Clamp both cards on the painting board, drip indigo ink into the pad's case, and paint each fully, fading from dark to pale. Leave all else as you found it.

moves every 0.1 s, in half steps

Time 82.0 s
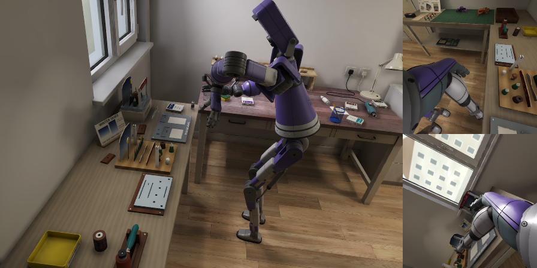C532 R531692693450483415413504550096t515488623i521606624m504606625r487607622e647684732 L519684585452588499460479589096t515512623i521394624m504394625r487393622e543599550

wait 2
Li501500500r500511501
Li502500500m501500500r500542494
Li502500500m502500500r502564467
Lr503551448
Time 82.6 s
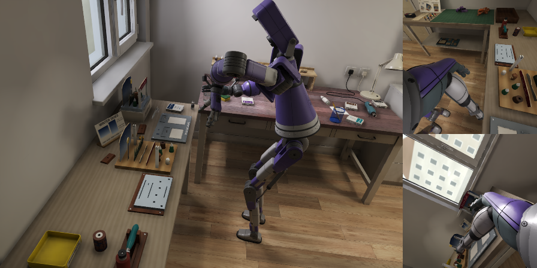C532 R531692693450483415413504550096t515488623i521606624m504606625r487607622e647684732 L519684585452588499460479589096t515512623i523395624m505394625r488437614e543599550

Lr502524455
Lr501503476
Lr500500492
Lr500499496
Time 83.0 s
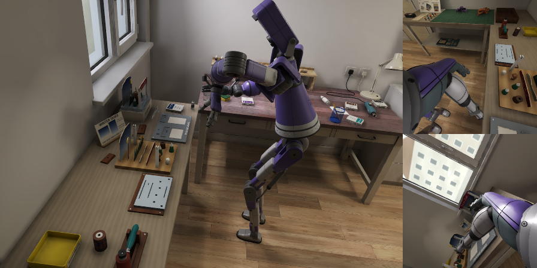C532 R531692693450483415413504550096t515488623i521606624m504606625r487607622e647684732 L519684585452588499460479589096t515512623i523394624m506394625r490460568e543599550

Lr500500498
Ri501500500r500489501
Ri502500500m501500500r500458494
Ri502500500m502500500r502437467
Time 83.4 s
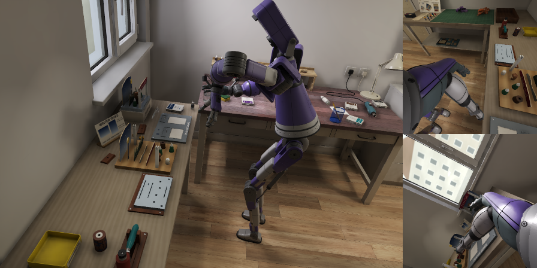C532 R531692693450483415413504550096t515488623i522605624m504606625r487578620e647684732 L519684585452588499460479589096t515512623i523394624m506394625r490460566e543599550

Rm502500500r503449447
Rr502477457
Rr501496479
Rr500499493
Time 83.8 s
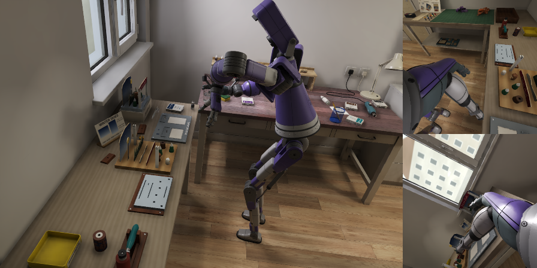C532 R531692693450483415413504550096t515488623i523606624m506606625r490540571e647684732 L519684585452588499460479589096t515512623i523394624m506394625r490460566e543599550

Ri501498501r500500495
R500490500t500501500i500496501m500499500 L499502498504496500500
R500474500t500510503i500492502m500495501r500500497 L496504493510490501500
R500444500t500502501i500499500m500497500r500500499 L492508486521478503500
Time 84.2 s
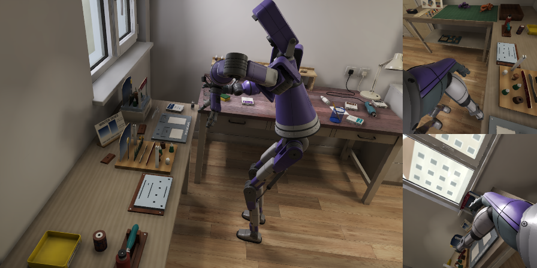C532 R531688693450483415413504550094t515492624i523600626m506604626r490540566e647684733 L518685585452587501455474586096t515512623i523394624m506394625r490460566e544599548

R500414500t500501501m500497500 L489512479534464505500
R502400499 L486514473543456504500
R501408497i500501500 L484516470547454504500
R499432498 L485518472547454504500
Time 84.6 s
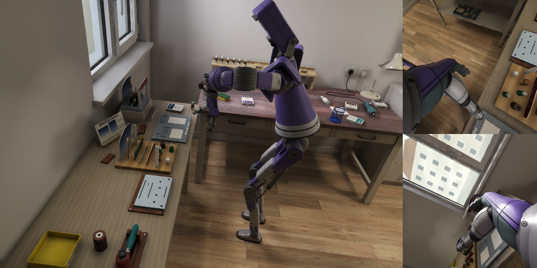C532 R531668693450483415413504550096t515491624i524603625m506602626r490540566e648677739 L515688579447584512433450555096t515512623i523394624m506394625r490460566e553607533

R500454500 L488520472549452503500
R500478500 L489520474547454504500
R500490500 L487522475550454504500
L490524476550454504500
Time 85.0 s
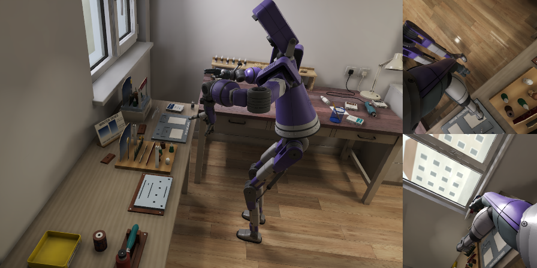C532 R531664693450483415413504550096t515491624i524602625m506602626r490540566e647675740 L512692574439576521423436508096t515512623i523394624m506394625r490460566e568622518

R500500500 L491526478549454503500
L491526478549454503500
L493526478552456503500e580580481
L496528482552456503500e582578489
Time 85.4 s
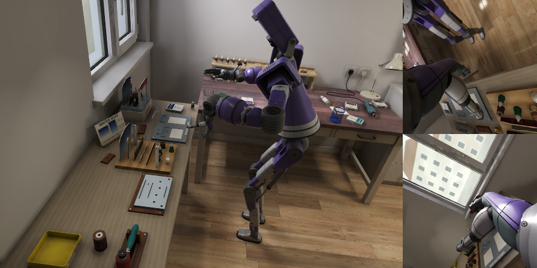C532 R531664693450483415413504550096t515491624i524602625m506602626r490540566e647675740 L510698570429566526430441459096t515512623i523394624m506394625r490460566e585640512

L497530480550456504500e579574498
L498530485551458506500
L499534484551456506500
L500532486551456506500
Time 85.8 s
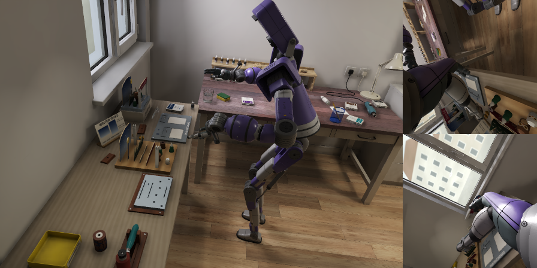C532 R531664693450483415413504550096t515491624i524602625m506602626r490540566e647675740 L509704566419553523453462421096t515512623i523394624m506394625r490460566e601656513

L503532486551456506500
L508532486549456507500
L510532482547454508500
L517528478546452509500
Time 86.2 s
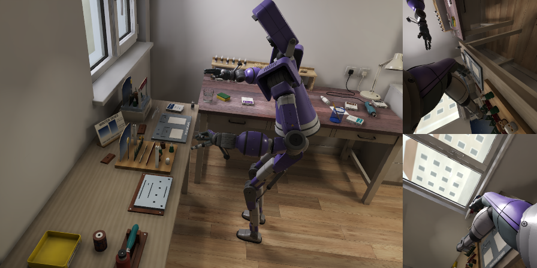C532 R531664693450483415413504550096t515491624i524602625m506602626r490540566e647675740 L510710562410542511484494401096t515512623i523394624m506394625r490460566e618673523

L522524475543452509500
L520516478532462506500
hold
L501502497503496501500
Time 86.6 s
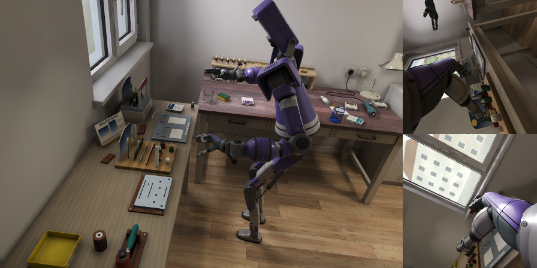C532 R531664693450483415413504550096t515491624i524602625m506602626r490540566e647675740 L513713558407538499506512401096t515512623i523394624m506394625r490460566e630683535

hold
hold
L513496487512488497500
L528492466530468495500
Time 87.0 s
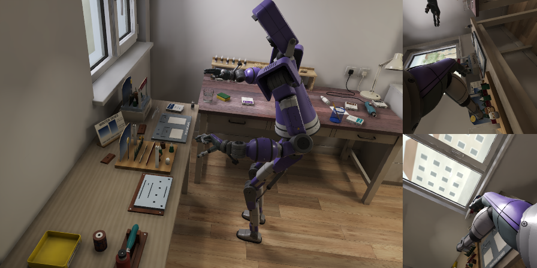C532 R531664693450483415413504550096t515491624i524602625m506602626r490540566e647675740 L515712556408540496512518402096t515512623i523394624m506394625r490460566e631683536

L541480449542456492500
L549466439549454491500
L550454436550458490500
L550448433553462491500
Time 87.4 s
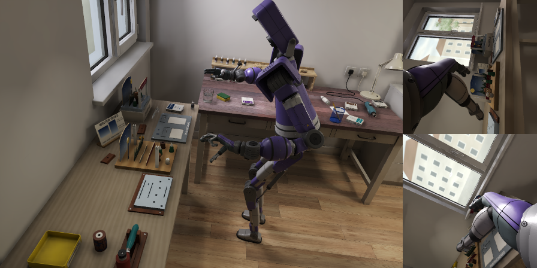C532 R531664693450483415413504550096t515491624i524602625m506602626r490540566e647675740 L526705542415550483544548424096t515512623i523394624m506394625r490460566e646681543

L549448439551466494500
L544452446544472499500
L536462459533478501500
L521476473519486500500
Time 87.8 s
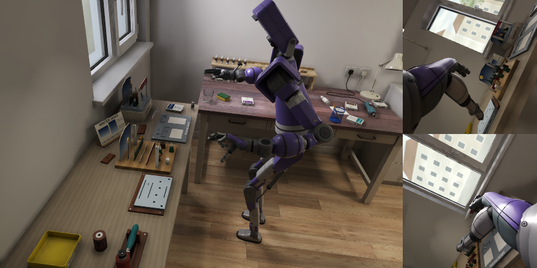C532 R531664693450483415413504550096t515491624i524602625m506602626r490540566e647675740 L534696532420557483557566451096t515512623i523394624m506394625r490460566e655674547

L510486486510492501500
L504496495
hold
hold
hold
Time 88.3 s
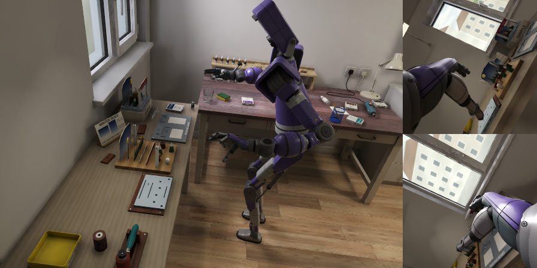C532 R531664693450483415413504550096t515491624i524602625m506602626r490540566e647675740 L535695531420557483558567454096t515512623i523394624m506394625r490460566e657674548

hold
B501502502
B503505504
B505508505
B506511507
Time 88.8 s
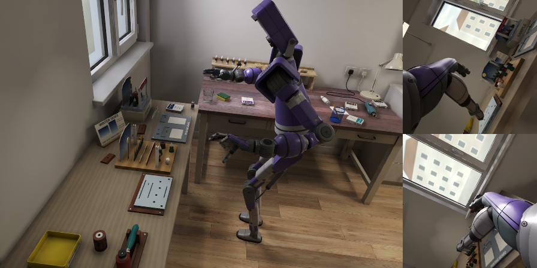C532 R529664690451483415413504549096t515491624i524602625m506602626r490540566e645675739 L535695529420557482558567454096t515512623i523394624m506394625r490460566e656674546

B507513509
B509515511
B510518512
L497500499 B511520513
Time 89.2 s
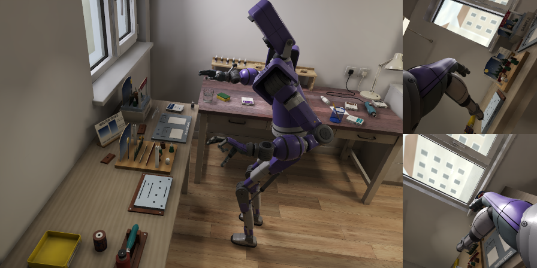C532 R522664682454483413411504546096t515491624i524602625m506602626r490540566e636675734 L533695521421557479560567456096t515512623i523394624m506394625r490460566e653674542

B512522515
B514524517
B515526518
B516529520
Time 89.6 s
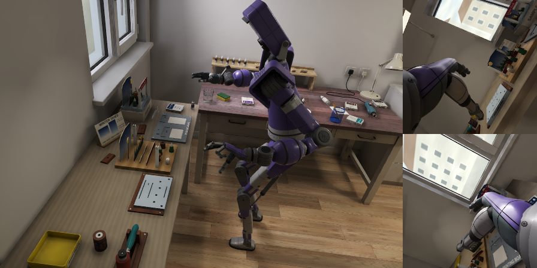C532 R511664669458483411409504542096t515491624i524602625m506602626r490540566e622675727 L529695508422557476562567459096t515512623i523394624m506394625r490460566e649674535

B517531521
B518533522
B518533523
B519534524
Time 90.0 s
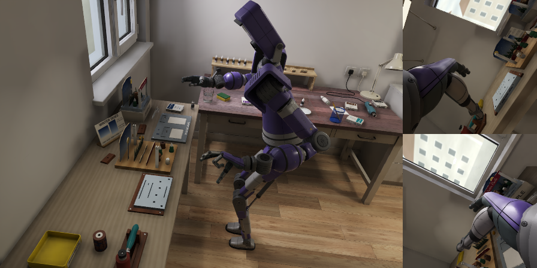C532 R497664650464483408407504536096t515491624i524602625m506602626r490540566e605675715 L526695490423557471564567463096t515512623i523394624m506394625r490460566e644674526

B520536525
B521538526
B521539527
B521539527
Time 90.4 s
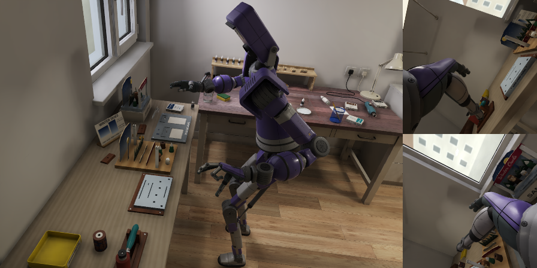C532 R483664626471483406404504529096t515491624i524602625m506602626r490540566e585675700 L524695470426557465567567468096t515512623i523394624m506394625r490460566e639674514

B521540527
B522540527
B523541529
B522541528
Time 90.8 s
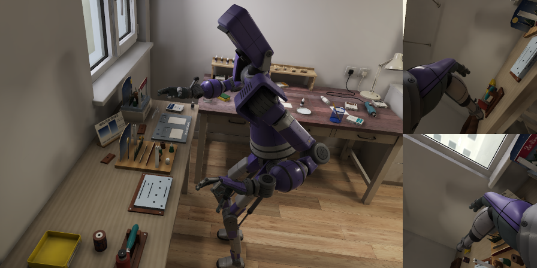C532 R470664600479483404402504520096t515491624i524602625m506602626r490540566e565675682 L524695448429557459569567474096t515512623i523394624m506394625r490460566e634674501

B522541528
B522541528
B523542529
B523541528
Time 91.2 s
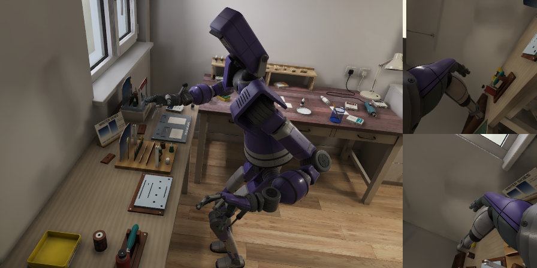C532 R458664573487483402401504512096t515491624i524602625m506602626r490540566e547675662 L525695425433557453571567480096t515512623i523394624m506394625r490460566e631674488

B522540528
B521539527
B521538526
B520537525
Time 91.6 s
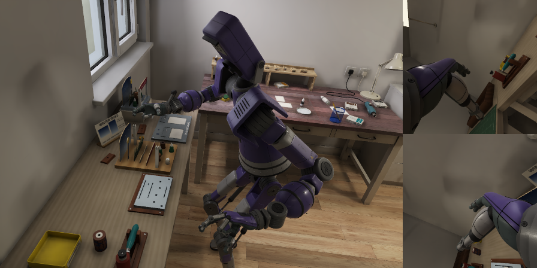C532 R450664545495483402400504504096t515491624i524602625m506602626r490540566e530675641 L528695404437557447573567486096t515512623i523394624m506394625r490460566e628674474

B519536524
B519535524
B519533523
B518531522
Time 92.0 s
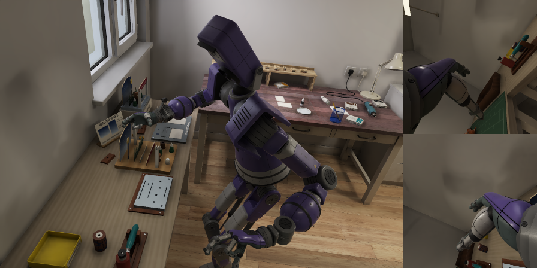C532 R444664520502483402400504497096t515491624i524602625m506602626r490540566e518675622 L533695385441557443573567491096t515512623i523394624m506394625r490460566e627674463

B517530521
B515529520
B514526518
B513524516
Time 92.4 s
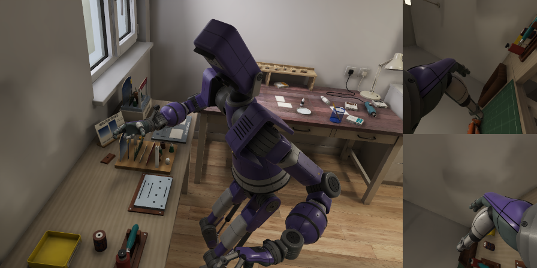C532 R441664500508483402400504491096t515491624i524602625m506602626r490540566e508675606 L537695370444557440574567496096t515512623i523394624m506394625r490460566e627674453

B512521515
B511519513
B510517512
B508515510
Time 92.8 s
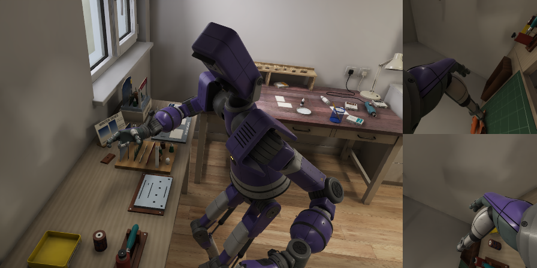C532 R439664486512483402401504487096t515491624i524602625m506602626r490540566e502675594 L541695359447557438574567499096t515512623i523394624m506394625r490460566e627674446

B507512508
B505509506
B504507505
B503505504
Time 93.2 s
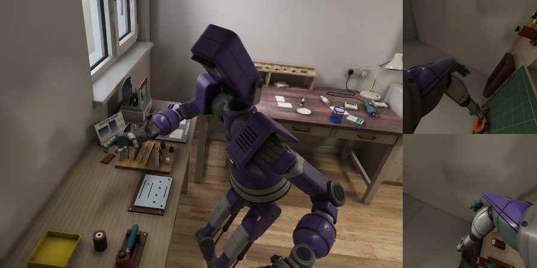C532 R438664478514483403401504485096t515491624i524602625m506602626r490540566e500675588 L543695354448557436574567500096t515512623i523394624m506394625r490460566e627674443

hold
hold
hold
hold
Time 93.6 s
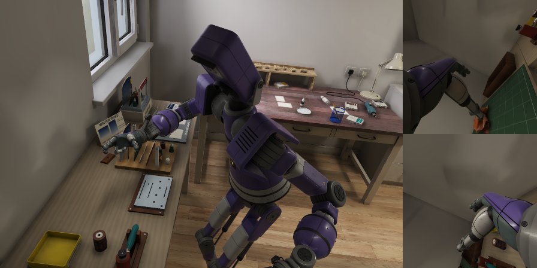C532 R438664478514483403401504485096t515491624i524602625m506602626r490540566e499675587 L543695354448557436574567500096t515512623i523394624m506394625r490460566e627674443

hold
R485506502504506500500
R466514509510516501500
R438526515518532498500
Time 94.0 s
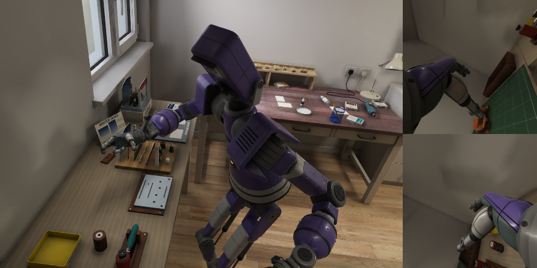C532 R435665478509486401401504490096t515491624i524602625m506602626r490540566e499676587 L543695354448557436574567500096t515512623i523394624m506394625r490460566e627674443

R416536520525544494500
R408544522530552488500
R410548525531558481500e502562428
R421550528527560471500e495556420
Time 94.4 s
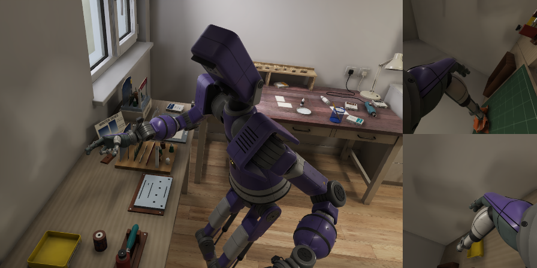C532 R415675483474507404404510527096t515491624i524602625m506602626r490540566e501687576 L543695354448557436574567500096t515512623i523394624m506394625r490460566e627674443

R432550531524558466500e484544421
R443548538521556461500e472530425
R454548543519552458500
R462546549519550455500
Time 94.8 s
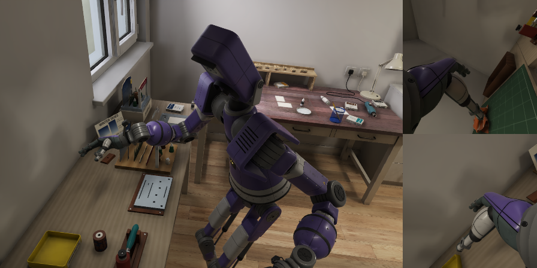C532 R401686492444532424428527564096t515491624i524602625m506602626r490540566e496694560 L543695354448557436574567500096t515512623i523394624m506394625r490460566e627674443

R472544553520548452500
R480544562520546450500
R484544569521544447500e444478459
R488544576521542447500e443470469
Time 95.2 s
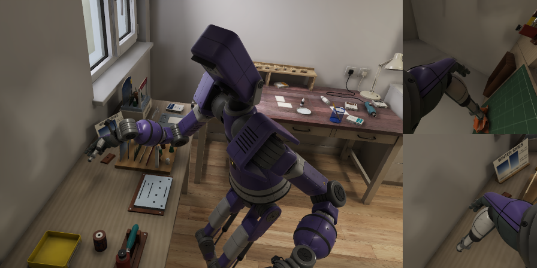C532 R396697505440563451465535587096t515491624i524602625m506602626r490540566e486692550 L543695354448557436574567500096t515512623i523394624m506394625r490460566e627674443

R493544584522540444500
R499544590522536444500
R502540591523534446500
R503530576520524457500e454452512
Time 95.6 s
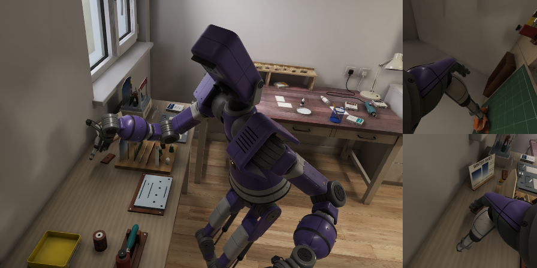C532 R396708525461589477504526596096t515491624i524602625m506602626r490540566e475685546 L543695354448557436574567500096t515512623i523394624m506394625r490460566e627674443

R504524559517516466500e453428553
R505522558515516472500e455420561
R507524561514518470500e462430538
R509528563513516468500e468446513
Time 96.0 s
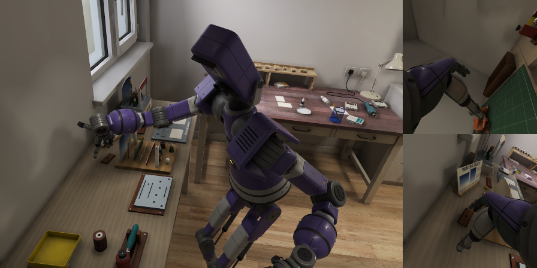C532 R398713539482598492521512597096t515491624i524602625m506602626r490540566e466670555 L543695354448557436574567500096t515512623i523394624m506394625r490460566e627674443

R507524564513516468500e472456496
R506518551511512476500e481472488
R504512533507506484500e487484487
R502506515505502492500e493492493
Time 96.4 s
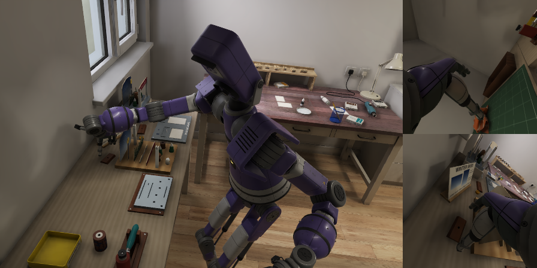C532 R400718550499600501531499595096t515491624i524602625m506602626r490540566e461663553 L543695354448557436574567500096t515512623i523394624m506394625r490460566e627674443

hold
hold
hold
hold
R498502501
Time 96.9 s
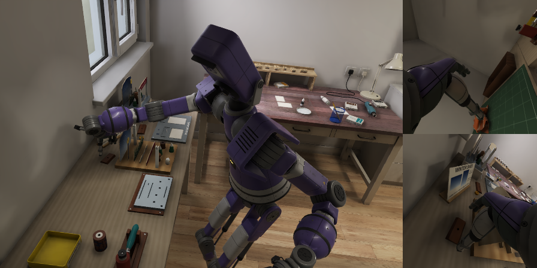C532 R400718551501600502531498595096t515491624i524602625m506602626r490540566e461663553 L543695354448557436574567500096t515512623i523394624m506394625r490460566e627674443

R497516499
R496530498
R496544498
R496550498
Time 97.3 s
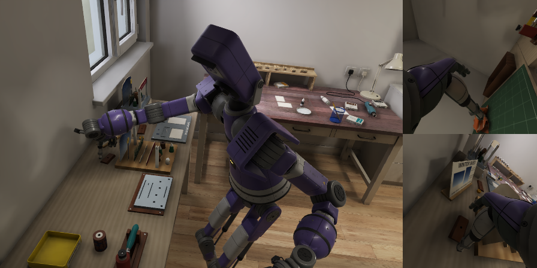C532 R399724550501600502531498595096t515491624i524602625m506602626r490540566e461664550 L543695354448557436574567500096t515512623i523394624m506394625r490460566e627674443

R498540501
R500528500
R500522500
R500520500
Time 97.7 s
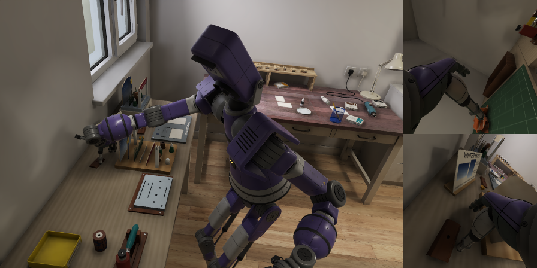C532 R399731550501600502531498595096t515491624i524602625m506602626r490540566e461666546 L543695354448557436574567500096t515512623i523394624m506394625r490460566e627674443

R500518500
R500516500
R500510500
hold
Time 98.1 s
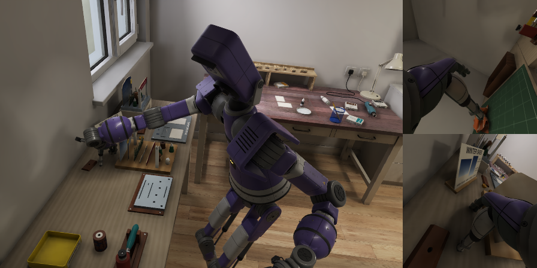C532 R399734551501600502531498595096t515491624i524602625m506602625r490540566e461667544 L543695354448557436574567500096t515512623i523394624m506394625r490460566e627674443

hold
R500490500t500508501i500495500m500495500
R499478498t500514501i500489500m500489500
R493472497499498503500t500513501i500489500m500488500
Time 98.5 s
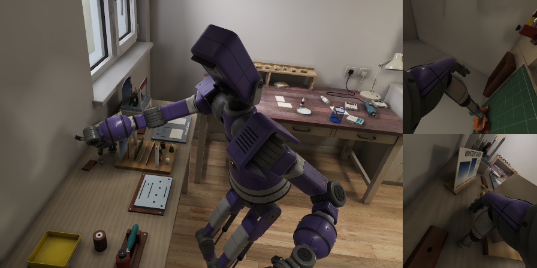C532 R399731550500600502530498595078t515501625i523594626m506594625r490540566e461667546 L543695354448557436574567500096t515512623i523394624m506394625r490460566e627674443

R487474494501496506500t500510500i500490500m500488500
R478482490506494513500t500510500i500489500m500488500
R470492486506492517500t500511500i500489500m500488500
R466498483507490519500t500509500i500490500m500495500
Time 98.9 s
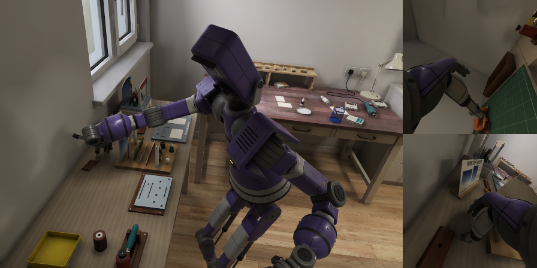C532 R393728548490599505526497597052t515513625i523581626m506580625r490540566e461666546 L543695354448557436574567500096t515512623i523394624m506394625r490460566e627674443

R466498483507490519500t500502500i500495500m500495500
R464498484508490521500t500502500i500497500
R464498484508490521500t500505499i500496499m500496499
R464498484508490521500t501519496i499490498m500491497r500501498
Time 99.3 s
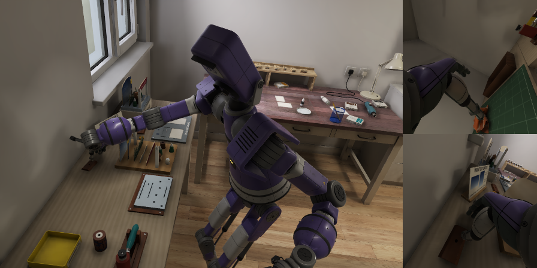C532 R385727545475596510519495598042t515518624i523575625m506576625r490540566e460666543 L543695354448557436574567500096t515512623i523394624m506394625r490460566e627674443

R466498483507490519500t500502500i500499500m500499500r500501500
R469500484505490520500t500496501i500503501m500502501r500500501
R471504487506492517500
R481514493505496511500
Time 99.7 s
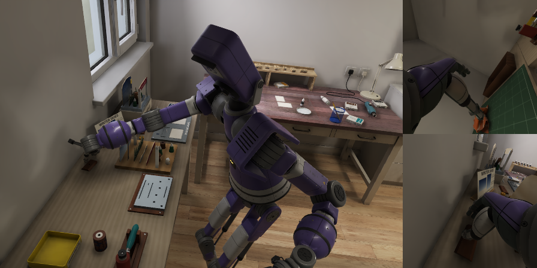C532 R378728542462592512514492599042t515519625i523576626m506576625r490540566e460667539 L543695354448557436574567500096t515512623i523394624m506394625r490460566e627674443

R492522495t500498500
R500528500
R504526500
R512516497
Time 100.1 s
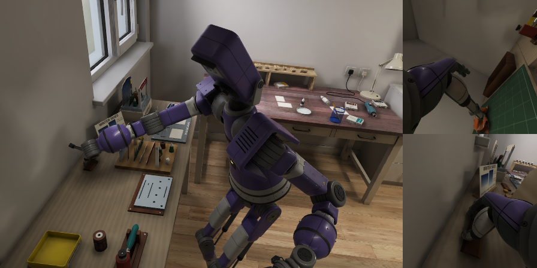C532 R378733542461591513514492599043t516518625i523576626m506576625r490540566e460668535 L543695354448557436574567500096t515512623i523394624m506394625r490460566e627674443

R520508495499498498500
R527504498497496492500e509508541
R531502500498494489500t497499500e509504544
R533502501499492487500
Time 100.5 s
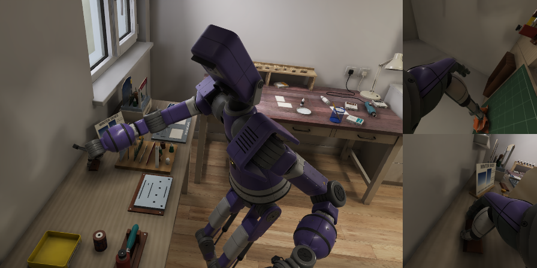C532 R384733541465593510510493599043t517518625i523576626m506576625r490540566e462670542 L543695354448557436574567500096t515512623i523394624m506394625r490460566e627674443

R533502501497492488500t496499499
R533504501497492488500t496499499
R531504500497494488500t495499500
R523502500498496489500t496499500
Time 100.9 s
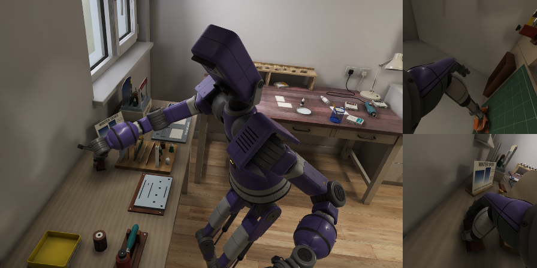C532 R390733540472596506504495600043t516518624i523576626m506576625r490540566e465671549 L543695354448557436574567500096t515512623i523394624m506394625r490460566e627674443

R517500501499496491500t496496500i500503500m501503500
R508492502t497489500i500509500m500509500
R500478500500500496500t497482500i500514500m500514500
R496460500491502489500t501482500i500517500m500517500
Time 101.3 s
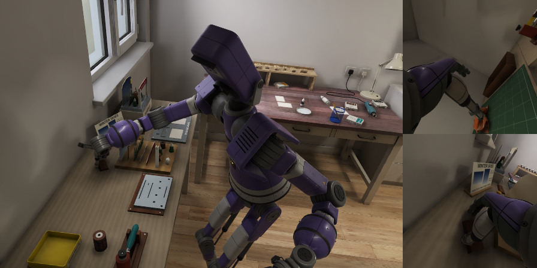C532 R392730540476597505503495600068t512504624i523587626m506587625r490540566e465670552 L543695354448557436574567500096t515512623i523394624m506394625r490460566e627674443

R501448502486506481500t503484500i500517500m500517500
R517444497490512473500i500509500m500513500
R532452492497518469500i500506499m500507500
R530468491501516476500
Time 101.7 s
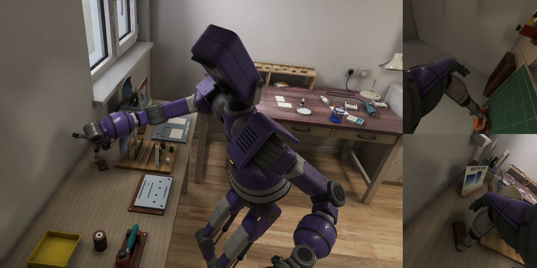C532 R397719540495600501513500599095t515492624i523601626m506602626r490540566e462665551 L543695354448557436574567500096t515512623i523394624m506394625r490460566e627674443

R521478496502512485500
R512490500502506492500
hold
R501500502
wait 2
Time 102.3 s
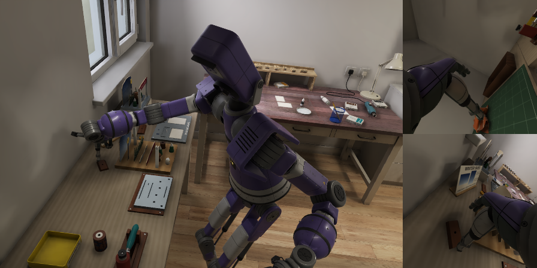C532 R399717540500600502516498599096t515492624i523602625m506602626r490540566e460664549 L543695354448557436574567500096t515512623i523394624m506394625r490460566e627674443

hold
R499504498500496500500
R498508497500488500500
R498512497500478500500
R498514497500470500500
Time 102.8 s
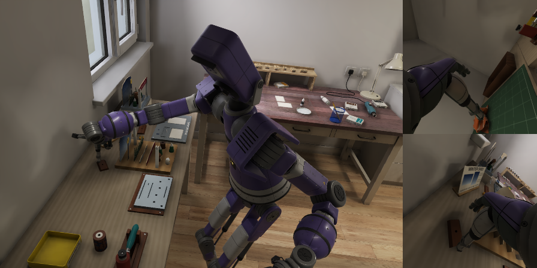C532 R399719539500600502508498600096t515492624i523602625m506602626r490540566e461665550 L543695354448557436574567500096t515512623i523394624m506394625r490460566e627674443

R497518495500466500500
R496518493500464500500e509500525
R496518493500464500500
R497518495500464500500
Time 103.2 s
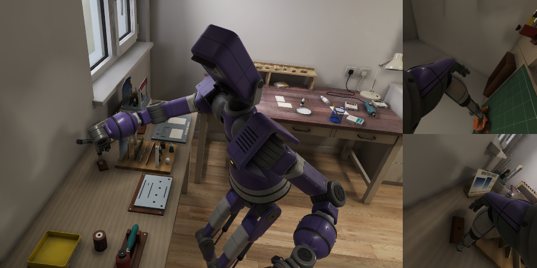C532 R398722538500600502482498598096t515492624i523602625m506602626r490540566e463666555 L543695354448557436574567500096t515512623i523394624m506394625r490460566e627674443

R497520495500464500500
R495518496500466500500
R497520495500470500500
R498522497498474501500
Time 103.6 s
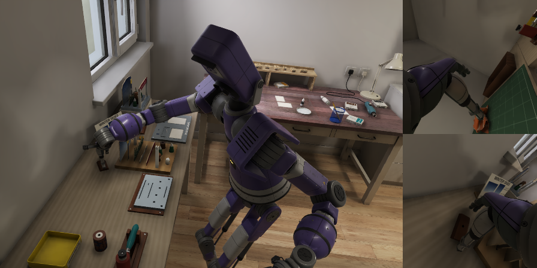C532 R397727537499600502458498591096t515492624i523602625m506602626r490540566e466667560 L543695354448557436574567500096t515512623i523394624m506394625r490460566e627674443

R499524498498486501500
R500528500
R499526498500500500500
R500520500
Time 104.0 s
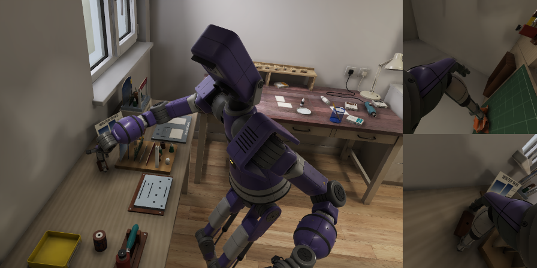C532 R397732536499600502452498588096t515492624i523602625m506602626r490540566e467668560 L543695354448557436574567500096t515512623i523394624m506394625r490460566e627674443

R500512500
hold
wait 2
Rt500506500i500494500m500495500
Rt500511500i500488500m500489500
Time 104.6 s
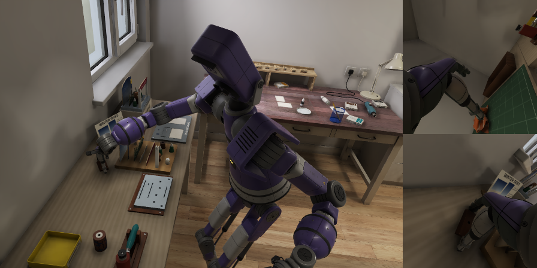C532 R397734536499600502452498588094t515492624i523601625m506602625r490540566e467669559 L543695354448557436574567500096t515512623i523394624m506394625r490460566e627674443

Rt500512500i500488500m500488500
Rt500512500i500490500m500488500
Rt500507500i500495500m500495500
Rt500502500i501500500m500495500
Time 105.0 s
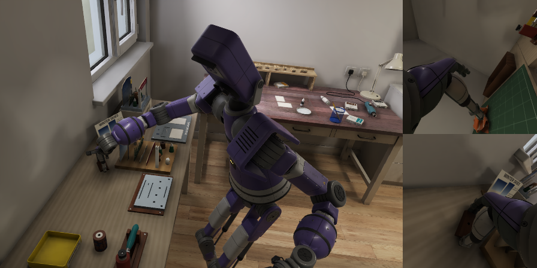C532 R397733536499600502452498588073t515501624i523589625m506589625r490540566e467669560 L543695354448557436574567500096t515512623i523394624m506394625r490460566e627674443

Rt501513500i500496500r500500499
Rt501525500i499490500m500491499r500500497
Rt502535497i499485500m500486498
Rt502533497r500500497
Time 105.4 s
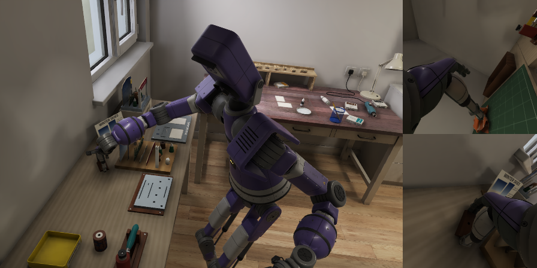C532 R397733536499600501452498588070t515503624i524588625m506589625r490540564e467669560 L543695354448557436574567500096t515512623i523394624m506394625r490460566e627674443

Ri499484499m500485497r500500497
hold
Rm499485498r500500497
hold
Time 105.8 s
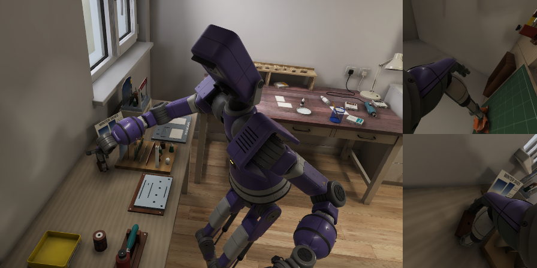C532 R397733536499600501452498588070t515503624i524588625m506588625r490540560e467669560 L543695354448557436574567500096t515512623i523394624m506394625r490460566e627674443

Rt502533496r500501497
R500496500 L498492501
R500484500 L498476501
R499458498500496500500m500485498r500501498 L500454500
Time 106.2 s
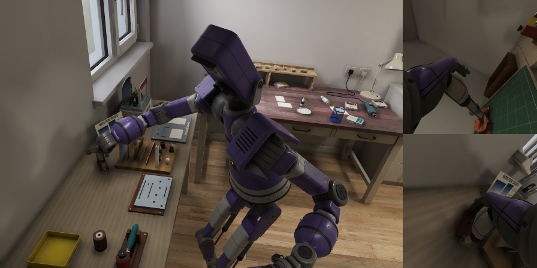C532 R397731536499600502452498588070t515504624i524588625m506589625r490541558e467668560 L543691354448557436574567500096t515512623i523394624m506394625r490460566e628672442

R500432493499492498500e492470521 L500436500
R501428478496478498500e493466526 L497438499
R501446457495456496500r500501499e500474526 L497456499
R502462442492438495500e504480526 L498474501
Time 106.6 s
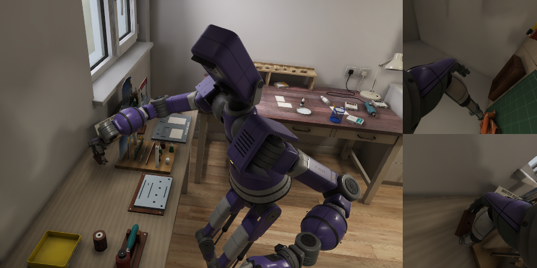C532 R397718530501600499432502574070t515504624i524588625m506589625r490542556e466663565 L542680354448557436574567500096t515512623i523394624m506394625r490460566e633663438

R504470439491434494500e505482523
R508472436491434496500e504484521 L500498500
R511476434491436496500t502531497e504486518
R514476432489436497500e502486515
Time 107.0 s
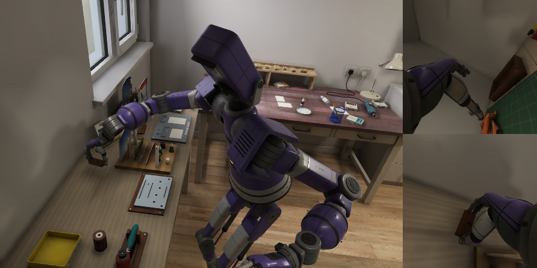C532 R399712516506600494406507533070t515504624i524588625m506589625r490543556e467659570 L542679354448557436574567500096t515512623i523394624m506394625r490460566e634662438

R518476430488434500500
R523478427488434500500
R525478426488436500500
R530478423488434500500
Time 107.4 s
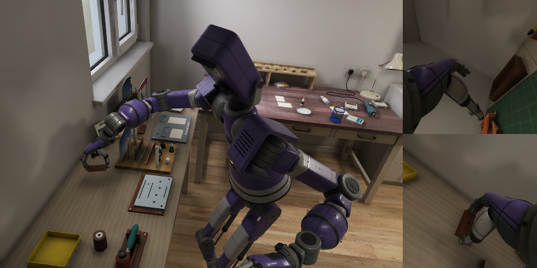C532 R404707500510599490401508485070t515504624i524588625m506589625r490543556e467657571 L542679354448557436574567500096t515512623i523394624m506394625r490460566e634662438

R534480422489434502500
R538480417489432505500
R541482418489434505500
R544482416489434505500e484498475
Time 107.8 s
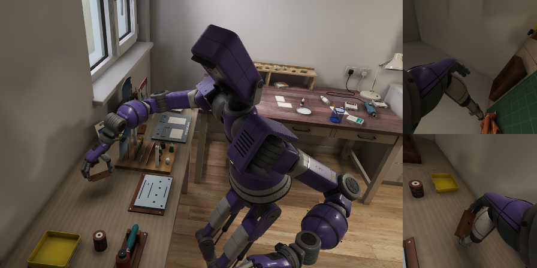C532 R413703482512599488421502439070t515504624i524588625m506589625r490543556e465658568 L542679354448557436574567500096t515512623i523394624m506394625r490460566e634662438

R547484417490434506500
R550484414490434506500
R555484414493436507500
R562482410492434510500
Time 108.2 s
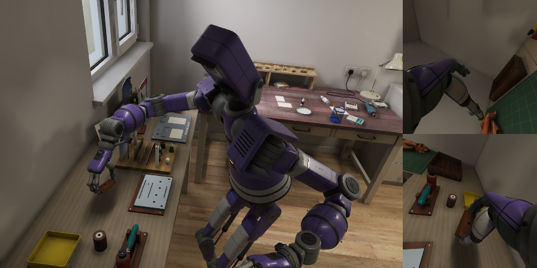C532 R425700464513598488458494409070t515504624i524588625m506589625r490543556e461658559 L542679354448557436574567500096t515512623i523394624m506394625r490460566e634662438

R561484413492436510500
R565482408495434510500
R568482408497434511500
R572480408497434511500e482492407
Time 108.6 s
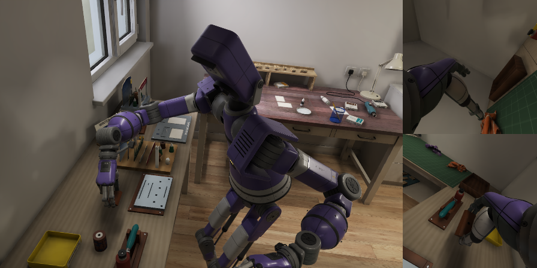C532 R439696444510599490506490401070t515504624i524588625m506589625r490543556e457660543 L542679354448557436574567500096t515512623i523394624m506394625r490460566e634662438

R577480408497434511500
R580476408500434512500
R582474412503436512500
R575474420506442513500
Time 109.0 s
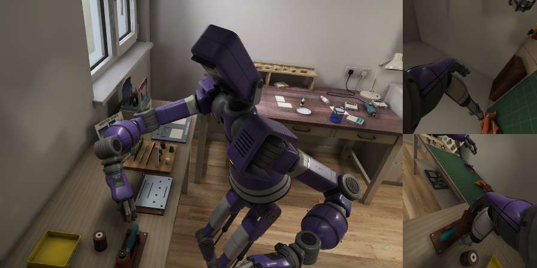C532 R456691425505600495552493415070t515504624i524588625m506589625r490543556e456657519 L542679354448557436574567500096t515512623i523394624m506394625r490460566e634662438

R565476431507450512500
R552480447505462508500
R534486467503474505500
R517492485502486503500
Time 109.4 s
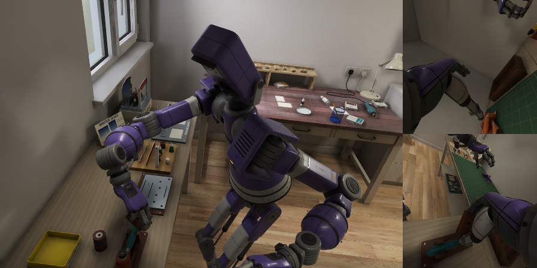C532 R465687416500600500573500431070t515504624i524588625m506589625r490543556e459651501 L542680354448557436574567500096t515512623i523394624m506394625r490460566e634662438

R506496494
hold
hold
B500499499
B499496497
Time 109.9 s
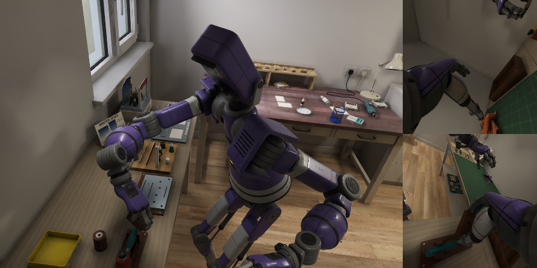C532 R465687415500600500573500432070t515504624i524588625m506589625r490543556e459650500 L542680354448557436574567500096t515512623i523394624m506394625r490460566e634662438

B498492493
B497487488
Rt501532496 B496483484
B495479481
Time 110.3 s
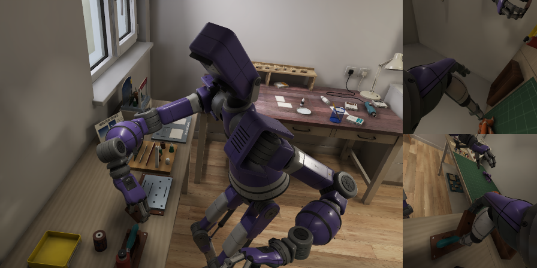C532 R462687425500600500570500429070t515504624i524588625m506589625r490543556e459650508 L536680361446557438574567497096t515512623i523394624m506394625r490460566e631662441

B494475479
B493472475
B492469473
B491467471
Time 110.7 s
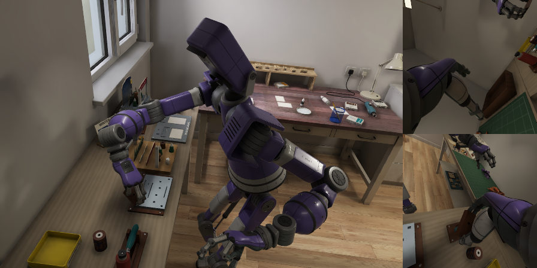C532 R456687445500600500565500424070t515504624i524588625m506589625r490543556e459650527 L525680375441557443574567492096t515512623i523394624m506394625r490460566e626662448

Rt501531496 B491465468
B491464467
B490463467
Rt502529497m500486498 B490461465
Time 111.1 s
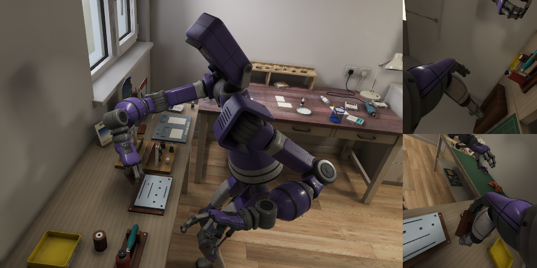C532 R450687471500600500557500418070t514504624i524588625m506589625r490543556e462650552 L512680395436557449572567485096t515512623i523394624m506394625r490460566e620662457

Rt502528498i499486500 B490461465
Rt502527498m500487499 B490462466
Rt501526498i499487500m500488499 B490463467
Rt501527498i499486500 B491465468
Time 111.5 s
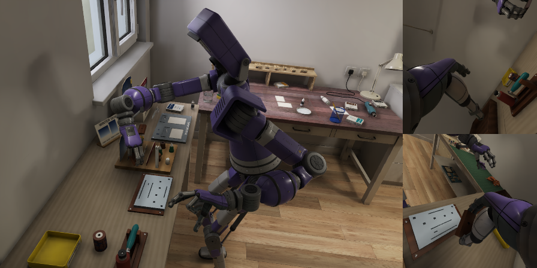C532 R447687499500600500548500412070t515504624i524588625m506589625r490543556e467650578 L501679417431557455570567477096t515512623i523394624m506394625r490460566e615662467

Rt502529497i499485499m500486498 B491468470
B492469472
Rt502531497i499484499m500485498 B493472475
Rt502530497 B494474477
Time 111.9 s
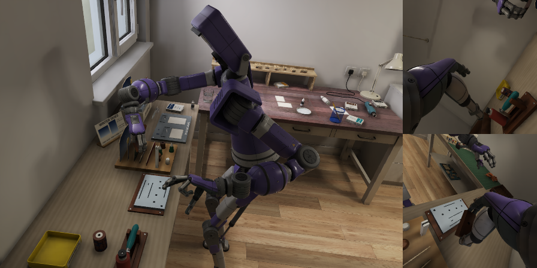C532 R447687521500600500541500409070t515504624i524588625m507589625r490543556e473650599 L494679434428557461568567472096t515512623i523394624m506394625r490460566e612662476

Ri499485499m499486498 B495478481
Rt502529497 B496482484
B497487488
Rt502528498i499486500 B498492492
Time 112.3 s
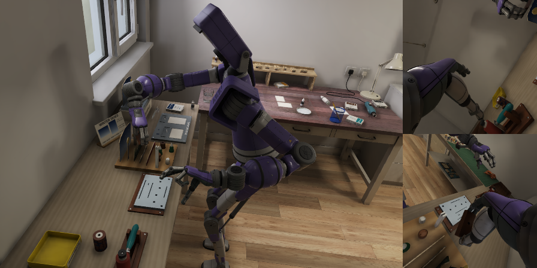C532 R448687533500600500537500407070t515504624i524588625m506589625r490543556e478650611 L491679445426557464567567469096t515512623i523394624m506394625r490460566e610662482

Rt502527498m500487498 B499496496
B500498498
B501496496
Rt502529497i499485499m500486498 B502491493
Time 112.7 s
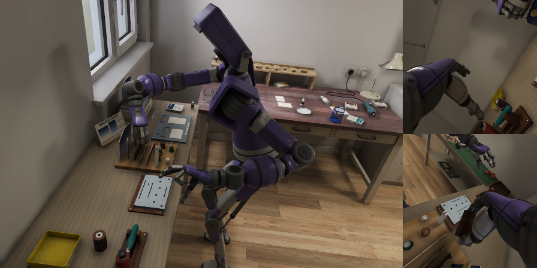C532 R447687535500600500536500407070t515504624i524588625m506589625r490543556e479650614 L490680446426557465567567468096t515512623i523394624m506394625r490460566e609662483

B502486488
B503482484
B504478481
B506475478
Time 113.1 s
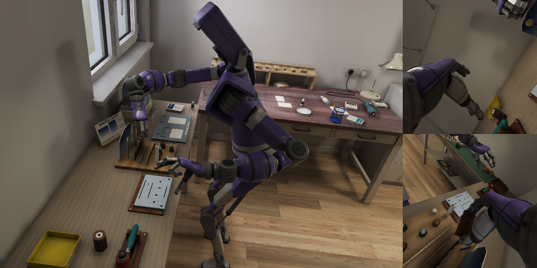C532 R445687549500600500531500405070t515504624i524588625m507589625r490543556e480650625 L483680458424557469565567465096t515512623i523394624m506394625r490460566e605662488

B506472475
Rt502528498i498486500m499487499 B506469472
B506466471
B507463468
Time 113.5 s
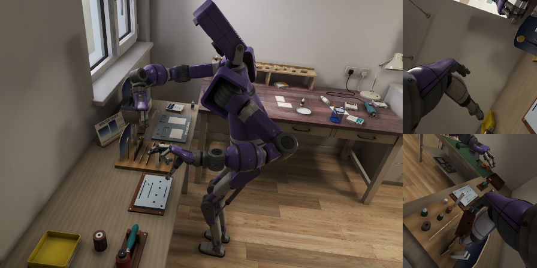C532 R443687573500600500523500403070t515504624i523588625m506589626r490543556e484650644 L473680479422557475562567459096t515512623i523394624m506394625r490460566e597662498

B507463467
Rt502531497i499484499m500485498 B508462466
Ri499483499 B508461466
B507462467
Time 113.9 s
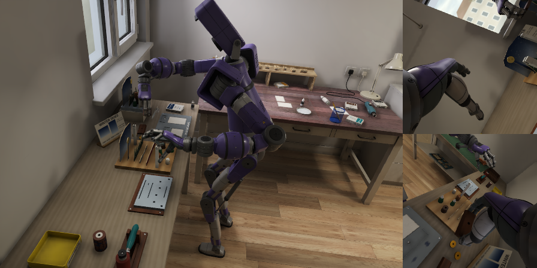C532 R443687602500600500513500401070t515504624i523588625m506589626r490543556e491650668 L464680506420557483557567453096t515512623i523394624m506394625r490460566e589662511

Rt501532496 B507462466
B507463467
B507465468
B507466470
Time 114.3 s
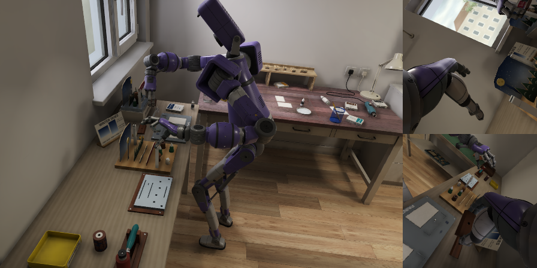C532 R446687629500600500504500400070t515504624i523588625m506589626r490543556e500650691 L457679532418557491553567448096t515512623i523394624m506394625r490460566e582662525

B506469473
Rt501530497i500484499 B506471475
B505476478
B504479481
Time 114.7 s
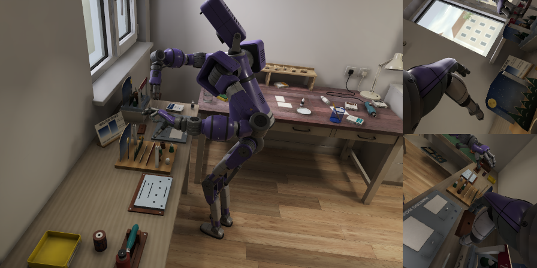C532 R450687649500600500496500400070t515504624i524588625m506589626r490543556e509650708 L454679551418557497549567444096t515512623i523394624m506394625r490460566e578662536

B503482484
B503487488
Rt501529497i499485499m500486498 B502491492
B501495496
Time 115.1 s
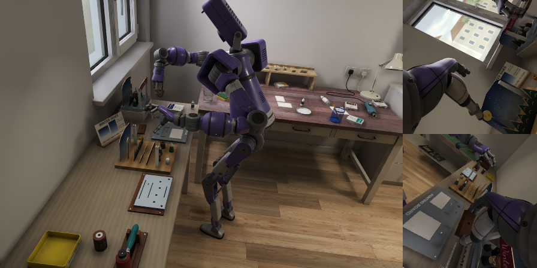C532 R452687658500600500493500400070t515504624i524588625m506589626r490543556e514650716 L453679560418557500547567443096t515512623i523394624m506394625r490460566e576662542

hold
hold
Rt501528498i499486500m500487498
hold
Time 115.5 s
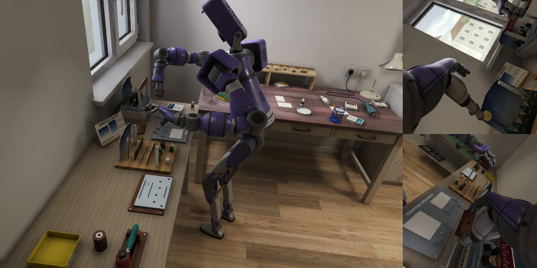C532 R452687658500600500493500400070t515504624i524588625m507589626r490543556e514650716 L453679560418557500547567443096t515512623i523394624m506394625r490460566e576662542

Rt501527498
Rt501529497i499485499m500486498
Rt501531497i499484499
Rt501532496m499485497
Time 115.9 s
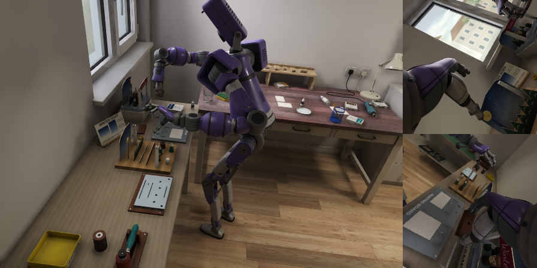C532 R452687658500600500493500400070t514504624i524588625m507589626r490543556e514650716 L453679560418557500547567443096t515512623i523394624m506394625r490460566e576662542

Rt502532497m499485498
hold
R500508500
R500522500
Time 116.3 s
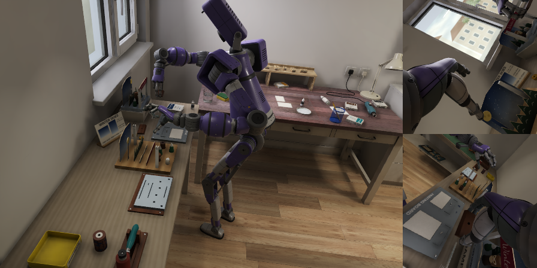C532 R452688658500600500493500400070t514503624i524588625m506588625r490543556e514651716 L453679560418557500547567443096t515512623i523394624m506394625r490460566e576662542

R501546502
R501570502
R502588503500502500500
R503590501
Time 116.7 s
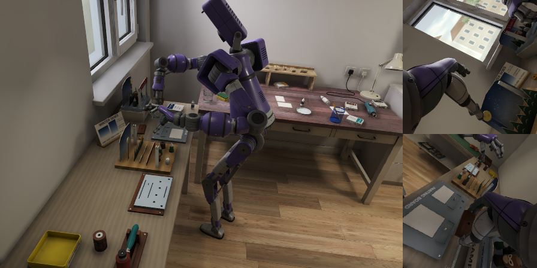C532 R452703659500600500492500400070t514503624i524588625m506588625r490543556e516657715 L453679560418557500547567443096t515512623i523394624m506394625r490460566e576662542

R504588502
R501572502
R501554502
R500534500
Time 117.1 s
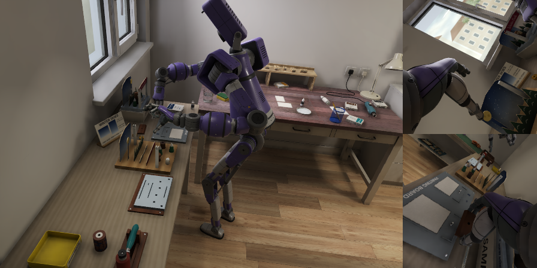C532 R453718659500600500492500400070t514503624i524588625m506588625r490543556e518665712 L453679560418557500547567443096t515512623i523394624m506394625r490460566e576662542

R500518500
R500508500t503532497i498484499
hold
hold
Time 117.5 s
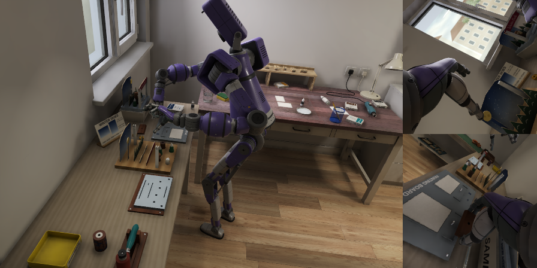C532 R453719659500600500492500400070t515503624i523588625m506588625r490543556e518666711 L453679560418557500547567443096t515512623i523394624m506394625r490460566e576662542

hold
R509504499499502498500e505500511
R518510498e512506519
R529516498498504501500e523516526
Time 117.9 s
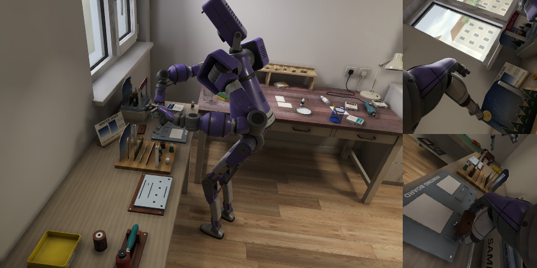C532 R455721659500600500491500400070t515503624i523588625m506588625r490543556e519666713 L453680560418557500547567443096t515512623i523394624m506394625r490460566e576662542

R534518498498506501500
R528516499497504499500
R519512500
R509510499
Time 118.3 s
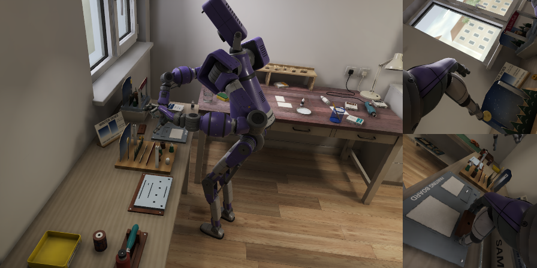C532 R460724658500600498489498401070t515503624i523588625m506588625r490543556e524670717 L453679560418557500547567443096t515512623i523394624m506394625r490460566e576662542

R503512501
R500512500
R500508500
R500506500
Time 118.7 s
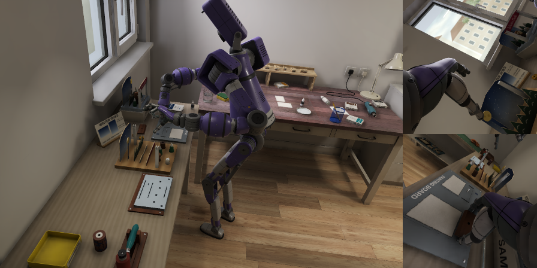C532 R461726658500600498489498401070t515503624i523588625m506588625r490543556e525671717 L453679560418557500547567443096t515512623i523394624m506394625r490460566e576662542

hold
hold
hold
R500506500
R500512500
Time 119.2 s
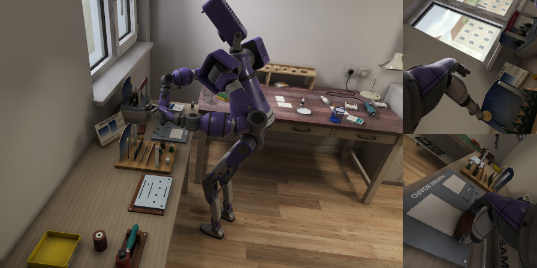C532 R461727658500600498489498401070t515503624i523588625m506588625r490543556e525671716 L453679560418557500547567443096t515512623i523394624m506394625r490460566e576662542

R501516502
R500514504
R500510504t501532497
R501506502
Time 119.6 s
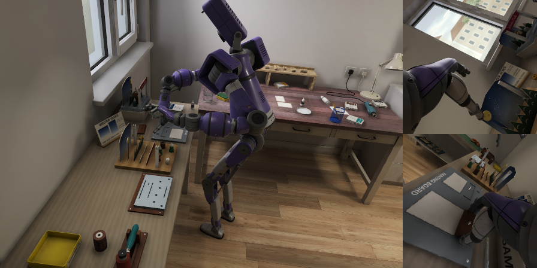C532 R461729658500600498489498401070t515504624i523588625m506589626r490543556e525672716 L453679560418557500547567443096t515512623i523394624m506394625r490460566e576662542

R502504499
R500504496
hold
hold
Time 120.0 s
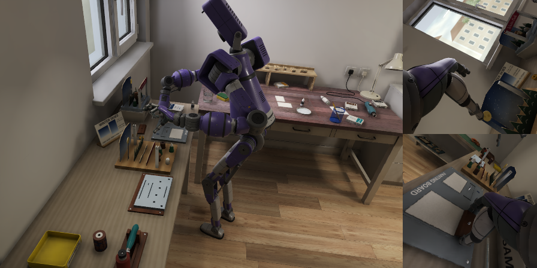C532 R461730658500600498489498401070t515503624i523588625m506588625r490543556e525672715 L453679560418557500547567443096t515512623i523394624m506394625r490460566e576662542

R501504502
R502504503
hold
R501504502
R500504500
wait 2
Rt500516499i500492500m500493499 L492512510497496502500
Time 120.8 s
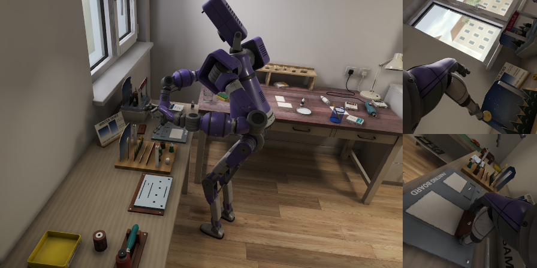C532 R461730658500600498489498401070t515503624i523588625m506588625r490543556e525672715 L453679560418557500547567443096t515512623i523394624m506394625r490460566e576662542

Rt500499500i500499500m500499500 L483528522493490504500
Ri500501500m500501500 L468550543488482507500
Rt500499500i500502500m500502500 L456564562482476509500
Rt500499500i500502500m500502500 L447558582478472507500
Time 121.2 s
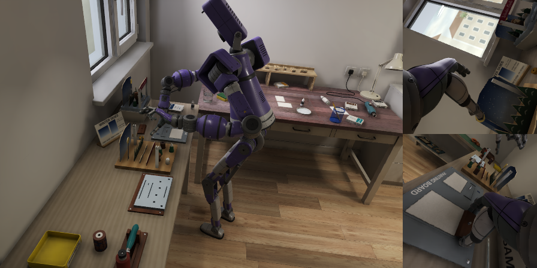C532 R461730658500600498489498401074t514501624i523590625m506590625r490543556e525672715 L447689567416552485551565443096t515512623i523394624m506394625r490460566e571671544

Rt500498500i500503500m500503500 L442548600477470505500
Rt501493500i500507500m500508500r500499504 L440530604476472496500
Rm500508500r500498506 L437518603476476484500
R500500500500502500500t500497500m500505500r500497507 L431512597475488468500
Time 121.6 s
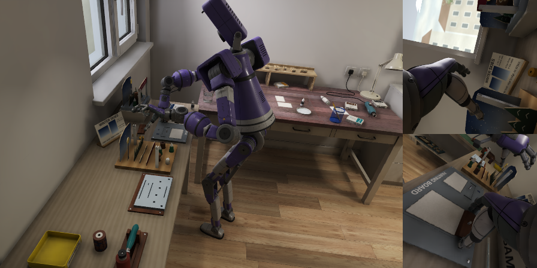C532 R461730658500600498489498401087t515495624i523596625m506597625r490542559e525672715 L433696588422549460563554444096t515512623i523394624m506394625r490460566e542683543

Rt500501500m500501500r500499506 L424510590474500455500
Rm500499500r500500504 L432510573474514448500
R500498500 L443512556479524443500
R500488500r500500501 L457514545486532443500
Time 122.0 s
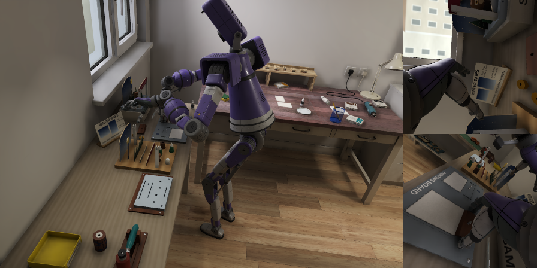C532 R461730658500600498488498401087t515496624i523597625m506598625r490540565e525673716 L420699604440565454571517432096t515512623i523394624m506394625r490460566e505680547

R500472500r500500501 L472516539492536446500
R502448503 L487520536499540446500
R508432514499502503500 L499522536505542447500
R529440546495516515500 L510526539512542450500
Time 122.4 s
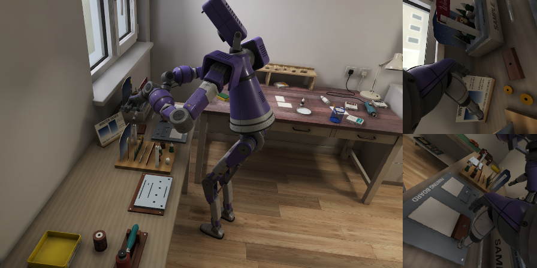C532 R461720659499600498487498401086t515496624i523597625m506598625r490540566e526669720 L417704612458584465551490415096t515512623i523394624m506394625r490460566e490669547

R553456578492532529500e610506613 L520530539517542452500
R567466597490540537500e647510618 L531534542523542453500
R570468598488538538500 L535534542525538456500
R570470598487538536500 L534538535525532461500
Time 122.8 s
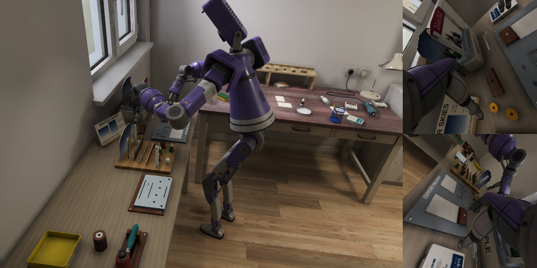C532 R473712678474596495464486408086t515496624i523597625m506598625r490540566e554671743 L423712621482598487519491402096t515512623i523394624m506394625r490460566e485668551

R568470599487540536500 L530534529523526469500
R570474600490542537500 L523526521517518478500
R567474597490540537500 L515516512510510486500
R557478585491534531500 L508508505505504492500
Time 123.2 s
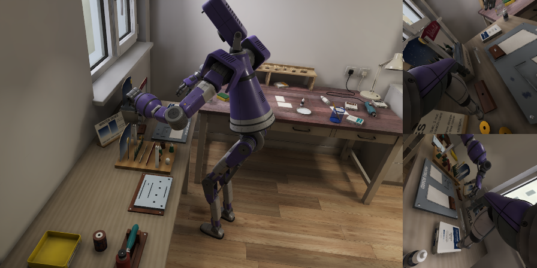C532 R486704699448585499446466423086t515496624i523597625m506598625r490540566e589665752 L429717626498600501504502400096t515512623i523394624m506394625r490460566e485672556

R547482572493530526500
R542484563494526525500 L500502500
R538486557495522522500
R537486552494522520500
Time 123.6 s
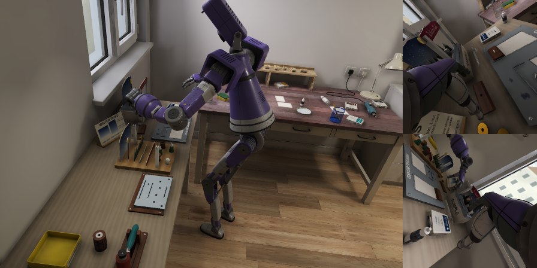C532 R495700713434575506440452437086t515496624i523597625m506598625r490540566e609658750 L429718626500600502504502400096t515512623i523394624m506394625r490460566e485672556

R533488550496522519500
R533490550496522519500
R538488557495524522500
R540486560495524522500
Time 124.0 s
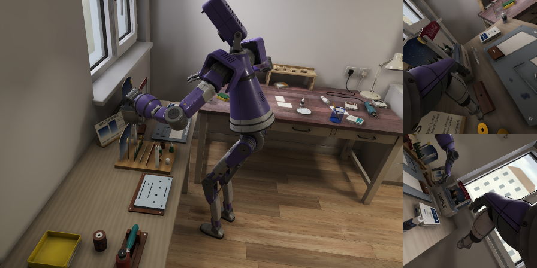C532 R502696724425564514439440449086t515496624i523597625m506598625r490540566e624660741 L429718626500600502504502400096t515512623i523394624m506394625r490460566e485672556

R533490550496520517500
R521494534497516511500
R508498516499508506500
hold
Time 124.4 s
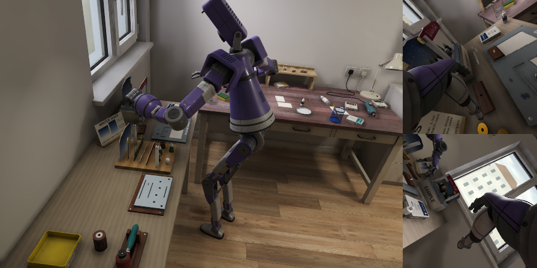C532 R507694731421558521440433457086t515496624i523597625m506598625r490540566e630662734 L429718626500600502504502400096t515512623i523394624m506394625r490460566e485672556

R501500502
hold
hold
L500516500
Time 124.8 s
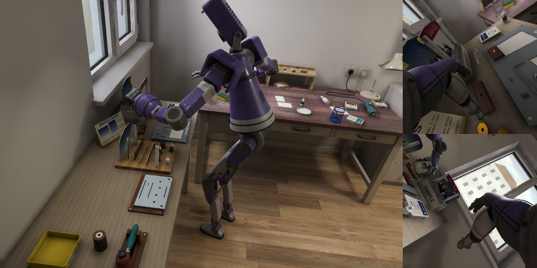C532 R507694732421558521440433457086t515496624i523597625m506598625r490540566e631662734 L429718626500600502504502400096t515512623i523394624m506394625r490460566e485672556

L501532502
L501548502
L500554500500502500500
L500550500
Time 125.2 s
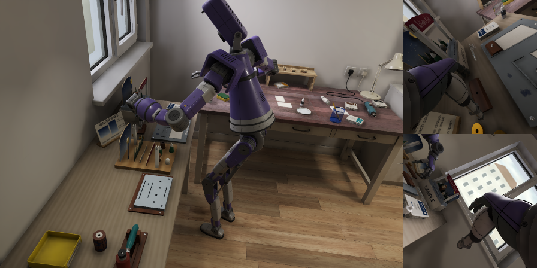C532 R507694732421558521440433457086t515496624i523597625m506598625r490540566e631662734 L429727626500600502503502400096t515512623i523394624m506394625r490460566e486676558

L500538500
L500528500
L500522500
hold
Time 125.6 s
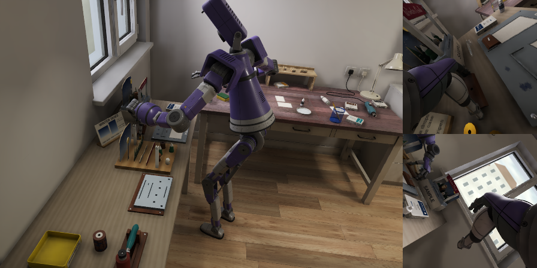C532 R507694732421558521440433457086t515496624i523597625m506598625r490540566e631662734 L429734626500600502503502400096t515512623i523394624m506394625r490460566e487678560

L500504500
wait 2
Lt500495501i500508501m500505500
hold
Lm500506500
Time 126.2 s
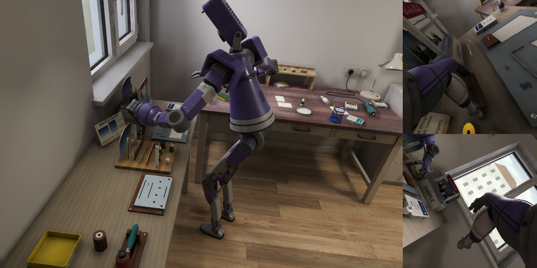C532 R507694732421558521440433457086t515496624i523597625m506598625r490540566e630662734 L429734626500600502503502400096t515511623i523399625m506396625r490460566e487678560

Li500500501m500506500
Lt500494502i500503501m500502501
Lt500483503i500510501m500505501r500500499
Lt501472504i499516502m500511501r500500497
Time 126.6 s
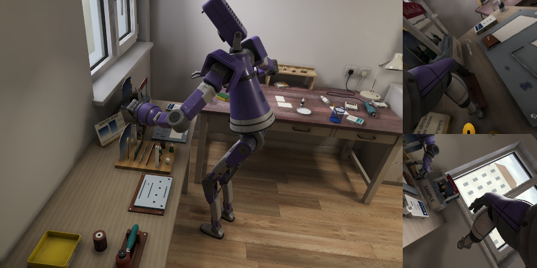C532 R507694732421558521440433457086t515496624i523597625m506598625r490540566e630662734 L429734626500600502503502400096t515510623i524399625m506398625r490460566e487678560

Lt501464503i499519502m500515501
Li499520502m500516500r500500497
Lr500500497
Lt502466502
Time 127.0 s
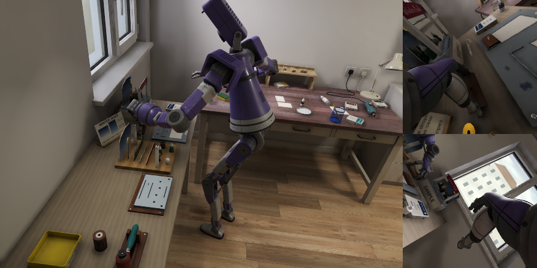C532 R507694732421558521440433457086t515496624i523597625m506598625r490540566e630662734 L429734626500600502503502400094t514509624i524400625m506399625r490460562e487678560

Lm500515501r500500497
hold
L500496500r500499497
L500486500
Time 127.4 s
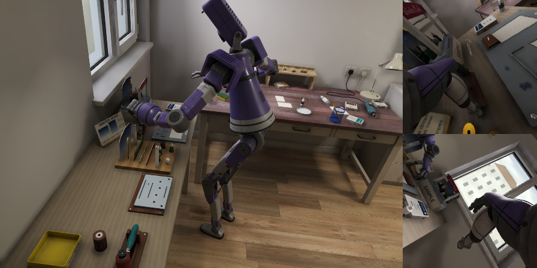C532 R507694732421558521440433457086t515496624i523597625m506598625r490540566e630662734 L429733626500600502503502400094t515508624i524399625m506399625r490459558e487678560

L500464500
L500438500r500499499
L521438496507498500500
L559464489523494500500
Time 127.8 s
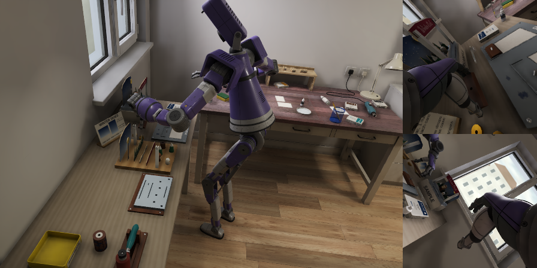C532 R507694732421558521440433457086t515496624i523597625m506598625r490540566e631662734 L432722626499600506504506400094t515508624i524399625m506399625r490458557e487674556

L588486483524498501500r500499499e575494427
L599492481510508501500
L594494484493516500500
L579494486481518500500
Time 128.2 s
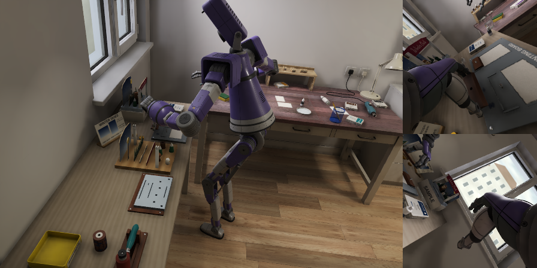C532 R507694732421558521440433457086t515496624i523597625m506598625r490540566e630661734 L452720623499600510498510400094t515508624i524399625m506399625r490457556e499671542

L560494491480514498500
L539496495485510498500
L521498496492506498500
L510498496
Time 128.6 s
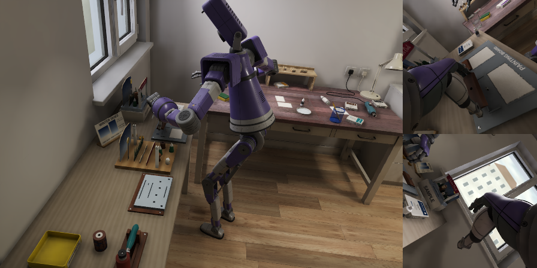C532 R507694732421558521440433457086t515496624i523597625m506598625r490540566e630662734 L459720621500600500492500400094t515508624i524399625m506399625r490457556e499666539

hold
hold
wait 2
L507506500
L518512498t502467502i498521502
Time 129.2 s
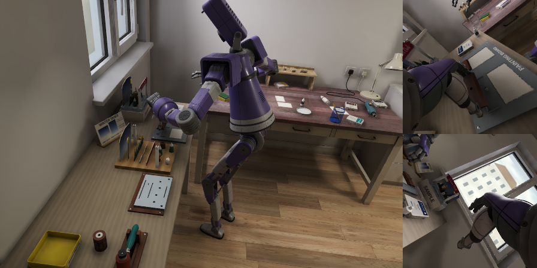C532 R507694732421558521440433457086t515496624i523597625m506598625r490540566e630662734 L460720621500600500492500400094t515508624i524399625m506399625r490457556e499666539

L527516498
L528518496503498501500
L524516497
L517512497
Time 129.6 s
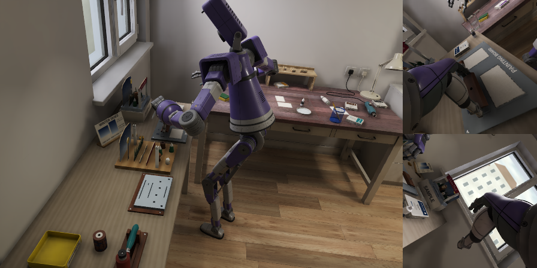C532 R507694732421558521440433457086t515496624i523597625m506598625r490540566e630662734 L466723620500600502492502400094t516509624i523400625m506399625r490457556e503666537

L509510499
L503512501
L500512500
L500510500
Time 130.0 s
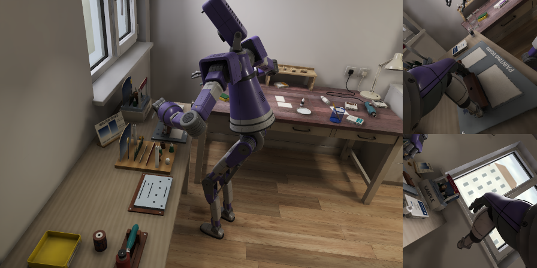C532 R507694732421558521440433457086t515496624i523597625m506598625r490540566e630662734 L467726620500600502492502400094t516509624i523400625m506399625r490457556e504667537

L500506500
hold
hold
L500506500
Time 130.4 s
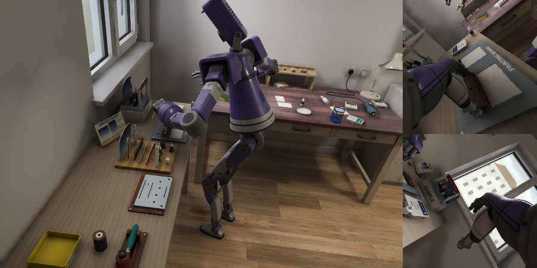C532 R507694732421558521440433457086t515496624i523597625m506598625r490540566e630662734 L467727620500600502492502400094t516509624i523400625m506399625r490457556e504667537

L500512500
L501516502
L502514503
L501510502
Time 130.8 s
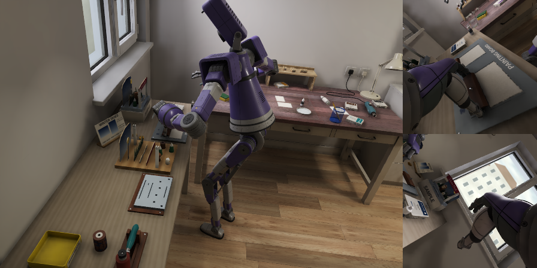C532 R507694732421558521440433457086t515496624i523597625m506598625r490540566e630662734 L467730621500600502492502400094t515509624i523400625m506400626r490457556e505669538

hold
L501504497t500466502i499520502m500513500
L501504494
hold
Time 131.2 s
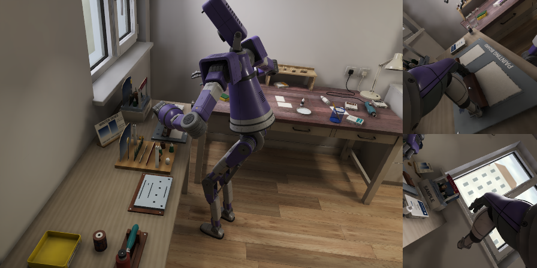C532 R507694732421558521440433457086t515496624i523597625m506598625r490540566e631662734 L467730620500600502492502400094t514509624i523400625m506399625r490457556e505669538

hold
L500504500t502468502
L499504503
hold
L500504500
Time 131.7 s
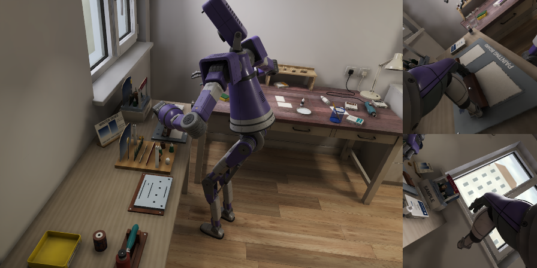C532 R507694732421558521440433457086t515496624i523597625m506598625r490540566e630662734 L467730620500600502493502400094t515509623i524400625m506400625r490457556e505669538

Lt501469503i499519502m500512500
Lt501470503i499518502
Lm500511500
Lt501470503
Lt501478503i499513502m500508501
Lt500493502i500504501m500503501
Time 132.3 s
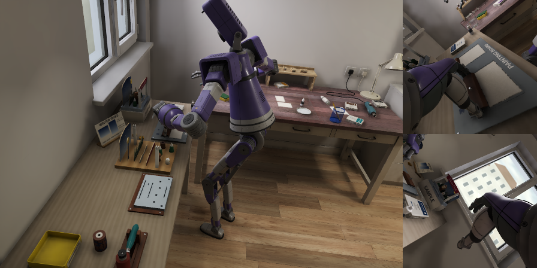C532 R507694732421558521440433457086t515496624i523597625m506598625r490540566e630662734 L467730621500600502493502400095t515510623i524400625m506400625r490457556e505669538

Lt500501500i500499500m500499500
Lt500501500i500499500m500499500
L499504498t500501500i500498500m500498500
Lt500501500i500498500m500497500
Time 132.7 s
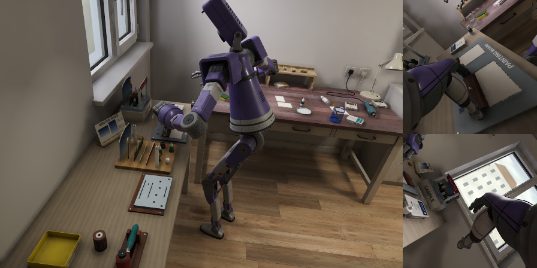C532 R507694732421558521440433457086t515496624i523597625m506598625r490540566e630662734 L467730620500600502492502400096t515513623i524398625m506398625r490457556e505669538

Lt500502499i500497500m500494500r500501502
Li500497500r500501505
Lt501500500i500496499r500502506
Li500499499m500500501r500502506
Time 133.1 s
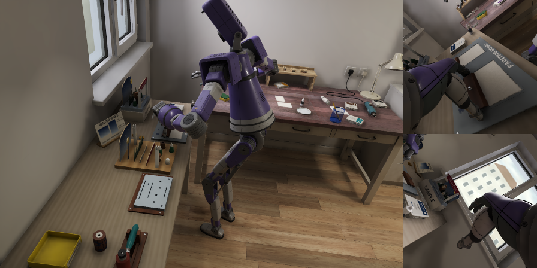C532 R507694732421558521440433457086t515496624i523597625m506598625r490540566e630662734 L467731620500600502492502400096t515514622i524394624m506393625r490459561e505669538

Lt500498501i499500500m500501500r500501505
Li500501500
Lr500500502
hold
L500498500
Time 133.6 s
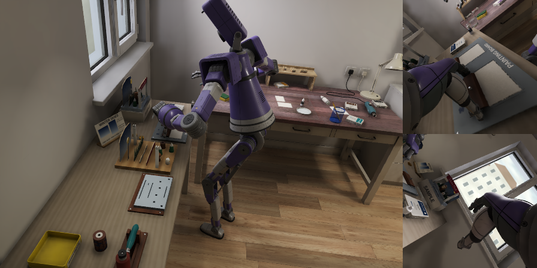C532 R507694732421558521440433457086t515496624i523597625m506598625r490540566e630662734 L467731620500600502492502400096t515513623i524395624m506394625r490460566e505669538

L500488500
L500474500
L499452498
L496438498500496500500t500497501i500507501m500503500
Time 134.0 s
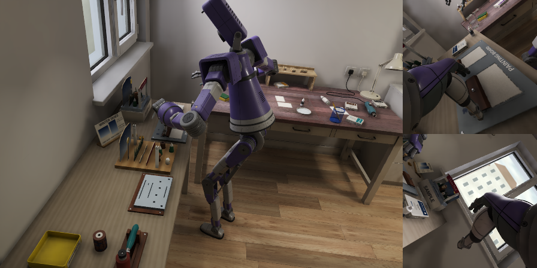C532 R507694732421558521440433457086t515496624i523597625m506598625r490540566e630662734 L467725620500600502492502400096t515512623i524395624m506394625r490460566e504666536

L481452496500474500500t500492501i500513501m500509500
L466478491502450499500t500488501i500515501m500513500e522500491
L456492485502436499500t500489500i500513500m500513500e533518496
L454498486500436500500t500488500i500513500m500512500e530528503
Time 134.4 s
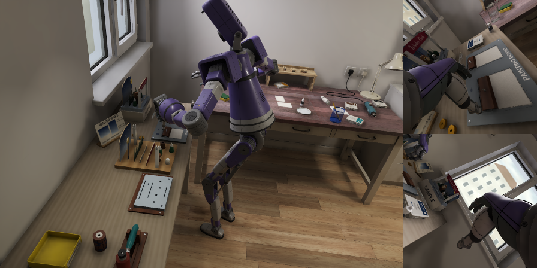C532 R507694732421558521440433457086t515496624i523597625m506598625r490540566e630662734 L461718618500600502523502403077t515501624i524411625m506406625r490460566e507664534

L454500486499436498500t500487500i500512500m500512500e526538512
L454500486499436498500t500486500i500506500m500512500
L451500486500434500500t500489500i500505500m500510500
L452502487498436501500t500494500i500504500m500502500
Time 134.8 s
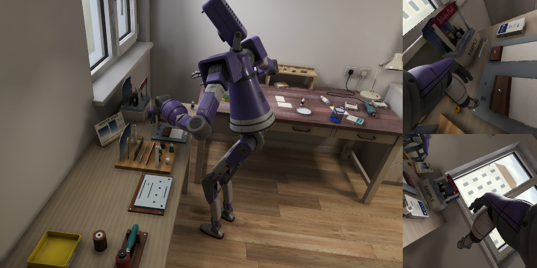C532 R507694732421558521440433457086t515496624i523597625m506598625r490540566e630662734 L450718615500600502565501424049t515486624i524422625m506421625r490460566e512673538

L452502487498436501500t500501500i500502500m500501500
L455500488498436501500t501500500m500501500
L454500486500434500500t501489499i499505500m500507499r500500499
L454500486499436498500t500498500i500499500m500502500r500500501
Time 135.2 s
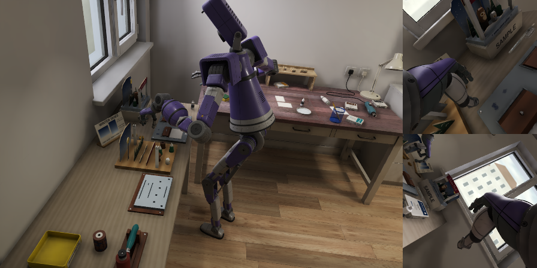C532 R507694732421558521440433457086t515496624i523597625m506598625r490540566e631662734 L440718612500600501593501463043t515483624i524425625m506423625r490460565e513684547

L454502486497436499500t500494500i500503500m500503500r500499500
L452502487498436501500t499504500i500497500m500498500r500500501
L453500489498436501500m500499500
L455500488499438498500i500498500
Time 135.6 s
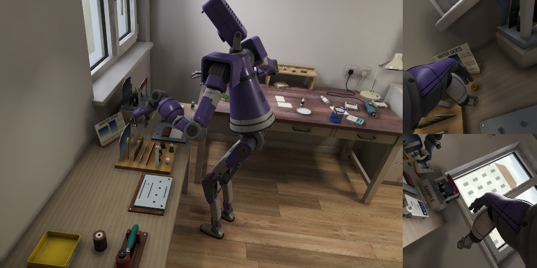C532 R507694732421558521440433457086t515496624i523597625m506598625r490540566e631662734 L430718609500600501599500510041t515481624i523424625m506424625r490460566e507692561

L460500489499446498500
L467500492498456501500
L478500495498470501500
L488500496500482500500
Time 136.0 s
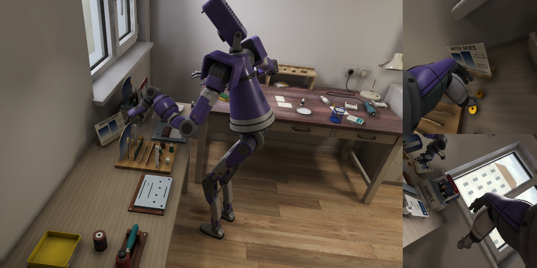C532 R507694732421558521440433457086t515496624i523597625m506598625r490540566e631662734 L423718607500600500591500542043t515482624i523424625m506424625r490460566e501695572

L494500499500492500500
L497500499
hold
L500502500500500500500
hold
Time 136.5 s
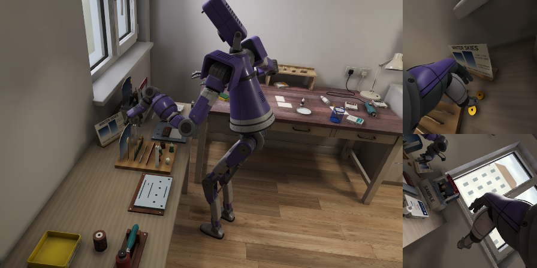C532 R507694732421558521440433457086t515496624i523597625m506598625r490540566e631662734 L422719607500600500589500546043t515482624i523424625m506424625r490460566e500695573

hold
hold
L502514499
L502528499
L502542499
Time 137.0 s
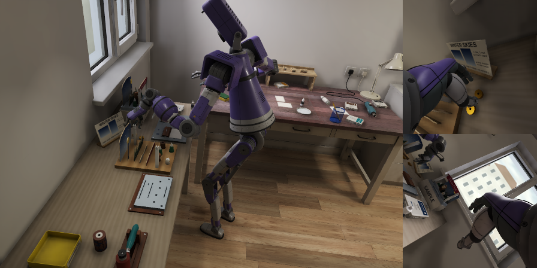C532 R507694732421558521440433457086t515496624i523597625m506598625r490540566e630662734 L423722607500600500589500546043t515482624i523424625m506424625r490460566e502696573

L504548500
L503544501
L500534500
L500526500
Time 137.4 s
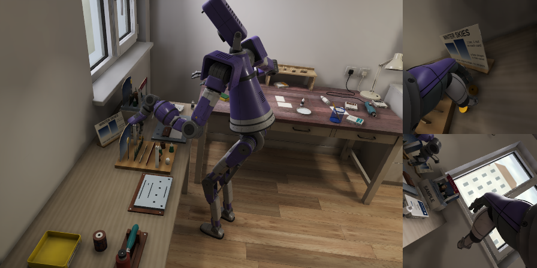C532 R507694732421558521440433457086t515496624i523597625m506598625r490540566e630662734 L423731607500600500589500546043t515482624i523424625m506424625r490460566e505697574

L500520500
L500512500
hold
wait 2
Lt500495500i500505500m500505500
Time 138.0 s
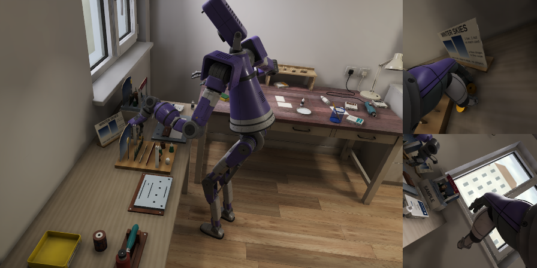C532 R507694732421558521440433457086t515496624i523597625m506598625r490540566e630662734 L423733607500600500589500546043t515482624i523424625m506424625r490460566e506698574

Lt500489500i500511500m500510500
Lt500488500i500512500m500511500
Lt500493500i500505500m500507500
Lt501496499i500502499m500502499r500500499
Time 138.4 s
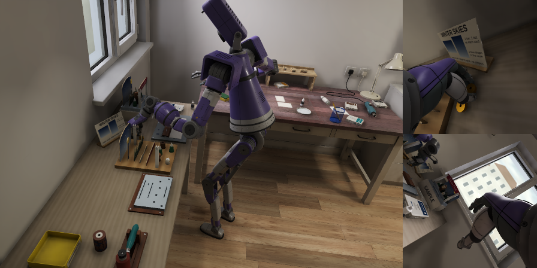C532 R507694732421558521440433457086t515496624i523597625m506598625r490540566e630662734 L423733607500600500589500546022t515472624i524435626m506435625r490460566e506698574

Lt501490497i499506498m500504498r500500497
Lt502484495i499509497m500507497
Lt501489497i499507498m500505498r500500497
Lt501489497i499508498m500505499r500500497
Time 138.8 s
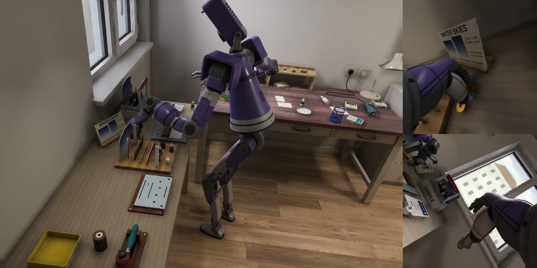C532 R507694732421558521440433457086t515496624i523597625m506598625r490540566e630662734 L423733607500600500589500546018t515469623i524435625m506436624r490460563e506698574

Lt501488497
Li499508498m499505498r500500497
Lt501486496i499509498m499506498r500499497
Lm500507498
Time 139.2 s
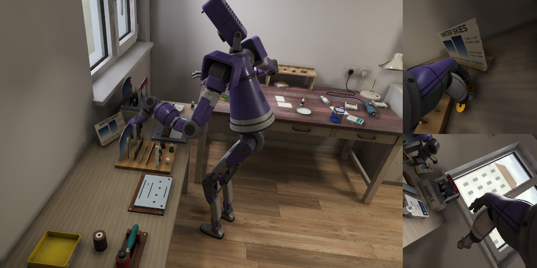C532 R507694732421558521440433457086t515496624i523597625m506598625r490540566e630662734 L423733607500600500589500546018t515470623i524435625m506437624r490460559e506698574

L500494500t502485496i499510498r500499497
L500484500t502484495r500499498
L501462502i498510497r500499498
L504436502m499507497r500499499
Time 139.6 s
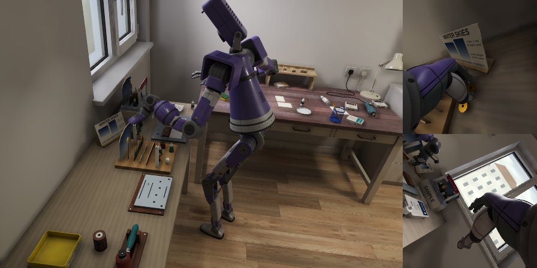C532 R507694732421558521440433457086t515496624i523597625m506598625r490540566e630662734 L423729607500600500589500546018t514470624i524436626m507437625r490458557e505697574

L519436523500506500500r500499499e483492499
L544464555499516498500t503483495m499508497
L563488579499522498500t503481494i498511497
L570496586500522500500m500508497
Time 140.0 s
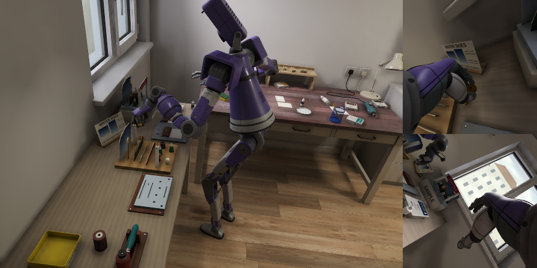C532 R507694732421558521440433457086t515496624i523597625m506598625r490540566e630662734 L431720617500600500593500537017t515470624i523436625m506438624r490457556e504698575

L572498589500524500500i499511496
L571498588500524500500i499512496e514512527
L573498587502524499500
L570498586502524499500
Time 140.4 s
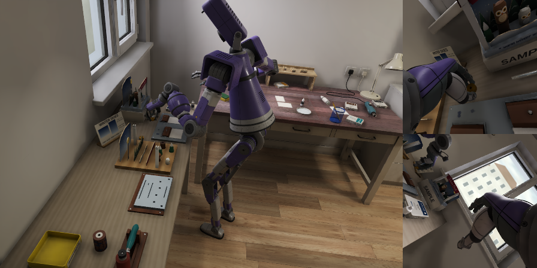C532 R507694732421558521440433457086t515496624i523597625m506598625r490540566e630662734 L446720636499600500598501520017t515470624i524436625m506438625r490457556e508701581

L564500580499522498500
L554498568499518498500
L542498552502514499500
L528500534502510499500
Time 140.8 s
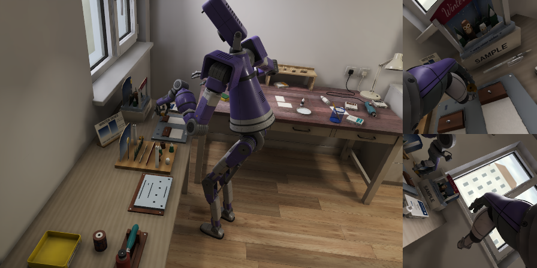C532 R507694732421558521440433457086t515496624i523597625m506598625r490540566e630662734 L458719651500600500600500506017t515470624i524436625m506438625r490457556e511703589

L515500517e497500507
L507500507
hold
hold
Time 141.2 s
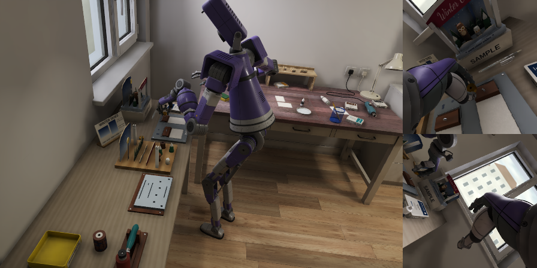C532 R507694732421558521440433457086t515496624i523597625m506598625r490540566e630662734 L461720653500600500600500504017t515470624i524436625m506438625r490457556e510703590

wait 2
L500508512
L500516523
L501516525
L501514521
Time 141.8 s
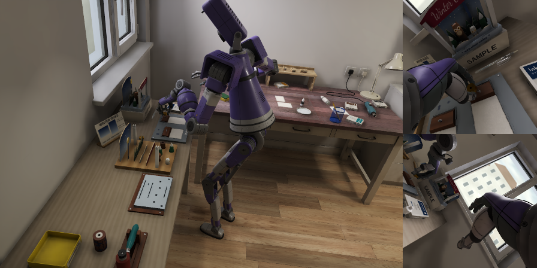C532 R507694732421558521440433457086t515496624i523597625m506598625r490540566e630662734 L461722657500600500600500504017t515470624i524436625m506438625r490457556e511704593

L500514512
L500514504
L500514500
L500514500
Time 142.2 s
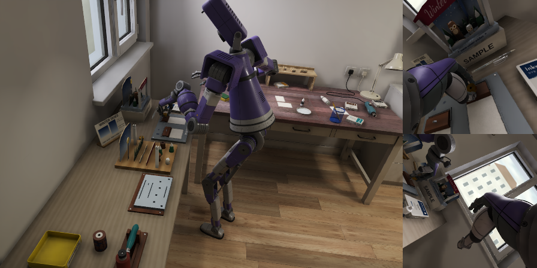C532 R507694732421558521440433457086t515496624i523597625m506598625r490540566e630662734 L461725658500600500600500504017t515470624i524436625m506438624r490457556e512704594

L500512500
L500510500500502500500
L500506500500508500500
L501502502500514500500
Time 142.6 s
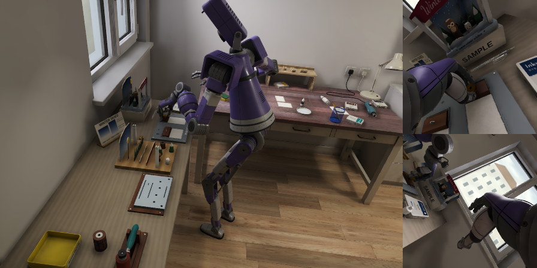C532 R507694732421558521440433457086t515496624i523597625m506598625r490540566e630662734 L461727658500600500600500502017t514470624i524437625m506438624r490457556e512704592

L501504502500526500500
L501504502500536500500
L500504500502542499500
L500504500502544499500
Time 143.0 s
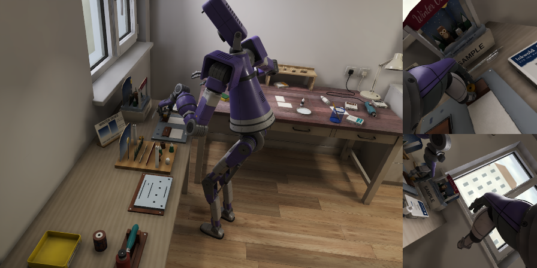C532 R507694732421558521440433457086t515496624i523597625m506598625r490540566e630662734 L461727658500600500598500479017t514470624i524437625m506438624r490457556e510702585

L501504502500540500500e475482456
L501504502500534500500
L501504502500524500500
L501504502499514498500
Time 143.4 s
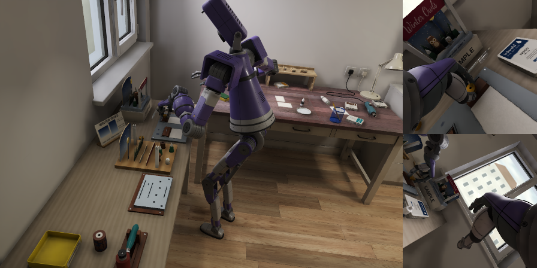C532 R507694732421558521440433457086t515496624i523597625m506598625r490540566e630662734 L460727658499600500590501456017t514470624i524437625m506438624r490457556e506699578

hold
L501504502502502499500
hold
hold
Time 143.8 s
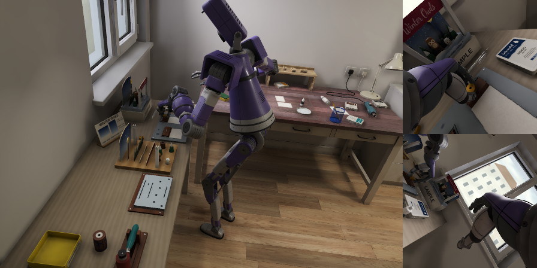C532 R507694732421558521440433457086t515496624i523597625m506598625r490540566e630662734 L460727658500600501589501454017t514470624i524437625m506438624r490457556e505698577

Lt503485496i498508498m500506498
L501506502t501495499i499503499m500502499
Lt500501500i500499500m500499500
L501506502t500501500
Lt500501500i501498500m500498500
L501502502t500502500i500497500m500498500
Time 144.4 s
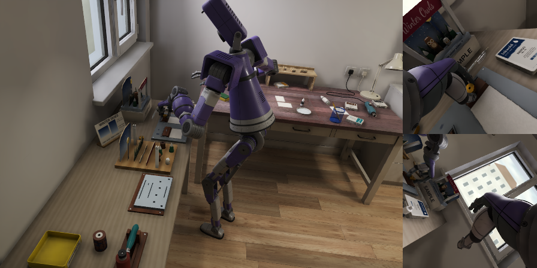C532 R507694732421558521440433457086t515496624i523597625m506598625r490540566e631662734 L461728658500600501589500454022t514473624i524435625m506436624r490457556e505699577

L505500508t501503500i500496500m500496500
L512500516
L523500519t500501500m500498500
L525500517
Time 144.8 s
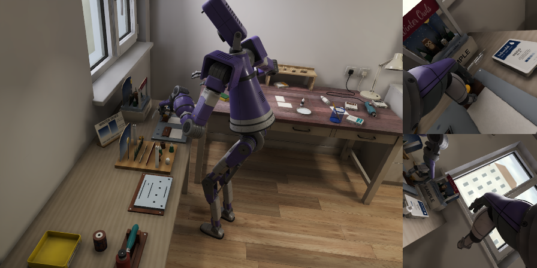C532 R507694732421558521440433457086t515496624i523597625m506598625r490540566e631662734 L463728661500600501589500454029t514475624i524431625m506431625r490457556e506700579

L491500512
L458500508
L461500491r500501502
L482500476t501500500r500501505
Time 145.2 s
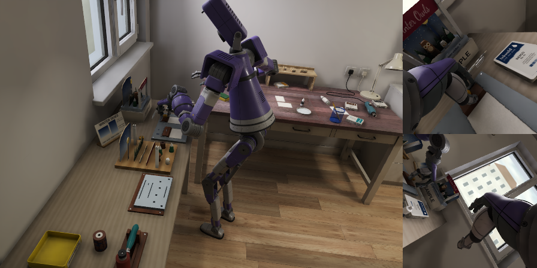C532 R507694732421558521440433457086t515496624i523597625m506598625r490540566e631662734 L459728662500600501589500454032t517478625i524431625m506432625r490457556e504699581

L484500470498500501500t498497499r500501505
L477500470t495496499r500501504
L500500462t494493499
L529500456t495490498
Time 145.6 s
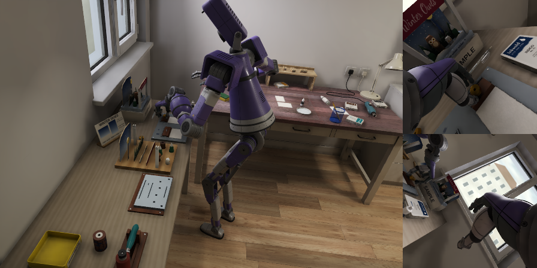C532 R507694732421558521440433457086t515496624i523597625m506598625r490540566e631662734 L457728656500600500589500454031t514478624i524431625m506432625r490459562e504698575

L533500482t499495499r500500501
L517500516t501500500m500499500r500500502
L513502536t502502501e494508532
L521500541i500505499
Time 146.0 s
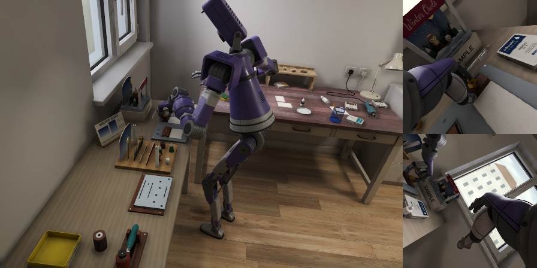C532 R507694732421558521440433457086t515496624i523597625m506598625r490540566e630662734 L462728656500600500589500454030t514474624i524427626m506431625r490459563e507698575

L528498534i500506499
L526500526m501502500
L488502522i500500501m501506499
L451500516i500499500m501508499
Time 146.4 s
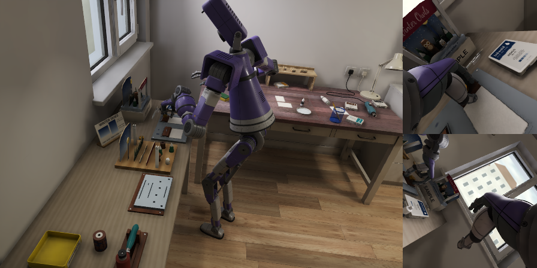C532 R507694732421558521440433457086t515496624i523597625m506598625r490540566e630662734 L464728662500600500589500454029t515475624i524432625m506429625r490459564e506700581

L457500496m500504499r500501501
L482500476m499500500
L484500470m500498500
L478500472t495496499r500500501
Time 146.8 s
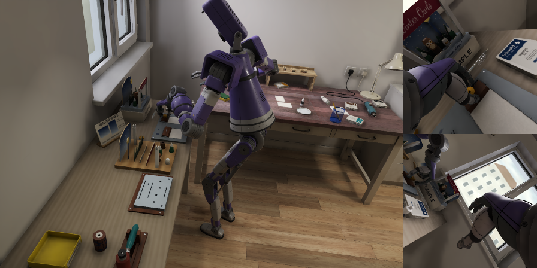C532 R508694732421558521440433457086t515496624i523597625m506598625r490540566e631662734 L458728659500600500589500454034t519481625i524431625m506432625r490460564e504699579

L500500462t494493499
L529500456t495491498
L533500482t498495499
L518500517t501500500
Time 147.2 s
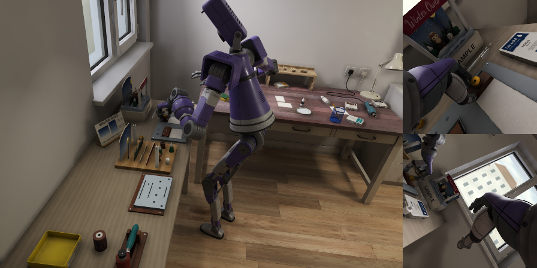C532 R507694732421558521440433457086t515496624i523597625m506598625r490540566e630661734 L461728653500600500589500454029t513474624i524428626m507431625r490460565e507697572

L513502536t502502501
L521500541
L528500534i500506499
L526500526i500503500m500502500e502508522
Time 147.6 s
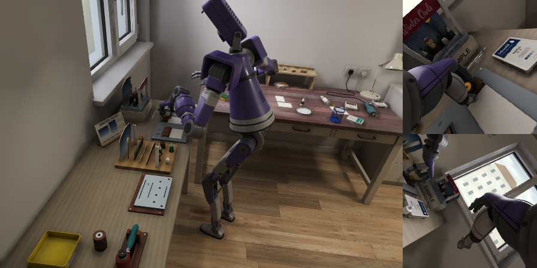C532 R507694732421558521440433457086t515496624i523597625m506598625r490540566e630662734 L464728660500600500589500454032t515476624i524431625m506426626r490460565e508700579

L489500521i500500501m500506499e482500521
L451500516e468492520
L456500497i500499500
L481500477m499500500r500500501
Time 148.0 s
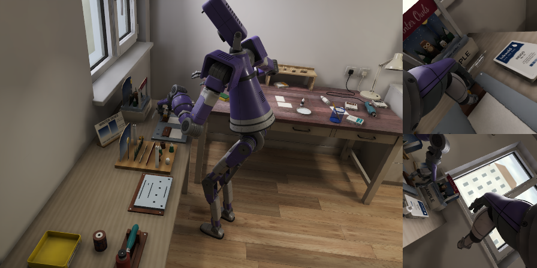C532 R507694732421558521440433457086t515496624i523597625m506598625r490540566e631662734 L459728662500600500589500454032t518479625i524431626m506432625r490460565e504699582

L484500470m500499500
L478500472t495495499
L500500462t494493498
L531500455t495490498
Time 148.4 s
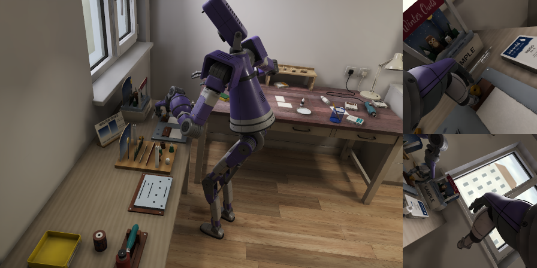C532 R507694732421558521440433457086t515496624i523597625m506598625r490540566e631662734 L457728656500600500589500454032t515478625i524431625m506431625r490460566e504697575

L535500481t498495499
L517500516t501500500
L513502536t502502501
L521502541i500505499
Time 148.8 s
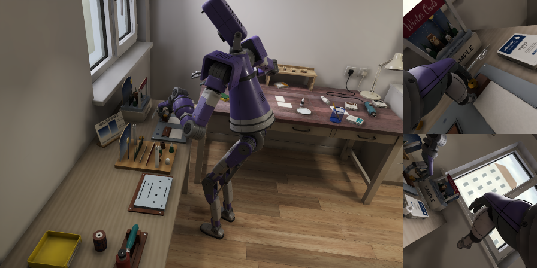C532 R507694732421558521440433457086t515496624i523597625m506598625r490540566e630662734 L462728656500600500589500454031t514474624i524427626m506431625r490460566e507699575

L528500534i500506499
L525500529i500504499
L489500524i500501500m500506499
L451500516i500499501m500507499
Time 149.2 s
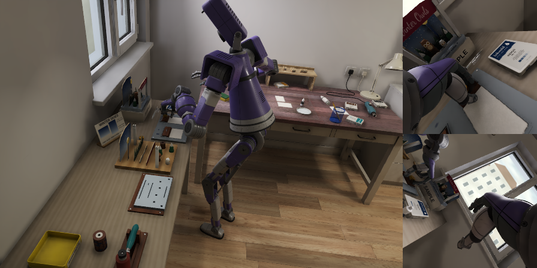C532 R507694732421558521440433457086t515496624i523597625m506598625r490540566e631662734 L464728662500600500589500454030t515476625i524432625m506429625r490460566e507700581

L457500496
L482500476i500499500m500499500
L484500470m500499500
L479500473t495495499
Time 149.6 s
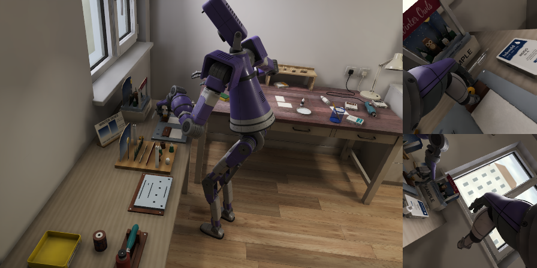C532 R508694732421558521440433457086t515496624i523597625m506598625r490540566e631662734 L458728659500600500589500454035t519481625i524431625m506431625r490460566e505699579

L500500462t494493498e502488458
L529500456t495490498
L533500482t499495499
L519500516t501500500
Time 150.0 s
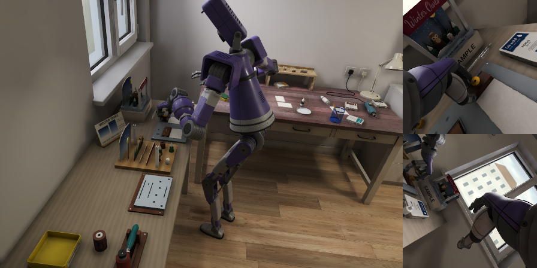C532 R507694732421558521440433457086t515496624i523597625m506598625r490540566e630662734 L461728653500600500589500454029t513474624i524428626m506431625r490460566e507697572

L513502536t502502501
L521502541i500505499
L528500534i500506499
L526500526
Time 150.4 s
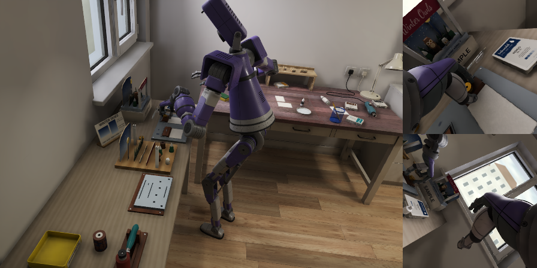C532 R507694732421558521440433457086t515496624i523597625m506598625r490540566e630662734 L464728660500600500589500454032t515476624i524431625m506426626r490460566e508700579

L489500524i500500501
L451500516i500499500m500507498
L457500496m500503499
L481500477m500501500
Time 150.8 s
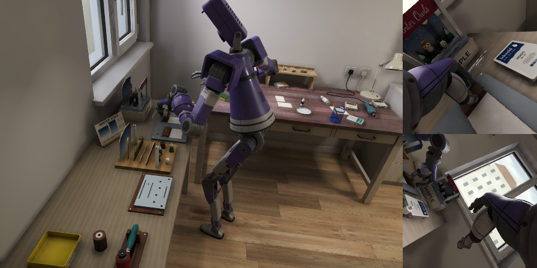C532 R507694732421558521440433457086t515496624i523597625m506598625r490540566e631662734 L459728662500600500589500453032t518479625i524431625m506432625r490460566e504700582

L484500470t497497499m500499500
L478500472t494496499
L500500462t493493498m500499500
L531500455t495490498e519490448
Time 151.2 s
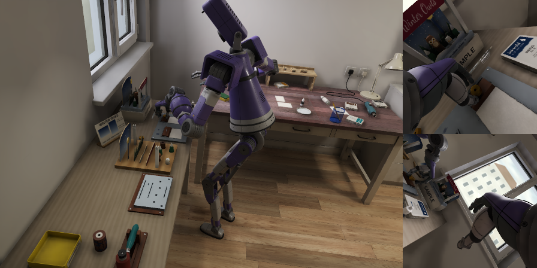C532 R507694732421558521440433457086t515496624i523597625m506598625r490540566e631662734 L457728656500600500589500454032t514478624i524431625m506431625r490460566e505698576

L535500481t499495499
L518500517t501500500
L514500538t502502501
L521500541i501505500
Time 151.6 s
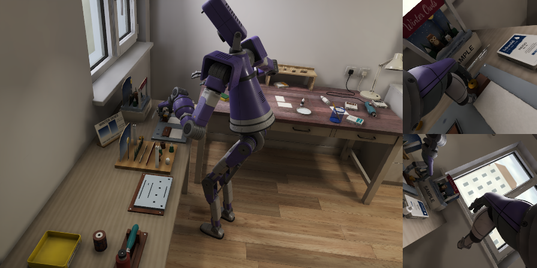C532 R507694732421558521440433457086t515496624i523597625m506598625r490540566e630662734 L462728656500600500589500454031t514475624i523427626m506431625r490460566e507699575

L528500534i500506500
L530502526
L522502517i499500500m500506499
L510500505i500499500m500507499
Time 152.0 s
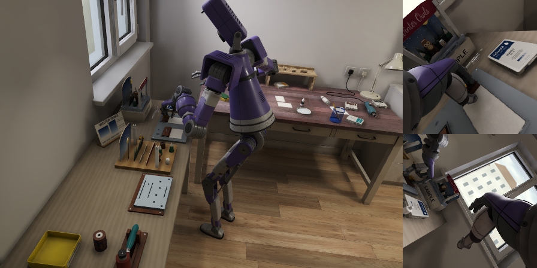C532 R507694732421558521440433457086t515496624i523597625m506598625r490540566e631662734 L466728662500600500589500454031t515476624i523432626m506426626r490460566e508701580

Lm500508499
Lm500507498
L496500500i500499500m499506498
L466502507m499506498
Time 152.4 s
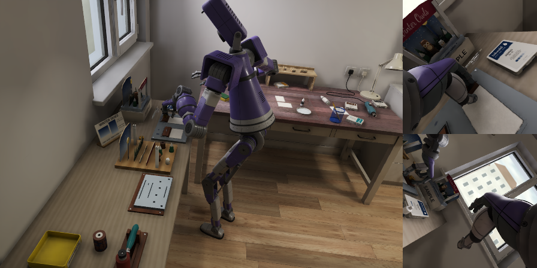C532 R507694732421558521440433457086t515496624i523597625m506598625r490540566e631662734 L466728662500600500588500453030t515476624i524431626m507430625r490460566e508701580

L441500508
L453500492
L482500476m500497501
L484500470m500496501
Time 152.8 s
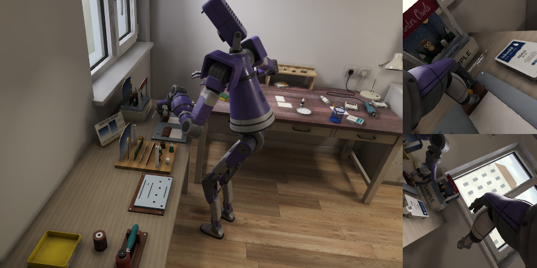C532 R507694732421558521440433457086t515496624i523597625m506598625r490540566e631662734 L459728661500600500589500453031t520479625i524431626m506435624r490460566e505699580

L478500472t494496499
R497500499 L500500462t494494499
L530500458t495491499e520488450
L533502482t499496500
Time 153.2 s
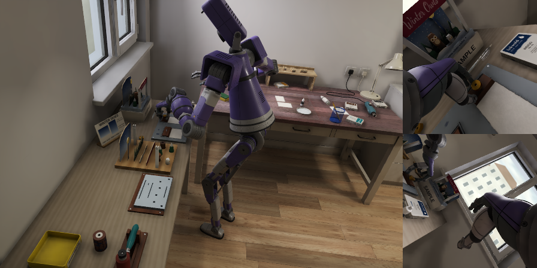C532 R507694732421558521440433457086t515496624i523597625m506598625r490540566e630662734 L460728653500600500589500454029t514475624i524430626m506431625r490460566e507698572

L515500517t501500500
L513502536i500504499
L521500541i501505499
L528500534t501501500i501506499
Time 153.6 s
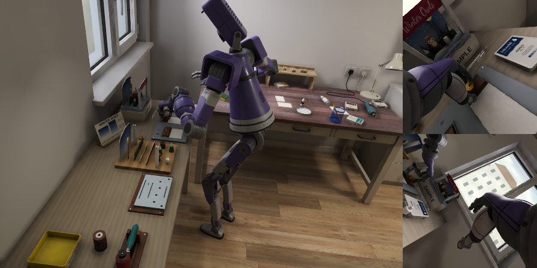C532 R507694732421558521440433457086t515496624i523597625m506598625r490540566e630662734 L462728658500600500589500454031t514475624i524429626m506429626r490460566e507699577

L526500526
L488500522i499500500
L451500516i499499500m500507498
L457500496m500503499
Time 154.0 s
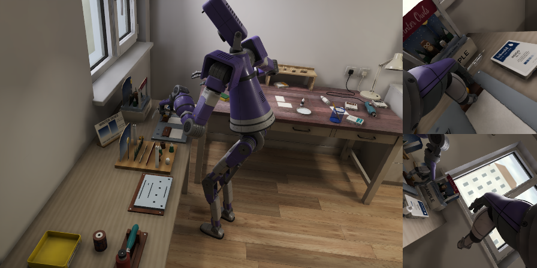C532 R507694732421558521440433457086t515496624i523597625m506598625r490540566e630662734 L461728663500600500589500454029t515476624i523432625m506431625r490460566e505700582

L481500477i500499500m500501500
L484500470m500499500
L478500472t495495499
L500500462t494493499m500499500
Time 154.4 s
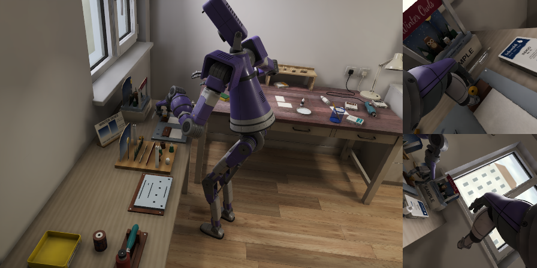C532 R507694732421558521440433457086t515496624i523597625m506598625r490540566e630662734 L457728658500600500589500454036t518482625i523431625m506431625r490460566e505698578

L530500458t495490499
L534500483t499496499
L517500516t501500500
L513500536i500504500e493510530
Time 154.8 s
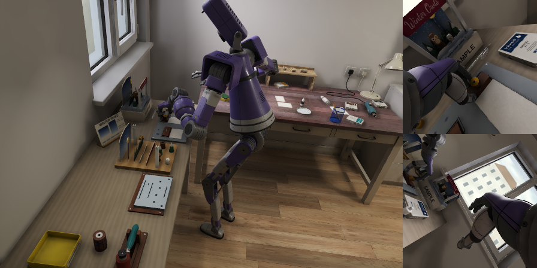C532 R507694731421558521440433457086t515496624i523597625m506598625r490540566e630662734 L461728654499600500589501454030t513474624i523427626m506431625r490460566e508698574

L521500541t502502501i501505500
L528500534i501506499
L526500526
L489502521i499500500m501505500
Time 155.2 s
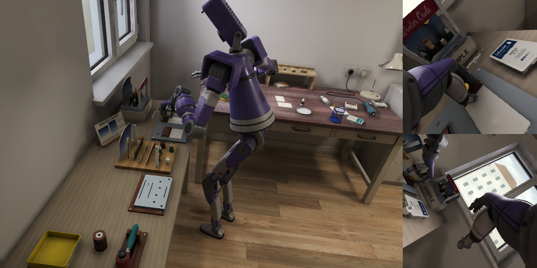C532 R507694732421558521440433457086t515496624i523597625m506598625r490540566e630662734 L465728661500600500589500454032t515476625i524432625m506425626r490460566e508700580

L451500516i500498500m500507499
L456500497
L481500477i500499500m500501500
L484500470t497496499m500499500
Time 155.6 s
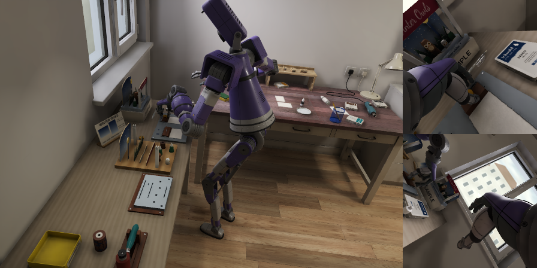C532 R507694732421558521440433457086t515496624i523597625m506598625r490540566e630662734 L459728661500600500589500454033t519480625i524431625m506432625r490460566e505699580

L479500473t495495498
L500500462t494493498
L529498456t495490498
L533500482t498496499
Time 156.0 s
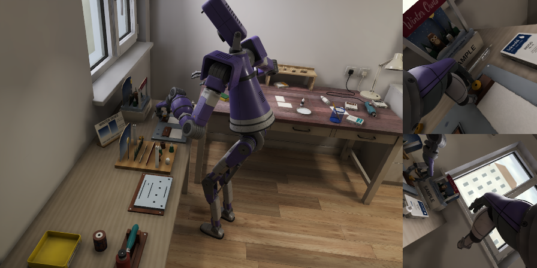C532 R507694732421558521440433457086t515496624i523597625m506598625r490540566e630662734 L459728653500600500589500454029t514475624i524430625m506431625r490460566e507698573

L517500516t501500501
L513502536t502502501i500504500
L521502541
L528500534i500506499
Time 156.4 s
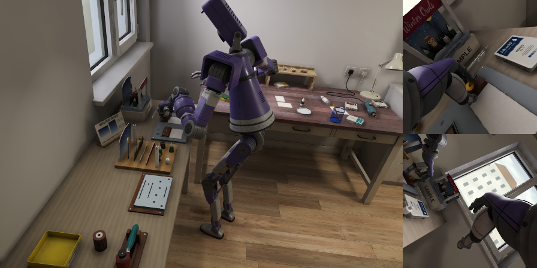C532 R507694732421558521440433457086t515496624i523597625m506598625r490540566e630662734 L462728658500600500589500454031t515475624i524429626m506429626r490460566e508700578

L527500528i500504499e501506521
L490500522i500500499m501505499
L450500515i500499500m500507498
L455500495m500503499
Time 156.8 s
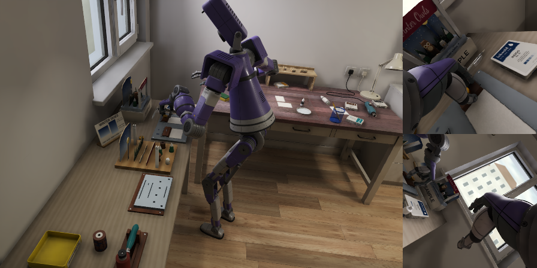C532 R507694732421558521440433457086t515496624i523597625m506598625r490540566e630662734 L460728663500600500589500454029t515476624i524432625m507431625r490460566e505700582

L484500477m499500500
L484500470t497496499m500499500
L479500473t495495499
L500500462t495493499
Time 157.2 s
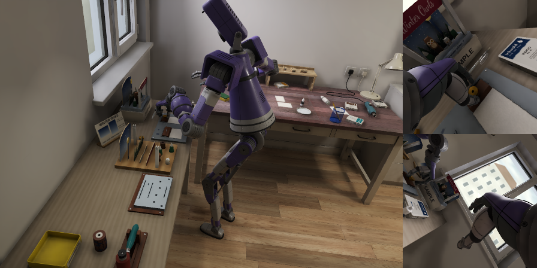C532 R507694732421558521440433457086t515496624i523597625m506598625r490540566e630662734 L457728658500600500589500454036t517482625i524431625m506431625r490460566e504698578

L530500458t496490498
L533500482t499496499
L517500516t501500500
L513502536t502502501
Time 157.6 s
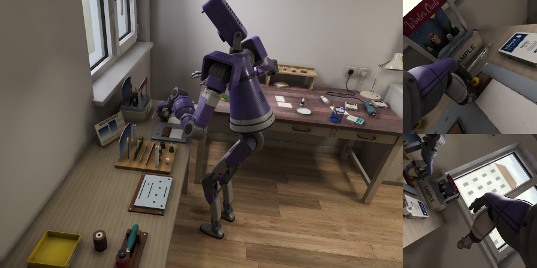C532 R507694731421558521440433457086t515496624i523597625m506598625r490540566e630662734 L461728654499600500589501454029t514474624i523427626m506431625r490460566e508698574

L521500541
L528500534i500505499
L527500528i500504500m500502500
L490500522i500501500
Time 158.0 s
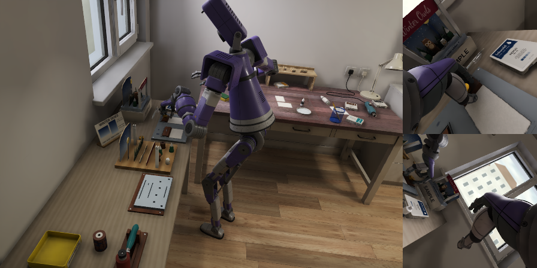C532 R507694732421558521440433457086t515496624i523597625m506598625r490540566e630662734 L465728661500600500589500454031t515475624i524432625m506426626r490460566e509701580

L451500516i500499500m500507499
L455500495m500503500
L481500477m500501500e490490476
L484500470t497497499m500499500
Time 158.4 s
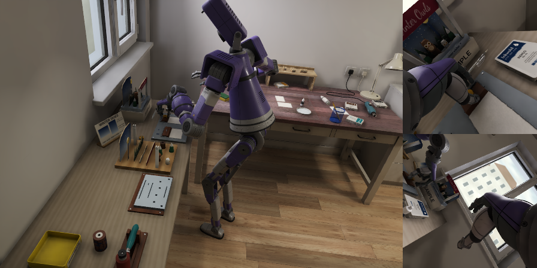C532 R507694732421558521440433457086t515496624i523597625m506598625r490540566e630662734 L459728661500600500589500454033t519479625i524431625m506432625r490460566e505700581

L478500472t494496499
L500500462t493493499
L532500457t495490498
L533500482t499496499
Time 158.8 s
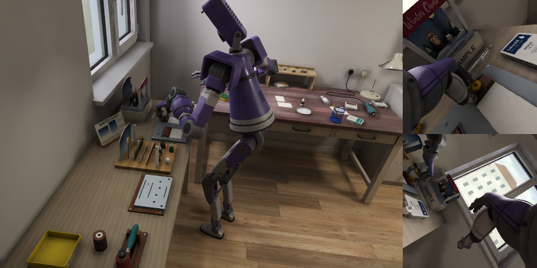C532 R507694732421558521440433457086t515496624i523597625m506598625r490540566e630662734 L460728653500600500589500454029t513475624i524431625m506431625r490460566e507698573

L517498516t502500500
L513500536t502502501
L521502541i501505500
L528502534i501506499
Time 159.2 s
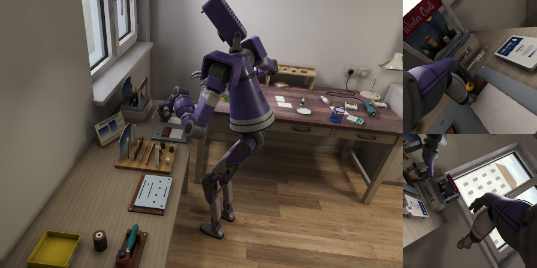C532 R507694732421558521440433457086t515496624i523597625m506598625r490540566e630662734 L462728658500600500589500454031t515475624i524429626m506429626r490460566e508700578

L529500527
L503500512i499500500
L476500499m500507499
L475500494i500498501m500506499
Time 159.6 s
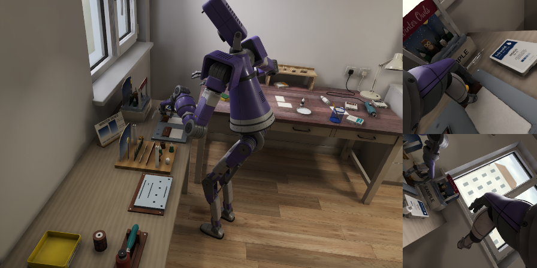C532 R507694732421558521440433457086t515496624i523597625m506598625r490540566e630662734 L463728661500600500589500454030t515476625i523432625m506430626r490460566e508701580

Li500499500m500503499
Lm500499500
hold
L500500500
L497500495
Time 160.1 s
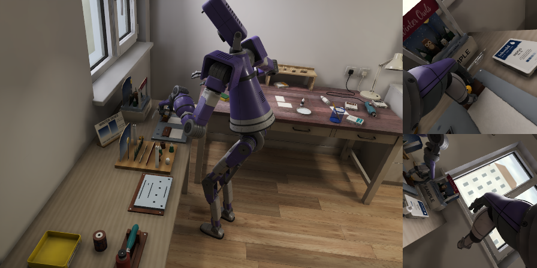C532 R507694732421558521440433457086t515496624i523597625m506598625r490540566e630662734 L462728660500600500589500454030t515476625i523431625m506431625r490460566e507700580

L495500492
L494502490
L495502492
hold
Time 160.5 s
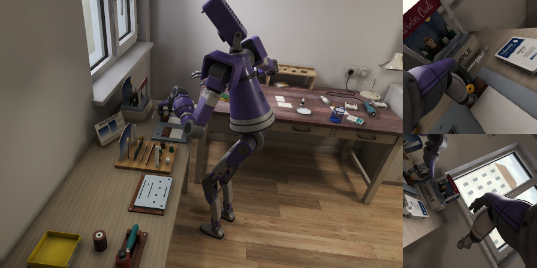C532 R507694732421558521440433457086t515496624i523597625m506598625r490540566e630662734 L460728658500600500589500454030t515476625i523431625m506431625r490460566e507700578

hold
Lt500497500i500502500m500503500
Lt500494500i500505500m500505500
Lm500505500
Lt500499500i500505500m500505500
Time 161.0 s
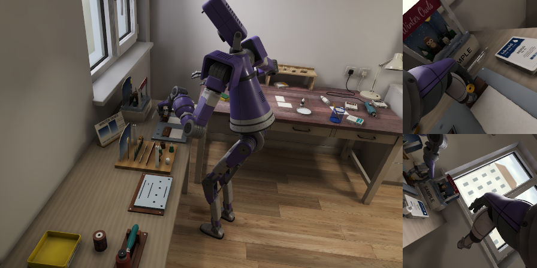C532 R507694732421558521440433457086t515496624i523597625m506598625r490540566e630662734 L461728658500600500589500454022t515473625i523435625m506435625r490460566e507700578

Li500505500m500505500
Lt501493498i500502499m500503499
Lt502479493i499507497m500508496r500500498
L502500499t503467487i498512495m499512493r500500497
L500500500500502500500t504465486i498514495m499515493
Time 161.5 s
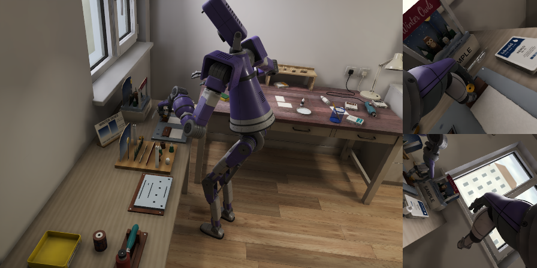C532 R507694732421558521440433457086t515496624i523597625m506598625r490540566e630662734 L461728658500600500589500454018t515471624i524437625m506437625r490460564e507700578

L498498501500510500500t504467486m499515493r500500497
L498498501500520500500r500500497e480486479
L498498501500536500500i498515495
L498498501500552500500r500500497
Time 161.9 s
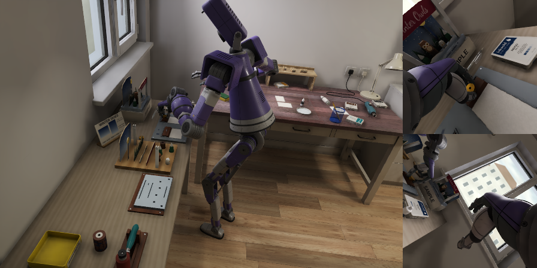C532 R507694732421558521440433457086t515496624i523597625m506598625r490540566e630662734 L461728658500600499581500441017t515470624i524437625m506438625r490460561e504697574

L499498503502562499500
L499498503502566499500t503469487m500513494r500499497
L501500502502568499500
L501500502500568500500t501472489i497513495m500511495r500499498
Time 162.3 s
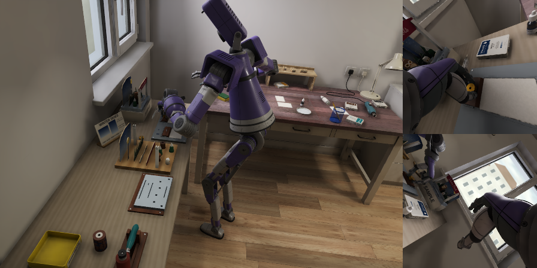C532 R507694732421558521440433457086t515496624i523597625m506598625r490540566e630662734 L460728658500600500545500411017t517470624i524437625m506438625r490459558e494688566

L501500502500566500500t500473489r500499498
L501500502502566499500r500499499
L501498502502568499500t498472489i498514495r500499499
L501498502502568499500t497470488i498515495m500511495r500499499
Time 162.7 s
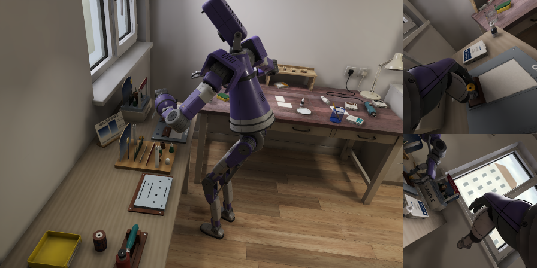C532 R507694732421558521440433457086t515496624i523597625m506598625r490540566e630662734 L460728658500600500498500400016t520469624i523437625m505439624r490458556e485680566

L501498502500568500500t496469487i498516494m500512494
L504498502500566500500t496471488i498515495m500511495r500499500
L504498502500558500500t495472488
L504498502499548498500t494473489m501509495
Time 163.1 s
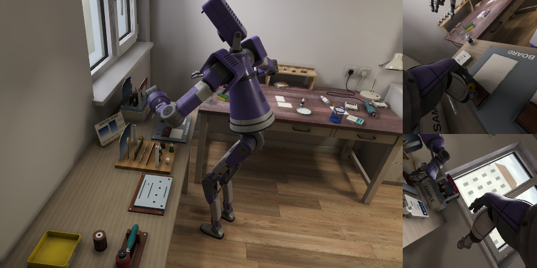C532 R507694732421558521440433457086t515496624i523597625m506598625r490540566e630662734 L460728658500600500454500411015t521469624i524436625m505440624r490457556e478678573

L506498501499534498500t492474489m501508496
L506498501500522500500
L506498499500512500500
Lt490474490i497515495
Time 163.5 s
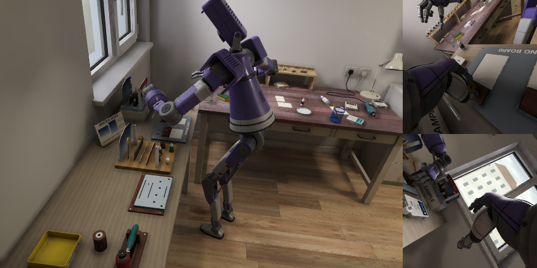C532 R507694732421558521440433457086t515496624i523597625m506598625r490540566e630662734 L460728658500600500440500420015t521468624i524436625m505441624r490457556e476678576

Lt489475490
Lt488475490
Lt496482494i499512496m501506497
L507498500500496500500t497493498i500504499m501502499
L507498500500490500500t501500500i500499500m500499500
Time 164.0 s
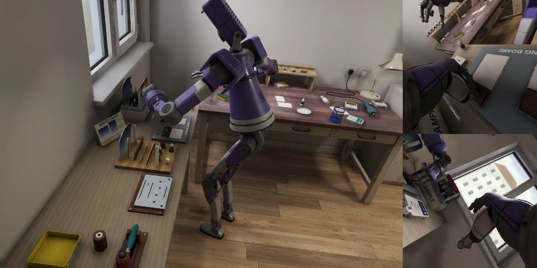C532 R507694732421558521440433457086t515496624i523597625m506598625r490540566e630662734 L460728659500600500442500419017t520470624i524436625m505440624r490457556e477678576

L506500499499488498500t501500500i499498500m500499500
L504500500499488498500t501501500i500498500m500498500
Lt500501499i500497500m500498500
Lt499504499i500494500m500493500r500501502
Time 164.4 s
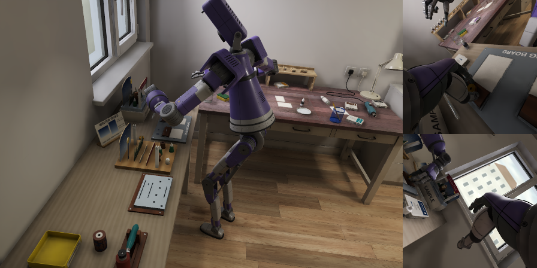C532 R507694732421558521440433457086t515496624i523597625m506598625r490540566e630662734 L460728659500600500447501415023t521473624i524433625m505437625r490457556e478678575

Lt497507499i500494500m501489500r500501505
L501498497t495507500i500496500r500501505
L499486498t496504500m501495500r500501505
L499472498501498502500t497503500i500498500m501497500r500501505
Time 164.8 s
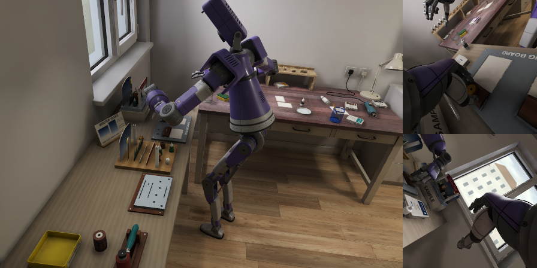C532 R507694732421558521440433457086t515496624i523597625m506598625r490540566e630662734 L460726658500600500447500415037t516480624i524428625m506427625r490458562e477678574

L498450497502494503500t499503500i500496500m501496500r500501504
L492440491507488507500m500497501r500501503
L477456474519474516500
L465484456530458526500
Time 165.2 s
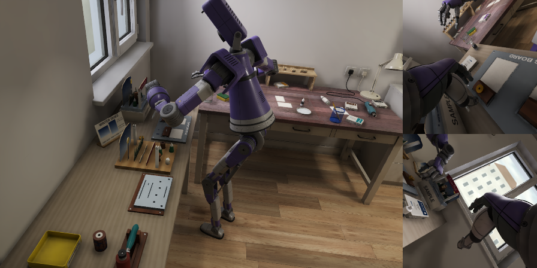C532 R507694732421558521440433457086t515496624i523597625m506598625r490540566e630662734 L457716655491599509460505409043t516482624i524424625m506424625r490459566e478674566

L461508444535448523500
L458520437539444518500
L457534430538444507500
L455544424534442498500
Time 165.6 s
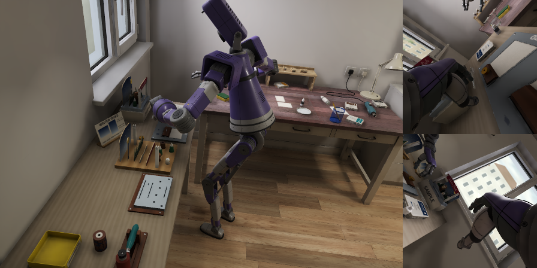C532 R507694732421558521440433457086t515496624i523597625m506598625r490540566e630662734 L447721642473592527498528404043t516482624i524424625m506424626r490459566e492668545

L455548413527436490500
L458542410518436484500e563506468
L461528411509438476500e575534484
L464514412497440469500
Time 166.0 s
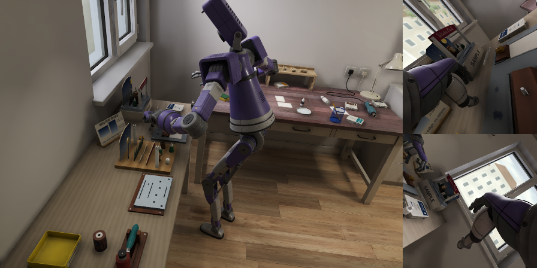C532 R507694732421558521440433457086t515496624i523597625m506598625r490540566e630662734 L439728623474593526544535417043t516482624i524424625m506424626r490459566e506669538

L467494410488440465500
L469474413481442465500
L475462426479450466500
L481458443480462472500
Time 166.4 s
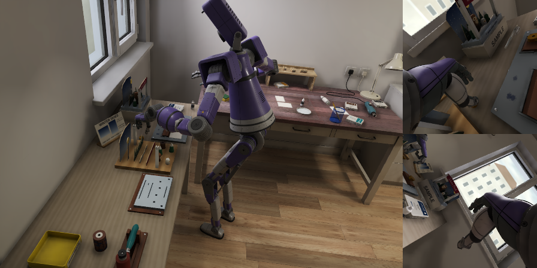C532 R507694732421558521440433457086t515496624i523597625m506598625r490540566e630662734 L434722606492599507578511438043t516482624i524424625m506424626r490459566e513674538

L487466461485474479500
L492478476489484486500
L495488489493492493500
L498494497
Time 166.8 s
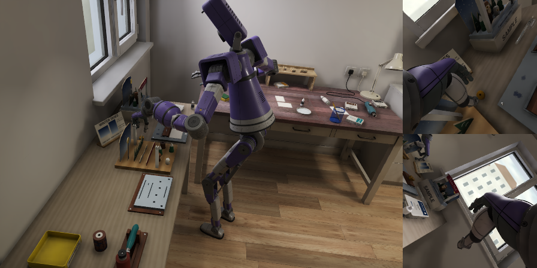C532 R507694732421558521440433457086t515496624i523597625m506598625r490540566e630662734 L433718601500600500584500446043t516482624i524424625m506424626r490459566e509670537

hold
hold
hold
L500514500
L500530500
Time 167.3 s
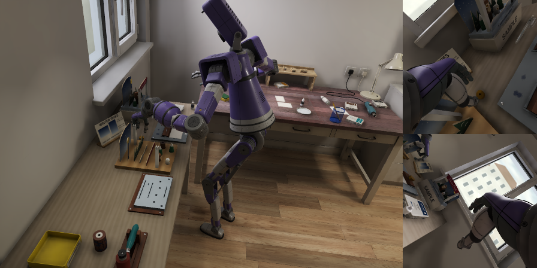C532 R507694732421558521440433457086t515496624i523597625m506598625r490540566e630662734 L433720601500600500584500446043t516482624i524424625m506424626r490459566e509671538

L500544500
L502552499
L502546499
L500536500
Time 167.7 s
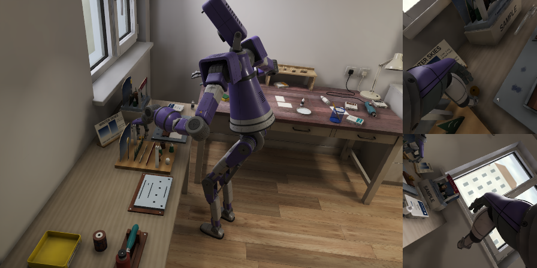C532 R507694732421558521440433457086t515496624i523597625m506598625r490540566e630662734 L433730601500600500584500446043t516482624i524424625m506424626r490459566e510675540

L500526500
L500520500
L500512500
hold
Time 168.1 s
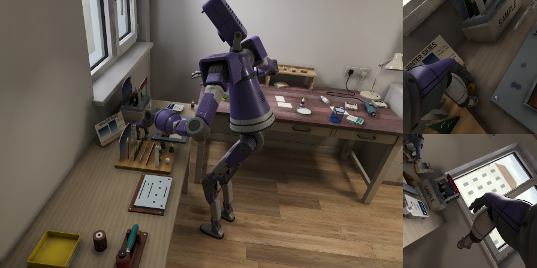C532 R507694732421558521440433457086t515496624i523597625m506598625r490540566e630662734 L433733601500600500584500446043t516482624i524424625m506424625r490459566e511676541

hold
Lt499497500i500503500m500503500
Lt499492500i500508500m500509500
Lt500488500i500512500m500512500
Lt500489500i500511500m500511500
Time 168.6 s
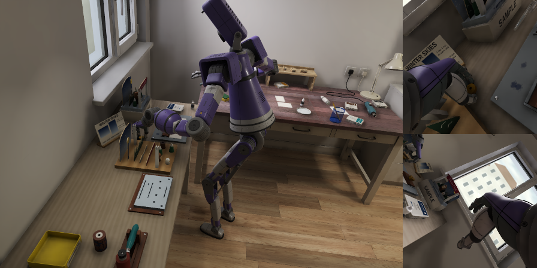C532 R507694732421558521440433457086t515496624i523597625m506598625r490540566e630662734 L433733601500600500584500446025t515474624i524433625m506434626r490459566e511676541

Lt500495501i500505500m500506500
Lt500502500m500501500
Lt501494498i499503499m500503498r500500499
Lt502486495i498507497m500507496r500500497
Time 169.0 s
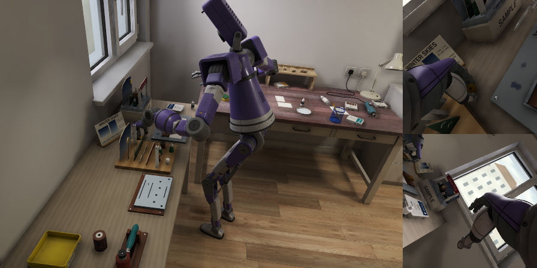C532 R507694732421558521440433457086t515496624i523597625m506598625r490540566e630662734 L433733601500600500584500446020t515472624i524436625m506437625r490459565e511676541

Lt502479493i498510497m500509496
Lt502481494r500500497
Li499510497m500509497r500500497
Li499511497
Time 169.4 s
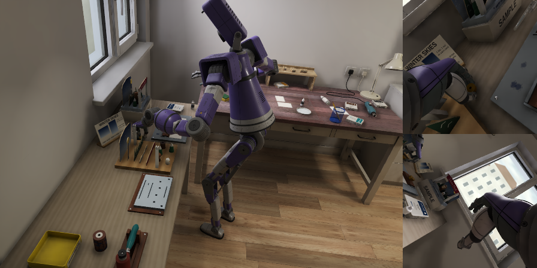C532 R507694732421558521440433457086t515496624i523597625m506598625r490540566e630662734 L433733601500600500584500446018t516470623i524436625m506438625r490459561e511676541

Lr500500497
L500498500t501482494i498510497
L500488500r500499497
L500474500
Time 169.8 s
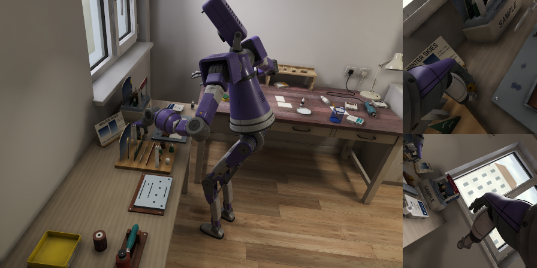C532 R507694732421558521440433457086t515496624i523597625m506598625r490540566e630662734 L433732601500600500584500446018t515470624i524437625m506438625r490459558e511676541

L502448499
L510430505r500499499
L544446522500502500500
L578476539500506500500
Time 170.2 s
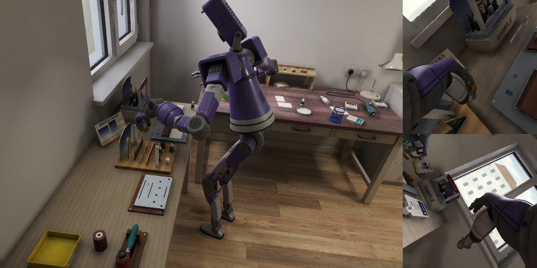C532 R507694732421558521440433457086t515496624i523597625m506598625r490540566e630662734 L439721604500600500583500445018t515470624i524437625m506438625r490458557e511672538

L595494547499508498500e547520499
L598496548499508498500
L587498542500508500500
L572500536502506499500
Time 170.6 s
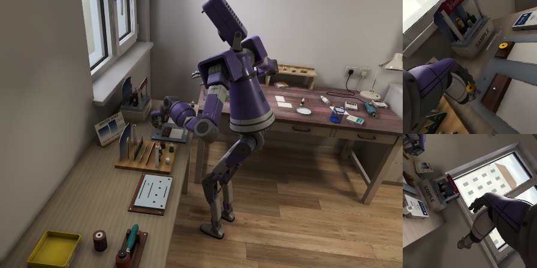C532 R507694732421558521440433457086t515496624i523597625m506598625r490540566e630662734 L458720613499600500580500440018t515470624i524437625m506438625r490458557e521676538

L548498524502504499500
L530498514
L514500508
hold
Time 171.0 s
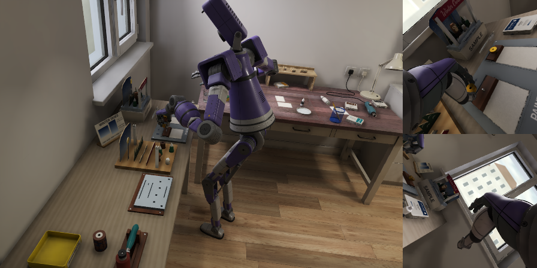C532 R507694732421558521440433457086t515496624i523597625m506598625r490540566e630662734 L464720616500600500579500439018t515470624i524437625m506438625r490458557e524678539

L501500502
hold
hold
L507508507
L512516516
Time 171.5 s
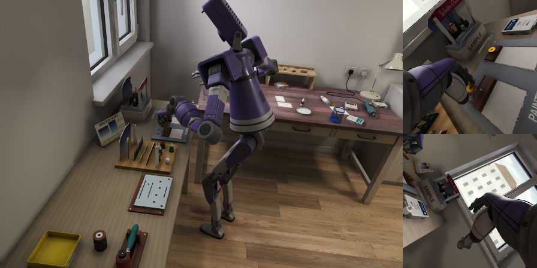C532 R507694732421558521440433457086t515496624i523597625m506598625r490540566e630662734 L465721617500600500579500439018t515470624i524437625m506438625r490458557e525678539

L513518518
L511516514
L508514509500502500500
L502512503
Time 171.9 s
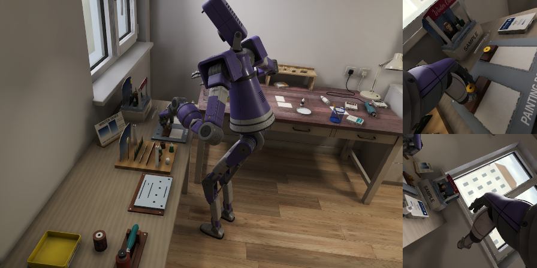C532 R507694732421558521440433457086t515496624i523597625m506598625r490540566e630662734 L467724620500600500579500439018t515470624i524437625m506438625r490458557e526681541

L500512500
L500514500
L500514500
L500510500
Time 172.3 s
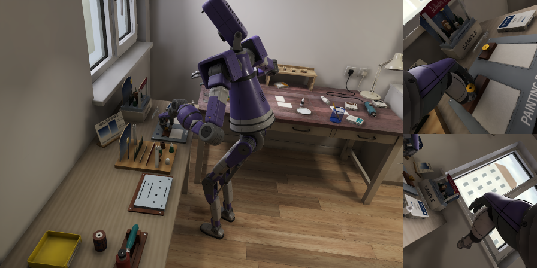C532 R507694732421558521440433457086t515496624i523597625m506598625r490540566e630662734 L467727620500600500579500439018t515470624i524437625m506438625r490458557e527682542

L500506500500506500500
L500502500500514500500
L500504500500526500500
L500504500500536500500
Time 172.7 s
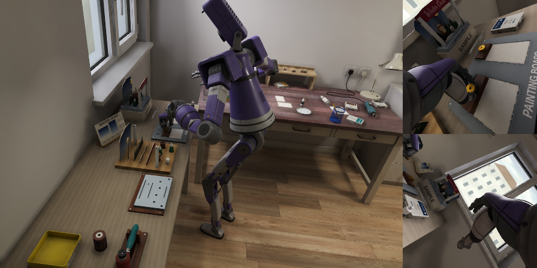C532 R507694732421558521440433457086t515496624i523597625m506598625r490540566e630662734 L467727620499600500570501429018t515471624i524437625m506438625r490458557e524679539

L500504500499542498500t503481494r500499499
L500504500499544498500
L500504500500538500500
L502504499500532500500
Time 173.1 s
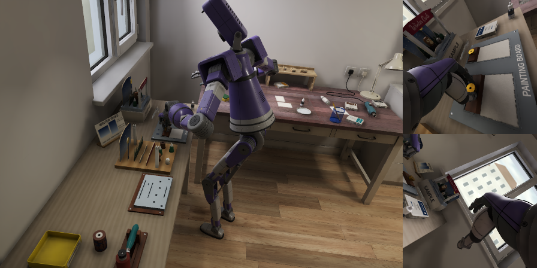C532 R507694732421558521440433457086t515496624i523597625m506598625r490540566e630662734 L467727620499600500547500412018t516471624i524437625m506438625r490457556e513667534

L502504499500524500500
L500504500499516498500
hold
hold
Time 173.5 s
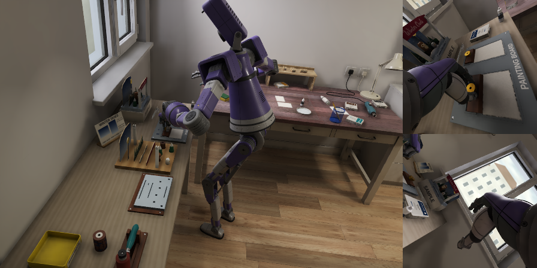C532 R507694732421558521440433457086t515496624i523597625m506598625r490540566e630662734 L467727620500600500538500408018t516471624i524437625m506439625r490457556e508662533

L502504499
hold
Lt500485496i499507498m500506498
Lt500495499i500502499m500502499
Lt500501500i500499500m500499500
Lt500501500i500499500m500499500
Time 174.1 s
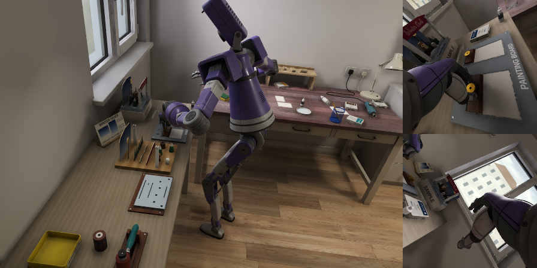C532 R507694732421558521440433457086t515496624i523597625m506598625r490540566e630662734 L467727620500600500538500408020t516472624i524436625m506437625r490457556e508662533

Lt500502500i500498500m500498500
Lt500502500i500498500m500498500
L503502501t500503500i500497500m500497500
L511500503t500502500m500497500
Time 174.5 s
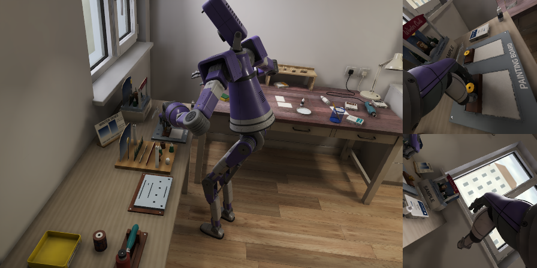C532 R507694732421558521440433457086t515496624i523597625m506598625r490540566e630662734 L467728620500600500538500408026t516475624i524433625m506434625r490457556e508663533

L519500504t500501500
L529500498
L528500496m500501500
L503500517
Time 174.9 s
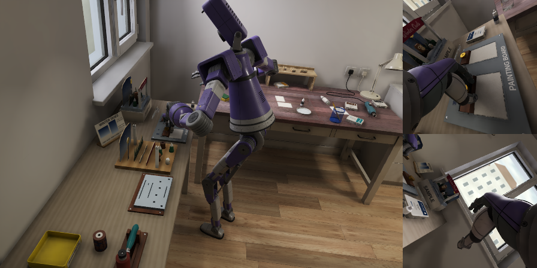C532 R507694732421558521440433457086t515496624i523597625m506598625r490540566e630662734 L472728620500600500538500408028t516475624i524432625m506431626r490457556e511663532

L473500536m500505499
L463500520m500500499r500501502
L470500490i499499500m500498500r500502506
L470500486t496497500r500501505
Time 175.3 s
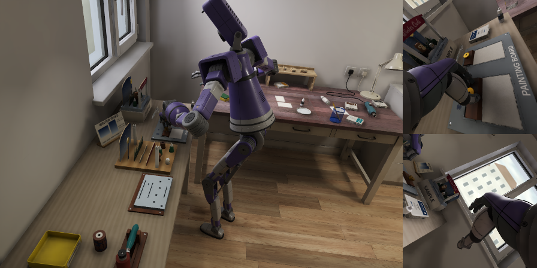C532 R507694732421558521440433457086t515496624i523597625m506598625r490540566e630662734 L467728623501600499538499408032t521479624i524432625m506432625r490458559e507666535

L464500492r500501503
L474500469t492493499
L494500445t493490498
L514500465t498495499r500501502
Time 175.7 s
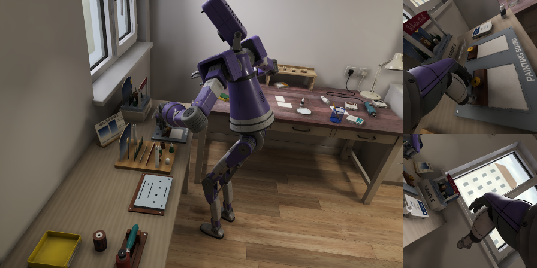C532 R507694732421558521440433457086t515496624i523597625m506598625r490540566e630662734 L463728615500600500538500408028t513474624i524429626m506431625r490459561e506658532

L524500504t501500500r500501503
L533500519t502502501
L542500519i501505499
L543500509i501506499
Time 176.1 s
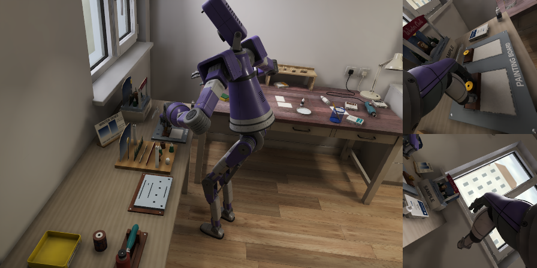C532 R507694732421558521440433457086t515496624i523597625m506598625r490540566e630662734 L469728619499600500538500408031t515475624i524430625m506427626r490460564e509660532

L536502506
L506502525i500500501
L473502543i500499500m500507498
L463500523
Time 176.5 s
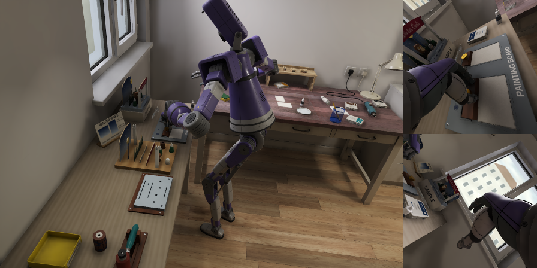C532 R507694732421558521440433457086t515496624i523597625m506598625r490540566e630662734 L469728624500600500538499408032t516479625i524432625m506432625r490460564e508666535

L470500493i500499500m500501500r500500501
L469500488m500499500
L467500492t494495499
L477500470t494492498m500499500
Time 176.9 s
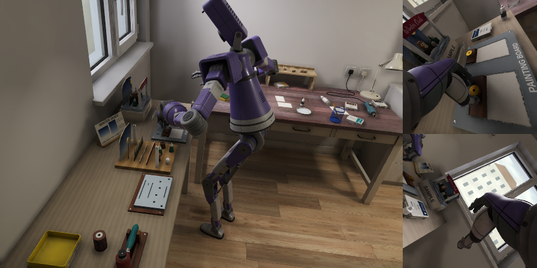C532 R507694732421558521440433457086t515496624i523597625m506598625r490540566e630662734 L463728622500600500538500408035t516481625i524431625m506431625r490460565e505664535

L495500447t495490498e508440467
L514500465t499495499
L523500502t501501500r500500501
L533500519
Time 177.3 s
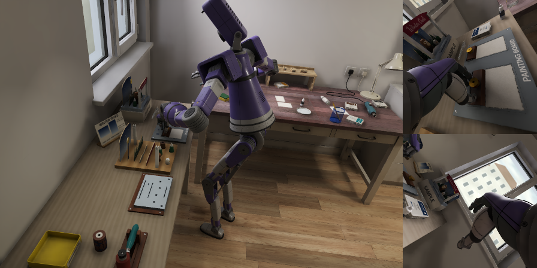C532 R507694732421558521440433457086t515496624i523597625m506598625r490540566e630662734 L465728617500600500538500408030t514474624i524427626m506431625r490460565e507658531

L542500519i500505499
L543502509t501501501i500506499
L536502506i499505499
L506502525i500501500m501506499
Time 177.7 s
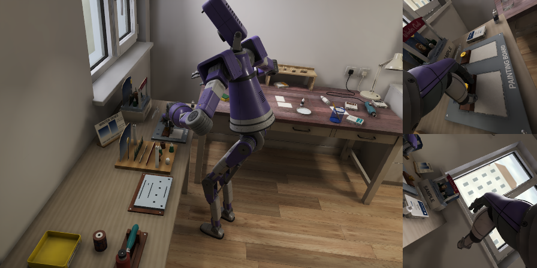C532 R507694732421558521440433457086t515496624i523597625m506598625r490540566e630662734 L472728620500600500538500408031t515476625i524433625m506426626r490460566e511661531

L474502542i500499500m501507499
L464500525
L471498495i500498500m500500501
L469498488t496496499m500499500
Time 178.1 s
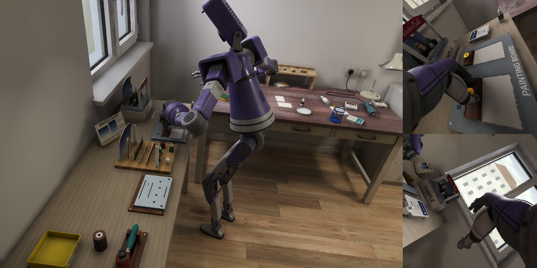C532 R507694732421558521440433457086t515496624i523597625m506598625r490540566e630662734 L467728623501600499538499408033t520480625i524431625m507432626r490460566e506665535

L466500491
L477500470t493493498
L495500447t494490498
L514500465t498495499
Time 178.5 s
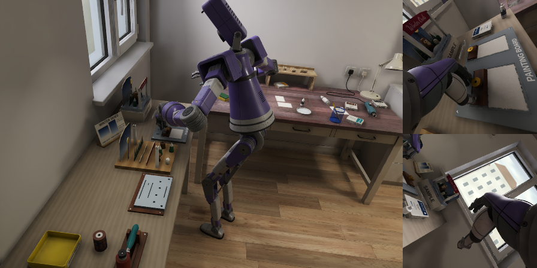C532 R507694732421558521440433457086t515496624i523597625m506598625r490540566e630662734 L463728615500600500538500408029t513474624i524429625m507431625r490460566e505657532

L523500502t501500500
L533502519t502502501i500503500
L542500519t502502501i501505500
L544500510i500506499
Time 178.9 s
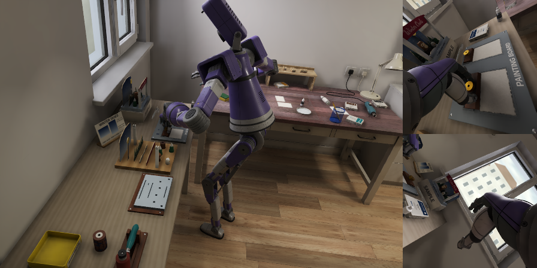C532 R507694732421558521440433457086t515496624i523597625m506598625r490540566e630662734 L469728619500600500538500408032t515475624i524430626m506427626r490460566e508659531

L536502506i500505499
L506502525i500501500m500506499
L474502542i500499501m499507499
L464500525
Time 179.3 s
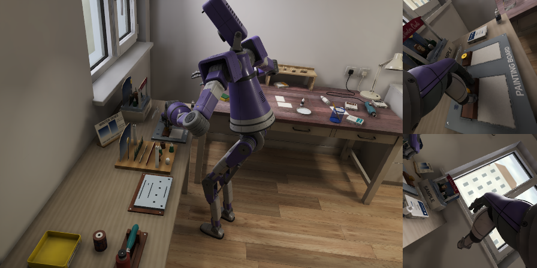C532 R507694732421558521440433457086t515496624i523597625m506598625r490540566e630662734 L469728624500600500538500408031t516478625i524433625m506432625r490460566e508665534

L471498495m499500500
L469500488i500498500m500499500
L465500493t495495499
L477500470t495492498
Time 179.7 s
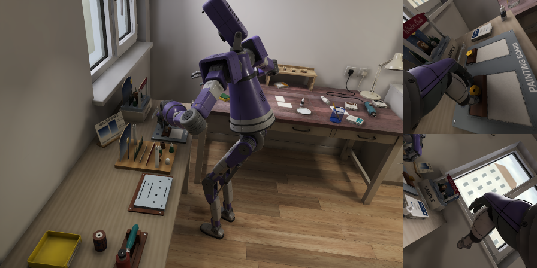C532 R507694732421558521440433457086t515496624i523597625m506598625r490540566e630662734 L463728621500600500538500408035t516481625i524430626m506431625r490460566e504663535

L497500446t496490498
L516500464t499496499
L524500504t501501501i500501500
L532500520
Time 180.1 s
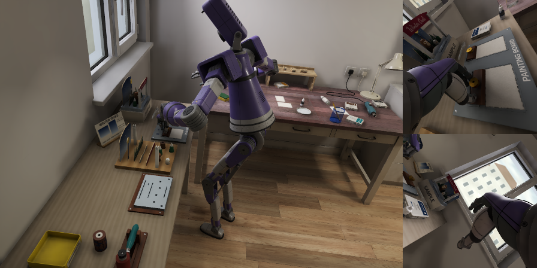C532 R507694732421558521440433457086t515496624i523597625m506598625r490540566e630662734 L465728617500600500538500408030t514474624i523426626m506431625r490460566e505656531

L540500520i500506499
L544502510
L539502506i500505499
L508502524i500501500m501505499
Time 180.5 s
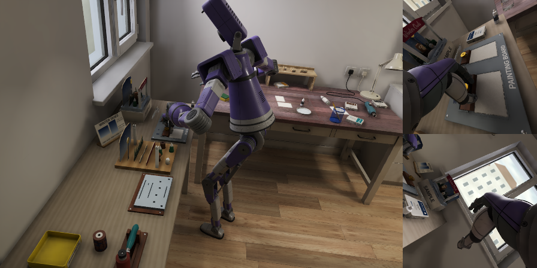C532 R507694732421558521440433457086t515496624i523597625m506598625r490540566e630662734 L473728620500600500538500408031t515475625i524433625m506427626r490460566e509659531

L474502542i500499500m501507498
L462500526
L471498495m499500500
L468500487t497496499i500499500m500499501
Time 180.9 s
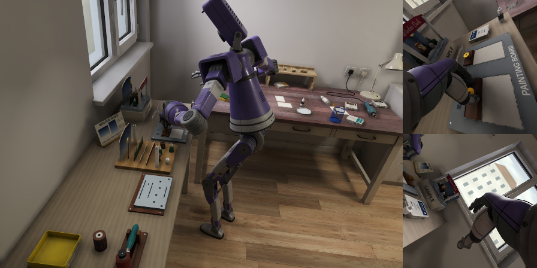C532 R507694732421558521440433457086t515496624i523597625m506598625r490540566e630662734 L467728623501600499538499408033t519480625i524431625m506432625r490460566e505663535

L465500493t495495498
L477500470t494493498
L495500447t495490498
L514500465t499496499
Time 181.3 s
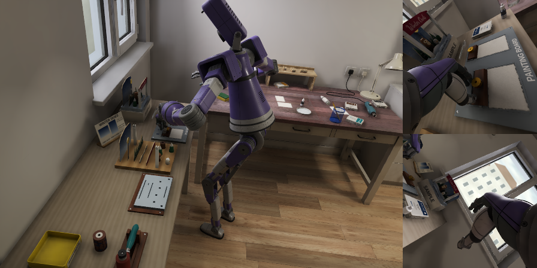C532 R507694732421558521440433457086t515496624i523597625m506598625r490540566e630662734 L463728615500600500538500408029t513474623i524429625m507431626r490460566e503655532

L523500502t501500500
L533502519t502502501
L542500519i501505500
L544500510i501506500
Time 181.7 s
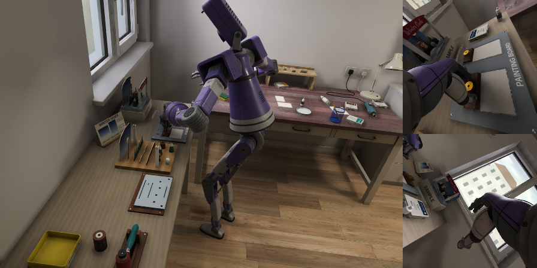C532 R507694732421558521440433457086t515496624i523597625m506598625r490540566e630662734 L469728619500600500538500408032t515475624i524430626m506427627r490460566e506657531

L540502501m500502499
L527502498i500501500m500506498
Li500499500
Lm500508498
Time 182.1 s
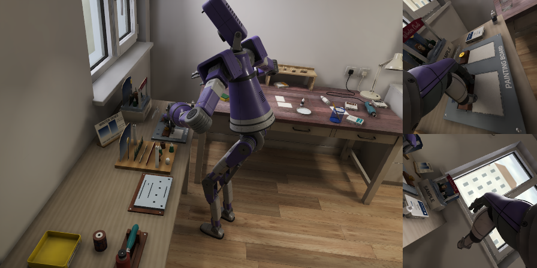C532 R507694732421558521440433457086t515496624i523597625m506598625r490540566e630662734 L474728619500600500538500408031t515476624i524432626m507426626r490460566e510658530

Lm499508498
Lm499509498
Lm499509497
hold
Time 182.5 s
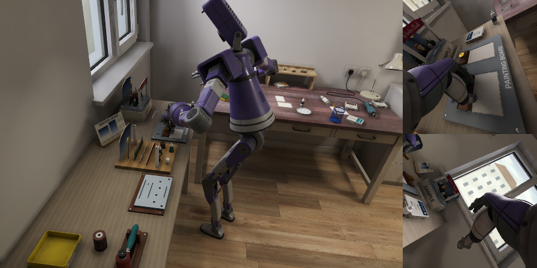C532 R507694732421558521440433457086t515496624i523597625m506598625r490540566e630662734 L474728619500600500538500407031t515476624i524431626m507429626r490460566e510658530

L497500499m499509497
L480500522
L461502543
L457498529
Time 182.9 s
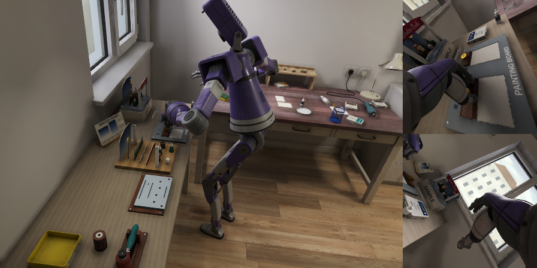C532 R507694732421558521440433457086t515496624i523597625m506598625r490540566e630662734 L469728624500600500538500408027t515477625i524432625m506437623r490460566e506663534

L468500498i499498500m500498501
L469500488m501495502
L465500493t494496499m501494502
L473500472t494493499
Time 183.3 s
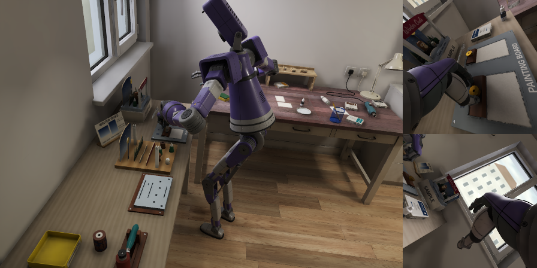C532 R507694732421558521440433457086t515496624i523597625m506598625r490540566e630662734 L463728622500600500538500408035t516481625i523431625m506432625r490460566e503662535

L492500446t494490499e500432469
L513500464t499496499
L523500502t501500500
L532500520t502502500i501503499
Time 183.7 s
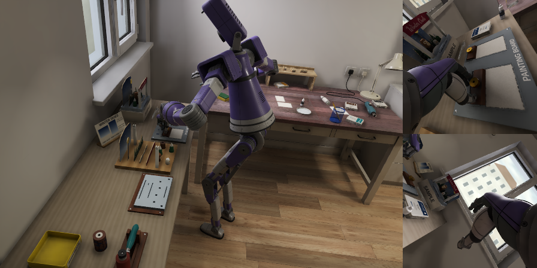C532 R507694732421558521440433457086t515496624i523597625m506598625r490540566e630662734 L465728617500600500538500408030t514474624i523427626m507431625r490460566e504654531

L540500520i501505499
L544500510i501506499
L538500505
L508502521i500501500m500506499
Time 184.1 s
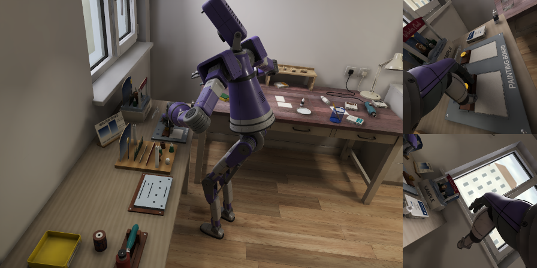C532 R507694732421558521440433457086t515496624i523597625m506598625r490540566e630662734 L473728619500600500538500408031t515475624i524432625m507426626r490460566e508658531

L475502544i500499500m500507498
L462500530m500505499
L468498498m500501500
L471498487t497498499
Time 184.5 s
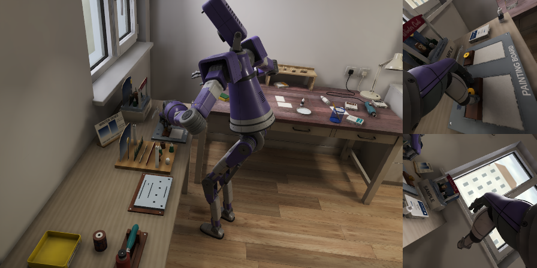C532 R507694732421558521440433457086t515496624i523597625m506598625r490540566e630662734 L467728623501600499538499408033t519480625i524431625m506433625r490460566e504662534

L465500493t496492499i499502500m500501500
L474500474t497486498i499504500m500503499r500500497
L495500447t499479496i499507499m500506498
L513500461t499499500i500498500m500497500r500500501
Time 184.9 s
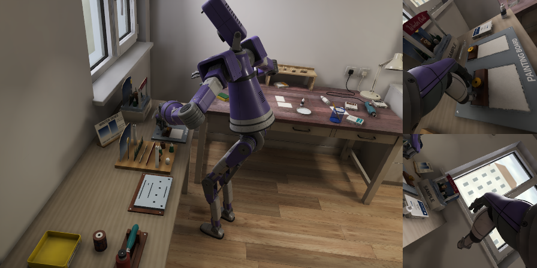C532 R507694732421558521440433457086t515496624i523597625m506598625r490540566e630662734 L463728615500600500538500408016t516466622i523434625m506436624r490460563e502654532

L522500501t499507501m500495501
L533500519i501498500
L543500520
L545502512i501503500
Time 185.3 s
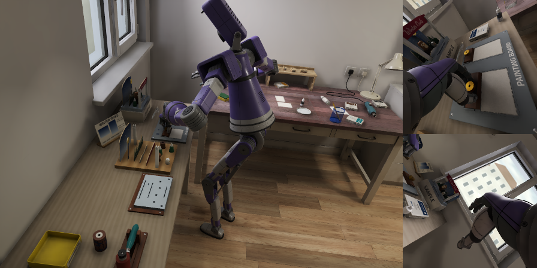C532 R507694732421558521440433457086t515496624i523597625m506598625r490540566e630662734 L469728619500600500538500408032t515475624i524429626m506428626r490460566e505656531

L541502505i501504499
L514502519i500502500m500505499
L477502543i500501500m500507499
L462500530
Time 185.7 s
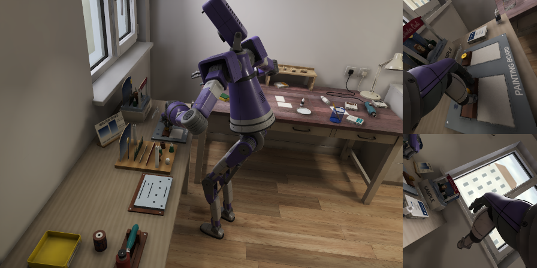C532 R507694732421558521440433457086t515496624i523597625m506598625r490540566e630662734 L469728624500600500538500408031t516478624i524432625m506431625r490460566e505662534

L470498497i500499500m500501500
L471500487t497496500m500499500
L465500493t495495500
L474500476t494493499
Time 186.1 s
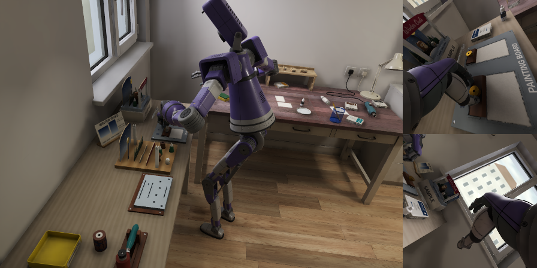C532 R507694731421558521440433457086t515496624i523597625m506598625r490540566e630662734 L463728622500600500538499408036t516482625i524431625m506431625r490460566e502661535

L491500447t495490498
L511500458t498494499
L522500498t501500500
L530500519
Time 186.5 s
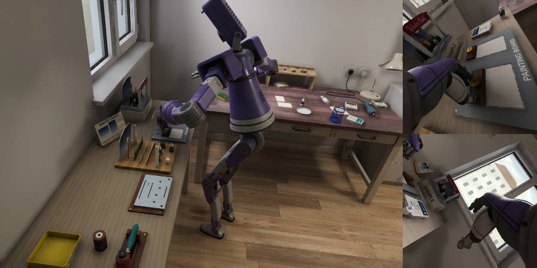C532 R507694732421558521440433457086t515496624i523597625m506598625r490540566e630662734 L465728617500600500538500408030t514474624i524427626m506431625r490460566e502652531

L539500521i500505499
L542500511t501502500
L542502502t501501500i500505499
L518502517i500501500
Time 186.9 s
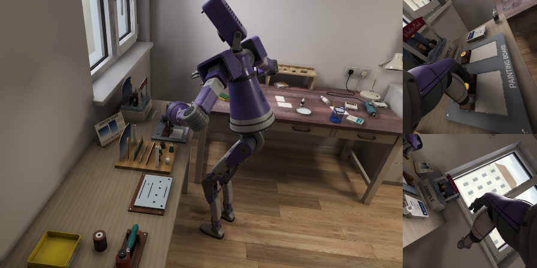C532 R507694732421558521440433457086t515496624i523597625m506598625r490540566e630662734 L472728619500600500538500408032t515476624i524432625m506425626r490460566e506656531

L480502540m500507498
L463500535i500499501m500506499
L469498503m500501500
L471498487
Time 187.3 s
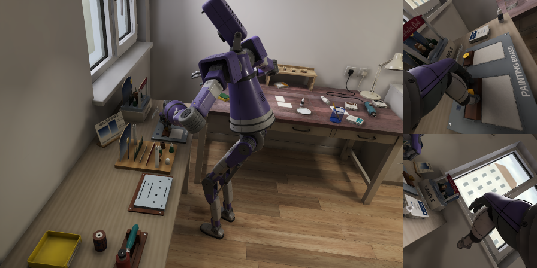C532 R507694732421558521440433457086t515496624i523597625m506598625r490540566e630662734 L467728623501600499538499408033t520480625i524431626m506432625r490460566e503661534

L465500493t494495500m500498501
L473500479t493493499
L489500448t493490499m500499500
L509502454t498494499e491424478
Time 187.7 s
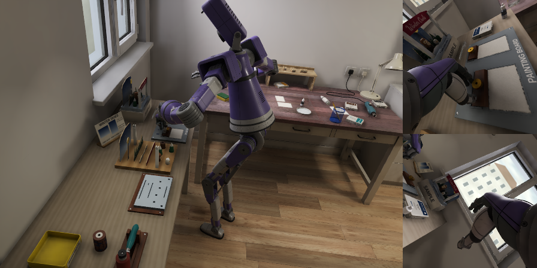C532 R507694732421558521440433457086t515496624i523597625m506598625r490540566e630662734 L463728616500600500538500408029t513474624i524430626m506431625r490460566e500653532

L521500492t501500500
L529500517t502502500
L539500521i500505499
L543502513t501501500
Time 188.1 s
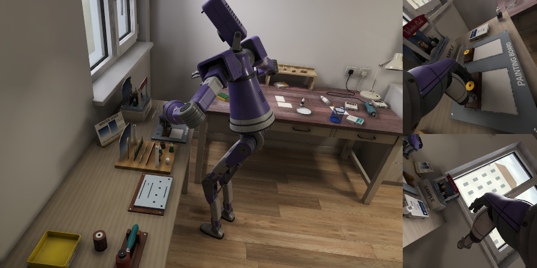C532 R507694732421558521440433457086t515496624i523597625m506598625r490540566e630662734 L468728618500600500538500408031t514475624i524429626m506428626r490460566e502652531

L543502504i500506498
L518502514i500502499m500505499e515528505
L482502539i500499500e495558526
L466500536m500506499
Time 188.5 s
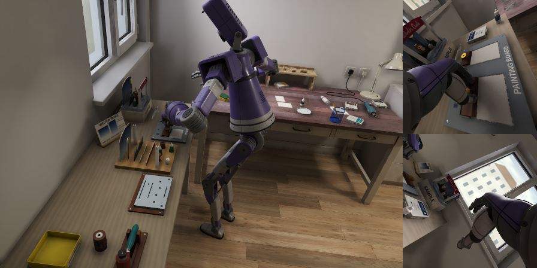C532 R507694732421558521440433457086t515496624i523597625m506598625r490540566e630662734 L469728624500600500538500408029t515476624i524432625m506431625r490460566e505659533

L468498506m500501500
L471498487m500499500
L466500495t495495499
L472500482t495494499
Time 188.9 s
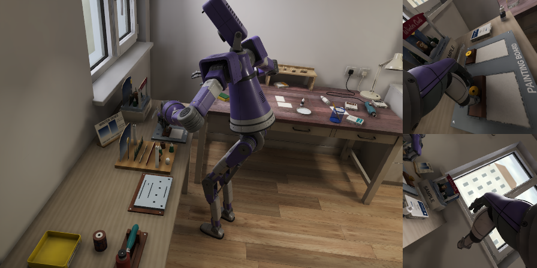C532 R507694731421558521440433457086t515496624i523597625m506598625r490540566e630662734 L464728622500600499538499408036t517482625i524431625m506431625r490460566e501660535

L485500450t495490499
L506500454e484414477
L520500490t500499500
L528500515t501502500
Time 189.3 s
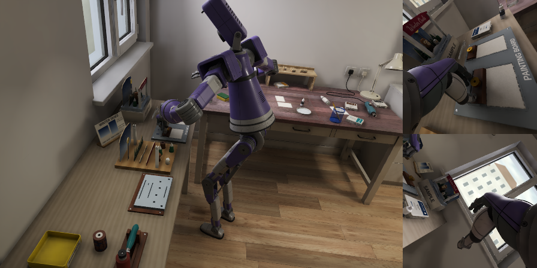C532 R507694732421558521440433457086t515496624i523597625m506598625r490540566e630662734 L464728616500600500538500408029t514474624i523428626m506431625r490460566e499648531

L539500521
L543500513i501505499
L543500504
L524502504i500501500
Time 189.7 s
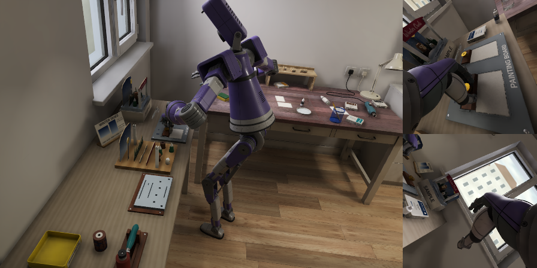C532 R507694732421558521440433457086t515496624i523597625m506598625r490540566e630662734 L472728619500600500538500408032t514475624i524432625m506424626r490460566e503653531

L494502513m501508498
L476500515m501508498
Lm500506499
L497500502m500501500
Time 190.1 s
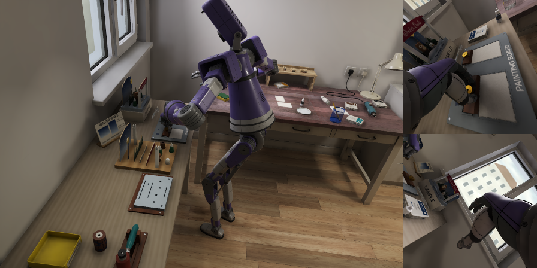C532 R507694732421558521440433457086t515496624i523597625m506598625r490540566e630662734 L469728621500600500538500408028t514475624i524431625m507433624r490460566e502655532

Lm500498501
hold
L497500499
L492500498
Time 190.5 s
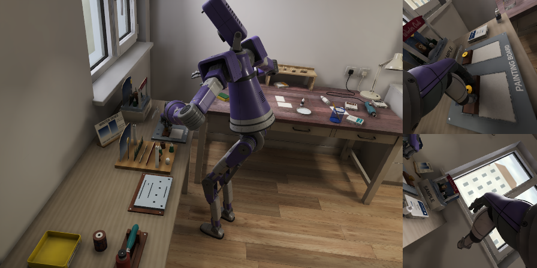C532 R507694732421558521440433457086t515496624i523597625m506598625r490540566e630662734 L469728621500600500538500408029t514475624i524431625m507431625r490460566e502655532

L488500496
L490502495
L492502495
hold
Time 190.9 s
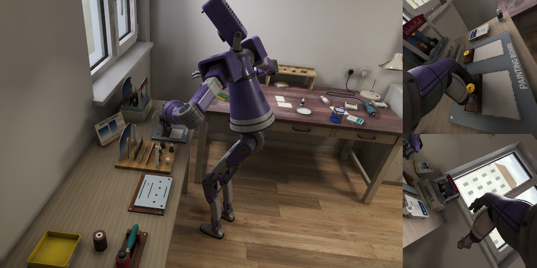C532 R507694732421558521440433457086t515496624i523597625m506598625r490540566e630662734 L467728620500600500538500408029t515475624i524431625m507431625r490460566e501654532

L498500501
Lt500498500i500502500m500503500
Lt500496500i500504500m500505500
Li500504500m500505500
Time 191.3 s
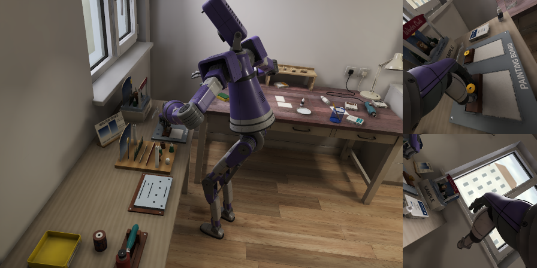C532 R507694732421558521440433457086t515496624i523597625m506598625r490540566e630662734 L467728620500600500538500408024t515473624i524434625m507434625r490460566e501654533

Lt500496500i500504500m500505500
Lt500501500i500504500m500505500
Lt501500500i500502500m499501500
Lt501487496i499505498m499506497r500500499
Lt503474491i498510496m499511494r500500497
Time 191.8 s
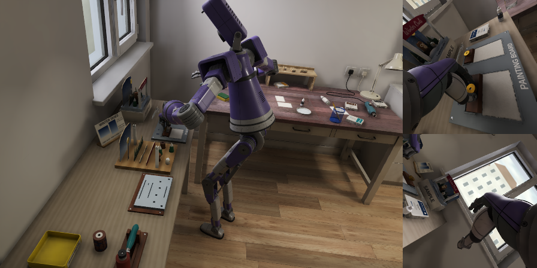C532 R507694732421558521440433457086t515496624i523597625m506598625r490540566e630662734 L467728620500600500538500408019t515472624i524437625m506437625r490460566e501654533

L499500498500502500500t504466486i498514494m499516492
L500500500500510500500t503469487i498514495r500500497
L500500500500520500500r500500497
L500500500500536500500
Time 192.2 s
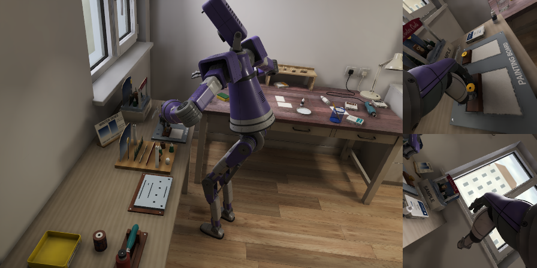C532 R507694732421558521440433457086t515496624i523597625m506598625r490540566e630662734 L467728620500600500528500404017t516469623i524437625m505438625r490460561e498652533

L500500500500552500500r500500497
L500500500500562500500
L500500500500566500500t498470488i498515495r500499497
L501500502502568499500
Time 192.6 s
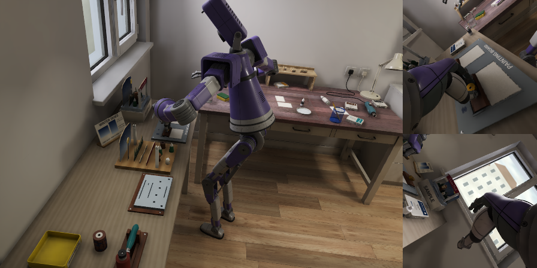C532 R507694732421558521440433457086t515496624i523597625m506598625r490540566e630662734 L467728620500600500484500401016t520469623i524437625m505439624r490459558e493652536

L501500502502570499500
L501500502500568500500t494471488r500499498
L503500501498568501500
L503500501498568501500t491472488m501512494r500499499
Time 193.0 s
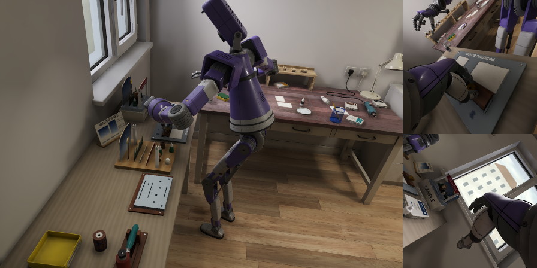C532 R507694732421558521440433457086t515496624i523597625m506598625r490540566e630662734 L467728620500600500439500421015t522469624i524437625m505440624r490458556e490662543

L500500500500568500500
L500500500500568500500t490473489i497514495m501512495r500499500
L498500501498566501500t489474489
L498500501498558501500t488474489i497511496
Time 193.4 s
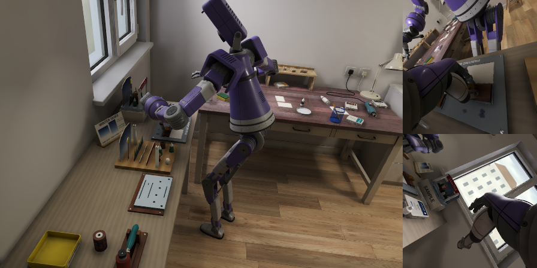C532 R507694732421558521440433457086t515496624i523597625m506598625r490540566e630662734 L467728620500600500410500457015t522469624i524438625m505438625r490457556e484669553

L498500501498548501500t487475490m501512495
L500500500498534501500t487475489
L502500499500522500500t492475490i498514495m500511495
hold
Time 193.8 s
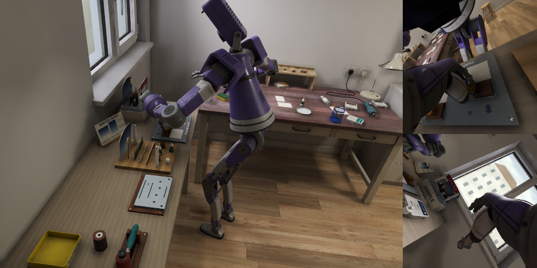C532 R507694732421558521440433457086t515496624i523597625m506598625r490540566e630662734 L467728621501600501403501478017t516469624i524436625m505439625r490457556e481671559

L502500496498504501500
hold
hold
L502500496498508501500t491474489i498515495
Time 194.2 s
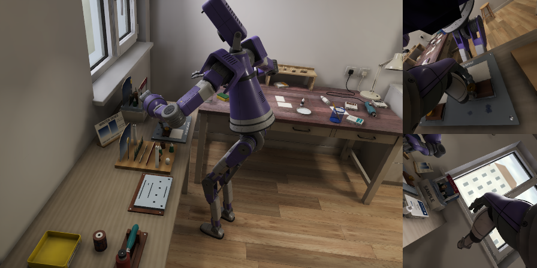C532 R507694732421558521440433457086t515496624i523597625m506598625r490540566e630662734 L467728620500600500402500478017t516470624i524436625m505440625r490457556e481671559

L502500496500516500500
L501500497500526500500
L501500497498536501500t491473488
L502500496498536501500e484496519
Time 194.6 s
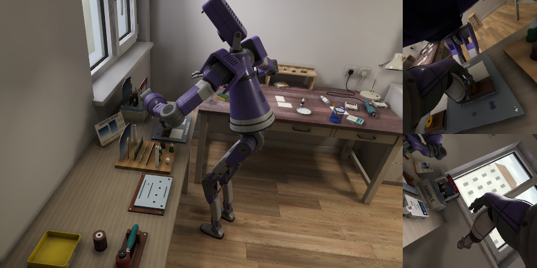C532 R507694732421558521440433457086t515496624i523597625m506598625r490540566e630662734 L467728621501600501400501499002t502458618i524438625m505443623r490457556e479672562

L500500493498532501500t513478492i497516495m500511495e482486513
L495500492498522501500t515490498i497513496
L491502494499512503500t513496501m500508497e488488503
L492502491499506503500t512499502i498510497m500507498
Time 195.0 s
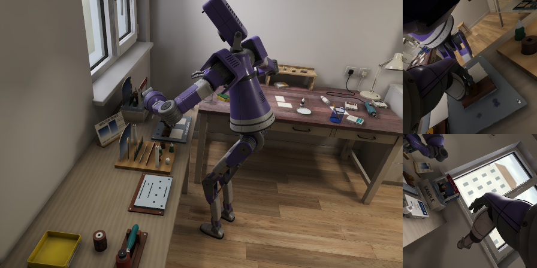C532 R507694732421558521440433457086t515496624i523597625m506598625r490540566e630662734 L468728621501600501401501513000t505450617i523439625m506444624r490457556e476670565

Lt511504504i499508498m500504499
L492504491t511507505i500506499m500503499
L492504491497498502500t511510505i500505499m500501499
Lt511511505i499504499
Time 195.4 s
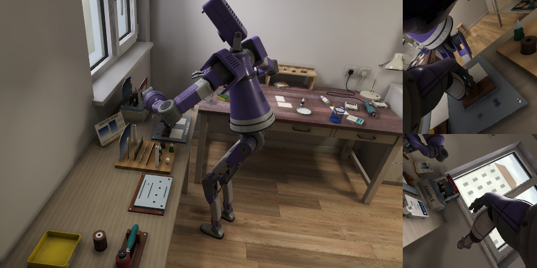C532 R507694732421558521440433457086t515496624i523597625m506598625r490540566e630662734 L468727621501600501401501514000t505452618i524439626m506444624r490457556e476669565

Lt510512505i499503499m500499500r500501502
Lt508512505i499502499
Lt509515505i500499499m500496501r500502504
Lt508520506i500493500m500489501r500501505
Lt508524506i500489500m500486501r500501506
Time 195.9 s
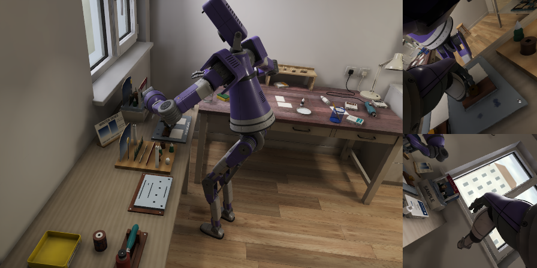C532 R507694732421558521440433457086t515496624i523597625m506598625r490540566e630662734 L468727621501600501401501515001t504455618i524437625m506439625r490459560e476669565

Lt508525506m500488500r500501506
Lt511528506
Lt513531506
Lt516529504
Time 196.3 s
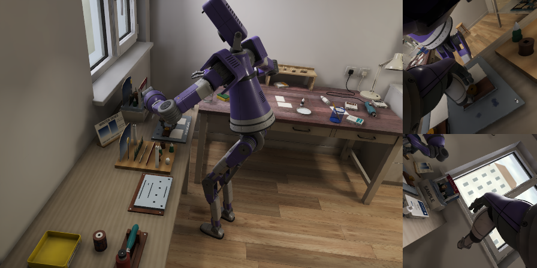C532 R507694732421558521440433457086t515496624i523597625m506598625r490540566e630662734 L467727620501600500401501514036t512479624i524428626m506428625r490460566e476669564

Lt506506501
Lt499494500
Lt496490500
Lt497492500
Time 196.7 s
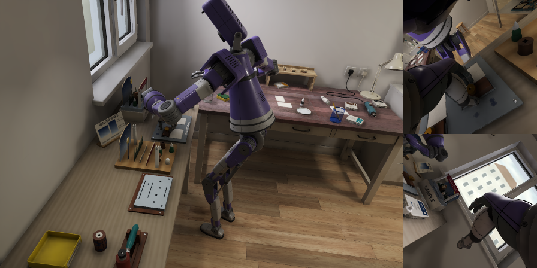C532 R507694732421558521440433457086t515496624i523597625m506598625r490540566e630662734 L467728620500600500401500514040t516483625i524428626m506427625r490460566e476669564

L498502501500498500500
L500502500500486500500
L500500500500468500500
L499500498500440500500
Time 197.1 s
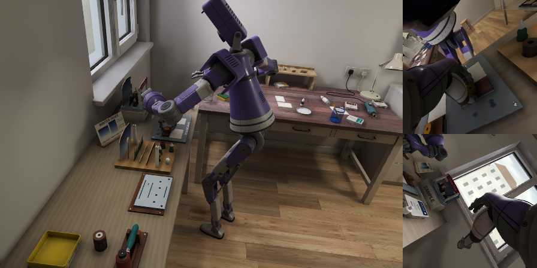C532 R507694732421558521440433457086t515496624i523597625m506598625r490540566e630662734 L467728620500600500400500502036t515479625i524428626m506427625r490460566e477669563

L502500499500414500500
L502500499500400500500
L500500500500394500500
L497500499501394502500m500502500
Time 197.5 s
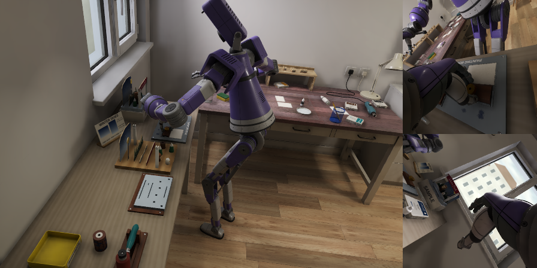C532 R507694732421558521440433457086t515496624i523597625m506598625r490540566e630662734 L467728620500600499421500439036t515479625i524428626m506427625r490460566e484664549

L499500498501394502500e535428431
L499500498500400500500
L499502498501404502500
L500502500503416501500
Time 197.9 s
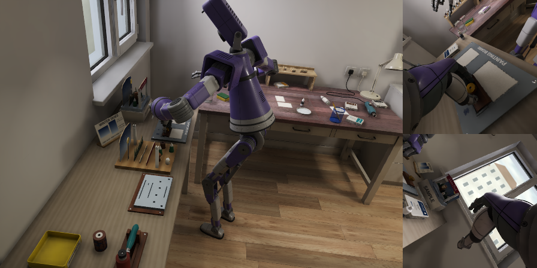C532 R507694732421558521440433457086t515496624i523597625m506598625r490540566e630661734 L467728620500600498483498401035t515479625i524428625m506428625r490460566e490649537

L501502502503430501500
L501500502503446501500
L501500502503460501500
L501500502500476500500
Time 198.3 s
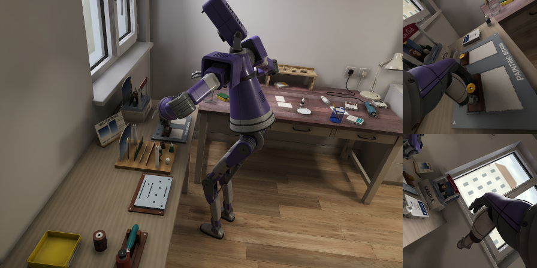C532 R507694732421558521440433457086t515496624i523597625m506598625r490540566e630662734 L467728620500600500525500403036t515479625i524428625m506428625r490460566e491643535

L501500502500488500500
hold
L500502500500500500500
Lt500494500i500505500m500505500
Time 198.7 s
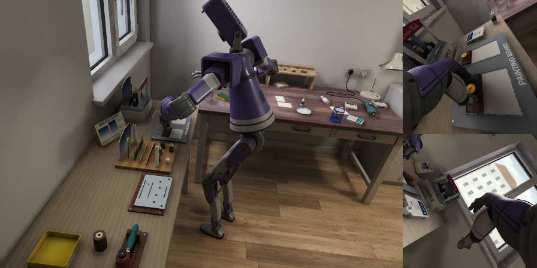C532 R507694732421558521440433457086t515496624i523597625m506598625r490540566e630662734 L467728620500600500530500405036t515479625i524428625m506428625r490460566e492644534

Lt500488500i500511500m500510500
Lt500494499i500502500m500502500
Lt501484496i499507498m500506498r500500498
Lt503473490i498512496m499511495r500500497
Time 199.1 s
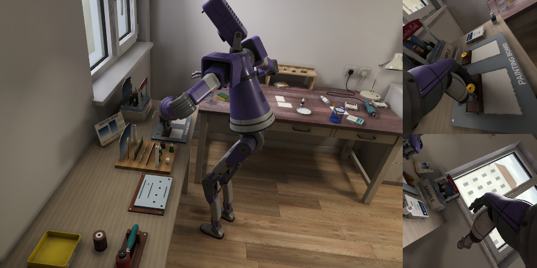C532 R507694732421558521440433457086t515496624i523597625m506598625r490540566e630662734 L467728620500600500530500405022t515472624i523435625m506434625r490460566e492644534

L500500500t504466486i498517495m499516494r500500497
Li498515495r500500497
Lr500500497
L498500501500504500500t503468486r500500497
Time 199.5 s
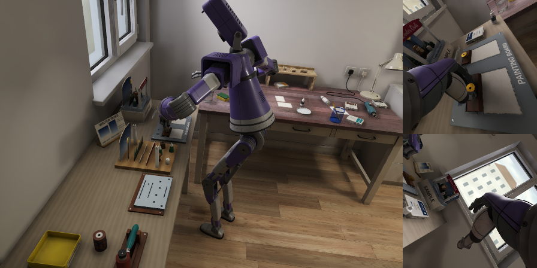C532 R507694732421558521440433457086t515496624i523597625m506598625r490540566e630662734 L467728620500600500530500405017t516469624i523437625m506437624r490460562e492643534

L498500501500512500500r500500497
L498500501500526500500r500499497
L498500501500542500500t502469487
L500500500500554500500t501470488m500512495r500499498e496526509
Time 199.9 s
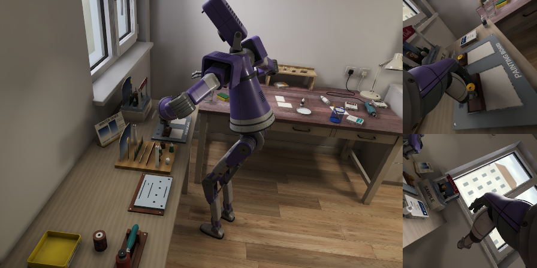C532 R507694732421558521440433457086t515496624i523597625m506598625r490540566e630662734 L467728620500600500512500401017t518469624i523437625m505437624r490459558e491644535

L500500500500562500500
L501500502500562500500t496472488m500510495r500499498
L502500503500564500500t494473489
L503500501500562500500t491474489m501508497r500499499
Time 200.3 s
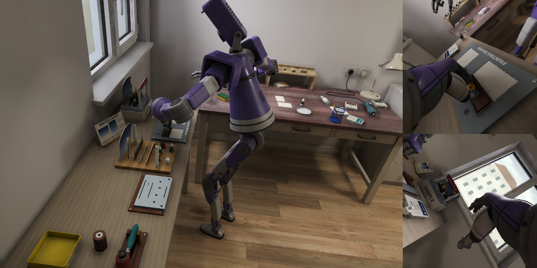C532 R507694732421558521440433457086t515496624i523597625m506598625r490540566e630662734 L467728620500600500468500405015t524468624i523436625m505440623r490458556e490653539

L503500501500554500500t489474489
L498500501500540500500t487474489m501509497
L500500500499526498500t486475489i499513496m501509496
L503500501499516498500
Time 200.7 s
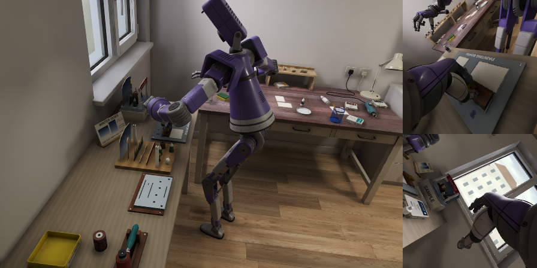C532 R507694732421558521440433457086t515496624i523597625m506598625r490540566e630662734 L466728620500600500442500419015t520468624i524436625m505439624r490457556e487659543

Lt489476490m501507497
L504500500500504500500i498513495
Lt489477490m501506497
Lt489477491i498512496
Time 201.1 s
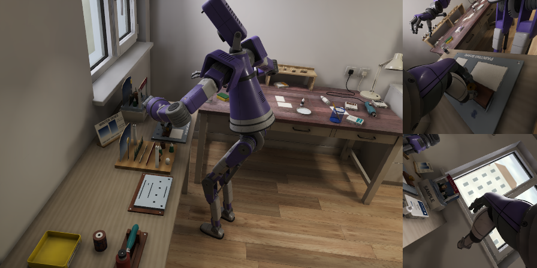C532 R507694732421558521440433457086t515496624i523597625m506598625r490540566e630662734 L466728620500600501439501421016t519468624i525436625m505439624r490457556e487660544

L504500500498504501500t489477490
L504500500498512501500t490474489i497514495m501507497
L504500500499524498500
L504500500499538498500t491473488i497515495m501508497
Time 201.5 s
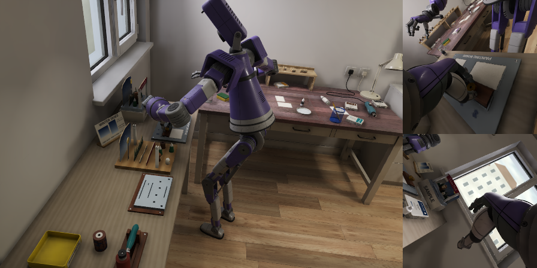C532 R507694732421558521440433457086t515496624i523597625m506598625r490540566e630662734 L466728620500600500433500426016t518469624i524435625m505439624r490457556e486661546

L504500500500546500500t491472487i497516494
L508500497497544499500t499473489i497519494m500509497
L505500492497536499500t514481493i498516495m500508496
L498500489498524501500t513493499i499512496m500506497
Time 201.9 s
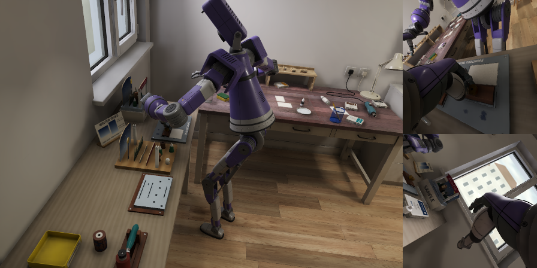C532 R507694732421558521440433457086t515496624i523597625m506598625r490540566e631662734 L468728621501600501414501449000t505448616i523440624m506443623r490457556e483666552

L496502490498512501500t511499502i499509497m500505498r500499500
Lt510503503i499507498m499503499
Lt509507505i499505499m499502500
Lt509510505i499504499m499501499
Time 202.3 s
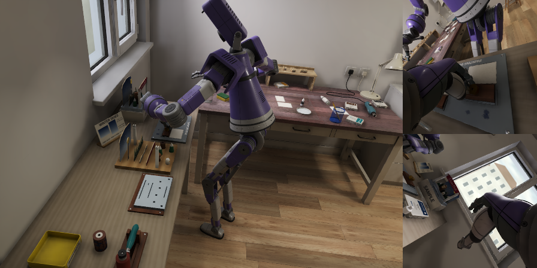C532 R507694732421558521440433457086t515496624i523597625m506598625r490540566e630662734 L467727622501600501411501454000t506448617i523440625m506440625r490456556e482667553

Lt509512506i500503499m500501499
Lt509513506i500502499m500501499r500501501
Lt508519507i500497500m500496500r500502504
Lt507526507i500491500m500490500r500501505
Lt506529507i500489500m500489500r500502507
Lt508532507r500502507
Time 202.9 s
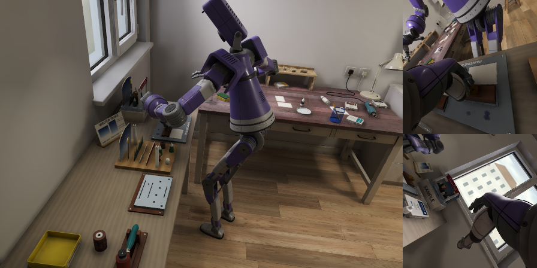C532 R507694732421558521440433457086t515496624i523597625m506598625r490540566e630662734 L468727622500600502411501455008t506455618i524432625m506431625r490458561e482666553

Lt511533506r500501505
Lt514534506
L494514487496498500500t517535505r500500501
Lt507510501
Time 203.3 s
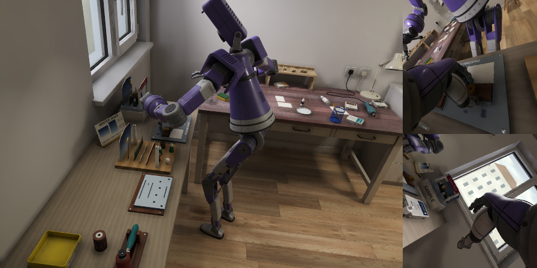C532 R507694732421558521440433457086t515496624i523597625m506598625r490540566e630662734 L467728620500600500411501454047t518490624i524428625m506428625r490460566e483666553

Lt498492500
Lt495486500
Lt496489500
hold
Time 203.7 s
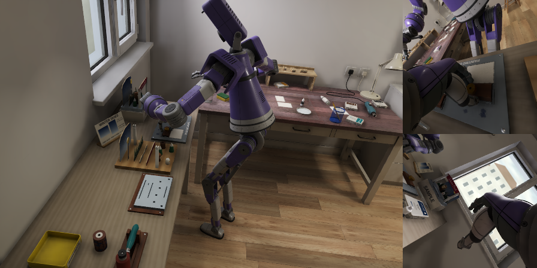C532 R507694732421558521440433457086t515496624i523597625m506598625r490540566e630662734 L467728620500600500411500454038t516481624i524428625m506428625r490460566e482666553

hold
L500500500500498500500
L500500500500492500500
L500500500500484500500
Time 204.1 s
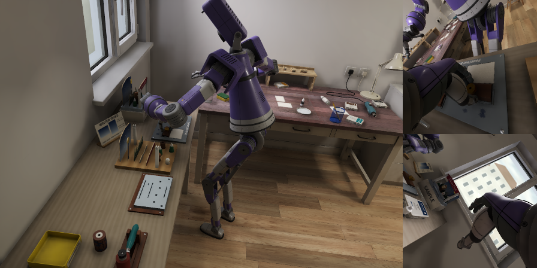C532 R507694732421558521440433457086t515496624i523597625m506598625r490540566e630662734 L467728620500600500413500450036t516479624i524428625m506428625r490460566e483666552

L500500500500476500500
L500500500500474500500
L500500500500480500500
L500500500500488500500
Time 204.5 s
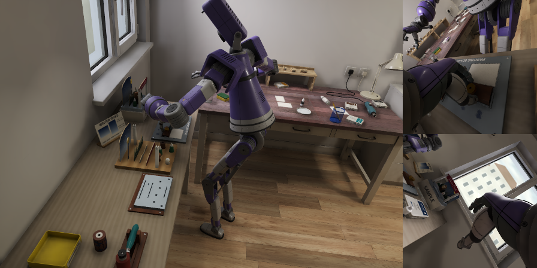C532 R507694732421558521440433457086t515496624i523597625m506598625r490540566e630662734 L467728620500600500422500437036t515479624i524428625m506428625r490460566e485664549

hold
hold
Lt500499500i500501501m500502500
Lt500493500i500506501m500508500
Lt499489500i500511500m500511500
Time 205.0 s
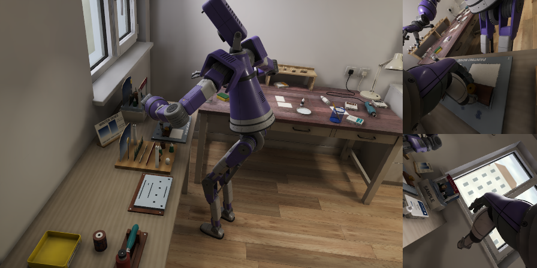C532 R507694732421558521440433457086t515496624i523597625m506598625r490540566e630662734 L467728620500600500423500436028t516476625i524431626m506433625r490460566e485664549

Lt500496499i500502499m500502499
Lt501486497i499507498m500506498r500500498
Lt503475491i498511496m500511495r500500497
L500500500500502500500t503468487i498516495m499515494
L502500499500508500500t503475491i498512497m499511496r500500497
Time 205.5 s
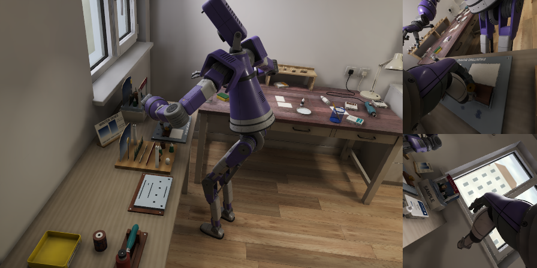C532 R507694732421558521440433457086t515496624i523597625m506598625r490540566e630662734 L467728620500600500422500437017t515469624i523436625m506437624r490460564e485664549

L503500501500516500500t503479493i499511497m499509497r500500497
L501500502500530500500t503477492i498512496m500510496
L500500500500542500500t503473489i498513495m500511495r500500497
L502500499500546500500t502470488i498515495m500511495
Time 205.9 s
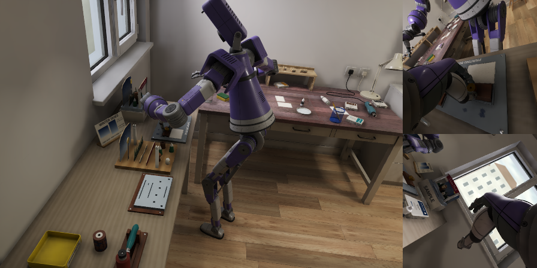C532 R507694732421558521440433457086t515496624i523597625m506598625r490540566e630662734 L467728620500600500411500454017t517470624i523436625m506439624r490460560e483667553

L502500499500542500500t501469486i498517494m500512494r500499497
L501500497500530500500t499469487m500511495
L502500496498520501500t497470487r500499498
hold
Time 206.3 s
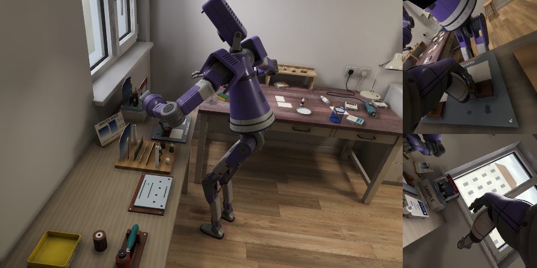C532 R507694732421558521440433457086t515496624i523597625m506598625r490540566e630662734 L467728620500600500403500475016t521469624i523435625m505440624r490459557e480669558

Lt495471488m501510496r500499499
L501500497499502498500t494472488i499517494m501509496
hold
L502500496t493474489i498516495m500509496r500499499
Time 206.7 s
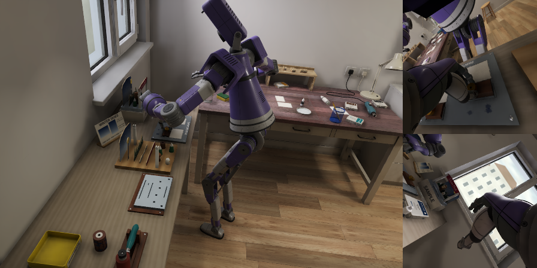C532 R507694732421558521440433457086t515496624i523597625m506598625r490540566e630662734 L467728621500600500403500477015t520468624i525436625m505440624r490458556e480669558

L502500496500500500500t497480493i497512496m500507497
L502500496500494500500t497492498i499504499m500503499
L502500496500488500500t501500500i500499500m501500500r500501501
L502500496500486500500t500501500i500499500m501499500
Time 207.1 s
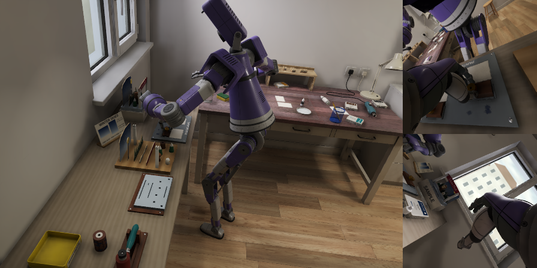C532 R507694732421558521440433457086t515496624i523597625m506598625r490540566e630662734 L467728620500600500404500473017t520470624i525435625m505439624r490457556e480669557

L501500497500488500500t500501500i500498500m500498500
L501500497500492500500t500501500i500497500m500497500
Lt500504500i500494500m500494500r500500501
Lt497508500i500493500m501490500r500501505
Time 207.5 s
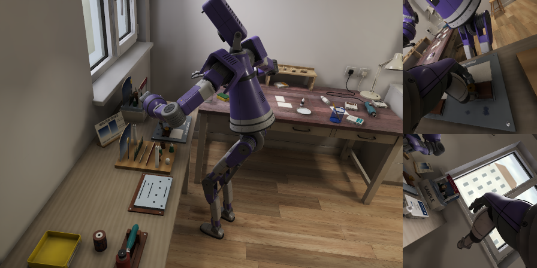C532 R507694732421558521440433457086t515496624i523597625m506598625r490540566e630662734 L467728620500600500406500467024t520473624i525432625m505435625r490458557e481668556

Lt496507500i499496500m501490500r500501505
L500488500t496504500m501495501r500501506
L500474500i499499500r500501505
L501454506500498500500t499506500i500494500m500495500
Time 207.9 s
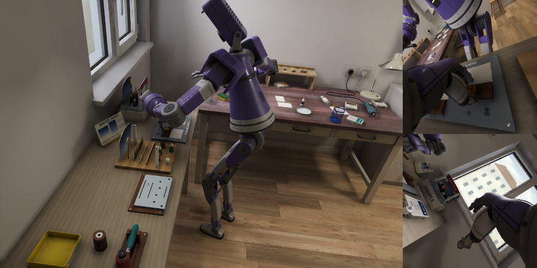C532 R507694732421558521440433457086t515496624i523597625m506598625r490540566e630662734 L467725620500600500406500467037t516479624i524427625m506427625r490460564e481667555

L503442517498494501500t499512500i500488500m500489500e487478498
L510456555500480500500t499516500i500484500m500484500
L519484594500464500500t499518500i500483500m500482500
L524500615499456498500t500517500i500483500m500482500
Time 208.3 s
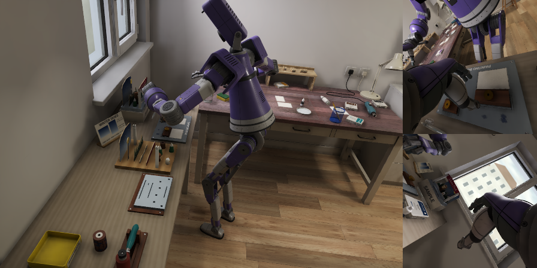C532 R507694732421558521440433457086t515496624i523597625m506598625r490540566e630662734 L469717631500600500411500454069t515495625i524410626m506411625r490460566e478667559

L525502619500454500500t500517499i500487500m500483500
L526502618503454501500
L526502621503452501500i500495499
L526502621500454500500
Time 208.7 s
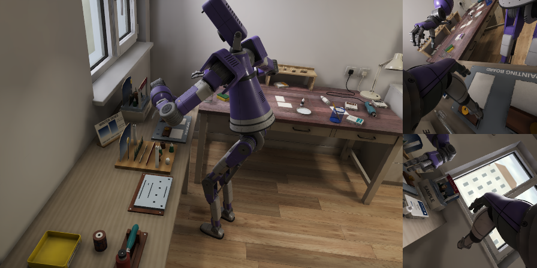C532 R507694732421558521440433457086t515496624i523597625m506598625r490540566e630662734 L474717656500600500432500427096t515511623i524397625m506394626r490460566e477676572

L526502621500454500500t500501500
L525502619503454501500
L525502616503456501500
L521502602501460502500
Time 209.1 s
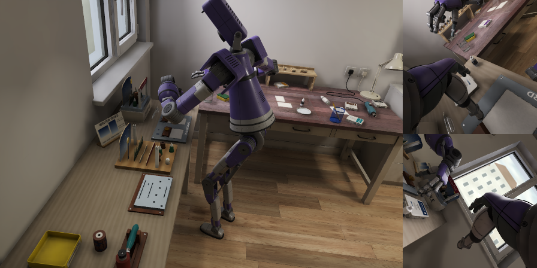C532 R507694732421558521440433457086t515496624i523597625m506598625r490540566e630662734 L480718682501600499459500409096t515512623i524395624m506394625r490460566e478684590

L517502584501466502500
L511502559501476502500
L509502537501486502500
L504502518
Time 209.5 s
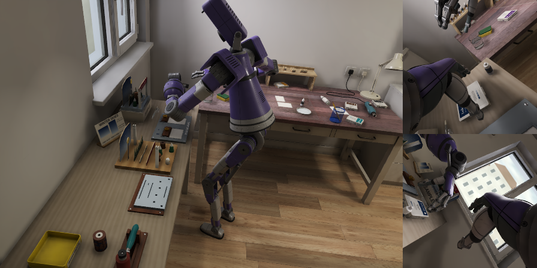C532 R507694732421558521440433457086t515496624i523597625m506598625r490540566e630662734 L483718696500600500477500403096t515512623i524395624m506394625r490460566e481687601

L500502507
L498500501500498500500
hold
hold
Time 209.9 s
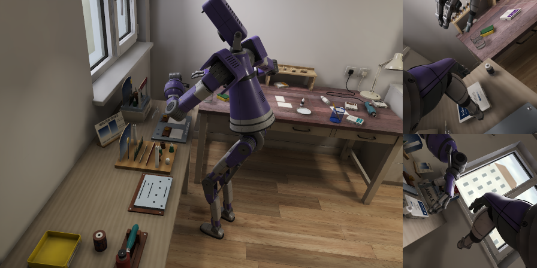C532 R507694732421558521440433457086t515496624i523597625m506598625r490540566e630662734 L483718696500600500479500402096t515512623i524395624m506394625r490460566e481687602

L500510500
L500522500
L498538501500496500500
L498546501
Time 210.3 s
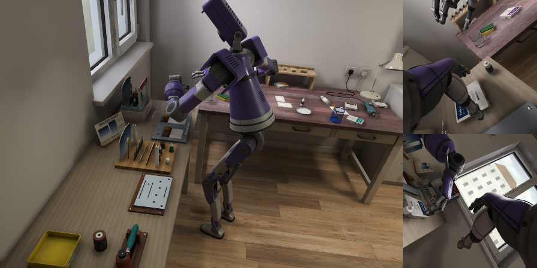C532 R507694732421558521440433457086t515496624i523597625m506598625r490540566e630662734 L482722697500600500480500402096t515512623i524395624m506394625r490460566e483688602

L498544501
L500538500
L500526500
L500520500
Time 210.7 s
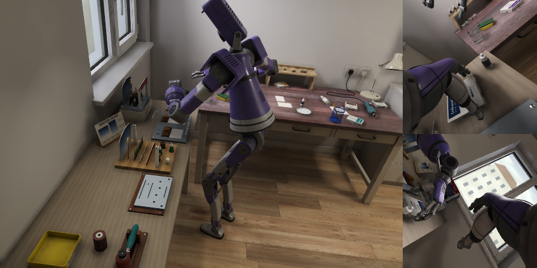C532 R507694732421558521440433457086t515496624i523597625m506598625r490540566e630662734 L482730697500600500480500402096t515512623i524395624m506394625r490460566e485690601

L500510500
L500504500500498500500
hold
hold
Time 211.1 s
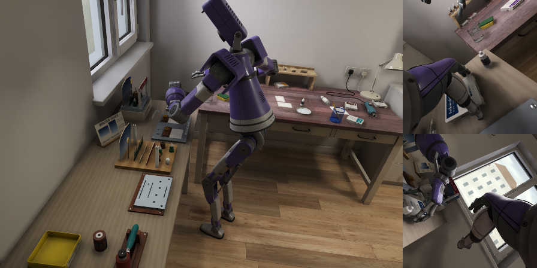C532 R507694732421558521440433457086t515496624i523597625m506598625r490540566e630662734 L482732697500600500481500402096t515512623i524395624m506394625r490460566e486691601

hold
Lt500492502i500505501m500505500
hold
Lt500494501i500505501
Lt500499500i500501500m500499500
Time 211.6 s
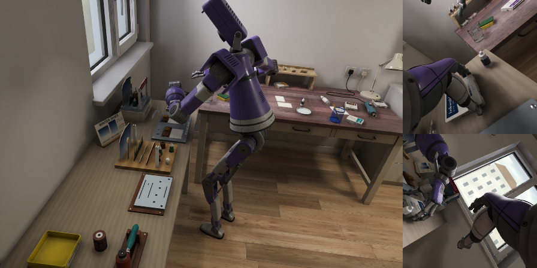C532 R507694732421558521440433457086t515496624i523597625m506598625r490540566e630662734 L482732697500600500481500402091t515505625i524400626m506398625r490460566e486691601

Lt500492501i500504501m500504500
Lt500482502i499509501m500509500r500500497
Lt501474502i499512502m500513500
Lt501480501m500509500r500500497
Lt501470500i499516502m500514500r500500497
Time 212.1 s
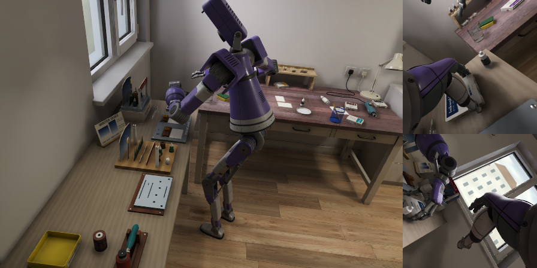C532 R507694732421558521440433457086t515496624i523597625m506598625r490540566e630662734 L482732697500600500481500402084t515501625i523402626m506402625r490460563e486691601

Lt501467499i499518502m500515500
L500502500t501466498i499520501m500517499r500500497
Lr500499497
hold
Lr500499498
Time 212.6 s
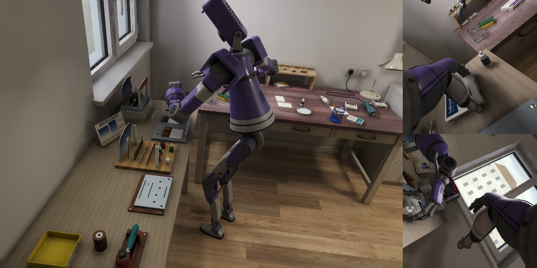C532 R507694732421558521440433457086t515496624i523597625m506598625r490540566e630662734 L482732697500600500481500402083t515501625i524403626m507402625r490459557e486691601

Lm499516500r500499498
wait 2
R495488492495494503500t500495500i500505500m500505500 L500488500r499499499
R490472480486488504500t500492499i500506500m500509500 L500472500
R482450464475476506500 L497440499
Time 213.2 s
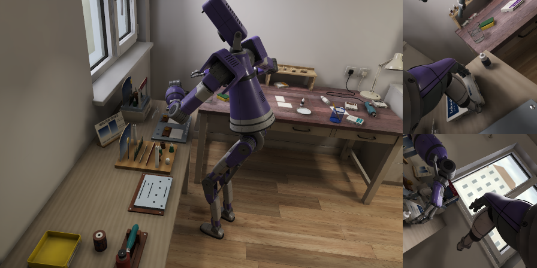C532 R506691729419557515443430457096t515491624i523602625m506602625r490540566e629659737 L482729697500600500481500402083t515501625i523403626m506402626r489457556e485690601

R474432450466466509500i500504499m500504500 L497416495504500500500
R467420443462462512500 L488400481523500495500
R469418442460460511500e446484538 L483400466541498491500
R469418439460458511500e454528517 L476398454555500490500
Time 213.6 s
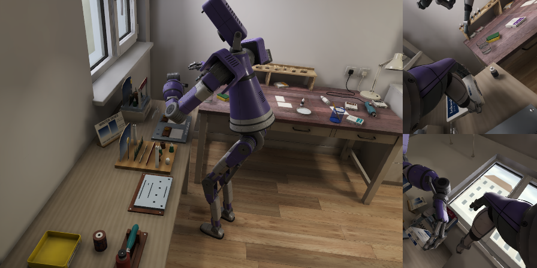C532 R500675717416550478459416465096t515488623i523606624m506606625r490540566e618649749 L480710694503599515482516403083t515501625i523403626m506402626r489457556e482687593

R467418436458456512500e444550512 L474392450563502487500
R465416437458458512500 L471392454564504486500
R461414437455456511500 L471390457563506484500
R463418436458458512500 L475392459559510482500
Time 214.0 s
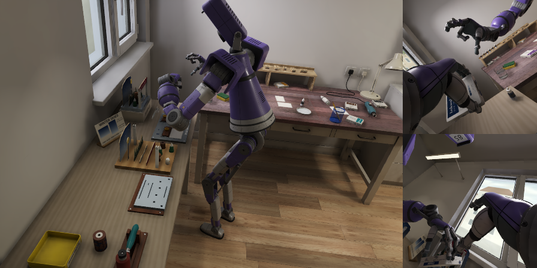C532 R493657702426531440474405482096t515488623i523606624m506606625r490540566e604660751 L475686685513582556483558420083t515501625i523403626m506402626r489457556e486686574

R462418434458458512500 L477390460563512480500
R467430443463464509500 L482392464561512476500
R473442453469470507500 L489394464559514473500
R482458467478478507500 L501394464555516468500
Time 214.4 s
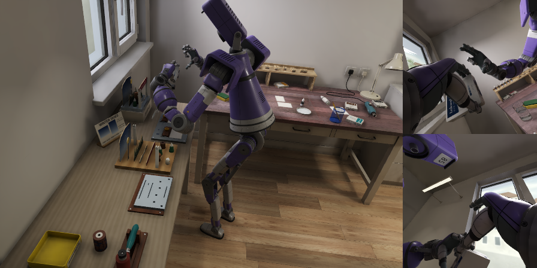C532 R487641688445507417483401503096t515488623i523606624m506606625r490540566e584670749 L473661678530547583489588454083t515501625i523403626m506403626r489457556e492691575

R488474481486488504500 L510402463552518466500
R495486492494494501500 L518416465544516465500
R498494497498498501500 L523434469535514469500
L521456477523510476500
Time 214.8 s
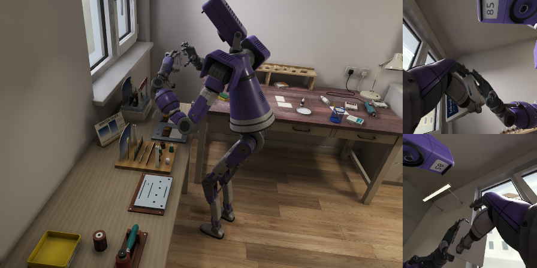C532 R485637685450501413485401508096t515488623i523606624m506606625r490540566e579672748 L477641671547510588508598485083t515501625i523403626m506403626r489457556e500698583

L515474486514508484500
L509486492507504493500
L503494498503502498500
hold
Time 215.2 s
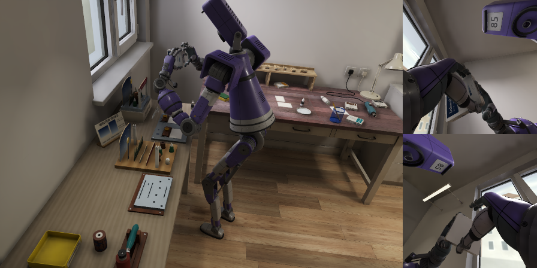C532 R485637685450501413485401508096t515488623i523606624m506606625r490540566e579672748 L479637668550500587515598491083t515501625i523403626m506403626r489457556e503700585

hold
hold
R496502490t500502500i500499500m500499500
R493502481t500509503i500495502m500495501r500500499
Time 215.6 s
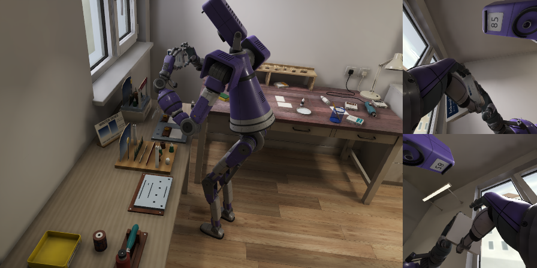C532 R485637684450501413485401508096t515490623i523605624m506606625r490540566e579673748 L479637669550500586515598491083t515501625i523403626m506403626r489457556e503700585

R489502474t500501500i500499500m500498500r500499500
R488502472500502500500
R487502471i500501500r500500501
R488502472
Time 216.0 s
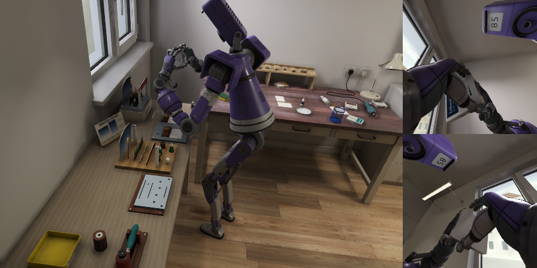C532 R482638678449500414485401508096t515490623i523605625m506604625r490540566e575676745 L479637669550500586515598491083t515501625i523403626m506403626r489457556e503700585

R490502476
R491502482
R496500490502500499500
hold
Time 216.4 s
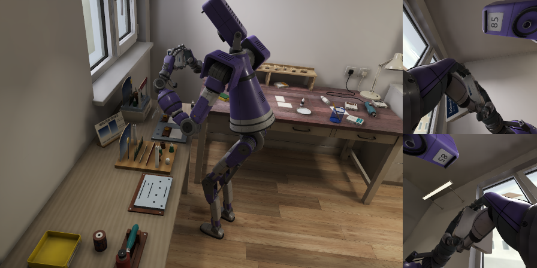C532 R481638675449501414485401508096t515490623i523604625m506605625r490540566e572677744 L479637668550500586515598491083t515501625i523403626m506403626r489457556e503700585

hold
Rt500505501i500498500m500497500
Ri500495500m500495500
Ri500495500m500495500
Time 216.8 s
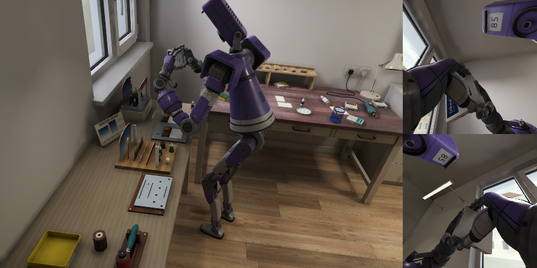C532 R481638675449501414485401508093t515494624i523601625m506602625r490540566e572677744 L479637668550500586515598491083t515501625i523403626m506403626r489457556e503700585

R499502498t500505501i500498501m500498501
Rt500513502i500495502m500494501r500500498
Rt500503500i500496500m500495500r500500499
Rt500498500i500501500
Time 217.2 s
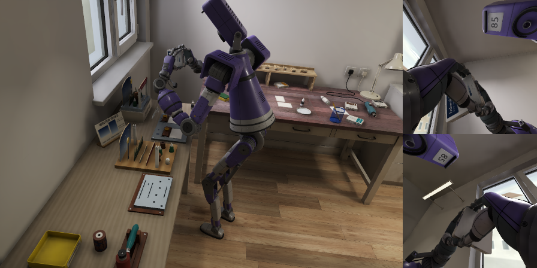C532 R481638675449501414485401508088t515498625i524599625m506601625r490540565e572677744 L479637668550500586515598491083t515501625i523403626m506403626r489457556e503700585

Rr500500501
Rt500503500i500498500m501498500
Rt500517501i500490501m500491501r500500499
Rt501530500i499483502m500485501r500500497
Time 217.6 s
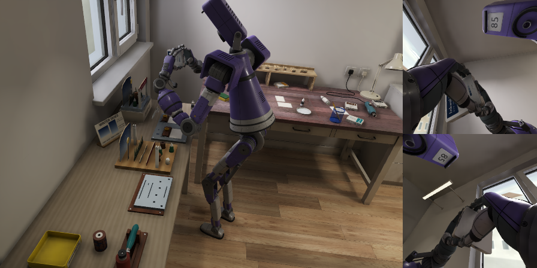C532 R481638675449501414485402508085t515500625i524599625m505600625r490540565e572677744 L479637668550500586515598491083t515501625i523403626m506403626r489457556e503700585

Rt502536498i499481502m500481500
Rt502534498i498481502r500500497
Rt502535497i498479501m501481499r500500497
L501500502500500500500
Rr500500497
R499500498
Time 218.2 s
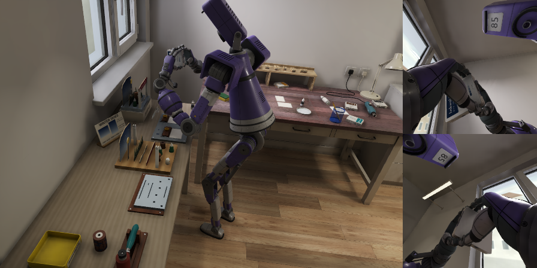C532 R481638675449501414485402508083t515501625i524599625m505599625r490540559e572677744 L479637668550500587515598491083t515501625i523404626m506403626r489457556e503700585

Rr500501497
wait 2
R501500502500498500500r500501498 L498500497500502500500
R503500505500496500500 L496500493500504500500
R505500511500494500500 L492500491500506500500
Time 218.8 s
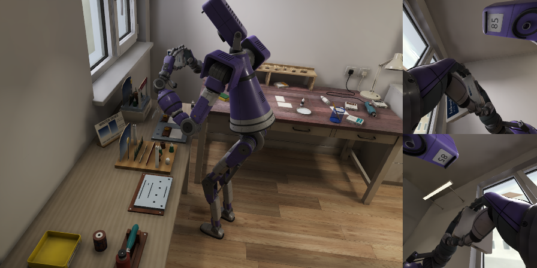C532 R481638675450501413484402508083t515500625i524598625m506599625r490542556e572677744 L479638668551500586515598491083t515501625i523404626m506403626r489457556e503700585

R505500516499492503500 L488498489502510499500
R502500515497484502500 L489500490502516499500
R499500510497480502500 L490500495503520498500
R497500507498482501500 L492500498503516498500
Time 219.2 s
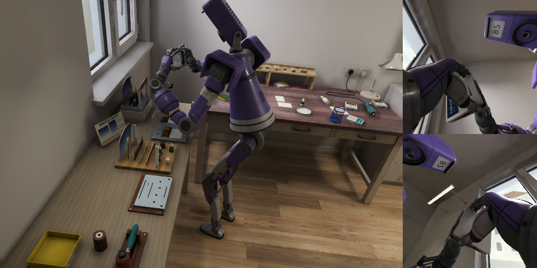C532 R482638677459499409485401508083t515500625i524598625m506598625r490542556e570674745 L477637666560498580515598491083t515501625i523404626m506403626r489457556e499698587

R498500504498488501500 L494500499502512499500
R499500503
L500500500
hold
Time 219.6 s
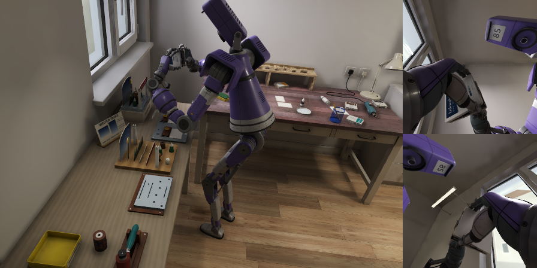C532 R482638678464498407485401508083t515500625i524598625m506598625r490542556e567673746 L477637665564497577515598491083t515501625i523404626m506403626r489457556e497698589

hold
Rt500518500i499490501m500491500r500501500
Rt500501500i500500501m500499500r500500501
Rt500499500i500501500m500501500r500499500
Rt500499500i500502500m500502500r500499500
Rt500499500m500502500
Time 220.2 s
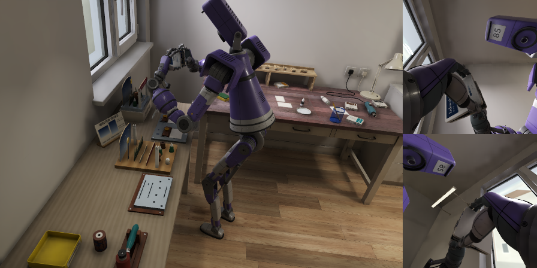C532 R482638678464498407485401508088t515497624i524600625m506600625r490542556e568673746 L477637666564497577515598491083t515501625i523404626m506403626r489457556e497698589

Rt500498500i500502500m500503500
Rt500491499i500506499m500506500r500499504
Ri500505499r500499505
Rr500499505
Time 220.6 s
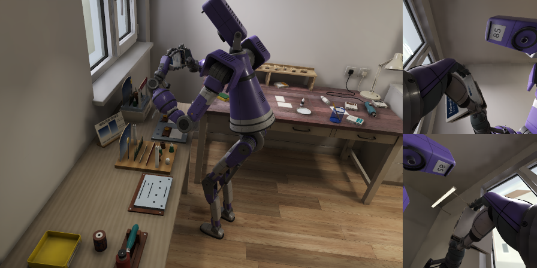C532 R482638678464498407485401508096t515490624i524606624m506606625r490541559e568673746 L477637666564497577515598491083t515501625i523404626m506403626r489457556e497698589

Rr500499506
Rr500500505
hold
hold
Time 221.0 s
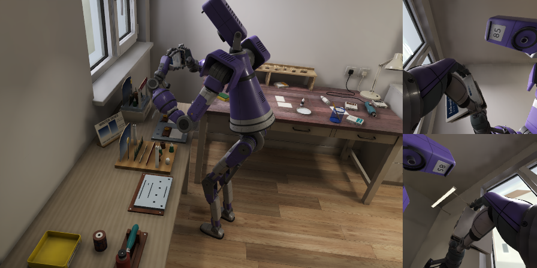C532 R482638678464498407485401508096t515488623i524606624m506606625r490540565e568673746 L477637666564497577515598491083t515501625i523404626m506403626r489457556e497698589

Rr500500501
R503500505
R507500515
R511500529
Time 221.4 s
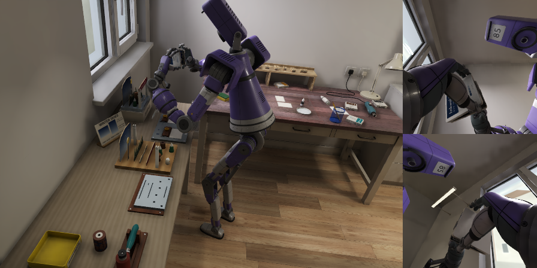C532 R483638680464498407485401508096t515488623i524606624m506606625r490540566e569673746 L477637666564497577515598491083t515501625i523404626m506403626r489457556e497698589

R514502538
R513502536
R511500529
R507500515
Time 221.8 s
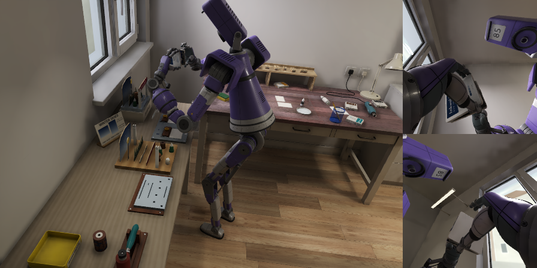C532 R485638687464498407485401508096t515488623i524606624m506606625r490540566e573670749 L477637666564497577515598491083t515501625i523404626m506403626r489457556e497698589

R503500505
hold
hold
hold
R510488508501504502500 L503502512492500495500
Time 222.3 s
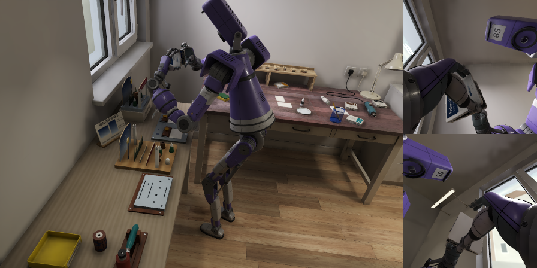C532 R485638688464498407485401508096t515488623i524606624m506606625r490540566e573670749 L477638666564497577515598491083t515501625i523404626m506403626r489457556e497698589

R521470518502512503500 L508506528482498490500
R539444537503522508500 L509514553466496483500e485486469
R557426550503530512500 L506526574451492478500e469472461
R567414562504536514500 L494542586444484478500e454460456
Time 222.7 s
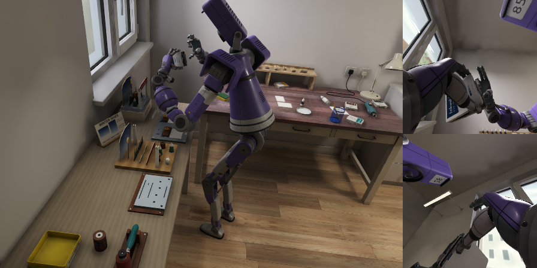C532 R494625697448497415493401508096t515488623i524606624m506606625r490540566e585665752 L478642679562511578529589464083t515501625i523404626m506403626r489457556e494695583

R568418564504538514500 L486552587444478478500
R558432556503534512500 L483552574452476483500
R549444549503530508500 L484546562459476488500
R541454547501526506500e573412500 L486542553465478489500
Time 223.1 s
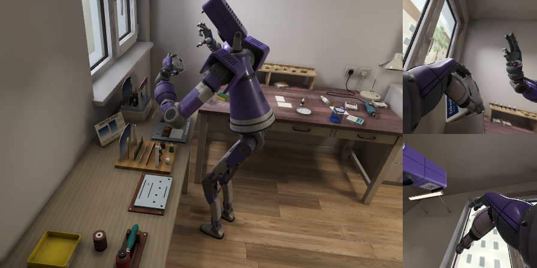C532 R506611709429495430502400505096t515488623i524606624m506606625r490540566e606652753 L474654694551531580546568444083t515501625i523404626m506403626r489457556e482683576

R535464542501522506500e563414496 L488534545471482492500
R524476527500516504500e540448492 L492524529481486496500
R517484520499512503500e528500488 L497520521486488497500e472462501
R517486520499510503500 L497518518488490496500e501510516
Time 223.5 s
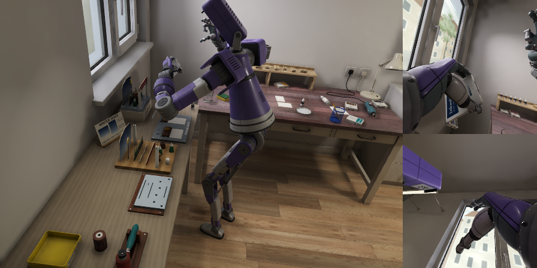C532 R510606715422494438505400504096t515488623i524606624m506606625r490540566e616641752 L473660700545540580555558440083t515501625i523404626m506403626r489457556e471670575

R519486523499512503500 L497516521488490496500e518540529
R520484525499512503500e519548477 L495516522486488497500e525548536
R519486523501512502500e517544478 L495518522486488497500e526548538
R516486523501512502500e513536480 L495516522488490496500e522536536
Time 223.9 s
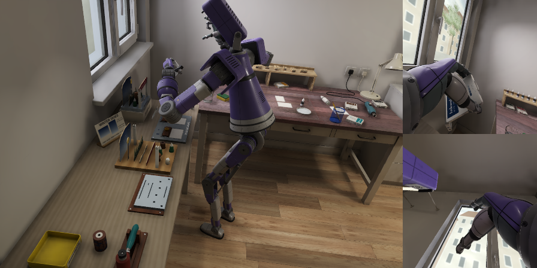C532 R514603721416493445506400503096t515488623i524606624m506606625r490540566e620650747 L472664705541546579561550439083t515501625i523404626m506403626r489457556e475679582

R529482539498520501500e525538468 L499528536480484494500
R551472567498536501500 L504550563465470489500
R567476593499548498500 L511562582456458485500
R573482603500552496500 L520562589453452482500e551536647
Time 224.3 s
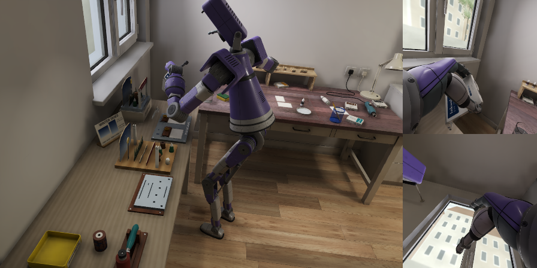C532 R524598737405494470506400502096t515488623i524606624m506606625r490540566e629658738 L472675719529563573578528445083t515501625i523404626m506403626r489457556e483689601

R573498603497552492500 L531558587455450481500e531502641
R568512599496552486500 L539556586458450481500e526478640
R567528593496552482500 L542550571464454484500e536476622
R568544590496552474500 L540550548475464487500e530480583
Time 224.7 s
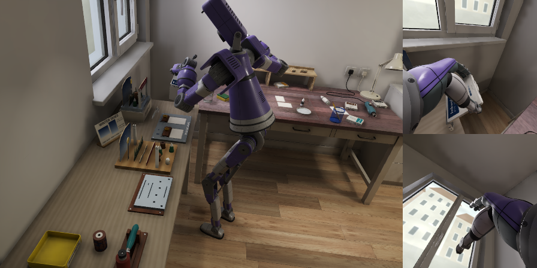C532 R539603759400505508495400504096t515488623i524606624m506606625r490540566e642657724 L479687734516578561596504471083t515501625i523403626m506403626r489457556e490687629

R567558581497552469500 L524544511491476489500e510494524
R564568566498548463500 L501532471505490492500
R565580551500546455500 L487520445515498493500
R565588537504542450500 L484510432518502496500
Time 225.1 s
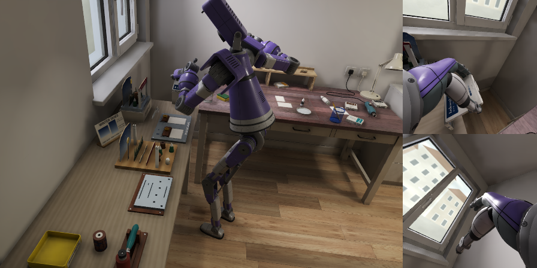C532 R553620774415533542468406511096t515488623i524606624m506606625r490540566e653647708 L480693728516574565597499478083t515501625i523404626m506403626r489457556e492690625

R565588521508538448500 L485506434518502496500
R557580505511530453500 L487506445517500497500e499520423
R553576495512526455500 L487508449515500498500e510520428
R551570487515522456500e508480434 L487510445518500496500e520522422
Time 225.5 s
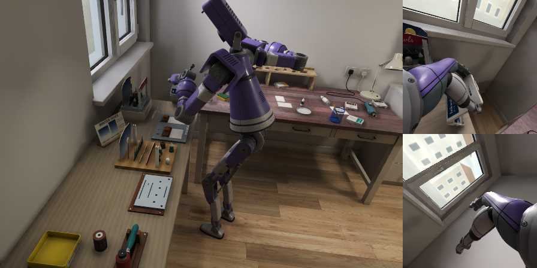C532 R567638776442553562441421513096t515488623i524606624m506606625r490540566e659635692 L477694716517565574597500477083t515501625i523403626m506403626r489457556e493695608

R548562479515518460500e505500436 L485512438522500493500e521518409
R538546481514512470500e501504448 L485518434525500494500e524510398
R522528486509508480500e501498467 L483522435527500495500e529504399
R510516494504504488500 L484530437531500493500e536502400
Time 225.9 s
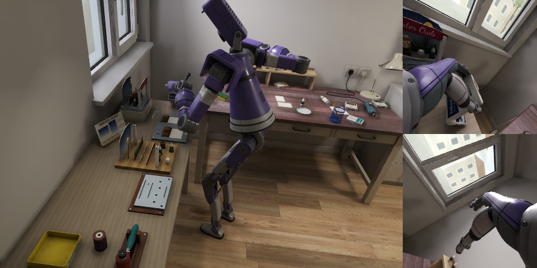C532 R574646773458557571428432512096t515488623i524606624m506606625r490540566e660635681 L474697702520549585597500477083t514501625i523403626m506403626r489457556e498698588

L485534438532500492500
L486538440532500492500
L488540446534500493500
L490540454532500492500
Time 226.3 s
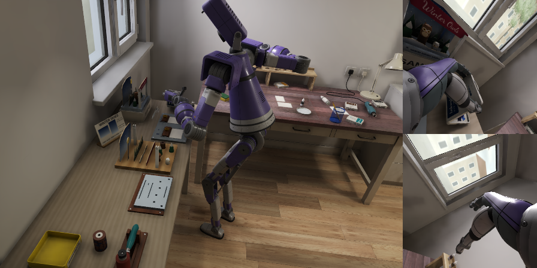C532 R575647773459557571427433512096t515488623i524606624m506606625r490540566e660635680 L471705691522526594597500477083t514501625i523403626m506403626r489457556e508697571

L492540460529500494500
L493534469523500495500
L495528480518500496500
L496520486514500496500
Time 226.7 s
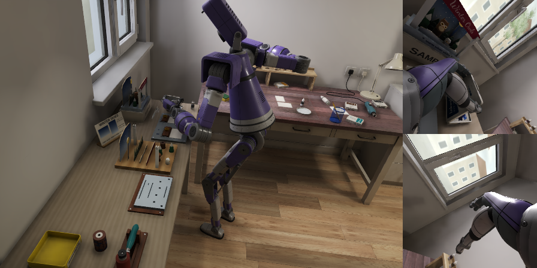C532 R574647773459557571427433512096t515488623i524606624m506606625r490540566e660635680 L470711685523510597597500477083t514501625i523403626m506403626r489457556e514698567

L499514491508500497500
hold
hold
hold
R490514504500498500500 L501504502500500500500t500481501i500511502m500508500
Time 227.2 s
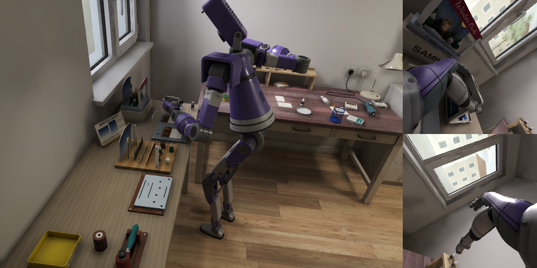C532 R574647773459557571427433512096t515488623i524606624m506606625r490540566e660635680 L469712684523507597597500477083t515501625i524403626m506403626r489457556e515698567

R478530507500496500500 Lt500498500i500501500m500501500
R461556510500492500500 Lt500501500i500499500m500499500
R446578512500488500500 L500502500t499502500i499499500m499499500
R436590514498486501500 Lt499502500i499499500m499498500
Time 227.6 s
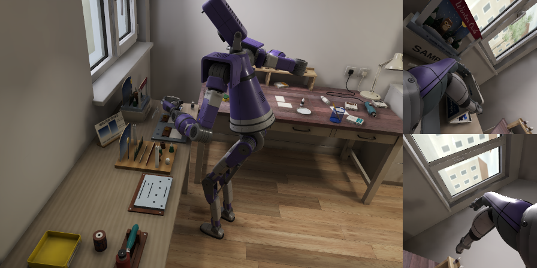C532 R567658775455557569426433508096t515488623i524606624m506606625r490540566e658643688 L469712684523507597597500477088t516504625i524401625m506401626r489457556e516698567

R434594515500484500500 Lt499502500i500498500m500498500
R442584513499486498500 Lt500506499i500496500m500493500r500501503
R451568509499490498500 Lt500506499i500495500r500501505
R466546507499492498500 Lt500505499i500496499r501501505
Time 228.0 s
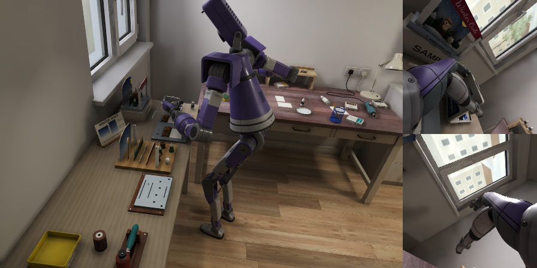C532 R554675777449557564426433501096t515488623i524606624m506606625r490540566e652658699 L470712684523507597597500477096t515509624i524396625m506395626r489458558e516698567

R479528504 Lr501501506
R491514501 Lr500501505
L500498500t500501500r500501504
L498486497
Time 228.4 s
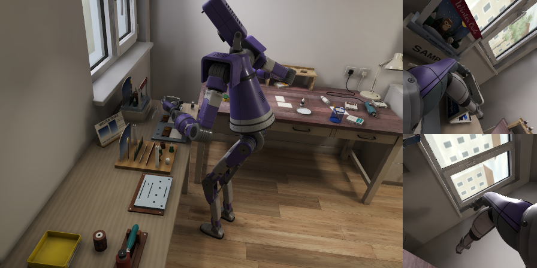C532 R551679778448557563426433499096t515488623i524606624m506606625r490540566e650661701 L470712684523507597597500477096t515512623i524396625m506394626r490460565e516698567

L497472492r500500501
L496458482r500500501
L497450476499500503500t500496502i500503501m500503500
L516446488493498516500t500490502i500509501m500508500
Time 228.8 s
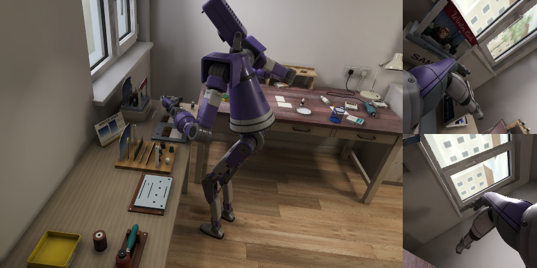C532 R551679778448558563426433499096t515488623i524606624m506606625r490540566e650661701 L469704681523507597597500477096t515511623i524396625m506394626r490460566e514695562

L540450508486496530500t500488501i500512501m500511500
L564464538476496545500t500487500i500510499m500511499
L577482560469498552500t500490500i500508499m500511500e534530547
L578498569462504552500t499490500i500510500m500512500e507524552
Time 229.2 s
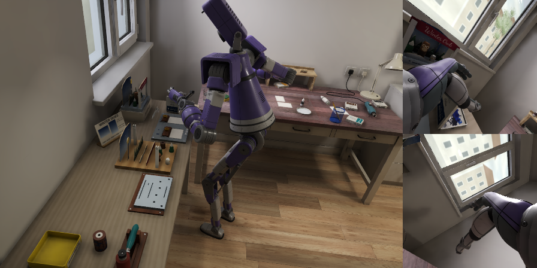C532 R551679778448558563426433499096t515488623i524606624m506606625r490540566e650661701 L481697687515529594594525477071t516496625i523410625m506408625r490460566e521699567

L573508568458510550500t499487500i500512500m500512500e478518556
L566516565453516546500t500489500i500512500m500512500e450510559
L559524560450522541500t500490500i500510500m500512500
L549526552448526534500t500498500i500505500m500505500
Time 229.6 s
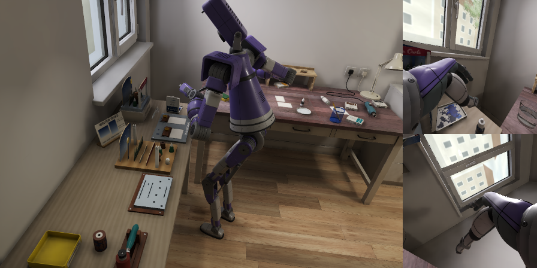C532 R551679778448558563426433499096t515488623i524606624m506606625r490540566e650661701 L495701701509563577578544456044t515483625i524424625m506423625r490460566e513702580

L540528541448530530500t500498500i500503500m500504500
L533524534449538527500i500502500
L524520527451542523500t501488498i500507499m500507499r500500498
L516516518453544522500t500498500i500501500m500501500r501500500
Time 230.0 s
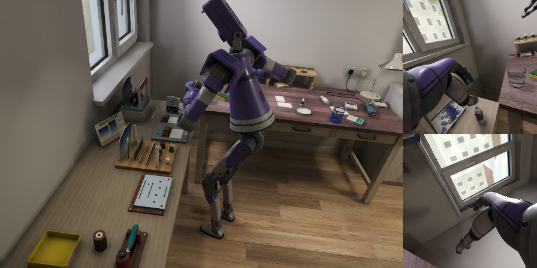C532 R551679778448558563426433500096t515488623i524606624m506606625r490540566e650661701 L502708707508588547554535424035t515479624i524429625m506428625r490460566e495697595

L510510513456546520500i500499500r500500501
L505504504459548518500r500500501
L501500497461550517500t500501500e429430553
L499496494469546515500
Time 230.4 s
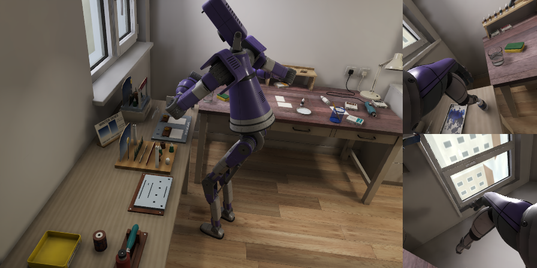C532 R551679778448558563426433499096t515488623i524606624m506606625r490540566e650661701 L503710707505599515519514403036t515479625i524428625m506428625r490460566e479684608

L497492492476538510500
L497494492483528506500
L497496495490516504500
L499498498497508502500
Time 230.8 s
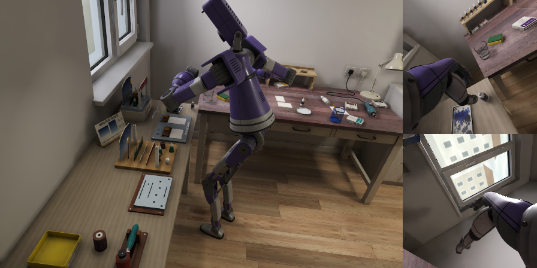C532 R551679778448558563426433499096t515488623i524606624m506606625r490540566e650661701 L502709705500600501497501400035t515478624i524428625m506428625r490460566e473676613

hold
hold
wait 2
L500514500
L502530499t500497500i500503500m500503500
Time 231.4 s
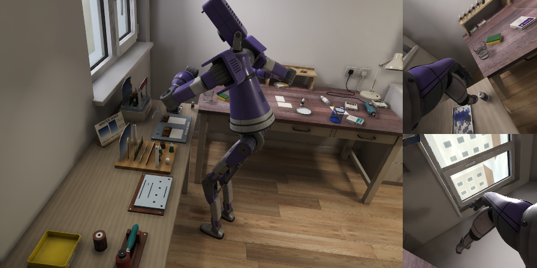C532 R551679778448558563426433499096t515488623i524606624m506606625r490540566e650661701 L502709705500600500495500400035t515478624i524428625m506428625r490460566e473676613

L501546497t500495499i500502499m500502499
L501550497t501485497i499507499m500507498r500500498
L499546498t500498500i500501500m500501500r500500499
L500536500t501491498i500505499m500505499r500500499
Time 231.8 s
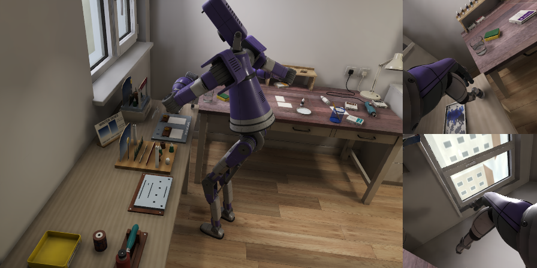C532 R551679778448558563426433499096t515488623i524606624m506606625r490540566e650661701 L502719705500600500495500400020t516468623i523433625m506433624r490460565e476680610

L500528500t499506501i501499500m500499501r500500501
L500520500i500499501
L500510500
Lt500503501
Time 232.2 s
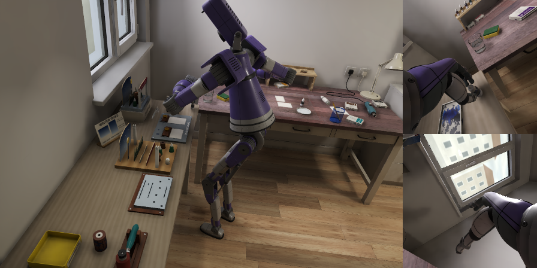C532 R551679778448558563426433499096t515488623i524606624m506606625r490540566e650661701 L502724705500600500495500400026t515473624i523432626m506432625r490460566e477682610

hold
L500500500
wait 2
Lt500495500i500506500m500504500
hold
Lt500495500m500504500
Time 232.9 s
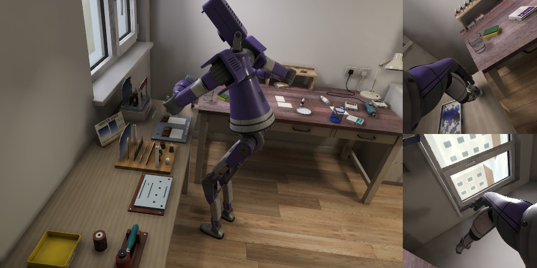C532 R551679778448558563426433499096t515488623i524606624m506606625r490540566e650661701 L502724705500600500496500400019t515471624i523437626m506435625r490460566e477682610

Lt500497499i500503499m500501500
Lt501489497i499507498m500505498r500500498
Lt500498500i500502500m500501500r500500501
Lt501491498i500505499m500504499r500500499
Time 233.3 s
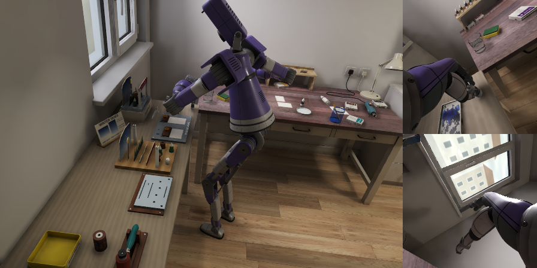C532 R551679778448558563426433499096t515488623i524606624m506606625r490540566e650661701 L502724705500600500496500400012t515466624i523440625m506438624r490460566e477682610

Lt502481493i499511496m500508497r500500497
L500502500t504471487i498516494m500513494r500500497
Lt503477489i497514494m500510495r500500497
Lt503484494i497512496m500508497r500500497
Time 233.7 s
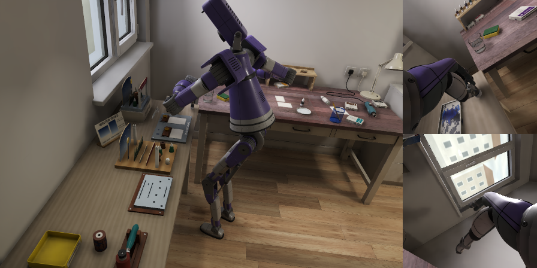C532 R551679778448558563426433499096t515488623i524606624m506606625r490540566e650661701 L502724705500600500496500400007t515462622i524441625m506440624r490460562e477682610

Lt502488496i497510497m499507498
Lm499506498r500500497
Lt502490497i498508497m500504499r500499497
Lm500503499
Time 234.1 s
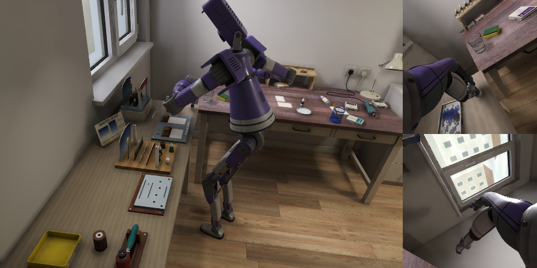C532 R551679778448558563426433499096t515488623i524606624m506606625r490540566e650661701 L502724705500600500496500400008t514464623i523441625m506441624r490459558e477682610

Lt503490497i499507498r500499498
Lt503490497i499506498m500502499r500499498
R493502500496500505500t500505501i500491501m500494500 L500494500
R481508496489500509500t500511501i500485501m500488500 L500482500t503489496i499507497m500503498r500499499
R458516489476502518500t500511501i500486501m500487500 L498456501t502491497m500503499
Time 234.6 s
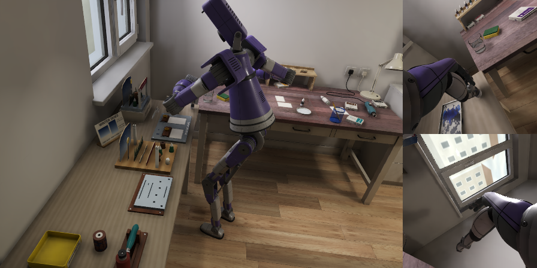C532 R549680777446558561428431502090t515493624i524597625m506601625r490540566e650663702 L502722705500600500496500400008t515464623i524441625m506441624r490458556e477681610

R430526482461502529500t500512500i500488500m500488500 L497424502500502500500
R407532475451504535500t499512500i500488500m500488500 L487404501511514498500t502489496i498508497m500504498
R396534473445504537500t500512500i500489500m500488500 L475402501530532495500t502487496i498509497e458456463
R393530468442504531500t500512500i500495500m500488500 L472404496545544496500t502485495i498510497m500505498
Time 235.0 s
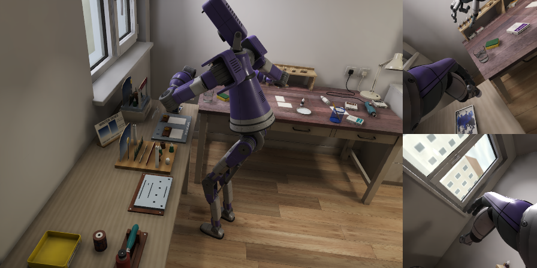C532 R531686772433561542446421529060t515508624i524581625m506585625r490540566e641672710 L500704705502599510484510402008t515464623i524441625m506441624r490457556e470674608

R387524462438504529500t500509500i500495500m500495500e437532565 L476396491550546497500t503482493i498512496m500506497
R386516460437504523500t500503500m500495500e430522574 L485392491552544501500t503480492i497513495m500508497
R383512464436502518500t500502500e419518578 L492390491556542503500t503482493i497512495m500507497
R385500463435502512500t500506499i500496499m500495499r500500499e411508581 L497396488558538506500t503483494
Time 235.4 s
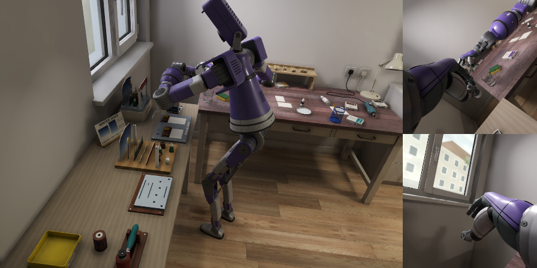C532 R506691763423562515461435565046t515516625i524577626m506577625r490540566e626678724 L497681705510589545454544423007t515463623i524441625m506441624r490457556e465667595

R388480464433502506500t500501500i500499500m501499500r501500500e404496584 L499398487559536508500t503488496i498509497m500504499
R401462465433502502500r501500500 L499406487558534511500
R413444467430500501500t500498500r500500501 L496412486559534515500
R433426464430496501500i500501500m500501500 L493420488560532517500t502488496m500504498
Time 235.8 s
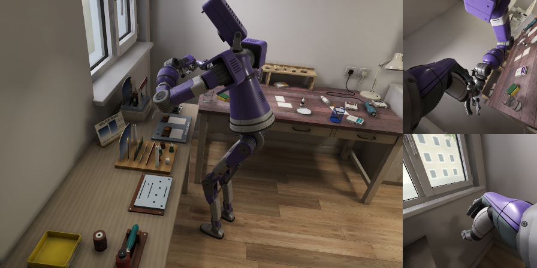C532 R484683754420559485464474590043t515517624i524576625m507576625r491540566e605677740 L497659703518564575434564461008t516464623i524441625m506441624r490457556e467670591

R453418463432492500500 L488432491558532518500t502489496
R474414458432488500500 L481440493558530521500m500503498
R488412451432484500500e470458535 L474446493559530522500i498509497
R505414447433482499500 L469460496557530523500
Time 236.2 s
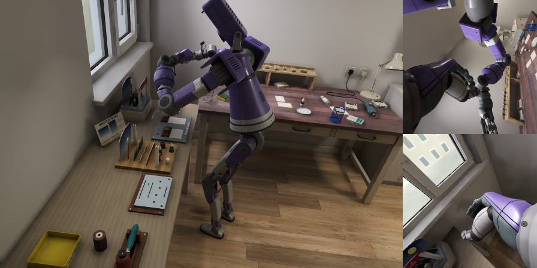C532 R477665744423544453457520588044t515517624i524576625m507576625r490540567e594670748 L493644701530532590421561505008t516464623i524441625m506441624r490457556e472678600

R519416443435478498500 L461470498555530527500t502487495i498510496m500504498
R531422441436476495500 L461478501548528529500t502485495i498511496m500505498
R543426440438474491500 L462486503541524524500
R550432443444472490500 L469494503530520519500t503484494i498511496m500506498
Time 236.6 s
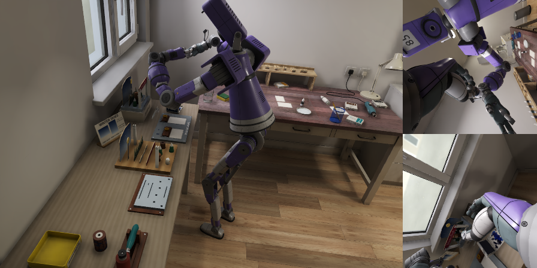C532 R484647730434518427447558562044t515517624i524576625m507576625r490540567e594663752 L485638701545505589416537540008t515464623i524441625m506441624r490457556e472676613

R551444449453472489500 L478496502520512513500
R543460464468478490500 L488498503510506508500
R532472475479484492500 L494500501503502505500t502489496i498509496m500503498r500499500
R518484487486490497500 Lt502492498i498508497m500502499
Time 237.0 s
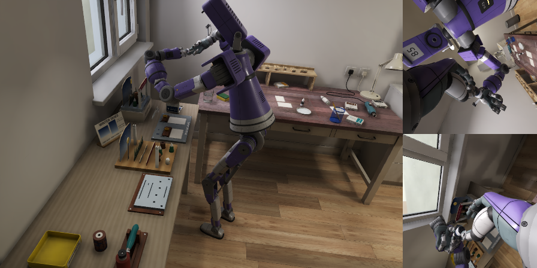C532 R493638721448502415445575536044t515517624i524576625m507576625r490540567e595661753 L482637701551500586417526549007t516464623i524441625m506441624r490457556e471672618

R507494496 Lt502493498i498507497
R502500499497498499500 Lt502491497
Lt502490497
hold
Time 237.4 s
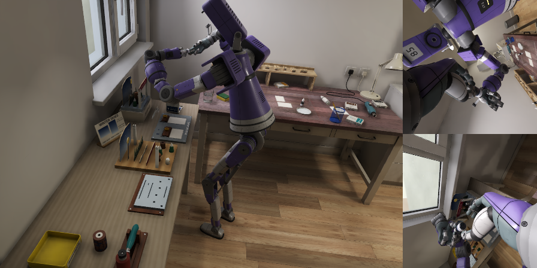C532 R494637721450500414445577532044t515517624i524576625m507576625r490540567e595661753 L482637701550500586417526549008t516465623i524441625m506441624r490456556e471672618

Lt502489496i498508497m500503499
Li498509497
hold
Lt502488496
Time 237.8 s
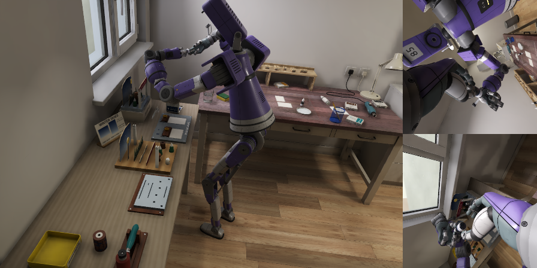C532 R494637721450500414444577532044t515517624i524576625m507576625r490540567e595661753 L482637701550500586417526549008t516464623i524441625m506441624r490456556e471672618

Lm500504499
R496500493 Lm500504498
R492500484
R486500473t500505500i500495500m500495500
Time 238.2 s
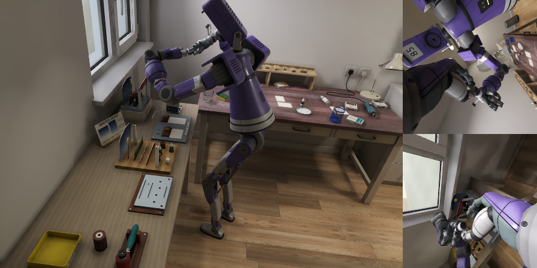C532 R494637719450500414445577532044t515517624i524576625m507576625r490540567e594661753 L482637701550500586417526549008t516464623i524441625m506441624r490456556e471672618

R482500467
R481500465498500501500t500501500i500499500m499500500
R483500473t500509499i500496499m500497499r500500498
R486500478t500501500i500499500m500499500r500500499
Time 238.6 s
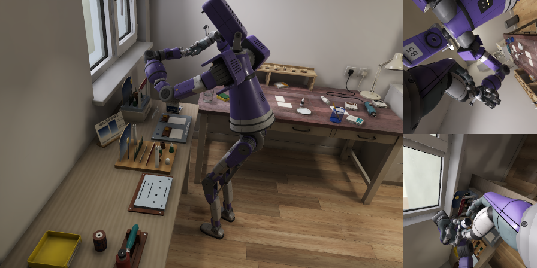C532 R490637712450499414444577532036t515522624i524573625m506573625r490540566e589662753 L482637701550500586417526549008t516464623i524441625m506441624r490456556e471672618

R490498480t500506499i500496499m500496499
R492500486t501514497i499492499m500492499r500500498
R496500493t500498501i500501501m500500501r500500501
Ri500503501
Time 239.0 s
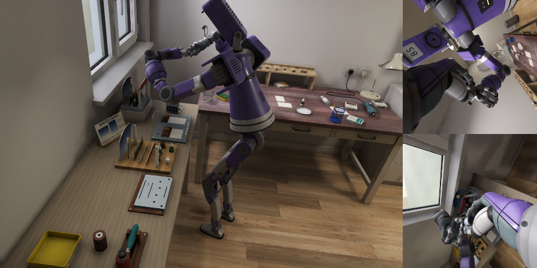C532 R488637709450499414444577532020t516532623i523567625m506567624r490540564e586663753 L482637701550500586417526549008t516464623i524441625m506441624r490456556e471672618

Rt499490502i501505501m500505501
Rt500503500i500495500m500495500
Rt500506500i500494500m500495500
Ri500494500m500495500
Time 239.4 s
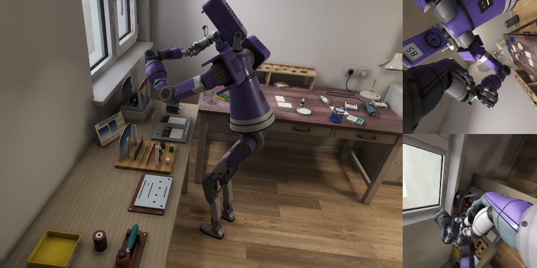C532 R488637709450499414444577532025t515527624i524567626m506567625r490540566e587663753 L482637701550500586417526549008t516464623i524441625m506441624r490456556e471672618

Rt500505500i500494500m500495500
Rt500503499i500497499m500498499r500500499
Rt501513496i499493498m500494498r500500498
Rt502522492i498489496m499491495r500500497
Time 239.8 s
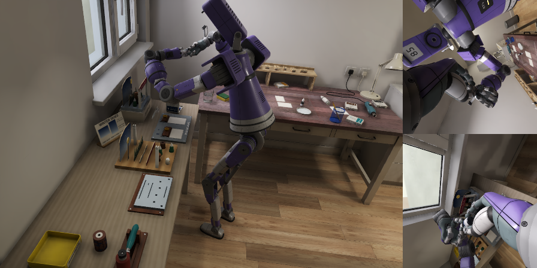C532 R488637709450499414444577532018t515531624i524564625m506564625r490540565e587663753 L482637701550500586417526549008t516464623i524441625m506441624r490456556e471672618

Rt503524491i498487496m499489495r500500497
Rt503524490i498486495m499487494r500500497
Rt503526489i497484494m500486494r500500497
Rr500500497
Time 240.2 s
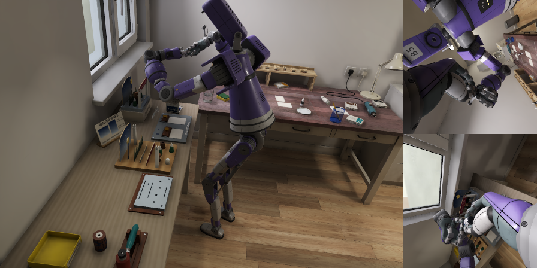C532 R488637709450499414444577532015t515534623i524563625m506563624r490540562e586663753 L482637701550500586417526549008t516464623i524441625m506441624r490456556e471672618

Rt502525490r500500497
Rt502523491i498485495m500487495r500501497 Lt502487496i498510496m500503499
Rt503527488i498483494m499485494r500501497 Lt503482493i498513495m499506498
Rt503529488 Lt503481493
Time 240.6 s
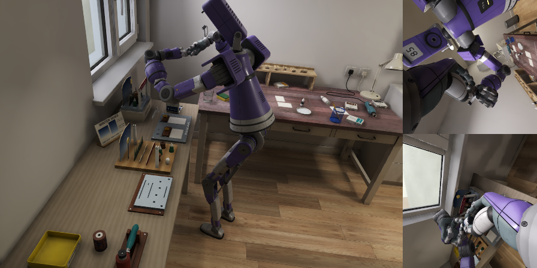C532 R488637709450499414444577532015t515533623i525563625m506563625r490541557e586663753 L482637701550500586417526549007t516464623i524441625m506441624r490456556e471672618

R500500500502500503500t503529487m499484493r500501498 L499500498498500497500i497513495
R501500502506500510500m500485493 L499500498494500490500i497513495
R501500502512500519500r500502499 L500500500491500482500
R503500501516500525500i496483494 L500500500486500473500t504480492i497514495m500508497e506514491
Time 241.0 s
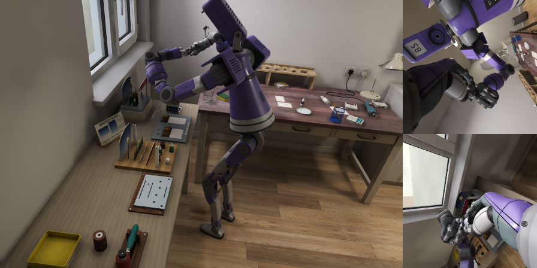C532 R488637709450499414437569536014t516534623i525563625m505563625r490543556e588664752 L482637701550500586420536547007t514463623i524442625m505441624r490456556e472674618

R503502501519500531500 L499502498481500469500t505482493i497512495m500507497
R500502500518500533500 L499500498480500468500t507479492i497513495m500509496
R500500500518500533500 L499500498482500467500t508478490i497514494m500510495
R500500500519500531500 L500502500483500468500t509476489m500512494
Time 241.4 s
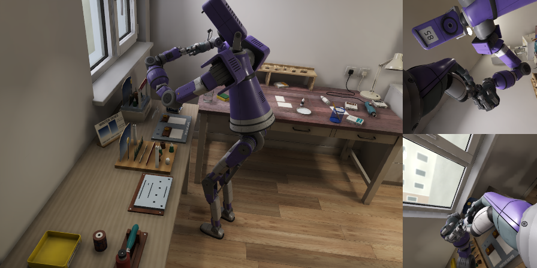C532 R488637709450499413423547544014t519534623i524564626m505562625r490543556e592670749 L482638701551500586431560541006t512463623i523443625m505440625r490456556e474678615

R500500500516502525500t498528488i497481493 L500500500486500473500t510477490m500511495
R501500502510500520500 L499500498488500481500e518520498
R502500499505500511500 L499500498494500490500t507480492i498514494m500508496
Lt503485494i498512495m500504498
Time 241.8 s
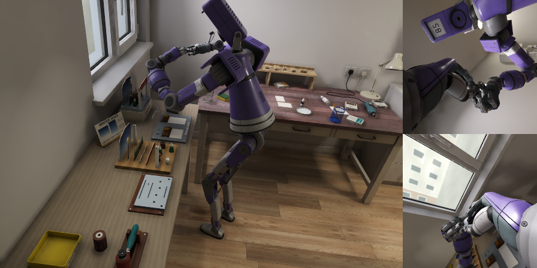C532 R488637709450499414419534547014t517533624i524563626m505563625r490543556e594673746 L482638701551500586439571536006t518464623i523441625m505443623r490456556e478681615

Lt501482493i498514494
Rt499527488i497483494m500486494 Lt501485495i498513495m501502499
Lt501484494m501504499
R501500502503500505500t500514495i499491497m500493497 L500502500497498495500t501488496i498510496m500502499
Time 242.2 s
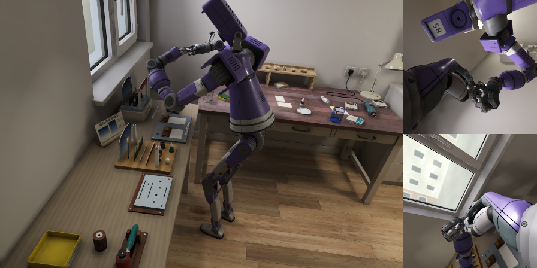C532 R488637709449499414419533547015t514533623i523563625m505563625r490543556e594674746 L482638701551500586439571536007t517464623i524441625m506441624r490456556e478681615

R501500502510500515500t502500500i501500500m500499500 L500502500490498485500t501491497i498509497m500501500
R500500500519500531500 L500500500480500468500t501494498i498508497
R500502500529500550500i499499500 L500500500470500448500e538538481
R500502500537500564500t499501500m501499499r500497510e497568438 L501502497463500436500
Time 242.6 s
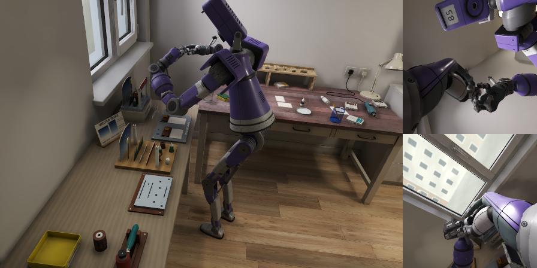C532 R488637710450499414414501550018t517531624i524565626m505564626r490543556e595680741 L482638701550500587463590521008t516465624i524441625m506441624r490456556e482686612

R502502499541500569500t499506499i499495499m501497499e475580421 L502502499459500431500t502491497e554548469
R499502498542500571500t499513497i499492498m501494498r500498505 L502502499458498429500i498508497m500502499
R500502500543500572500t501517495i499491497m500492497r500500497e432576401 L499500498459498427500
R499502498543500572500t501515495i499493497m500493497r500500497 L501500497460498428500t502490497
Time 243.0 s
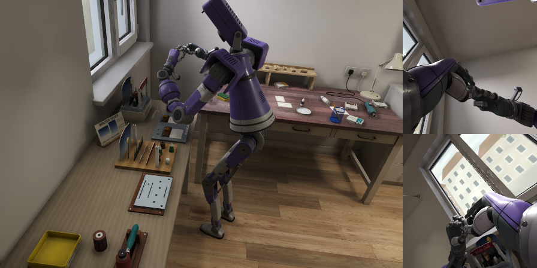C532 R489637710450499413428445542016t515532624i524563626m506563625r490541562e587696723 L483638701550500587514599492008t516465624i523442625m506441624r490456556e491694603

R497502499544502574500t501512497i499494498m500494498r500500497 L501500497457498428500t502489497i498509497
R497500499545502576500t501510497i499495499m500495498r500500497 L502500499457500428500
R500500500545500576500e427498484 L503498501457500428500m500503499
R498500501546500577500i499495499r500501497e442484520 L503498501455500424500t502490497
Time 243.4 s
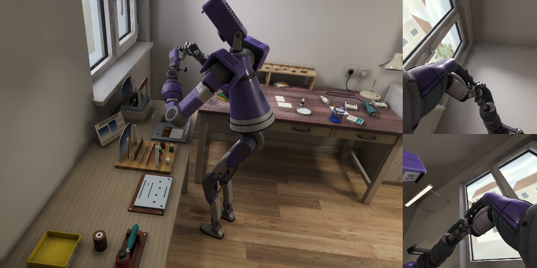C532 R488638710450499413471406518016t516532624i524563626m506563625r490541558e568701710 L483638700550501586561571464008t515464624i523441625m506440624r490456556e483687586

R497502499545502576500t500509498i499496499m500496499e444474530 L502498499455500424500e393354434
R497500499541502569500 L497502499459498431500t503492497i499508497m500502499e412354461
R497500499534500554500t500508498r500501499 L497502499467496447500e441378480
R497502499526500538500i499497499 L498504501476498461500e460402492
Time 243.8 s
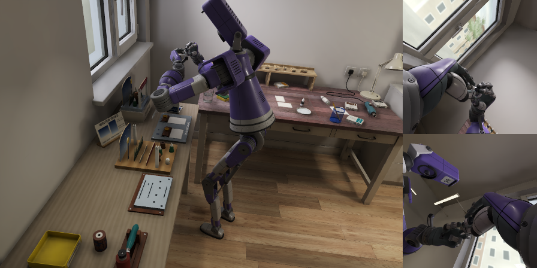C532 R488638710450498413516402492017t516532624i524563626m506563626r490542556e556696714 L483637700550500587584526452008t516464623i524442625m506441624r490456556e465660576

R498498501523500533500t499506498m500497499 L501500502479500466500t502495499i498506498m500501500e464392499
R498500501521500534500t499505498i500498499m500498499r500500501 L501502502477502467500t502493498i498507498e465370505
R500498500521500534500r500500502e479480523 L503500501477502467500t502492498e476354510
R499500498520502532500t500508498i500496499m500497498e488478531 L500500500477500467500t502491497m500501499e489348516
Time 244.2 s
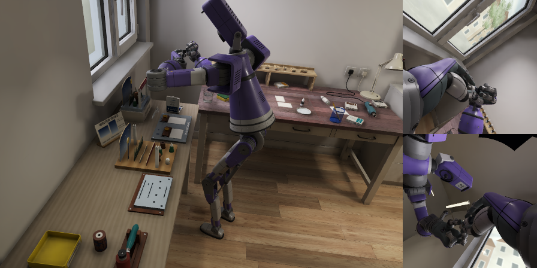C532 R488638710450499413540411478017t516531624i524563625m506564626r490542558e550692718 L483638700550500586586497450009t516465624i523442625m506441625r490456556e459634577

R500498500520502532500t500513497i499494499m500494498 L500498500479500466500t502490497m500502499e503346524
R498500501520500532500t501519494i498491497m499491496r500500499e480476522 L500500500479500466500i499508497e516356525
R498500501524500539500e481468530 L500500500473500460500t502490497e532352532
R498498501529500550500t500516495r500501498 L500498500468500452500i498508497
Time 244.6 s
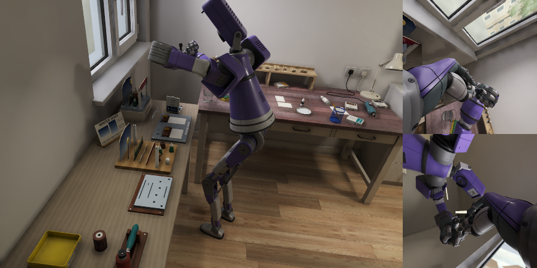C532 R488638710450499414562431464015t516533624i524563625m505563625r490542557e547686723 L483637700551501586581464453008t515464624i524442625m506440624r490456556e461604582

R500498500529500550500t499509497i499495498m500495498 L498498501468498452500t502492497
R500498500519500531500i499495499 L497500499481498469500
Ri499496499m501496498 L497500499493498488500t502493498i499507498m500501500
Rm501495498 Li499506498
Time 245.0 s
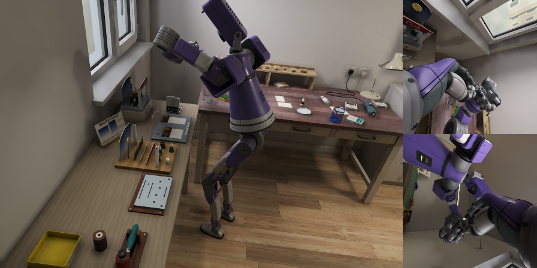C532 R488637710450499413574448458016t516532624i524563625m506564625r490543556e542681725 L483637700550501587572444459009t516465624i524442625m506441624r490456556e468589585

Rt500511497i499495499 Lt502492498i499507498
R500500500m500494498
Lt501492498i499506498
L503500501
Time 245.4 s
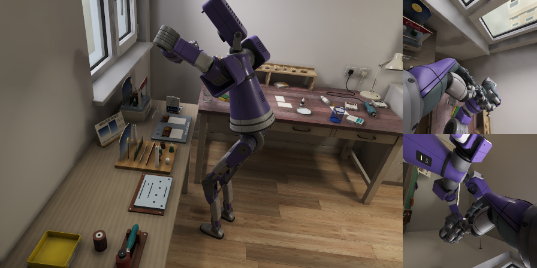C532 R488637710450499413574448458016t516532624i524563626m506564626r490543556e542681725 L483637700550501587573445459009t516465624i524442625m506441625r490456556e468588585

Rt501510497 L503500501500502500500t501494499m501500500
Lt501495499i499505498
Rt501509498 Lt501496499
Rt500509498i499495499m500495498 Lt501497499i499503499m500499500r500501501
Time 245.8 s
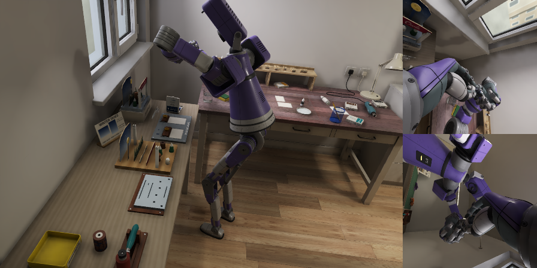C532 R488637710450499413574448458016t516532624i524563626m506564625r490543556e542681725 L483637700550501586572444459009t515465624i524442625m507440625r490456556e468588585

Ri499496499 Lt501498499r500501502
R500500500507500512500t500508498e503492512 L500500500493500488500i499502499
R500500500518502533500m500496498e506476532 L500500500480500468500t501497499i499503499r500501502
R500498500522502538500t500507498i500497499e508470540 L501498502477500463500t501494498i499504498m500502499
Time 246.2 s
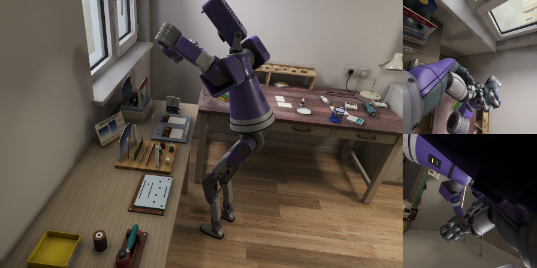C532 R488637710450499414581464453017t516532624i524564626m506564625r490543556e543679729 L483637700551502586563431464010t516466624i524441625m506439625r490458558e470585585

R500498500516500525500t500506498r500499501 L501498502483500473500t502491497i499506498m500503498r500500499
R499500503510500515500m500496499e502488515 L499500498490500485500t502489496i499507497m500504498
R499500503r500499502 L498500497t502489497
R502500503t500509498i499496499r500500501 L498500497t502488496i498508497m500505498r500499499
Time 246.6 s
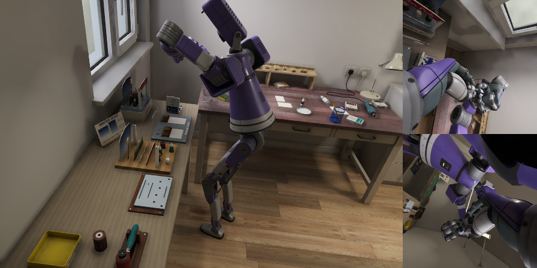C532 R488637711450499414584474452017t516532624i525563626m506564626r490542557e543676732 L483637700551502586556423469008t516464623i524442625m506440624r490458557e472583585

Rt500510497m500495498r500501499 Lt502488496
Lt502487496i498509497
Rt500509498 Lt502488496
hold
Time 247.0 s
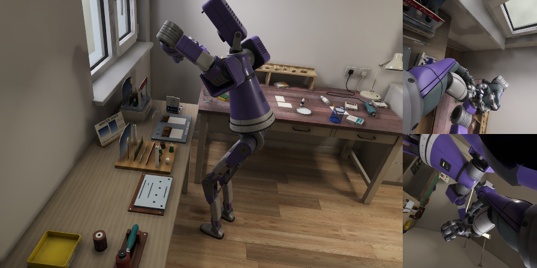C532 R488637711450499414584474452016t516532624i525563626m506564625r490543556e543676733 L483637700551502586556423469008t516464623i524442625m507440624r490457556e472583585

hold
Lt501489497i498507498m499504499
Rt501508497
Rt501507498i499497499 L497500499t501490497m500504499
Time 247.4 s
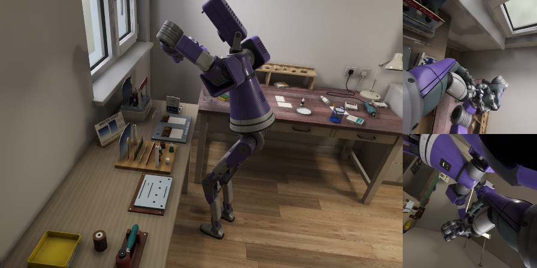C532 R488637711450499414584474452017t516532624i525563626m506564625r490543556e543676733 L483637700551502586556424468008t516464624i523441625m506440624r490457556e472583585

Rm500496498 Lt502491497
Rt500508498 L500500500t502493498i499506498m500503499
Rt500510497i499495499m499495498 Lt501494498m500502499
R501500502t500512496i499494499m499494498 L499500498t501494498i499505498m500501499
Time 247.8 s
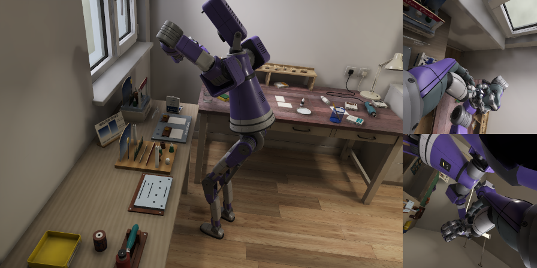C532 R488637711450499414584474452016t516532624i524564626m506564625r490543556e543676733 L483637700551502586556424468009t516465624i523442625m506440624r490457556e472583585

R506500510t501513496 L495500492t501495498
R512504519499502498500i499494498 L489500483i499504499m500501500
R515516524496508490500t501512497 L486500473t501493498
R514534522493516481500 L483500468
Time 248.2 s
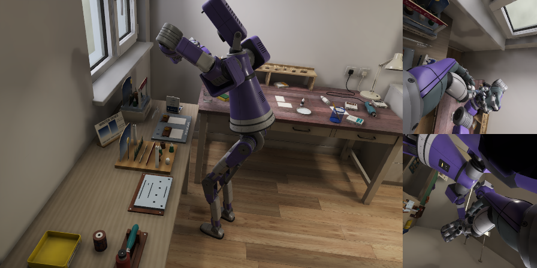C532 R490640715446500416580469449016t516533624i525563626m505564625r490543556e546677734 L480637695551502586556423469009t516465623i523441625m506440625r490457556e472585581

R507558507485526469500t500511497 L484500470i499505498m500502499
R498576489481536458500 L489500479500500500500i499506498m500503499
R493586481478542453500t500510497i499495499 L494500490
R493584481479542454500e598558458
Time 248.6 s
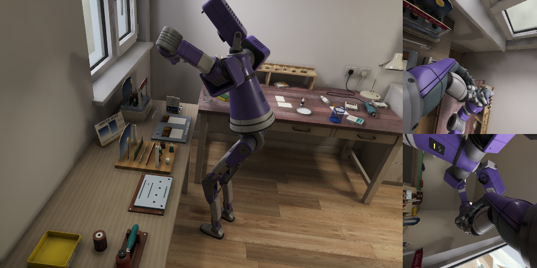C532 R489656713427509432551441437016t516533624i525564626m505564625r490543556e562690728 L478637691551502586556423469009t516465624i523442625m506440625r490457556e472587575

R491586482479542452500
R491584482479540452500t500509497m500495498
R490586480478542453500i499496499
R488582481479542454500t500508498
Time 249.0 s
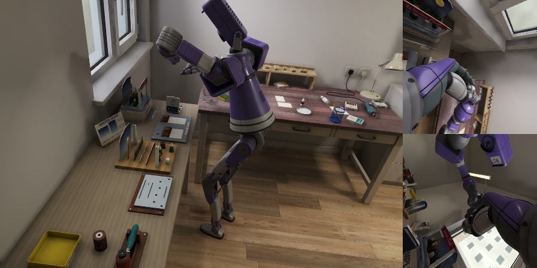C532 R486675710416529454506421439016t516533624i525564626m505564625r490543556e582699718 L478637692551502586556423469009t516465624i523442625m506440625r490457556e472587575

R488582481480542453500
R486584481480542453500t500510497i499495498
R486584481479542452500i499495499
R484582482479540452500i499496499
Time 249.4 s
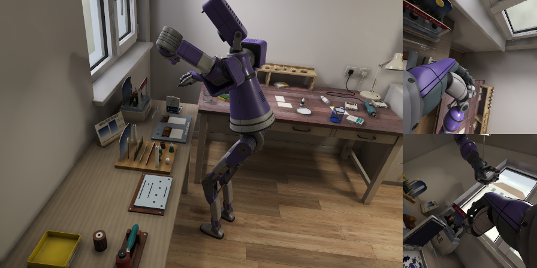C532 R483694707420553473461419457016t516533624i524564626m505564625r490543556e596701708 L478637692551502586556423469009t516465624i523442625m506440625r490457556e472587575

R485582483480540453500t501511497i499495499
R485582483480540456500
R490574487483532466500
R492568491490522476500t500510497
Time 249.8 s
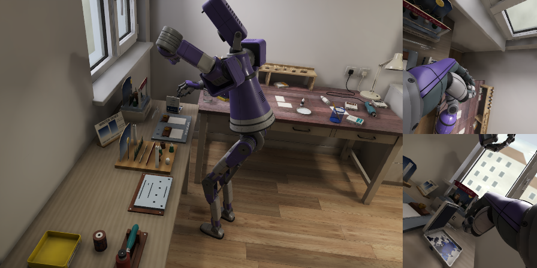C532 R481711704432572484431431481016t516533624i524564626m505564625r490543556e601702703 L478637692551502586556423469009t516465624i523442625m506440625r490457556e472587575

R495560496496512486500
R497554499t500509497
R500540500i499495499
R500524500m501495499
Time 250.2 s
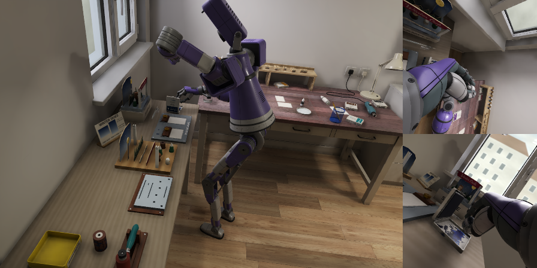C532 R481721704435574486427433484016t516532624i524563626m505564625r490543556e601703700 L478637692551502586556423469009t516465624i523442625m506440625r490457556e472587575

R500512500t500510497
hold
R500502500
Rt501509498i499496499
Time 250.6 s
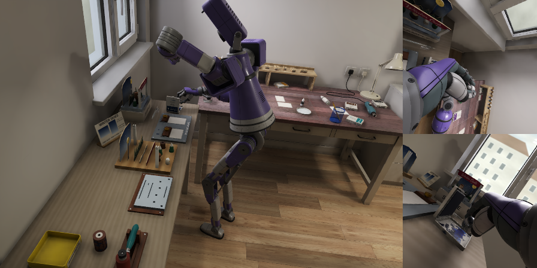C532 R481723704435575486427433484016t516533624i524563626m506564626r490543556e601703700 L478637692551502586556423469009t516465624i523442625m506440625r490457556e472587575

Rt501508498m500496498
Rt501507498
Ri499497499
Rt500506499r500499501
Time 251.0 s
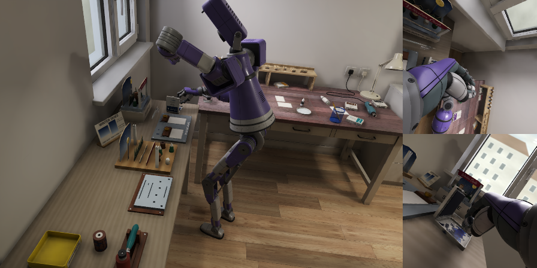C532 R481723704435575486427433484017t516532624i524564626m506564625r490543556e601703700 L478637692551502586556423469009t516465624i523442625m506440625r490457556e472587575

Rt500509497i499496498m500495498
Rt501514496i499493498m500493498
Rt501516495i499493498m500492497
Rt501518494i499491498m499491497r500501499
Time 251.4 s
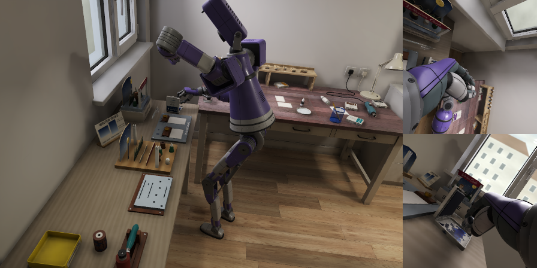C532 R481723704435575486427433484016t516533624i524563626m506564626r490542557e601703700 L478637692551502586556423469009t516465624i523442625m506440625r490457556e472587575

Rt502523491i498489496m499488495
Rt503530486i497485494m499484492
Rt503531485i497484494
Rt503531485m500484492
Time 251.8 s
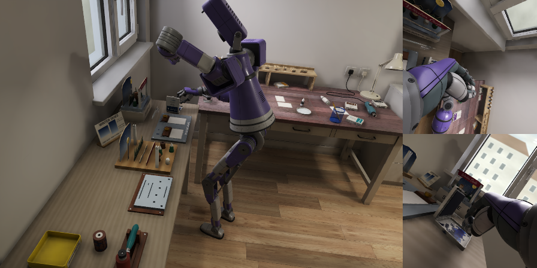C532 R481723704435575486427433484014t516534623i525563625m505563625r490543556e601703700 L478637692551502586556423469009t516465624i523442625m506440625r490457556e472587575

hold
hold
hold
Lt500494498i499505498
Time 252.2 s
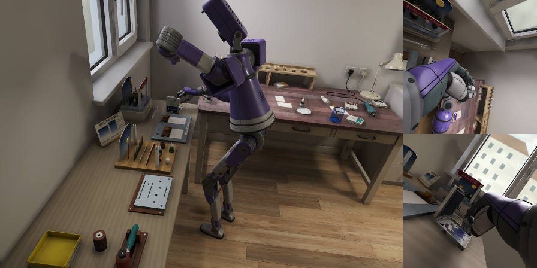C532 R481723704435575486427433484014t516535623i525563625m505563625r490543556e601703700 L478637692551502586556423469009t516465624i523442625m506440625r490457556e472587575

hold
hold
hold
hold
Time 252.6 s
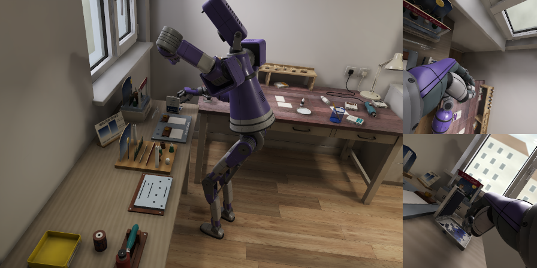C532 R481723704435575486427433484014t516535623i525563625m505563625r490543556e601703700 L478637692551502586556423469009t515465624i523442625m506440625r490457556e472587575

hold
hold
Rt502527488i497485495m501486494
Rt501522491i497488496m501488495
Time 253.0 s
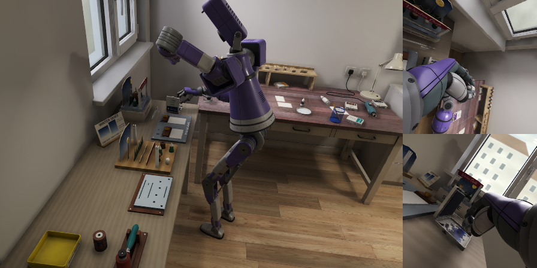C532 R481723704435575486427433484014t516534623i525563625m506564625r490543556e601703700 L478637692551502586556423469009t515465624i523442625m506440625r490457556e472587575

Rt500519493i498490497m500490496
Rt500516495i498491498m500491497
Rt500514496i498492498m500492497 Lt502493498i499504499m500503498
Rt500513496i498493498
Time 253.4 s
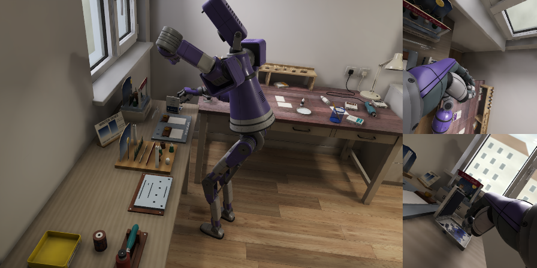C532 R481723704435575486427433484015t516533624i524563626m506564626r490543556e601703700 L478637692551502586556423469009t515465624i523442625m506440624r490457556e472587575

Rt500512496i499494498m500493497
Rt500511497i499495499m500494498
hold
Rt501513496i499494498m500493497
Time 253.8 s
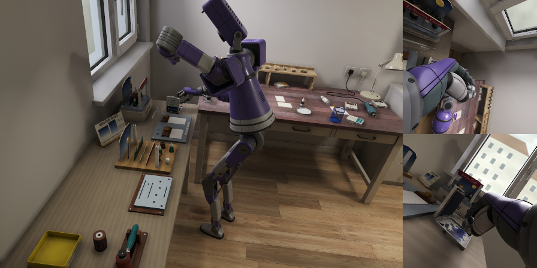C532 R481723704435575486427433484016t516533624i525563626m506564626r490543556e601703700 L478637692551502586556423469009t516465624i523442625m506441624r490457556e472587575

Rt501512496
Rt501511496i499495498
R500498500m500494498
R500496500t501514495i498494498m500493497
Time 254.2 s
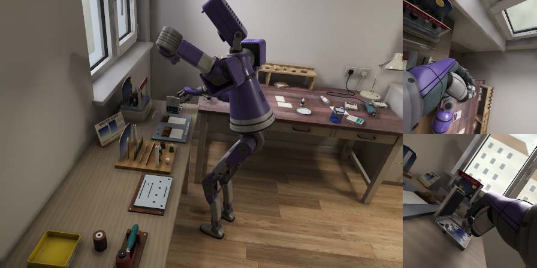C532 R481722704435575486427433484016t516533624i525563625m506564625r490543556e601703700 L478637692551502586556423469009t516465624i523442625m506441624r490457556e472587575

R500490500t501518494i498492498m500491497
R500480500t502521492i498490497m499489495
R500466500t502522492m499488495
R501452502499498503500t502521492
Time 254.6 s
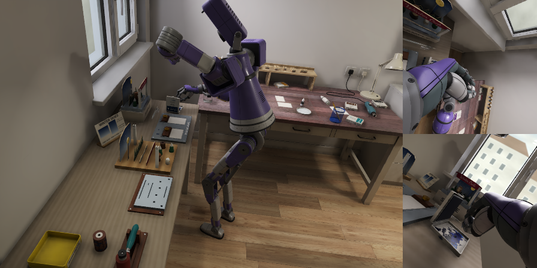C532 R481717704435574486427433484015t516534624i525563626m505563625r490543556e601703700 L478637692551502586556423469009t516465624i523442625m506441624r490457556e472587575

R505440504505492511500m500489496
R507432507510482520500t502520493e509486544
R510424513516470533500e504482552
R512418516517462543500t501519493m501490496e489490540
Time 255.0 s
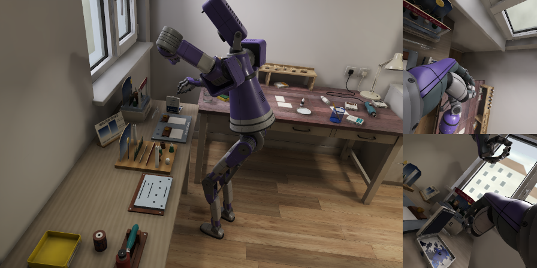C532 R482702706425563480444424467015t516534624i525563626m505563625r490543556e602700708 L478637692551502586556423469009t516465624i523442625m506441624r490457556e472587575

R514418519518458548500t501518494i498491497e472498522
R514416519519458549500t501517494m500491496e456502520 Lm500501499
R514414519522458550500i498492497
R513416518521458548500t501516495i498492498
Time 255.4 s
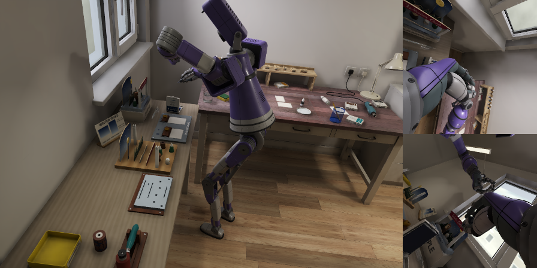C532 R485683709415539463487418444015t516533624i524563625m505563625r490543556e594700714 L478637692551502586556423469009t516465624i523442625m506440624r490457556e472587575

R512414519521456548500m500492497
R510416520521458548500t501518494m501491497
R510418520521458548500
R510416520521458548500t501517494
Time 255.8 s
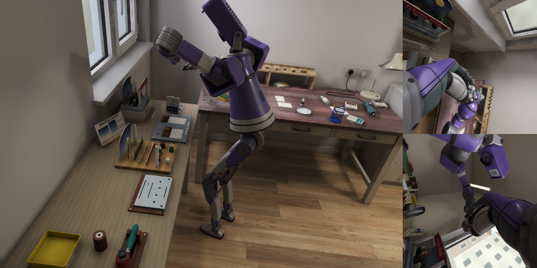C532 R488664712421516441534431436015t516533624i524563626m506564626r490543556e577696723 L478637692551502586556423469009t516465624i523442625m506440624r490457556e472587575

R507414519521458546500t500515495m500491496
R505422516519462542500t500514496i499493498m500492497
R504450510512474528500t500513496
R502474503507486515500t500513496i499494498
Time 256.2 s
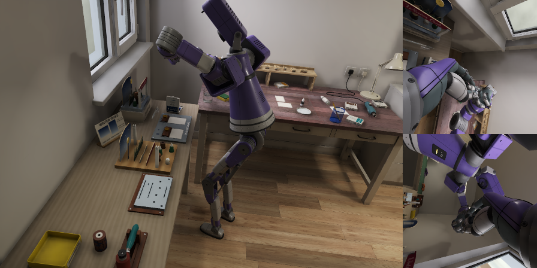C532 R490650715434504425564451441015t516533624i525563626m506564626r490543556e560686731 L478637692551502586556423469009t516465624i523442625m506440624r490457556e472587575

R500480500506490510500t500512496m499493497
R500474500506488513500i499495498e476478515
R499472503507486515500t500511496
R499474503507488515500t501513496
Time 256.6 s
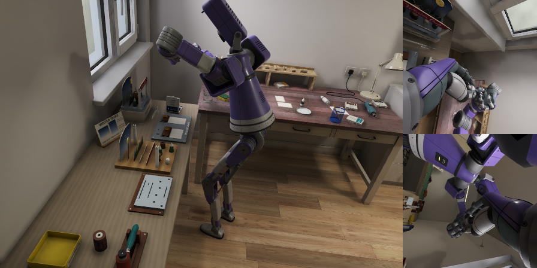C532 R490644715440502420574461445015t516533624i525563625m505563625r490543556e555682734 L478637692551502586556423469009t516465624i523442625m506440624r490457556e472587575

R498472501507488515500t501516495i498493499m500492497
R500472500507488515500t501520493i498491498m500490496 L501500502
R501474502506488513500i498490497 L505500508
R501480502505490511500t501519493 L510500515
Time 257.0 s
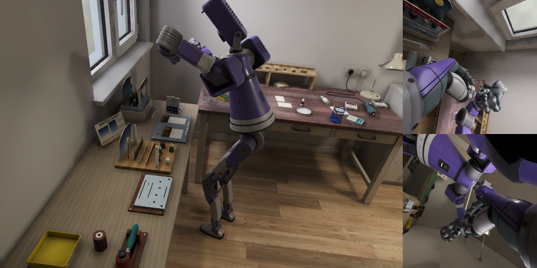C532 R490639715448500415582471450015t516533624i525563626m505563626r490543556e548677735 L479637693551502586556423468009t516465624i523442625m506440624r490457556e472586576

R498488501504494507500t501517494i498492497m501491496 L511502517
R500494500502496503500t501516495 L507500515
R500496500 L505500508
Ri499492498
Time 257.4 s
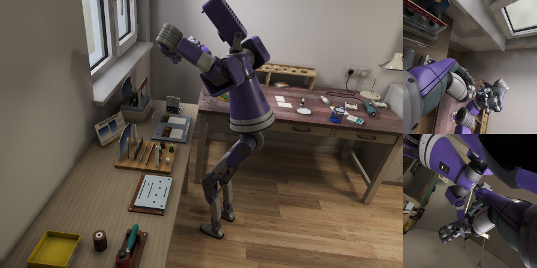C532 R490637715450499413584474452015t516533624i524563625m506563625r490543556e546675735 L480637695551502586556423469009t516465624i523442625m506440624r490457556e472585580

Rt501517494
hold
hold
R496502493t500515495i498494498m500492497 L501500506t500494498m500501500
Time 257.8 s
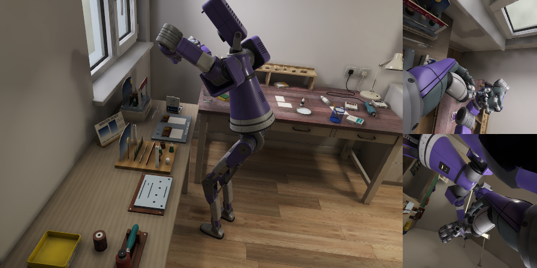C532 R490637715450499413584474452015t516533624i525563626m506564625r490543556e546674735 L480637695551502586556423469009t516465624i523442625m506440624r490457556e472585580

R494504487 L506500513
R492506484t501514495 L510500515
R493506485 L510500515
R494502487 L507500512
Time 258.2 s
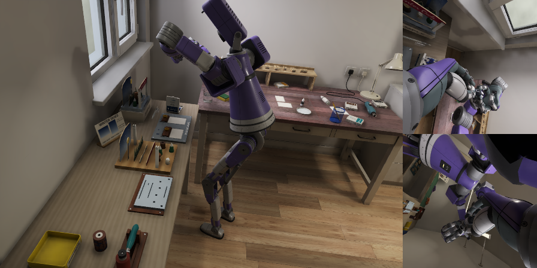C532 R489639712450499413584474452015t516533624i525563626m506564626r490543556e545676734 L482637699551502586556423469009t515465623i523442625m506439624r490457556e472584583

R496500490t501516495i499493498m500491497 L505500508
R497500495496500493500t501517494i498492498m500490496 L503500505504500507500e502494511
R498500497490500485500 L502500503510500515500e504492510
R499500498488500481500 L503500501512500519500
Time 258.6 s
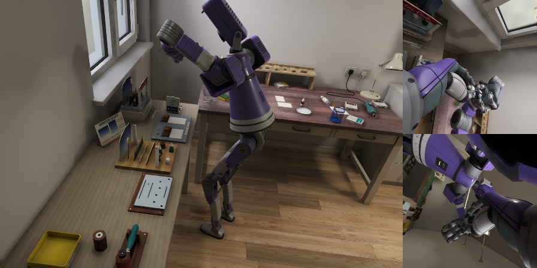C532 R488638710450499413581466453015t516533624i525563626m506564626r490543556e546677733 L483637700551502586561429465009t515465623i523442625m506439624r490457556e472582586

R499502498488500481500 L503500501512500519500
R499500498488500481500 L503500501512500519500
R499500498488500481500t500516495m499491496 L501502502512500519500
R499500498488500481500 L501500502512500519500t502493499i499506498m500503500
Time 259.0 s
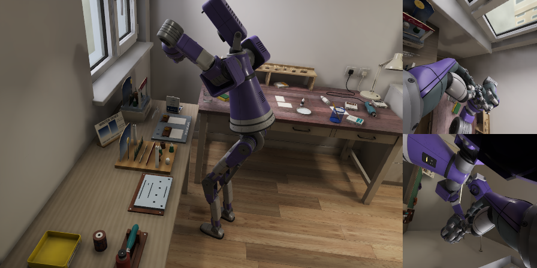C532 R488639710450499414575451457015t516533624i524563626m505563625r490543556e547679732 L483637700550501586570442460009t515465623i523442625m506440624r490457556e472582587

R499500498488500481500 L503500501512500519500t502492498
R499500498488500481500e516508499 L503500501512500519500t502490497i499507497m500504499
R499502498491500482500 L503500501510500520500
R499500498494500487500
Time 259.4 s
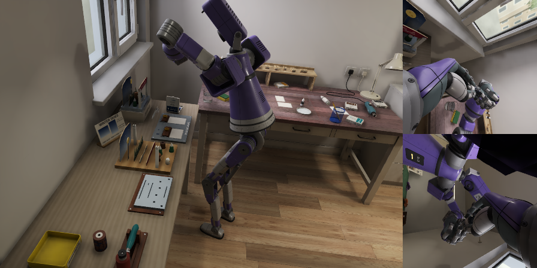C532 R488639710450500414568438461015t516533624i524563626m505563625r490543556e550681732 L483637700550502587578455456008t515465624i523442625m506440624r490457556e471582589

L501502502502500503500
hold
hold
R499500498507500515500 L501500502492500486500
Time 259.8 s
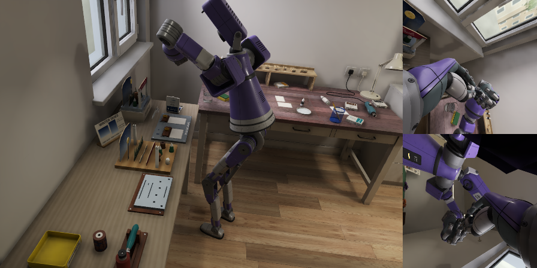C532 R488639710450500414568438461015t516533624i524563626m505563625r490543556e551681732 L483637700550502587577455456008t515465624i523442624m506441624r490457556e471583590

R500500500515500528500 L501500502486500473500
R499500498518500533500 L499498503482500467500
R499500498520500532500 L498498501480500468500t502491497i499505498m500502499
R499498498520500532500 L498498501480500468500t502493498i499504499m500501500
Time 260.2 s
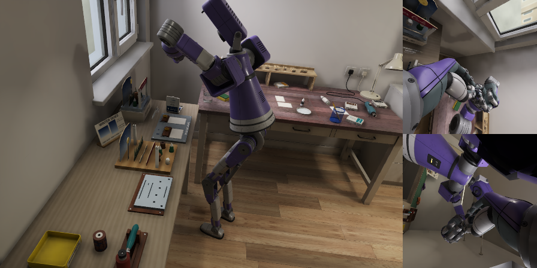C532 R488639710450499414580461454015t516533624i524563626m505563625r490543556e547678732 L483637700550502586565433464009t515465623i523442625m506440624r490457556e472582587

R499498498519500531500 L499498503481500469500t502491497i499505498m500502499
R499500498513500520500 L501500502488500481500t501493498
L501500502496500493500t501492498i499506498
Lt502490497i499506498m500503499
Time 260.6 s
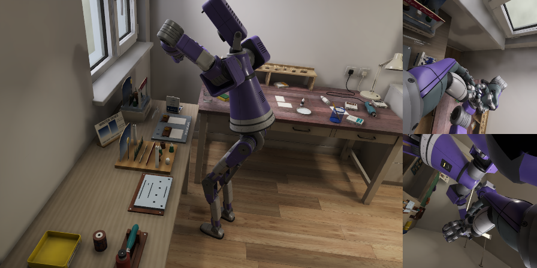C532 R488639710450499414584474452015t516533624i524563626m505563625r490543556e545676733 L483637700550502586556423469009t515465624i524442624m506440624r490457556e472582586

Ri499493498m501492497 Lt502489497
R499500498499500498500 L501500502502500503500
R499500498492500486500 L501500502508500514500
R499500498484500475500e516512499 L503502501516500525500e506492513
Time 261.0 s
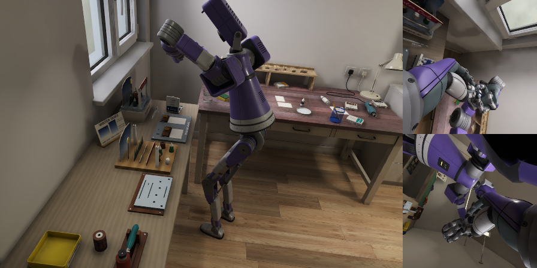C532 R488638710450499414582467453015t516533624i525563626m506564625r490543556e545677733 L483637700550501587561428466008t516465624i524442624m506440624r490457556e472582586

R500500500480500468500t500515495 L503502501519500531500
R500500500482500467500 L503500501518500533500
R499502498482498467500 L503500501518500533500
R501502497482498471500 L503500501519502531500
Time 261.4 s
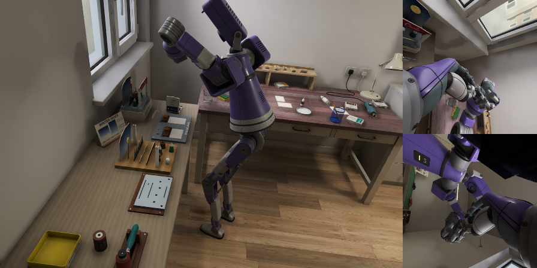C532 R488639710450500413571443459015t516533624i525563626m506564625r490543556e549680732 L483637700550502587575449458008t516465624i524442625m506440624r490457556e473580590

R501502497488500481500 L503500501512502519500e490512506
L503500501504500507500
hold
L501500502
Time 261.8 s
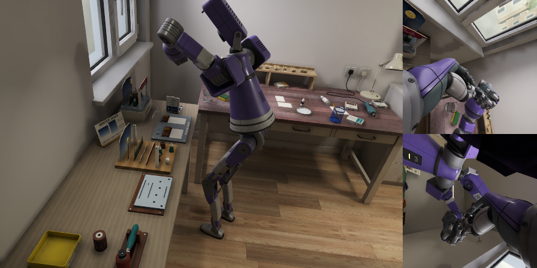C532 R488639710450499413568437461015t516533624i525563626m506564625r490543556e551682731 L483637700550501587578455456008t516465624i524442625m506440624r490457556e472582590

hold
R500500500503500505500 L499500498498500497500
R502500503506500510500 L498500497494500490500
R504500510512500519500 L496498493490500480500t501492497m500503499
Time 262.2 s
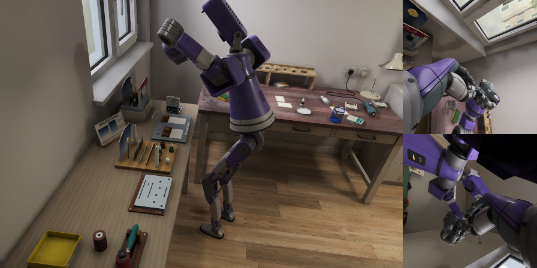C532 R488639711450499413571442459015t516533624i525563626m506564625r490543556e550681732 L483637699550502587575450457008t516465624i524442625m506440624r490457556e472582589

R506500513514500527500 L493498488487500475500t501494499i499505499m500502500
R508498514516500530500 L490500487483500473500
R507500512517500527500 L490500487483500473500t501494498m500502499
R507500512516500525500 L494500490484500475500i499504499
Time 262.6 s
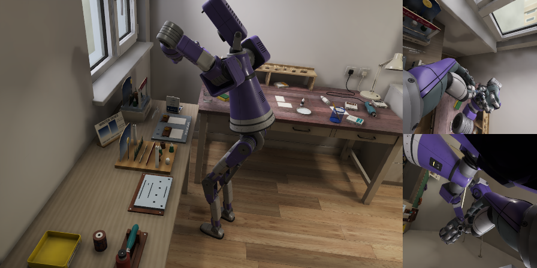C532 R490639713450499413581463454015t516533624i525563626m506564625r490543556e547678733 L481637696550501587563431464009t515465624i524442625m506440625r490457556e472583583

R504500510513500520500e498486513 L493500493487500480500t501497499i499503499m500500499
R503498508508500514500e500488512 L494498494492500486500r500501501
R502500503505500508500 L497500495495500492500t501496499m500501500
Lt502494498i499504498
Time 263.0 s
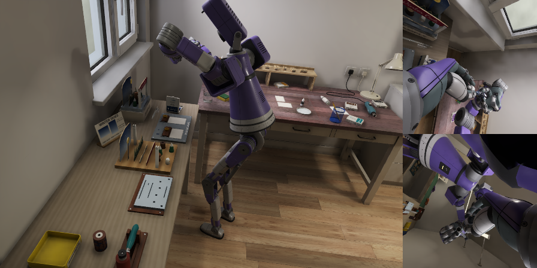C532 R491639715450499413584474452015t516533624i525563626m506564625r490543556e547675735 L480637695550502586556424469010t515466624i523442625m506440625r490458557e472584580

R500500500501500502500 L500500500499500498500t502493498m500502500r500499499
Lt502493498i499505498m500503499
Lt501493498
Li499506499
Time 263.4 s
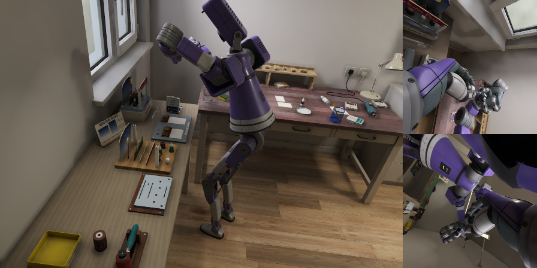C532 R491639715450499413584474452015t516533624i525563626m506564625r490543556e546675735 L480637695550501586556423469009t516465624i523442625m506440625r490457556e472584580

hold
hold
hold
R496498493t501514495i499494498 L503502505
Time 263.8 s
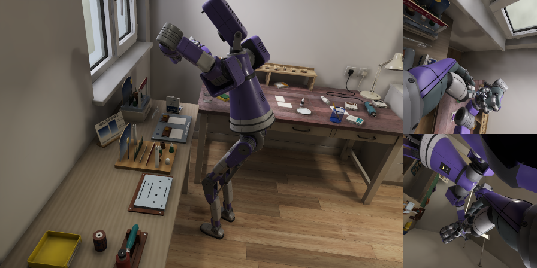C532 R491638715450499413584474452015t516533624i525563626m506564625r490543556e546675735 L480637695550501586556423469009t516465624i524442626m506440625r490457556e472584580

R493498488 L507502512t501495499i499504499m500502500
R490498485 L508500516i499504498
R492498486t501516495i498493498 L510500515m500501499r500501501
R493498488t501517494m499491496 L507500512t501496499i500503498m500501499
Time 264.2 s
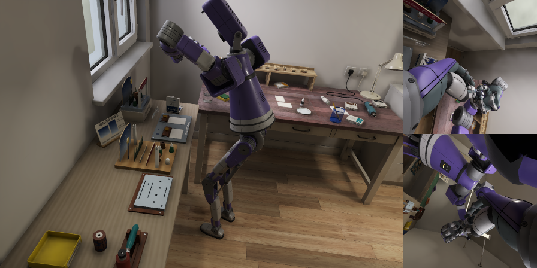C532 R489638712450499413584474452015t516533624i525563626m506564625r490543556e545675734 L482637699550502586556423469009t516466624i523442625m506440625r490457556e472583584

R496498490t502518494i498492498 L505500508501500502500t500497499i500503499m500500499r500501502
R499500494496500493500 L503500505505500508500t501495499m500501500
R498502497490500485500 L504500502508500514500t501493498i499504499
R499500498488500481500 L503500501511500517500m500503499r500500499
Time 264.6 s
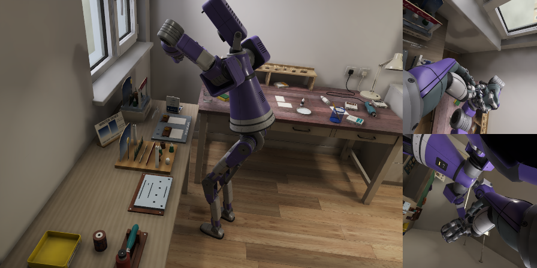C532 R488638710450499413582466453015t517534624i525564626m505563625r490543556e545677733 L483637700550501586561429465009t516465624i524442625m506440625r490458558e472582586

R499500498488500481500 L501500502512500519500i499505499r500499498
R499502498490500480500 L501500502512500519500
R499500498488500481500t500516494m501491497 L501500502510500520500t501495499
R500500500487500480500 L501500502510500520500m500502500r500500501e503492517
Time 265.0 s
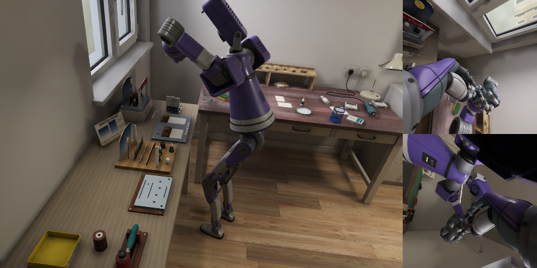C532 R488638710450499413576451457015t517534624i525564626m505564625r490543556e547679732 L483637700550502587571442460009t516465624i524443625m506440625r490457556e473581588

R500500500487500480500 L502500499512500519500t500496499i499503499r500501501
R500500500488500481500 L502500499512500519500t500497499m500501500r500501502
R500502500489500483500t500515495 L500502500512500519500t500498499i499503499r500501502e488516503
R500500500494500490500 L500500500507500512500i499503499r500501502
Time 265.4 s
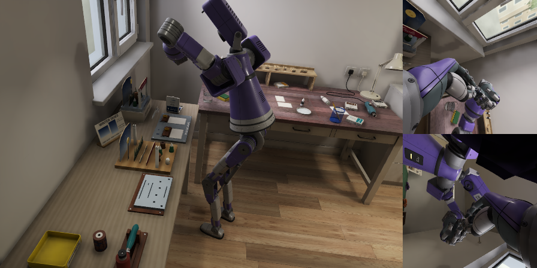C532 R488638710450499413568438461015t516534624i525563626m506564626r490543556e550681731 L483637700550501587578455456010t516466624i524442626m506440625r490458558e472581591

Ri499492498 Li499502499r500501502
Rt500514496i499493498m500491497 Lr500501502
Lt500497499i499503499
Rt500510497i499495499m500494498 Lt500495499i499504499m500502499
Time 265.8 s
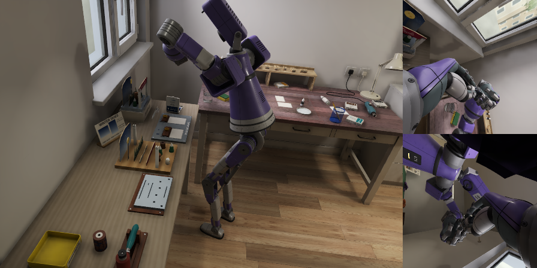C532 R488638710450499413568438462015t516533624i525563626m506564626r490543556e550682731 L483637700550501587578456456010t516466624i523442625m506440625r490459561e471582590

R500502500500500496500t500504499i499498500m500498499 L501500502501500502500t500492498i499505498m500504498r500499498
R499500498499500494500t500501500i500499500m500499500 L501500502503500505500t501491498i499506498e492510498
R499500498i500499500m500499500 Lt501492498i499505498r500499497
R499500498497500495500 L502500499503502505500m500503499r500499498
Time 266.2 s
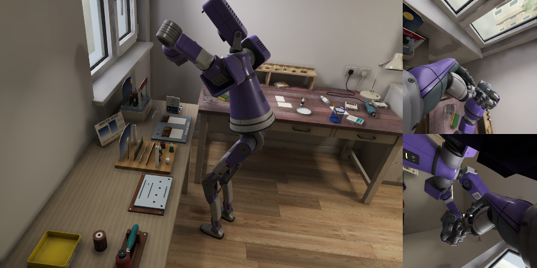C532 R488638710450500413566435462018t516532625i526564626m506565626r490543556e550682731 L483637700550501587579458455009t516465624i523442625m506440625r490458558e470584590

R499502498483500473500e525518499 L503500501516502525500t500492498r500499498e479532501
R499500498471500450500e538534486 L504502502531500549500t500493498e461566501
R499502498464500438500t501503499e535548462 L503502501537500564500e451592497
R501500497463500436500i499499499m500498499e538548455 L502500499538500566500e454604491
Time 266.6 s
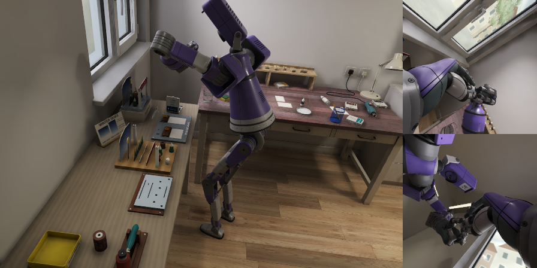C532 R488638710450500413538410479017t516532624i526564626m506565626r490543556e556688727 L484637700550502587587499450009t516465624i523442625m506440625r490457556e464595590

R501502497462500434500 L500502500540502565500t500492498e460612489
R502500499460500435500t501504499i499498499m500497499e554538469 L501504502540502565500t500491497r500500499e469612488
R502500499460500435500 L501502502540500565500e479606489
R502500499461500437500t500504498 L500502500539500563500t500492498e488584500
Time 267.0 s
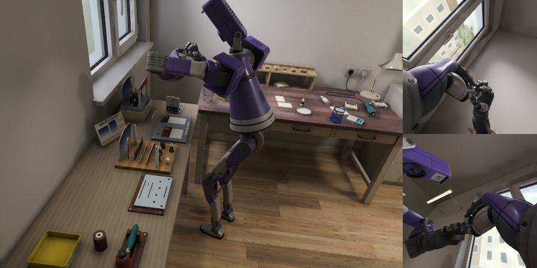C532 R488638709450500413490401506017t516532624i525564626m506564626r490543556e568696721 L484638700549501587574552458008t516465624i523442625m506440625r490457556e457618587

R502500499462500434500t500505498 L500504500538500566500
R502500499463500436500i499497500m500497499 L501504502537502564500
R500498500461500437500t500503499i498496499m501496498r500497510 L500504500538502566500e496518531
R500498500460500435500t500508498i498493498m500494497r500497508 L498504501538502566500t499493498
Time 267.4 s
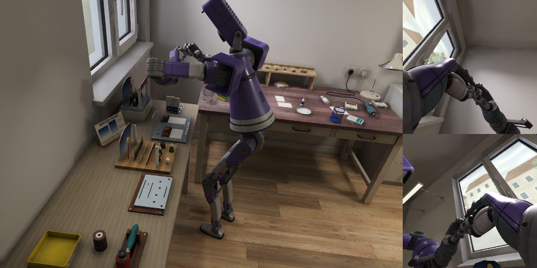C532 R488638709450499413447421531017t516531624i525563626m506564625r490541561e585693727 L483638700549501587539589477009t516465624i523442625m506440625r490457556e456626591

R500500500462500434500t501515496i498491497m500492497r500499503 L499504503537500564500t499494498i500504499m500502499e497504537
R501498502462500434500t502517495m500492497r500500497 L501502502539500563500t499495498r500500501
R500498500463500436500t502518494i498492497m500492497 L501500502537502564500i499503499
R499498498464500438500t502516495r500500497 L498500501536502562500i499503499r500500502e501492535
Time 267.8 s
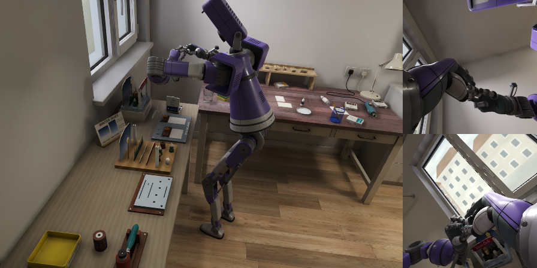C532 R489638709450500413419465547015t515532624i524562625m506563625r490540560e602672745 L483639700550500587492600504009t515465624i524442625m506440624r490457556e455627598

R500500500470500452500t502514496i498493498r500501497e526374557 L498502501528500549500t500493498i499504499
R501498502478500464500m500493497 L499500503519500535500t500490497i499506498m500504499
R500498500485500472500r500501498 L499500503514500527500r500500499
R499498498486500473500t502513496m500493498r500501498 L500498500516500525500t500493498i499504498m500503499
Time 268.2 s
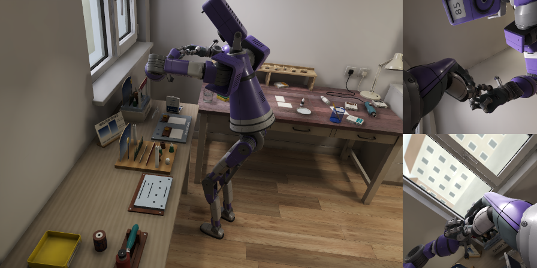C532 R488638709450499413414495550016t515532624i524562626m506564625r490542557e605648755 L483639700550500587467592519008t515465624i524442625m506440625r490457557e455625603

R500500500486500473500i499493498 L500500500516500525500
R500500500488500477500t502512497m500494498r500501499e501444509 L499500503514502522500t500492498i499505499
R501498502489500479500i499494498 L501500502510502520500t500493498i499504499
R501500502487500480500t502511497 L501500502509500518500i499505499
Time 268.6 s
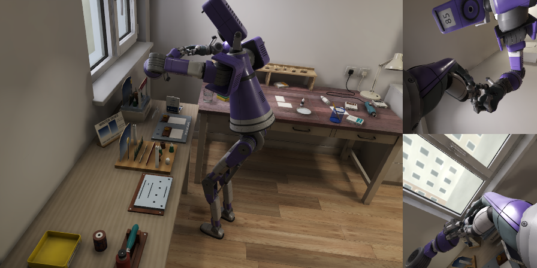C532 R488638709450499413414514550016t515532624i524562626m506564625r490543556e605636757 L483639700551500586453584528009t515465624i524442625m506440625r490457556e456624605

R500500500488500481500t502510497i499495498m500495498 L498500501512500519500t500492497
R500500500488500481500t502509498i499495499 L498500501512500519500t500494498i499504499e501490509
R500500500489500479500e497480502 L498500501512500519500t500495498m501502499
R500498500488500477500t501509497 L500500500511500521500t500495499
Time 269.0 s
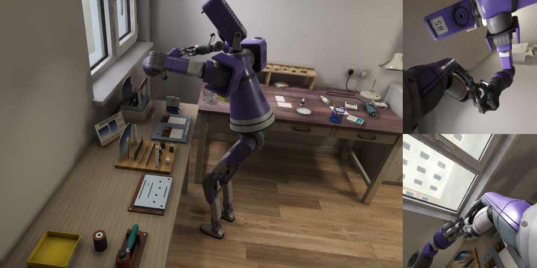C532 R489638709450499414418530548016t516532624i525563626m506564625r490543556e605632757 L483639701551500586442573535009t515465624i524442626m506440625r490457556e456623606

R500496500484500475500t501508498 L500498500514500527500r500500501
R500500500484500475500t501507498i499496499m500496499 L498500501516500525500t500494498
R500498500490500485500t501506498 L498500501510500515500t500494498
Rm500497499r500500501
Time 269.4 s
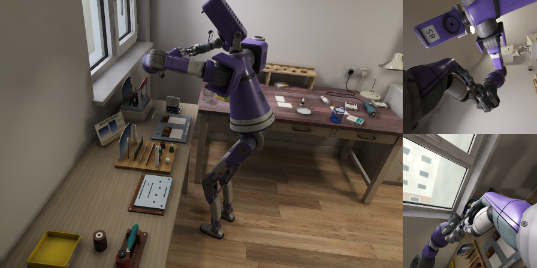C532 R488638709449499414423546545017t515532624i524563626m506564626r490543556e605630757 L483639701551500586432561540009t516465624i524442626m507440625r490457557e456621607

Ri499497499 L500500500
Rt502507499i499496499m500496499
R500500500497498495500t502510497i499495498m500494498 L500500500503500505500
R500500500490498480500t502511497i499494498 L498500501512500519500
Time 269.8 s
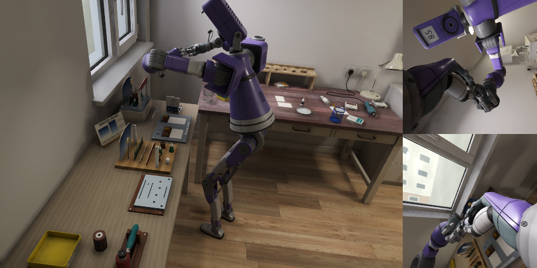C532 R489638709450499413424549543016t515532624i525563626m506564626r490543557e604630758 L483639701551500586430558541009t516465624i524442626m507440625r490457557e456621607

R500498500484500470500t502509497i499495498r500500499 L498500501518500529500r500500499e504480507
R500498500480500468500 L500500500518500533500
R500498500483500473500t503509498 L500500500515500528500t497493498i499506498
R501500502t503511497 Lt497494498i499505498
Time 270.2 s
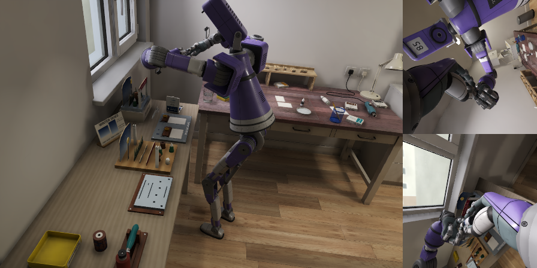C532 R488637709450499414437568536016t515532624i525563625m506564626r490543556e602629758 L483639701551500586420537547008t517464624i524443625m507439625r490457556e457617608

R502500503501500502500t503513496i498494498m500493497 L498500497500500500500m500503499
R502500503504500507500t503512496 L498500497497500495500t497493498m500504499
R502500503503500505500 L498500497497500495500t497491497i499505498m499505498
Rt503511497 L498500497498500497500t497490496m499506497
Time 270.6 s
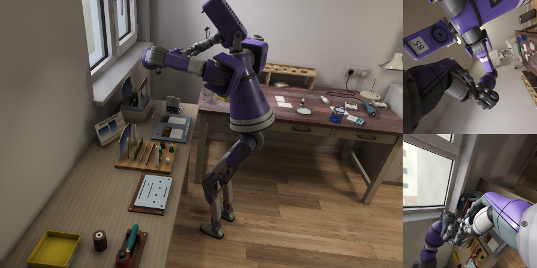C532 R489637709450499413435566537016t516533624i524563625m506564626r490543556e602629758 L483638701551500586421540546008t517464624i523443625m506439625r490457556e457618608

Lt497491497
Lt497491497
Lt497489496i499505498m500507497
Lt498493498i500503499m500504498
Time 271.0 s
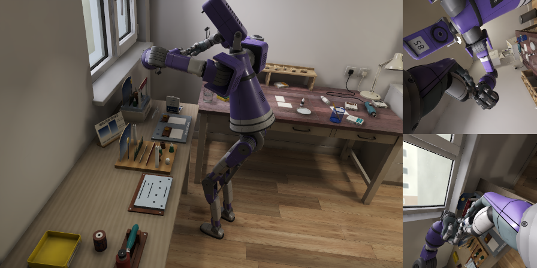C532 R489637709450499413435566537016t516532624i524563625m506564626r490543556e602629758 L483638701551500586421540546007t517464624i523444625m506440625r490457556e457618608

Lt500499500i500501500m500501500
Lt500501500i500499500m500499500
Lt500501500i500498500m500498500
Lt499502500i500497500m500498500
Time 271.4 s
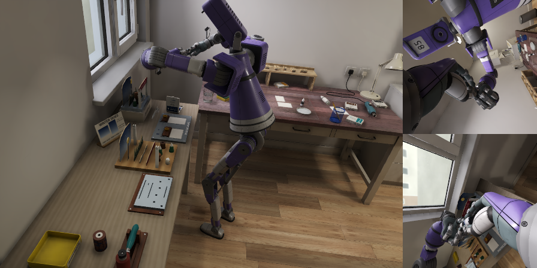C532 R489637710450499414435566537016t517532624i524563625m506563625r490543556e602629758 L482639700551500586421541546011t517466624i524442625m506437625r490457556e457618608

Rt500508498i499495499m500496499 Lt500502500i500497500m500498500
Lt500504500i500497500m500497500
Lt500503500i500496500m500498500r500500501
Lt499503500i500496500r500502505
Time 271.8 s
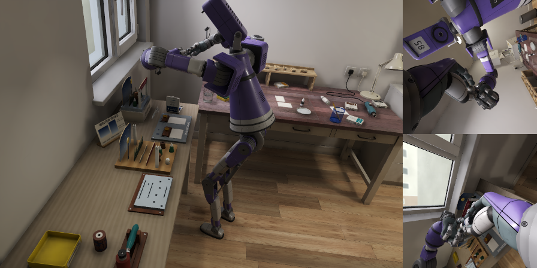C532 R489637710450499414435566537016t517532624i524563626m506564626r490543556e602629758 L482638700551500586421541546018t517469624i524438625m506435625r490457557e457618608

Rt500508498i500496499 Lt498502500i500496500r500501505
Rt500507498m500497499 Lt498502500r500501505
Rt499507498r500500501 L500498504r500501505
Rt499506498 L501496506t499496500i500503500m501504500r500501505
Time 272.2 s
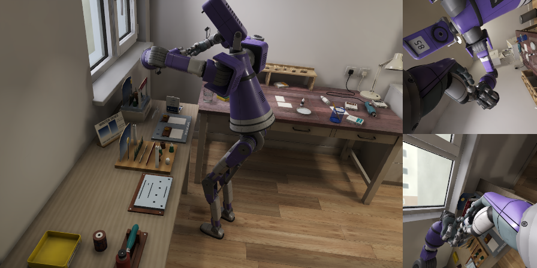C532 R489637710450499414435566537017t516532624i525563626m506564626r490543556e602629758 L482638701551500586421541546021t515471624i524435625m506435625r490460564e457618608

Ri499497499
Rr500499501 Lm500505500
Rt500508498i499496499m500496499 Lt500497500i500503500m500504500
Rt501510497i499495499m500495498 Li500503500
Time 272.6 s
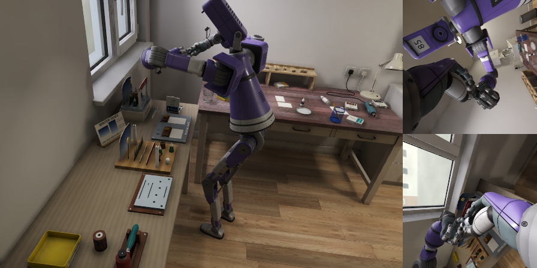C532 R489637710450499414435566537017t516532624i525563625m506564626r490542557e602629758 L483638701551500586421541546013t515467624i524439625m506440626r490460566e457617608

Rt501511497r500501499 Li500499500m500501499
Lt501489496i499503498m499505497r500500498
Rt500510497 Lt502482493i499507497m499509495r500500497
Lt502482493i499508498
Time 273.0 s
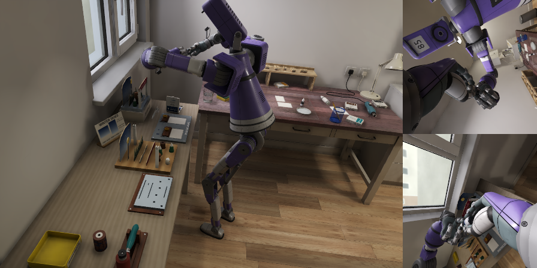C532 R489637710450499414435566537016t517533624i525563626m506564626r490543556e602629758 L483638701551500586421541546009t515464623i524439624m506440625r490460564e457617608

Lt502481492i498509497m500511495r500500497
Lt502482493i498509497r500500497
hold
Lr500500497
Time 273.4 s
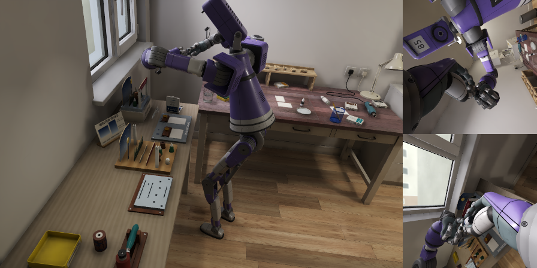C532 R489637710450499414435566537016t517533624i525563626m506564626r490543556e602629758 L483638701551500586421541546008t515463623i524440624m506441624r490460561e457617608

Rt500505499i499497499m500497499 Lt502484494m499510496
Rt500501500i500499500m500499500 Li499508497r500499497
Rt500499500i500501500m500501500 Lt501485495i499507498m499509497r500499497
Rt500499500i500502500m500502500
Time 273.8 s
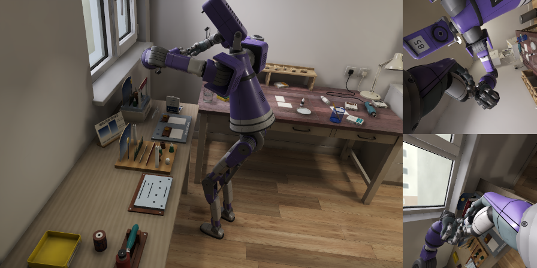C532 R489637710450499414435566537019t517531624i525565626m506565626r490543556e602629758 L483638701551500586421541546008t515463623i524440624m505441625r490459557e457617608

Rt499498500i500502500m500502500 Lt501486495r500499498
Rt499497500i500502500m500503500 Lt501487495m500508496
Rt499495500i500505499m500505499r500499503 Lt500489496i499506498m501507497r499498499
Rt499495500i499503499m500503499r500498506
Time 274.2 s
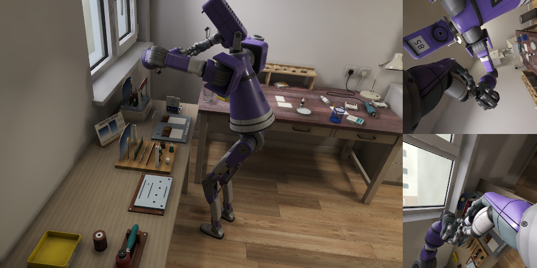C532 R489637710450499414435566537027t516528624i525569626m506569625r490542558e602629758 L483638701551500586421541546008t516464623i524440625m506441625r490457556e457618608

Rr500497507 Lt500489496i499505498m500506497
Rt499498500i499500500r500499505 Lt500490496
Rm501499500r500500504
Lt500489496m500507497
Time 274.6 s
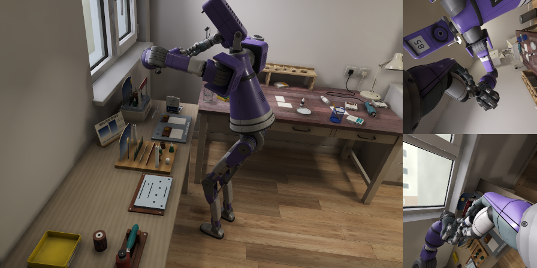C532 R489637710450499414435566537030t515525624i524570625m506570625r490541565e602629758 L483638701551500586421541546008t516464623i524440624m506441625r489456555e457617608

Rr500500502 Lt500486495i498507498m500508497
Lt500484494m500509496
hold
Li499508497
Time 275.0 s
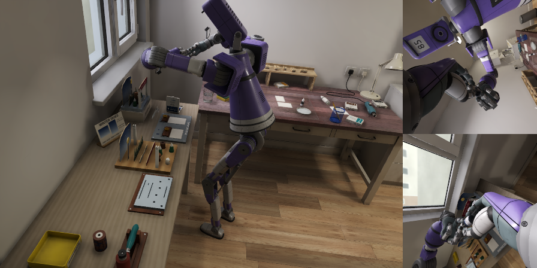C532 R489637710450499414435566537030t515525624i524570625m507569625r490541566e602629758 L483638701551500586421541546008t516464623i523440625m506441625r489456555e457617608

hold
R502500503t500494500i500504500m500505500 L498500497t499486495m500508496
R510500515i500505500 L490500485
R511504529504498502500i500504500 L489506479497496499500i498506498
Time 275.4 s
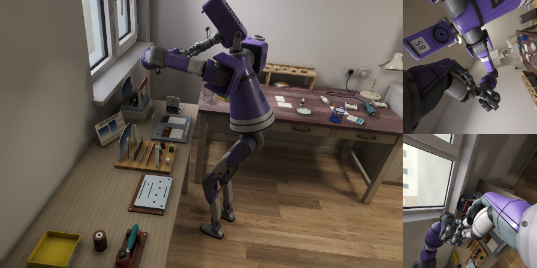C532 R490637712450499414434565538038t515520624i524574625m507574625r490541566e604629758 L481638699550500586421541546008t515464623i524441624m506441625r489456555e457618607

R505516542517494508500 L495518484487486498500
R489530547531488516500 L508536502476474496500e498502454
R471544548545482524500 L525554525465460493500e498508454
R461556548556480529500 L537566541459452490500t500484495i499508498m499509496e498510463
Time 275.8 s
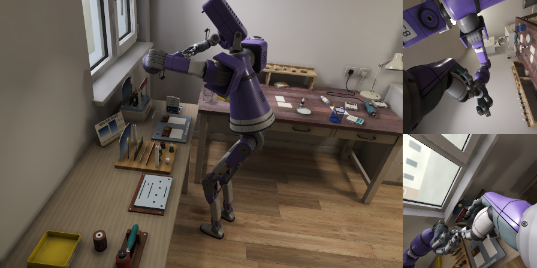C532 R487645722458516411423545545040t515519624i524574625m507574625r490541566e602630758 L484648702530516594416551518008t515464623i523440624m506441625r489456555e456618599

R461564548561482533500 L542574545457448487500t500482493i499509497m499510495e499516475
R468566543561486533500 L539576540458448486500t501480492i498510496m499511495
R478564537554492530500 L532570532462454488500t500482493i498509497m500510495
R483562534547496527500 L527566528467458488500t500484494i498508497
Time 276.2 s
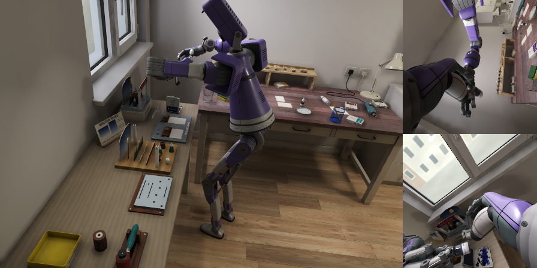C532 R480660731459542419412506548040t515519624i524574625m507574625r490541566e596635759 L490664710499542591423557473007t515463623i523440625m506441625r489456555e456625595

R489550528539498521500 L526554524473466491500m500509496
R496536519527498514500 L522538512481478493500t500485494i499508497
R500526514521500511500 L518526506488486496500
R500524512518500510500 L507524503490486495500t500485495e557648490
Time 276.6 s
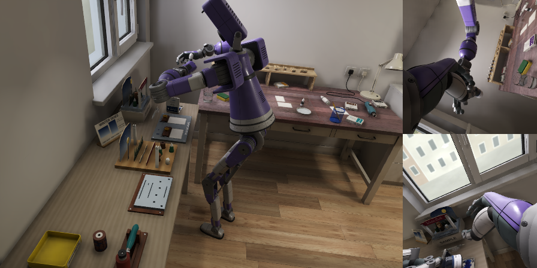C532 R479668735455553428412487546040t515519624i524574625m507574625r490541566e596638759 L494672712488554583431556454007t515464623i524441624m506441625r489456555e461656591

R500526512518500510500 L501526506490484495500e558616502
R498524513516500511500 L501526509490484495500e549584510
R498524513515500509500 L505524508490484495500t500485495i498506498m500508496e542564514
R502534515522500512500 L510532508486478492500t499486495
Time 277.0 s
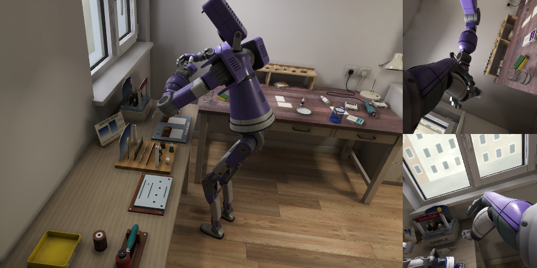C532 R479674738450558435414475544040t515519624i524574625m507574625r490541566e597641758 L494678714481562576440554441008t515464624i523440624m506441625r489456555e471676592

R508546521532502518500 L514544510481472488500i499506498
R511558526538504519500 L515554512477466486500t499487495
R516560525540504520500 L514554510476466484500m499507497
R522558524539506518500 L511550507478466483500
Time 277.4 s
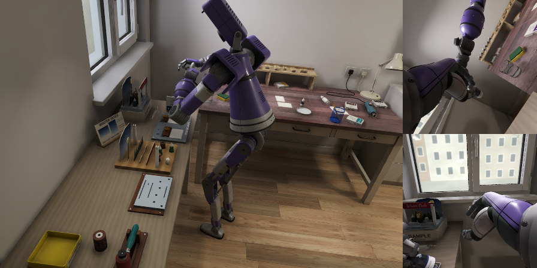C532 R481686744440566454420452535040t515519624i524574625m507574625r490541566e601651755 L496690715473576559462548421008t514464623i524441624m506441625r489456555e486691599

R526558524541508517500 L509550504476466484500t500486495m500508496
R536558524544508517500 L513552502474466481500i498507498m500509496
R552558527548512517500e556588427 L512554497472464477500
R569558528553516517500 L511556491469462472500
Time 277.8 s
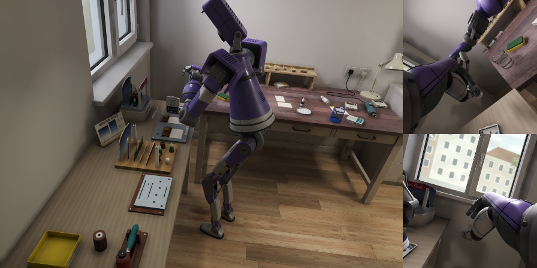C532 R490698751429568481429433522040t515519624i524574625m507574625r490541566e610668744 L499702714474590536492535407008t514464623i523440625m506441625r489456555e499699607

R589546525558518513500 L512550481464462468500
R609538524562520509500 L512544474461462463500
R621516521559522501500 L512532467463468464500e505496530
R627498515554522497500 L508526464469474465500e472486515
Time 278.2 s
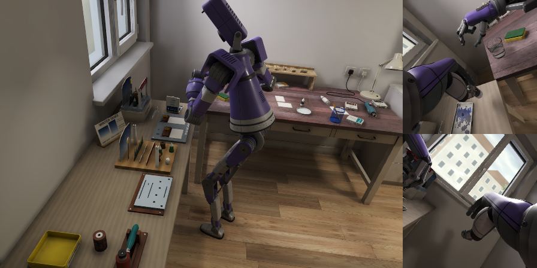C532 R513703757427564521434425501040t515519624i524574625m507574625r490541566e626683717 L502711707494600506522507403008t514464623i523440625m506441625r489456555e505700615

R623478508548518494500 L504538476480484479500e468488494
R614468502540516492500 L499552491e488498481
R599464500532514492500 L500550500t500487495m500508496
R579468498524512492500e534476434 L500540500
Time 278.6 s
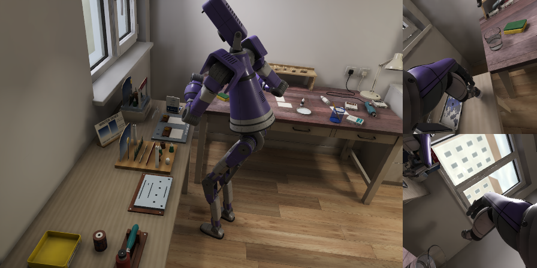C532 R537697759435559547429430489040t515519624i524574625m507574625r490541566e639680694 L502721705500600500527500404008t514464623i523440625m506441625r489456555e502699612

R554476499516508495500 L500528500
R531486500510504496500 L500518500
R512492500 L500508500
R503498501 L500506500t501485495i499507497
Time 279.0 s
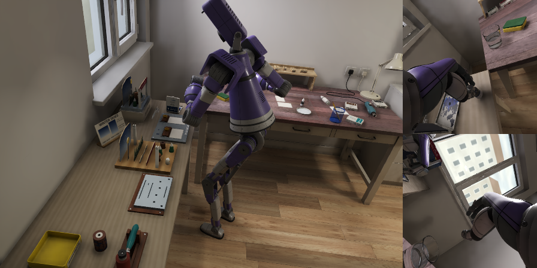C532 R544694759437558553427433487040t515519624i524574625m507574625r490541566e643678687 L503723705500600500527500404008t514464623i523441625m506442624r489456555e503700611

R498500501500500500500 Lt501484494m500508496
Lt501483494i499507497m500509496
Lt501486495i499506498m500507497
Lt500495499i499502500m500502500
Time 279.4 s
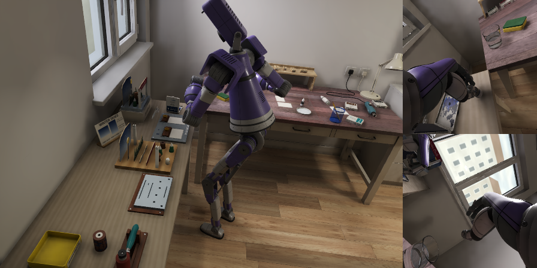C532 R543694759438558553427433487040t515519624i524574625m507574625r490541566e643678687 L503724705500600500527500404008t514464623i524441624m506442624r489456555e503700611

Lt500501500i500499500m500499500
Lt500501500i500499500m500499500
Lt500501500i500498500m500498500
Lt500501500i500497500m500497500
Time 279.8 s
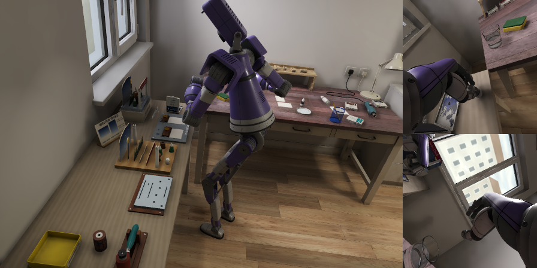C532 R543694759437558553427433487040t515519624i524574625m507574625r490541566e643678687 L503724705500600500527500404012t514467624i524439624m506440625r489456555e503700611

Lt500506500i500493500m500493500r500501502
Lt500509500i500492500m500492500r501502505
Li500494501r501503506
Lt501504501m500497501r501502507
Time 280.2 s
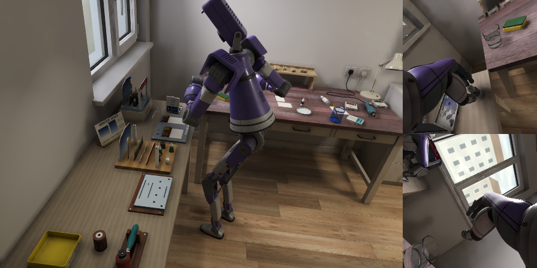C532 R543694759437558553427433487040t515519624i524574625m507574625r490541566e643678687 L503724705500600500527500404029t514475624i524431625m506432625r490459561e503700611

L500498500r500501505
L500486500r500500504
L500470500
L500450500
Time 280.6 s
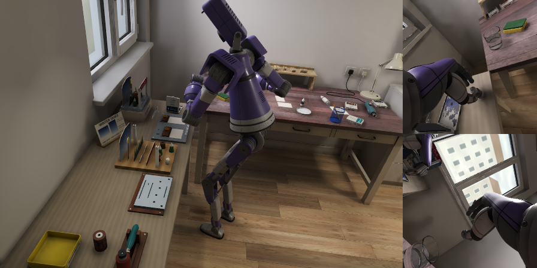C532 R543694759437558553427433487040t515519624i524574625m507574625r490541566e643678687 L502720704499600500527500404030t515476625i524431625m506431625r490460566e503700612

L494434494502502496500t500502500i500498500m500498500
L471428476513508490500t500505500i500495500m500494500e458482474
L443432450526514481500m500495500e444480424
L423442433535518476500e451480387
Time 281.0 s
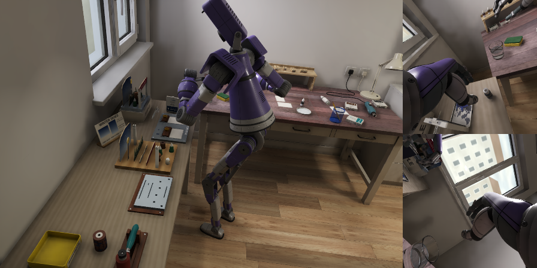C532 R543694760437558552427433487040t515519624i524574625m507574625r490541566e643678687 L495705698509599513520511403039t515480625i524426625m506426625r490460566e495697606

L415452423539522476500e466478373
L413462420538524478500e475470377
L406478417534522483500e485466392
L405500423523518495500e488468420
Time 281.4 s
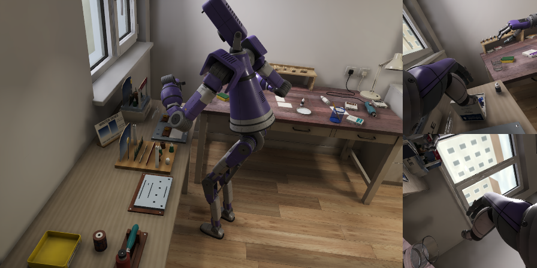C532 R543694759437558553427433486040t515519624i524574625m507574625r490541566e643678687 L477698682525590535507534406039t515480625i524426625m506426625r490460566e489691581

L405524427509516506500e488472444
L410544436493512519500
L415554447481506526500
L415562454472504531500
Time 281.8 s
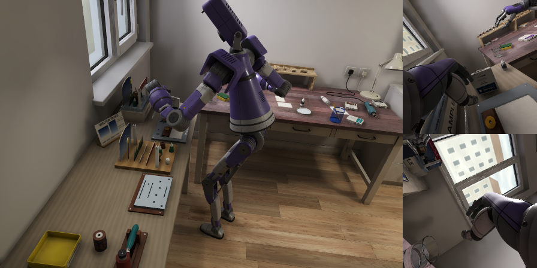C532 R543694759437558553427433487040t515519624i524574625m507574625r490541566e643678687 L457708668514595526495527404039t515481625i524426625m506426625r490460566e486685573

L418562459466502533500
L428552464467500530500
L441542473473498524500
L458530481480498517500
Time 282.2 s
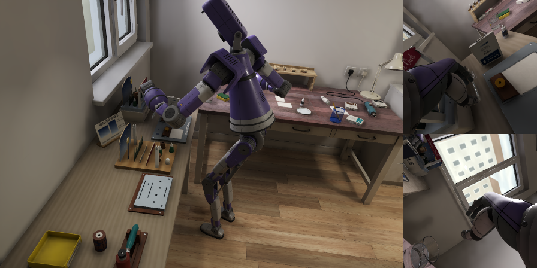C532 R543694759437558553427433487040t515519624i524574625m507574625r490541566e643678687 L442719661496600505492505400039t515481625i524426625m506426625r490460566e481681574

L475518490489498512500
L488508496494500506500
L496504498497500502500
hold
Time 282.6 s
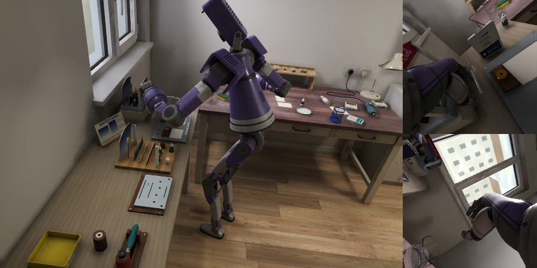C532 R543694759437558553427433487040t515519624i524574625m507574625r490541566e643678687 L439720659492600500492500400039t515481625i524426625m506426625r490460566e480680575

hold
hold
L501512502
L501526502
L501540502
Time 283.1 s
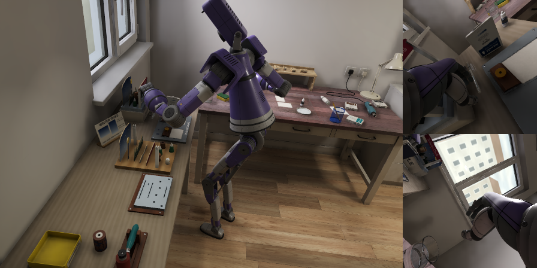C532 R543694759437558553427433487040t515519624i524574625m507574625r490541566e643678687 L439724659492600501493500400039t515481625i524426625m506426625r490460566e480681575

L499546503
L499542503
L501528502
L501518502
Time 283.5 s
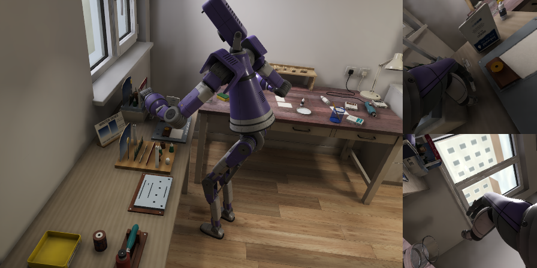C532 R543694759437558553427433487040t515519624i524574625m507574625r490541566e643678687 L439731660492600501492500400039t515481625i524426625m506426625r490460566e482684577

L500514500
hold
L501510497
Lm501498501
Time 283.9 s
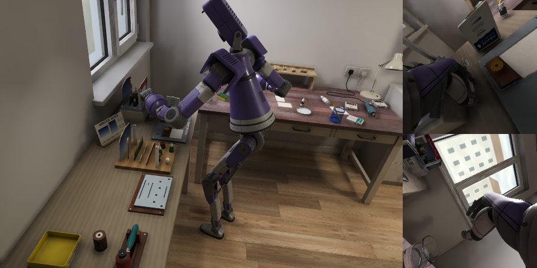C532 R543694759437558553427433487040t515519624i524574625m507574625r490541566e643678687 L439732660491600501493501400039t515481625i524426625m506427625r490460566e482684577

Lm501498501
Li499500500
hold
L501504497m501498501
R500500500 L500504488i498500500
L500504477
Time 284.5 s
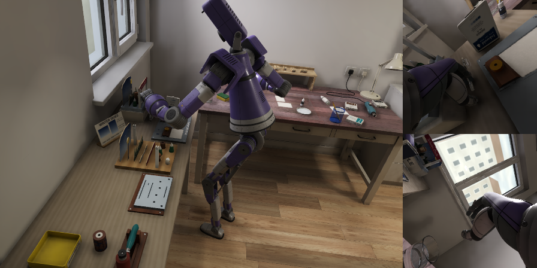C532 R543694759437558553427433487040t515519624i524574625m507574625r490541566e643678687 L439732659491600501493501400041t515481625i524424625m506425625r490460566e483684576

L498504466i498502500
L496504460m502500501
L497504457i498504500
L497504457m502501501
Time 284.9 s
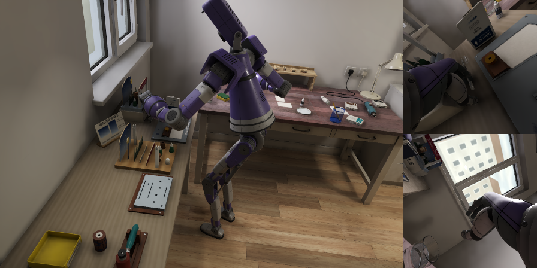C532 R544694759437558553427433487040t515519624i524574625m507574625r490541566e643678687 L439732652491600501492501400042t515481625i524423626m506424626r490460566e484682571

L497504457i498505499m502501500
L495504458i498505499m502501500
L494504459i498505499m502501500
L492504458
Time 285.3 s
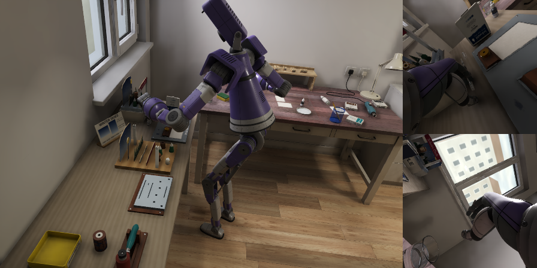C532 R543694759437558553427433487040t515519624i524574625m507574625r490541566e643678687 L438732644491600501492501400041t515481625i524424626m506426625r490460566e485680565

L491504459i497505499
L491502459
L491502459i497505499
L490504461i497505499
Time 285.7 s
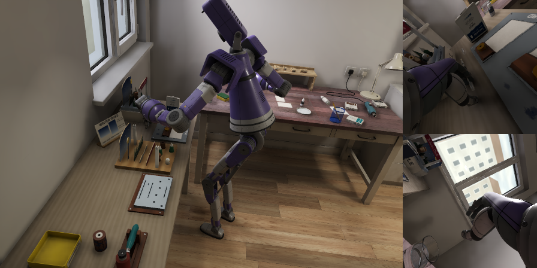C532 R543694759437558553427433487040t515519624i524574625m507574625r490541566e643678687 L436732636491600501492501400040t515481625i524425625m506427625r490460566e487678560

L492502468
L493502474m502499501
L498494485
L500484493m502498501
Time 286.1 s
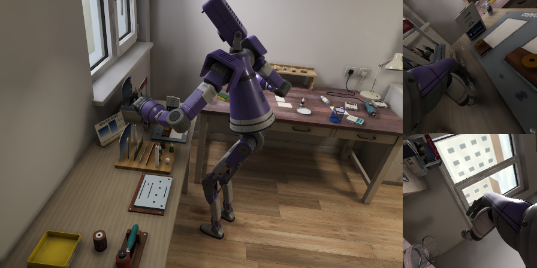C532 R543694759437558553427433487040t515519624i524574625m507574625r490541566e643678687 L435732631492600501492500400039t515481625i524426625m506427625r490460566e487676557

L499472498
L499464498i496504499
L498458497m503497500
L499460494
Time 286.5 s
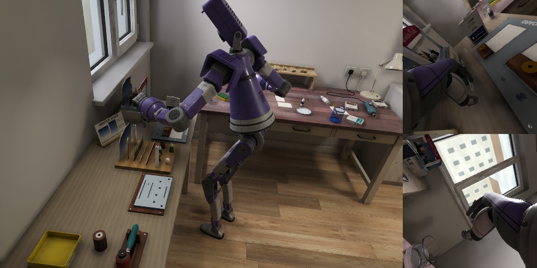C532 R543694759437558553427433487040t515519624i524574625m507574625r490541566e643678687 L435725630491600500492500400039t515481625i524426625m506427625r490460566e486673555

L500468496
L501480497m503496501
L502490499
L500496500m504496501
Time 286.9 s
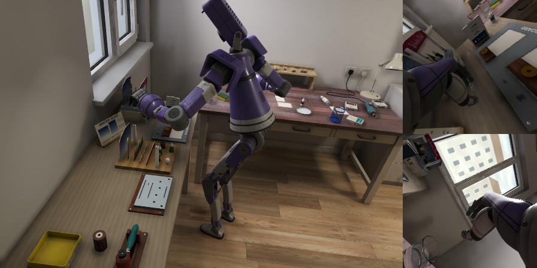C532 R543694759437558553427433487040t515519624i524574625m507574625r490541566e643678687 L435720629491600501492500400039t515481625i524426625m506427625r490460566e486671553

hold
Lm504496501
hold
Li496504500
hold
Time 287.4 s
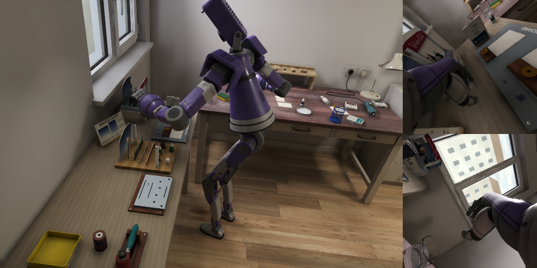C532 R543694759437558553427433487040t515519624i524574625m507574625r490541566e643678687 L435720629492600501492500400040t515481625i524425625m506426625r490460566e486671553

Lm504496501
hold
L500502500
L500512500i495506499
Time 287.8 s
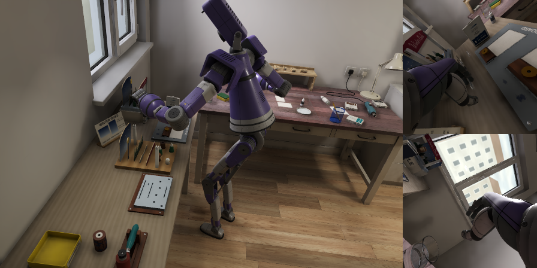C532 R543694759437558553427433487040t515519624i524574625m507574625r490541566e643678687 L435720629492600501492500400041t515481625i524425626m506425625r490460566e486671554

L500524500i495506498
L500534500
L502538499m505497501
L502536499
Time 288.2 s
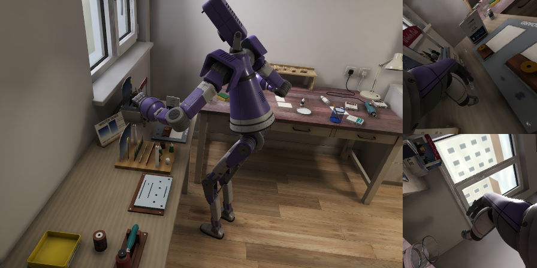C532 R543694759437558553427433487040t515519624i524574625m507574625r490541566e643678687 L435726629492600501493500400040t515481625i524425625m506426625r490460566e487673555

L500528500i495507499
L500520500
L500514500
L500508500i495507498
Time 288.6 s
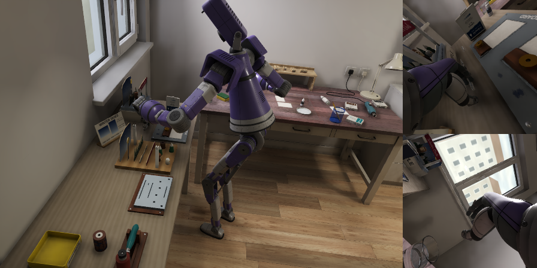C532 R543694759437558553427433487040t515519624i524574625m507574625r490541566e643678687 L435731629492600501492500400040t515481625i524425626m506426625r490460566e488675556

hold
hold
Lm505496501
Li499500500m500499500
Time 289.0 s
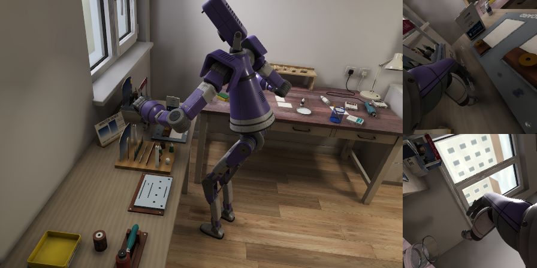C532 R543694759437558553427433487040t515519624i524574625m507574625r490541566e643678687 L435732629492600501492500400040t515481625i524425625m506426625r490460566e488675556

Lt500503500i499496501m500504498
Lt500513501i498486502m499515489
Lt500523500i495476500m500528469
Lt501525499i495476498m500524460
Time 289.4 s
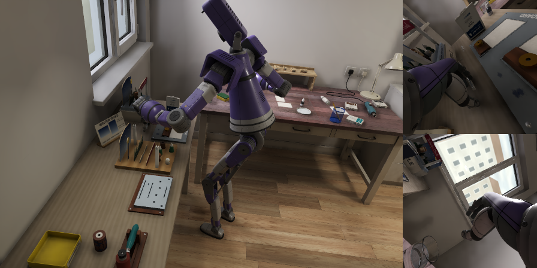C532 R543694759437558553427433487040t515519624i524574625m507574625r490541566e643678687 L435732629492600501492500400050t515493626i522411627m505443612r490460566e488675556

Lt500520497i494483496m501514467
Li495492498m501502482
Lm501502493
Lm500500494
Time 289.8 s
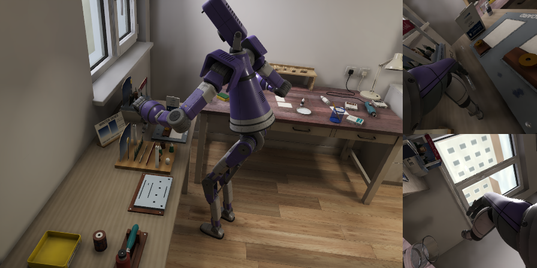C532 R543694759437558553427433487040t515519624i524574625m507574625r490541566e643678687 L435732629492600501492500400072t515512623i515395624m506456578r490460566e488675556

Lm500501496
hold
hold
hold
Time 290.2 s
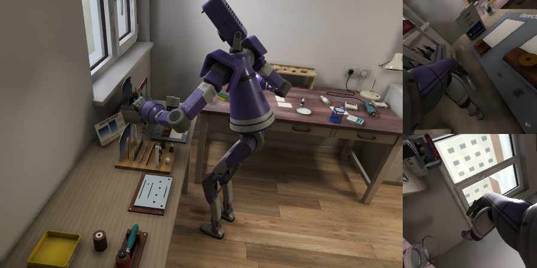C532 R543694759437558553427433487040t515519624i524574625m507574625r490541566e643678687 L435732629492600501492500400072t515512623i515394623m506457574r490460566e488675556

hold
hold
hold
hold
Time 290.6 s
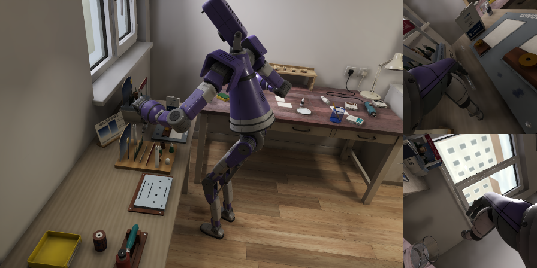C532 R543694759437558553427433487040t515519624i524574625m507574625r490541566e643678687 L435732629492600501492500400072t515512623i515394623m506457574r490460566e488675556

hold
hold
hold
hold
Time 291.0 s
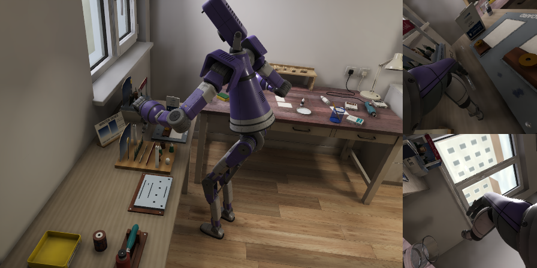C532 R543694759437558553427433487040t515519624i524574625m507574625r490541566e643678687 L435732629492600501492500400072t515512623i515394623m506457574r490460566e488675556

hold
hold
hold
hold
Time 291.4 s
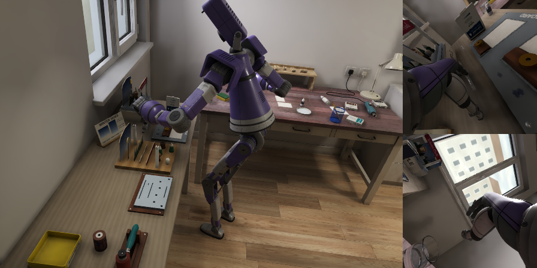C532 R543694759437558553427433487040t515519624i524574625m507574625r490541566e643678687 L435732629492600501492500400072t515512623i515394623m506457574r490460566e488675556

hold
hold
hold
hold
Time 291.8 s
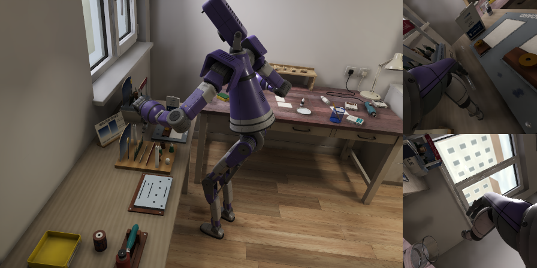C532 R543694759437558553427433487040t515519624i524574625m507574625r490541566e643678687 L435732629492600501492500400072t515512623i515394623m506457574r490460566e488675556

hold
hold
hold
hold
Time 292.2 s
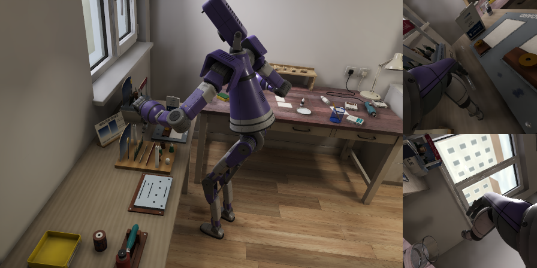C532 R543694759437558553427433487040t515519624i524574625m507574625r490541566e643678687 L435732629492600501492500400072t515512623i515394623m506457574r490460566e488675556

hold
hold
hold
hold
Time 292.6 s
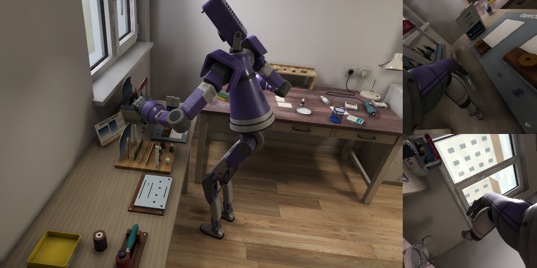C532 R543694759437558553427433487040t515519624i524574625m507574625r490541566e643678687 L435732629492600501492500400072t515512623i515394623m506457574r490460566e488675556

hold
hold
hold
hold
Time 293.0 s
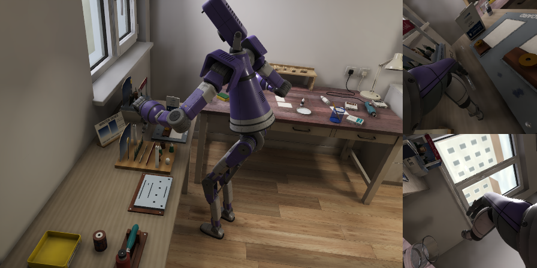C532 R543694759437558553427433487040t515519624i524574625m507574625r490541566e643678687 L435732629492600501492500400072t515512623i515394623m506457574r490460566e488675556

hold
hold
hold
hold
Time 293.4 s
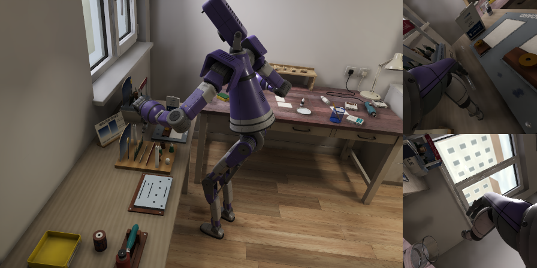C532 R543694759437558553427433487040t515519624i524574625m507574625r490541566e643678687 L435732629492600501492500400072t515512623i515394623m506457574r490460566e488675556

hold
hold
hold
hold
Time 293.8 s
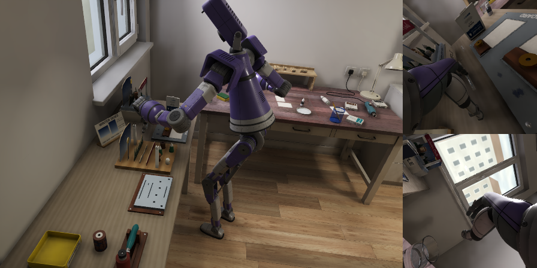C532 R543694759437558553427433487040t515519624i524574625m507574625r490541566e643678687 L435732629492600501492500400072t515512623i515394623m506457574r490460566e488675556

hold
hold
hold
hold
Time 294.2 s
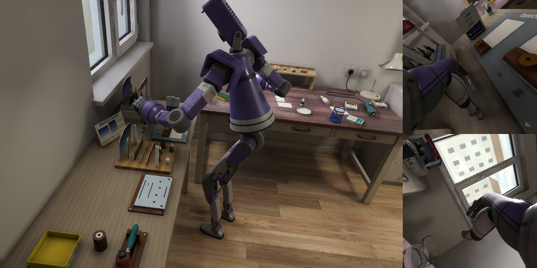C532 R543694759437558553427433487040t515519624i524574625m507574625r490541566e643678687 L435732629492600501492500400072t515512623i515394623m506457574r490460566e488675556

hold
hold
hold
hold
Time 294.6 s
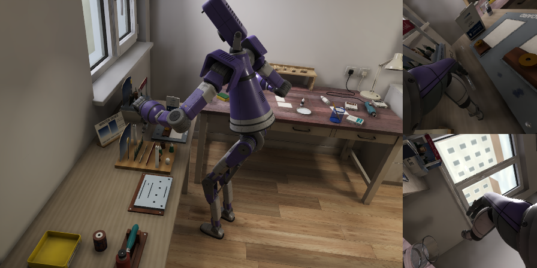C532 R543694759437558553427433487040t515519624i524574625m507574625r490541566e643678687 L435732629492600501492500400072t515512623i515394623m506457574r490460566e488675556

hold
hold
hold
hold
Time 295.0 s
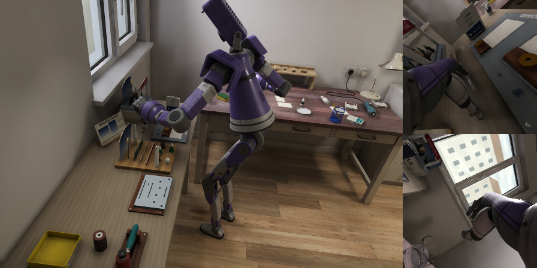C532 R543694759437558553427433487040t515519624i524574625m507574625r490541566e643678687 L435732629492600501492500400072t515512623i515394623m506457574r490460566e488675556

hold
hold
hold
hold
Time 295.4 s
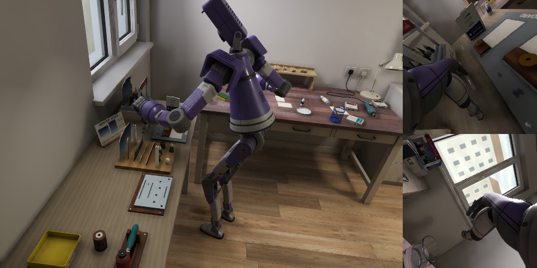C532 R543694759437558553427433487040t515519624i524574625m507574625r490541566e643678687 L435732629492600501492500400072t515512623i515394623m506457574r490460566e488675556

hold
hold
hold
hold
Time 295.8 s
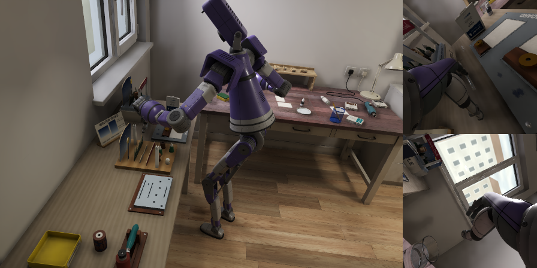C532 R543694759437558553427433487040t515519624i524574625m507574625r490541566e643678687 L435732629492600501492500400072t515512623i515394623m506457574r490460566e488675556

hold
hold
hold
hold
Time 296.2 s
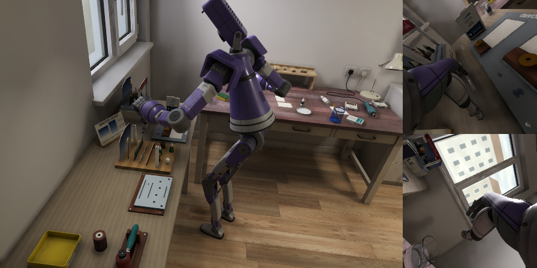C532 R543694759437558553427433487040t515519624i524574625m507574625r490541566e643678687 L435732629492600501492500400072t515512623i515394623m506457574r490460566e488675556

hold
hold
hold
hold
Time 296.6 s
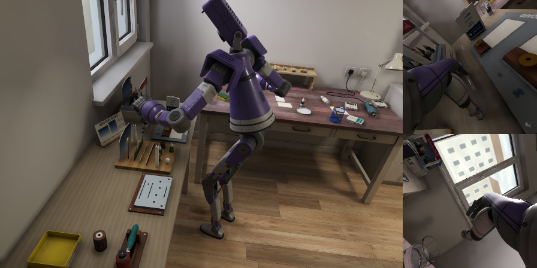C532 R543694759437558553427433487040t515519624i524574625m507574625r490541566e643678687 L435732629492600501492500400072t515512623i515394623m506457574r490460566e488675556

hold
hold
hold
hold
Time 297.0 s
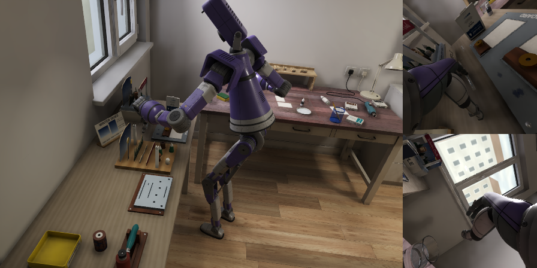C532 R543694759437558553427433487040t515519624i524574625m507574625r490541566e643678687 L435732629492600501492500400072t515512623i515394623m506457574r490460566e488675556

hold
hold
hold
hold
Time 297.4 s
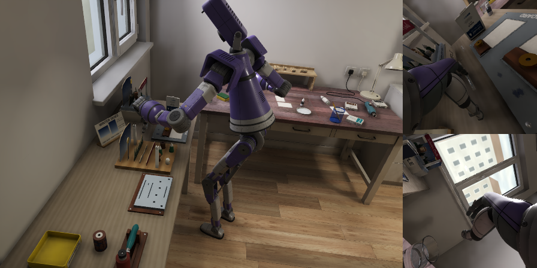C532 R543694759437558553427433487040t515519624i524574625m507574625r490541566e643678687 L435732629492600501492500400072t515512623i515394623m506457574r490460566e488675556

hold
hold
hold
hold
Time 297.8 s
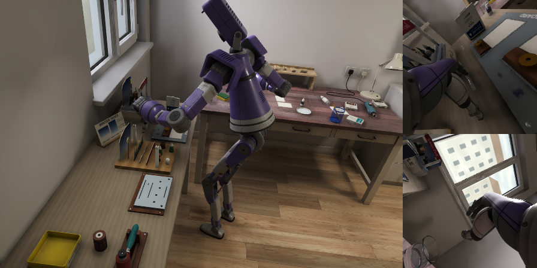C532 R543694759437558553427433487040t515519624i524574625m507574625r490541566e643678687 L435732629492600501492500400072t515512623i515394623m506457574r490460566e488675556

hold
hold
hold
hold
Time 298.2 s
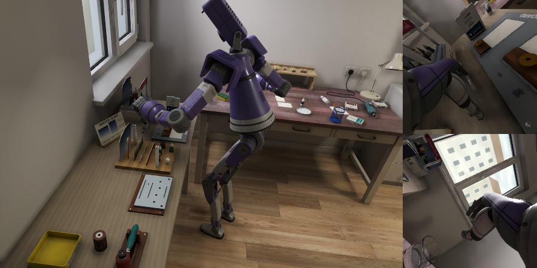C532 R543694759437558553427433487040t515519624i524574625m507574625r490541566e643678687 L435732629492600501492500400072t515512623i515394623m506457574r490460566e488675556

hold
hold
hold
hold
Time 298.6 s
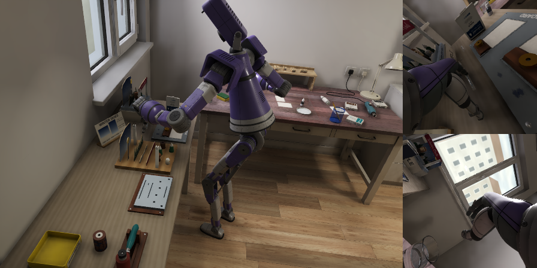C532 R543694759437558553427433487040t515519624i524574625m507574625r490541566e643678687 L435732629492600501492500400072t515512623i515394623m506457574r490460566e488675556

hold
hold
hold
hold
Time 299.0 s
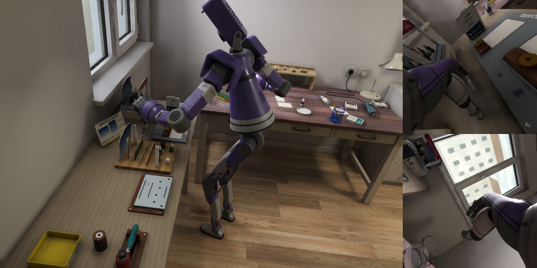C532 R543694759437558553427433487040t515519624i524574625m507574625r490541566e643678687 L435732629492600501492500400072t515512623i515394623m506457574r490460566e488675556

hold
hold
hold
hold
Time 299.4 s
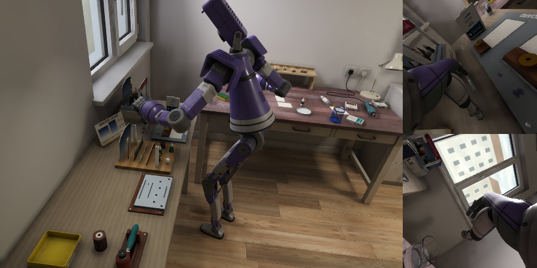C532 R543694759437558553427433487040t515519624i524574625m507574625r490541566e643678687 L435732629492600501492500400072t515512623i515394623m506457574r490460566e488675556

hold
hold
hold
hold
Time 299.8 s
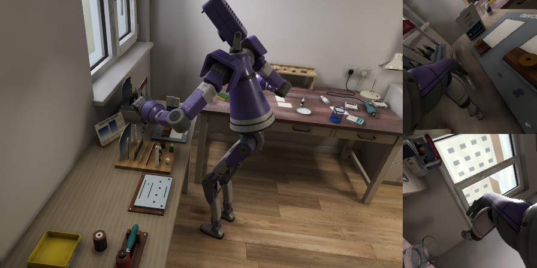C532 R543694759437558553427433487040t515519624i524574625m507574625r490541566e643678687 L435732629492600501492500400072t515512623i515394623m506457574r490460566e488675556

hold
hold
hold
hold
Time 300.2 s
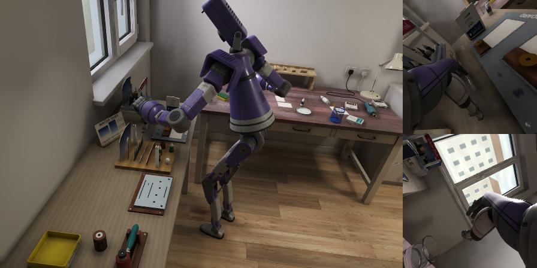C532 R543694759437558553427433487040t515519624i524574625m507574625r490541566e643678687 L435732629492600501492500400072t515512623i515394623m506457574r490460566e488675556

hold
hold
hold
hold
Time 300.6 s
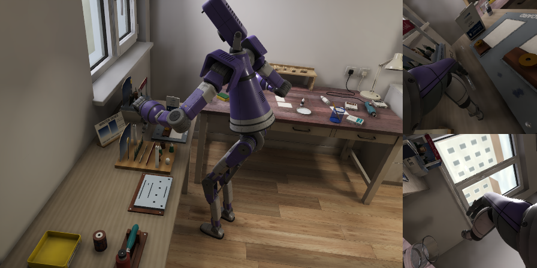C532 R543694759437558553427433487040t515519624i524574625m507574625r490541566e643678687 L435732629492600501492500400072t515512623i515394623m506457574r490460566e488675556

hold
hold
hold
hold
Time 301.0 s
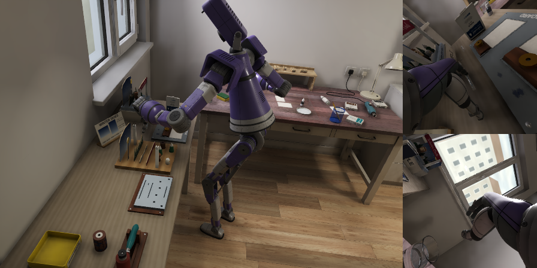C532 R543694759437558553427433487040t515519624i524574625m507574625r490541566e643678687 L435732629492600501492500400072t515512623i515394623m506457574r490460566e488675556

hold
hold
L500486500
L499470498500498500500t500492502i500509502
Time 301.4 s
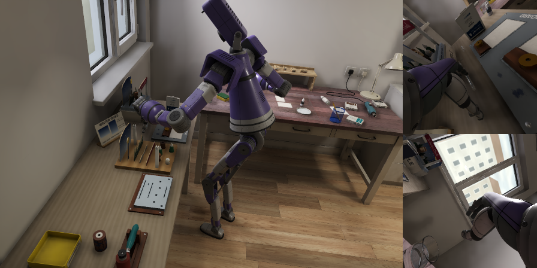C532 R543694759437558553427433487040t515519624i524574625m507574625r490541566e643678687 L435731629492600501493500400072t515512623i515394623m506457574r490460566e487675556

L498454489501494502500t500486502i500515502
L499452479503488501500t500485500i500517496
L499482472506468501500t500488496i500513492
L499516472507446503500t500490490i500511484
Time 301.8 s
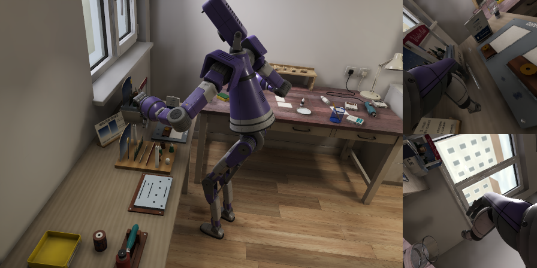C532 R543694759437558553427433487040t515519624i524574625m507574625r490541566e643678687 L434723626490600501505502400046t515496623i515414621m506457574r490460566e489670549

L498530482507436500500t501488484i501511487
L493524493509434499500t501491486i501510491
L490514504508436497500t501489491i501510497e539542506
L490508511505434497500t501489497i501506500e540560527
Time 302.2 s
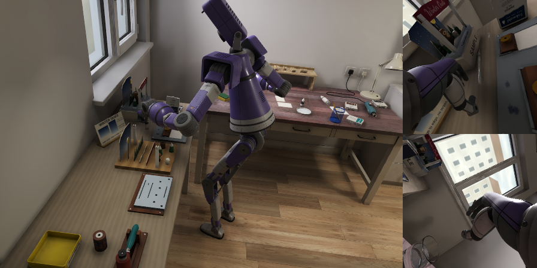C532 R543694759437558553427433487040t515519624i524574625m507574625r490541566e643678687 L433728624490599502550507414026t516483607i517427608m506457574r490460566e498674546

L492504517505434497500t501493499i501505500e539570544
L494498520504434495500t500498500i500504500
L499494524503434493500t500501500i500503500
L499490529503434493500t500501500
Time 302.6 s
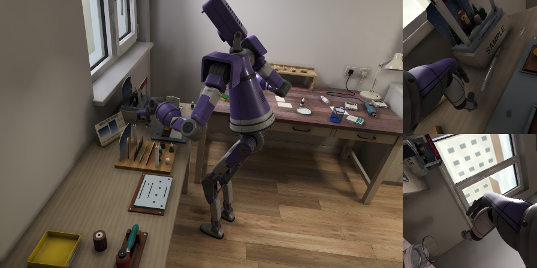C532 R543694759437558553427433487040t515519624i524574625m507574625r490541566e643678687 L432728627493600502584507447017t517477607i517433608m506457574r490460566e505689557

L503486531500434493500t501497500
L507484531500436493500t500499499i500502499
L511484529500444493500t500495498i501506497m500500498r500500498
L510486524499454494500t500499500i500500499m500499500r500500501
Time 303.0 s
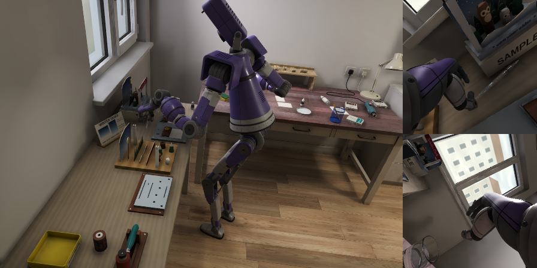C532 R543694759438558553427433487040t515519624i524574625m507574625r490541566e643678687 L434725633498600501599502490013t517475606i518435607m506457574r490459565e507698575

L509490518498468497500t500496499i500502499m500500499r500500499
L506496510498482497500t500500501i499497502m500500501r500500501
L503498505499492498500m500500501
hold
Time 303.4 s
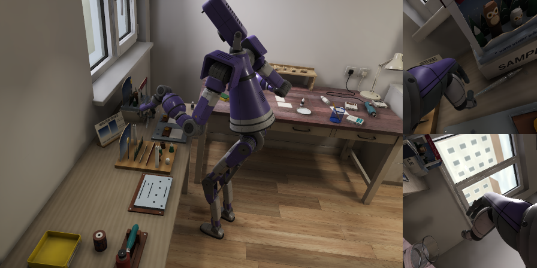C532 R543694759437558553427433487040t515519624i524574625m507574625r490541566e643678687 L435723636500600500600500507012t517473606i517434608m506457574r490460566e506700583

Li500499500
L500500500500500500500
hold
hold
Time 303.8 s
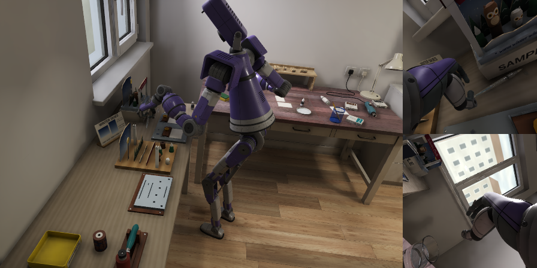C532 R543694759437558553427433487040t515519624i524574625m507574625r490541566e643678687 L435723636500600500600500507013t517473606i517434608m506456574r490460566e506700583

L501512502t500499500i500501500
L500526504t501496499i501504499m500500499r500500499
L503542508t500499500i500502500m500501500r500501500
L503552508500498500500t501496498i501504498m500500498r500500499
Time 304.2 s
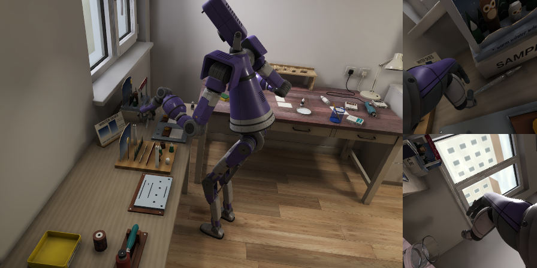C532 R543694759437558553427433487040t515519624i524574625m507574625r490541566e643678687 L435728637500600500600500507009t517471606i518436607m506457574r490460565e508701584

L502546503t500501500i499499500m500500501r500500501
L501532502t500501501
L501524502
L500522500
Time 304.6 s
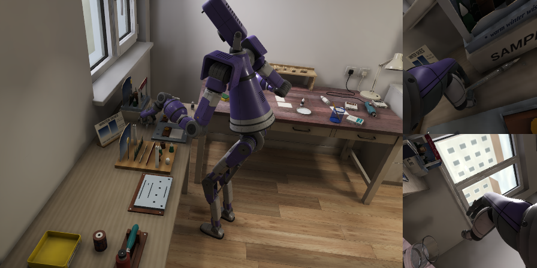C532 R543694759437558553427433487040t515519624i524574625m507574625r490541566e643678687 L435736637500600500600500508010t517471606i518435607m506457574r490460566e510702584

L500518500
L500514500
L500508500
hold
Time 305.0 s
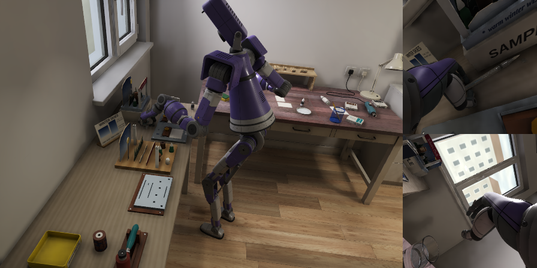C532 R544694759437558553427433487040t515519624i524574625m507574625r490541566e643678687 L435738637499600500600501508010t517471606i518435607m506457574r490460566e511702584

Li500500501
hold
hold
Lt500495500i500504501
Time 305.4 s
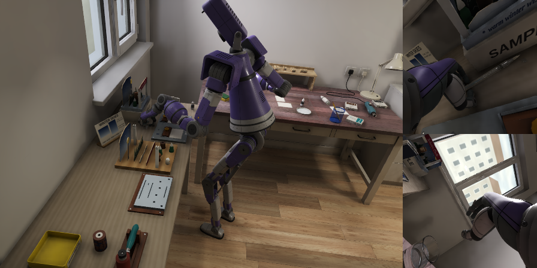C532 R544694759437558553427433487040t515519624i524574625m507574625r490541566e643678687 L435738637499600500600501508010t517471606i518435607m506457574r490460566e511702584

L500504500
Li500504500
Li500505500
Lt500499500
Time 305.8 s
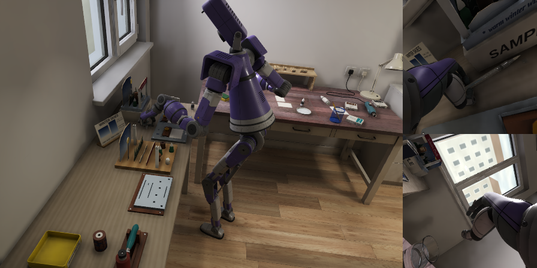C532 R543694759437558553427433487040t515519624i524574625m507574625r490541566e643678687 L435738637499600500600501508003t517466606i518439607m506457574r490460566e511702584

Lt500499501i500504501
Lt500498501i500504501
Lt500497500i500504500
L502504499t500500499i500501499
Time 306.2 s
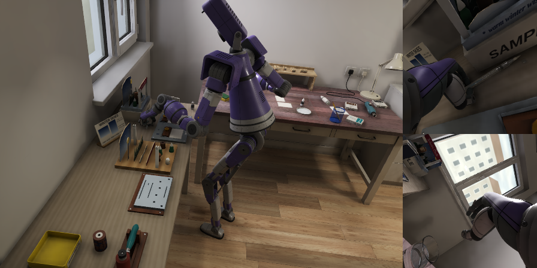C532 R543694759437558553427433487040t515519624i524574625m507574625r490541566e643678687 L435738638499600500600501508001t517465607i518443608m506457574r490460566e511702584

Lt501498498i501502498m500500498r500500498
L502502499i501503498m500500497r500500497
Lt501496498m500500497
Lm500500497r500500497
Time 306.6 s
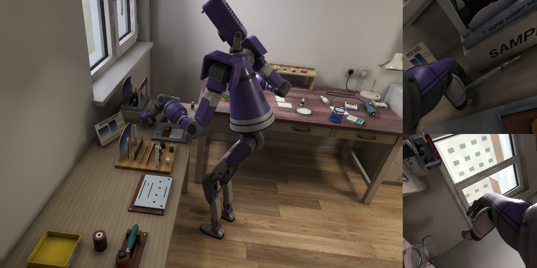C532 R543694759437558553427433487040t515519624i524574625m507574625r490541566e643678687 L435738637500600500600500508000t518465606i519443607m506457572r490460564e511702584

Lm500500497r500500497
Lt500497499i500503499m500500497
Lm500500497r500500497
Lm500500497
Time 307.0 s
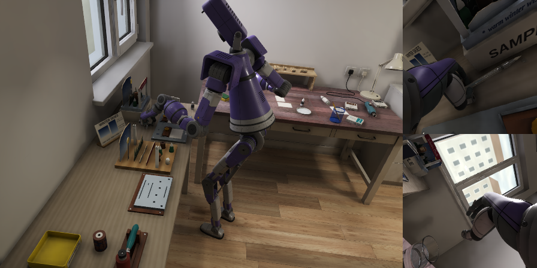C532 R543694759437558553427433487040t515519624i524574625m507574625r490541566e643678687 L435738637500600500600500508000t518465606i519443607m506456568r490460560e511702584

Li500504499m500500497r500499497
hold
Lm500499498
Lt501496499m500499498r500499499
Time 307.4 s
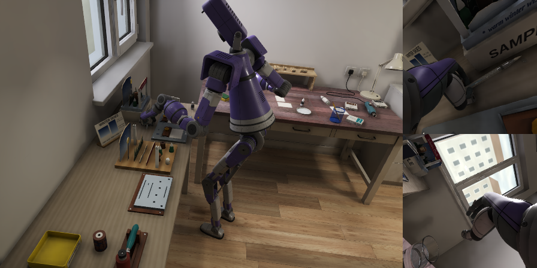C532 R543694759437558553427433487040t515519624i524574625m507574625r490541566e643678687 L435738637500600500600500508000t517465606i519444607m506456565r490459558e511702584

R497500499t500503500i500497500m500497500 L500500500
R485500495498498504500t500505500i500495500m500495500 L500494500
R468502487494494506500i500495500 L500488500
R443504477486488508500t500504500i500495500m500495500 L500484500
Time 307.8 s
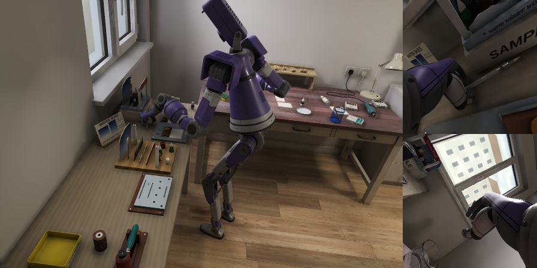C532 R540694758435557550429431486032t515523624i524570625m507570625r490541566e641679688 L435737637500600500600500508000t518465606i519444608m506455564r490458557e511702584

R419504468481484512500t500503500i500496500e477518550 L500482500
R404504463479482515500t500503500e465526557 L503472501
R397506460476480518500t500507499i499496499m500497499r500500499e452534556 L507460500
R396506458473480517500t500501500i500499500m500499500r500499500e442540550 L517438501e486494500
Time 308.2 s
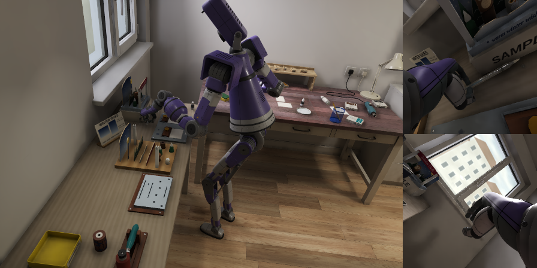C532 R520695750424556532438422489024t516527624i524566625m507566625r490541566e634685700 L436731637500600500600500508000t518465606i519444608m506455564r490458557e510702584

R400504461473480517500t500504499i500497499m500497499e432542542 L528420506501498494500e480494510
R399504459471478518500t499498501i500502501m500501501e423544536 L541426521511488479500e479500541
R400504461471478518500 L550444535520478464500
R425504471475484513500r500501500 L541466536517478463500
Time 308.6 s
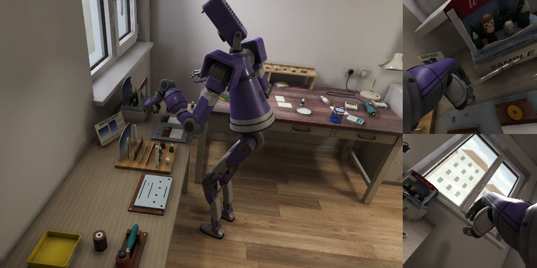C532 R498696740414550509450414498023t515528624i523566626m507566625r490540566e618694707 L444716641512599508598487516000t518464606i519444608m506455564r490458557e506702591

R449502478482488509500 L530478529514484473500e474490530
R463502483485492507500 L520482528513490480500e437468466
R463502483485492507500 L521484522511490479500e393432411
R462504484485492507500 L523492514509486476500e411436428
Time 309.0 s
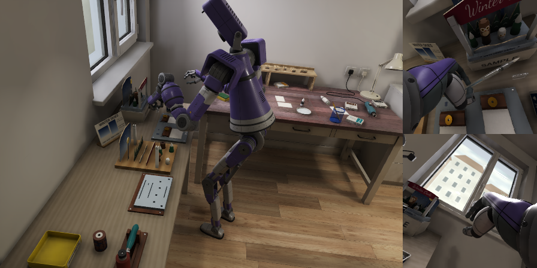C532 R488697735411545496455411505024t515527625i523566626m507566626r490541566e608698707 L451712648527594519592469522000t518464606i519444608m506455564r490458557e493695587

R447504476479492511500 L532488520513480468500e445456473
R427506463466492514500 L544476541519474455500e458466500
R421506453464494513500 L546468551521470447500e461470513
R429506450470502509500 L544466555523468443500e470478521
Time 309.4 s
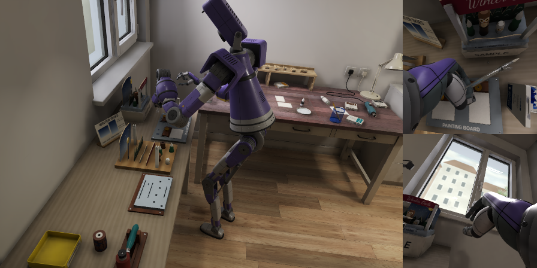C532 R474697727408534482462410522024t515527625i523566626m507566626r490541566e594704702 L460707656548580536574441532000t518464606i519444608m506455564r490458557e483686585

R450508458480506505500 L542466556522468441500e478486521
R471504473489506502500 L539464558521468442500e480484517
R486504485496506500500 L535466563518468442500e479482515
R494500494 L528466567515466441500e481482514
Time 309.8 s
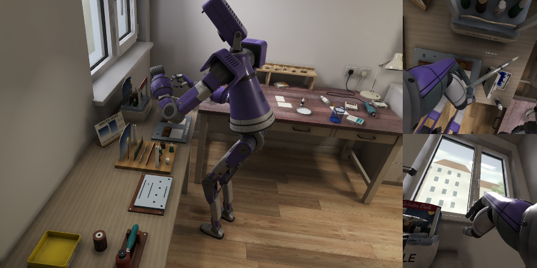C532 R466698721406530483466412533024t515527625i523566626m507566626r490541566e587706694 L469698669564549559534413535000t518464606i519444608m506455564r490458557e478683589

R499502498 L522468573513464442500e480484517
L519466580510462444500e484486524
L517474591504460450500e496500543
L512482603499458456500
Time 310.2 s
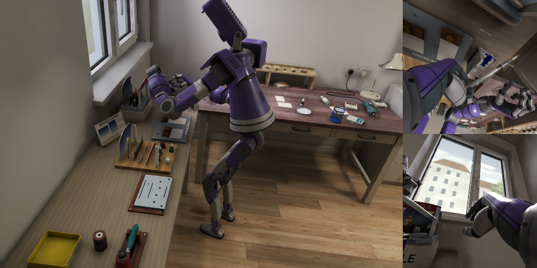C532 R466698720406530484466412533024t515527625i523566626m507566626r490541566e586706693 L473691687558519579488406532000t518464606i519444608m506455564r490458557e475681595

L514494602493462469500
L515504592489468483500
L512510565490478495500e515508554
L508508542491488501500
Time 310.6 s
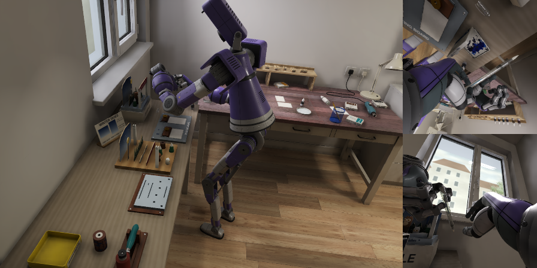C532 R466698721406530484466412533024t515527625i523566626m507566626r490541566e586706693 L475691707541517589466412532000t518464606i519444608m506455564r490458557e478683609

L505506523494494501500t499496498i501505498
hold
L501502502500498500500
hold
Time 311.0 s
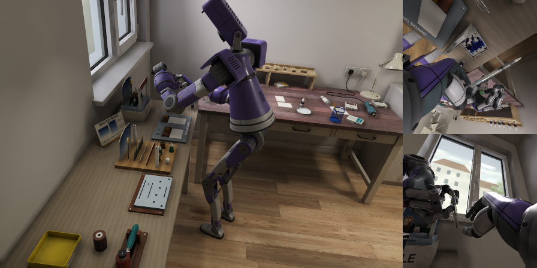C532 R466698721406530484466412533024t515527625i523566626m507566626r490541566e586706693 L475692710539519590466412534000t517464606i519444608m506455564r490458557e478683612

hold
R499500498
R495498489
R492494479
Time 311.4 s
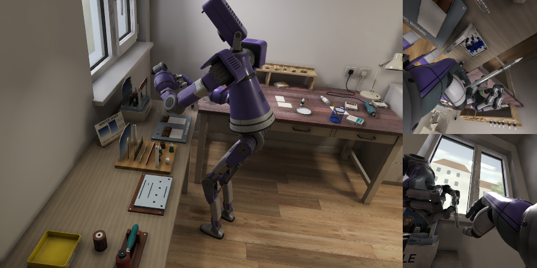C532 R466698720406530484466412533024t515527625i523566626m507566626r490541566e586706693 L475692710538519590466412533000t517464606i519444608m506455564r490458557e478683612

R489492471499502498500
R486492466
R487494471
R491496478502500499500
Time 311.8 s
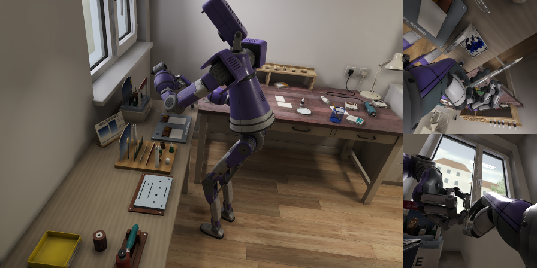C532 R463697713406531484466412534024t515527625i523566626m507566626r490541566e585707690 L475692710539519590466412533000t517464606i519444608m506455564r490458557e478683612

R495496489
hold
hold
Rt500504500i500496500m500496500
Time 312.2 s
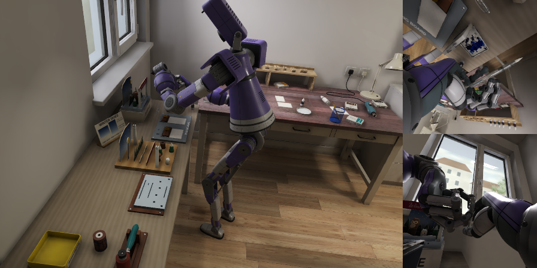C532 R463696712406531485465412533024t515527625i523566626m507566626r490541566e585707689 L475692710539519590466412533000t517464606i519444608m506455564r490458557e478683612

Rt500504499i500497499m500498499
Rt501509498i500495499m500496499r500500498
Rt500502500i500498500m500499500r500499500
Rt500504499i500497499m500497499r500500499
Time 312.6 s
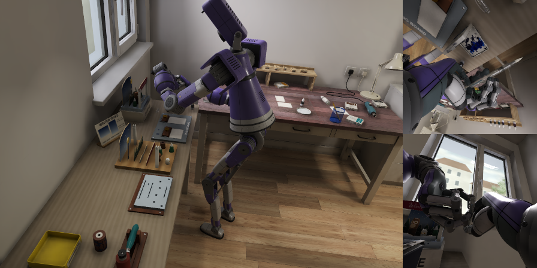C532 R463696712406531485465412533013t515534624i523562625m507563625r490540565e585707689 L475692710539519590466412533000t517464606i519444608m506455564r490458557e478683612

Rt500506498i500496499m499496499r500500497
Rt500502500i500497500m500496500r500500501
Ri500498501m500497501
Rt500497501i500502500m500501500r500500502
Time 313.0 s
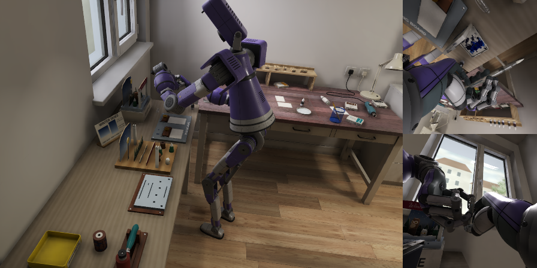C532 R463696712406531485465412533009t515535624i523559625m506559625r490540566e585707689 L475692710538519590466412533000t517464606i519444608m506455564r490458557e478683612

Rt500502499i500501499m500500499r500500499
Rt501509497i500496498m500496498r500500497
Rt501509498i500495499r500500497 Lt502496499
Rr500500497
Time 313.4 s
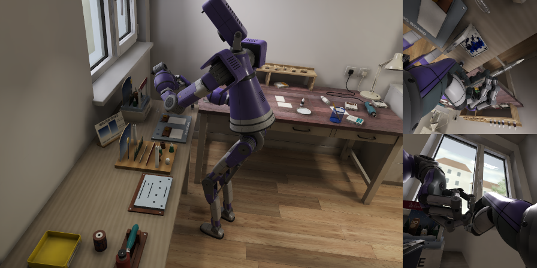C532 R463696712406531485465412533005t516538623i523556624m507559624r490540563e585707689 L475692710539519590466412533000t517465606i519444608m506455564r490458557e478683612

Rr500500497
Rr500500497
Rt500506498m499495498r500500497
Rr500501497
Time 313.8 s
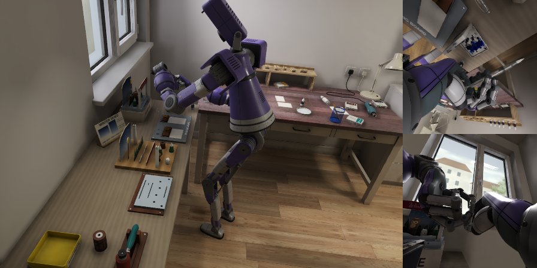C532 R463696712406531485465412533004t516538623i523555624m506559625r490540560e585707689 L475692710539519590466412533000t517465607i519444608m506455564r490458557e478683612

hold
Rr500501498
Rr500501498
hold
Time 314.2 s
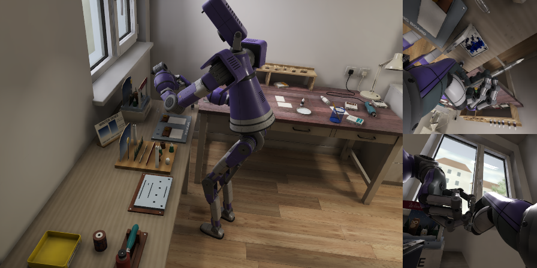C532 R463696712406531485465412533004t516538623i523555624m506559624r490542557e585707689 L475692710539519590466412533000t517465607i519444608m506455564r490458557e478683612

Lt500497498i500503498
Rr499501499 Lt500499499i500501499
Lt500501500i500499500
Lt500501500
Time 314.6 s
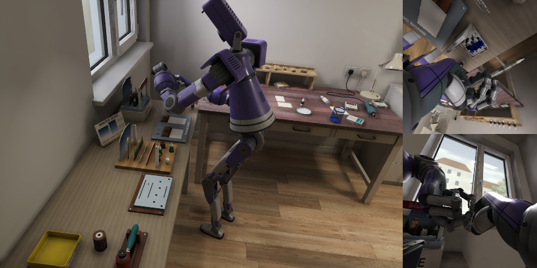C532 R463696712406531485465412533004t516538623i523555624m506558624r489543556e585707689 L475692710539519590466412533001t517466607i519444608m506455564r490458557e478683612

Lt500502500i500498500
Lt501503500i500497500
Lt500506500i499493500m500500502r500501501
Lt500506501i499493500m500501505r500501505
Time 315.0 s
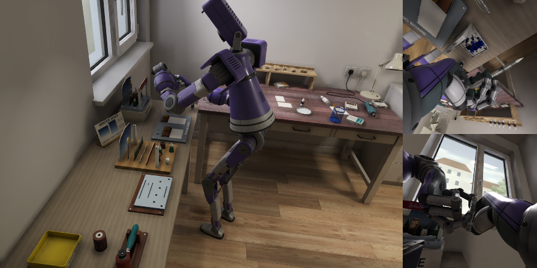C532 R463696712406531485465412533003t516538623i523555624m506558624r489543555e585707689 L475692710539519590466412533007t517470607i518440608m506455564r490458557e478683612

Lt500503500m500500506r500501505
Rt498505498 Lt500500499m500500506r500501506
L499500498t500498499m500500505r500501505
L496498490m500501504
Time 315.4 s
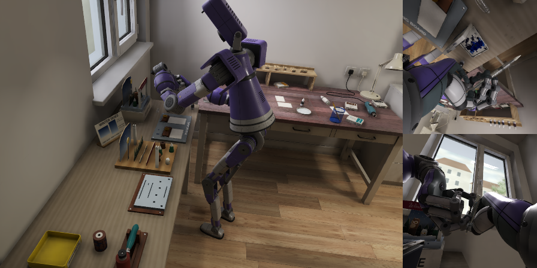C532 R463696712406531485465412533003t516539623i523555624m506558624r489543555e585707689 L475692710538519590466412533012t517472607i518435608m506456571r490460564e478683611

L493496481
L488494472
L487492468
L488494472
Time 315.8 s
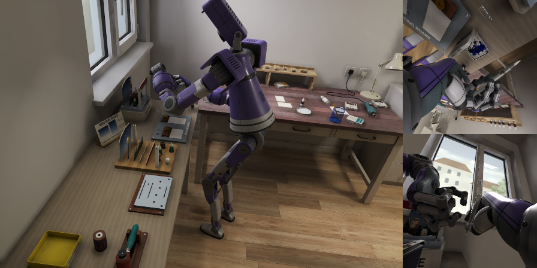C532 R463696712406531485465412533003t516539623i523555624m506559625r489543555e585707689 L473691704538519590466412533010t517472607i518435608m506457574r490460566e478683607

L490496480
hold
hold
L500500500
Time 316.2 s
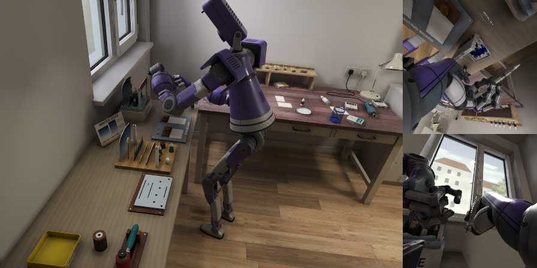C532 R463696712406531485465412533003t516539623i523555624m506559625r489543555e585707689 L472690702538519590466412533010t517472607i518435608m506457574r490460566e477683605

hold
R501500502 L499498498501500502500
R509502511504494500500t498504499 L494498490504502510500
R519506523510484496500 L483500480509506518500
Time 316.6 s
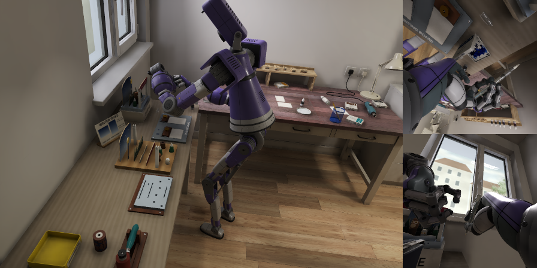C532 R463696713407532483465412532003t515539623i523555624m506559625r489543555e586707691 L471690701538519590468411533010t517472607i518435608m506457574r490460566e477683604

R535512542518472487500e540470621 L469498461517512532500
R546522551521462477500t498503499e549448655 L457498446523514545500
R550532554521458466500e548422668 L453498440522518555500
R545542543518464453500e534402658 L459498441521522557500
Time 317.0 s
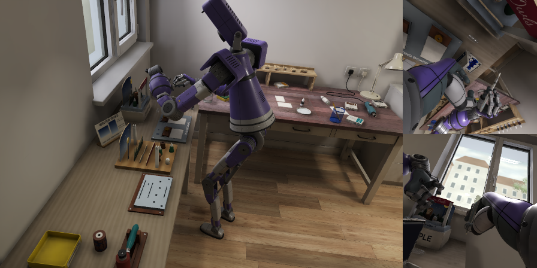C532 R472702722419549467446416508003t515538623i523555624m506558625r489543555e595697720 L463690690542519589500402521010t517472607i518435608m506457574r490460566e477682592

R534544528515474444500e516386643 L463496445520522558500
R526546515512482440500 L468500449517522558500
R512534493509490454500 L478500462511518548500
R499520472508496467500e472432557 L486500473508516535500
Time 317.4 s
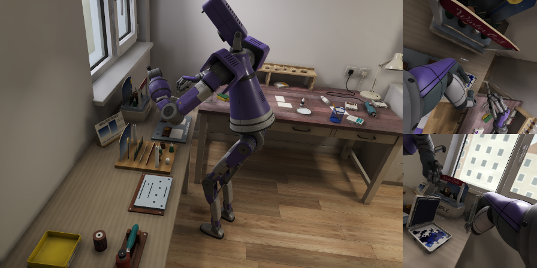C532 R479711724449578463419442492003t515538623i523555624m506558624r489543555e594674745 L457689680546527584541409507010t517472607i518435608m506457574r490460566e478680578

R492512458506498475500 L488500481505512527500
R491508456505500478500 L488502481505512527500
R495496451501502483500e472478515 L491500482505512530500
R498486444499504487500e494524487 L492502484505512530500
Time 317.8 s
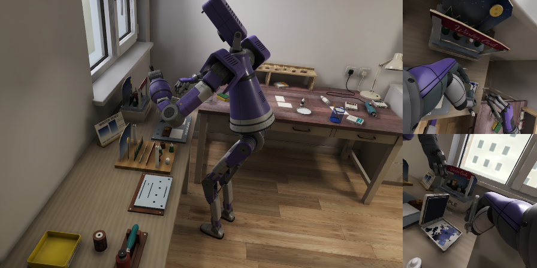C532 R478713715462586466411456490003t515538623i523555624m506558624r489543555e587665752 L455690676548534581560420498010t517472607i518435608m506457574r490460566e480679573

R499480442497506488500e499548472 L494502483503514531500
R502474447497510488500e500548469 L492502484502514534500
R520466464493524481500e515540472 L491506482503520543500
R537460484491538478500 L492508479505524553500
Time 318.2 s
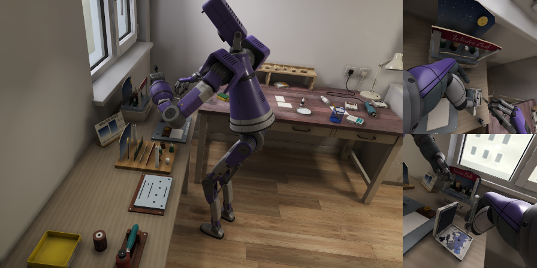C532 R480707704468589466406466499003t515538623i523555624m506558624r489543555e589674746 L453691672546545576578439488010t517472607i518435608m506457574r490460566e481678567

R533484496492532484500 L495508480504526559500
R516518499 L495508484502526560500
R503532501 L495512489502526560500
R498526501 L498514489502526560500
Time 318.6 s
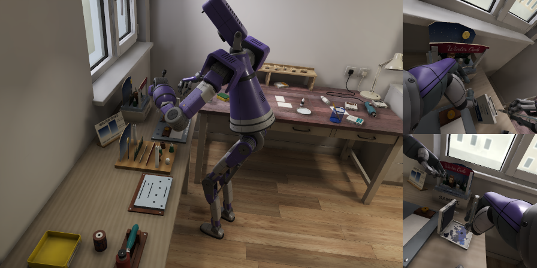C532 R484708704470590468405473514003t515538623i523555624m506558624r489543555e592678743 L451694668537563569593478471010t517472607i518435608m506457574r490460566e485676559

R500514500 L501516490503526562500
R500506500 L504516491502524560500
R500502500 L507518493500524561500
L509518492501522563500
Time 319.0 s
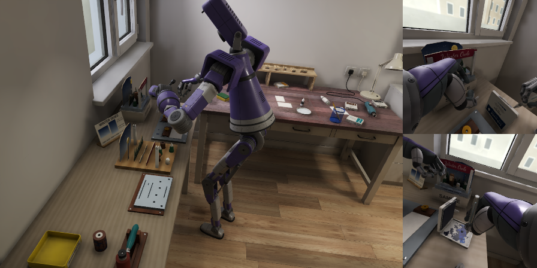C532 R484710704470590468405473514003t515538623i523555624m506558624r489543555e592678742 L451697666517575564586520453010t517472607i518435608m506457574r490460566e490675553

L511520488501520563500
L514520484501518563500
L516518476499516562500
L516516473499514559500
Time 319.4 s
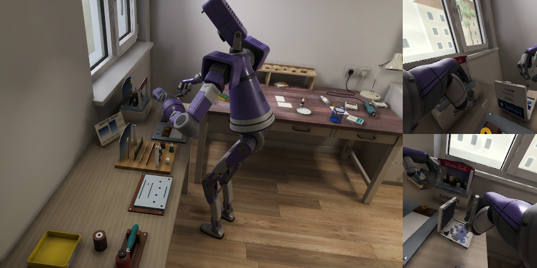C532 R484710704470590468405473514003t515538623i523555624m506558624r489543555e592678742 L453702662490577563560555443010t517471607i518435608m506457574r490460566e499677548

L512510481499508536500
L503504493500502512500
hold
L498502501500500500500
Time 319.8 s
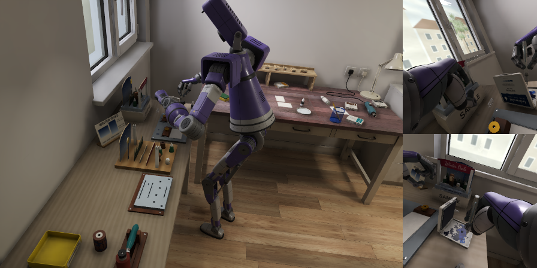C532 R484710704470590468405473514003t515538623i523555624m506558624r489543555e592678742 L454703660479574564548564441010t517472607i518435608m506457574r490460566e503678546

L502500496498502504500
L507502477497504525500
L511502453494508551500
L512494436490510563500
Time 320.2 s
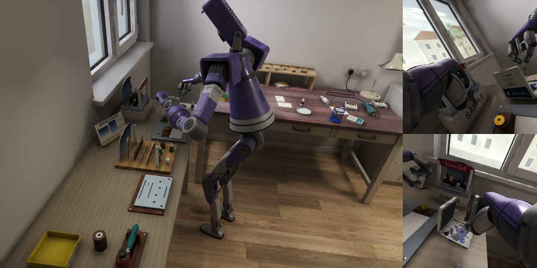C532 R484710704470590468405473514003t515538623i523555624m506558624r489543555e592678742 L455703655467571563533570437010t517471607i518435608m506457574r490460566e509677543

L507480435486510561500
L502472442485510552500
L498468454484510543500
L498474471488506531500
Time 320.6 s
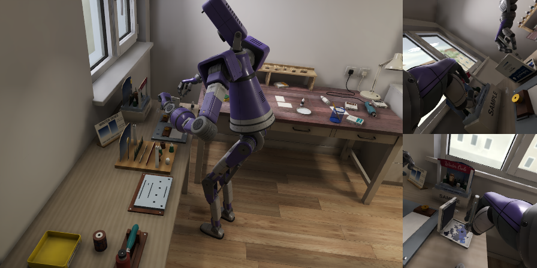C532 R484710704470590468405473514003t515538623i523555624m506558624r489543555e592678742 L455697642446560559500569428010t517471607i518435608m506457574r490460566e517670534

L499482484494504518500
L499492494498502508500
L499498498
R500500500
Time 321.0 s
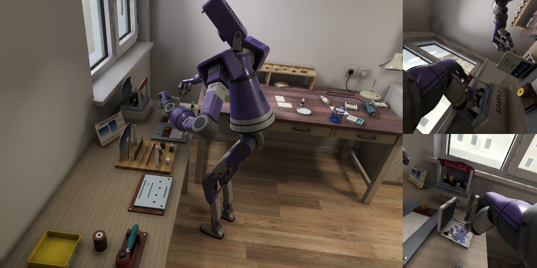C532 R484710704470590468405473514003t515538623i523555624m506558624r489543555e592678742 L455694640442557558492567426010t517471607i518435608m506457574r490460566e518668533

hold
Rt499506498i499499500m500494498r500500501
Rt500515495i499495499m500490496
Rt501522491i498491497m500487494
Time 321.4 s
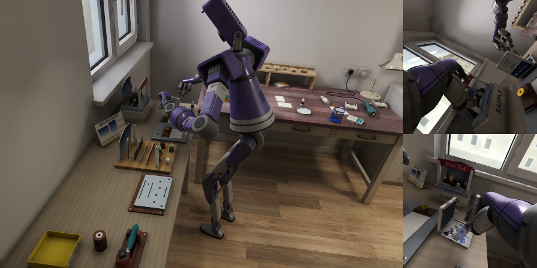C532 R484710704470590468405473514002t515539623i523554624m506558625r489543556e592678742 L455694640442557558492567426010t517471607i518435608m506457574r490460566e518668533

Rt501522490m499486493
Ri498492497m499484492
Rt499514495i499496499m499487494r500500499
Rt499512495i500497499
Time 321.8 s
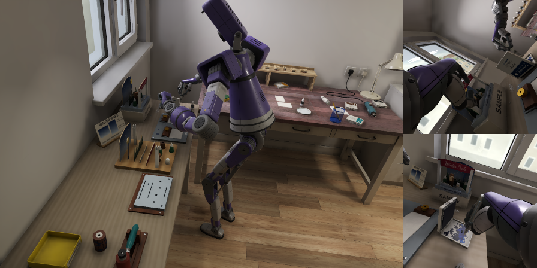C532 R484710704470590468405473514000t515541623i522552624m506558625r489543556e593678742 L455694640442557558492567426010t517471607i518435608m506457574r490460566e518668533

hold
Rm500488494
hold
hold
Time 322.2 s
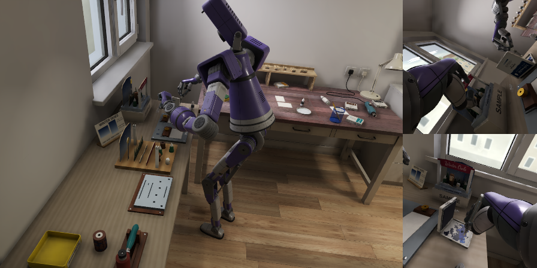C532 R484710704470590468405473514000t515540623i523551624m507558625r489543555e593678742 L455694640442557558492567426010t517471607i518435608m506457574r490460566e518668533

hold
hold
hold
hold
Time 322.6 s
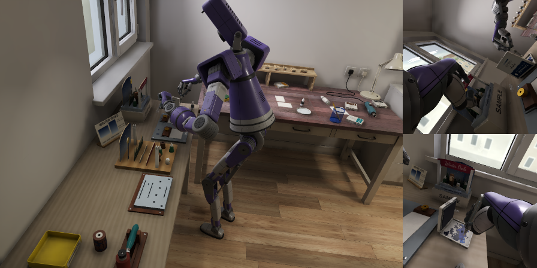C532 R484710704470590468405473514000t515540623i523551624m507558625r489543555e593678742 L455694640442557558492567426010t517471607i518435608m506457574r490460566e518668533

hold
R496504500t498510497i499500500m499491496 L495500484504494502500
R491508501498500501500t498507498i500501500m499492496 L488502465509488504500
R487510498497500502500t497505499i500502501m499493497 L478508438518478506500
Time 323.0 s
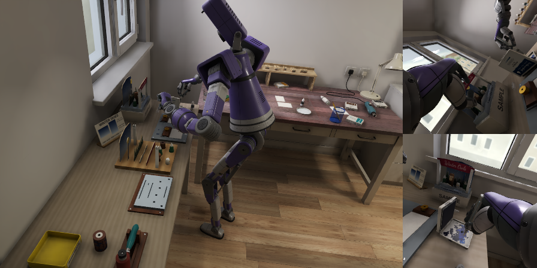C532 R483711704470589467405473514001t515540623i523552624m506558625r489543555e592679742 L453694636439555557495569428010t517471607i518435608m506457574r490460566e524670533

R487512498497500502500t497504499 L471510415524468509500
R486512500497500502500t497503498m500494497 L467510398527458509500
R487512501497500502500t498503499 L469508397526452507500
R486512500498498504500r500500501 L471504396516452499500
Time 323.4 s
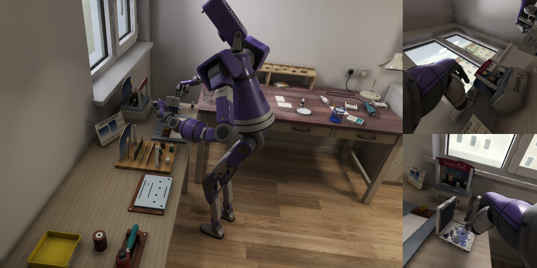C532 R480713704468588465405472514003t514538624i523554625m507558625r489543555e590680741 L446696616422541547509581443010t517471607i518435608m506457574r490460566e547682543

R486512500498498504500t499504499 L470498391504456491500
R488510500m499495498 L470492391489468486500
R491508501498500501500t500506498m499494498 L471492396479478485500
R494504499 L472492406477488486500
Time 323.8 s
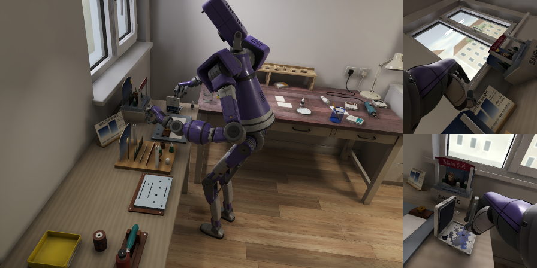C532 R478716704467587463406470514003t514537624i523554625m506558625r489543556e588681740 L440695592417550524529577443010t517471607i518435608m506457574r490460566e554677540

R497502499 L479492424479494489500
L484494448486496492500
L490496469491496496500
L494500487494498499500
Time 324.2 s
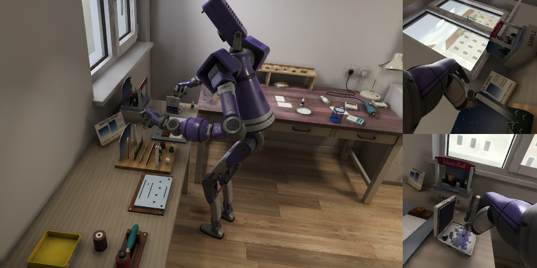C532 R477716704467587463406470514003t515538624i523554625m506558625r489543556e588682740 L437694579419557515536568436010t517471607i518435608m506457574r490460566e551666532

R503500501 L498500497
R500500500
R496498500
R497492499
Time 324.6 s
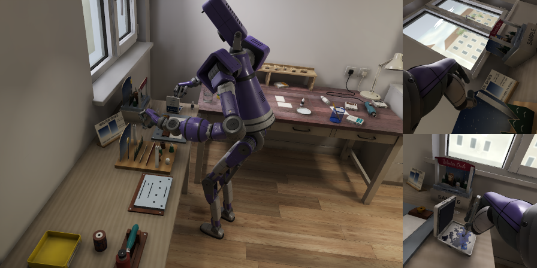C532 R477716704467587463406470514003t515538624i523554625m506558625r489543556e588682740 L436694579419557514536567435010t517471607i518435608m506457574r490460566e551666532

R502482499
R503464501
R505450497499498498500
R522448479492488495500
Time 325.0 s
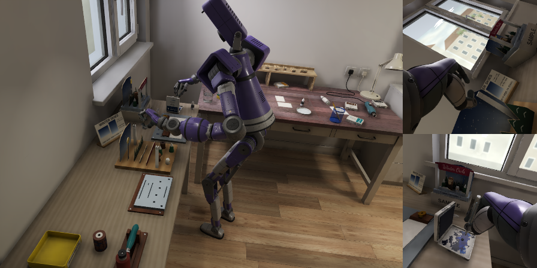C532 R478709704467587463405470514003t515538624i523554625m506558625r489543556e588680742 L436694579419557514536567435010t517471607i518435608m506457574r490460566e551666532

R541452456486476492500
R551468431482462490500
R550480410479450489500
R528488398479442492500
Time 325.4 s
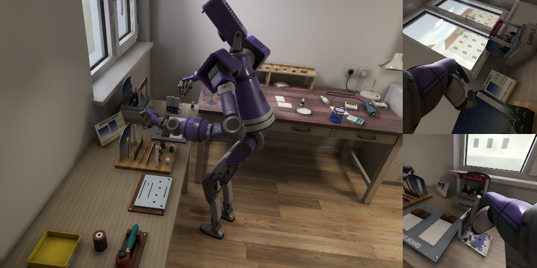C532 R488702689485583447403477492003t515538624i523554625m506558625r489543556e587672748 L436694579419557514536567435010t517471607i518435608m506457574r490460566e551666532

R499492392483436499500
R473494388489434509500
R454494388496436517500
R451498387505438523500
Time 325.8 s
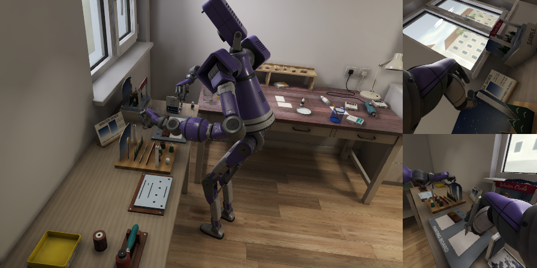C532 R485700666509579439418471451003t515538624i523554625m506558625r489543556e565678741 L436694579419557514536567435010t517471607i518435608m506457574r490460566e551666532

R456502388514442527500
R472506390524446527500
R487510395530452529500
R497524431520470521500
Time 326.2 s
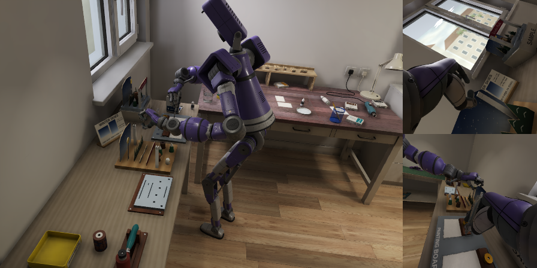C532 R479702643514589457451469419003t515538624i523554625m506558625r489543556e541679726 L436694579419557514536567435010t517471607i518435608m506457574r490460566e551666532

R502536468508488509500
R502534492
R500524500
R500514500
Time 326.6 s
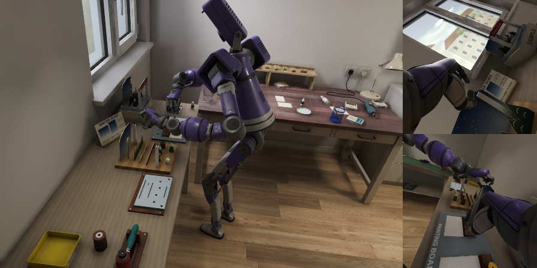C532 R479708639513591461457470415003t515538624i523554625m506558625r489543556e539681723 L436694579419557514536567435010t517471607i518435608m506457574r490460566e551666532

hold
hold
hold
hold
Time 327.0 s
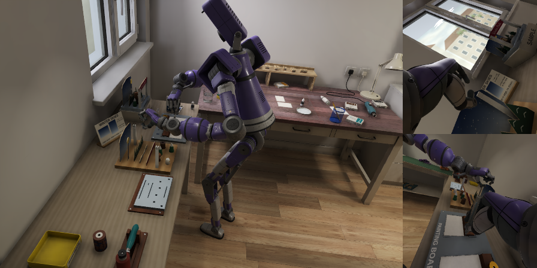C532 R479709639513591461457470415003t515538624i523554625m506558625r489543556e539681723 L436694579419557514536567435010t517471607i518435608m506457574r490460566e551666532

R497506502501498497500t499509497i500497499m500492496
R494512501500498496500t499510497m500491496r500500499
R493514500499498494500
R493516500499498494500
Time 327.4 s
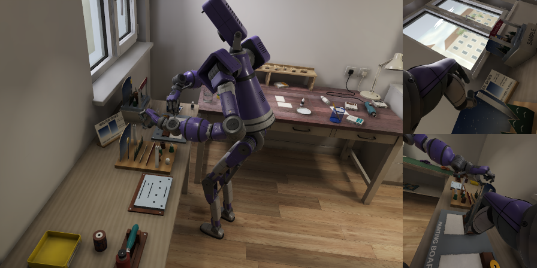C532 R478711639516591461457471415002t515538624i523552624m507558625r489543556e538682721 L436694579419557514536567435010t517471607i518435608m506457574r490460566e551666532

R493514500500498496500
R494512499500500496500
R495506489
R496502472
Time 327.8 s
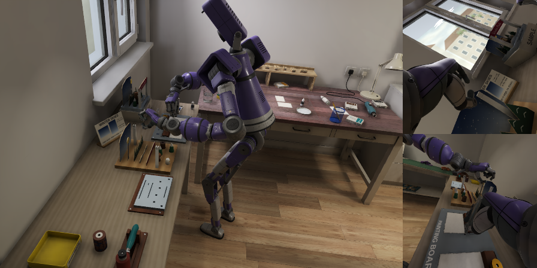C532 R477714638519590460456472415002t515538624i523552624m507558625r489543555e537682719 L436694579419557514536567435010t517471607i518435608m506457574r490460566e551666532

R494500445e478498472
R495500423e469498458
R493500413e468500449
R493500410
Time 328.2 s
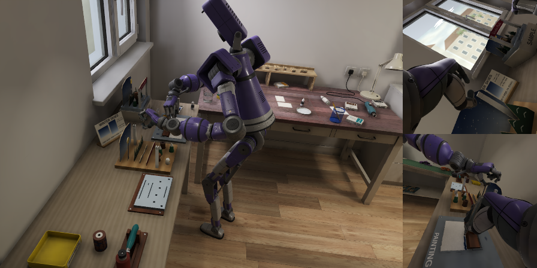C532 R476714623519590461456472414001t515539624i523552624m507558625r489543555e531682711 L436694579419557514536567435010t517471607i518435608m506457574r490460566e551666532

R492500411
R493500420e466484453
R496500448t500510497i499499500m499490495e474482476
R499498484
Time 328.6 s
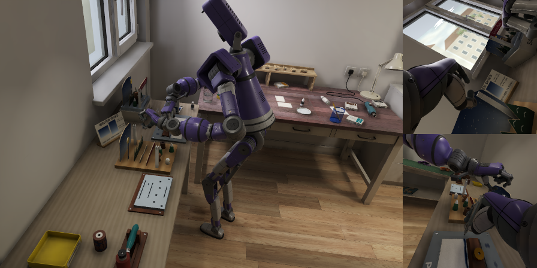C532 R474714607519590461457472414001t515539624i523552624m507558625r489543555e525680701 L436694579419557514536567435010t517471607i518435608m506457574r490460566e551666532

R502500499
hold
R502500503
R508500516e502492522
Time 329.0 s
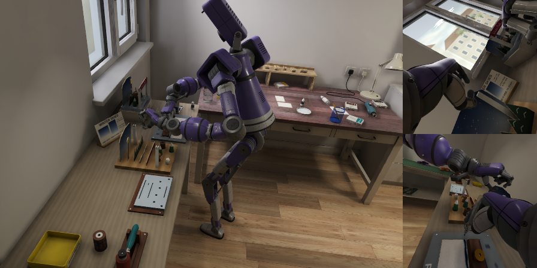C532 R475714607519590461456472415001t516539624i523553625m506557625r489543555e525680701 L436694579419557514536567435010t517471607i518435608m506457574r490460566e551666532

R517500534e504486545
R514500560e514490557
R509500579e525496560
R506500588e531496558
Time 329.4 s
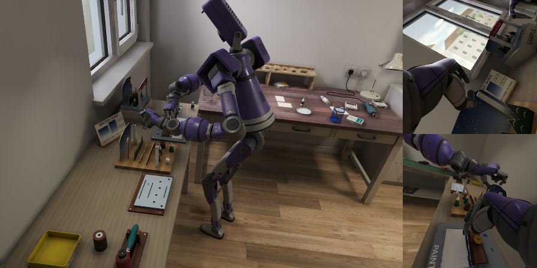C532 R477714619519590460456472415001t516539624i523553625m506557625r489543555e528678712 L436694579419557514536567435010t517471607i518435608m506457574r490460566e551666532

R506500588e533496557
R507500587
R508500582t498510496i500499499
R512500535
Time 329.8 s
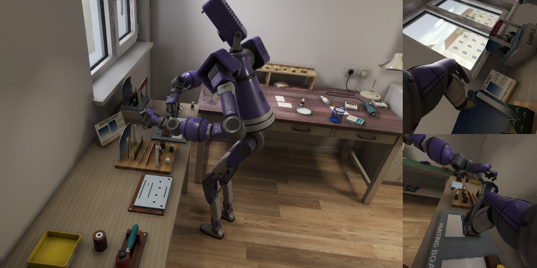C532 R479714637518590460456471415001t516539624i523553625m506557625r489543555e535677724 L436694579419557514536567435010t517471607i518435608m506457574r490460566e551666532

R512500481
R504500439
R494500419
R490502412
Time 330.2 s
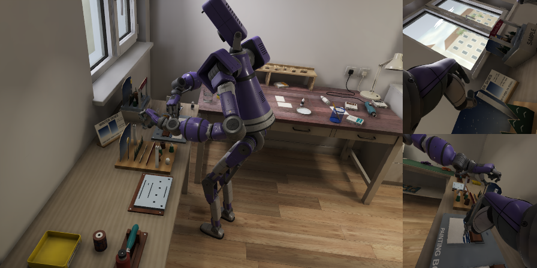C532 R480714628519590461456472415001t516539624i523553624m506557625r489543555e532678719 L436694579419557514536567435010t517471607i518435608m506457574r490460566e551666532

R492500411e461498442
R493500413
R494498419e466490446
R506500464e485492483
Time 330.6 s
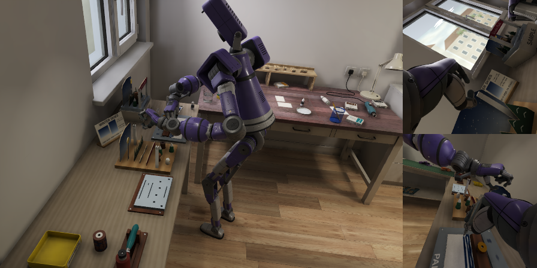C532 R478714609519590461457472414001t516539624i523553624m506557625r489543555e525677706 L436694579419557514536567435010t517471607i518435608m506457574r490460566e551666532

R515500517
R515502559t497509497i500499500
R510498581
R506500588
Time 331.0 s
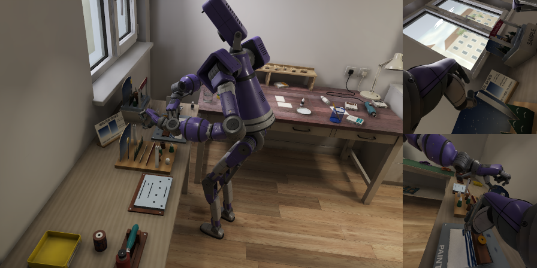C532 R481714618519590460456472415001t516539624i523553624m506557625r489543555e529677714 L436694579419557514536567435010t517471607i518435608m506457574r490460566e551666532

R507500590
R507500590
R508500582e533490550
R512500535
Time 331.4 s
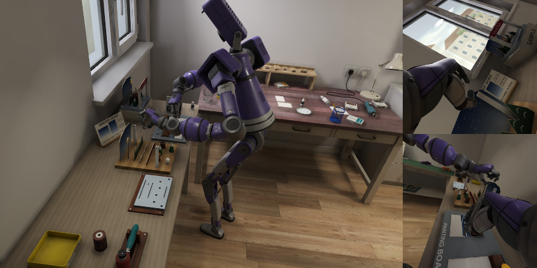C532 R482714637519590460456471415001t516539624i523553624m506557625r489543555e537676726 L436694579419557514536567435010t517471607i518435608m506457574r490460566e551666532

R512500481
R504502439t497510496i500501500
R493502420
R490500412
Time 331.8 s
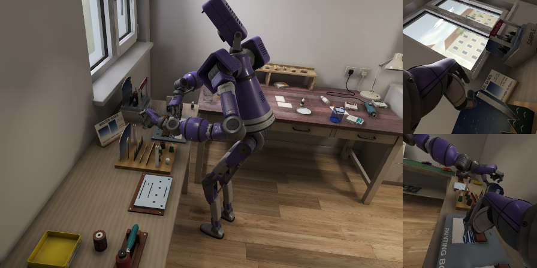C532 R483714627519590460456472415001t516539624i523553624m506557625r489543555e533677721 L436694579419557514536567435010t517471607i518435608m506457574r490460566e551666532

R492498411
R493498410e462498439
R494500419
R504500465
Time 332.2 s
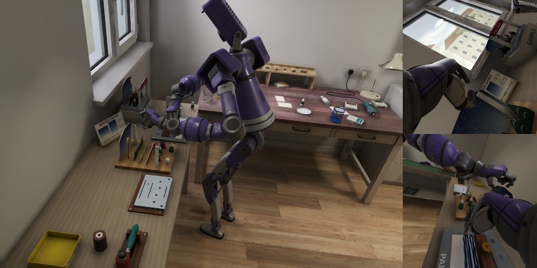C532 R481714609519590461457472414001t516539624i523554624m506557625r489543555e526677708 L436694579419557514536567435010t517471607i518435608m506457574r490460566e551666532

R517500516
R516500560
R508500582t497509497i499497499
R504500589
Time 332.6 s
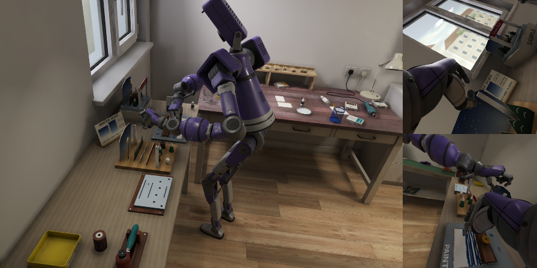C532 R484714619519590461456472415001t516539624i523554624m506557625r489543555e530678716 L436694579419557514536567435010t517471607i518435608m506457574r490460566e551666532

R506500586
R508500589
R507500580e535488549
R512500538e517492527
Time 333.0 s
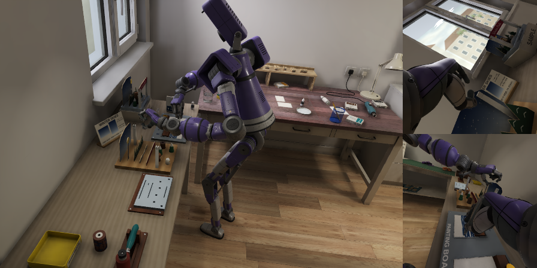C532 R485714637519590460456471415001t515538624i523552624m506557625r489543555e538676728 L436694579419557514536567435010t517471607i518435608m506457574r490460566e551666532

R513500483e496500498
R504502439e475506468
R494500419e462506451
R490500412t497510496i501500500e458508444
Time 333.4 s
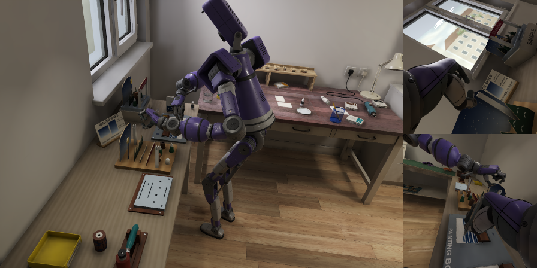C532 R486714627519590460457472415001t515538624i522552624m506557625r489543555e535677723 L436694579419557514536567435010t517471607i518435608m506457574r490460566e551666532

R491500414e460506440
R493498413
R495498420
R506502464t498510497i499498499
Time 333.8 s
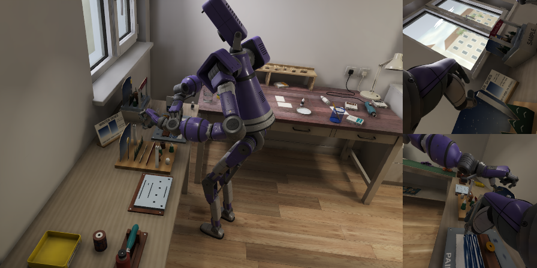C532 R485714609519590461457472414001t515539624i524553624m506557625r489543555e527678710 L436694579419557514536567435010t517471607i518435608m506457574r490460566e551666532

R516500514
R515500559
R508500582
R506500588i500501500
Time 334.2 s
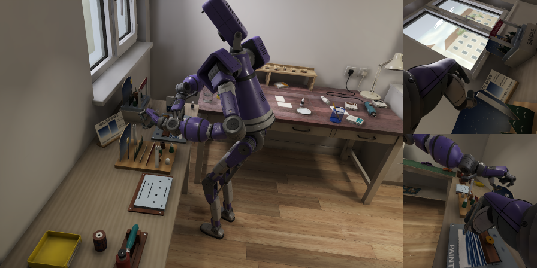C532 R487714618519590460456471415001t515538624i523552624m506557625r489543555e532678717 L436694579419557514536567435010t517471607i518435608m506457574r490460566e551666532

R507500590
R507500590e539486558
R508500582
R511498536
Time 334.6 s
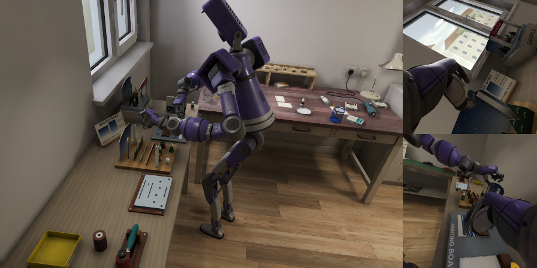C532 R489714637518590460456471415001t515538624i523553624m506557625r489543555e540676730 L436694579419557514536567435010t517471607i518435608m506457574r490460566e551666532

R513500480
R504502439
R494500419
R490500412
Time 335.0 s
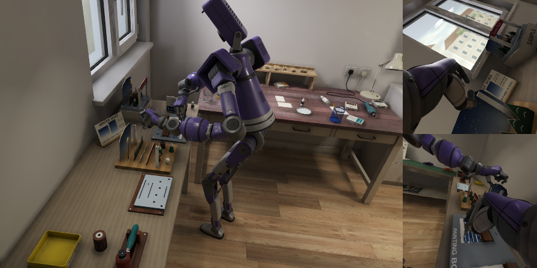C532 R490714627519590460457472415002t515538624i523553624m506557625r489543555e536677724 L436694579419557514536567435010t517471607i518435608m506457574r490460566e551666532

R492500411
R493500413e459504438
R496500418
R506498464
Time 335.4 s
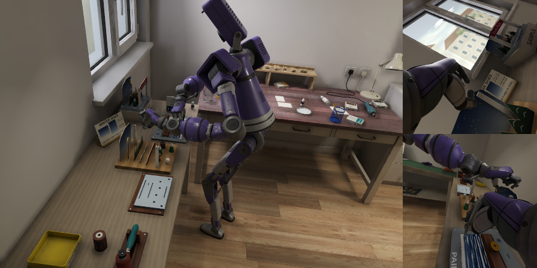C532 R488714609519590461457472414002t515539624i523553624m506557625r489543555e528679711 L436694579419557514536567435010t517471607i518435608m506457574r490460566e551666532

R517498516
R514500560
R508500582
R506500588
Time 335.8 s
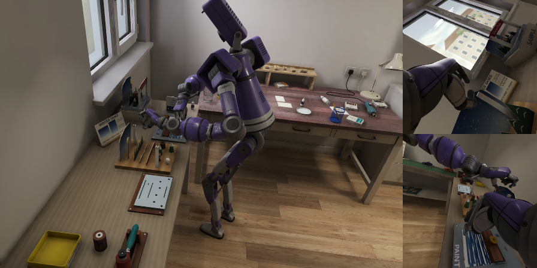C532 R491714618519590460456472415002t515538624i523553624m506557625r489543555e533679719 L436694579419557514536567435010t517471607i518435608m506457574r490460566e551666532

R507500590
R507500587
R507500580
R511500536e519490526
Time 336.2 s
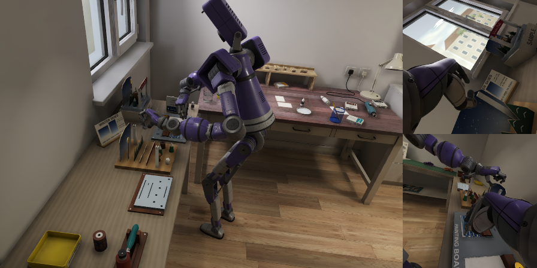C532 R492713636518590460456471415002t515538624i523553624m506557625r489543555e542676731 L436694579419557514536567435010t517471607i518435608m506457574r490460566e551666532

R513502483
R504502441
R494500419
R492500411
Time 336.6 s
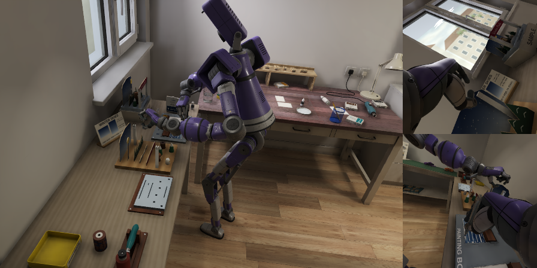C532 R493714627519590460456472415002t515538624i523553624m506557625r489543555e538678726 L436694579419557514536567435010t517471607i518435608m506457574r490460566e551666532

R493500413
R492498411
R493498417
R497500446
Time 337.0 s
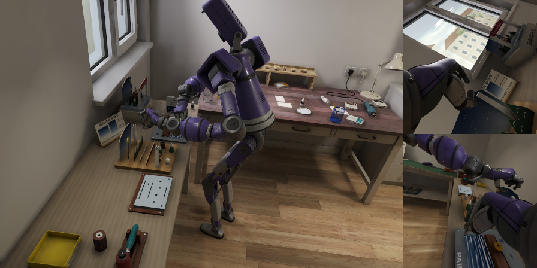C532 R492714608519590461457472414002t515538624i523553624m506557625r489543555e529680712 L436694579419557514536567435010t517471607i518435608m506457574r490460566e551666532

hold
hold
hold
R500488500
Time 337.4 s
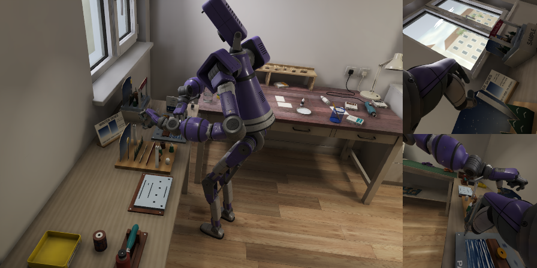C532 R492714606519590460456472415002t515538624i523553624m506557625r489543555e529680710 L436694579419557514536567435010t517471607i518435608m506457574r490460566e551666532

R500474500i500501501m500492496e490484506
R500460500t498509497
R500456500t498508497
R500462500t499507497i500498499m499493497
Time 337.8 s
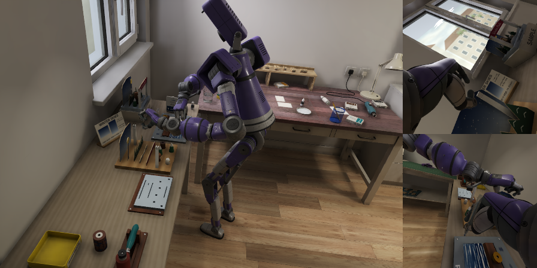C532 R491706606519590460456471415003t515539624i523554625m507558625r489543555e527677711 L436694579419557514536567435010t517471607i518435608m506457574r490460566e551666532

R500472500
R500484500m499494497
R500494500t498507498i500501500m500493497
hold
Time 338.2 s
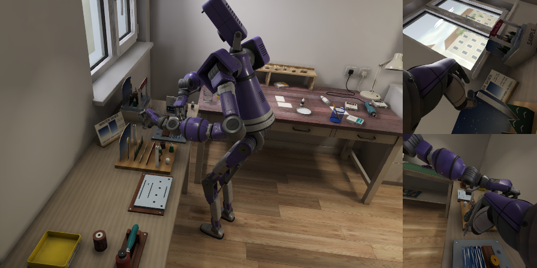C532 R492702606519590460456472415002t515538623i523553624m506558625r489543555e525675711 L436694579419557514536567435010t517471607i518435608m506457574r490460566e551666532

hold
R500500500t499507498i500499500m499494497
hold
hold
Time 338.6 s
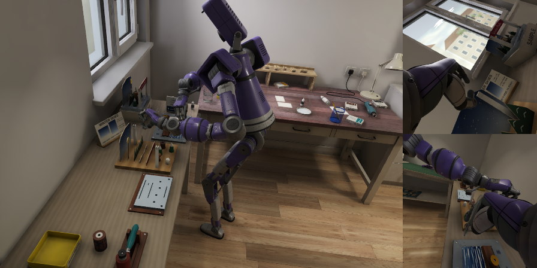C532 R491702606519590460456472415002t515538624i523554624m506558625r489543555e525675711 L436694579419557514536567435010t517471607i518435608m506457574r490460566e551666532

R498514501501500502500t499510496i499497499m500492496
R497530502501500506500
R496546505503502508500t499511496i500498499m500491496
R494550506503502508500
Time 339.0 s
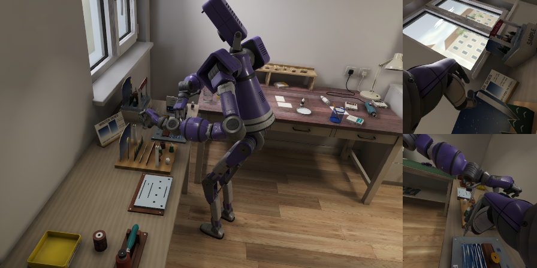C532 R491708606516591461457471414001t515539623i523552624m507558625r489543555e527677711 L436694579419557514536567435010t517471607i518435608m506457574r490460566e551666532

R498540504500502504500
R499524503
R500512514
R502504529
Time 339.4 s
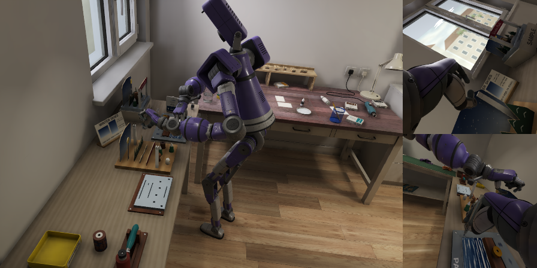C532 R490714608513591461457470415001t515539623i523552624m507558625r489543555e530680712 L436694579419557514536567435010t517471607i518435608m506457574r490460566e551666532

R503500554i499500500m499490495
R507500576
R507500587 L500500500
R508500589e536480565
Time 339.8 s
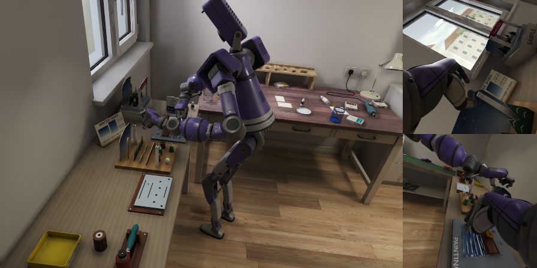C532 R491714622513591461457470415001t515539624i523553624m507558625r489543555e536678723 L436694579419557514536567435010t517471607i518435608m506457574r490460566e551666532

R508498589
R505500580
R493500535
R483502484
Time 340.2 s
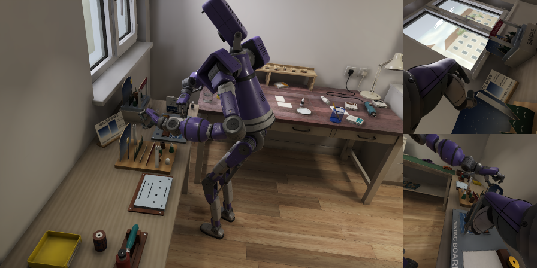C532 R492714637513591461457470415001t515539624i523553624m507558625r489543555e542675733 L436694579419557514536567435010t517471607i518435608m506457574r490460566e551666532

R483500442
R490500419
R495500409
R494500412
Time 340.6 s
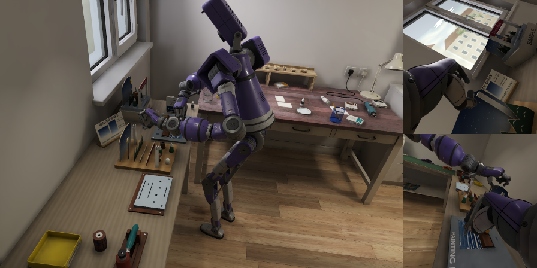C532 R489714622514591462457471415001t515539623i523553624m507558625r489543555e534677722 L436694579419557514536567435010t517471607i518435608m506457574r490460566e551666532

R493498410
R492500418e464502438
R488500465e480496472
R487500520
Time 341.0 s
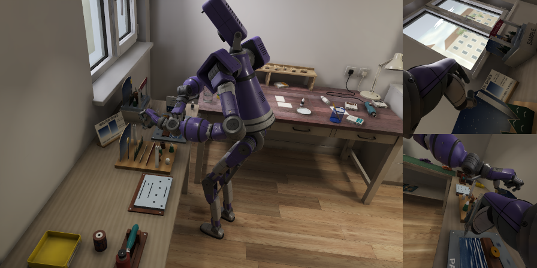C532 R488714607514591462457471415001t515539623i523553624m507558625r489543555e527678711 L436694578419557514536567435010t517471607i518435608m506457574r490460566e551666532

R496500561
R506500581
R509500586
R508500589
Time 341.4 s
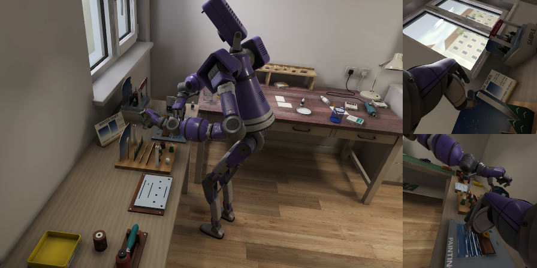C532 R488714623513591461457470415001t515539623i523553624m507558625r489543555e534677722 L436694579419557514536567435010t517471607i518435608m506457574r490460566e551666532

R508500589
R508498585
R506492551
R501484516
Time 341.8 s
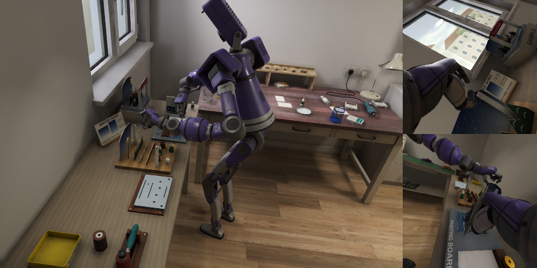C532 R489714639513591461457470415001t515539624i523553624m507558625r489543555e542675732 L436694579419557514536567435010t517471607i518435608m506457574r490460566e551666532

R498472501e491480508
R499464498
R500458500i501500500
R500460500
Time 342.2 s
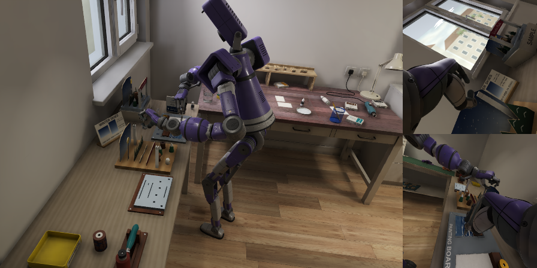C532 R489706639513591461457470415001t515539624i523553624m507558625r489543555e540671734 L436694579419557514536567435010t517471607i518435608m506457574r490460566e551666532

R500472500
hold
R500500500
Rt500510497i499497499m499491496
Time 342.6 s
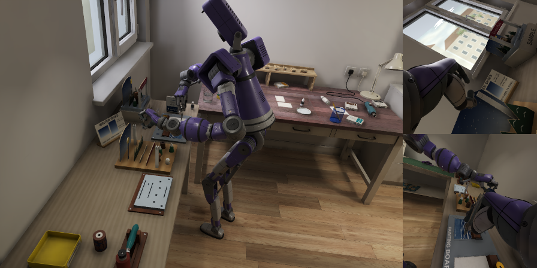C532 R489703639513591461457470415001t515539623i524553624m507558625r489543555e539669735 L436694579419557514536567435010t517471607i518435608m506457574r490460566e551666532

R499500503
R493500516496502500500t499509497i499500500m499492496
R488502538488506500500t498508497
R492500574480514498500m500493497
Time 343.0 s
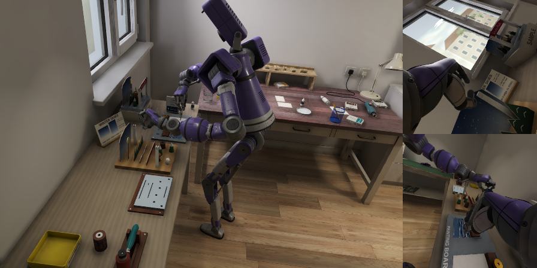C532 R488703643512590458455467417001t516539624i523553624m506558625r489543555e542670736 L436694579419557514536567435010t517471607i518435608m506457574r490460566e551666532

R500498602475520497500t498507497
R516496620477526498500
R530492620485528498500t498507498e613486552
R527492620497530495500i501500500
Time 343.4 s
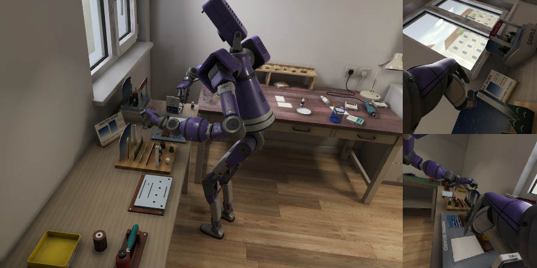C532 R490702665505582443441456432002t515539624i523553624m506558625r489543555e564671746 L436694579419557514536567435010t517471607i518435608m506457574r490460566e551666532

R512496622506530494500t498507498
R484500614514528496500
R461506607518528496500
R438512597521524496500
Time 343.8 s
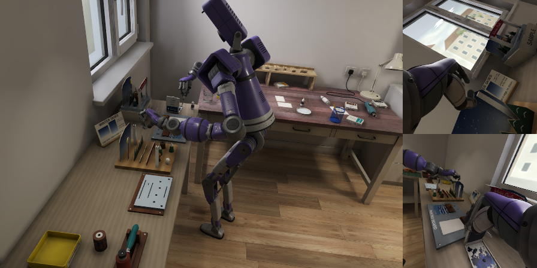C532 R488702690496586450426464443002t515539624i524553624m506558625r489543555e575664752 L436694579419557514536567435010t517471607i518435608m506457574r490460566e551666532

R432516587521520496500e465482505
R451528554513512499500e471494499
R477538524507506500500
R493536507
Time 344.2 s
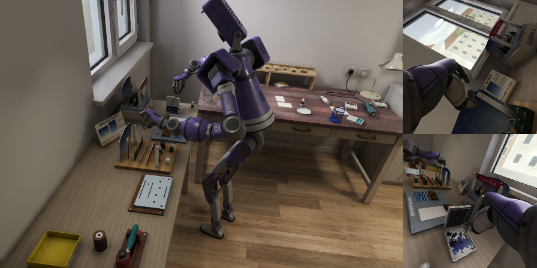C532 R477707704493591460420470448002t515539624i524553624m506558625r489543555e570663752 L436694579419557514536567435010t517471607i518435608m506457574r490460566e551666532

R498526501
R499514498
R499506498
R500502500
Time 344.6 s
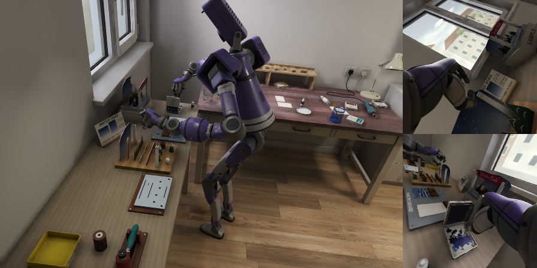C532 R477711704492591460420470448002t515539624i524553624m506558625r489543555e570665751 L436694579419557514536567435010t517471607i518435608m506457574r490460566e551666532

hold
hold
hold
R500506500
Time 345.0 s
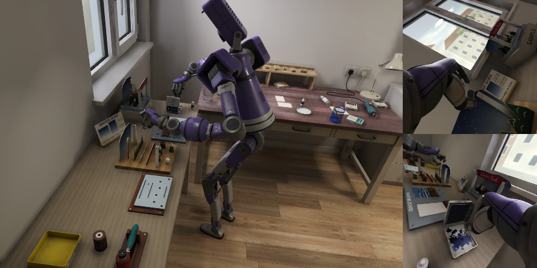C532 R477711704492591460420470448002t515539624i524553624m506558625r489543555e570665751 L436694579419557514536567435010t517471607i518435608m506457574r490460566e551666532

R500510500
R502514499
R503516501
R501516502
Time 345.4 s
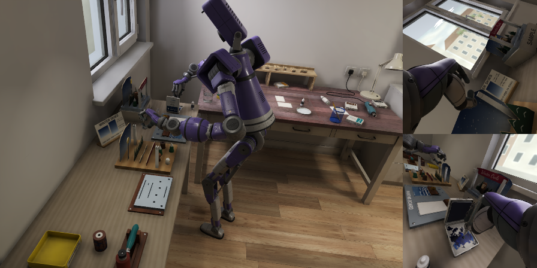C532 R477714704492591460420470448002t515539624i524553624m506558625r489543555e570666751 L436694579419557514536567435010t517471607i518435608m506457574r490460566e551666532

R500510500499500503500
R500506500
hold
hold
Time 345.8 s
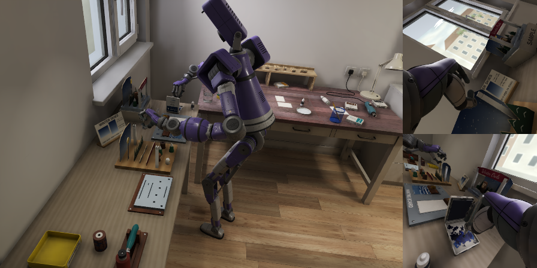C532 R477716704491591460421469448002t515539624i524553624m506558625r489543555e570667750 L436694579419557514536567435010t517471607i518435608m506457574r490460566e551666532

R497500499
R500500500
R504500502
R501500502
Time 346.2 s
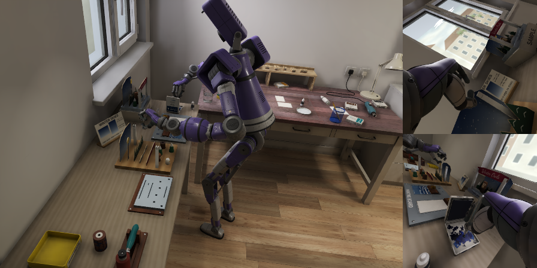C532 R477716704491591460421469448002t515539624i524553624m506558625r489543555e570667750 L436694579419557514536567435010t517471607i518435608m506457574r490460566e551666532

R496500498
R499500498
R503498501
R501486502
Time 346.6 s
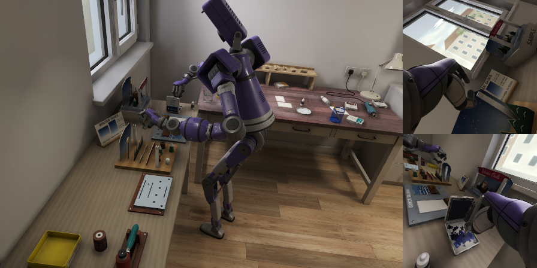C532 R477716704491591460421469448002t515539624i524553624m506558625r489543555e570667750 L436694579419557514536567435010t517471607i518435608m506457574r490460566e551666532

R500470500
R503446498499500498500
R511430491497502495500
R536434463490504485500e515458521
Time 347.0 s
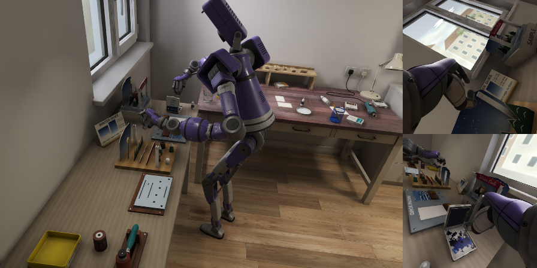C532 R478705703492591459420470448002t515539624i524553624m506558625r489543555e571663753 L436694579419557514536567435010t517471607i518435608m506457574r490460566e551666532

R558452434485504476500
R544476404485496479500
R517494383487484487500
R492506373492474495500
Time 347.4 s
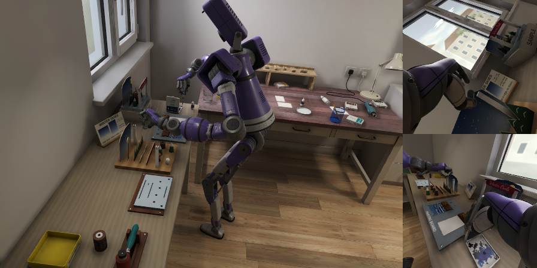C532 R487699684506587451418476448002t515539624i524553624m506558625r489543555e569660753 L437694579419557514536567435010t517471607i518435608m506457574r490460566e551666532

R478512370496466505500
R472510371501462513500e396532447
R472508371506458517500e392522440
R472504376508458521500e396514431
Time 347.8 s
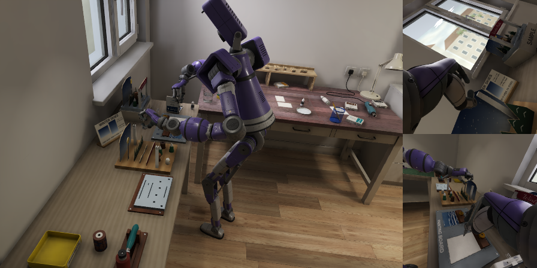C532 R482701657513588454437472428002t515539624i524553624m506558625r489543555e548667742 L436694579419557514536567435010t517471607i518435608m506457574r490460566e551666532

R477506380508460521500e405512423
R486518417507472515500e440512441
R495534461503488508500e477516467
R500536488500496504500
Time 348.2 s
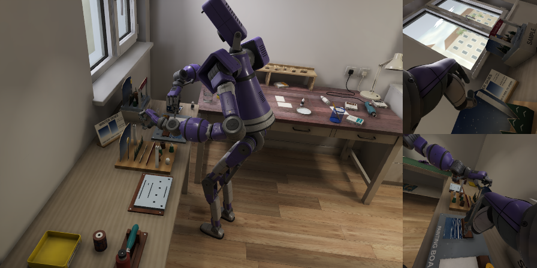C532 R479705639513591461457470415002t515539624i524553624m506558625r489543555e534670730 L436694579419557514536567435010t517471607i518435608m506457574r490460566e551666532

R500526500
R498514501500500500500
hold
hold
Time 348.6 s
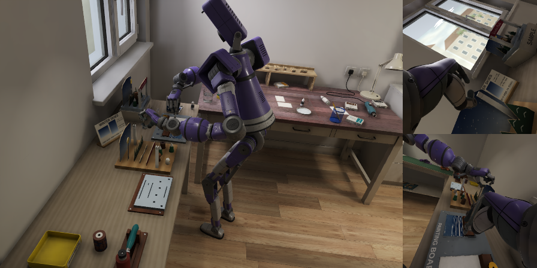C532 R479709639513591461457470415002t515539624i524553624m506558625r489543555e535672729 L436694579419557514536567435010t517471607i518435608m506457574r490460566e551666532

hold
hold
R498508501t499509496i499498499m499492496
R496514500t499510496i499497499m499491496
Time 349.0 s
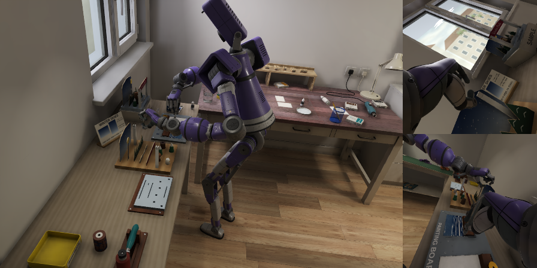C532 R479709639513591461457470415002t515539624i524553624m506558625r489543555e535672729 L436694579419557514536567435010t517471607i518435608m506457574r490460566e551666532

R496518500i499498500
R494518501t498510497
R494518501
R494516499
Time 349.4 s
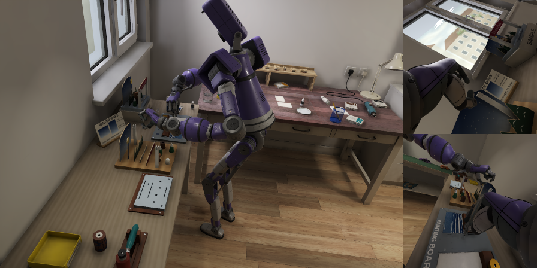C532 R477713639513591461457470415001t515539624i523552624m506557625r489543555e535674727 L436694579419557514536567435010t517471607i518435608m506457574r490460566e551666532

R496510486499500498500
R496502472
R495500447
R493500424
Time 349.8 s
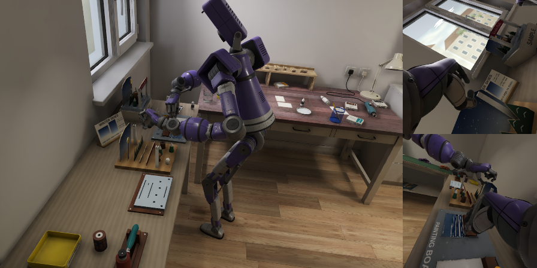C532 R476714633513591461457469415001t515539624i523552624m506557625r489543555e532675723 L436694579419557514536567435010t517471607i518435608m506457574r490460566e551666532

R493500413
R492498408e461498442
R492500411e463496441
R495500420e472498444
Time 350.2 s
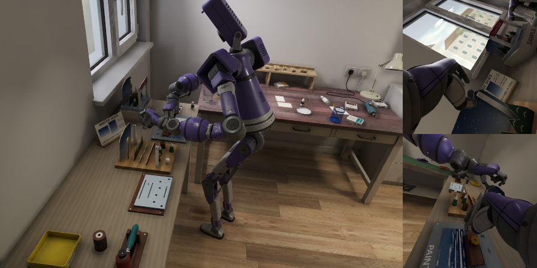C532 R475714614514591461457470415001t515539624i523552624m506557625r489543555e524675710 L436694579419557514536567435010t517471607i518435608m506457574r490460566e551666532

R507500465
R515498517
R514500560
R507500580t497510496i500500499m500490495
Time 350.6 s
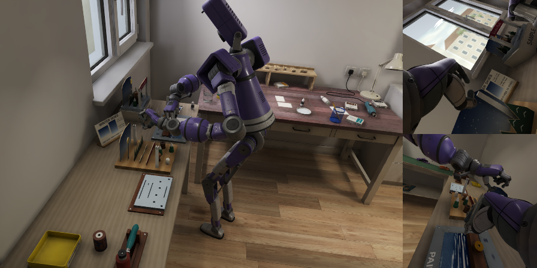C532 R477714614513591461457470415001t515539624i523552624m506557625r489543555e526675711 L436694579419557514536567435010t517471607i518435608m506457574r490460566e551666532

R506500588
R507502587
R508500589e538492557
R510500581e533490550
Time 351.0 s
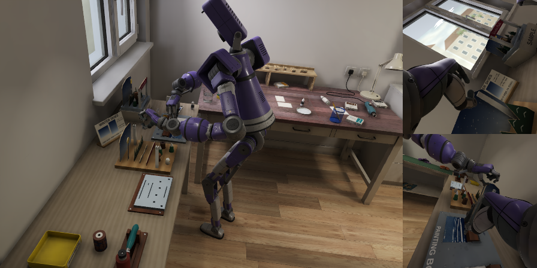C532 R478715633513591461457469415001t515539624i523552624m506557625r489543555e533675724 L436694579419557514536567435010t517471607i518435608m506457574r490460566e551666532

R509500537
R511500484
R504500439
R494500419
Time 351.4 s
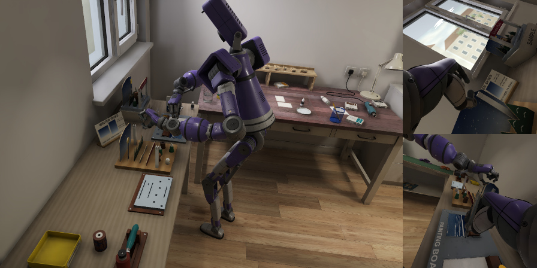C532 R480714633513591461457469415001t515539624i523553624m506557625r489543555e534675725 L436694579419557514536567435010t517471607i518435608m506457574r490460566e551666532

R491500409
R492500411
R492500411
R495500420i500500501e468496445
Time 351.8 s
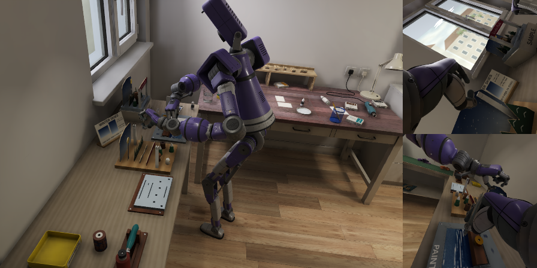C532 R478715613514591461457470415001t515539624i523553624m506557625r489543555e526676711 L436694579419557514536567435010t517471607i518435608m506457574r490460566e551666532

R506500464
R515498517
R514500560
R508500582t498510496i499497498m500491496
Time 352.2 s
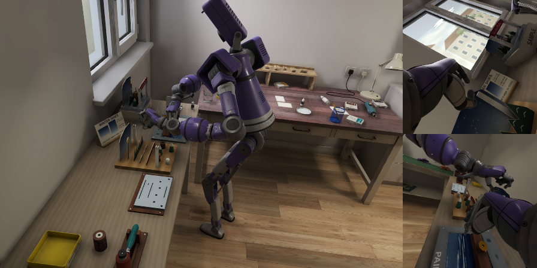C532 R480714614513591461457470415001t515539624i523553625m506557625r489543555e527676713 L436694579419557514536567435010t517471607i518435608m506457574r490460566e551666532

R506500588
R507500590i500499499
R508500589
R507500580
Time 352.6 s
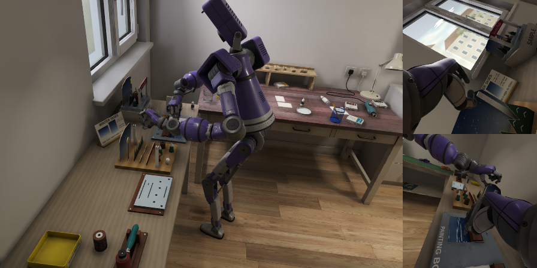C532 R481714633513591461457469415001t515539624i523552624m507557625r489543555e535675726 L436694579419557514536567435010t517471607i518435608m506457574r490460566e551666532

R509500534e518492524
R511500484
R504500441t498511496i500500501m498490495
R494502419
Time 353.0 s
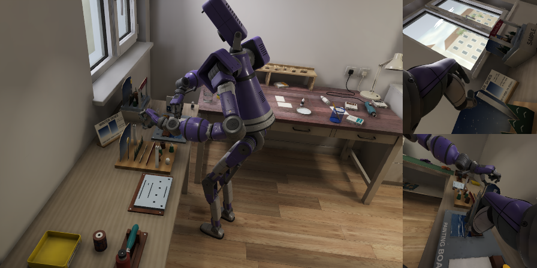C532 R483714632513591461457469415001t515539623i523553624m507557625r489543555e536675726 L436694579419557514536567435010t517471607i518435608m506457574r490460566e551666532

R491500409
R493500410t499510497i499497499m500491496
R494500412i500499499
R494500422e468500445
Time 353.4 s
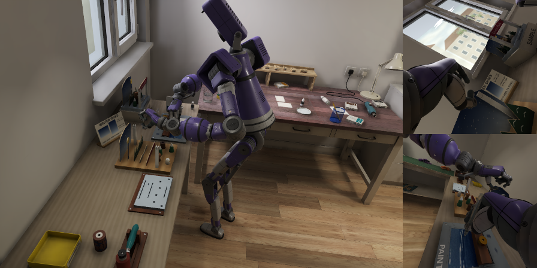C532 R482715613514591461457470415001t515539624i523552624m506557625r489543555e527677713 L436694579419557514536567435010t517471607i518435608m506457574r490460566e551666532

R504500465
R514498515
R515498559
R508500582
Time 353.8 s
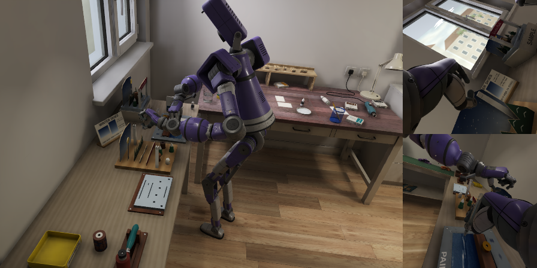C532 R483714614513591461457470415001t515539624i523552624m506558625r489543555e528676714 L436694579419557514536567435010t517471607i518435608m506457574r490460566e551666532

R504502589
R506502588
R508500589
R508500582e538486549
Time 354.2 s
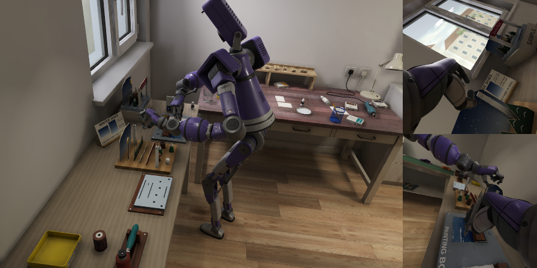C532 R485714633513591461457469415001t515539624i523552624m506558625r489543555e537675727 L436694579419557514536567435010t517471607i518435608m506457574r490460566e551666532

R504500552
hold
R500502500t498511496m500490495
hold
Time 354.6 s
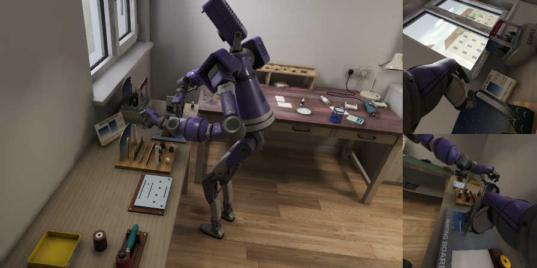C532 R485714639513591460457469415001t515539624i523552624m506558625r489543555e539674731 L436694579419557514536567435010t517471607i518435608m506457574r490460566e551666532

R502500499
R507500484
R510500463
R504500439
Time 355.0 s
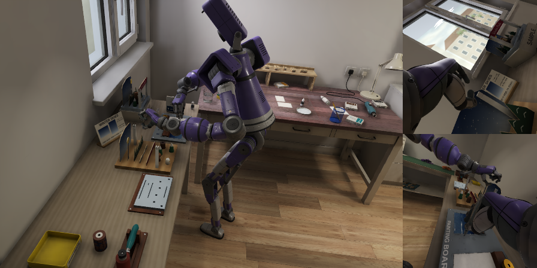C532 R486715636513591461457470415001t515539624i523552624m507558625r489543555e538674729 L436694579419557514536567435010t517471607i518435608m506457574r490460566e551666532

R495498420
R490500412
R490500412i500501500
R492500411
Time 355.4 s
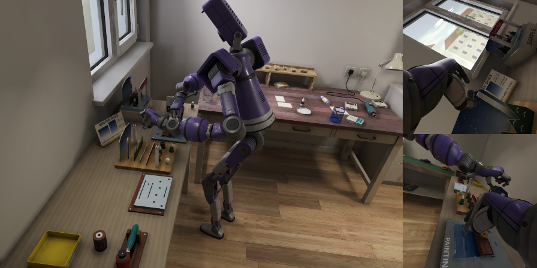C532 R485715618514591461457470415001t515539624i523553624m507558625r489543555e530676718 L436694579419557514536567435010t517471607i518435608m506457574r490460566e551666532

R496500418e466502441
R506498464
R515498517
R514500560
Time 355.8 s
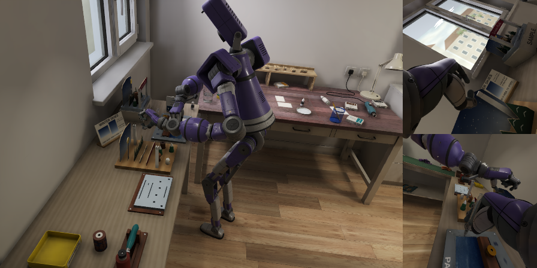C532 R486714609514591461457470415002t515539624i523554624m507558625r489543555e527677712 L436694579419557514536567435010t517471607i518435608m506457574r490460566e551666532

R508500582t499511496i499498500
R506500588
R507500590
R507500587
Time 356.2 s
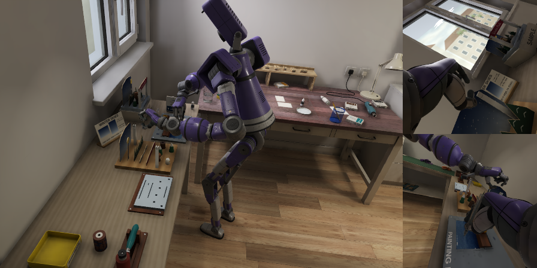C532 R487714628513591461457469415001t515539624i523553625m507558625r489543555e536675726 L436694579419557514536567435010t517471607i518435608m506457574r490460566e551666532

R509502579
R511500536e519490526
R510500482
R502500440
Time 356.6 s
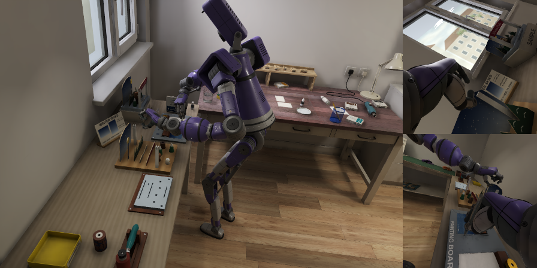C532 R489714636513591460457469415001t515539624i523553625m507558625r489543555e540674731 L436694579419557514536567435010t517471607i518435608m506457574r490460566e551666532

R494502419
R491500414
R492500411
R492500411
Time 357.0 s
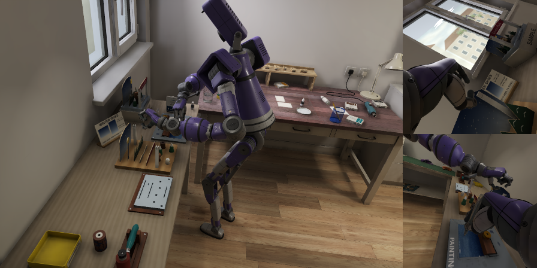C532 R488715618514591461457470415001t515539624i523553625m507558625r489543555e531676719 L436694579419557514536567435010t517471607i518435608m506457574r490460566e551666532

R496500418
R506498464
R515498517
R514500560e523490552
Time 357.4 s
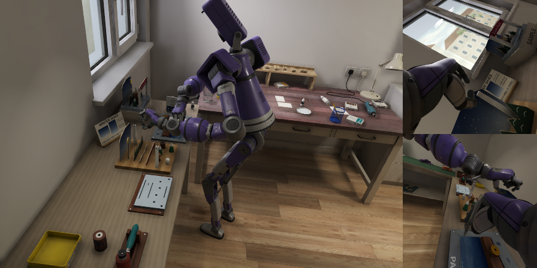C532 R489714609514591461457470415001t515539624i523553625m507558625r489543555e529678713 L436694579419557514536567435010t517471607i518435608m506457574r490460566e551666532

R508500582
R506500588
R506500588500500500500
R508502589
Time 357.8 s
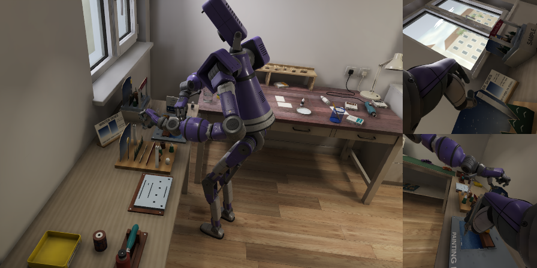C532 R491714627513591461457469415001t515539624i523553625m507558625r489543555e536675727 L436694579419557514536567435010t517471607i518435608m506457574r490460566e551666532

R507500580
R511500536
R513500483
R504500439
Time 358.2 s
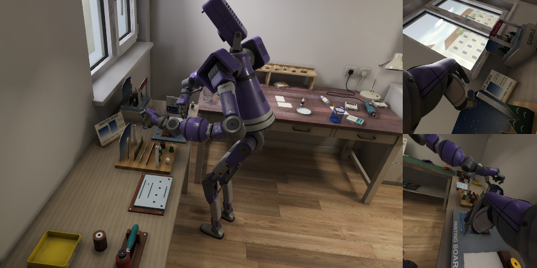C532 R493714635513591460457469415001t515539624i523553625m507558625r489543555e542674732 L436694579419557514536567435010t517471607i518435608m506457574r490460566e551666532

R494500419e453508451
R492500411e451508443
R492500411
R493500410
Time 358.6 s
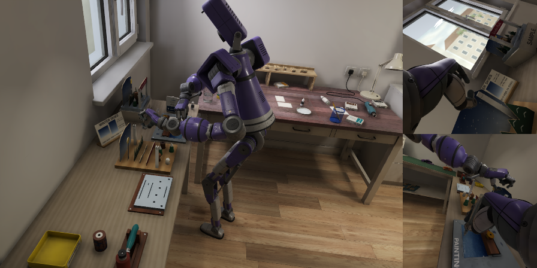C532 R491714617514591461457470415001t515539624i523553625m507558625r489543555e532676720 L436694579419557514536567435010t517471607i518435608m506457574r490460566e551666532

R494500422t498511496i500500499
R506498464
R514500515
R514502560
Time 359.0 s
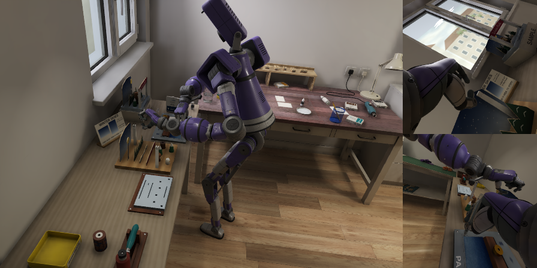C532 R492714609513591461457470415001t515539624i523554624m507558625r489543555e530678715 L436694579419557514536567435010t517471607i518435608m506457574r490460566e551666532

R507500580
R506500588
R507500587
R507500587e542478561
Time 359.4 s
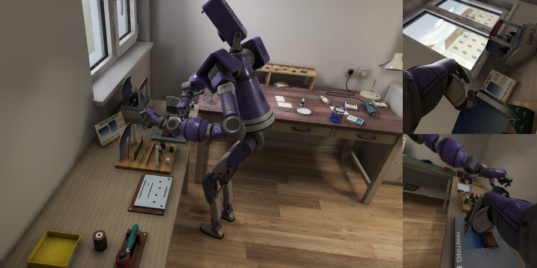C532 R494714627513591460457469415001t515539624i523553624m507558625r489543555e538676728 L436694579419557514536567435010t517471607i518435608m506457574r490460566e551666532

R507498583e540478553
R504492552e525484532
R503484520
R500472500
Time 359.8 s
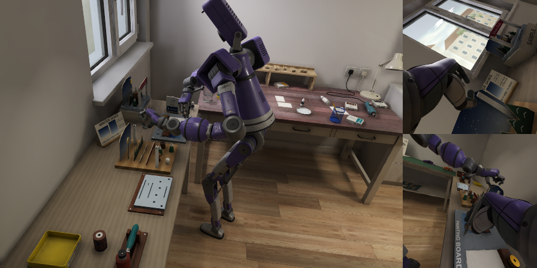C532 R495713639513591460457469415002t515539624i523554624m507558625r489543555e544672736 L436694579419557514536567435010t517471607i518435608m506457574r490460566e551666532

R499464498
R500458500
R500460500
R500474500
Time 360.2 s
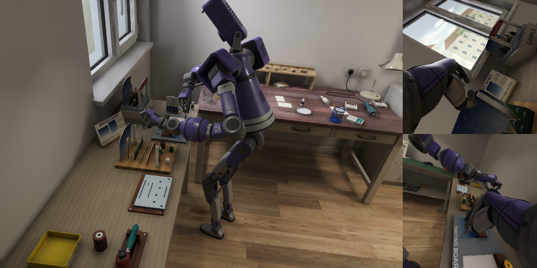C532 R495704639513591461457469415002t515539624i523554624m507558625r489543555e542668737 L436694579419557514536567435010t517471607i518435608m506457574r490460566e551666532

hold
hold
R498500501
R498502501
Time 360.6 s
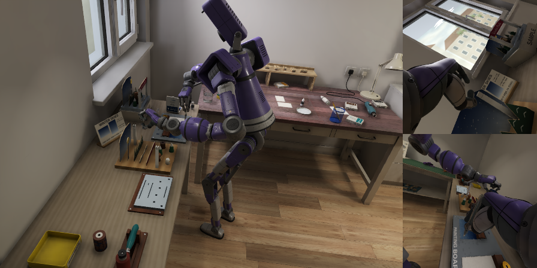C532 R495703639513591461457469415002t515539624i523554624m507558625r489543555e542668737 L436694579419557514536567435010t517471607i518435608m506457574r490460566e551666532

R496514498
R492528495
R490542495
R490546495
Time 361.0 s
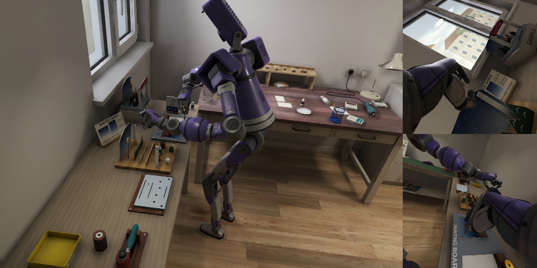C532 R493709638513591461457470415002t515539624i523554624m507558625r489543555e542671735 L436694579419557514536567435010t517471607i518435608m506457574r490460566e551666532

R493538497t497511496i501500501
R499522498
R500510488e491500494
R496504472t500511496i499497498m499492496
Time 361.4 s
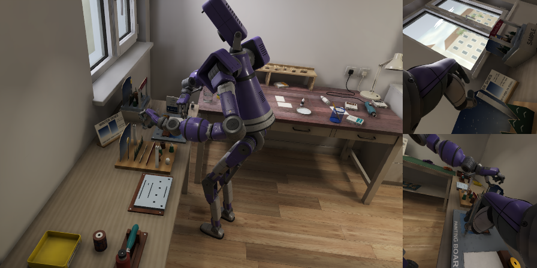C532 R493714636513591461457469415002t515539624i524554625m507558625r489543555e541673733 L436694579419557514536567435010t517471607i518435608m506457574r490460566e551666532

R495500447
R493498424t499511496i499499500m499491496
R493500410
R492500411
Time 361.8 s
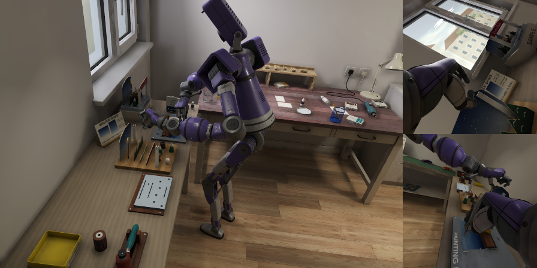C532 R491714622514591461457470415001t515539624i523553625m506558625r489543555e534675724 L436694579419557514536567435010t517471607i518435608m506457574r490460566e551666532

R493498410
R495498420
R504500465
R511500514
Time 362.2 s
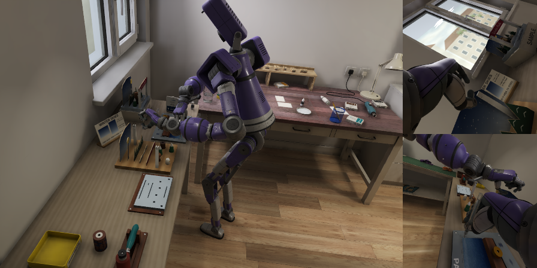C532 R491714607514591461457470415001t515539624i523553625m506558625r489543555e528678713 L436694579419557514536567435010t517471607i518435608m506457574r490460566e551666532

R513500558e523490552
R510500581e531482565
R507500590
R506500588
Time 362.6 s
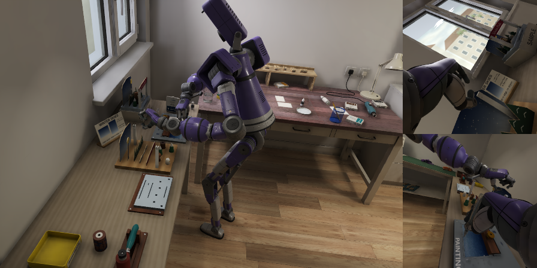C532 R493714622513591460457469415001t515539624i523553625m506558625r489543555e534675725 L436694579419557514536567435010t517471607i518435608m506457574r490460566e551666532

R507502590
R508500585
R505492549t497511496m499490495
R502484518
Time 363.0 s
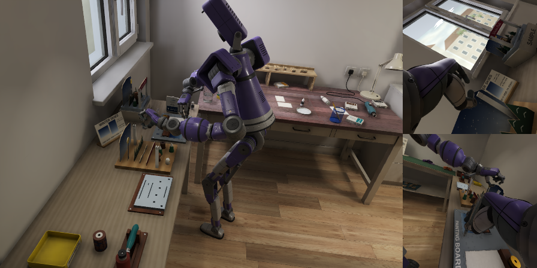C532 R494714638513591460457469415001t515539624i523553625m506558625r489543555e543672735 L436694579419557514536567435010t517471607i518435608m506457574r490460566e551666532

R498472501
R499462498
R500458500
R500460500e487476510
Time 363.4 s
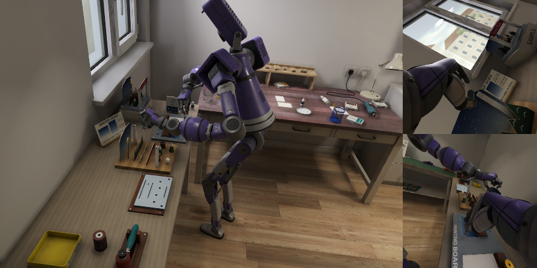C532 R494706638513591461457469415001t515539624i523553625m505558625r489543555e542669737 L436694579419557514536567435010t517471607i518435608m506457574r490460566e551666532

R500474500
hold
hold
hold
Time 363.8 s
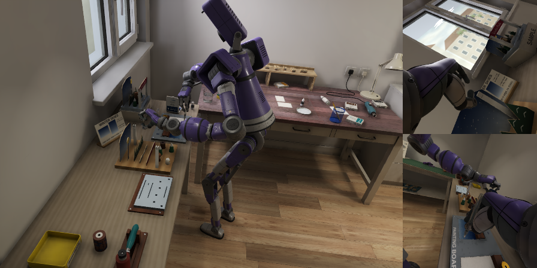C532 R494703638513591461457469415001t515539624i523553625m505558625r489543555e541667738 L436694579419557514536567435010t517471607i518435608m506457574r490460566e551666532

R492514498498500501500
R485528498496498500500
R480542498493498500500t498510497i500500499m500491496
R477548498493500500500
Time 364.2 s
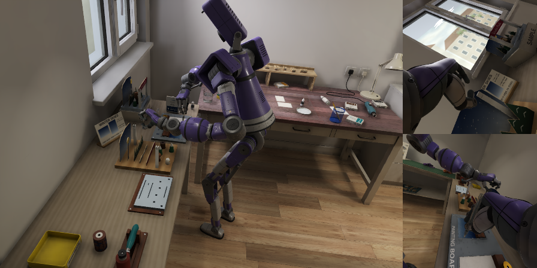C532 R491708638514590458458467416001t515539624i523553625m505558625r489543555e541670735 L436694579419557514536567435010t517471607i518435608m506457574r490460566e551666532

R486540500
R496524498
R499512487
R496504472t498509496i500501501
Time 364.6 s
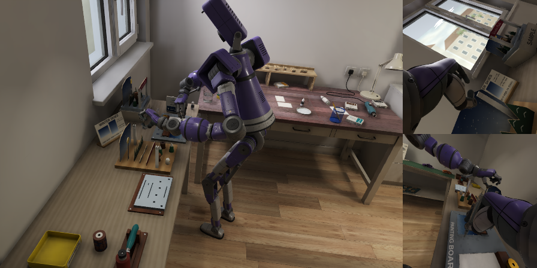C532 R489714637514589456458465416001t515540624i523553624m505558625r489543555e541674732 L436694579419557514536567435010t517471607i518435608m506457574r490460566e551666532

R495500447
R493498424
R492500415t499508497i500497499m500492497e454502449
R494500414
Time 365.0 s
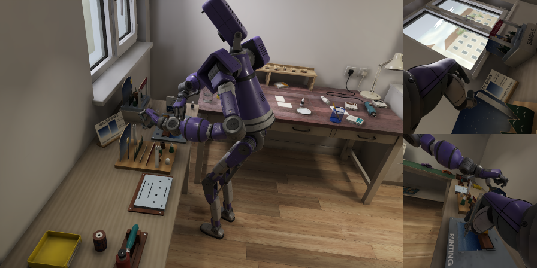C532 R488714622514589457458466416001t515539623i523554625m505558625r489543555e534676723 L436694579419557514536567435010t517471607i518435608m506457574r490460566e551666532

R494500414
R495498420t498509497i500501500m500491496
R505500462
R513500513
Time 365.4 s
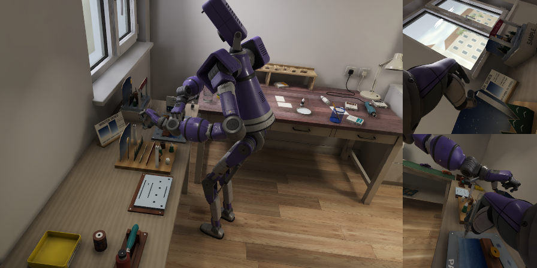C532 R488714608514589457458466416001t515539624i523554624m505558625r489543555e528677713 L436694579419557514536567435010t517471607i518435608m506457574r490460566e551666532

R513500555i499497499m500492496
R508498577
R504500587i500499500m500491496
R507500587500498500500e539486558
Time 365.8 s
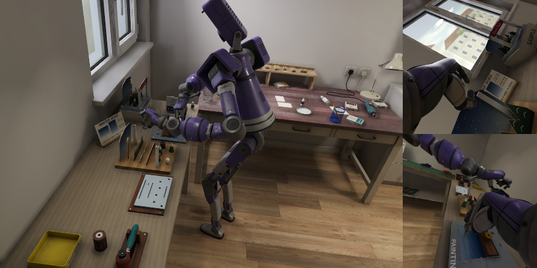C532 R490714622513589457457465416001t515539624i523552624m506557625r489543555e534676724 L436694579419557514536567435010t517471607i518435608m506457574r490460566e551666532

R507500587e541486555
R508500577e540488546
R511502536e522496524
R510502486i499498499m500492496
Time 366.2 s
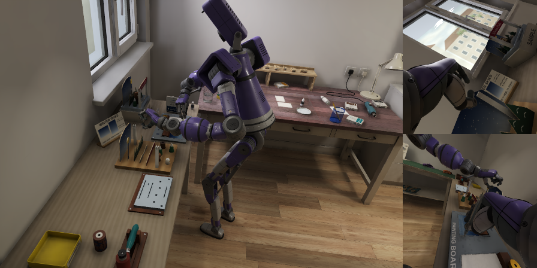C532 R491714637513589456458465416001t515539624i523553624m506557625r489543555e542673733 L436694579419557514536567435010t517471607i518435608m506457574r490460566e551666532

R504500446i500500499
R494498422
R491500414
R493500413
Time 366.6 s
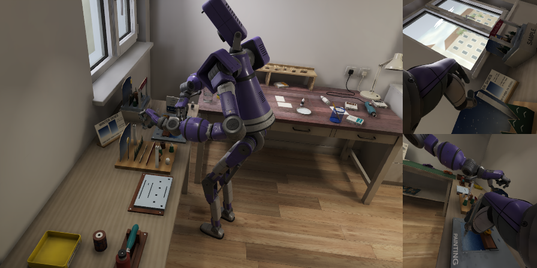C532 R491714622514589457458466416001t515539624i523553624m506558625r489543555e534675725 L436694579419557514536567435010t517471607i518435608m506457574r490460566e551666532

R492500415
R495500420e466504441
R505500462
R514498510
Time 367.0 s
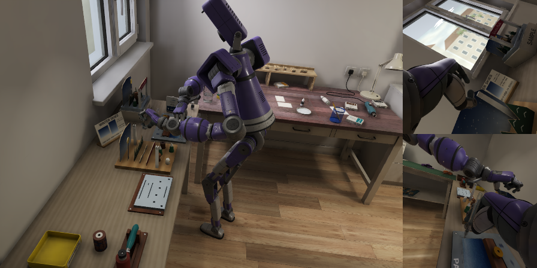C532 R491714608514589457458466416001t515539624i523553624m506558625r489543555e528676714 L436694579419557514536567435010t517471607i518435608m506457574r490460566e551666532

R512500554
R508500577
R506500586
R506500586
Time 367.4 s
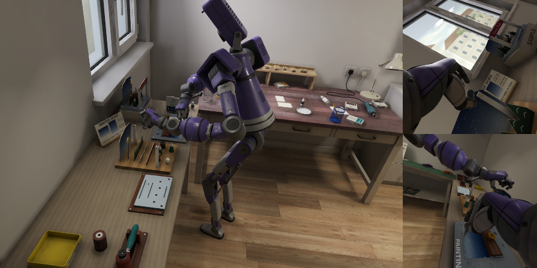C532 R493714622513589457458465416001t515539624i523553624m506558625r489543555e535675725 L436694579419557514536567435010t517471607i518435608m506457574r490460566e551666532

R506500586
R507500580e541484550
R506490551
R502484518
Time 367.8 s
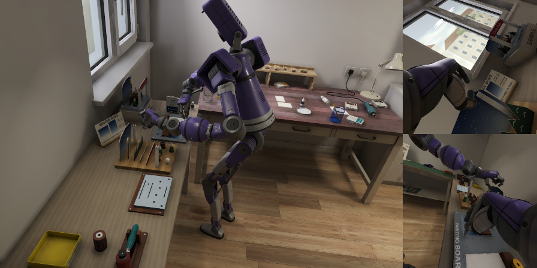C532 R494713638513589456458465416001t515539624i523553624m506558625r489543555e543672735 L436694579419557514536567435010t517471607i518435608m506457574r490460566e551666532

R498488501
hold
R500498500i500500501m500491495
hold
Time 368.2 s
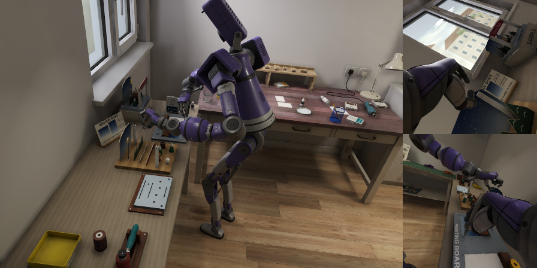C532 R494712638514589457458466416001t515539624i523553624m506558625r489543555e543671736 L436694579419557514536567435010t517471607i518435608m506457574r490460566e551666532

R500498500
R499492498t499508497i499498499m499493497
R500480500
R500470500i500501500
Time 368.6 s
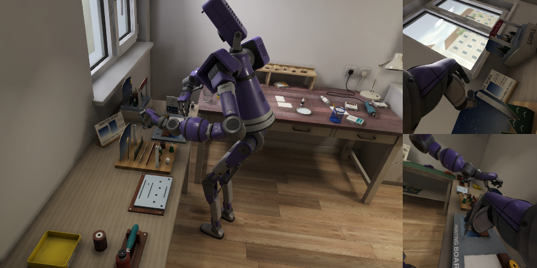C532 R494710638514589457458465416001t515539624i523553624m506558625r489543555e542671736 L436694579419557514536567435010t517471607i518435608m506457574r490460566e551666532

R500464500t498507497
R500470500
R500480500t499506498i500498500
R500490500
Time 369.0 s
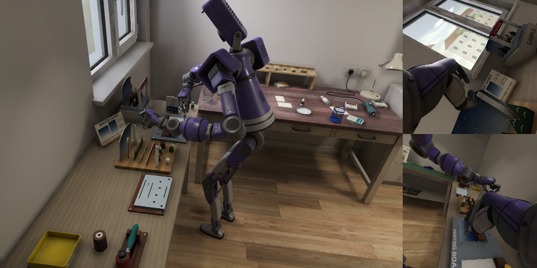C532 R494704638513589457458466416002t515539623i523554624m506558625r489543555e541668737 L436694579419557514536567435010t517471607i518435608m506457574r490460566e551666532

R500496500
hold
Ri500501500
hold
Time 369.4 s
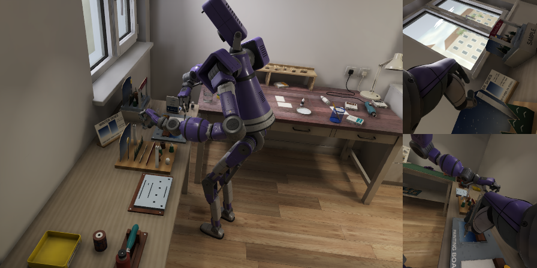C532 R494703638514589457458466416002t515538624i523553625m506557625r489543555e541668737 L436694579419557514536567435010t517471607i518435608m506457574r490460566e551666532

Ri500500499m500494498
hold
hold
R497500518494508499500t498507498i500501501m500493497
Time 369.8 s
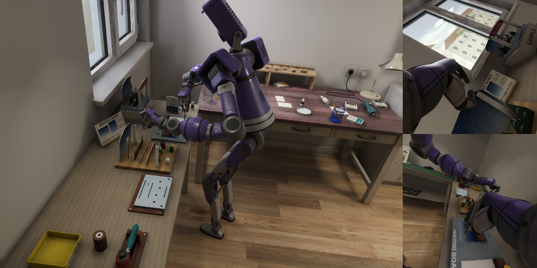C532 R494703638513589457458466416002t515539624i523553624m506558625r489543555e541668737 L436694579419557514536567435010t517471607i518435608m506457574r490460566e551666532

R496502543487516498500
R496502578476530496500t499507498i500499500m500494497
R500504606468542494500
R509502624468548494500e641510542
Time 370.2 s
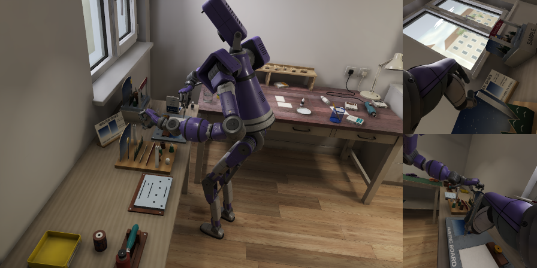C532 R493703652505581441441455433002t515539624i523553624m506558625r489543555e559671745 L436694579419557514536567435010t517471607i518435608m506457574r490460566e551666532

R517498626477546493500e634490534
R511496627490540492500e608472530
R498496621503530493500e568460526
R470500615516518495500
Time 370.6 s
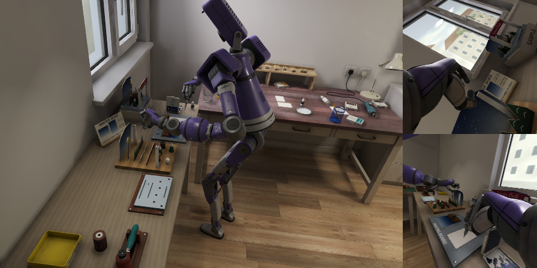C532 R494702679490575435423453457002t515539624i523553624m506558625r489543555e582666751 L436694579419557514536567435010t517471607i518435608m506457574r490460566e551666532

R445500609526508496500
R428504596531500497500
R424510582531496500500
R447524554520496502500
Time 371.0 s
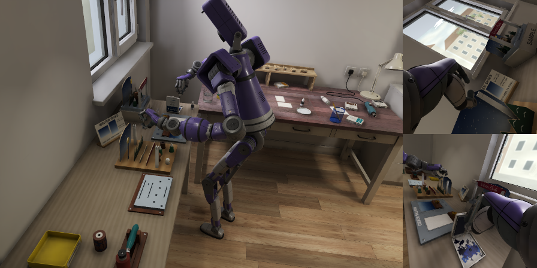C532 R480704701490587452421464450002t515539624i523553624m506558625r489543555e573662753 L436694579419557514536567435010t517471607i518435608m506457574r490460566e551666532

R474536526510498501500
R493536507t498507498i500501500m500493497e491508494
R499526503
R500514500t499507498i500499500
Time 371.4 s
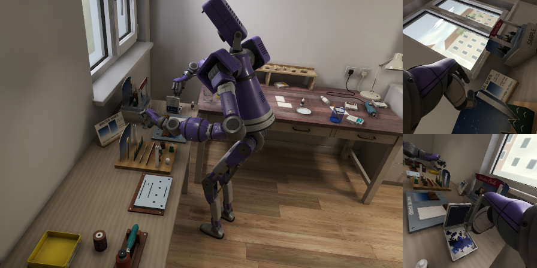C532 R477710704490589455422465448002t515538624i523554624m506558625r489543555e570664752 L436694579419557514536567435010t517471607i518435608m506457574r490460566e551666532

hold
hold
R500500500
Ri500501500
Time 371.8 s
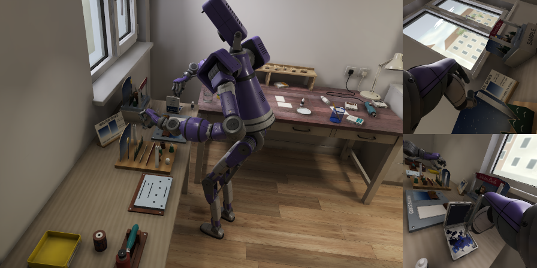C532 R477711704490589455422466448002t515538624i524553624m507558625r489543555e570664751 L436694579419557514536567435010t517471607i518435608m506457574r490460566e551666532

hold
Ri499500499m499494497
hold
Ri500500501m499493497
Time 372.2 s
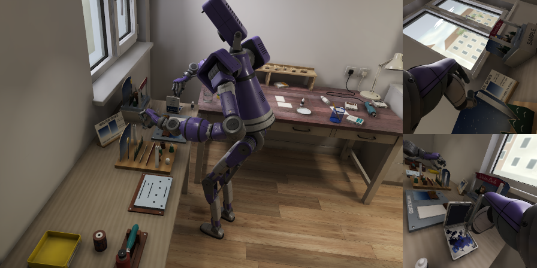C532 R477711704490589455422466448002t515539624i523553624m506558625r489543555e570664751 L436694579419557514536567435010t517471607i518435608m506457574r490460566e551666532

R500506500
R502510499502502499500
R502514499i500498499
R500514500502500499500
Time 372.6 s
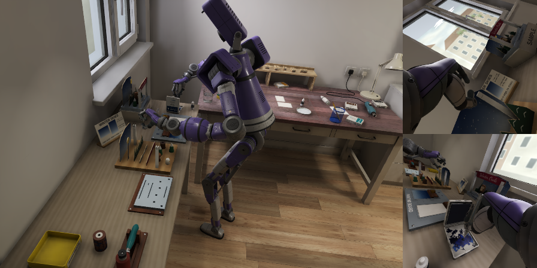C532 R477713704490589456421466449002t515539624i523553625m506558625r489543555e570665751 L436694579419557514536567435010t517471607i518435608m506457574r490460566e551666532

R500514500
R502512499i500501500
hold
hold
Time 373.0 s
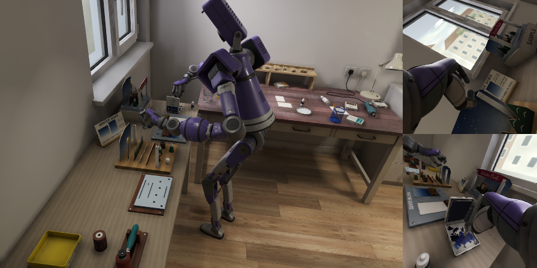C532 R477716704491590456421467448002t515539624i523553624m506558625r489543555e570666751 L436694579419557514536567435010t517471607i518435608m506457574r490460566e551666532

R498500501
hold
R501500502
R504500502
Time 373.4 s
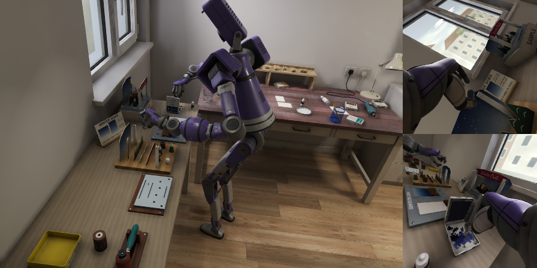C532 R477716704491590457421467448002t515539624i523554624m506558625r489543555e570666750 L436694579419557514536567435010t517471607i518435608m506457574r490460566e551666532

R500500500
R496500498
R499500498
R503500501
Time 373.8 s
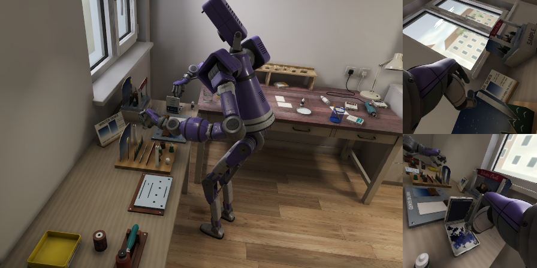C532 R477716704491590456421467448002t515539624i523554624m506558625r489543555e570666750 L436694579419557514536567435010t517471607i518435608m506457574r490460566e551666532

hold
R498500501
R497500499
hold
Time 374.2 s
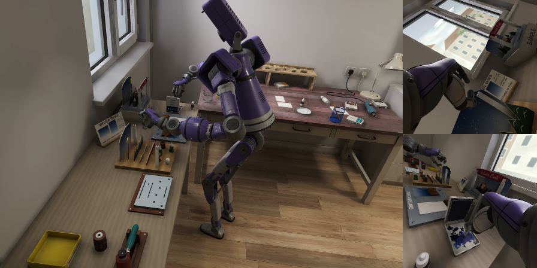C532 R477716704491590456421467448002t515539624i523554624m506558625r489543555e570666750 L436694579419557514536567435010t517471607i518435608m506457574r490460566e551666532

R500496500
R500490500
R500476500
R503460498
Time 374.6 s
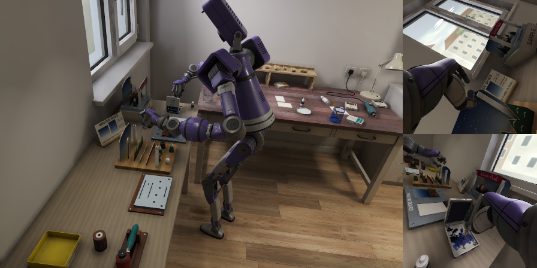C532 R477713704491590457421467448002t515539624i523554624m506558625r489543555e570665751 L436694579419557514536567435010t517471607i518435608m506457574r490460566e551666532

R517440489492494495500
R533428473485488491500e510472515
R547438443482482490500e509478511
R551456412485478491500
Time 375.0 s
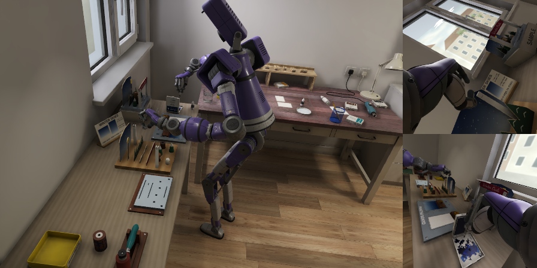C532 R483700697499586449424466445002t515539624i523554624m506558625r489543555e572660754 L436694579419557514536567435010t517471607i518435608m506457574r490460566e551666532

R523476394500482496500
R488492385515486502500
R443512401528494511500
R421528426535500514500t498506497i500499499e394490469
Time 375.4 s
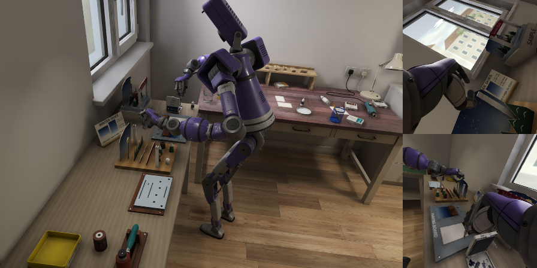C532 R482698676503590457430471435002t515539624i523554624m506558625r489543555e560660751 L436694579419557514536567435010t517471607i518435608m506457574r490460566e551666532

R437540455525502510500e421496471
R465546482513502506500
R490540499
R498528501
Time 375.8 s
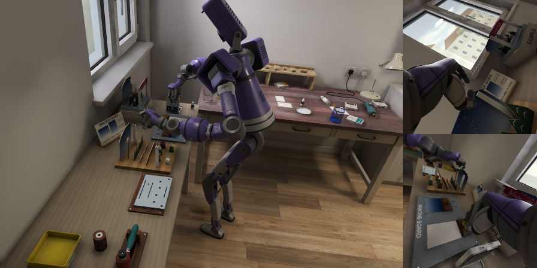C532 R473707670498595468431476432002t515538623i523553624m506557625r489543555e549661746 L436694579419557514536567435010t517471607i518435608m506457574r490460566e551666532

R498514501
R500506500
hold
hold
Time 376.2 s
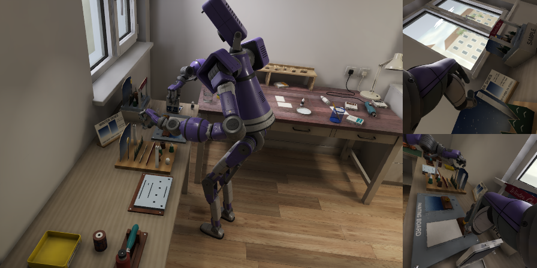C532 R473709670498595468431475432002t515538623i523553624m506557625r489543555e549662746 L436694579419557514536567435010t517471607i518435608m506457574r490460566e551666532

hold
R498508501t498509497i499499500
R496514500498500501500m500492496
R494520501497498502500
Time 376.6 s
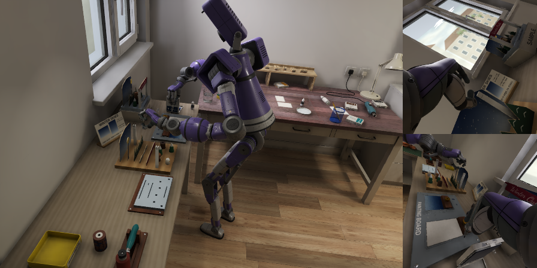C532 R473710670498594467431475432001t515539623i523553624m506557625r489543555e549663745 L436694579419557514536567435010t517471607i518435608m506457574r490460566e551666532

R492520503497498502500t498509497
R494518501497500502500
R494514499497500502500
R496508486
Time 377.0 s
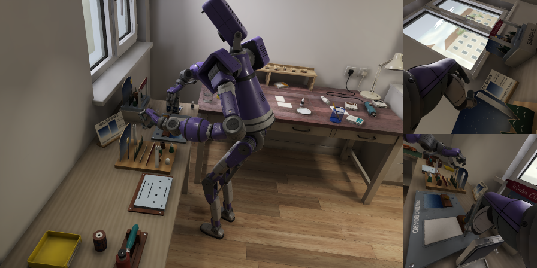C532 R471714670496594465432472433001t514538623i523552624m506557625r489543555e550666744 L436694579419557514536567435010t517471607i518435608m506457574r490460566e551666532

R498504473
R498500454
R494500438
R494500430
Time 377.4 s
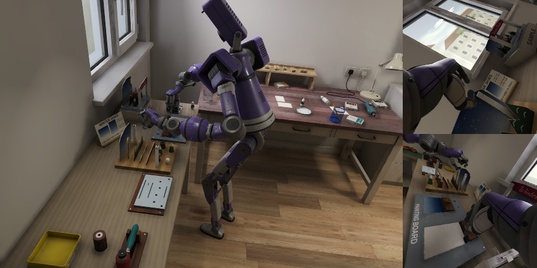C532 R470715661497593465432472432001t514538623i523552624m506557625r489543555e545667740 L436694579419557514536567435010t517471607i518435608m506457574r490460566e551666532

R494500430e463506471
R493498429
R495498435
R496500460
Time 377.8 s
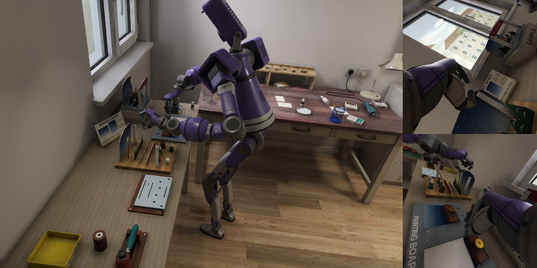C532 R469714646497593465432472432001t514538623i523553624m506557625r489543555e538669733 L436694579419557514536567435010t517471607i518435608m506457574r490460566e551666532

R499500487
hold
hold
R510502515
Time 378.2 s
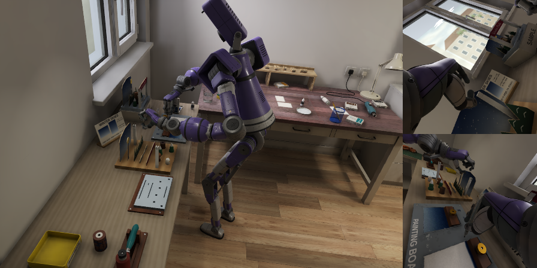C532 R469714644496593465432472433001t514538623i523552624m506557625r489543555e537670732 L436694579419557514536567435010t517471607i518435608m506457574r490460566e551666532

R518502533
R516500552
R507500564
R503498569
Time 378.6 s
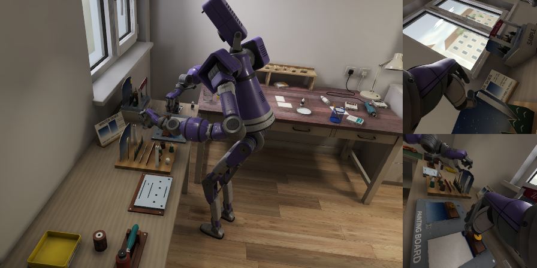C532 R472715654496593465432472433001t514538624i523552624m506557625r489543555e543668738 L436694579419557514536567435010t517471607i518435608m506457574r490460566e551666532

R503500569
R506500570
R507500561
R511500526e516490514
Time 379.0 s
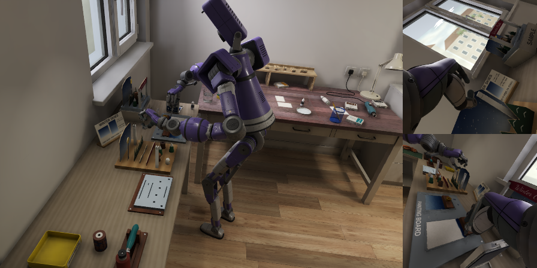C532 R473714669496593465432472433001t514538624i523552624m506557625r489543555e550666744 L436694579419557514536567435010t517471607i518435608m506457574r490460566e551666532

R512502481
R504500450
R496500437
R493500429t500509497i500498499
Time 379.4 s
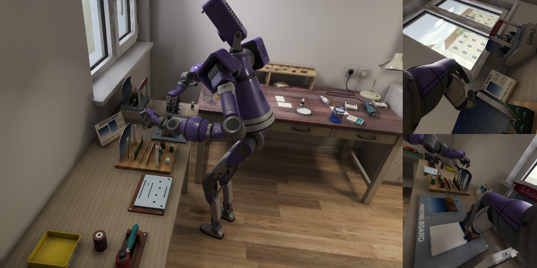C532 R474715661496593465432472432002t514538624i523553624m506557625r489543555e547666742 L436694579419557514536567435010t517471607i518435608m506457574r490460566e551666532

R493500429
R494500430
R495500439
R506500475t499510497i500500501m500492496
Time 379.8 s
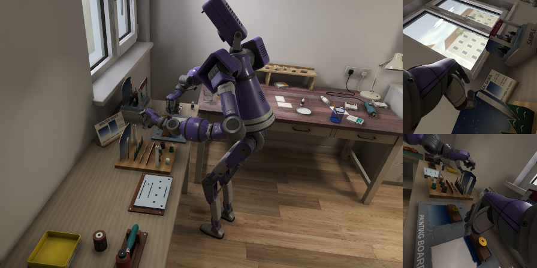C532 R473715646497593465432472432001t515538624i523552624m506557625r489543555e540670735 L436694579419557514536567435010t517471607i518435608m506457574r490460566e551666532

R515500517
R513500548
R507500564t499509497i500499499
R504500571e530472538
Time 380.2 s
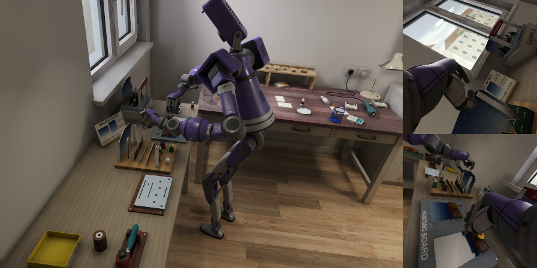C532 R475714654496593465432472433001t515539624i523552624m506557625r489543555e545668740 L436694579419557514536567435010t517471607i518435608m506457574r490460566e551666532

R506500570e531474535
R506500570
R507500564
R510500524
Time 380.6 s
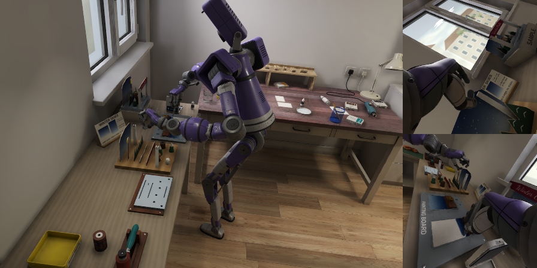C532 R476714669496593465432472433001t515539624i523552624m506557625r489543555e552664746 L436694579419557514536567435010t517471607i518435608m506457574r490460566e551666532

R513500480
R506500449
R496500437
R492500430
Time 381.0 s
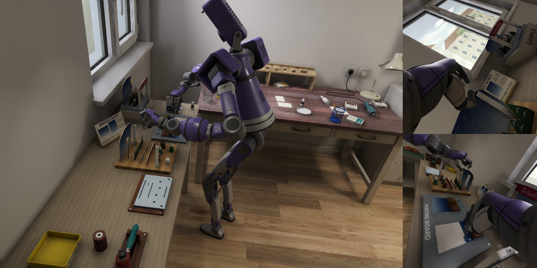C532 R478714661497593465432472432001t515538624i523552624m506557625r489543555e549665744 L436694579419557514536567435010t517471607i518435608m506457574r490460566e551666532

R492500430
R493500432
R496498437t499510496i500501500
R505500474
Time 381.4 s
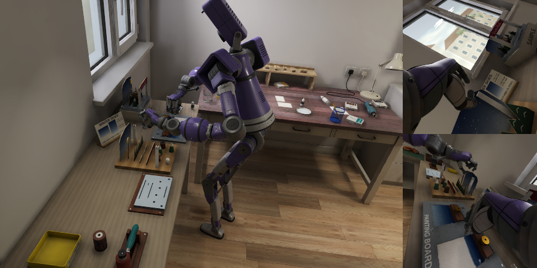C532 R476714646497593465432472432001t515539624i523553624m506557625r489543555e542670736 L436694579419557514536567435010t517471607i518435608m506457574r490460566e551666532

R515500517e515490517
R515500550
R508500566t499509497i499498500m499492497
R506502570
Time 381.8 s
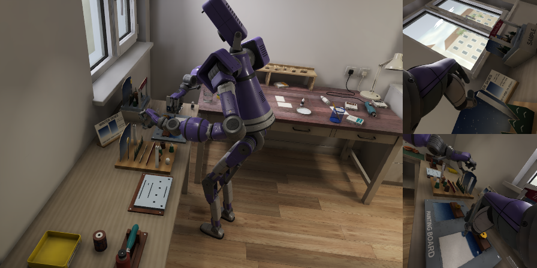C532 R479714654496593465432472433001t515539623i523553624m506558625r489543555e546667741 L436694579419557514536567435010t517471607i518435608m506457574r490460566e551666532

R504500571
R506500570
R507500561
R510500524
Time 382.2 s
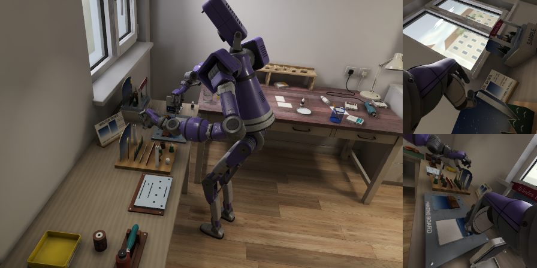C532 R480714668496593465432472433001t515539624i522552624m506557625r489543555e554663747 L436694579419557514536567435010t517471607i518435608m506457574r490460566e551666532

R513500483
R504500450
R497500434
R492500427
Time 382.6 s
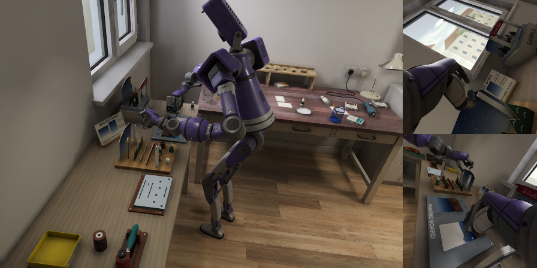C532 R481714660496593465432472432001t515539624i523553624m505557625r489543555e551665745 L436694579419557514536567435010t517471607i518435608m506457574r490460566e551666532

R493500429e461520468
R493498432
R495498439
R506500475
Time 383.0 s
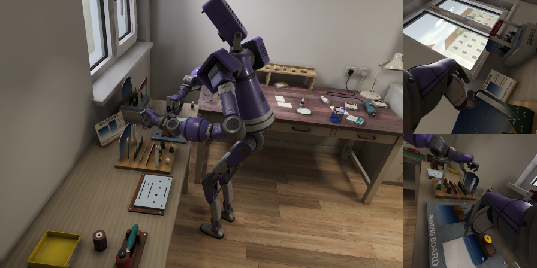C532 R479714646497594465432472432001t515539624i523553624m505557625r489543555e543670737 L436694579419557514536567435010t517471607i518435608m506457574r490460566e551666532

R517500516
R515500550
R507500564t498510497i501500500m500492496
R504500571
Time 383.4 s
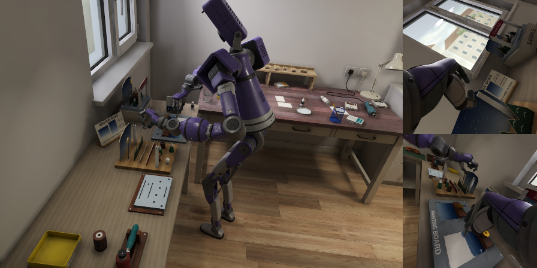C532 R482714654496593465432472433001t515539624i523552624m506557625r489543555e548667743 L436694579419557514536567435010t517471607i518435608m506457574r490460566e551666532

R504502571
R506502570
R506500562t498509497i499499499
R504498540
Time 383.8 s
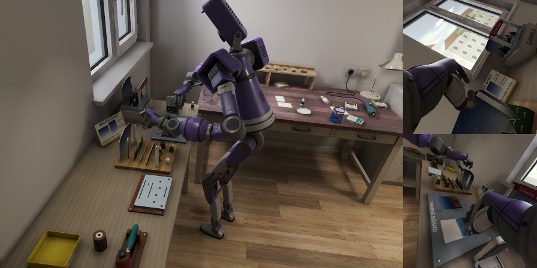C532 R483714668496593465432472433001t515539624i523552624m506557625r489543555e556662749 L436694579419557514536567435010t517471607i518435608m506457574r490460566e551666532

R501500513
hold
hold
R490500492i500500501
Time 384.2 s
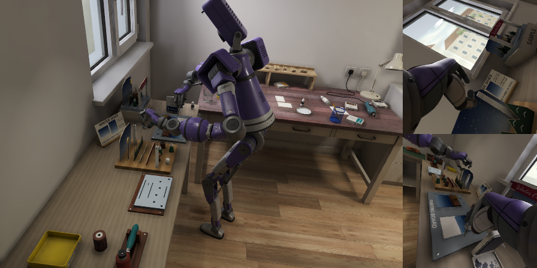C532 R483714670496593465432472433001t515539624i523552624m506557625r489543555e556661749 L436694579419557514536567435010t517471607i518435608m506457574r490460566e551666532

R482498486e476498491
R472492494e474494493
R469490507e480494494
R468498508
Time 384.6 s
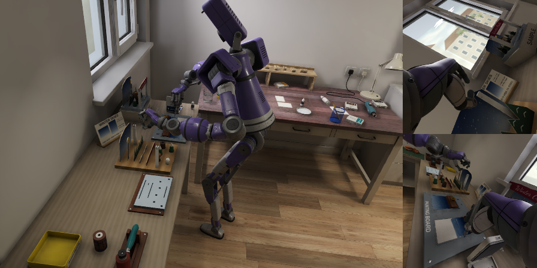C532 R478713669497593465432472433001t515539624i523553625m506557625r489543555e552661748 L436694579419557514536567435010t517471607i518435608m506457574r490460566e551666532

R470508497
R479510482
R492502472
R504492483
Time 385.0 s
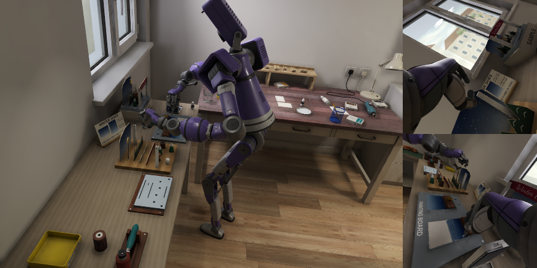C532 R474714666497593465432472432001t515539624i523553625m506557625r489543555e548662745 L436694579419557514536567435010t517471607i518435608m506457574r490460566e551666532

R513486502
R522496520
R525508522
R518510506
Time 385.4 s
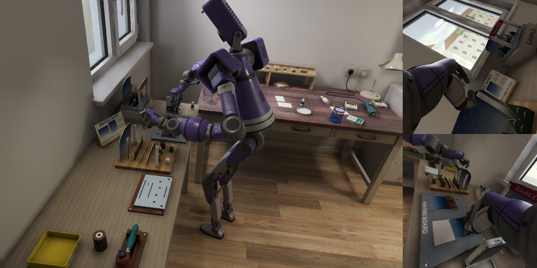C532 R478714668496593465432472433001t515539624i523553625m506557625r489543555e551661747 L436694579419557514536567435010t517471607i518435608m506457574r490460566e551666532

R506506482
R498502454e473502486
R494500438e463506478
R494500430e460514470
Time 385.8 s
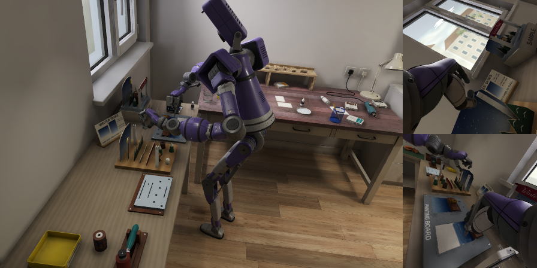C532 R478714660496593465432472432001t515539624i523553625m506557625r489543555e547662745 L436694579419557514536567435010t517471607i518435608m506457574r490460566e551666532

R495500428
R494500430
R498500436
R519500458
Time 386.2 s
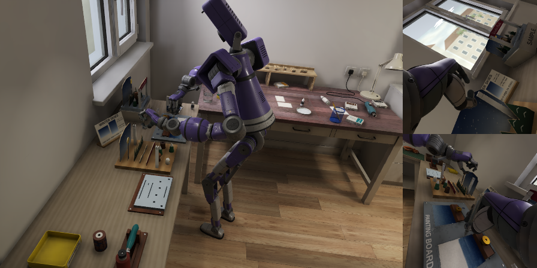C532 R477715646497594465432472432001t515539624i523553625m506557625r489543555e540667737 L436694579419557514536567435010t517471607i518435608m506457574r490460566e551666532

R536498487
R532500513
R516500533
R507500550
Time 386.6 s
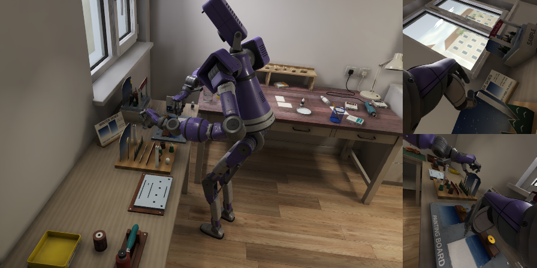C532 R483714647496593465432472433001t515539624i523553625m506557625r489543555e545669739 L436694579419557514536567435010t517471607i518435608m506457574r490460566e551666532

R507502564t497509497i500498499m500493497
R507500571t497510496i500499499m500492496
R507500571
R505500572e532464532
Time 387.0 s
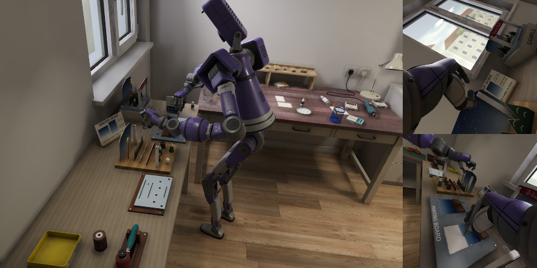C532 R484714661496593465432472433001t515539624i523552624m506558625r489543555e552662747 L436694579419557514536567435010t517471607i518435608m506457574r490460566e551666532

R506500562e530472526
R509500525e515486512
R509500480
R502500447
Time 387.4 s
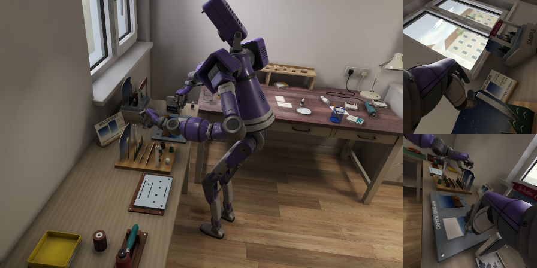C532 R486714667496593464432472433001t514539624i523552624m506558625r489543555e555658750 L436694579419557514536567435010t517471607i518435608m506457574r490460566e551666532

R496500432
R493500429
R493500429
R493500432
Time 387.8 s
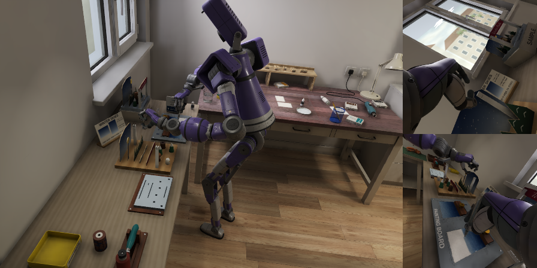C532 R485714652497593465432472432001t514539624i523552624m506558625r489543555e548665743 L436694579419557514536567435010t517471607i518435608m506457574r490460566e551666532

R494500438
R505500474
R515500517
R516500552
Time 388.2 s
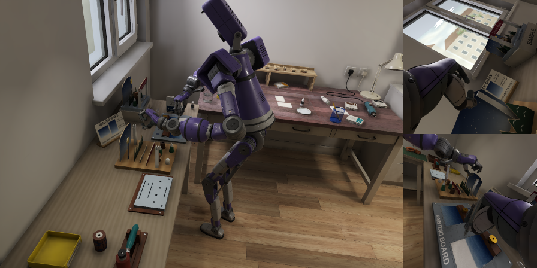C532 R485714646497593465432472433001t514539624i523552624m506558625r489543555e546669740 L436694579419557514536567435010t517471607i518435608m506457574r490460566e551666532

R509500567t499510497
R506500570
R505500572e528452537
R506500570
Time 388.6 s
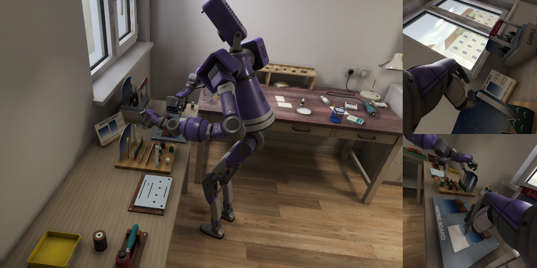C532 R487715661496593465432472433001t514539624i523552624m506558625r489543555e553660748 L436694579419557514536567435010t517471607i518435608m506457574r490460566e551666532

R505500565
R509500522
R509500480
R502500447
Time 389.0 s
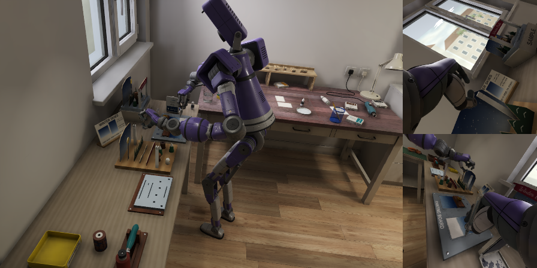C532 R489714667496593465432472433001t514539624i523553624m506558625r489543555e556657751 L436694579419557514536567435010t517471607i518435608m506457574r490460566e551666532

R496500432
R492500427
R493500432
R494500430
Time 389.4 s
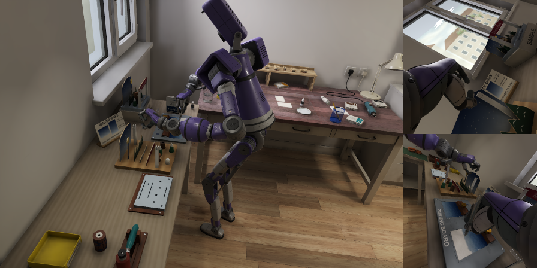C532 R487715652497593465432472432001t514539624i523552624m506558625r489543555e549665744 L436694579419557514536567435010t517471607i518435608m506457574r490460566e551666532

R496500437
R505500474
R514500519
R514498553
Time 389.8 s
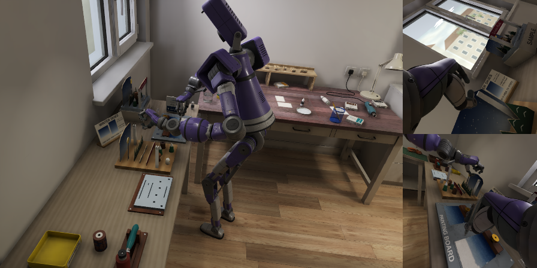C532 R488715646497594465432472433001t514539624i523552624m506558625r489543555e548669741 L436694579419557514536567435010t517471607i518435608m506457574r490460566e551666532

R510500565e528454541
R506500570
R505500572
R507502571
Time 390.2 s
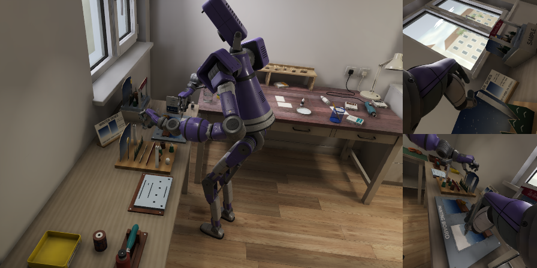C532 R490714660496593465432472433001t514539624i523552624m506558625r489543555e554659749 L436694579419557514536567435010t517471607i518435608m506457574r490460566e551666532

R506500567t500510496
R503500543
hold
hold
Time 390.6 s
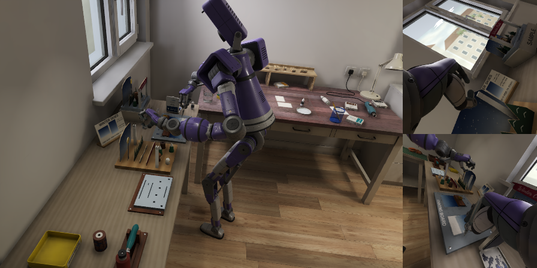C532 R491714670496593464432472433001t515539624i523552624m506558625r489543555e559654753 L436694579419557514536567435010t517471607i518435608m506457574r490460566e551666532

hold
hold
R500486500
R501470502t499509497i500501500m500492497
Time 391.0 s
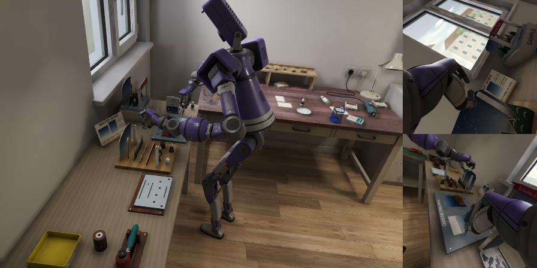C532 R491714670496593465432472432001t515539624i523552624m506558625r489543555e559654753 L436694579419557514536567435010t517471607i518435608m506457574r490460566e551666532

R500450507498502501500t499508497m500493497
R501442521496506505500e525468517
R507458561490516511500
R512486599485526514500
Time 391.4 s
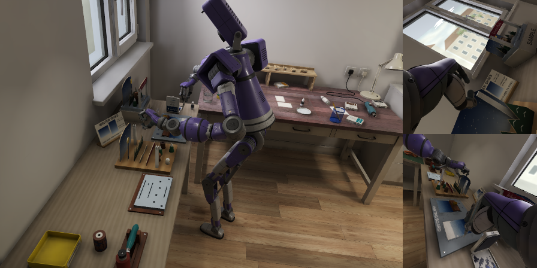C532 R491703676491592462429467437002t515539624i523553624m507558625r489543555e566648757 L436694579419557514536567435010t517471607i518435608m506457574r490460566e551666532

R496496615487524506500
R473498611492516495500t499507497
R438502597497506488500
R419512571502500485500t499507498
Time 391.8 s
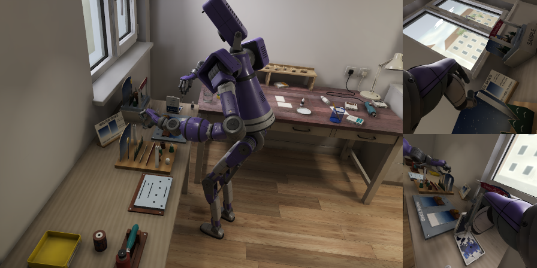C532 R485703699486590458422464449002t515539623i523553624m507558625r489543555e576651757 L436694579419557514536567435010t517471607i518435608m506457574r490460566e551666532

R438526541504498488500e439510489
R470536516e464512492
R493534504e487514494
R500528500
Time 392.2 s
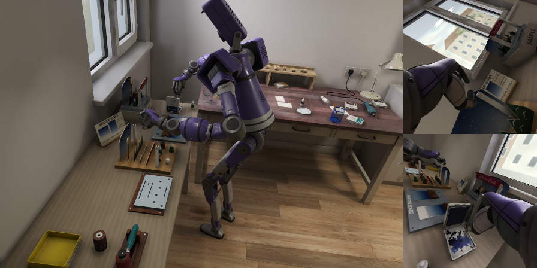C532 R477709704492591459421469448002t515539624i523553624m507558625r489543555e567654755 L436694579419557514536567435010t517471607i518435608m506457574r490460566e551666532

R500514500
R500508500
hold
hold
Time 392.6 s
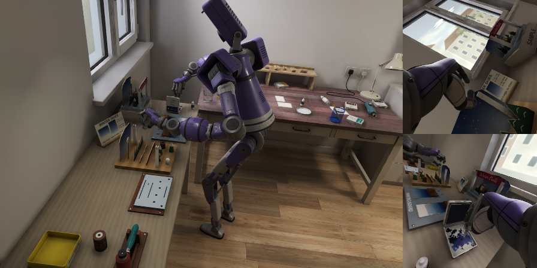C532 R477711704492591459421469448002t515539624i523553624m507558625r489543555e567655755 L436694579419557514536567435010t517471607i518435608m506457574r490460566e551666532

hold
hold
hold
hold
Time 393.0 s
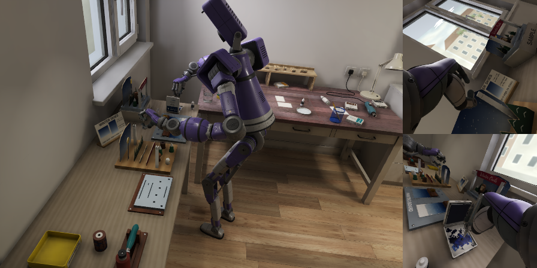C532 R477711704492591459421469448002t515539624i523553624m507558625r489543555e567655755 L436694579419557514536567435010t517471607i518435608m506457574r490460566e551666532

R500506500498500501500
R500512500497500502500
R502516499494498501500
R501516502495498503500
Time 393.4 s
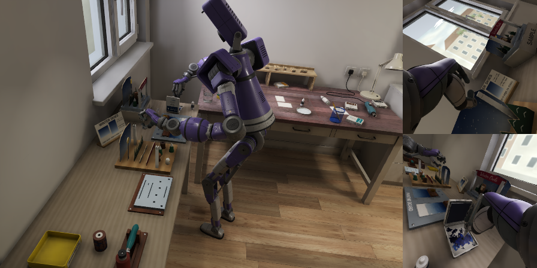C532 R477713704491590457421467448002t515539624i523553624m507558625r489543555e567657754 L436694579419557514536567435010t517471607i518435608m506457574r490460566e551666532

R501516502495500503500
R500512500497500502500
hold
R500498500
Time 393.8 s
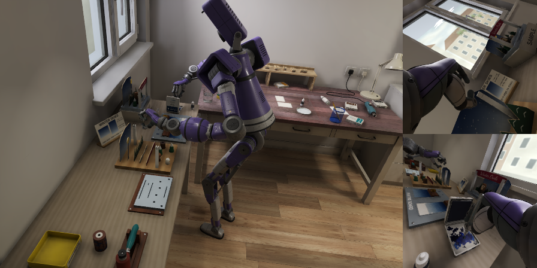C532 R477716704490589455422465449002t515539624i523553624m507558625r489543555e568660753 L436694579419557514536567435010t517471607i518435608m506457574r490460566e551666532

R500484500
R502468499
R507442496496498498500
R516428488491496494500e510462515
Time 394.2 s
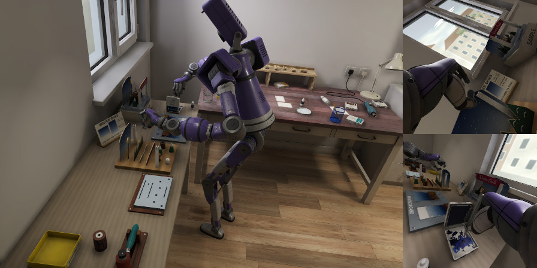C532 R478709704490588454422465448002t515539624i523553624m507558625r489543555e569657755 L436694579419557514536567435010t517471607i518435608m506457574r490460566e551666532

R542438462489490490500e518466514
R565466431488484489500e520482509
R555488402499482494500
R522498387514484503500
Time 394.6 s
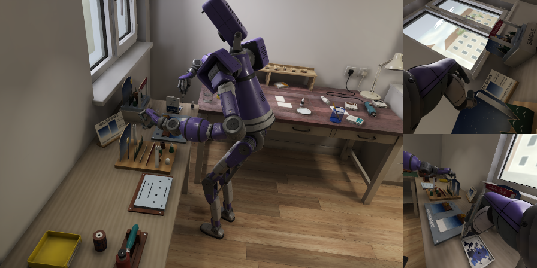C532 R488700691500586449425467443002t515539624i523553624m507558625r489543555e571652757 L436694579419557514536567435010t517471607i518435608m506457574r490460566e551666532

R481504382525488510500
R453510397528492511500e385466477
R460524435519496507500e413480477
R478536472509498504500
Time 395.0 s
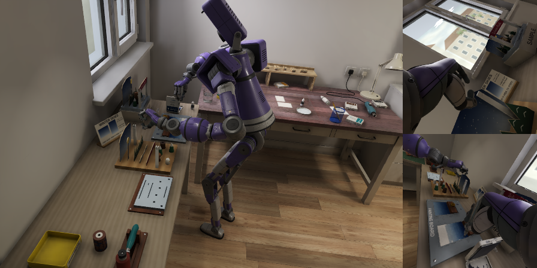C532 R482703670498593464431473433002t515539624i523553624m507558625r489543555e552647753 L436694579419557514536567435010t517471607i518435608m506457574r490460566e551666532

R494536494
R500526500
R500514500
hold
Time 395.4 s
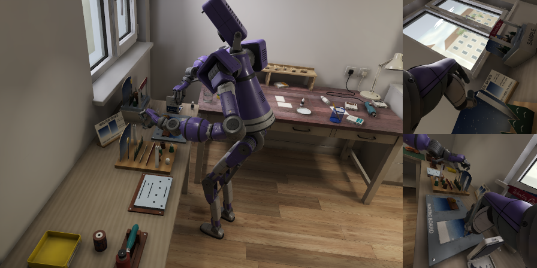C532 R481709669497594466431473432002t515539624i523553624m507558625r489543555e550650751 L436694579419557514536567435010t517471607i518435608m506457574r490460566e551666532

hold
hold
hold
R494508501t500509497m499492497
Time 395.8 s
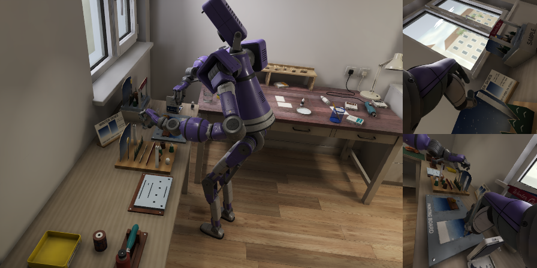C532 R481709669497594466431473432002t515539624i523553624m507558625r489543555e550650751 L436694579419557514536567435010t517471607i518435608m506457574r490460566e551666532

R485514502
R479520501t500510496m499492496
R479520501
R482518502
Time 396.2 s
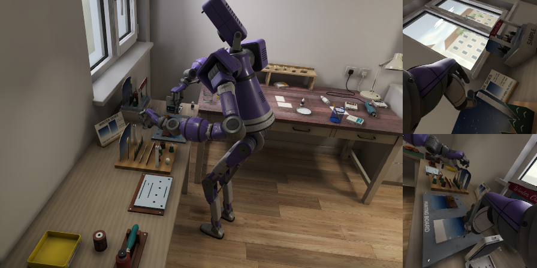C532 R478713670497594465431473432001t516540623i523554624m506557625r489543555e548653749 L436694579419557514536567435010t517471607i518435608m506457574r490460566e551666532

R486514500t498509497
R490508485
R495502465
R494500449e462486481
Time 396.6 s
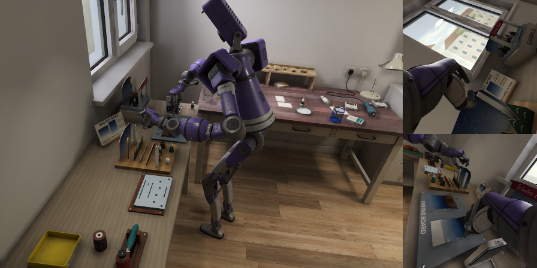C532 R475714666497594466431473432001t516539624i523554624m505557625r489543555e545654747 L436694579419557514536567435010t517471607i518435608m506457574r490460566e551666532

R494500438e456490475
R494500433e460504470
R497502434502500499500e468522468
R494498433e472530466
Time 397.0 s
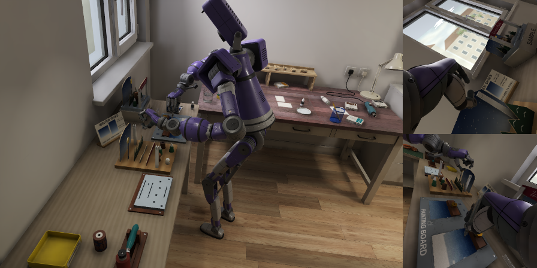C532 R474715653498594466431474432001t516539624i523554624m505557625r489543555e536655741 L436694579419557514536567435010t517471607i518435608m506457574r490460566e551666532

R496500441e478530469
R506500480e499514494
R517498527e521490522
R514500557e529474536
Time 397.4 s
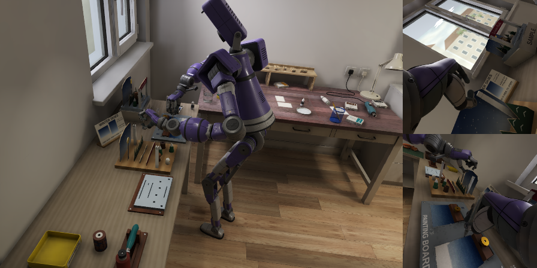C532 R476715648498594466431474432001t516540624i523554624m505557625r489543555e536658739 L436694579419557514536567435010t517471607i518435608m506457574r490460566e551666532

R508500566e527464535
R504502568e526464534
R504500568t497509497e531472530
R506500567e537488526
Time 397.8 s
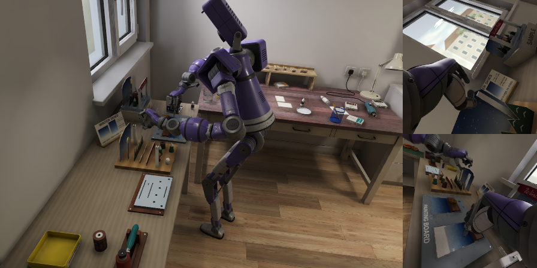C532 R477715662497594466431474432001t516540624i523554624m505557625r489543555e542651746 L436694579419557514536567435010t517471607i518435608m506457574r490460566e551666532

R506500560e540500522
R510502515t497508497i500498499m500493497e514498508
R510500470500500500500e482490494
R502498442
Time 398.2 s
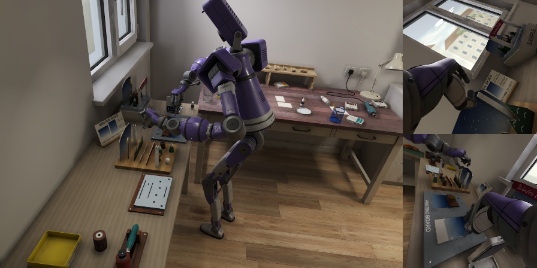C532 R479714666497594466431474432001t515539624i523553624m506558625r489543555e545650748 L436694579419557514536567435010t517471607i518435608m506457574r490460566e551666532

R496500437i500500501m500492497
R493498432
R494500433
R495500435
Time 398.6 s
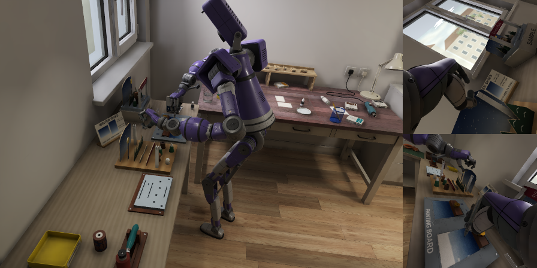C532 R478715652498594466431474432001t515539624i523553625m506558625r489543555e537654742 L436694579419557514536567435010t517471607i518435608m506457574r490460566e551666532

R497500443
R507500481
R517500527
R516500556i499498499m500493497
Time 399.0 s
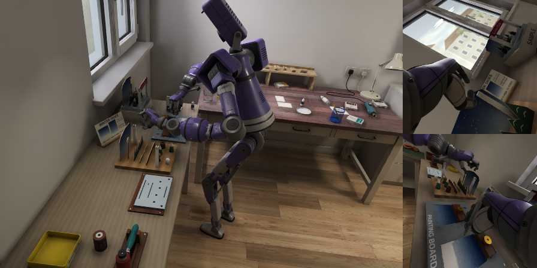C532 R479714648497594466431474432001t515539624i523553625m506558625r489543555e537658741 L436694579419557514536567435010t517471607i518435608m506457574r490460566e551666532

R510500565
R504500568e518446533
R503500566i500501500m500492496
R503500566
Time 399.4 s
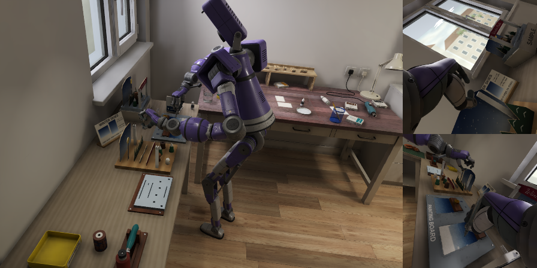C532 R481715662497594466431474432001t515539624i523553624m506558625r489543555e542648748 L436694579419557514536567435010t517471607i518435608m506457574r490460566e551666532

R506500560
R509500518
R511500472
R504500441
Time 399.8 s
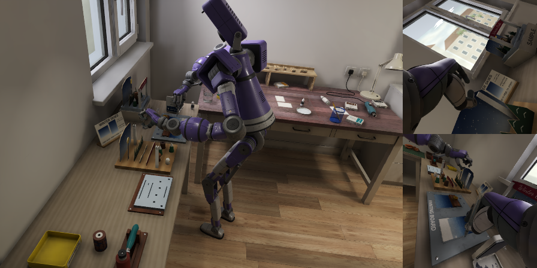C532 R482715666497594466431474432002t515539624i523554624m506558625r489543555e544646750 L436694579419557514536567435010t517471607i518435608m506457574r490460566e551666532

R497500434
R494500433t499509497i500497499m500493497
R494500433
R494500433i500499500m500492497
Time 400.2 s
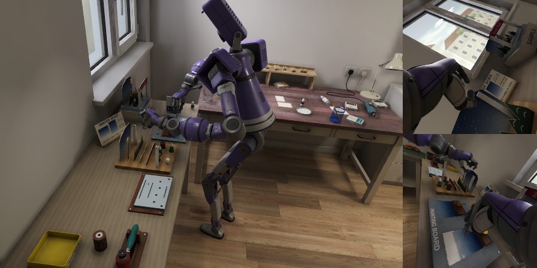C532 R481715652498594466431474432001t515539624i523553624m507558625r489543555e539654743 L436694579419557514536567435010t517471607i518435608m506457574r490460566e551666532

R495500442
R507500481
R519500526
R518500555
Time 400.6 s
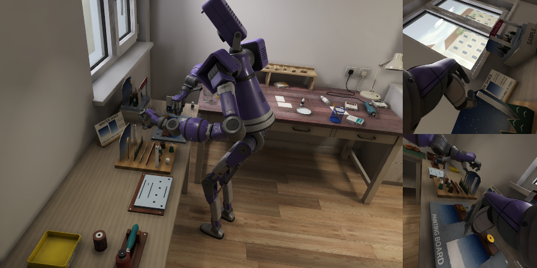C532 R483715647497594466431474432002t515539624i523553624m507558626r489543555e539658742 L436694579419557514536567435010t517471607i518435608m506457574r490460566e551666532

R508500566e522448536
R503500566e515436531
R504500568e511432529
R506502567e519450526
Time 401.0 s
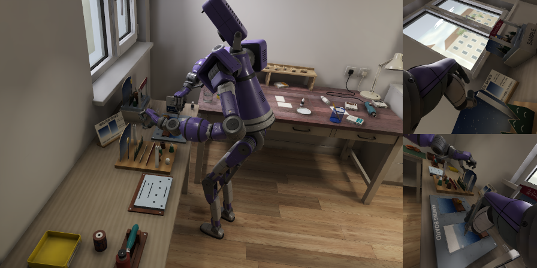C532 R484715661497594466431473432002t515539624i523553624m507558626r489543555e543646748 L436694579419557514536567435010t517471607i518435608m506457574r490460566e551666532

R505500565e531476523
R504498540e525492513
hold
hold
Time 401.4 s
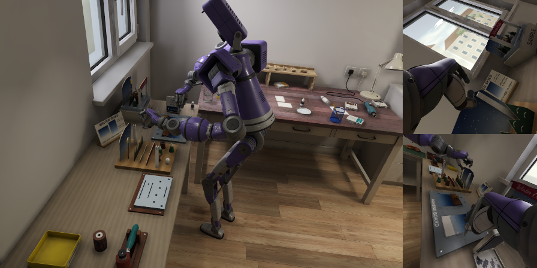C532 R485714670497594466431473432002t515539624i523553624m507558626r489543555e547643752 L436694579419557514536567435010t517471607i518435608m506457574r490460566e551666532

Rt500510497m499491496
R500500500
R501500497
R505500478e490502495
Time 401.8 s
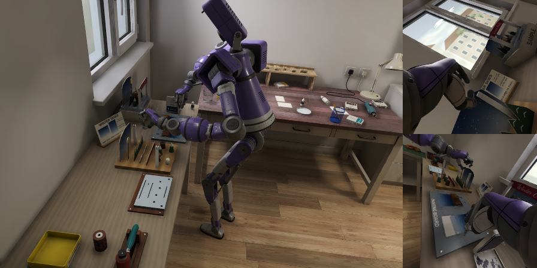C532 R485715670497594466431474432002t515539624i523553625m507558626r489543555e547643752 L436694579419557514536567435010t517471607i518435608m506457574r490460566e551666532

R509500457e486516490
R505500443
R497500434
R492500434
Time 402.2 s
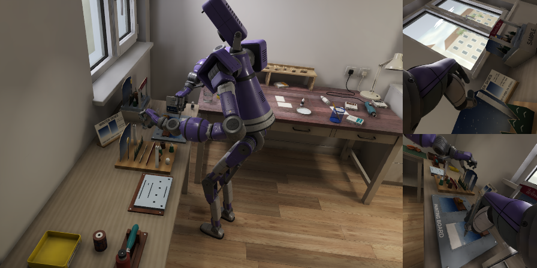C532 R486715659498594466431474432002t515539624i523553625m507558625r489543555e544650748 L436694579419557514536567435010t517471607i518435608m506457574r490460566e551666532

R492500434
R494498433
R496500441
R507500484
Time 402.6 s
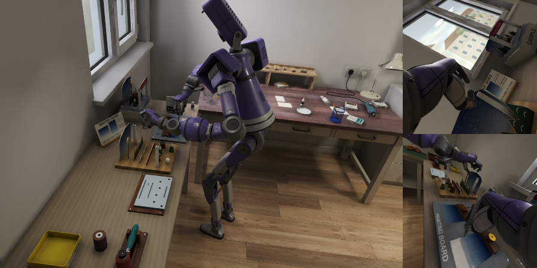C532 R484714645498594466431474432002t515539624i523554625m507557625r489543555e540660741 L436694579419557514536567435010t517471607i518435608m506457574r490460566e551666532

R516500525
R514500557
R508500566
R504500568e519442535
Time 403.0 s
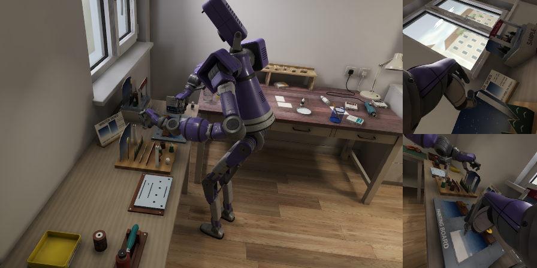C532 R487714654497594466431474432002t516539624i523553625m507557625r489543555e545655746 L436694579419557514536567435010t517471607i518435608m506457574r490460566e551666532

R505500565e512436528
R506500567e513434525
R505500558e516456518
R507502519e505484508
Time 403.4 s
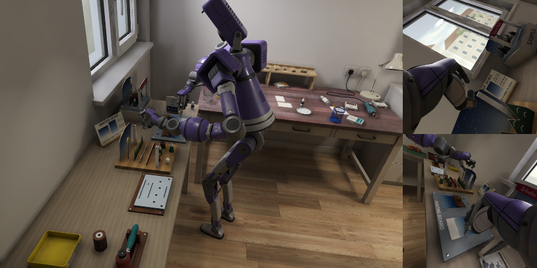C532 R488714668497594466431473432002t516539624i523553625m507558625r489543555e548644752 L436694579419557514536567435010t517471607i518435608m506457574r490460566e551666532

R510502470t500510496i500501500e496520493
R504500441
R495498435
R492500434t499509497i499497499m499493497
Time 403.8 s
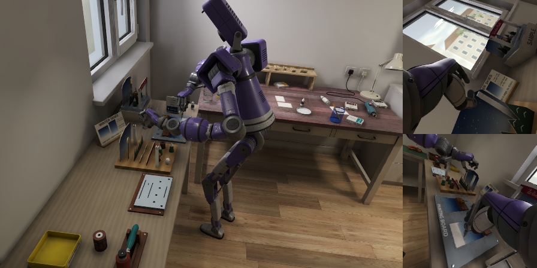C532 R489715658498594466431474432002t517539624i523555625m507557625r489543555e547651749 L436694579419557514536567435010t517471607i518435608m506457574r490460566e551666532

R492498434i500498499m499492496
R494500433
R495500439
R506500482
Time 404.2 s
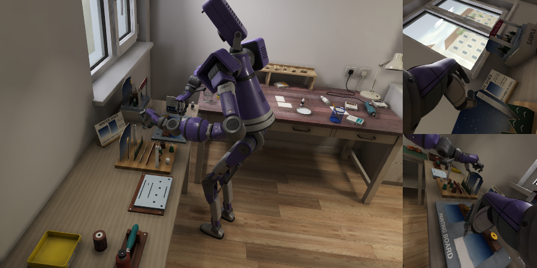C532 R487715645498594466431474432001t517539624i523554624m507557625r489543555e542662741 L436694579419557514536567435010t517471607i518435608m506457574r490460566e551666532

R516500525
R516500556i500500501
R508500566
R504500568
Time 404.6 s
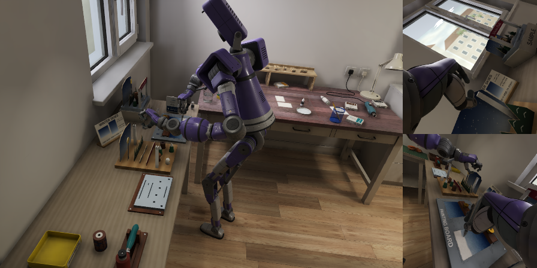C532 R490714654497594466431474432002t517539624i523554625m507557625r489543555e547657747 L436694579419557514536567435010t517471607i518435608m506457574r490460566e551666532

R505500565i499497499m499494498e515436531
R506502567
R506500562t498509496i500499499m499493496e505432520
R502500541e502458511
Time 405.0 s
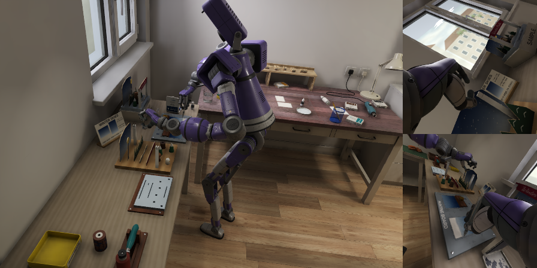C532 R491715668497594466431473432001t516539624i523553625m506557625r489543555e550643753 L436694579419557514536567435010t517471607i518435608m506457574r490460566e551666532

hold
hold
hold
hold
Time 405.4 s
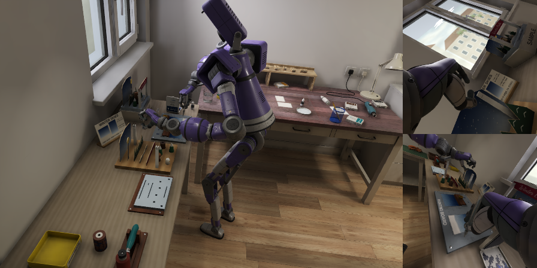C532 R491715670497594466431474432001t516539623i523553624m506557625r489543555e550641753 L436694579419557514536567435010t517471607i518435608m506457574r490460566e551666532

R507500477
R509500454t497508498i499499500m500493498
R504500441
R494498438
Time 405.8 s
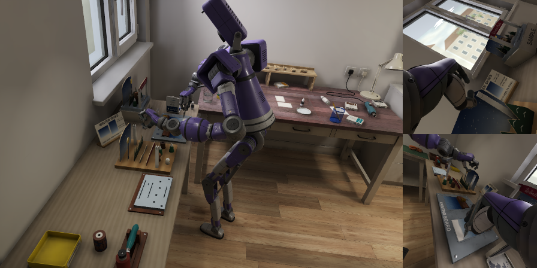C532 R492715662498594466431474432001t516539624i523553624m506557625r489543555e550650751 L436694579419557514536567435010t517471607i518435608m506457574r490460566e551666532

R492500434i501500500m500493497
R494500433
R495500435
R496500441
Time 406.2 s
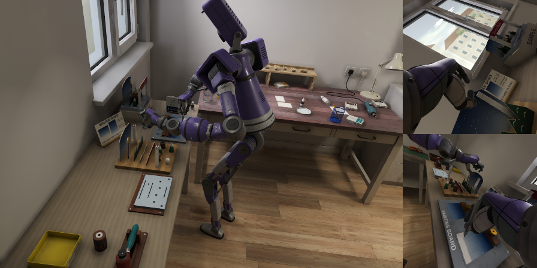C532 R491715648498594466431474432001t515539624i524553625m506558626r489543555e545661744 L436694579419557514536567435010t517471607i518435608m506457574r490460566e551666532

R507500481t498508497i499499499
R517500527
R517500558
R510500565i500501501
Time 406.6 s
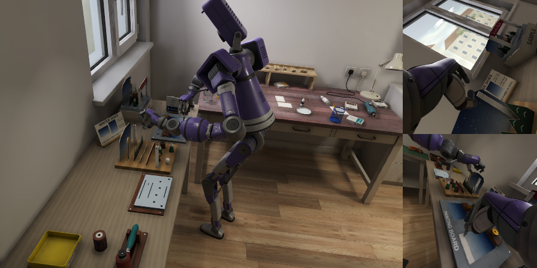C532 R493715650497594466431474432001t515539624i523553624m506558626r489543555e548661746 L436694579419557514536567435010t517471607i518435608m506457574r490460566e551666532

R503500566e521442534
R503500566e516436530
R506500567i500498499e512430528
R507500557e505434520
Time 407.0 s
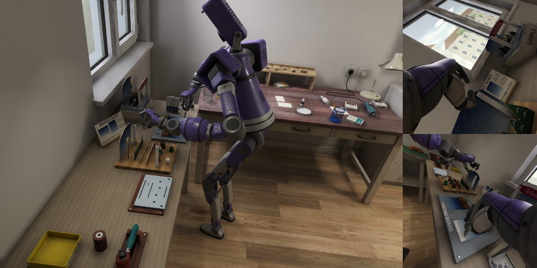C532 R494715664497594466431473432001t515539624i523553625m506558626r489543555e552648753 L436694579419557514536567435010t517471607i518435608m506457574r490460566e551666532

R508500516i500500499e506484506
R508500471
R503502444
R496500437
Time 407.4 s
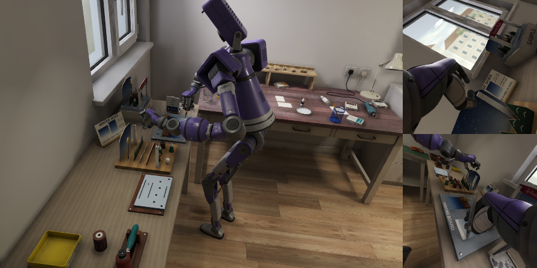C532 R496715662498594466431474432002t515539624i523554624m506557625r489543555e553651752 L436694579419557514536567435010t517471607i518435608m506457574r490460566e551666532

R492500434i499498500
R493500432
R494498433
R497498443i501500500
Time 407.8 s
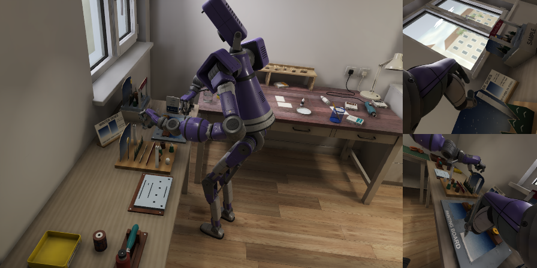C532 R494715647498594466431474432002t515539624i523553624m506557625r489543555e548663744 L436694579419557514536567435010t517471607i518435608m506457574r490460566e551666532

R506500482
R517500527
R516500556i499498499
R510500565
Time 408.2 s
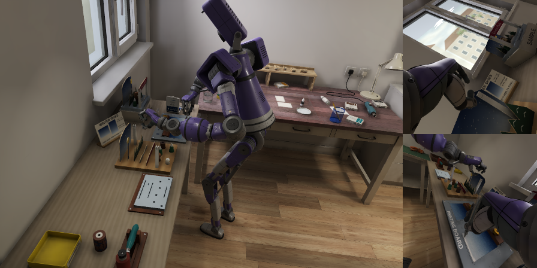C532 R497714650497594466431474432002t515539624i524553624m506557625r489543555e551662746 L436694579419557514536567435010t517471607i518435608m506457574r490460566e551666532

R503500566
R503500566t498508497i500501500e520438532
R505502565e513432529
R506500562
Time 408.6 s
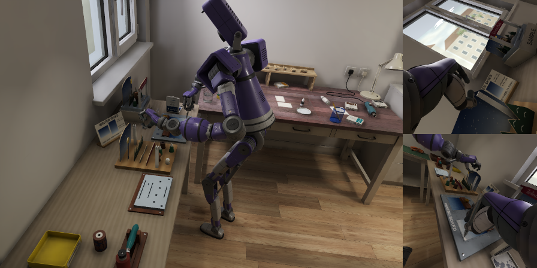C532 R497715664497594466431473432002t515539624i523553624m506557625r489543555e556650753 L436694579419557514536567435010t517471607i518435608m506457574r490460566e551666532

R504490540
R501478513i500498500
R501470497
R499464498
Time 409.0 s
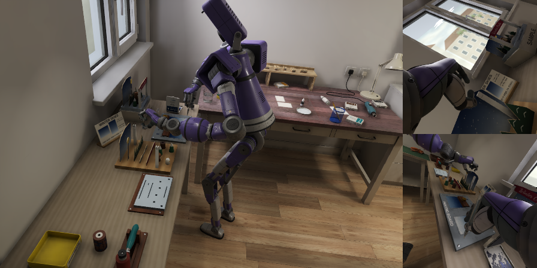C532 R498711669497594466431474432001t515539624i523553624m506557625r489543555e557642756 L436694579419557514536567435010t517471607i518435608m506457574r490460566e551666532

R500460500i500501500
R500462500
R500476500
Ri500498500
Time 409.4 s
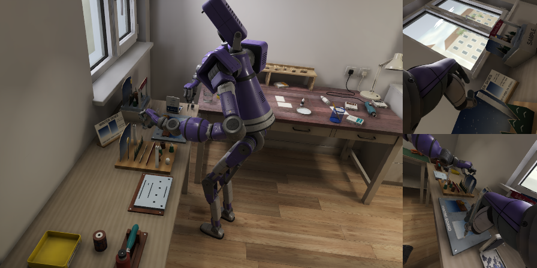C532 R498703669497594466431474432002t515539624i523554624m506557625r489543555e557637757 L436694579419557514536567435010t517471607i518435608m506457574r490460566e551666532

hold
hold
Ri500501500
Lt501502504i499496506m499500505
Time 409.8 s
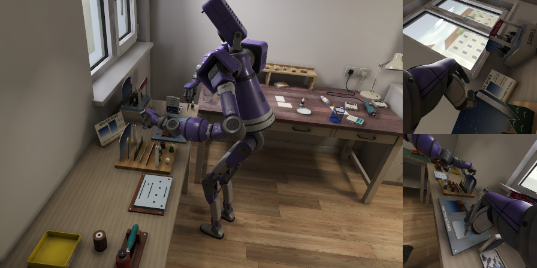C532 R498703669497594466431474432001t515539624i523552624m506557625r489543555e557637757 L436694579419557514536567435010t517471607i518435608m506457574r490460566e551666532

Lt501513514i500483515m499498521
Ri499499499 Lt502527517i502470516m498471544
Lt499531513i504467509m500447545
Lt499527504i505480503m501447528
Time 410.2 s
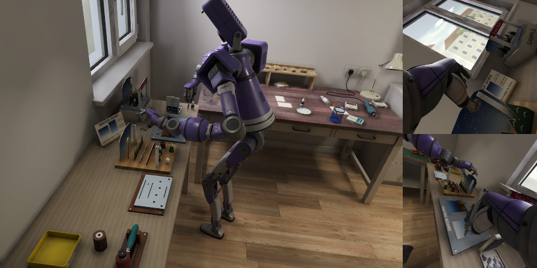C532 R498703669497594466431474432001t515539624i523553624m506557625r489543555e557637757 L436694579419557514536567435062t519496625i519405625m504433618r490460566e551666532

Ri500500501 Lt497515499i505493500m502463508
Lt497508498i503497499m501482500
hold
hold
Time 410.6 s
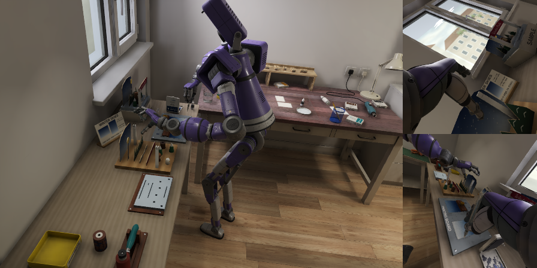C532 R498703669497594466431474432002t515539624i523554625m506557625r489543555e557637757 L436694579419557514536567435096t515512623i523397625m506395626r490460566e551666532

R498502515501506506500 L505506516499498506500t500497501i501501500m500502500
R494504536503514512500 L512514535497494511500t500491501i501507500m500508500
R492510566502524522500 L520522566494492520500t500489501i500509500m500511500
R488514587505532530500 L523530590490490525500t500488501i500507499m500511500
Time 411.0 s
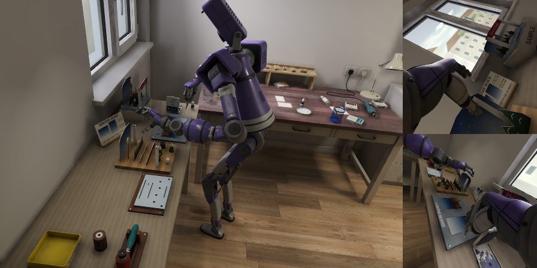C532 R496704677486594468428468439002t515539624i523554625m506557625r489543555e568642759 L438697586414551510533568435086t515504624i524405626m506401626r490460566e555676540

R490514591506534532500 L518526593489494521500t500489500i500508499m500511500
R494512581506532529500 L511522582489498512500t500489500i500510500m500512500
R494510574507530526500 L509520572490500506500t500489500i500511500m500512500
R498508569506530525500 L509518567488506500500t500489500i500512500m500512500
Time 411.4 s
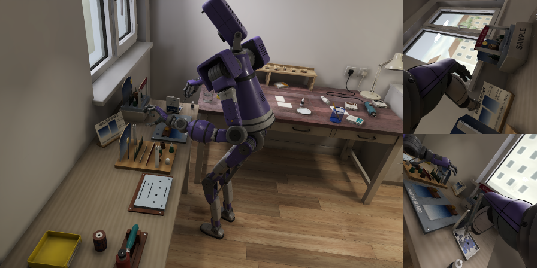C532 R493707695460589479423454455002t515539624i523553625m506557625r489543555e590654756 L441702604409541503527566430059t515491625i524417626m506416626r490460566e559690557

R502506564505528523500 L509512563489510493500t500490500i500511500m500512500
R504504559505526523500 L509508560488512489500t500491500i500505500m500506500
R505504558507528522500 L509508560488512489500t500498500i500505500m500505500
R511504559505530520500 L510504562488516484500t500497500
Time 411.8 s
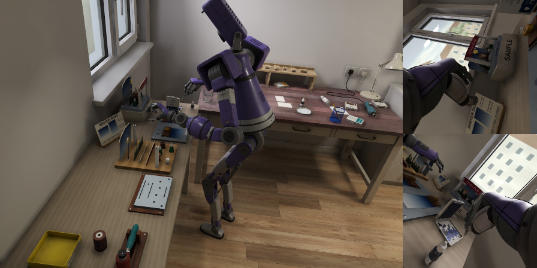C532 R494707708443582491424443468002t515539624i523553625m506557625r489543555e606663749 L443704617412547506526558423039t515480625i524426626m506426626r490460566e552690554

R516502560505530520500 L513500563487520480500t500499499m500502499
R516500560507530522500 L515498562488520477500t500493499i500504499m500504499r500500499
R527498570508536524500 L519496573487526471500t500499500i500501500m500501500r500500501
R543492581510542527500 L530492590486534462500t500496500i500502500m500502500r500500499
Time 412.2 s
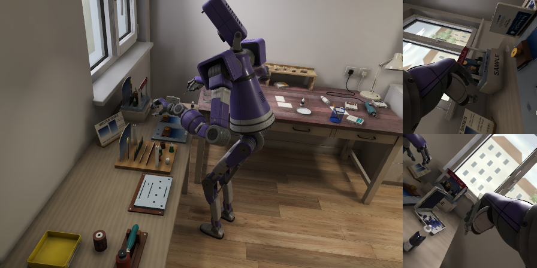C532 R497707722431572508428433483002t515539624i523553625m506557625r489543555e620676732 L447704632423562514522546414031t515477624i524431625m506430625r490460565e531684543

R565486589513546525500 L540490602483540454500t500501500i500498500m500499500r500500501
R581482584515542517500 L543490600482540452500t500501500e341462533
R589476574516534511500 L548488600482540452500e377494567
R595474566516528507500 L554484605485544453500e395510589
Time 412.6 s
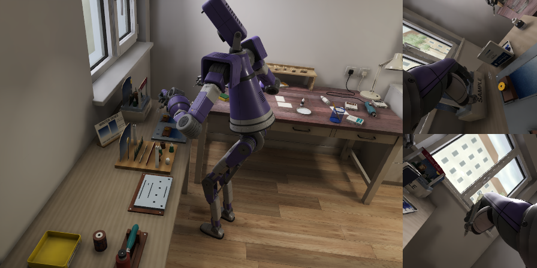C532 R513702741428560536434425495002t515539624i523553625m506557625r489543555e634683705 L457704654453585522509529405033t515477624i524429625m506429625r490460566e498676548

R595472559517520501500 L553482604489542455500
R595472554517512494500 L553482601491540456500
R590474550517504489500 L553482597492538460500
R577478544516498488500 L547484584493532466500
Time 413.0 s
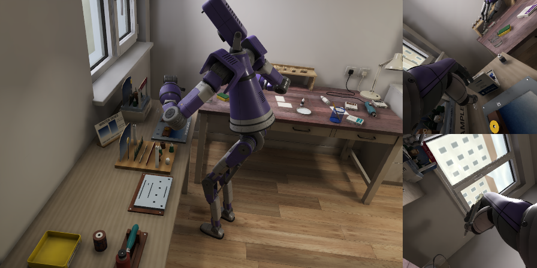C532 R534697754434557550431428492002t515539624i523553625m506557625r489543555e644674695 L469701674488597522488521403034t515478624i524429625m506429625r490460566e481679571

R559484534513498490500e526462496 L535488563496524474500
R539490521509498492500e515478493 L523494540499514484500
R520494509 L513496520499508491500
R508498505 L506498510
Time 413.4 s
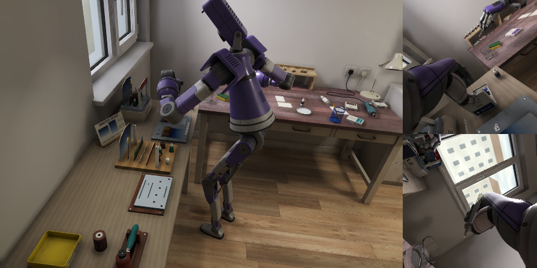C532 R543694759437557552427433486002t515539624i523553625m506557625r489543555e648668695 L476699684504598520478520405034t515478624i524429625m506429625r490460566e477680583

hold
hold
hold
hold
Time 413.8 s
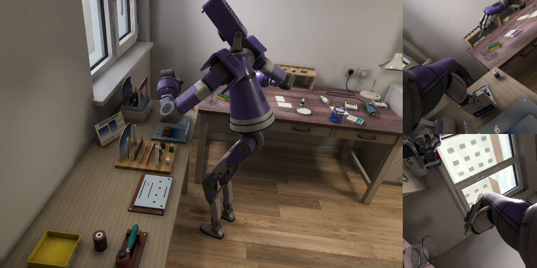C532 R543694759437557552427433486002t515539624i523553625m506557625r489543555e648668695 L476699685505598520478521405034t515478624i524429625m506429625r490460566e477680583

Rt497508497i500499499m500492496 L500514500
L500530500
L498548501
L499554506498500501500t500502500i500498500m500498500
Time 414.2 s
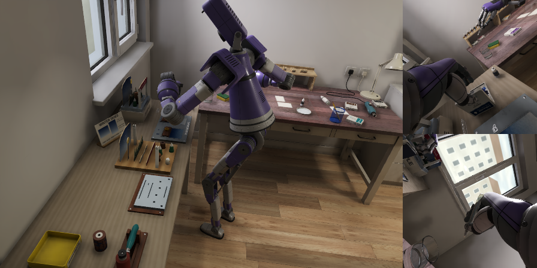C532 R543694759437557552427433486002t515538624i523553624m507557625r489543555e648668695 L476705685505598520478521405034t515478624i524429625m506429625r490460566e479682583

L505548523488500503500
L509536541474500504500t500503500i500497500m500497500
L511528552466498507500t500505500i500495500m500495500
L512530554464498511500t500503500i500497500m500497500
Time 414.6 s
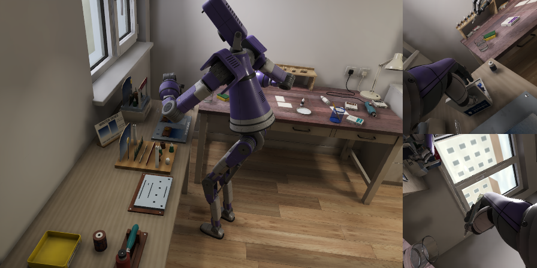C532 R543694759437557553427433486002t515538624i523553624m507557625r489543555e648668694 L477714691502600504478505403040t515481624i524425625m506426625r490460566e478683595

L512536549464500511500t500507500i500494500m500493500
Ri500501500 L510540543466500509500
L509544537474500507500t500504500i500496500
L508540532484500505500
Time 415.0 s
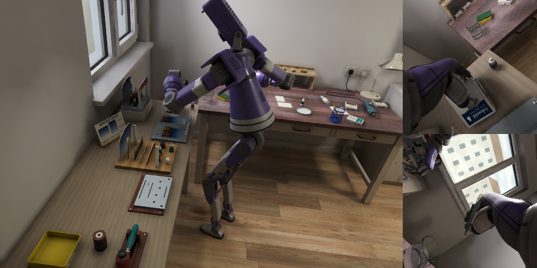C532 R543694759437557552427433486002t515538624i523553624m507557625r489543555e648668695 L479722700496598480478480404053t515487624i524419625m506419625r490460566e477681614

Rt499508498i500498500m499493497 L508534528492500503500
L508522528t500496500i500503500m500502500
L505506527503500501500t501496500i500501500m500501500
Ri500500499m500492496 L502494522506500499500t501492500i500503500m500503500r500500498
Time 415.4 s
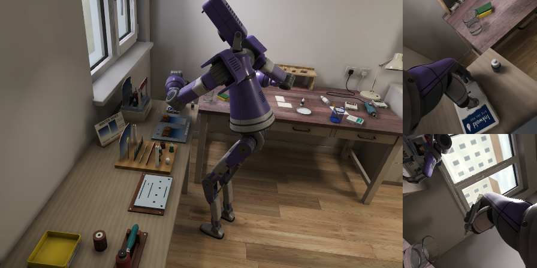C532 R543694759437557552427433486001t515538624i523552624m506557625r489543555e648668695 L480727706495597477479476405050t515485624i524420625m506420625r490460566e480681622

L485486502508500497500t500496500i500504500m500504500r499500500
L469488484508500497500t500496500i500505500m500505500
L466496476506500499500t500497500i500505500m500505500r500500501
L474506481504500500500t500497500i500505500m500504500
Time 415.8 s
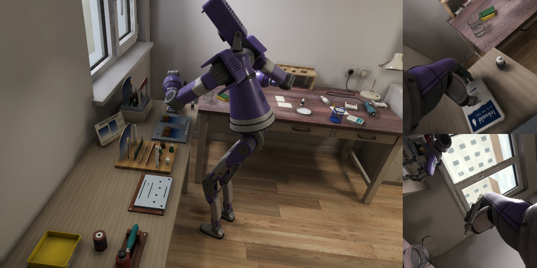C532 R543694759437557552427433486002t515538624i523553623m507557625r489543555e648668695 L476725704496598482478481404040t515480624i524425625m506425625r490460566e478681618

L484514489t500499500i500501500m501500500
L492518495t500495500i500502500m500502500r500500498
L496520498t499500500i500500501m500500501r500499500
Rt499509497i500501501 L498522497500500500500t500496499i500502500m500503500r500500499
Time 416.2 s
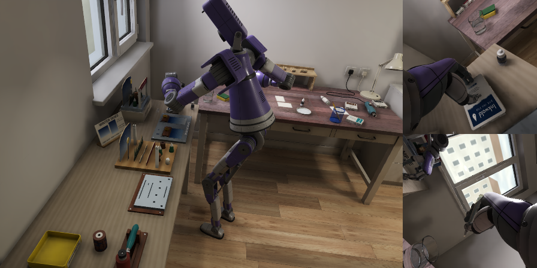C532 R544694759437557552427433486002t515538624i523553623m507557625r489543555e648668695 L473728703496599483478483404034t515477624i524429625m506427625r490460565e478681616

Lt500501500i500500501r500500501
Li500499500
Rt499508497i500498499m499493497 Li500498501
hold
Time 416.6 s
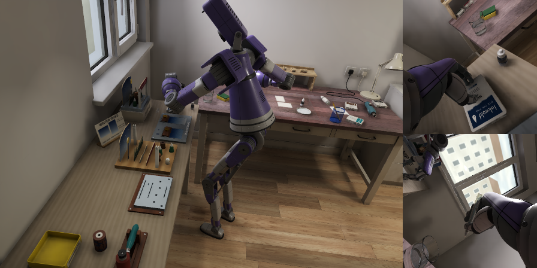C532 R544694759437557552427433486002t515539624i523554624m507557625r489543555e648668695 L473728704496599485478485404032t515477624i524430625m507429625r490460566e479682616

Li500497501m500499501
Ri500501500m500492496 L497504495
L497488495
L497460495i500497501
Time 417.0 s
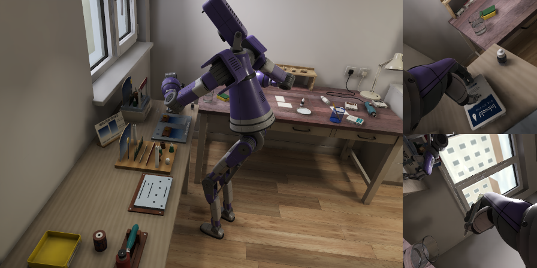C532 R543694759437557552427433486002t515539624i523553624m507557625r489543555e648668695 L473727703496599484478483404034t515477624i524428626m507428626r490460566e478681616

L499438498498496501500t500503500i500497500m500498500
Ri499498500m499493497 L501452497501476502500t500509500i500493500m500492500
L500476496504454502500t500514500i500488499m500487499
Ri500499500 L499496494507442503500t500517500i500485500m500484500
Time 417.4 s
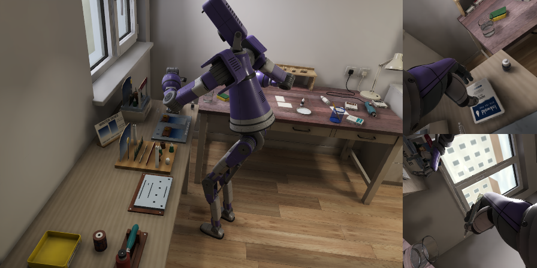C532 R543694759437557552427433486002t515538624i523553624m506557625r489543555e648668695 L473718702498599484495484401049t515485624i524421626m507421626r490460566e477680614

L499500494508438505500t500518500i500483500m500483500
L499502494505438504500t500518500i500483500m500482500
L499502494505440504500t500516499i500485499m500483500
L499504494508438505500
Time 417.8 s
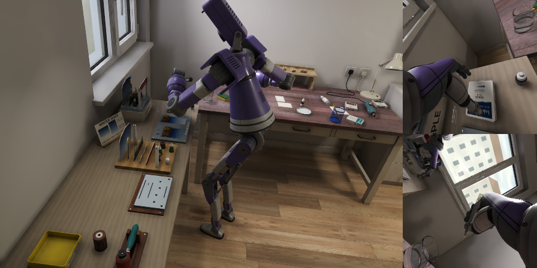C532 R543694759437557552427433486002t515539624i523553624m506557625r489543555e648668695 L473718701501599489539489409094t515508624i524398625m507399626r490460566e482686612

L500504493508438505500i500496499
L500504493505438504500
L499504494505438504500t500501500
L500502496506440506500
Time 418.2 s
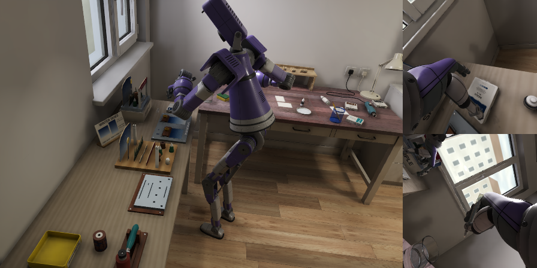C532 R543694759437557552427433486002t515539624i523553624m506557625r489543555e648668695 L472718700502600494576495436096t515512623i524394624m507393626r490460566e490692614

L501502494506440506500e530514526
L501504494505448504500
L500504496504458502500
L498502497503470501500
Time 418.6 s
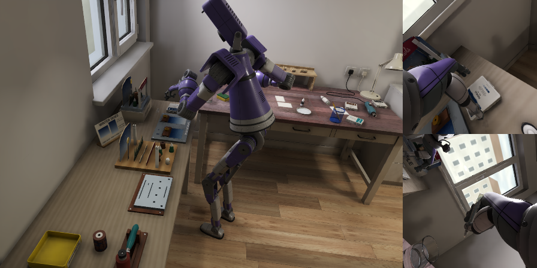C532 R543694759437557552427433486002t515539624i523553624m506557625r489543555e648668695 L472719699501600499595499469096t515512623i524394624m507393626r490460566e496694619

L499500498501482502500
hold
L502500499500498500500
hold
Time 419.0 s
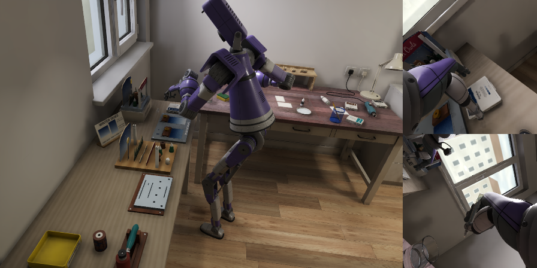C532 R543694759437557552427433486002t515539624i523553624m506557625r489543555e648668695 L472719698500600500597500478096t515512623i524394624m507393626r490460566e497694621

hold
hold
L500510500500498500500
L499520498500496500500
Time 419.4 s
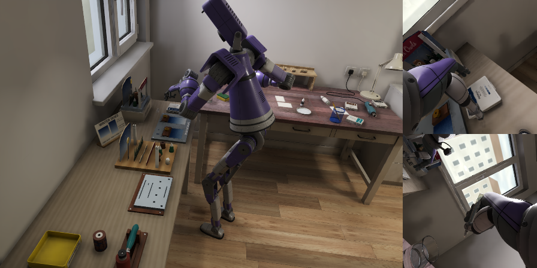C532 R543694759437557552427433486002t515539624i523553624m506557625r489543555e648668695 L472720698500600500598500478096t515512623i524394624m507393626r490460566e497695621

L500534496500492500500
L500544493500490500500
Rt498508497i500501500m500492496 L500546493
L501540497
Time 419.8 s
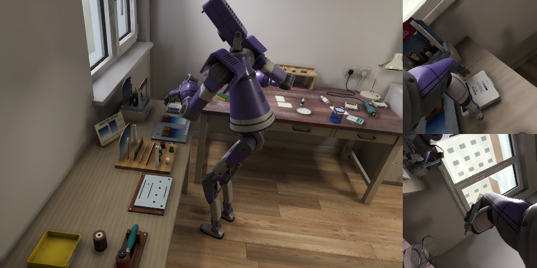C532 R543694759437557552427433486002t515539624i523553624m506557625r489543555e648668695 L472728697501600500599499484096t515512623i524394624m507393626r490460566e500697619

Ri499499500m500493497 L499528498
L500520500
L500512500
Le494498499
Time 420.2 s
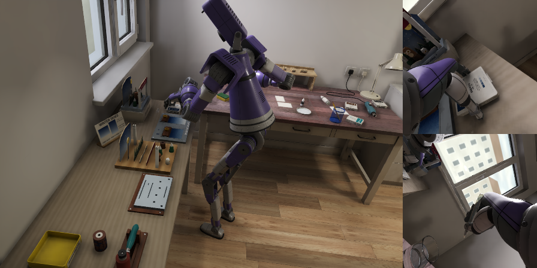C532 R543694759437557552427433486002t515538624i523553624m507557625r489543555e648668695 L472733697500600500599500483096t515512623i524394624m507393626r490460566e502698618

hold
hold
hold
Ri501500500m499492496 Lt500495501i500505501m500505499
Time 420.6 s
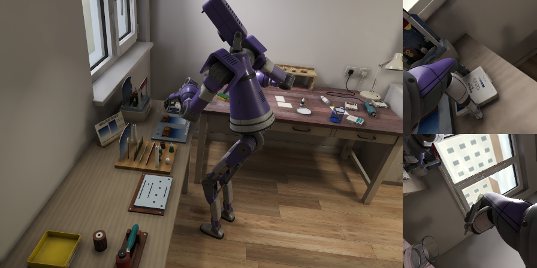C532 R543694759437557552427433486002t515538624i522553624m507557625r489543555e648668695 L472733697500600500599500483096t515512623i524394624m507393626r490460566e501697618

hold
Lt500496501i500505501m500504500
Ri499499499m500493497 Lt500497501i500501500
Lt500490502i500504501m500504501r500500499
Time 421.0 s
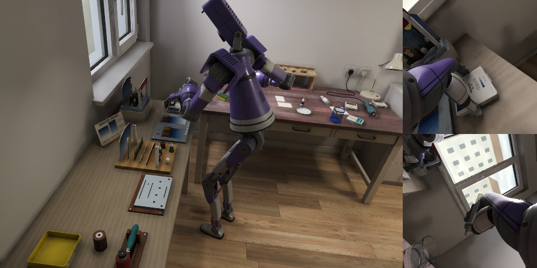C532 R543694759437557552427433486002t515538624i523553624m506557625r489543555e648668695 L472733697500600500599500483093t515507624i524400626m507398625r490460566e501697618

Lt500498500i500502500m500502500r500500501
Rm499492496 Lt500494501i500503501m500503500r500500499
Ri501500500 Lt500484502i499509502m500507500r500500497
Lt501470502i499515502m500513500
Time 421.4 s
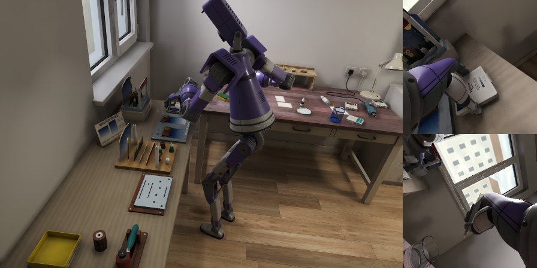C532 R543694759437557552427433486002t515538624i523553624m506557625r489543555e648668695 L472733697500600500599500483086t515503625i524401626m507401626r490460565e501697618

Lt502466500i499518502m499516500r500500497
Ri499499500m500493497 Lt502466499i499519501m499517499r500500497
hold
L500502500m500517499r500500497
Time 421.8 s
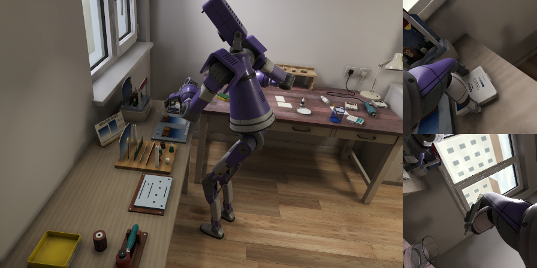C532 R543694759437557552427433486002t515538624i523553624m506557625r489543555e648668695 L472733697500600500599500483083t515501625i524402626m506402626r490460561e501697618

Ri501500500 Lr500499497
hold
hold
Ri499499500 L500488500i499518502r500499498
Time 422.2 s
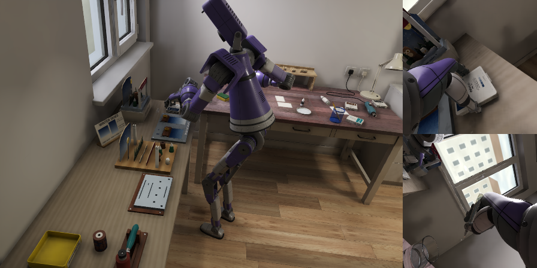C532 R543694759437557552427433486002t515539624i524553624m506557625r489543555e648668695 L472733697500600500599500483083t515501625i524403626m506402625r490459558e501697618

L500472500
L499452503501510502500
L499444503500522500500r500499499
L498458501500542500500
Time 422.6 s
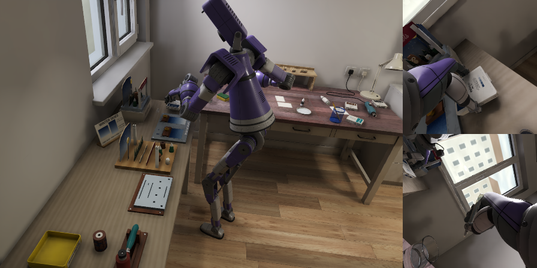C532 R543694759437557552427433486002t515538624i523553624m506557625r489543555e648668695 L472724697500600500597500476083t515501625i524402626m506402625r490458556e498696618

L500482500500558500500e458488455
Ri501500500 L501494502500568500500
L499494503500570500500
L501494502500570500500
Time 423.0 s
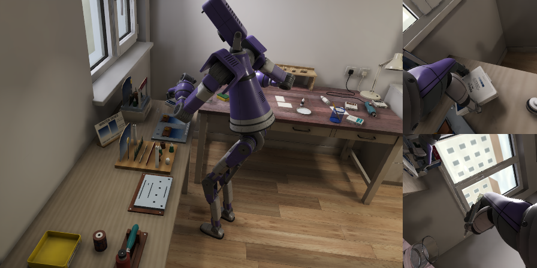C532 R543694759437557552427433486002t515538624i523553624m506557625r489543555e648668695 L472722698500600499576500435083t515501625i524402626m507402625r490457556e489693609

Ri499499499 L501494502502570499500
L501494502501570497500
Ri500501500 L499494503501568497500
L500496504500568500500
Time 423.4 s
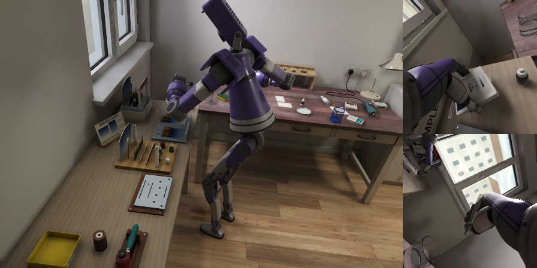C532 R543694759437557552427433486002t515539624i523553624m506557625r489543555e648668695 L472720698500600500534500406083t515501625i524402626m507402625r490457556e481687602

L500496504500570500500
Ri500498500 L499500503502566499500
L499506503501558497500
L498528501499536498500
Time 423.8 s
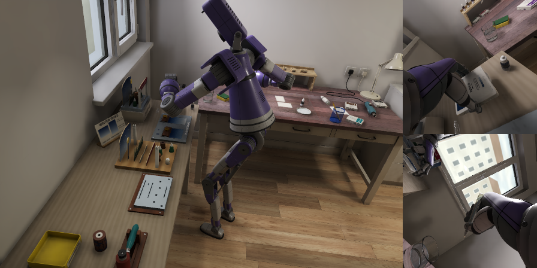C532 R543694759437557552427433486001t515539624i523552624m506557625r489543555e648668695 L473721699500600500486500401083t515501625i524402626m507402625r490457556e474680602

Ri500501500 L500548500500512500500
L502552499
L500542500
Rt499508498i499499500 L500528500
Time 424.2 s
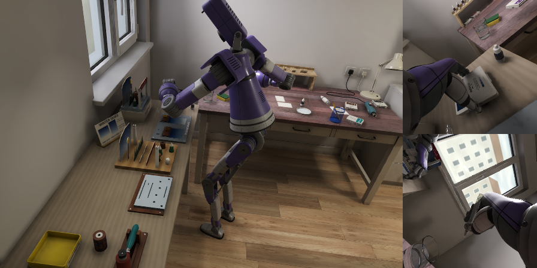C532 R543694759437557552427433486002t515539624i523553624m506557625r489543555e648668695 L472730699500600500481500402083t515501625i524402626m507402625r490457556e476682603

L500518500
L500510500
hold
hold
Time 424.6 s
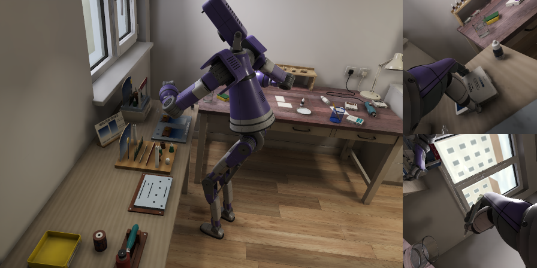C532 R543694759437557552427433486002t515538624i523553625m506557625r489543555e648668695 L472733699500600500481500402083t515501625i524402626m507402625r490457556e477683603

R493502485498494504500t498508497i501500500 Lt500475501i499514502m500513500
R484506470491486508500 Lt500492501i500505501m500504500
R470512444482474516500i500501500 Lt500501500i500499500m500499500
R458516420477462524500t499507497i499499499m499494497 Lt500501500i500499500
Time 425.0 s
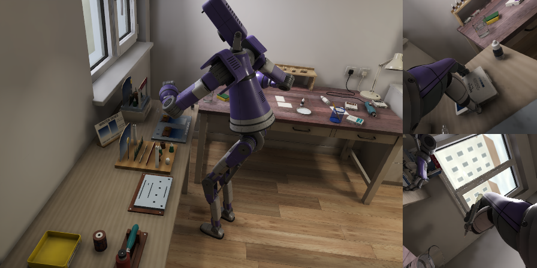C532 R540696752428556541433427484002t515539624i523553625m506557625r489543555e647670694 L472733699500600500481500402086t515503625i524401626m507402625r490457556e477683603

R450516409476454526500 Lt500501500i500498500m500498500
R445518404478448525500i501500500m500493497 Lt500501500m500498500
R443518404484444524500 L500502500t500505499i500495499m500493500r500501502
R441516405489442521500 Lt500507498r500501505
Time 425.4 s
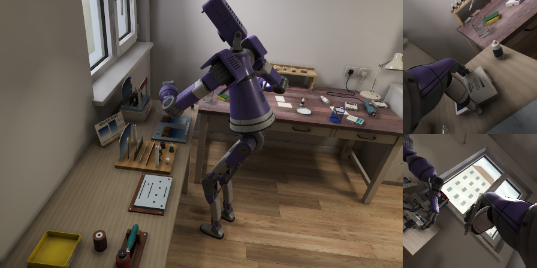C532 R528699730410544504456414476002t515538624i524553624m506557625r489543555e640678700 L472733699500600500481500402093t515506625i524398625m507398626r490457556e477683603

R438514404495440515500t499507498i499499500m499494497 Li500496499r500501505
R435512404501440509500e432532576 Lr500501506
R435506404507440500500e428522580 Lr500501505e494494499
R436502401514442489500e423508588 L500496500r500501504
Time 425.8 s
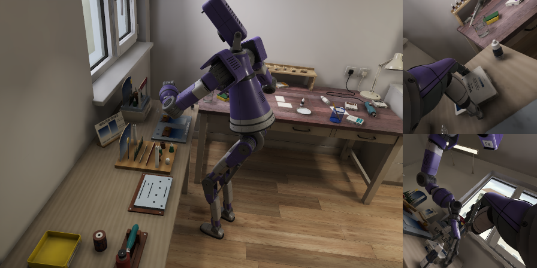C532 R514701708414538465476411461002t515538624i523553625m506557625r489543555e626685715 L473733699500600500481500402096t515511623i524394624m507394625r490459563e477683603

R436498396520446478500t498507498i500501500 L500484500t500501500
R438498393521452470500 L500474500
R440496389522456463500 L498452501r500500501
R445494393521462459500i500499500e373482572 L497438495502502499500
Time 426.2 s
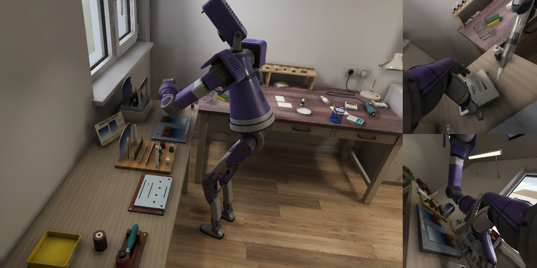C532 R502702684441559445478422441002t515539624i523554625m506558625r489543555e605683734 L473727699500600500481500402096t515512623i524394624m507394625r490460565e475681602

R447492392521468454500e357484551 L480430472507512496500
R445492386520474450500e338488530 L461426444514522492500
R445494381518478446500e326490504 L447428422519532488500
R448496382517480444500e327492476 L443432413522536486500
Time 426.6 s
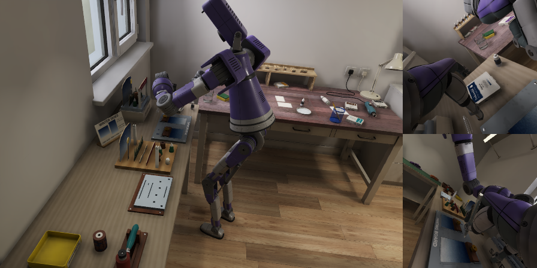C532 R493702660479581446467442425002t515539624i523553625m506558625r489543555e572681740 L466712689505600508467509406096t515512623i524394624m507394625r490459566e470674592

R450496382516484446500e330488450 L440430410525536484500
R457504393513488449500 L441434409527534483500
R473518430509492469500 L446434409529534482500
R487532468504496488500 L451434406531532481500
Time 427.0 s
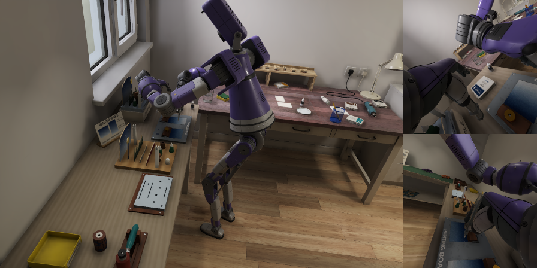C532 R485704639514588454459463417002t515539624i523553625m506558625r489543555e543679729 L455697670520595525447532421096t515512623i524394624m507394625r490459566e469669581

R497534492501500497500 L458432402534526479500
R501524497 L467438398535514481500
R500512500 L486456394534492483500
L503474392532470487500
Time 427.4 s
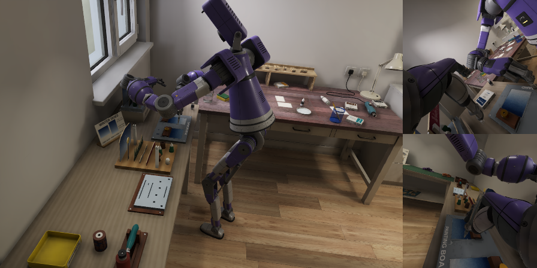C532 R485709638515588454458464417002t515539624i523553625m506558625r489543555e543681727 L448684650534582546447557437096t515512623i524394624m507394625r490459566e472667569

R500500500 L514492413522460493500e575478366
L516504436514456500500e572458377
L516510450508458505500
L513512457505462504500
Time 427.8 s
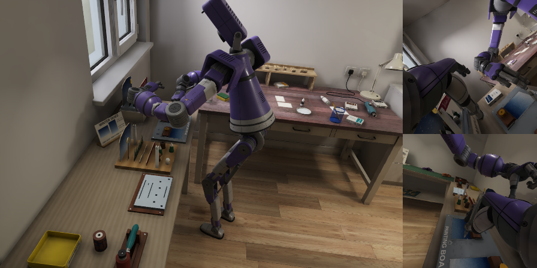C532 R485709638515588454458464417002t515539624i523553625m506558625r489543555e543681727 L451683635517575564467565432096t515512623i524394624m507394625r490459566e488660543

R500500500 L510510463503468505500e557462441
L509512469503470508500e561488458
L509512469503470508500e572514467
L509516457502460511500e605548472
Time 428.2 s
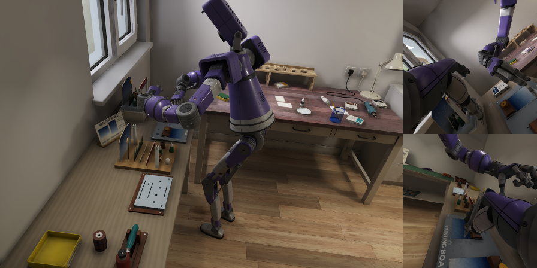C532 R485709638515588454458463417002t515539624i523553625m506558625r489543555e543681727 L452685628498574567480566427096t515512623i524394624m507394625r490459566e501656533

L508522441502448515500e642564478
L505524429501440521500e654550487
L501522426500438523500e651536500
L498524426499438524500e643534517
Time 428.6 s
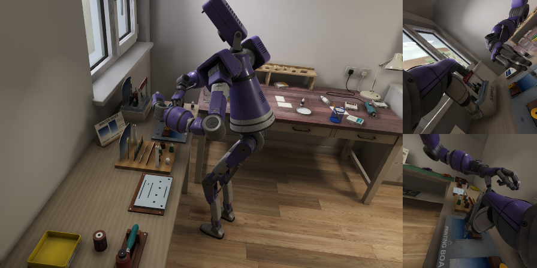C532 R485709638515588454458464417002t515539624i523553625m506558625r489543555e543681727 L452690614461570559503565424096t515512623i524394624m507394625r490459566e532667530

L494522426498440527500e632536534
L492520434497448525500
L493520443498454523500
L493514462500468514500
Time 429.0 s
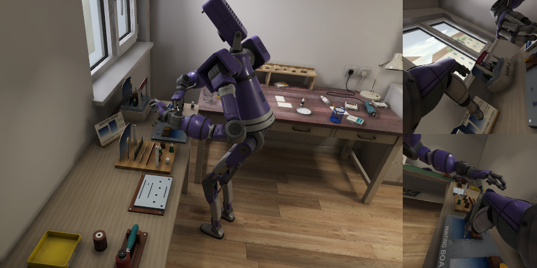C532 R485709638515588454458464417002t515539624i523553625m506558625r489543555e543681727 L449694598429560536520566428096t515512623i524394624m507394625r490459566e556675540

L495508477501480509500
L497504488499488506500
hold
hold
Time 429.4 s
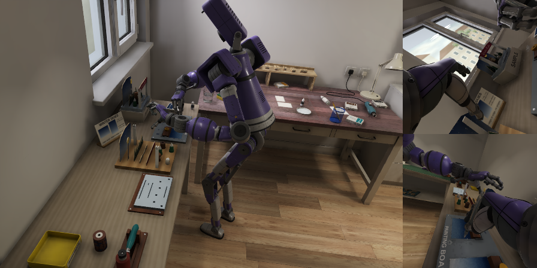C532 R485709638515588454458464417002t515539624i523553625m506558625r489543555e543681727 L449695595423557528525567430096t515512623i524394624m507394625r490459566e561678545

L500500500
Ri500499499m500493497
R500508500t498508497
R503518501
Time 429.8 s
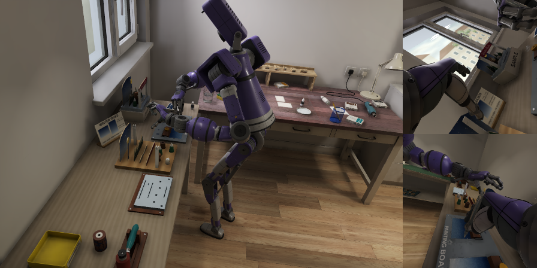C532 R485710638515588454458464417001t515539624i523552624m506558625r489543555e543681727 L449695595423557528525567430096t515512623i524394624m507394625r490459566e561678545

R504522500m500492496
R504522500i500501500
R503516489
R498506473
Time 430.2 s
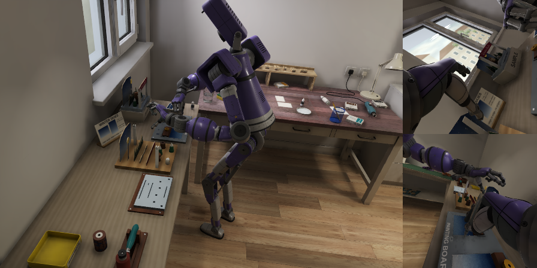C532 R486714637515588454458464417002t515539624i523553624m506557625r489543555e544683725 L449695595423557528524567430096t515512623i524394624m507394625r490459566e561678545

R494502449i500499500m500493497
R493500429
R494498419
R493498417
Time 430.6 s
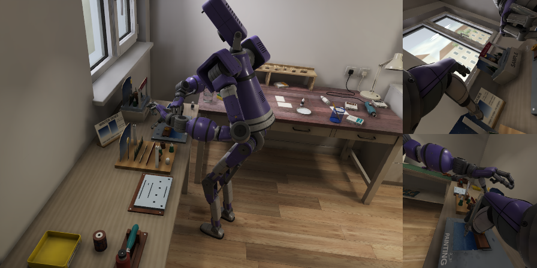C532 R485714624515588454458464417002t515539624i523553624m507558625r489543555e538684717 L449695595423557528525567430096t515512623i524394624m507394625r490459566e561678544

R493500417
R494500419
R502500454
R511498503
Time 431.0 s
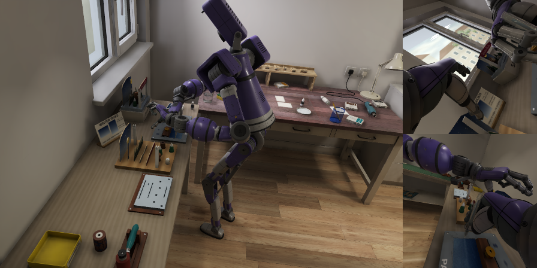C532 R484714608515588454459464417002t515539624i523553624m507558625r489543555e533685707 L448695595423557528525567430096t515512623i524394624m507394625r490459566e561678544

R515500550
R511500575
R505500584
R506500586
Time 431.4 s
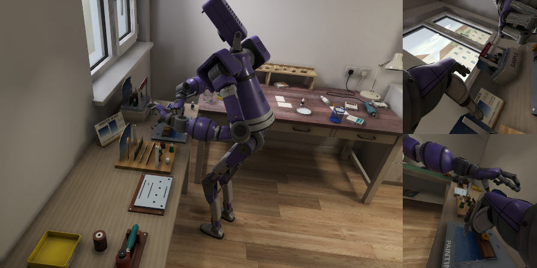C532 R486714622515588454458464417002t515538624i523552624m507558625r489543555e539685717 L449695595423557528524567430096t515512623i524394624m507394625r490459566e561678545

R507500583
R508500582
R508500547
R508500495
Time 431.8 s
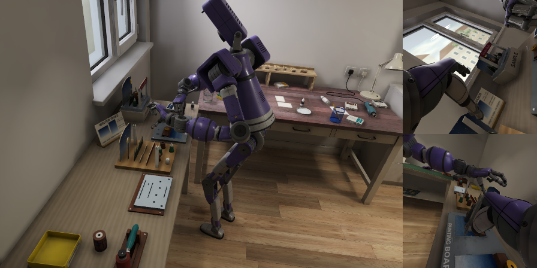C532 R488714638514588454458463417002t515538624i523552624m507558625r489543555e546683726 L449694595423557528524567430096t515512623i524394624m507394625r490459566e561678545

R503502448
R496500425
R492500415t500508497m499492496
R492500415
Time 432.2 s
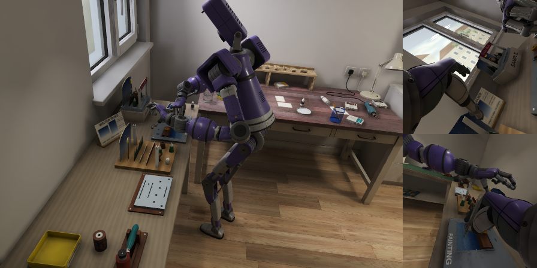C532 R487714624515588454458464417002t515539624i523553624m506558625r489543555e540685718 L449695595423557528525567430096t515512623i524394624m507394625r490459566e561678544

R493500417
R493498417
R500500455
R508500505
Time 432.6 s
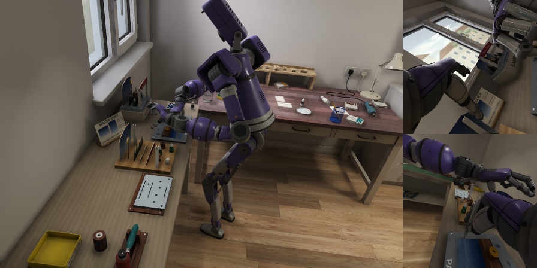C532 R486714608515588454458464417001t515539624i523553624m506557625r489543555e534686708 L448695595423557528525567430096t515512623i524394624m507394625r490459566e561678544

R511500552
R509500575e526490557
R507500583
R507500583
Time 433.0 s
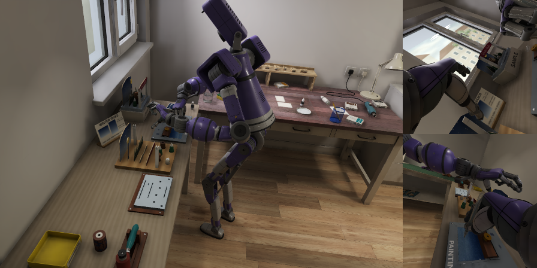C532 R488714622514588454458463417001t515539624i523553624m506557625r489543555e540685718 L449695595423557528524567430096t515512623i524394624m507394625r490459566e561678545

R508500585
R505500584
R507500545
R506500491
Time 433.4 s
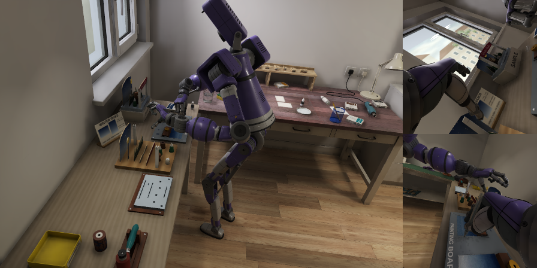C532 R490714637514588454458463417001t515539624i523553624m506557625r489543555e547683727 L449694595423557528524567430096t515512623i524394624m507394625r490459566e561678545

R502502450
R494500426
R493500417
R493500417
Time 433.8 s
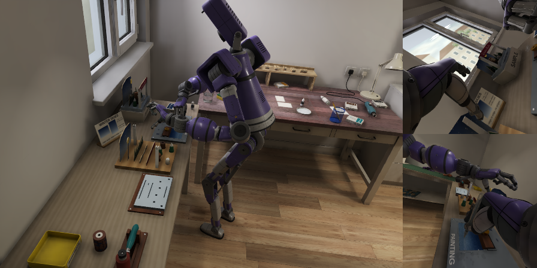C532 R489714623515588454458464417001t516539624i523553624m506557625r489543555e541685719 L448695595423557528525567430096t515512623i524394624m507394625r490459566e561678545

R493500417t498508498
R493498417
R498498452
R506500506
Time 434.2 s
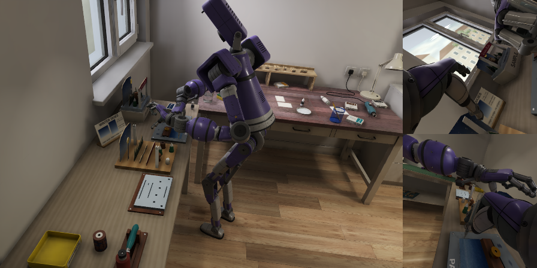C532 R488714608515588454458464417001t515539624i523553624m506557625r489543555e535686709 L448695595423557528525567430096t515512623i524394624m507394625r490459566e561678544

R510500550
R509500575
R507500583
R505500584
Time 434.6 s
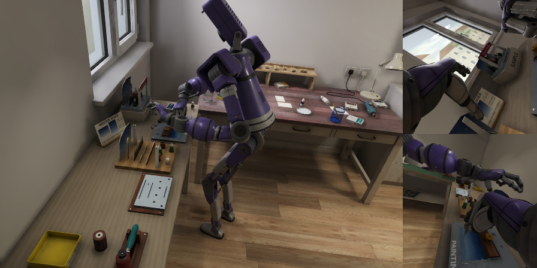C532 R490714622514588454458463417001t515538624i523552624m506557625r489543555e541685718 L449695595423557528524567430096t515512623i524394624m507394625r490459566e561678545

R507500583
R507500583
R505500546
R505500492
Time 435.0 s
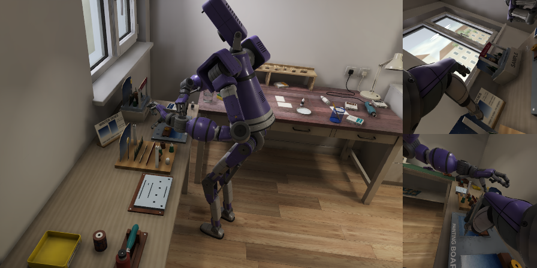C532 R491714637514588454458463417001t515538624i523552624m506557625r489543555e548683728 L449694595423557528524567430096t515512623i524394624m507394625r490459566e561678545

R501500448t498508497m500493498e476502477
R496500425
R492500418
R492500415
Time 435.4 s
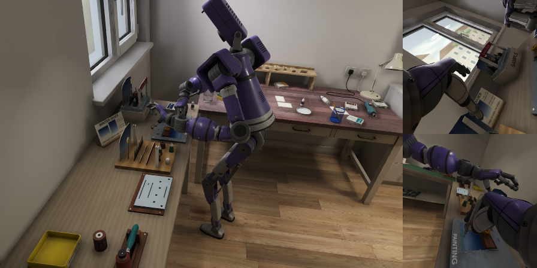C532 R491714623515588454458464417001t515538624i523552624m506557626r489543555e541685720 L449695595423557528525567430096t515512623i524394624m507394625r490459566e561678545

R493500417
R495500416
hold
R505500504
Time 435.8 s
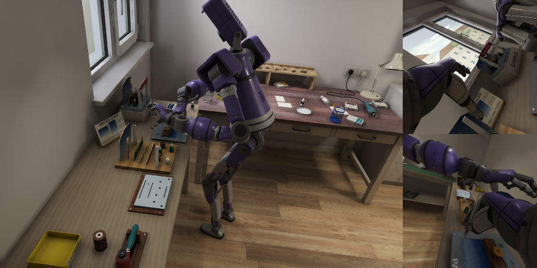C532 R490714608515588454458464417002t515539624i523553624m506557626r489543555e536686709 L448695595423557528525567430096t515512623i524394624m507394625r490459566e561678545

R508500551
R509500575i500501500m500492496
R507500583
R505500584
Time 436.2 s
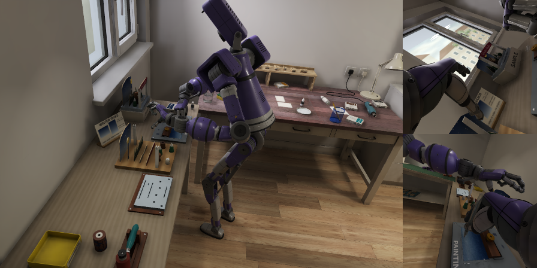C532 R491714622515588454458463417002t515538624i523553624m507557626r489543555e542685719 L449695595423557528524567430096t515512623i524394624m507394625r490459566e561678545

R506500586
R508500585i500498500m499493497
R506500560
R501500525
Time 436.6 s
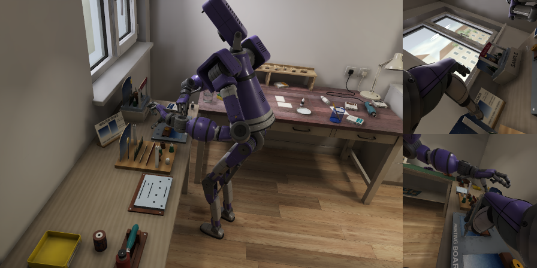C532 R493714638514588454458463417002t515538624i523553624m506557626r489543555e549683729 L449695595423557528524567430096t515512623i524394624m507394625r490459566e561678545

R499500503
Ri500501500m500493496
hold
R497500488
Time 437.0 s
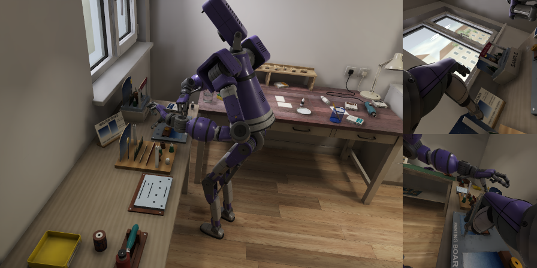C532 R492714638515588454458464417002t515538624i523553624m507558625r489543555e549683729 L449695595423557528524567430096t515512623i524394624m507394625r490459566e561678545

R490500469t499508497i499499499m499493497e477500486
R490500445
R491500428i500499500m499492496
R493500417
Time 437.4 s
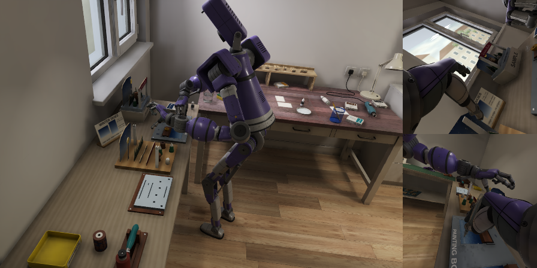C532 R491714628515588454458464417002t515539624i523553624m506558625r489543555e543684723 L448695595423557528525567430096t515512623i524394624m507394625r490459566e561678544

R492500415
R494500414
R493498417
R500500455
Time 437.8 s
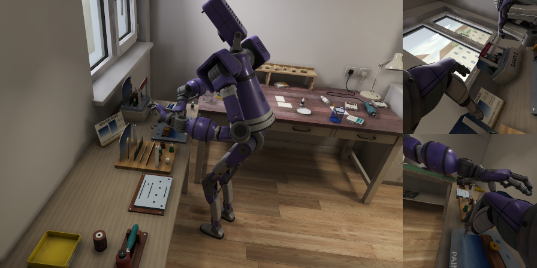C532 R489714610515588454458464417001t515539624i523553624m506557625r489543555e536686711 L448695595423557528525567430096t515512623i524394624m507394625r490459566e561678544

R508500505
R510500550
R509500575
R507500583
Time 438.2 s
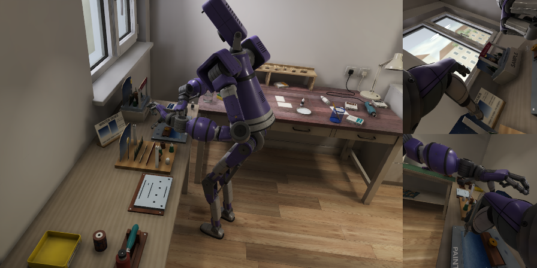C532 R491714617515588454458464417001t515539624i523553624m506557625r489543555e539686716 L449695595423557528524567430096t515512623i524394624m507394625r490459566e561678545

R507500583
R506500586
R508500585
R505500546
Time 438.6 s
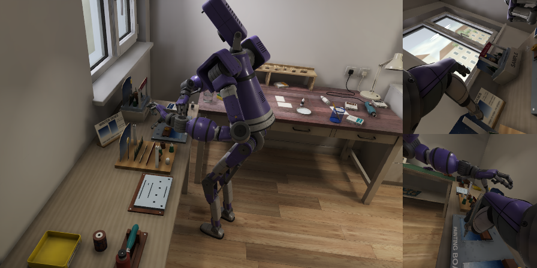C532 R492714635514588454458463417001t515539624i523553624m506557625r489543555e547683727 L449695595423557528524567430096t515512623i524394624m507394625r490459566e561678545

R503500493
R501502448e474502476
R496502425
R493500417
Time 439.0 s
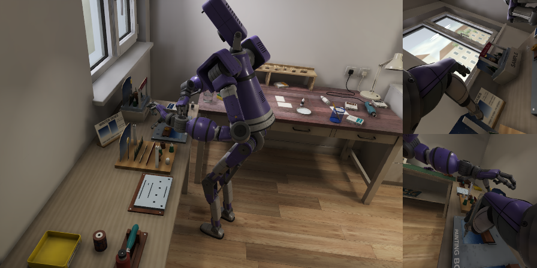C532 R492714628515588454458464417001t515538624i523553624m506557625r489543555e544684724 L449695595423557528525567430096t515512623i524394624m507394625r490459566e561678544

R493500417
R493498417
R494500419
hold
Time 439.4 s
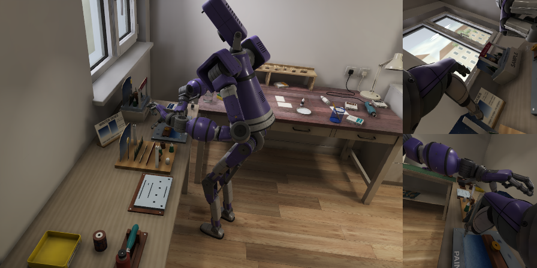C532 R491714610515588454458464417001t515538624i523553624m506557625r489543555e536686711 L449695595423557528525567430096t515512623i524394624m507394625r490459566e561678544

R505500504
R507500552
R509500575
R507500583
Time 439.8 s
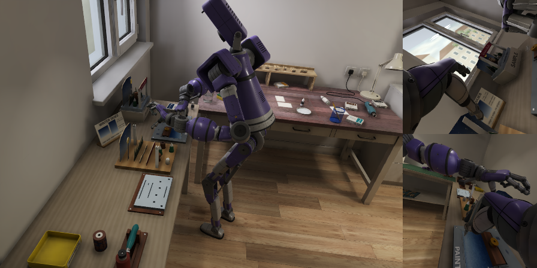C532 R492714617515588454458464417001t515538624i523552624m506557625r489543555e540686717 L449695595423557528524567430096t515512623i524394624m507394625r490459566e561678545

R507500583
R507500583
R507500583
R505500546
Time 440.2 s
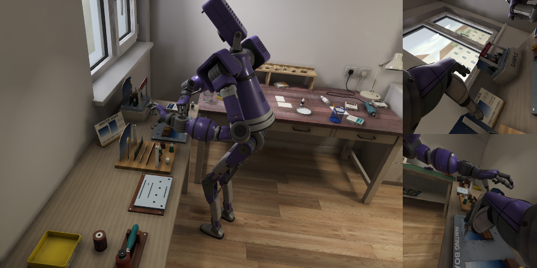C532 R493714635514588454458463417001t515538624i523552624m506557625r489543555e548683728 L449695595423557528524567430096t515512623i524394624m507394625r490459566e561678545

R503500493
R499500449
R494500426e461506460
R493500417
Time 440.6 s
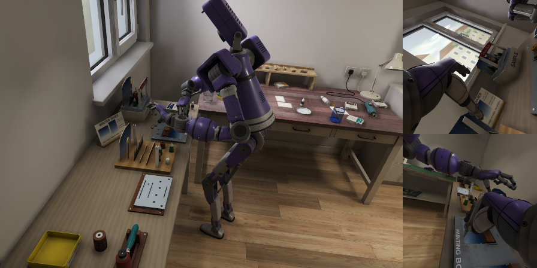C532 R493714628515588454458464417001t515538624i523553624m506557625r489543555e545684724 L449695595423557528525567430096t515512623i524394624m507394625r490459566e561678545

R493500413
R492500415
R493498417
hold
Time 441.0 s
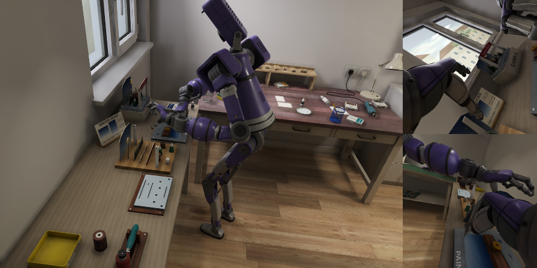C532 R492714610515588454458464417001t515538624i523553624m506557625r489543555e537686712 L449695595423557528525567430096t515512623i524394624m507394625r490459566e561678544

R502500503
R506500551
R507500576
R507500583
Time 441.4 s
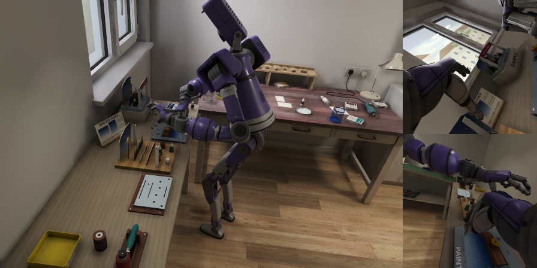C532 R493714617515588454458464417001t515538624i523552624m506557625r489543555e540686717 L449695595423557528524567430096t515512623i524394624m507394625r490459566e561678545

R508500585e535484561
R508500582e534482554
R505500584
R504494559
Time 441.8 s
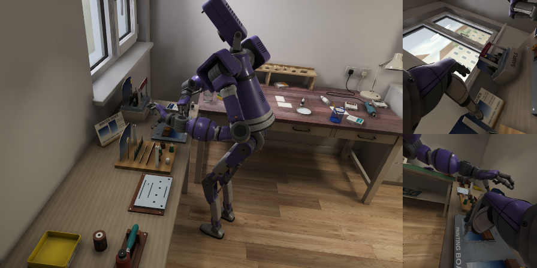C532 R494714635514588454458463417001t515538624i523552624m506557625r489543555e548682729 L449695595423557528524567430096t515512623i524394624m507394625r490459566e561678545

R501484525
R500472504
R500464500
R500460500
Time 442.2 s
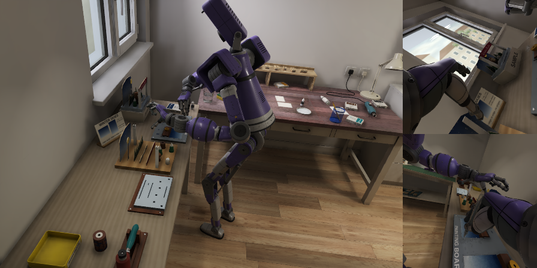C532 R494709638515588454458464417001t515538624i523552624m506557625r489543555e548680732 L448695595423557528524567430096t515512623i524394624m507394625r490459566e561678545

R500460500
R500472500
hold
R499498498
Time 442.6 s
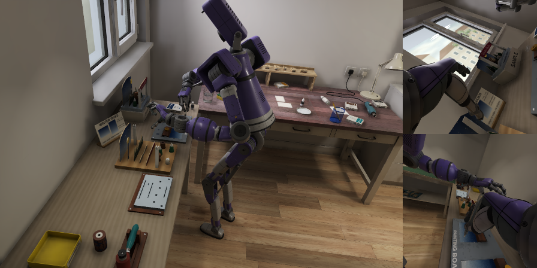C532 R494703638515588454458464417001t515538624i523552624m506557625r489543555e547678733 L449695595423557528524567430096t515512623i524394624m507394625r490459566e561678545

hold
hold
hold
Rm500494497 Le499494494
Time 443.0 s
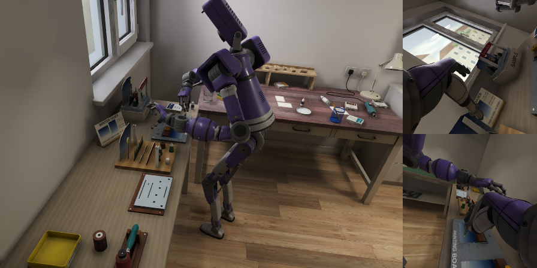C532 R494703638515588454458464417001t515538624i523552624m506557625r489543555e547678733 L449695595423557528524567430096t515512623i524394624m507394625r490459566e561678545

Le493482481
Le489472471
Le485470472
Le487472475
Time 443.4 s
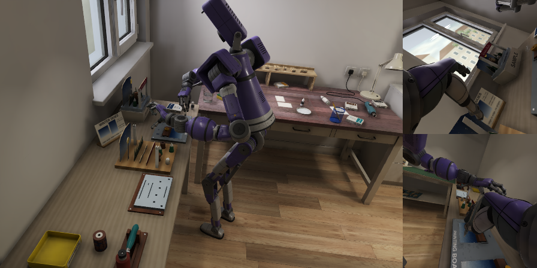C532 R494703638515588454458464417002t515539624i523552624m507558625r489543555e547678733 L448695595423557528525567430096t515512623i524394624m507394625r490459566e559673539

R499498503 L500500504500502500500t500497501i500503501m500503500e487478480
R495490510500500504500t498507498i500501500 L506502517496510500500t500492501i500509501m500509500e485484483
R485478521501500509500 L512504538489520502500t500488501i500511501m500512500e475492487
R471460541504500514500 L521510567483536503500t500488501i500512500m500512500
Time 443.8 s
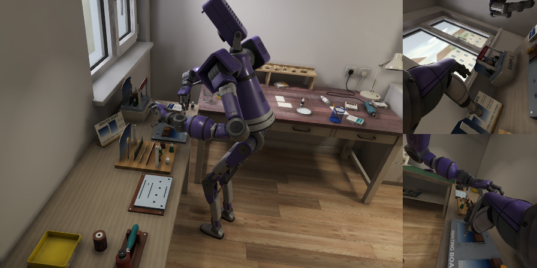C532 R493701640512588455460462417002t515538624i523553624m507558625r489543555e547676734 L450695599425558532519565426087t515504624i524403626m507402625r490459566e555670536

R460446558504500518500 L528516594476548508500t500489500i500511500m500512500
R453440569505500523500 L535522610472552515500t500489500i500511500m500512500
R450448576508500524500 L540528614474546523500t500489500i500511500m500512500e413498488
R455460582511498521500 L542530613479538534500t500488500i500511500m500512500e429520507
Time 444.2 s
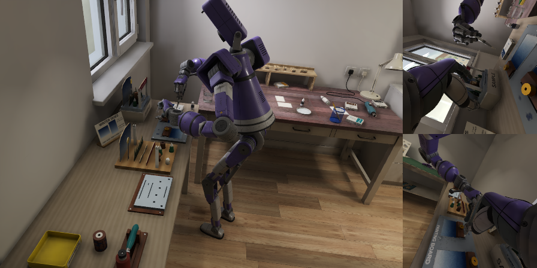C532 R483689654498591458466460415002t515538624i523553624m507558625r489543555e547669740 L457700621432558545485550414059t515491625i524417626m507417625r490459566e539668531

R457470590512494519500 L546528615483528544500t500490500i500512500m500512500e445538522
R466486594514490508500 L550522615485514552500t500491500i500512500m500512500e462548533
R477498592515486498500 L553512615490504556500t500490500i500506500m500506500e452546537
R490498572513486490500 L546500601495496553500t500491500i500506500m500505500e426530532
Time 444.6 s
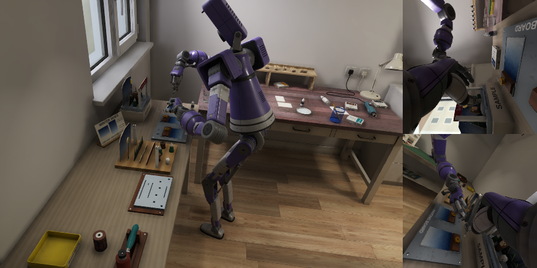C532 R475685675494594467474467409002t515538624i523553624m507558625r489543555e546663744 L467704646420536549460528413033t515479625i524431626m507431626r490459566e528677537

R498494550509488488500 L539494582497490544500t501497499i499504499m500503499r500500499e432530538
R501492539506490487500 L533496569495488538500t500499500i500503500m500503500r500501500e471548551
R501492528505494490500 L529494558495490529500t500498500i500502500m500501500e492550552
R501496513 L521494541496492519500t500493498i500503499m500503499r500500499e491536539
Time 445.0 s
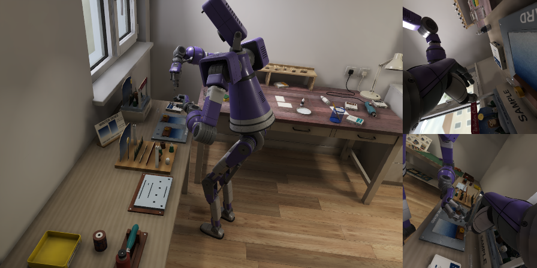C532 R475684684504596471479473406002t515538624i523553624m507558625r489543555e543658744 L474702661410513541461513409025t515474624i524434625m507434625r490460566e519685547

R500498504502498496500 L515492531498492515500t500499500i500500499m500501500r500499500e480522532
R500498504 L512492530498492515500t500501500i500499500m500499500e450510533
R499496506 L513492532497492514500r500500501e417500540
R500498507501498497500 L515492531497492514500m500499500e389488553
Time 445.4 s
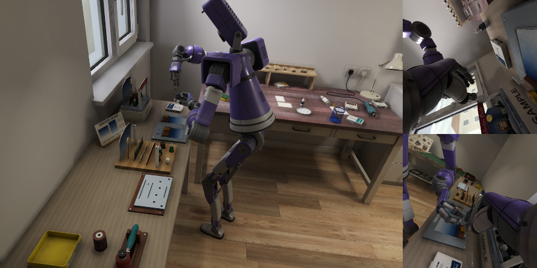C532 R476683685506596472479474406002t515538624i523553624m507558625r489543555e542657744 L477700668406503535465507407024t515473624i524434625m507434625r490459566e509688555

R501498506 L516494530498494513500e376480570
R500498504 L513494529497494511500e373470591
Rt499507498i500499500m499494498 L513494529497492511500e377462617
L512492528496490512500e392454633
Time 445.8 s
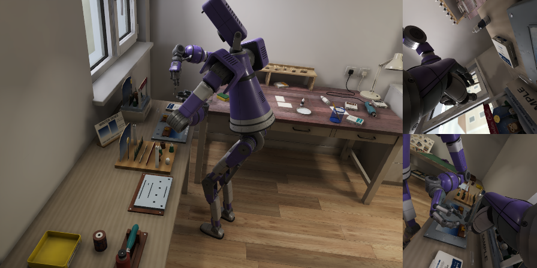C532 R476683686508596473480475405002t515538624i523553624m507558625r489543555e542657744 L480698674405494530470503405024t515473624i524434625m507433625r490460566e483683573

L511492526494490513500e417454636
R500500500 L512492528494490513500e444458634
R500498500 L513492529496490512500e466464627
L513492529496490512500e484470614
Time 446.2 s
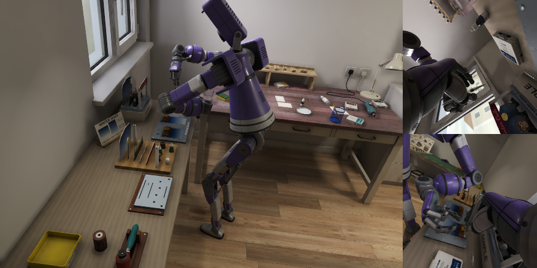C532 R476683686508596473480475405002t515539624i523553624m506558625r489543555e542657744 L482696679404485523477497403024t515473624i524434625m507433625r490460566e469674601

R501500502 L513492525496490512500e495476595
L510494515e501484558
L504496507
R499500498501500497500
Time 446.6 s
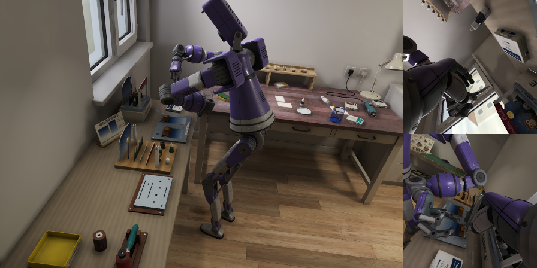C532 R476683686508596473480475405002t515539624i523553624m506558625r489543555e542657744 L484694683404480520481494402024t515473624i524434625m507433625r490460566e469670614

L501500502500500500500
R500500500500498500500
hold
hold
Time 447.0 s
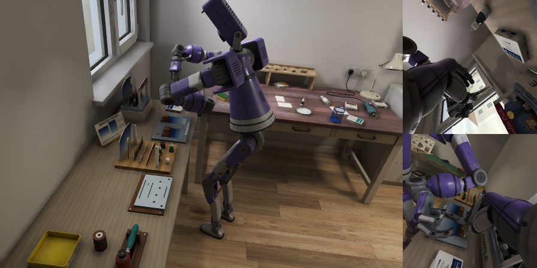C532 R476683686508596473480475405002t515539624i523553624m506558625r489543555e542657744 L484694683404480520481494402024t515473624i524434625m507433625r490460566e469670615

hold
L488498500
L476494503e493496481
L468492506501498502500e491498470
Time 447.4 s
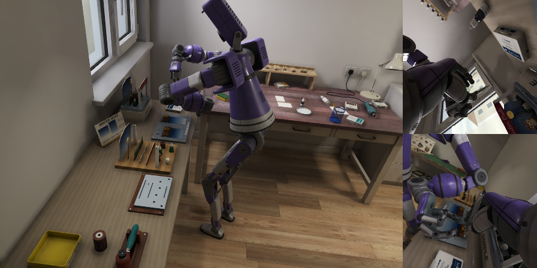C532 R476683686508596473480475405002t515539624i523553624m506558625r489543555e542657744 L481694684404480519481494402024t515473624i524434625m507433625r490460566e468669613

L464494506503498501500
L468494506503500501500
L476496503
L487496501
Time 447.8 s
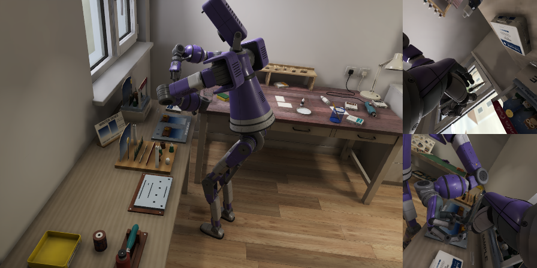C532 R476683686508596473480475405002t515539624i523553624m506558625r489543555e542657744 L475693684404479519482495402024t515473624i524434625m507433625r490460566e466668609

hold
hold
Lt500498500i500502500m500503500
Lt500495500i500504500m500505500
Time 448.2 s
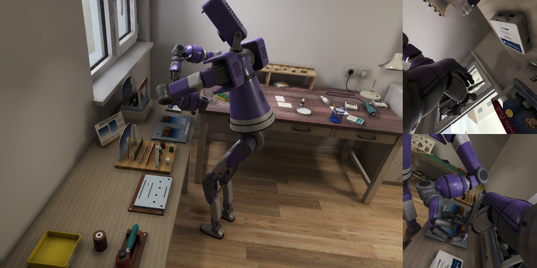C532 R476683686508596473480475405002t515539624i523553624m506558625r489543555e542657744 L474692684404479519482495402023t515473624i524434625m507434625r490460566e466667609

Li500504500
Lt500496500i500504500m500504500
Li500501500m500501500
Lt501494498i499503499m500503499r500500498
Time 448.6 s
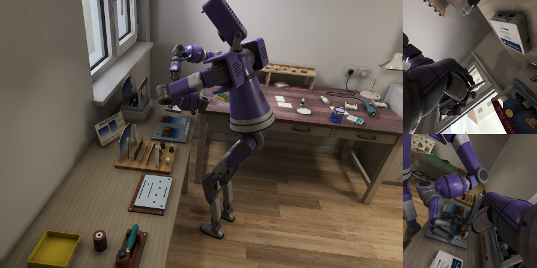C532 R476683686508596473480475405002t515539624i523553624m506558625r489543555e542657744 L474692684404479519482495402014t515468624i524439625m507439625r490460566e466667609

Lm500503498r500500497
Lt501494498i500503499m500504498r500500497
Lt500496499i500502500r500500497
Lr500500497
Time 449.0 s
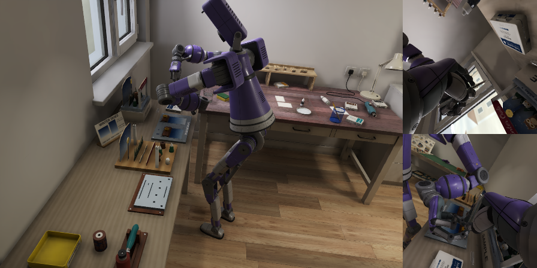C532 R476683686509596473480475405002t515539624i523553624m506558626r489543555e542657744 L474692685404480519482495402007t516463623i523441624m507440624r490460563e466667609

Lr500500497
Li500502499m499503499r500500497
Lr500499497
hold
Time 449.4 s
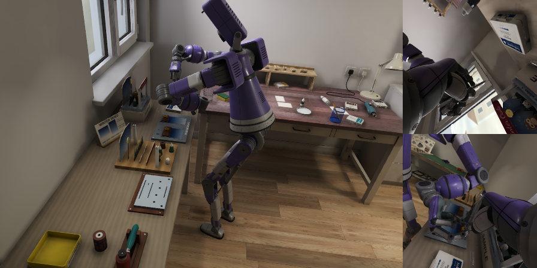C532 R476683686509596473480475405002t515539624i523553624m506558626r489543555e542657744 L474692684404480519482495402007t516463623i523442624m506440624r490459559e466667609

Lr500499498
Lr500499498
hold
Lr500499499
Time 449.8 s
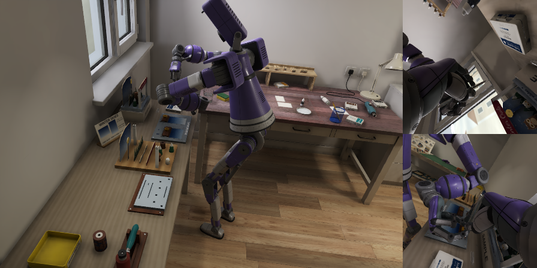C532 R476683686509596473480475405002t515539624i523553624m506558626r489543555e542657744 L474692684404479519482495402007t516463623i523442624m506440624r490458556e466667609

hold
Rt498505499m500495498
Rt499502499m500498499
Rt500499500i500501500m500501500
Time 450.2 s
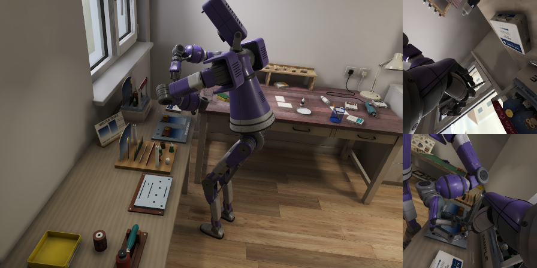C532 R476683686509596473480475405002t515538624i523553624m506558626r489543555e542657744 L474692684404480519482495402007t516463623i523442624m506440624r490457556e466667609

Rt500499500i500502500m500501500
Rt500498500i500503500m500502500
Rt500497500i500503500m500502500
Rt500494500i500507501m500506500r500499502
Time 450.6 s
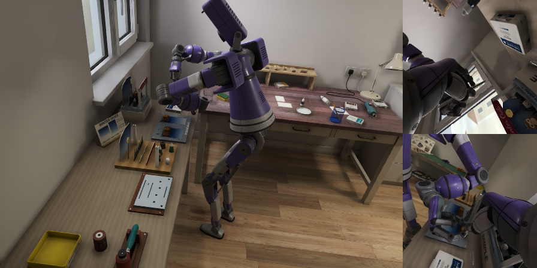C532 R476683686508596473480475405007t515536624i523556624m506561626r489543555e542657744 L474692684404479519482495402006t516463623i523442624m506441624r490457556e466667609

Rt500490500i500510501m500509500r500499505 Lt500496499
Ri500509501m500506500r501497506
Ri500506500r501498506 Lm500502500
Rr500499505
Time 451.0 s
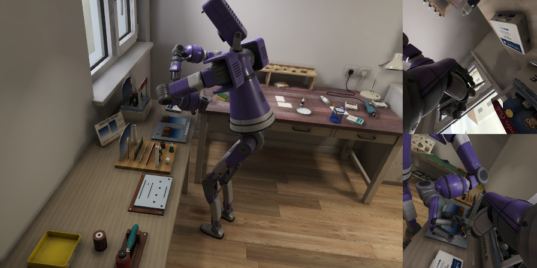C532 R476683686508596473480475405025t515527624i523566625m506568626r490540562e542657744 L474692684404479519482495402006t516463623i523442624m506441624r490457556e466667609

Rr500500504
R500498500 Lm500503499
R494492501
R488482503r500500501
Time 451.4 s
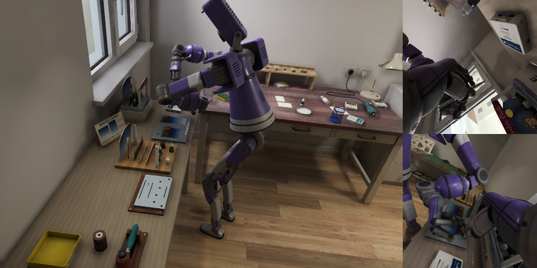C532 R475682686509596473480475405026t515526624i523567625m506568626r490540565e541656744 L474692684404479519482495402006t516463623i523442624m506441625r490457556e466667609

R482474504
R478472507
R482476504
R485482502 Li499502500
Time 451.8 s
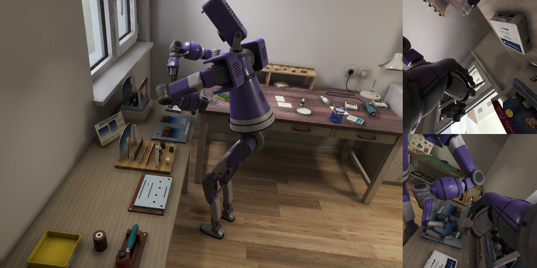C532 R471677688508596473480475405026t515526624i523567625m506568626r490540566e537653743 L474692684404479519482495402006t516463623i523442624m506441625r490457556e466667609

R491490501
hold
hold
hold
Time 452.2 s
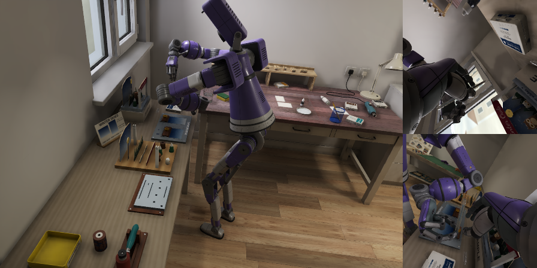C532 R470676688509596473480475405026t515526624i523567625m506568626r490540566e536652742 L474692684404479519482495402006t516463623i523442625m506441625r490457556e466667609

R501498516497506507500 L501500502506494494500
R501492532493514516500 L505498504513486487500
R505486558485524528500 L510496508521476477500
R510486576479534539500 L512494511529466468500
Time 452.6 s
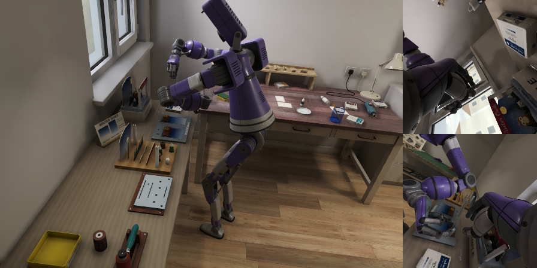C532 R470674694495594467474467409026t515526624i523567625m506568626r490540566e544654747 L475692685401487508492505400006t516463623i523442625m506441625r490457556e469672611

R520496584477542543500 L510496513538460462500
R530508583476548545500 L506498513541458460500e568572522
R543524577477552543500 L498504513542458462500e582582508
R555534565481552538500 L492510510542460465500e589574506
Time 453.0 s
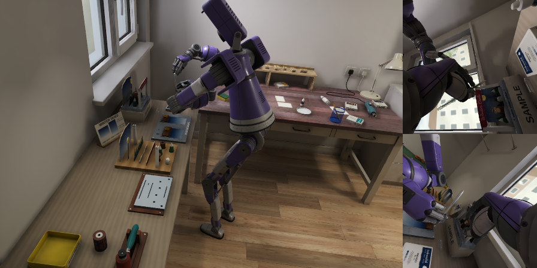C532 R474675711454580462460443428026t515526624i523567625m506568626r490540566e575663753 L476693686404518478527531409006t516463623i523442625m506441625r490457556e483686616

R557540550488548531500e644510488 L486512508536466471500e578554508
R558546540493544523500 L484514508530470477500e569542509
R558546532496540519500 L484514508528474480500e564534512
R559544527501536516500 L482516509528476480500e556526515
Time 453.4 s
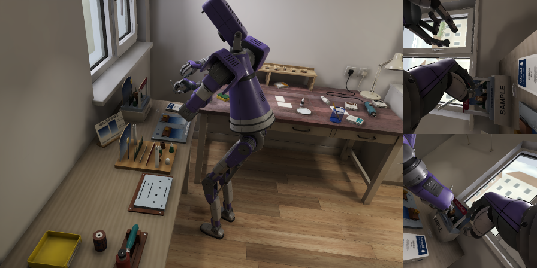C532 R486683721429567476452430447026t515526624i523567625m506568626r490540566e603665748 L473697688417543464554543428006t516463623i523442625m506441625r490457556e499696619

R561546523506536513500 L478518509531476481500e541514517
R566546523509538511500 L475522509532474480500
R567540524515538509500 L464530511537472477500
R568536526521538508500 L449542513545468474500e511498521
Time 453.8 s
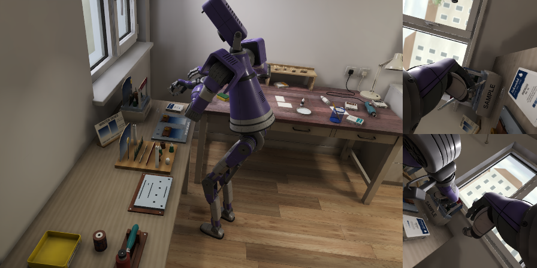C532 R499691727420560502445429456026t515526624i523567625m506568626r490540566e622671735 L468703689434564462574548452006t516463623i523442625m506441625r490457556e506698623

R553524521521530503500 L432550516553470472500e497494514
R535512514514518500500 L419556517558474471500e483492503
R517506508507508500500 L404558520561484474500e477494486
R505504504503504501500 L397556519561498476500e474500469
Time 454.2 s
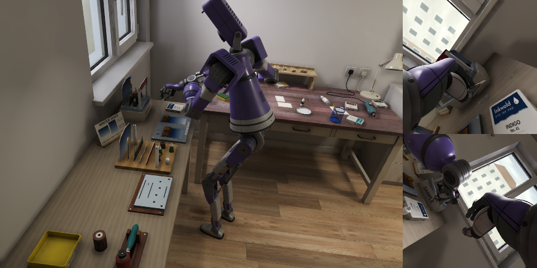C532 R507694731421557520440433457026t515526624i523567625m506568626r490540566e632673724 L452716694455588483589543487006t516463623i523442625m506441625r490457556e504697624

L420558515545504486500e482502467
L462560507523504495500
L489554505
L499542503
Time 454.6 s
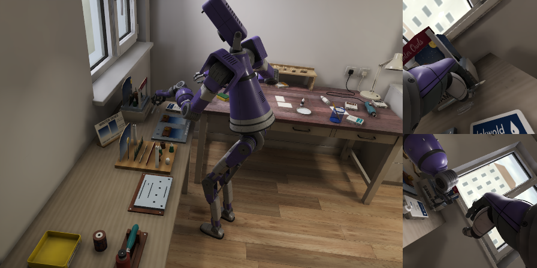C532 R507694732421557521440433457026t515526624i523567625m506568626r490540566e632673723 L442728697461592503592539494006t516463623i523442625m506441625r490457556e502697620

L501528502
L500522500500502500500
L500512500
hold
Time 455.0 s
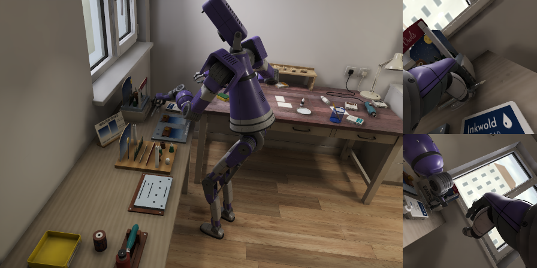C532 R507694732421557521440433457026t515526624i523567625m506568626r490540566e632673723 L442733697461592503592539494006t515463623i523442625m506441625r490457556e503698620

L500504500
hold
Lt500497499i500503499m500503499
Lt500499500i500501500m500501500
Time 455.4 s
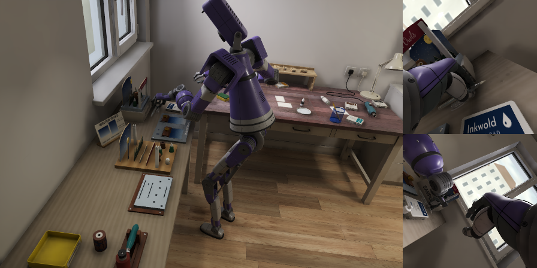C532 R507694732421557521440433457026t515526624i523567625m506568626r490540566e632673723 L442733697461592503592539494006t515462623i523442625m506441625r490457556e503698620

L500502500t500501500i500499500m500499500
L500500500
Lt500501500i500501500m500501499
L500498500i499500500m500501500
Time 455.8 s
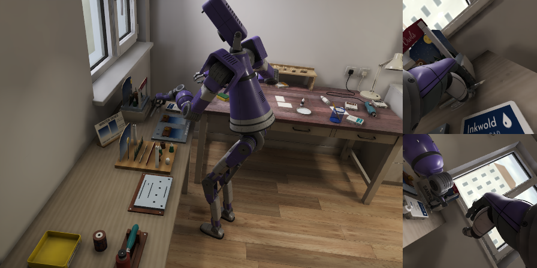C532 R507694732421557521440433457026t515526624i523567625m506568626r490540566e632673723 L442733697461592503592539494007t515463622i523441625m506439625r490457556e503698620

Lt500503501i500498500m500498500
Lt500504501i500497500m500497500
Lt500504500
Lt500504500m500499500
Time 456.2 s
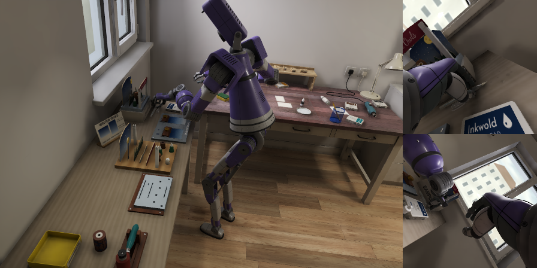C532 R507694732421557521440433457026t515526624i523567625m506568626r490540566e632673723 L442733697461592503592539494012t515465623i523439625m506437625r490457556e503698620

hold
L500492500
L502480499t500503501
L502460499t500501501i500499500m500499500r500501503
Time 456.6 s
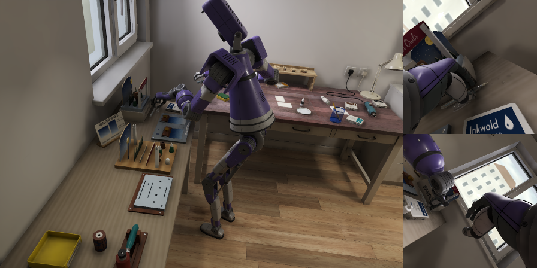C532 R507694732421557521440433457026t515526624i523567625m506568626r490540566e632673723 L442731697461592503592539493015t515468623i523438625m506437625r490457556e503698620

L501442497t500502501i500497500m500498500r500501505
L510436482505512504500t500508501i501492500m500493500r500501505
L529440459511530510500t500514501i501487500m500488500r500501506e486514405
L539454438514546515500t500518500i501483500m500484500r500501505
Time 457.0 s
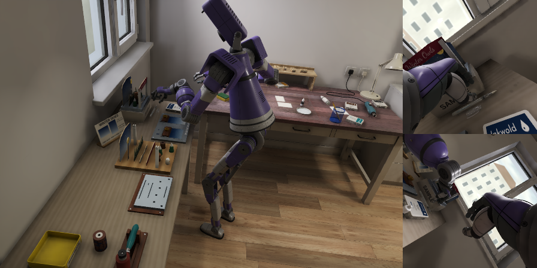C532 R507694732421557521440433457026t515526624i523567625m506568626r490540566e632673723 L445718693459590511589542486030t515475624i524431625m506430625r490459562e501699611

L540458428516554518500t500515500i500485500m500486500r500501504
L534458422518556524500t500510500m500491500
L521454424517554527500
R500500500 L506454423516554530500
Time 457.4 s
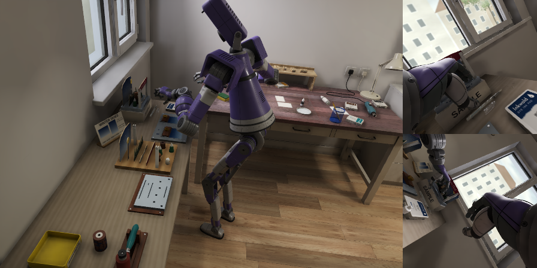C532 R507694732421557521440432457026t515526624i523567625m506568626r490540566e632673723 L451708678453580538570560460059t515490624i524416625m506416625r490460566e497694575

L495452423514552534500
L485452422509548537500
L480454423504544540500
L485464427498538539500e557468429
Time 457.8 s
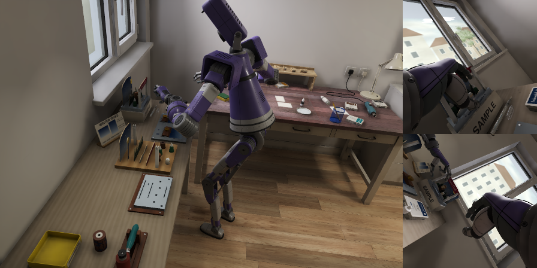C532 R507694731421557521440432457026t515526624i523567625m506568626r490540566e632673723 L448696663451564560534577446060t515491624i524416625m506416625r490460566e497676548

L497478434491530534500e584510457
L502490435485520533500e613550489
L510498433481514530500
L525504430479510530500
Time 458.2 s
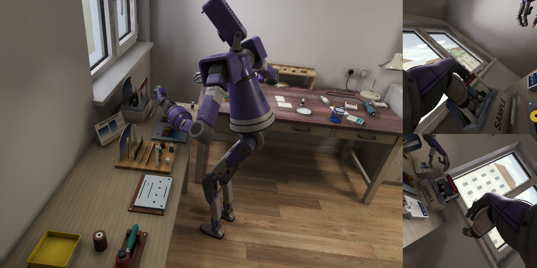C532 R507694732421557521440433457026t515526624i523567625m506568626r490540566e632673723 L449693649448558563505576435060t515491624i524416625m506416625r490460566e518682544

L532506442480508524500
L526506463486504516500
L514504482492502510500
L506502494
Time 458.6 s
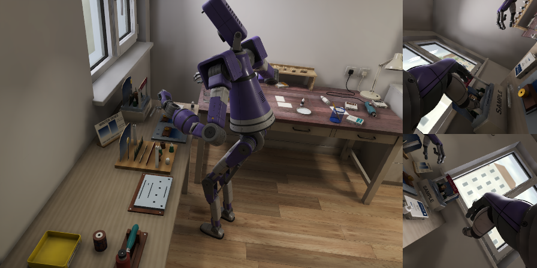C532 R507694731421557521440433457026t515526624i523567625m506568626r490540566e632673723 L454694640442557558492567427060t515491624i524416625m506416625r490460566e530682542

hold
hold
hold
hold
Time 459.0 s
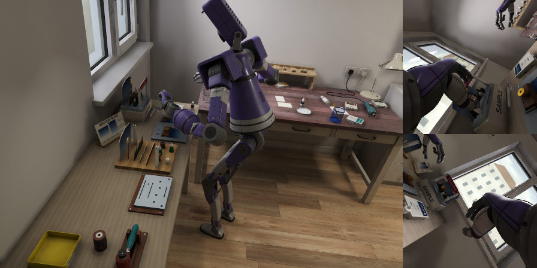C532 R507694732421557521440433457026t515526624i523567625m506568626r490540566e632673723 L455694640442557558492567426060t515491624i524416625m506416625r490460566e531682542

hold
hold
hold
hold
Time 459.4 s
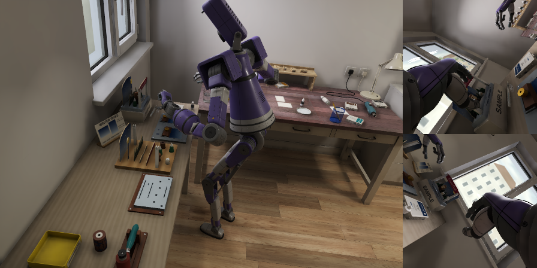C532 R507694732421557521440433457026t515526624i523567625m506568626r490540566e632673723 L455694640442557558492567426060t515491624i524416625m506416625r490460566e531682542

hold
hold
hold
hold
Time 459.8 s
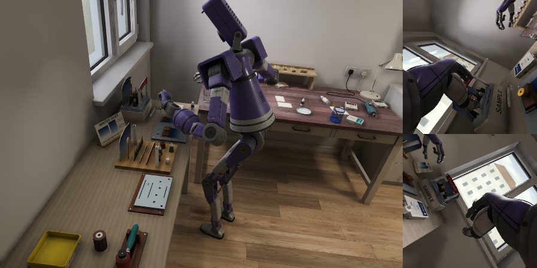C532 R507694732421557521440433457026t515526624i523567625m506568626r490540566e632673723 L455694640442557558492567426060t515491624i524416625m506416625r490460566e531682542

hold
hold
hold
hold
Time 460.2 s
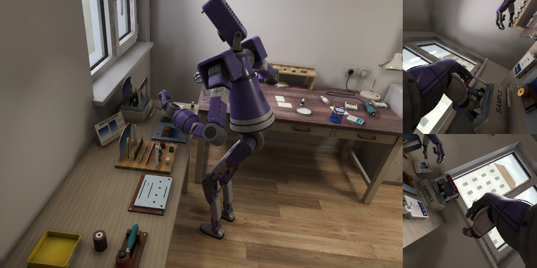C532 R507694732421557521440433457026t515526624i523567625m506568626r490540566e632673723 L455694640442557558492567426060t515491624i524416625m506416625r490460566e531682542

done
